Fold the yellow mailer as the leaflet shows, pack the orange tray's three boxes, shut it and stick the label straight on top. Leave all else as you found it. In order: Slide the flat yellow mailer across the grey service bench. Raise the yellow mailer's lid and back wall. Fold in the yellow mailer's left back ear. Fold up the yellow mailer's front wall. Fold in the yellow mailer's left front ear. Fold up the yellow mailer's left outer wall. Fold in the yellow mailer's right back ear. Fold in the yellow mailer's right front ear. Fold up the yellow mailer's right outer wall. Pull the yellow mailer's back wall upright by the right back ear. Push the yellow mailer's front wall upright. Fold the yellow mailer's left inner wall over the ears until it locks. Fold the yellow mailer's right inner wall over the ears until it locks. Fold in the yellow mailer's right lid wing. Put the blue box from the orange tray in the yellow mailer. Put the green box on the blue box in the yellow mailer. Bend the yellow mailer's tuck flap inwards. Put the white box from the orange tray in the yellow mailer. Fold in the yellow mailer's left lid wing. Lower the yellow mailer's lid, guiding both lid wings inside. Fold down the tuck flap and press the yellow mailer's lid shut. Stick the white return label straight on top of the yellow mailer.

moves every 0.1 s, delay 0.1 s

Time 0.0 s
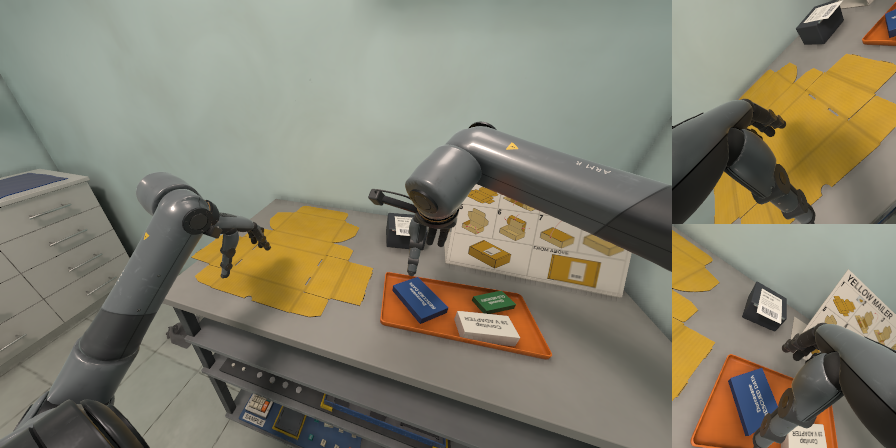C531 R544579350500600500549500587096t517487622i529606624m506607625r482607621e595537264 L448592361500600500451500413096t517513622i529394623m506393625r482393621e405605284 E529531

hold
R500498500 L500498500
R500494500e500494500 L500494500e500494500
R500488500e500488500 L500488500e500488499
R500483499e500482500 L500483499e500483499
R500479499e500480500 L500479499e500480501
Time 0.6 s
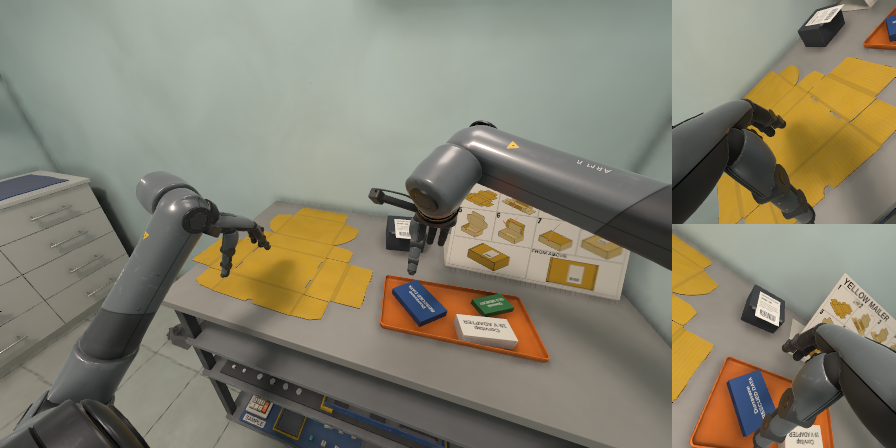C531 R544579350500600500549500587096t517487622i529606624m506607625r482607621e595538264 L448591361500600500451500413096t517513622i529394623m506393625r482393621e405606284 E529531

R500474500e499478500 L500474500e500477504
R500476500e500478500 L500476500e500478502
R500478500e500479500 L500478500e500479500
R500479500e500479500 L500479500e500479500
R500480500e500479500 L500479500e500479500
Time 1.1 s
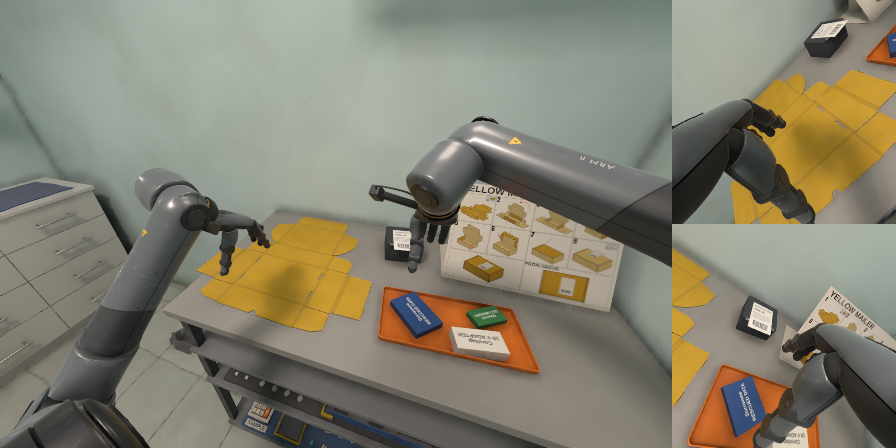C531 R544577350500600500549500587096t517487622i529606624m506607625r482607621e595538264 L448590361500600500451500413096t517513622i529394623m506393625r482393621e405606285 E529531

R500480500e500479500 L500480499e500479499
R500479499e500479500 L500479499e500479499
R500479499e500479500 L500479500e500479500
R500479500e500479500 L500479500e500479500
R500478500e500479500 L500479500e500479500
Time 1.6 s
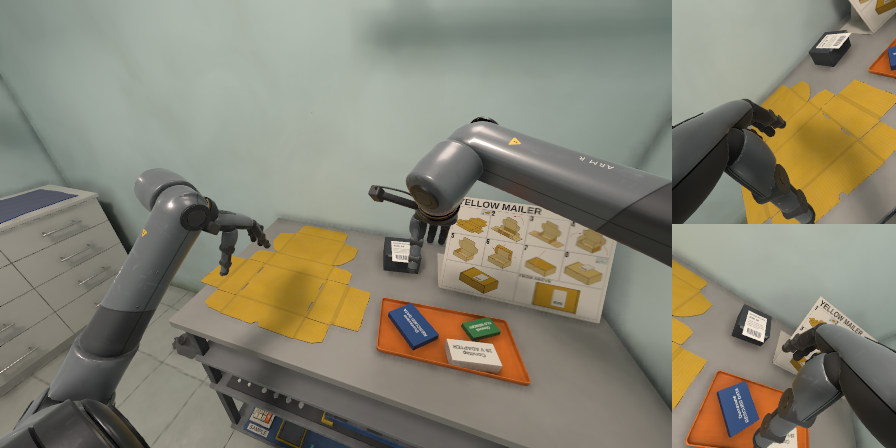C531 R544578350500600500549500587096t517487622i529606624m506607625r482607621e595538264 L448590361500600500451500413096t517513622i529394623m506393625r482393621e405606285 E529531

R500479500e500479500 L500479500e500479500
R500480500e500479500 L500480500e500480500
R500480500e500480500 L500480500e500480500
R501480500e500480500 L500480500e500480500
R500480500e500480500 L500480500e500480500
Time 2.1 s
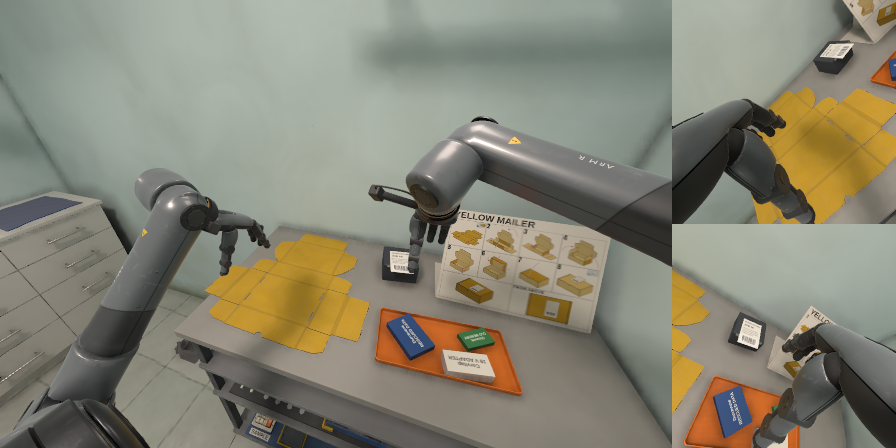C531 R544578350500600500549500587096t517487622i529606624m506607625r482607621e595537264 L448590361500600500451500413096t517513622i529394623m506393625r482393621e405606285 E529531

R500483500e501481500 L501483499e500481498
R500488499e501485500 L501488499e500484495
R500494499e501492500 L500494500e500491497
R500498500
hold
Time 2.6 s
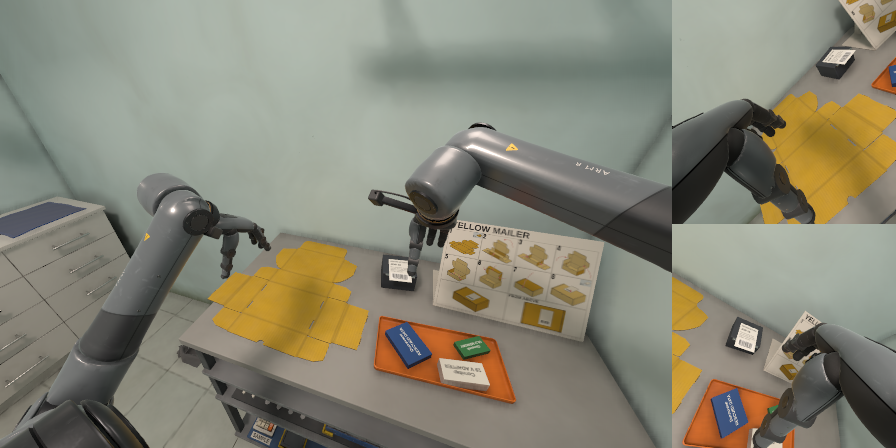C531 R544580350500600500549500587096t517487622i529606624m506607625r482607621e595537264 L448592361500600500451500413096t517513622i529394623m506393625r482393621e405605284 E529531

hold
hold
hold
B500500502
B500500506
B500500512
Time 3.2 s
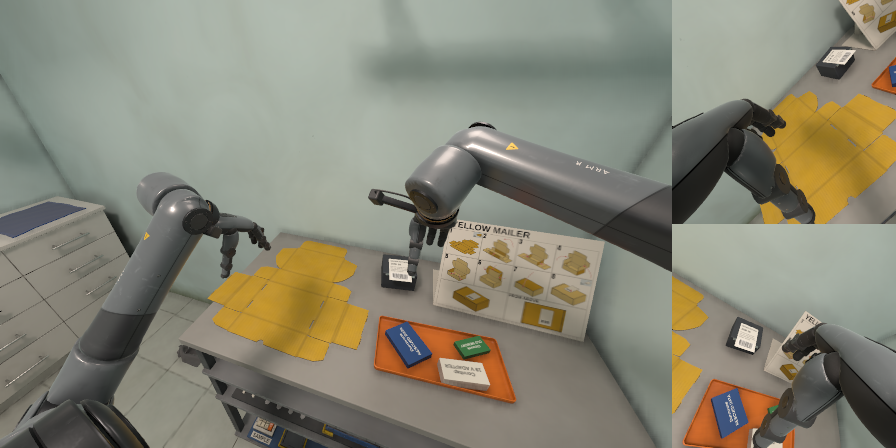C531 R544579350500600500549500587096t517487622i529606624m506607625r482607621e595537264 L448592361500600500451500413096t517513622i529394623m506393625r482393621e405605284 E529531

B500500518
B500500524
L498499499 B500500530
R499500500 B500500535
B500500539
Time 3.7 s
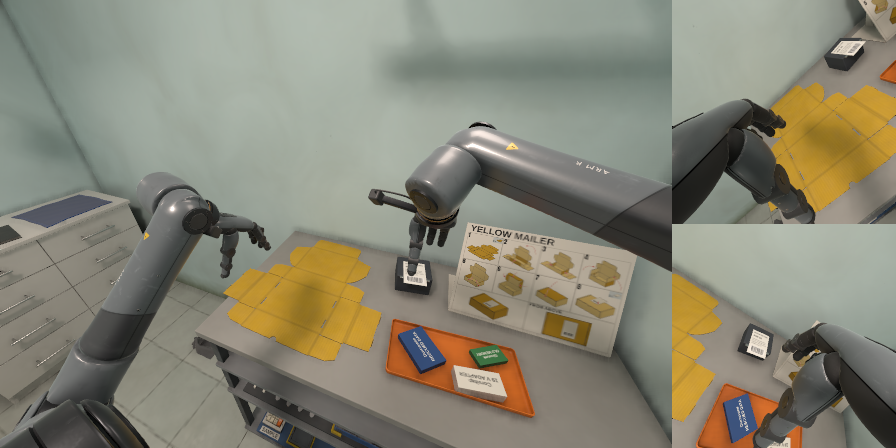C531 R544579350500600500549500587096t517487622i529606624m506607625r482607621e595537264 L448591360500600500451500413096t517513622i529394623m506393625r482393621e404605284 E529531

R499499500 B500500544
B500500549
B500500554
R499500500 B500500558
L499500499 B500500562
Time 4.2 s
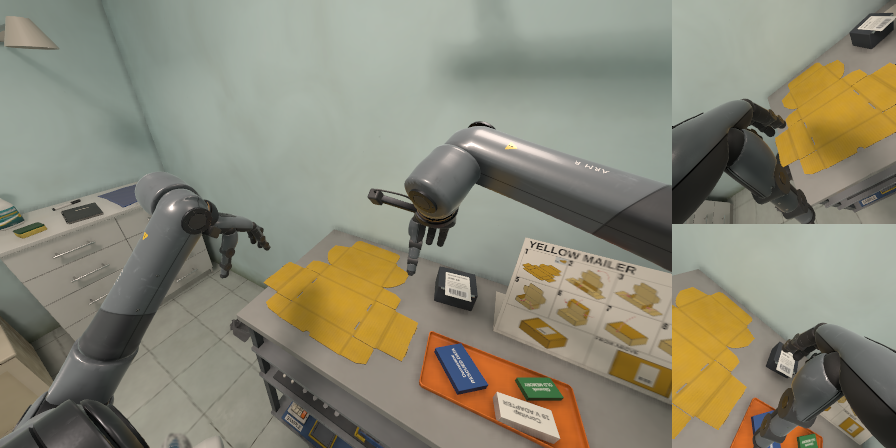C531 R543579350500600500549500587096t517487622i529606624m506607625r482607621e593537266 L448591360500600500451500413096t517513622i529394623m506393625r482393621e403605282 E529531

B500500566
B500500569
B500500573
B500500576
B500500578
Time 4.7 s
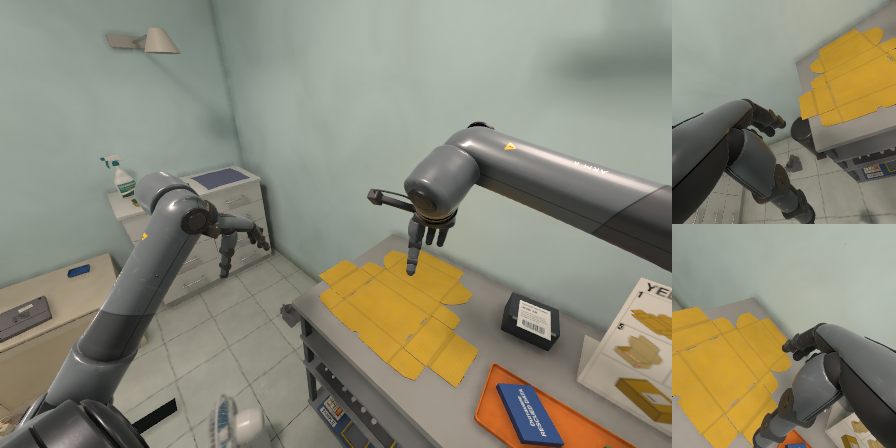C531 R543579350500600500549500587096t517487622i529606624m506607625r482607621e594537264 L448591360500600500451500413096t517513622i529394623m506393625r482393621e404605284 E529531

B500500580
R499499499 B500500582
B500500584
B500500585
B500500585
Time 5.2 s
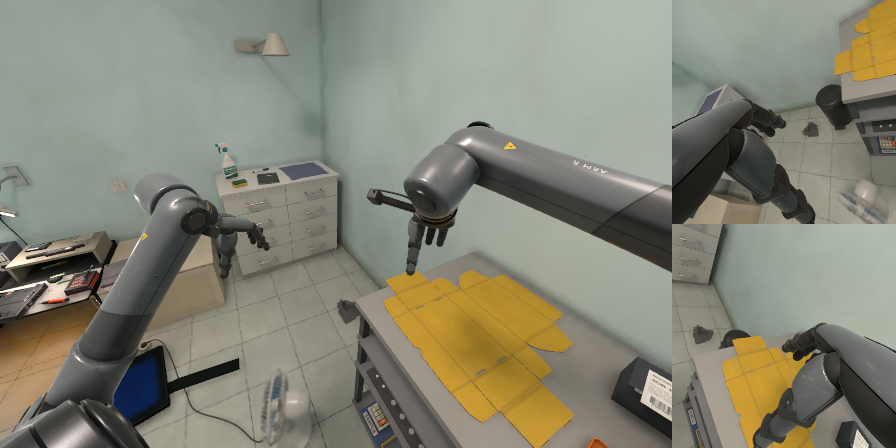C531 R543579350500600500549500587096t517487622i529606624m506607625r482607621e593537267 L448591360500600500451500413096t517513622i529394623m506393625r482393621e402605281 E529531

B500500585
B500500585
B500500585
B500500583
B500500582
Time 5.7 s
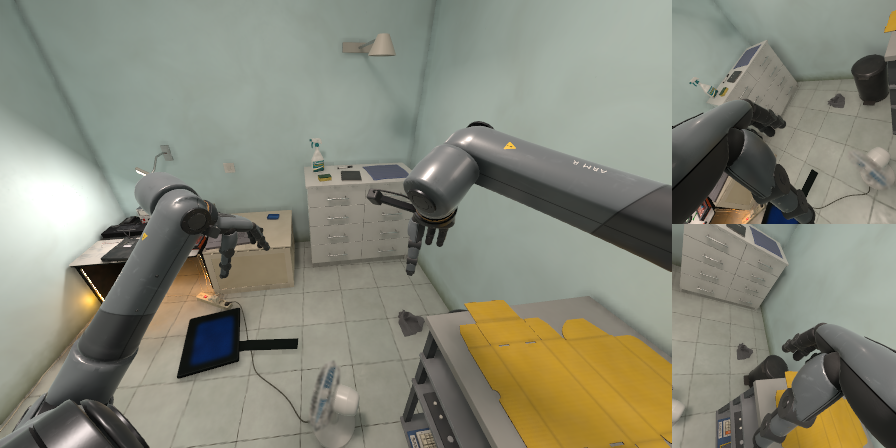C531 R543579350500600500549500587096t517487622i529606623m506607625r482607621e594537264 L448591360500600500451500413096t517513622i529394623m506393625r482393621e404605284 E529531

B500500580
B500500578
B500500575
B500500572
R501500500 B500500568
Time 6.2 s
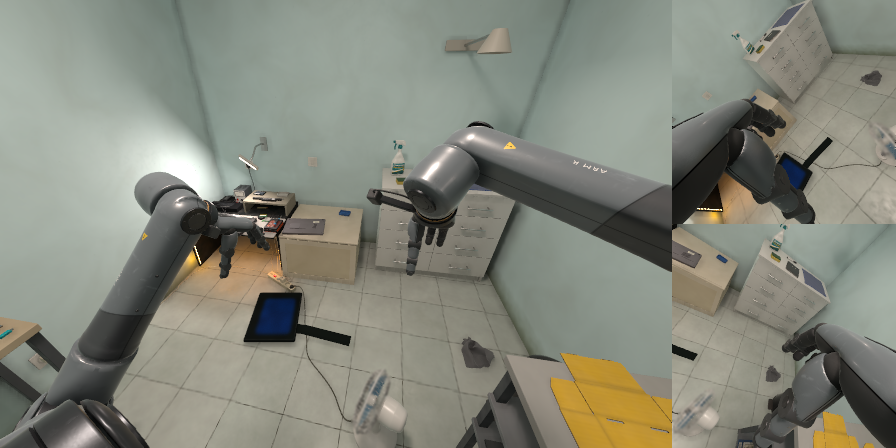C531 R543579350500600500549500587096t517487622i529606623m506607625r482607621e595537264 L448591360500600500451500413096t517513622i529394623m506393625r482393621e405605284 E529531

B500500565
B500500561
B500500557
B500500552
B500500547
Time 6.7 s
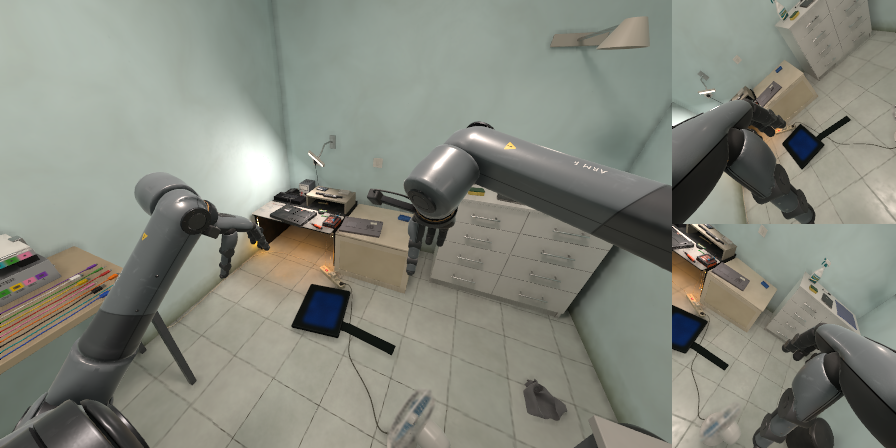C531 R543579350500600500549500587096t517487622i529606624m506607625r482607621e595537264 L448591360500600500451500413096t517513622i529394623m506393625r482393621e405605284 E529531

R501500499 L501500500 B500500542
B500500538
B500500533
L501499500 B500500527
B500500521
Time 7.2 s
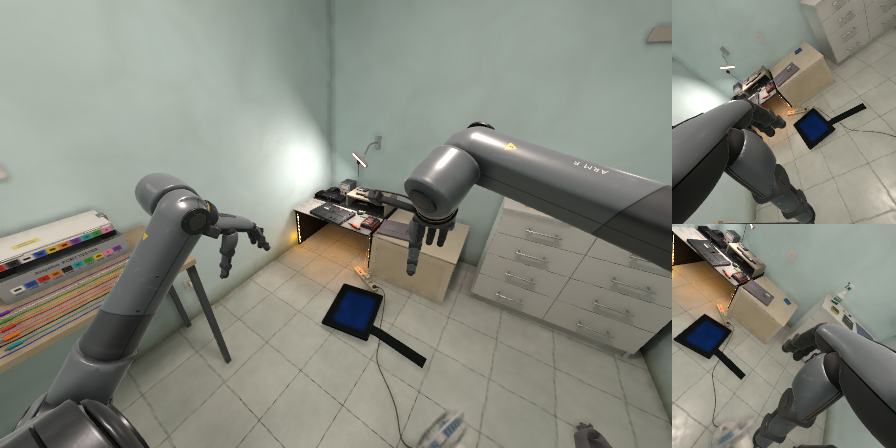C531 R543579350500600500549500587096t517487622i529606624m506607625r482607621e595537264 L448592360500600500451500413096t517513622i529394623m506393625r482393621e405605284 E529531

R501499499 B500500515
R502499499 L502500500 B500500510
hold
B506500501
B518500500
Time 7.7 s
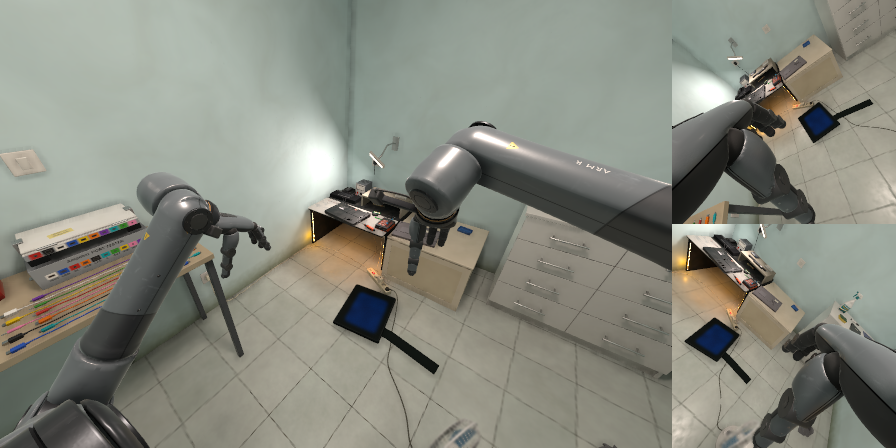C531 R544579350500600500549500587096t517487622i529606624m506607625r482607621e595537264 L448592361500600500451500413096t517513622i529394623m506393625r482393621e405605284 E529531

B533500500
B545500500
B553500500
B557500500
B556500500
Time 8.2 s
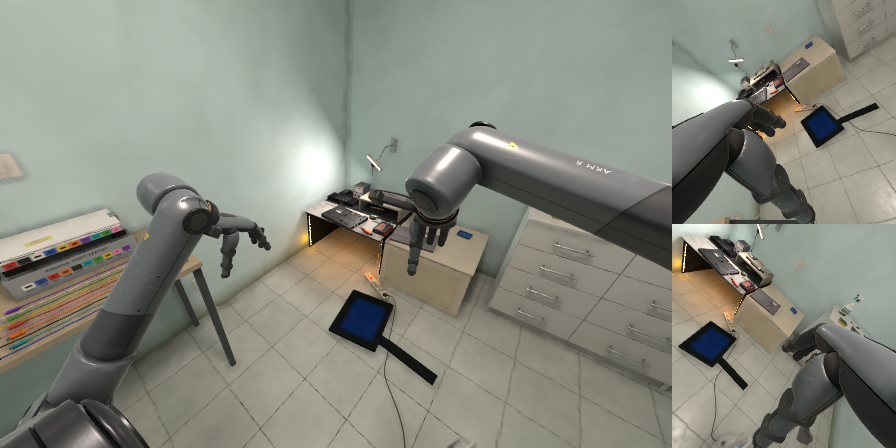C531 R544579350500600500549500587096t517487622i529606624m506607625r482607621e595537264 L448592360500600500451500413096t517513622i529394623m506393625r482393621e405605284 E529531

B550500501
B541500501
B529500501
L498498497 B514500500
R498498496
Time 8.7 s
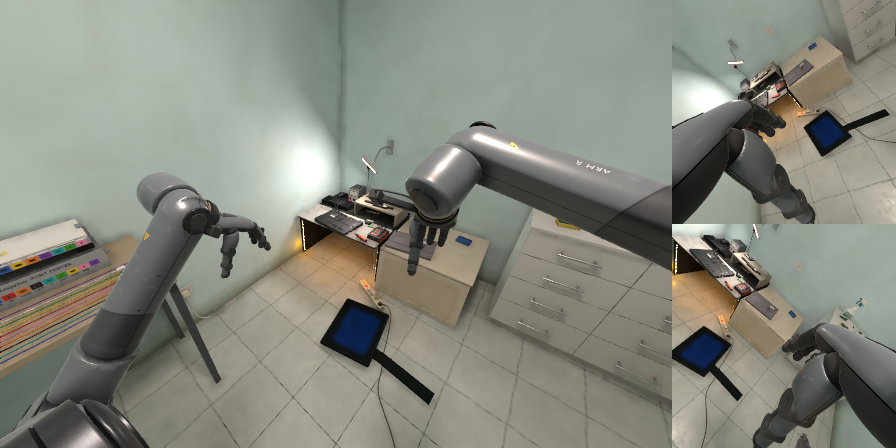C532 R543580350500600500549500587096t517487622i529606623m506607625r482607621e594537263 L448592360499600499451499413096t517513622i529394623m506393625r482393621e404605283 E529531

B500500500
B501500500
B503500500
B504500500
B506500500
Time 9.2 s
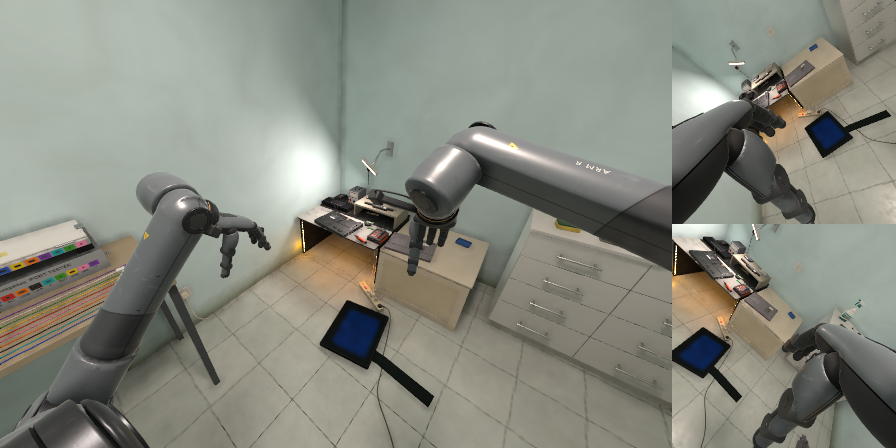C531 R544579350500600501549499587096t517487622i529606623m506607625r482607621e595537265 L448591361500600500451500413096t517513622i529394623m506393625r482393621e405605285 E529531

B506500500
B507500500
B507500500
B508500500
B509500500
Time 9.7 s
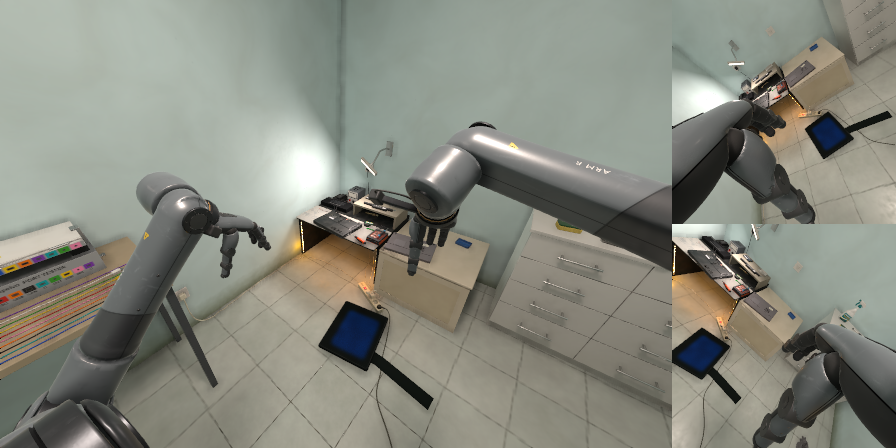C531 R544579350500600500549500587096t517487622i529606623m506607625r482607621e595537264 L448591361500600500451500413096t517513622i529394623m506393625r482393621e405605285 E529531

B510500500
B510500500
B510500500
B510500500
B510500500
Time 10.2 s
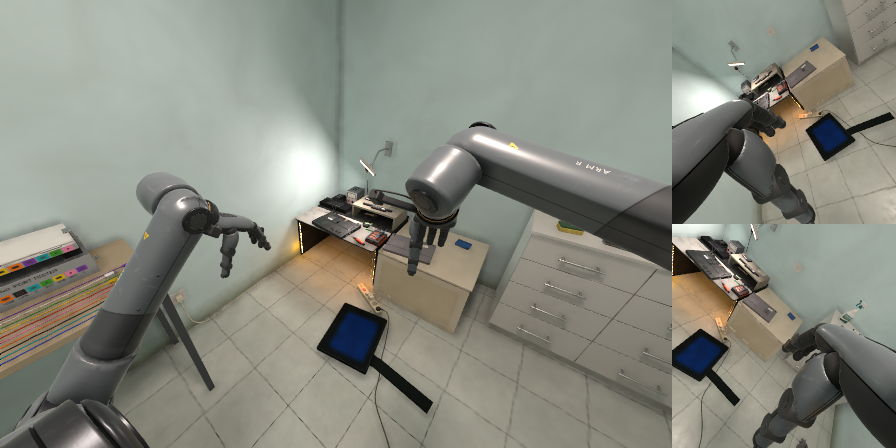C531 R544579350500600500549500587096t517487622i529606623m506607625r482607621e595537264 L448591360500600500451500413096t517513622i529394623m506393625r482393621e405605284 E529531

B511500500
B511500501
B510500501
B510500500
B510500500
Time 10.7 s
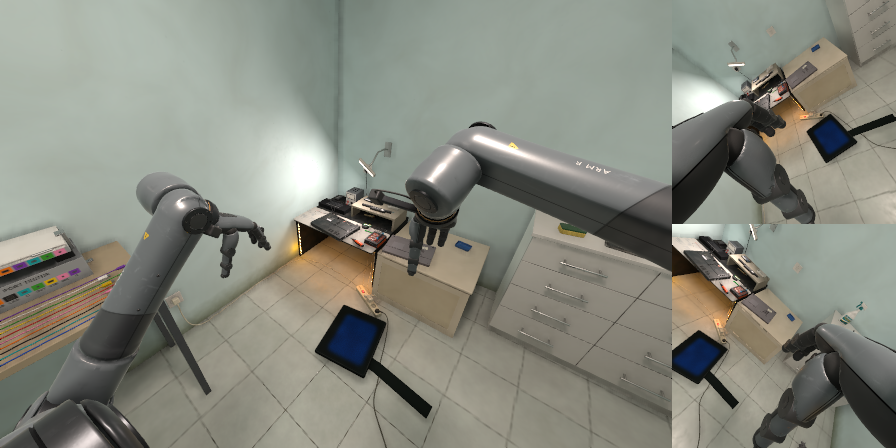C531 R544579350500600500549500587096t517487622i529606623m506607625r482607621e595537264 L448591360500600500451500413096t517513622i529394623m506393625r482393621e405605285 E529531

B509500500
B508500500
B508500500
B507500500
B506500500
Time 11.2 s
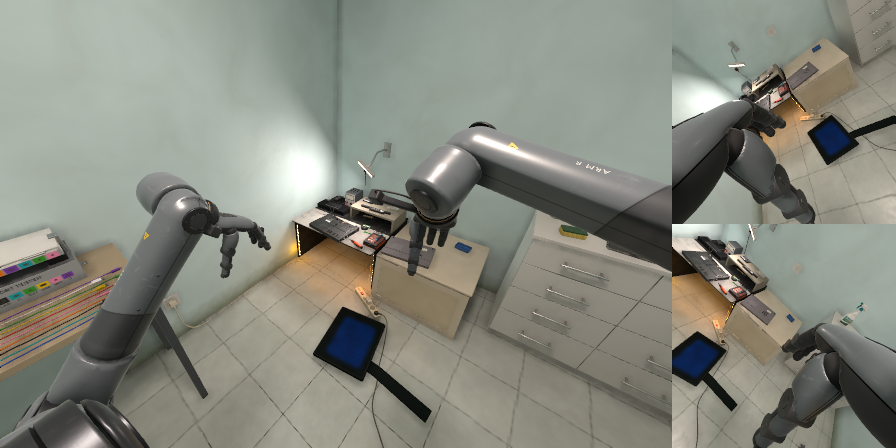C531 R544579350500600500549500587096t517487622i529606623m506607625r482607621e595537264 L448591360500600500451500413096t517513622i529394623m506393625r482393621e405605284 E529531

B506500500
B505500500
B504500500
hold
B502500500
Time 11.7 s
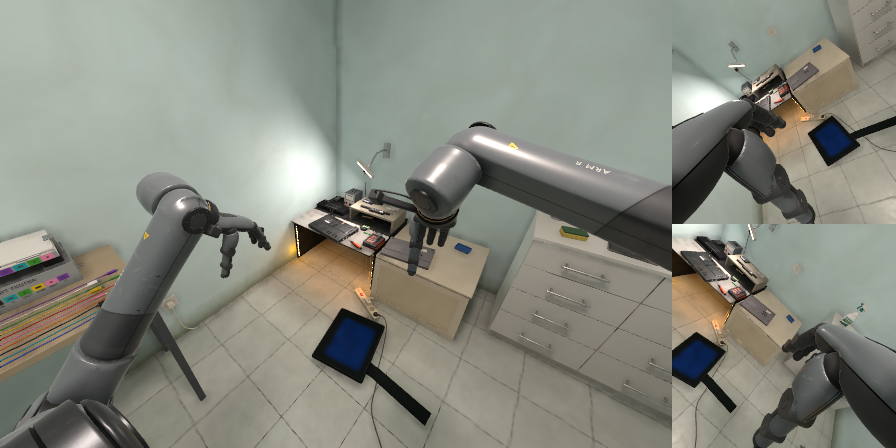C531 R544579350500600500549500587096t517487622i529606623m506607625r482607621e595537264 L448591360500600500451500413096t517513622i529394623m506393625r482393621e405605284 E529531

hold
hold
hold
hold
B501500500
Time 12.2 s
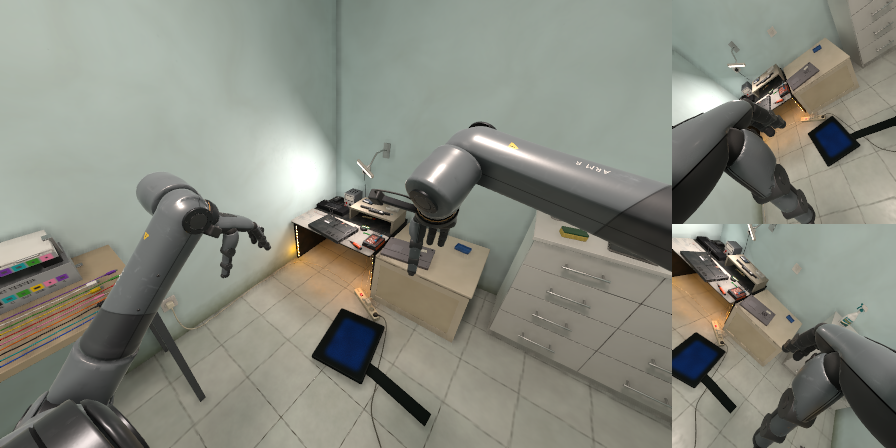C531 R544579350500600500549500587096t517487622i529606623m506607625r482607621e595537264 L448591360500600500451500413096t517513622i529394623m506393625r482393621e405605284 E529531

B502500500
B502500500
B502500500
B503500500
B503500500
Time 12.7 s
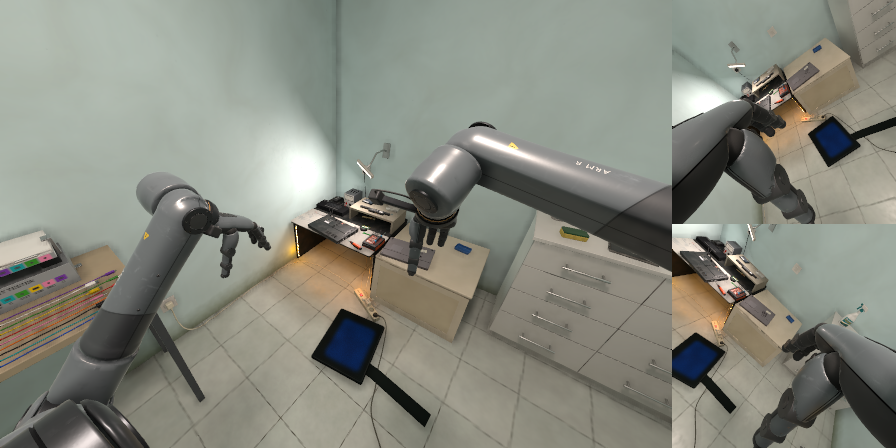C531 R544579350500600500549500587096t517487622i529606623m506607625r482607621e595537264 L448591360500600500451500413096t517513622i529394623m506393625r482393621e404605284 E529531

B503500500
B504500500
B504500500
B504500500
B504500500
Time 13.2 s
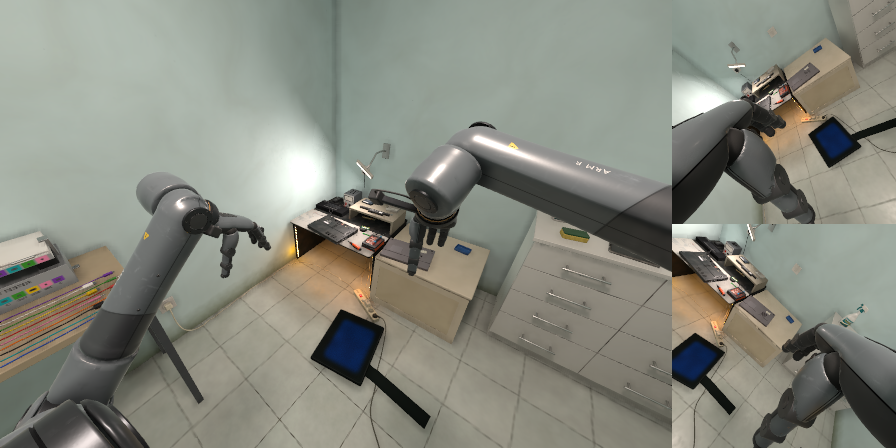C531 R544579350500600500549500587096t517487622i529606623m506607625r482607621e595537264 L448591360500600500451500413096t517513622i529394623m506393625r482393621e404605284 E529531

B505500500
B505500500
B505500500
B505500500
B505500500
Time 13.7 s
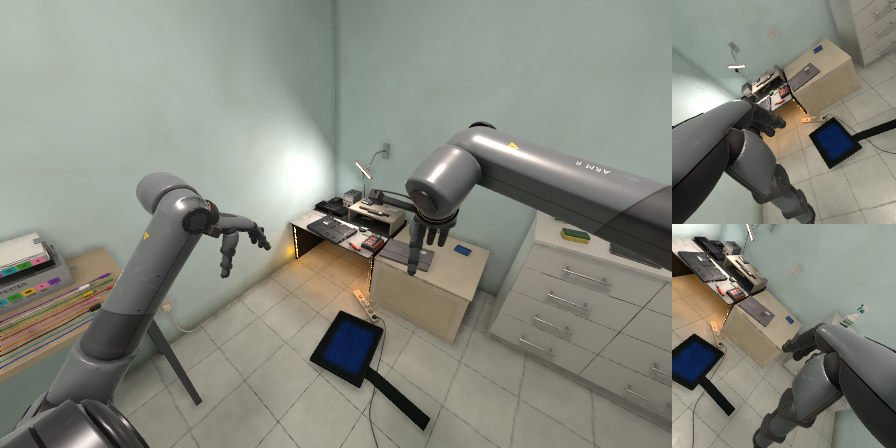C531 R544579350500600500549500587096t517487622i529606623m506607625r482607621e595537264 L448591360500600500451500413096t517513622i529394623m506393625r482393621e404605284 E529531

B499500500
hold
hold
hold
hold
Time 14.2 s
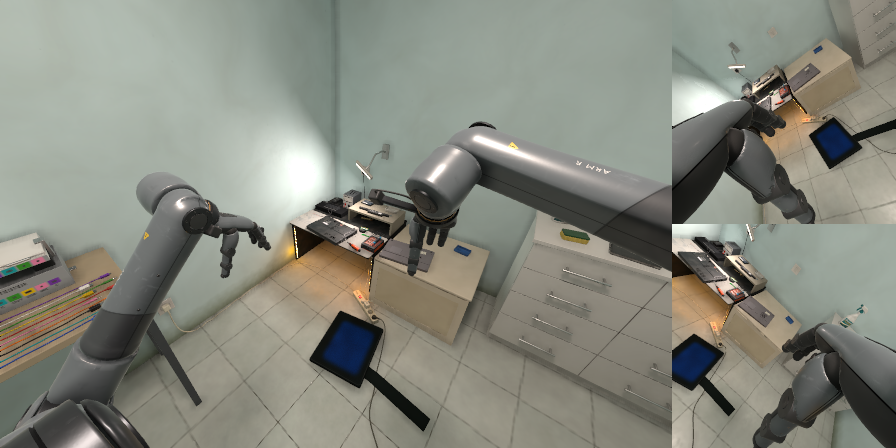C531 R544579350500600500549500587096t517487622i529606623m506607625r482607621e595537265 L448591361500600500451500413096t517513622i529394623m506393625r482393621e405605285 E529531

hold
hold
hold
hold
hold
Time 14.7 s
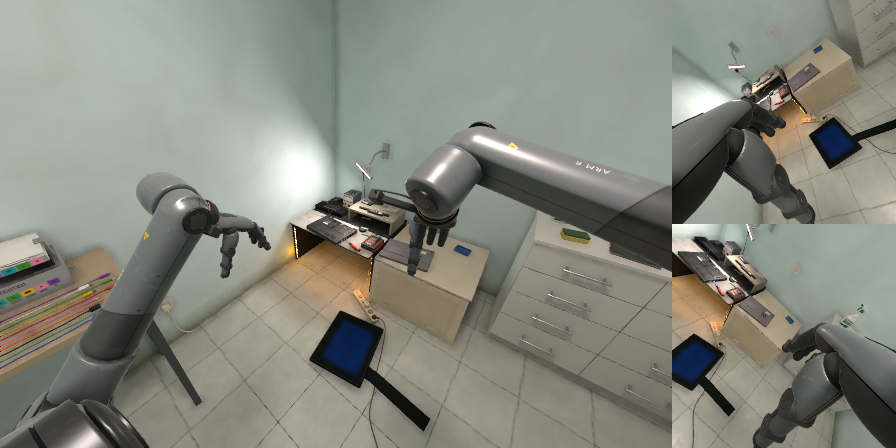C531 R544579350500600500549500587096t517487622i529606623m506607625r482607621e595537264 L448591360500600500451500413096t517513622i529394623m506393625r482393621e405605284 E529531

hold
hold
hold
hold
hold
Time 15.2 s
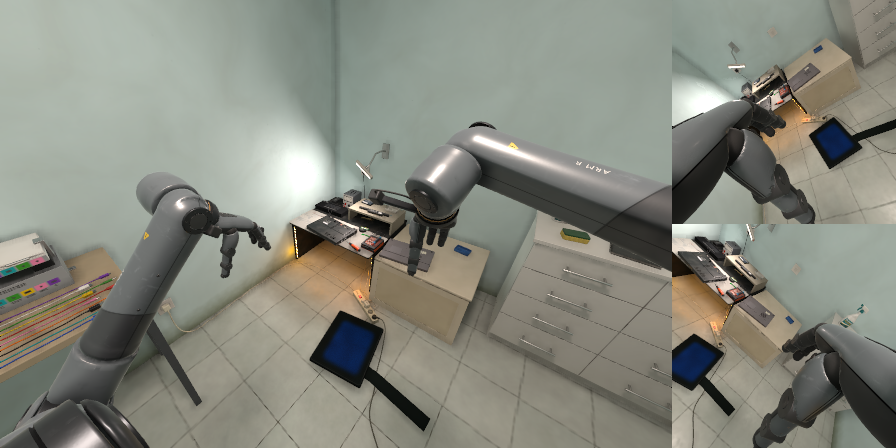C531 R544579350500600500549500587096t517487622i529606623m506607625r482607621e595537264 L448591360500600500451500413096t517513622i529394623m506393625r482393621e405605284 E529531

E498502
E486518
E463548
E438581
E419604
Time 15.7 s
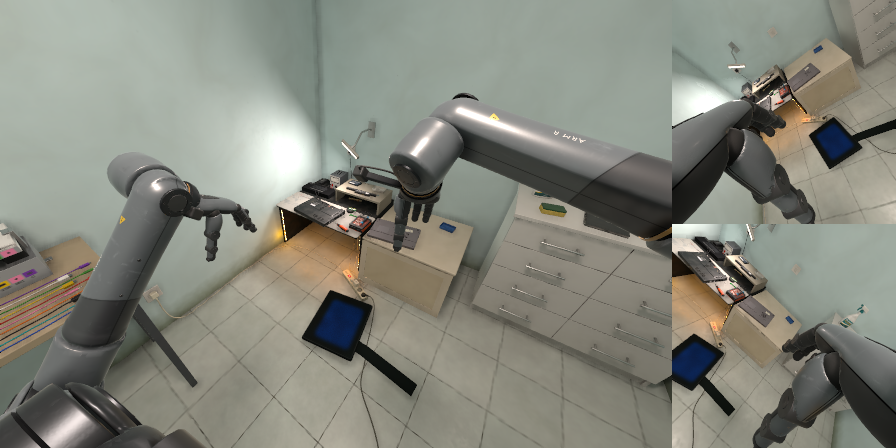C538 R532576354500600500540500591096t517487622i529606623m506607625r482607621e591534273 L436589356500600500459500409096t517513622i529394623m506393625r482393621e400602276 E524538

E414611
E424599
E447570
hold
hold
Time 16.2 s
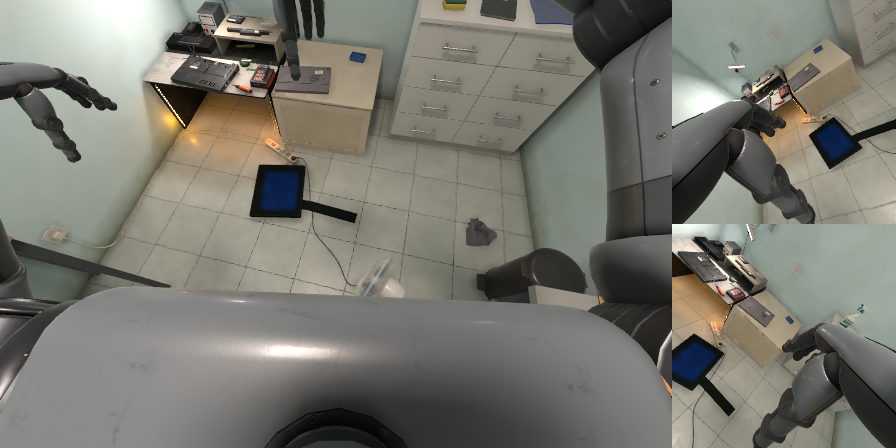C567 R480566364500600500502500600096t517487622i529606623m506607625r482607621e566524312 L391578329500600500497500400096t517513622i529394623m506393625r482393621e388592241 E501567

hold
hold
hold
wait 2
B499500496
B498500485
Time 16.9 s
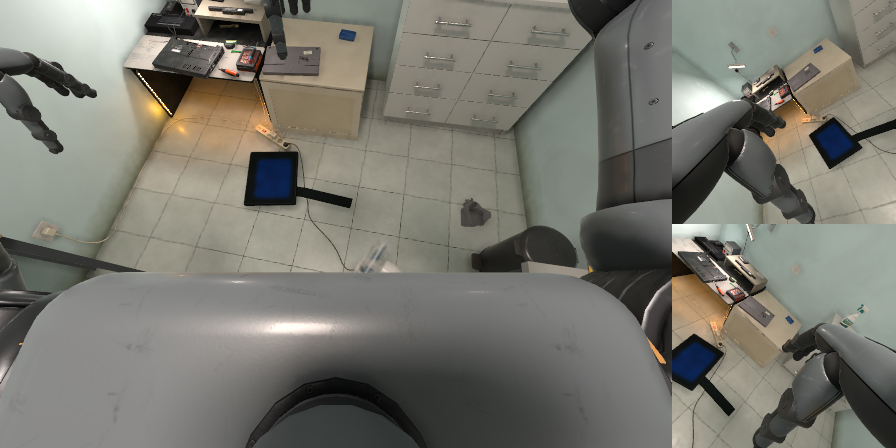C569 R477566364500600500499500600096t517487622i529606623m506607625r482607621e564524315 L389578327500600500500500400096t517513622i529394623m506393625r482393621e388592239 E500569

B496500469
R502500500 L502499500 B493500454
R504500500 L503499501 B491500443
L503499500 B490501435
R502499499 B489501430
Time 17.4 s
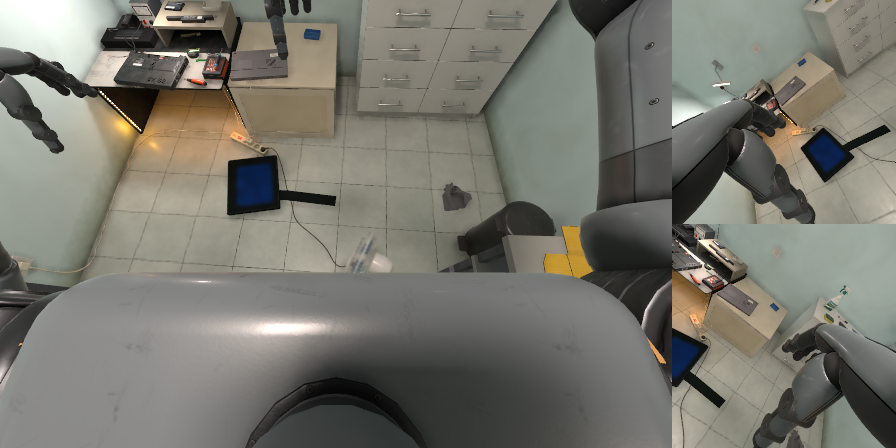C569 R477566365500600500499500600096t517487622i529606623m506607625r482607621e562524317 L389578327500600500500500400096t517513622i529394623m506393625r482393621e388592237 E500569

B489501428
L500500500 B490501430
B490501434
B491501442
B493500452
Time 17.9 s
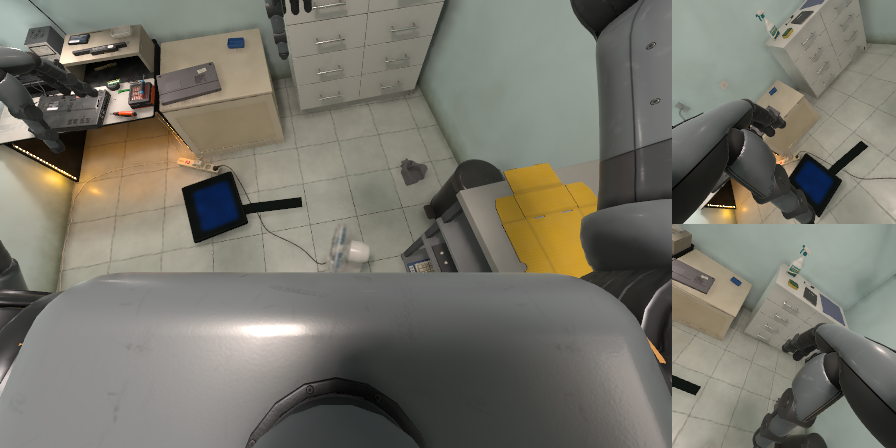C569 R478566364500600500499500600096t517487622i529606623m506607625r482607621e562524316 L389578327500600499500499400096t517513622i529394623m506393625r482393621e388591237 E500569

R498500499 L499500499 B495500466
L498500499 B496500480
B499500491
R497499500 L498500499 B500500486
R499500501 B500500469
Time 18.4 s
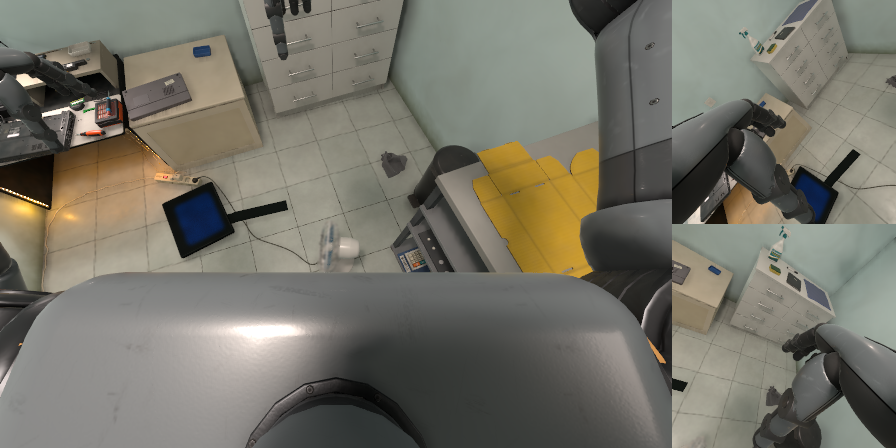C569 R477566364500600500499500600096t517487622i529606623m506607625r482607621e564524315 L389578327500600500500500400096t517513622i529394623m506393625r482393621e388591239 E500569

L502500501 B500500450
R505500501 B500500443
B500500448
B500500463
B500500483
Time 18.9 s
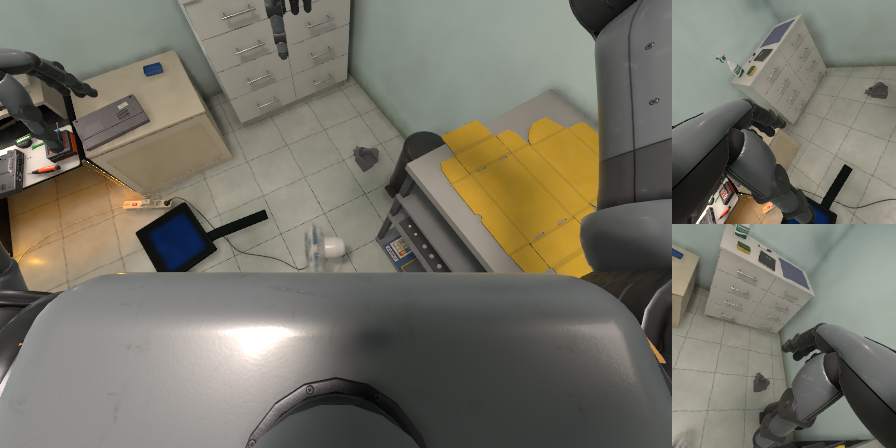C569 R477566365500600500500500600096t517487622i529606623m506607625r482607621e563524314 L389578327500600499500499400096t517513622i529394623m506393625r482393621e387591239 E500569

R495499498 L495501498
B500500502
B500500499
R502500500 B500500495
B500500491
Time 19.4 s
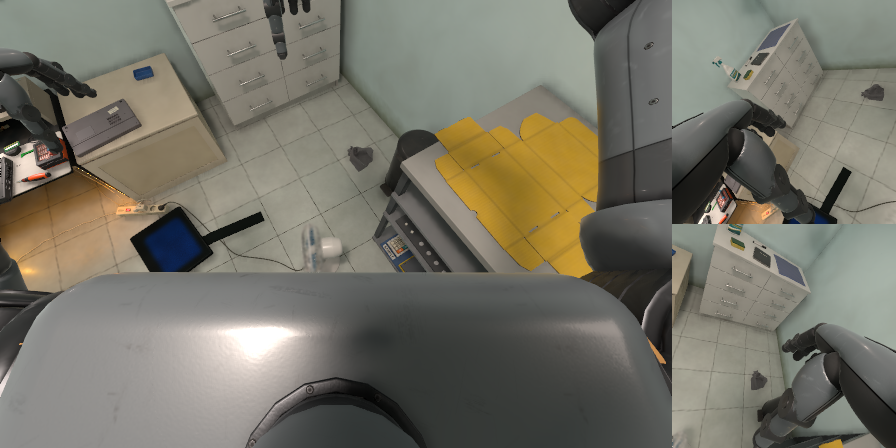C569 R477566365500600500499500600096t517487622i529606623m506607625r482607621e564524315 L389578327500600500500500400096t517513622i529394623m506393625r482393621e388591239 E500569

B500500489
B500500488
B500500488
B500500487
B500500486
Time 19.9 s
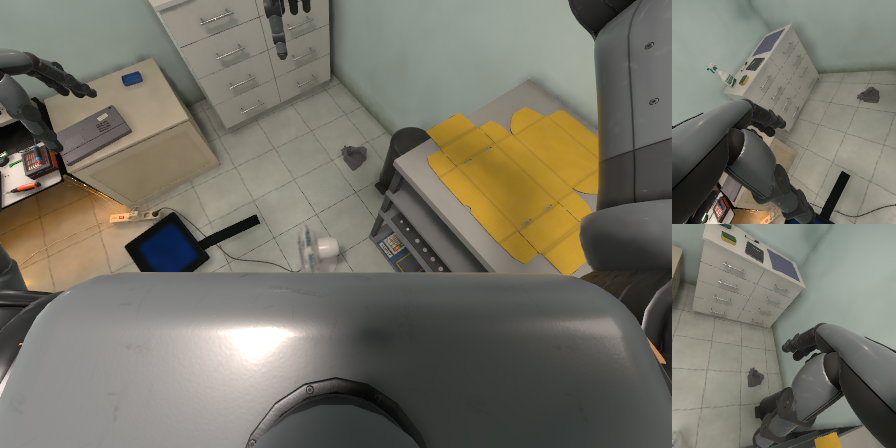C569 R477566364500600500499500600096t517487622i529606623m506607625r482607621e564523315 L389578327500600500500500400096t517513622i529394623m506393625r482393621e388592239 E500569

B500500485
B500500485
R500500500 B500500484
B500500483
B500500483
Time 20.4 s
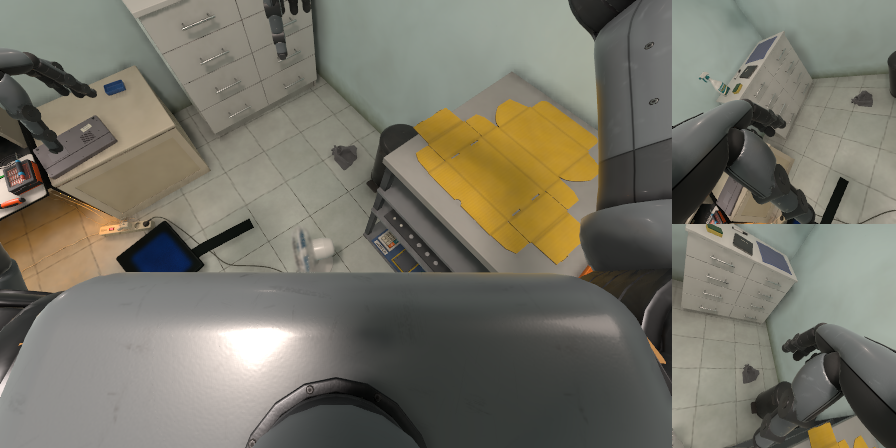C569 R477566364500600500499500600096t517487622i529606623m506607625r482607621e563523315 L389578327500600500500500400096t517513622i529394623m506393625r482393621e388591238 E500569

B500500483
B500500483
B500500483
B500500483
B500500484
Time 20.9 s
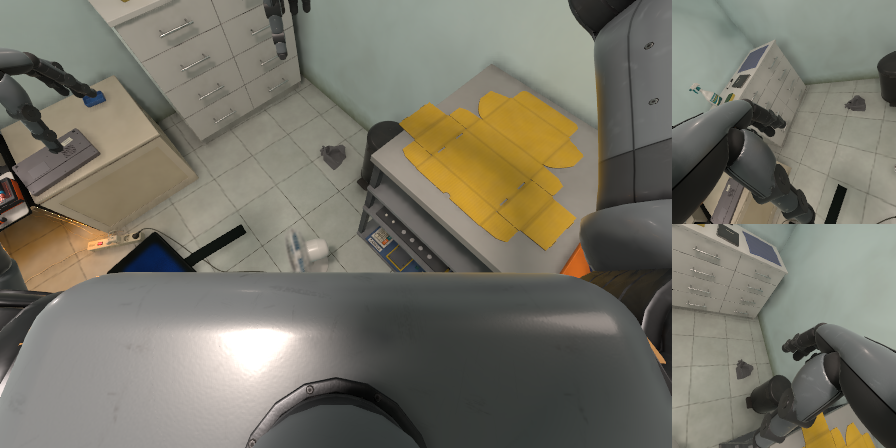C569 R477566364500600500499500600096t517487622i529606623m506607625r482607621e563524315 L389578327500600500500500400096t517513622i529394623m506393625r482393621e388591238 E500569

B500500484
B500500485
B500500486
B500500487
B500500488
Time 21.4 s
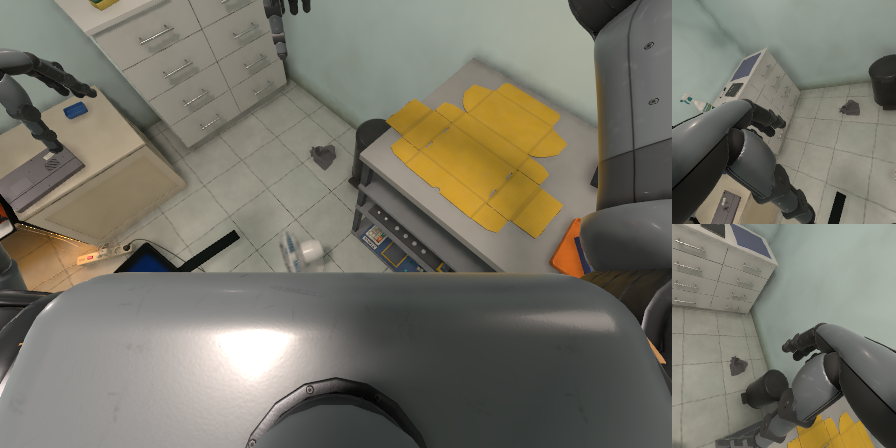C569 R477566364500600500499500600096t517487622i529606623m506607625r482607621e564524315 L389578327500600500500500400096t517513622i529394623m506393625r482393621e388591239 E500569

B500500490
B500500491
B500500493
B500500494
B500500496
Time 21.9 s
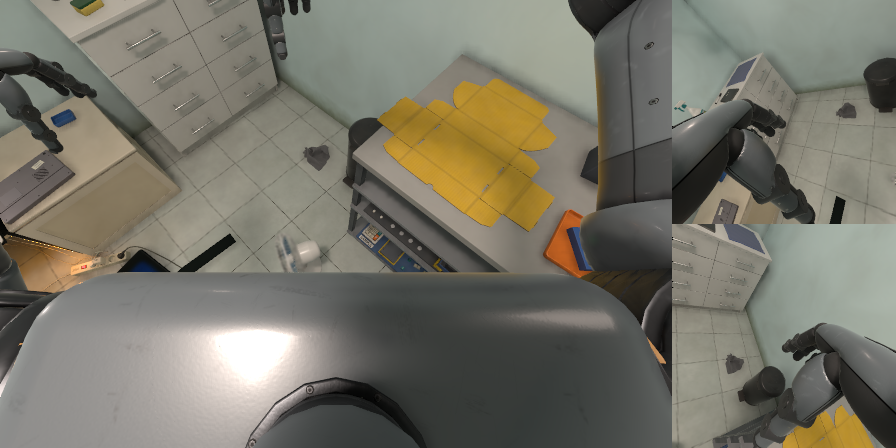C569 R477566364500600500499500600096t517487622i529606623m506607625r482607621e564524315 L389578327500600500500500400096t517513622i529394623m506393625r482393621e388591239 E500569

B500500497
hold
hold
B500500499
hold
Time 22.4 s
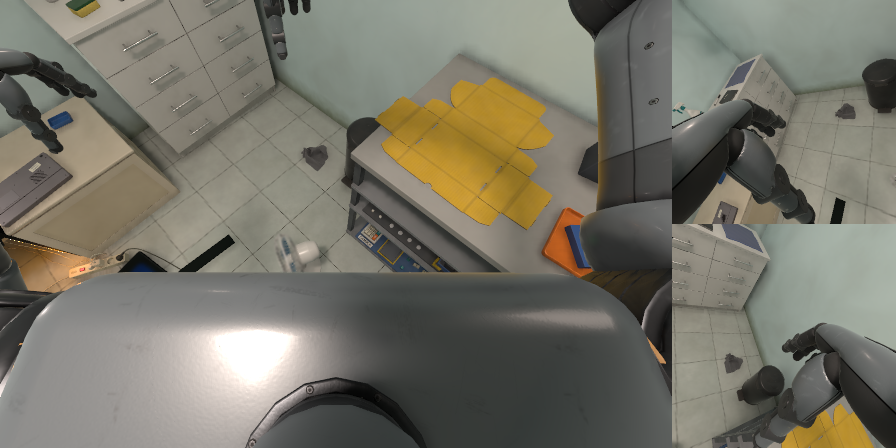C569 R477566364500600500499500600096t517487622i529606623m506607625r482607621e564524315 L389578327500600500500500400096t517513622i529394623m506393625r482393621e388591239 E500569

B500500498
B500500497
B500500497
B500500496
B500500495
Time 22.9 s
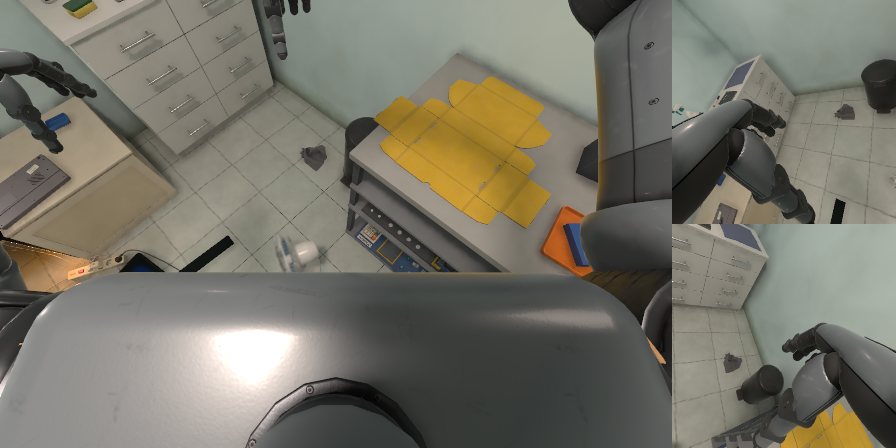C569 R477566364500600500499500600096t517487622i529606623m506607625r482607621e564523315 L389578327500600500500500400096t517513622i529394623m506393625r482393621e388591239 E500569

B500500495
B500500495
B500500494
B500500493
B500500493
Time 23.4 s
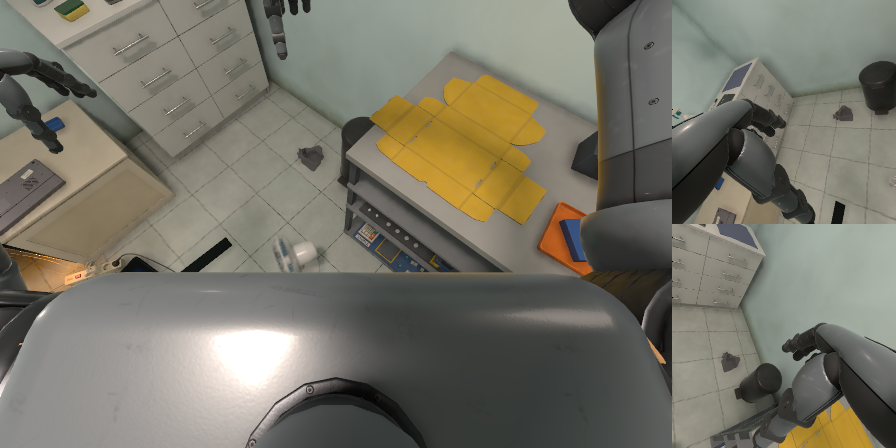C569 R477566364500600500499500600096t517487622i529606623m506607625r482607621e564523315 L389578327500600500500500400096t517513622i529394623m506393625r482393621e388591239 E500569

B500500493
B500500493
B500500492
B500500492
B500500492
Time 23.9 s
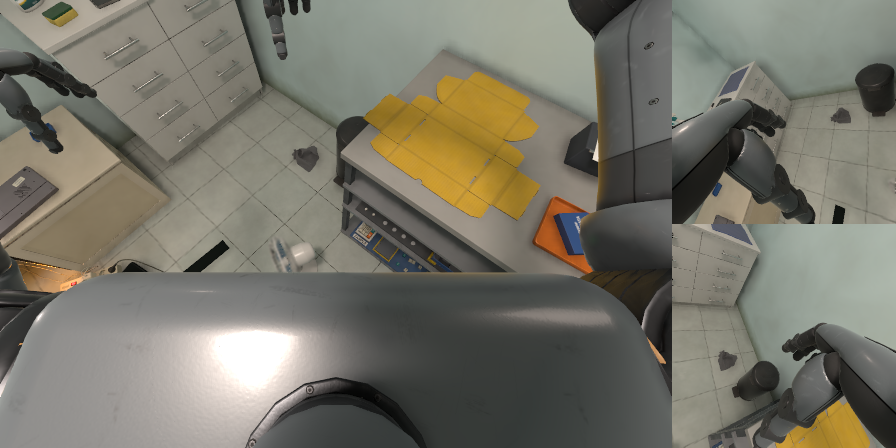C569 R477566364500600500499500600096t517487622i529606623m506607625r482607621e564523315 L389578327500600500500500400096t517513622i529394623m506393625r482393621e388591239 E500569

B500500492
B500500491
B500500491
B500500491
B500500491
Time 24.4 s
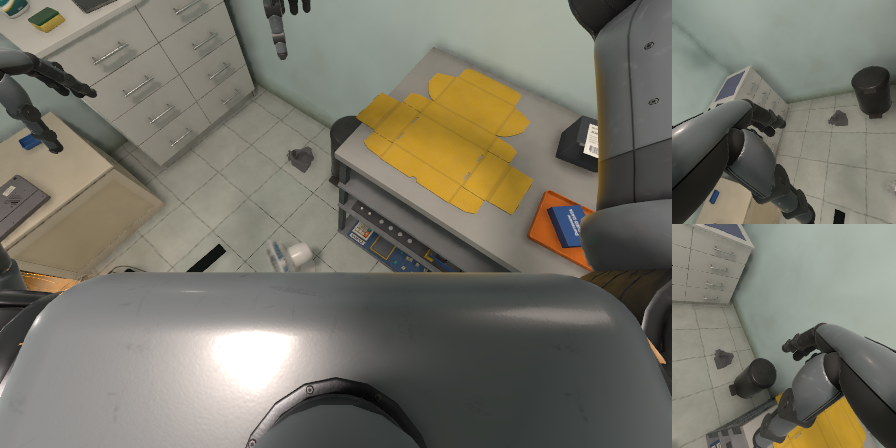C569 R477566364500600500499500600096t517487622i529606623m506607625r482607621e564523315 L389578327500600500500500400096t517513622i529394623m506393625r482393621e388591239 E500569

B500500491
B500500491
B500500491
B501500491
B501500491
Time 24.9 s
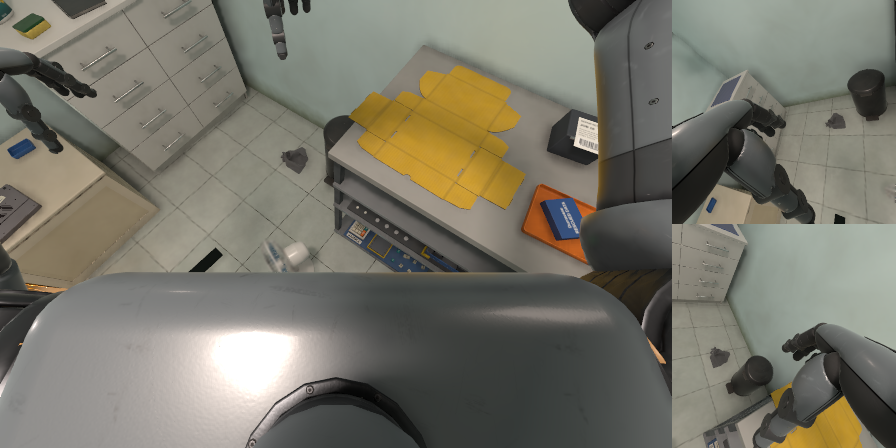C569 R477566364500600500499500600096t517487622i529606623m506607625r482607621e564523315 L389578327500600500500500400096t517513622i529394623m506393625r482393621e388591239 E500569

B500500492
B499500492
B500500493
B500500493
B500500493
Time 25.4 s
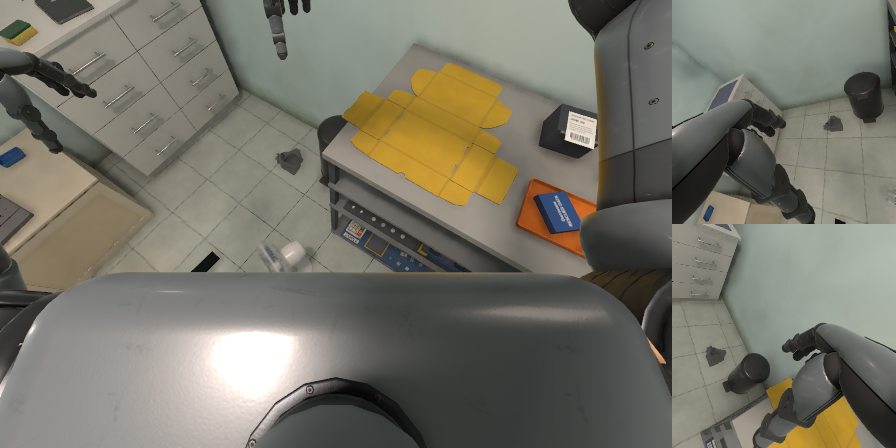C569 R477566365500600500499500600096t517487622i529606623m506607625r482607621e564524315 L389578327500600500500500400096t517513622i529394623m506393625r482393621e388592239 E500569

B500500512
B500500525
R498500499
R497499498
hold
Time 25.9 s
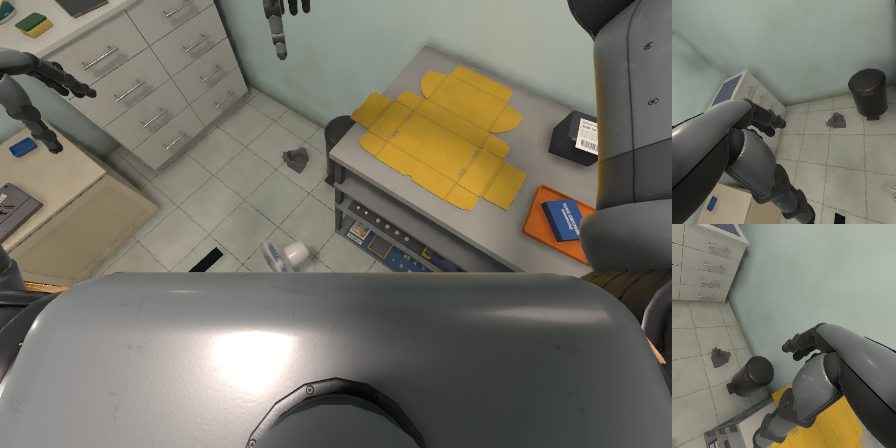C569 R477566364500600500499500600096t517487622i529606623m506607625r482607621e565524315 L389578327500600500500500400096t517513622i529394623m506393625r482393621e389591239 E500569

hold
hold
hold
hold
hold
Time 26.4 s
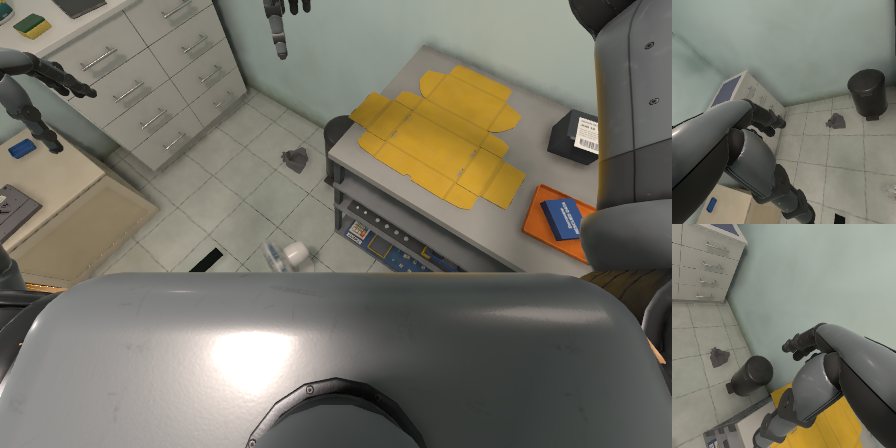C569 R477566364500600500499500600096t517487622i529606623m506607625r482607621e564523314 L389578327500600500500500400096t517513622i529394623m506393625r482393621e388591239 E500569

hold
hold
hold
hold
hold
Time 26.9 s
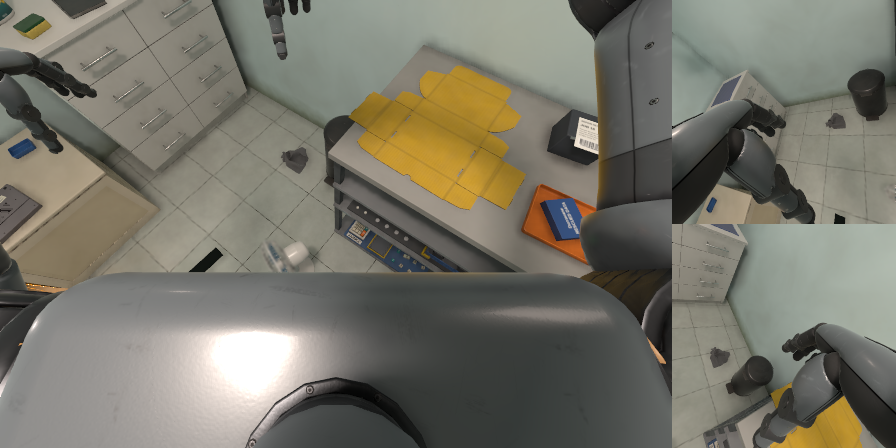C569 R477566364500600500499500600096t517487622i529606623m506607625r482607621e564523315 L389578327500600500500500400096t517513622i529394623m506393625r482393621e388591239 E500569

hold
hold
L500500501494500497500e491488502
L500500502489500494500e482475504
L499499502487499493500e480471505
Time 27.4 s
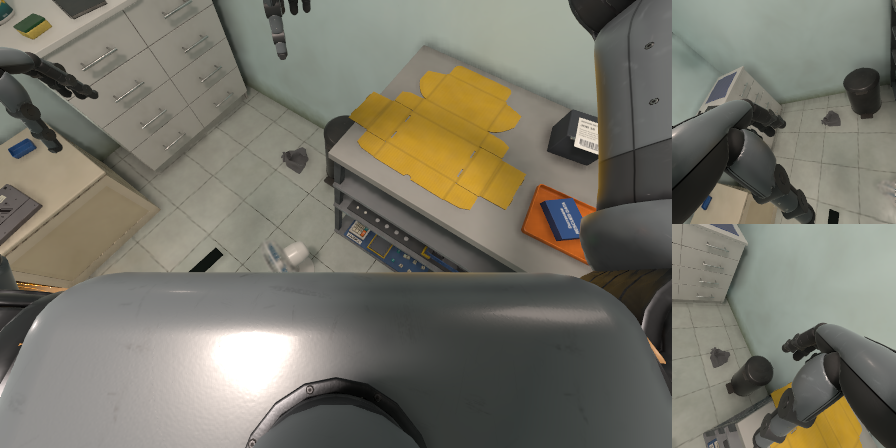C569 R477566364500600500499500600096t517487622i529606623m506607625r482607621e564524315 L389578327503600493500493400096t517513622i529394623m506393625r482393621e386590240 E500569

L499499502487499494500e483472505
L499499501492499496500
hold
hold
hold
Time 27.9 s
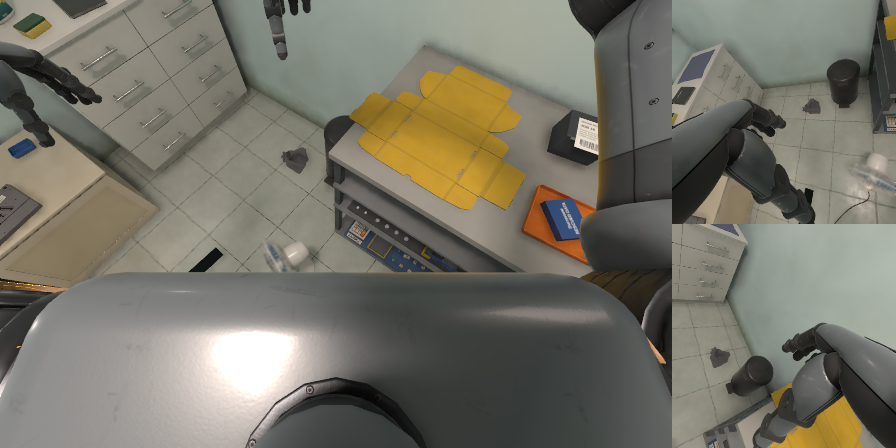C569 R477566364500600500499500600096t517487622i529606623m506607625r482607621e564524315 L388578327510597479500478402096t517513622i529394623m506393625r482393621e380579242 E500569

B499500500
B493500500
B484500500
B480500500
B487500500
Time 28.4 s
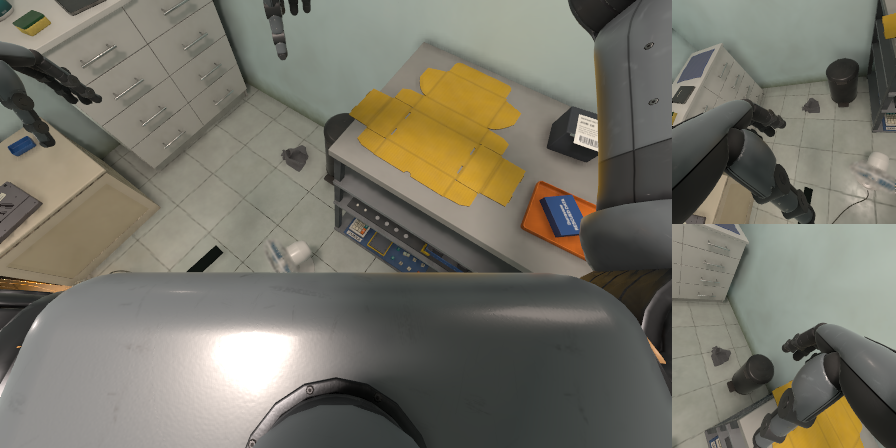C569 R477566364500600500499500600096t517487622i529606623m506607625r482607621e564523313 L389578327510597478500478402096t517513622i529394623m506393625r482393621e380579240 E500569

B496500499
B501500498
hold
hold
B500500499
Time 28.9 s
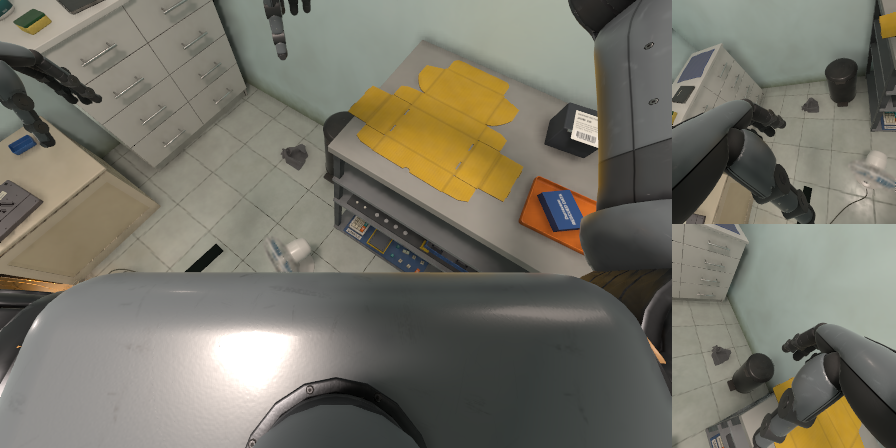C569 R477566364500600500499500600096t517487622i529606623m506607625r482607621e564523313 L389578327510597478500478402096t517513622i529394623m506393625r482393621e380579240 E500569

B500500498
B500500498
B500500497
B500500496
B500500495
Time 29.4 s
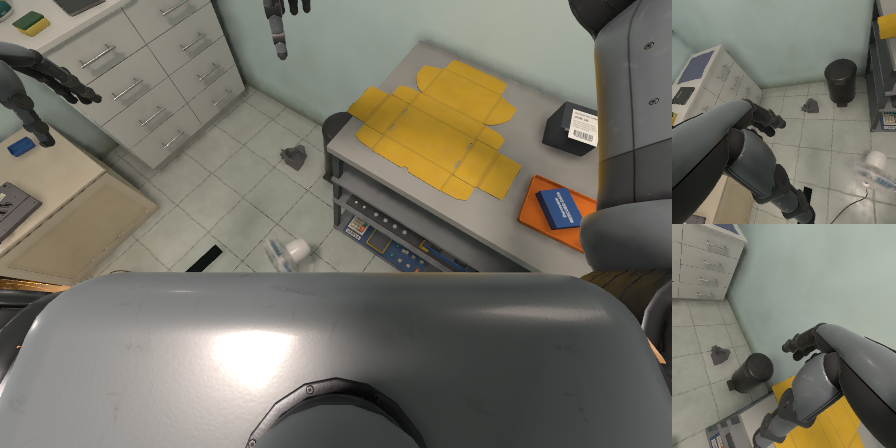C569 R477566364500600500499500600096t517487622i529606623m506607625r482607621e564523314 L389578327510597479500479402096t517513622i529394623m506393625r482393621e380579241 E500569

B501500495
B501500495
B500500494
B500500494
B501500494
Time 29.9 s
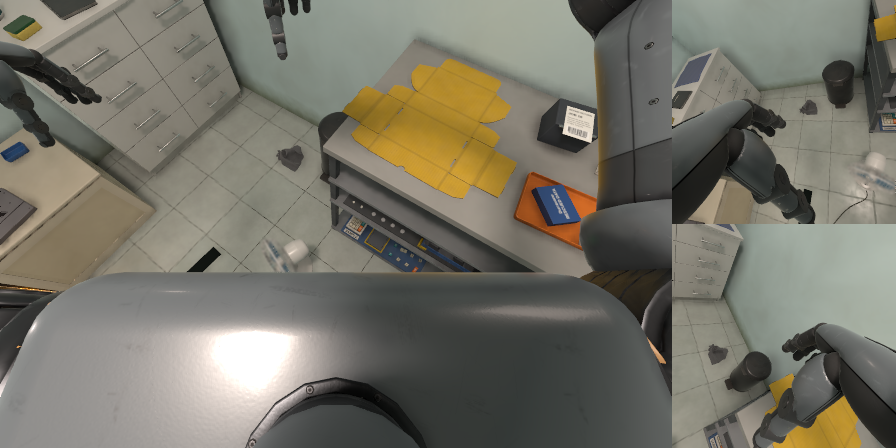C569 R477566364500600500499500600096t517487622i529606623m506607625r482607621e564524315 L389578327510597479500479402096t517513622i529394623m506393625r482393621e380579241 E500569

B501500493
B500500493
B500500492
B501500492
B501500492
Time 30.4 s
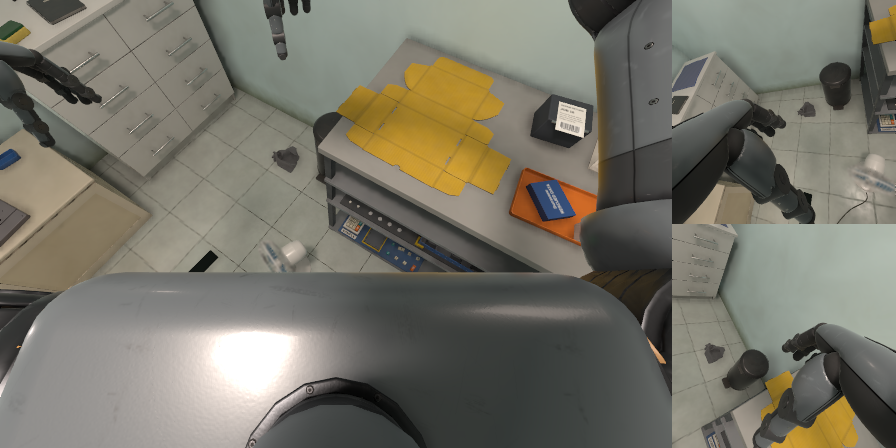C569 R477566364500600500499500600096t517487622i529606623m506607625r482607621e564524315 L389578327510597479500479402096t517513622i529394623m506393625r482393621e380579242 E500569

B500500492
B500500492
B501500491
B501500491
B501500491
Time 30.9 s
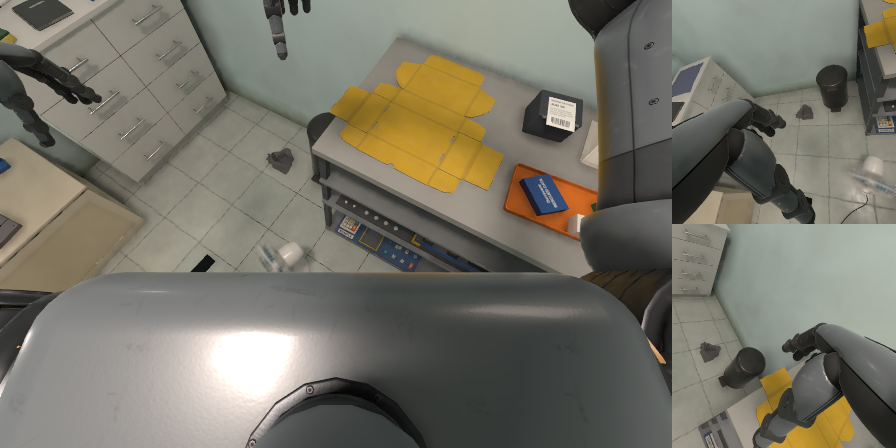C569 R477566364500600500499500600096t517487622i529606623m506607625r482607621e564524315 L389578327510597479500479402096t517513622i529394623m506393625r482393621e380579241 E500569

B501500491
B501500491
B500500491
B500500491
B501500491
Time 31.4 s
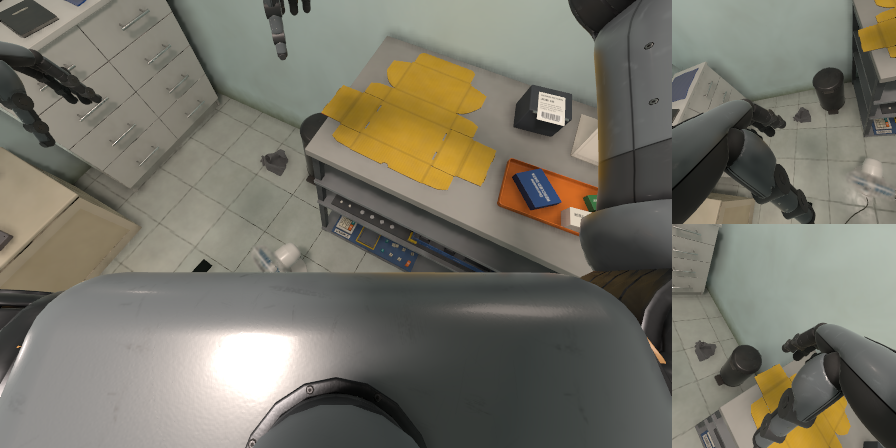C569 R477566364500600500499500600096t517487622i529606623m506607625r482607621e564524315 L389578327510597479500479402096t517513622i529394623m506393625r482393621e380579241 E500569

B501500492
B501500492
B500500492
B500500492
B501500493
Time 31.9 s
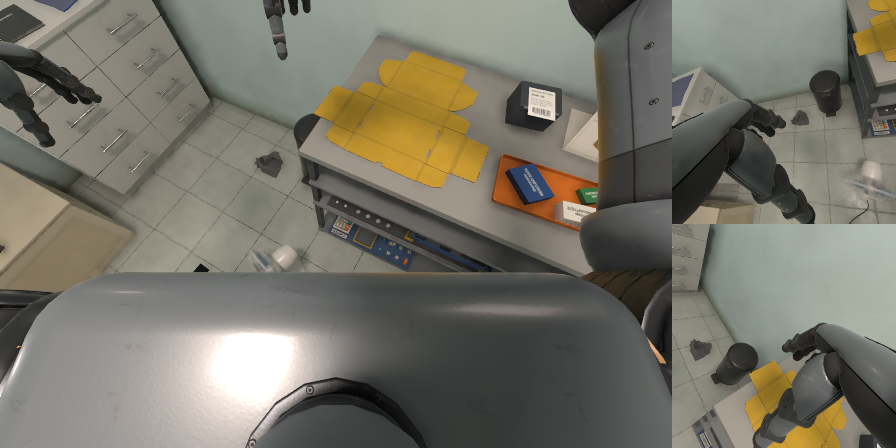C569 R477566364500600500499500600096t517487622i529606623m506607625r482607621e564523315 L389578327510597479500479402096t517513622i529394623m506393625r482393621e380579241 E500569

B501500494
B500500494
B500500494
B501500494
B501500495
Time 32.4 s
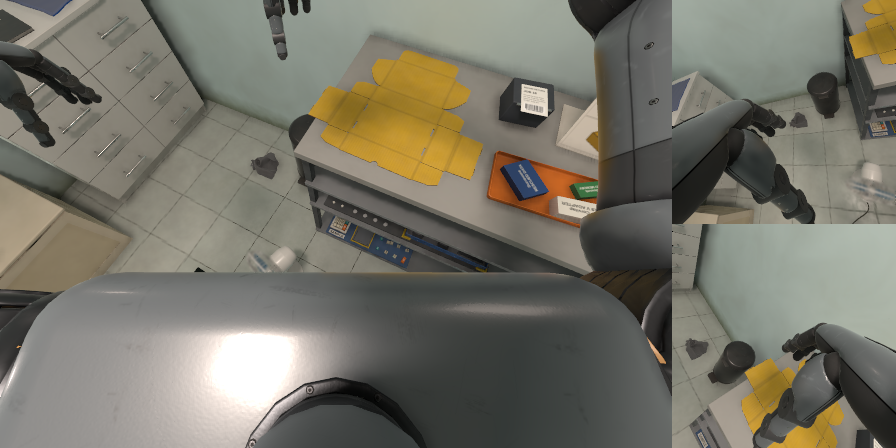C569 R477566364500600500499500600096t517487622i529606623m506607625r482607621e564524315 L389578327510597479500479402096t517513622i529394623m506393625r482393621e380579241 E500569

B500500495
B500500496
B500500496
B500500497
B500500497
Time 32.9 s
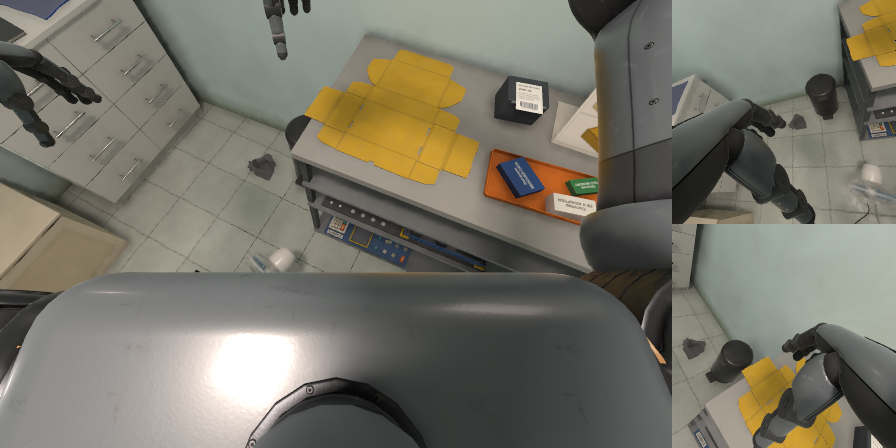C569 R477566364500600500499500600096t517487622i529606623m506607625r482607621e564524315 L389578327510597479500479402096t517513622i529394623m506393625r482393621e380579241 E500569

hold
hold
B500500500
B501500497
B501500486
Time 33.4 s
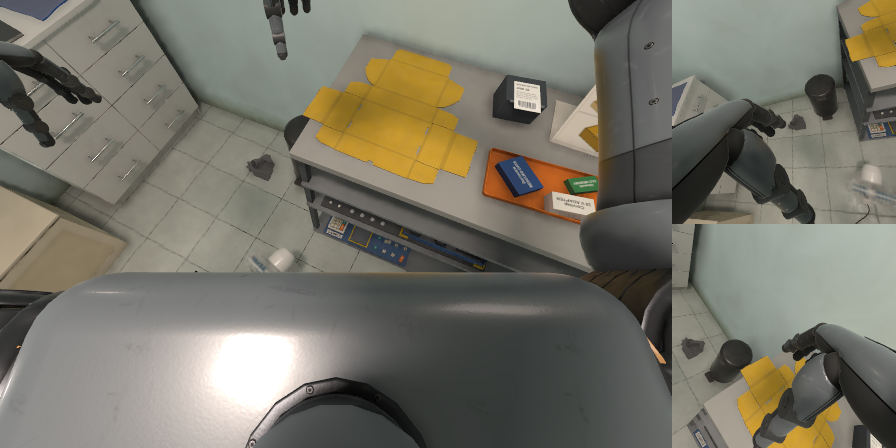C569 R477566364500600500499500600096t517487622i529606623m506607625r482607621e564524315 L389578327510597479500479402096t517513622i529394623m506393625r482393621e380579242 E500569

B502500469
R502500501 L502500502 B503500452
R504500501 B504500441
L504499502 B505500435
R502500500 L502499500500501500500 B505500433
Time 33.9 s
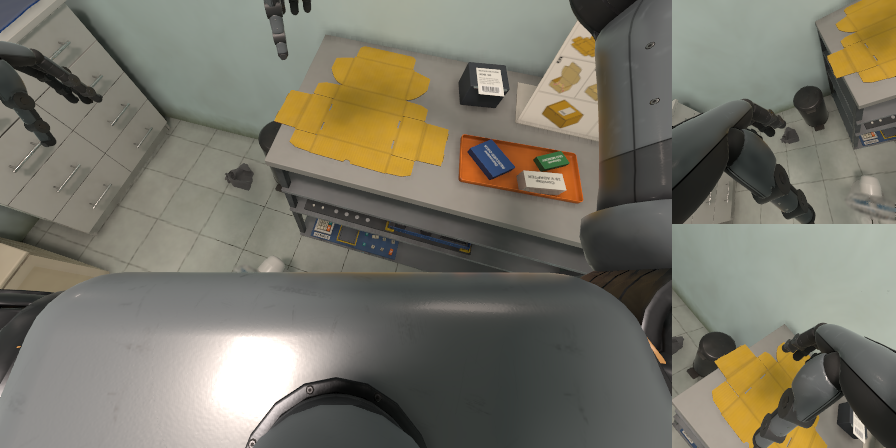C569 R477566364500600500500500600096t517487622i529606623m506607625r482607621e562523316 L389578327510597479500479402096t517513622i529394623m506393625r482393621e379579238 E500569

B505500434
B504500441
B503500452
B503500467
B502500484
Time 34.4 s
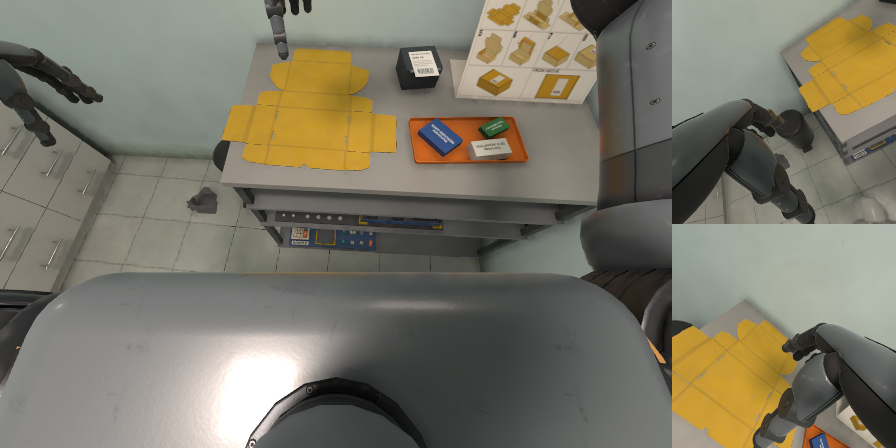C569 R477566364500600500499500600096t517487622i529606623m506607625r482607621e563524315 L389578327510597479499479402096t517513622i529394623m506393625r482393621e379579240 E500569

R497500499 L497501498
hold
hold
L501499500
hold
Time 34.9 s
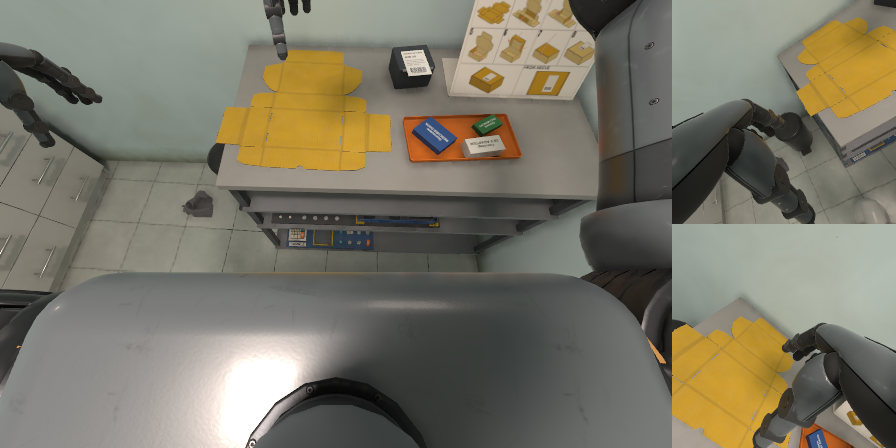C569 R477566364500600500499500600096t517487622i529606623m506607625r482607621e565524315 L389578327511597479499479402096t517513622i529394623m506393625r482393621e380579242 E500569

hold
hold
hold
E500497
E504482
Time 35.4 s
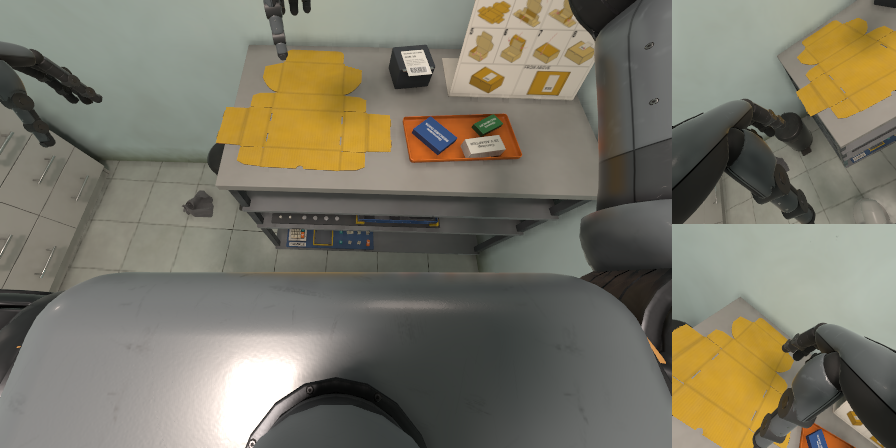C569 R477566364500600500499500600096t517487622i529606623m506607625r482607621e564524315 L389578327510597479499479402096t517513622i529394623m506393625r482393621e380579242 E500569

E509461
E512448
E510455
hold
hold
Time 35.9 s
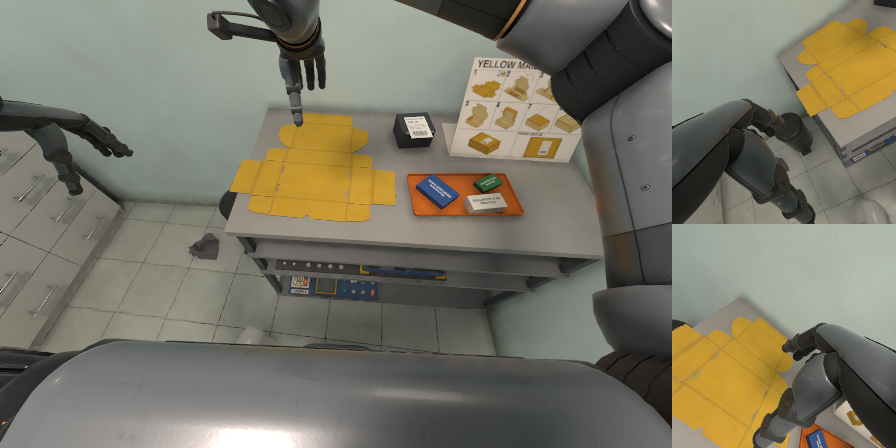C558 R483569362500600500504500600096t517487622i529606623m506607625r482607621e568527308 L393581329509597478495479402096t517513622i529394623m506393625r482393621e380582244 E503557

hold
hold
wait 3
L500501501
L498503506501499498500
L495508515502498496500e505507508
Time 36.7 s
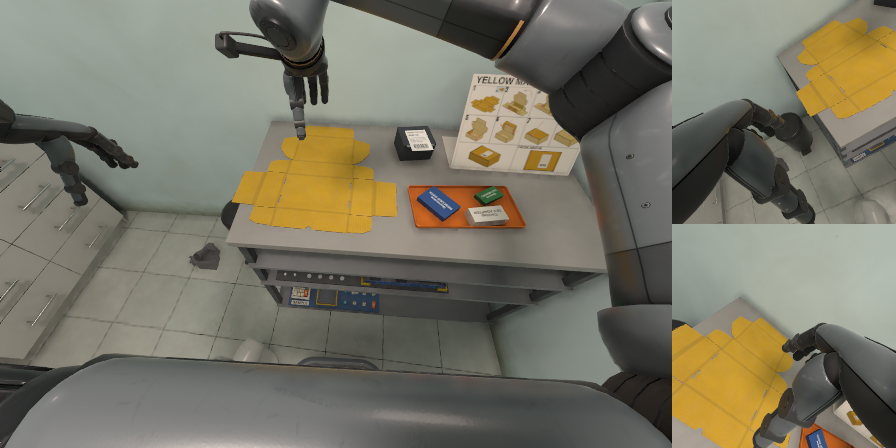C556 R484570361500600500505500600096t517487622i529606623m506607625r482607621e568527307 L393582329509597478494479402096t517513622i529394623m506393625r482393621e380583244 E503556

L493516525503497495500e508512514
L492523534504496493500e511515518
L493531542504495492500e515517523
L497539549503495493500e519517529
L503547554503496495500e523517534
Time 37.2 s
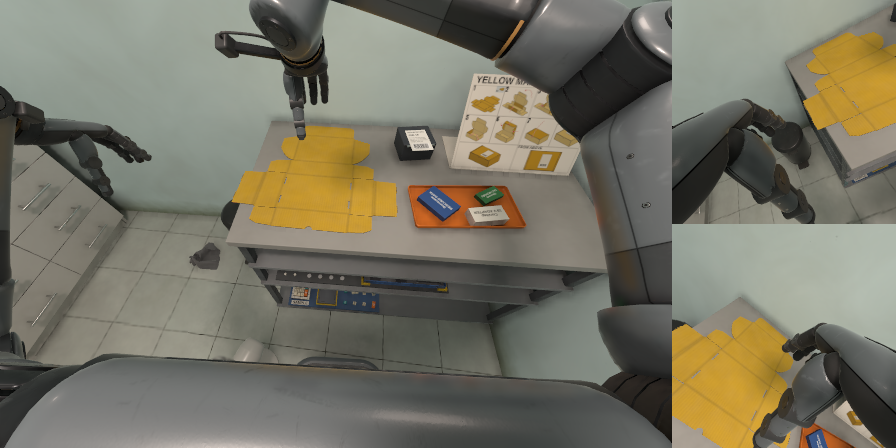C556 R484570361500600500505500600096t517487622i529606623m506607625r482607621e568527307 L390592344522596484498485401096t517513622i529394623m506393625r482393621e385589253 E503556

L512553558502498497500e528516537
L523556558e531513539
L533556557501502502500e533509539
L540553553501504506500e535506538
L545547547502506509500e536502536
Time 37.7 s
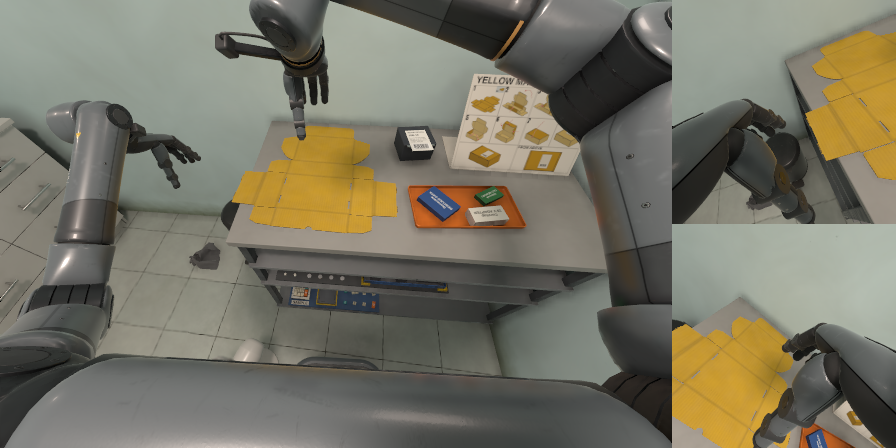C556 R484570361500600500505500600096t517487622i529606623m506607625r482607621e568527307 L399620375527595486499486401096t517513622i529394623m506393625r482393621e401596274 E503556

L547539541502507511500e536499532
L545531534502508511500e533496529
L540524528502509511500e529495524
L531516522503508511500e524495518
L523510515503506509500
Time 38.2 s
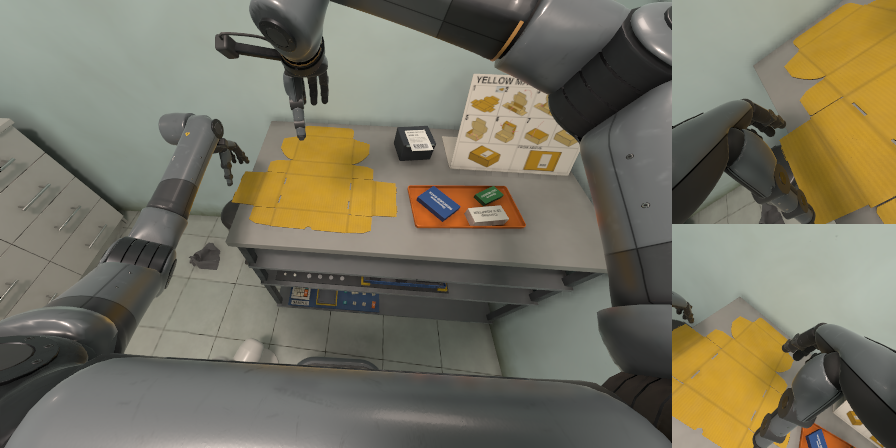C556 R484570361500600500505500600096t517487622i529606623m506607625r482607621e568528307 L420639395510598485489487402096t517513622i529394623m506393625r482393621e419594291 E503556

L515506509502504505500
R499500499 L507503504501502502500
L502500501
hold
R501500500 L501500500
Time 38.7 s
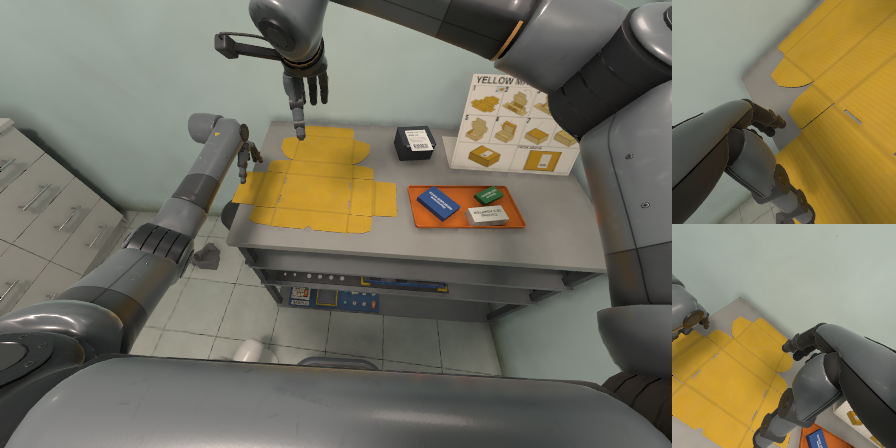C556 R484570361500600500505500600096t517487622i529606623m506607625r482607621e568527307 L429644401498599488482488402096t517513622i529394623m506393625r482393621e424593295 E503556

hold
R500500500
R496502498499500503500
R490506495496499507500
R484510492493499511500
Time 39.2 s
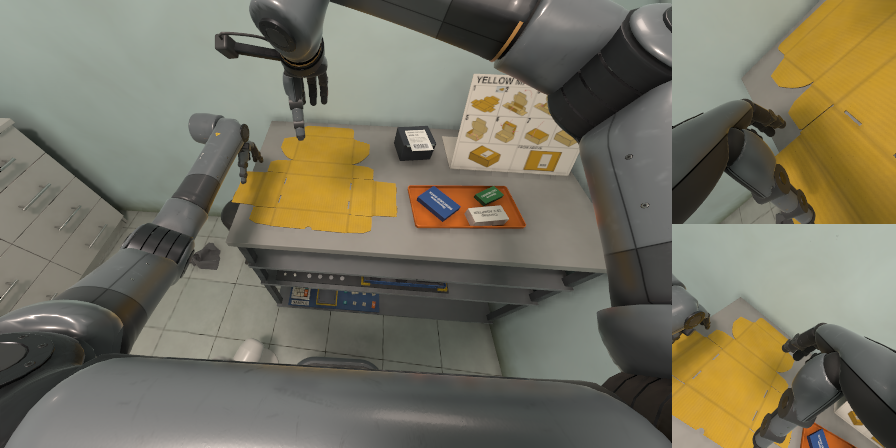C556 R483570361498600500505500600096t517487622i529606623m506607625r482607621e568528307 L429644402498599488482488402096t517513622i529394623m506393625r482393621e424593295 E503556

R477513488491500515500e501513502
R471513485488500520500e502516502
R465510482485501525500e503522502
R461506480482503530500e503528502
R458499479479506534500e504532502
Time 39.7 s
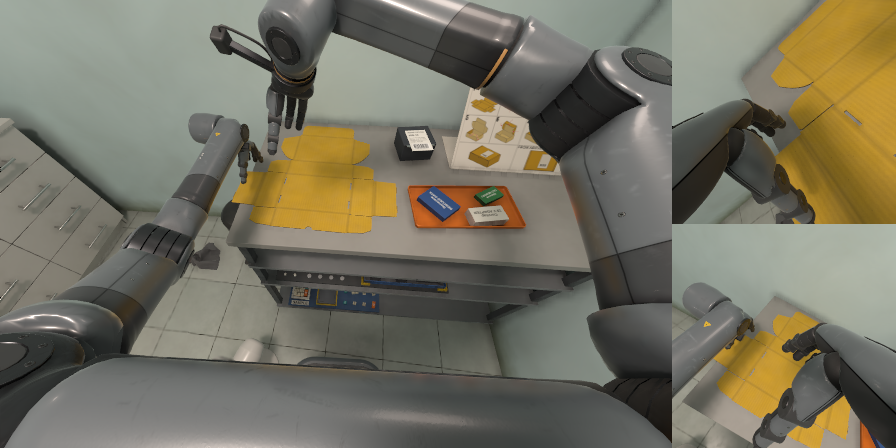C556 R470576354471594483501518598096t517487622i529606623m506607625r482607621e569537309 L429644402498599488482488402096t517513622i529394623m506393625r482393621e425593295 E503556

R458489482475508538500e504536499
R461478487472511542500e502538498
R467467496469515544500e503541495
R477459508465518546500e501543493
R491455523462521548500e500545490
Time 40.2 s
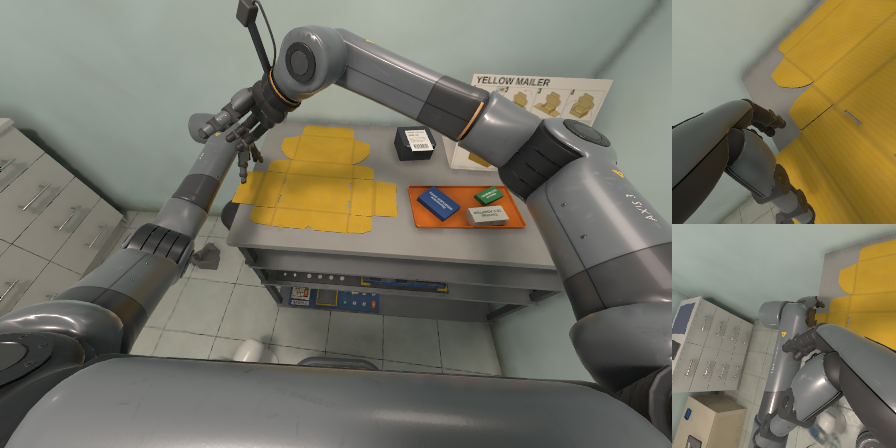C556 R444565344413529461485561578096t517487622i529606623m506607625r482607621e570556308 L429644401498599488482488402096t517513622i529394623m506393625r482393621e424593295 E503556

R508456539458524549500e500546486
R526464554455526549500e498546483
R545479566453528550500e496546480
R564501573450529550500
R580528575448531549500
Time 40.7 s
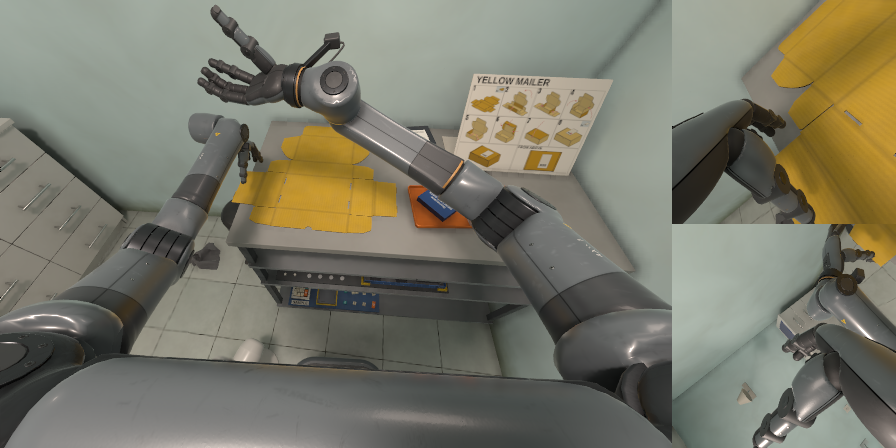C556 R453541370427435521443575534096t517487622i529606623m506607625r482607621e569579300 L429644402498599488482488402096t517513622i529394623m506393625r482393621e424593295 E503556

R590556570447533549500
R595582557447534549500
R594603539447534549500
R588614519448535549500e491527473
R577614500450537550500e492519479
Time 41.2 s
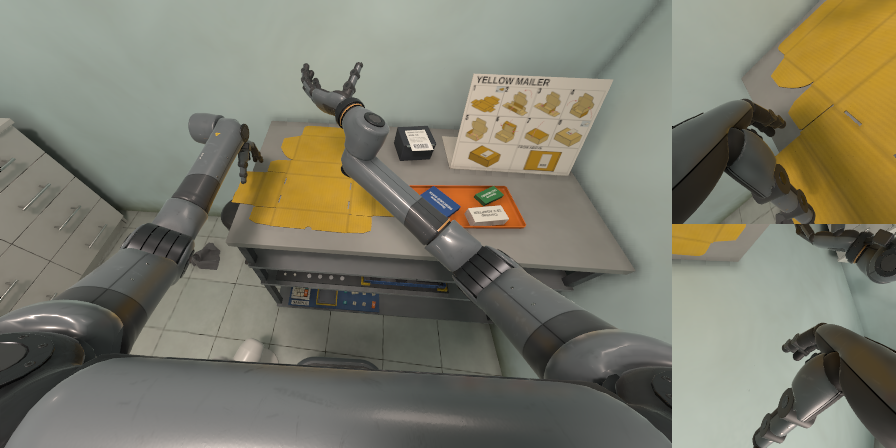C556 R504577407521476595407526527096t517487622i529606623m506607625r482607621e565601285 L429644401498599488482488402096t517513622i529394623m506393625r482393621e424593295 E503556

R562602487455537549500e493511487
R545582481462536545500e494505495
R530560480469534539500e495500501
R519542482475532534500e497497505
R512528486480529529500e498495507
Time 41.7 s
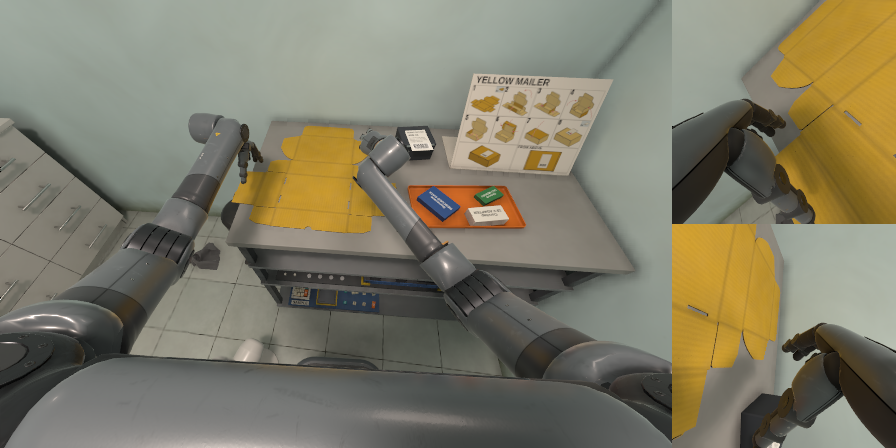C556 R534628401549570552432493573096t517487622i529606623m506607625r482607621e562606279 L429644402498599488482488402096t517513622i529394623m506393625r482393621e424593295 E503556

R508519489483526525500e499494508
R505513491486524521500e499494508
R503508492488522518500e499494507
R502505494490518515500e500494506
R501503495492515511500e500495505
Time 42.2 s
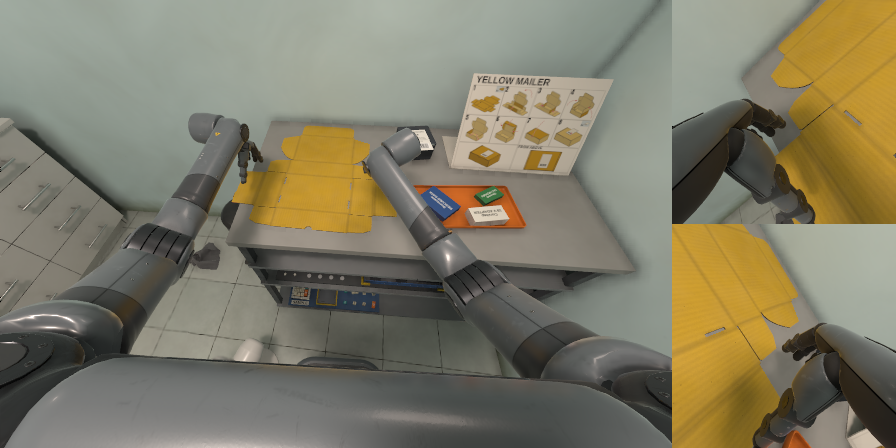C556 R539642392519598503481501598096t517487622i529606623m506607625r482607621e561603283 L429643401498599488482488402096t517513622i529394623m506393625r482393621e424593295 E503556

R501502497494512508500e500497504
R500500498496508506500
R500500499498505504500
hold
R500500499
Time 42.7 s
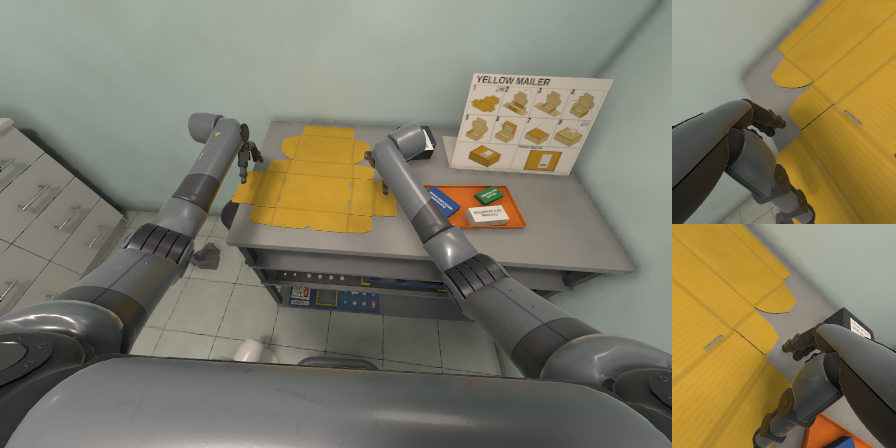C556 R538643390500599488504512599096t517487622i529606623m506607625r482607621e561602285 L429643401498599488482488402096t517513622i529394623m506393625r482393621e424593295 E503556

hold
hold
R501510500499500500500e506497501 L500510500
R502519500e510497502 L500520501
R503522500e510498500 L501522500500500501500
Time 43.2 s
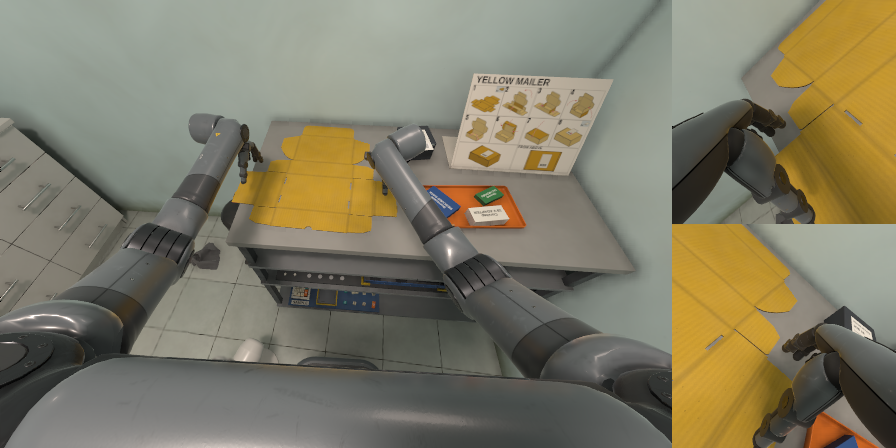C556 R538645389499599488504512599096t517487622i529606623m506607625r482607621e562601285 L429645402498599488482488402096t517513622i529394623m506393625r482393621e425593295 E503556

R502520497e506501498 L501518496
R502512488 L500510484
R501504478 L500503473
R502501469 L501500466500499500500
R503501465499499500500 L503500464
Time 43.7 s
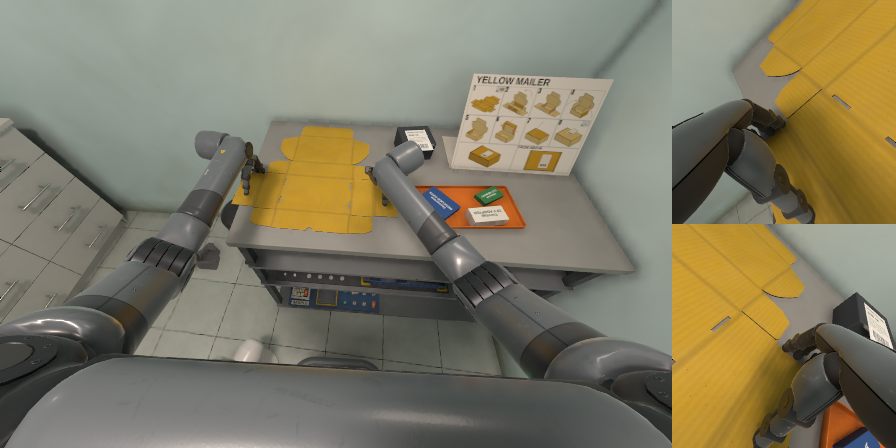C556 R539653385499599488504512599096t517487622i529606623m506609624r482607621e567604280 L429653395497599489482488402096t517513622i529394623m506392624r482393621e423599289 E503556

R505501464m500498501 L504500463499499500500
R505501464 L504501463
R505501464499499499500 L503501463499499500500
R505501464m500497500 L503501463
R505501464498499500500m500497500 L504501463499499500500
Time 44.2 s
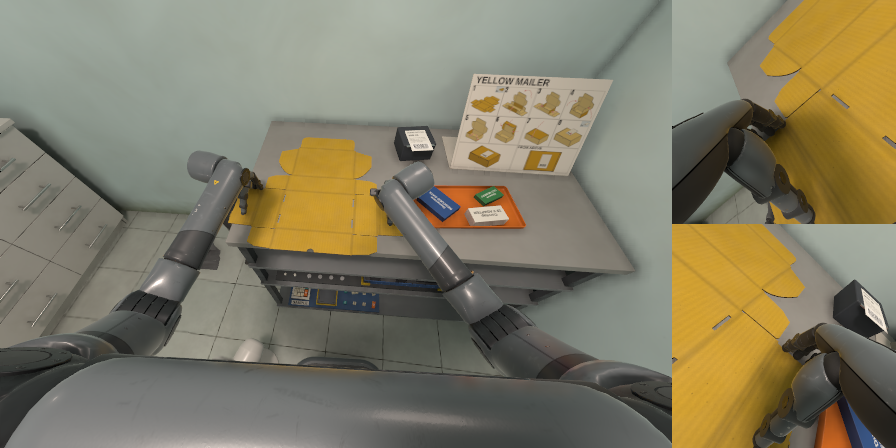C556 R541653366500599489503511599096t517487622i529606623m506609625r482607621e573613263 L431653375497599489484488402096t517513622i529394623m506392624r482393621e418610269 E503556

R505501464m500497500 L504501464m500502500
R505501464499499500500m500497501 L504501464
R504501467 L503502466499499500500m500502501
R503501479i500499500e508501483 L502501478
R501501492
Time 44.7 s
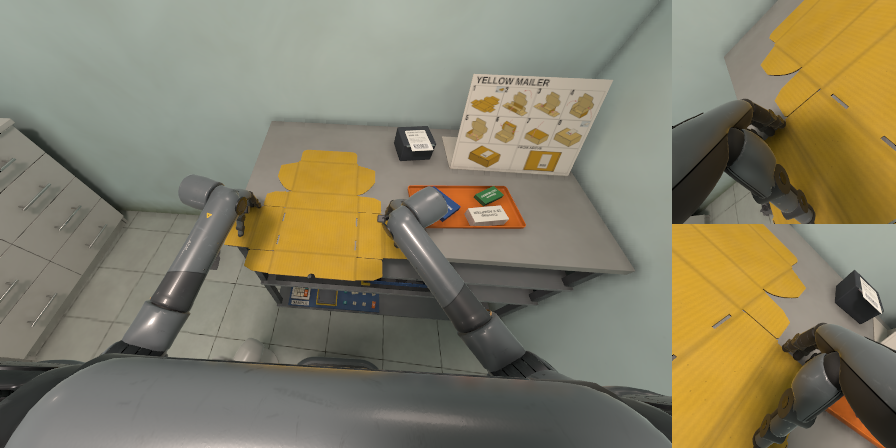C556 R544653347500599489501511599096t517487622i529606623m506607624r482607621e577617246 L433653356498599489486489402096t517513622i529394623m506392624r482393621e416615251 E503556

hold
R500501501 L500502502
R500498500499499500500i500501500 L500499501499500499500
R498481498499498500500 L500482503500501497500
R495464496501496500500m500501500 L499466507501501494500
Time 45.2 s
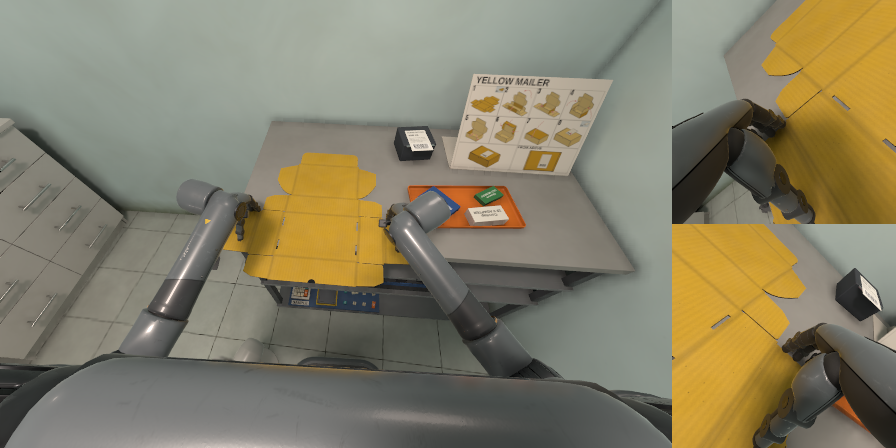C556 R544653345500599488500512599096t517487622i529606623m506606625r482607621e579617245 L434652354498599488486488402096t517513622i529394623m506394625r482393621e416615249 E503556

R489470487503490501500 L498469510503502490500m500499499
R484485478504485502500 L498481510505503485500
R481494474504483502500 L498488511506503483500
R480497475504482502500 L498492512506503483500
R481499476505482502500 L498494512506503483500
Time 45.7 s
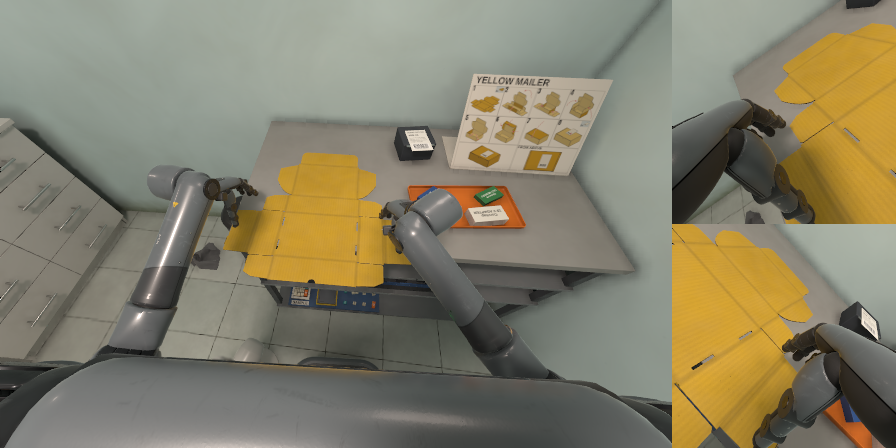C556 R538641338500600493483507598096t517487622i529606623m506606625r482607621e583616240 L433640358516598494481497402096t517513622i529394623m506393624r482393621e414614252 E503556

R481499477505483502500 L498495512506503483500
R481498477504483502500 L498496511506503484500
R481497478504483502500 L499496511506503484500
R481498479505483502500 L500495512506503483500
R482498481504484502500 L500496513506503483500
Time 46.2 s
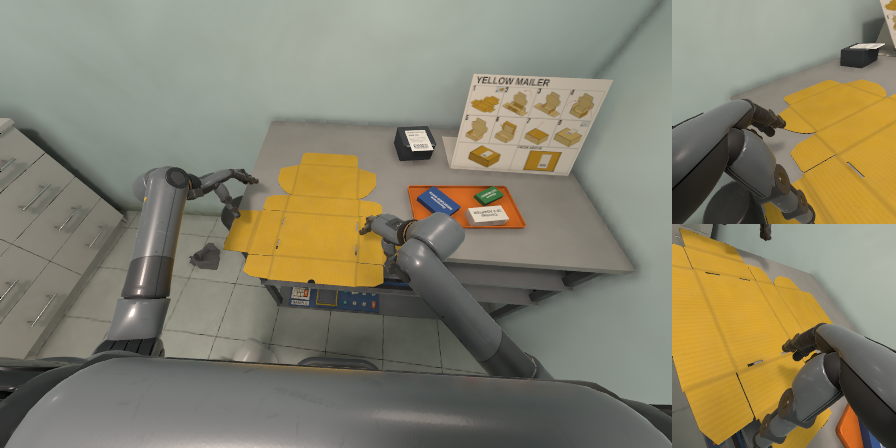C556 R526640324498600503448496586096t517487622i529606623m506606625r482607621e589614230 L434636366549587503476516404096t517513622i529394623m506393624r482393621e415614255 E503556

R489499488502490502500 L500496513506503483500
L500497511505502484500
L500498507503501491500
hold
hold
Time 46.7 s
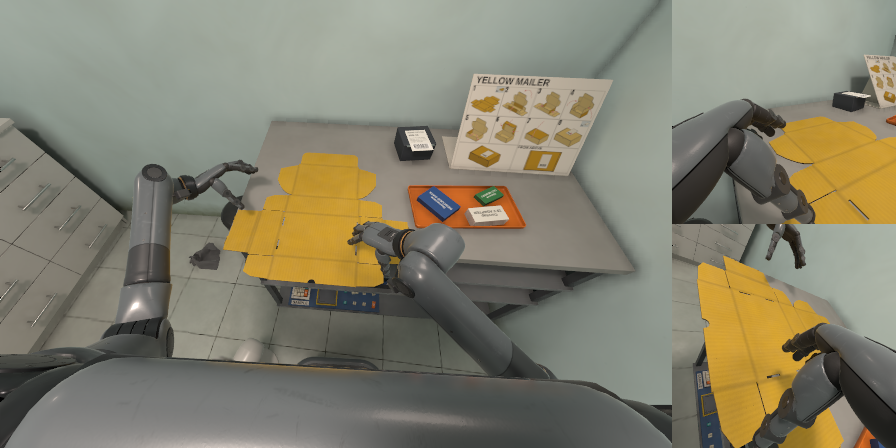C556 R521639319495600506436492576096t517487622i529606623m506606625r482607621e592612228 L434634372571570507478532408096t517513622i529394623m506393624r482393621e417613262 E503556

L500500499500500500500
hold
L500500500
Rt517508502i501506497m500504499r500501500
Rt548538498i502518491m500515497r499507497
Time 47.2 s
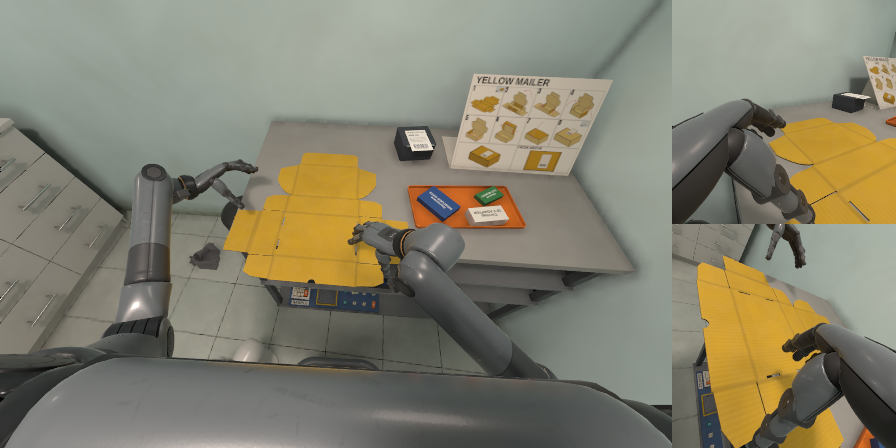C556 R521639319495600506436492576096t517487622i529606623m506606625r482607621e592612228 L434634372571570507478532408096t517513622i529394623m506393624r482393621e417613262 E503556

Rt560569481i503530480m500526492r498520491
Rt540589460i504531477m500535484r497525486
Rt499584454m500528484r497527481
Ri501509491m500517488r498517486
Ri500503496m500510491
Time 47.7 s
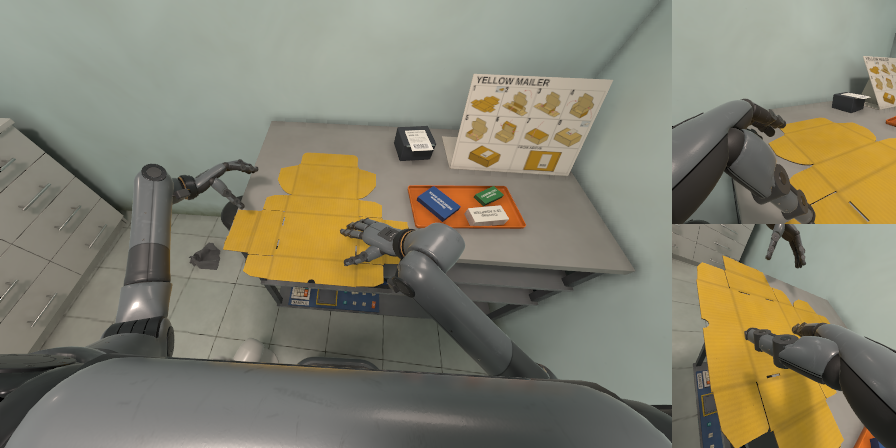C556 R521639319495600506436492576047t581577588i533638602m506643611r479633608e592612228 L434634372571570507478532408096t517513622i529394623m506393624r482393621e417613262 E503556

Rt491507497i500503496r499505495
R500502497t494504499i500502497m500503496 L500500501499500499500t500498501i500503501m500504500r500503500
R497511485501498500500m500502497 L500499504495499495500t500492501i499508501m500509500r501508500
R494521472501496501500 L500498508490497491500t500488501i499511501m500513500r501512500
R493526465502495501500m500502498 L500497510487497489500t500487501i499512500m500513500r501512500
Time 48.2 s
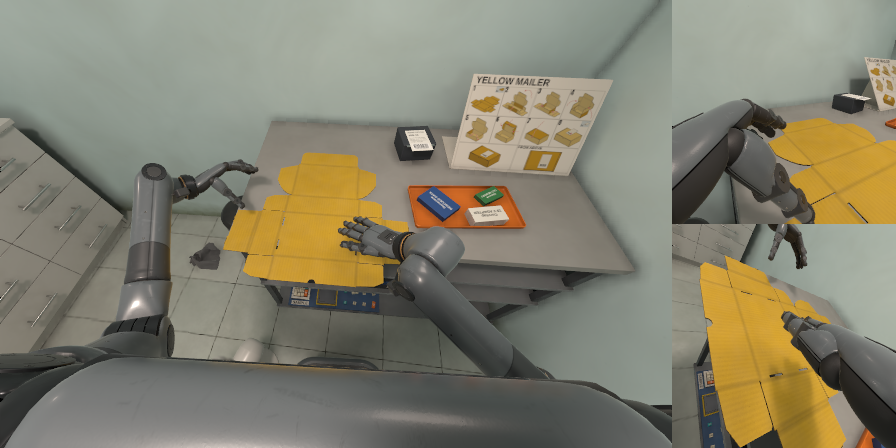C556 R521641316494600507435491576028t559603574i533642597m506652604r478644597e592612225 L434634372574567505480529407096t517511622i529397624m506397624r482396621e417612263 E503556

R493527465502495502500m500502497 L500497510486497488500t500490501i499512500m500513500r501512500
R493526467501495502500m500502498 L500498510487496489500i499512500m500512501r501512500
R494526470501495501500m500502497 L500499509487496489500i499512500m500512500r501512500
R496525480501496501500m500500499 L500499509487497489500t500498498i499512500m500512500r501512500
R499522492m500499500 L500499510487497489500t500493499i499512500m500512500r501512500
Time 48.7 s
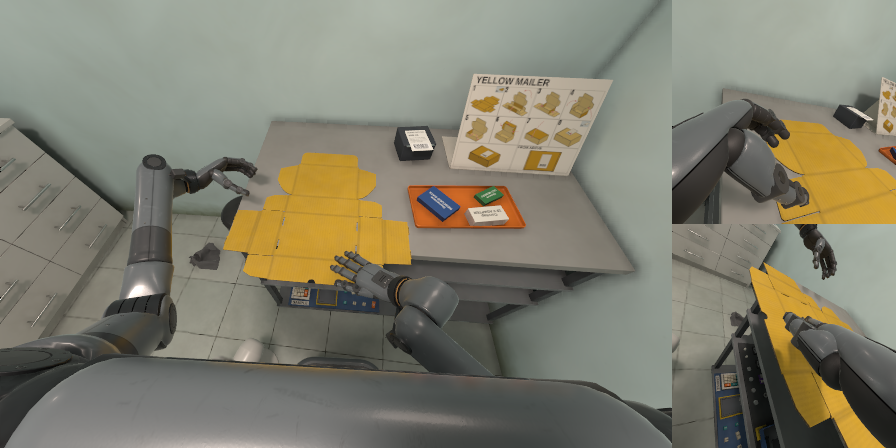C556 R517656298491599509429487569028t558603574i533642597m506654601r478644597e593607208 L435632378586550495490508401063t517496624i527417625m506417625r484416621e417608271 E503556

R500519500m500499501 L500498510486497489500t500490500i499507500m500505500r501510500
R500518503 L500498510486497489500t500489500i500505500m500505500r500505500
R500517503 L500499509487496489500t500489500i500503500m500503500r500503500
R501516502 L500499509487496489500t500489500
R501511501 L500499509487497489500t500494499i500505499m500503499
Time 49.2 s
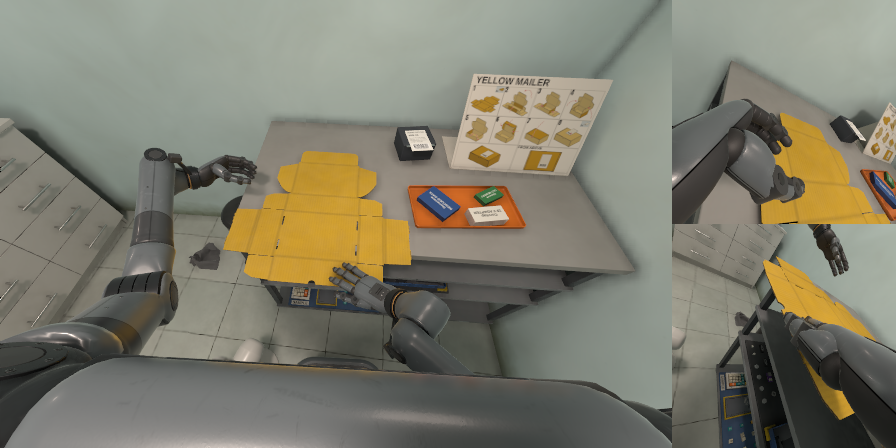C556 R516666297490599510428486568028t558603574i533642597m506654600r478644597e592607207 L435630383595528491495483402039t517484624i526429625m506428625r485428621e417604280 E503556

L501499509487497489500t500499500i500501500m500501500
L501500508486496489500t500498500i500501500
Rr500499502 L501500508486496490500t500490498i500504499m500502499
L501501508486495490500t500498500i500499500m500499500
Rr500498503 L501502508486495491500m500499500
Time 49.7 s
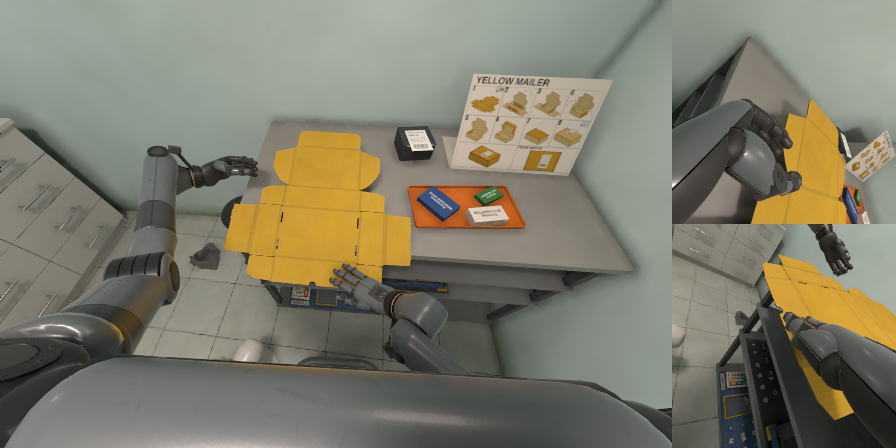C556 R517669297490599510428486567028t558603574i533642597m506653601r478645596e592608208 L435629388600505493496459409029t517476623i525432624m506431624r485429621e418599287 E503556

Rr500499501 L502503506486495492500
Rr500498502 L502503506485494493500
Rr500499501 L502504506485494493500
Rr500499500 L502504505485494493500
Rr500499501 L502506505485493494500
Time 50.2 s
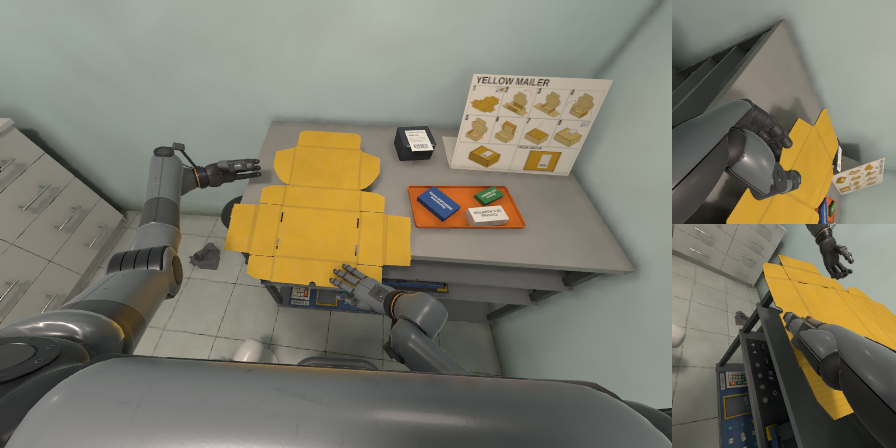C556 R517669297490599510428486567028t558603574i533642597m506653601r478645596e592608208 L436630392599489505497436424030t517477624i526431624m506430624r485429621e420598288 E503556

Rr500498502 L502507505484493495500
L502506504484493496500
Rr500497503 L502506504484493496500
L502507504484493496500
L503506504485493496500
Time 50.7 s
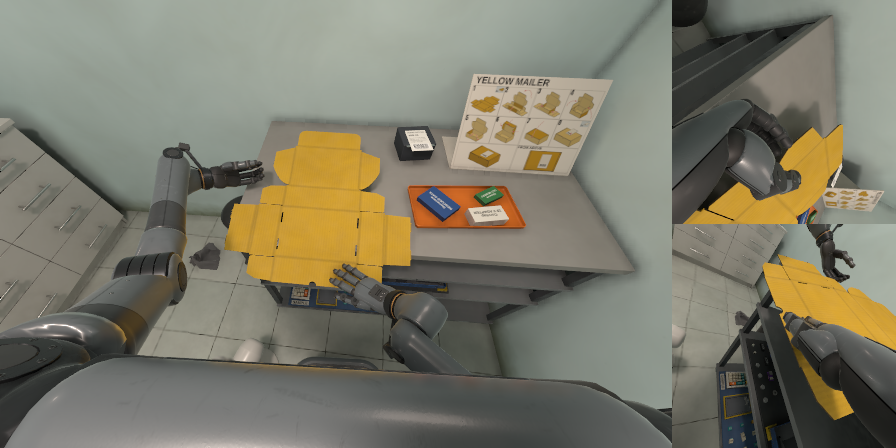C556 R517669297490599510428486567028t558603574i533642597m506653601r478645596e592607208 L437633394597484521498417444030t517477624i526430624m506430624r485429621e421600286 E503556

Rr500497503 L503506504485493496500
Rr500497504 L502506503485493496500
Rr500496504 L501503502491496497500
L501501501497498499500
Rr500497503
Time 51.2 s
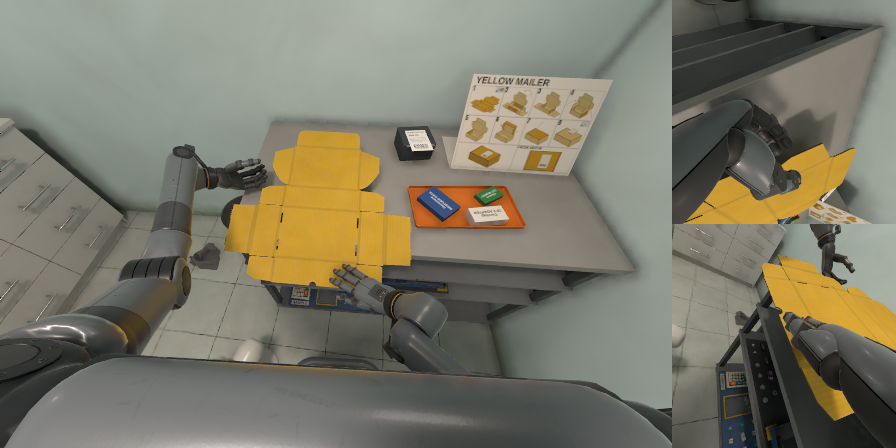C556 R517669297490599510427486567028t558603574i533642597m506653601r478644597e592608208 L438636397591485538497405469030t517477624i526430624m506430624r485429621e422601286 E503556

hold
Rr500499502
L504501500
Rr500499501 L518504502497498500500
R500501501r500500501 L531505504495496501500
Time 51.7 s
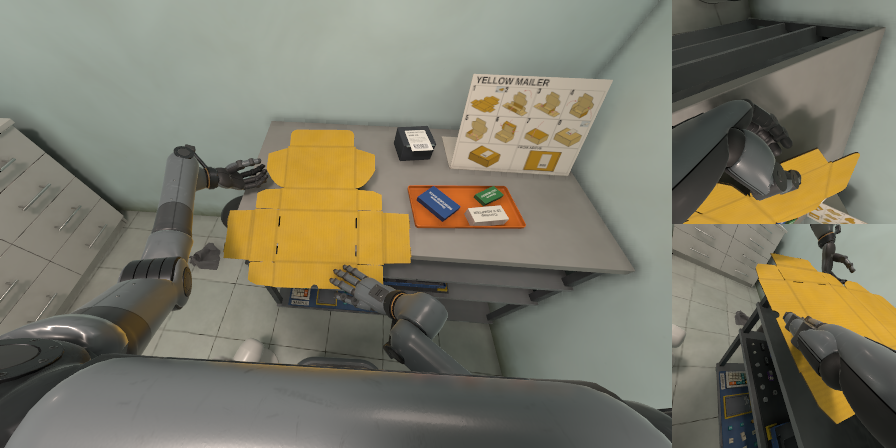C556 R517669297490599510428486568028t558603574i533642597m506653601r478643599e592608208 L439636397591485538497405469030t517477624i526430624m506430624r485429621e423602285 E503556

L538502505
Rr500501500 L535499504
L519499502
Rr500500499
hold
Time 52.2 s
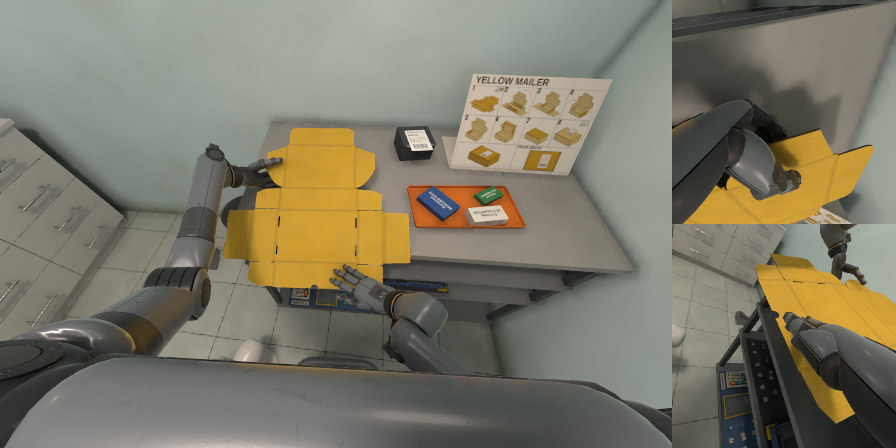C556 R516669297490599510428486568028t558603574i533642597m506653601r478643599e592608208 L455637399590487542499404473030t517477624i526430624m506430624r485429621e430606283 E503556

Rr500501498
Rr500502497 Lt500497500i500503500m500503500r500504500
Rr500503496 L501500501t500495500i500504500m500504500r500505500
Rr500503495 Li500504500m500504500r500505500
Rr500503495 L500500500t500496500i500504500m500504500r500505500
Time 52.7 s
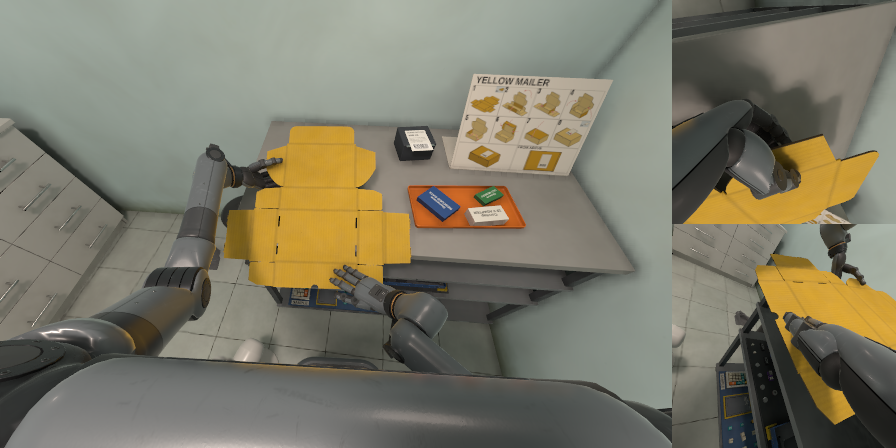C556 R517669298490599510428486568028t558603574i533642597m506653601r478642600e592608208 L455637399590487542499404473026t517474624i525433625m506432624r486432621e430606283 E503556

Rr500503495 Lt500496500i500504500m500504500r500505500
Rr500502494 Lt500496500i500504500m500504500r500505500
Rr500502494 Lt500496500i500505500m500504500r500505500
Rr500498499 Lt500496500i500505500m500504500r500505500
Rr500503494 Lt500496500i500505500m500505500r500501500
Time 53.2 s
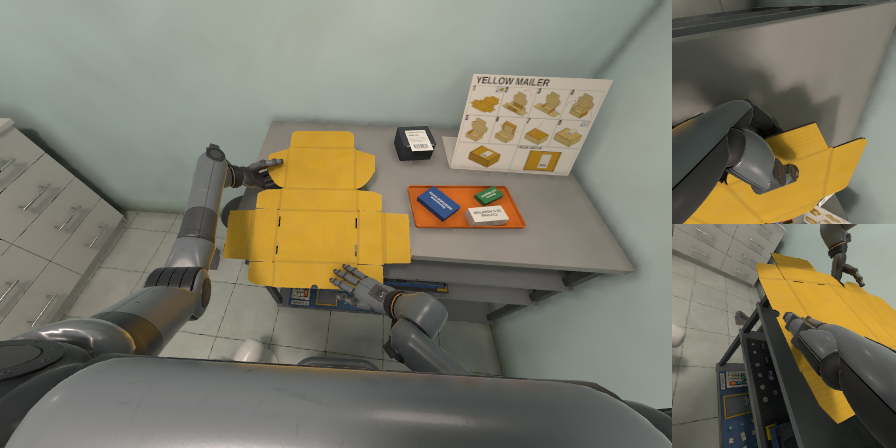C556 R517669297490599510428486568028t558603574i533642597m506653601r478644597e592608208 L455637399590487542499404473015t517469624i525438625m506437624r486439621e430606283 E503556

Rr500501500 Lt500496500i500505500m500505500r500499500
Rr500501501 Lt500496500i500505500m500505500
Rr500499504 Lt500496500i499505500m500505500
Lt500496500i500505500m500505500
Lt500499500i500501500m500500499r500501500
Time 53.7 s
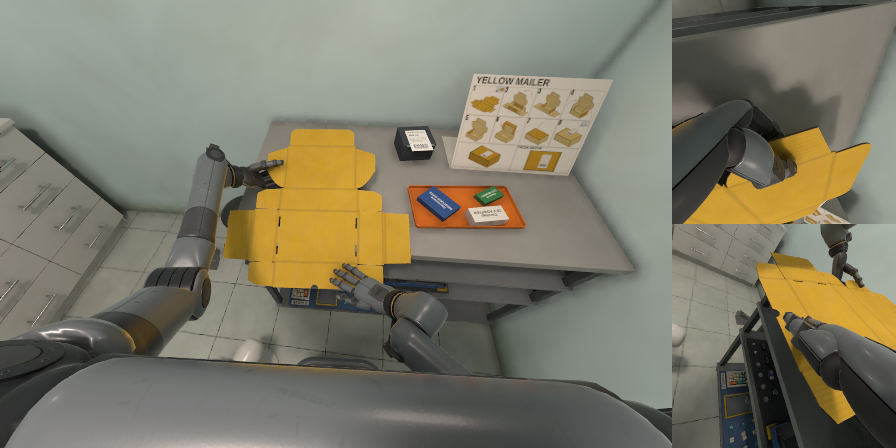C556 R517669297490599509428486568028t558603574i533642597m506653601r478646595e592608208 L455637399590487542499404473002t517463624i524445625m506445625r486440621e430606283 E503556

Rr500498502 Lt500494498i500503498m500500499r500502499
Lt501489496i500505497m500501498
Rr500498502 Lt501488496i499507497m500503499r500502499
Rr500498503 Lt501490496
Lm500504499
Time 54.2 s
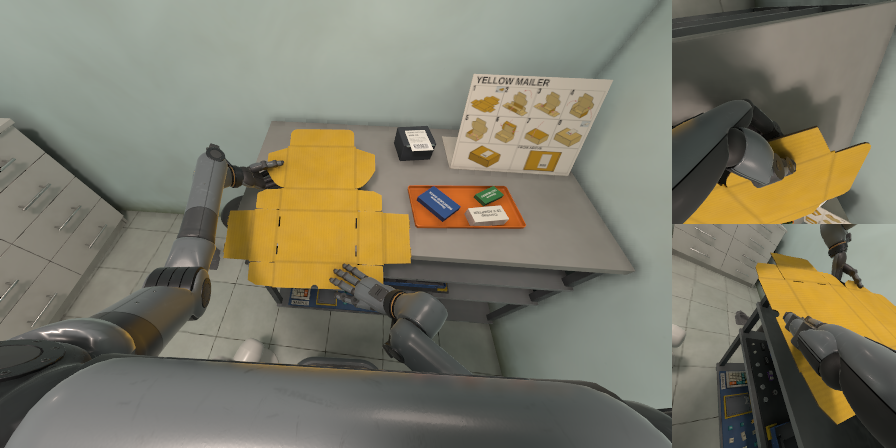C556 R517669298490599510428486568028t558603574i533642597m506653601r478645596e592608208 L455637399590487542499404473000t517461623i524446625m506445624r486442620e430606283 E503556

hold
hold
R498481501
R495464505500502500500
R486471519503506502500r500500499
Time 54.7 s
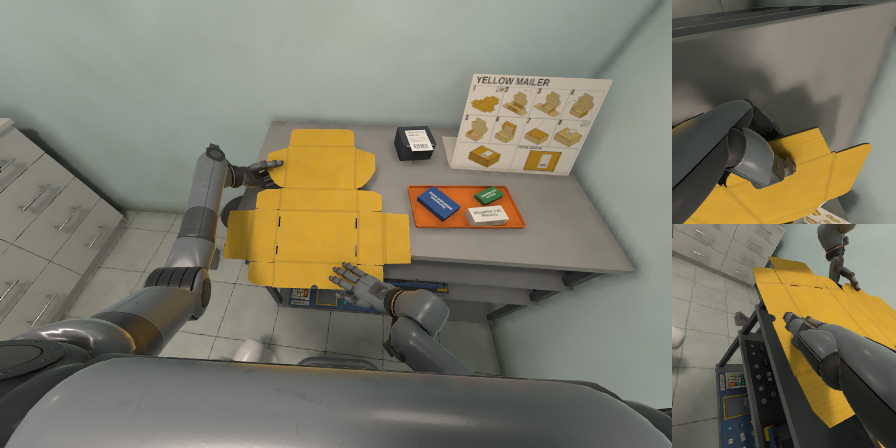C556 R516663298490599510428486568028t558603574i533642597m506653601r478643598e592607208 L455637399590487542499404473000t517461623i524447625m506446624r486442620e430606283 E503556

R476488531506511504500r500501499
R471497537507512505500r500501498
R470499539507512505500r500501499
R470500540507513505500
R472502538507512505500e455512515
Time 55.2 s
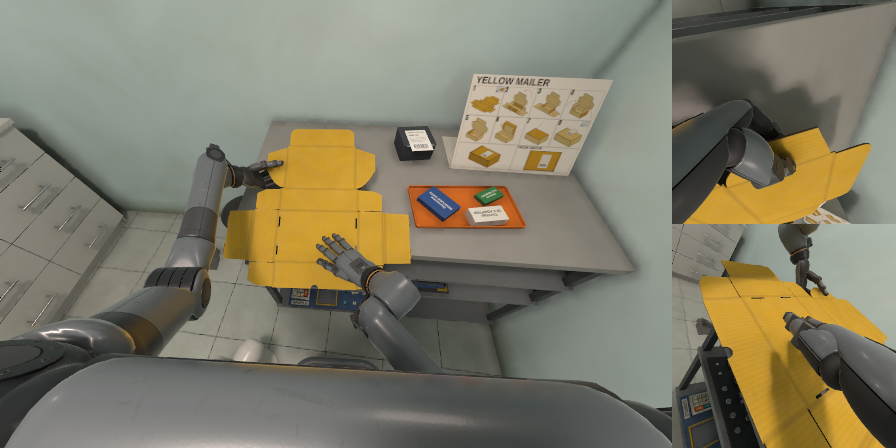C556 R504658314486597521443475578028t558603574i533642597m506653601r478644597e573617211 L455637399590487542499404473000t517461623i524447625m506446624r486442620e430606283 E503556

R477509531506510504500e472508518
R483517522504508503500e482505515 L500500500501500500500
R490523512503505501500e489502510 L500502498507502500500
R495525504502503500500e495501505 L500503496513504500500
R498527500501503500500e496501503 L500503495516505500500
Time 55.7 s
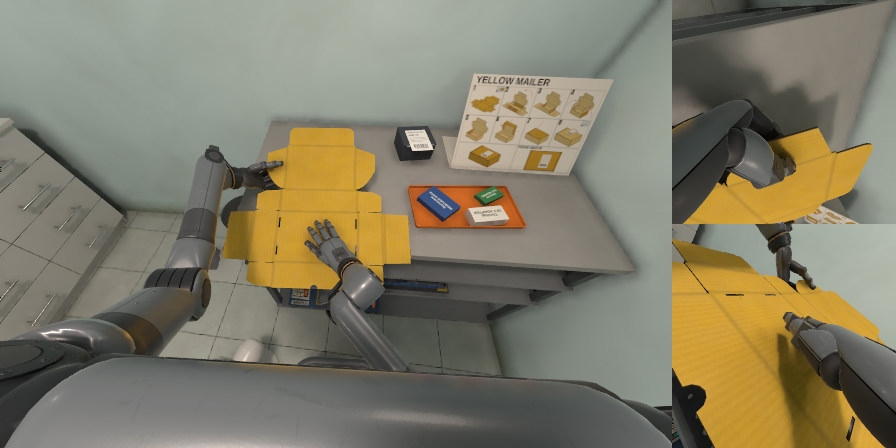C556 R493664329485594531459465584028t558603574i533642597m506653601r478644597e558621219 L455638399590485541498405469000t517461623i524447625m506446624r486442620e430606282 E503556

R499527500499502500500e495501504 L501503496516504500500
R500520499498501500500r500498503e497500504 L501502498510503499500
R501513499m500497504r500497504
Ri500498503m500496505 L501500501500500500500
Rm500495506r500497503
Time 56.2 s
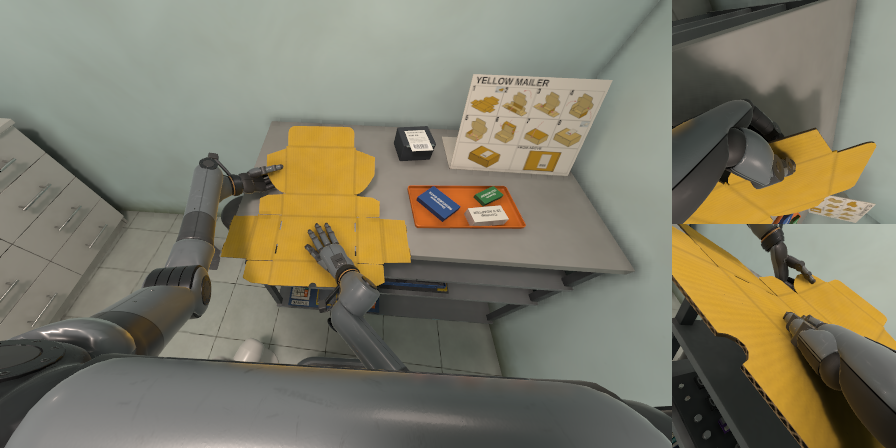C556 R492672331484592536463461584031t558603574i534645593m506656597r478647594e555621219 L454639397592477531495414450000t517461623i524447625m506445625r486442620e430606284 E503556

Ri500497504m500494507r500497504 Lt503490497m500505498
Ri499496505m500494508r501496505 L501499499501501500500t502493498i500505498m500504498
Ri499495506m500493508r501495506 L500493494507505500500t501497499i500502499m500501499
Rr501494507 L499487488513508500500t499500500i500499500m500499500r500499500
Ri499495506m500492508r501494506 L499485485516509500500t499501500i500499500m500499500r500498500
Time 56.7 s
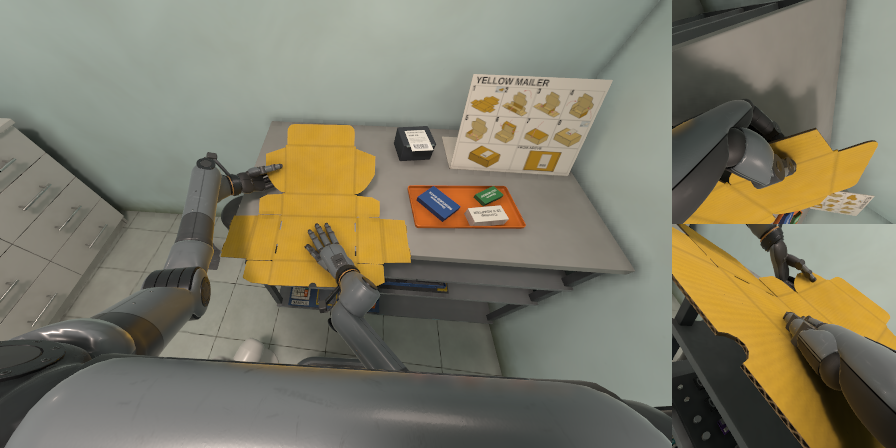C556 R492671331483592536463460584030t558603574i534645594m506655599r478646595e555621219 L454636395593475526494417444000t517462623i524446625m506444625r486442620e430606283 E503556

Ri499494506 L499485483517510501500t499502500i500498500m500499500r500498500
Ri499494507m500492509r501494506 L498485483516510502500t500503500i500498500m500498500r500498500
Rr501494507 L498485482516510504500t500506500i501493500m500495499r500495500
Ri499494507 L498485481516510505500t500512500i501487499m500489498r499491500
R501511497m500492509r501494507 L498485480515510506500t500516500i502483499m500488498r499485499
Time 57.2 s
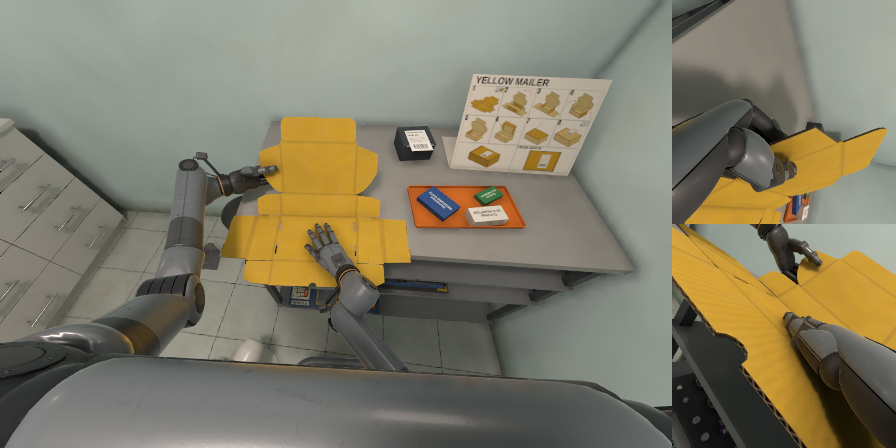C556 R492671331483592537462460583029t558603574i533644595m506654599r478645596e555621219 L454628385597476500485438423011t517466623i525440625m506438625r486436621e427608280 E503556

Ri499493507m500491509 L498486480514510507500t500519500i502479498m500484498r498480499
Rm500491509r501493507 L498487479515509507500t500520500i502481500m500481498r498475498
Ri499493507m500491509 L498489476515508507500t500520500i502483500m500477497r498476498
Rm500491509 L498491474515507508500t500519500i501485501m500473496r499484500
R502512497i499493507m500491509 L499492472516507508500t500517500i502483500m500475495r499491501
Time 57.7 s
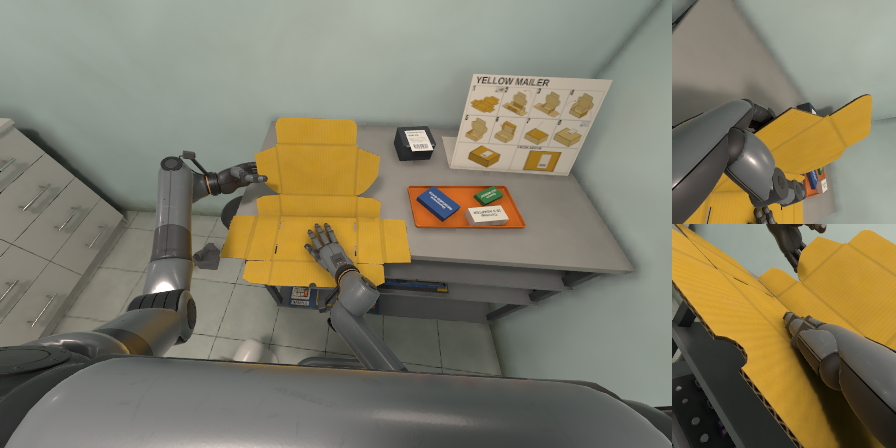C556 R492671331483591537463460583028t558603574i533643596m506653601r478644597e554621219 L453621371598493479478459411069t516494623i528410624m506407622r483403619e424610273 E503556

Rm500491510 L500493471517507507500t501515499i502484498m500485501r499493502
Ri499493508r501494507 L499496469517505506500t501510498i501489497m500497504
L498499467517504506500i501494497m500504505r500497501
L498504464517503506500i500498499
Ri499494507r501494506 L498508462517501505500i500503501m500503501
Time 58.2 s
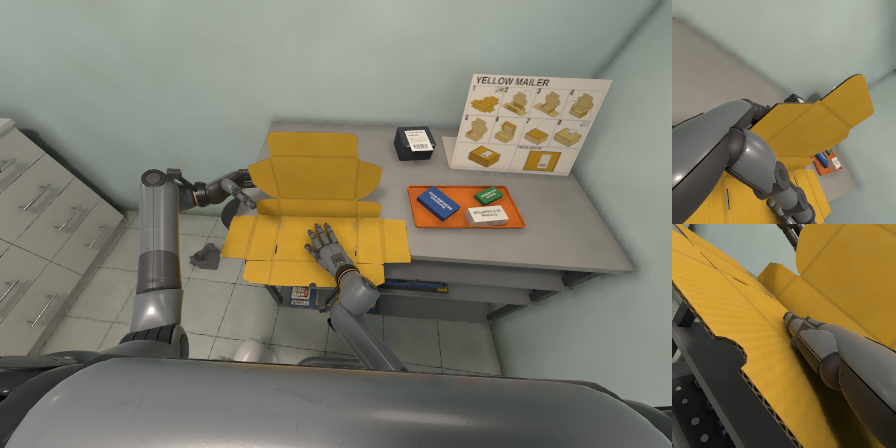C556 R492671331483591537463459583028t558603574i533642597m506653602r478644598e554621219 L452619353595515472473486405096t517513622i530390621m506390624r482391621e423616260 E503556

Rm500492509 L498513461517500504500i500504502r500503501
Ri499495506 L497517461518499504500m500502500
Ri499493507r501495505 L497521462518498503500r500504501e502502455
Ri499492508m500489511 L497520468515497503500i500501501r500505501e492497458
Ri499491508m500488511 L497502494502498504500e481494483
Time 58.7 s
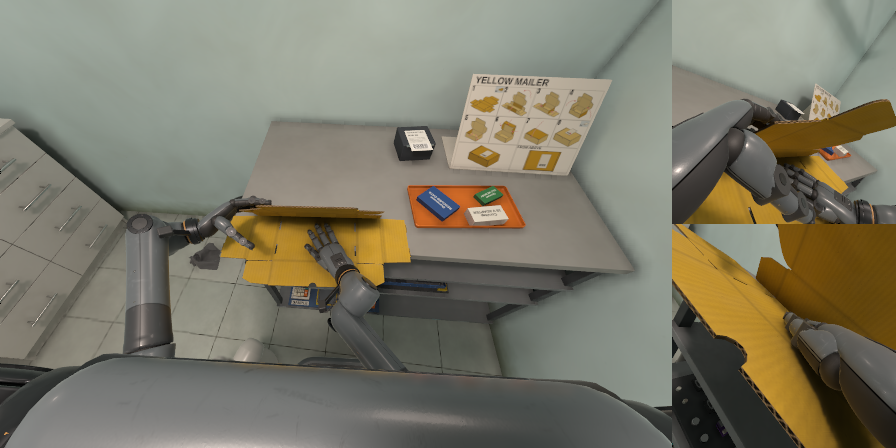C556 R492671331483591537462459583028t558603574i533643597m506653602r478644597e554621219 L451628332593530482476518405096t517512622i529393623m506393624r482391621e426620236 E503556

Ri499494506 L500483522489499506500r500505501e475493514
Ri499495505m500491508 L502478535484500507500
Rm500493507 L502481537483499507500
Ri499496504m500493507 L502484536482498507500
Rm500493507 L502487536482498507500r500501500
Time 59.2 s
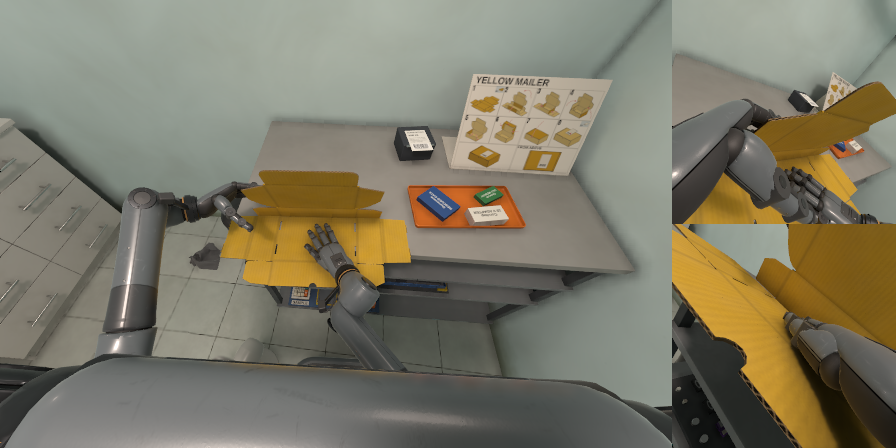C556 R492670331483591537462459583028t558603574i533642597m506653602r478643598e554621219 L452620344590537476476495403096t517512622i529394623m506393624r482395621e415616242 E503556

Rr501496505 L502494538483498506500
R503510499494499497500 L501501539483499506500r500500499
R504497500493496496500r501496505e534502523 L499508540483500506500r500498500
R505483502492491495500e551500536 L498514542483500506500
R505480505493486495500m500494506r501497503 L499516542483500506500r500498500
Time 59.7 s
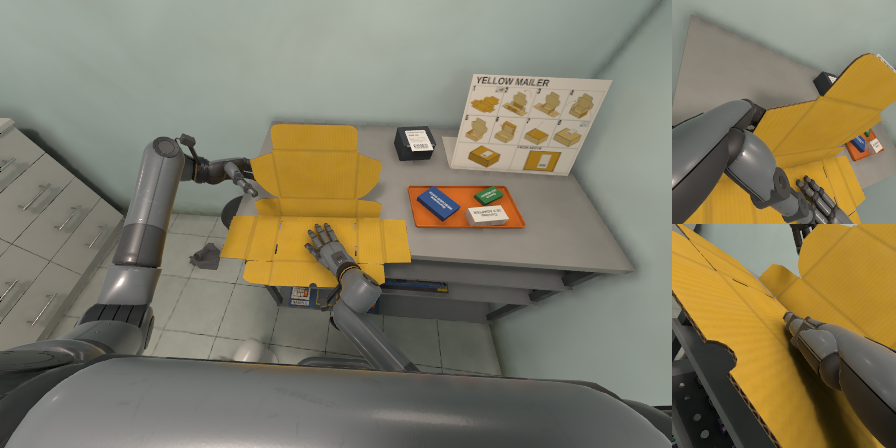C556 R493669331484592535460462583026t558603574i533641598m506651603r478642600e560621222 L452619362586538466480464409096t517512622i529394623m506393624r482395621e410607267 E503556

R504483506494483495500i500502498m500500501r500502497 L496515538485501507500
R504485506494482495500i500504496m500506495r500504495 L482512523493502511500
R504485508495482495500m500506493 L469510508501504514500
R502484509496482495500i500503497 L467508497504506515500
R501484510495482496500r500501499 L473506493504507516500
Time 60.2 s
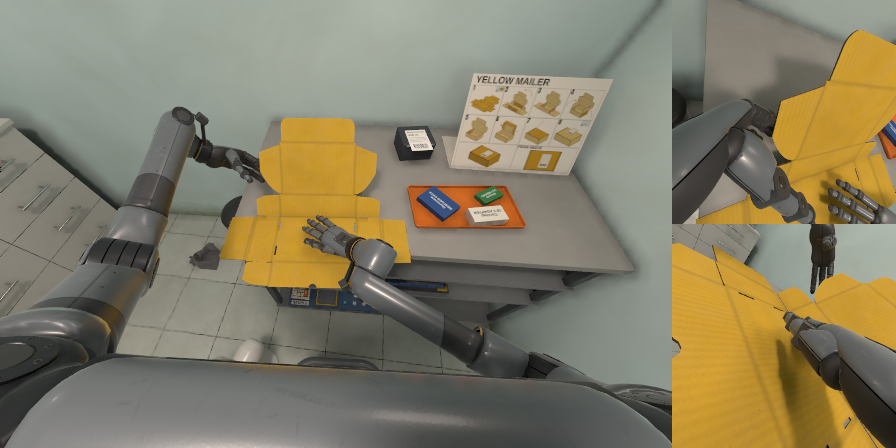C556 R495660333486597520430476568027t558603574i533642598m506651604r478643598e584615247 L442628377575547454485444418096t517512622i529394623m506393624r482393621e412592289 E503556

R501485512495482496500m500499500 L482506492502508517500
R501485513496483496500m500503496 L491506492500508517500
R500485514496483496500 L496505492499508516500
R499485514496483496500 L497505491499508516500
R497484515496483496500 L497505491499508516500
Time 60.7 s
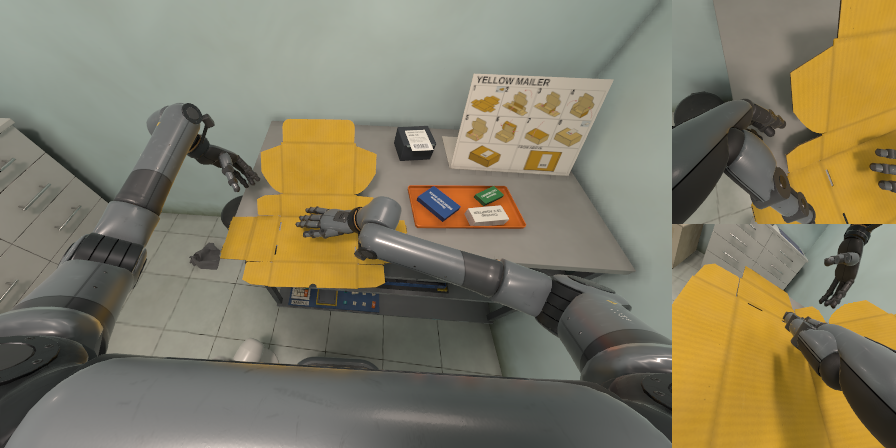C556 R495652340490599508410488541026t558603574i533643596m506649606r478644597e594597273 L434632372549568446491442419096t517512622i529394623m506393624r482393621e408589288 E503556

R496486514495484496500 L498506491498508516500
R497491508497490498500 L499506491498508517500
L499505491499507516500
L500503494499504509500
hold
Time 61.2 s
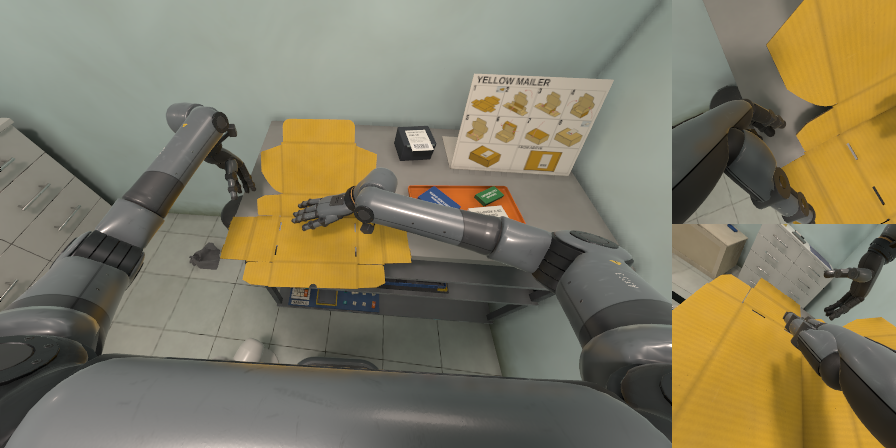C556 R494647344494600502403493524027t558603574i533643596m506650606r478644597e592585287 L432635367520577439498439421096t517512622i529394623m506393624r482393621e407588288 E503556

L500500500
hold
hold
hold
L500500499
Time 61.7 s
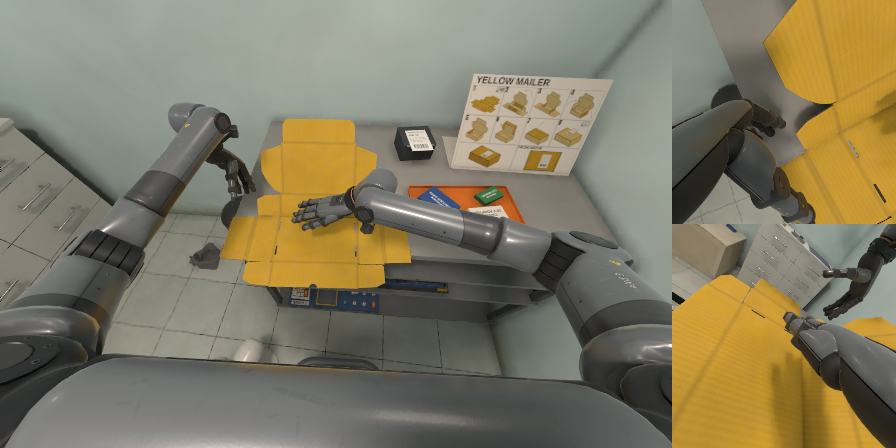C556 R494647344494600502403493524027t558603574i533643596m506650606r478644597e592585287 L432635367519577439498438421096t517512622i529394623m506393624r482393621e407588289 E503556

L500500499
hold
hold
Rt502499501i500498502
Rt517484509i499491509m500498501r500499502
Rt522456528i497479519m500484511r501491509
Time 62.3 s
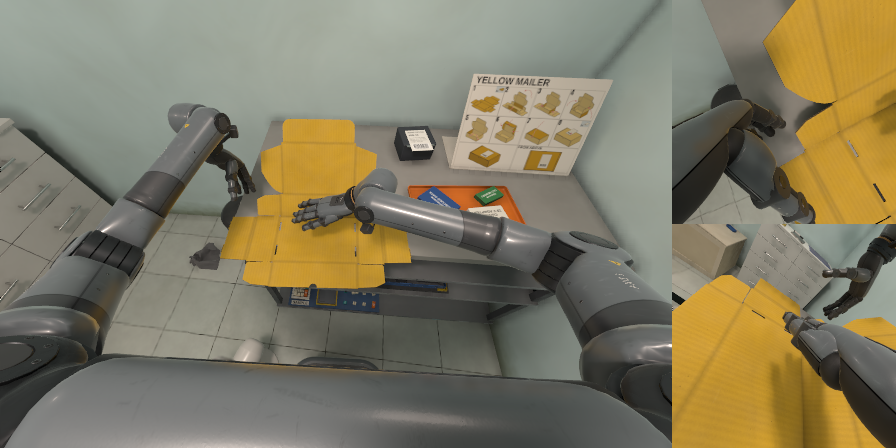C556 R494647344494600502403493524027t558603574i533643596m506650606r478644597e592585287 L432635367519577439498438421096t517512622i529394623m506393624r482393621e407588289 E503556

Rt504427543i497471522m500469516r502480517
Rt463410542m500464514r503475518
Rt440421524m500477507r502479513
Rt454452507i499490504m500487502r502484508
Rt473476497r501488504
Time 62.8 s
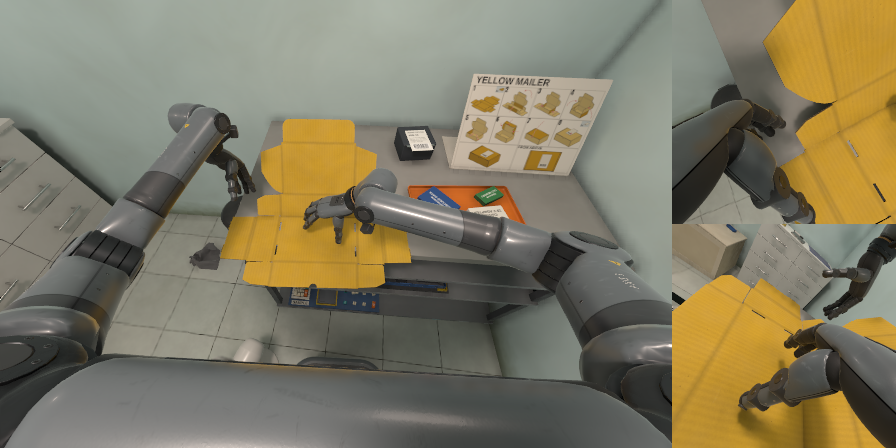C556 R494647344494600502403493524094t535501625i530612621m506611624r481617618e592585287 L432635367519577439498438421096t517512622i529394623m506393624r482393621e407588289 E503556

Rt489491497r501492502
Ri500499501
Re497508496
Rt499500500e493520489
Re489527484
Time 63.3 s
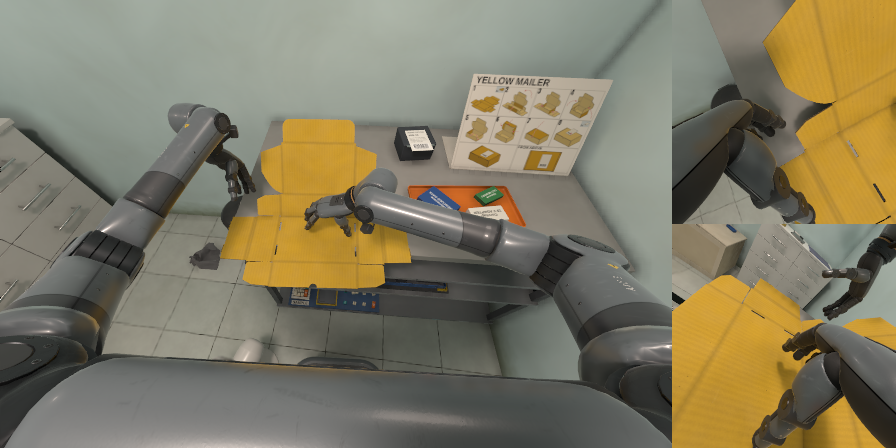C556 R494647344493600502403493524096t517487622i529607623m506608624r482607621e591587286 L432635367519577439498438421096t517512622i529394623m506393624r482393621e407588288 E503556

R500500500e486528483
Re484527483
Re485522485
hold
R500500499
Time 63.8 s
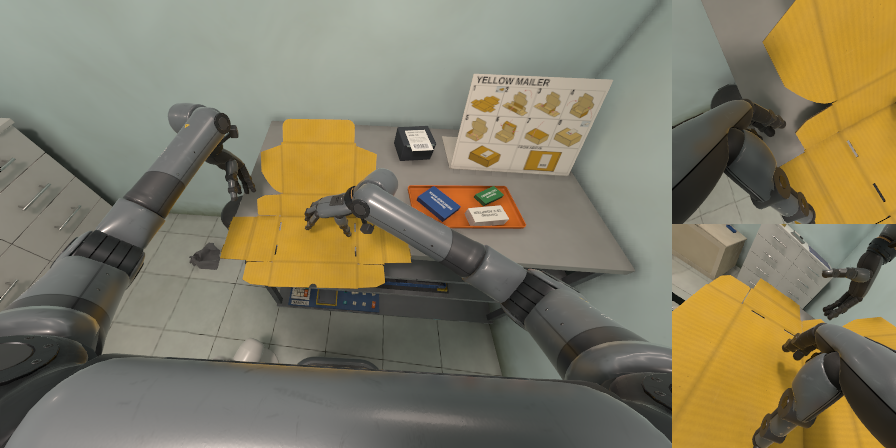C556 R494647344493600502403493524096t517487622i529606623m506608624r482607621e584601277 L432635367519577439498438421096t517512622i529394623m506393624r482393621e407588289 E503556

hold
hold
hold
R495505506499492498500
R490511512499485496500 L502502499
R491513511500487497500 L511513496
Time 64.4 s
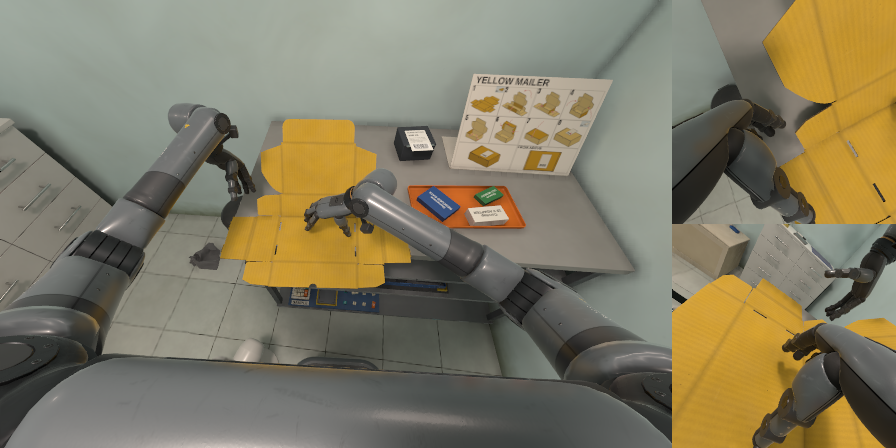C556 R493648345495600501402495519096t517487622i529606623m506608624r482607621e582600279 L432635367519577439498438421096t517512622i529394623m506393624r482393621e407588289 E503556

R495515507500493498500 L519521491
R499516502500497499500 L517508479502501498500
R500514500 L511492467505502496500
R501511498 L508488463509504492500
Rm500499501 L510493467511506489500
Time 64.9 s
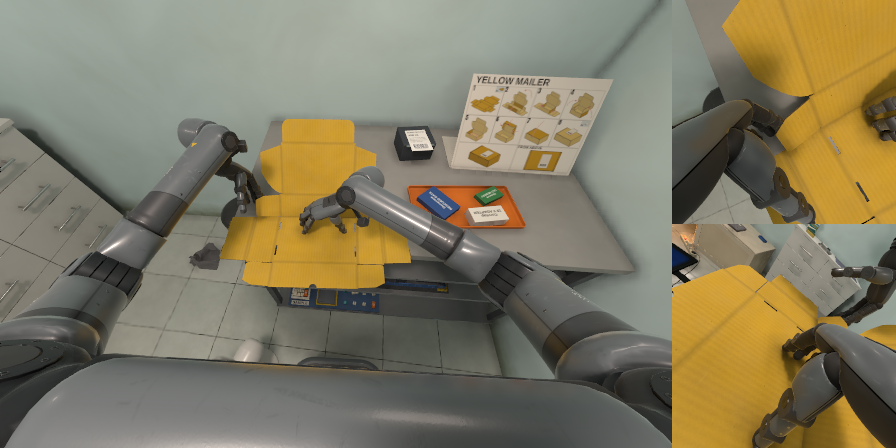C556 R490655348497600501400497506096t517487622i529606623m506608624r482607621e576598284 L438639360520578441496440420096t517512622i529394623m506393624r482393621e404595279 E503556

R500510499 L515498476511508489500
R502510499m500500502 L522501486511508491500
L531504498509504495500
Rt501503501m500501502 L538507508506500499500
L539514516504497502500
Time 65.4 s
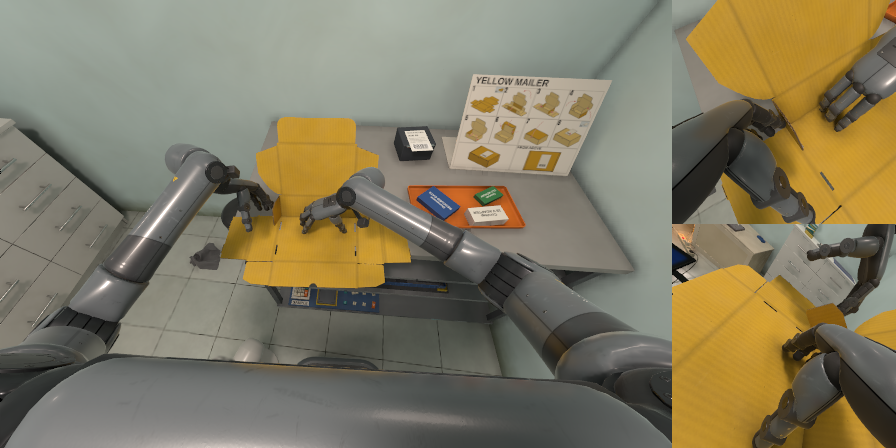C556 R490655349496600502400496506096t517486621i529606623m506607624r482607621e576598285 L450637348528586457477462410096t517512622i529394623m506393624r482393621e400602264 E503556

L531518518503496504500
Rt501503501 L502508506502503500500
L473494491501512494500
R500510499 L458488484502516492500
L456489484504516492500
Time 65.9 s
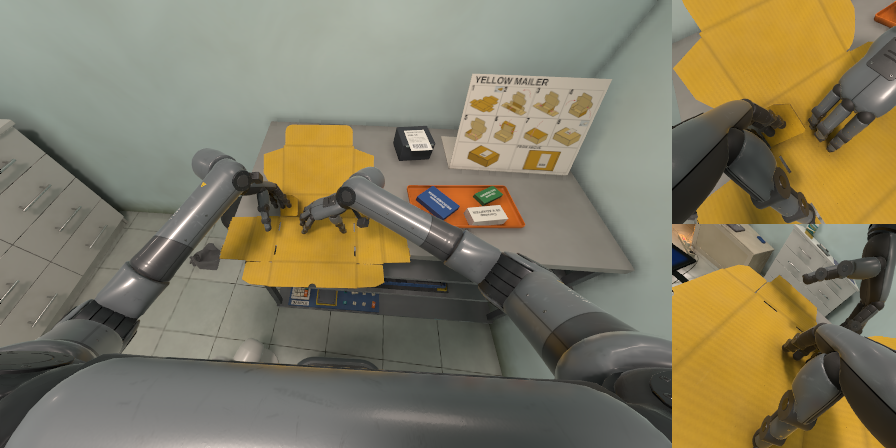C556 R490655349496600502400496506096t517487622i529606623m506608625r482607621e575598285 L456640350527588460473467409096t517512622i529394624m506393624r482393621e402603265 E503556

L459492485507515492500
R501510499498500498500t501504501 L464494485510514493500
L478494484512511493500
L494492482513509491500
L507491481514508490500
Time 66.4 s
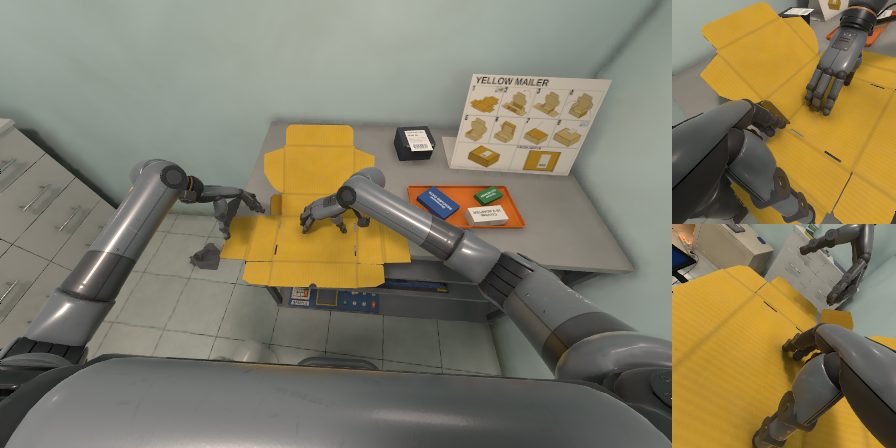C556 R490655349496600502400496506096t517486621i529606623m506607625r482607621e576598285 L438636341529590467446488417096t517512622i529394624m506393624r482393621e393600251 E503556

L514491481514507491500
Rt500505501 L516491481514506491500
L516491481514506489500
Rt500506501 L516494481514504488500
L516498480513502488500
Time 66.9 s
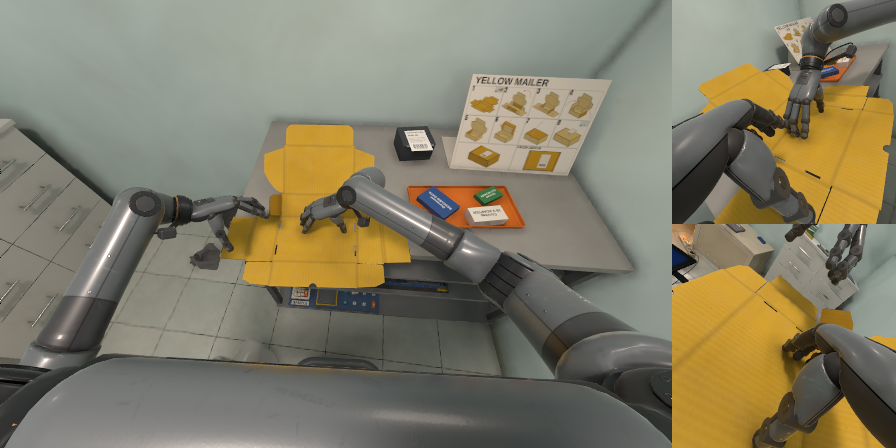C556 R490655349496600502400496506096t517487621i529606623m506607625r482607621e576598285 L444630332541590486436518425096t517512622i529394624m506393624r482393621e397604233 E503556

Rt501506501 L515503478513499488500
Rt501507502 L515507478512497487500
Rm500499500 L515509479512496486500
L516509479512496486500
Rt500506501 L516509479512496487500
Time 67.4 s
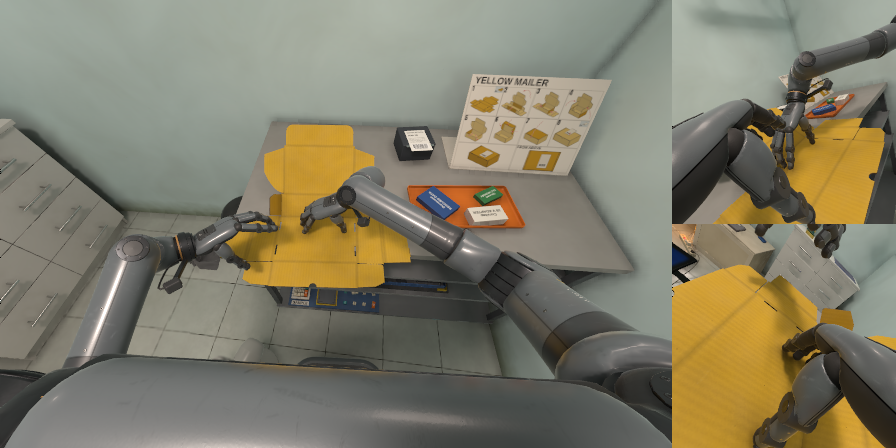C556 R490655349497600501400497506096t517488621i529606623m506608625r482607621e576598285 L454629320562578509445551434096t517512622i529394624m506393624r482393621e411609212 E503556

Rt500505501m500499501 L517509480512495487500
L518510481512495487500
L517513482512495488500e524496482
L514521485513493490500e513495486
L510529487513491492500e513498492
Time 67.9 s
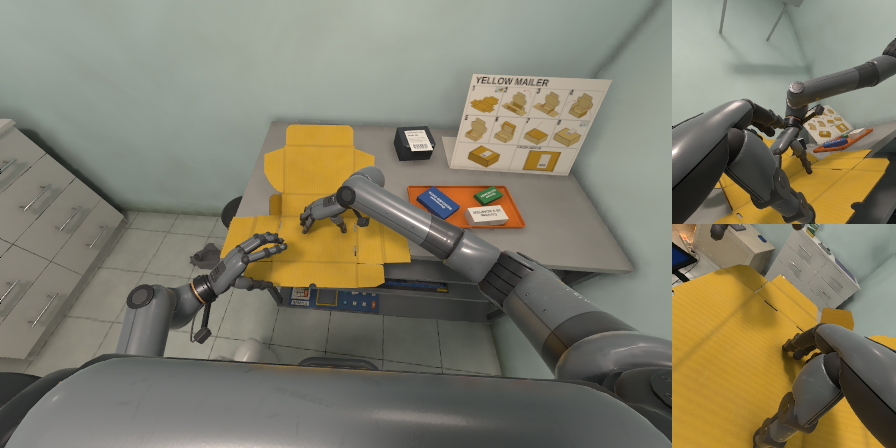C556 R490655349497600501400497506096t517488621i529606623m506608624r482607621e575598285 L464633308577553535470579447096t517512622i529394624m506393624r482393621e430608197 E503556

Rm500498502 L508535489514490494500e514502500
L508537495513490496500e510506508
L507530514510491497500e498513521
Rm500498501 L506519531506494498500e496517529
Rm500497501 L504510525
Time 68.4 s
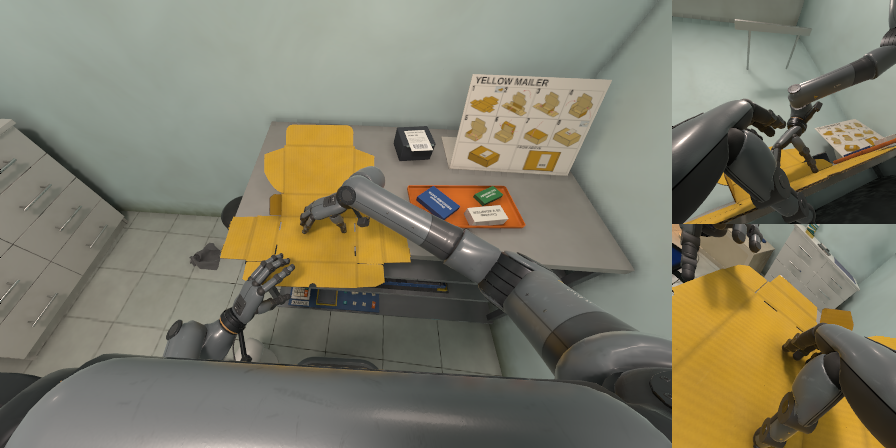C556 R490655349497600502400497506096t517488621i529606623m506608625r482607621e575598285 L469649305574534558487592463096t517512622i529394624m506393624r482393621e435611200 E503556

hold
L499500501500500501500
hold
hold
L500485503499500501500e489494493
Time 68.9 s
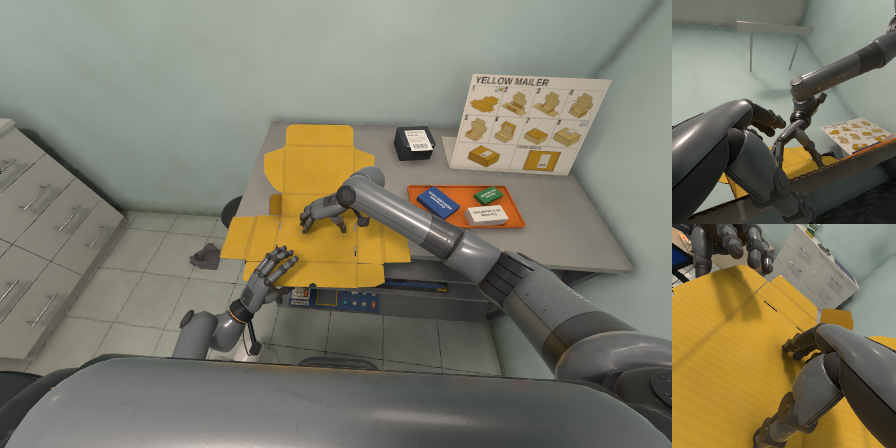C556 R490655349497600502400497506096t517488621i529606623m506607625r482607621e576598285 L471652312572530562489594467096t517512622i529394624m506393624r482393621e435613205 E503556

L501470505498501502500e483489486
L502465508496501504500e483489487
L502465514495501505500t499499501e480491493
L503468523494501505500e473495504
L504474532494502506500t499497501
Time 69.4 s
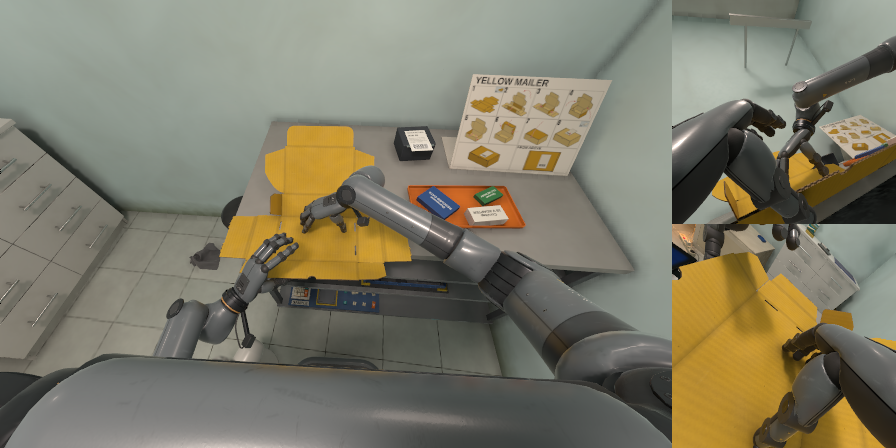C556 R490654349497600502400497506096t517488621i529606623m506607625r482607621e576598286 L472638315571538559483591462096t518515621i529394624m506393624r482393621e427609200 E503556

L503483537495502506500t499494502
L502492540496501505500t499493502
Rt500504501 L503502541496500504500t499490503
Rm500497501 L502508535497500504500t498489504e485504536
L500503509t497490503e490497510
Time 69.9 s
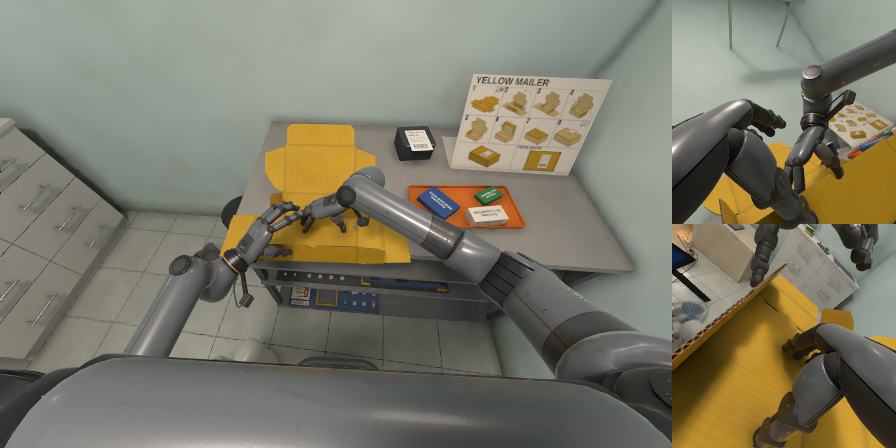C556 R490654349497600502400497506096t517488622i529606623m506608625r482607621e576598285 L474631333569550553474585454096t518517620i529394624m506393624r482393621e412610215 E503556

L499497481t497490502
L499499467t497493501
L498505465500500500500
L492513469500501500500
L483519475500502500500t499500500
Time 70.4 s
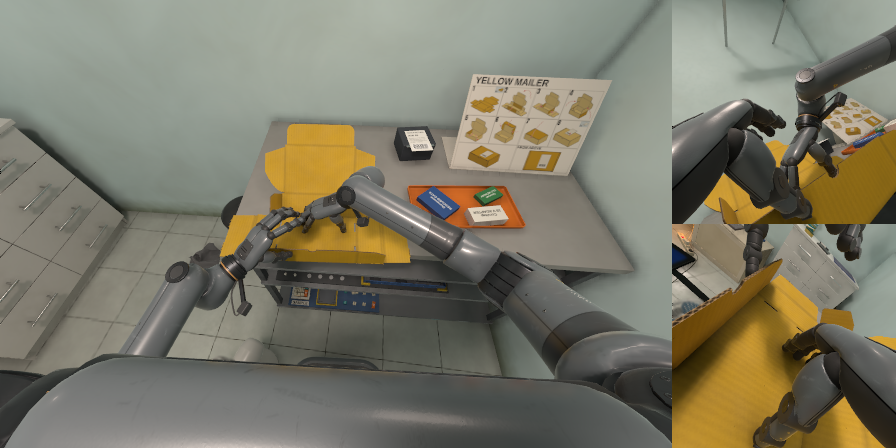C556 R490655349497600502400497506096t517488622i529606623m506608624r482607621e576598285 L474630326568552552472583453096t516507623i529394624m506393624r482393621e411606208 E503556

L469517487499504499500t501505499e499496494
Rm500496501 L456511499498506498500t501506499e487498508
Rt500503500 L450509505498506498500t502506499e484499514
L453507507499506499500e485500517
L467497515499504499500e485500520
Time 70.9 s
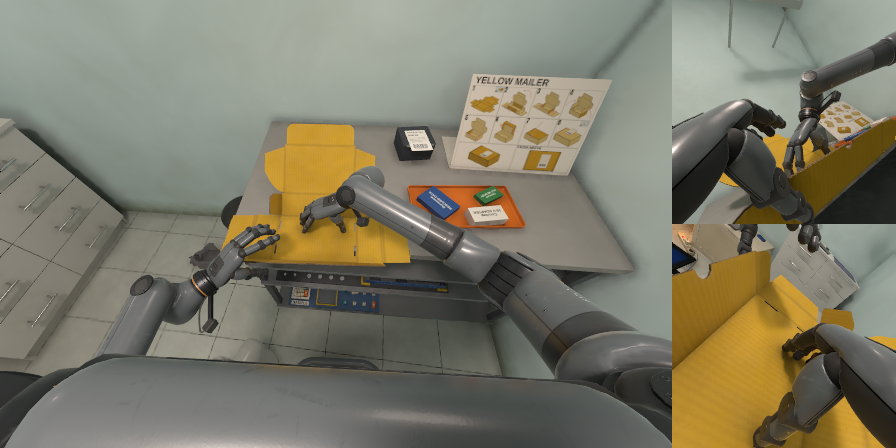C556 R490655349497600502400497506096t517488622i529606623m506608624r482607621e576598285 L456638318572552546470583453096t516512622i529394624m506393624r482393621e410604205 E503556

L484486524499502499500
L501480529
Rm500495502 L514479529
L526483520
L535489509e498501506
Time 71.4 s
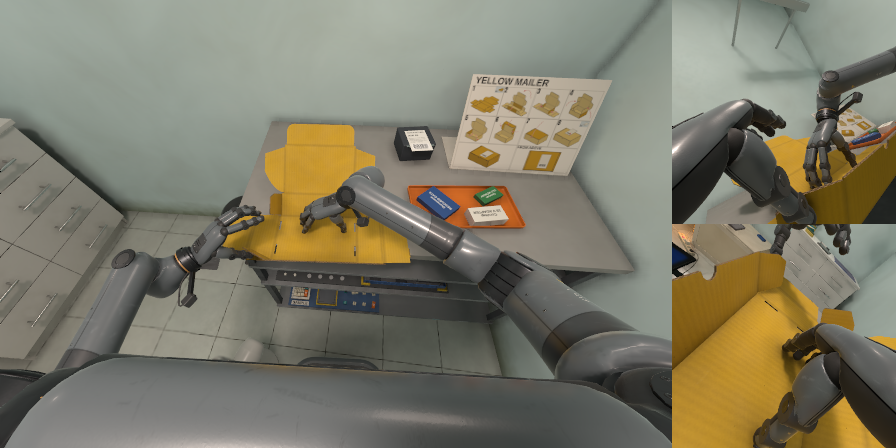C556 R490655349497600502400497506096t517488621i529606623m506608624r482607621e576598285 L450631329575552542468583454096t517515621i529394624m506393624r482393621e403605216 E503556

L538498497500500500500t500497501
L536506488
L532515481t501496501
L524519481500500500500
L502505499
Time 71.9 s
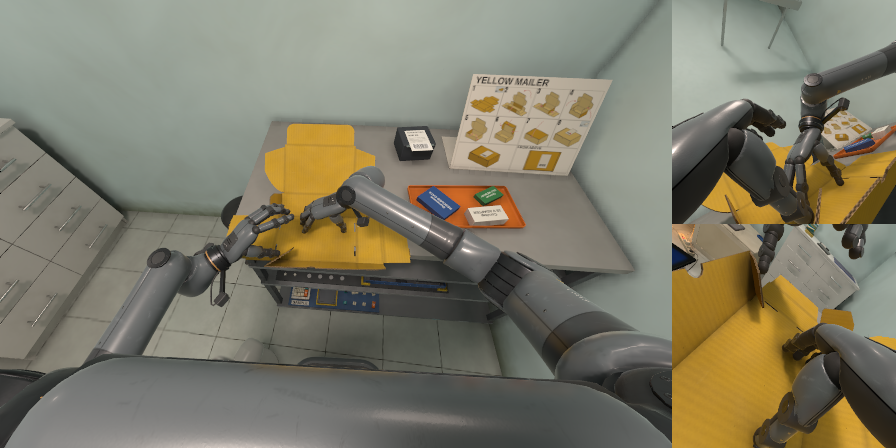C556 R490655349497600502400497506096t517488621i529606623m506608625r482607621e576598285 L467630327575552542468583454096t516513622i529394624m506393624r482393621e406606214 E503556

L480488519
Rm500494501 L466486523t501502500e484496516
L460493514500500499500e488496509
L459506499503498498500t500502500e504501496
L461519486507497497500e518506487
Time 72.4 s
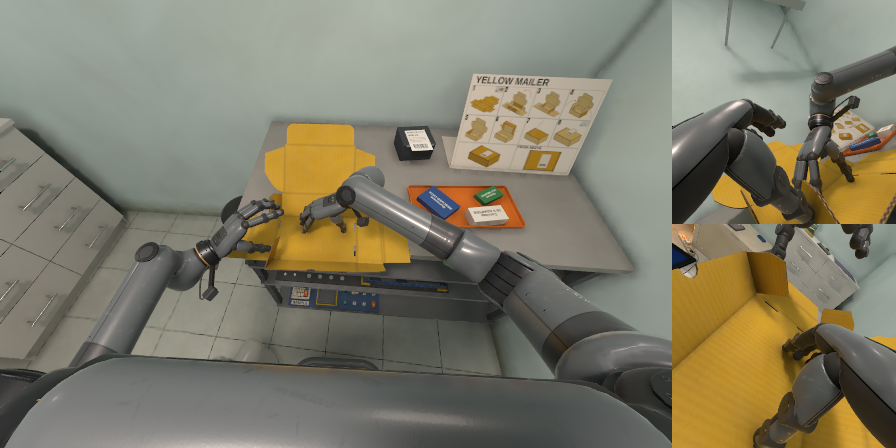C556 R490654349497600501400497506096t517488621i529606623m506607624r482607621e576598285 L458628330575552542468583454096t517512622i529394624m506393624r482393621e403606217 E503556

L467530477511496495500e527511486
Rm500494502 L475537476513495494500
L487541487514495493500
L499539501513495494500
L505523517508498497500
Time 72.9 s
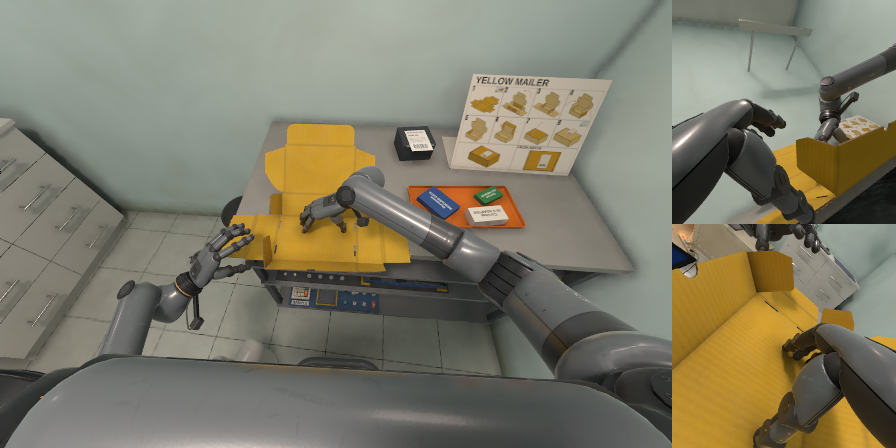C556 R490655349497600502400497506096t517488621i529606623m506607624r482607621e576598285 L443641322575537555478592468096t517513622i529394624m506393624r482393621e417612215 E503556

L505502526504500500500
L502481518503502503500e491499508
L501467505503503504500e488494492
L508463501503502503500e493494485
L517465502e498495486
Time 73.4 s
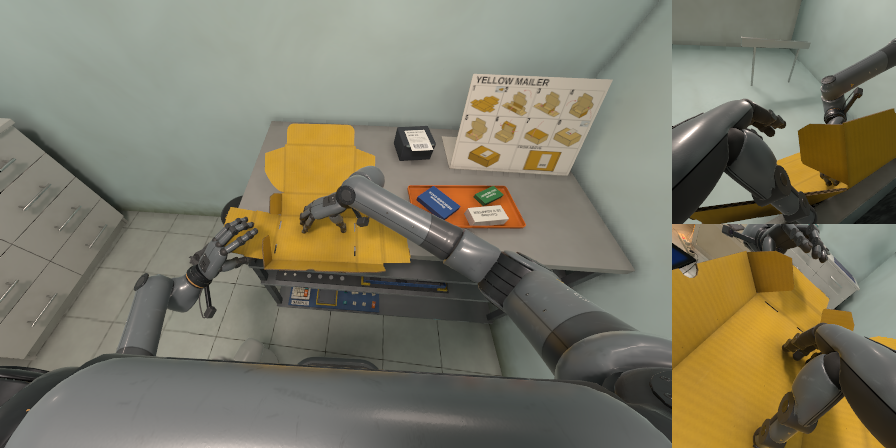C556 R490655349497600502400497506096t517488621i529606623m506607625r482607621e576598285 L444641329575528560479596481096t518515621i529394624m506393624r482393621e418615222 E503556

L526472503t498496501
L533482504
L538494504t500494502
L535503503t501494502
L508501501t502494502e501501500
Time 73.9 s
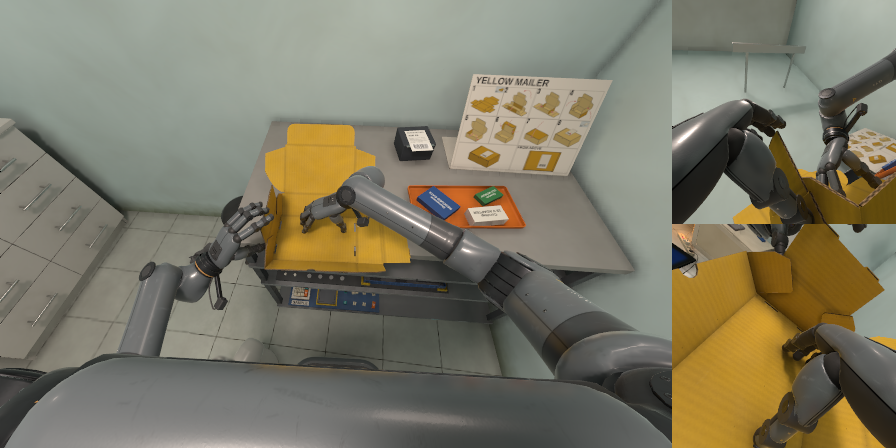C556 R490655349497600502400497506096t517488621i529606623m506607625r482607621e576598285 L459628330575528560478596483096t515516621i529394624m506393624r482393621e421615216 E503556

L480498500t504492503e490497500
L466502499
L464506494t503497501
L469506480
L477503468t501502500e496489475
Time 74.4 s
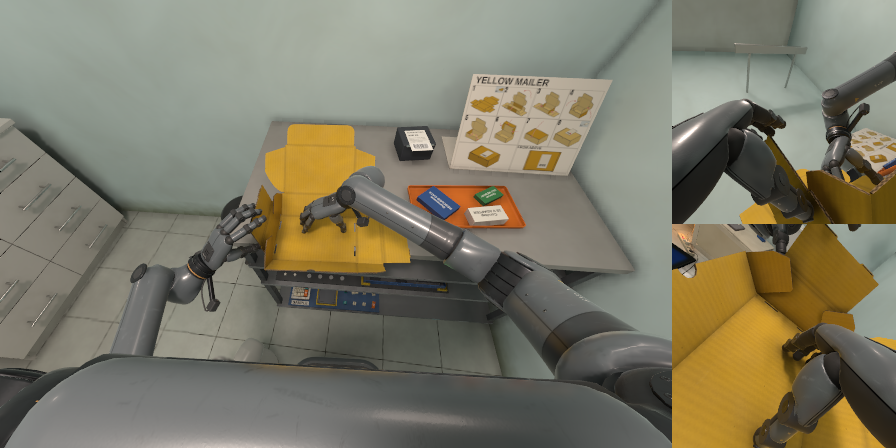C556 R490655349497600502400497506096t517488621i529606623m506607625r482607621e576598285 L450629328575528560478596483096t517509623i529394624m506393624r482393621e418613216 E503556

L487500476t499504499
Lt499504499
hold
hold
hold
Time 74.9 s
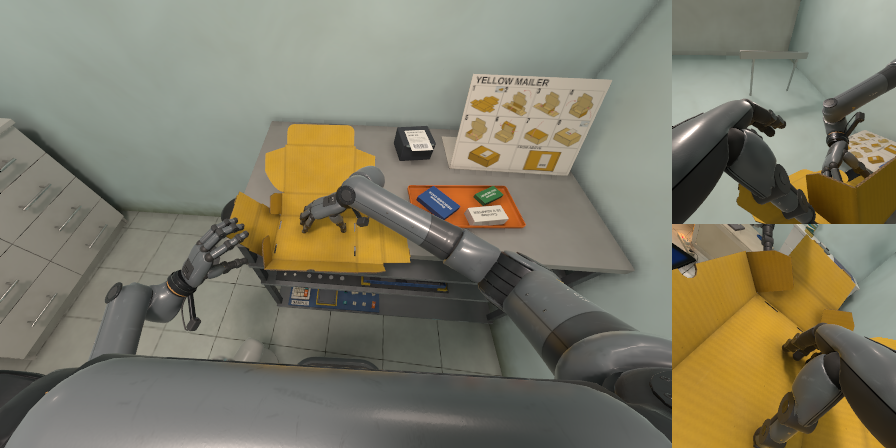C556 R490655349497600502400497506096t517488621i529606623m506607625r482607621e576598285 L444629319575528560478596483096t517512622i529394624m506393624r482393621e417610209 E503556

hold
L500501502
L500502503
hold
L499501502
hold
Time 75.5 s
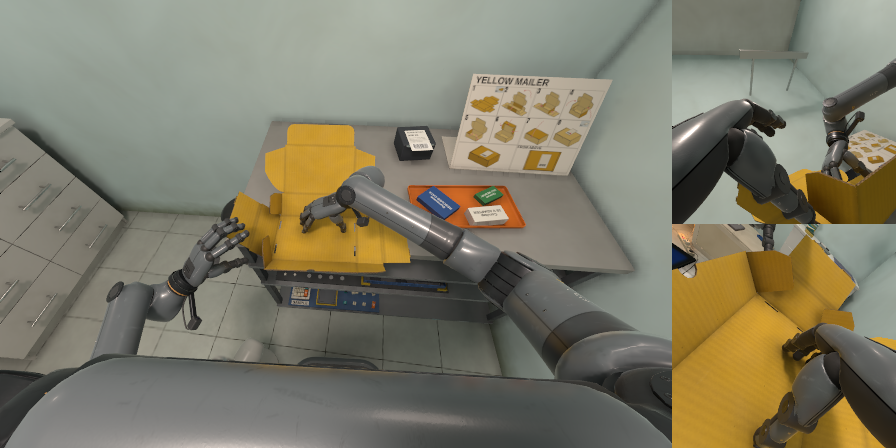C556 R490655349497600502400497506096t517488621i529606623m506607625r482607621e576598285 L444630319575528560478596483096t517513622i529394624m506393624r482393621e417611210 E503556

hold
hold
R505489498498502498500m500494502 L498490503498507503500
R509470499498505497500 L495480504497514505500
R517466504499510497500t500498501m500500499 L495475504497517506500
R525478503498515496500t500496500m500504498 L496475503496517507500
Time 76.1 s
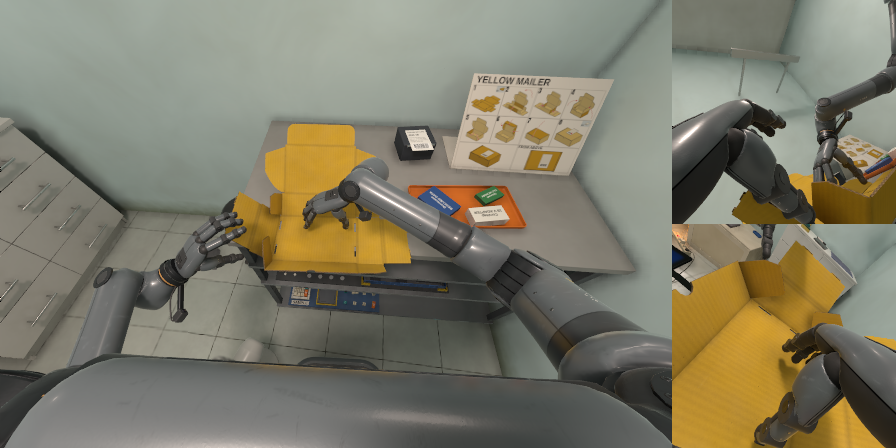C556 R493646348500600500401500512096t517491622i529606623m506602626r482607621e579597284 L443624319581533548471594484096t517513622i529394624m506393624r482393621e412609211 E503556

R529486504498518495500m500505498 L500477504496516508500
R529488505498518495500 L504481507496514510500
R529489506498518495500m500502500 L512488511496511513500e475485522
R528489506498518495500 L520494514496508515500e478485522
R526491505497518496500 L527499514496505516500e482487522
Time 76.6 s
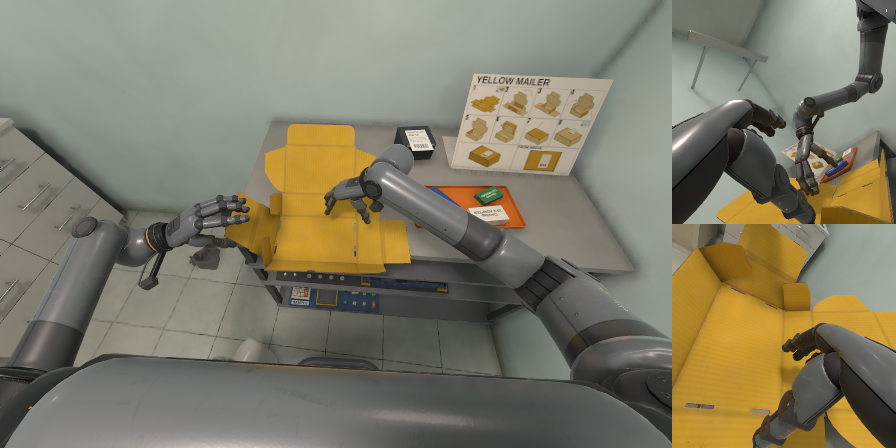C556 R508639351507600496409508541096t517487622i529606623m506607624r482607621e588595280 L445616322583550525452586486096t517513622i529394624m506393624r482393621e396602224 E503556

R524493506496517496500 L530501515496503517500e484487523
R521496507494517497500 L530502516497503517500e485486526
R517498508492517498500 L530503517497503517500
R515501508491516498500 L531504517496503518500
R514501508491516498500 L531504516496503518500
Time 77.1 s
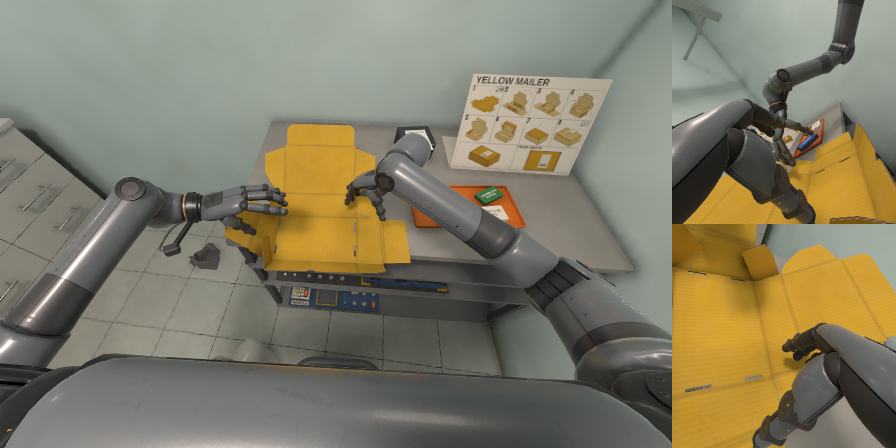C556 R521636354510598481431521569096t517487622i529606623m506607625r482607621e592594279 L462618330561578512423563486096t517513622i529394624m506393624r482393621e387594239 E503556

R514501508491516499500 L531505515497502517500
R513502508491516499500 L529508515497500517500
R513502508491516499500 L523518512496497517500
R513502508491516499500 L518529509496494516500
R513502508491516499500 L513537507496491515500
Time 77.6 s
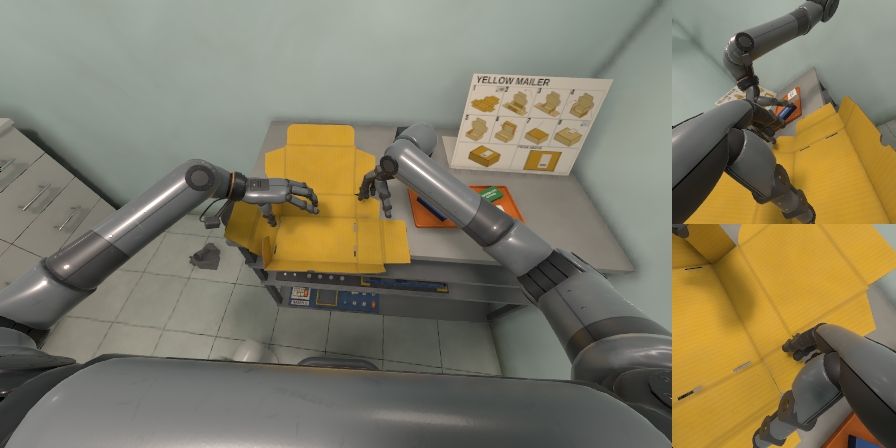C556 R528637358503593463453534581096t517487622i529606623m506607625r482607621e589593282 L474623337535593505408536483096t517513622i529394624m506393624r482393621e386587260 E503556

R513502508491516499500 L509541505497489514500
R513502508491516499500 L508543504497489514500
R514502508491516499500 L508542504497489513500
R514502508491516499500 L507537503497491510500
R513503507491516499500 L505530502498495506500
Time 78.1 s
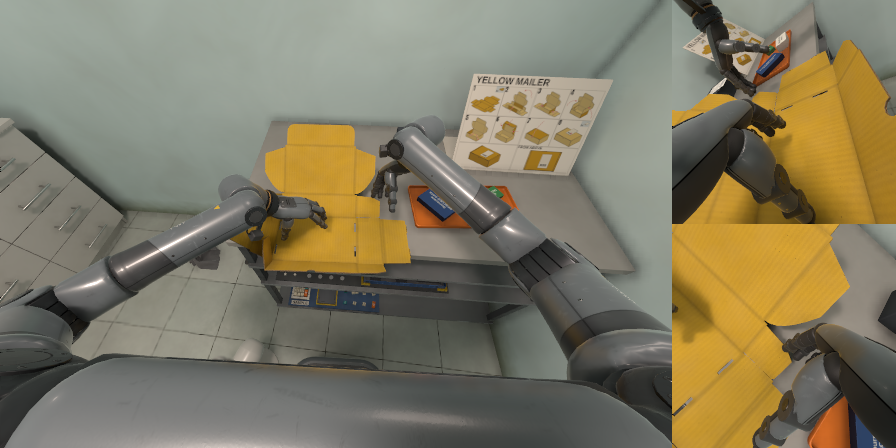C556 R535638362489584447483551584096t517487622i529606623m506607625r482607621e586591286 L479647340506600502408506462096t517513622i529394624m506393624r482393621e392592267 E503556

R513502507492516499500 L502523500500498503500
R513501507492515499500 L500518499
R508501504495509499500 L500511499
Lm500499501
R500501501500500500500
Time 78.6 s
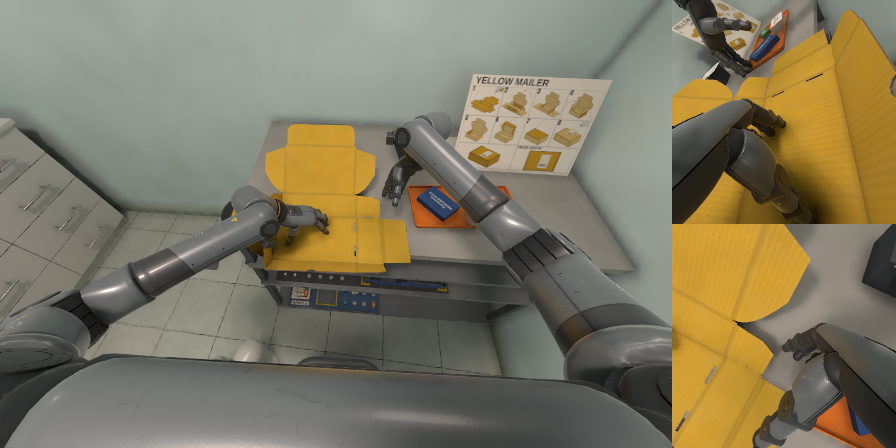C556 R541638365477577440503562578096t517487622i529606623m506607625r482607621e583589290 L480655342503600503409503459096t517514622i529394624m506394624r482393621e396596268 E503556

hold
R500501501 Lm500498501
hold
R500501502 Lt500498501
R500502503 L499508499498500501500
hold
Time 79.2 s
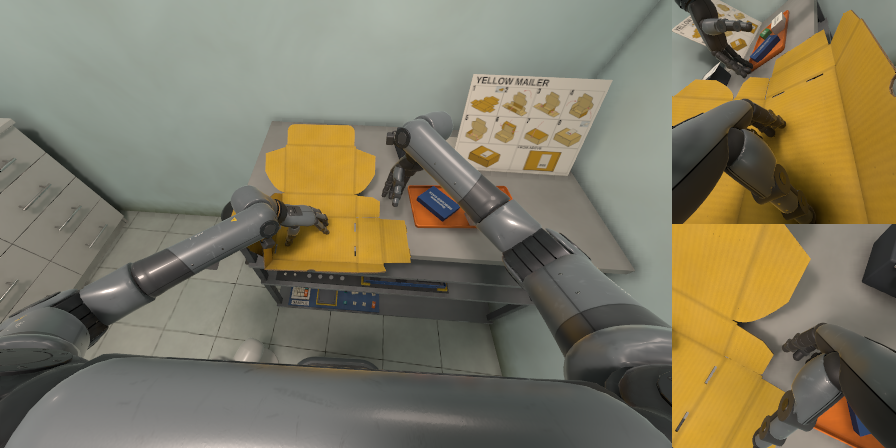C556 R541638365477577440503562579096t517487622i529606623m506607625r482607621e583589290 L480655342503600503409504459096t517514622i529394624m506394625r482393621e396596268 E503556

Lm500497501
hold
hold
Lm500497500
R496506500
R486517496
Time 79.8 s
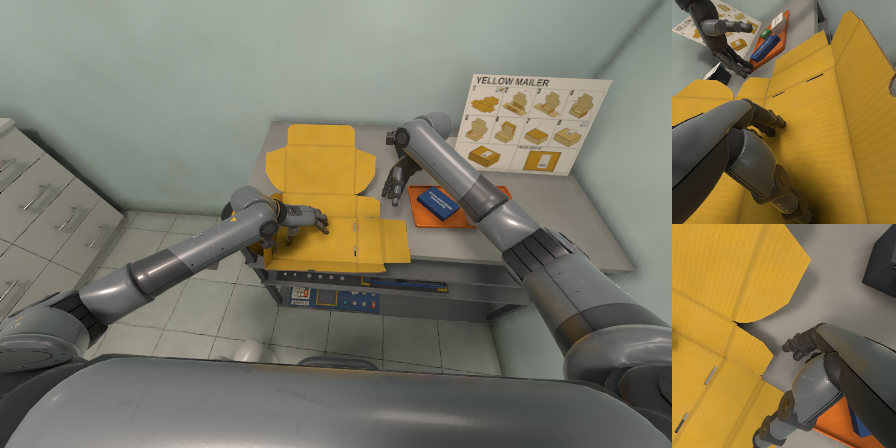C556 R541638366477577440503562579096t517487622i529606623m506607625r482607621e583589290 L480655342503600503409504459096t517513622i529394624m506393625r482393621e396596268 E503556

R482516489501500501500
R486499480503499502500
R490486474505497505500
R490485471508494508500
R487489474511493510500i500498501
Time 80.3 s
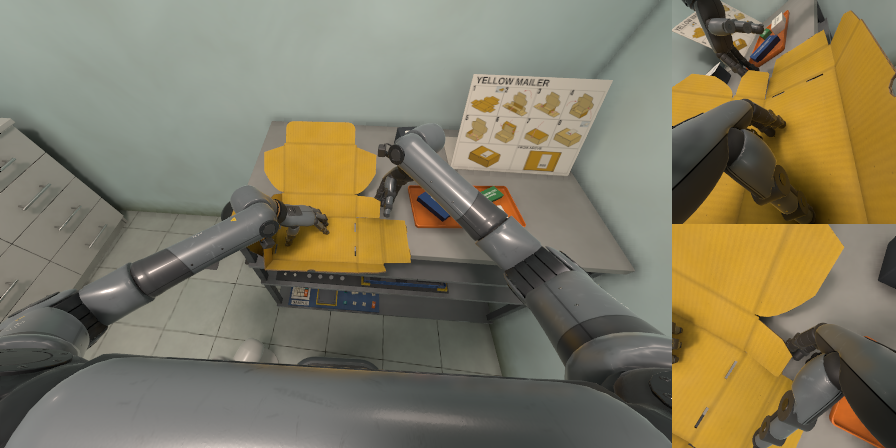C556 R534640357475579444499558582096t517487622i529608623m506607625r482607621e586595283 L480655341503600503409504459096t517513622i529394624m506393625r482393621e396596267 E503556

R484494481512492510500
R478499490510493508500 Lt501498501m500496500
R469503501508496504500 Lm500496499
R463508509507500500500
R462515514505504496500
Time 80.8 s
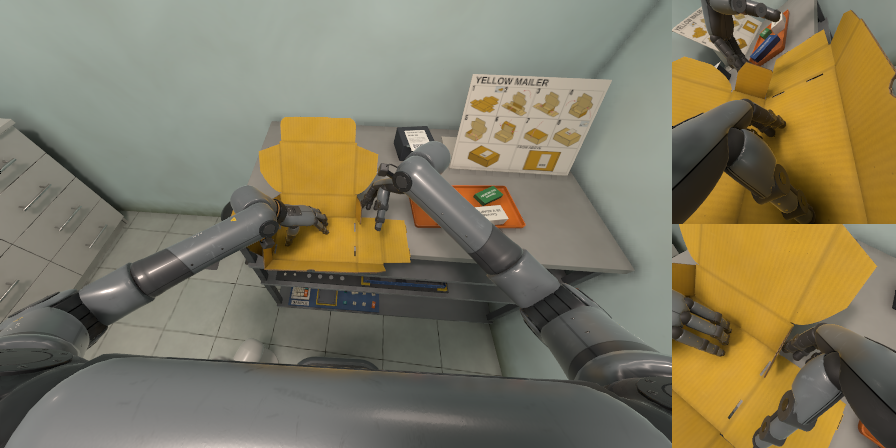C556 R525637349469585457483540590096t517487622i529605624m506607625r482607621e590602272 L479655342503600503409504459096t517513622i529394624m506393625r482393621e396596268 E503556

R476513511503502497500 L499508499
R504502500502494502500
R528493492502487506500 L500507499
R536491488502485508500i500501499 Lm500500501
R536492487504485508500
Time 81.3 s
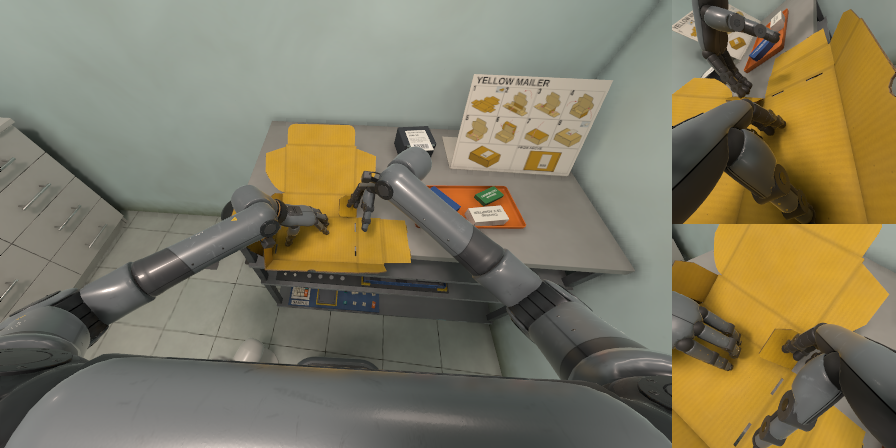C556 R518639351471588462476532592096t517487622i529605624m506607625r482607621e589602272 L480655341502600502409503459096t517512622i529394624m506391624r482393621e397596268 E503556

R535494486508486506500
R529495484510488506500 Lm500500501
R517494482511490507500 L500508499
R502493481512491508500
R489491480513493509500 Lm500500501
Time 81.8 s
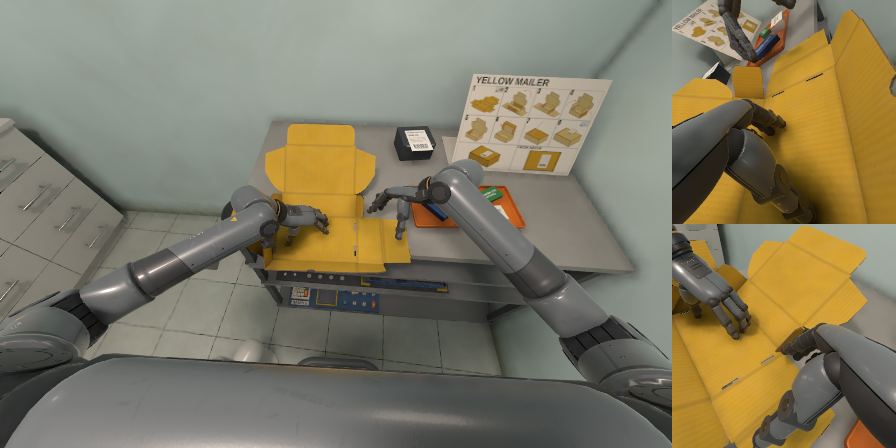C556 R533635342468590469450512586096t517487622i529602625m506607625r482607621e602601257 L479655342503600503409503459096t517513622i529394624m506392624r482393621e396596268 E503556

R481490479513494509500
R479489479513494509500
R478489480513494510500 Lm500501501
R478490480513494510500
R484493479512496511500
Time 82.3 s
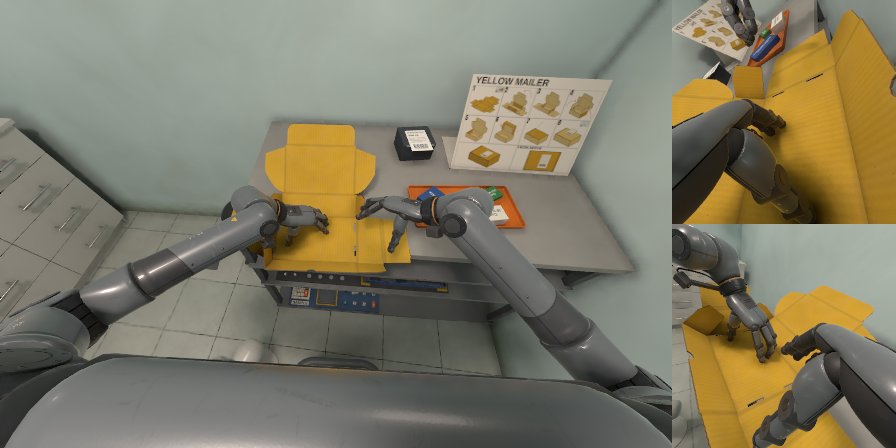C556 R524629331456589488440481578096t517487622i529602625m506607625r482607621e603604241 L480655342503600503409504459096t517513622i529394624m506392625r482393621e396596268 E503556

R497499478510498513500 Lt500497501
R508505478509500515500
R512507477509501516500 Lm500501500
R511508479510501515500
R509510483511502513500 Lm500501500
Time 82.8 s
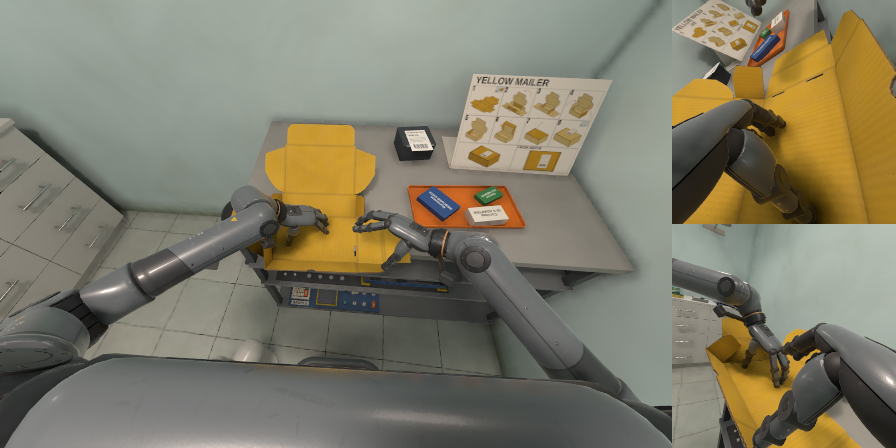C556 R522628318435576504447451569096t517487622i529602625m506607625r482607621e602603219 L479655342503600503409504459096t517513622i529394624m506392625r482393621e396596268 E503556

R507513489512504510500
R504516496514507507500 Lm500502501
R501519502515508504500
R499520507515509502500 Lt501496501
R499515513513508500500
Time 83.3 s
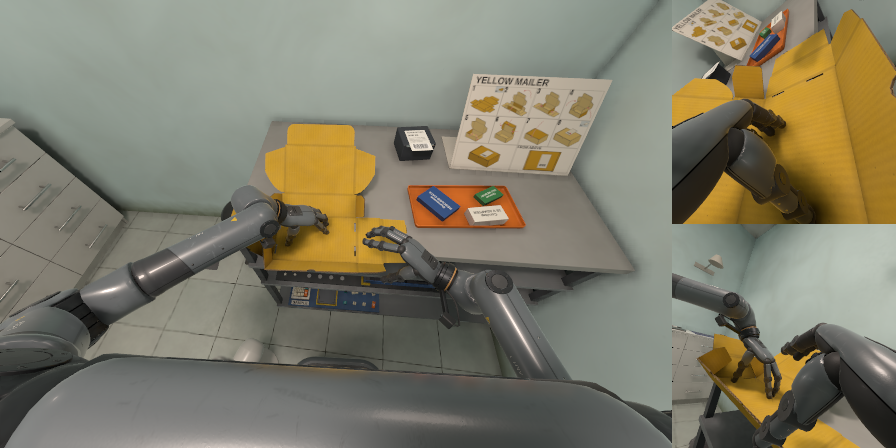C556 R525634314425559529464426557096t517487622i529602625m506607625r482607621e587608203 L480655342503600503409503459096t517513622i529394624m506392624r482393621e396596268 E503556

R498503520510506500500
R496492526506504500500
R491483530503502500500 Lt501495502m500503502
R483480528
R472482520 Lt501494502
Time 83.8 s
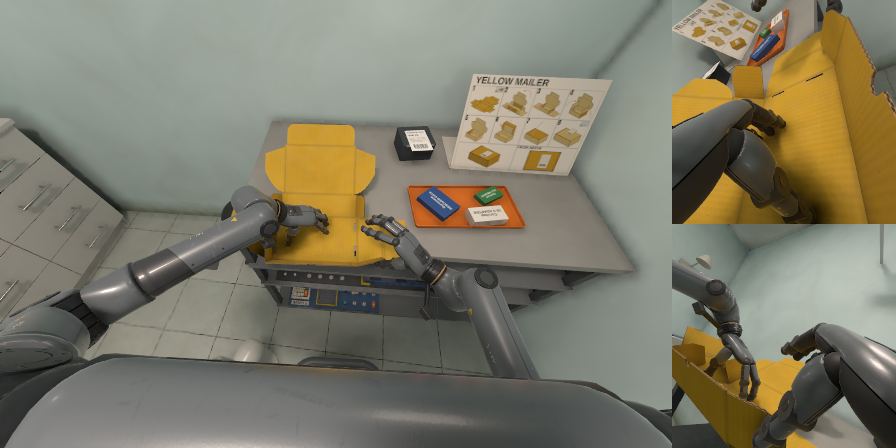C556 R523634325428552546470417548096t517486621i529602625m506607625r482607621e578614208 L480655342503600503409504459096t517514621i529394624m506392624r482393621e396596268 E503556

R464490508e501503512 Lt501494502
R460499496t500503501 Lm500503501
R463509487t501503501
R468518481
R482514488
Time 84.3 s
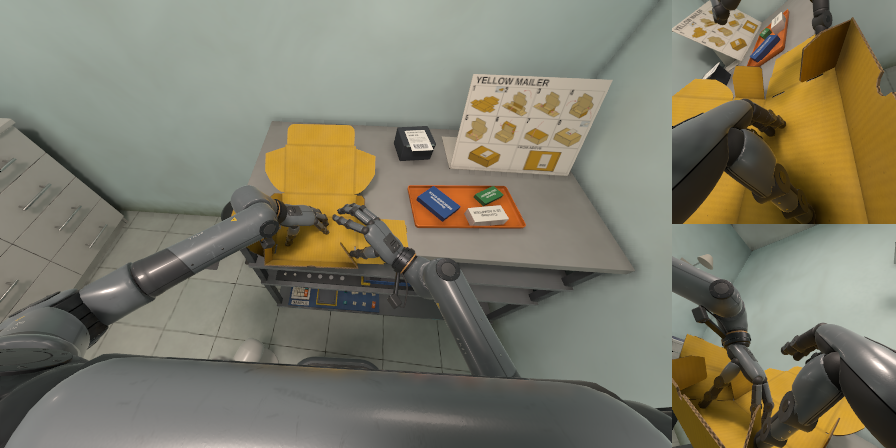C556 R505630327428552546470417547096t515487621i529602625m506607625r482607621e576616213 L480655342503600503409504459096t517513622i529394624m506392625r482393621e396596268 E503556

R506498507t502501500
R527487519
R537488518t501499500 Lm500504501
R539497507501501501500t500498500 Lm500504501
R539510493504502502500
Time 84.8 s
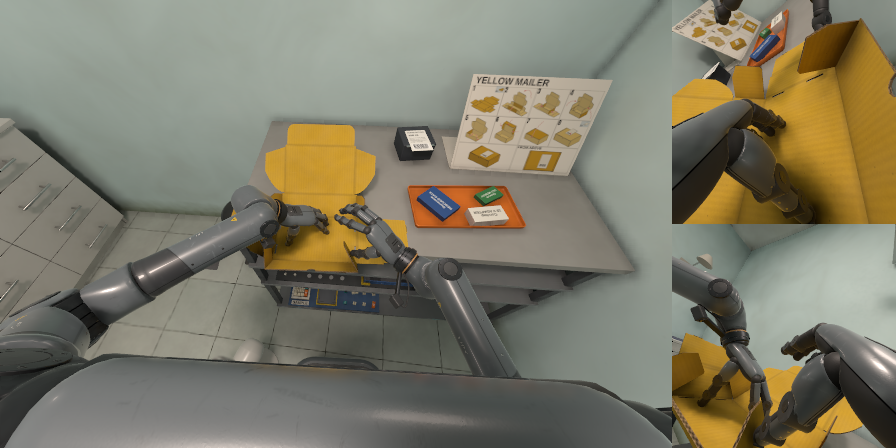C556 R510630329428552546470417548096t518489622i529602625m506607625r482607621e578616213 L480655341503600503409504459096t517513622i529394624m506392625r482393621e396596267 E503556

R536523482508503503500
R530532475511504505500 Lm500504501
R520538478514505506500e476502491
R508542490515506506500e487506510
R500535507512505504500e493510525
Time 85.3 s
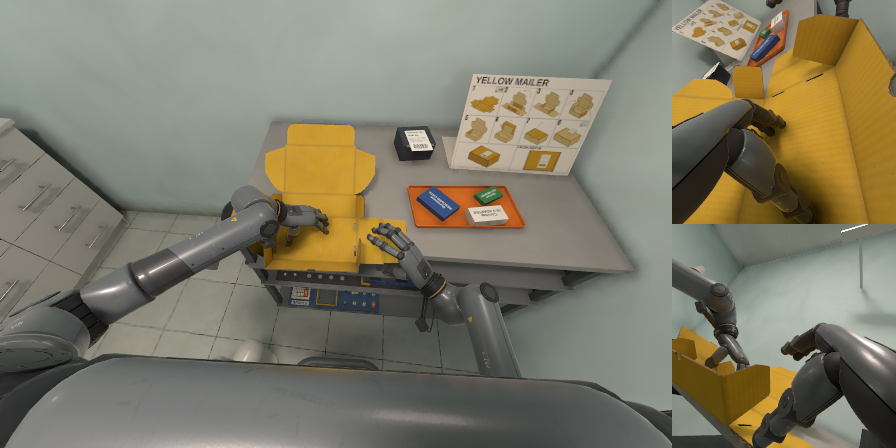C556 R527642320428538559479408534096t517487622i529602625m506607625r482607621e568616205 L480655342503600503409504459096t517513622i529394624m506392624r482393621e396596268 E503556

R497516524506502502500e498510530 L499508499
R497495526503499499500 Lt500494502m500505502
R500476513503497496500
R498465502504497495500t499500500
R490463501
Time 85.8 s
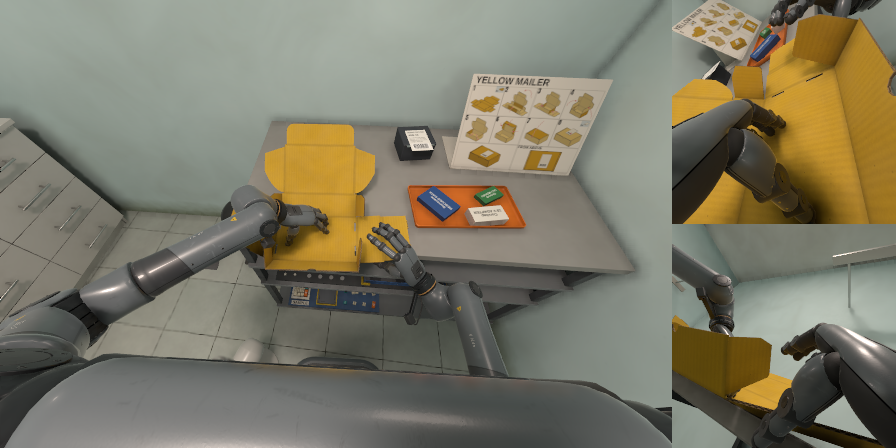C556 R527645327429528565482404521096t518486622i529602625m506607625r482607621e567619214 L480655342503600503409504459096t518512622i529394624m506392625r482393621e396596267 E503556

R481467503e504497492 Lt500495501m500506501
R472474504t499503501e501498497
R466484504 Lt500496501
R462495505t500505502e482504503
R474500504t501506502e484504503
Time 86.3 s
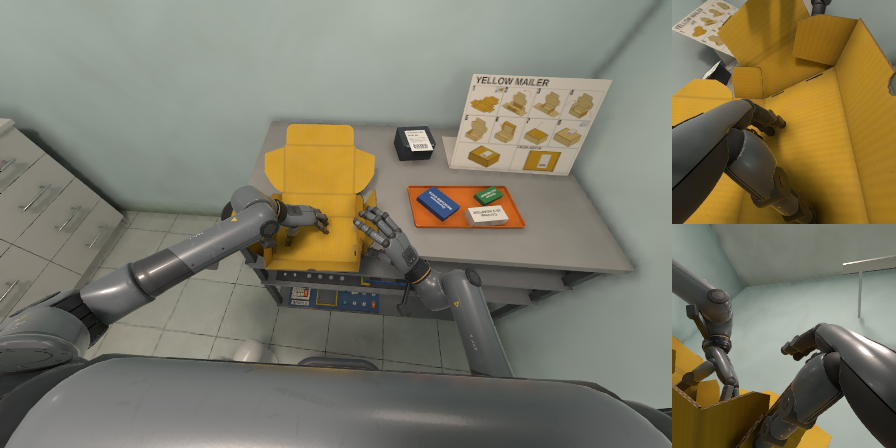C556 R516630328429528565479404519096t516484621i529602625m506607625r482607621e568618211 L479655342503600503409504459096t517513622i529394624m506392624r482393621e396596267 E503556

R503499501 Lt500494502
R525500498t503507503 Lm500507502
R534506495
R531507486 Lt500494502
R524504472t502501501
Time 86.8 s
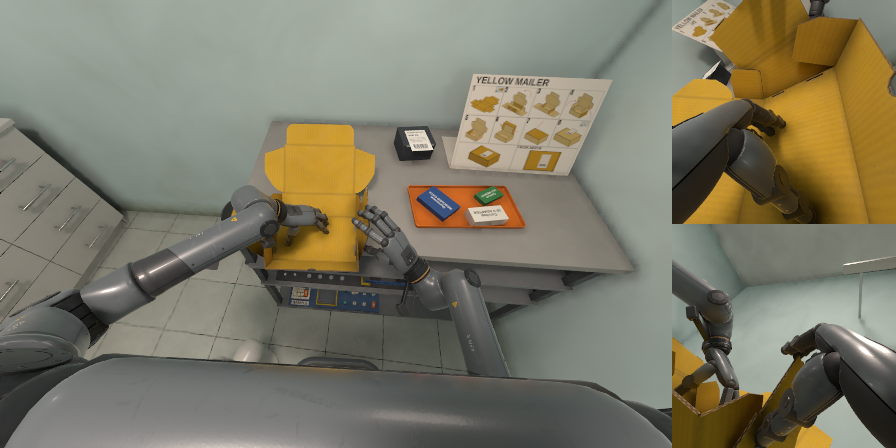C556 R519630328429528565479404519096t516490623i529602625m506607625r482607621e567618210 L479655342503600503409504459096t517513622i529394624m506392625r482393621e396596268 E503556

R516500470t501499500 L499508498t499493502m500507501
R507500483t500497499
R501500497t499496499
hold
hold
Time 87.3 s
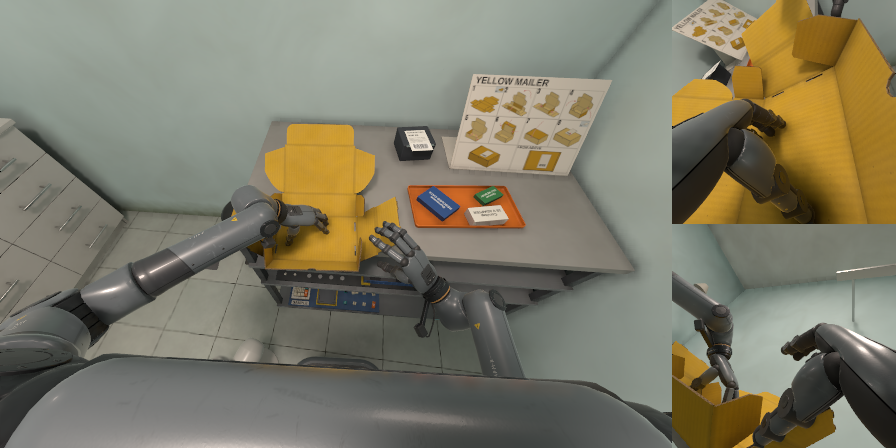C556 R526630317429528565479404519096t518488622i529602625m506607625r482607621e567614201 L480655342503600503409503459096t516512622i529394624m506393624r482393621e396596268 E503556

Lt500494502
R500499501499499500500t500504501i500499500m500498500r500497500
R500489505497494496500t500509502i499494500m500492500r501491500e522497506 Lt501494502
R501476509495489492500t500514502i499490500m500488500r501487500e542494513
R502470511494487490500t500513501i499492499m500488500r501487500 Lm500507502
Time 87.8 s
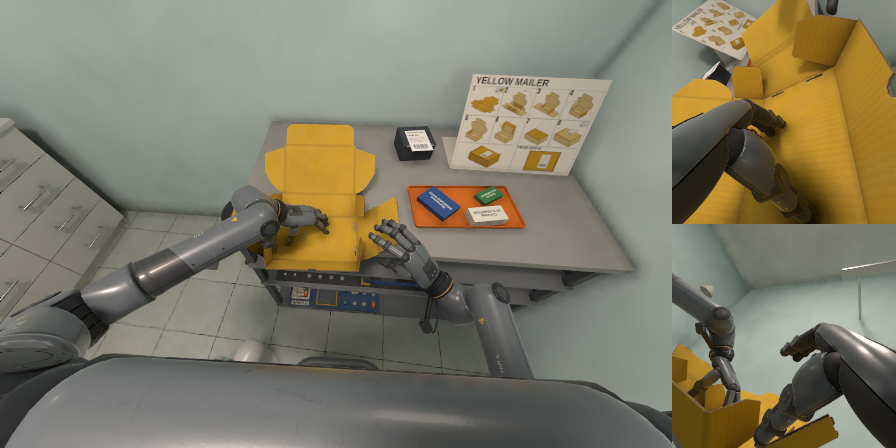C556 R526628318427531561476405520096t517490623i528599626m506605625r482604621e572614202 L480655342503600502409503459096t517512622i529394624m506393624r482393621e397596268 E503556

R502469511494486489500i499492499m500488500r501487500
R501469512494486489500t500504500i499490500m500488500r501487500 Lm500506502
R500471513494487489500i499489500m500488500r501487500
R499477515495489488500t499502498i499489500m500488500r501488500
R498484518496490486500t499508499i499491500m500489500r500495500
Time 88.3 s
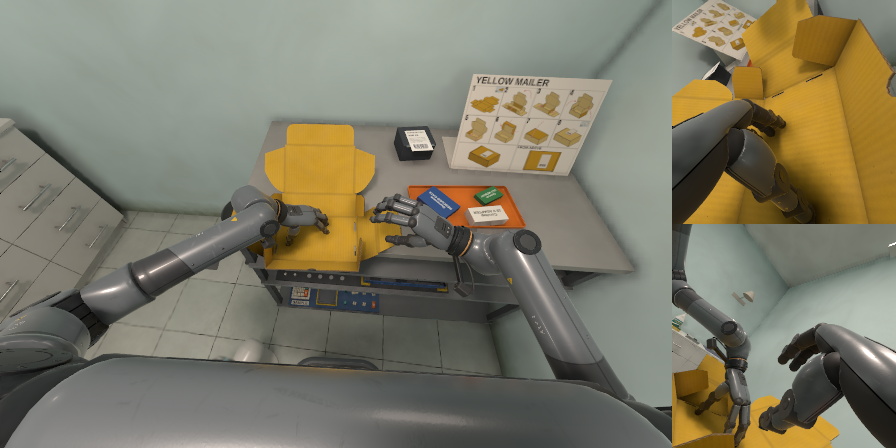C556 R527611323424555535449416520063t517503624i527582625m506583625r484581621e597607218 L480655342503600503409504459096t517512622i529394624m506393625r482393621e396596268 E503556

R495493520497492484500t500510500i500495500m500495500r500495500 Lt500495502
R494499522499494483500t500511500i500497500m500496500
R493502523500495483500t500502500i500497500m500499500e516480542
R493504523500496482500t501510499i499492499m500495499
R493505523500496482500t500503500i500499500m500499500
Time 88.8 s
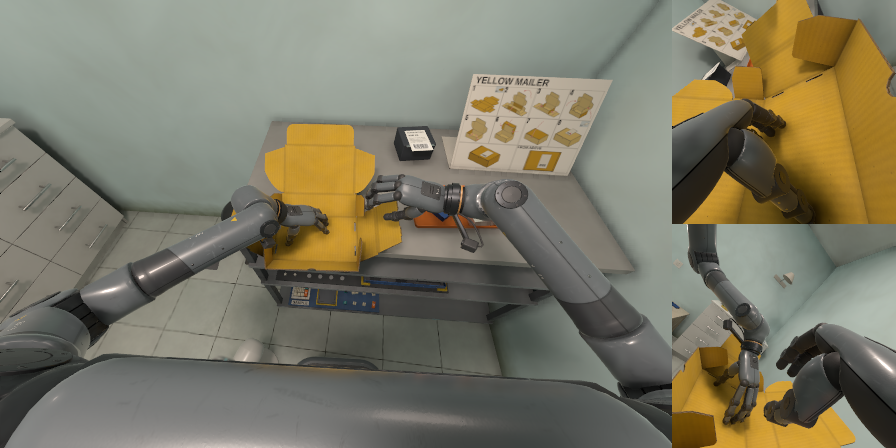C556 R525609333439575523426435515044t517515624i526574625m506575625r485574621e610597241 L480655342503600503409504459096t517513622i529394624m506393625r482393621e396596268 E503556

R493505523500496482500t500505500i500502500
R493505523500496482500
R493506523501495482500 Lt501495501
R493508523501495482500
R493511523500494483500 Lm500505501
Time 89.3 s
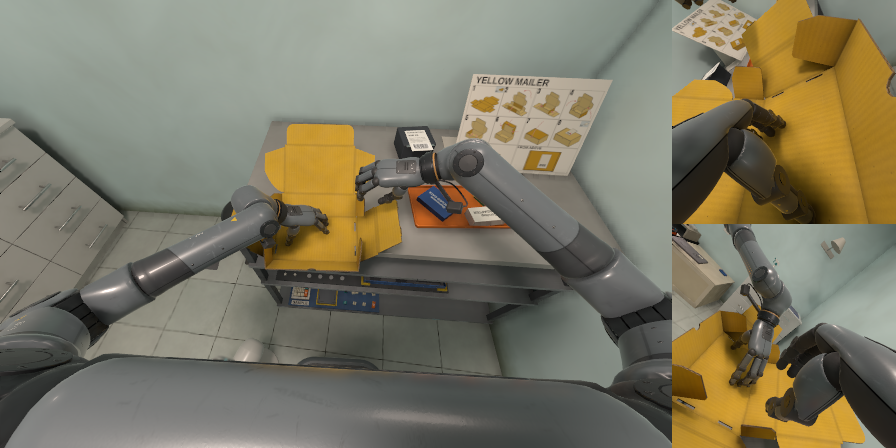C556 R521613346469593519406468506038t517520624i526574625m506574625r485574621e610588264 L480655342503600503409504459096t517513622i529394624m506393625r482393621e396596268 E503556

R493517523500493484500
R494524523501491484500
R496528523501490484500 Lt501494502
R497529522501490485500
R498520514500494491500 Lt501493502
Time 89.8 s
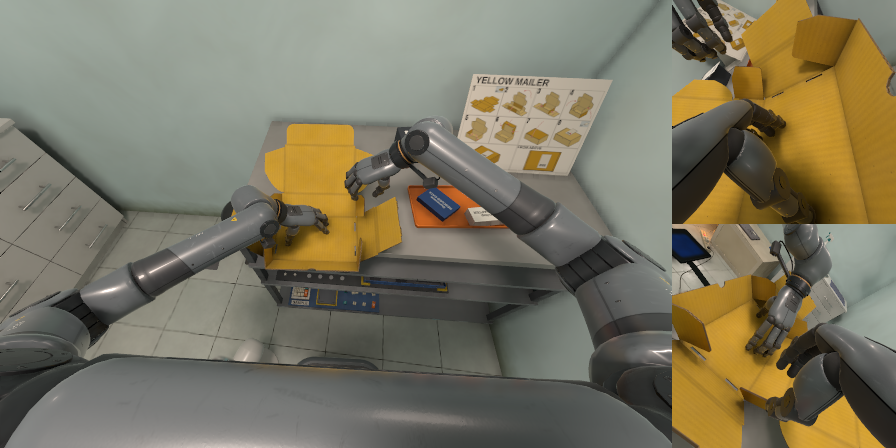C556 R519625358497598517401498490038t517520624i526574625m506574625r485574621e599583283 L480655342503600503409504459096t517513622i529394624m506393624r482393621e396596268 E503556

R499507505500498497500
R500501501 Lt500492502
hold
hold
R500513503t500502500i500498500m500498500r500499500 Lt501492502
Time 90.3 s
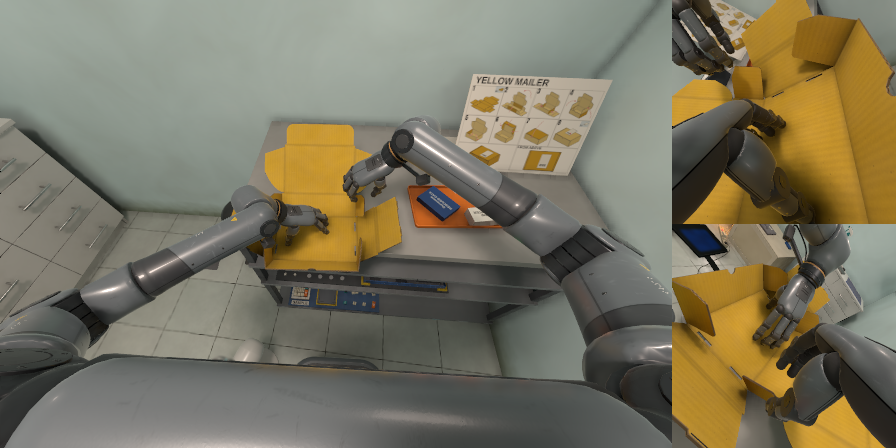C556 R519629360501598518401504486038t517520624i526574625m506574625r485574621e594582287 L480655342503600503409503459096t517512622i529394624m506393624r482393621e396596268 E503556

R501526505t500505500i499495500m500495500r500496500 Lt501491502
R501531506r500496500 Lm500506502
R500528505t500505500i499495500m500495500r500496500
R499517503t500504500i499494500m500495500r500496500 Lt501493502
R498506502t500504500i499494500m500495500r500496500 Lt500495501
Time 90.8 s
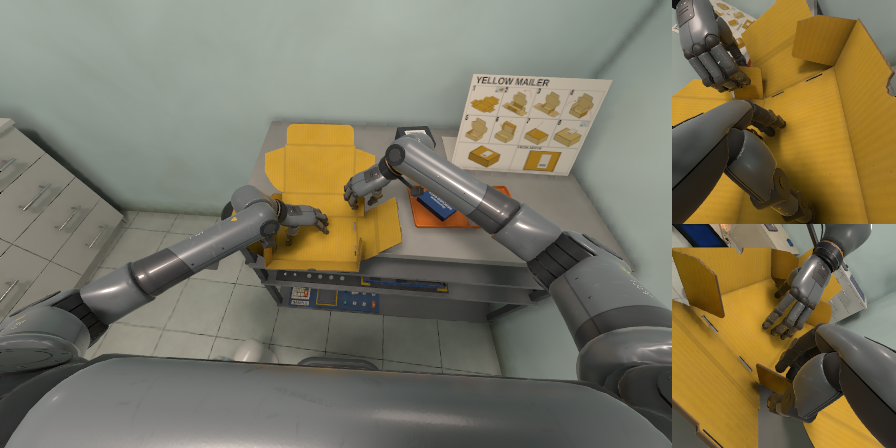C556 R519640362501598517401504486028t517524624i526569625m506569625r485570621e591586287 L480655342503600503409503459096t517511622i529394624m506393625r482393621e396596268 E503556

R498501501t500504500i499494500m500495500r500496500 Lt500496501
R498500501t500504500i499494500m500495500r500496500 Lt500497500
R498500501t500505500i499494500m500495500r500496500
R498500501t500505500i499494500m500495500r500496500
R498500501t500505500i499494500m500495500r500496500
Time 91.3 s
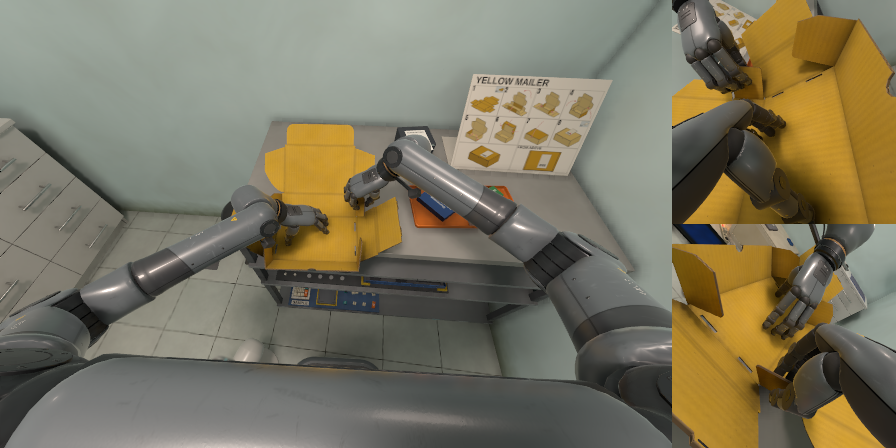C556 R518641362501598518401504486014t517530624i525560625m506561625r486564621e590587287 L480655342503600503409503459096t517512621i529394624m506393625r482393621e396596268 E503556

R498500501t500505500i499493500m500495500r500496500
Rt500505500m500495500r500496500 Lm500506501
Rt500505500i500496499m500495500r500496500
Rt500507498i500494498m500499499r501492500
Rt502519492i499488494m500497497r501490500
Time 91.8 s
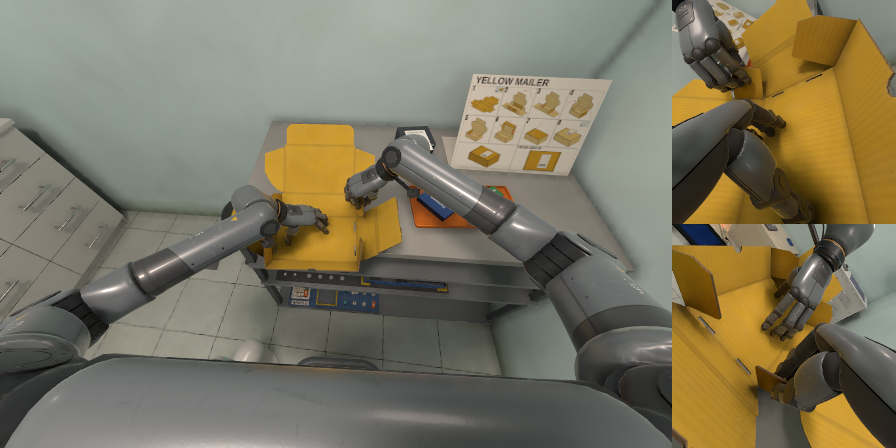C556 R518641362501598518401504486001t517536624i524553626m506553625r486558621e590587287 L480655342502600502409503459096t517512621i529394624m506393625r482393621e396596268 E503556

Rt504529486i498481491m500494496 Le503505497
Rt504530485i498480490m500493496 Le510515490
Ri498478490m500493497r500495498 L499509498e518524483
Rr500494497 L499509497e524528480
Le528528480
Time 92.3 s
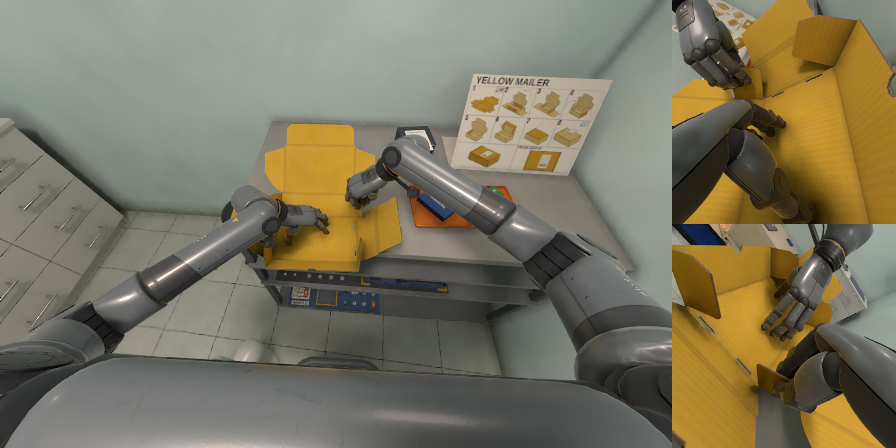C556 R518641362501598518401503486000t517539623i524553625m506552623r487550621e590587287 L480655342502600503409503459096t517511621i529394624m506393625r482393621e400602264 E503556

L499510497e531527480
L500510497498501500500e533524481
L500510496t501497501e535522483
Le536519484
L499511496e526512488
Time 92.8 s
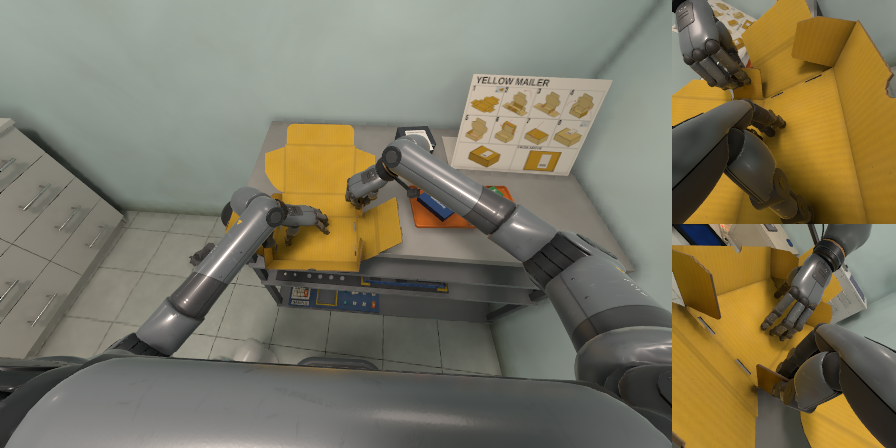C556 R518641362501598517401503486000t517538623i524553625m506552623r487550621e590587287 L480654342503600503409504459096t516511621i529394624m506394625r482393621e417615255 E503556

Lt502497501m500504501
Lt503497501
hold
Lt504497501m500503502
L499509497t503492503i500501500m500505501r500502500
L501493496498500499500t502487502i499507501m500508500r501507500
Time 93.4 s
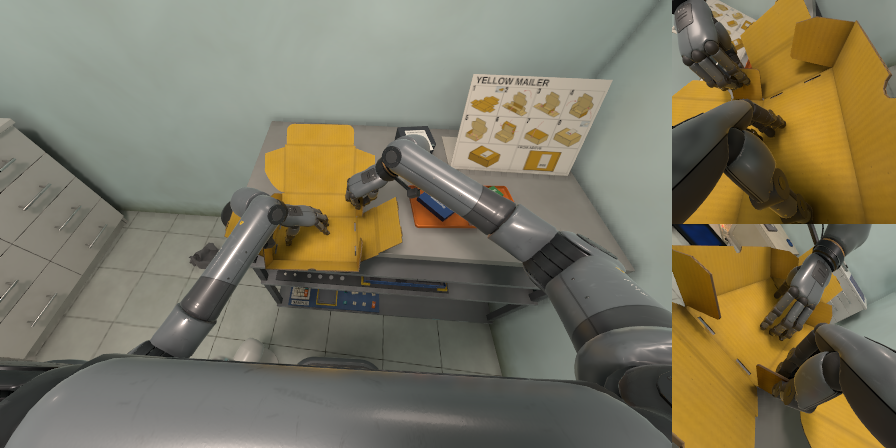C556 R518641362501598517401503486000t517538623i524553625m506552623r487550621e590587287 L480654342502600503409503460096t516511622i529394624m506394624r482393621e423617253 E503556

L504472495499501497500t501489502i499511501m500512500r501512500
Rm500495498 L509454495503502493500t500494500i499507500m500510499r501512500
L513452491504504490500t499499500i499505500m500505500r500505500
R500502497503500500500 L512469478503505490500t500498500i500501500m500501500r500503500e501503484
R499503495505500500500 L511491464502506492500t500499500i500503500m500501500e500504468
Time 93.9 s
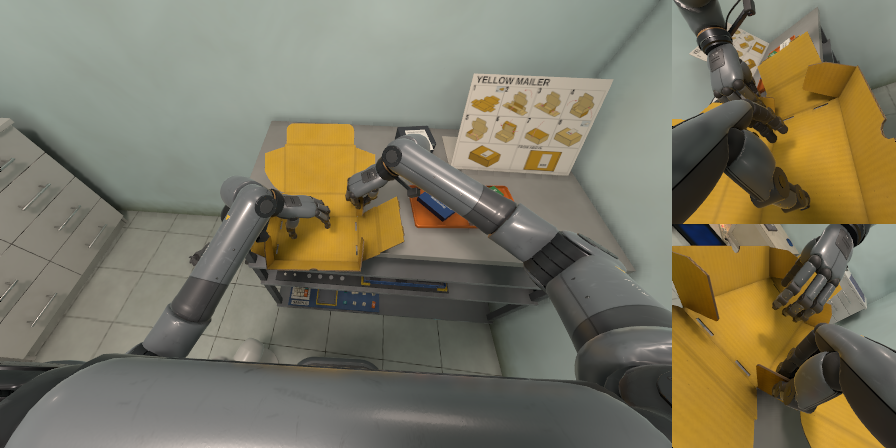C556 R518641362501598517401503486000t517538623i524553625m506552624r487550621e590587287 L483638338512599505408513463077t517499624i528405624m506407624r483406621e422617251 E503556

R499503493506499499500 L510502456502507493500e498502460
R499504492507499499500 L509504455502508493500t500501500m500501500e497499459
R500504493507499499500 L509505456501508493500
R500505493507499499500 L510505456501507493500
R500505493506500500500 L511505456501507493500
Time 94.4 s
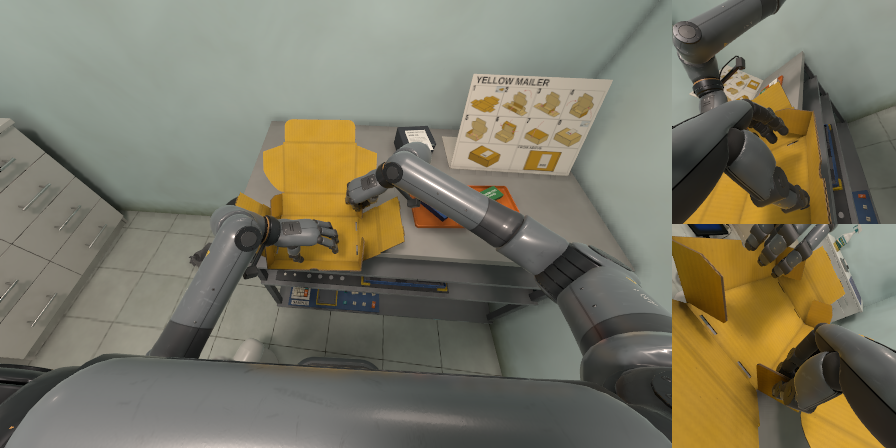C556 R517641360501596529401506486000t517538623i524553625m506552623r487549621e595588282 L489636316527596507407528476075t517499624i528408624m506407624r483407621e421618231 E503556

R501505492506500500500 L512506457501507493500
R500505492506499499500 L515514461501502495500e505489459
R500505492506499499500 L519525466501495497500e514488455
R500506492506499499500 L524532474501489498500e522488457
R500505492506499500500 L525536481500486499500e529489463
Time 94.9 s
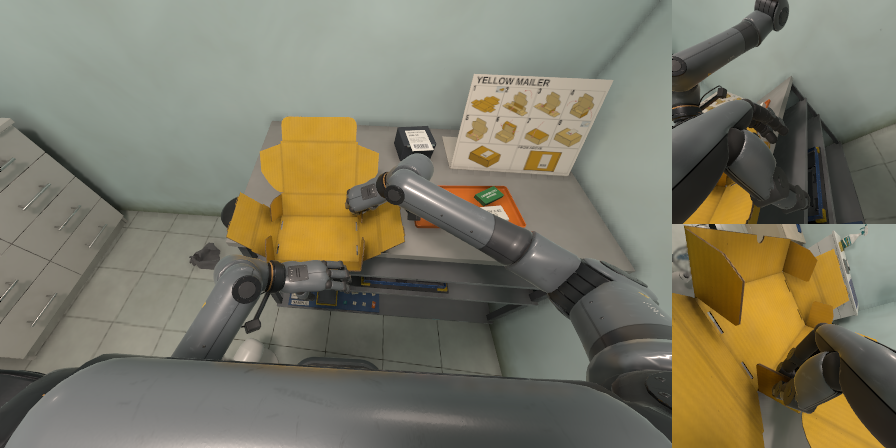C556 R517642357502591542401508486000t517538623i524553625m506551623r487549620e599591276 L497643294537592508410538481075t517499624i528408624m506407624r483407621e422612208 E503556

R500505493505500500500 L518525500499487501500
R500505494504501500500 L509509520499491502500
R499506495504501500500 L503496530500495501500e503513523
R499506496504500500500t505529486i498477489m500497499r500497499 L500489530e492513529
R500507495503500500500 L500488528
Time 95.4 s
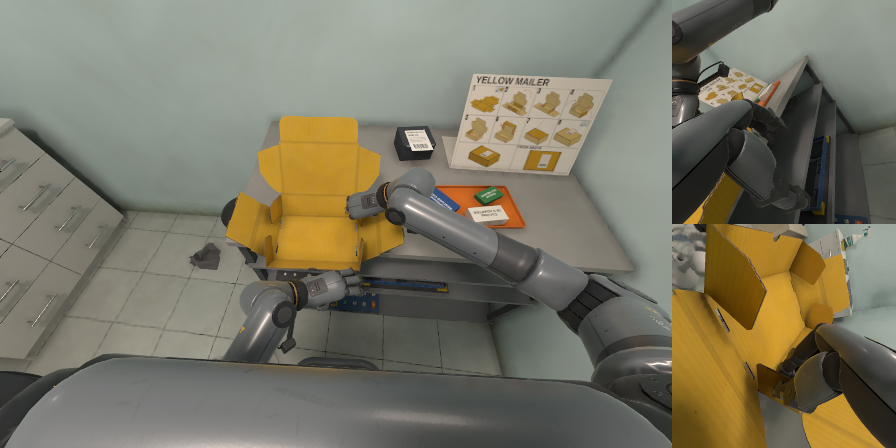C556 R517643354502586552401509488000t517538623i524553625m506551623r487548620e601593271 L505652297535593515415538463075t517499624i528408624m506408624r483407621e433612203 E503556

R501507495504501500500 L500491526
R500509493508502500500 L501495519
R499512491514502501500 L500498510
R499514489517502501500
R499515490518502501500 L500500502
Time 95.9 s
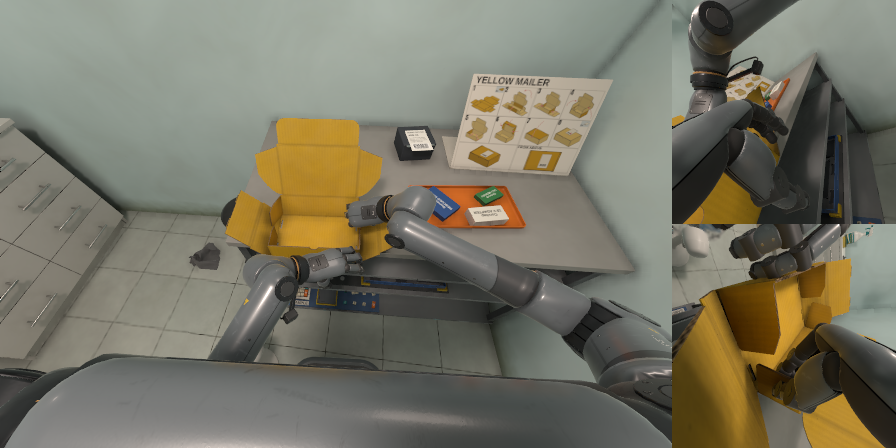C556 R517644352502578562401510491000t517538623i524553625m506551624r487549620e602598262 L506648308535593515415538463075t517499624i528408624m506408624r483408621e432617214 E503556

R500515493518502501500
R500515495517501500500
R500512497512500499500
Lr500498500
hold
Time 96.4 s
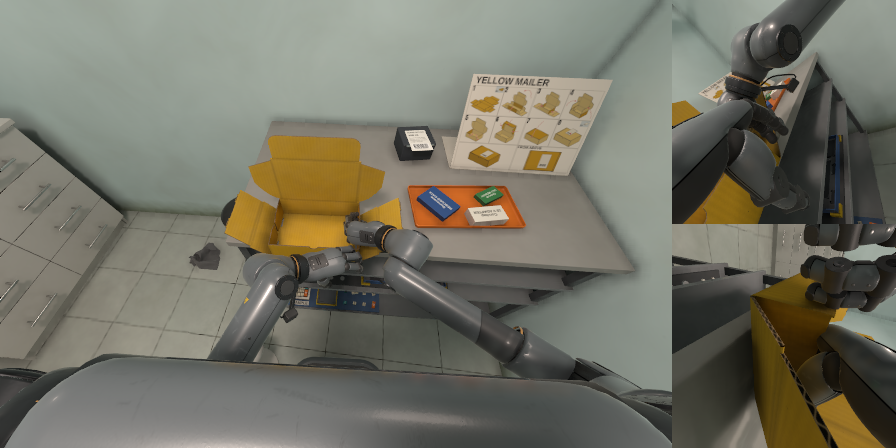C556 R516648349502551586401510497000t517539623i524553625m506552624r487549621e596609244 L505648308534593515415538463075t517499624i528408624m506408624r483408621e432617215 E503556

hold
hold
Lt500499500i500503500m500502500r500501500
R502507500501500500500 Lt500494500i499508500m500507500r501507500
R502507500502500500500 Lt500489500i499513500m500512500r501511500
R502508500502500499500 L499500499499501501500t500489500i499513500m500512500r501511500
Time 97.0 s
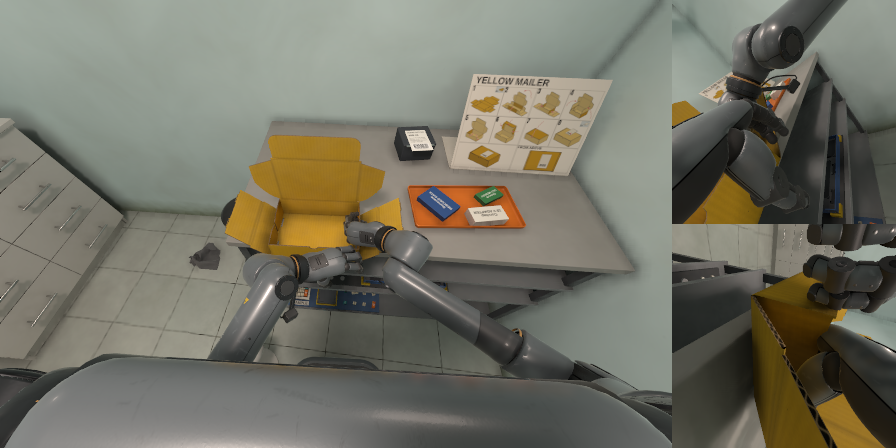C556 R516648349502551586401510497000t517539623i524553625m506552624r487549621e596609243 L505648308535593515415538463071t517498624i527411624m506410624r483409621e432617215 E503556

R502508500502500499500r500495497 L492496488496507501500t500490500i499512500m500512500r501512500
R502508500503500499500 L483491480493512502500t500490500i500505500m500505500r501510500
R502509500 L469489487492515503500t500491500i500505500m500505500r500505500e471497515
R502509500503500499500 L457487498492516504500t500501500i500501500m500501500r500503500e469497526
R502509504 L451485505491516505500t500497499i500505499m500504499e469495532
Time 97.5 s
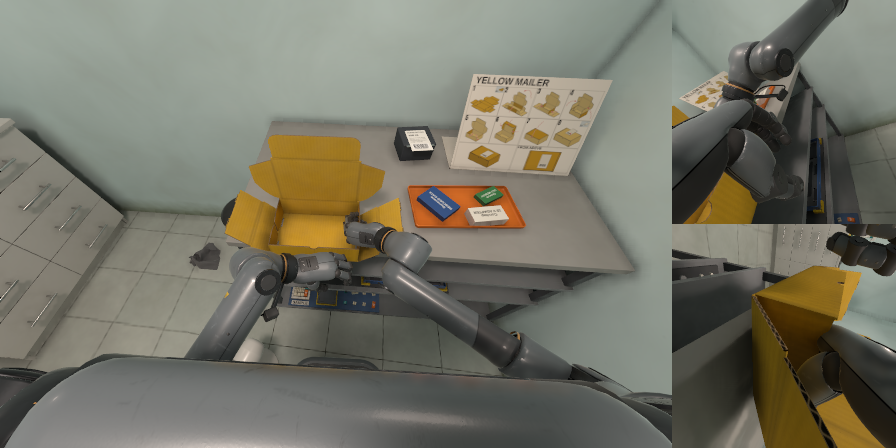C556 R516648349503550587401510497000t517539623i524553625m506552624r487549620e595610242 L498645302533595503409532474041t517482624i526425625m506424625r485426621e423616218 E503556

R502509507 L450485508491516505500t500498500i500501500m500502500e471494534
R503509510t504529486i498479490m500494496r500497499 L450485509492515504500t500495499i500501500m500501500e474492532
R502509511 L449486509493513504500t500499500i500499501m500501501e477491527
R502509511 L449490510496509502500t500497500i500501500m500501500
R502508511 L448494509499505500500t500500501i500499500
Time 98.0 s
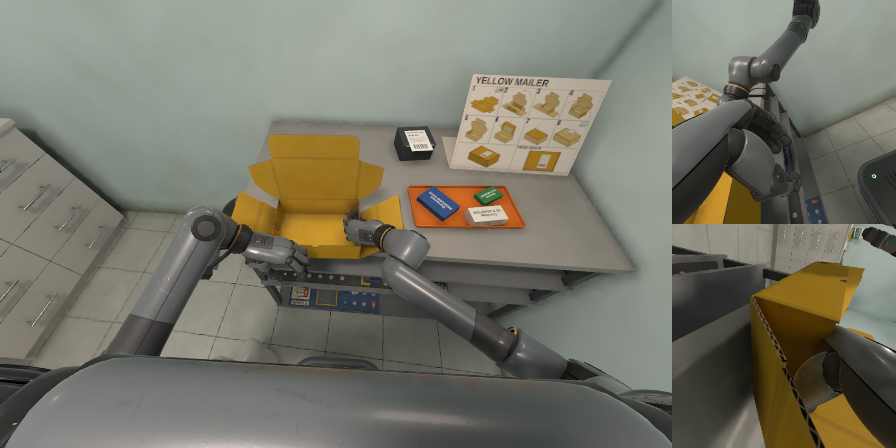C556 R516648352503549587401510497000t517539623i524553625m506552623r487550621e594610245 L470637304522596482402522497035t517479623i526428624m506427624r485427621e408612234 E503556

L447497508500502498500
R501507503 L448498508501500498500t500501500i500499500e477483499
L449497509501500498500e476481500
L449497509501500498500e477480503
R502507502 L450498510501500498500e478479504
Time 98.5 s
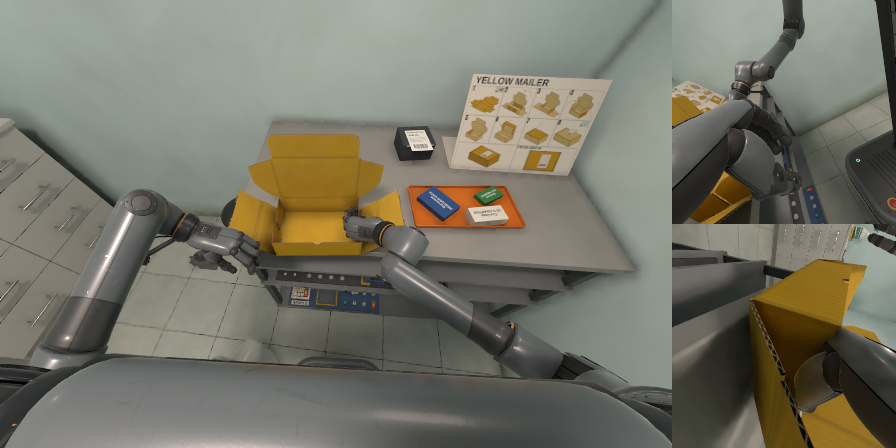C556 R516648354503548587401511497000t517539623i524553625m506552623r487549621e594610247 L441635308524595482403524502035t517479624i526427624m506428624r485427621e397604235 E503556

Rr500496498 L450498510502500498500e477477506
L450498511502500498500e478475509
L454498515502500498500e480474514
L473499529503499496500e491486526
L492502543505498493500e504501537
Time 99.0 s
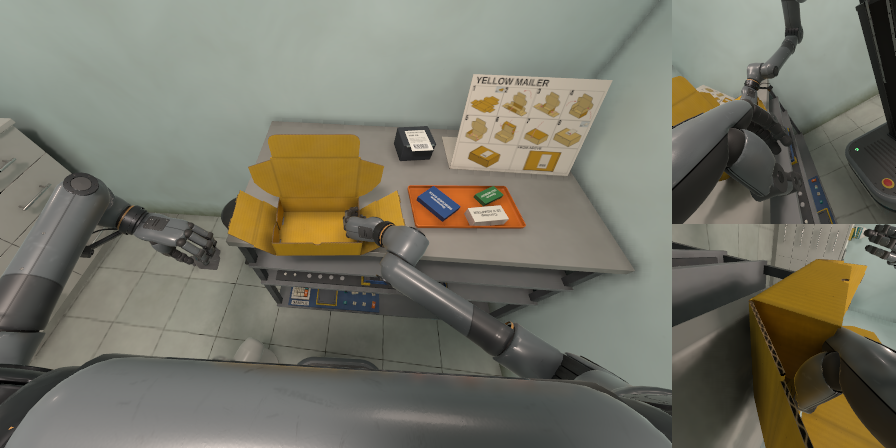C556 R516648354503548588401511497000t517539623i524553625m506552623r487549621e594610246 L414634314528595485404529503035t517479624i526427624m506428624r485427621e385592239 E503556

Rm500495498 L505503550505498493500
L510503551505498493500
L512503551506498493500
L511503548506498493500
L508502530
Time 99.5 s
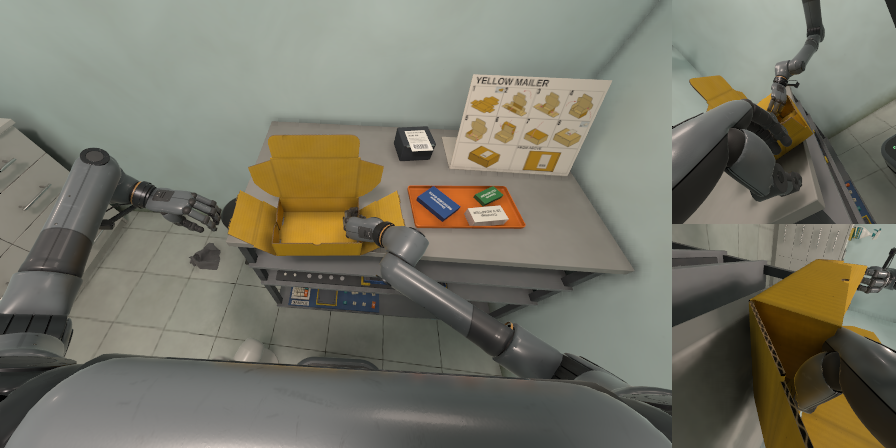C556 R516648354503548588401511497000t517539623i524553625m506552623r487549621e593610246 L415635340542591495409542503035t517479624i526427624m506428624r485427621e391593262 E503556

L504502511
L501502501
R502507502
hold
L502501502
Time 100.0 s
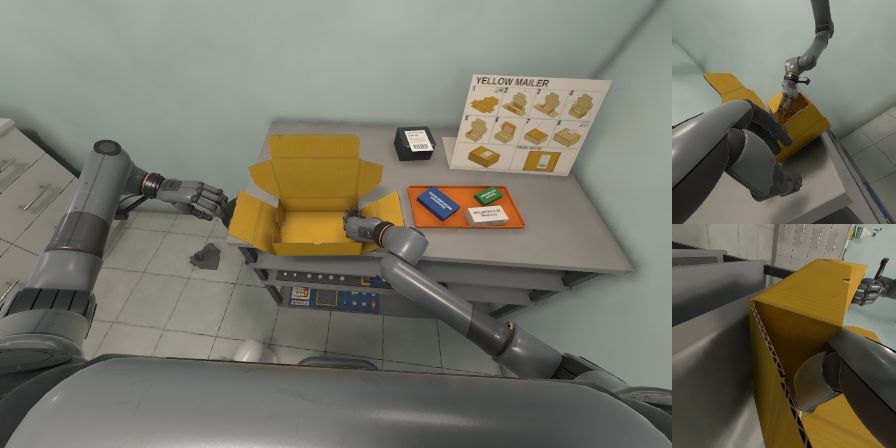C556 R516648354503548588401511498000t517539623i524553625m506552623r487549621e593610246 L417635347545589498411545503035t517479624i526427624m506428624r485427621e395593269 E503556

R503507502 L511500499500499496500
L528500492500497488500
L540500488500496483500
L546498489500496482500
L552499492499498484500m500498501e515521483
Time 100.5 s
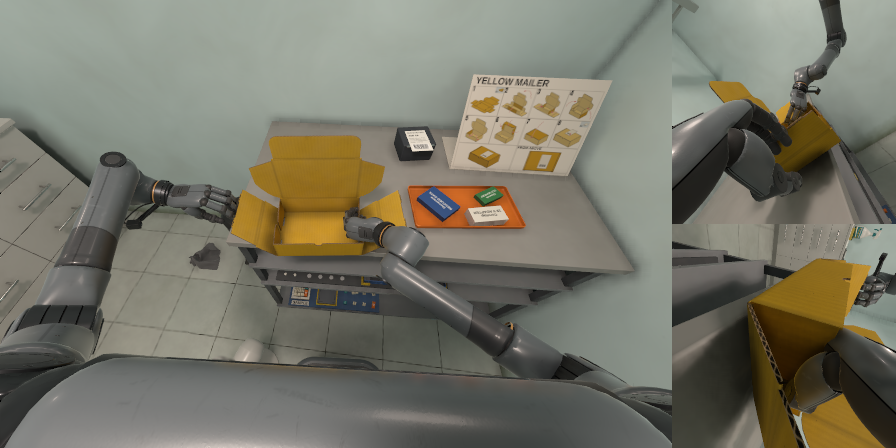C556 R516649354503548588401511498000t517539623i524553625m506551623r487549620e593610246 L428634344558581501419558500035t517479624i526427624m506429624r485427621e397599263 E503556

L557503495499500488500
L550499501500500496500m500499501
Rm500497498 L541503502499500508500
L531508502499501517500m500496501
Rm500497498 L520512502499502520500m500496501
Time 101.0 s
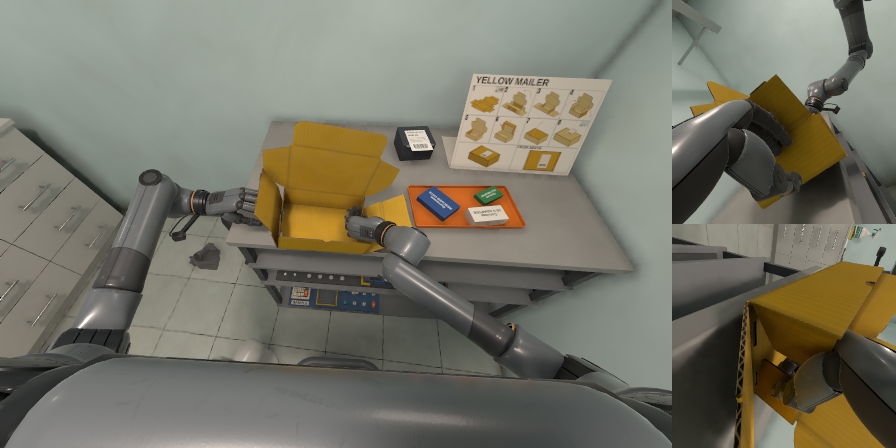C556 R517648355503546589401510498000t518538623i524554626m506549622r488546619e594610246 L453632342568573502427568498034t517479624i526427624m506430624r485427621e404607257 E503556

R495508499 L513512501499502516500m500493501
R496509499 L511508502m500491502
Li500497501
Li500495501m500487503
Lm500485503r500499500
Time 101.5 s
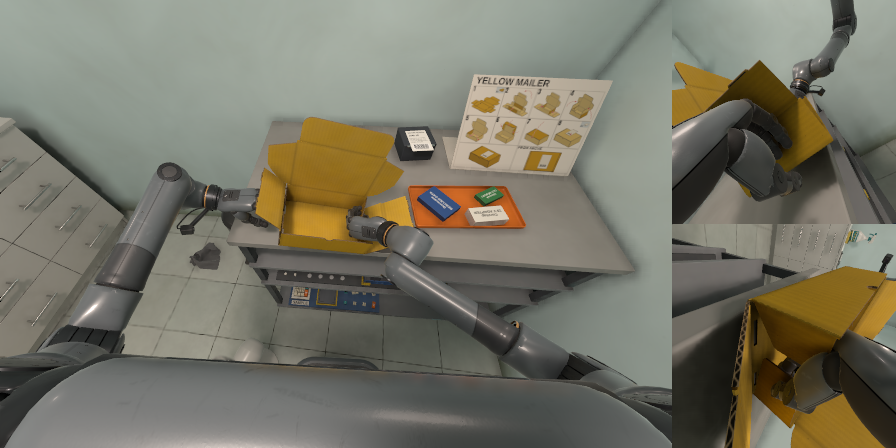C556 R518648355501546589401510496000t518537623i524554626m506548622r488546619e596609247 L457635342554584502416554498029t517479624i526431624m506437622r485428621e402605258 E503556

L506505501i501494502m500484504
L502505500500501501500i501493502m500482504
L498505500500500500500i501493501m500481504r500499500
L496504501500500499500i501493501m500480503
L494503501500500499500m500482502
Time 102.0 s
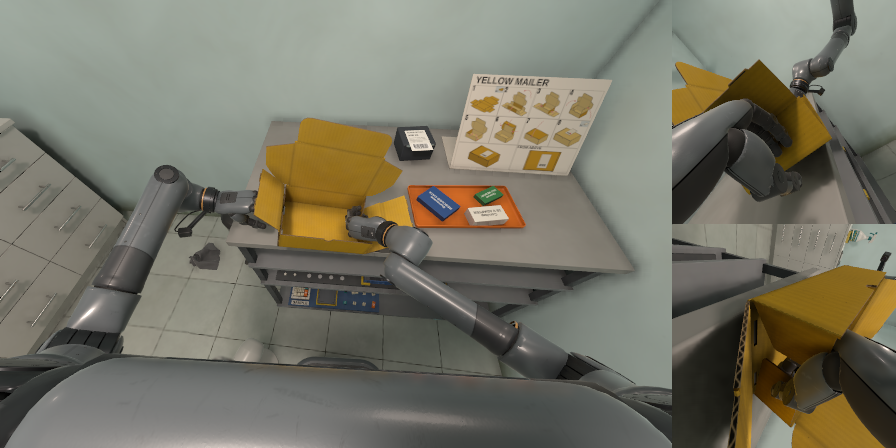C556 R517648355501546589401510496000t518538623i524554626m506548622r488546619e595609246 L455636341555584502416555498033t517479624i526428625m506432624r485427621e402605257 E503556

R497508499 L491502500500499499500i500497500m500485501
R497508499 L489502500500499498500i500502499
R497508499 L488503500500499497500i500504499m500494500
L487503500500500496500
L486504500500500495500m500501500
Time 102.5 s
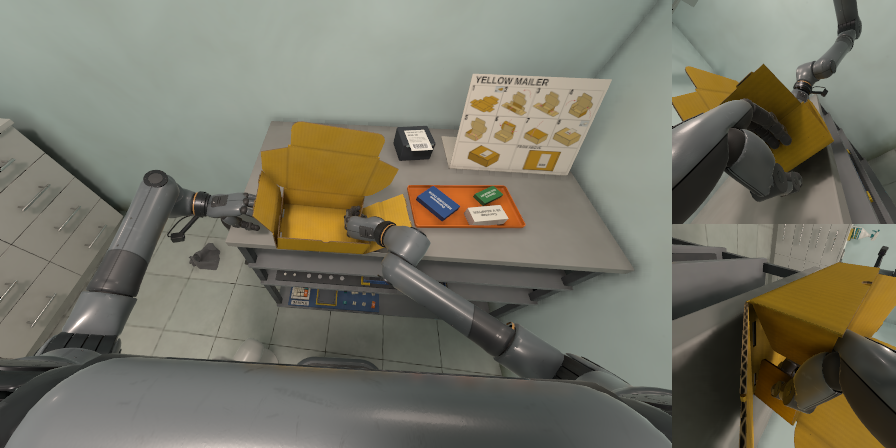C556 R516648355502546589401510497000t518538623i524554626m506549622r488546619e594610246 L449638341559580503420559496042t517479624i526426625m506416626r485427621e401606255 E503556

R499508499499500499500 L486504500500500493500i500501500m500503500
L486505500500500492500m500505499
L487505500500500492500
R501507500i498479490m500495497 L488506500500500492500m500504499
R502506500 L491504500501501494500m500504499
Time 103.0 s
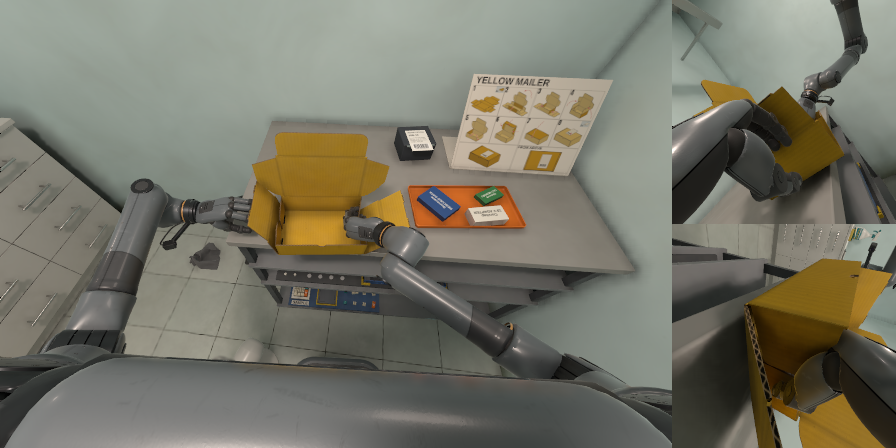C556 R516648354503547588401511497000t517538623i524553626m506550622r487547619e593610246 L442640340570571503429570496038t517479624i526427625m506421625r485427621e403606257 E503556

Lm500505499
R502506500 L500501501500500500500m500504500
hold
hold
hold
R502506500
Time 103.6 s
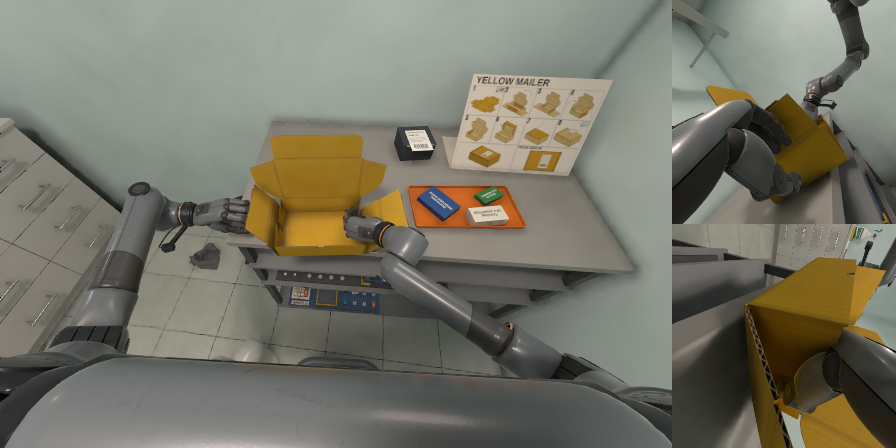C556 R516648354503547588401511497000t517538623i524553625m506550622r487548620e593610246 L441640340573568504432573497035t517479624i526427625m506427625r485427621e404606258 E503556

L501500500
hold
Rt505529486i498480491m500494497r500497499
L501501501
hold
L499501498t500503500i500497500m500497500r500497500
L490503483499500502500t500508500i501492500m500491500r499492500e491498483
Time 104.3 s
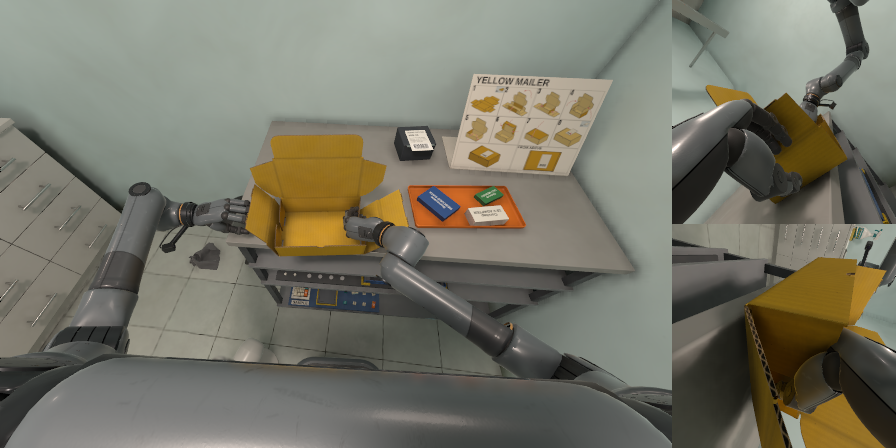C556 R516648354503547588401511497000t517538623i524553626m506550622r487548620e593610246 L441640340573568504432573497035t517479624i526427625m506427625r485427621e404606258 E503556

L483506467499499504500t500514500i501487500m500486500r499487500e486497466
Rt506529486r500496498 L488505456500499509500t500517500i502484500m500483500r499485500
R501506500 L498503453499498513500i501488500r499488500
L505502452498498515500
R503506500 L510502455499498515500t500503500
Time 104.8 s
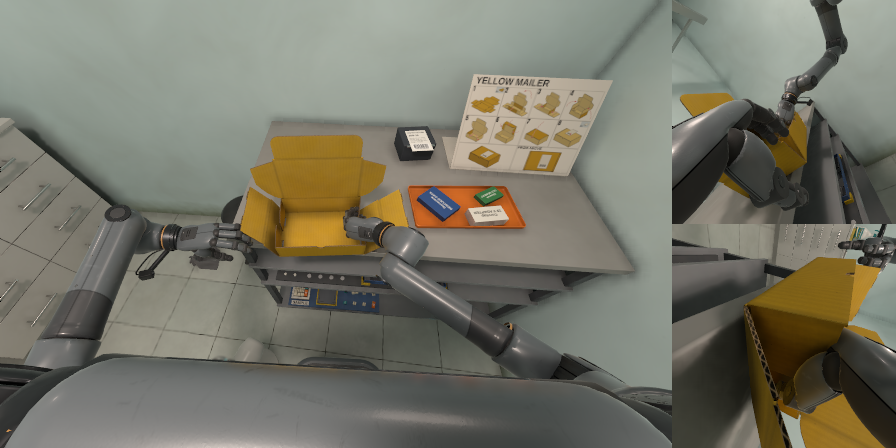C556 R516648354503547588401511497000t518538623i524553626m506550622r487547620e593611246 L436643319561579504421561494072t517497624i528409625m506409625r483409621e398605238 E503556

L524503467499497512500i500499500
L538504481498495509500
L547505492498494507500
L550505497499494506500
L551505499499494505500
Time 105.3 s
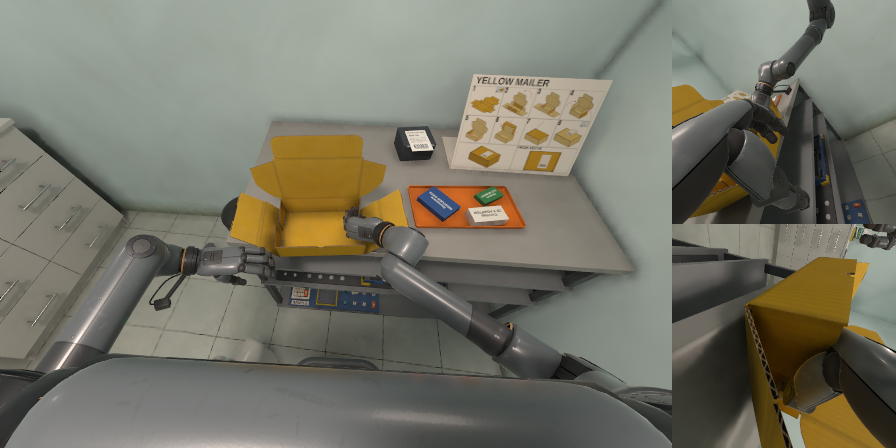C556 R516648354503547588401511497000t518538623i524553626m506550622r487547620e593610246 L453645306544590507412544485075t517499624i528408625m506408625r483408621e398601217 E503556

L551504499499494505500
L551504500499493504500
L551504501500492503500
L551505503500492502500
L551505503500492501500e533520499
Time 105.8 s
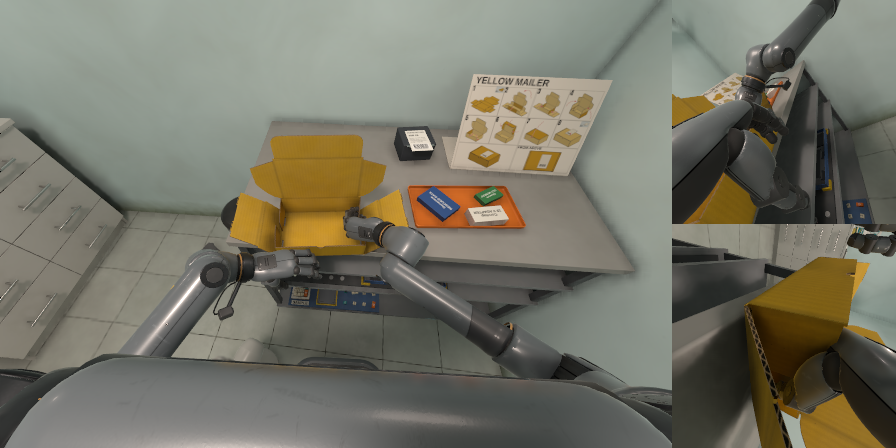C556 R516648354503547588401511497000t518538623i524553626m506550622r487547620e593610246 L481647305536593511411537472075t517499624i528408625m506408625r483408621e404606216 E503556

L551505504500491500500e541521496
R502506500499500500500 L550504505501491500500e544519496
R503505500497500500500 L542503508501493500500e539515501
R504504501494500500500 L532502512500495500500e531511506
R504503501491500500500 L517502511
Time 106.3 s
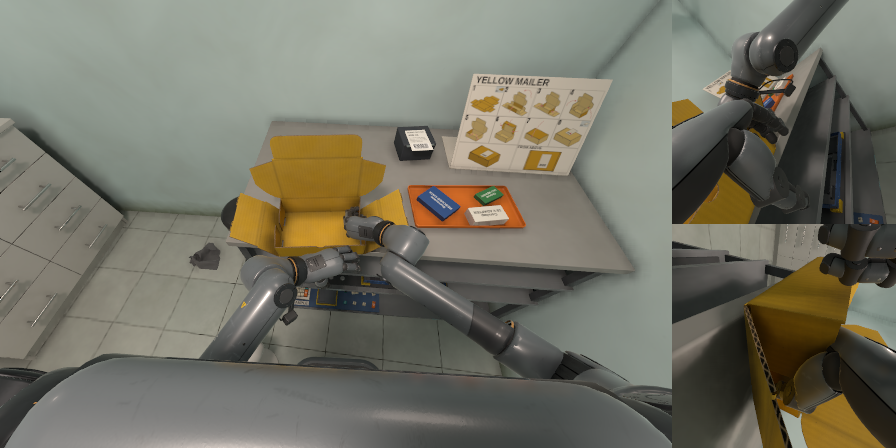C556 R516648354503549587401512497000t518538623i524553625m506550622r487547620e594610247 L506648309534593516417537459075t517499624i528408625m506408625r483408621e425616216 E503556

R504503501489500500500 L504501508
R503502502490500500500t506529486i498481491m500493496r500495498 L499501509r500499500
R502502502493501500500 L499500511
R501504501499501501500 L500500508
R501506499504500501500
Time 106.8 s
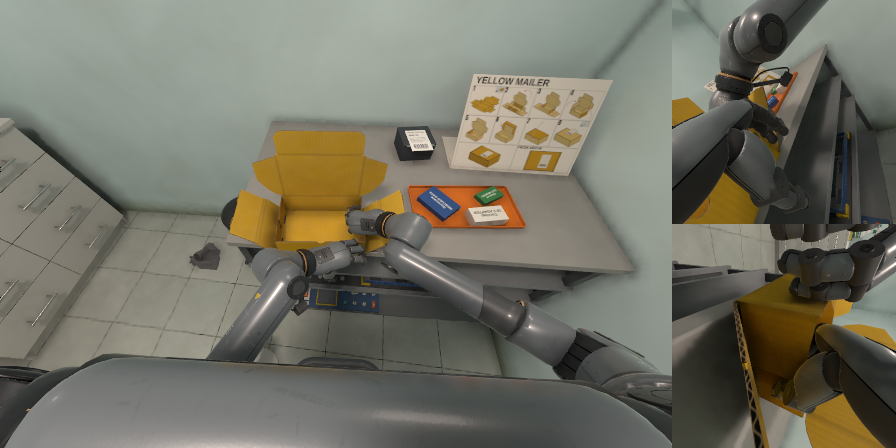C556 R517648355503559580401511496000t518538623i524553625m506550621r487547620e599605254 L508648314533593517417537458075t517499624i528408625m506408625r483408621e429618221 E503556

R501507499506500500500 L500500501
R501507499506500500500
R501507499506500501500 Lr500498499
R501507499506501501500i499482492m500494497r500494497
R501507499504501500500
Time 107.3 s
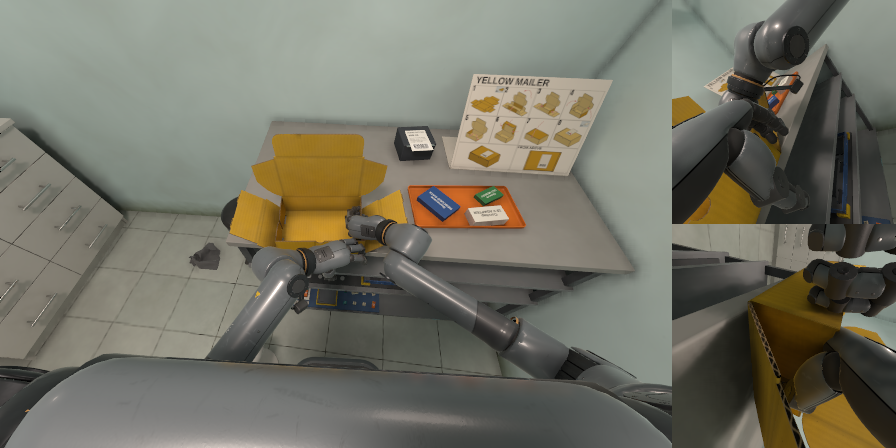C556 R517648355502548588401511497000t518538623i524552625m506550622r487548620e596608248 L508648314533593517417537458075t517499624i528408625m506408625r483408621e429618221 E503556

hold
hold
Lr500498500
Rr501493496 L499500499t500498500i500502500m500503500r500503500
L492496490496506501500t500492500i499507500m500508500r501509500
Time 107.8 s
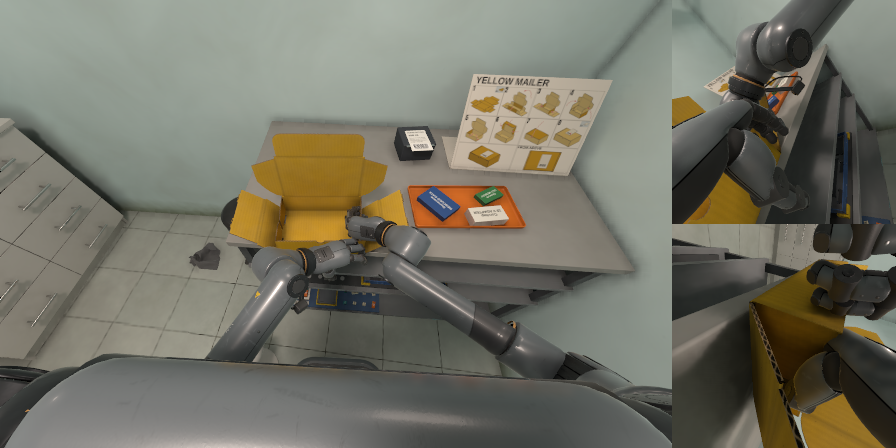C556 R517648355503547588401511498000t518538623i524552625m506550622r487548620e594610246 L508648314533593517417537458075t517499624i528408625m506408625r483408621e429618221 E503556

L481492481493513502500t500489500i499511500m500512500r501513500
L465491487493516502500t500489500i499511500m500512500r501512500e463491515
L452491497493516502500t500490500i499511500m500512500r501512500e461488519
L447489502494516502500t500490500i499506500m500505500r500505500e463486522
L446489503494516502500t500492500i500505500m500506500r500505500e467485520
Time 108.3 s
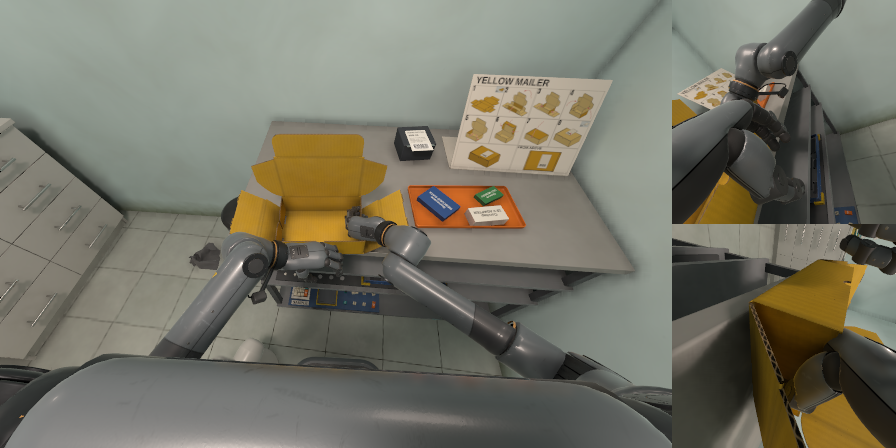C556 R517648355503547588401511498000t518538623i524552625m506550622r487548620e594610246 L494645308532595501409531474049t517487624i526421625m506422625r485422621e414614227 E503556

L446491503496513500500t500498500i500504500m500503500e474486513
L445493504498509498500t500501500i500502500m500501500
L445497504499505495500t500496499i500504499m500502499
Rt507529486i499483492r501492495 L446499504500502493500t500498500i500501500m500501500
L446500504501501492500t500497500i500503500m500502500
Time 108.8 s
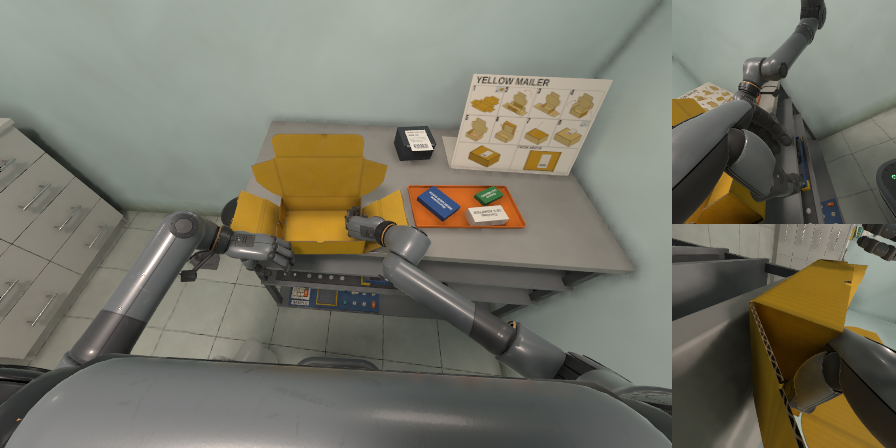C556 R517648355503547588401511498000t518538623i524552625m506550622r487548620e594610246 L464641309533594490406532492038t517481624i526427625m506427625r485427621e401607231 E503556

L447500504501501492500t500501500i500499500m500499500
L447501504502500493500m500499500
L449501506502500493500t500501500i500499500m500499500
L459500517502500491500
L471500531503500490500
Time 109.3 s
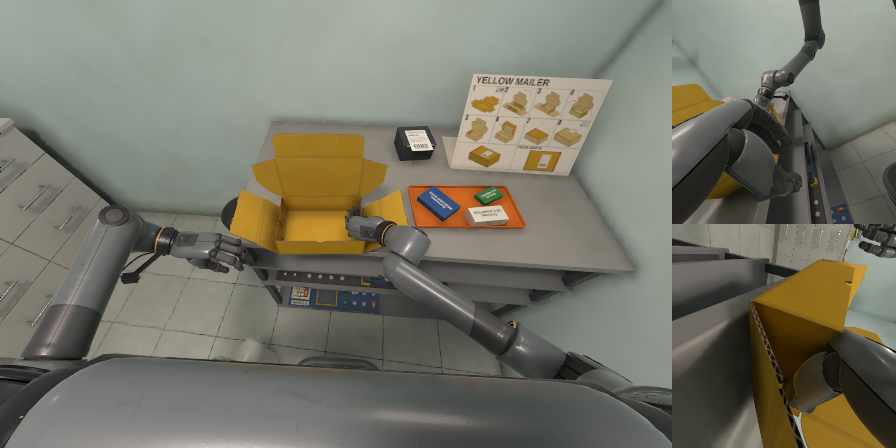C556 R517648355503547588401511498000t518538623i524552625m506550622r487547620e594610247 L433641312548587493412548494036t517480623i526427625m506427625r485427621e396603230 E503556

L487500543504499490500
L500500551504499491500
L506500554504499491500
L507499550504498491500
Rt502530485i498478490m500497498r500502501 L505500531502498495500
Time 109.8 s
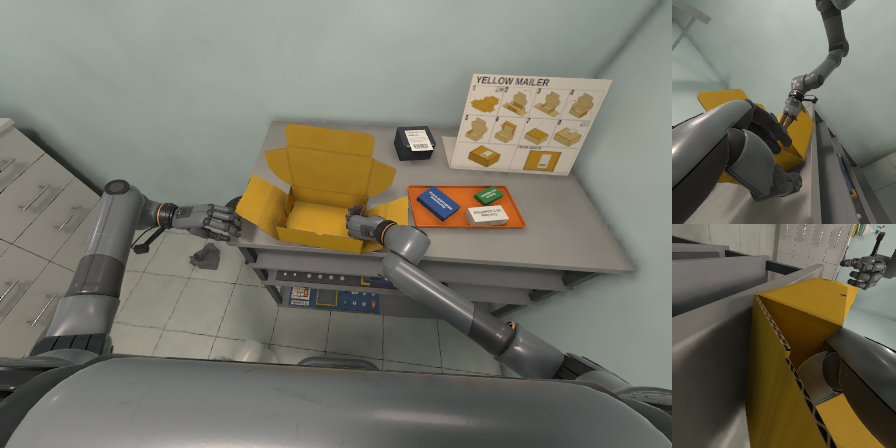C556 R518648355505547588401512499000t520537623i524554625m506549621r488543617e594610246 L429640337565576500424565498036t517480624i526428625m506427625r485428621e400605255 E503556

L502501512r500498501
L500501502
Lr500497501
L500502500
L499502494
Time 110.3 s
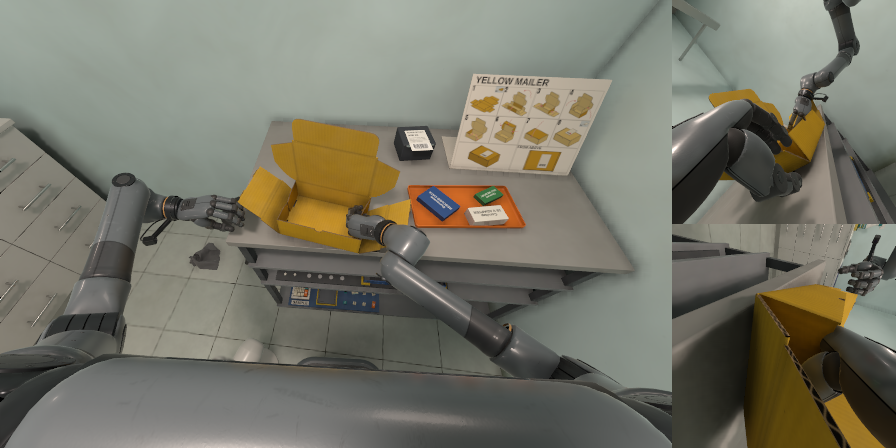C556 R518648356507548587401512502000t519536623i524553625m506548621r488546619e592611245 L430640342567574502426567498036t517480624i526428625m506427625r485428621e402604263 E503556

L498501487
L497501483
R499508498 L496501483
R500508498 L496501483
L495501483500501501500
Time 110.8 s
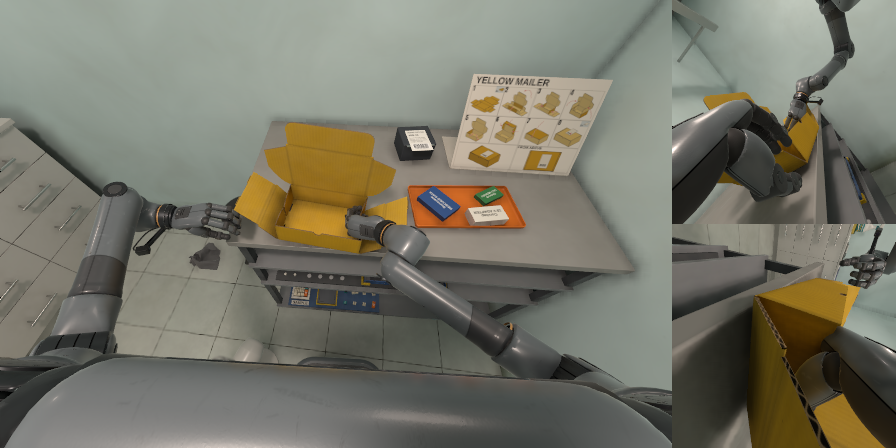C556 R517648355505548588401511500000t519538623i524553625m506549621r488546619e593611246 L429640334567575502426567498036t517480624i526428625m506427625r485427621e401605255 E503556

L491500484500502503500r500500499
Rt503529486m500495498 L486498486499503504500
L482497490499504506500r500501500
L481497494500505507500e485486501
L487498497500503505500e488488501
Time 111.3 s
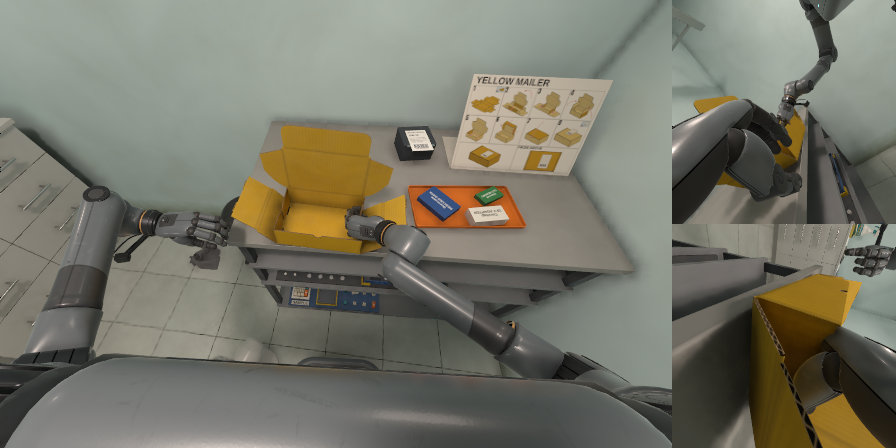C556 R517648355504548587401511499000t518538623i524553625m506550622r487546619e594610246 L422639327562578499422562501036t517480624i526428625m506427625r485427621e398604249 E503556

Le496496500
hold
hold
hold
hold
L503508503500493497500
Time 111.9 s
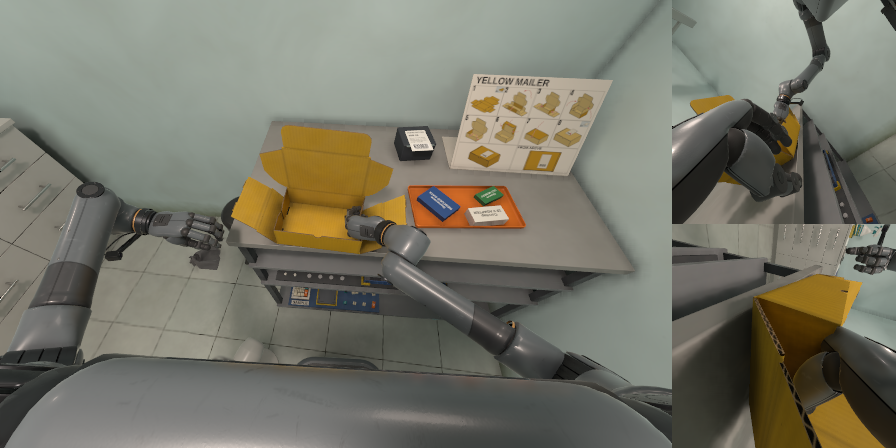C556 R517648355504548588401511498000t518538623i524553625m506549622r487546619e594610246 L419639326558581498419559503036t517480624i526428625m506427625r485427621e394601249 E503556

R502508500 L506514506500486494500
R501508500 L509515513500485494500
L511514523500489494500
R501508500 L514511536501496495500
L517507545501502496500
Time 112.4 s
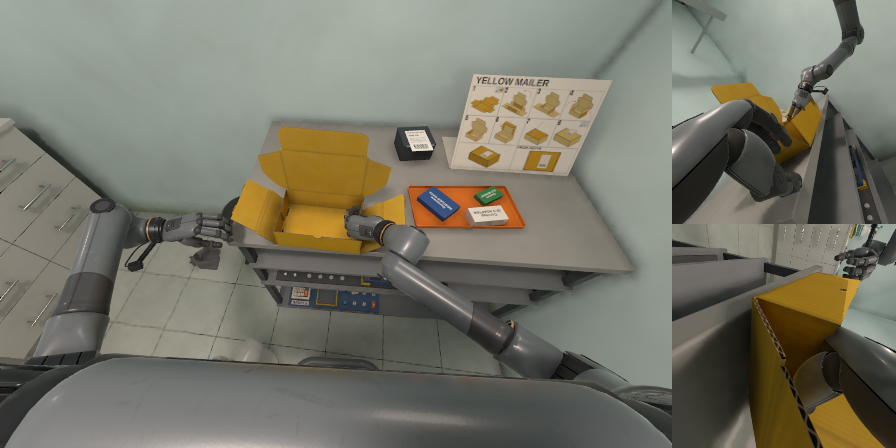C556 R517648355504548588401511498000t518538623i524553625m506550622r487546619e594610247 L423645334566575510426567488036t517480624i526428625m506427625r485427621e399605249 E503556

Rt504529487m500494497 L521502540500505496500
L526499529500507496500
L526493516501507496500
L524488508501507495500
L522486504500507495500
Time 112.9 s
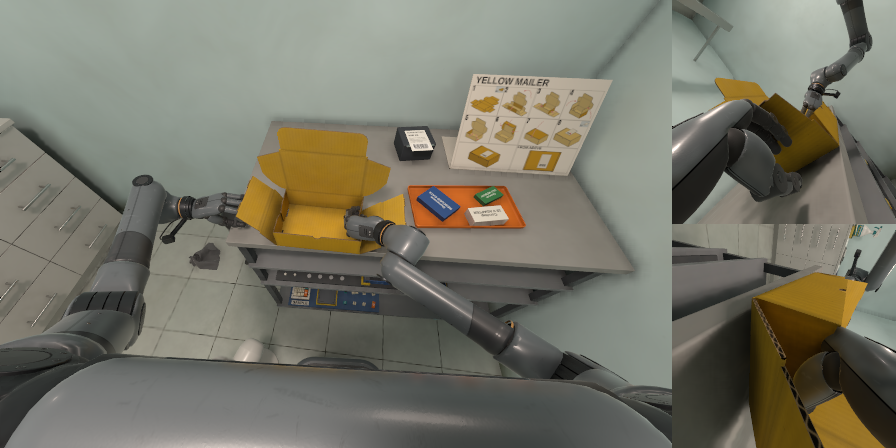C556 R516648355504548588401511498000t519538623i524553625m506549622r487546619e594610247 L436644350573568503432573497036t517480624i526428625m506427625r485427621e407603271 E503556

L519485504500507496500
L512491503
L504497502500501499500
hold
R501508500
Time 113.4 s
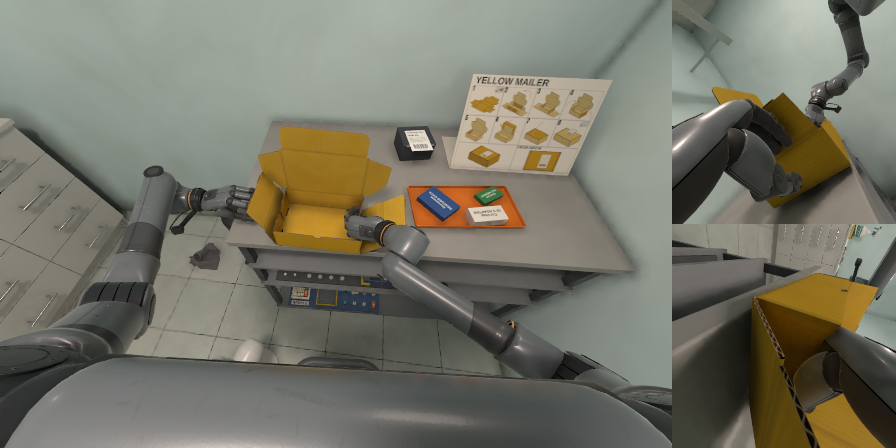C556 R517648355503548588401511498000t519538623i524553625m506549622r487546619e594610247 L442639350576564498436576502036t517480624i526428625m506428625r485427621e410603275 E503556

R502508500 L502499501
L510489501500502501500
L519480501500504502500
Rt505529486 L526480501500504504500e498502495
L529487500500503507500
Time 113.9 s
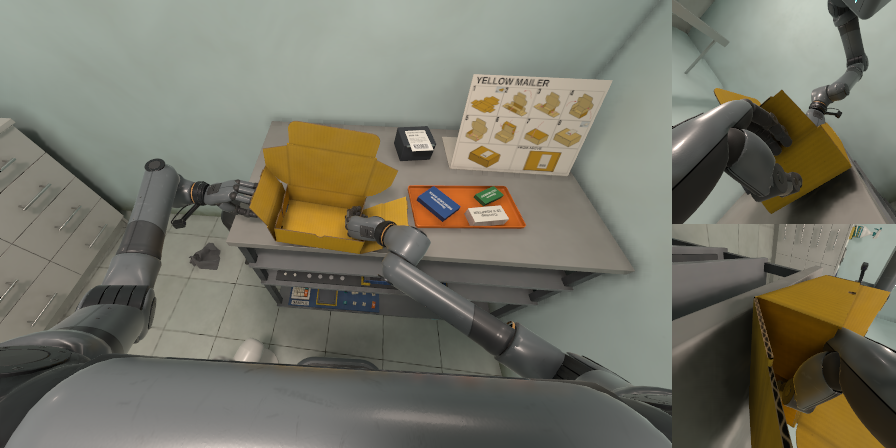C556 R517648355503547588401511498000t519537623i524553625m506548621r487546619e594610246 L448633350575566495434575505035t517480624i526428625m506429624r485427621e410603274 E503556

L528497499501502511500m500497501
Rt502531485m500499500 L524507499501502515500
R497509500 L517512500501501517500m500497501
L513516501501501517500
R498510500 L512513502501501512500i500498500m500494501
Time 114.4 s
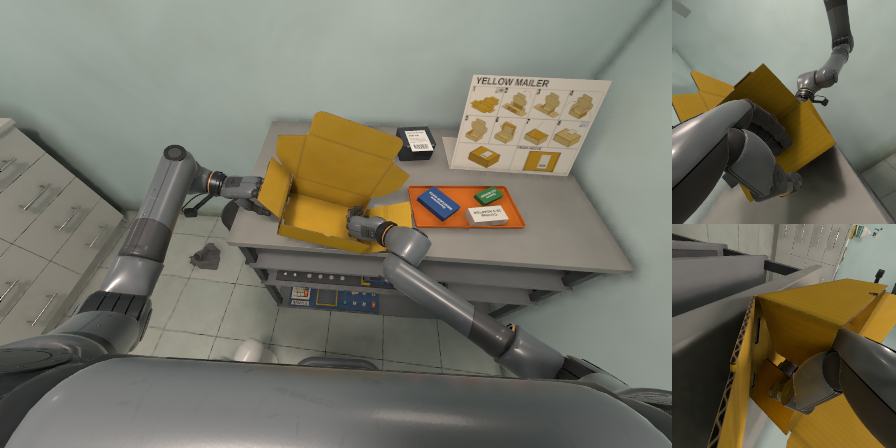C556 R518647356504545589401511498000t520535624i524552625m506546621r487546619e594610246 L457633350558581495419558508032t517480624i526429624m506432624r485427621e409604272 E503556

L511508502500501506500i500497501m500490502
hold
Li500496501m500487503r500499500
L507505501m500485503
L503506501499499501500i500495500m500484503
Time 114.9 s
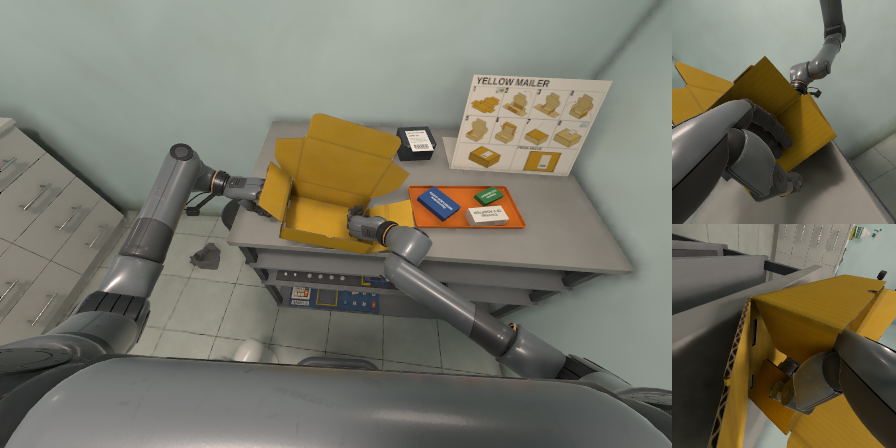C556 R518647356503545589401511498000t520535624i524552625m506546621r487546619e595610246 L458635350553585496416553509031t517480624i526430625m506435623r485428621e409604271 E503556

L498506500499498500500i501495500m500483503r500498500
L494505500499497499500i500495501m500482503r500499500
L491505500499496498500m500483502
L488504499500496497500i500501500
R497509500 L487503499500496497500i500503499m500492501r500501500
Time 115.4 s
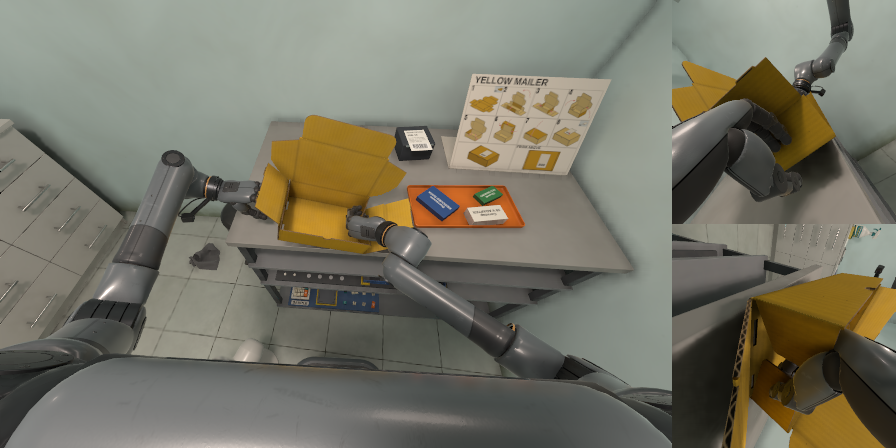C556 R517648355503545589401510498000t519536624i524552625m506546621r487546619e593610246 L453636349556583498417556503040t517480624i526424625m506421625r485427621e407605268 E503556

R497509500 L485504499499497496500
L484505499500497494500i500502500m500497500
L483506500500498493500m500500499
L482508499500499493500m500502499
R500508500 L480509496500499494500m500503500
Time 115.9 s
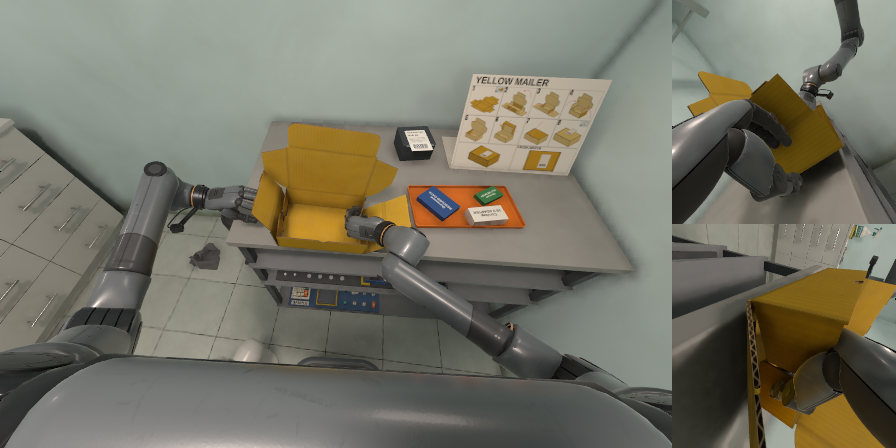C556 R517648355503546589401511498000t519537623i524552625m506548622r487546619e593611246 L445638348565576501424565499041t517480624i526427625m506417626r485427621e406606265 E503556

Rm500496498 L479510492500498496500m500504500
R502507499 L477511488500498500500m500508500
L478511482499498503500m500507499
L488507469499499506500m500506499
Rt504530486m500494496 L499502455500500509500
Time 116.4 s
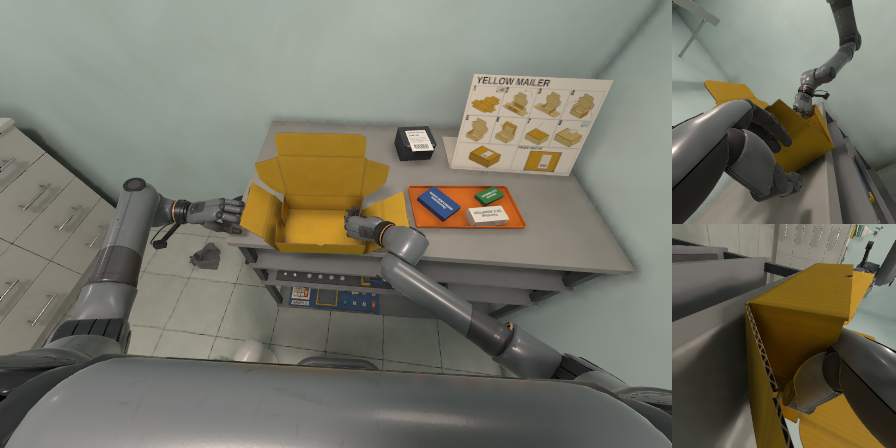C556 R517648355504547588401511498000t518537623i524552625m506549622r487546619e593610246 L434643340566575503425566496037t517480624i526428625m506426625r485428621e404605260 E503556

L504499448500501510500m500501500e486499441
R503507500 L508499450499501510500
L523500462498499509500
L539501476499497508500
L550502486499496507500
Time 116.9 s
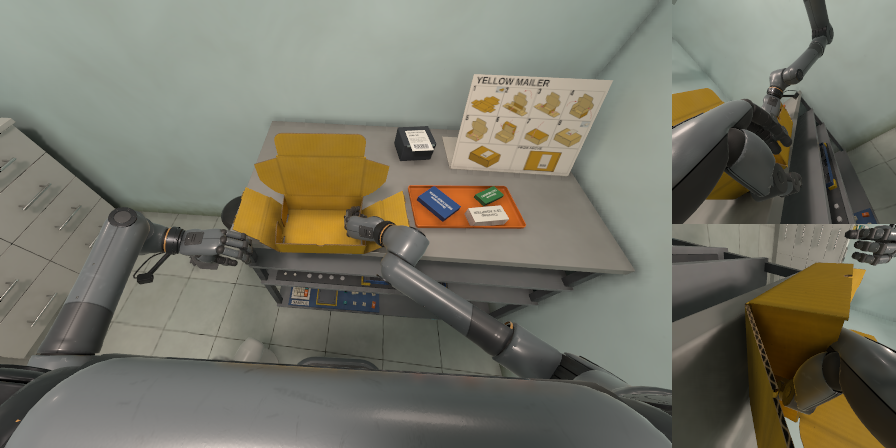C556 R517648355504547588401511498000t518537623i524552625m506549622r487547619e594610246 L441643316551586503414551495036t517480624i526428625m506427625r485428621e399605232 E503556

L554503493499496507500
L555503496499495507500
L555503496499495506500
L555503496499494505500
L556503498500493504500e519512499
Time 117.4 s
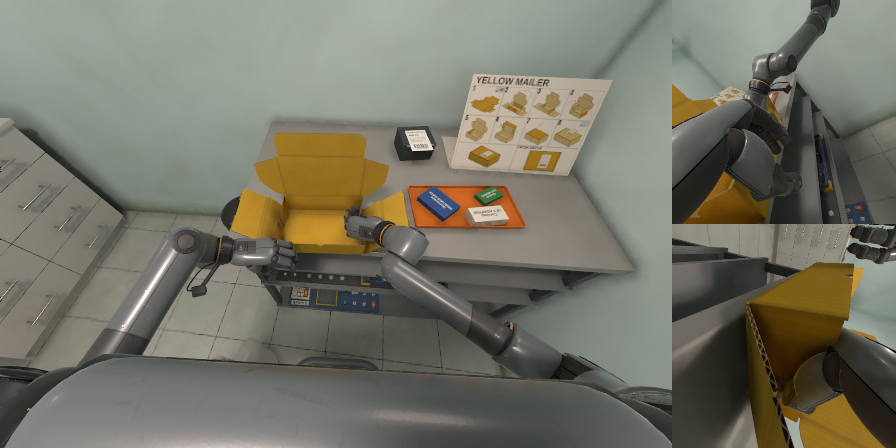C556 R517648355504547588401511498000t518537623i524552625m506549622r487547619e593610246 L470645311539592506409540486036t517480624i526428625m506427625r485428621e404608224 E503556

L556505500500492502500e525515500
L555506502500491501500e530515500
Rt505529487 L555507503500491501500e535515499
L551507503500491500500e537514498
L532504502
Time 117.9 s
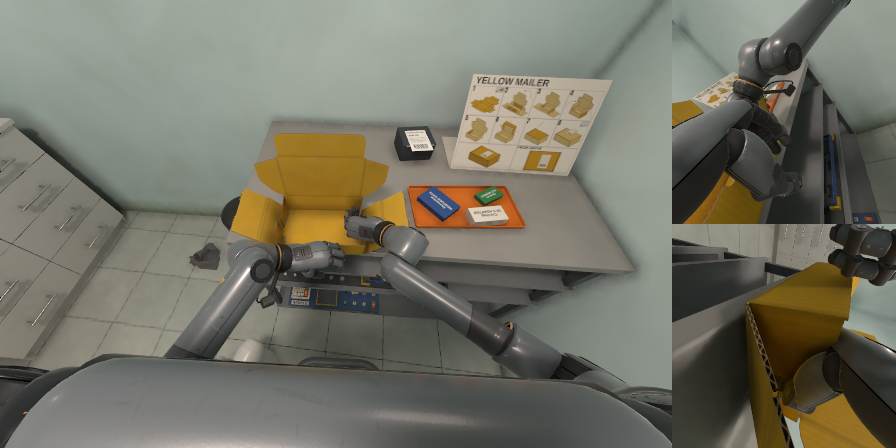C556 R517648355504547588401511498000t518537623i524552625m506549622r487547619e593610246 L500647311535593511412537471036t517480624i526428625m506427625r485428621e418615224 E503556

L511502501
hold
L499502501
hold
Ri498481491m500493496
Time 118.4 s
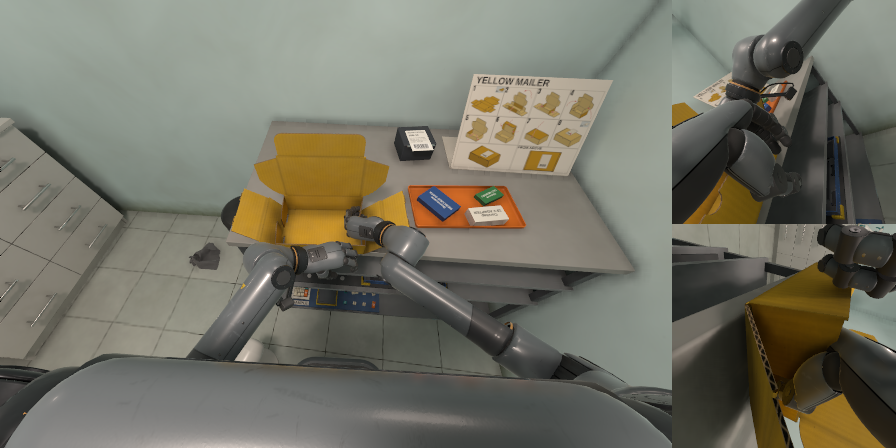C556 R517648355504547588401511498000t518537623i524552625m506549622r487547619e593610246 L505647312535593512413538468036t517480624i526428625m506427625r485428621e425618224 E503556

R503506500 L505500503500498500500
R502505501 L512498508500494500500
R502503502499499500500 L514497509500494500500
R504499504494499501500 L508498506r500499500
R503497504493499501500 L502500505500499501500
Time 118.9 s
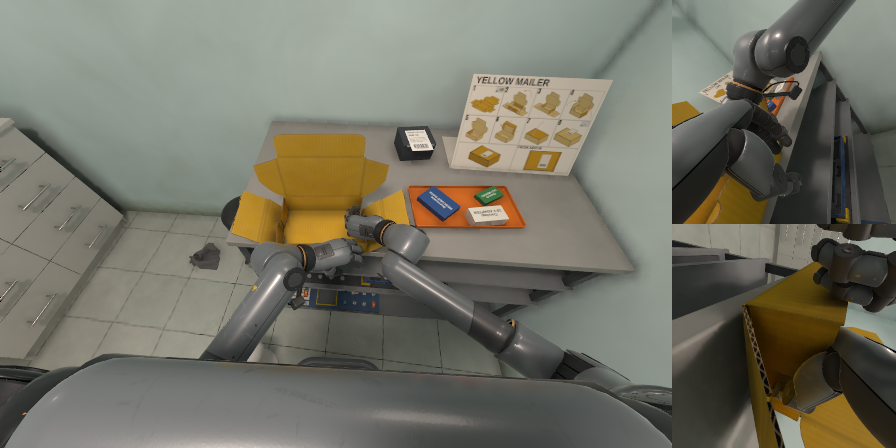C556 R517648355504550587401511498000t518537623i524552625m506549622r487547619e594610247 L509646314535593515415538463036t517480624i526428625m506427625r485429621e429619224 E503556

L499500506r500498500
R499500500 L499500506r500498500
L500500506
Rt506529486m500492495r500498499 L501500505
L500500503
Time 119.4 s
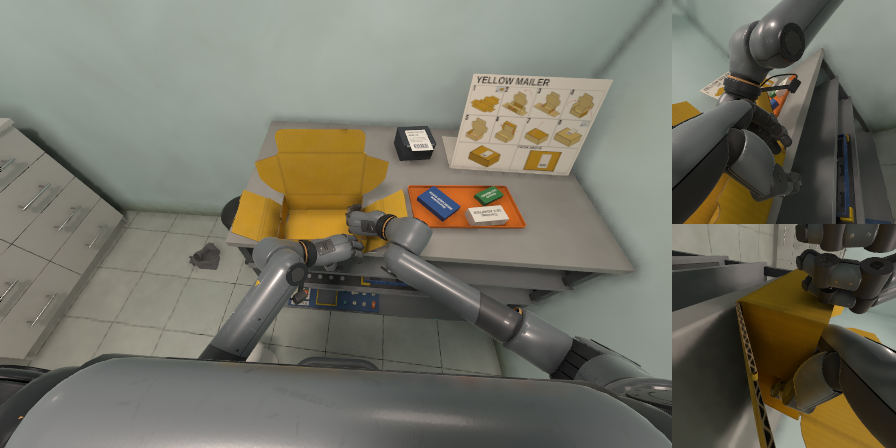C556 R518647356503554584401511497000t518537623i524552625m506549622r487547619e597606251 L509646317534593515415537462036t517480624i526428625m506427625r485428621e430619226 E503556

Lr500498500
R499500499
L501500500
L501500500r500497500
Rt505523490i499485493m500495497r500499500
Rt504518493i499488495m500497498 Lr500497501
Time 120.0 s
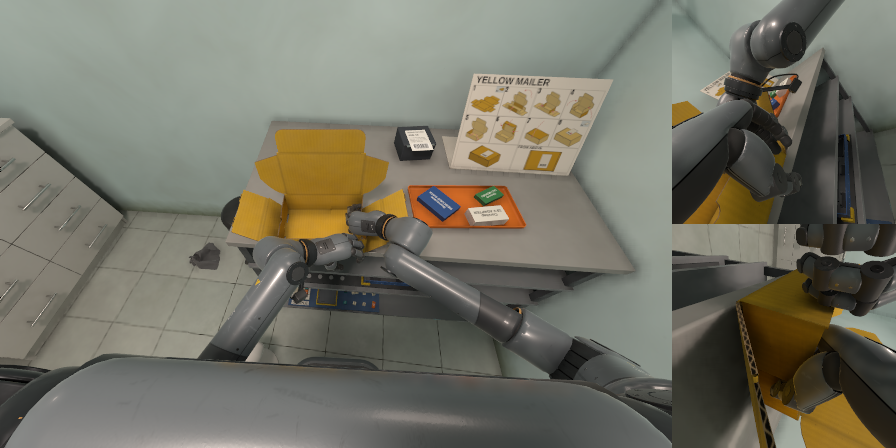C556 R518647356503554584401511497000t519537623i524552625m506549622r487547619e597606251 L509646317534593515415537462036t517480624i526428625m506427625r485428621e430619226 E503556

R500501499501500500500t504515495i499490496r500500501
R500501498503500500500t504513496i499491497
R499501498505500500500t503511497i499492497r500499500
R499501499506500500500t503510497i499493497m500497498
R499503499507500500500t502510497i499494498m500498499
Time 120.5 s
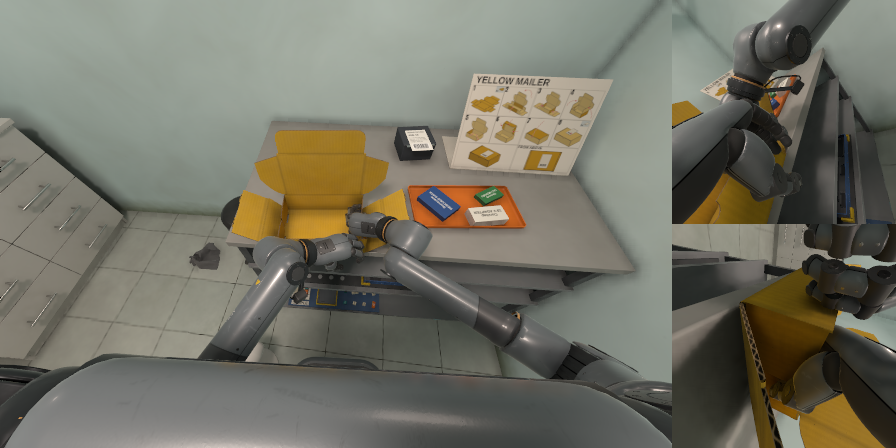C556 R518647356503551586401511497000t519536624i524552625m506550622r487547620e596608249 L509646317534593515415537462036t517480624i526428625m506427625r485427621e430619226 E503556

R500504498507500500500t502510497
R500504498505500500500t501509497i500495498m500499499
Rr500500501 Lr500499500
Rm500499499
Rt501508498r500499500
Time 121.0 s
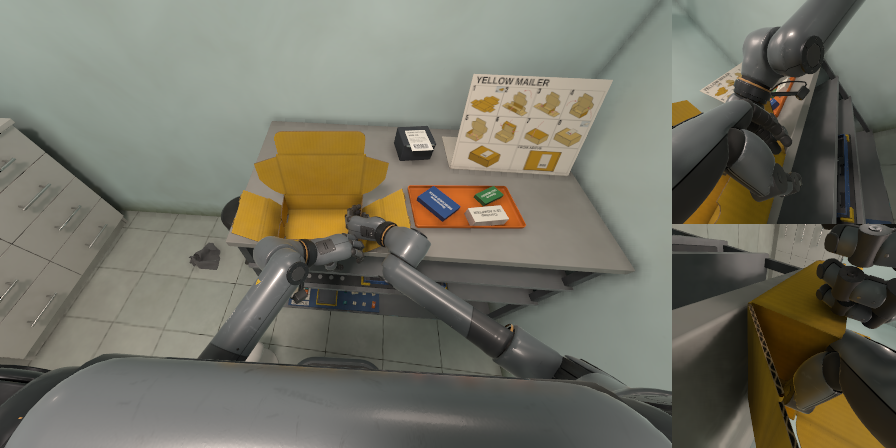C556 R517648356503543590401511498000t519536624i524552625m506550622r487547621e593611245 L509646317534593515415537462036t517480624i526428625m506427625r485427621e430619226 E503556

hold
R501504499503500500500 Lr500499499
R501503499505500500500
R501502500506500500500m500499500
R501502500506500500500
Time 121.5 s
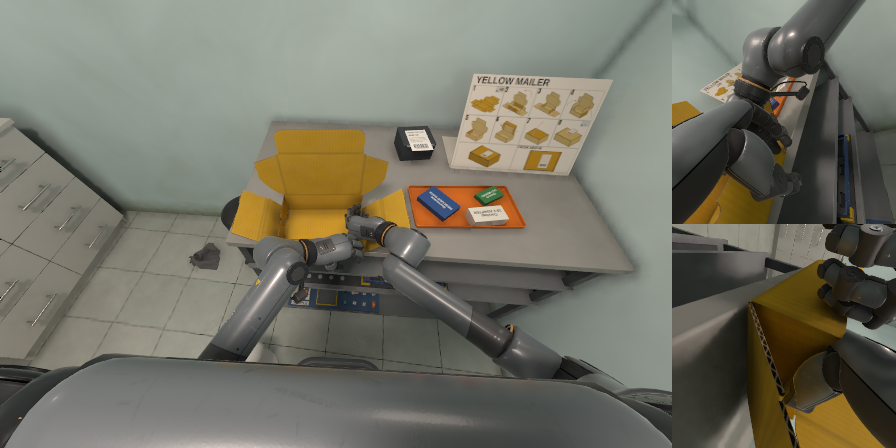C556 R517647356503542591401511498000t519536624i524552625m506550622r487547621e593611245 L509646317534593515415537462036t517480624i526428625m506427625r485427620e430619226 E503556

hold
Lr500498501
hold
hold
Rt502516495i499491497m500496498
Rt503526489i499485494m500493496r500497498 L498500499500501500500
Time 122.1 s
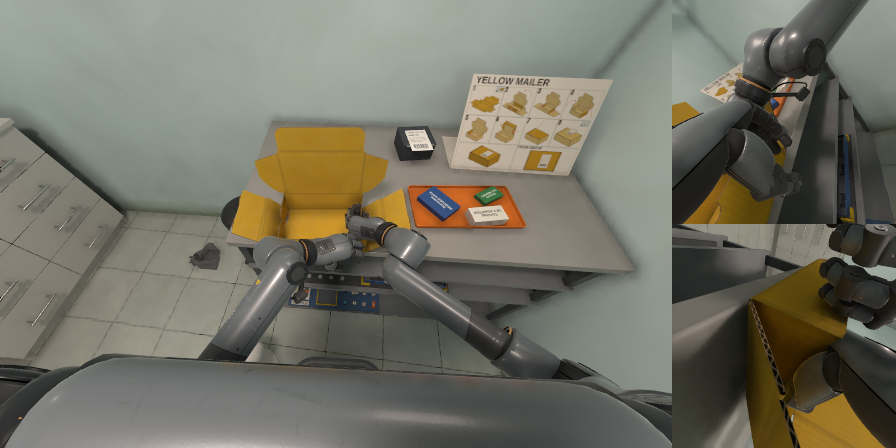C556 R517647356503540592401512498000t519536624i524552625m506550622r487547621e592611244 L509646317534593515415537462036t517480624i526428625m506427625r485427621e430619226 E503556

Rt504531486i499482492m500492495 L485497489497506499500
Rm500492495r500496498 L470495480495511499500r500500501e470491497
Rt504531486i498481492m500491495 L457494485495513499500r500501500e465488501
L450495494496512499500e464487506
L447496500497511498500r500501499e468487506
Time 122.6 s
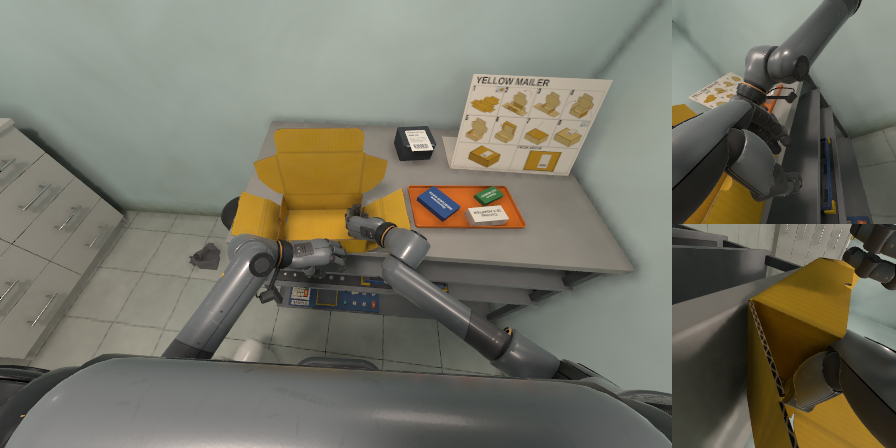C556 R517647356503540592401512498000t519537624i524551625m506549622r487547621e592612244 L495644311536593504410536474036t517480624i526428625m506427625r485426622e419616226 E503556

L446497502498509496500e474487502
L447499502500505495500e481488495
L447501502502501494500e487490489
R501503500 L448502502503500493500e491492489
L449503502503499493500e493494492
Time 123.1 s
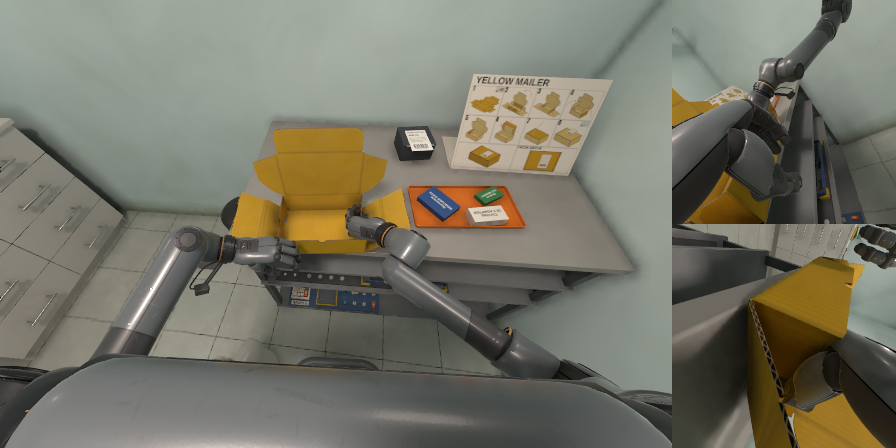C556 R517647356503540592401512498000t519537624i524551625m506549622r487547621e592611244 L466644311545589501412544484036t517480624i526428625m506427625r485427621e406610225 E503556

L449503503503499493500
L449503502503499493500
L450503502503499494500
L451504504503499494500
Rt505531485m500491494r500498499 L455503513503499494500
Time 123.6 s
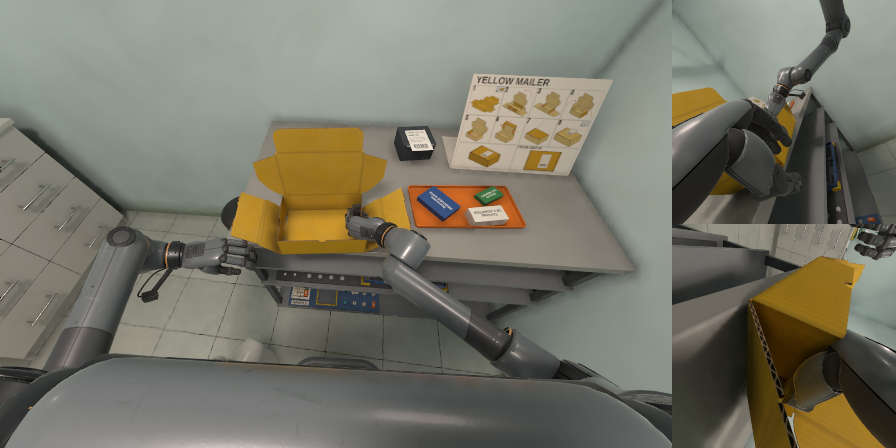C556 R517647356503540592401512498000t519537624i524551625m506549622r487547621e592611244 L438645312556582508419557485036t517480624i526428625m506427625r485427621e403607223 E503556

L462503523502499494500
L476503536501499495500
L487502546501499496500
L493502551501499497500
L494502547500498498500
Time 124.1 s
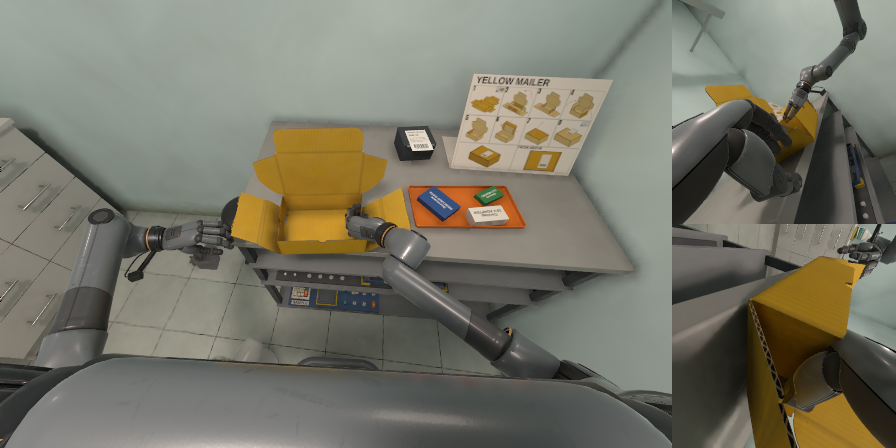C556 R517647356503540592401512498000t519537624i524551625m506549622r487547621e592611244 L423646330565575512426566486036t517480624i526428625m506427625r485427621e401607242 E503556

L497501528500499499500
L499501509
R501503500
hold
L502500500
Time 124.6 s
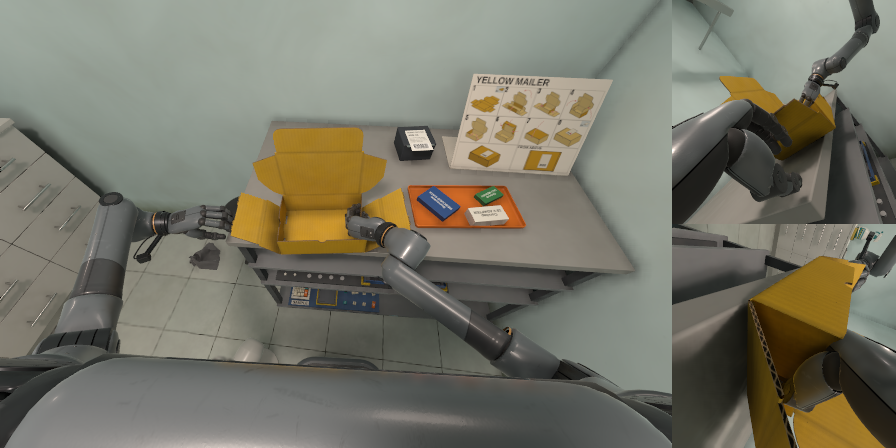C556 R517647356503540592401512498000t519537624i524551625m506549622r487547621e592611244 L422647341566574513427567486036t517480624i526428625m506427625r485427621e402605256 E503556

L513501499500500498500
L525502497501501495500
L529499497501502494500
L528495500501502495500
L525491503501503495500
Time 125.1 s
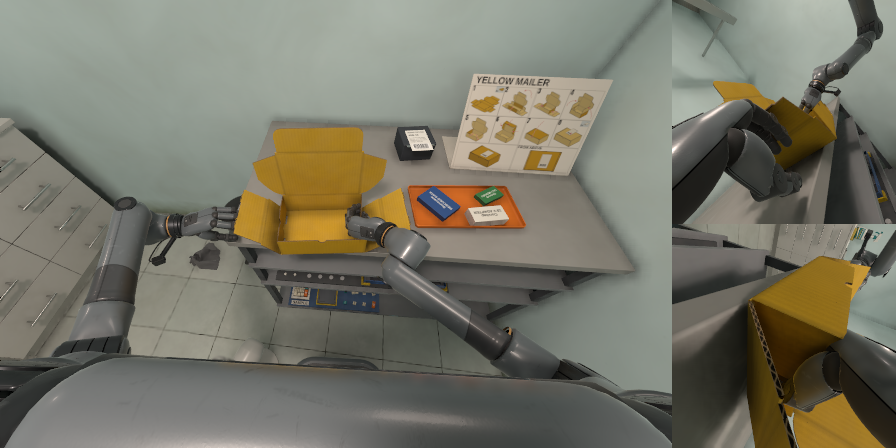C556 R517647356503540592401512498000t519537624i524551625m506549622r487547621e592611244 L432646339571570512431572488036t517480624i526428625m506427625r485427621e405608254 E503556

L523487504501505496500
Ri499483492m500490493 L520484505500505497500
L519482505500505497500
L518483504500505499500e500498505
L517483504500504500500e498498503
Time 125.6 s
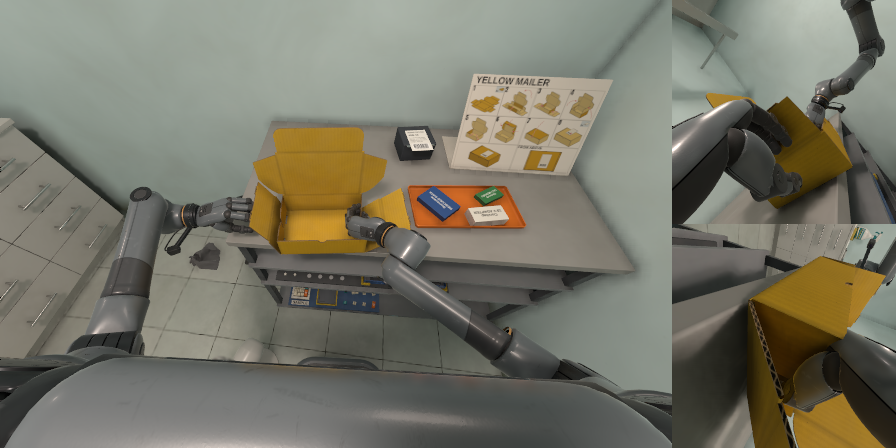C556 R517647356503540592401512498000t519537624i524551625m506549622r487547621e592611244 L444638341576565507435576494035t517480624i526428625m506428625r485427621e408610256 E503556

L516483503500503500500e500499502
L516485503500502501500
L510491502
hold
Lm500499500
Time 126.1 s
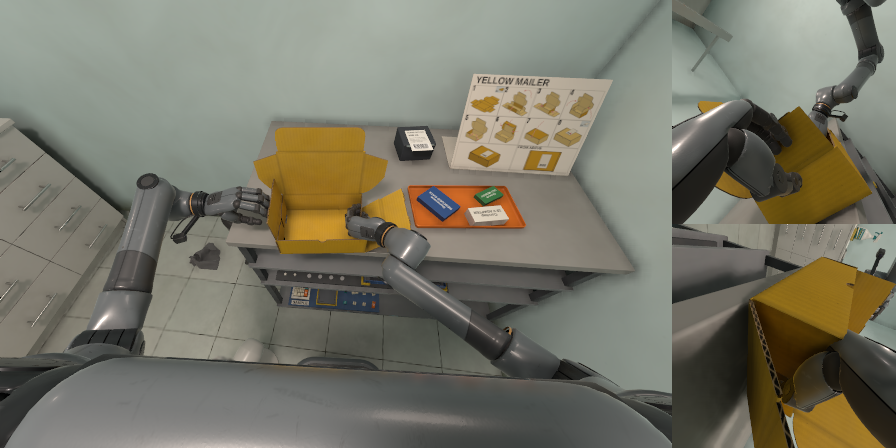C556 R517647356503540592401512498000t520537624i524551625m506549621r487547621e592611244 L451631342575566504434575497035t517480624i526428625m506428625r485427621e408609257 E503556

L500501500
L503501500
L513501500500500505500
L523502500499500510500
L522504501499501513500m500499500
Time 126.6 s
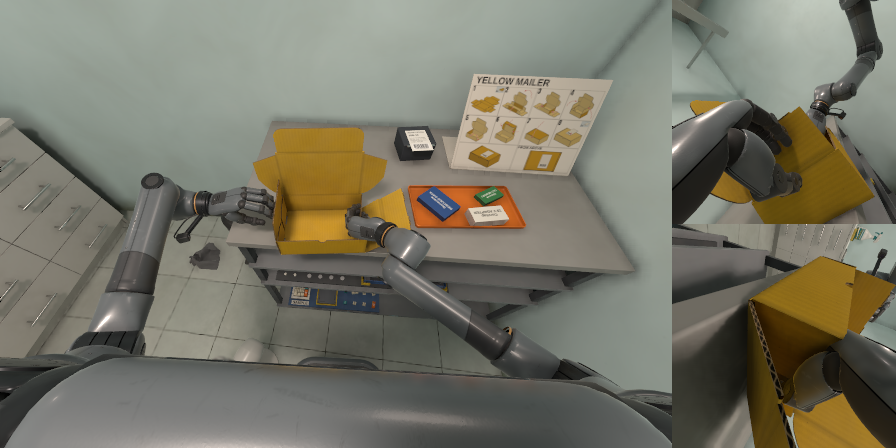C556 R517647356503540592401512498000t520537624i524551625m506549622r487547621e592611244 L455632342572570504431572497035t517480624i526428625m506427625r485427621e409610257 E503556

L516507501499501514500i500499500
L511509501500501515500
L507510501500501514500i500499500
L504507501500500509500
Li500502500m500501500
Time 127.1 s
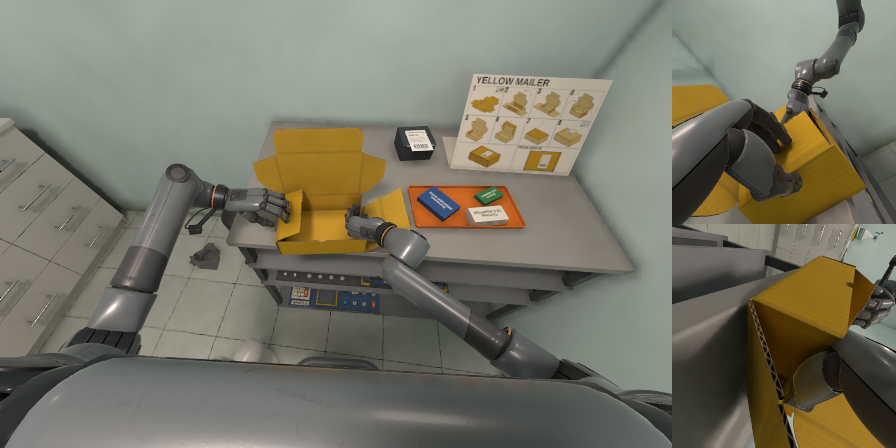C556 R517647356503540592401512498000t520537624i524551625m506549622r487547621e592612244 L461636342552585502415552498037t517480624i526426625m506427624r485427621e407609257 E503556

Rt504531485m500489492r500499500
Li500502500
L500502500500500501500
L502503500501500507500i500503500
L504505500502499514500
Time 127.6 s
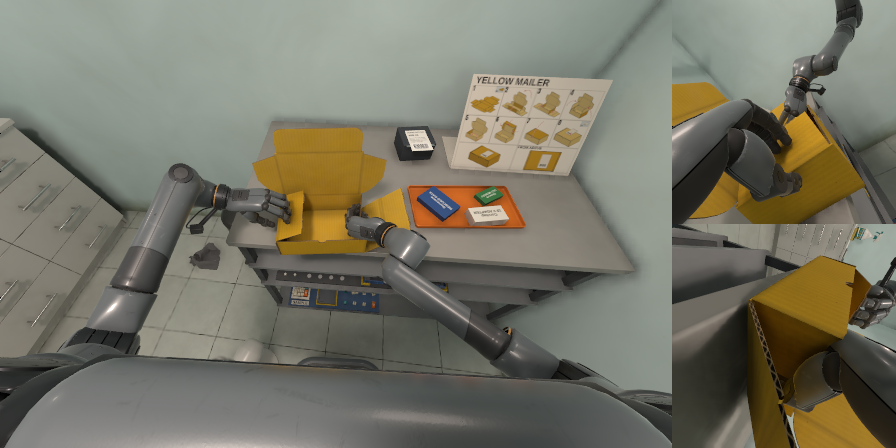C556 R517647356503540592401512498000t519537624i524551625m506549621r487548622e592612244 L461636342550587502413550498037t517480624i526426625m506427625r485427621e406608257 E503556

L504506500502499518500i500503499
L504507501503499518500
L504508504505499517500i500503499
L503510507507498516500
L502512509508498516500
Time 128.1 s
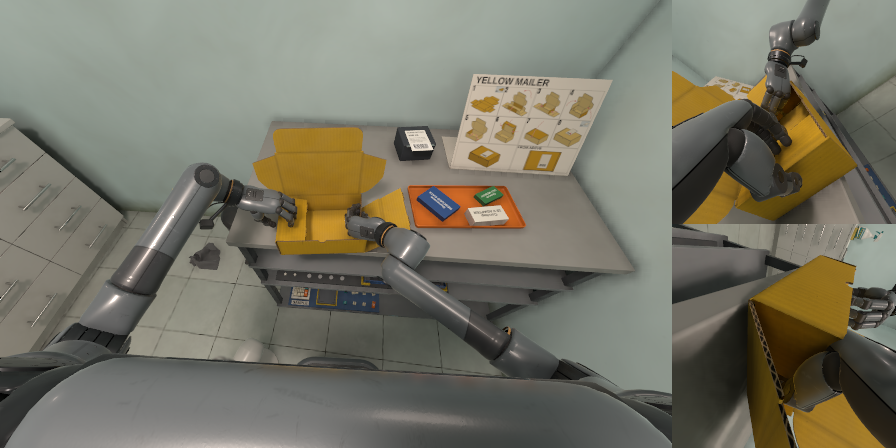C556 R517647356503540592401512498000t519537624i524551625m506549621r487548622e592612244 L463639343524597508403524498035t517480624i526428624m506428624r485427621e403606258 E503556

L502514510510498515500
L502516513512497514500
L502518515513497512500i500502500
L502518516514497511500
L502518515513497510500
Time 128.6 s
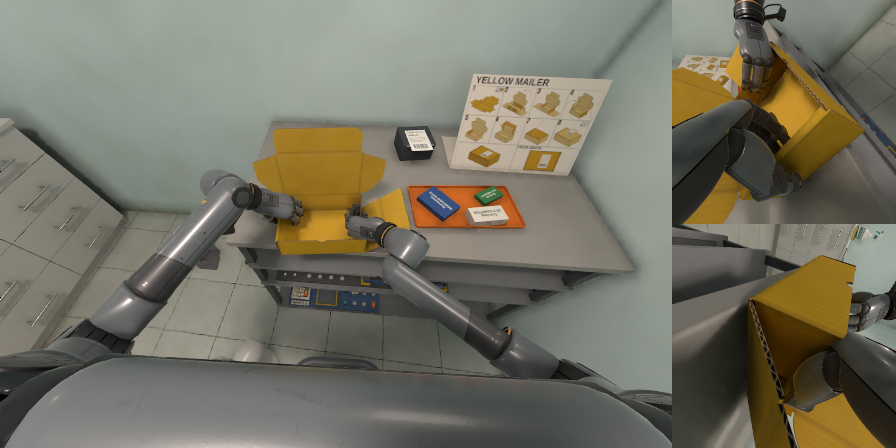C556 R517647356503540592401512498000t519537624i524551625m506549621r487548622e592612244 L464646349498596528400499496036t517480624i526428624m506428625r485427621e404606259 E503556

L501511509509498506500
L499504503i500502501
hold
hold
L500501501t500498500i500503500m500502500r500501500
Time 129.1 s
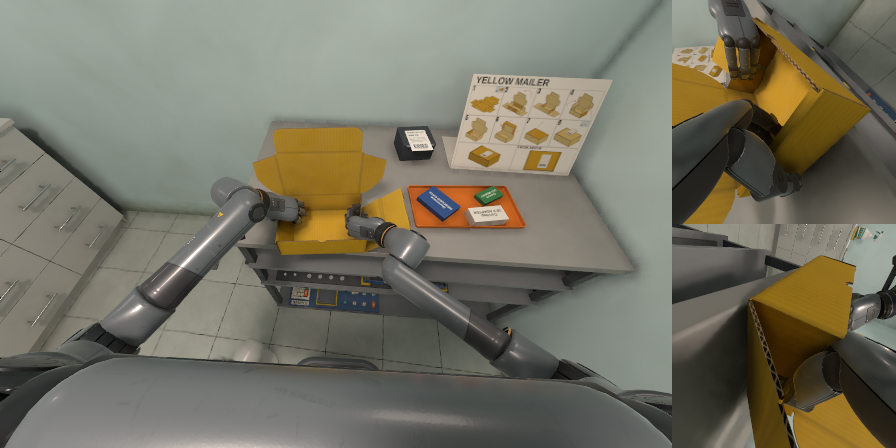C556 R517647356503540592401512498000t519537624i524551625m506549621r487548622e592612244 L464650354488591540401491492035t517480624i526428625m506428625r485427621e406608257 E503556

Lt500495500i500502499m500505500r500505500
Lt500495500
Lt500495500m500505500r500505500
Lt500500499i500501500m500501500r500505500
Lt501491498i499506499m500502499
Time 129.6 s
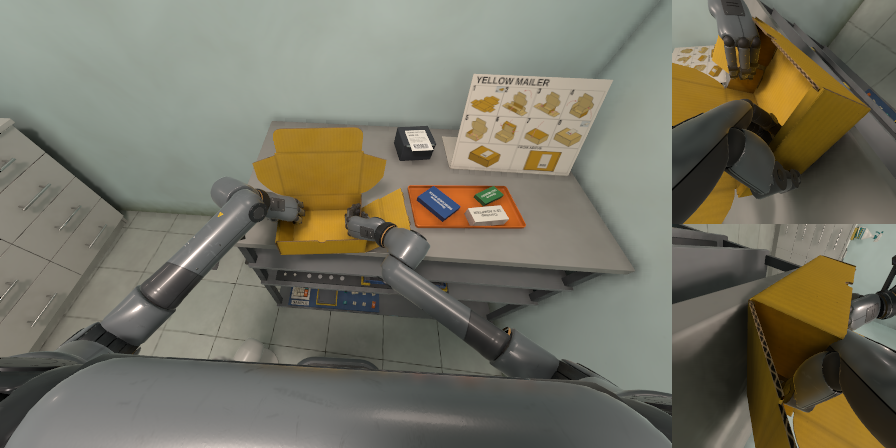C556 R517647356503540592401512498000t519537624i524551625m506549621r487548622e592612244 L464650354488591540401491492029t517476624i526429625m506432625r486432621e406608257 E503556

Lt502479494i499513497m500506498r500503500
Lt503469489i498519495m500509497
Li499515495
R501503500 L502500499503501500500t503475490i499512496m500507498r500503500
Rt503530485m500488492r500496497 L502499498508501500500i499510497m500505499r500504500
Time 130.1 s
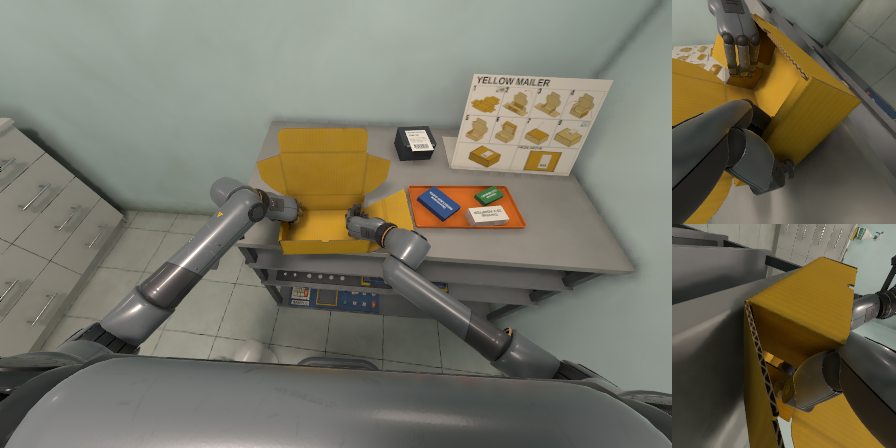C556 R518647356503539592401512498000t520538624i524552625m506549621r487547621e592612243 L463651354488590541401490492005t517462620i525441622m506439622r486436621e406608257 E503556

L501499497511501499500t503481492m500506498r500504500
R500502500503500500500 L500499498511501499500t504480492i499512496m500507498r500504500
L499500499511501499500t504479491i499513496m500508497r500504500
Rr500498499 L498500499512501500500t503483494i499510497m500507498r500504499
L496500499512501500500t503487496i499508498m500506498r500505498
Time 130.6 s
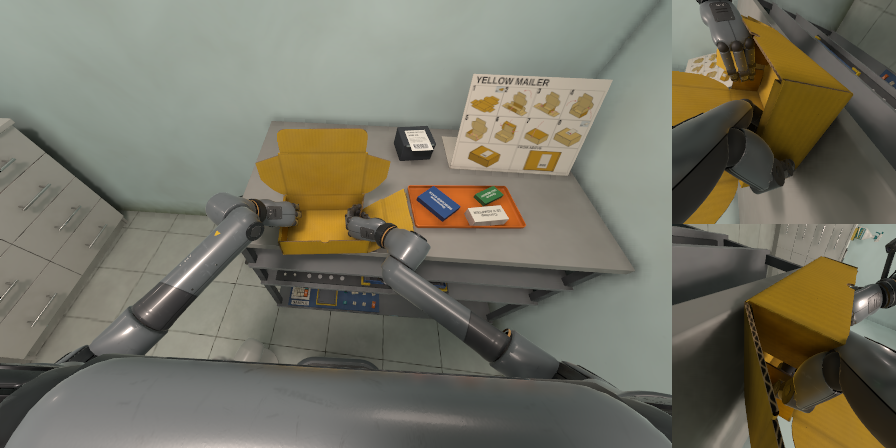C556 R517647356503539592401512498000t519538623i524552625m506549621r487546620e591612243 L463650353490581558401494492004t516461621i525441623m506440624r486440622e404609249 E503556

L496500500511501500500
L495500500511500500500t503484494i499510497m500507497
L495501500512500499500t503481492i499512496m500508496
R501504500 L496501500508500500500t503478490i499513494m500509495r500505498
L497500501503500500500
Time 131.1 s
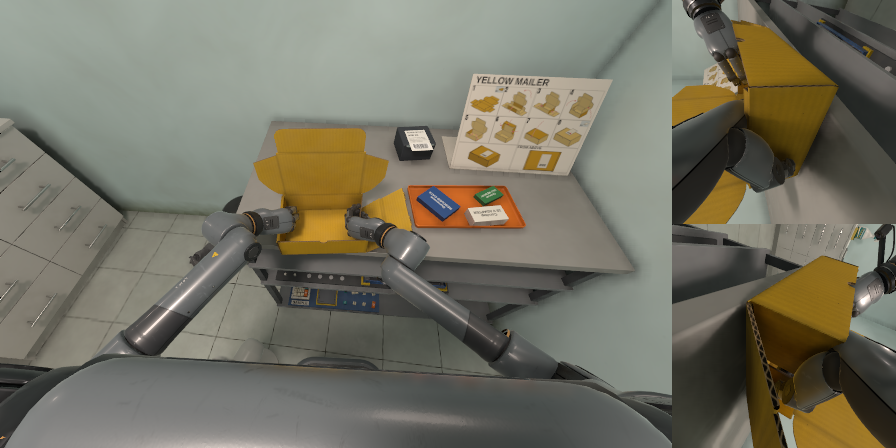C556 R517647356503538592401512498000t519538623i524552625m506549621r487547620e591612243 L461650353492568573400497492004t517461621i525441624m506440624r486440621e403609240 E503556

Lt504477490i499515494m500511495
hold
L497501502t503479491i499513496
L497503502503500501500t503483494i499510497m500510496
L497507501504499501500t502486495i499509497m500509496r500504498
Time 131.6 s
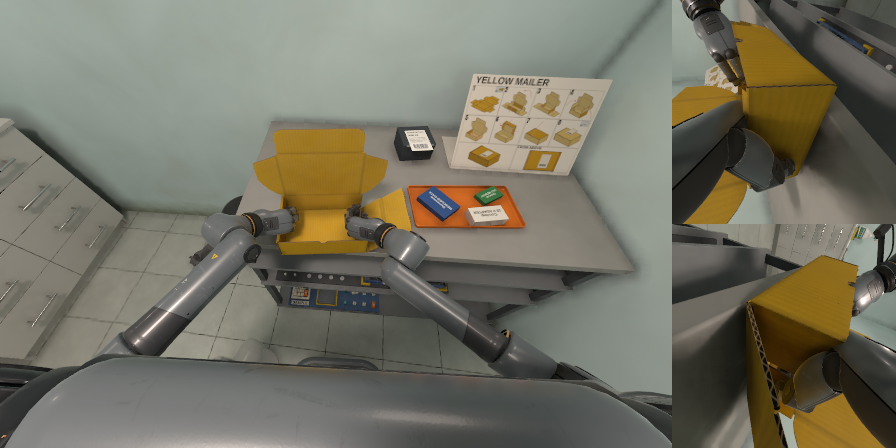C556 R517647356503538592401512499000t519538623i524552625m506549621r487547620e591612243 L461650353492567574400497493004t517461622i525441624m506440624r486440621e403609239 E503556

L497509501505499501500t502488496e507505491
L496511500505499501500t502489496i500508498m500508496r500503499e507504491
R502504501 L495515500505499501500t502490496i500507498r500502499e505503492
L495519500505500501500t502488496m500505499e505503492
L494519500
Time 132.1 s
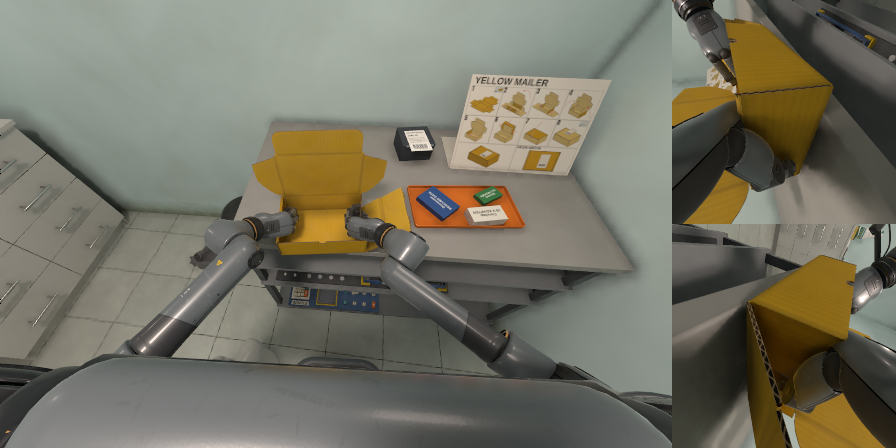C556 R517647357503538592401512499000t519537623i524551625m506549621r487547620e590612244 L461650354490563577401496491005t517462622i525441624m506441624r486441621e405611237 E503556

Rm500487491r500498499 Lt502488496
Lt502489496m500504498
Li500506498r500501500
L494518500505501501500
L495515501
L496512501r500502499
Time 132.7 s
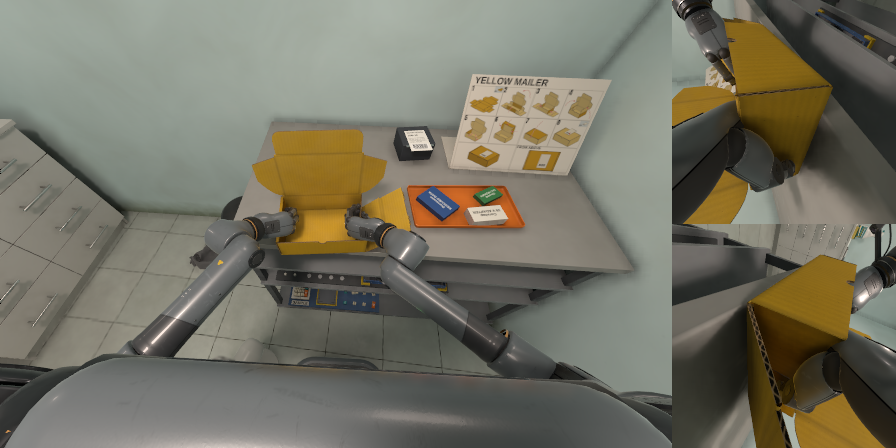C556 R517647357504538592401512499000t519537623i524551625m506549621r487547620e590612244 L461650354490563577401496490005t516462622i525441624m506440625r486440621e407612237 E503556

L495511501
L496511501
hold
Rt504531485r500499500
hold
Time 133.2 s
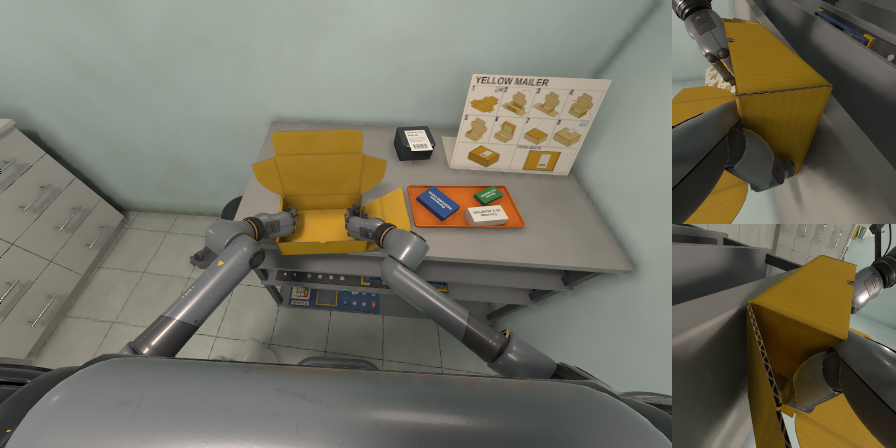C556 R517647356504538592401512499000t519537623i524551625m506549621r487547620e590612243 L461650354490563577401496490005t516462622i525441624m506440625r486440621e407612237 E503556

B507500500
B521500500
L496512504 B537500500
B547500499
B550500499
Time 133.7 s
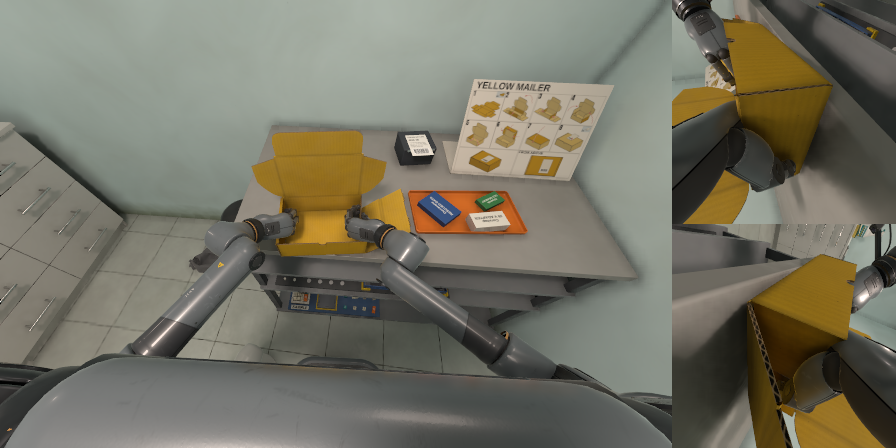C556 R517647357504538593401512499000t519537623i524551625m506549621r487548621e590613248 L461650354490562578401496490005t517462622i525441624m506440625r486441621e407612241 E503556

B545500499
B533500499
B516500499
hold
hold
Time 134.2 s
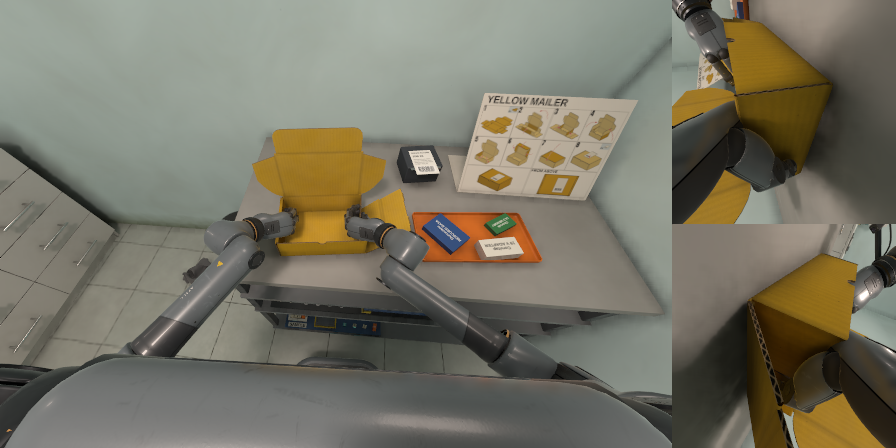C556 R517647355504540592401512499000t519537623i524551625m506549621r487548621e591612242 L461650353490563577401496490005t518463622i525441624m506441624r486441620e407611235 E503556

hold
hold
R500501502500500500500t503528488i499484493m500488492r500498499 L500502502500500500500 B500500500
R500500502t501513496i499493498m500494497r500499500 Lt502481492i499510496m500506497
R500499502t500499500i500501500m500501500r500501500 Lt503475488i499514494m500509496r500503499
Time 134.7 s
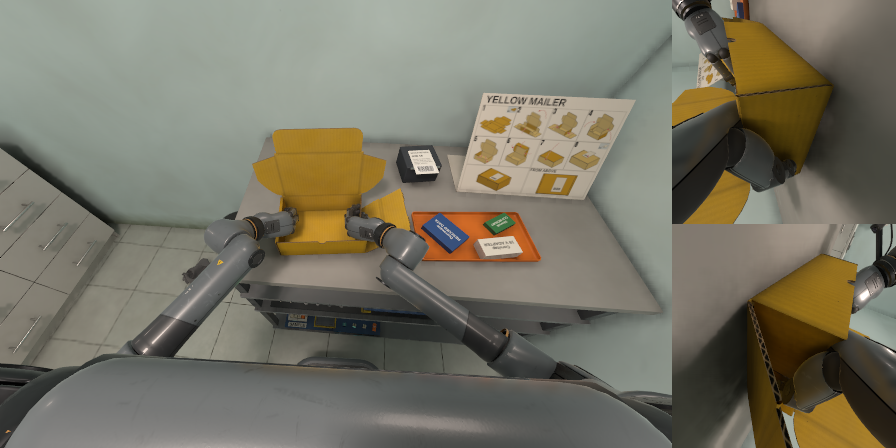C556 R517647356504540592401512499000t519537623i524551625m506549621r487548621e591612244 L461650353489564576401495490005t517463622i525441624m506441624r486441620e407612237 E503556

R501498500 L499502499t503474488
R501498500t500499500i500502500m500502500r500503500 Li499515494
R500497500500500501500t500500499i501506501m500503500r500503500 L500504500
R501488496493500502500t500498499i501507500m500504500r500505500
R502477491486499504500t499493499i502517499m500512502r499513501
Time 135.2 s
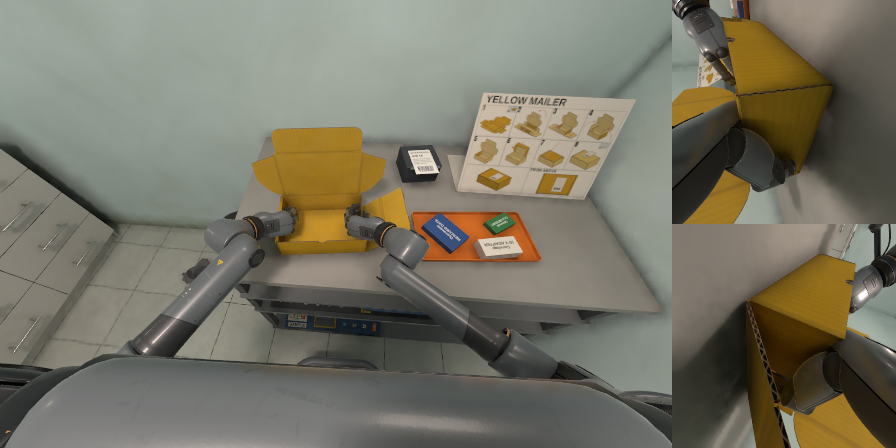C556 R517646356504540591401512500002t519533624i524551625m506551621r487550621e591612243 L461650354489564577401496490004t517462622i525442624m506441624r486441620e407611236 E503556

R503474488483499505500t498487500i502518499m500517503r498518501 L500504500
R503475488482500505500t498488500i502516499r498519500
R504476488481500505500t498493500m500511501r499512499 L499504499
R505479489481499505500t499498500i500503500 L499505500
R507482490482499505500e519470515 L503505501501503500500
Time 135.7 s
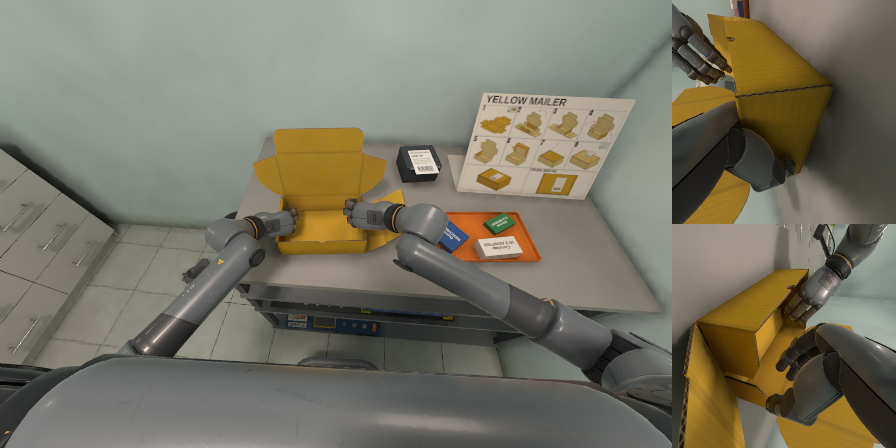C556 R519634349499566575400502497033t517521623i526572624m506569624r485571621e606597254 L461650354490564576401496490004t517462622i525442624m506441624r486441620e407611236 E503556

R509484492482499505500e517471513 L506504503502505500500
R510487492482498505500e515470512 L508504504502506500500
R512488493482498505500m500500501 L509504505501506500500
R512489493481499505500 L506505504
R512489493481499505500 L502507501
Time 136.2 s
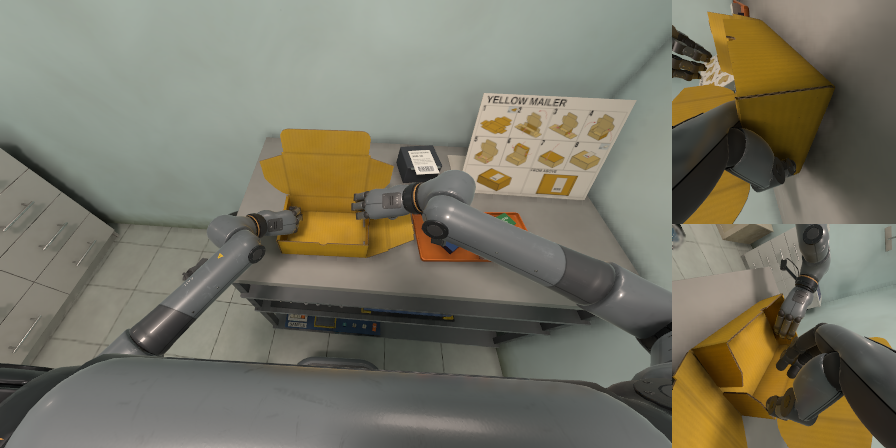C556 R523627343491585552400493495035t517521624i526572625m506572624r485573621e616581261 L464651355495564577400495497004t517462622i524442624m506441624r486441620e404609241 E503556

R512489493482498505500
R512490493482498505500
R514491494482498505500
R517491495482499506500
R527493498485500507500 Lt504473487i499513494r500503499
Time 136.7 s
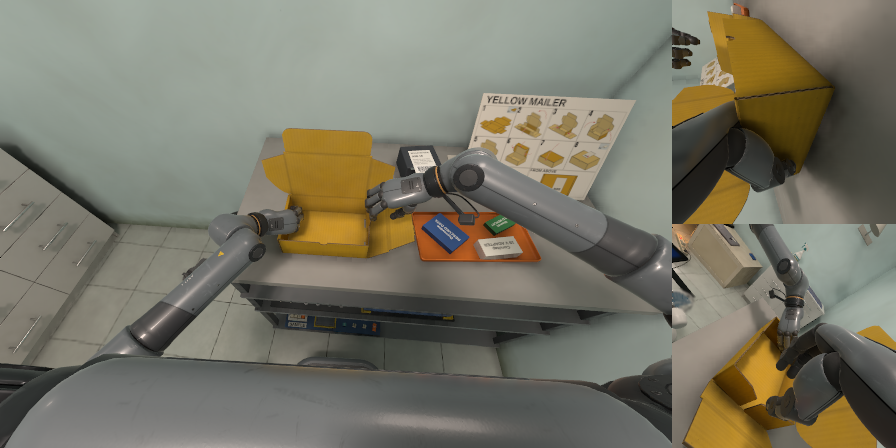C556 R530621337482596520402482496035t517521624i526572625m506572625r485573621e618574263 L465651355496564577400495499004t517462622i524442623m506441624r486441620e404609242 E503556

R539496502489502508500
R548500507494504509500
R550506509498504508500
R545518508499504508500
R537531506500503508500
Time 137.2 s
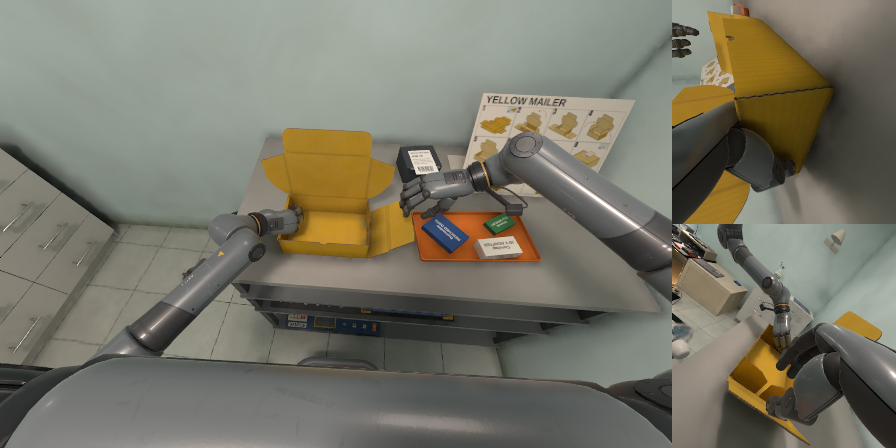C556 R551619338466594502406466504035t517521624i526572625m506572625r485573621e621573257 L465651355496564577400495499004t517462622i524442623m506441624r486441620e404609242 E503556

R528542504500501507500
R519545501500500506500e490520502
R509530500
hold
R499501501
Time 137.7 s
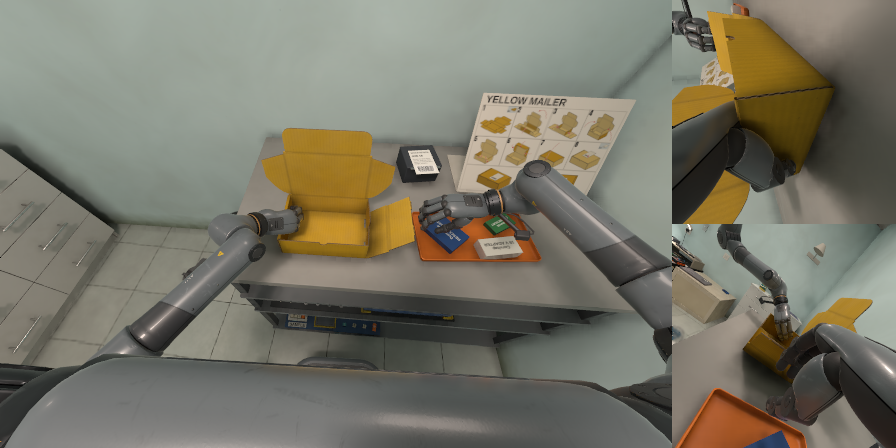C556 R565637339454589503411454506035t517521624i526572625m506572625r485573621e617582255 L465651355496564577400495499004t517462622i524443623m506441624r486441620e403609242 E503556

hold
R496500501500500501500
R479500500501501508500
R459499499501502515500
R451494501501502518500 Lt505473487i499513495
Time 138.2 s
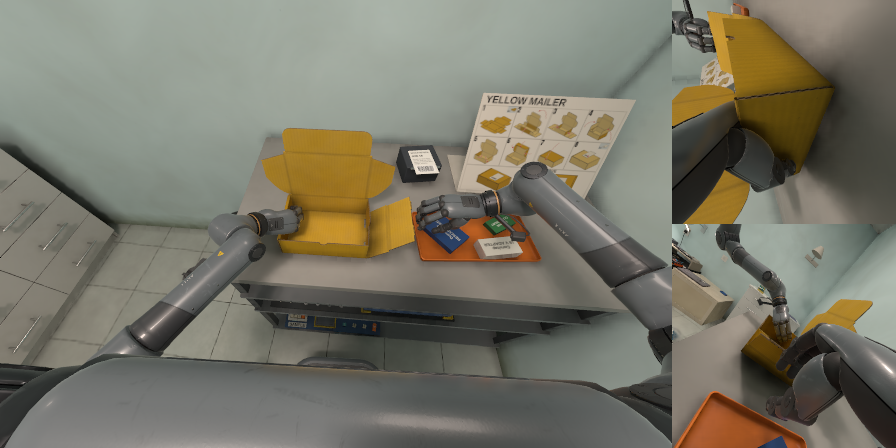C556 R560637339450587504414450506035t517521624i526572625m506572625r485573621e616584255 L465651355496564577400495499004t517462622i524442623m506441624r486441620e403609242 E503556

R445496502500500517500m500506501e483523504 L502507500501501499500
R440499504500499513500m500503501e482520509
R446493507501500508500m500502500 L499506500
R456500504500500497500 L500506500
R467505503499500487500
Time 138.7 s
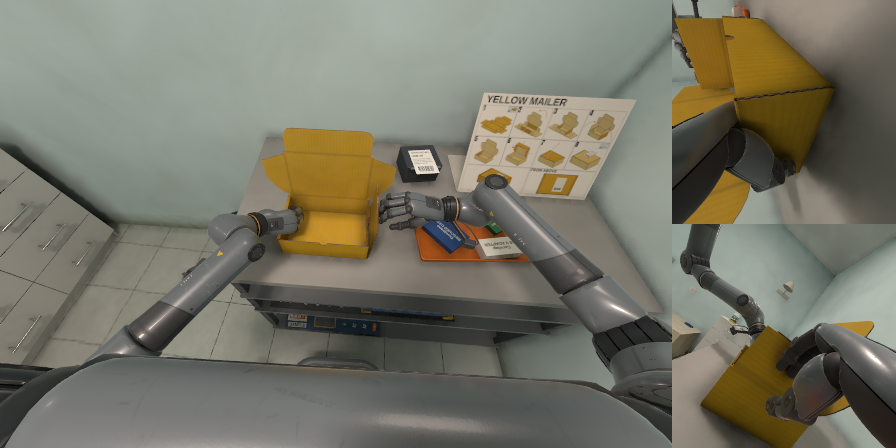C556 R532632340428569507431428506035t517521624i526572625m506573625r485573621e607595257 L465651355497564577400496499004t517462622i524442624m506441624r486441620e403609242 E503556

R479509503498499482500
R487511502498499482500i500503501m500501501
R494508502499499489500i500503501
R499504501500500496500i500503501
Ri500502500
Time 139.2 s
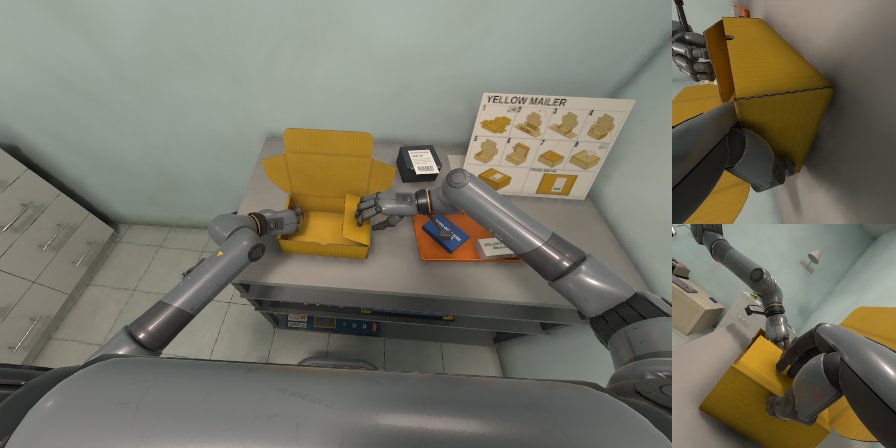C556 R522636341448585504415448506035t517521624i526572625m506573625r485573621e608590265 L465651355497564577400496499004t517462622i524442624m506441624r486441620e403609242 E503556

Ri500500499
R500502501500500499500
R498504500500500492500i500499500m500499500
R497506500501501485500e507482510
R497506500501501483500e507479512
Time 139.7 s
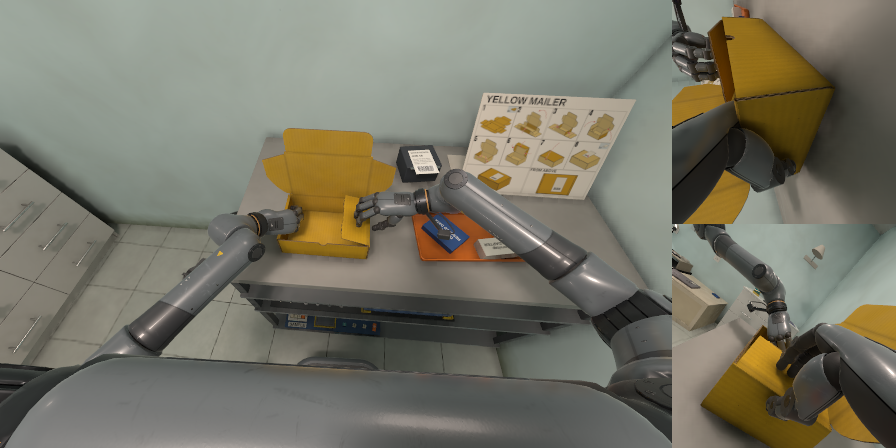C556 R521636341450587505414450506036t517521624i526573624m506574625r485573621e608589265 L465651355497564577400496499004t517462622i524442624m506441624r486441620e403609242 E503556

R497506500502501483500m500498500
R497508503504501483500
R497510506506502483500m500497500
R498511509508502484500
R498513511509502485500
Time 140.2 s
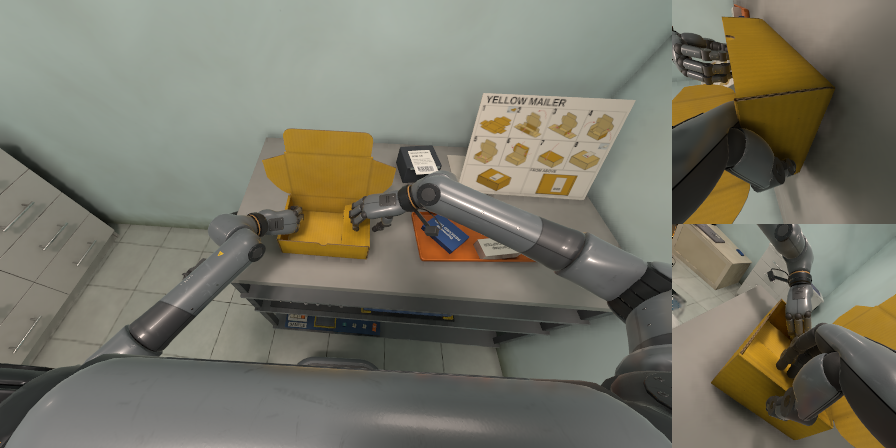C556 R520641342483598512402482507036t517521624i526573625m506573625r485573621e610580272 L465651355497564577400496499004t517462622i524442624m506441624r486441620e403609243 E503556

R498516514511503487500
R499518516513503488500i500498500m500499499
R499520517513503488500
R499519516513503489500
R499512511509502493500m500501500
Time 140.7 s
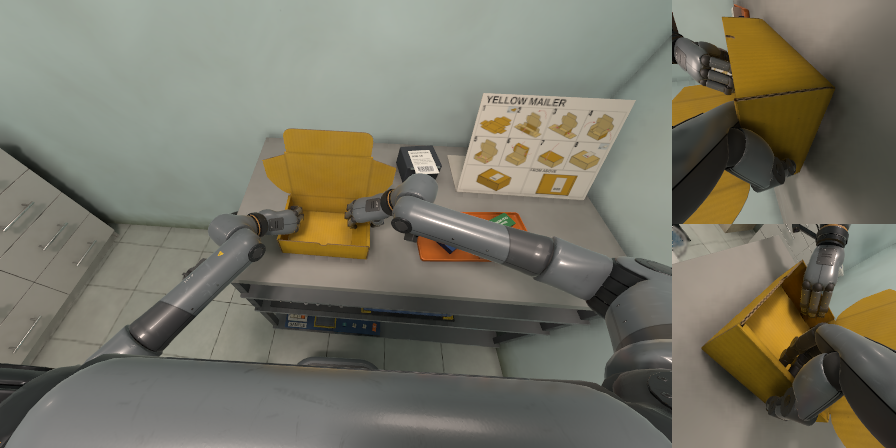C556 R520648349508594532401505511035t517521624i526574625m506571624r485573621e605585275 L465651355497564577400496499004t517462622i524442624m506441624r486441620e403609242 E503556

hold
Ri500498499
hold
Rt500503500m500498500r500497500
Rt500505500i500500501m500496500r500495500 Lt506473487r500504499
Ri500501500m500496500
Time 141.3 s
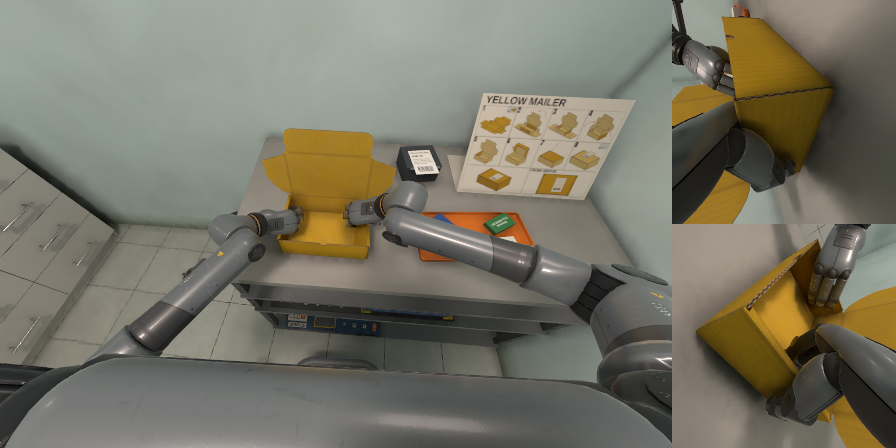C556 R520651352514591539401510513035t517521624i526573624m506572624r485572621e603588275 L465651355497564577400496499004t517462622i524442624m506441624r486441620e403609242 E503556

Rt500499500m500496500r500495500
Rt501510498i499493499m500498499r500498500
Rt502522494i499487498m500494498
Rt503532489i499482496m500491497
R500500500504499500500
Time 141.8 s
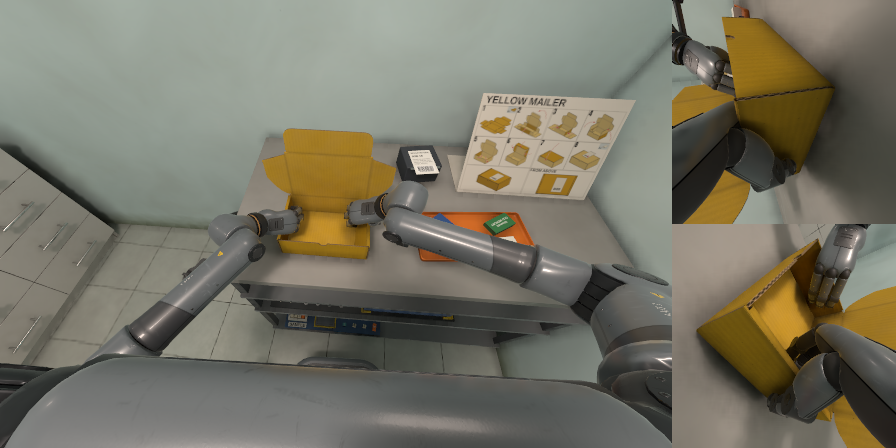C556 R520651352514591539401510513030t517525623i526572624m506569624r486567621e603588275 L465651355497564577400496499004t517462622i524442624m506441624r486441621e403609242 E503556

R500500499509499501500t503529489i499484495m500491497r500497500
R500500498511499501500
R500500498511498500500
R499500499511498500500t504526490i499484496m500491498r500498500
R499500499511499500500m500492498r500498500
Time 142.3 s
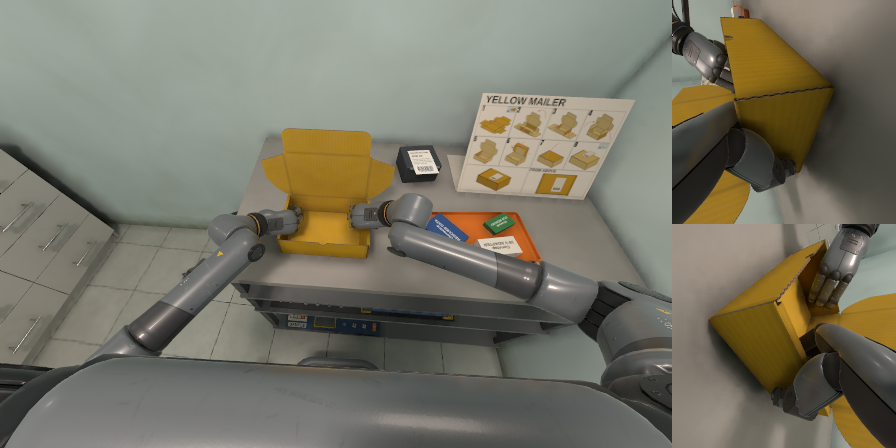C556 R522651352513584552401507513014t516534622i525565623m506564623r486564621e605591268 L465651355497563577400496499004t518462622i524442623m506441624r486441621e403609242 E503556

R499499498512499500500t504524490m500492497r500497500
R499499498512499500500t504524490i499488496m500492497r500496500
R499500499511499500500m500492498 L501507500
R499500499511498500500m500492497r500495498
R499500499t505523490i499488496m500491496r500495498
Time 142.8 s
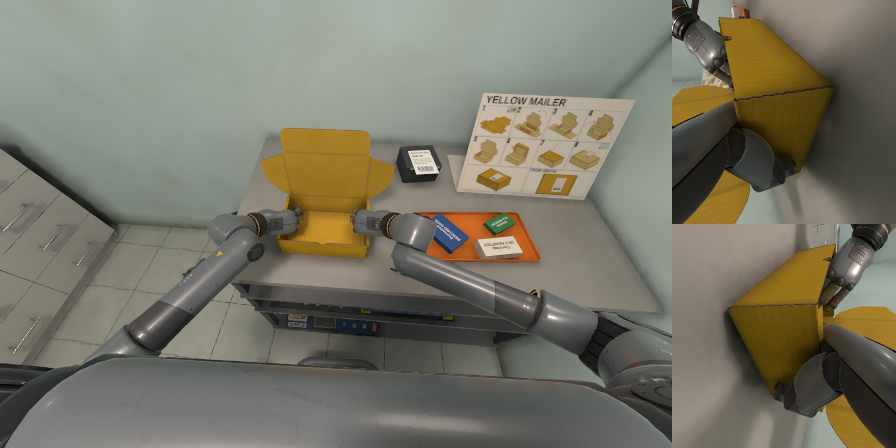C556 R523650352513572569401505513004t516539621i525559623m506560623r486561621e604598258 L465651355497563577400496500004t518462622i524442623m506442624r486441620e403609242 E503556

Rm500491496
Rt503524489r500498499
R499499501503500501500r500498499
hold
hold
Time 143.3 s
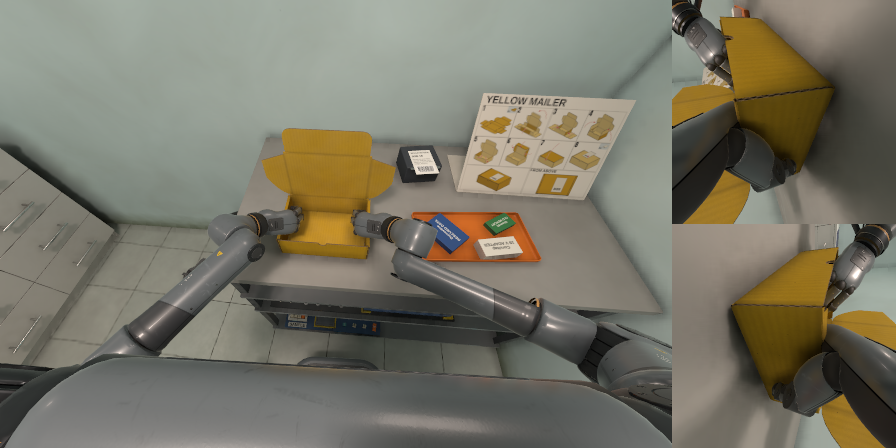C556 R523650351512569572401504513004t518538622i525558623m506559623r486559620e604599255 L465651355497564577400496500004t517462622i524442623m506441624r486441621e403609242 E503556

R499503501504499500500t502522491i499491497
R500507501506500499500t502519493i500493498m500493497r500498500
R500509500507500499500t501516494i500494498m500494497r500499500
R501511499507500499500t501515495i500495499m500495498
R502515499507500499500t501514495i500496499
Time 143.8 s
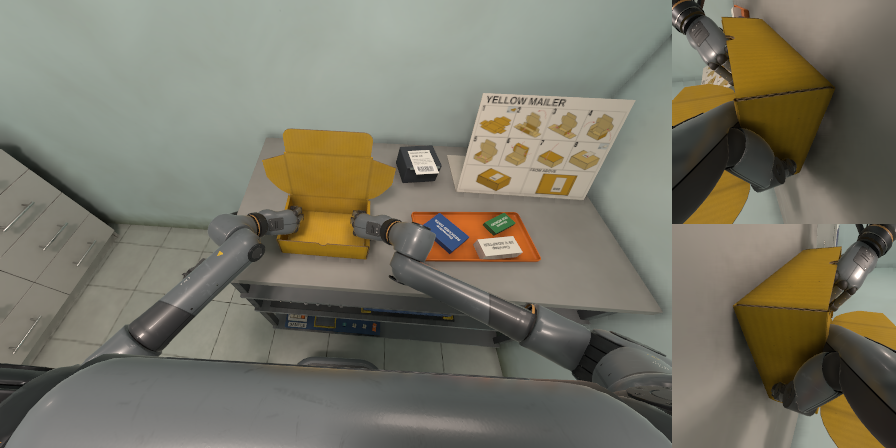C556 R523651352513566574401504514005t518537622i525558623m506558623r486559621e602602253 L465651356497563577400496499004t517462622i524442623m506441624r486441621e403609243 E503556

R503518499507500499500m500497499r500498500
Rt502514495m500498499
Rt502513495
R504517500r500498499
hold
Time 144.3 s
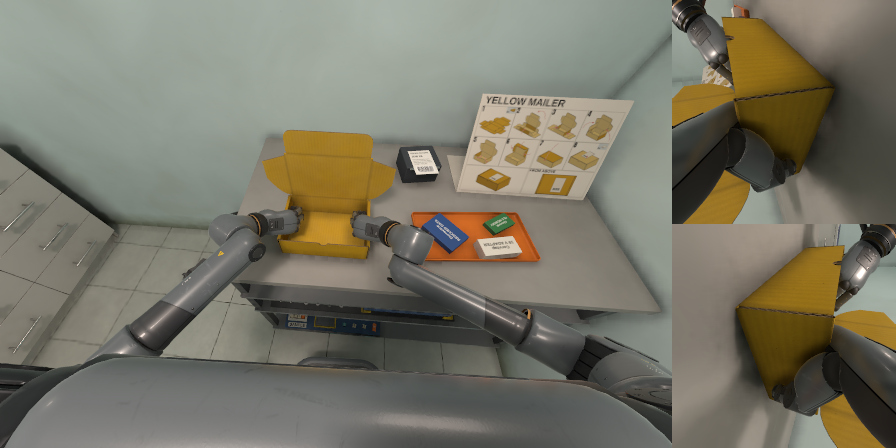C556 R523652352514565575401504515005t516536623i525558623m506558623r486558621e601603253 L465651356497563577400496499004t517462622i524442623m506441624r486441621e403609243 E503556

Rt502510497i500498499m500499499 Lt504479491i499510496m500506497
R504515500t501503499i500499500m500499500r500499500 L500506501t501493498i500503499m500502499r500501500
R504512500t500499500i500501500m500501500r500501500 L500505501t500501500i500499500m500499500r500499500
R504510500t500499500i500501500m500501500r500502500 L500504501t500501500i500499500m500499500
R504508500t500499500i500502500m500502500r500503500 L500503501t500501500i500498500m500498500r500498500
R504506500t500498500i500503500m500503500r500503500 L500502501t500502500i500498500m500498500r500497500
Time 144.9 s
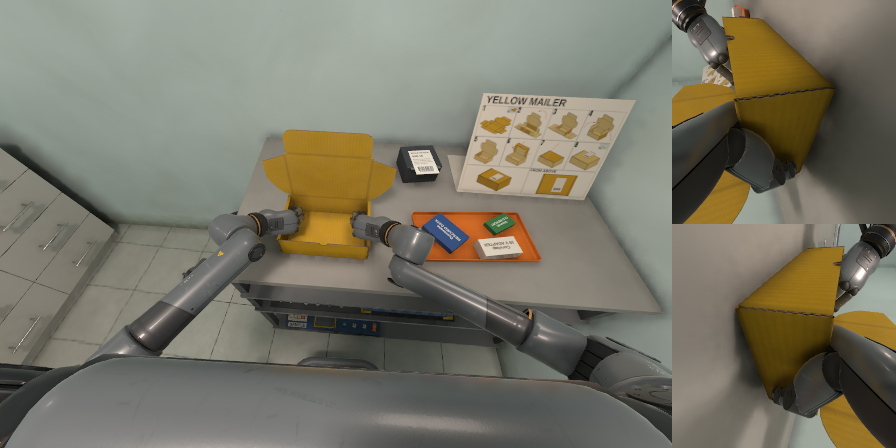C556 R523651351514565575401504515008t516534623i525559623m506559623r486559621e602603252 L465651355497564577400496499008t517465623i525441624m506440624r486440621e403609243 E503556

R504503500505499499500t500494500i501507500m500507500r499507500 L500500500500500500500t500506500i501494500m500494500r500495500
R503497498498499501500t500486501i501513501m500512501r499513500 L499495499493500500500t500515500i501487500m500489500r499490500
R503491497489500503500t501482501i502517501m500515501r498517500 L499488497485501499500t500520501i502482501m500486500r499487500
R501486497485500504500t501482501i502517501m500516501r499513501 L500483496482501499500m500486500r499489500
R500485496483500503500m500512500r499511500 L500483496481501499500r499490500e493491523
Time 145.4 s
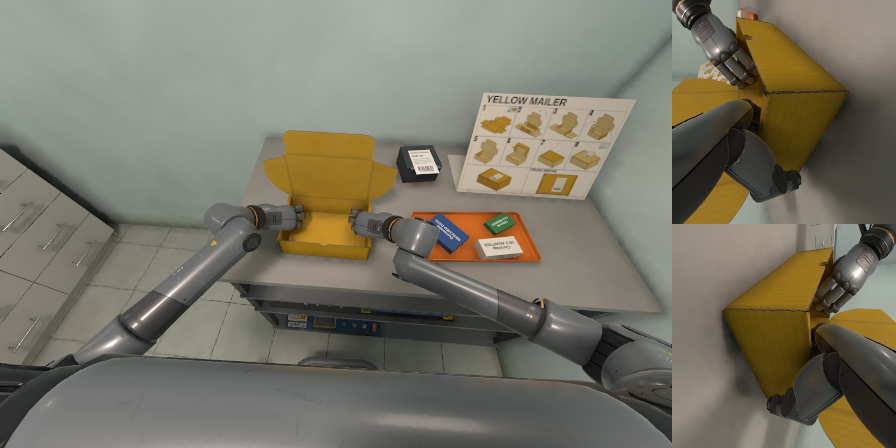C556 R523648350512572568401503514039t517519624i526575624m506574624r485575621e605598255 L465648353497574567400496501038t517481623i526425624m506427624r485428621e401607245 E503556

R500485496482500503500 L500484496481501499500
R500485496481500503500 L500484495481501499500
R501485496481500503500 L499485496481500499500
R501485496481500503500 L499485496481500499500
R500485496482500504500 L499485496481501499500
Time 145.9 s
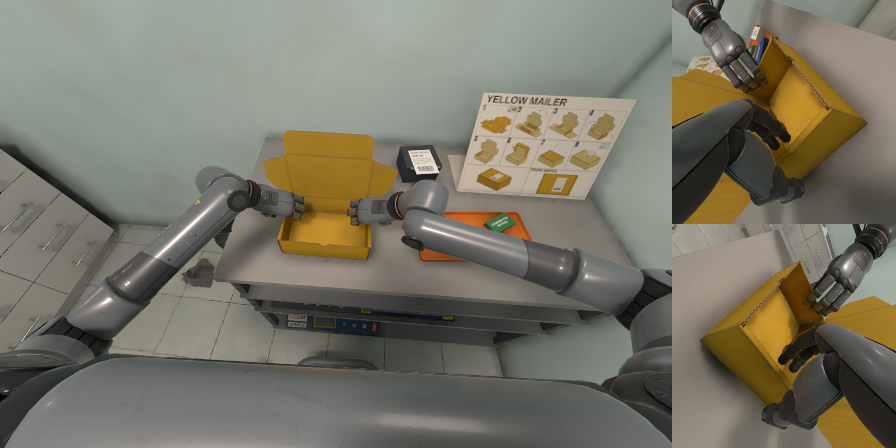C556 R523641347508590543401503513056t517511624i527583625m506583624r484583621e611581269 L465640350499592540400497503050t517487624i527420625m506420624r484420621e398601259 E503556

R500485496481500504500 L500485496481501499500
R501486496481501504500 L503486496481500499500
R502486496482502505500 L509487497482498499500
R506487496485506506500 L526492499488494499500
R511489496489511508500 L540500502494490500500
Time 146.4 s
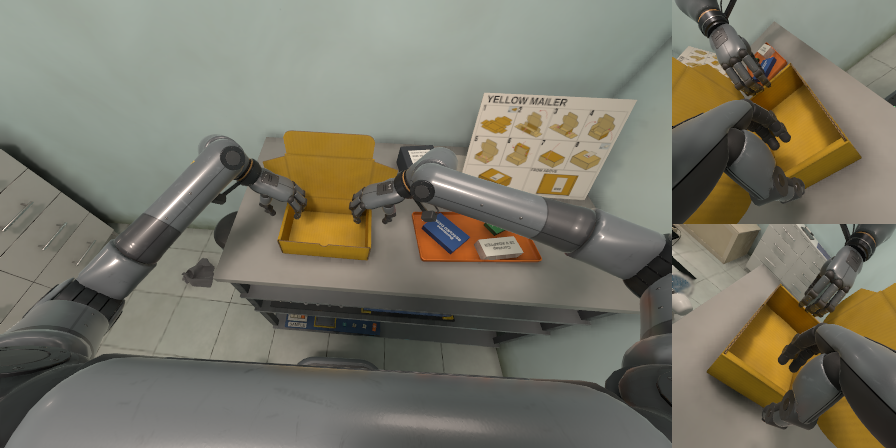C556 R524633343500600507401499514056t517511624i527583625m506583624r484583621e611572276 L467632347500600503400500502050t517487624i527420625m506420624r484420621e400597272 E503556

R516493496493514509500 L535519502498491501500
R517495497496515509500 L520538500500495501500
R516496497496516509500 L507547499
R516496499496516508500 L501546500501500501500
R516495502495515508500 L499536500
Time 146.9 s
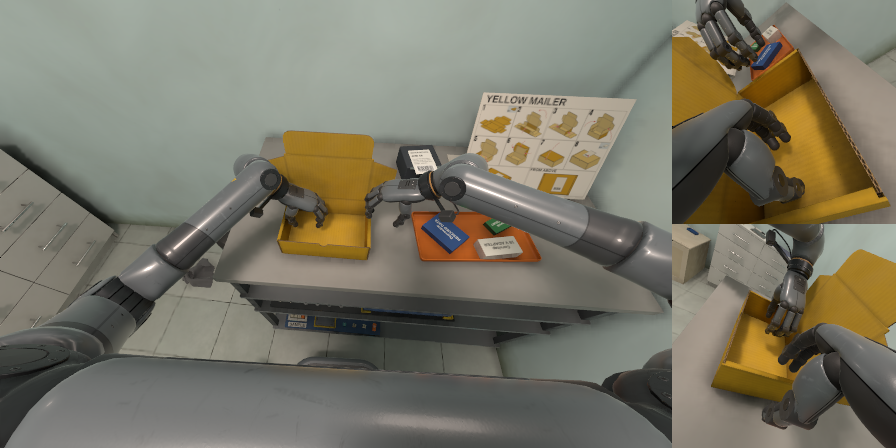C556 R532629341483599497410486542056t517511624i527583625m506583624r484583621e617569268 L480648347499600499400499491050t517487624i527420625m506420624r484420621e408602275 E503556

R516496504493515509500 L500523500
R515496506491514509500 L500511500
R513497509489513508500
R512498514488511508500 Li500497501
R511499515487510508500 Lm500498501
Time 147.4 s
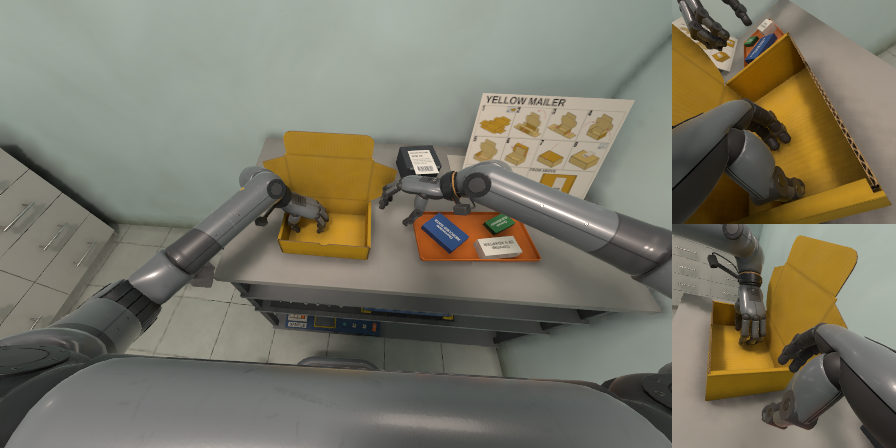C556 R539626344466593488428482567056t517510624i527583625m506583624r484583621e621567262 L480654348500600500400500492049t517487623i526423624m506421624r484420621e410604275 E503556

R510498515487510508500 Li500496501
R510497515486510508500
R510497515486510508500 Li500495501
R511498517487510508500 Lm500498501
R509497519487510509500 Li501494501
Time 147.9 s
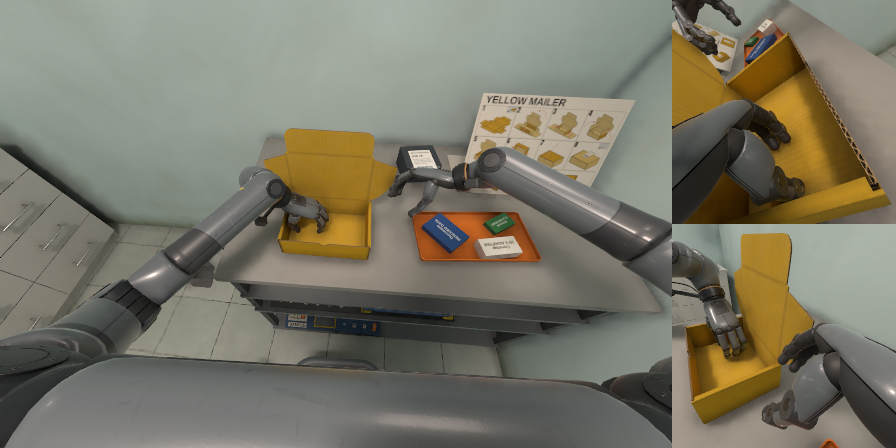C556 R544624351448582474444491583056t517510624i527583625m506583624r484583621e619569265 L480654348500600500400500492049t517487623i526422624m506421624r484420621e410604275 E503556

R508495524487509509500
R504493534489508509500e485507523 Lm500498501
R499491545492507510500e478507532 L498510500499499502500i501493501
R496489551495506510500
R494488549496506509500i500504500 Lt499500500
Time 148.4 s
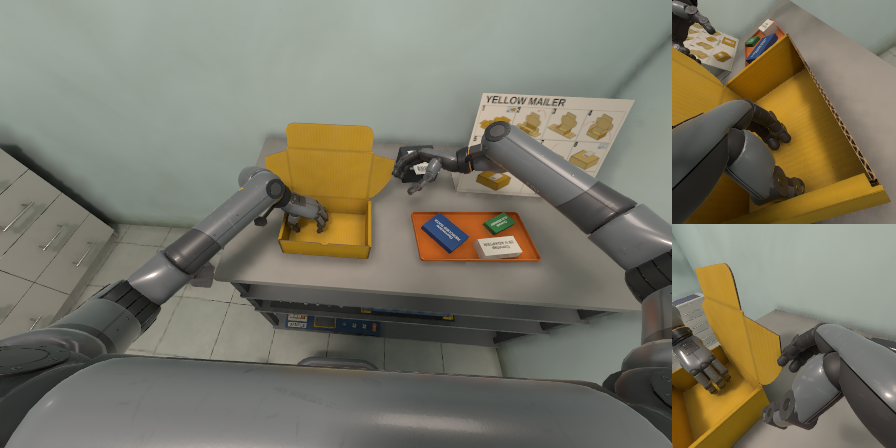C556 R546620366432566468457500591054t517510624i527580625m506583624r484583621e612573275 L480654348500600500400500491049t517486623i526422625m506420625r484420621e410604274 E503556

R495493530i500505500 Li501493500
R499499511499501501500i500502500 Lm500498500
Ri500499500 Li501493500
Ri500499500
Lt499502501
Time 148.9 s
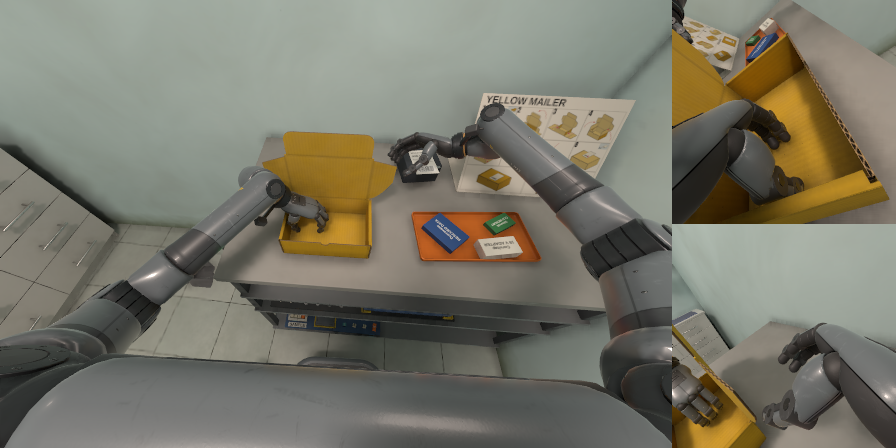C556 R544616379425558469462500592056t517510624i527583625m506583624r484583621e603575285 L480654348500600500400500491050t517485623i527420625m506419624r484420621e410604274 E503556

Lm500500501
R490501502
R473500503500499500500
R467501496 Lm500500501
R475503483 Lt499502500
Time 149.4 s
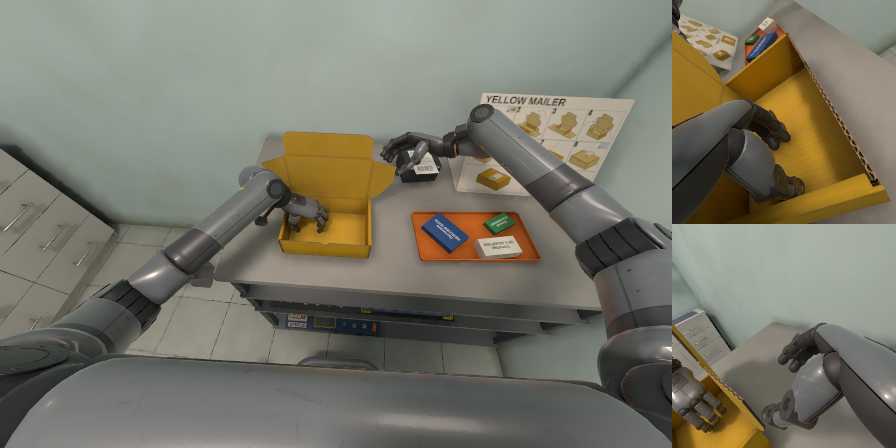C556 R537616378425559469461500592056t517510624i527583625m506583624r484583621e602575286 L480654348499600500400499491050t517486624i527420625m506420625r484420621e410604274 E503556

R485506473e518499481
R489505468e520497479 Lt499503499
R484505471e515498483
R474503478e507499492 Li500495501
R466501490e498500503 Lt500501500
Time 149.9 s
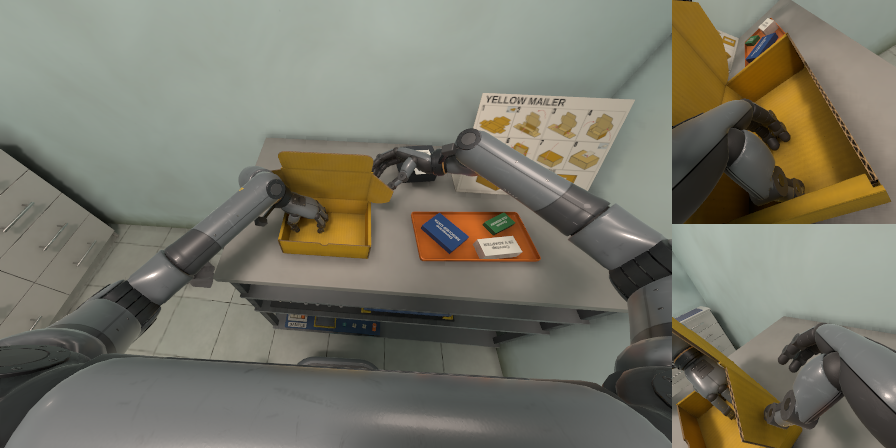C556 R528618364425559469461500592055t515512624i527583625m506583624r484583621e609575277 L480654348500600500400500491052t516488623i527419625m506420625r484420621e410604274 E503556

R462499502t503498499e490501513 Lt500499500i500495501
R478496506 Lt501498500
R506492501
R527490501t503501500 Li500496500
R534490506
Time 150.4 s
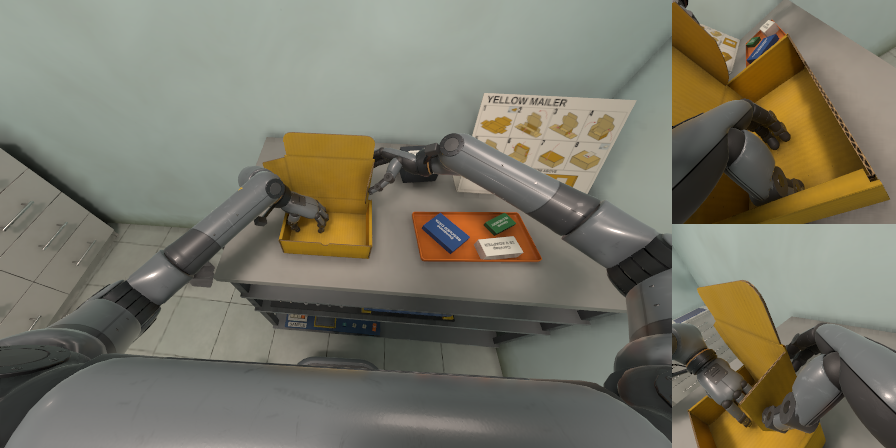C556 R521615362425559469461500592058t517509623i527583625m506583624r484583621e609574278 L480654348501600500400501491052t516487623i527419625m506419625r484420621e411604274 E503556

R527493508t502502501 Li500497500
R512498506t500501501 Lt500499500
Rt499501500 Li500497500
Rt498500500
Lt500499500
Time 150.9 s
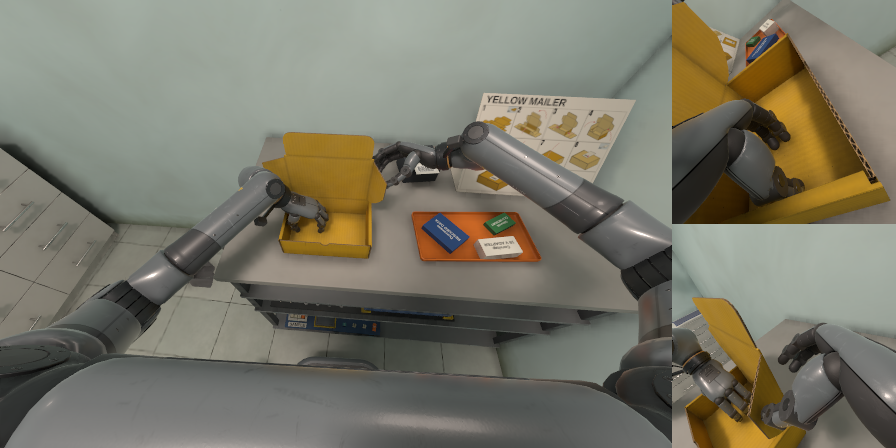C556 R530613364425559469461500592056t518510624i527583625m506583624r484583621e611573276 L480654348500600500400500491051t517487623i527419625m506420625r484420621e410604274 E503556

R511501498t499494500i501506500m500506500r499506500 L499498499t500495500i500504500m500505500r500505500
R531501493500499500500t500489500i501511500m500511500r499511500e511495486 L498477499i500505500
R541503489503495499500t500484500i501516500m500516500r499513500e511496485 L499455500500500501500t500495500i500505500m500506500r500505500
R536505488507490499500t500484499i502516499m500517500r499513500 L500446499500500500500t500496500i500505500m500505500r500504500
R526507491508486498500t500488499 L495453498498498496500t500496500i500505500
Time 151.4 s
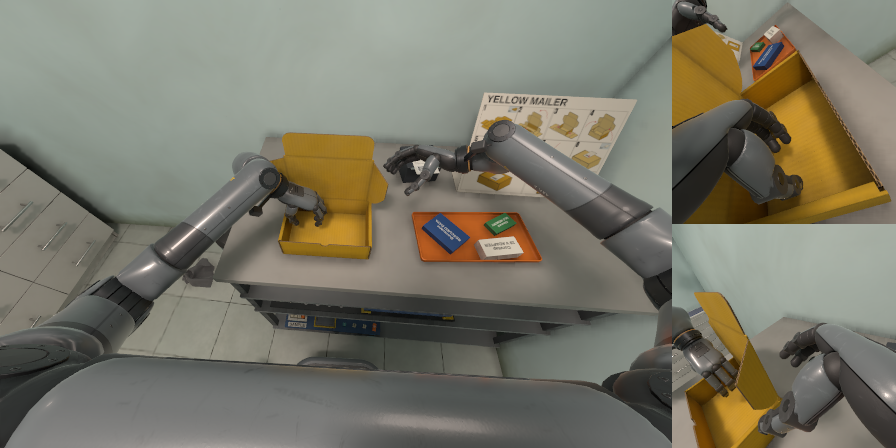C556 R542614360428561467457497590083t517497624i528596625m506596625r483595621e615572271 L480641347499600500400499491042t517482623i526423625m506425625r485425621e408601274 E503556

R517508495509484497500r499507500 L488465498496494490500t500496499i500503499m500502499
R511508496509484497500r500505500 L482477498494492486500t501484497i499509498m500505498
R510508496509485497500 L481483498493492485500t500500501i500501500m500501500
R511508496510485498500 L482486497493491485500t500494499i500505500m500502500e496507481
R512508495510485498500 L483487496494491485500t499507501i500497501m500498501
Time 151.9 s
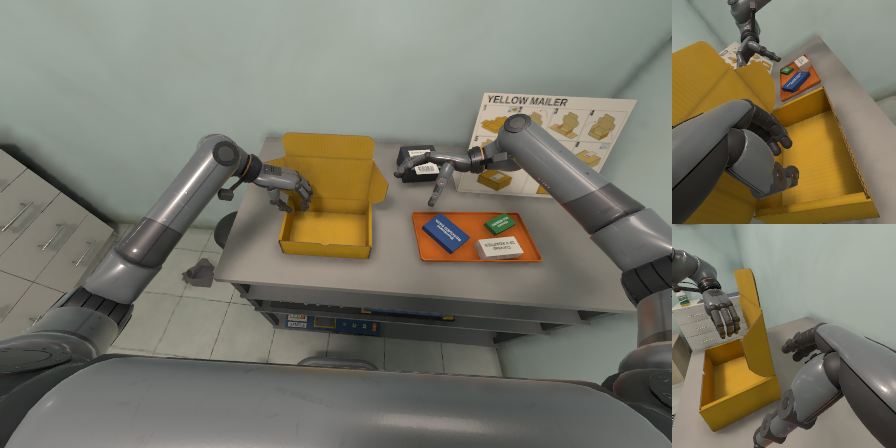C556 R552618357441570460432485572096t517488622i529604624m506605624r482605621e612575273 L473625346520598492404518478027t517473623i526430624m506430624r485427621e403600270 E503556

R511508495509485497500 L484487497494492485500
R510508496509485497500 L484488498494492485500
R510509496509484497500 L484488499494491485500t500503501
R510508495510484497500 L485488501494491485500
R511508495510485497500 L486488502493492485500
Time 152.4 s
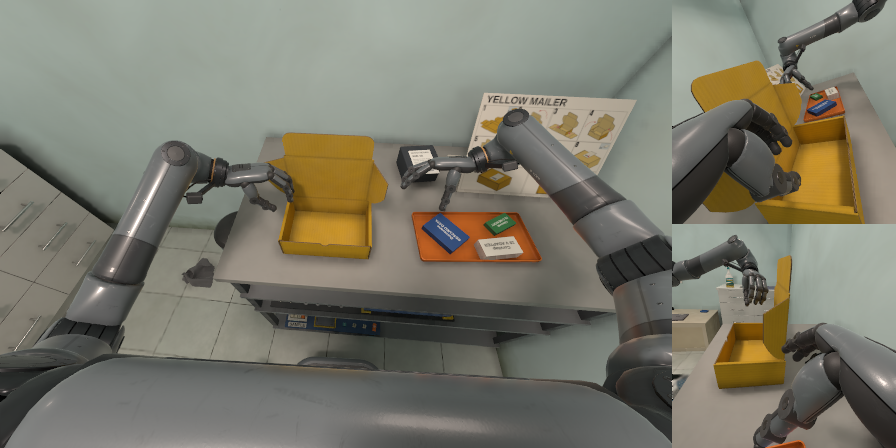C556 R559623354457580458414477545096t517488622i529604624m506605624r482605621e607576278 L465618345549586487418540459034t516478623i526428625m506428624r485427621e401604260 E503556

R511508495509485497500 L488489503493492485500
R511508495509485497500 L489489505494491485500
R511509495509485497500e496497506 L489489506494491485500
R511508495509485497500e497495506 L489489506494492485500
R511508495510485497500 L490490506494492485500
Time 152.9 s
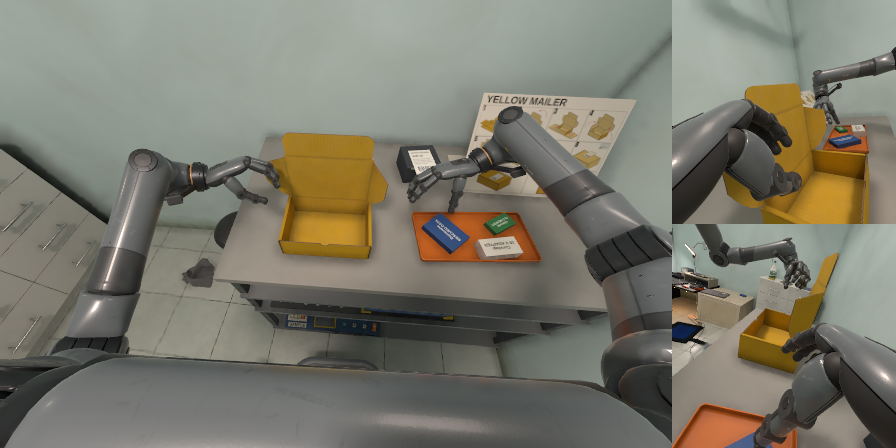C556 R565628352473589464404476514096t517488622i529604624m506605624r482605621e604576282 L459610347573567488440555442034t516479624i526428625m506428625r485427621e404607255 E503556

R511508494510485498500 L491490507494491485500
R511508494509484498500 L492490507494491485500
R511508494509484497500 L492490507494492486500
R511509495509485497500 L492490508494492486500
R512509495509485497500 L492490508494491485500
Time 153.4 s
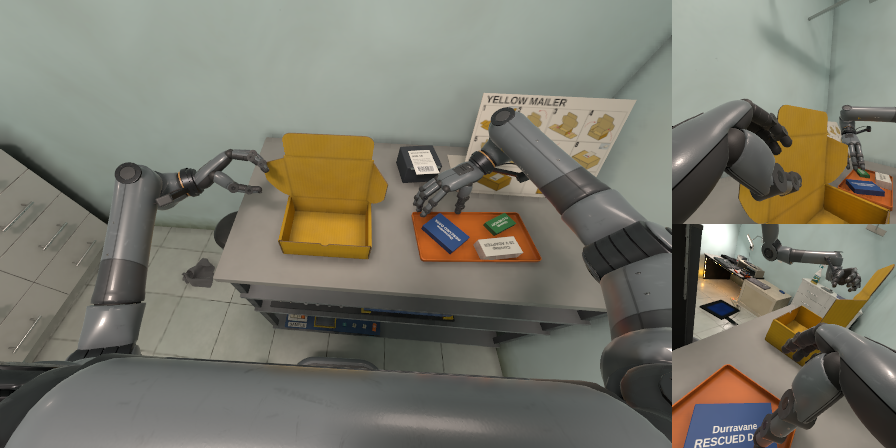C556 R572633349486596475404481481096t517488622i529604624m506605624r482605621e604575283 L455604352590543494467560427034t516479624i526428625m506428625r485427621e409611251 E503556

R512508494510485497500 L493491508494491485500
R511508494510485497500 L495492509494491485500
R512508494509485497500 L497494512494491485500
R512509494509485498500 L500496515494492485500
R512509495509485498500 L503499518494492485500
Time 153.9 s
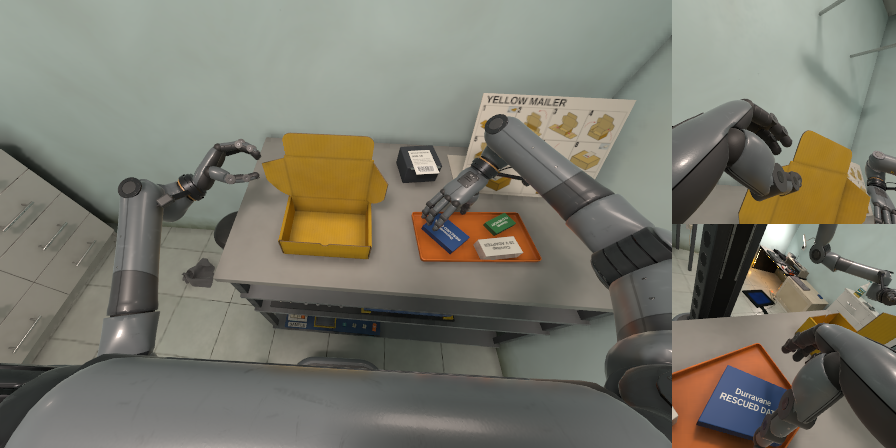C556 R579638347496599491413492452096t517488622i529604624m506605624r482605621e606575281 L452598358599515507498556417034t516479624i526428625m506428625r485428621e415615249 E503556

R509507496507488498500 L504501516495493489500
L502501508498496495500
L500500501
hold
hold
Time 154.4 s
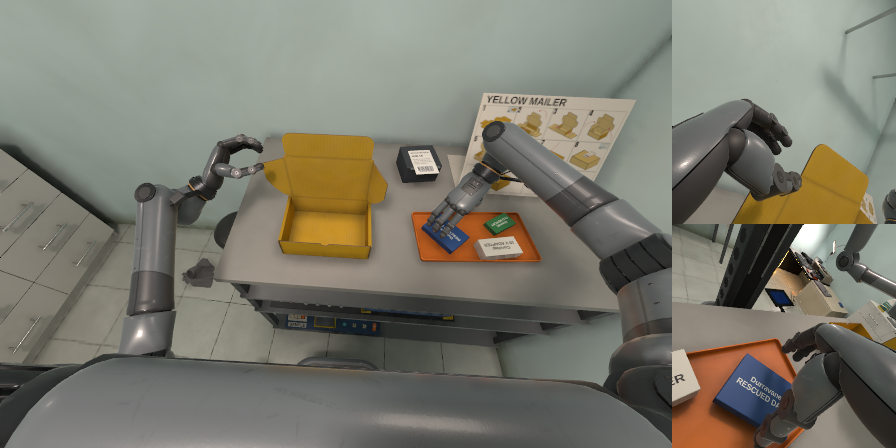C556 R582640345499600498420498440096t517488622i529604624m506605624r482605621e608575279 L453598363599502515511551415034t516479624i526428625m506428625r485428621e421617249 E503556

hold
R500500500501500500500
R500499499 L501499499
hold
hold
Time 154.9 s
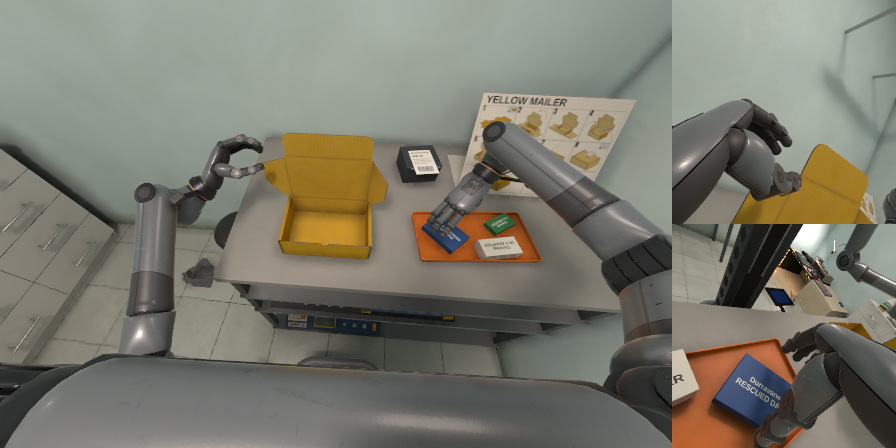C556 R582640345499600499420499440096t517488622i529604624m506605624r482605621e608575278 L453598363599503515511551415034t516479624i526428625m506428625r485428621e421617249 E503556

hold
R502516499t500502501i500499501m500498500r500498500e498502502 L504503512497497494500
R503531499t500499500i500502500m500502500r500502500 L508505521495494488500
R502533500m500502500 L508504516496495491500
R501526500500499500500
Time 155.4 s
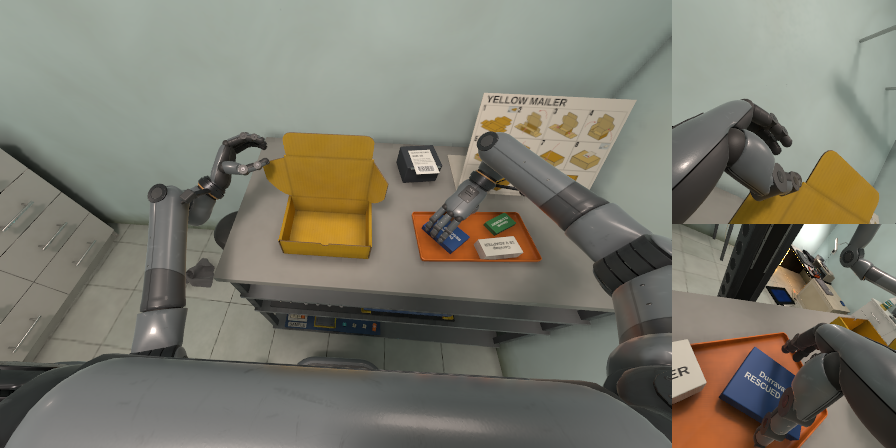C556 R583648345499600499420498440096t517489622i529605624m506605624r482605621e607577279 L456598369598493520521545413034t516479624i526428625m506428625r485428621e425618251 E503556

R500513499
R499503499
hold
hold
Rt500502501i500497501m500497500r500497500
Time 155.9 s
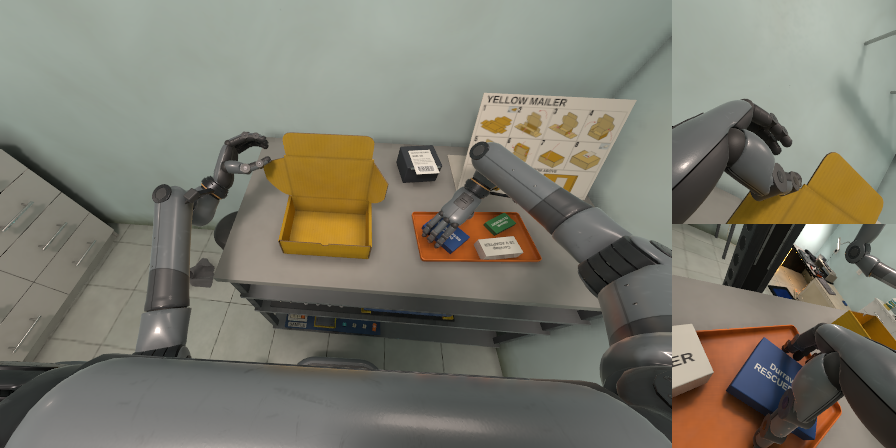C556 R583654345499600499421498439096t517488622i529605624m506607624r482607621e604580280 L456598369597492521522544413034t516479624i526428625m506428625r485428621e426618252 E503556

Rt500507502i499491501m500491500r501492500
Rt500511501i499489500m500488500r501488500
Rt500513501i499489500m500488500r501488500
Ri500501500m500495500r500495500
Rt500495499i500505500m500499500r500495500
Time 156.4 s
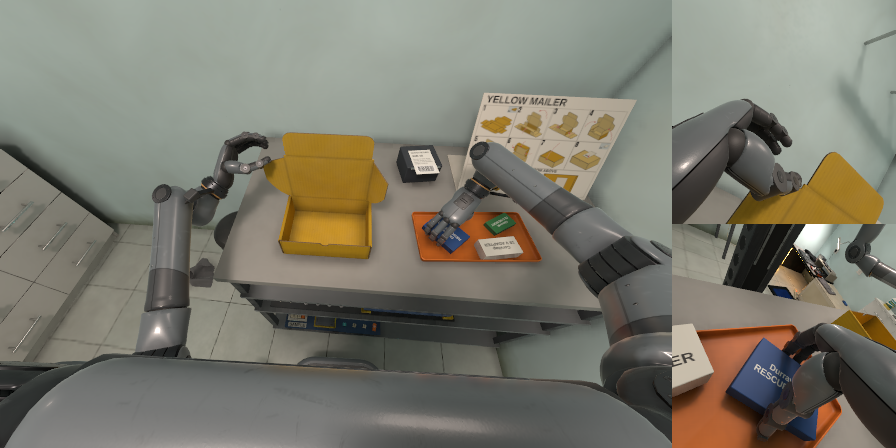C556 R583654345499600499421498439080t517498625i528594625m506594624r483594621e604580280 L456598369597492521522544413034t516479624i526428625m506428625r485428621e426618251 E503556

Rt500498500i500494500m500498500r500499500
Rt500506502i499489500m500496500r500498500
Rt501519503i499484500m500493500r500497500
hold
Ri499488500m500495500
Rm500495500r500497500
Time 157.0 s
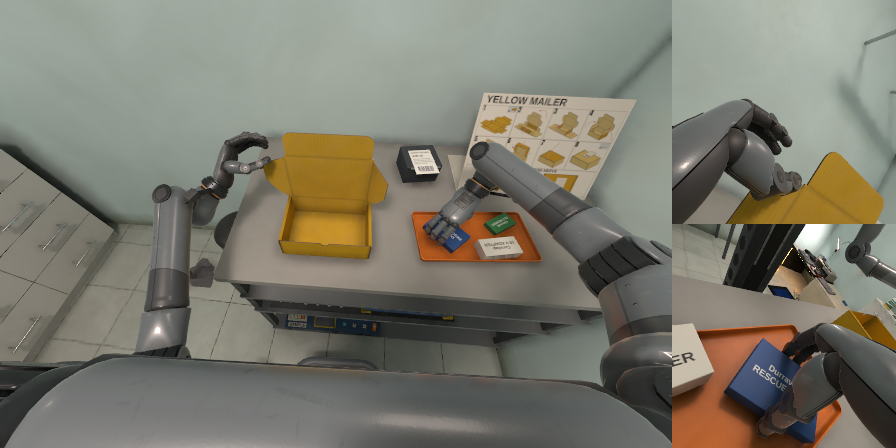C556 R583654345499600499421498439076t516499625i528590625m506591625r483591621e604579280 L456598369597492521522544413034t516479624i526428625m506428625r485428621e426618251 E503556

R500500500
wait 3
R500501500
hold
hold
R500485500
R499471499500501500500
R492467495500505500500
R483472489499509500500
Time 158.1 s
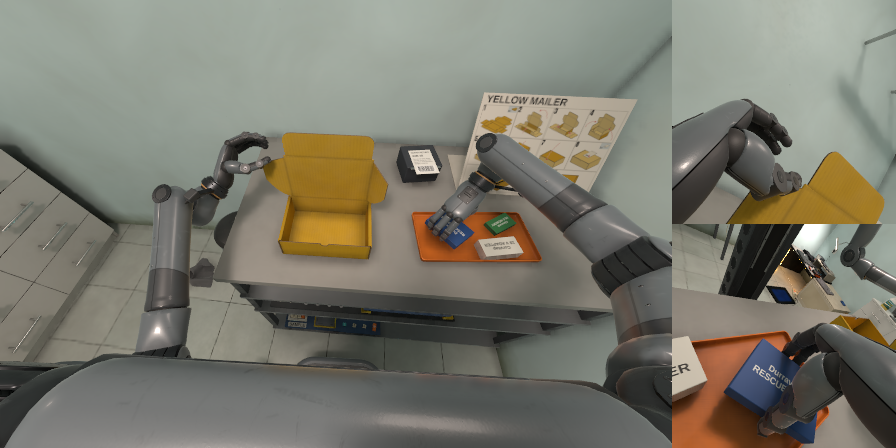C556 R582648345499600499420499440076t516498625i528590625m506591625r483591621e606577278 L456598369597492521522544413034t516479624i526428625m506428625r485428621e426618251 E503556

R475479486500514500500
R471485484500517500500e518493477
R469488482500517501500
R468488482500517501500
R466488483500518501500
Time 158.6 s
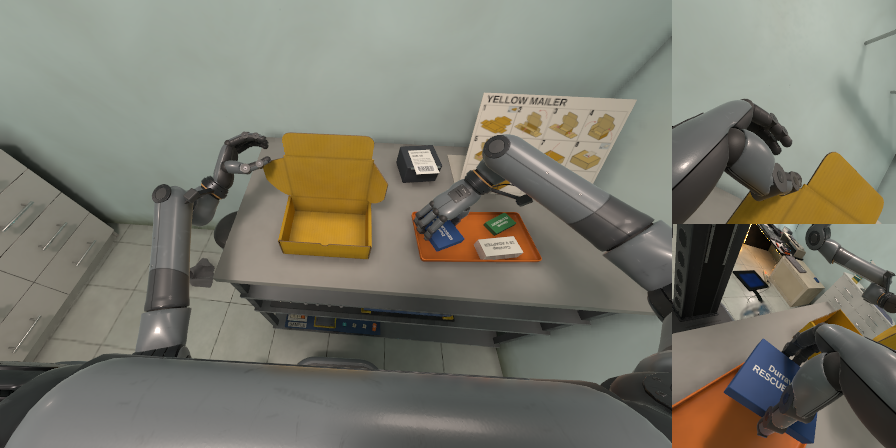C556 R567636336499600500406499466076t516498625i528590625m506591625r484591621e616574267 L456598369597492521522544413034t516479624i526428625m506428625r485428621e426618251 E503556

R464489485500518501500
R459491490500517501500
R455493495499516500500
R452495500499515500500
R451496505500514501500
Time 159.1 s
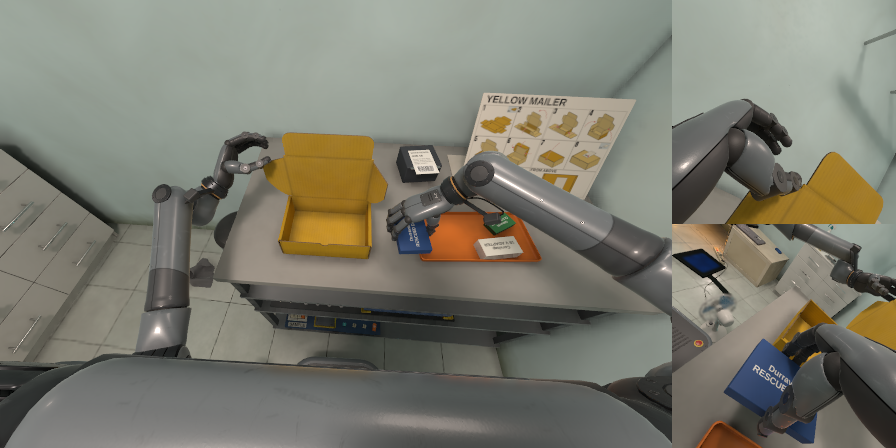C556 R545631331499600499400499498076t516498625i528590625m506591625r484590621e619574261 L456598369597492521522544413034t516479624i526428625m506428625r485428621e426618252 E503556

R451497506501513501500
R451498507501511500500
R451498509500508500500
R451498511500504501500
R452500514
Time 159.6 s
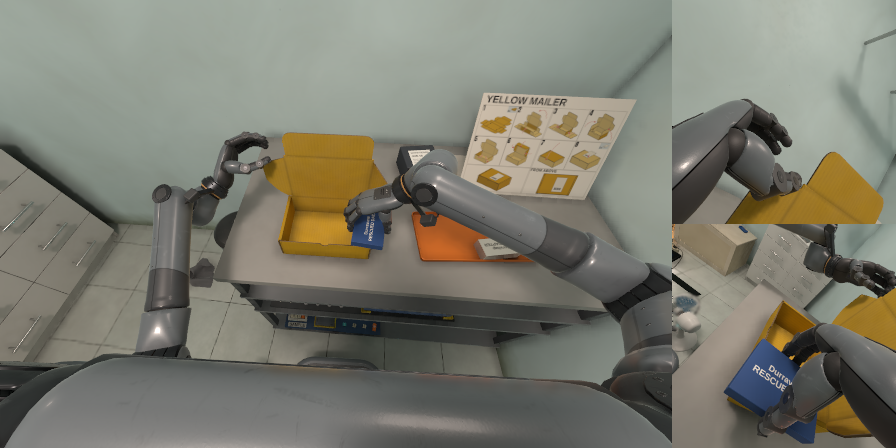C556 R518630335499600499402499518076t516498625i528590625m506591625r484590621e609582271 L456598369597492521522544413034t516479624i526428625m506428625r485428621e426618251 E503556

R453500515501498500500
R453500516501496500500
R453500516501496500500
R453500516500496500500
R457500514500496500500
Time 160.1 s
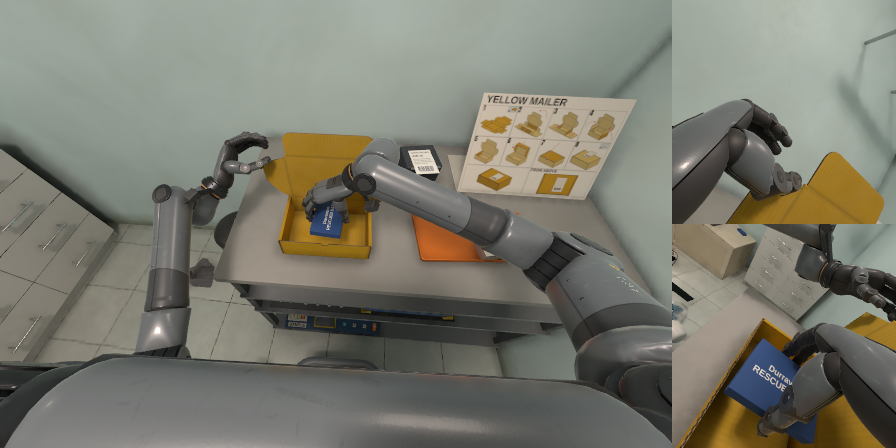C556 R491630343499600500401499513076t516498625i528590625m506591625r484590621e590587287 L456598369597492521522544413034t516479624i526428625m506428625r485428621e426618251 E503556

R474500509
R492500503
hold
hold
hold
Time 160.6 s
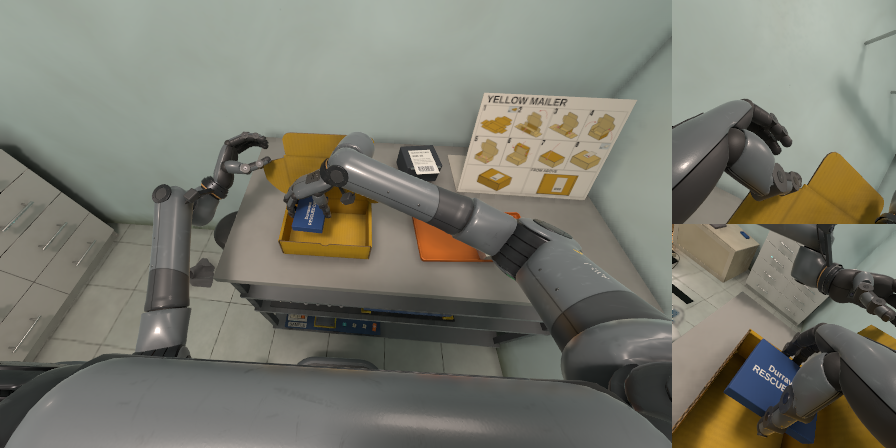C556 R482631346499600500401499510076t516498625i528590625m506591625r484590621e579586293 L456598369597492521522544413034t516479624i526428625m506428625r485428621e426618251 E503556

hold
R499520500
R500541499
R501548499
R501543500
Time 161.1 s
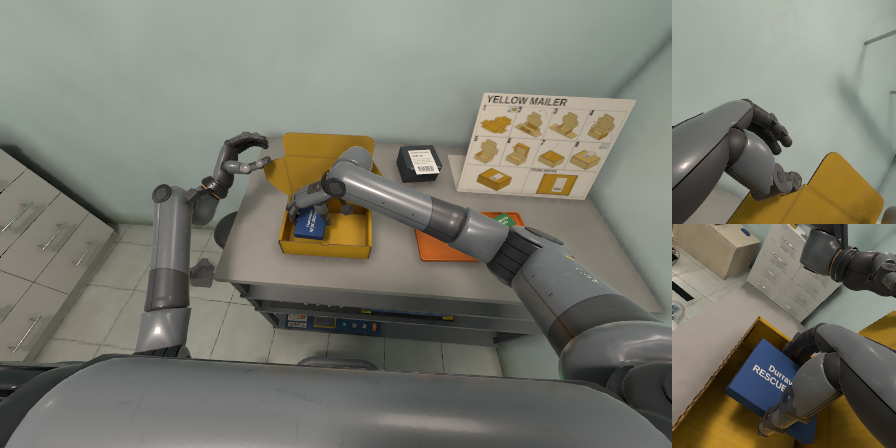C556 R482642346499600499401499510076t516498625i528590625m506591625r484590621e577589292 L456598369597492521522544413034t516479624i526428625m506428625r485428621e426618251 E503556

R501531499
R500517499
R500507500t500514502r500497500
hold
hold
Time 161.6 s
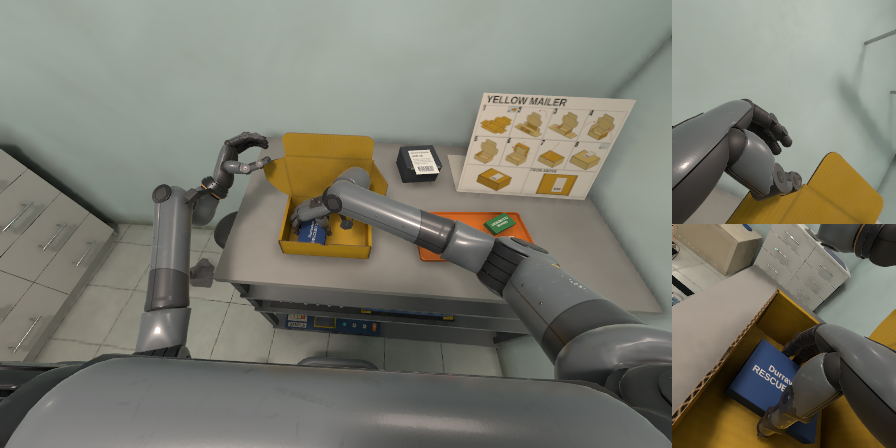C556 R482654346498600500401498510076t516498625i528590625m506590625r484590621e574594289 L456598369597492521522544413034t516479624i526428625m506428625r485428621e426618252 E503556

hold
Rt500508501i500495500m500498500r500499500
R501501500t500501500i500501500m500501500r500501500
R501500500t500499500
R501496500t500499500i500502500m500502500r500502500
R500477500t500498500i500502500m500502500r500502500e507491505
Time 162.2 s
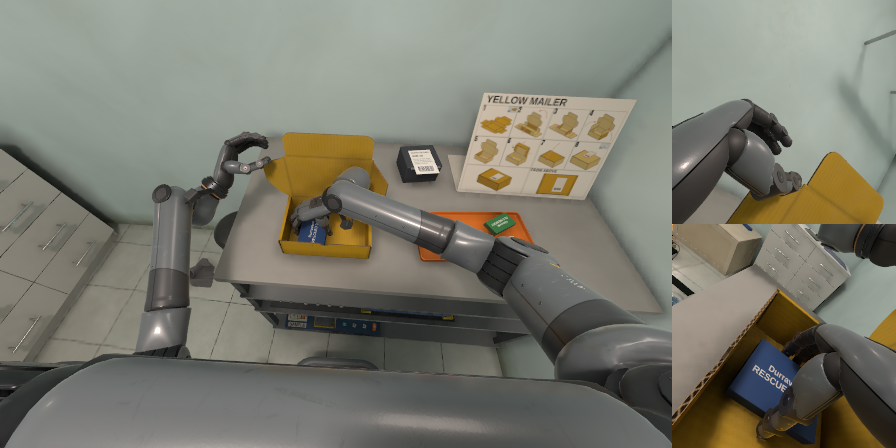C556 R482653346498600500401499510080t516495624i528592625m506592625r483591621e574594289 L456598369597492521522544413034t516479624i526428625m506428625r485428621e426618251 E503556

R500457500t500499500i500503500m500503500r500503500e511485508
R504451498500501500500t500497499i500505500m500506500r499506500e514484506
R511455495500502500500i501507500m500508500r499508500
R526472491500504500500
R541490486499506499500
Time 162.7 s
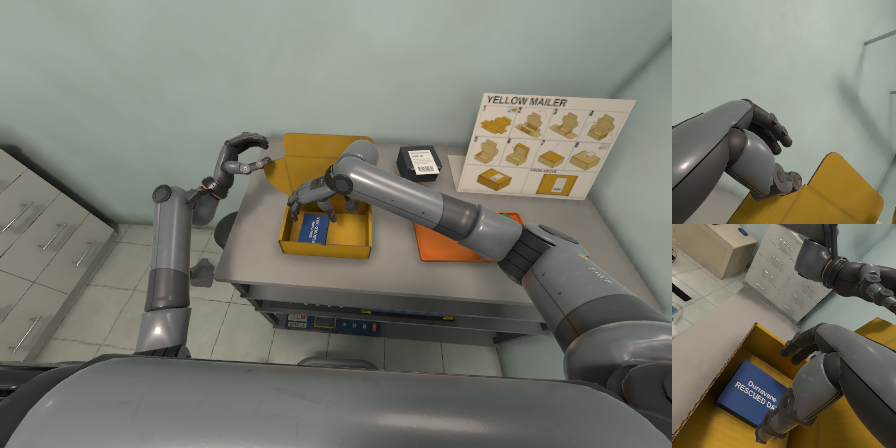C556 R484634345498600500401498512088t516493624i528597625m506598625r483597621e581588291 L456598369597492521522544413034t516479624i526428625m506428625r485428621e426618251 E503556

R548498483499507499500t501500500i500501500
R549499483500507500500
R549500483500507499500
R548500484499508499500
R548499486499508499500
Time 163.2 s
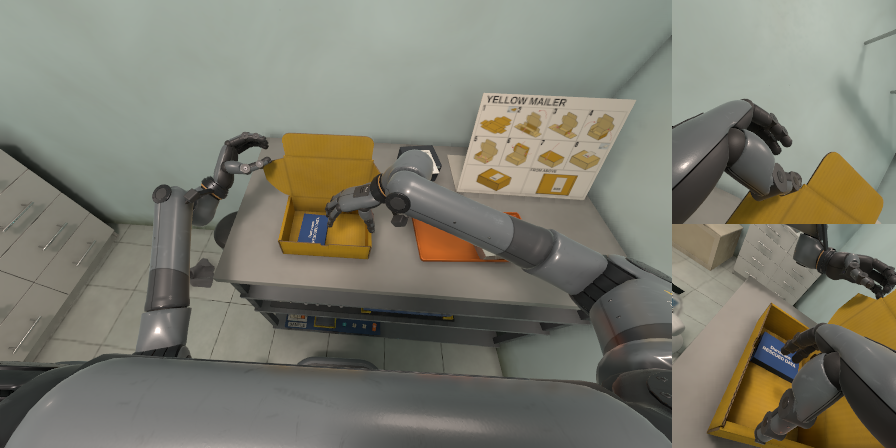C556 R512631336499600501404499526092t517493623i529601625m506601625r483601621e603586276 L456598369597492521522544413034t516479624i526428625m506428625r485428621e426618251 E503556

R549500488500509499500
R549500490502511499500
R550500491502512498500
R550501494502511498500
R550502499502511499500
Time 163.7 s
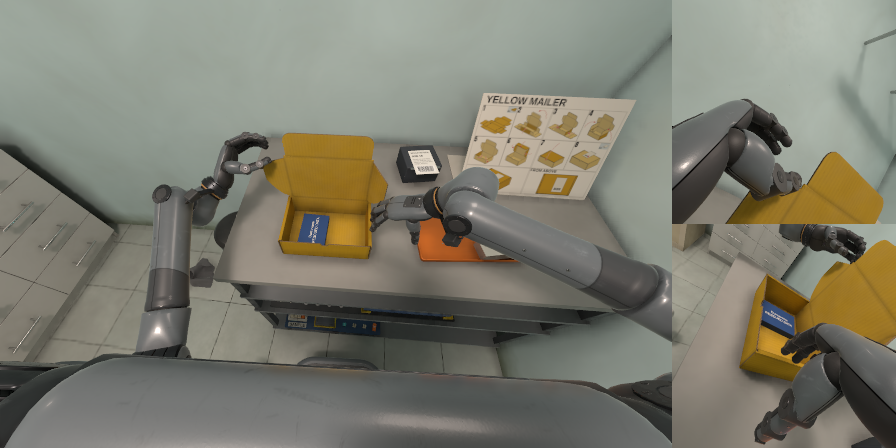C556 R540631330501600503411500545092t517493623i529601625m506601625r483601621e620576255 L456598369597492521522544413034t516479624i526428625m506428625r485428621e426618252 E503556

R550503505502511499500
R549505510502511498500
R548506513502511498500
R548506514502510499500
R548505515502510499500
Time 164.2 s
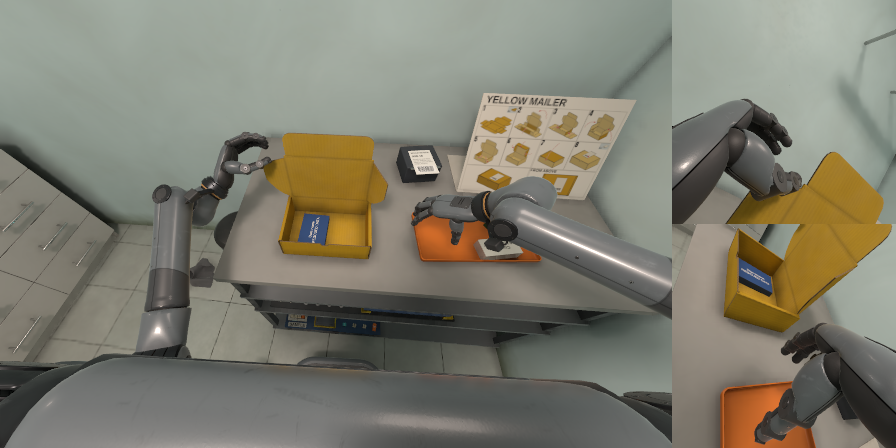C556 R567633334504600507422499563092t517493623i529601625m506601625r483601621e626564242 L456598369597492521522544413034t516479624i526428625m506428625r485428621e426618251 E503556

R548505515503510498500
R548505515503510498500
R549506515502511499500
R549506515502511499500
R548505514502510498500
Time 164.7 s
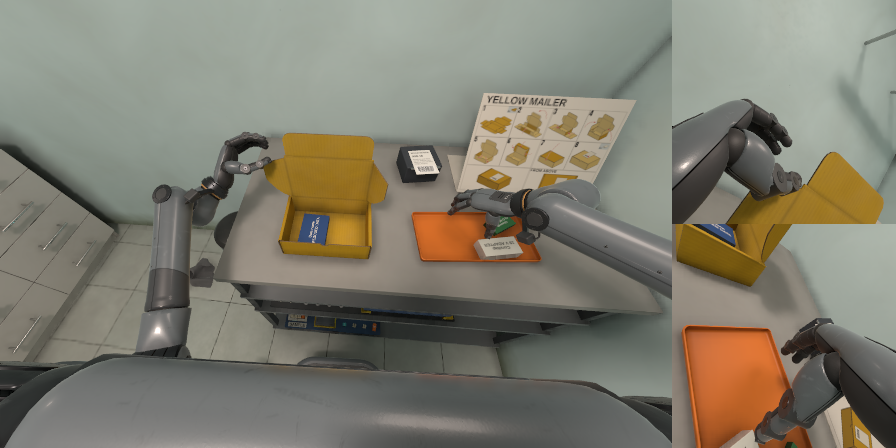C556 R594636343508599510436498577092t517493623i529601625m506601625r483601621e627560239 L456598369597492521522544413034t516479624i526428625m506428625r485428621e426618251 E503556

R548505514502510498500
R548505515503511499500
R548505515503511499500
R545505513502509498500
R527504508501505499500
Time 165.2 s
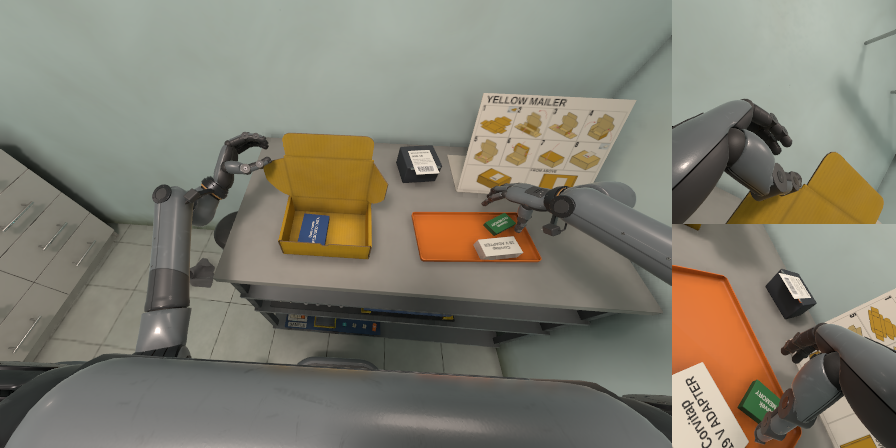C556 R618639350511599512451495587092t517493623i529601625m506601625r483601621e627563241 L456598369597492521522544413034t516479624i526428625m506428625r485428621e426618251 E503556

R508501502
R500499500501501499500
hold
hold
R500503499t500504500i500497500m500497500r500497500
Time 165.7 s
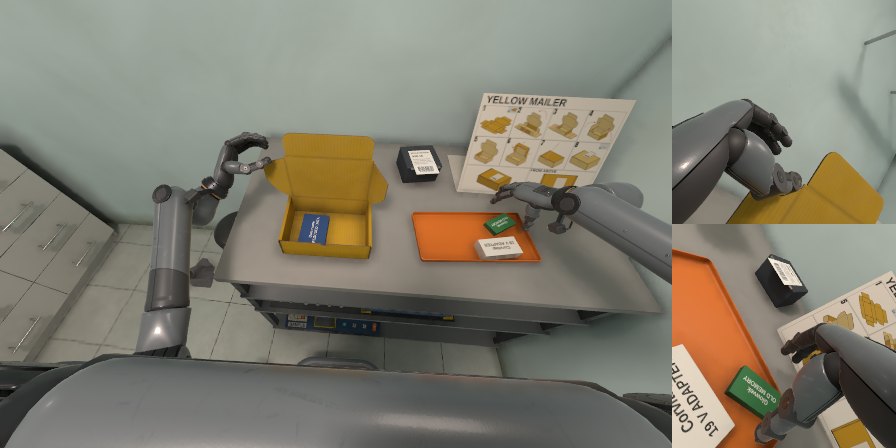C556 R625640353513598513456495590092t517493623i529601625m506601625r483601621e626565242 L456598369597492521522544413034t516479624i526428625m506428625r485428621e426618251 E503556

R499506499t500509500i499491500m500492500r501491500
R499506499t500513500i499488500m500488500r501488500
R499505499t500512500i499488500m500488500r501488500
R499506499t500502500i500499500m500499500r500495500
R499506499t500509500i500495500m500497500r500496500
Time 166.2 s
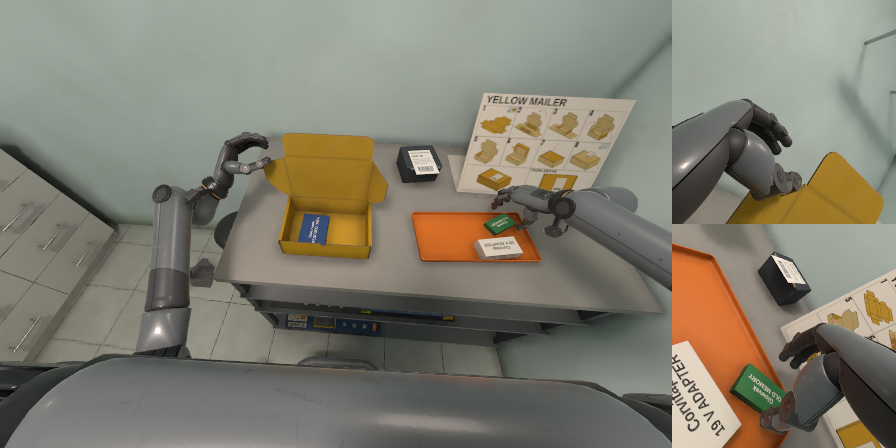C556 R625643352513598513456495590065t517506624i527587625m506589625r484588621e626566242 L456598369597492521522544413034t516479624i526428625m506428625r485428621e426618251 E503556

R499506499500499500500t500503500m500496500
R499507498t500507500i500496500m500497500e500500502
R499511499t500499500m500499500r500499500
R500515500m500498500
R500518500m500498500
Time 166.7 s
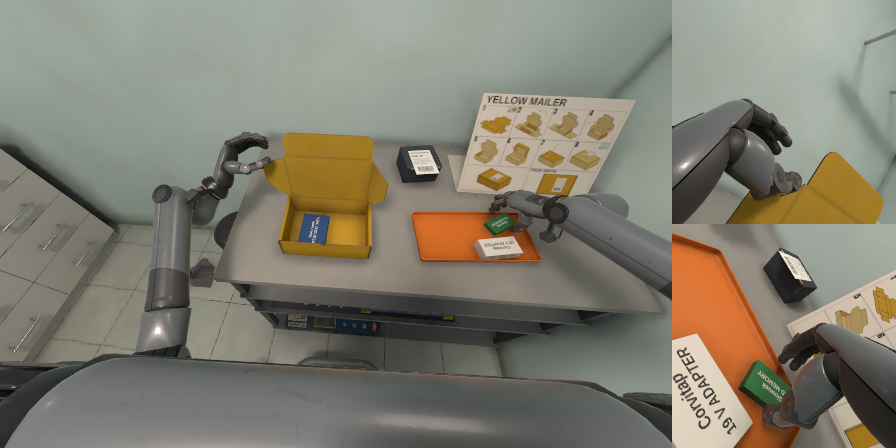C556 R625648352513598513455495589059t517511624i527585625m506587625r484585621e626567242 L456598369597492521522544413034t516479624i526428625m506428625r485428621e426618251 E503556

R501517499
R500510499
hold
R499500500
hold
R500500500t500502500i500498500m500497500r500497500
Rt500508500i499492500m500492500r501492500
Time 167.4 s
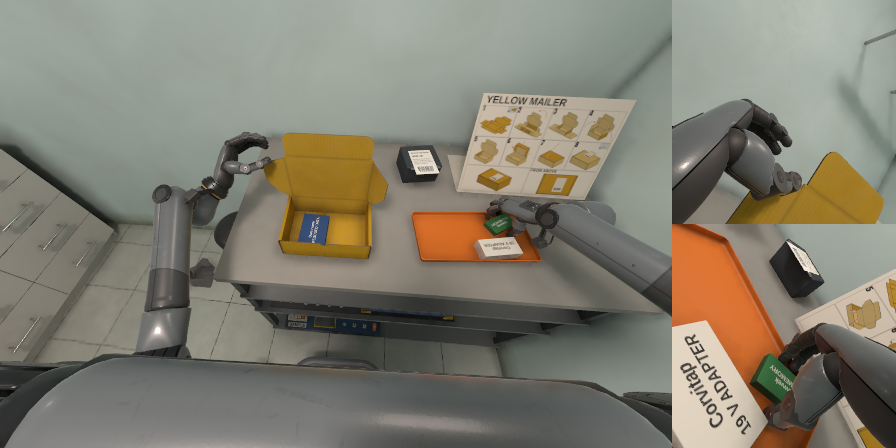C556 R625653351513598513455495589059t517509624i527585625m506585625r484585621e624571243 L456598369597492521522544413034t516479624i526428625m506428625r485428621e426618251 E503556

Rt500511500i499488500m500488500r501488500
R500500500t500501500i500499500m500499500r501494500
Rt500507499i500497499m500498499r500495500
Rt501513498i500495499m500498499
Rt501519497i499489499m500494499r500497500
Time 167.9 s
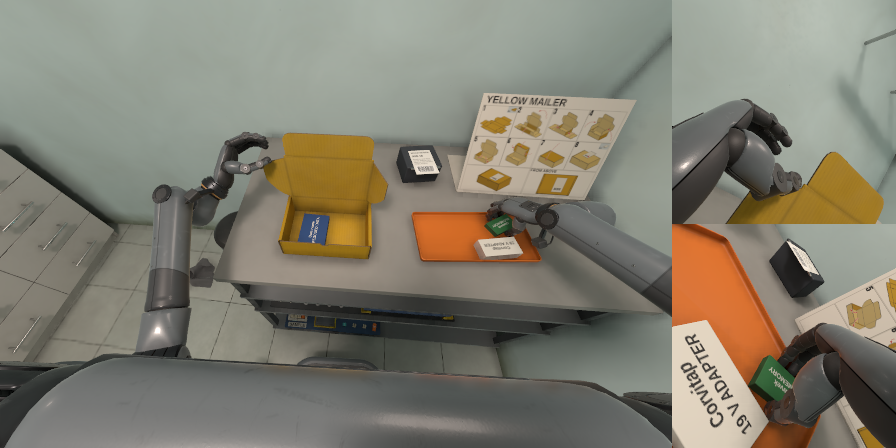C556 R625654351513598513455495589046t517516624i526578625m506578625r485575621e624572243 L456598369597492521522544413034t516479624i526428625m506428625r485428621e426618251 E503556

Ri499490499m500494499
R500500500t501517497i499489499m500492499r500496500
Ri499489498
hold
Rt502518496r500498500
hold
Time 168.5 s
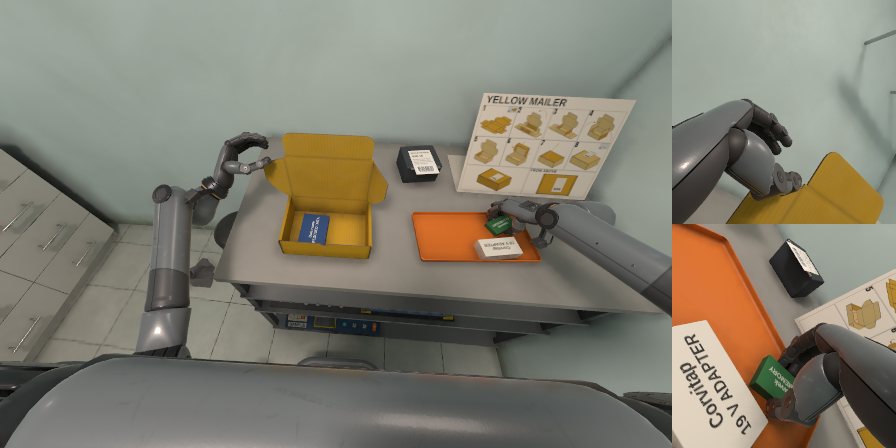C556 R625654352513598513455494589040t516519624i526575625m506576625r485572621e624572243 L456598369597492521522544413034t516479624i526428625m506428625r485428621e426618251 E503556

hold
hold
R500485500
R498470498
R491466490499495500500
R481472481499490500500
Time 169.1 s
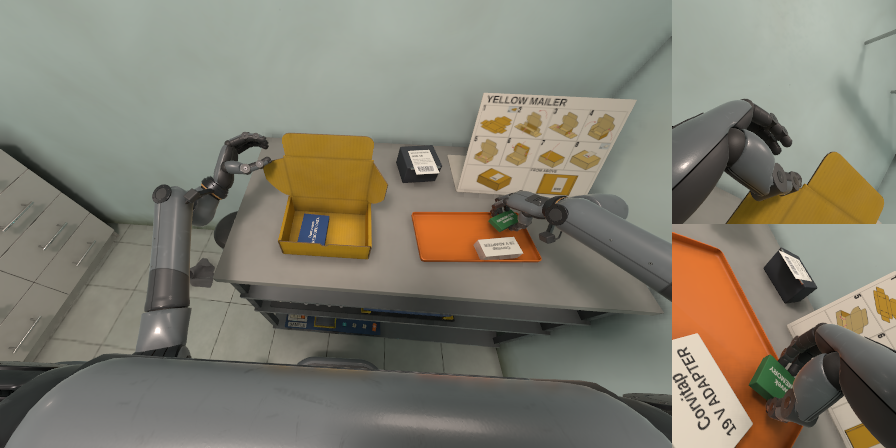C556 R624647351513598513455494589040t516519623i526575625m506576625r485571621e625567242 L456598369597492521522544413034t516479624i526428625m506428625r485428621e426618251 E503556

R473479474500485500500
R468486469500482500500
R467488467500482501500
R466488467499482501500
R462489470499482500500
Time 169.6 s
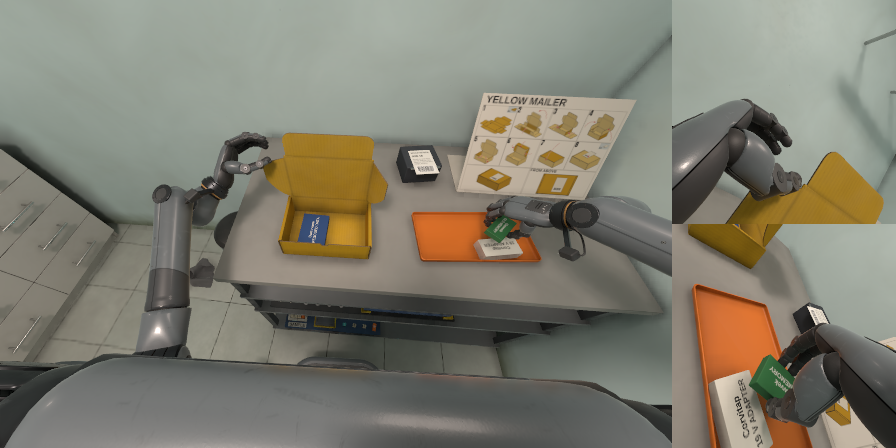C556 R608635335509598516430495571040t516519623i526575625m506576625r485571621e628551233 L456598369597492521522544413034t516479624i526428625m506428625r485428621e426618251 E503556

R457490475500482500500e498477499
R453493485500485501500
R450495494499489501500
R448497500499491501500
R448499503500492500500
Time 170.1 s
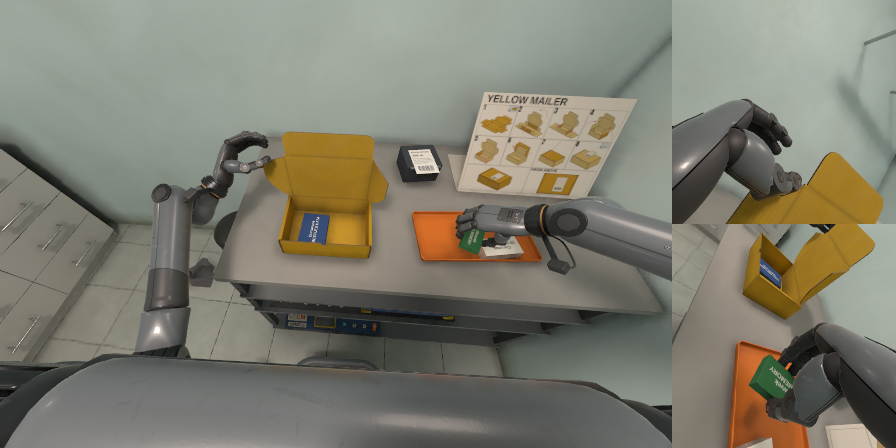C556 R583631326504598517413495550040t516519623i526575625m506576625r485571621e628542232 L456598369597492521522544413034t516479624i526428625m506428625r485428621e426618251 E503556

R448499505500492500500t503517497m500493498
R448498505500493501500
R448499505500493501500
R448499504501493500500
R449499504501492500500
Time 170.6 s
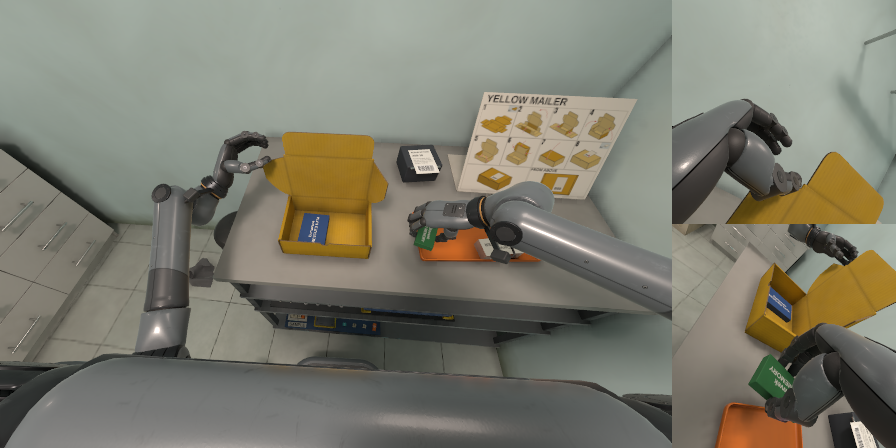C556 R554630329502598517407495537040t517519624i526575625m506576625r485571621e627562241 L456598369597492521522544413034t516479624i526428625m506428625r485428621e426618251 E503556

R449499504500492501500
R449499505500493501500
R449498506500493500500
R449499507500494500500
R449499510500494501500
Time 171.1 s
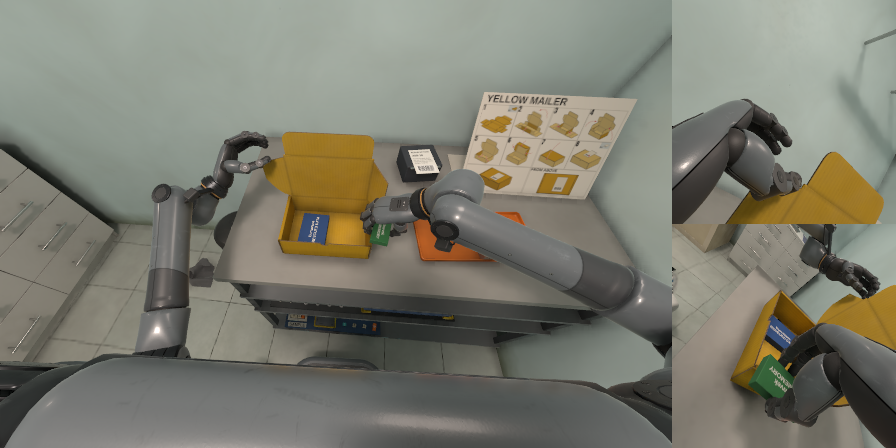C556 R528630331500598518403495524040t517519624i526575625m506576625r485571621e617581257 L456598369597492521522544413034t516479624i526428625m506428625r485428621e426618251 E503556

R450500512500495501500
R451500515501496500500
R451500516501496500500
R451500516500496501500
R451500516500496501500t501517496
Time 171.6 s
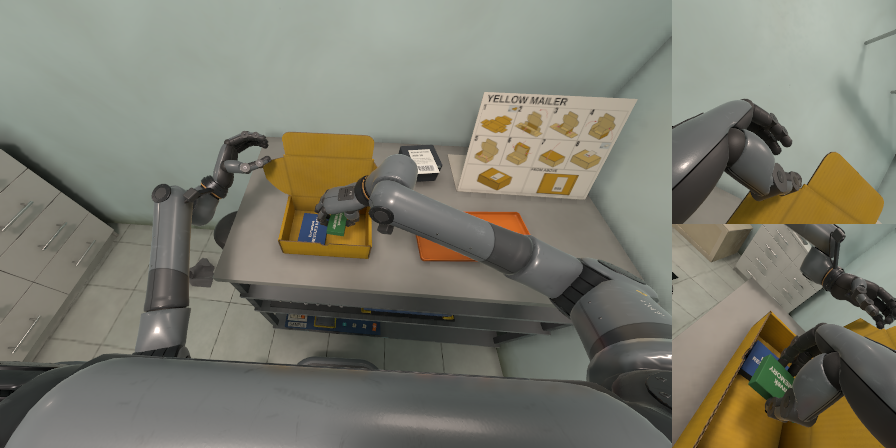C556 R498630339498598517401495514040t517519624i526575625m506576625r485571621e598590277 L456598369597492521522544413034t516479624i526428625m506428625r485428621e426618251 E503556

R455500515501497500500
R473500509501498500500
R492499503
hold
hold
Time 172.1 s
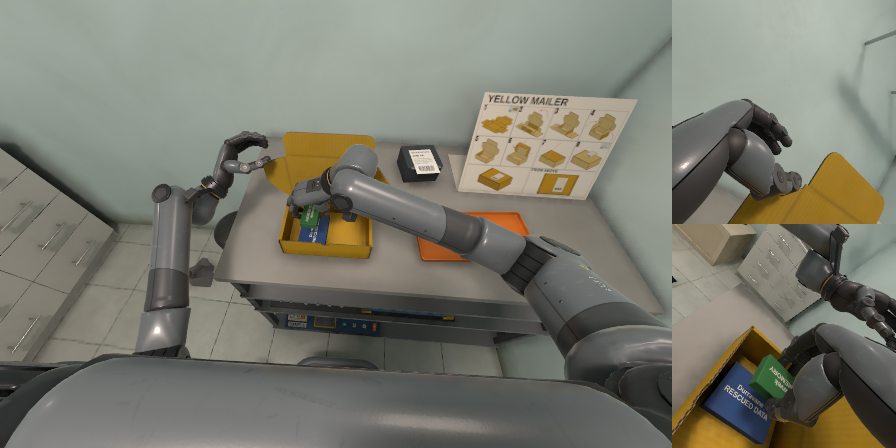C556 R483630344498598517401496510040t517519623i526575625m506576625r485571621e583591288 L456598369597492521522544413034t516479624i526428625m506428625r485428621e426618251 E503556

hold
R499500500
hold
R499500500
hold
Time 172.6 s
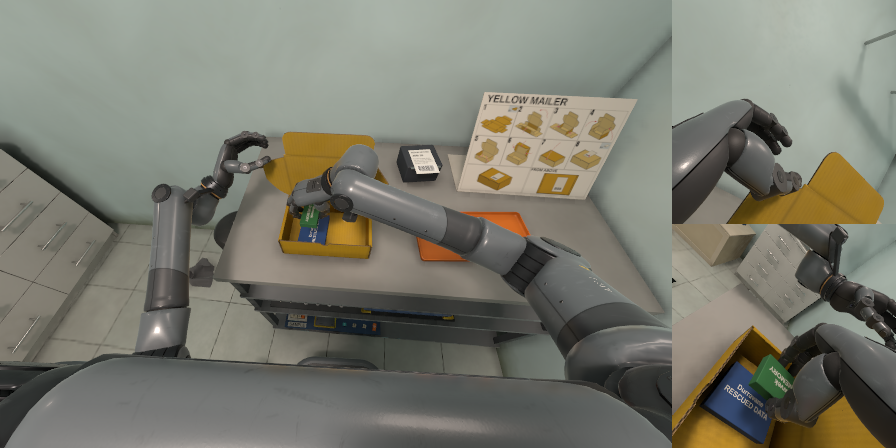C556 R482630344497598518401495510040t517519623i526575625m506576625r485571621e583591288 L456598369597492521522544413034t516479624i526428625m506428625r485428621e426618251 E503556

hold
hold
R501518499
R501535499
R501538500
R501533500
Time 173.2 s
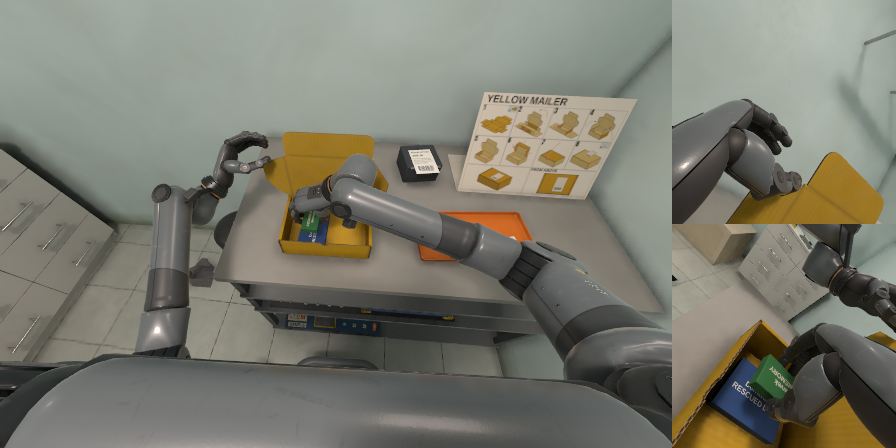C556 R482635344497598517401495510040t517519623i526575625m506576625r485571621e582594286 L456598369597492521522544413034t516479624i526428625m506428625r485428621e426618251 E503556

R501524499
R500514499
R500506500
Rt501518496
hold
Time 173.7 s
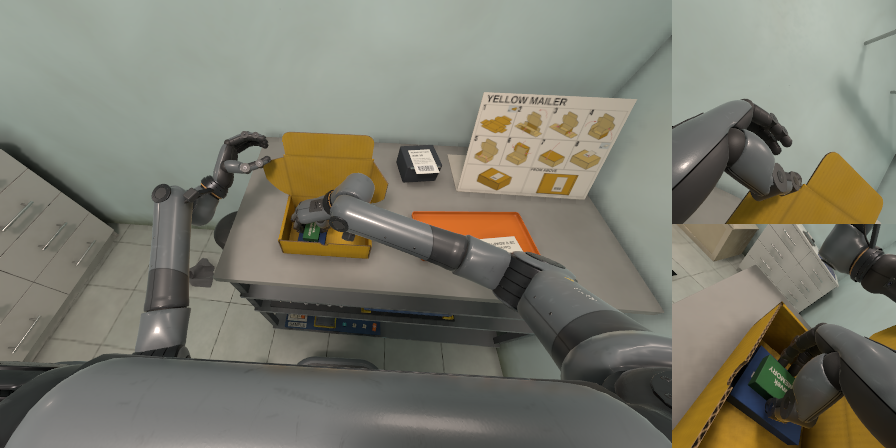C556 R482648345496598519401495510040t517518623i526575625m506575624r485570621e580597284 L456598369597492521522544413034t516479624i526428625m506428625r485428621e426618252 E503556

hold
R501503500t500509499i500495499m500497499 L508501500502500500500
Rt500500501i500500501m500500501 L516501499503500501500
R501502500t500499500i500501500m500501500r500501500 L517500499
R501498500t500499500i500502500m500502500r500502500 L515500499
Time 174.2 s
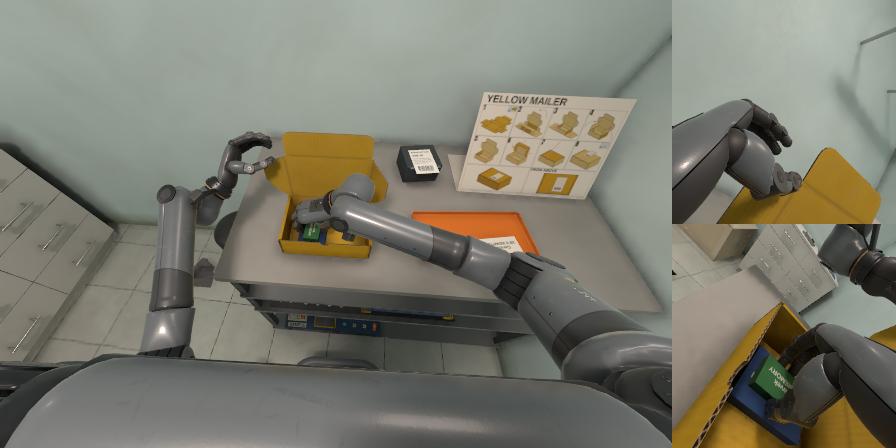C556 R482648345496598519401494510041t517518623i526575625m506575624r485570621e581597284 L458598369597492521522546414034t516479624i526428625m506428625r485428621e428619252 E503556

R501479500t500499499i500502499m500502499r500503500 L513500499e500499498
R503459500499501500500t500498500i500503500m500503500r500504500 L512500499e497498498
R515460496498502500500t500492500i501508500m500508500r499513500 L512500499e496498498
R529472491496504500500t500487500i501513500m500513500r498518500 L513500499e497499499
R541485488494506500500t500486500i501513500m500513500r499516501 L514500499e500500499
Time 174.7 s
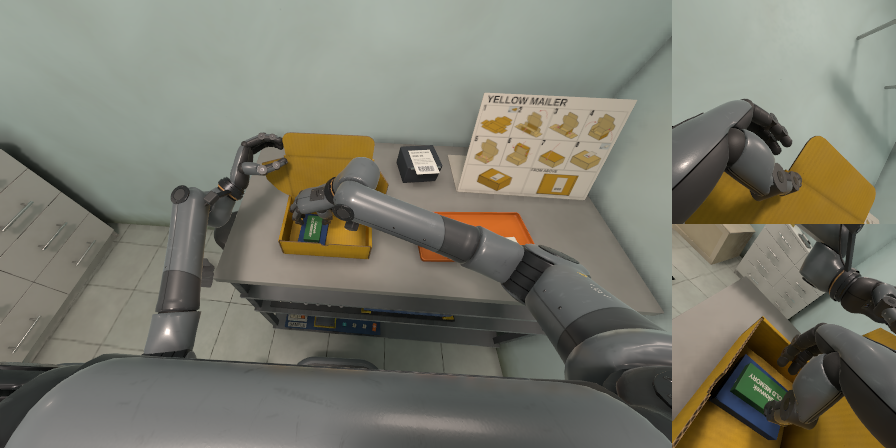C556 R485635344497599517401495512050t517514623i527580625m506580625r485576621e585593285 L467598368598492521522547414034t516479624i526428625m506428625r485428621e428619250 E503556

R548495486493507499500m500509500r499511500 L513500498502500500500e503501499
R550499485492508499500 L509499496508499502500e503501501
R550499486493508499500 L504499494515498504500e501499503
R549499487494509499500 L501498493518498504500e502499505
R550500487494510500500 L502498493518499504500e502499507
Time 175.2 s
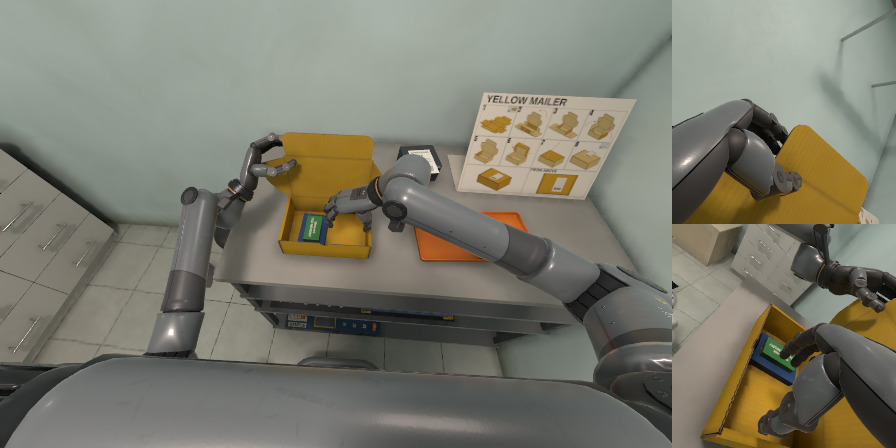C556 R510631336499600506403498526077t517500623i528593625m506593625r483594621e603589273 L472598367597493521522558421034t516479624i526428625m506428625r485428621e428619250 E503556

R551500489496513500500 L503498493518499504500e502499508
R551500491498515500500 L502499492518499504500e505500508
R551500492500516500500 L501499492518499504500e509500509
R551501494500517499500 L501499492519499504500e509500510
R551503496500518499500 L501499492519499504500
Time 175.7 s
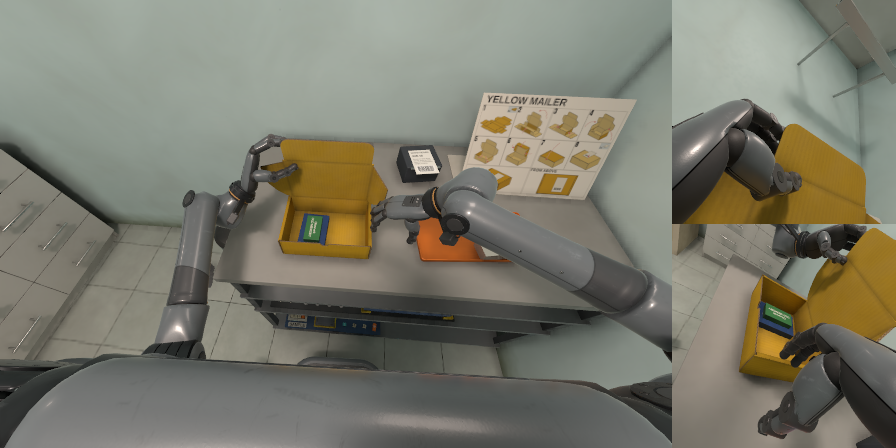C556 R539631330499600500413499550077t517500623i528593625m506593625r483594621e620579252 L473598363597492521518582446034t516479624i526428625m506428625r485428621e431619254 E503556

R552505498500518500500 L501499493518499504500
R551506500500518500500 L501499493518499504500
R551506501500518500500 L501500493518499504500
R552507501500518500500 L501501494518499504500
R552507501500518500500 L502500495518498505500t498498499
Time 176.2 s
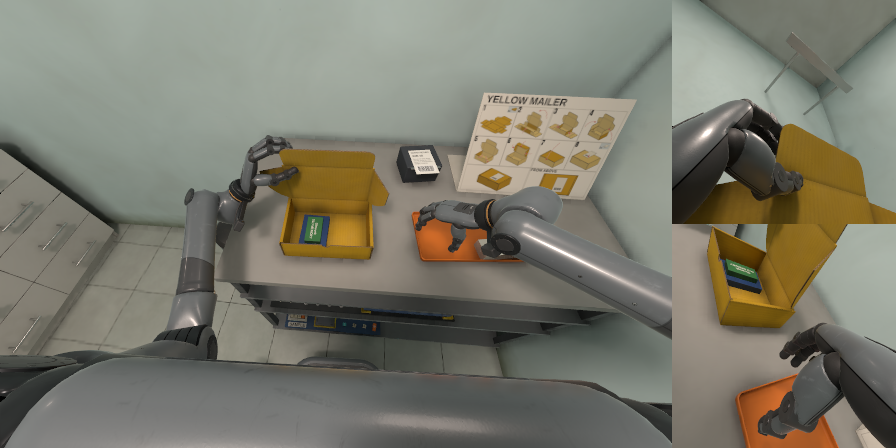C556 R567633329499600501436499576077t517500623i528593625m506593625r483594621e626566235 L473597358597492521512597479035t519480624i526428625m506428625r485428621e435618260 E503556

R551507501500518499500e501491481 L502501495519498505500t496498499
R551507501501518499500 L502501495519498504500
R551507501501518500500 L501502496519498504500t494497499e494494513
R551507501500518500500 L501502496519498505500t493497499e486493513
R551507502500518500500 L501502497519498505500t493497499e489493513
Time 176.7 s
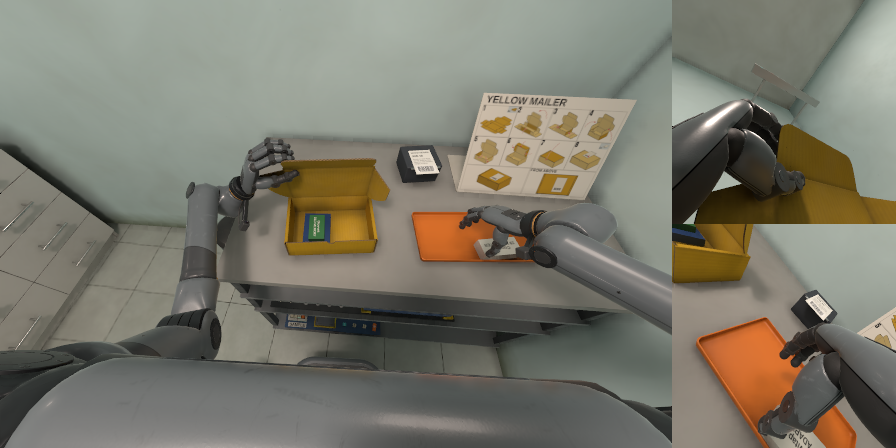C556 R596637330499600502466498594077t517500623i528593625m506593625r483594621e627561225 L474598356597492521505599513036t520480624i526427625m506428625r485428621e434616267 E503556

R548506502500517500500 L501503497518498504500t493497499
R530504501500511499500 L501502498512499503500t493497499
Lt493497499
R500500500 Li500501500
Lt493498500
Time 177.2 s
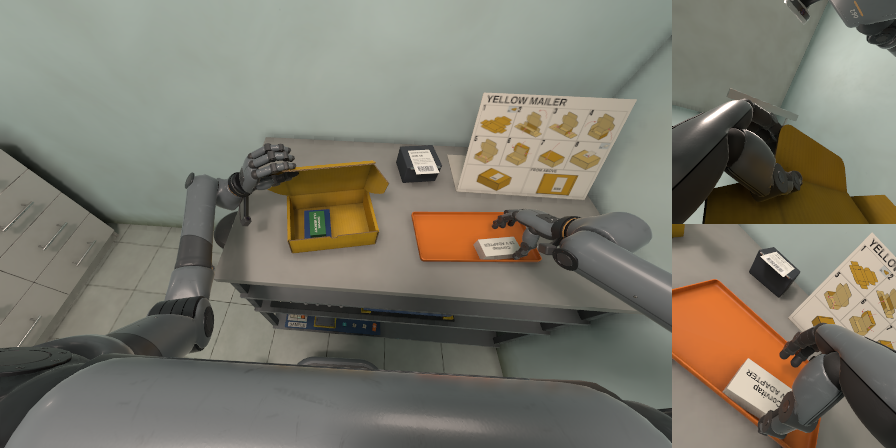C556 R615640330499600502489498599077t517500623i528593625m506593625r483594621e626563221 L474600354598493521499593536034t518478623i526427625m506428625r485428621e431613271 E503556

Li500502500
hold
R500505500 L500501500504500501500
R500516500500502500500 L501502499511499502500
R500524500500503500500 L501504498517498504500t495500499
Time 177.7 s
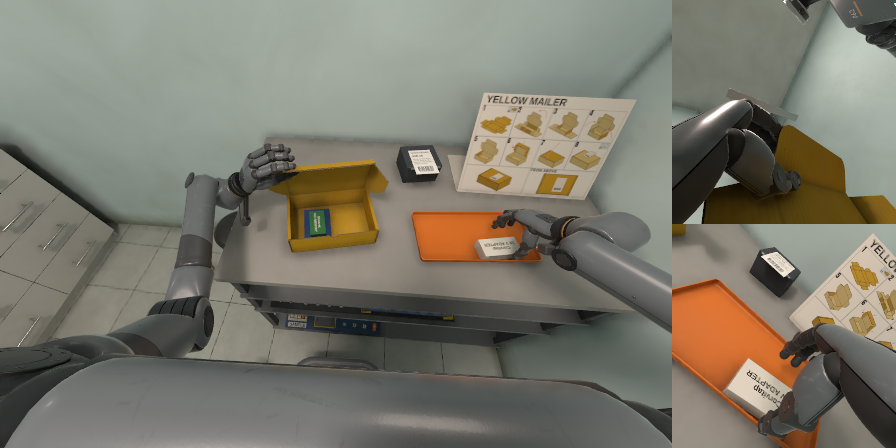C556 R615641331500600502489498599077t517500623i528593625m506593625r483594621e626563221 L474600354598493521499593538033t516477624i526428625m506428625r485428621e431613272 E503556

R500523500 L501505497520498504500
R501516500 L501504498517499504500
R500507500 L501502499509499503500
Lt496501500
hold
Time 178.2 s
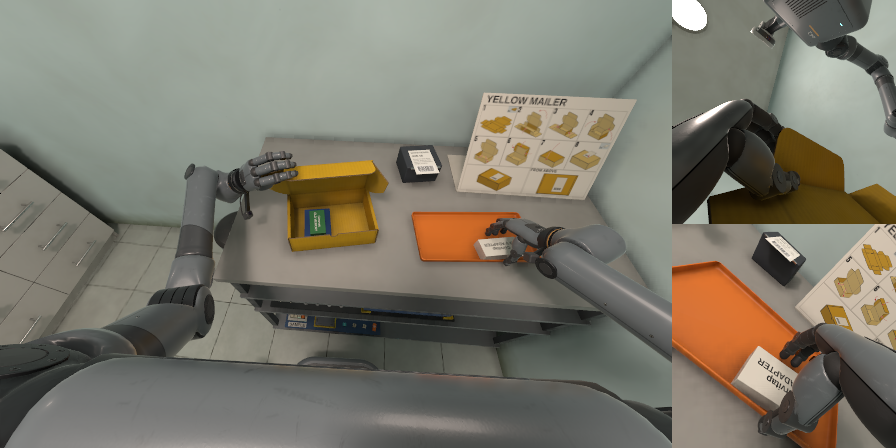C556 R615650331500600502491498600077t517500623i528593625m506593625r483594621e624571222 L474602353597493521493579560032t515477623i526429625m506428625r485428621e431611275 E503556

Lt497502500
Lt498502500i500499500
hold
R501500500
Lt499502500
R501500500
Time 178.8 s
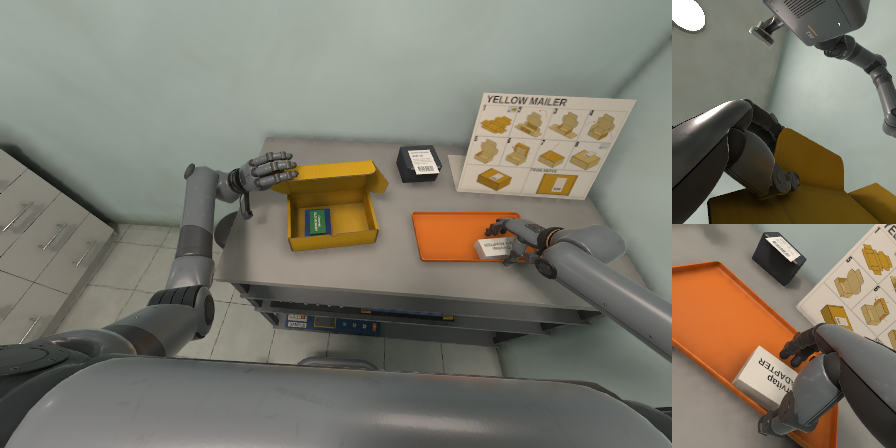C556 R615650331500600502491498600077t517500623i528593625m506593625r483594621e624572222 L474602353597493522492579560033t515477623i526428625m506428625r485428621e432611276 E503556

Lt499503500
Lt499503500i500501500
Rt500503500i500498500m500498500r500498500 L499501500501500500500t500503500
Rt500508500i499493500m500493500r501492500 L500503500506500501500
Rt500513500i499488500m500488500r501488500 L500507499511500502500
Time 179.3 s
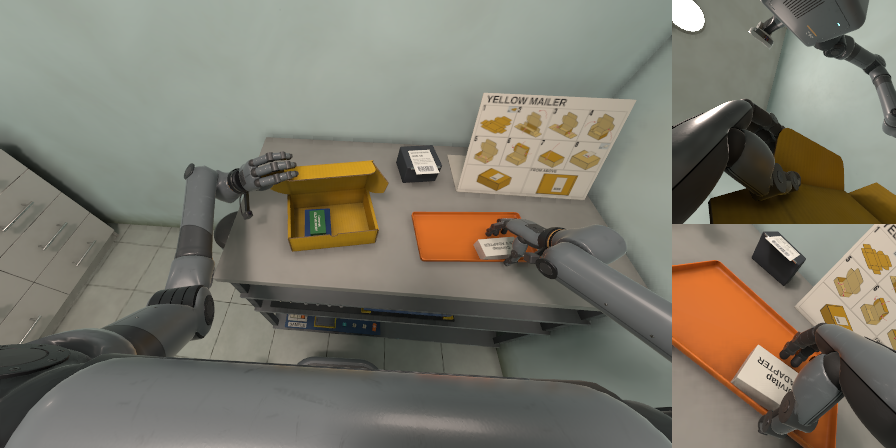C556 R615650331500600502491498600075t517501623i528592625m506592625r483593621e624571222 L474602353597493522492578562033t516478623i526427625m506428625r485428621e431611276 E503556

Rt500513500i499488500m500488500r501488500 L500513500t499504500
Rt500502500i500499500m500499500r501494500 L500519503499500500500
Rt500506500i500498500m500499500r500496500 L500520507495500499500
Rt501511499i500495499m500499499 L501517510495501499500t500501500i499506499
R500501501t501519498i499489499m500493499r500496500 L501500507494501500500t501498500i499508499
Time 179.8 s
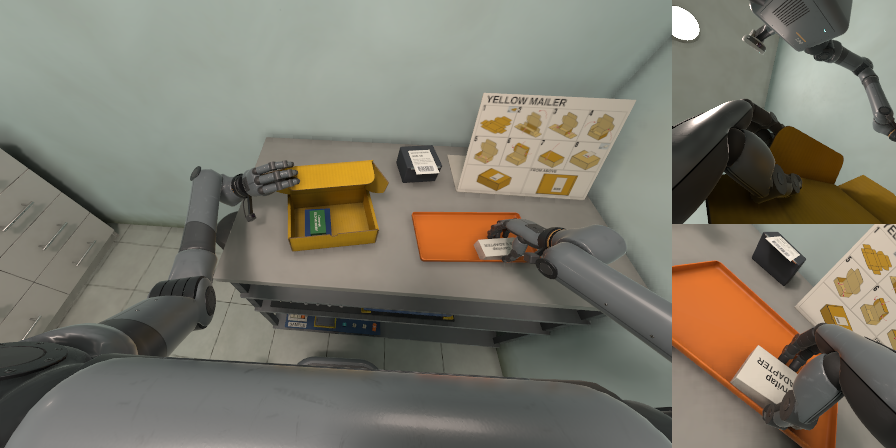C556 R615650331500600502491498600054t517513624i527582625m506583625r484581621e624571222 L474609355597492521492576564039t516481623i526423625m506428625r485428621e432609279 E503556

Rr500497500 L499480500493501500500i499509499
Rt501518497i499489499m500494499 L499480495495500499500i499508499
R500501499r500497500 L500491497498500499500
Rt501518497
hold
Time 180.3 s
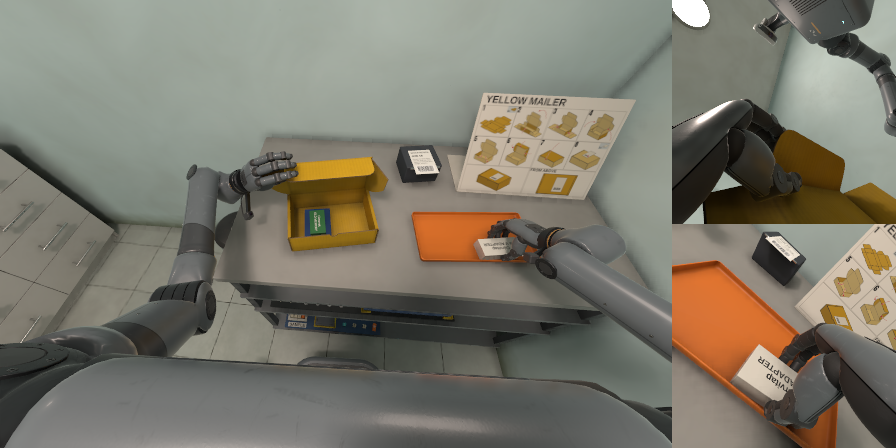C556 R615650331500600502491498600048t517515623i527580624m506580624r484580621e624572222 L474603355597493521493581558034t517479623i526430625m506428625r485428621e432610278 E503556

R500500500 L499500500i500502499
R500488500 L498498501494500499500e496501497
R499473500t501516498 L496496504486501497500i500501499
R488468501500497500500 L494494504482502496500i500501500
R474472500500493500500 L493493504482502495500i500501500
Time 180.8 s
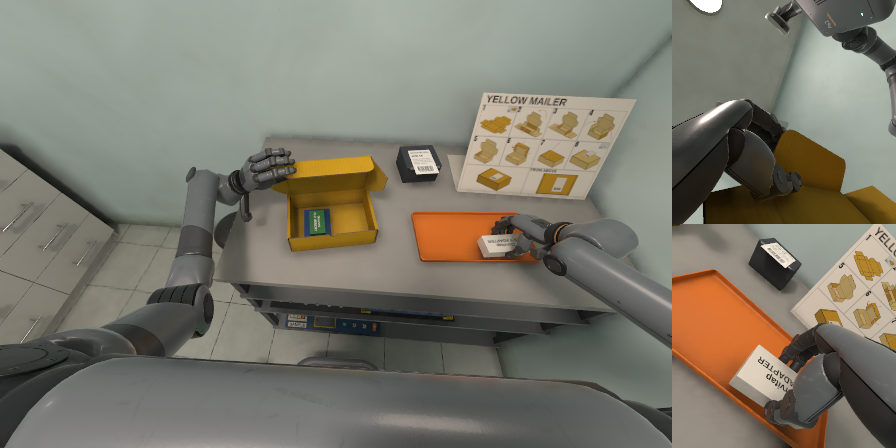C556 R615645330500600502491498600049t517515623i527580624m506580624r484580621e625567221 L473603356598493521495587549033t517479623i526430624m506428625r485428621e431611276 E503556

R462479500500489500500i499491500m500496500 L493494505482501495500i500500501
R453488499500486500500t500515498i499491499 L493494505481501496500
R450492500500485500500 L491494505481501496500i500499500
R449492500500485500500t500514498i499492499 L488495504482501495500
R449491499500485501500t501514498 L483496504482501495500
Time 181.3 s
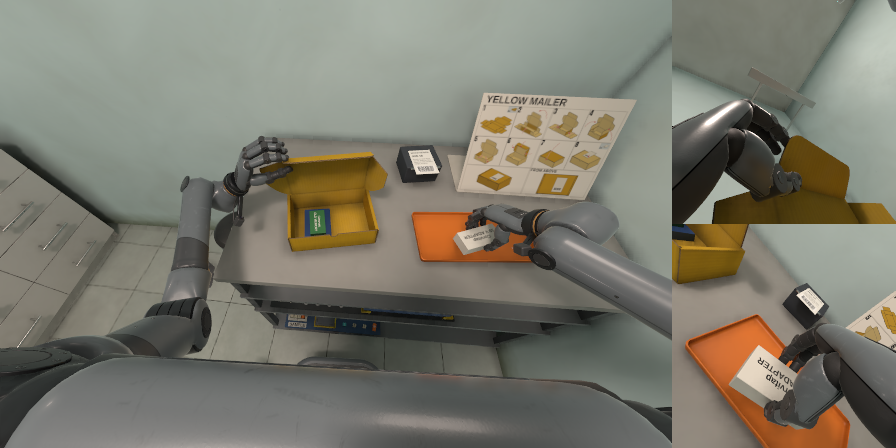C556 R591635330500600502468498595049t516515624i527580625m506580625r484580621e627563224 L469599359598493521505599512034t517479623i526429625m506428625r485428621e430613270 E503556

R449491499500486501500 L479498505482501496500i500499500e488502489
R450492500500486500500t501513498i500493499m500497499 L478498505482501496500e486501490
R450492500500485500500 L478498505482502495500e487501490
R450492500500485501500 L476499506482501495500
R450492500500485501500 L475501507482501496500
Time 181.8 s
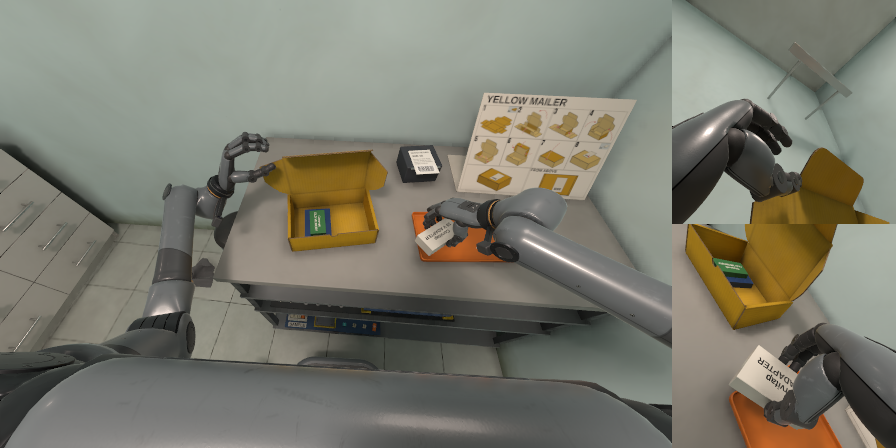C556 R563631330499600501442498582049t517514623i527580625m506580624r485579621e626568234 L458597362598492520512596477034t517479623i526428625m506428625r485428621e425614264 E503556

R452493501500484500500t501515498i500492499m500496499 L473503508482501496500
R454494502500482500500 L472504510482501496500e493498497
R458495503500482501500 L472505511482502497500e493497499
R463495503500482501500 L475506511482502498500e487495500
R466496504500482501500 L482506511483503502500e481491500
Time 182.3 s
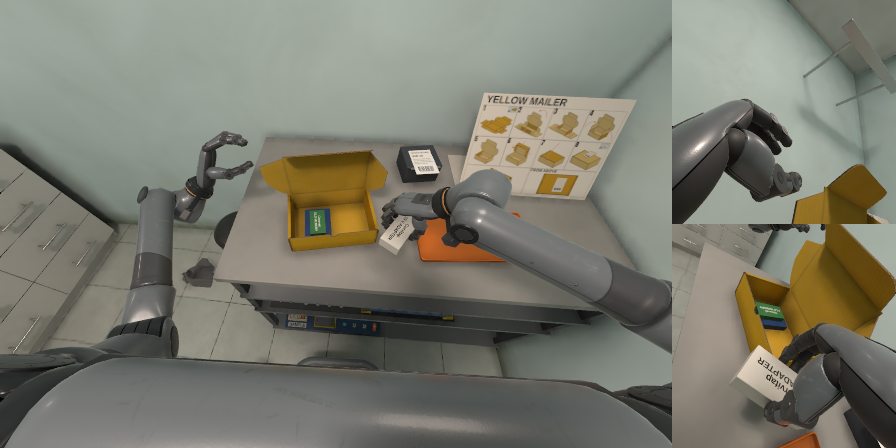C556 R538628331499600501419498559049t517514623i527580625m506580624r485579621e621578250 L443599367598494520517581444034t517479623i526428625m506428625r485428621e419613262 E503556

R466497505500483501500 L490506510484504506500
R462497510500485500500 L496506510486506510500
R457498516500486500500 L501506510487507512500
R456499522500491501500 L503506511488507512500
R459500526 L505507510489507512500
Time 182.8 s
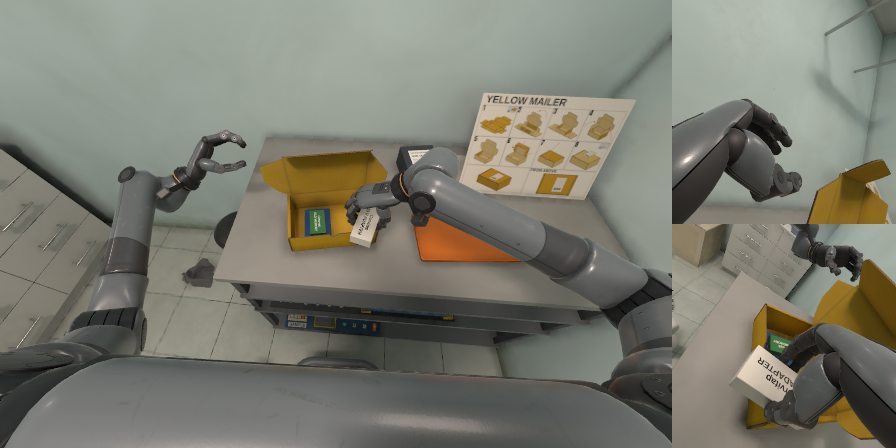C556 R517627337498600500405498532049t517514623i527580625m506580624r485579621e609584269 L440604373599514509498563423034t517479623i526428625m506428625r485428621e408607265 E503556

R473499518 L504504505493504509500
R490499506501500500500 L502500501497501504500
L501499498
hold
hold
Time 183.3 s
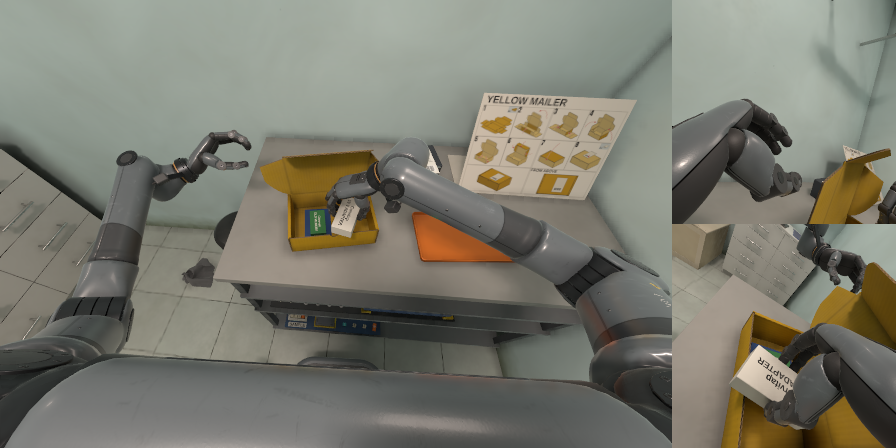C556 R507627343498600500405498531049t517514623i527580625m506580624r485579621e599586280 L441606374597524502488555417034t517479623i526428625m506428625r485428621e404602268 E503556

R500499501
hold
R500498501 L500500500
hold
hold
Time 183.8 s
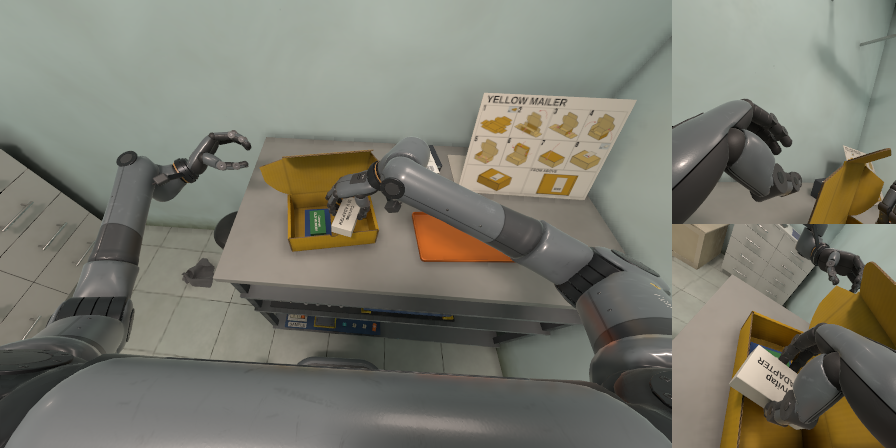C556 R507627343498600500405498531049t517514623i527580625m506580624r485579621e599586280 L441606374597524502488555417034t517479623i526428625m506428625r485428621e404602268 E503556

hold
R505505513500493500500 L503502504495504505500t500504500i500495500m500495500r500495500
R509511525500486500500 L506505508491507511500t500510500i501489500m500489500r499490500
R508522525500487500500 L506507511489507513500t500510500r499490500
R505532517500492500500 L507508511488507513500
R503539507500496500500 L507506510488508513500
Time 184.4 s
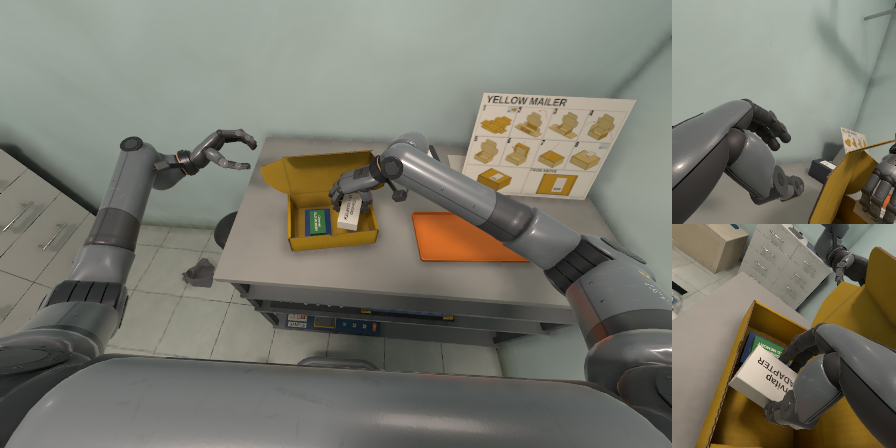C556 R510633351498600500401498516049t517514623i527580625m506580624r485579621e595585284 L443609377593536491475543413050t517486624i527420625m506419625r484419621e402597274 E503556

R501539500 L507505509489508514500
R500530498 L507506509489507514500
R500517500 L507507509490507512500
R501507500 L504504505494504508500
L502501501498501503500
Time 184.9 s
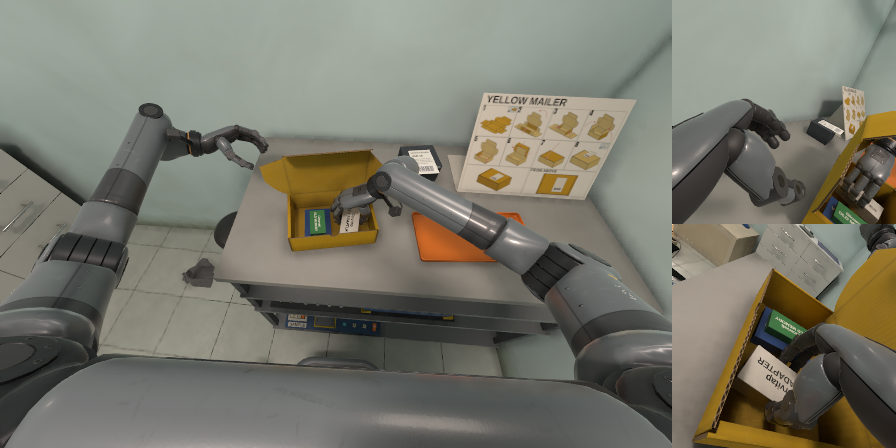C556 R510650353498600500401498512049t517514623i527580624m506580624r485579621e590590284 L446613382579553469455515412056t517489623i527418625m506417625r484417621e404585289 E503556

hold
Rt502516498r500497499
R500500500500500500500 L500500501
hold
hold
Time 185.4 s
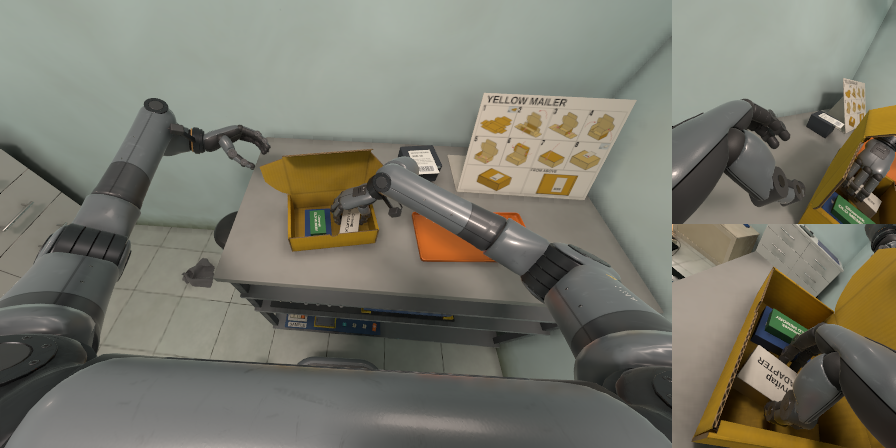C556 R510650353498600500401498512049t517514623i527580624m506580624r485579621e590590284 L446614382577555467454513412056t517489623i527418625m506417625r484417621e404584290 E503556

hold
R500499500
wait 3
Rt501515498r500498500
R500500500t500507499i500496500m500498500r500499500 L498500498498498502500
R500501500t500499500i500501500m500501500r500501500 L497501497496495503500
R500505500 L496502496496494504500
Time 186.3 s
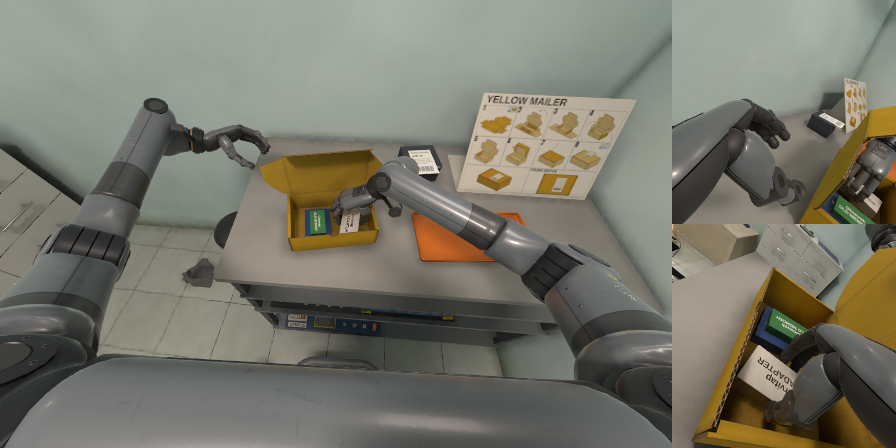C556 R510650353498600500401498512049t517514623i527580624m506580624r485579621e590590284 L446614382577555468455511411056t517489623i527418625m506417625r484417621e403585289 E503556

R501510500t500499500i500502500m500502500r500502500 L496503496496494504500
R501512500t500498500i500502500m500502500r500502500 L497502497496494504500
R500511500t500497500i500503500m500504500r500504500 L500502497496495504500
R500510500t500491500i501508500m500509500r499509500 L517500499497497502500
R501513499t499491500m500507500 L533499500
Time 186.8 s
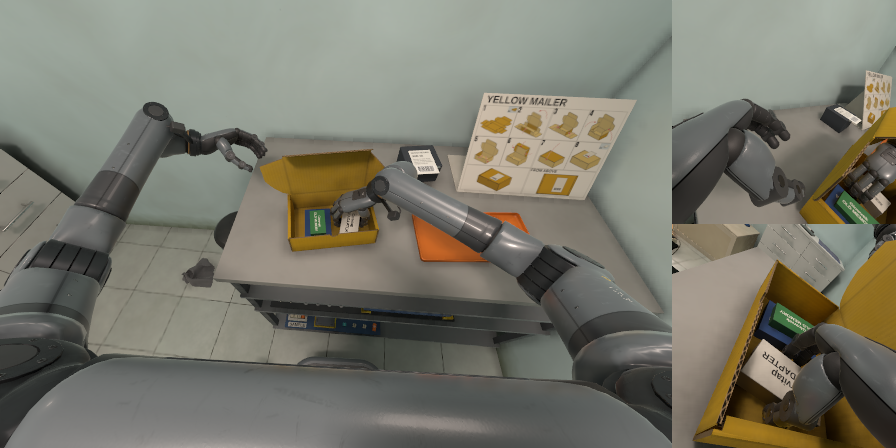C556 R510654354498600500401498513056t517511623i527583625m506583624r484582621e589591284 L445615380576558472464501407056t517489623i527418625m506417625r484417621e398585283 E503556

Rt500491500 L532504492
R504513499t500491500m500502500 L522508481
Rt499490500 L515509473
Rt499489500m500502500 L514508470500500500500
L523507476e491504480
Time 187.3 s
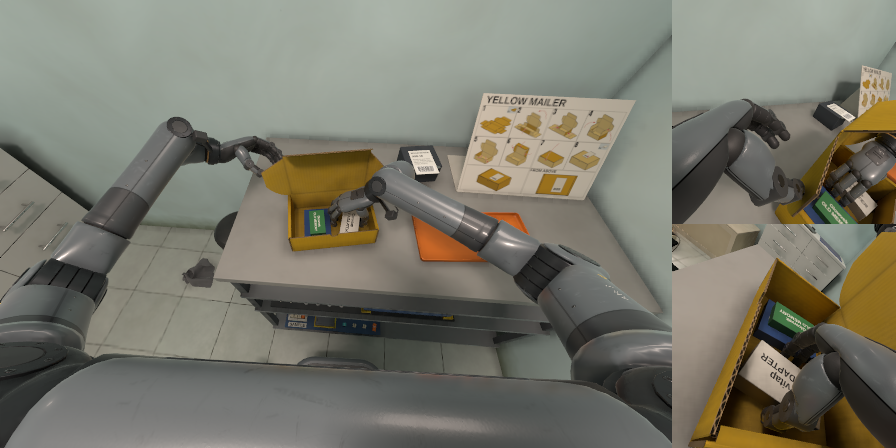C556 R510654354499600501401499513065t518508623i528590625m506589624r484590621e588591285 L457617374576559472466500406054t517488623i527418625m506417625r484417621e396590276 E503556

Rt499488499 L531504485t500504500
Rt499488499m500502501 L536501498t500504500
Rt499488499 L533498508t501504500
Rt499487499m500502501 L508494505
L482491498t502500501
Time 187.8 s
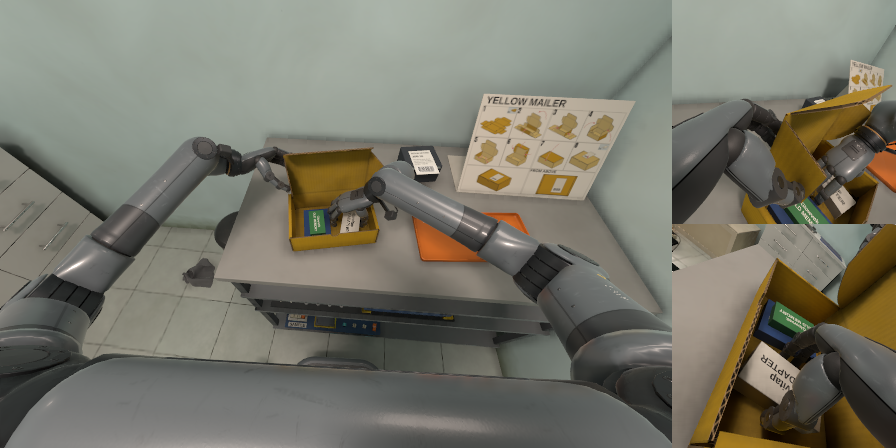C556 R510654354499600501401499513069t517504624i528590625m506590625r484590621e588592285 L473618366576558472465500406058t515491623i527418625m506417625r484417621e396592273 E503556

L468490499t502499501
Rt500501500i500498500m500499500 L468490505t502498501
Rt501510501i500495501m500497500 L481495506
Rt501518501i499492501m500495500 L495499504t500498500
Rt501521500i499491500m500494500
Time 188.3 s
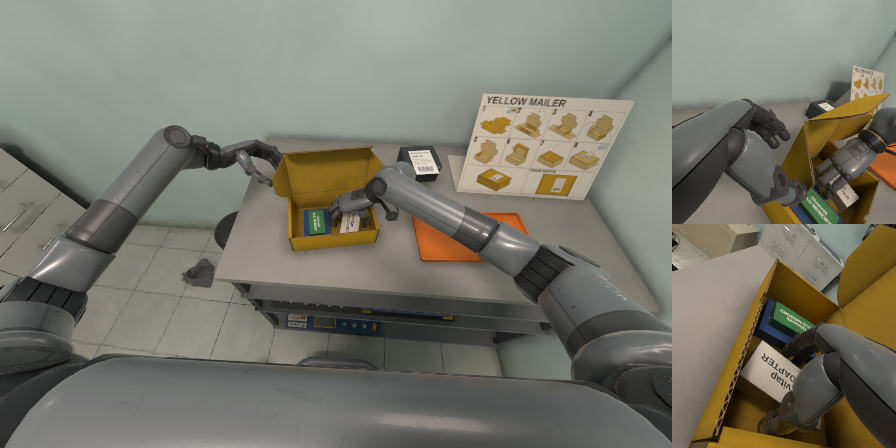C556 R510654354499600501401498513075t516499623i527588625m506591624r484590621e589592285 L461613366576558472466500406057t518491624i527418625m506417625r484417621e392589271 E503556

Rt501519500i499492500
Rt501516500i500494500 Lt499499499
R500513499t501512500i500498500m500501500
Rt501509500i501500500 L499502503
R500513499t500505500i500502500m500502500 L499503504
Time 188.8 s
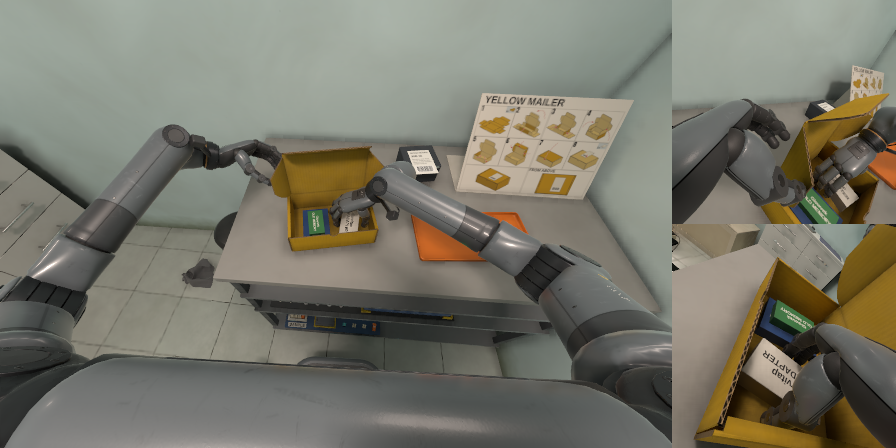C556 R510654355499600501401499513064t517505624i527584625m506586624r484590621e588592285 L460613366576558472465500406056t517490623i527418625m506417625r484417621e392589271 E503556

Rt500502500i500503500m500502500
Ri500504500m500502500
Rt499500500m500502500
R502513499i501505500 L501502503
R502508499t500499500 Lt501499500
R502489499
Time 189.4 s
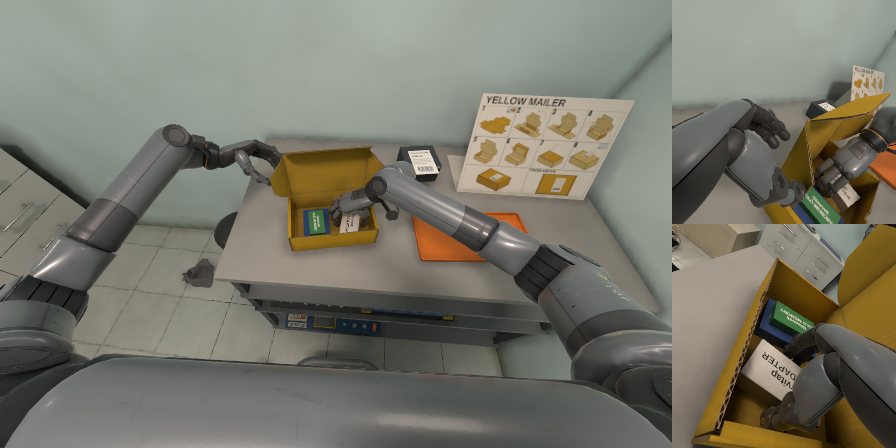C556 R510654355499600501401499513064t517506623i527584625m506589624r484590621e588592285 L460613366576558472465500406056t516490623i527418625m506417625r484417621e392589271 E503556

R502472497i500503500
R501471489t500498500i500502500m500501500 Lt500498501
R502484479
R502494475
R502499476500501500500
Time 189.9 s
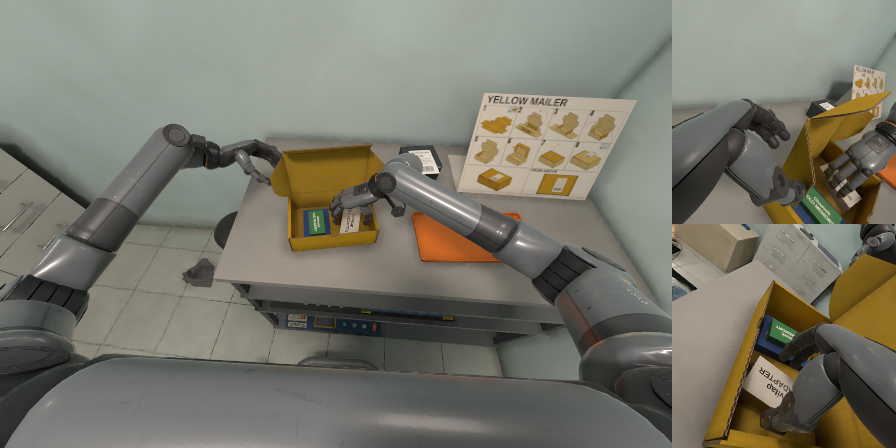C556 R511645350498600500401498513068t517505623i527589625m506589624r484590621e594589281 L460614366576558472465500406056t517490624i527418625m506417625r484417621e392589270 E503556

R499501480499505500500
R496501484499509500500
R494501485500511500500
R495500486500511500500 Lt500499499
R497500492500507500500 Lt500500499
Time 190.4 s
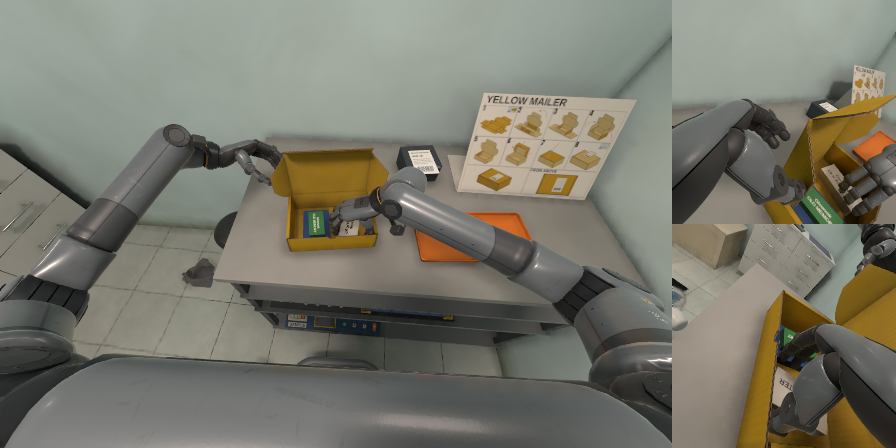C556 R510644338498600500403498524070t516504623i527590625m506590624r484590621e600592273 L460614366576558472465500406055t517489624i527418625m506417625r484417621e392589270 E503556

hold
Rt502500501 Lt500501500
hold
R500500499
Rt501499500i500502500m500502500r500501500
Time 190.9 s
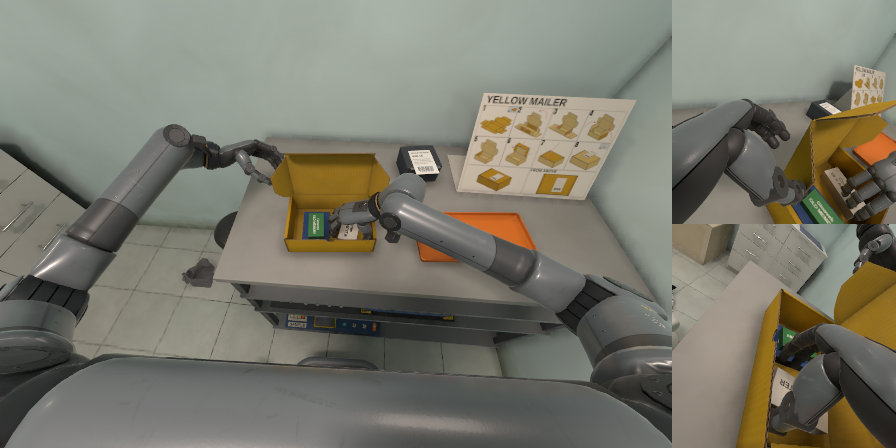C556 R509644336498600500405498530070t517503624i527590625m506590624r484590621e600593271 L460614366576558472465500406055t517489623i527418625m506417625r484417621e392589270 E503556

R502487504t501495500i500505500m500505500r500504500 L501498502502502500500
R507466511t501494500 L502495506504506500500
R520462510500502500500r500503500 L504494508505508501500
R537476502499505499500t499499500 L504494509506508501500
R545487497499509501500 L504495506504505500500
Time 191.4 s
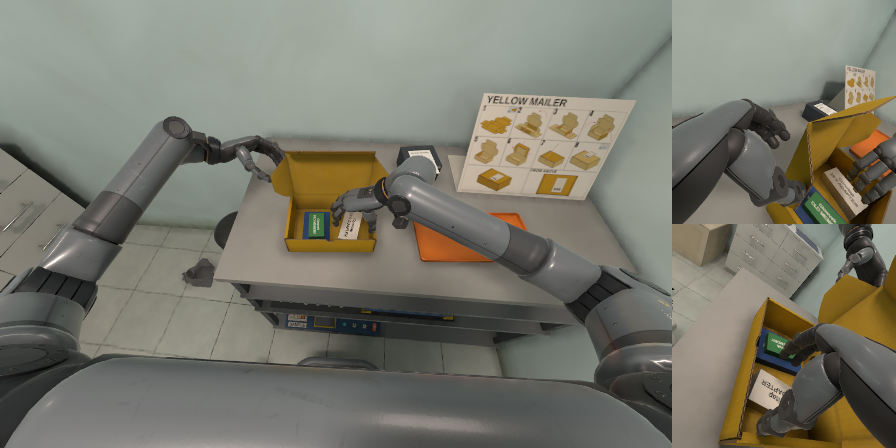C556 R514633339498600501405498531080t518498624i528594625m506594624r483594621e604588273 L461612368574560469459504409057t517491624i527418625m506417625r484417621e395589274 E503556

R545492496498512505500t499501500 L503497502502502500500
R540494498497514508500 Lt500498500
R533494500497515509500
R527494503496515510500 Lt501497500
R524494506495514511500
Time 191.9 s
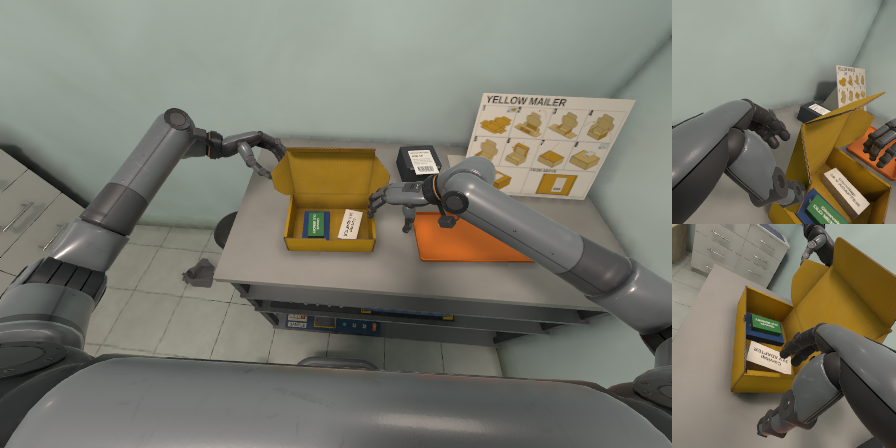C556 R535628339488599498415491552080t517498624i528594625m506595624r483594621e616582257 L462611370572562468454508412057t516491624i527418625m506417625r484417621e396589278 E503556

R522494510493512511500 L500500500
R518493514490511511500
R513492517488509511500
R510492520487508511500
R509492521487507511500 Lt501497500
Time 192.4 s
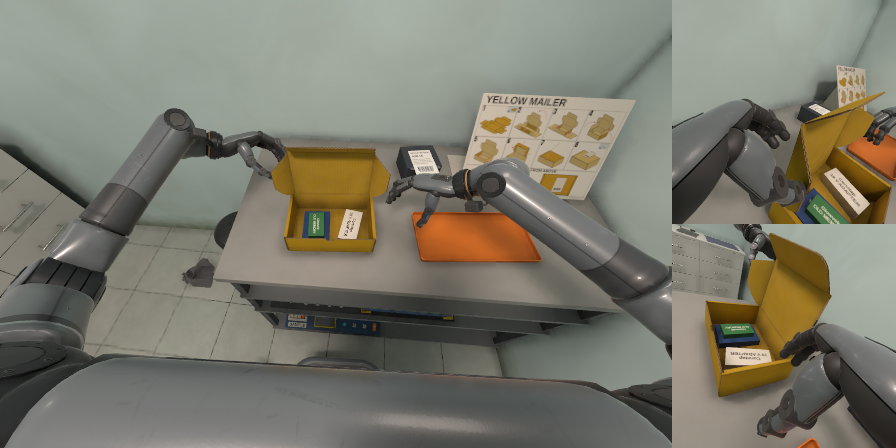C556 R545624344466593488432485572080t517498624i528594625m506595624r483594621e618581254 L462611370572562468454508412056t517490624i527418625m506417625r484417621e396589277 E503556

R509492521486506511500
R508492521486506511500
R508492521486507510500
R502492521488507510500
R492490522491506510500 Lt500498500
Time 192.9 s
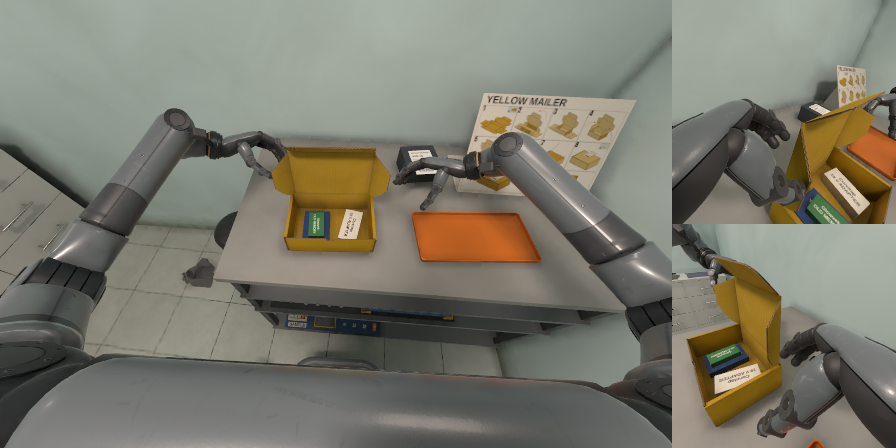C556 R549619355445578470445493583080t517498624i528594625m506595624r483594621e613583264 L462611370572562468454508411056t517489624i527418625m506417625r484417621e396589277 E503556

R482490521494505509500e488501520
R474490519497504507500
R470490517499503506500
R469490517500503506500
R478493512500503504500
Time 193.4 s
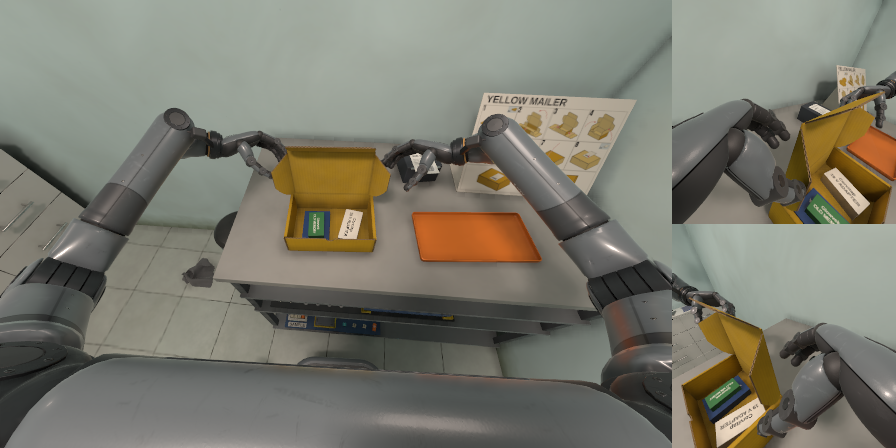C556 R538613366431565468453494588080t517498624i528594625m506595624r483594621e606584274 L462611370572562468454508411055t517489624i527418625m506417625r484417621e396589277 E503556

R491497505
R499499501
hold
hold
hold
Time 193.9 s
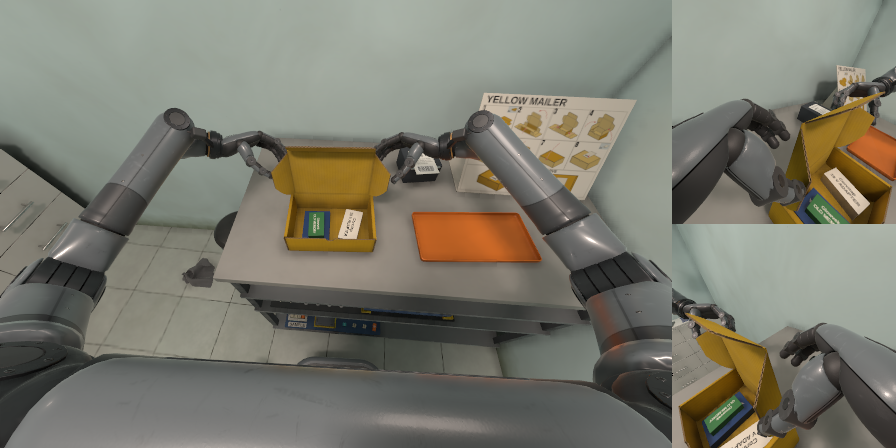C556 R532611370428562469455492589080t517498624i528594625m506595624r483594621e603585277 L461611370572562468454508411055t517489624i527418625m506417625r484417621e396589277 E503556

Lt500499500
R500500499 L501499499
L501498498
R500501499
hold
hold
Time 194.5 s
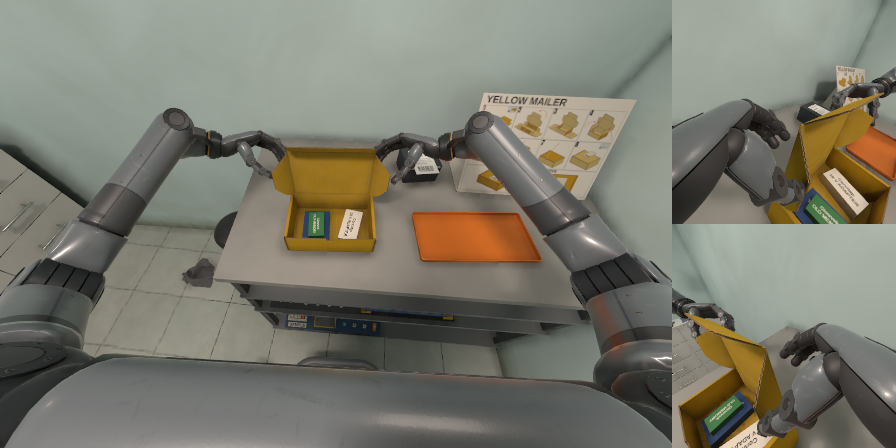C556 R532611369428562469455492589080t517498624i528594625m506595624r483594621e603585277 L462610369572562468454508411055t516489624i527418625m506417625r484417621e396589277 E503556

Lt501499500
Re496506499
Re488516498 Lt501500500
Re483522497
Re480522498
Re477521499
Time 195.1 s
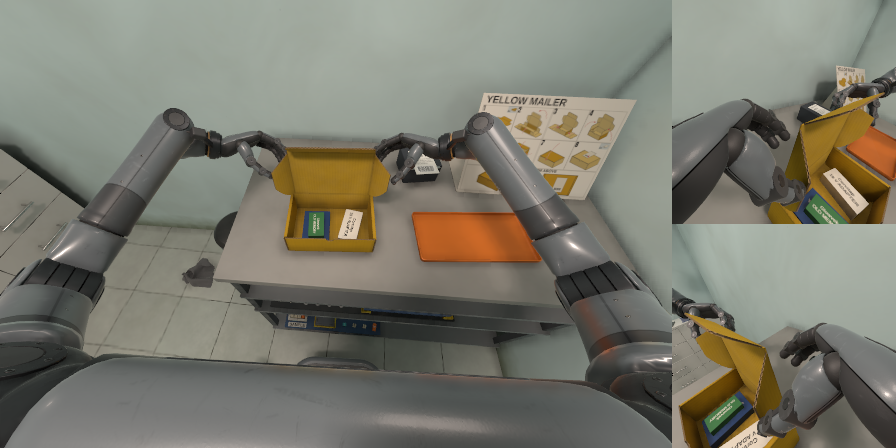C556 R532611369428562469456492589080t517498624i528594625m506595624r483594621e599591276 L462611369572562468454508411055t517489624i527418625m506417625r484417621e396589277 E503556

Re480516499
hold
hold
hold
Rt500503500i500495500m500494501r501494500 Lt500499500i500501500m500501500r500501500
Rt500509500i499490500m500488501r501488500
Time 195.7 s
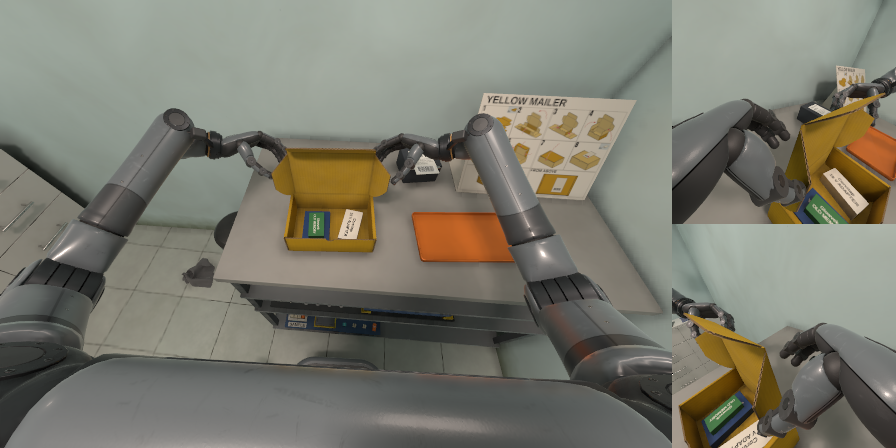C556 R532611369428562470456492589080t517498624i528594625m506595624r483594621e591598275 L462611369572562468454508411056t517489624i527418625m506417625r484417621e396589277 E503556

Rt500510500i499489500m500488500 Lt500498500
Rt500509500i500496500m500495500r500495500
Rt500502500i500496500m500497500r500498500
Rt500501500m500499500 Lt499498500
Rt500501500i500498500m500498500 L500500500
Rt501509499i500495499m500496499
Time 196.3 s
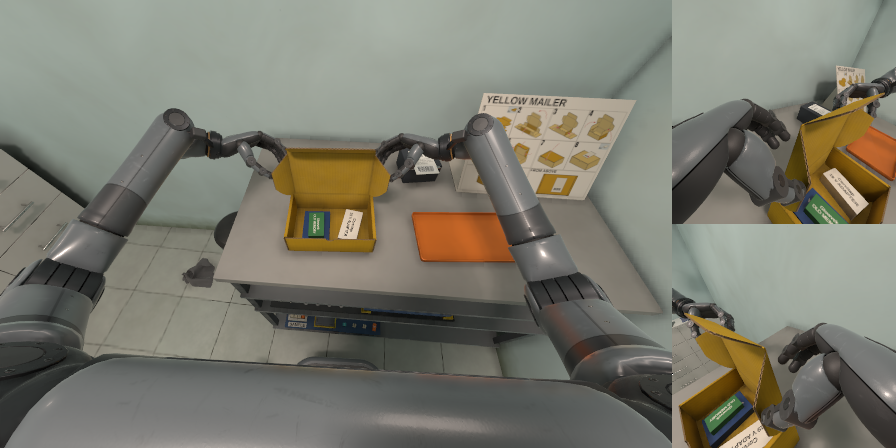C556 R532611369428562469456492589058t517508624i527583625m506583625r484583621e591598275 L462611369572562468454508411055t517489624i527418625m506418625r484418621e396589277 E503556

Rt501516499i499492499m500494499r501495500
Rt501517498i499491499
R494498498t500498500i500503501m500503501r500501500 L506499499501500500500
R483496495502501500500m500505501 L517496498502501500500t501499500
R474494492504501501500t499490500i501508500 L525493496503501500500
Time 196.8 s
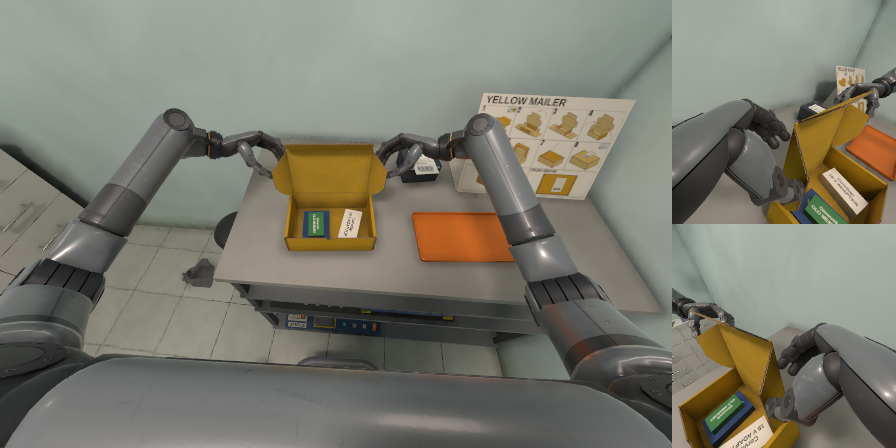C556 R532611369428562470456492589040t517520623i526575624m506578624r485579621e591598275 L462611369572562468454508412055t516489624i527418625m506418625r484418621e396589277 E503556

R471494490504500501500t500496500i501507500r500501500 L527492495504501500500
R479498486506500500500 L520498489507501500500
R489505480511500499500 L510506481511500500500e492508480
R495512475514500500500t501503500i500499500 L503511476514500499500
R498514474515500500500i500498500 L501513475515500499500t502497500
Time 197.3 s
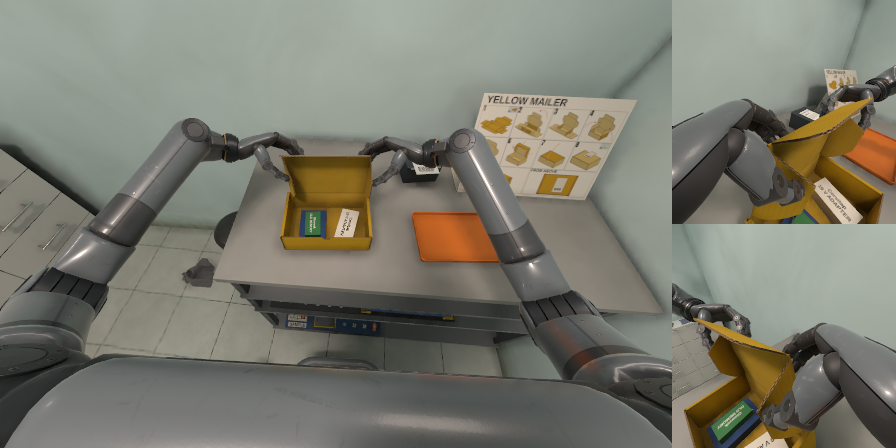C556 R521610363428565478457481588057t517509624i527585625m506582625r484582621e590603267 L473610364571565474452518414054t516489623i527418625m506418625r484418621e396591272 E503556

R499515476516500500500 L500515477516500500500
R499516479517500500500t500502500i500496500 L500516479517500500500
R499516479517500499500 L500515480518500500500
R500515479518500499500i500495500 L499514480518500500500
R502514478518500499500t501501500 L498513479517500499500t500499501
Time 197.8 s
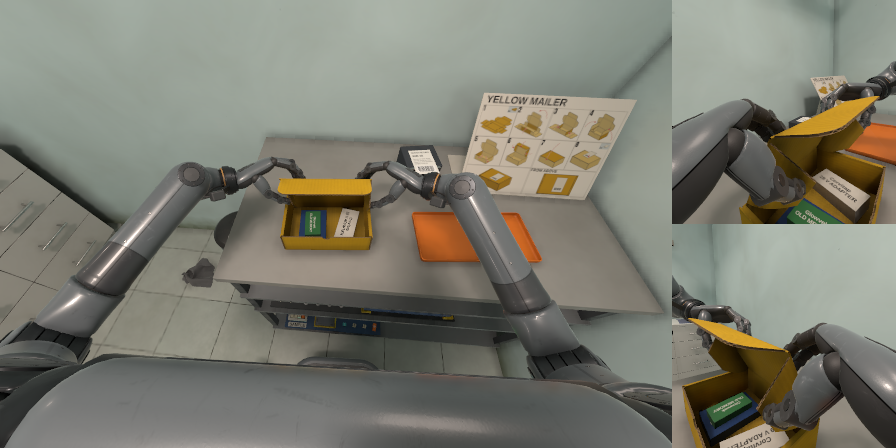C556 R520617352428569498457457580056t517511623i527585625m506582625r484582621e590611249 L473616353572569494453542423053t518488623i527418625m506418625r484418621e394599255 E503556

R503514477517499500500i499494500 L497513477517501499500
R503514476515499500500 L495513476516500500500
R505514475513500499500i499494500 L494513476513500500500
R506514475511500499500 L494514475510500500500t500499500
R505515475508499500500i499494500 L495515475508500500500
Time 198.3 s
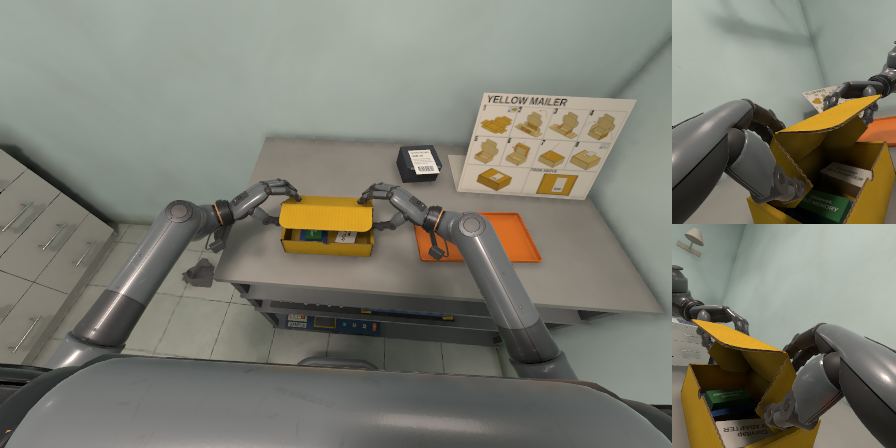C556 R522624339428566522457433561055t517511623i527584625m506582625r484582621e588614230 L471624341573566518453567442054t517488624i527418625m506418625r484418621e399606235 E503556

R504512481505499500500 L496511481505501500500t500500499
R502505491 L498505492
hold
R500501501t500499500 Lt500501500
hold
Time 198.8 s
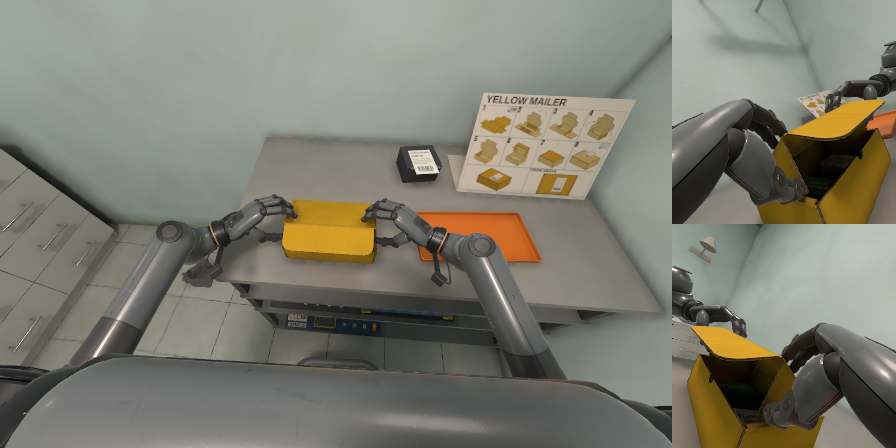C556 R524629332428564527456428555053t517512623i527581625m506582625r484582621e586614221 L469628334573565523453571448053t517488623i527418625m506418625r484418621e403608227 E503556

Rt500497500i500499500m500502500r500502500 L498492503499502503500t500504500i500498500m500497500r500497500e489493509
Rt500498500i500500499 L495479509498507508500i500497500e476484523
L497474514497510511500
Ri500501500 L502477517497511512500
L509483518497511513500
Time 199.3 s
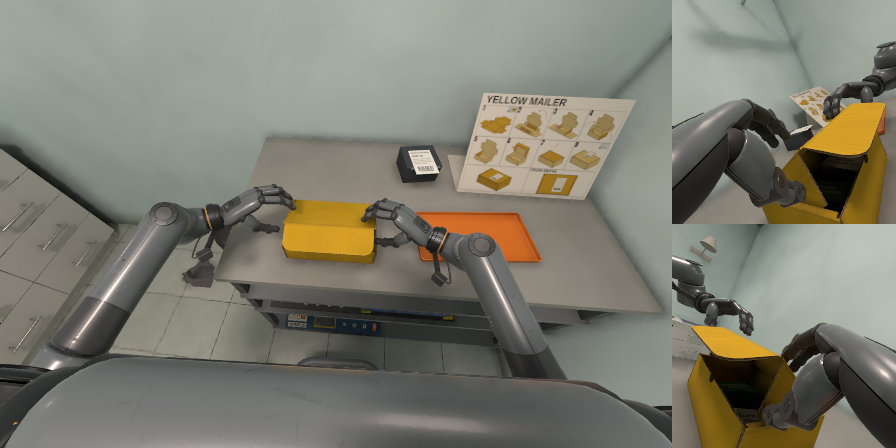C556 R524629332429565527456429555056t517510623i527581624m506584625r484584621e586614221 L468622337567572514442564451059t517491623i527415625m506416625r484415621e395602236 E503556

L516490519497511513500
Ri500501500 L520495519497511512500
L522497520497511512500
R501493501497501500500 L523498521497511512500
R502481501491502501500 L524499521498511513500
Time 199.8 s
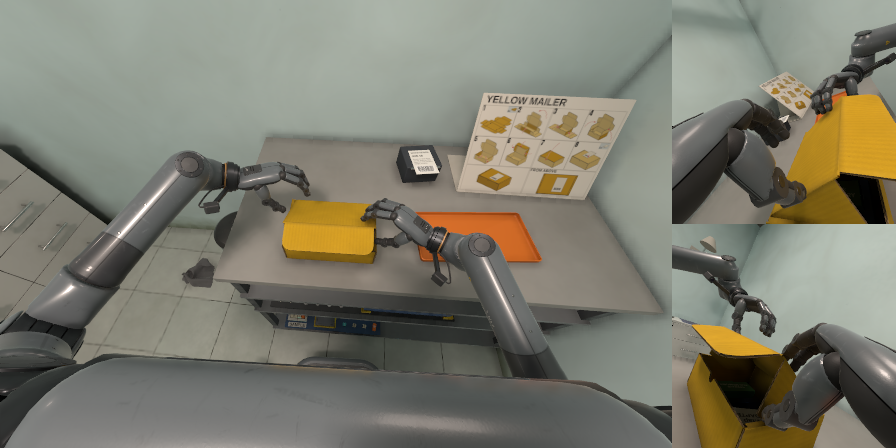C556 R524629332429565527456429555057t517510623i527584625m506584625r484584621e586614221 L475617346549587497419545463060t517491623i527415625m506415625r484415621e393594262 E503556

R503473503487502501500 L524502521498511513500
R503471504485502501500 L525505522497511512500
R503471508485502501500 L525509525497511512500
R502473514486501501500e508497525 L524514527497511512500
R501474516488501501500 L524518529498510512500
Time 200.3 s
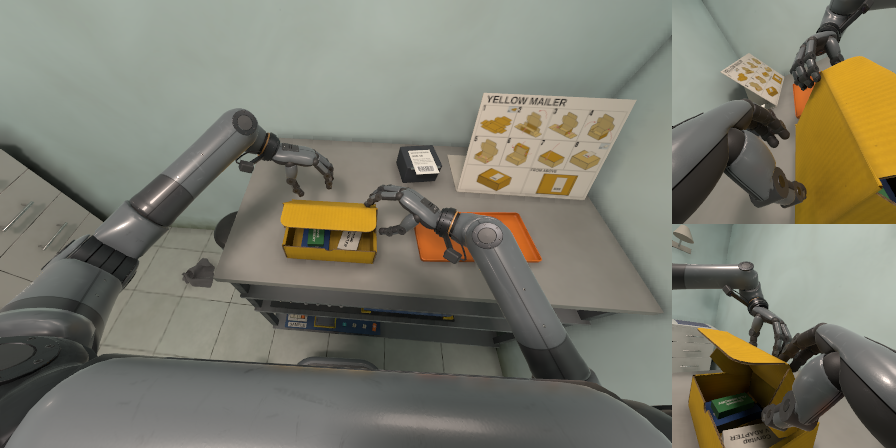C556 R525616334429569514459443571058t517510623i527584625m506584625r484584621e594611227 L488620358525595483404521481060t517491623i527415625m506415625r484415621e407588289 E503556

R501473514490500501500 L524521530498510512500
R501472511492500501500 L518516522498508510500
R501471509493500501500 L508507509500504505500
R500477506495500500500
R498489502
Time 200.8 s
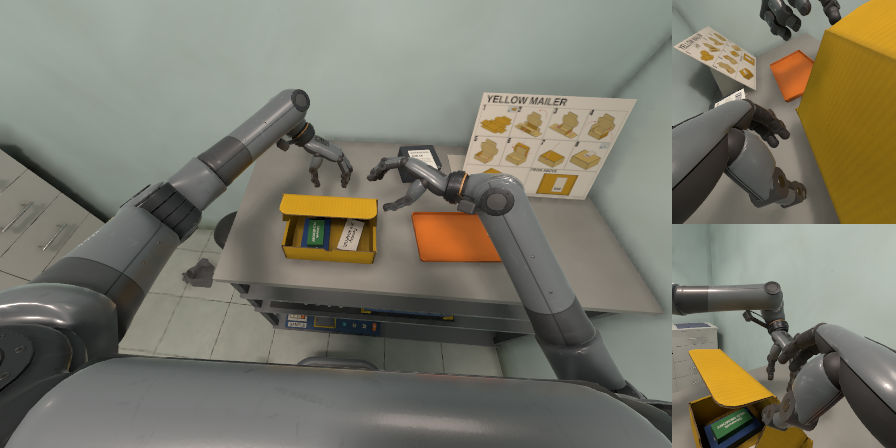C556 R525602340428569502460456581058t517510623i527584625m506584625r484584621e597608240 L497629370504597477400503496060t517491623i527415625m506415625r484415621e429579305 E503556

hold
hold
hold
L501500500
R499500497500501499500 L500502500
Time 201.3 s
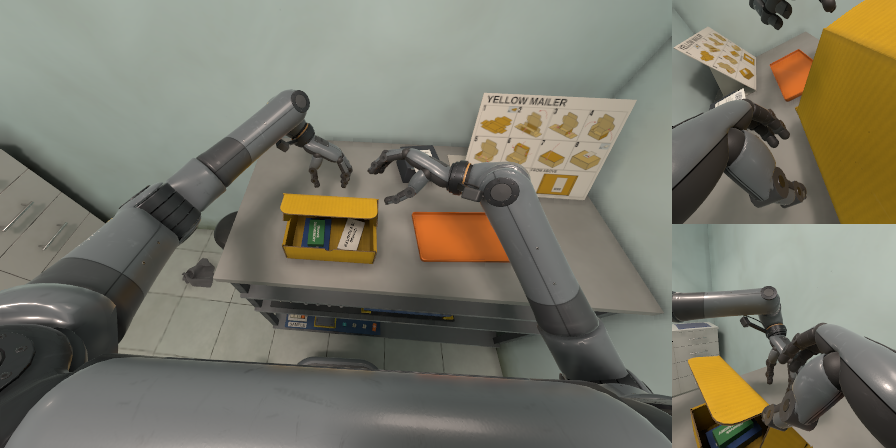C556 R526598341428569500460459582058t517510623i527584625m506584625r484584621e598608243 L497629370504597478400503496060t517491623i527415625m506415625r484415621e429580305 E503556

R497499488497503494500 L501513498
R493499481494504490500 L503524496
R482499484495504491500 L505529495
R470500490498503494500 L505527495
R464502496 L502519493
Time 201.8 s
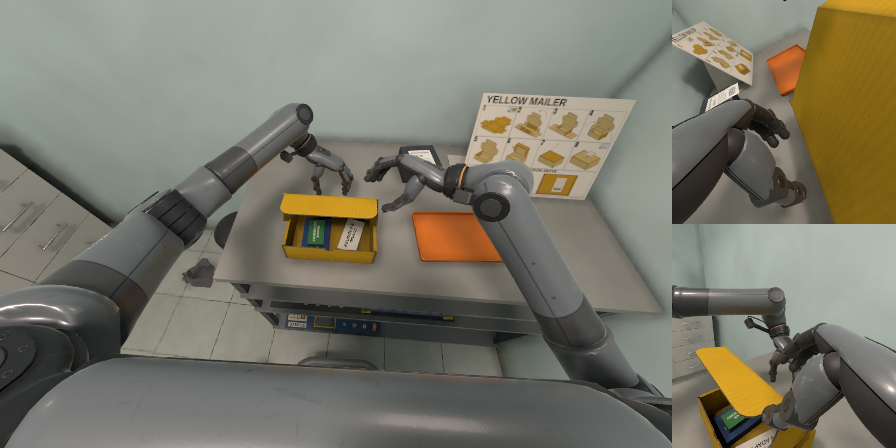C556 R522598335436577499461468586058t517510623i527584625m506584625r484584621e600606242 L498638369504597478400503496060t517491623i527415625m506415625r484415621e431583305 E503556

R465506498503500499500 L499511490
R476513493509500499500 L499504493
R488519487514500499500
R496521485516500499500
R498523487515500499500t499499500
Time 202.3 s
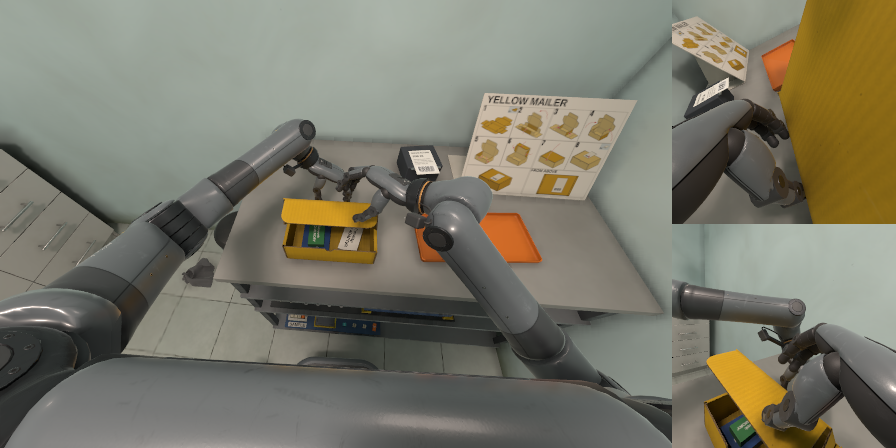C556 R508603332439579509460460583058t517510623i527584625m506584625r484584621e594611239 L499643366504597478400503496060t517491623i527415625m506415625r484415621e431586302 E503556

R498525492510500500500
R499526497
R500527503501500500500
R501524507
R501515506t498502500
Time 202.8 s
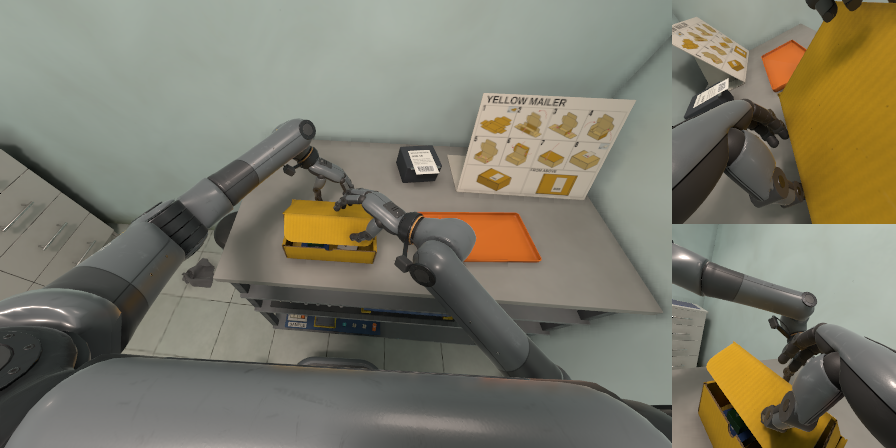C556 R507616329439577521460448576060t518508623i527584625m506584625r484584621e593612227 L499643366504597478400503496060t517492623i527415625m506415625r484415621e430586302 E503556

hold
hold
Rt497503500
R500501502499500500500
R500506504495500500500t497504500e498502506
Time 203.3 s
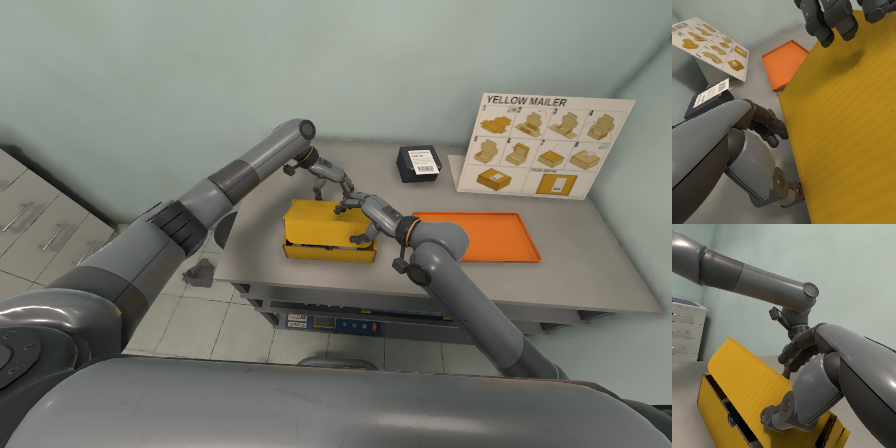C556 R507620330439577521460448576060t518508623i527584625m506584625r484584621e593611228 L499643366504597478400503496060t517492623i527415625m506415625r484415621e430586302 E503556

R501512508491499501500e498502512 L499500501
R501513512489499501500e500501518
R501511513489500501500e500500519
R501512507496500500500t497504500 L500501500
R500514499505500500500
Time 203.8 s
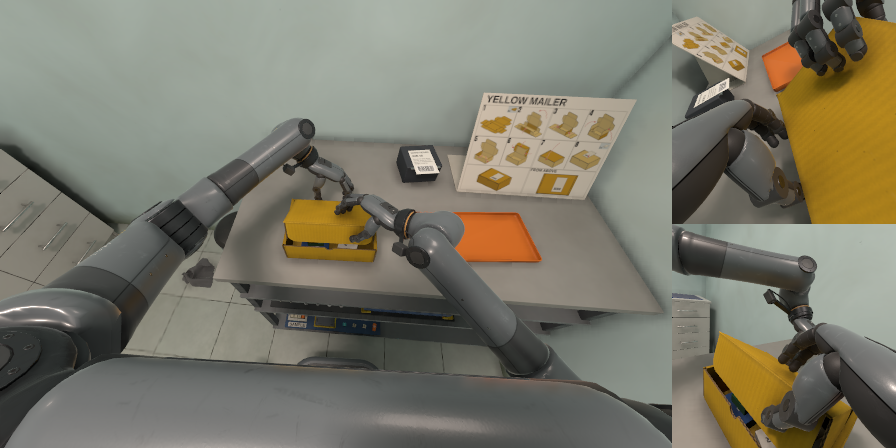C556 R507625333438578507460461583059t517508624i527584625m506584625r484584621e593612234 L498643366504597478400503496060t517492623i527415625m506415625r484415621e430586302 E503556

R500516493509500499500
R500514492509500499500t497504500
R500509494506500500500
Rm500498499 Li500501501
hold
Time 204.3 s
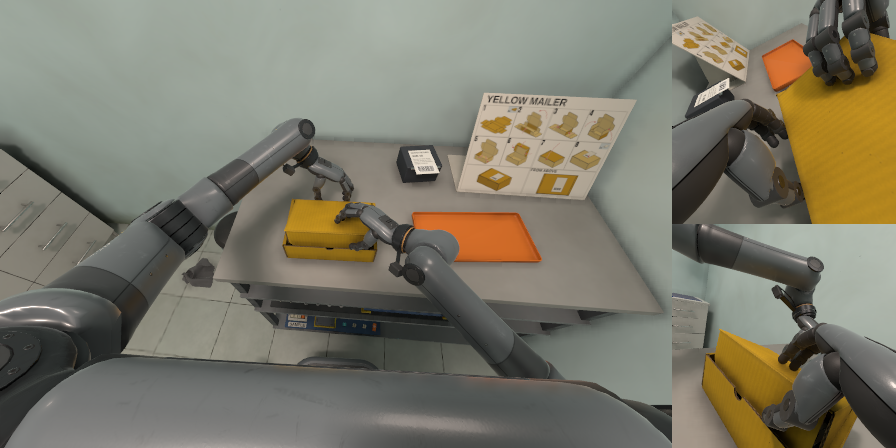C556 R507631331439577517460452578059t516510624i527584625m506586625r484586621e593612228 L498643366504597478400503496060t517492623i527415625m506415625r484415621e430586302 E503556

Rm500497499r500498500
R499500499r500497500 Lt500502500i500498500m500497500r500497500
R497499494499499500500m500497500 Lt500504500i500495500m500496500r500496500
R495498489498499500500m500497500 Lm500496500
R495500487494499500500t499504500m500496500 Li500495499
R495502487489499500500t501502500r500496500 L499496500i500498499
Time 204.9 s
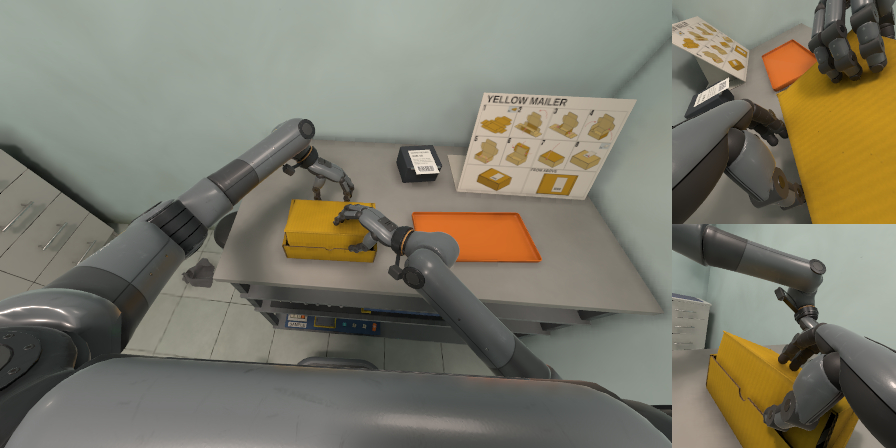C556 R506631329439577516460452578058t514511624i527584625m506586624r484586621e592612226 L498643366504597478400503496066t516495623i527412625m506412625r484412621e430586302 E503556

R497507489488499501500t502498500 L496479503i500500499
R498512492489500501500 L490462505i500501500
R499515495492500500500m500501500r500495500 L479464494504501502500e468490495
R499516496m500502500 L470474480507502503500e454497483
R499510497t501499500 L465482471509503503500
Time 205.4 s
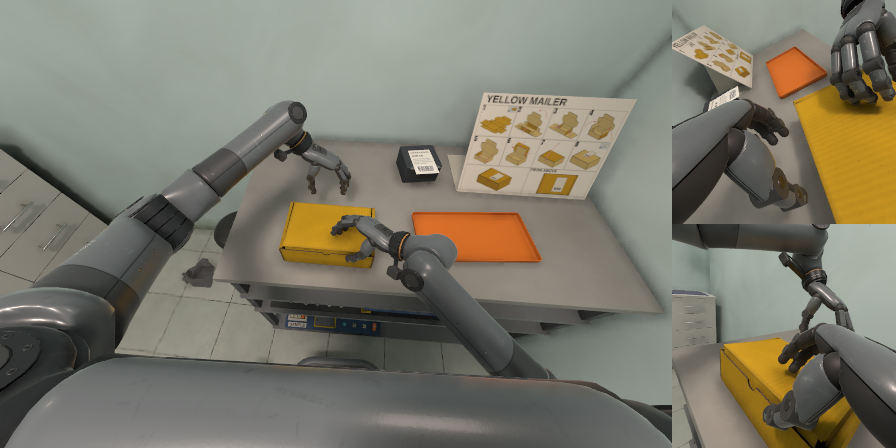C556 R505634324438578503460465584056t516511624i527584625m506582624r484586621e591612226 L495632367503598479400503496068t516496623i527411624m506411625r484411621e423582302 E503556

R500504498498500500500 L463485469510503504500
L463487468509503504500
L467488471508503504500
Rr501494501 L480493482505502502500
L493498494
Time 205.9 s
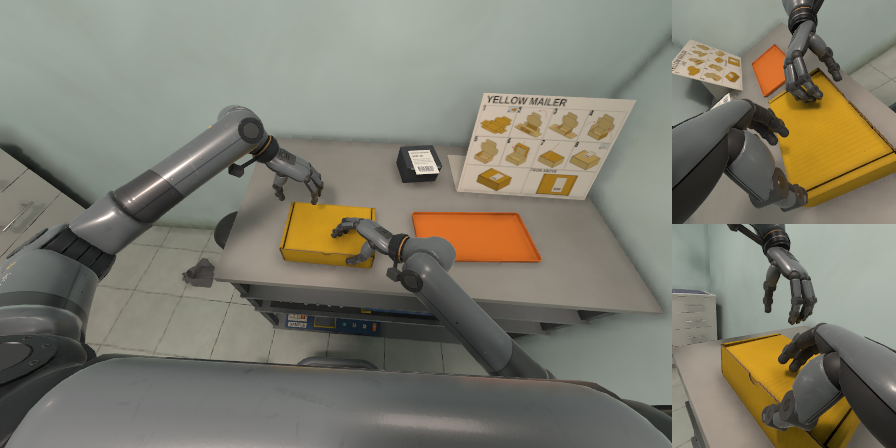C556 R505636323438578502460466585058t517510624i527584625m506584624r484585621e592612226 L474623350495600499400495502068t516496623i527411625m506411625r484411621e398581286 E503556

R499504499
hold
Rr501494500
hold
L499501501
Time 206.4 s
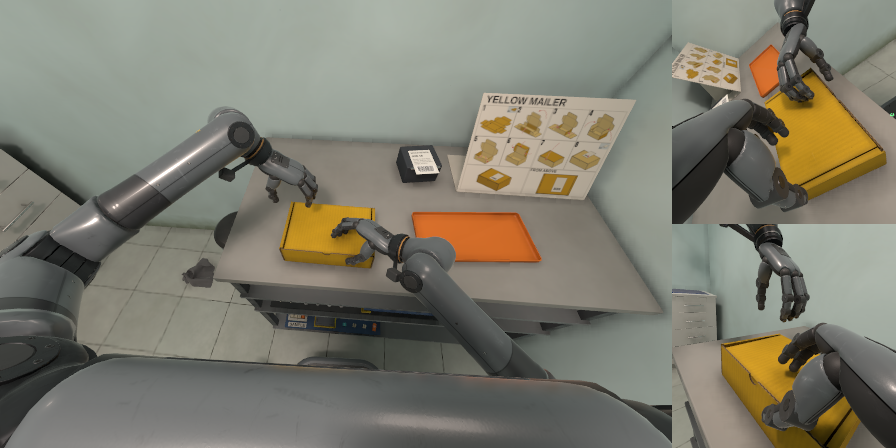C556 R505636323438578503460465585058t517510624i527584625m506584624r484585621e591612226 L472622349495600500400495502068t516496623i527411625m506411625r484411621e396581284 E503556

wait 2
L500500501
hold
Rr501494499
R506495496t500506500i499494500m500495500r501493500 L498492498t500498500i500501500r500504500
R517479490498500499500t500511500i499489500m500489500r501489500 L494478494t501493500i500503500m500502500
R528472497502503498500t500512500i499488500m500488500r501488500 L494479492500501500500t500497500r500502500
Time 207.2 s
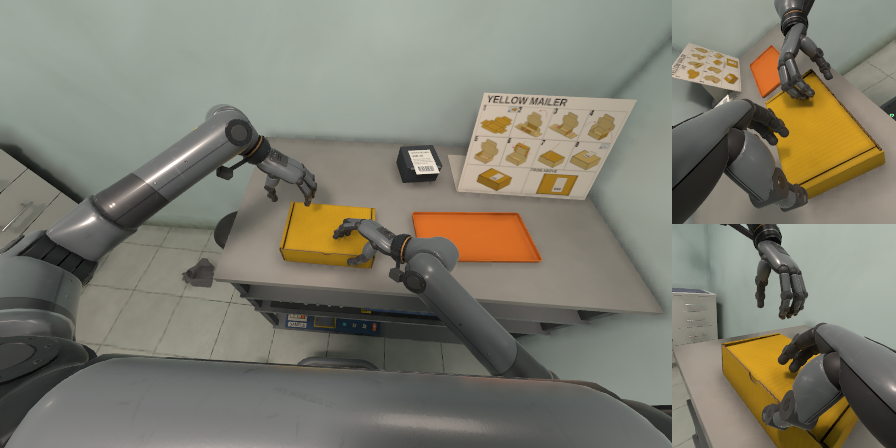C556 R507634322438579501460467585053t517512624i527581625m506581624r485579621e593611225 L471619348495600500400495502067t516495623i527411625m506411625r484413621e395580283 E503556

R534481512506507496500t500511500i499489500m500489500r500495500 L499495492500502500500t500496500i500503500r500501500
R537492525508510495500t500501500i500499500m500499500r500495500 L502511497500502500500t500490500i500507500m500504500
R537498532509510495500t500507498i500496499m500498499r500497500 L503521501500502500500t500498500i500501500m500501500
R536501534509511494500t500502500i500498500m500498500 L503518502500502500500t500502500m500502500
R536501533509511494500t500503500i500497500m500498500 L502508500
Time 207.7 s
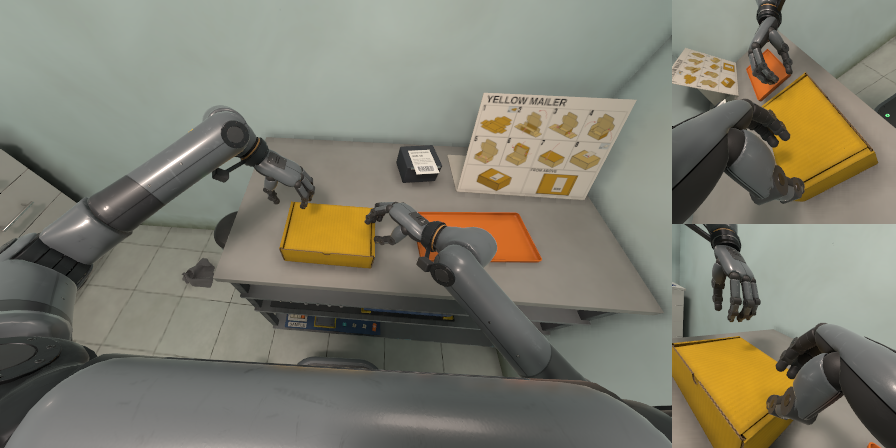C556 R527628333446582521469458586030t517524623i526570624m506571624r485569621e598608221 L471621346495600500400495505054t517487624i527417625m506415625r484415621e394580282 E503556

R535500531509511494500t501508499i500495500m500497500 Li500499500
R535500531510511494500t499500500i500500501m500500501
R535500532510511494500t500506499i500497500m500498500
R535501532509511493500t499496501i500502500m500500501
R535502532509511494500m500499500
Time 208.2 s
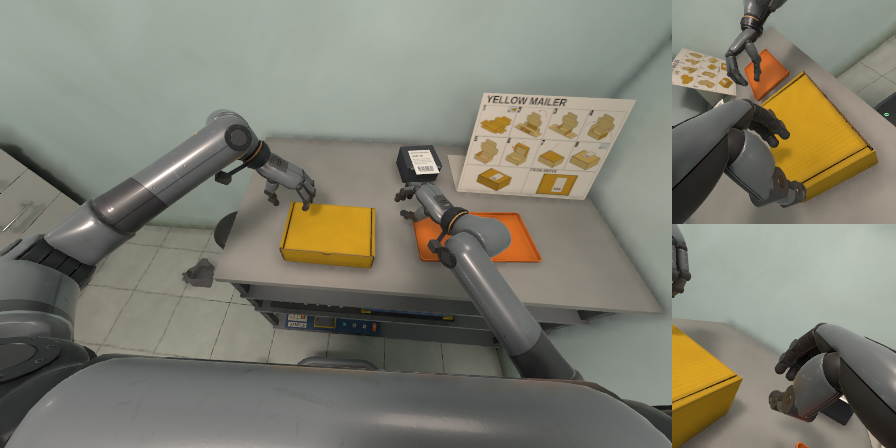C556 R547628352463581544482447582022t517529623i525566625m506568625r485569621e593611224 L471622346495600500400495506060t517491623i527415625m506415625r484415621e395581282 E503556

R535501532510511494500t500496501 L500500500
R535501531510511494500
R535501532510511494500
R535502532509512494500
R534502532509512493500
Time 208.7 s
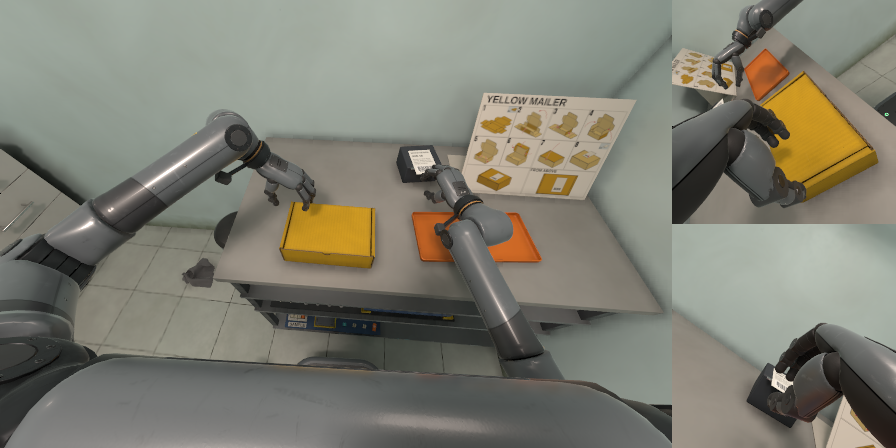C556 R565628368480575563490435575026t517525624i525568625m506568625r485569621e585616232 L471622346495600500400495506060t517491623i527415625m506415625r484415621e395581282 E503556

R526501525507509495500
R512500511504504498500
R502500502
hold
hold
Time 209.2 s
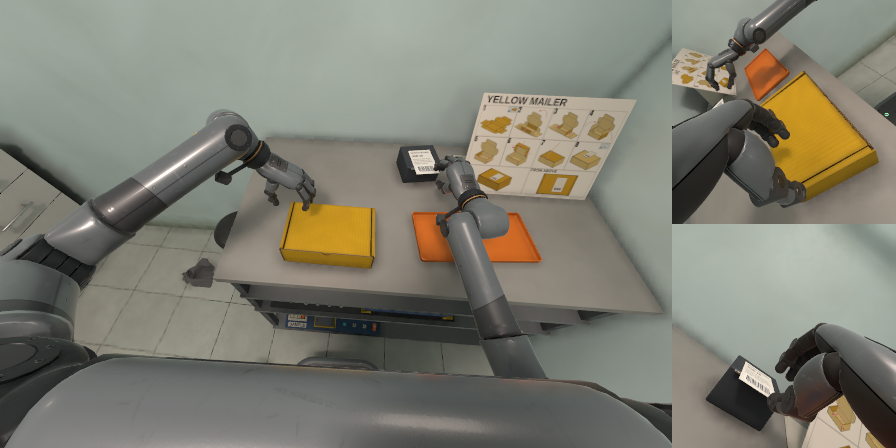C556 R577629378493570571495428569026t517525624i525568625m506568625r485569621e578618239 L471622346495600500400495506060t517491623i527415625m506415625r484415621e395581282 E503556

hold
R498510512
R497519523
R496520527
R496518526
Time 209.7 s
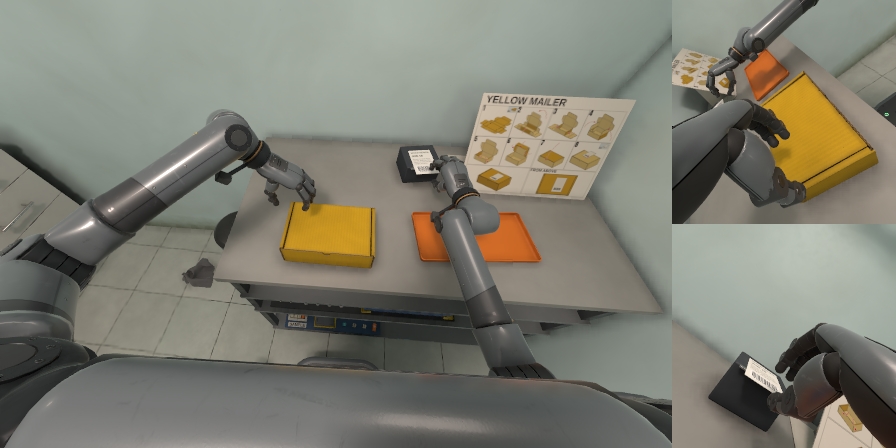C556 R576634385493570571495428569026t517525624i525568625m506568625r485569621e576618245 L471622346495600500400495506060t517491623i527415625m506415625r484415621e395581282 E503556

R497510523
R498503518
R499500510
R500500503
hold
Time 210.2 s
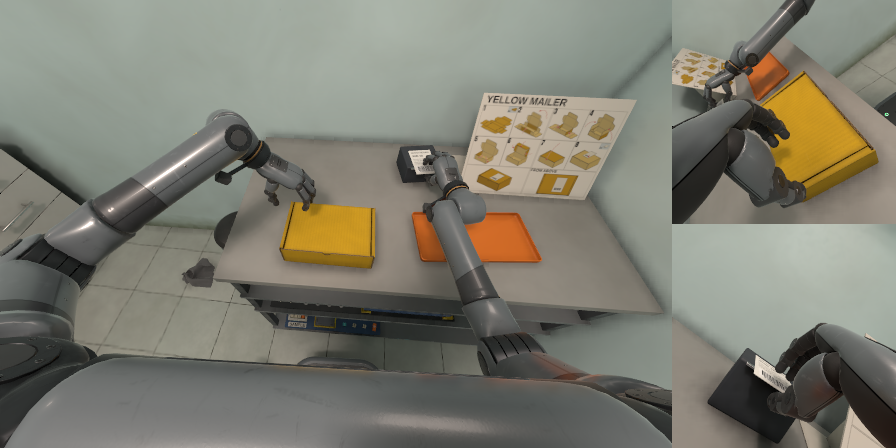C556 R574638395493570571495428569026t517525624i525568625m506568625r485569621e574616256 L471622346495600500400495506060t517491623i527415625m506415625r484415621e395581282 E503556

hold
Rt500504500i500498500m500497500r500497500
Rt500506500i500496500m500495500r500495500
Ri500496500m500495500r500495500
Rt500505500i500495500m500494500r500495500
Rt500505500i500495500m500494500r500495500
Rt500505500i500495500m500494500r500495500
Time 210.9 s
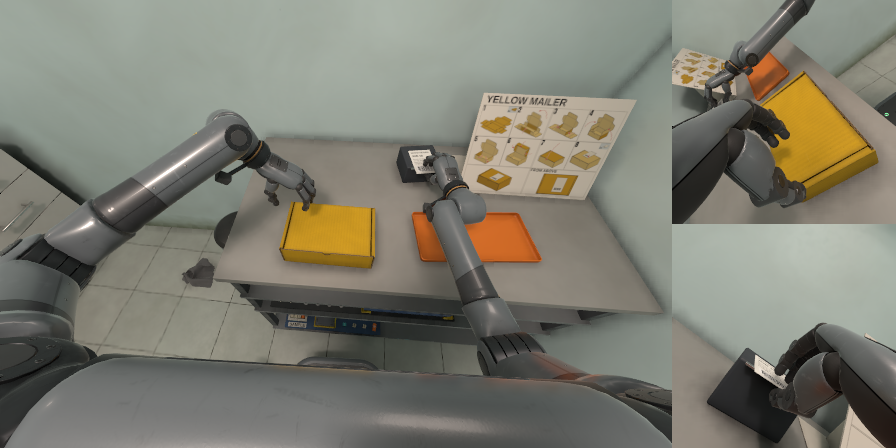C556 R574638395493570571495428569015t517531624i525564625m506562625r486563621e574616256 L471622346495600500400495506060t517491623i527415625m506415625r484415621e395581282 E503556

Rt500505500i500495500m500494500r500495500
Rt500505500i500495500m500494500r500495500
Rt500501500i500495500m500499499r500495500
Ri500495500r500494500
Rt500502500m500497499
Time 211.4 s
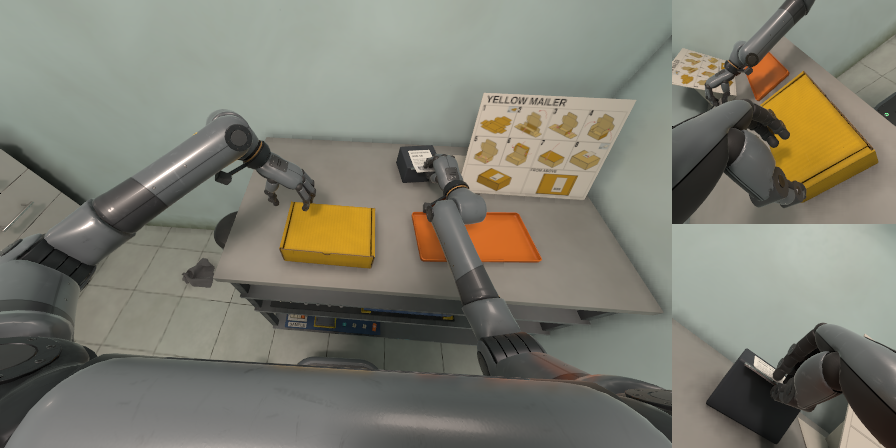C556 R574638395493569572495428569004t517536624i524557625m506557626r487556621e574616256 L471622346495600500400495506060t517491623i527415625m506415625r484415621e395581282 E503556

Rt501507498i500498499m500496499r500495500
Rt501513496i500497498m500495499r500498499
Rt502515495i500496498m500495498r500497499
Rt501512496i500495498m500494498r500496498
R500502500t501509497m500494497
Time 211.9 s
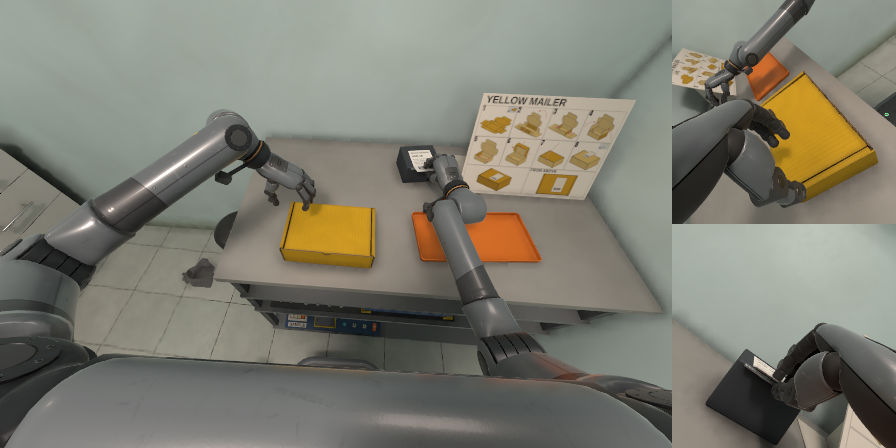C556 R574637395494569572495428569000t517539623i524555625m506556625r487553622e574616256 L471622346495600500400495506060t517491623i527415625m506415625r484415621e395581283 E503556

R500502500499501500500i500494498
Rm500494497
hold
R500502500
hold
R500501500
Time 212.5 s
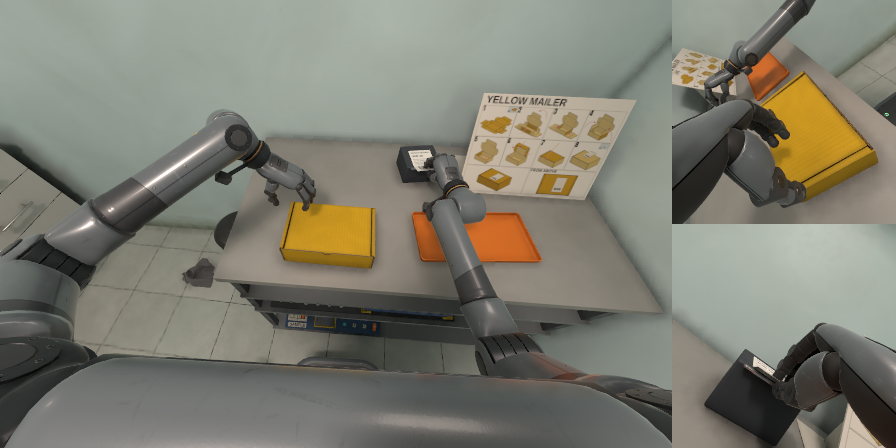C556 R575637395494569572495428569000t517540623i524555624m506555625r487553622e573616256 L471622346495600500400495506060t517491623i527415625m506415625r484415621e395581282 E503556

hold
hold
hold
hold
Re506498500
hold
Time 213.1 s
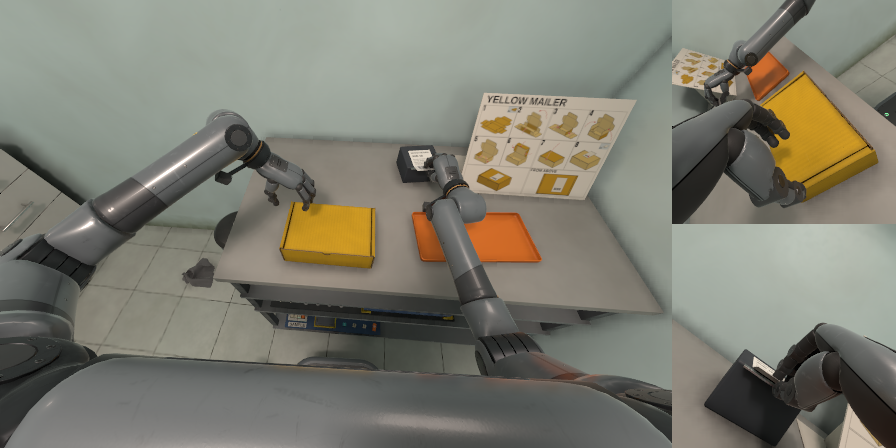C556 R574637395494569572495428569000t517540623i524554624m506555625r487553622e573616256 L471622346495600500400495506060t517491623i527415625m506415625r484415621e395581282 E503556

hold
Re505499501
hold
hold
R500490502t502508498i500496498r500495498
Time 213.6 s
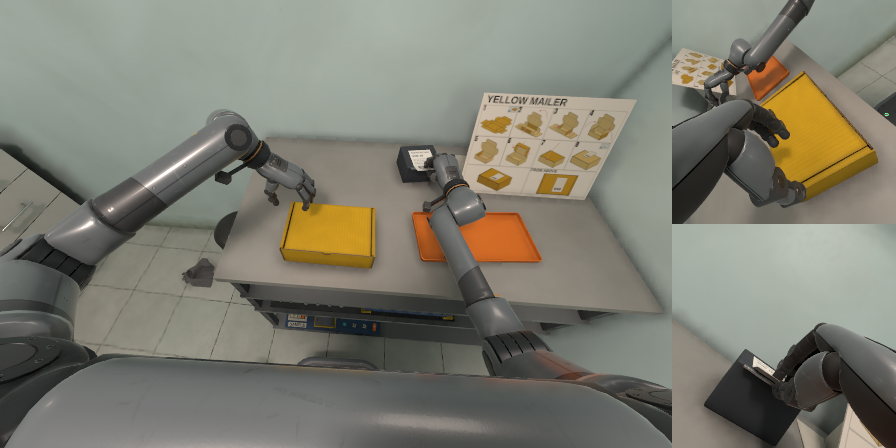C556 R575637395495570572495428569000t517540623i524554624m506555625r487553622e576615256 L471622346495600500400495506060t517491623i527415625m506415625r484415621e395581282 E503556

R499477504e518492504
R496469505e523489505
R489468504m500495498r500501500e519490505
R476467502e510495504
R465471496500499500500e501499501
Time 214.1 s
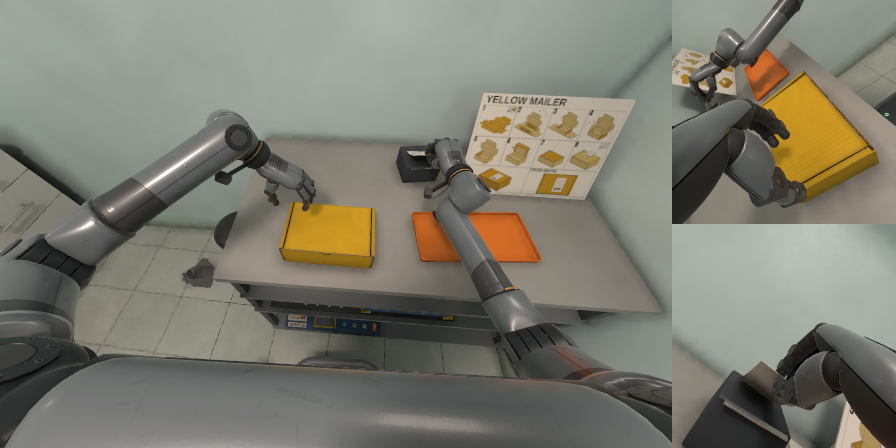C556 R571624397494570572495428570000t517541623i524554624m506553624r487549620e583612258 L471622346495600500400495506060t517491623i527415625m506415625r484415621e394581282 E503556

R465479481e499505488
R472488465e501509473
R482495454
R489498450
R491500448
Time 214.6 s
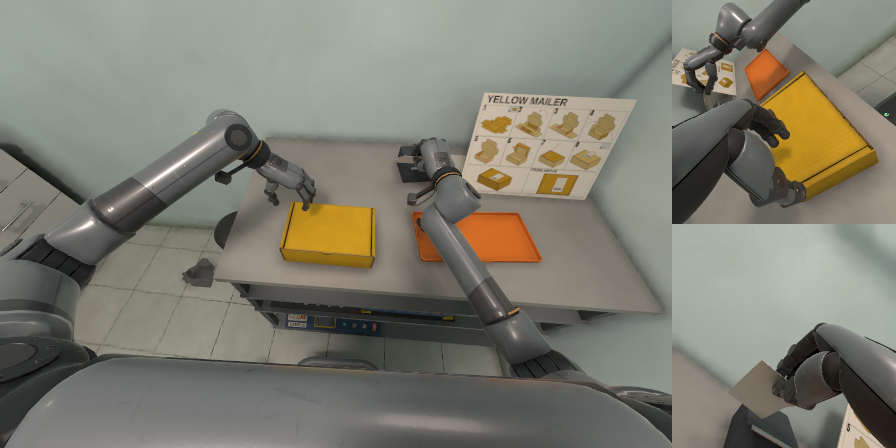C556 R556615381494570571495428569000t517541623i524555624m506553624r487550620e584614248 L471622346495600500400495506060t517491623i527415625m506415625r484415621e395581282 E503556

R491501449
R491502449
R490502449
R485501450e486496450
R478501454500501500500e477496454
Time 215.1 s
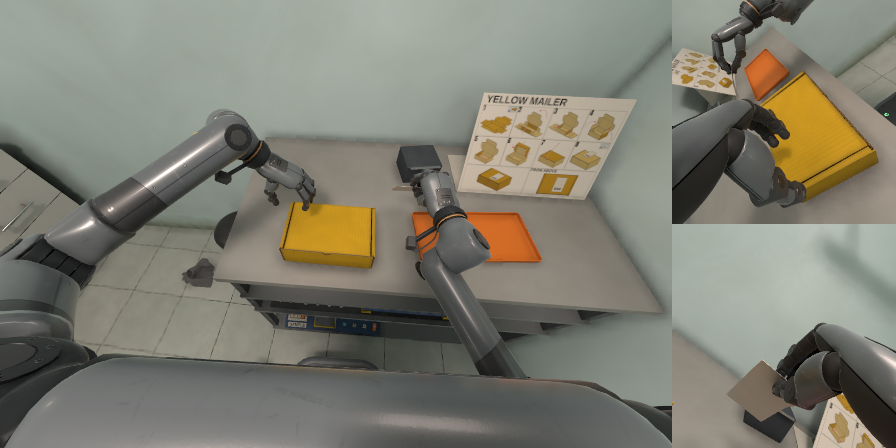C556 R551615352494570572495428569000t517541623i524555624m506553624r487550620e581616220 L471622346495600500400495506060t517491623i527415625m506415625r484415621e395581282 E503556

R467502465500502500500e463500465
R456503477500503500500t500506498i500495499e456502478
R450503489499504500500e465504495
R448503497499505500500e482506511
R447502500500505500500e495508524
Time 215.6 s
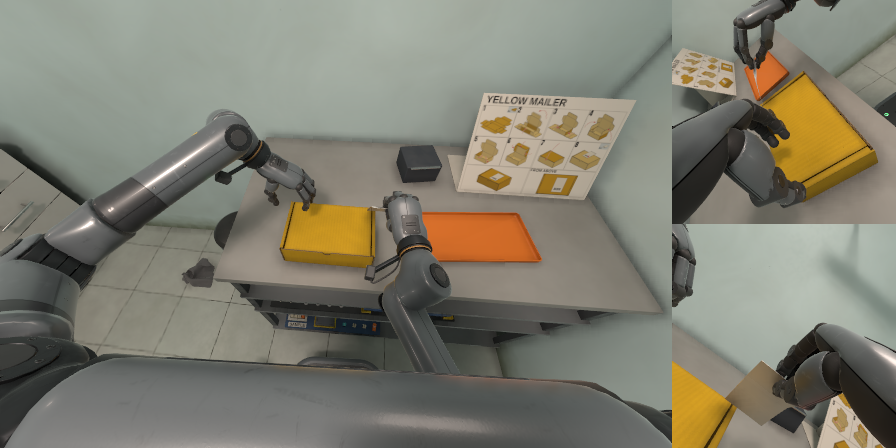C556 R530616338499570571500429570000t517541623i524554624m506553624r487550620e563616205 L472622346495600500400495506060t517491623i527415625m506415625r484415621e395581283 E503556

R447502500500504500500e500509532
R448502499500504500500e498510538
R451502499500504500500e495508539
R470501500e495504526
R491500500e498501509
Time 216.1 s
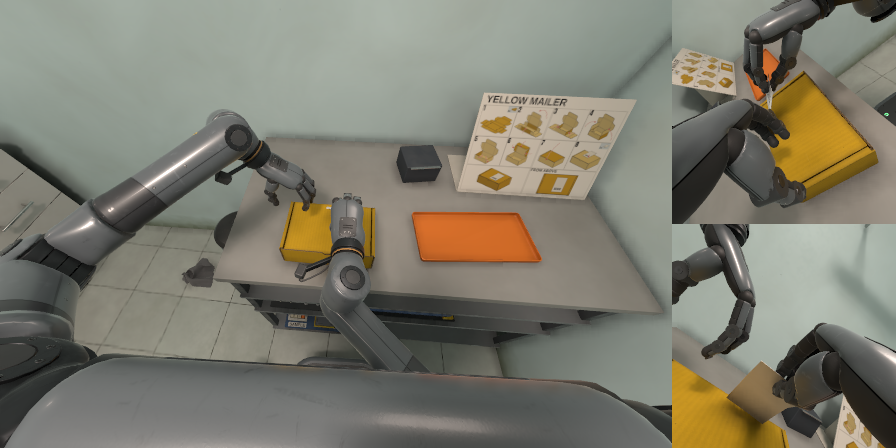C556 R502617338505569572506428569000t517540623i524554624m506553624r487550620e560621223 L471622346495600500400495506060t517491623i527415625m506415625r484415621e395581282 E503556

Re500500501
R502500499500500500500
hold
hold
R500505498e505500502
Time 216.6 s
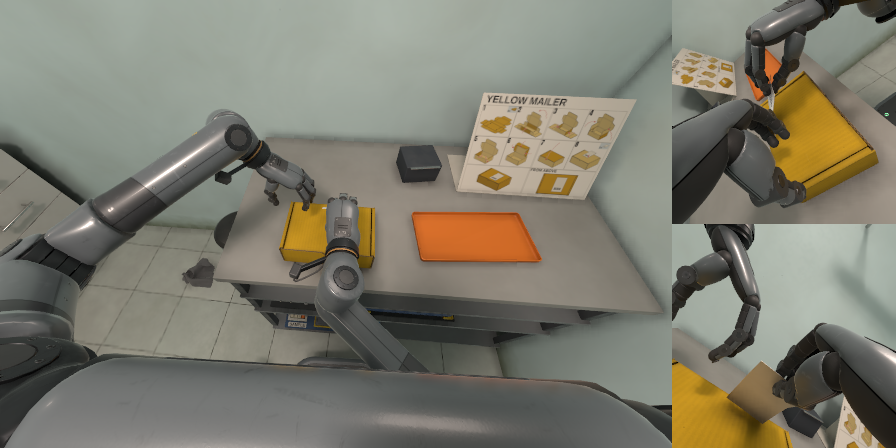C556 R501617338505570572506428569000t517540623i524554624m506553624r487550620e560621225 L471622346495600500400495506060t517491623i527415625m506415625r484415621e395581282 E503556

R500510496500500501500e511499504
R500513493e514499505
R500515491e512499501
R500515491e507499497
R499515491e505498495 L502501500
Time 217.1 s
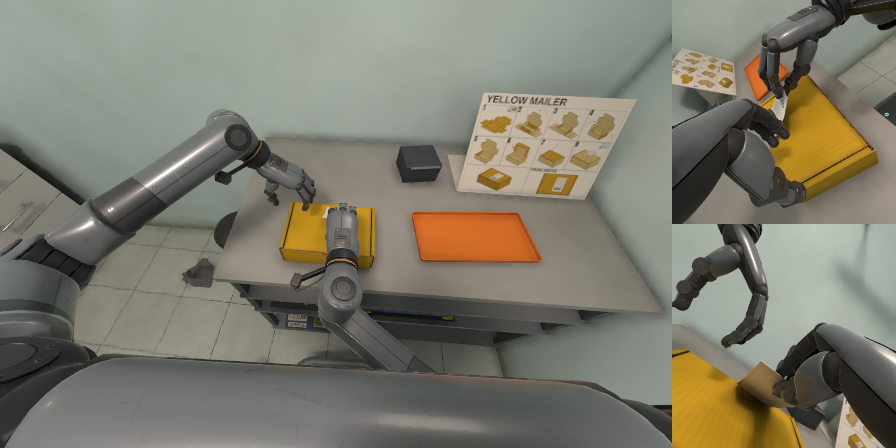C556 R501622335505570572506428569000t517540623i524554624m506553624r487550620e565621226 L471622346495600500400495506060t517491623i527415625m506415625r484415621e394581282 E503556

R499516491e504498496 L517507503
R500517492e504499497 L533513506
R500517494e504499498 L540516508
R500516494 L538517507500500501500
R500510496 L528517503
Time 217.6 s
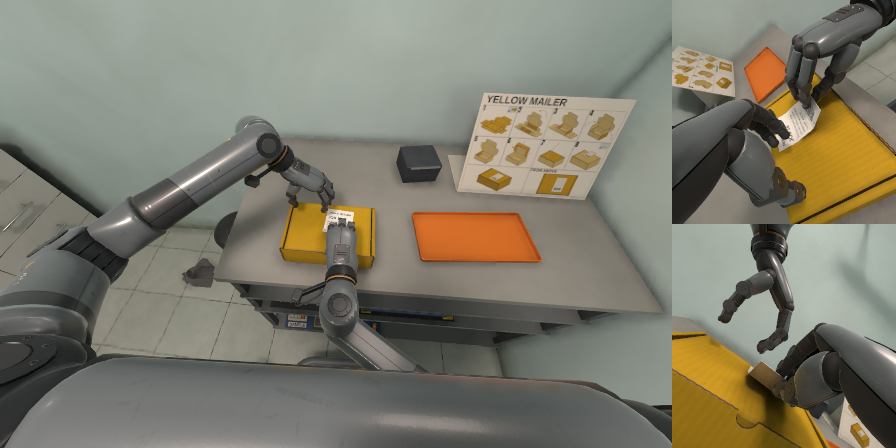C556 R501632330505569572506428569000t517540623i524554624m506553624r487550620e567621224 L485628349495600500400495506060t517491623i527415625m506415625r484415621e402585288 E503556

L517517500
L510516499
L506515499
L503509499
hold
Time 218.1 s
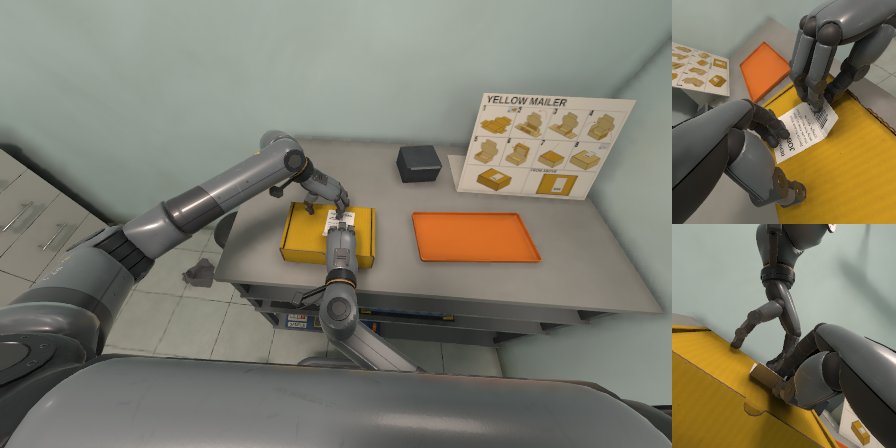C556 R501634330505570572506428569000t517540623i524554624m506553624r487550620e568620223 L493636349495600500400495506059t517491623i527415625m506416624r484415621e410589291 E503556

Lm500498501
Lm500497501
Rt500508498i500495498m500495498
R501499500500499500500
R502499500500497500500 L499502500m500496501
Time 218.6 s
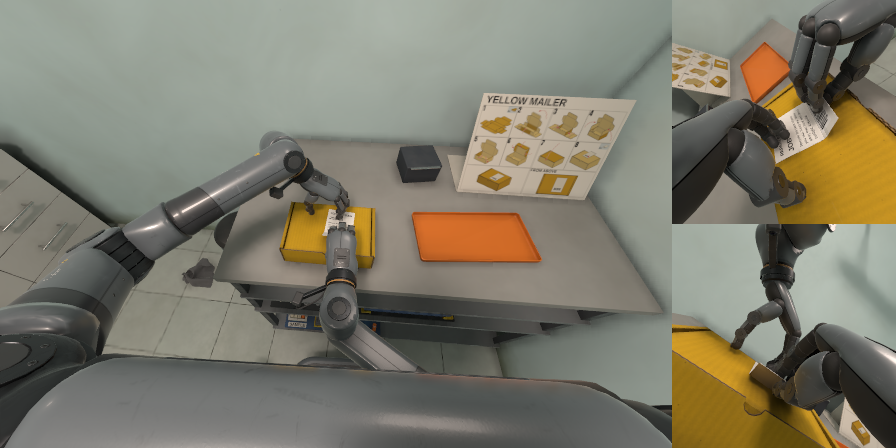C556 R501634330505570572506428569000t517540623i524553624m506552624r487551620e568620224 L493636349495600500400495506059t517491623i527415625m506417624r484415621e410589290 E503556

R504499500500496500500
R505500499500497500500 Lm500496501
R505500499500497500500
R504500500500497500500
R503500500500498500500
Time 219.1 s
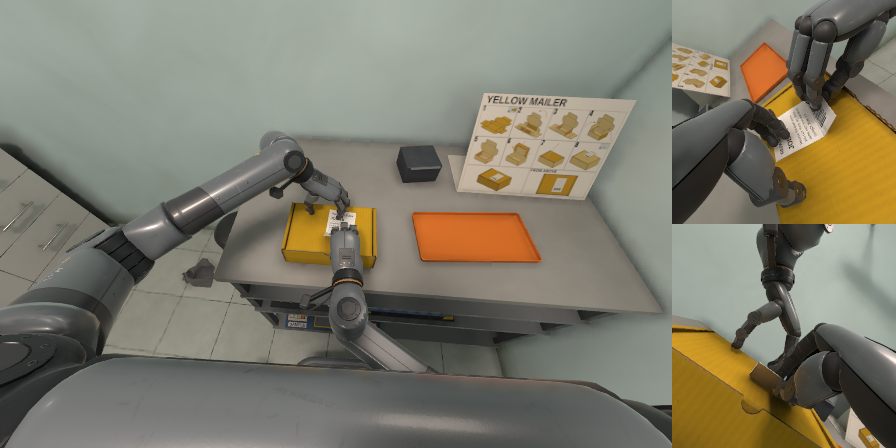C556 R502634330500570572502428570000t517540624i524553624m506552624r487551620e573619223 L493636349495600500400495506060t517491623i527415625m506414624r484415621e410589291 E503556

R502500500 Lm500498501
hold
Lm500499501
Rt500507498i500496499m500497498
Rt500502499i500499499m500499499 L499503502
R501500499t500499500i500501500m500501500r500501500 L499503503
R501501492t500498500m500501500r500502500 L500504504m500500501
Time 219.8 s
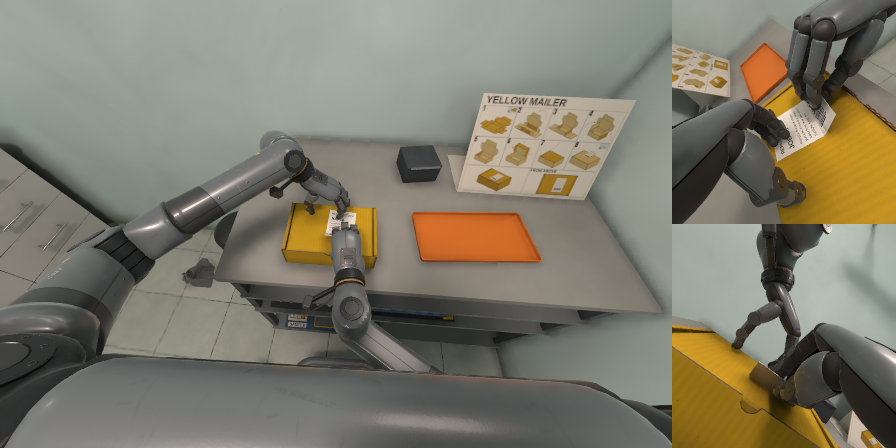C556 R502634330499569572500428569000t517539624i524554624m506552624r487550620e574619224 L493636349495600500400495507060t517491623i527415625m506414624r484415621e410589291 E503556

R500501484t500498500i500502500m500502500r500503500
R498498476t499498499i500503500m500503500r500503500 L498504494m500499502
R498496470t500495499i501506500m500507500r499507500 L496504483
R500495464t499489499i501511500m500512500r499511500 L495505477
R506494462t499487499m500511500r499509500 L496505477
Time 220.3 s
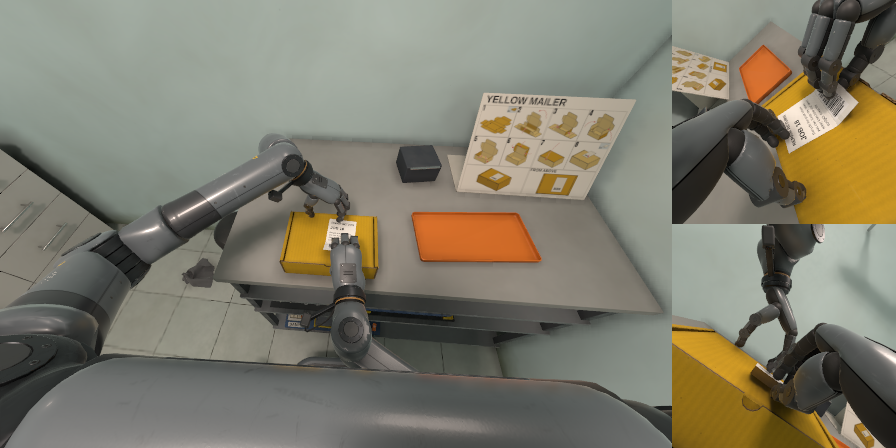C556 R502634319499569572501428569007t517534624i525558624m506557624r487556620e576618218 L493636345496600500400496507060t517491623i527415625m506415625r484415621e408589289 E503556

R520495464t499488499r499509501 L496506478
R531498470t499491499 L497506477m500501499
R523499481 L496506475i500503500
R509500493499500500500t497495500 L496506475i500505501
Rt497497501 L495507475
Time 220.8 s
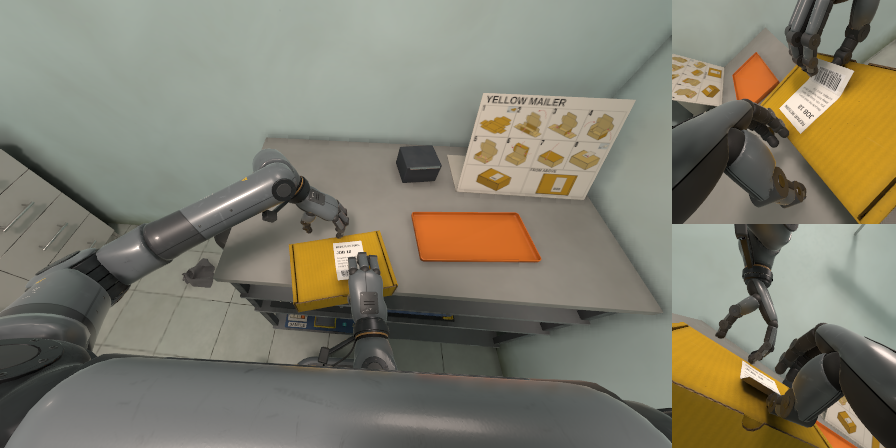C556 R511632305499569572501428569028t517522622i525566624m506566624r486567621e588609207 L492636333496600500400496506061t517491623i527413624m506415625r484415621e401591282 E503556

R499501501t498499501 L495507476i500504501
Rt499501501 L496507482
Rt501503501
Rt502503501 Li500497500
Rt502502501 Li500495500
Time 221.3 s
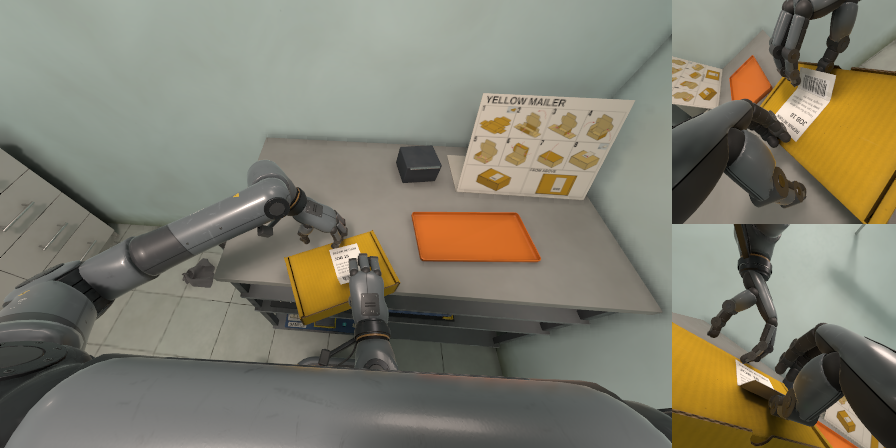C556 R512632304499570571501429570026t515524623i525566624m506566624r486567621e589609207 L491636326497600501400497505057t517491623i527421625m506415625r484415621e398591277 E503556

R500503504t501501501 L499507498i501494500
R499502507500502500500t501499502 L499507503499503502500i501493500
R498502510500504500500t501497502 L500507509499505502500i501492500
R497503512500504500500t501495502 L500506514500505502500m500499500
R497503513500504500500t501493501 L500506517500504502500i501492501
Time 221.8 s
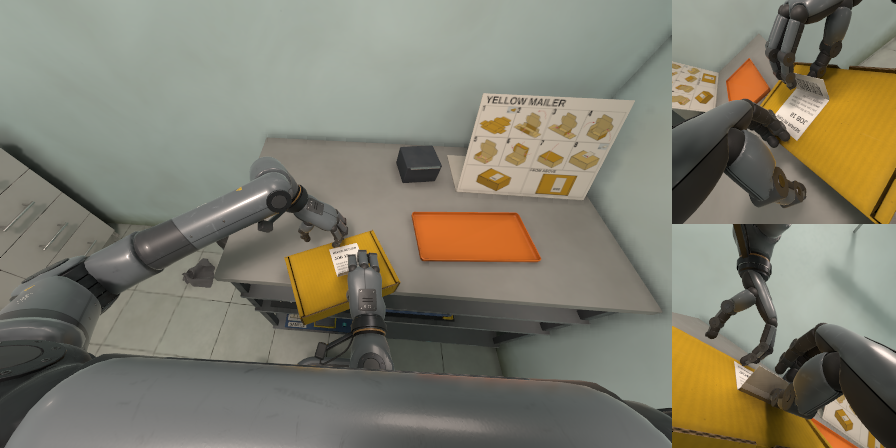C556 R511632307501570572503428569019t517531623i525566624m506566624r486567621e586611208 L492636328497600500401497510058t517491624i527418624m506415625r484415621e399591280 E503556

R497503513500504500500t500492501 L499506518500504502500
R497503512500504500500t500492501 L499506518500504502500
R497501512499504500500t500494501 L499506517501503502500
R497501511499504500500t500494501 L499506515501503503500i500501500
R498501507500503500500 L498506510i500503500
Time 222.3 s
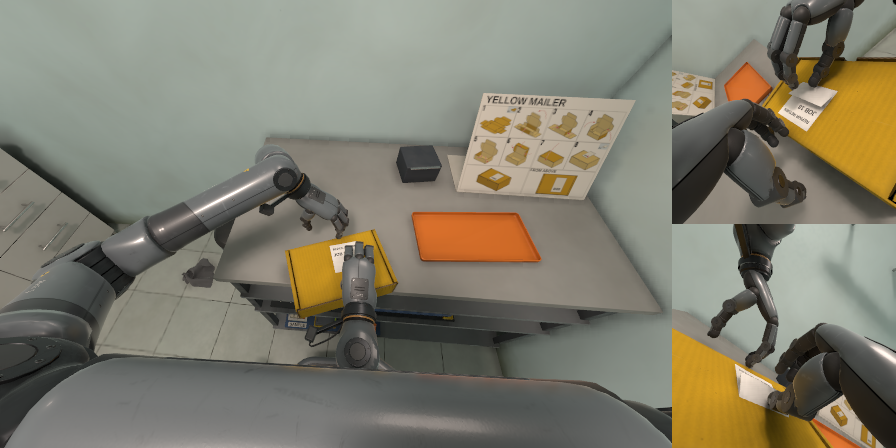C556 R510632313507570571509428569024t517527624i525566624m506567624r486567621e579615210 L492636336497600500402497518063t517491624i528409625m506414625r484415621e404590285 E503556

Li500505500
L498506503i499506500
Rt499496500 Li499508501
R500502501t499493500i500503501m500503501r500503500 Li499508501
R501498496t499487499i501509500m500509500r499509500 Li499509501
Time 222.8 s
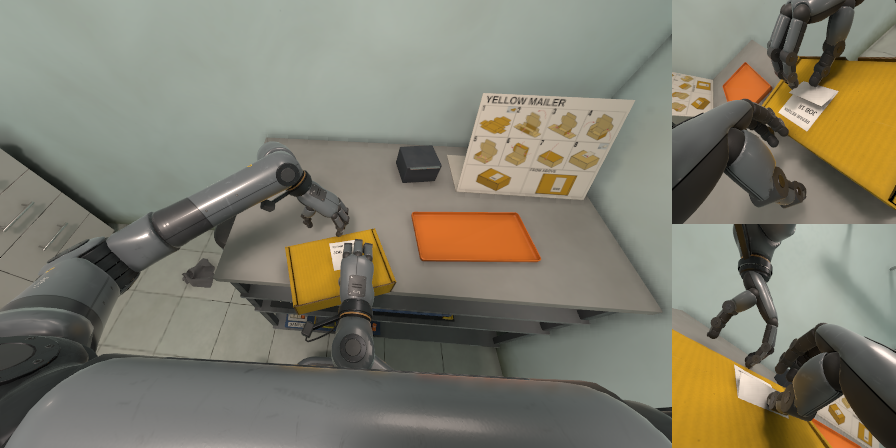C556 R509632314508570571510428569024t518526624i525566624m506567624r486567621e576616211 L492636337496600500402496520063t517491623i528410624m506414625r484415621e405589287 E503556

R502493490500499500500t499479499i501514501m500514501r499511500 Li499510500
R502490484500497500500t499475499i502517500m500516500r499512500 Li499510500
R500490483500493500500t500488500i501514500m500514500r499513500 Li499511500
R495494483500489500500t500497500r499510500 Li499511500
R492499484501485500500 Li499511500
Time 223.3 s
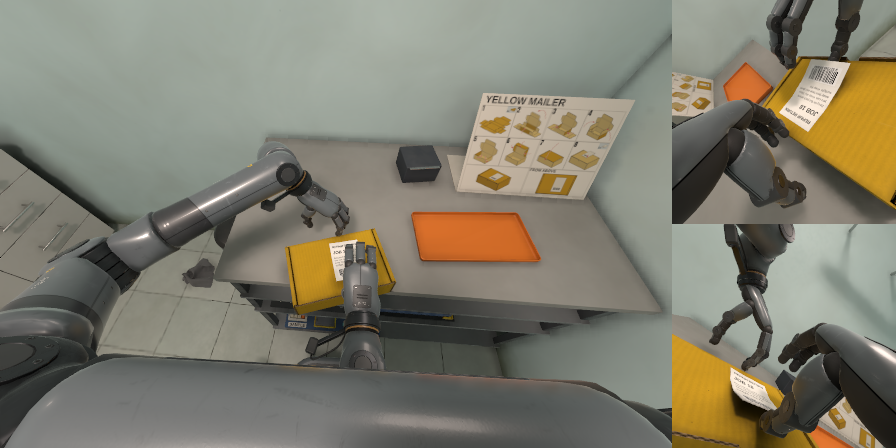C556 R509628306503569572505428569067t517503623i527586625m506586625r484584621e581612207 L492636337496600500402496520062t517491623i527412625m506414625r484415621e405589287 E503556

R491500486501483500500t500502500m500501500 Li499511500
R490500486501483500500t500501500 Li499512500
R490501486501483500500
R491501486501483500500 Li499512500
R491502486500483500500 L498504501500500501500i500503500
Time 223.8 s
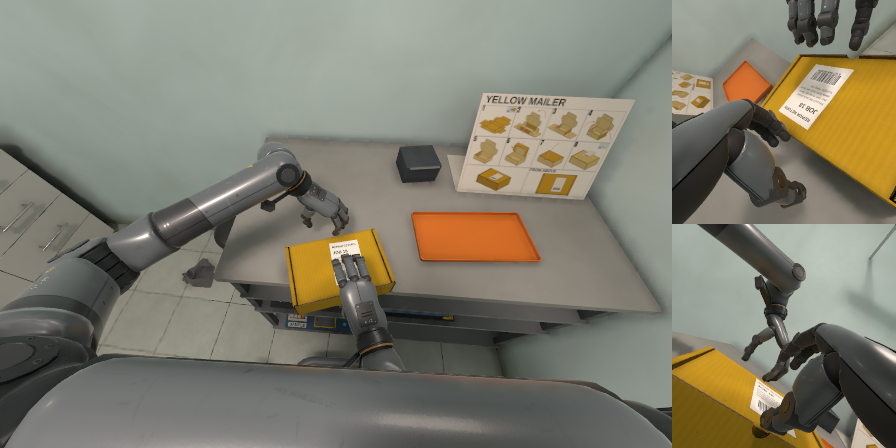C556 R503627297480568571483426566067t517505623i527588625m506588625r484588621e597605209 L492637337495600500402495519057t517491623i526422625m506414625r484415621e405589286 E503556

R490503486500484500500 L500500500i501494500
R491510488500485500500 Li501492500
R491517493499485500500 Li501493500
R491524498498488499500
R492524502498491499500
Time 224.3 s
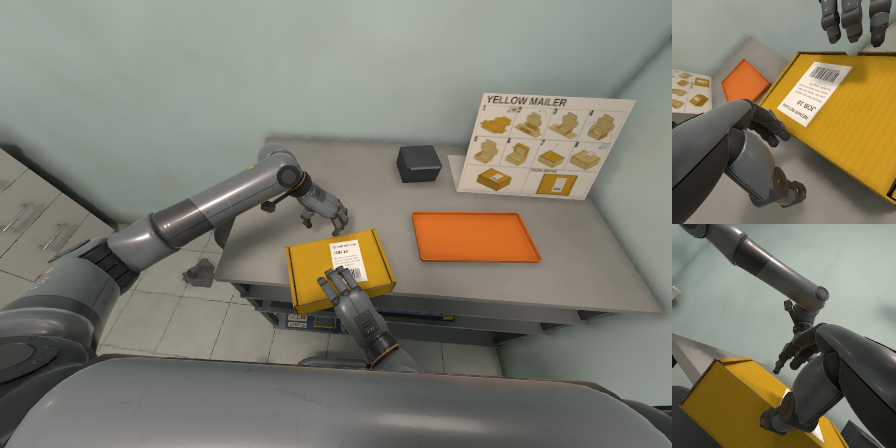C556 R498632291462568563465427558067t517505623i527588625m506588625r484588621e607599219 L492638337495600501402495519059t517491624i527418625m506414625r484415621e405589286 E503556

R495515502
R499505500 Li500498500
hold
hold
R500499502 L499485501i500498500
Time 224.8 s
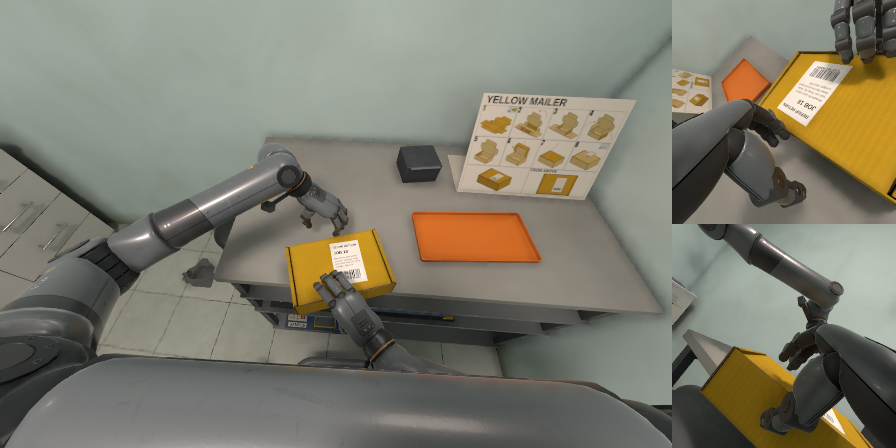C556 R496638291458569558460428557067t517505623i527588625m506588625r484588621e608599223 L492638337495600501402495519060t517491623i527416625m506414625r484415621e405589286 E503556

R499498504 L499471503
R499498504 L500478504500498500500
R500499506 L502493504500496500500i500501500
R500499514500502500500 L502500505500495500500
R500499521500504500500 L502501505500495500500
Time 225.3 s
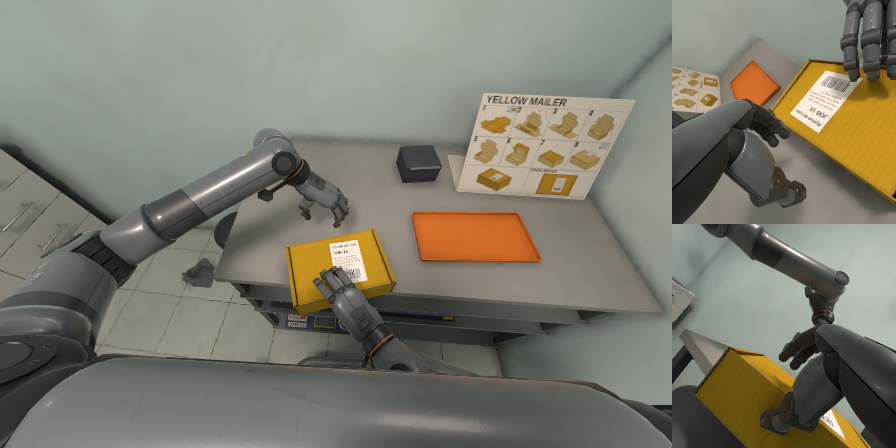C556 R495638294458569559460428557067t517505623i527588625m506588625r484588621e607600224 L492630339495600500401495515060t517491623i527414625m506414625r484415621e404587288 E503556

R500500524500505500500 L502500504500495500500
R501501526500506500500t499502500 L502500504500495500500
R501500526500506499500 L502500505500495500500
R501500525500506500500 L501501505500495500500
R501500525500506500500 L502501504500495500500
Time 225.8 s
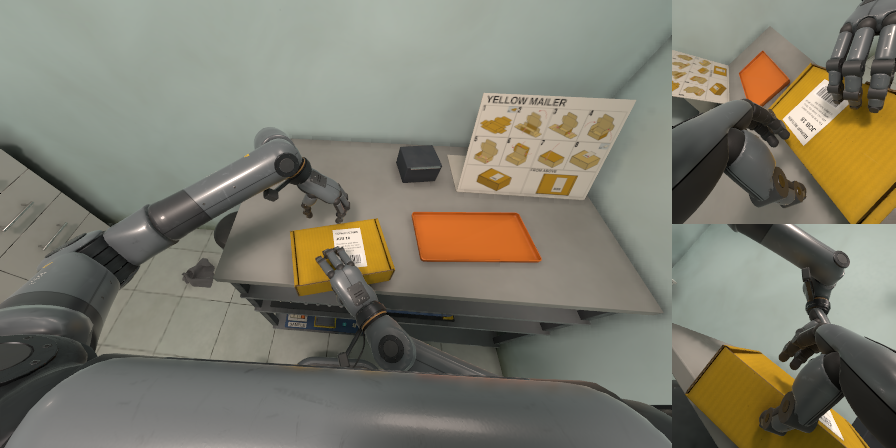C556 R496638307464570562466429561067t518504623i527588625m506588625r484588621e601605225 L493630342495600500400495505060t517491623i527415625m506414625r484415621e405587288 E503556

R501499525500505500500t498502501e489509510 L502500504500495500500
R501500525501505500500 L502500504500495500500
R501500523501505500500 L502500505500495500500
R500500515t499502500
R500500505500501500500t499502500
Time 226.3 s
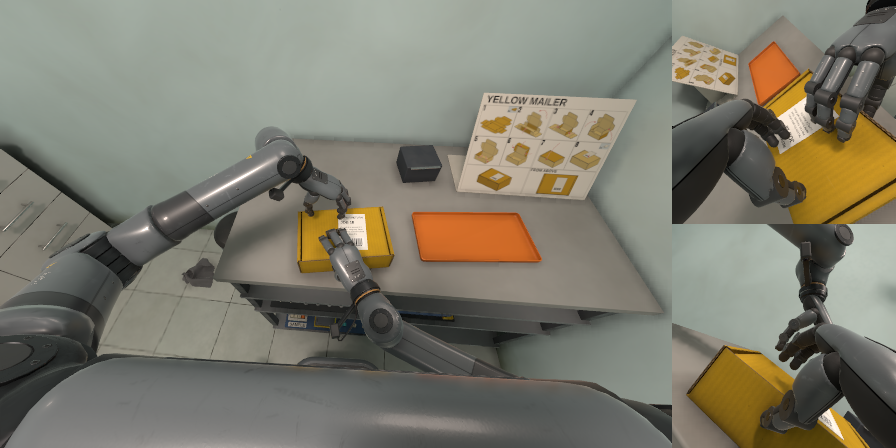C556 R496638320470570565472428564066t516505624i527588625m506588625r484588621e595610229 L494630344495600499400495496060t517491623i527415625m506414625r484415621e406588288 E503556

hold
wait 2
Rt500501499
hold
L500500499
hold
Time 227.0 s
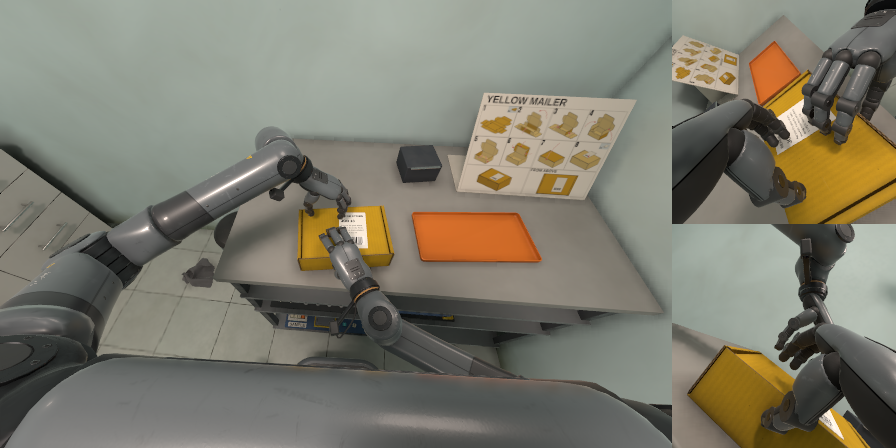C556 R496638321471570565472428564066t516506623i527588625m506588625r484588621e594611230 L494630344495600499400495496060t517491623i527415625m506414625r484415621e406588288 E503556

hold
Rt501500500
hold
R505498495t501500501
R514496486
R525494483500501500500t500499500 L504500499500499500500
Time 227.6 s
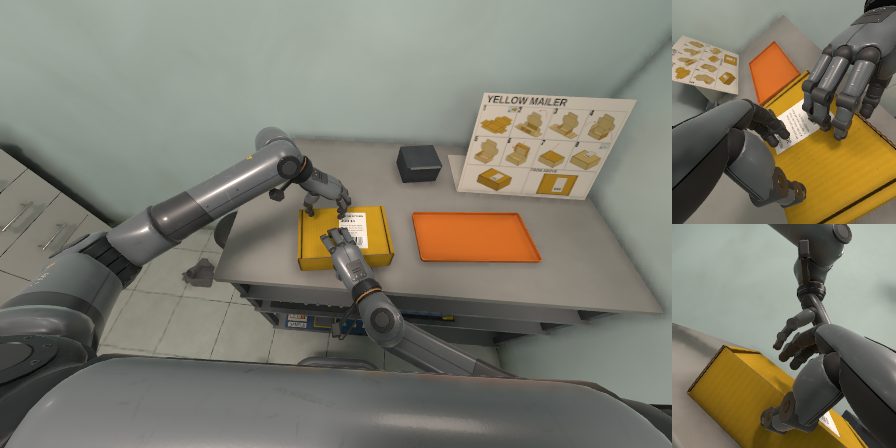C556 R498637319471570565472428564066t517506624i527588625m506588625r484588621e595610229 L494630343495600499400495496060t517491623i527415625m506414625r484415621e406588288 E503556

R536492489500503500500 L509501496
R543491496500504500500 L512502495
R545491500500505500500 L512502495
R545490501500505500500 L511503496500499500500
R544490502500505500500e527464498 L510503496
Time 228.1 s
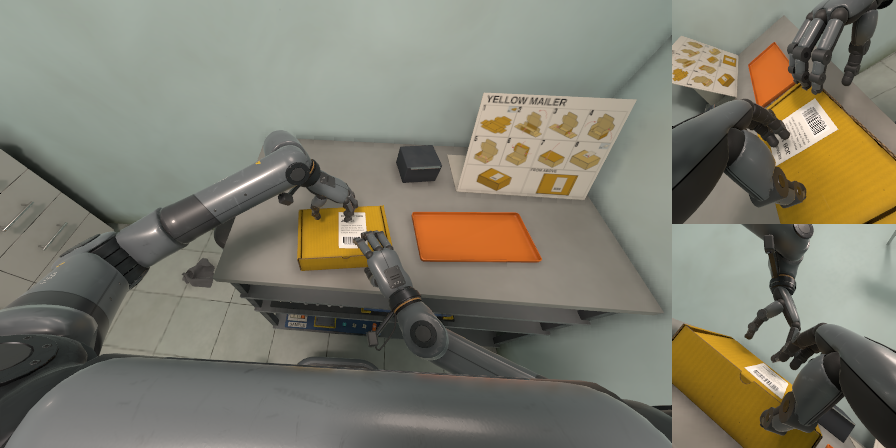C556 R517633315474570567476428566066t517505623i527588625m506588625r484588621e609597222 L498630342495600499400495495060t517491623i527415625m506414625r484415621e408589289 E503556

R543489506500505499500e524464500 L509505496
R543488511500505499500 L506507497
R542488513499505500500 L503509498
R541487516499505500500 L501509499
R540487518499505499500 L500508500
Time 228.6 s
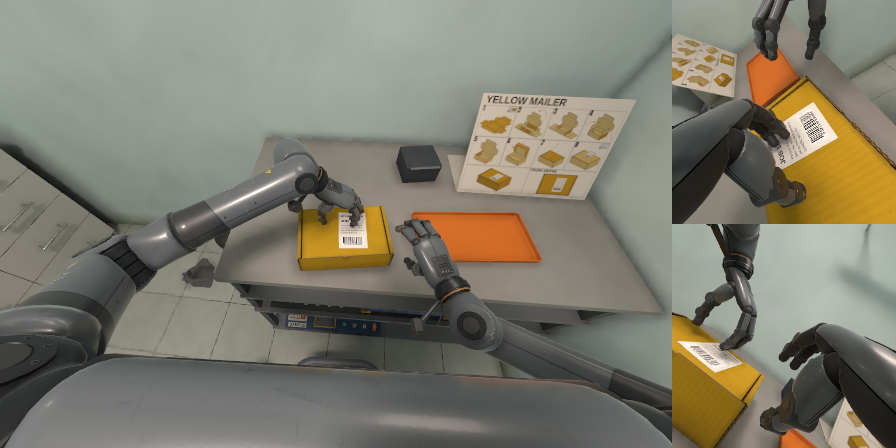C556 R544626320481571568482429569067t517505623i527588625m506588625r484588621e622577221 L502634340495600499400495495060t517491623i527415625m506414625r484415621e410591289 E503556

R540487518499505499500 L500508500501499500500
R531489514499504499500 L500507500
R515495507
R503499502500501500500
L499504500m500499501
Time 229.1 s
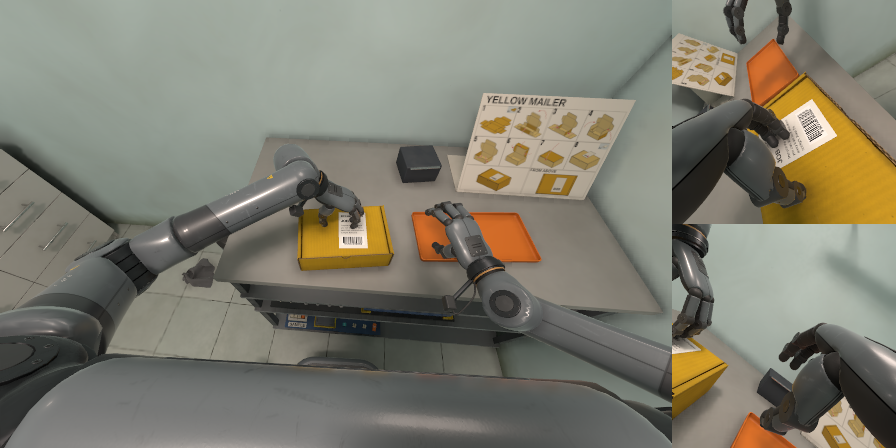C556 R559621327486572568486431571067t517505623i527588625m506588625r484588621e626563223 L503636340496600500400496494059t517491623i527415625m506416624r484415621e410592288 E503556

hold
hold
L499496499
L499489496
L500490487
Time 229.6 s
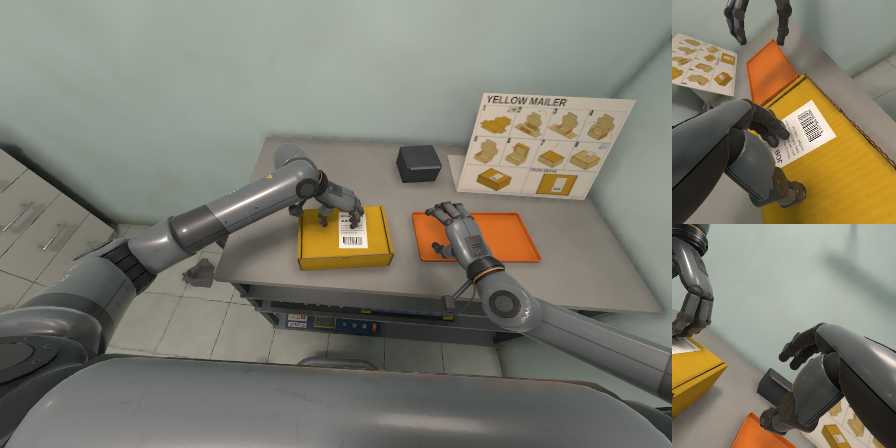C556 R559621327486572568486431571067t517505623i527588625m506588625r484588621e626563223 L503636340495600500400495494060t517491623i527415625m506415625r484415621e410592288 E503556

L501497479
L501504485
L500508495
L500510500
L500510501
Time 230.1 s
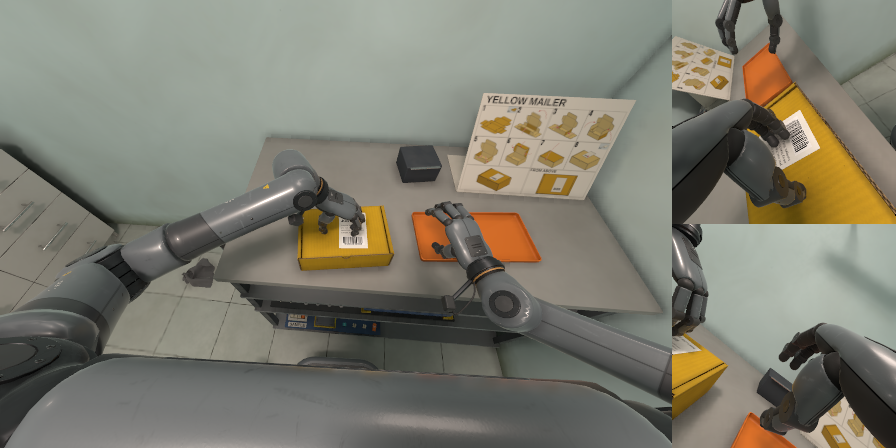C556 R559621327486572568486431571067t517505623i527588625m506588625r484588621e626563223 L503635333495600500400495494060t517491623i527415625m506414625r484415621e408593285 E503556

hold
L498503499499500501500
L498496498
L498489495
R500500500 L500490485
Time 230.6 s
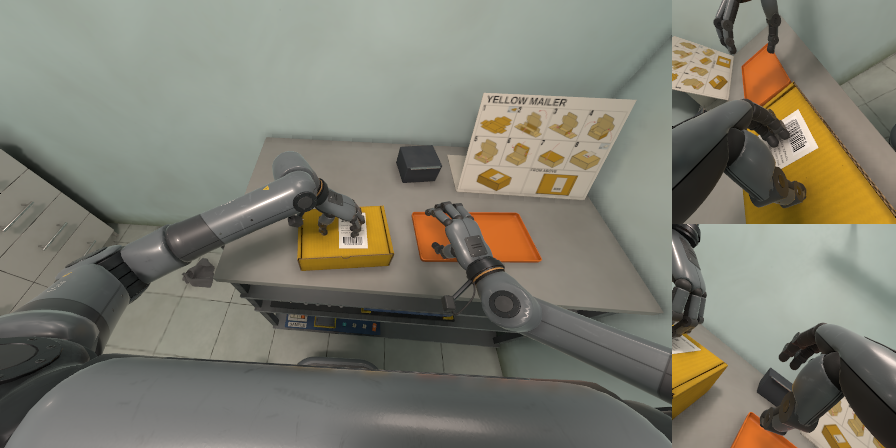C556 R559621327486572568486431571067t517505623i527588625m506588625r484588621e626563223 L503635333495600499400495494060t517491623i527415625m506415625r484415621e408593284 E503556

L501497476
L500504482
L500508494
L500510500
L500510501
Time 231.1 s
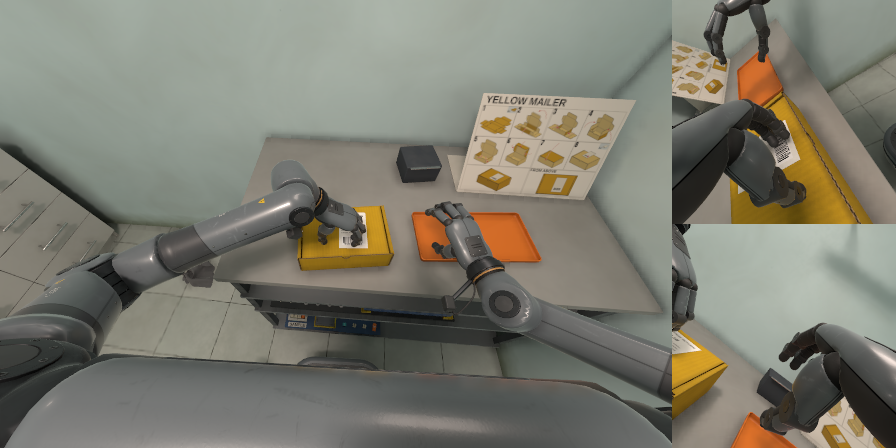C556 R559621327486572568486431571067t517505623i527588625m506588625r484588621e626563223 L503636326495600499400495494060t517491623i527415625m506414625r484415621e405594282 E503556

hold
hold
hold
hold
L498490500t500506500i500495500m500493501r500495500
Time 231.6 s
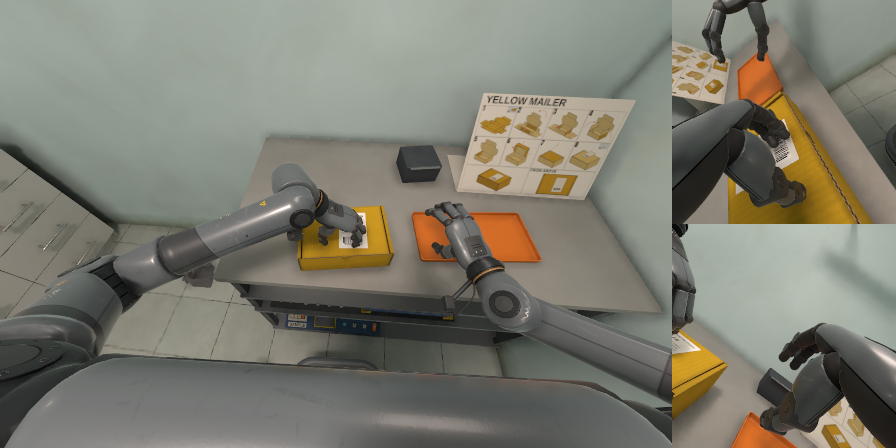C556 R559621327486572568486431571067t517505623i527588625m506588625r484588621e626563223 L503637326496600500400496494059t517491623i527415625m506416624r484415621e405595281 E503556

L494477501t500508500i501492500m500489501r499493500
L481474506500497498500m500492500
L467479509501494495500m500497500
L458484510501493494500i500499500m500501500
L454487511501493494500
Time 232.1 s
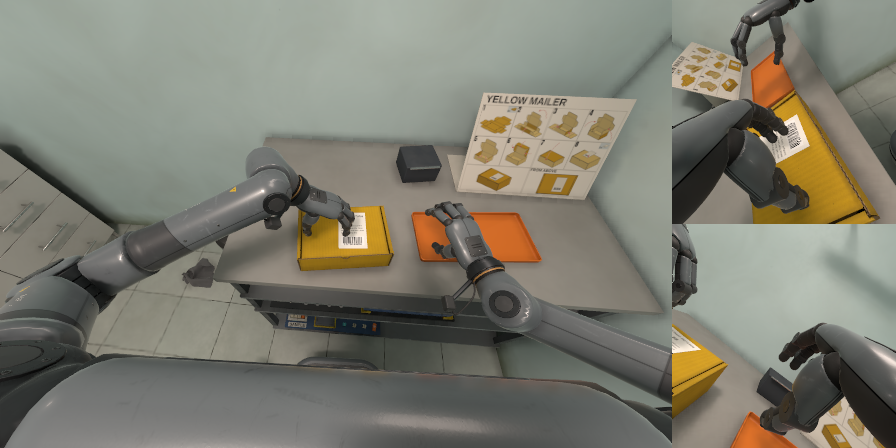C556 R559621327486572568486431571067t517505623i527588625m506588625r484588621e626563223 L495627328499600500401499489075t517499624i528408625m506406625r483408621e398590278 E503556

L454489512501492494500
L458489511501492495500
L475493507500496497500
L492498502
hold
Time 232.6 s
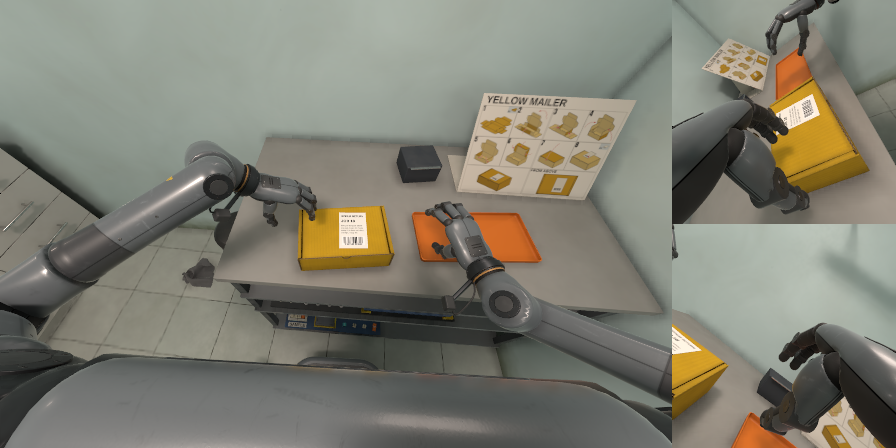C556 R559621327486572568486431571067t517505623i527588625m506588625r484588621e627563223 L474621334509600502403509477076t517499623i528407625m506407625r483408621e386583265 E503556

hold
hold
hold
hold
hold
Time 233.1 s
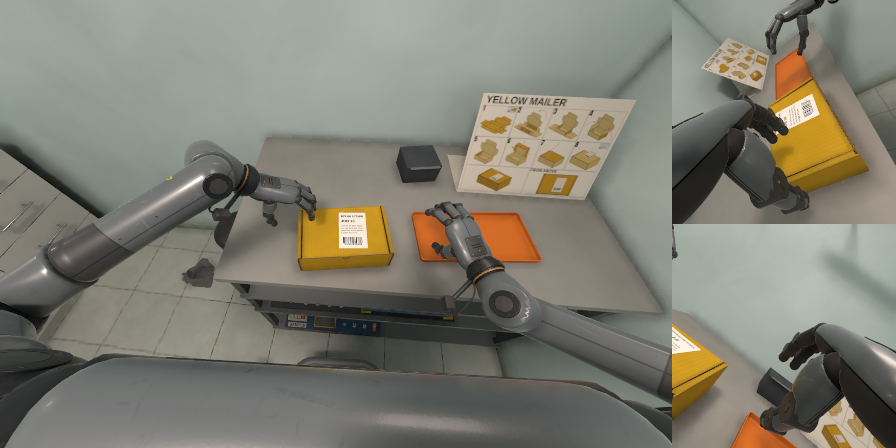C556 R559621327486572568486431571067t517505623i527588625m506588625r484588621e626563223 L474621333508600502403509477076t517499623i528407625m506407625r483408621e385583265 E503556

hold
hold
hold
hold
hold
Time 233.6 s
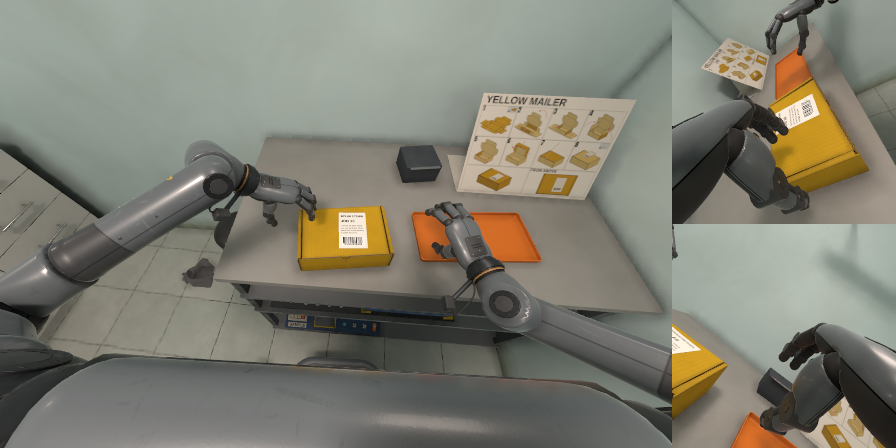C556 R559621327486572568486431571067t517505623i527588625m506588625r484588621e626563223 L474621333508600502403509477076t517499623i528407625m506407625r483408621e385583265 E503556

hold
hold
hold
hold
hold
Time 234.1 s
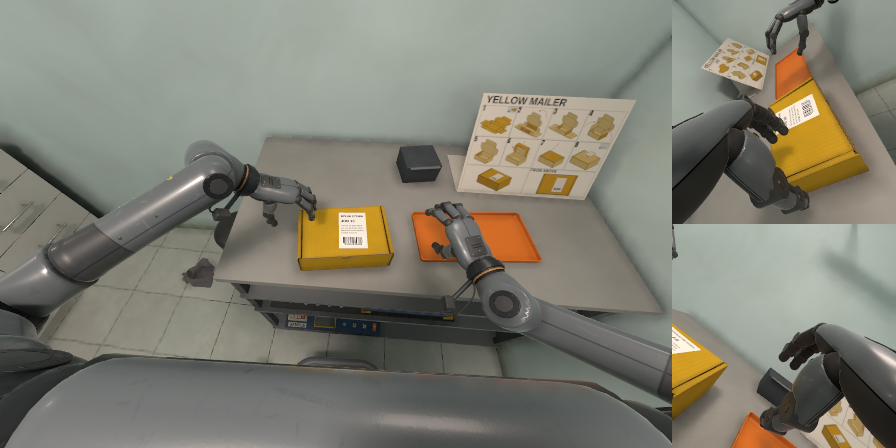C556 R559621327486572568486431571067t517505623i527588625m506588625r484588621e626563223 L474621333508600502403509477076t517499623i528407625m506407625r483408621e385583265 E503556

done
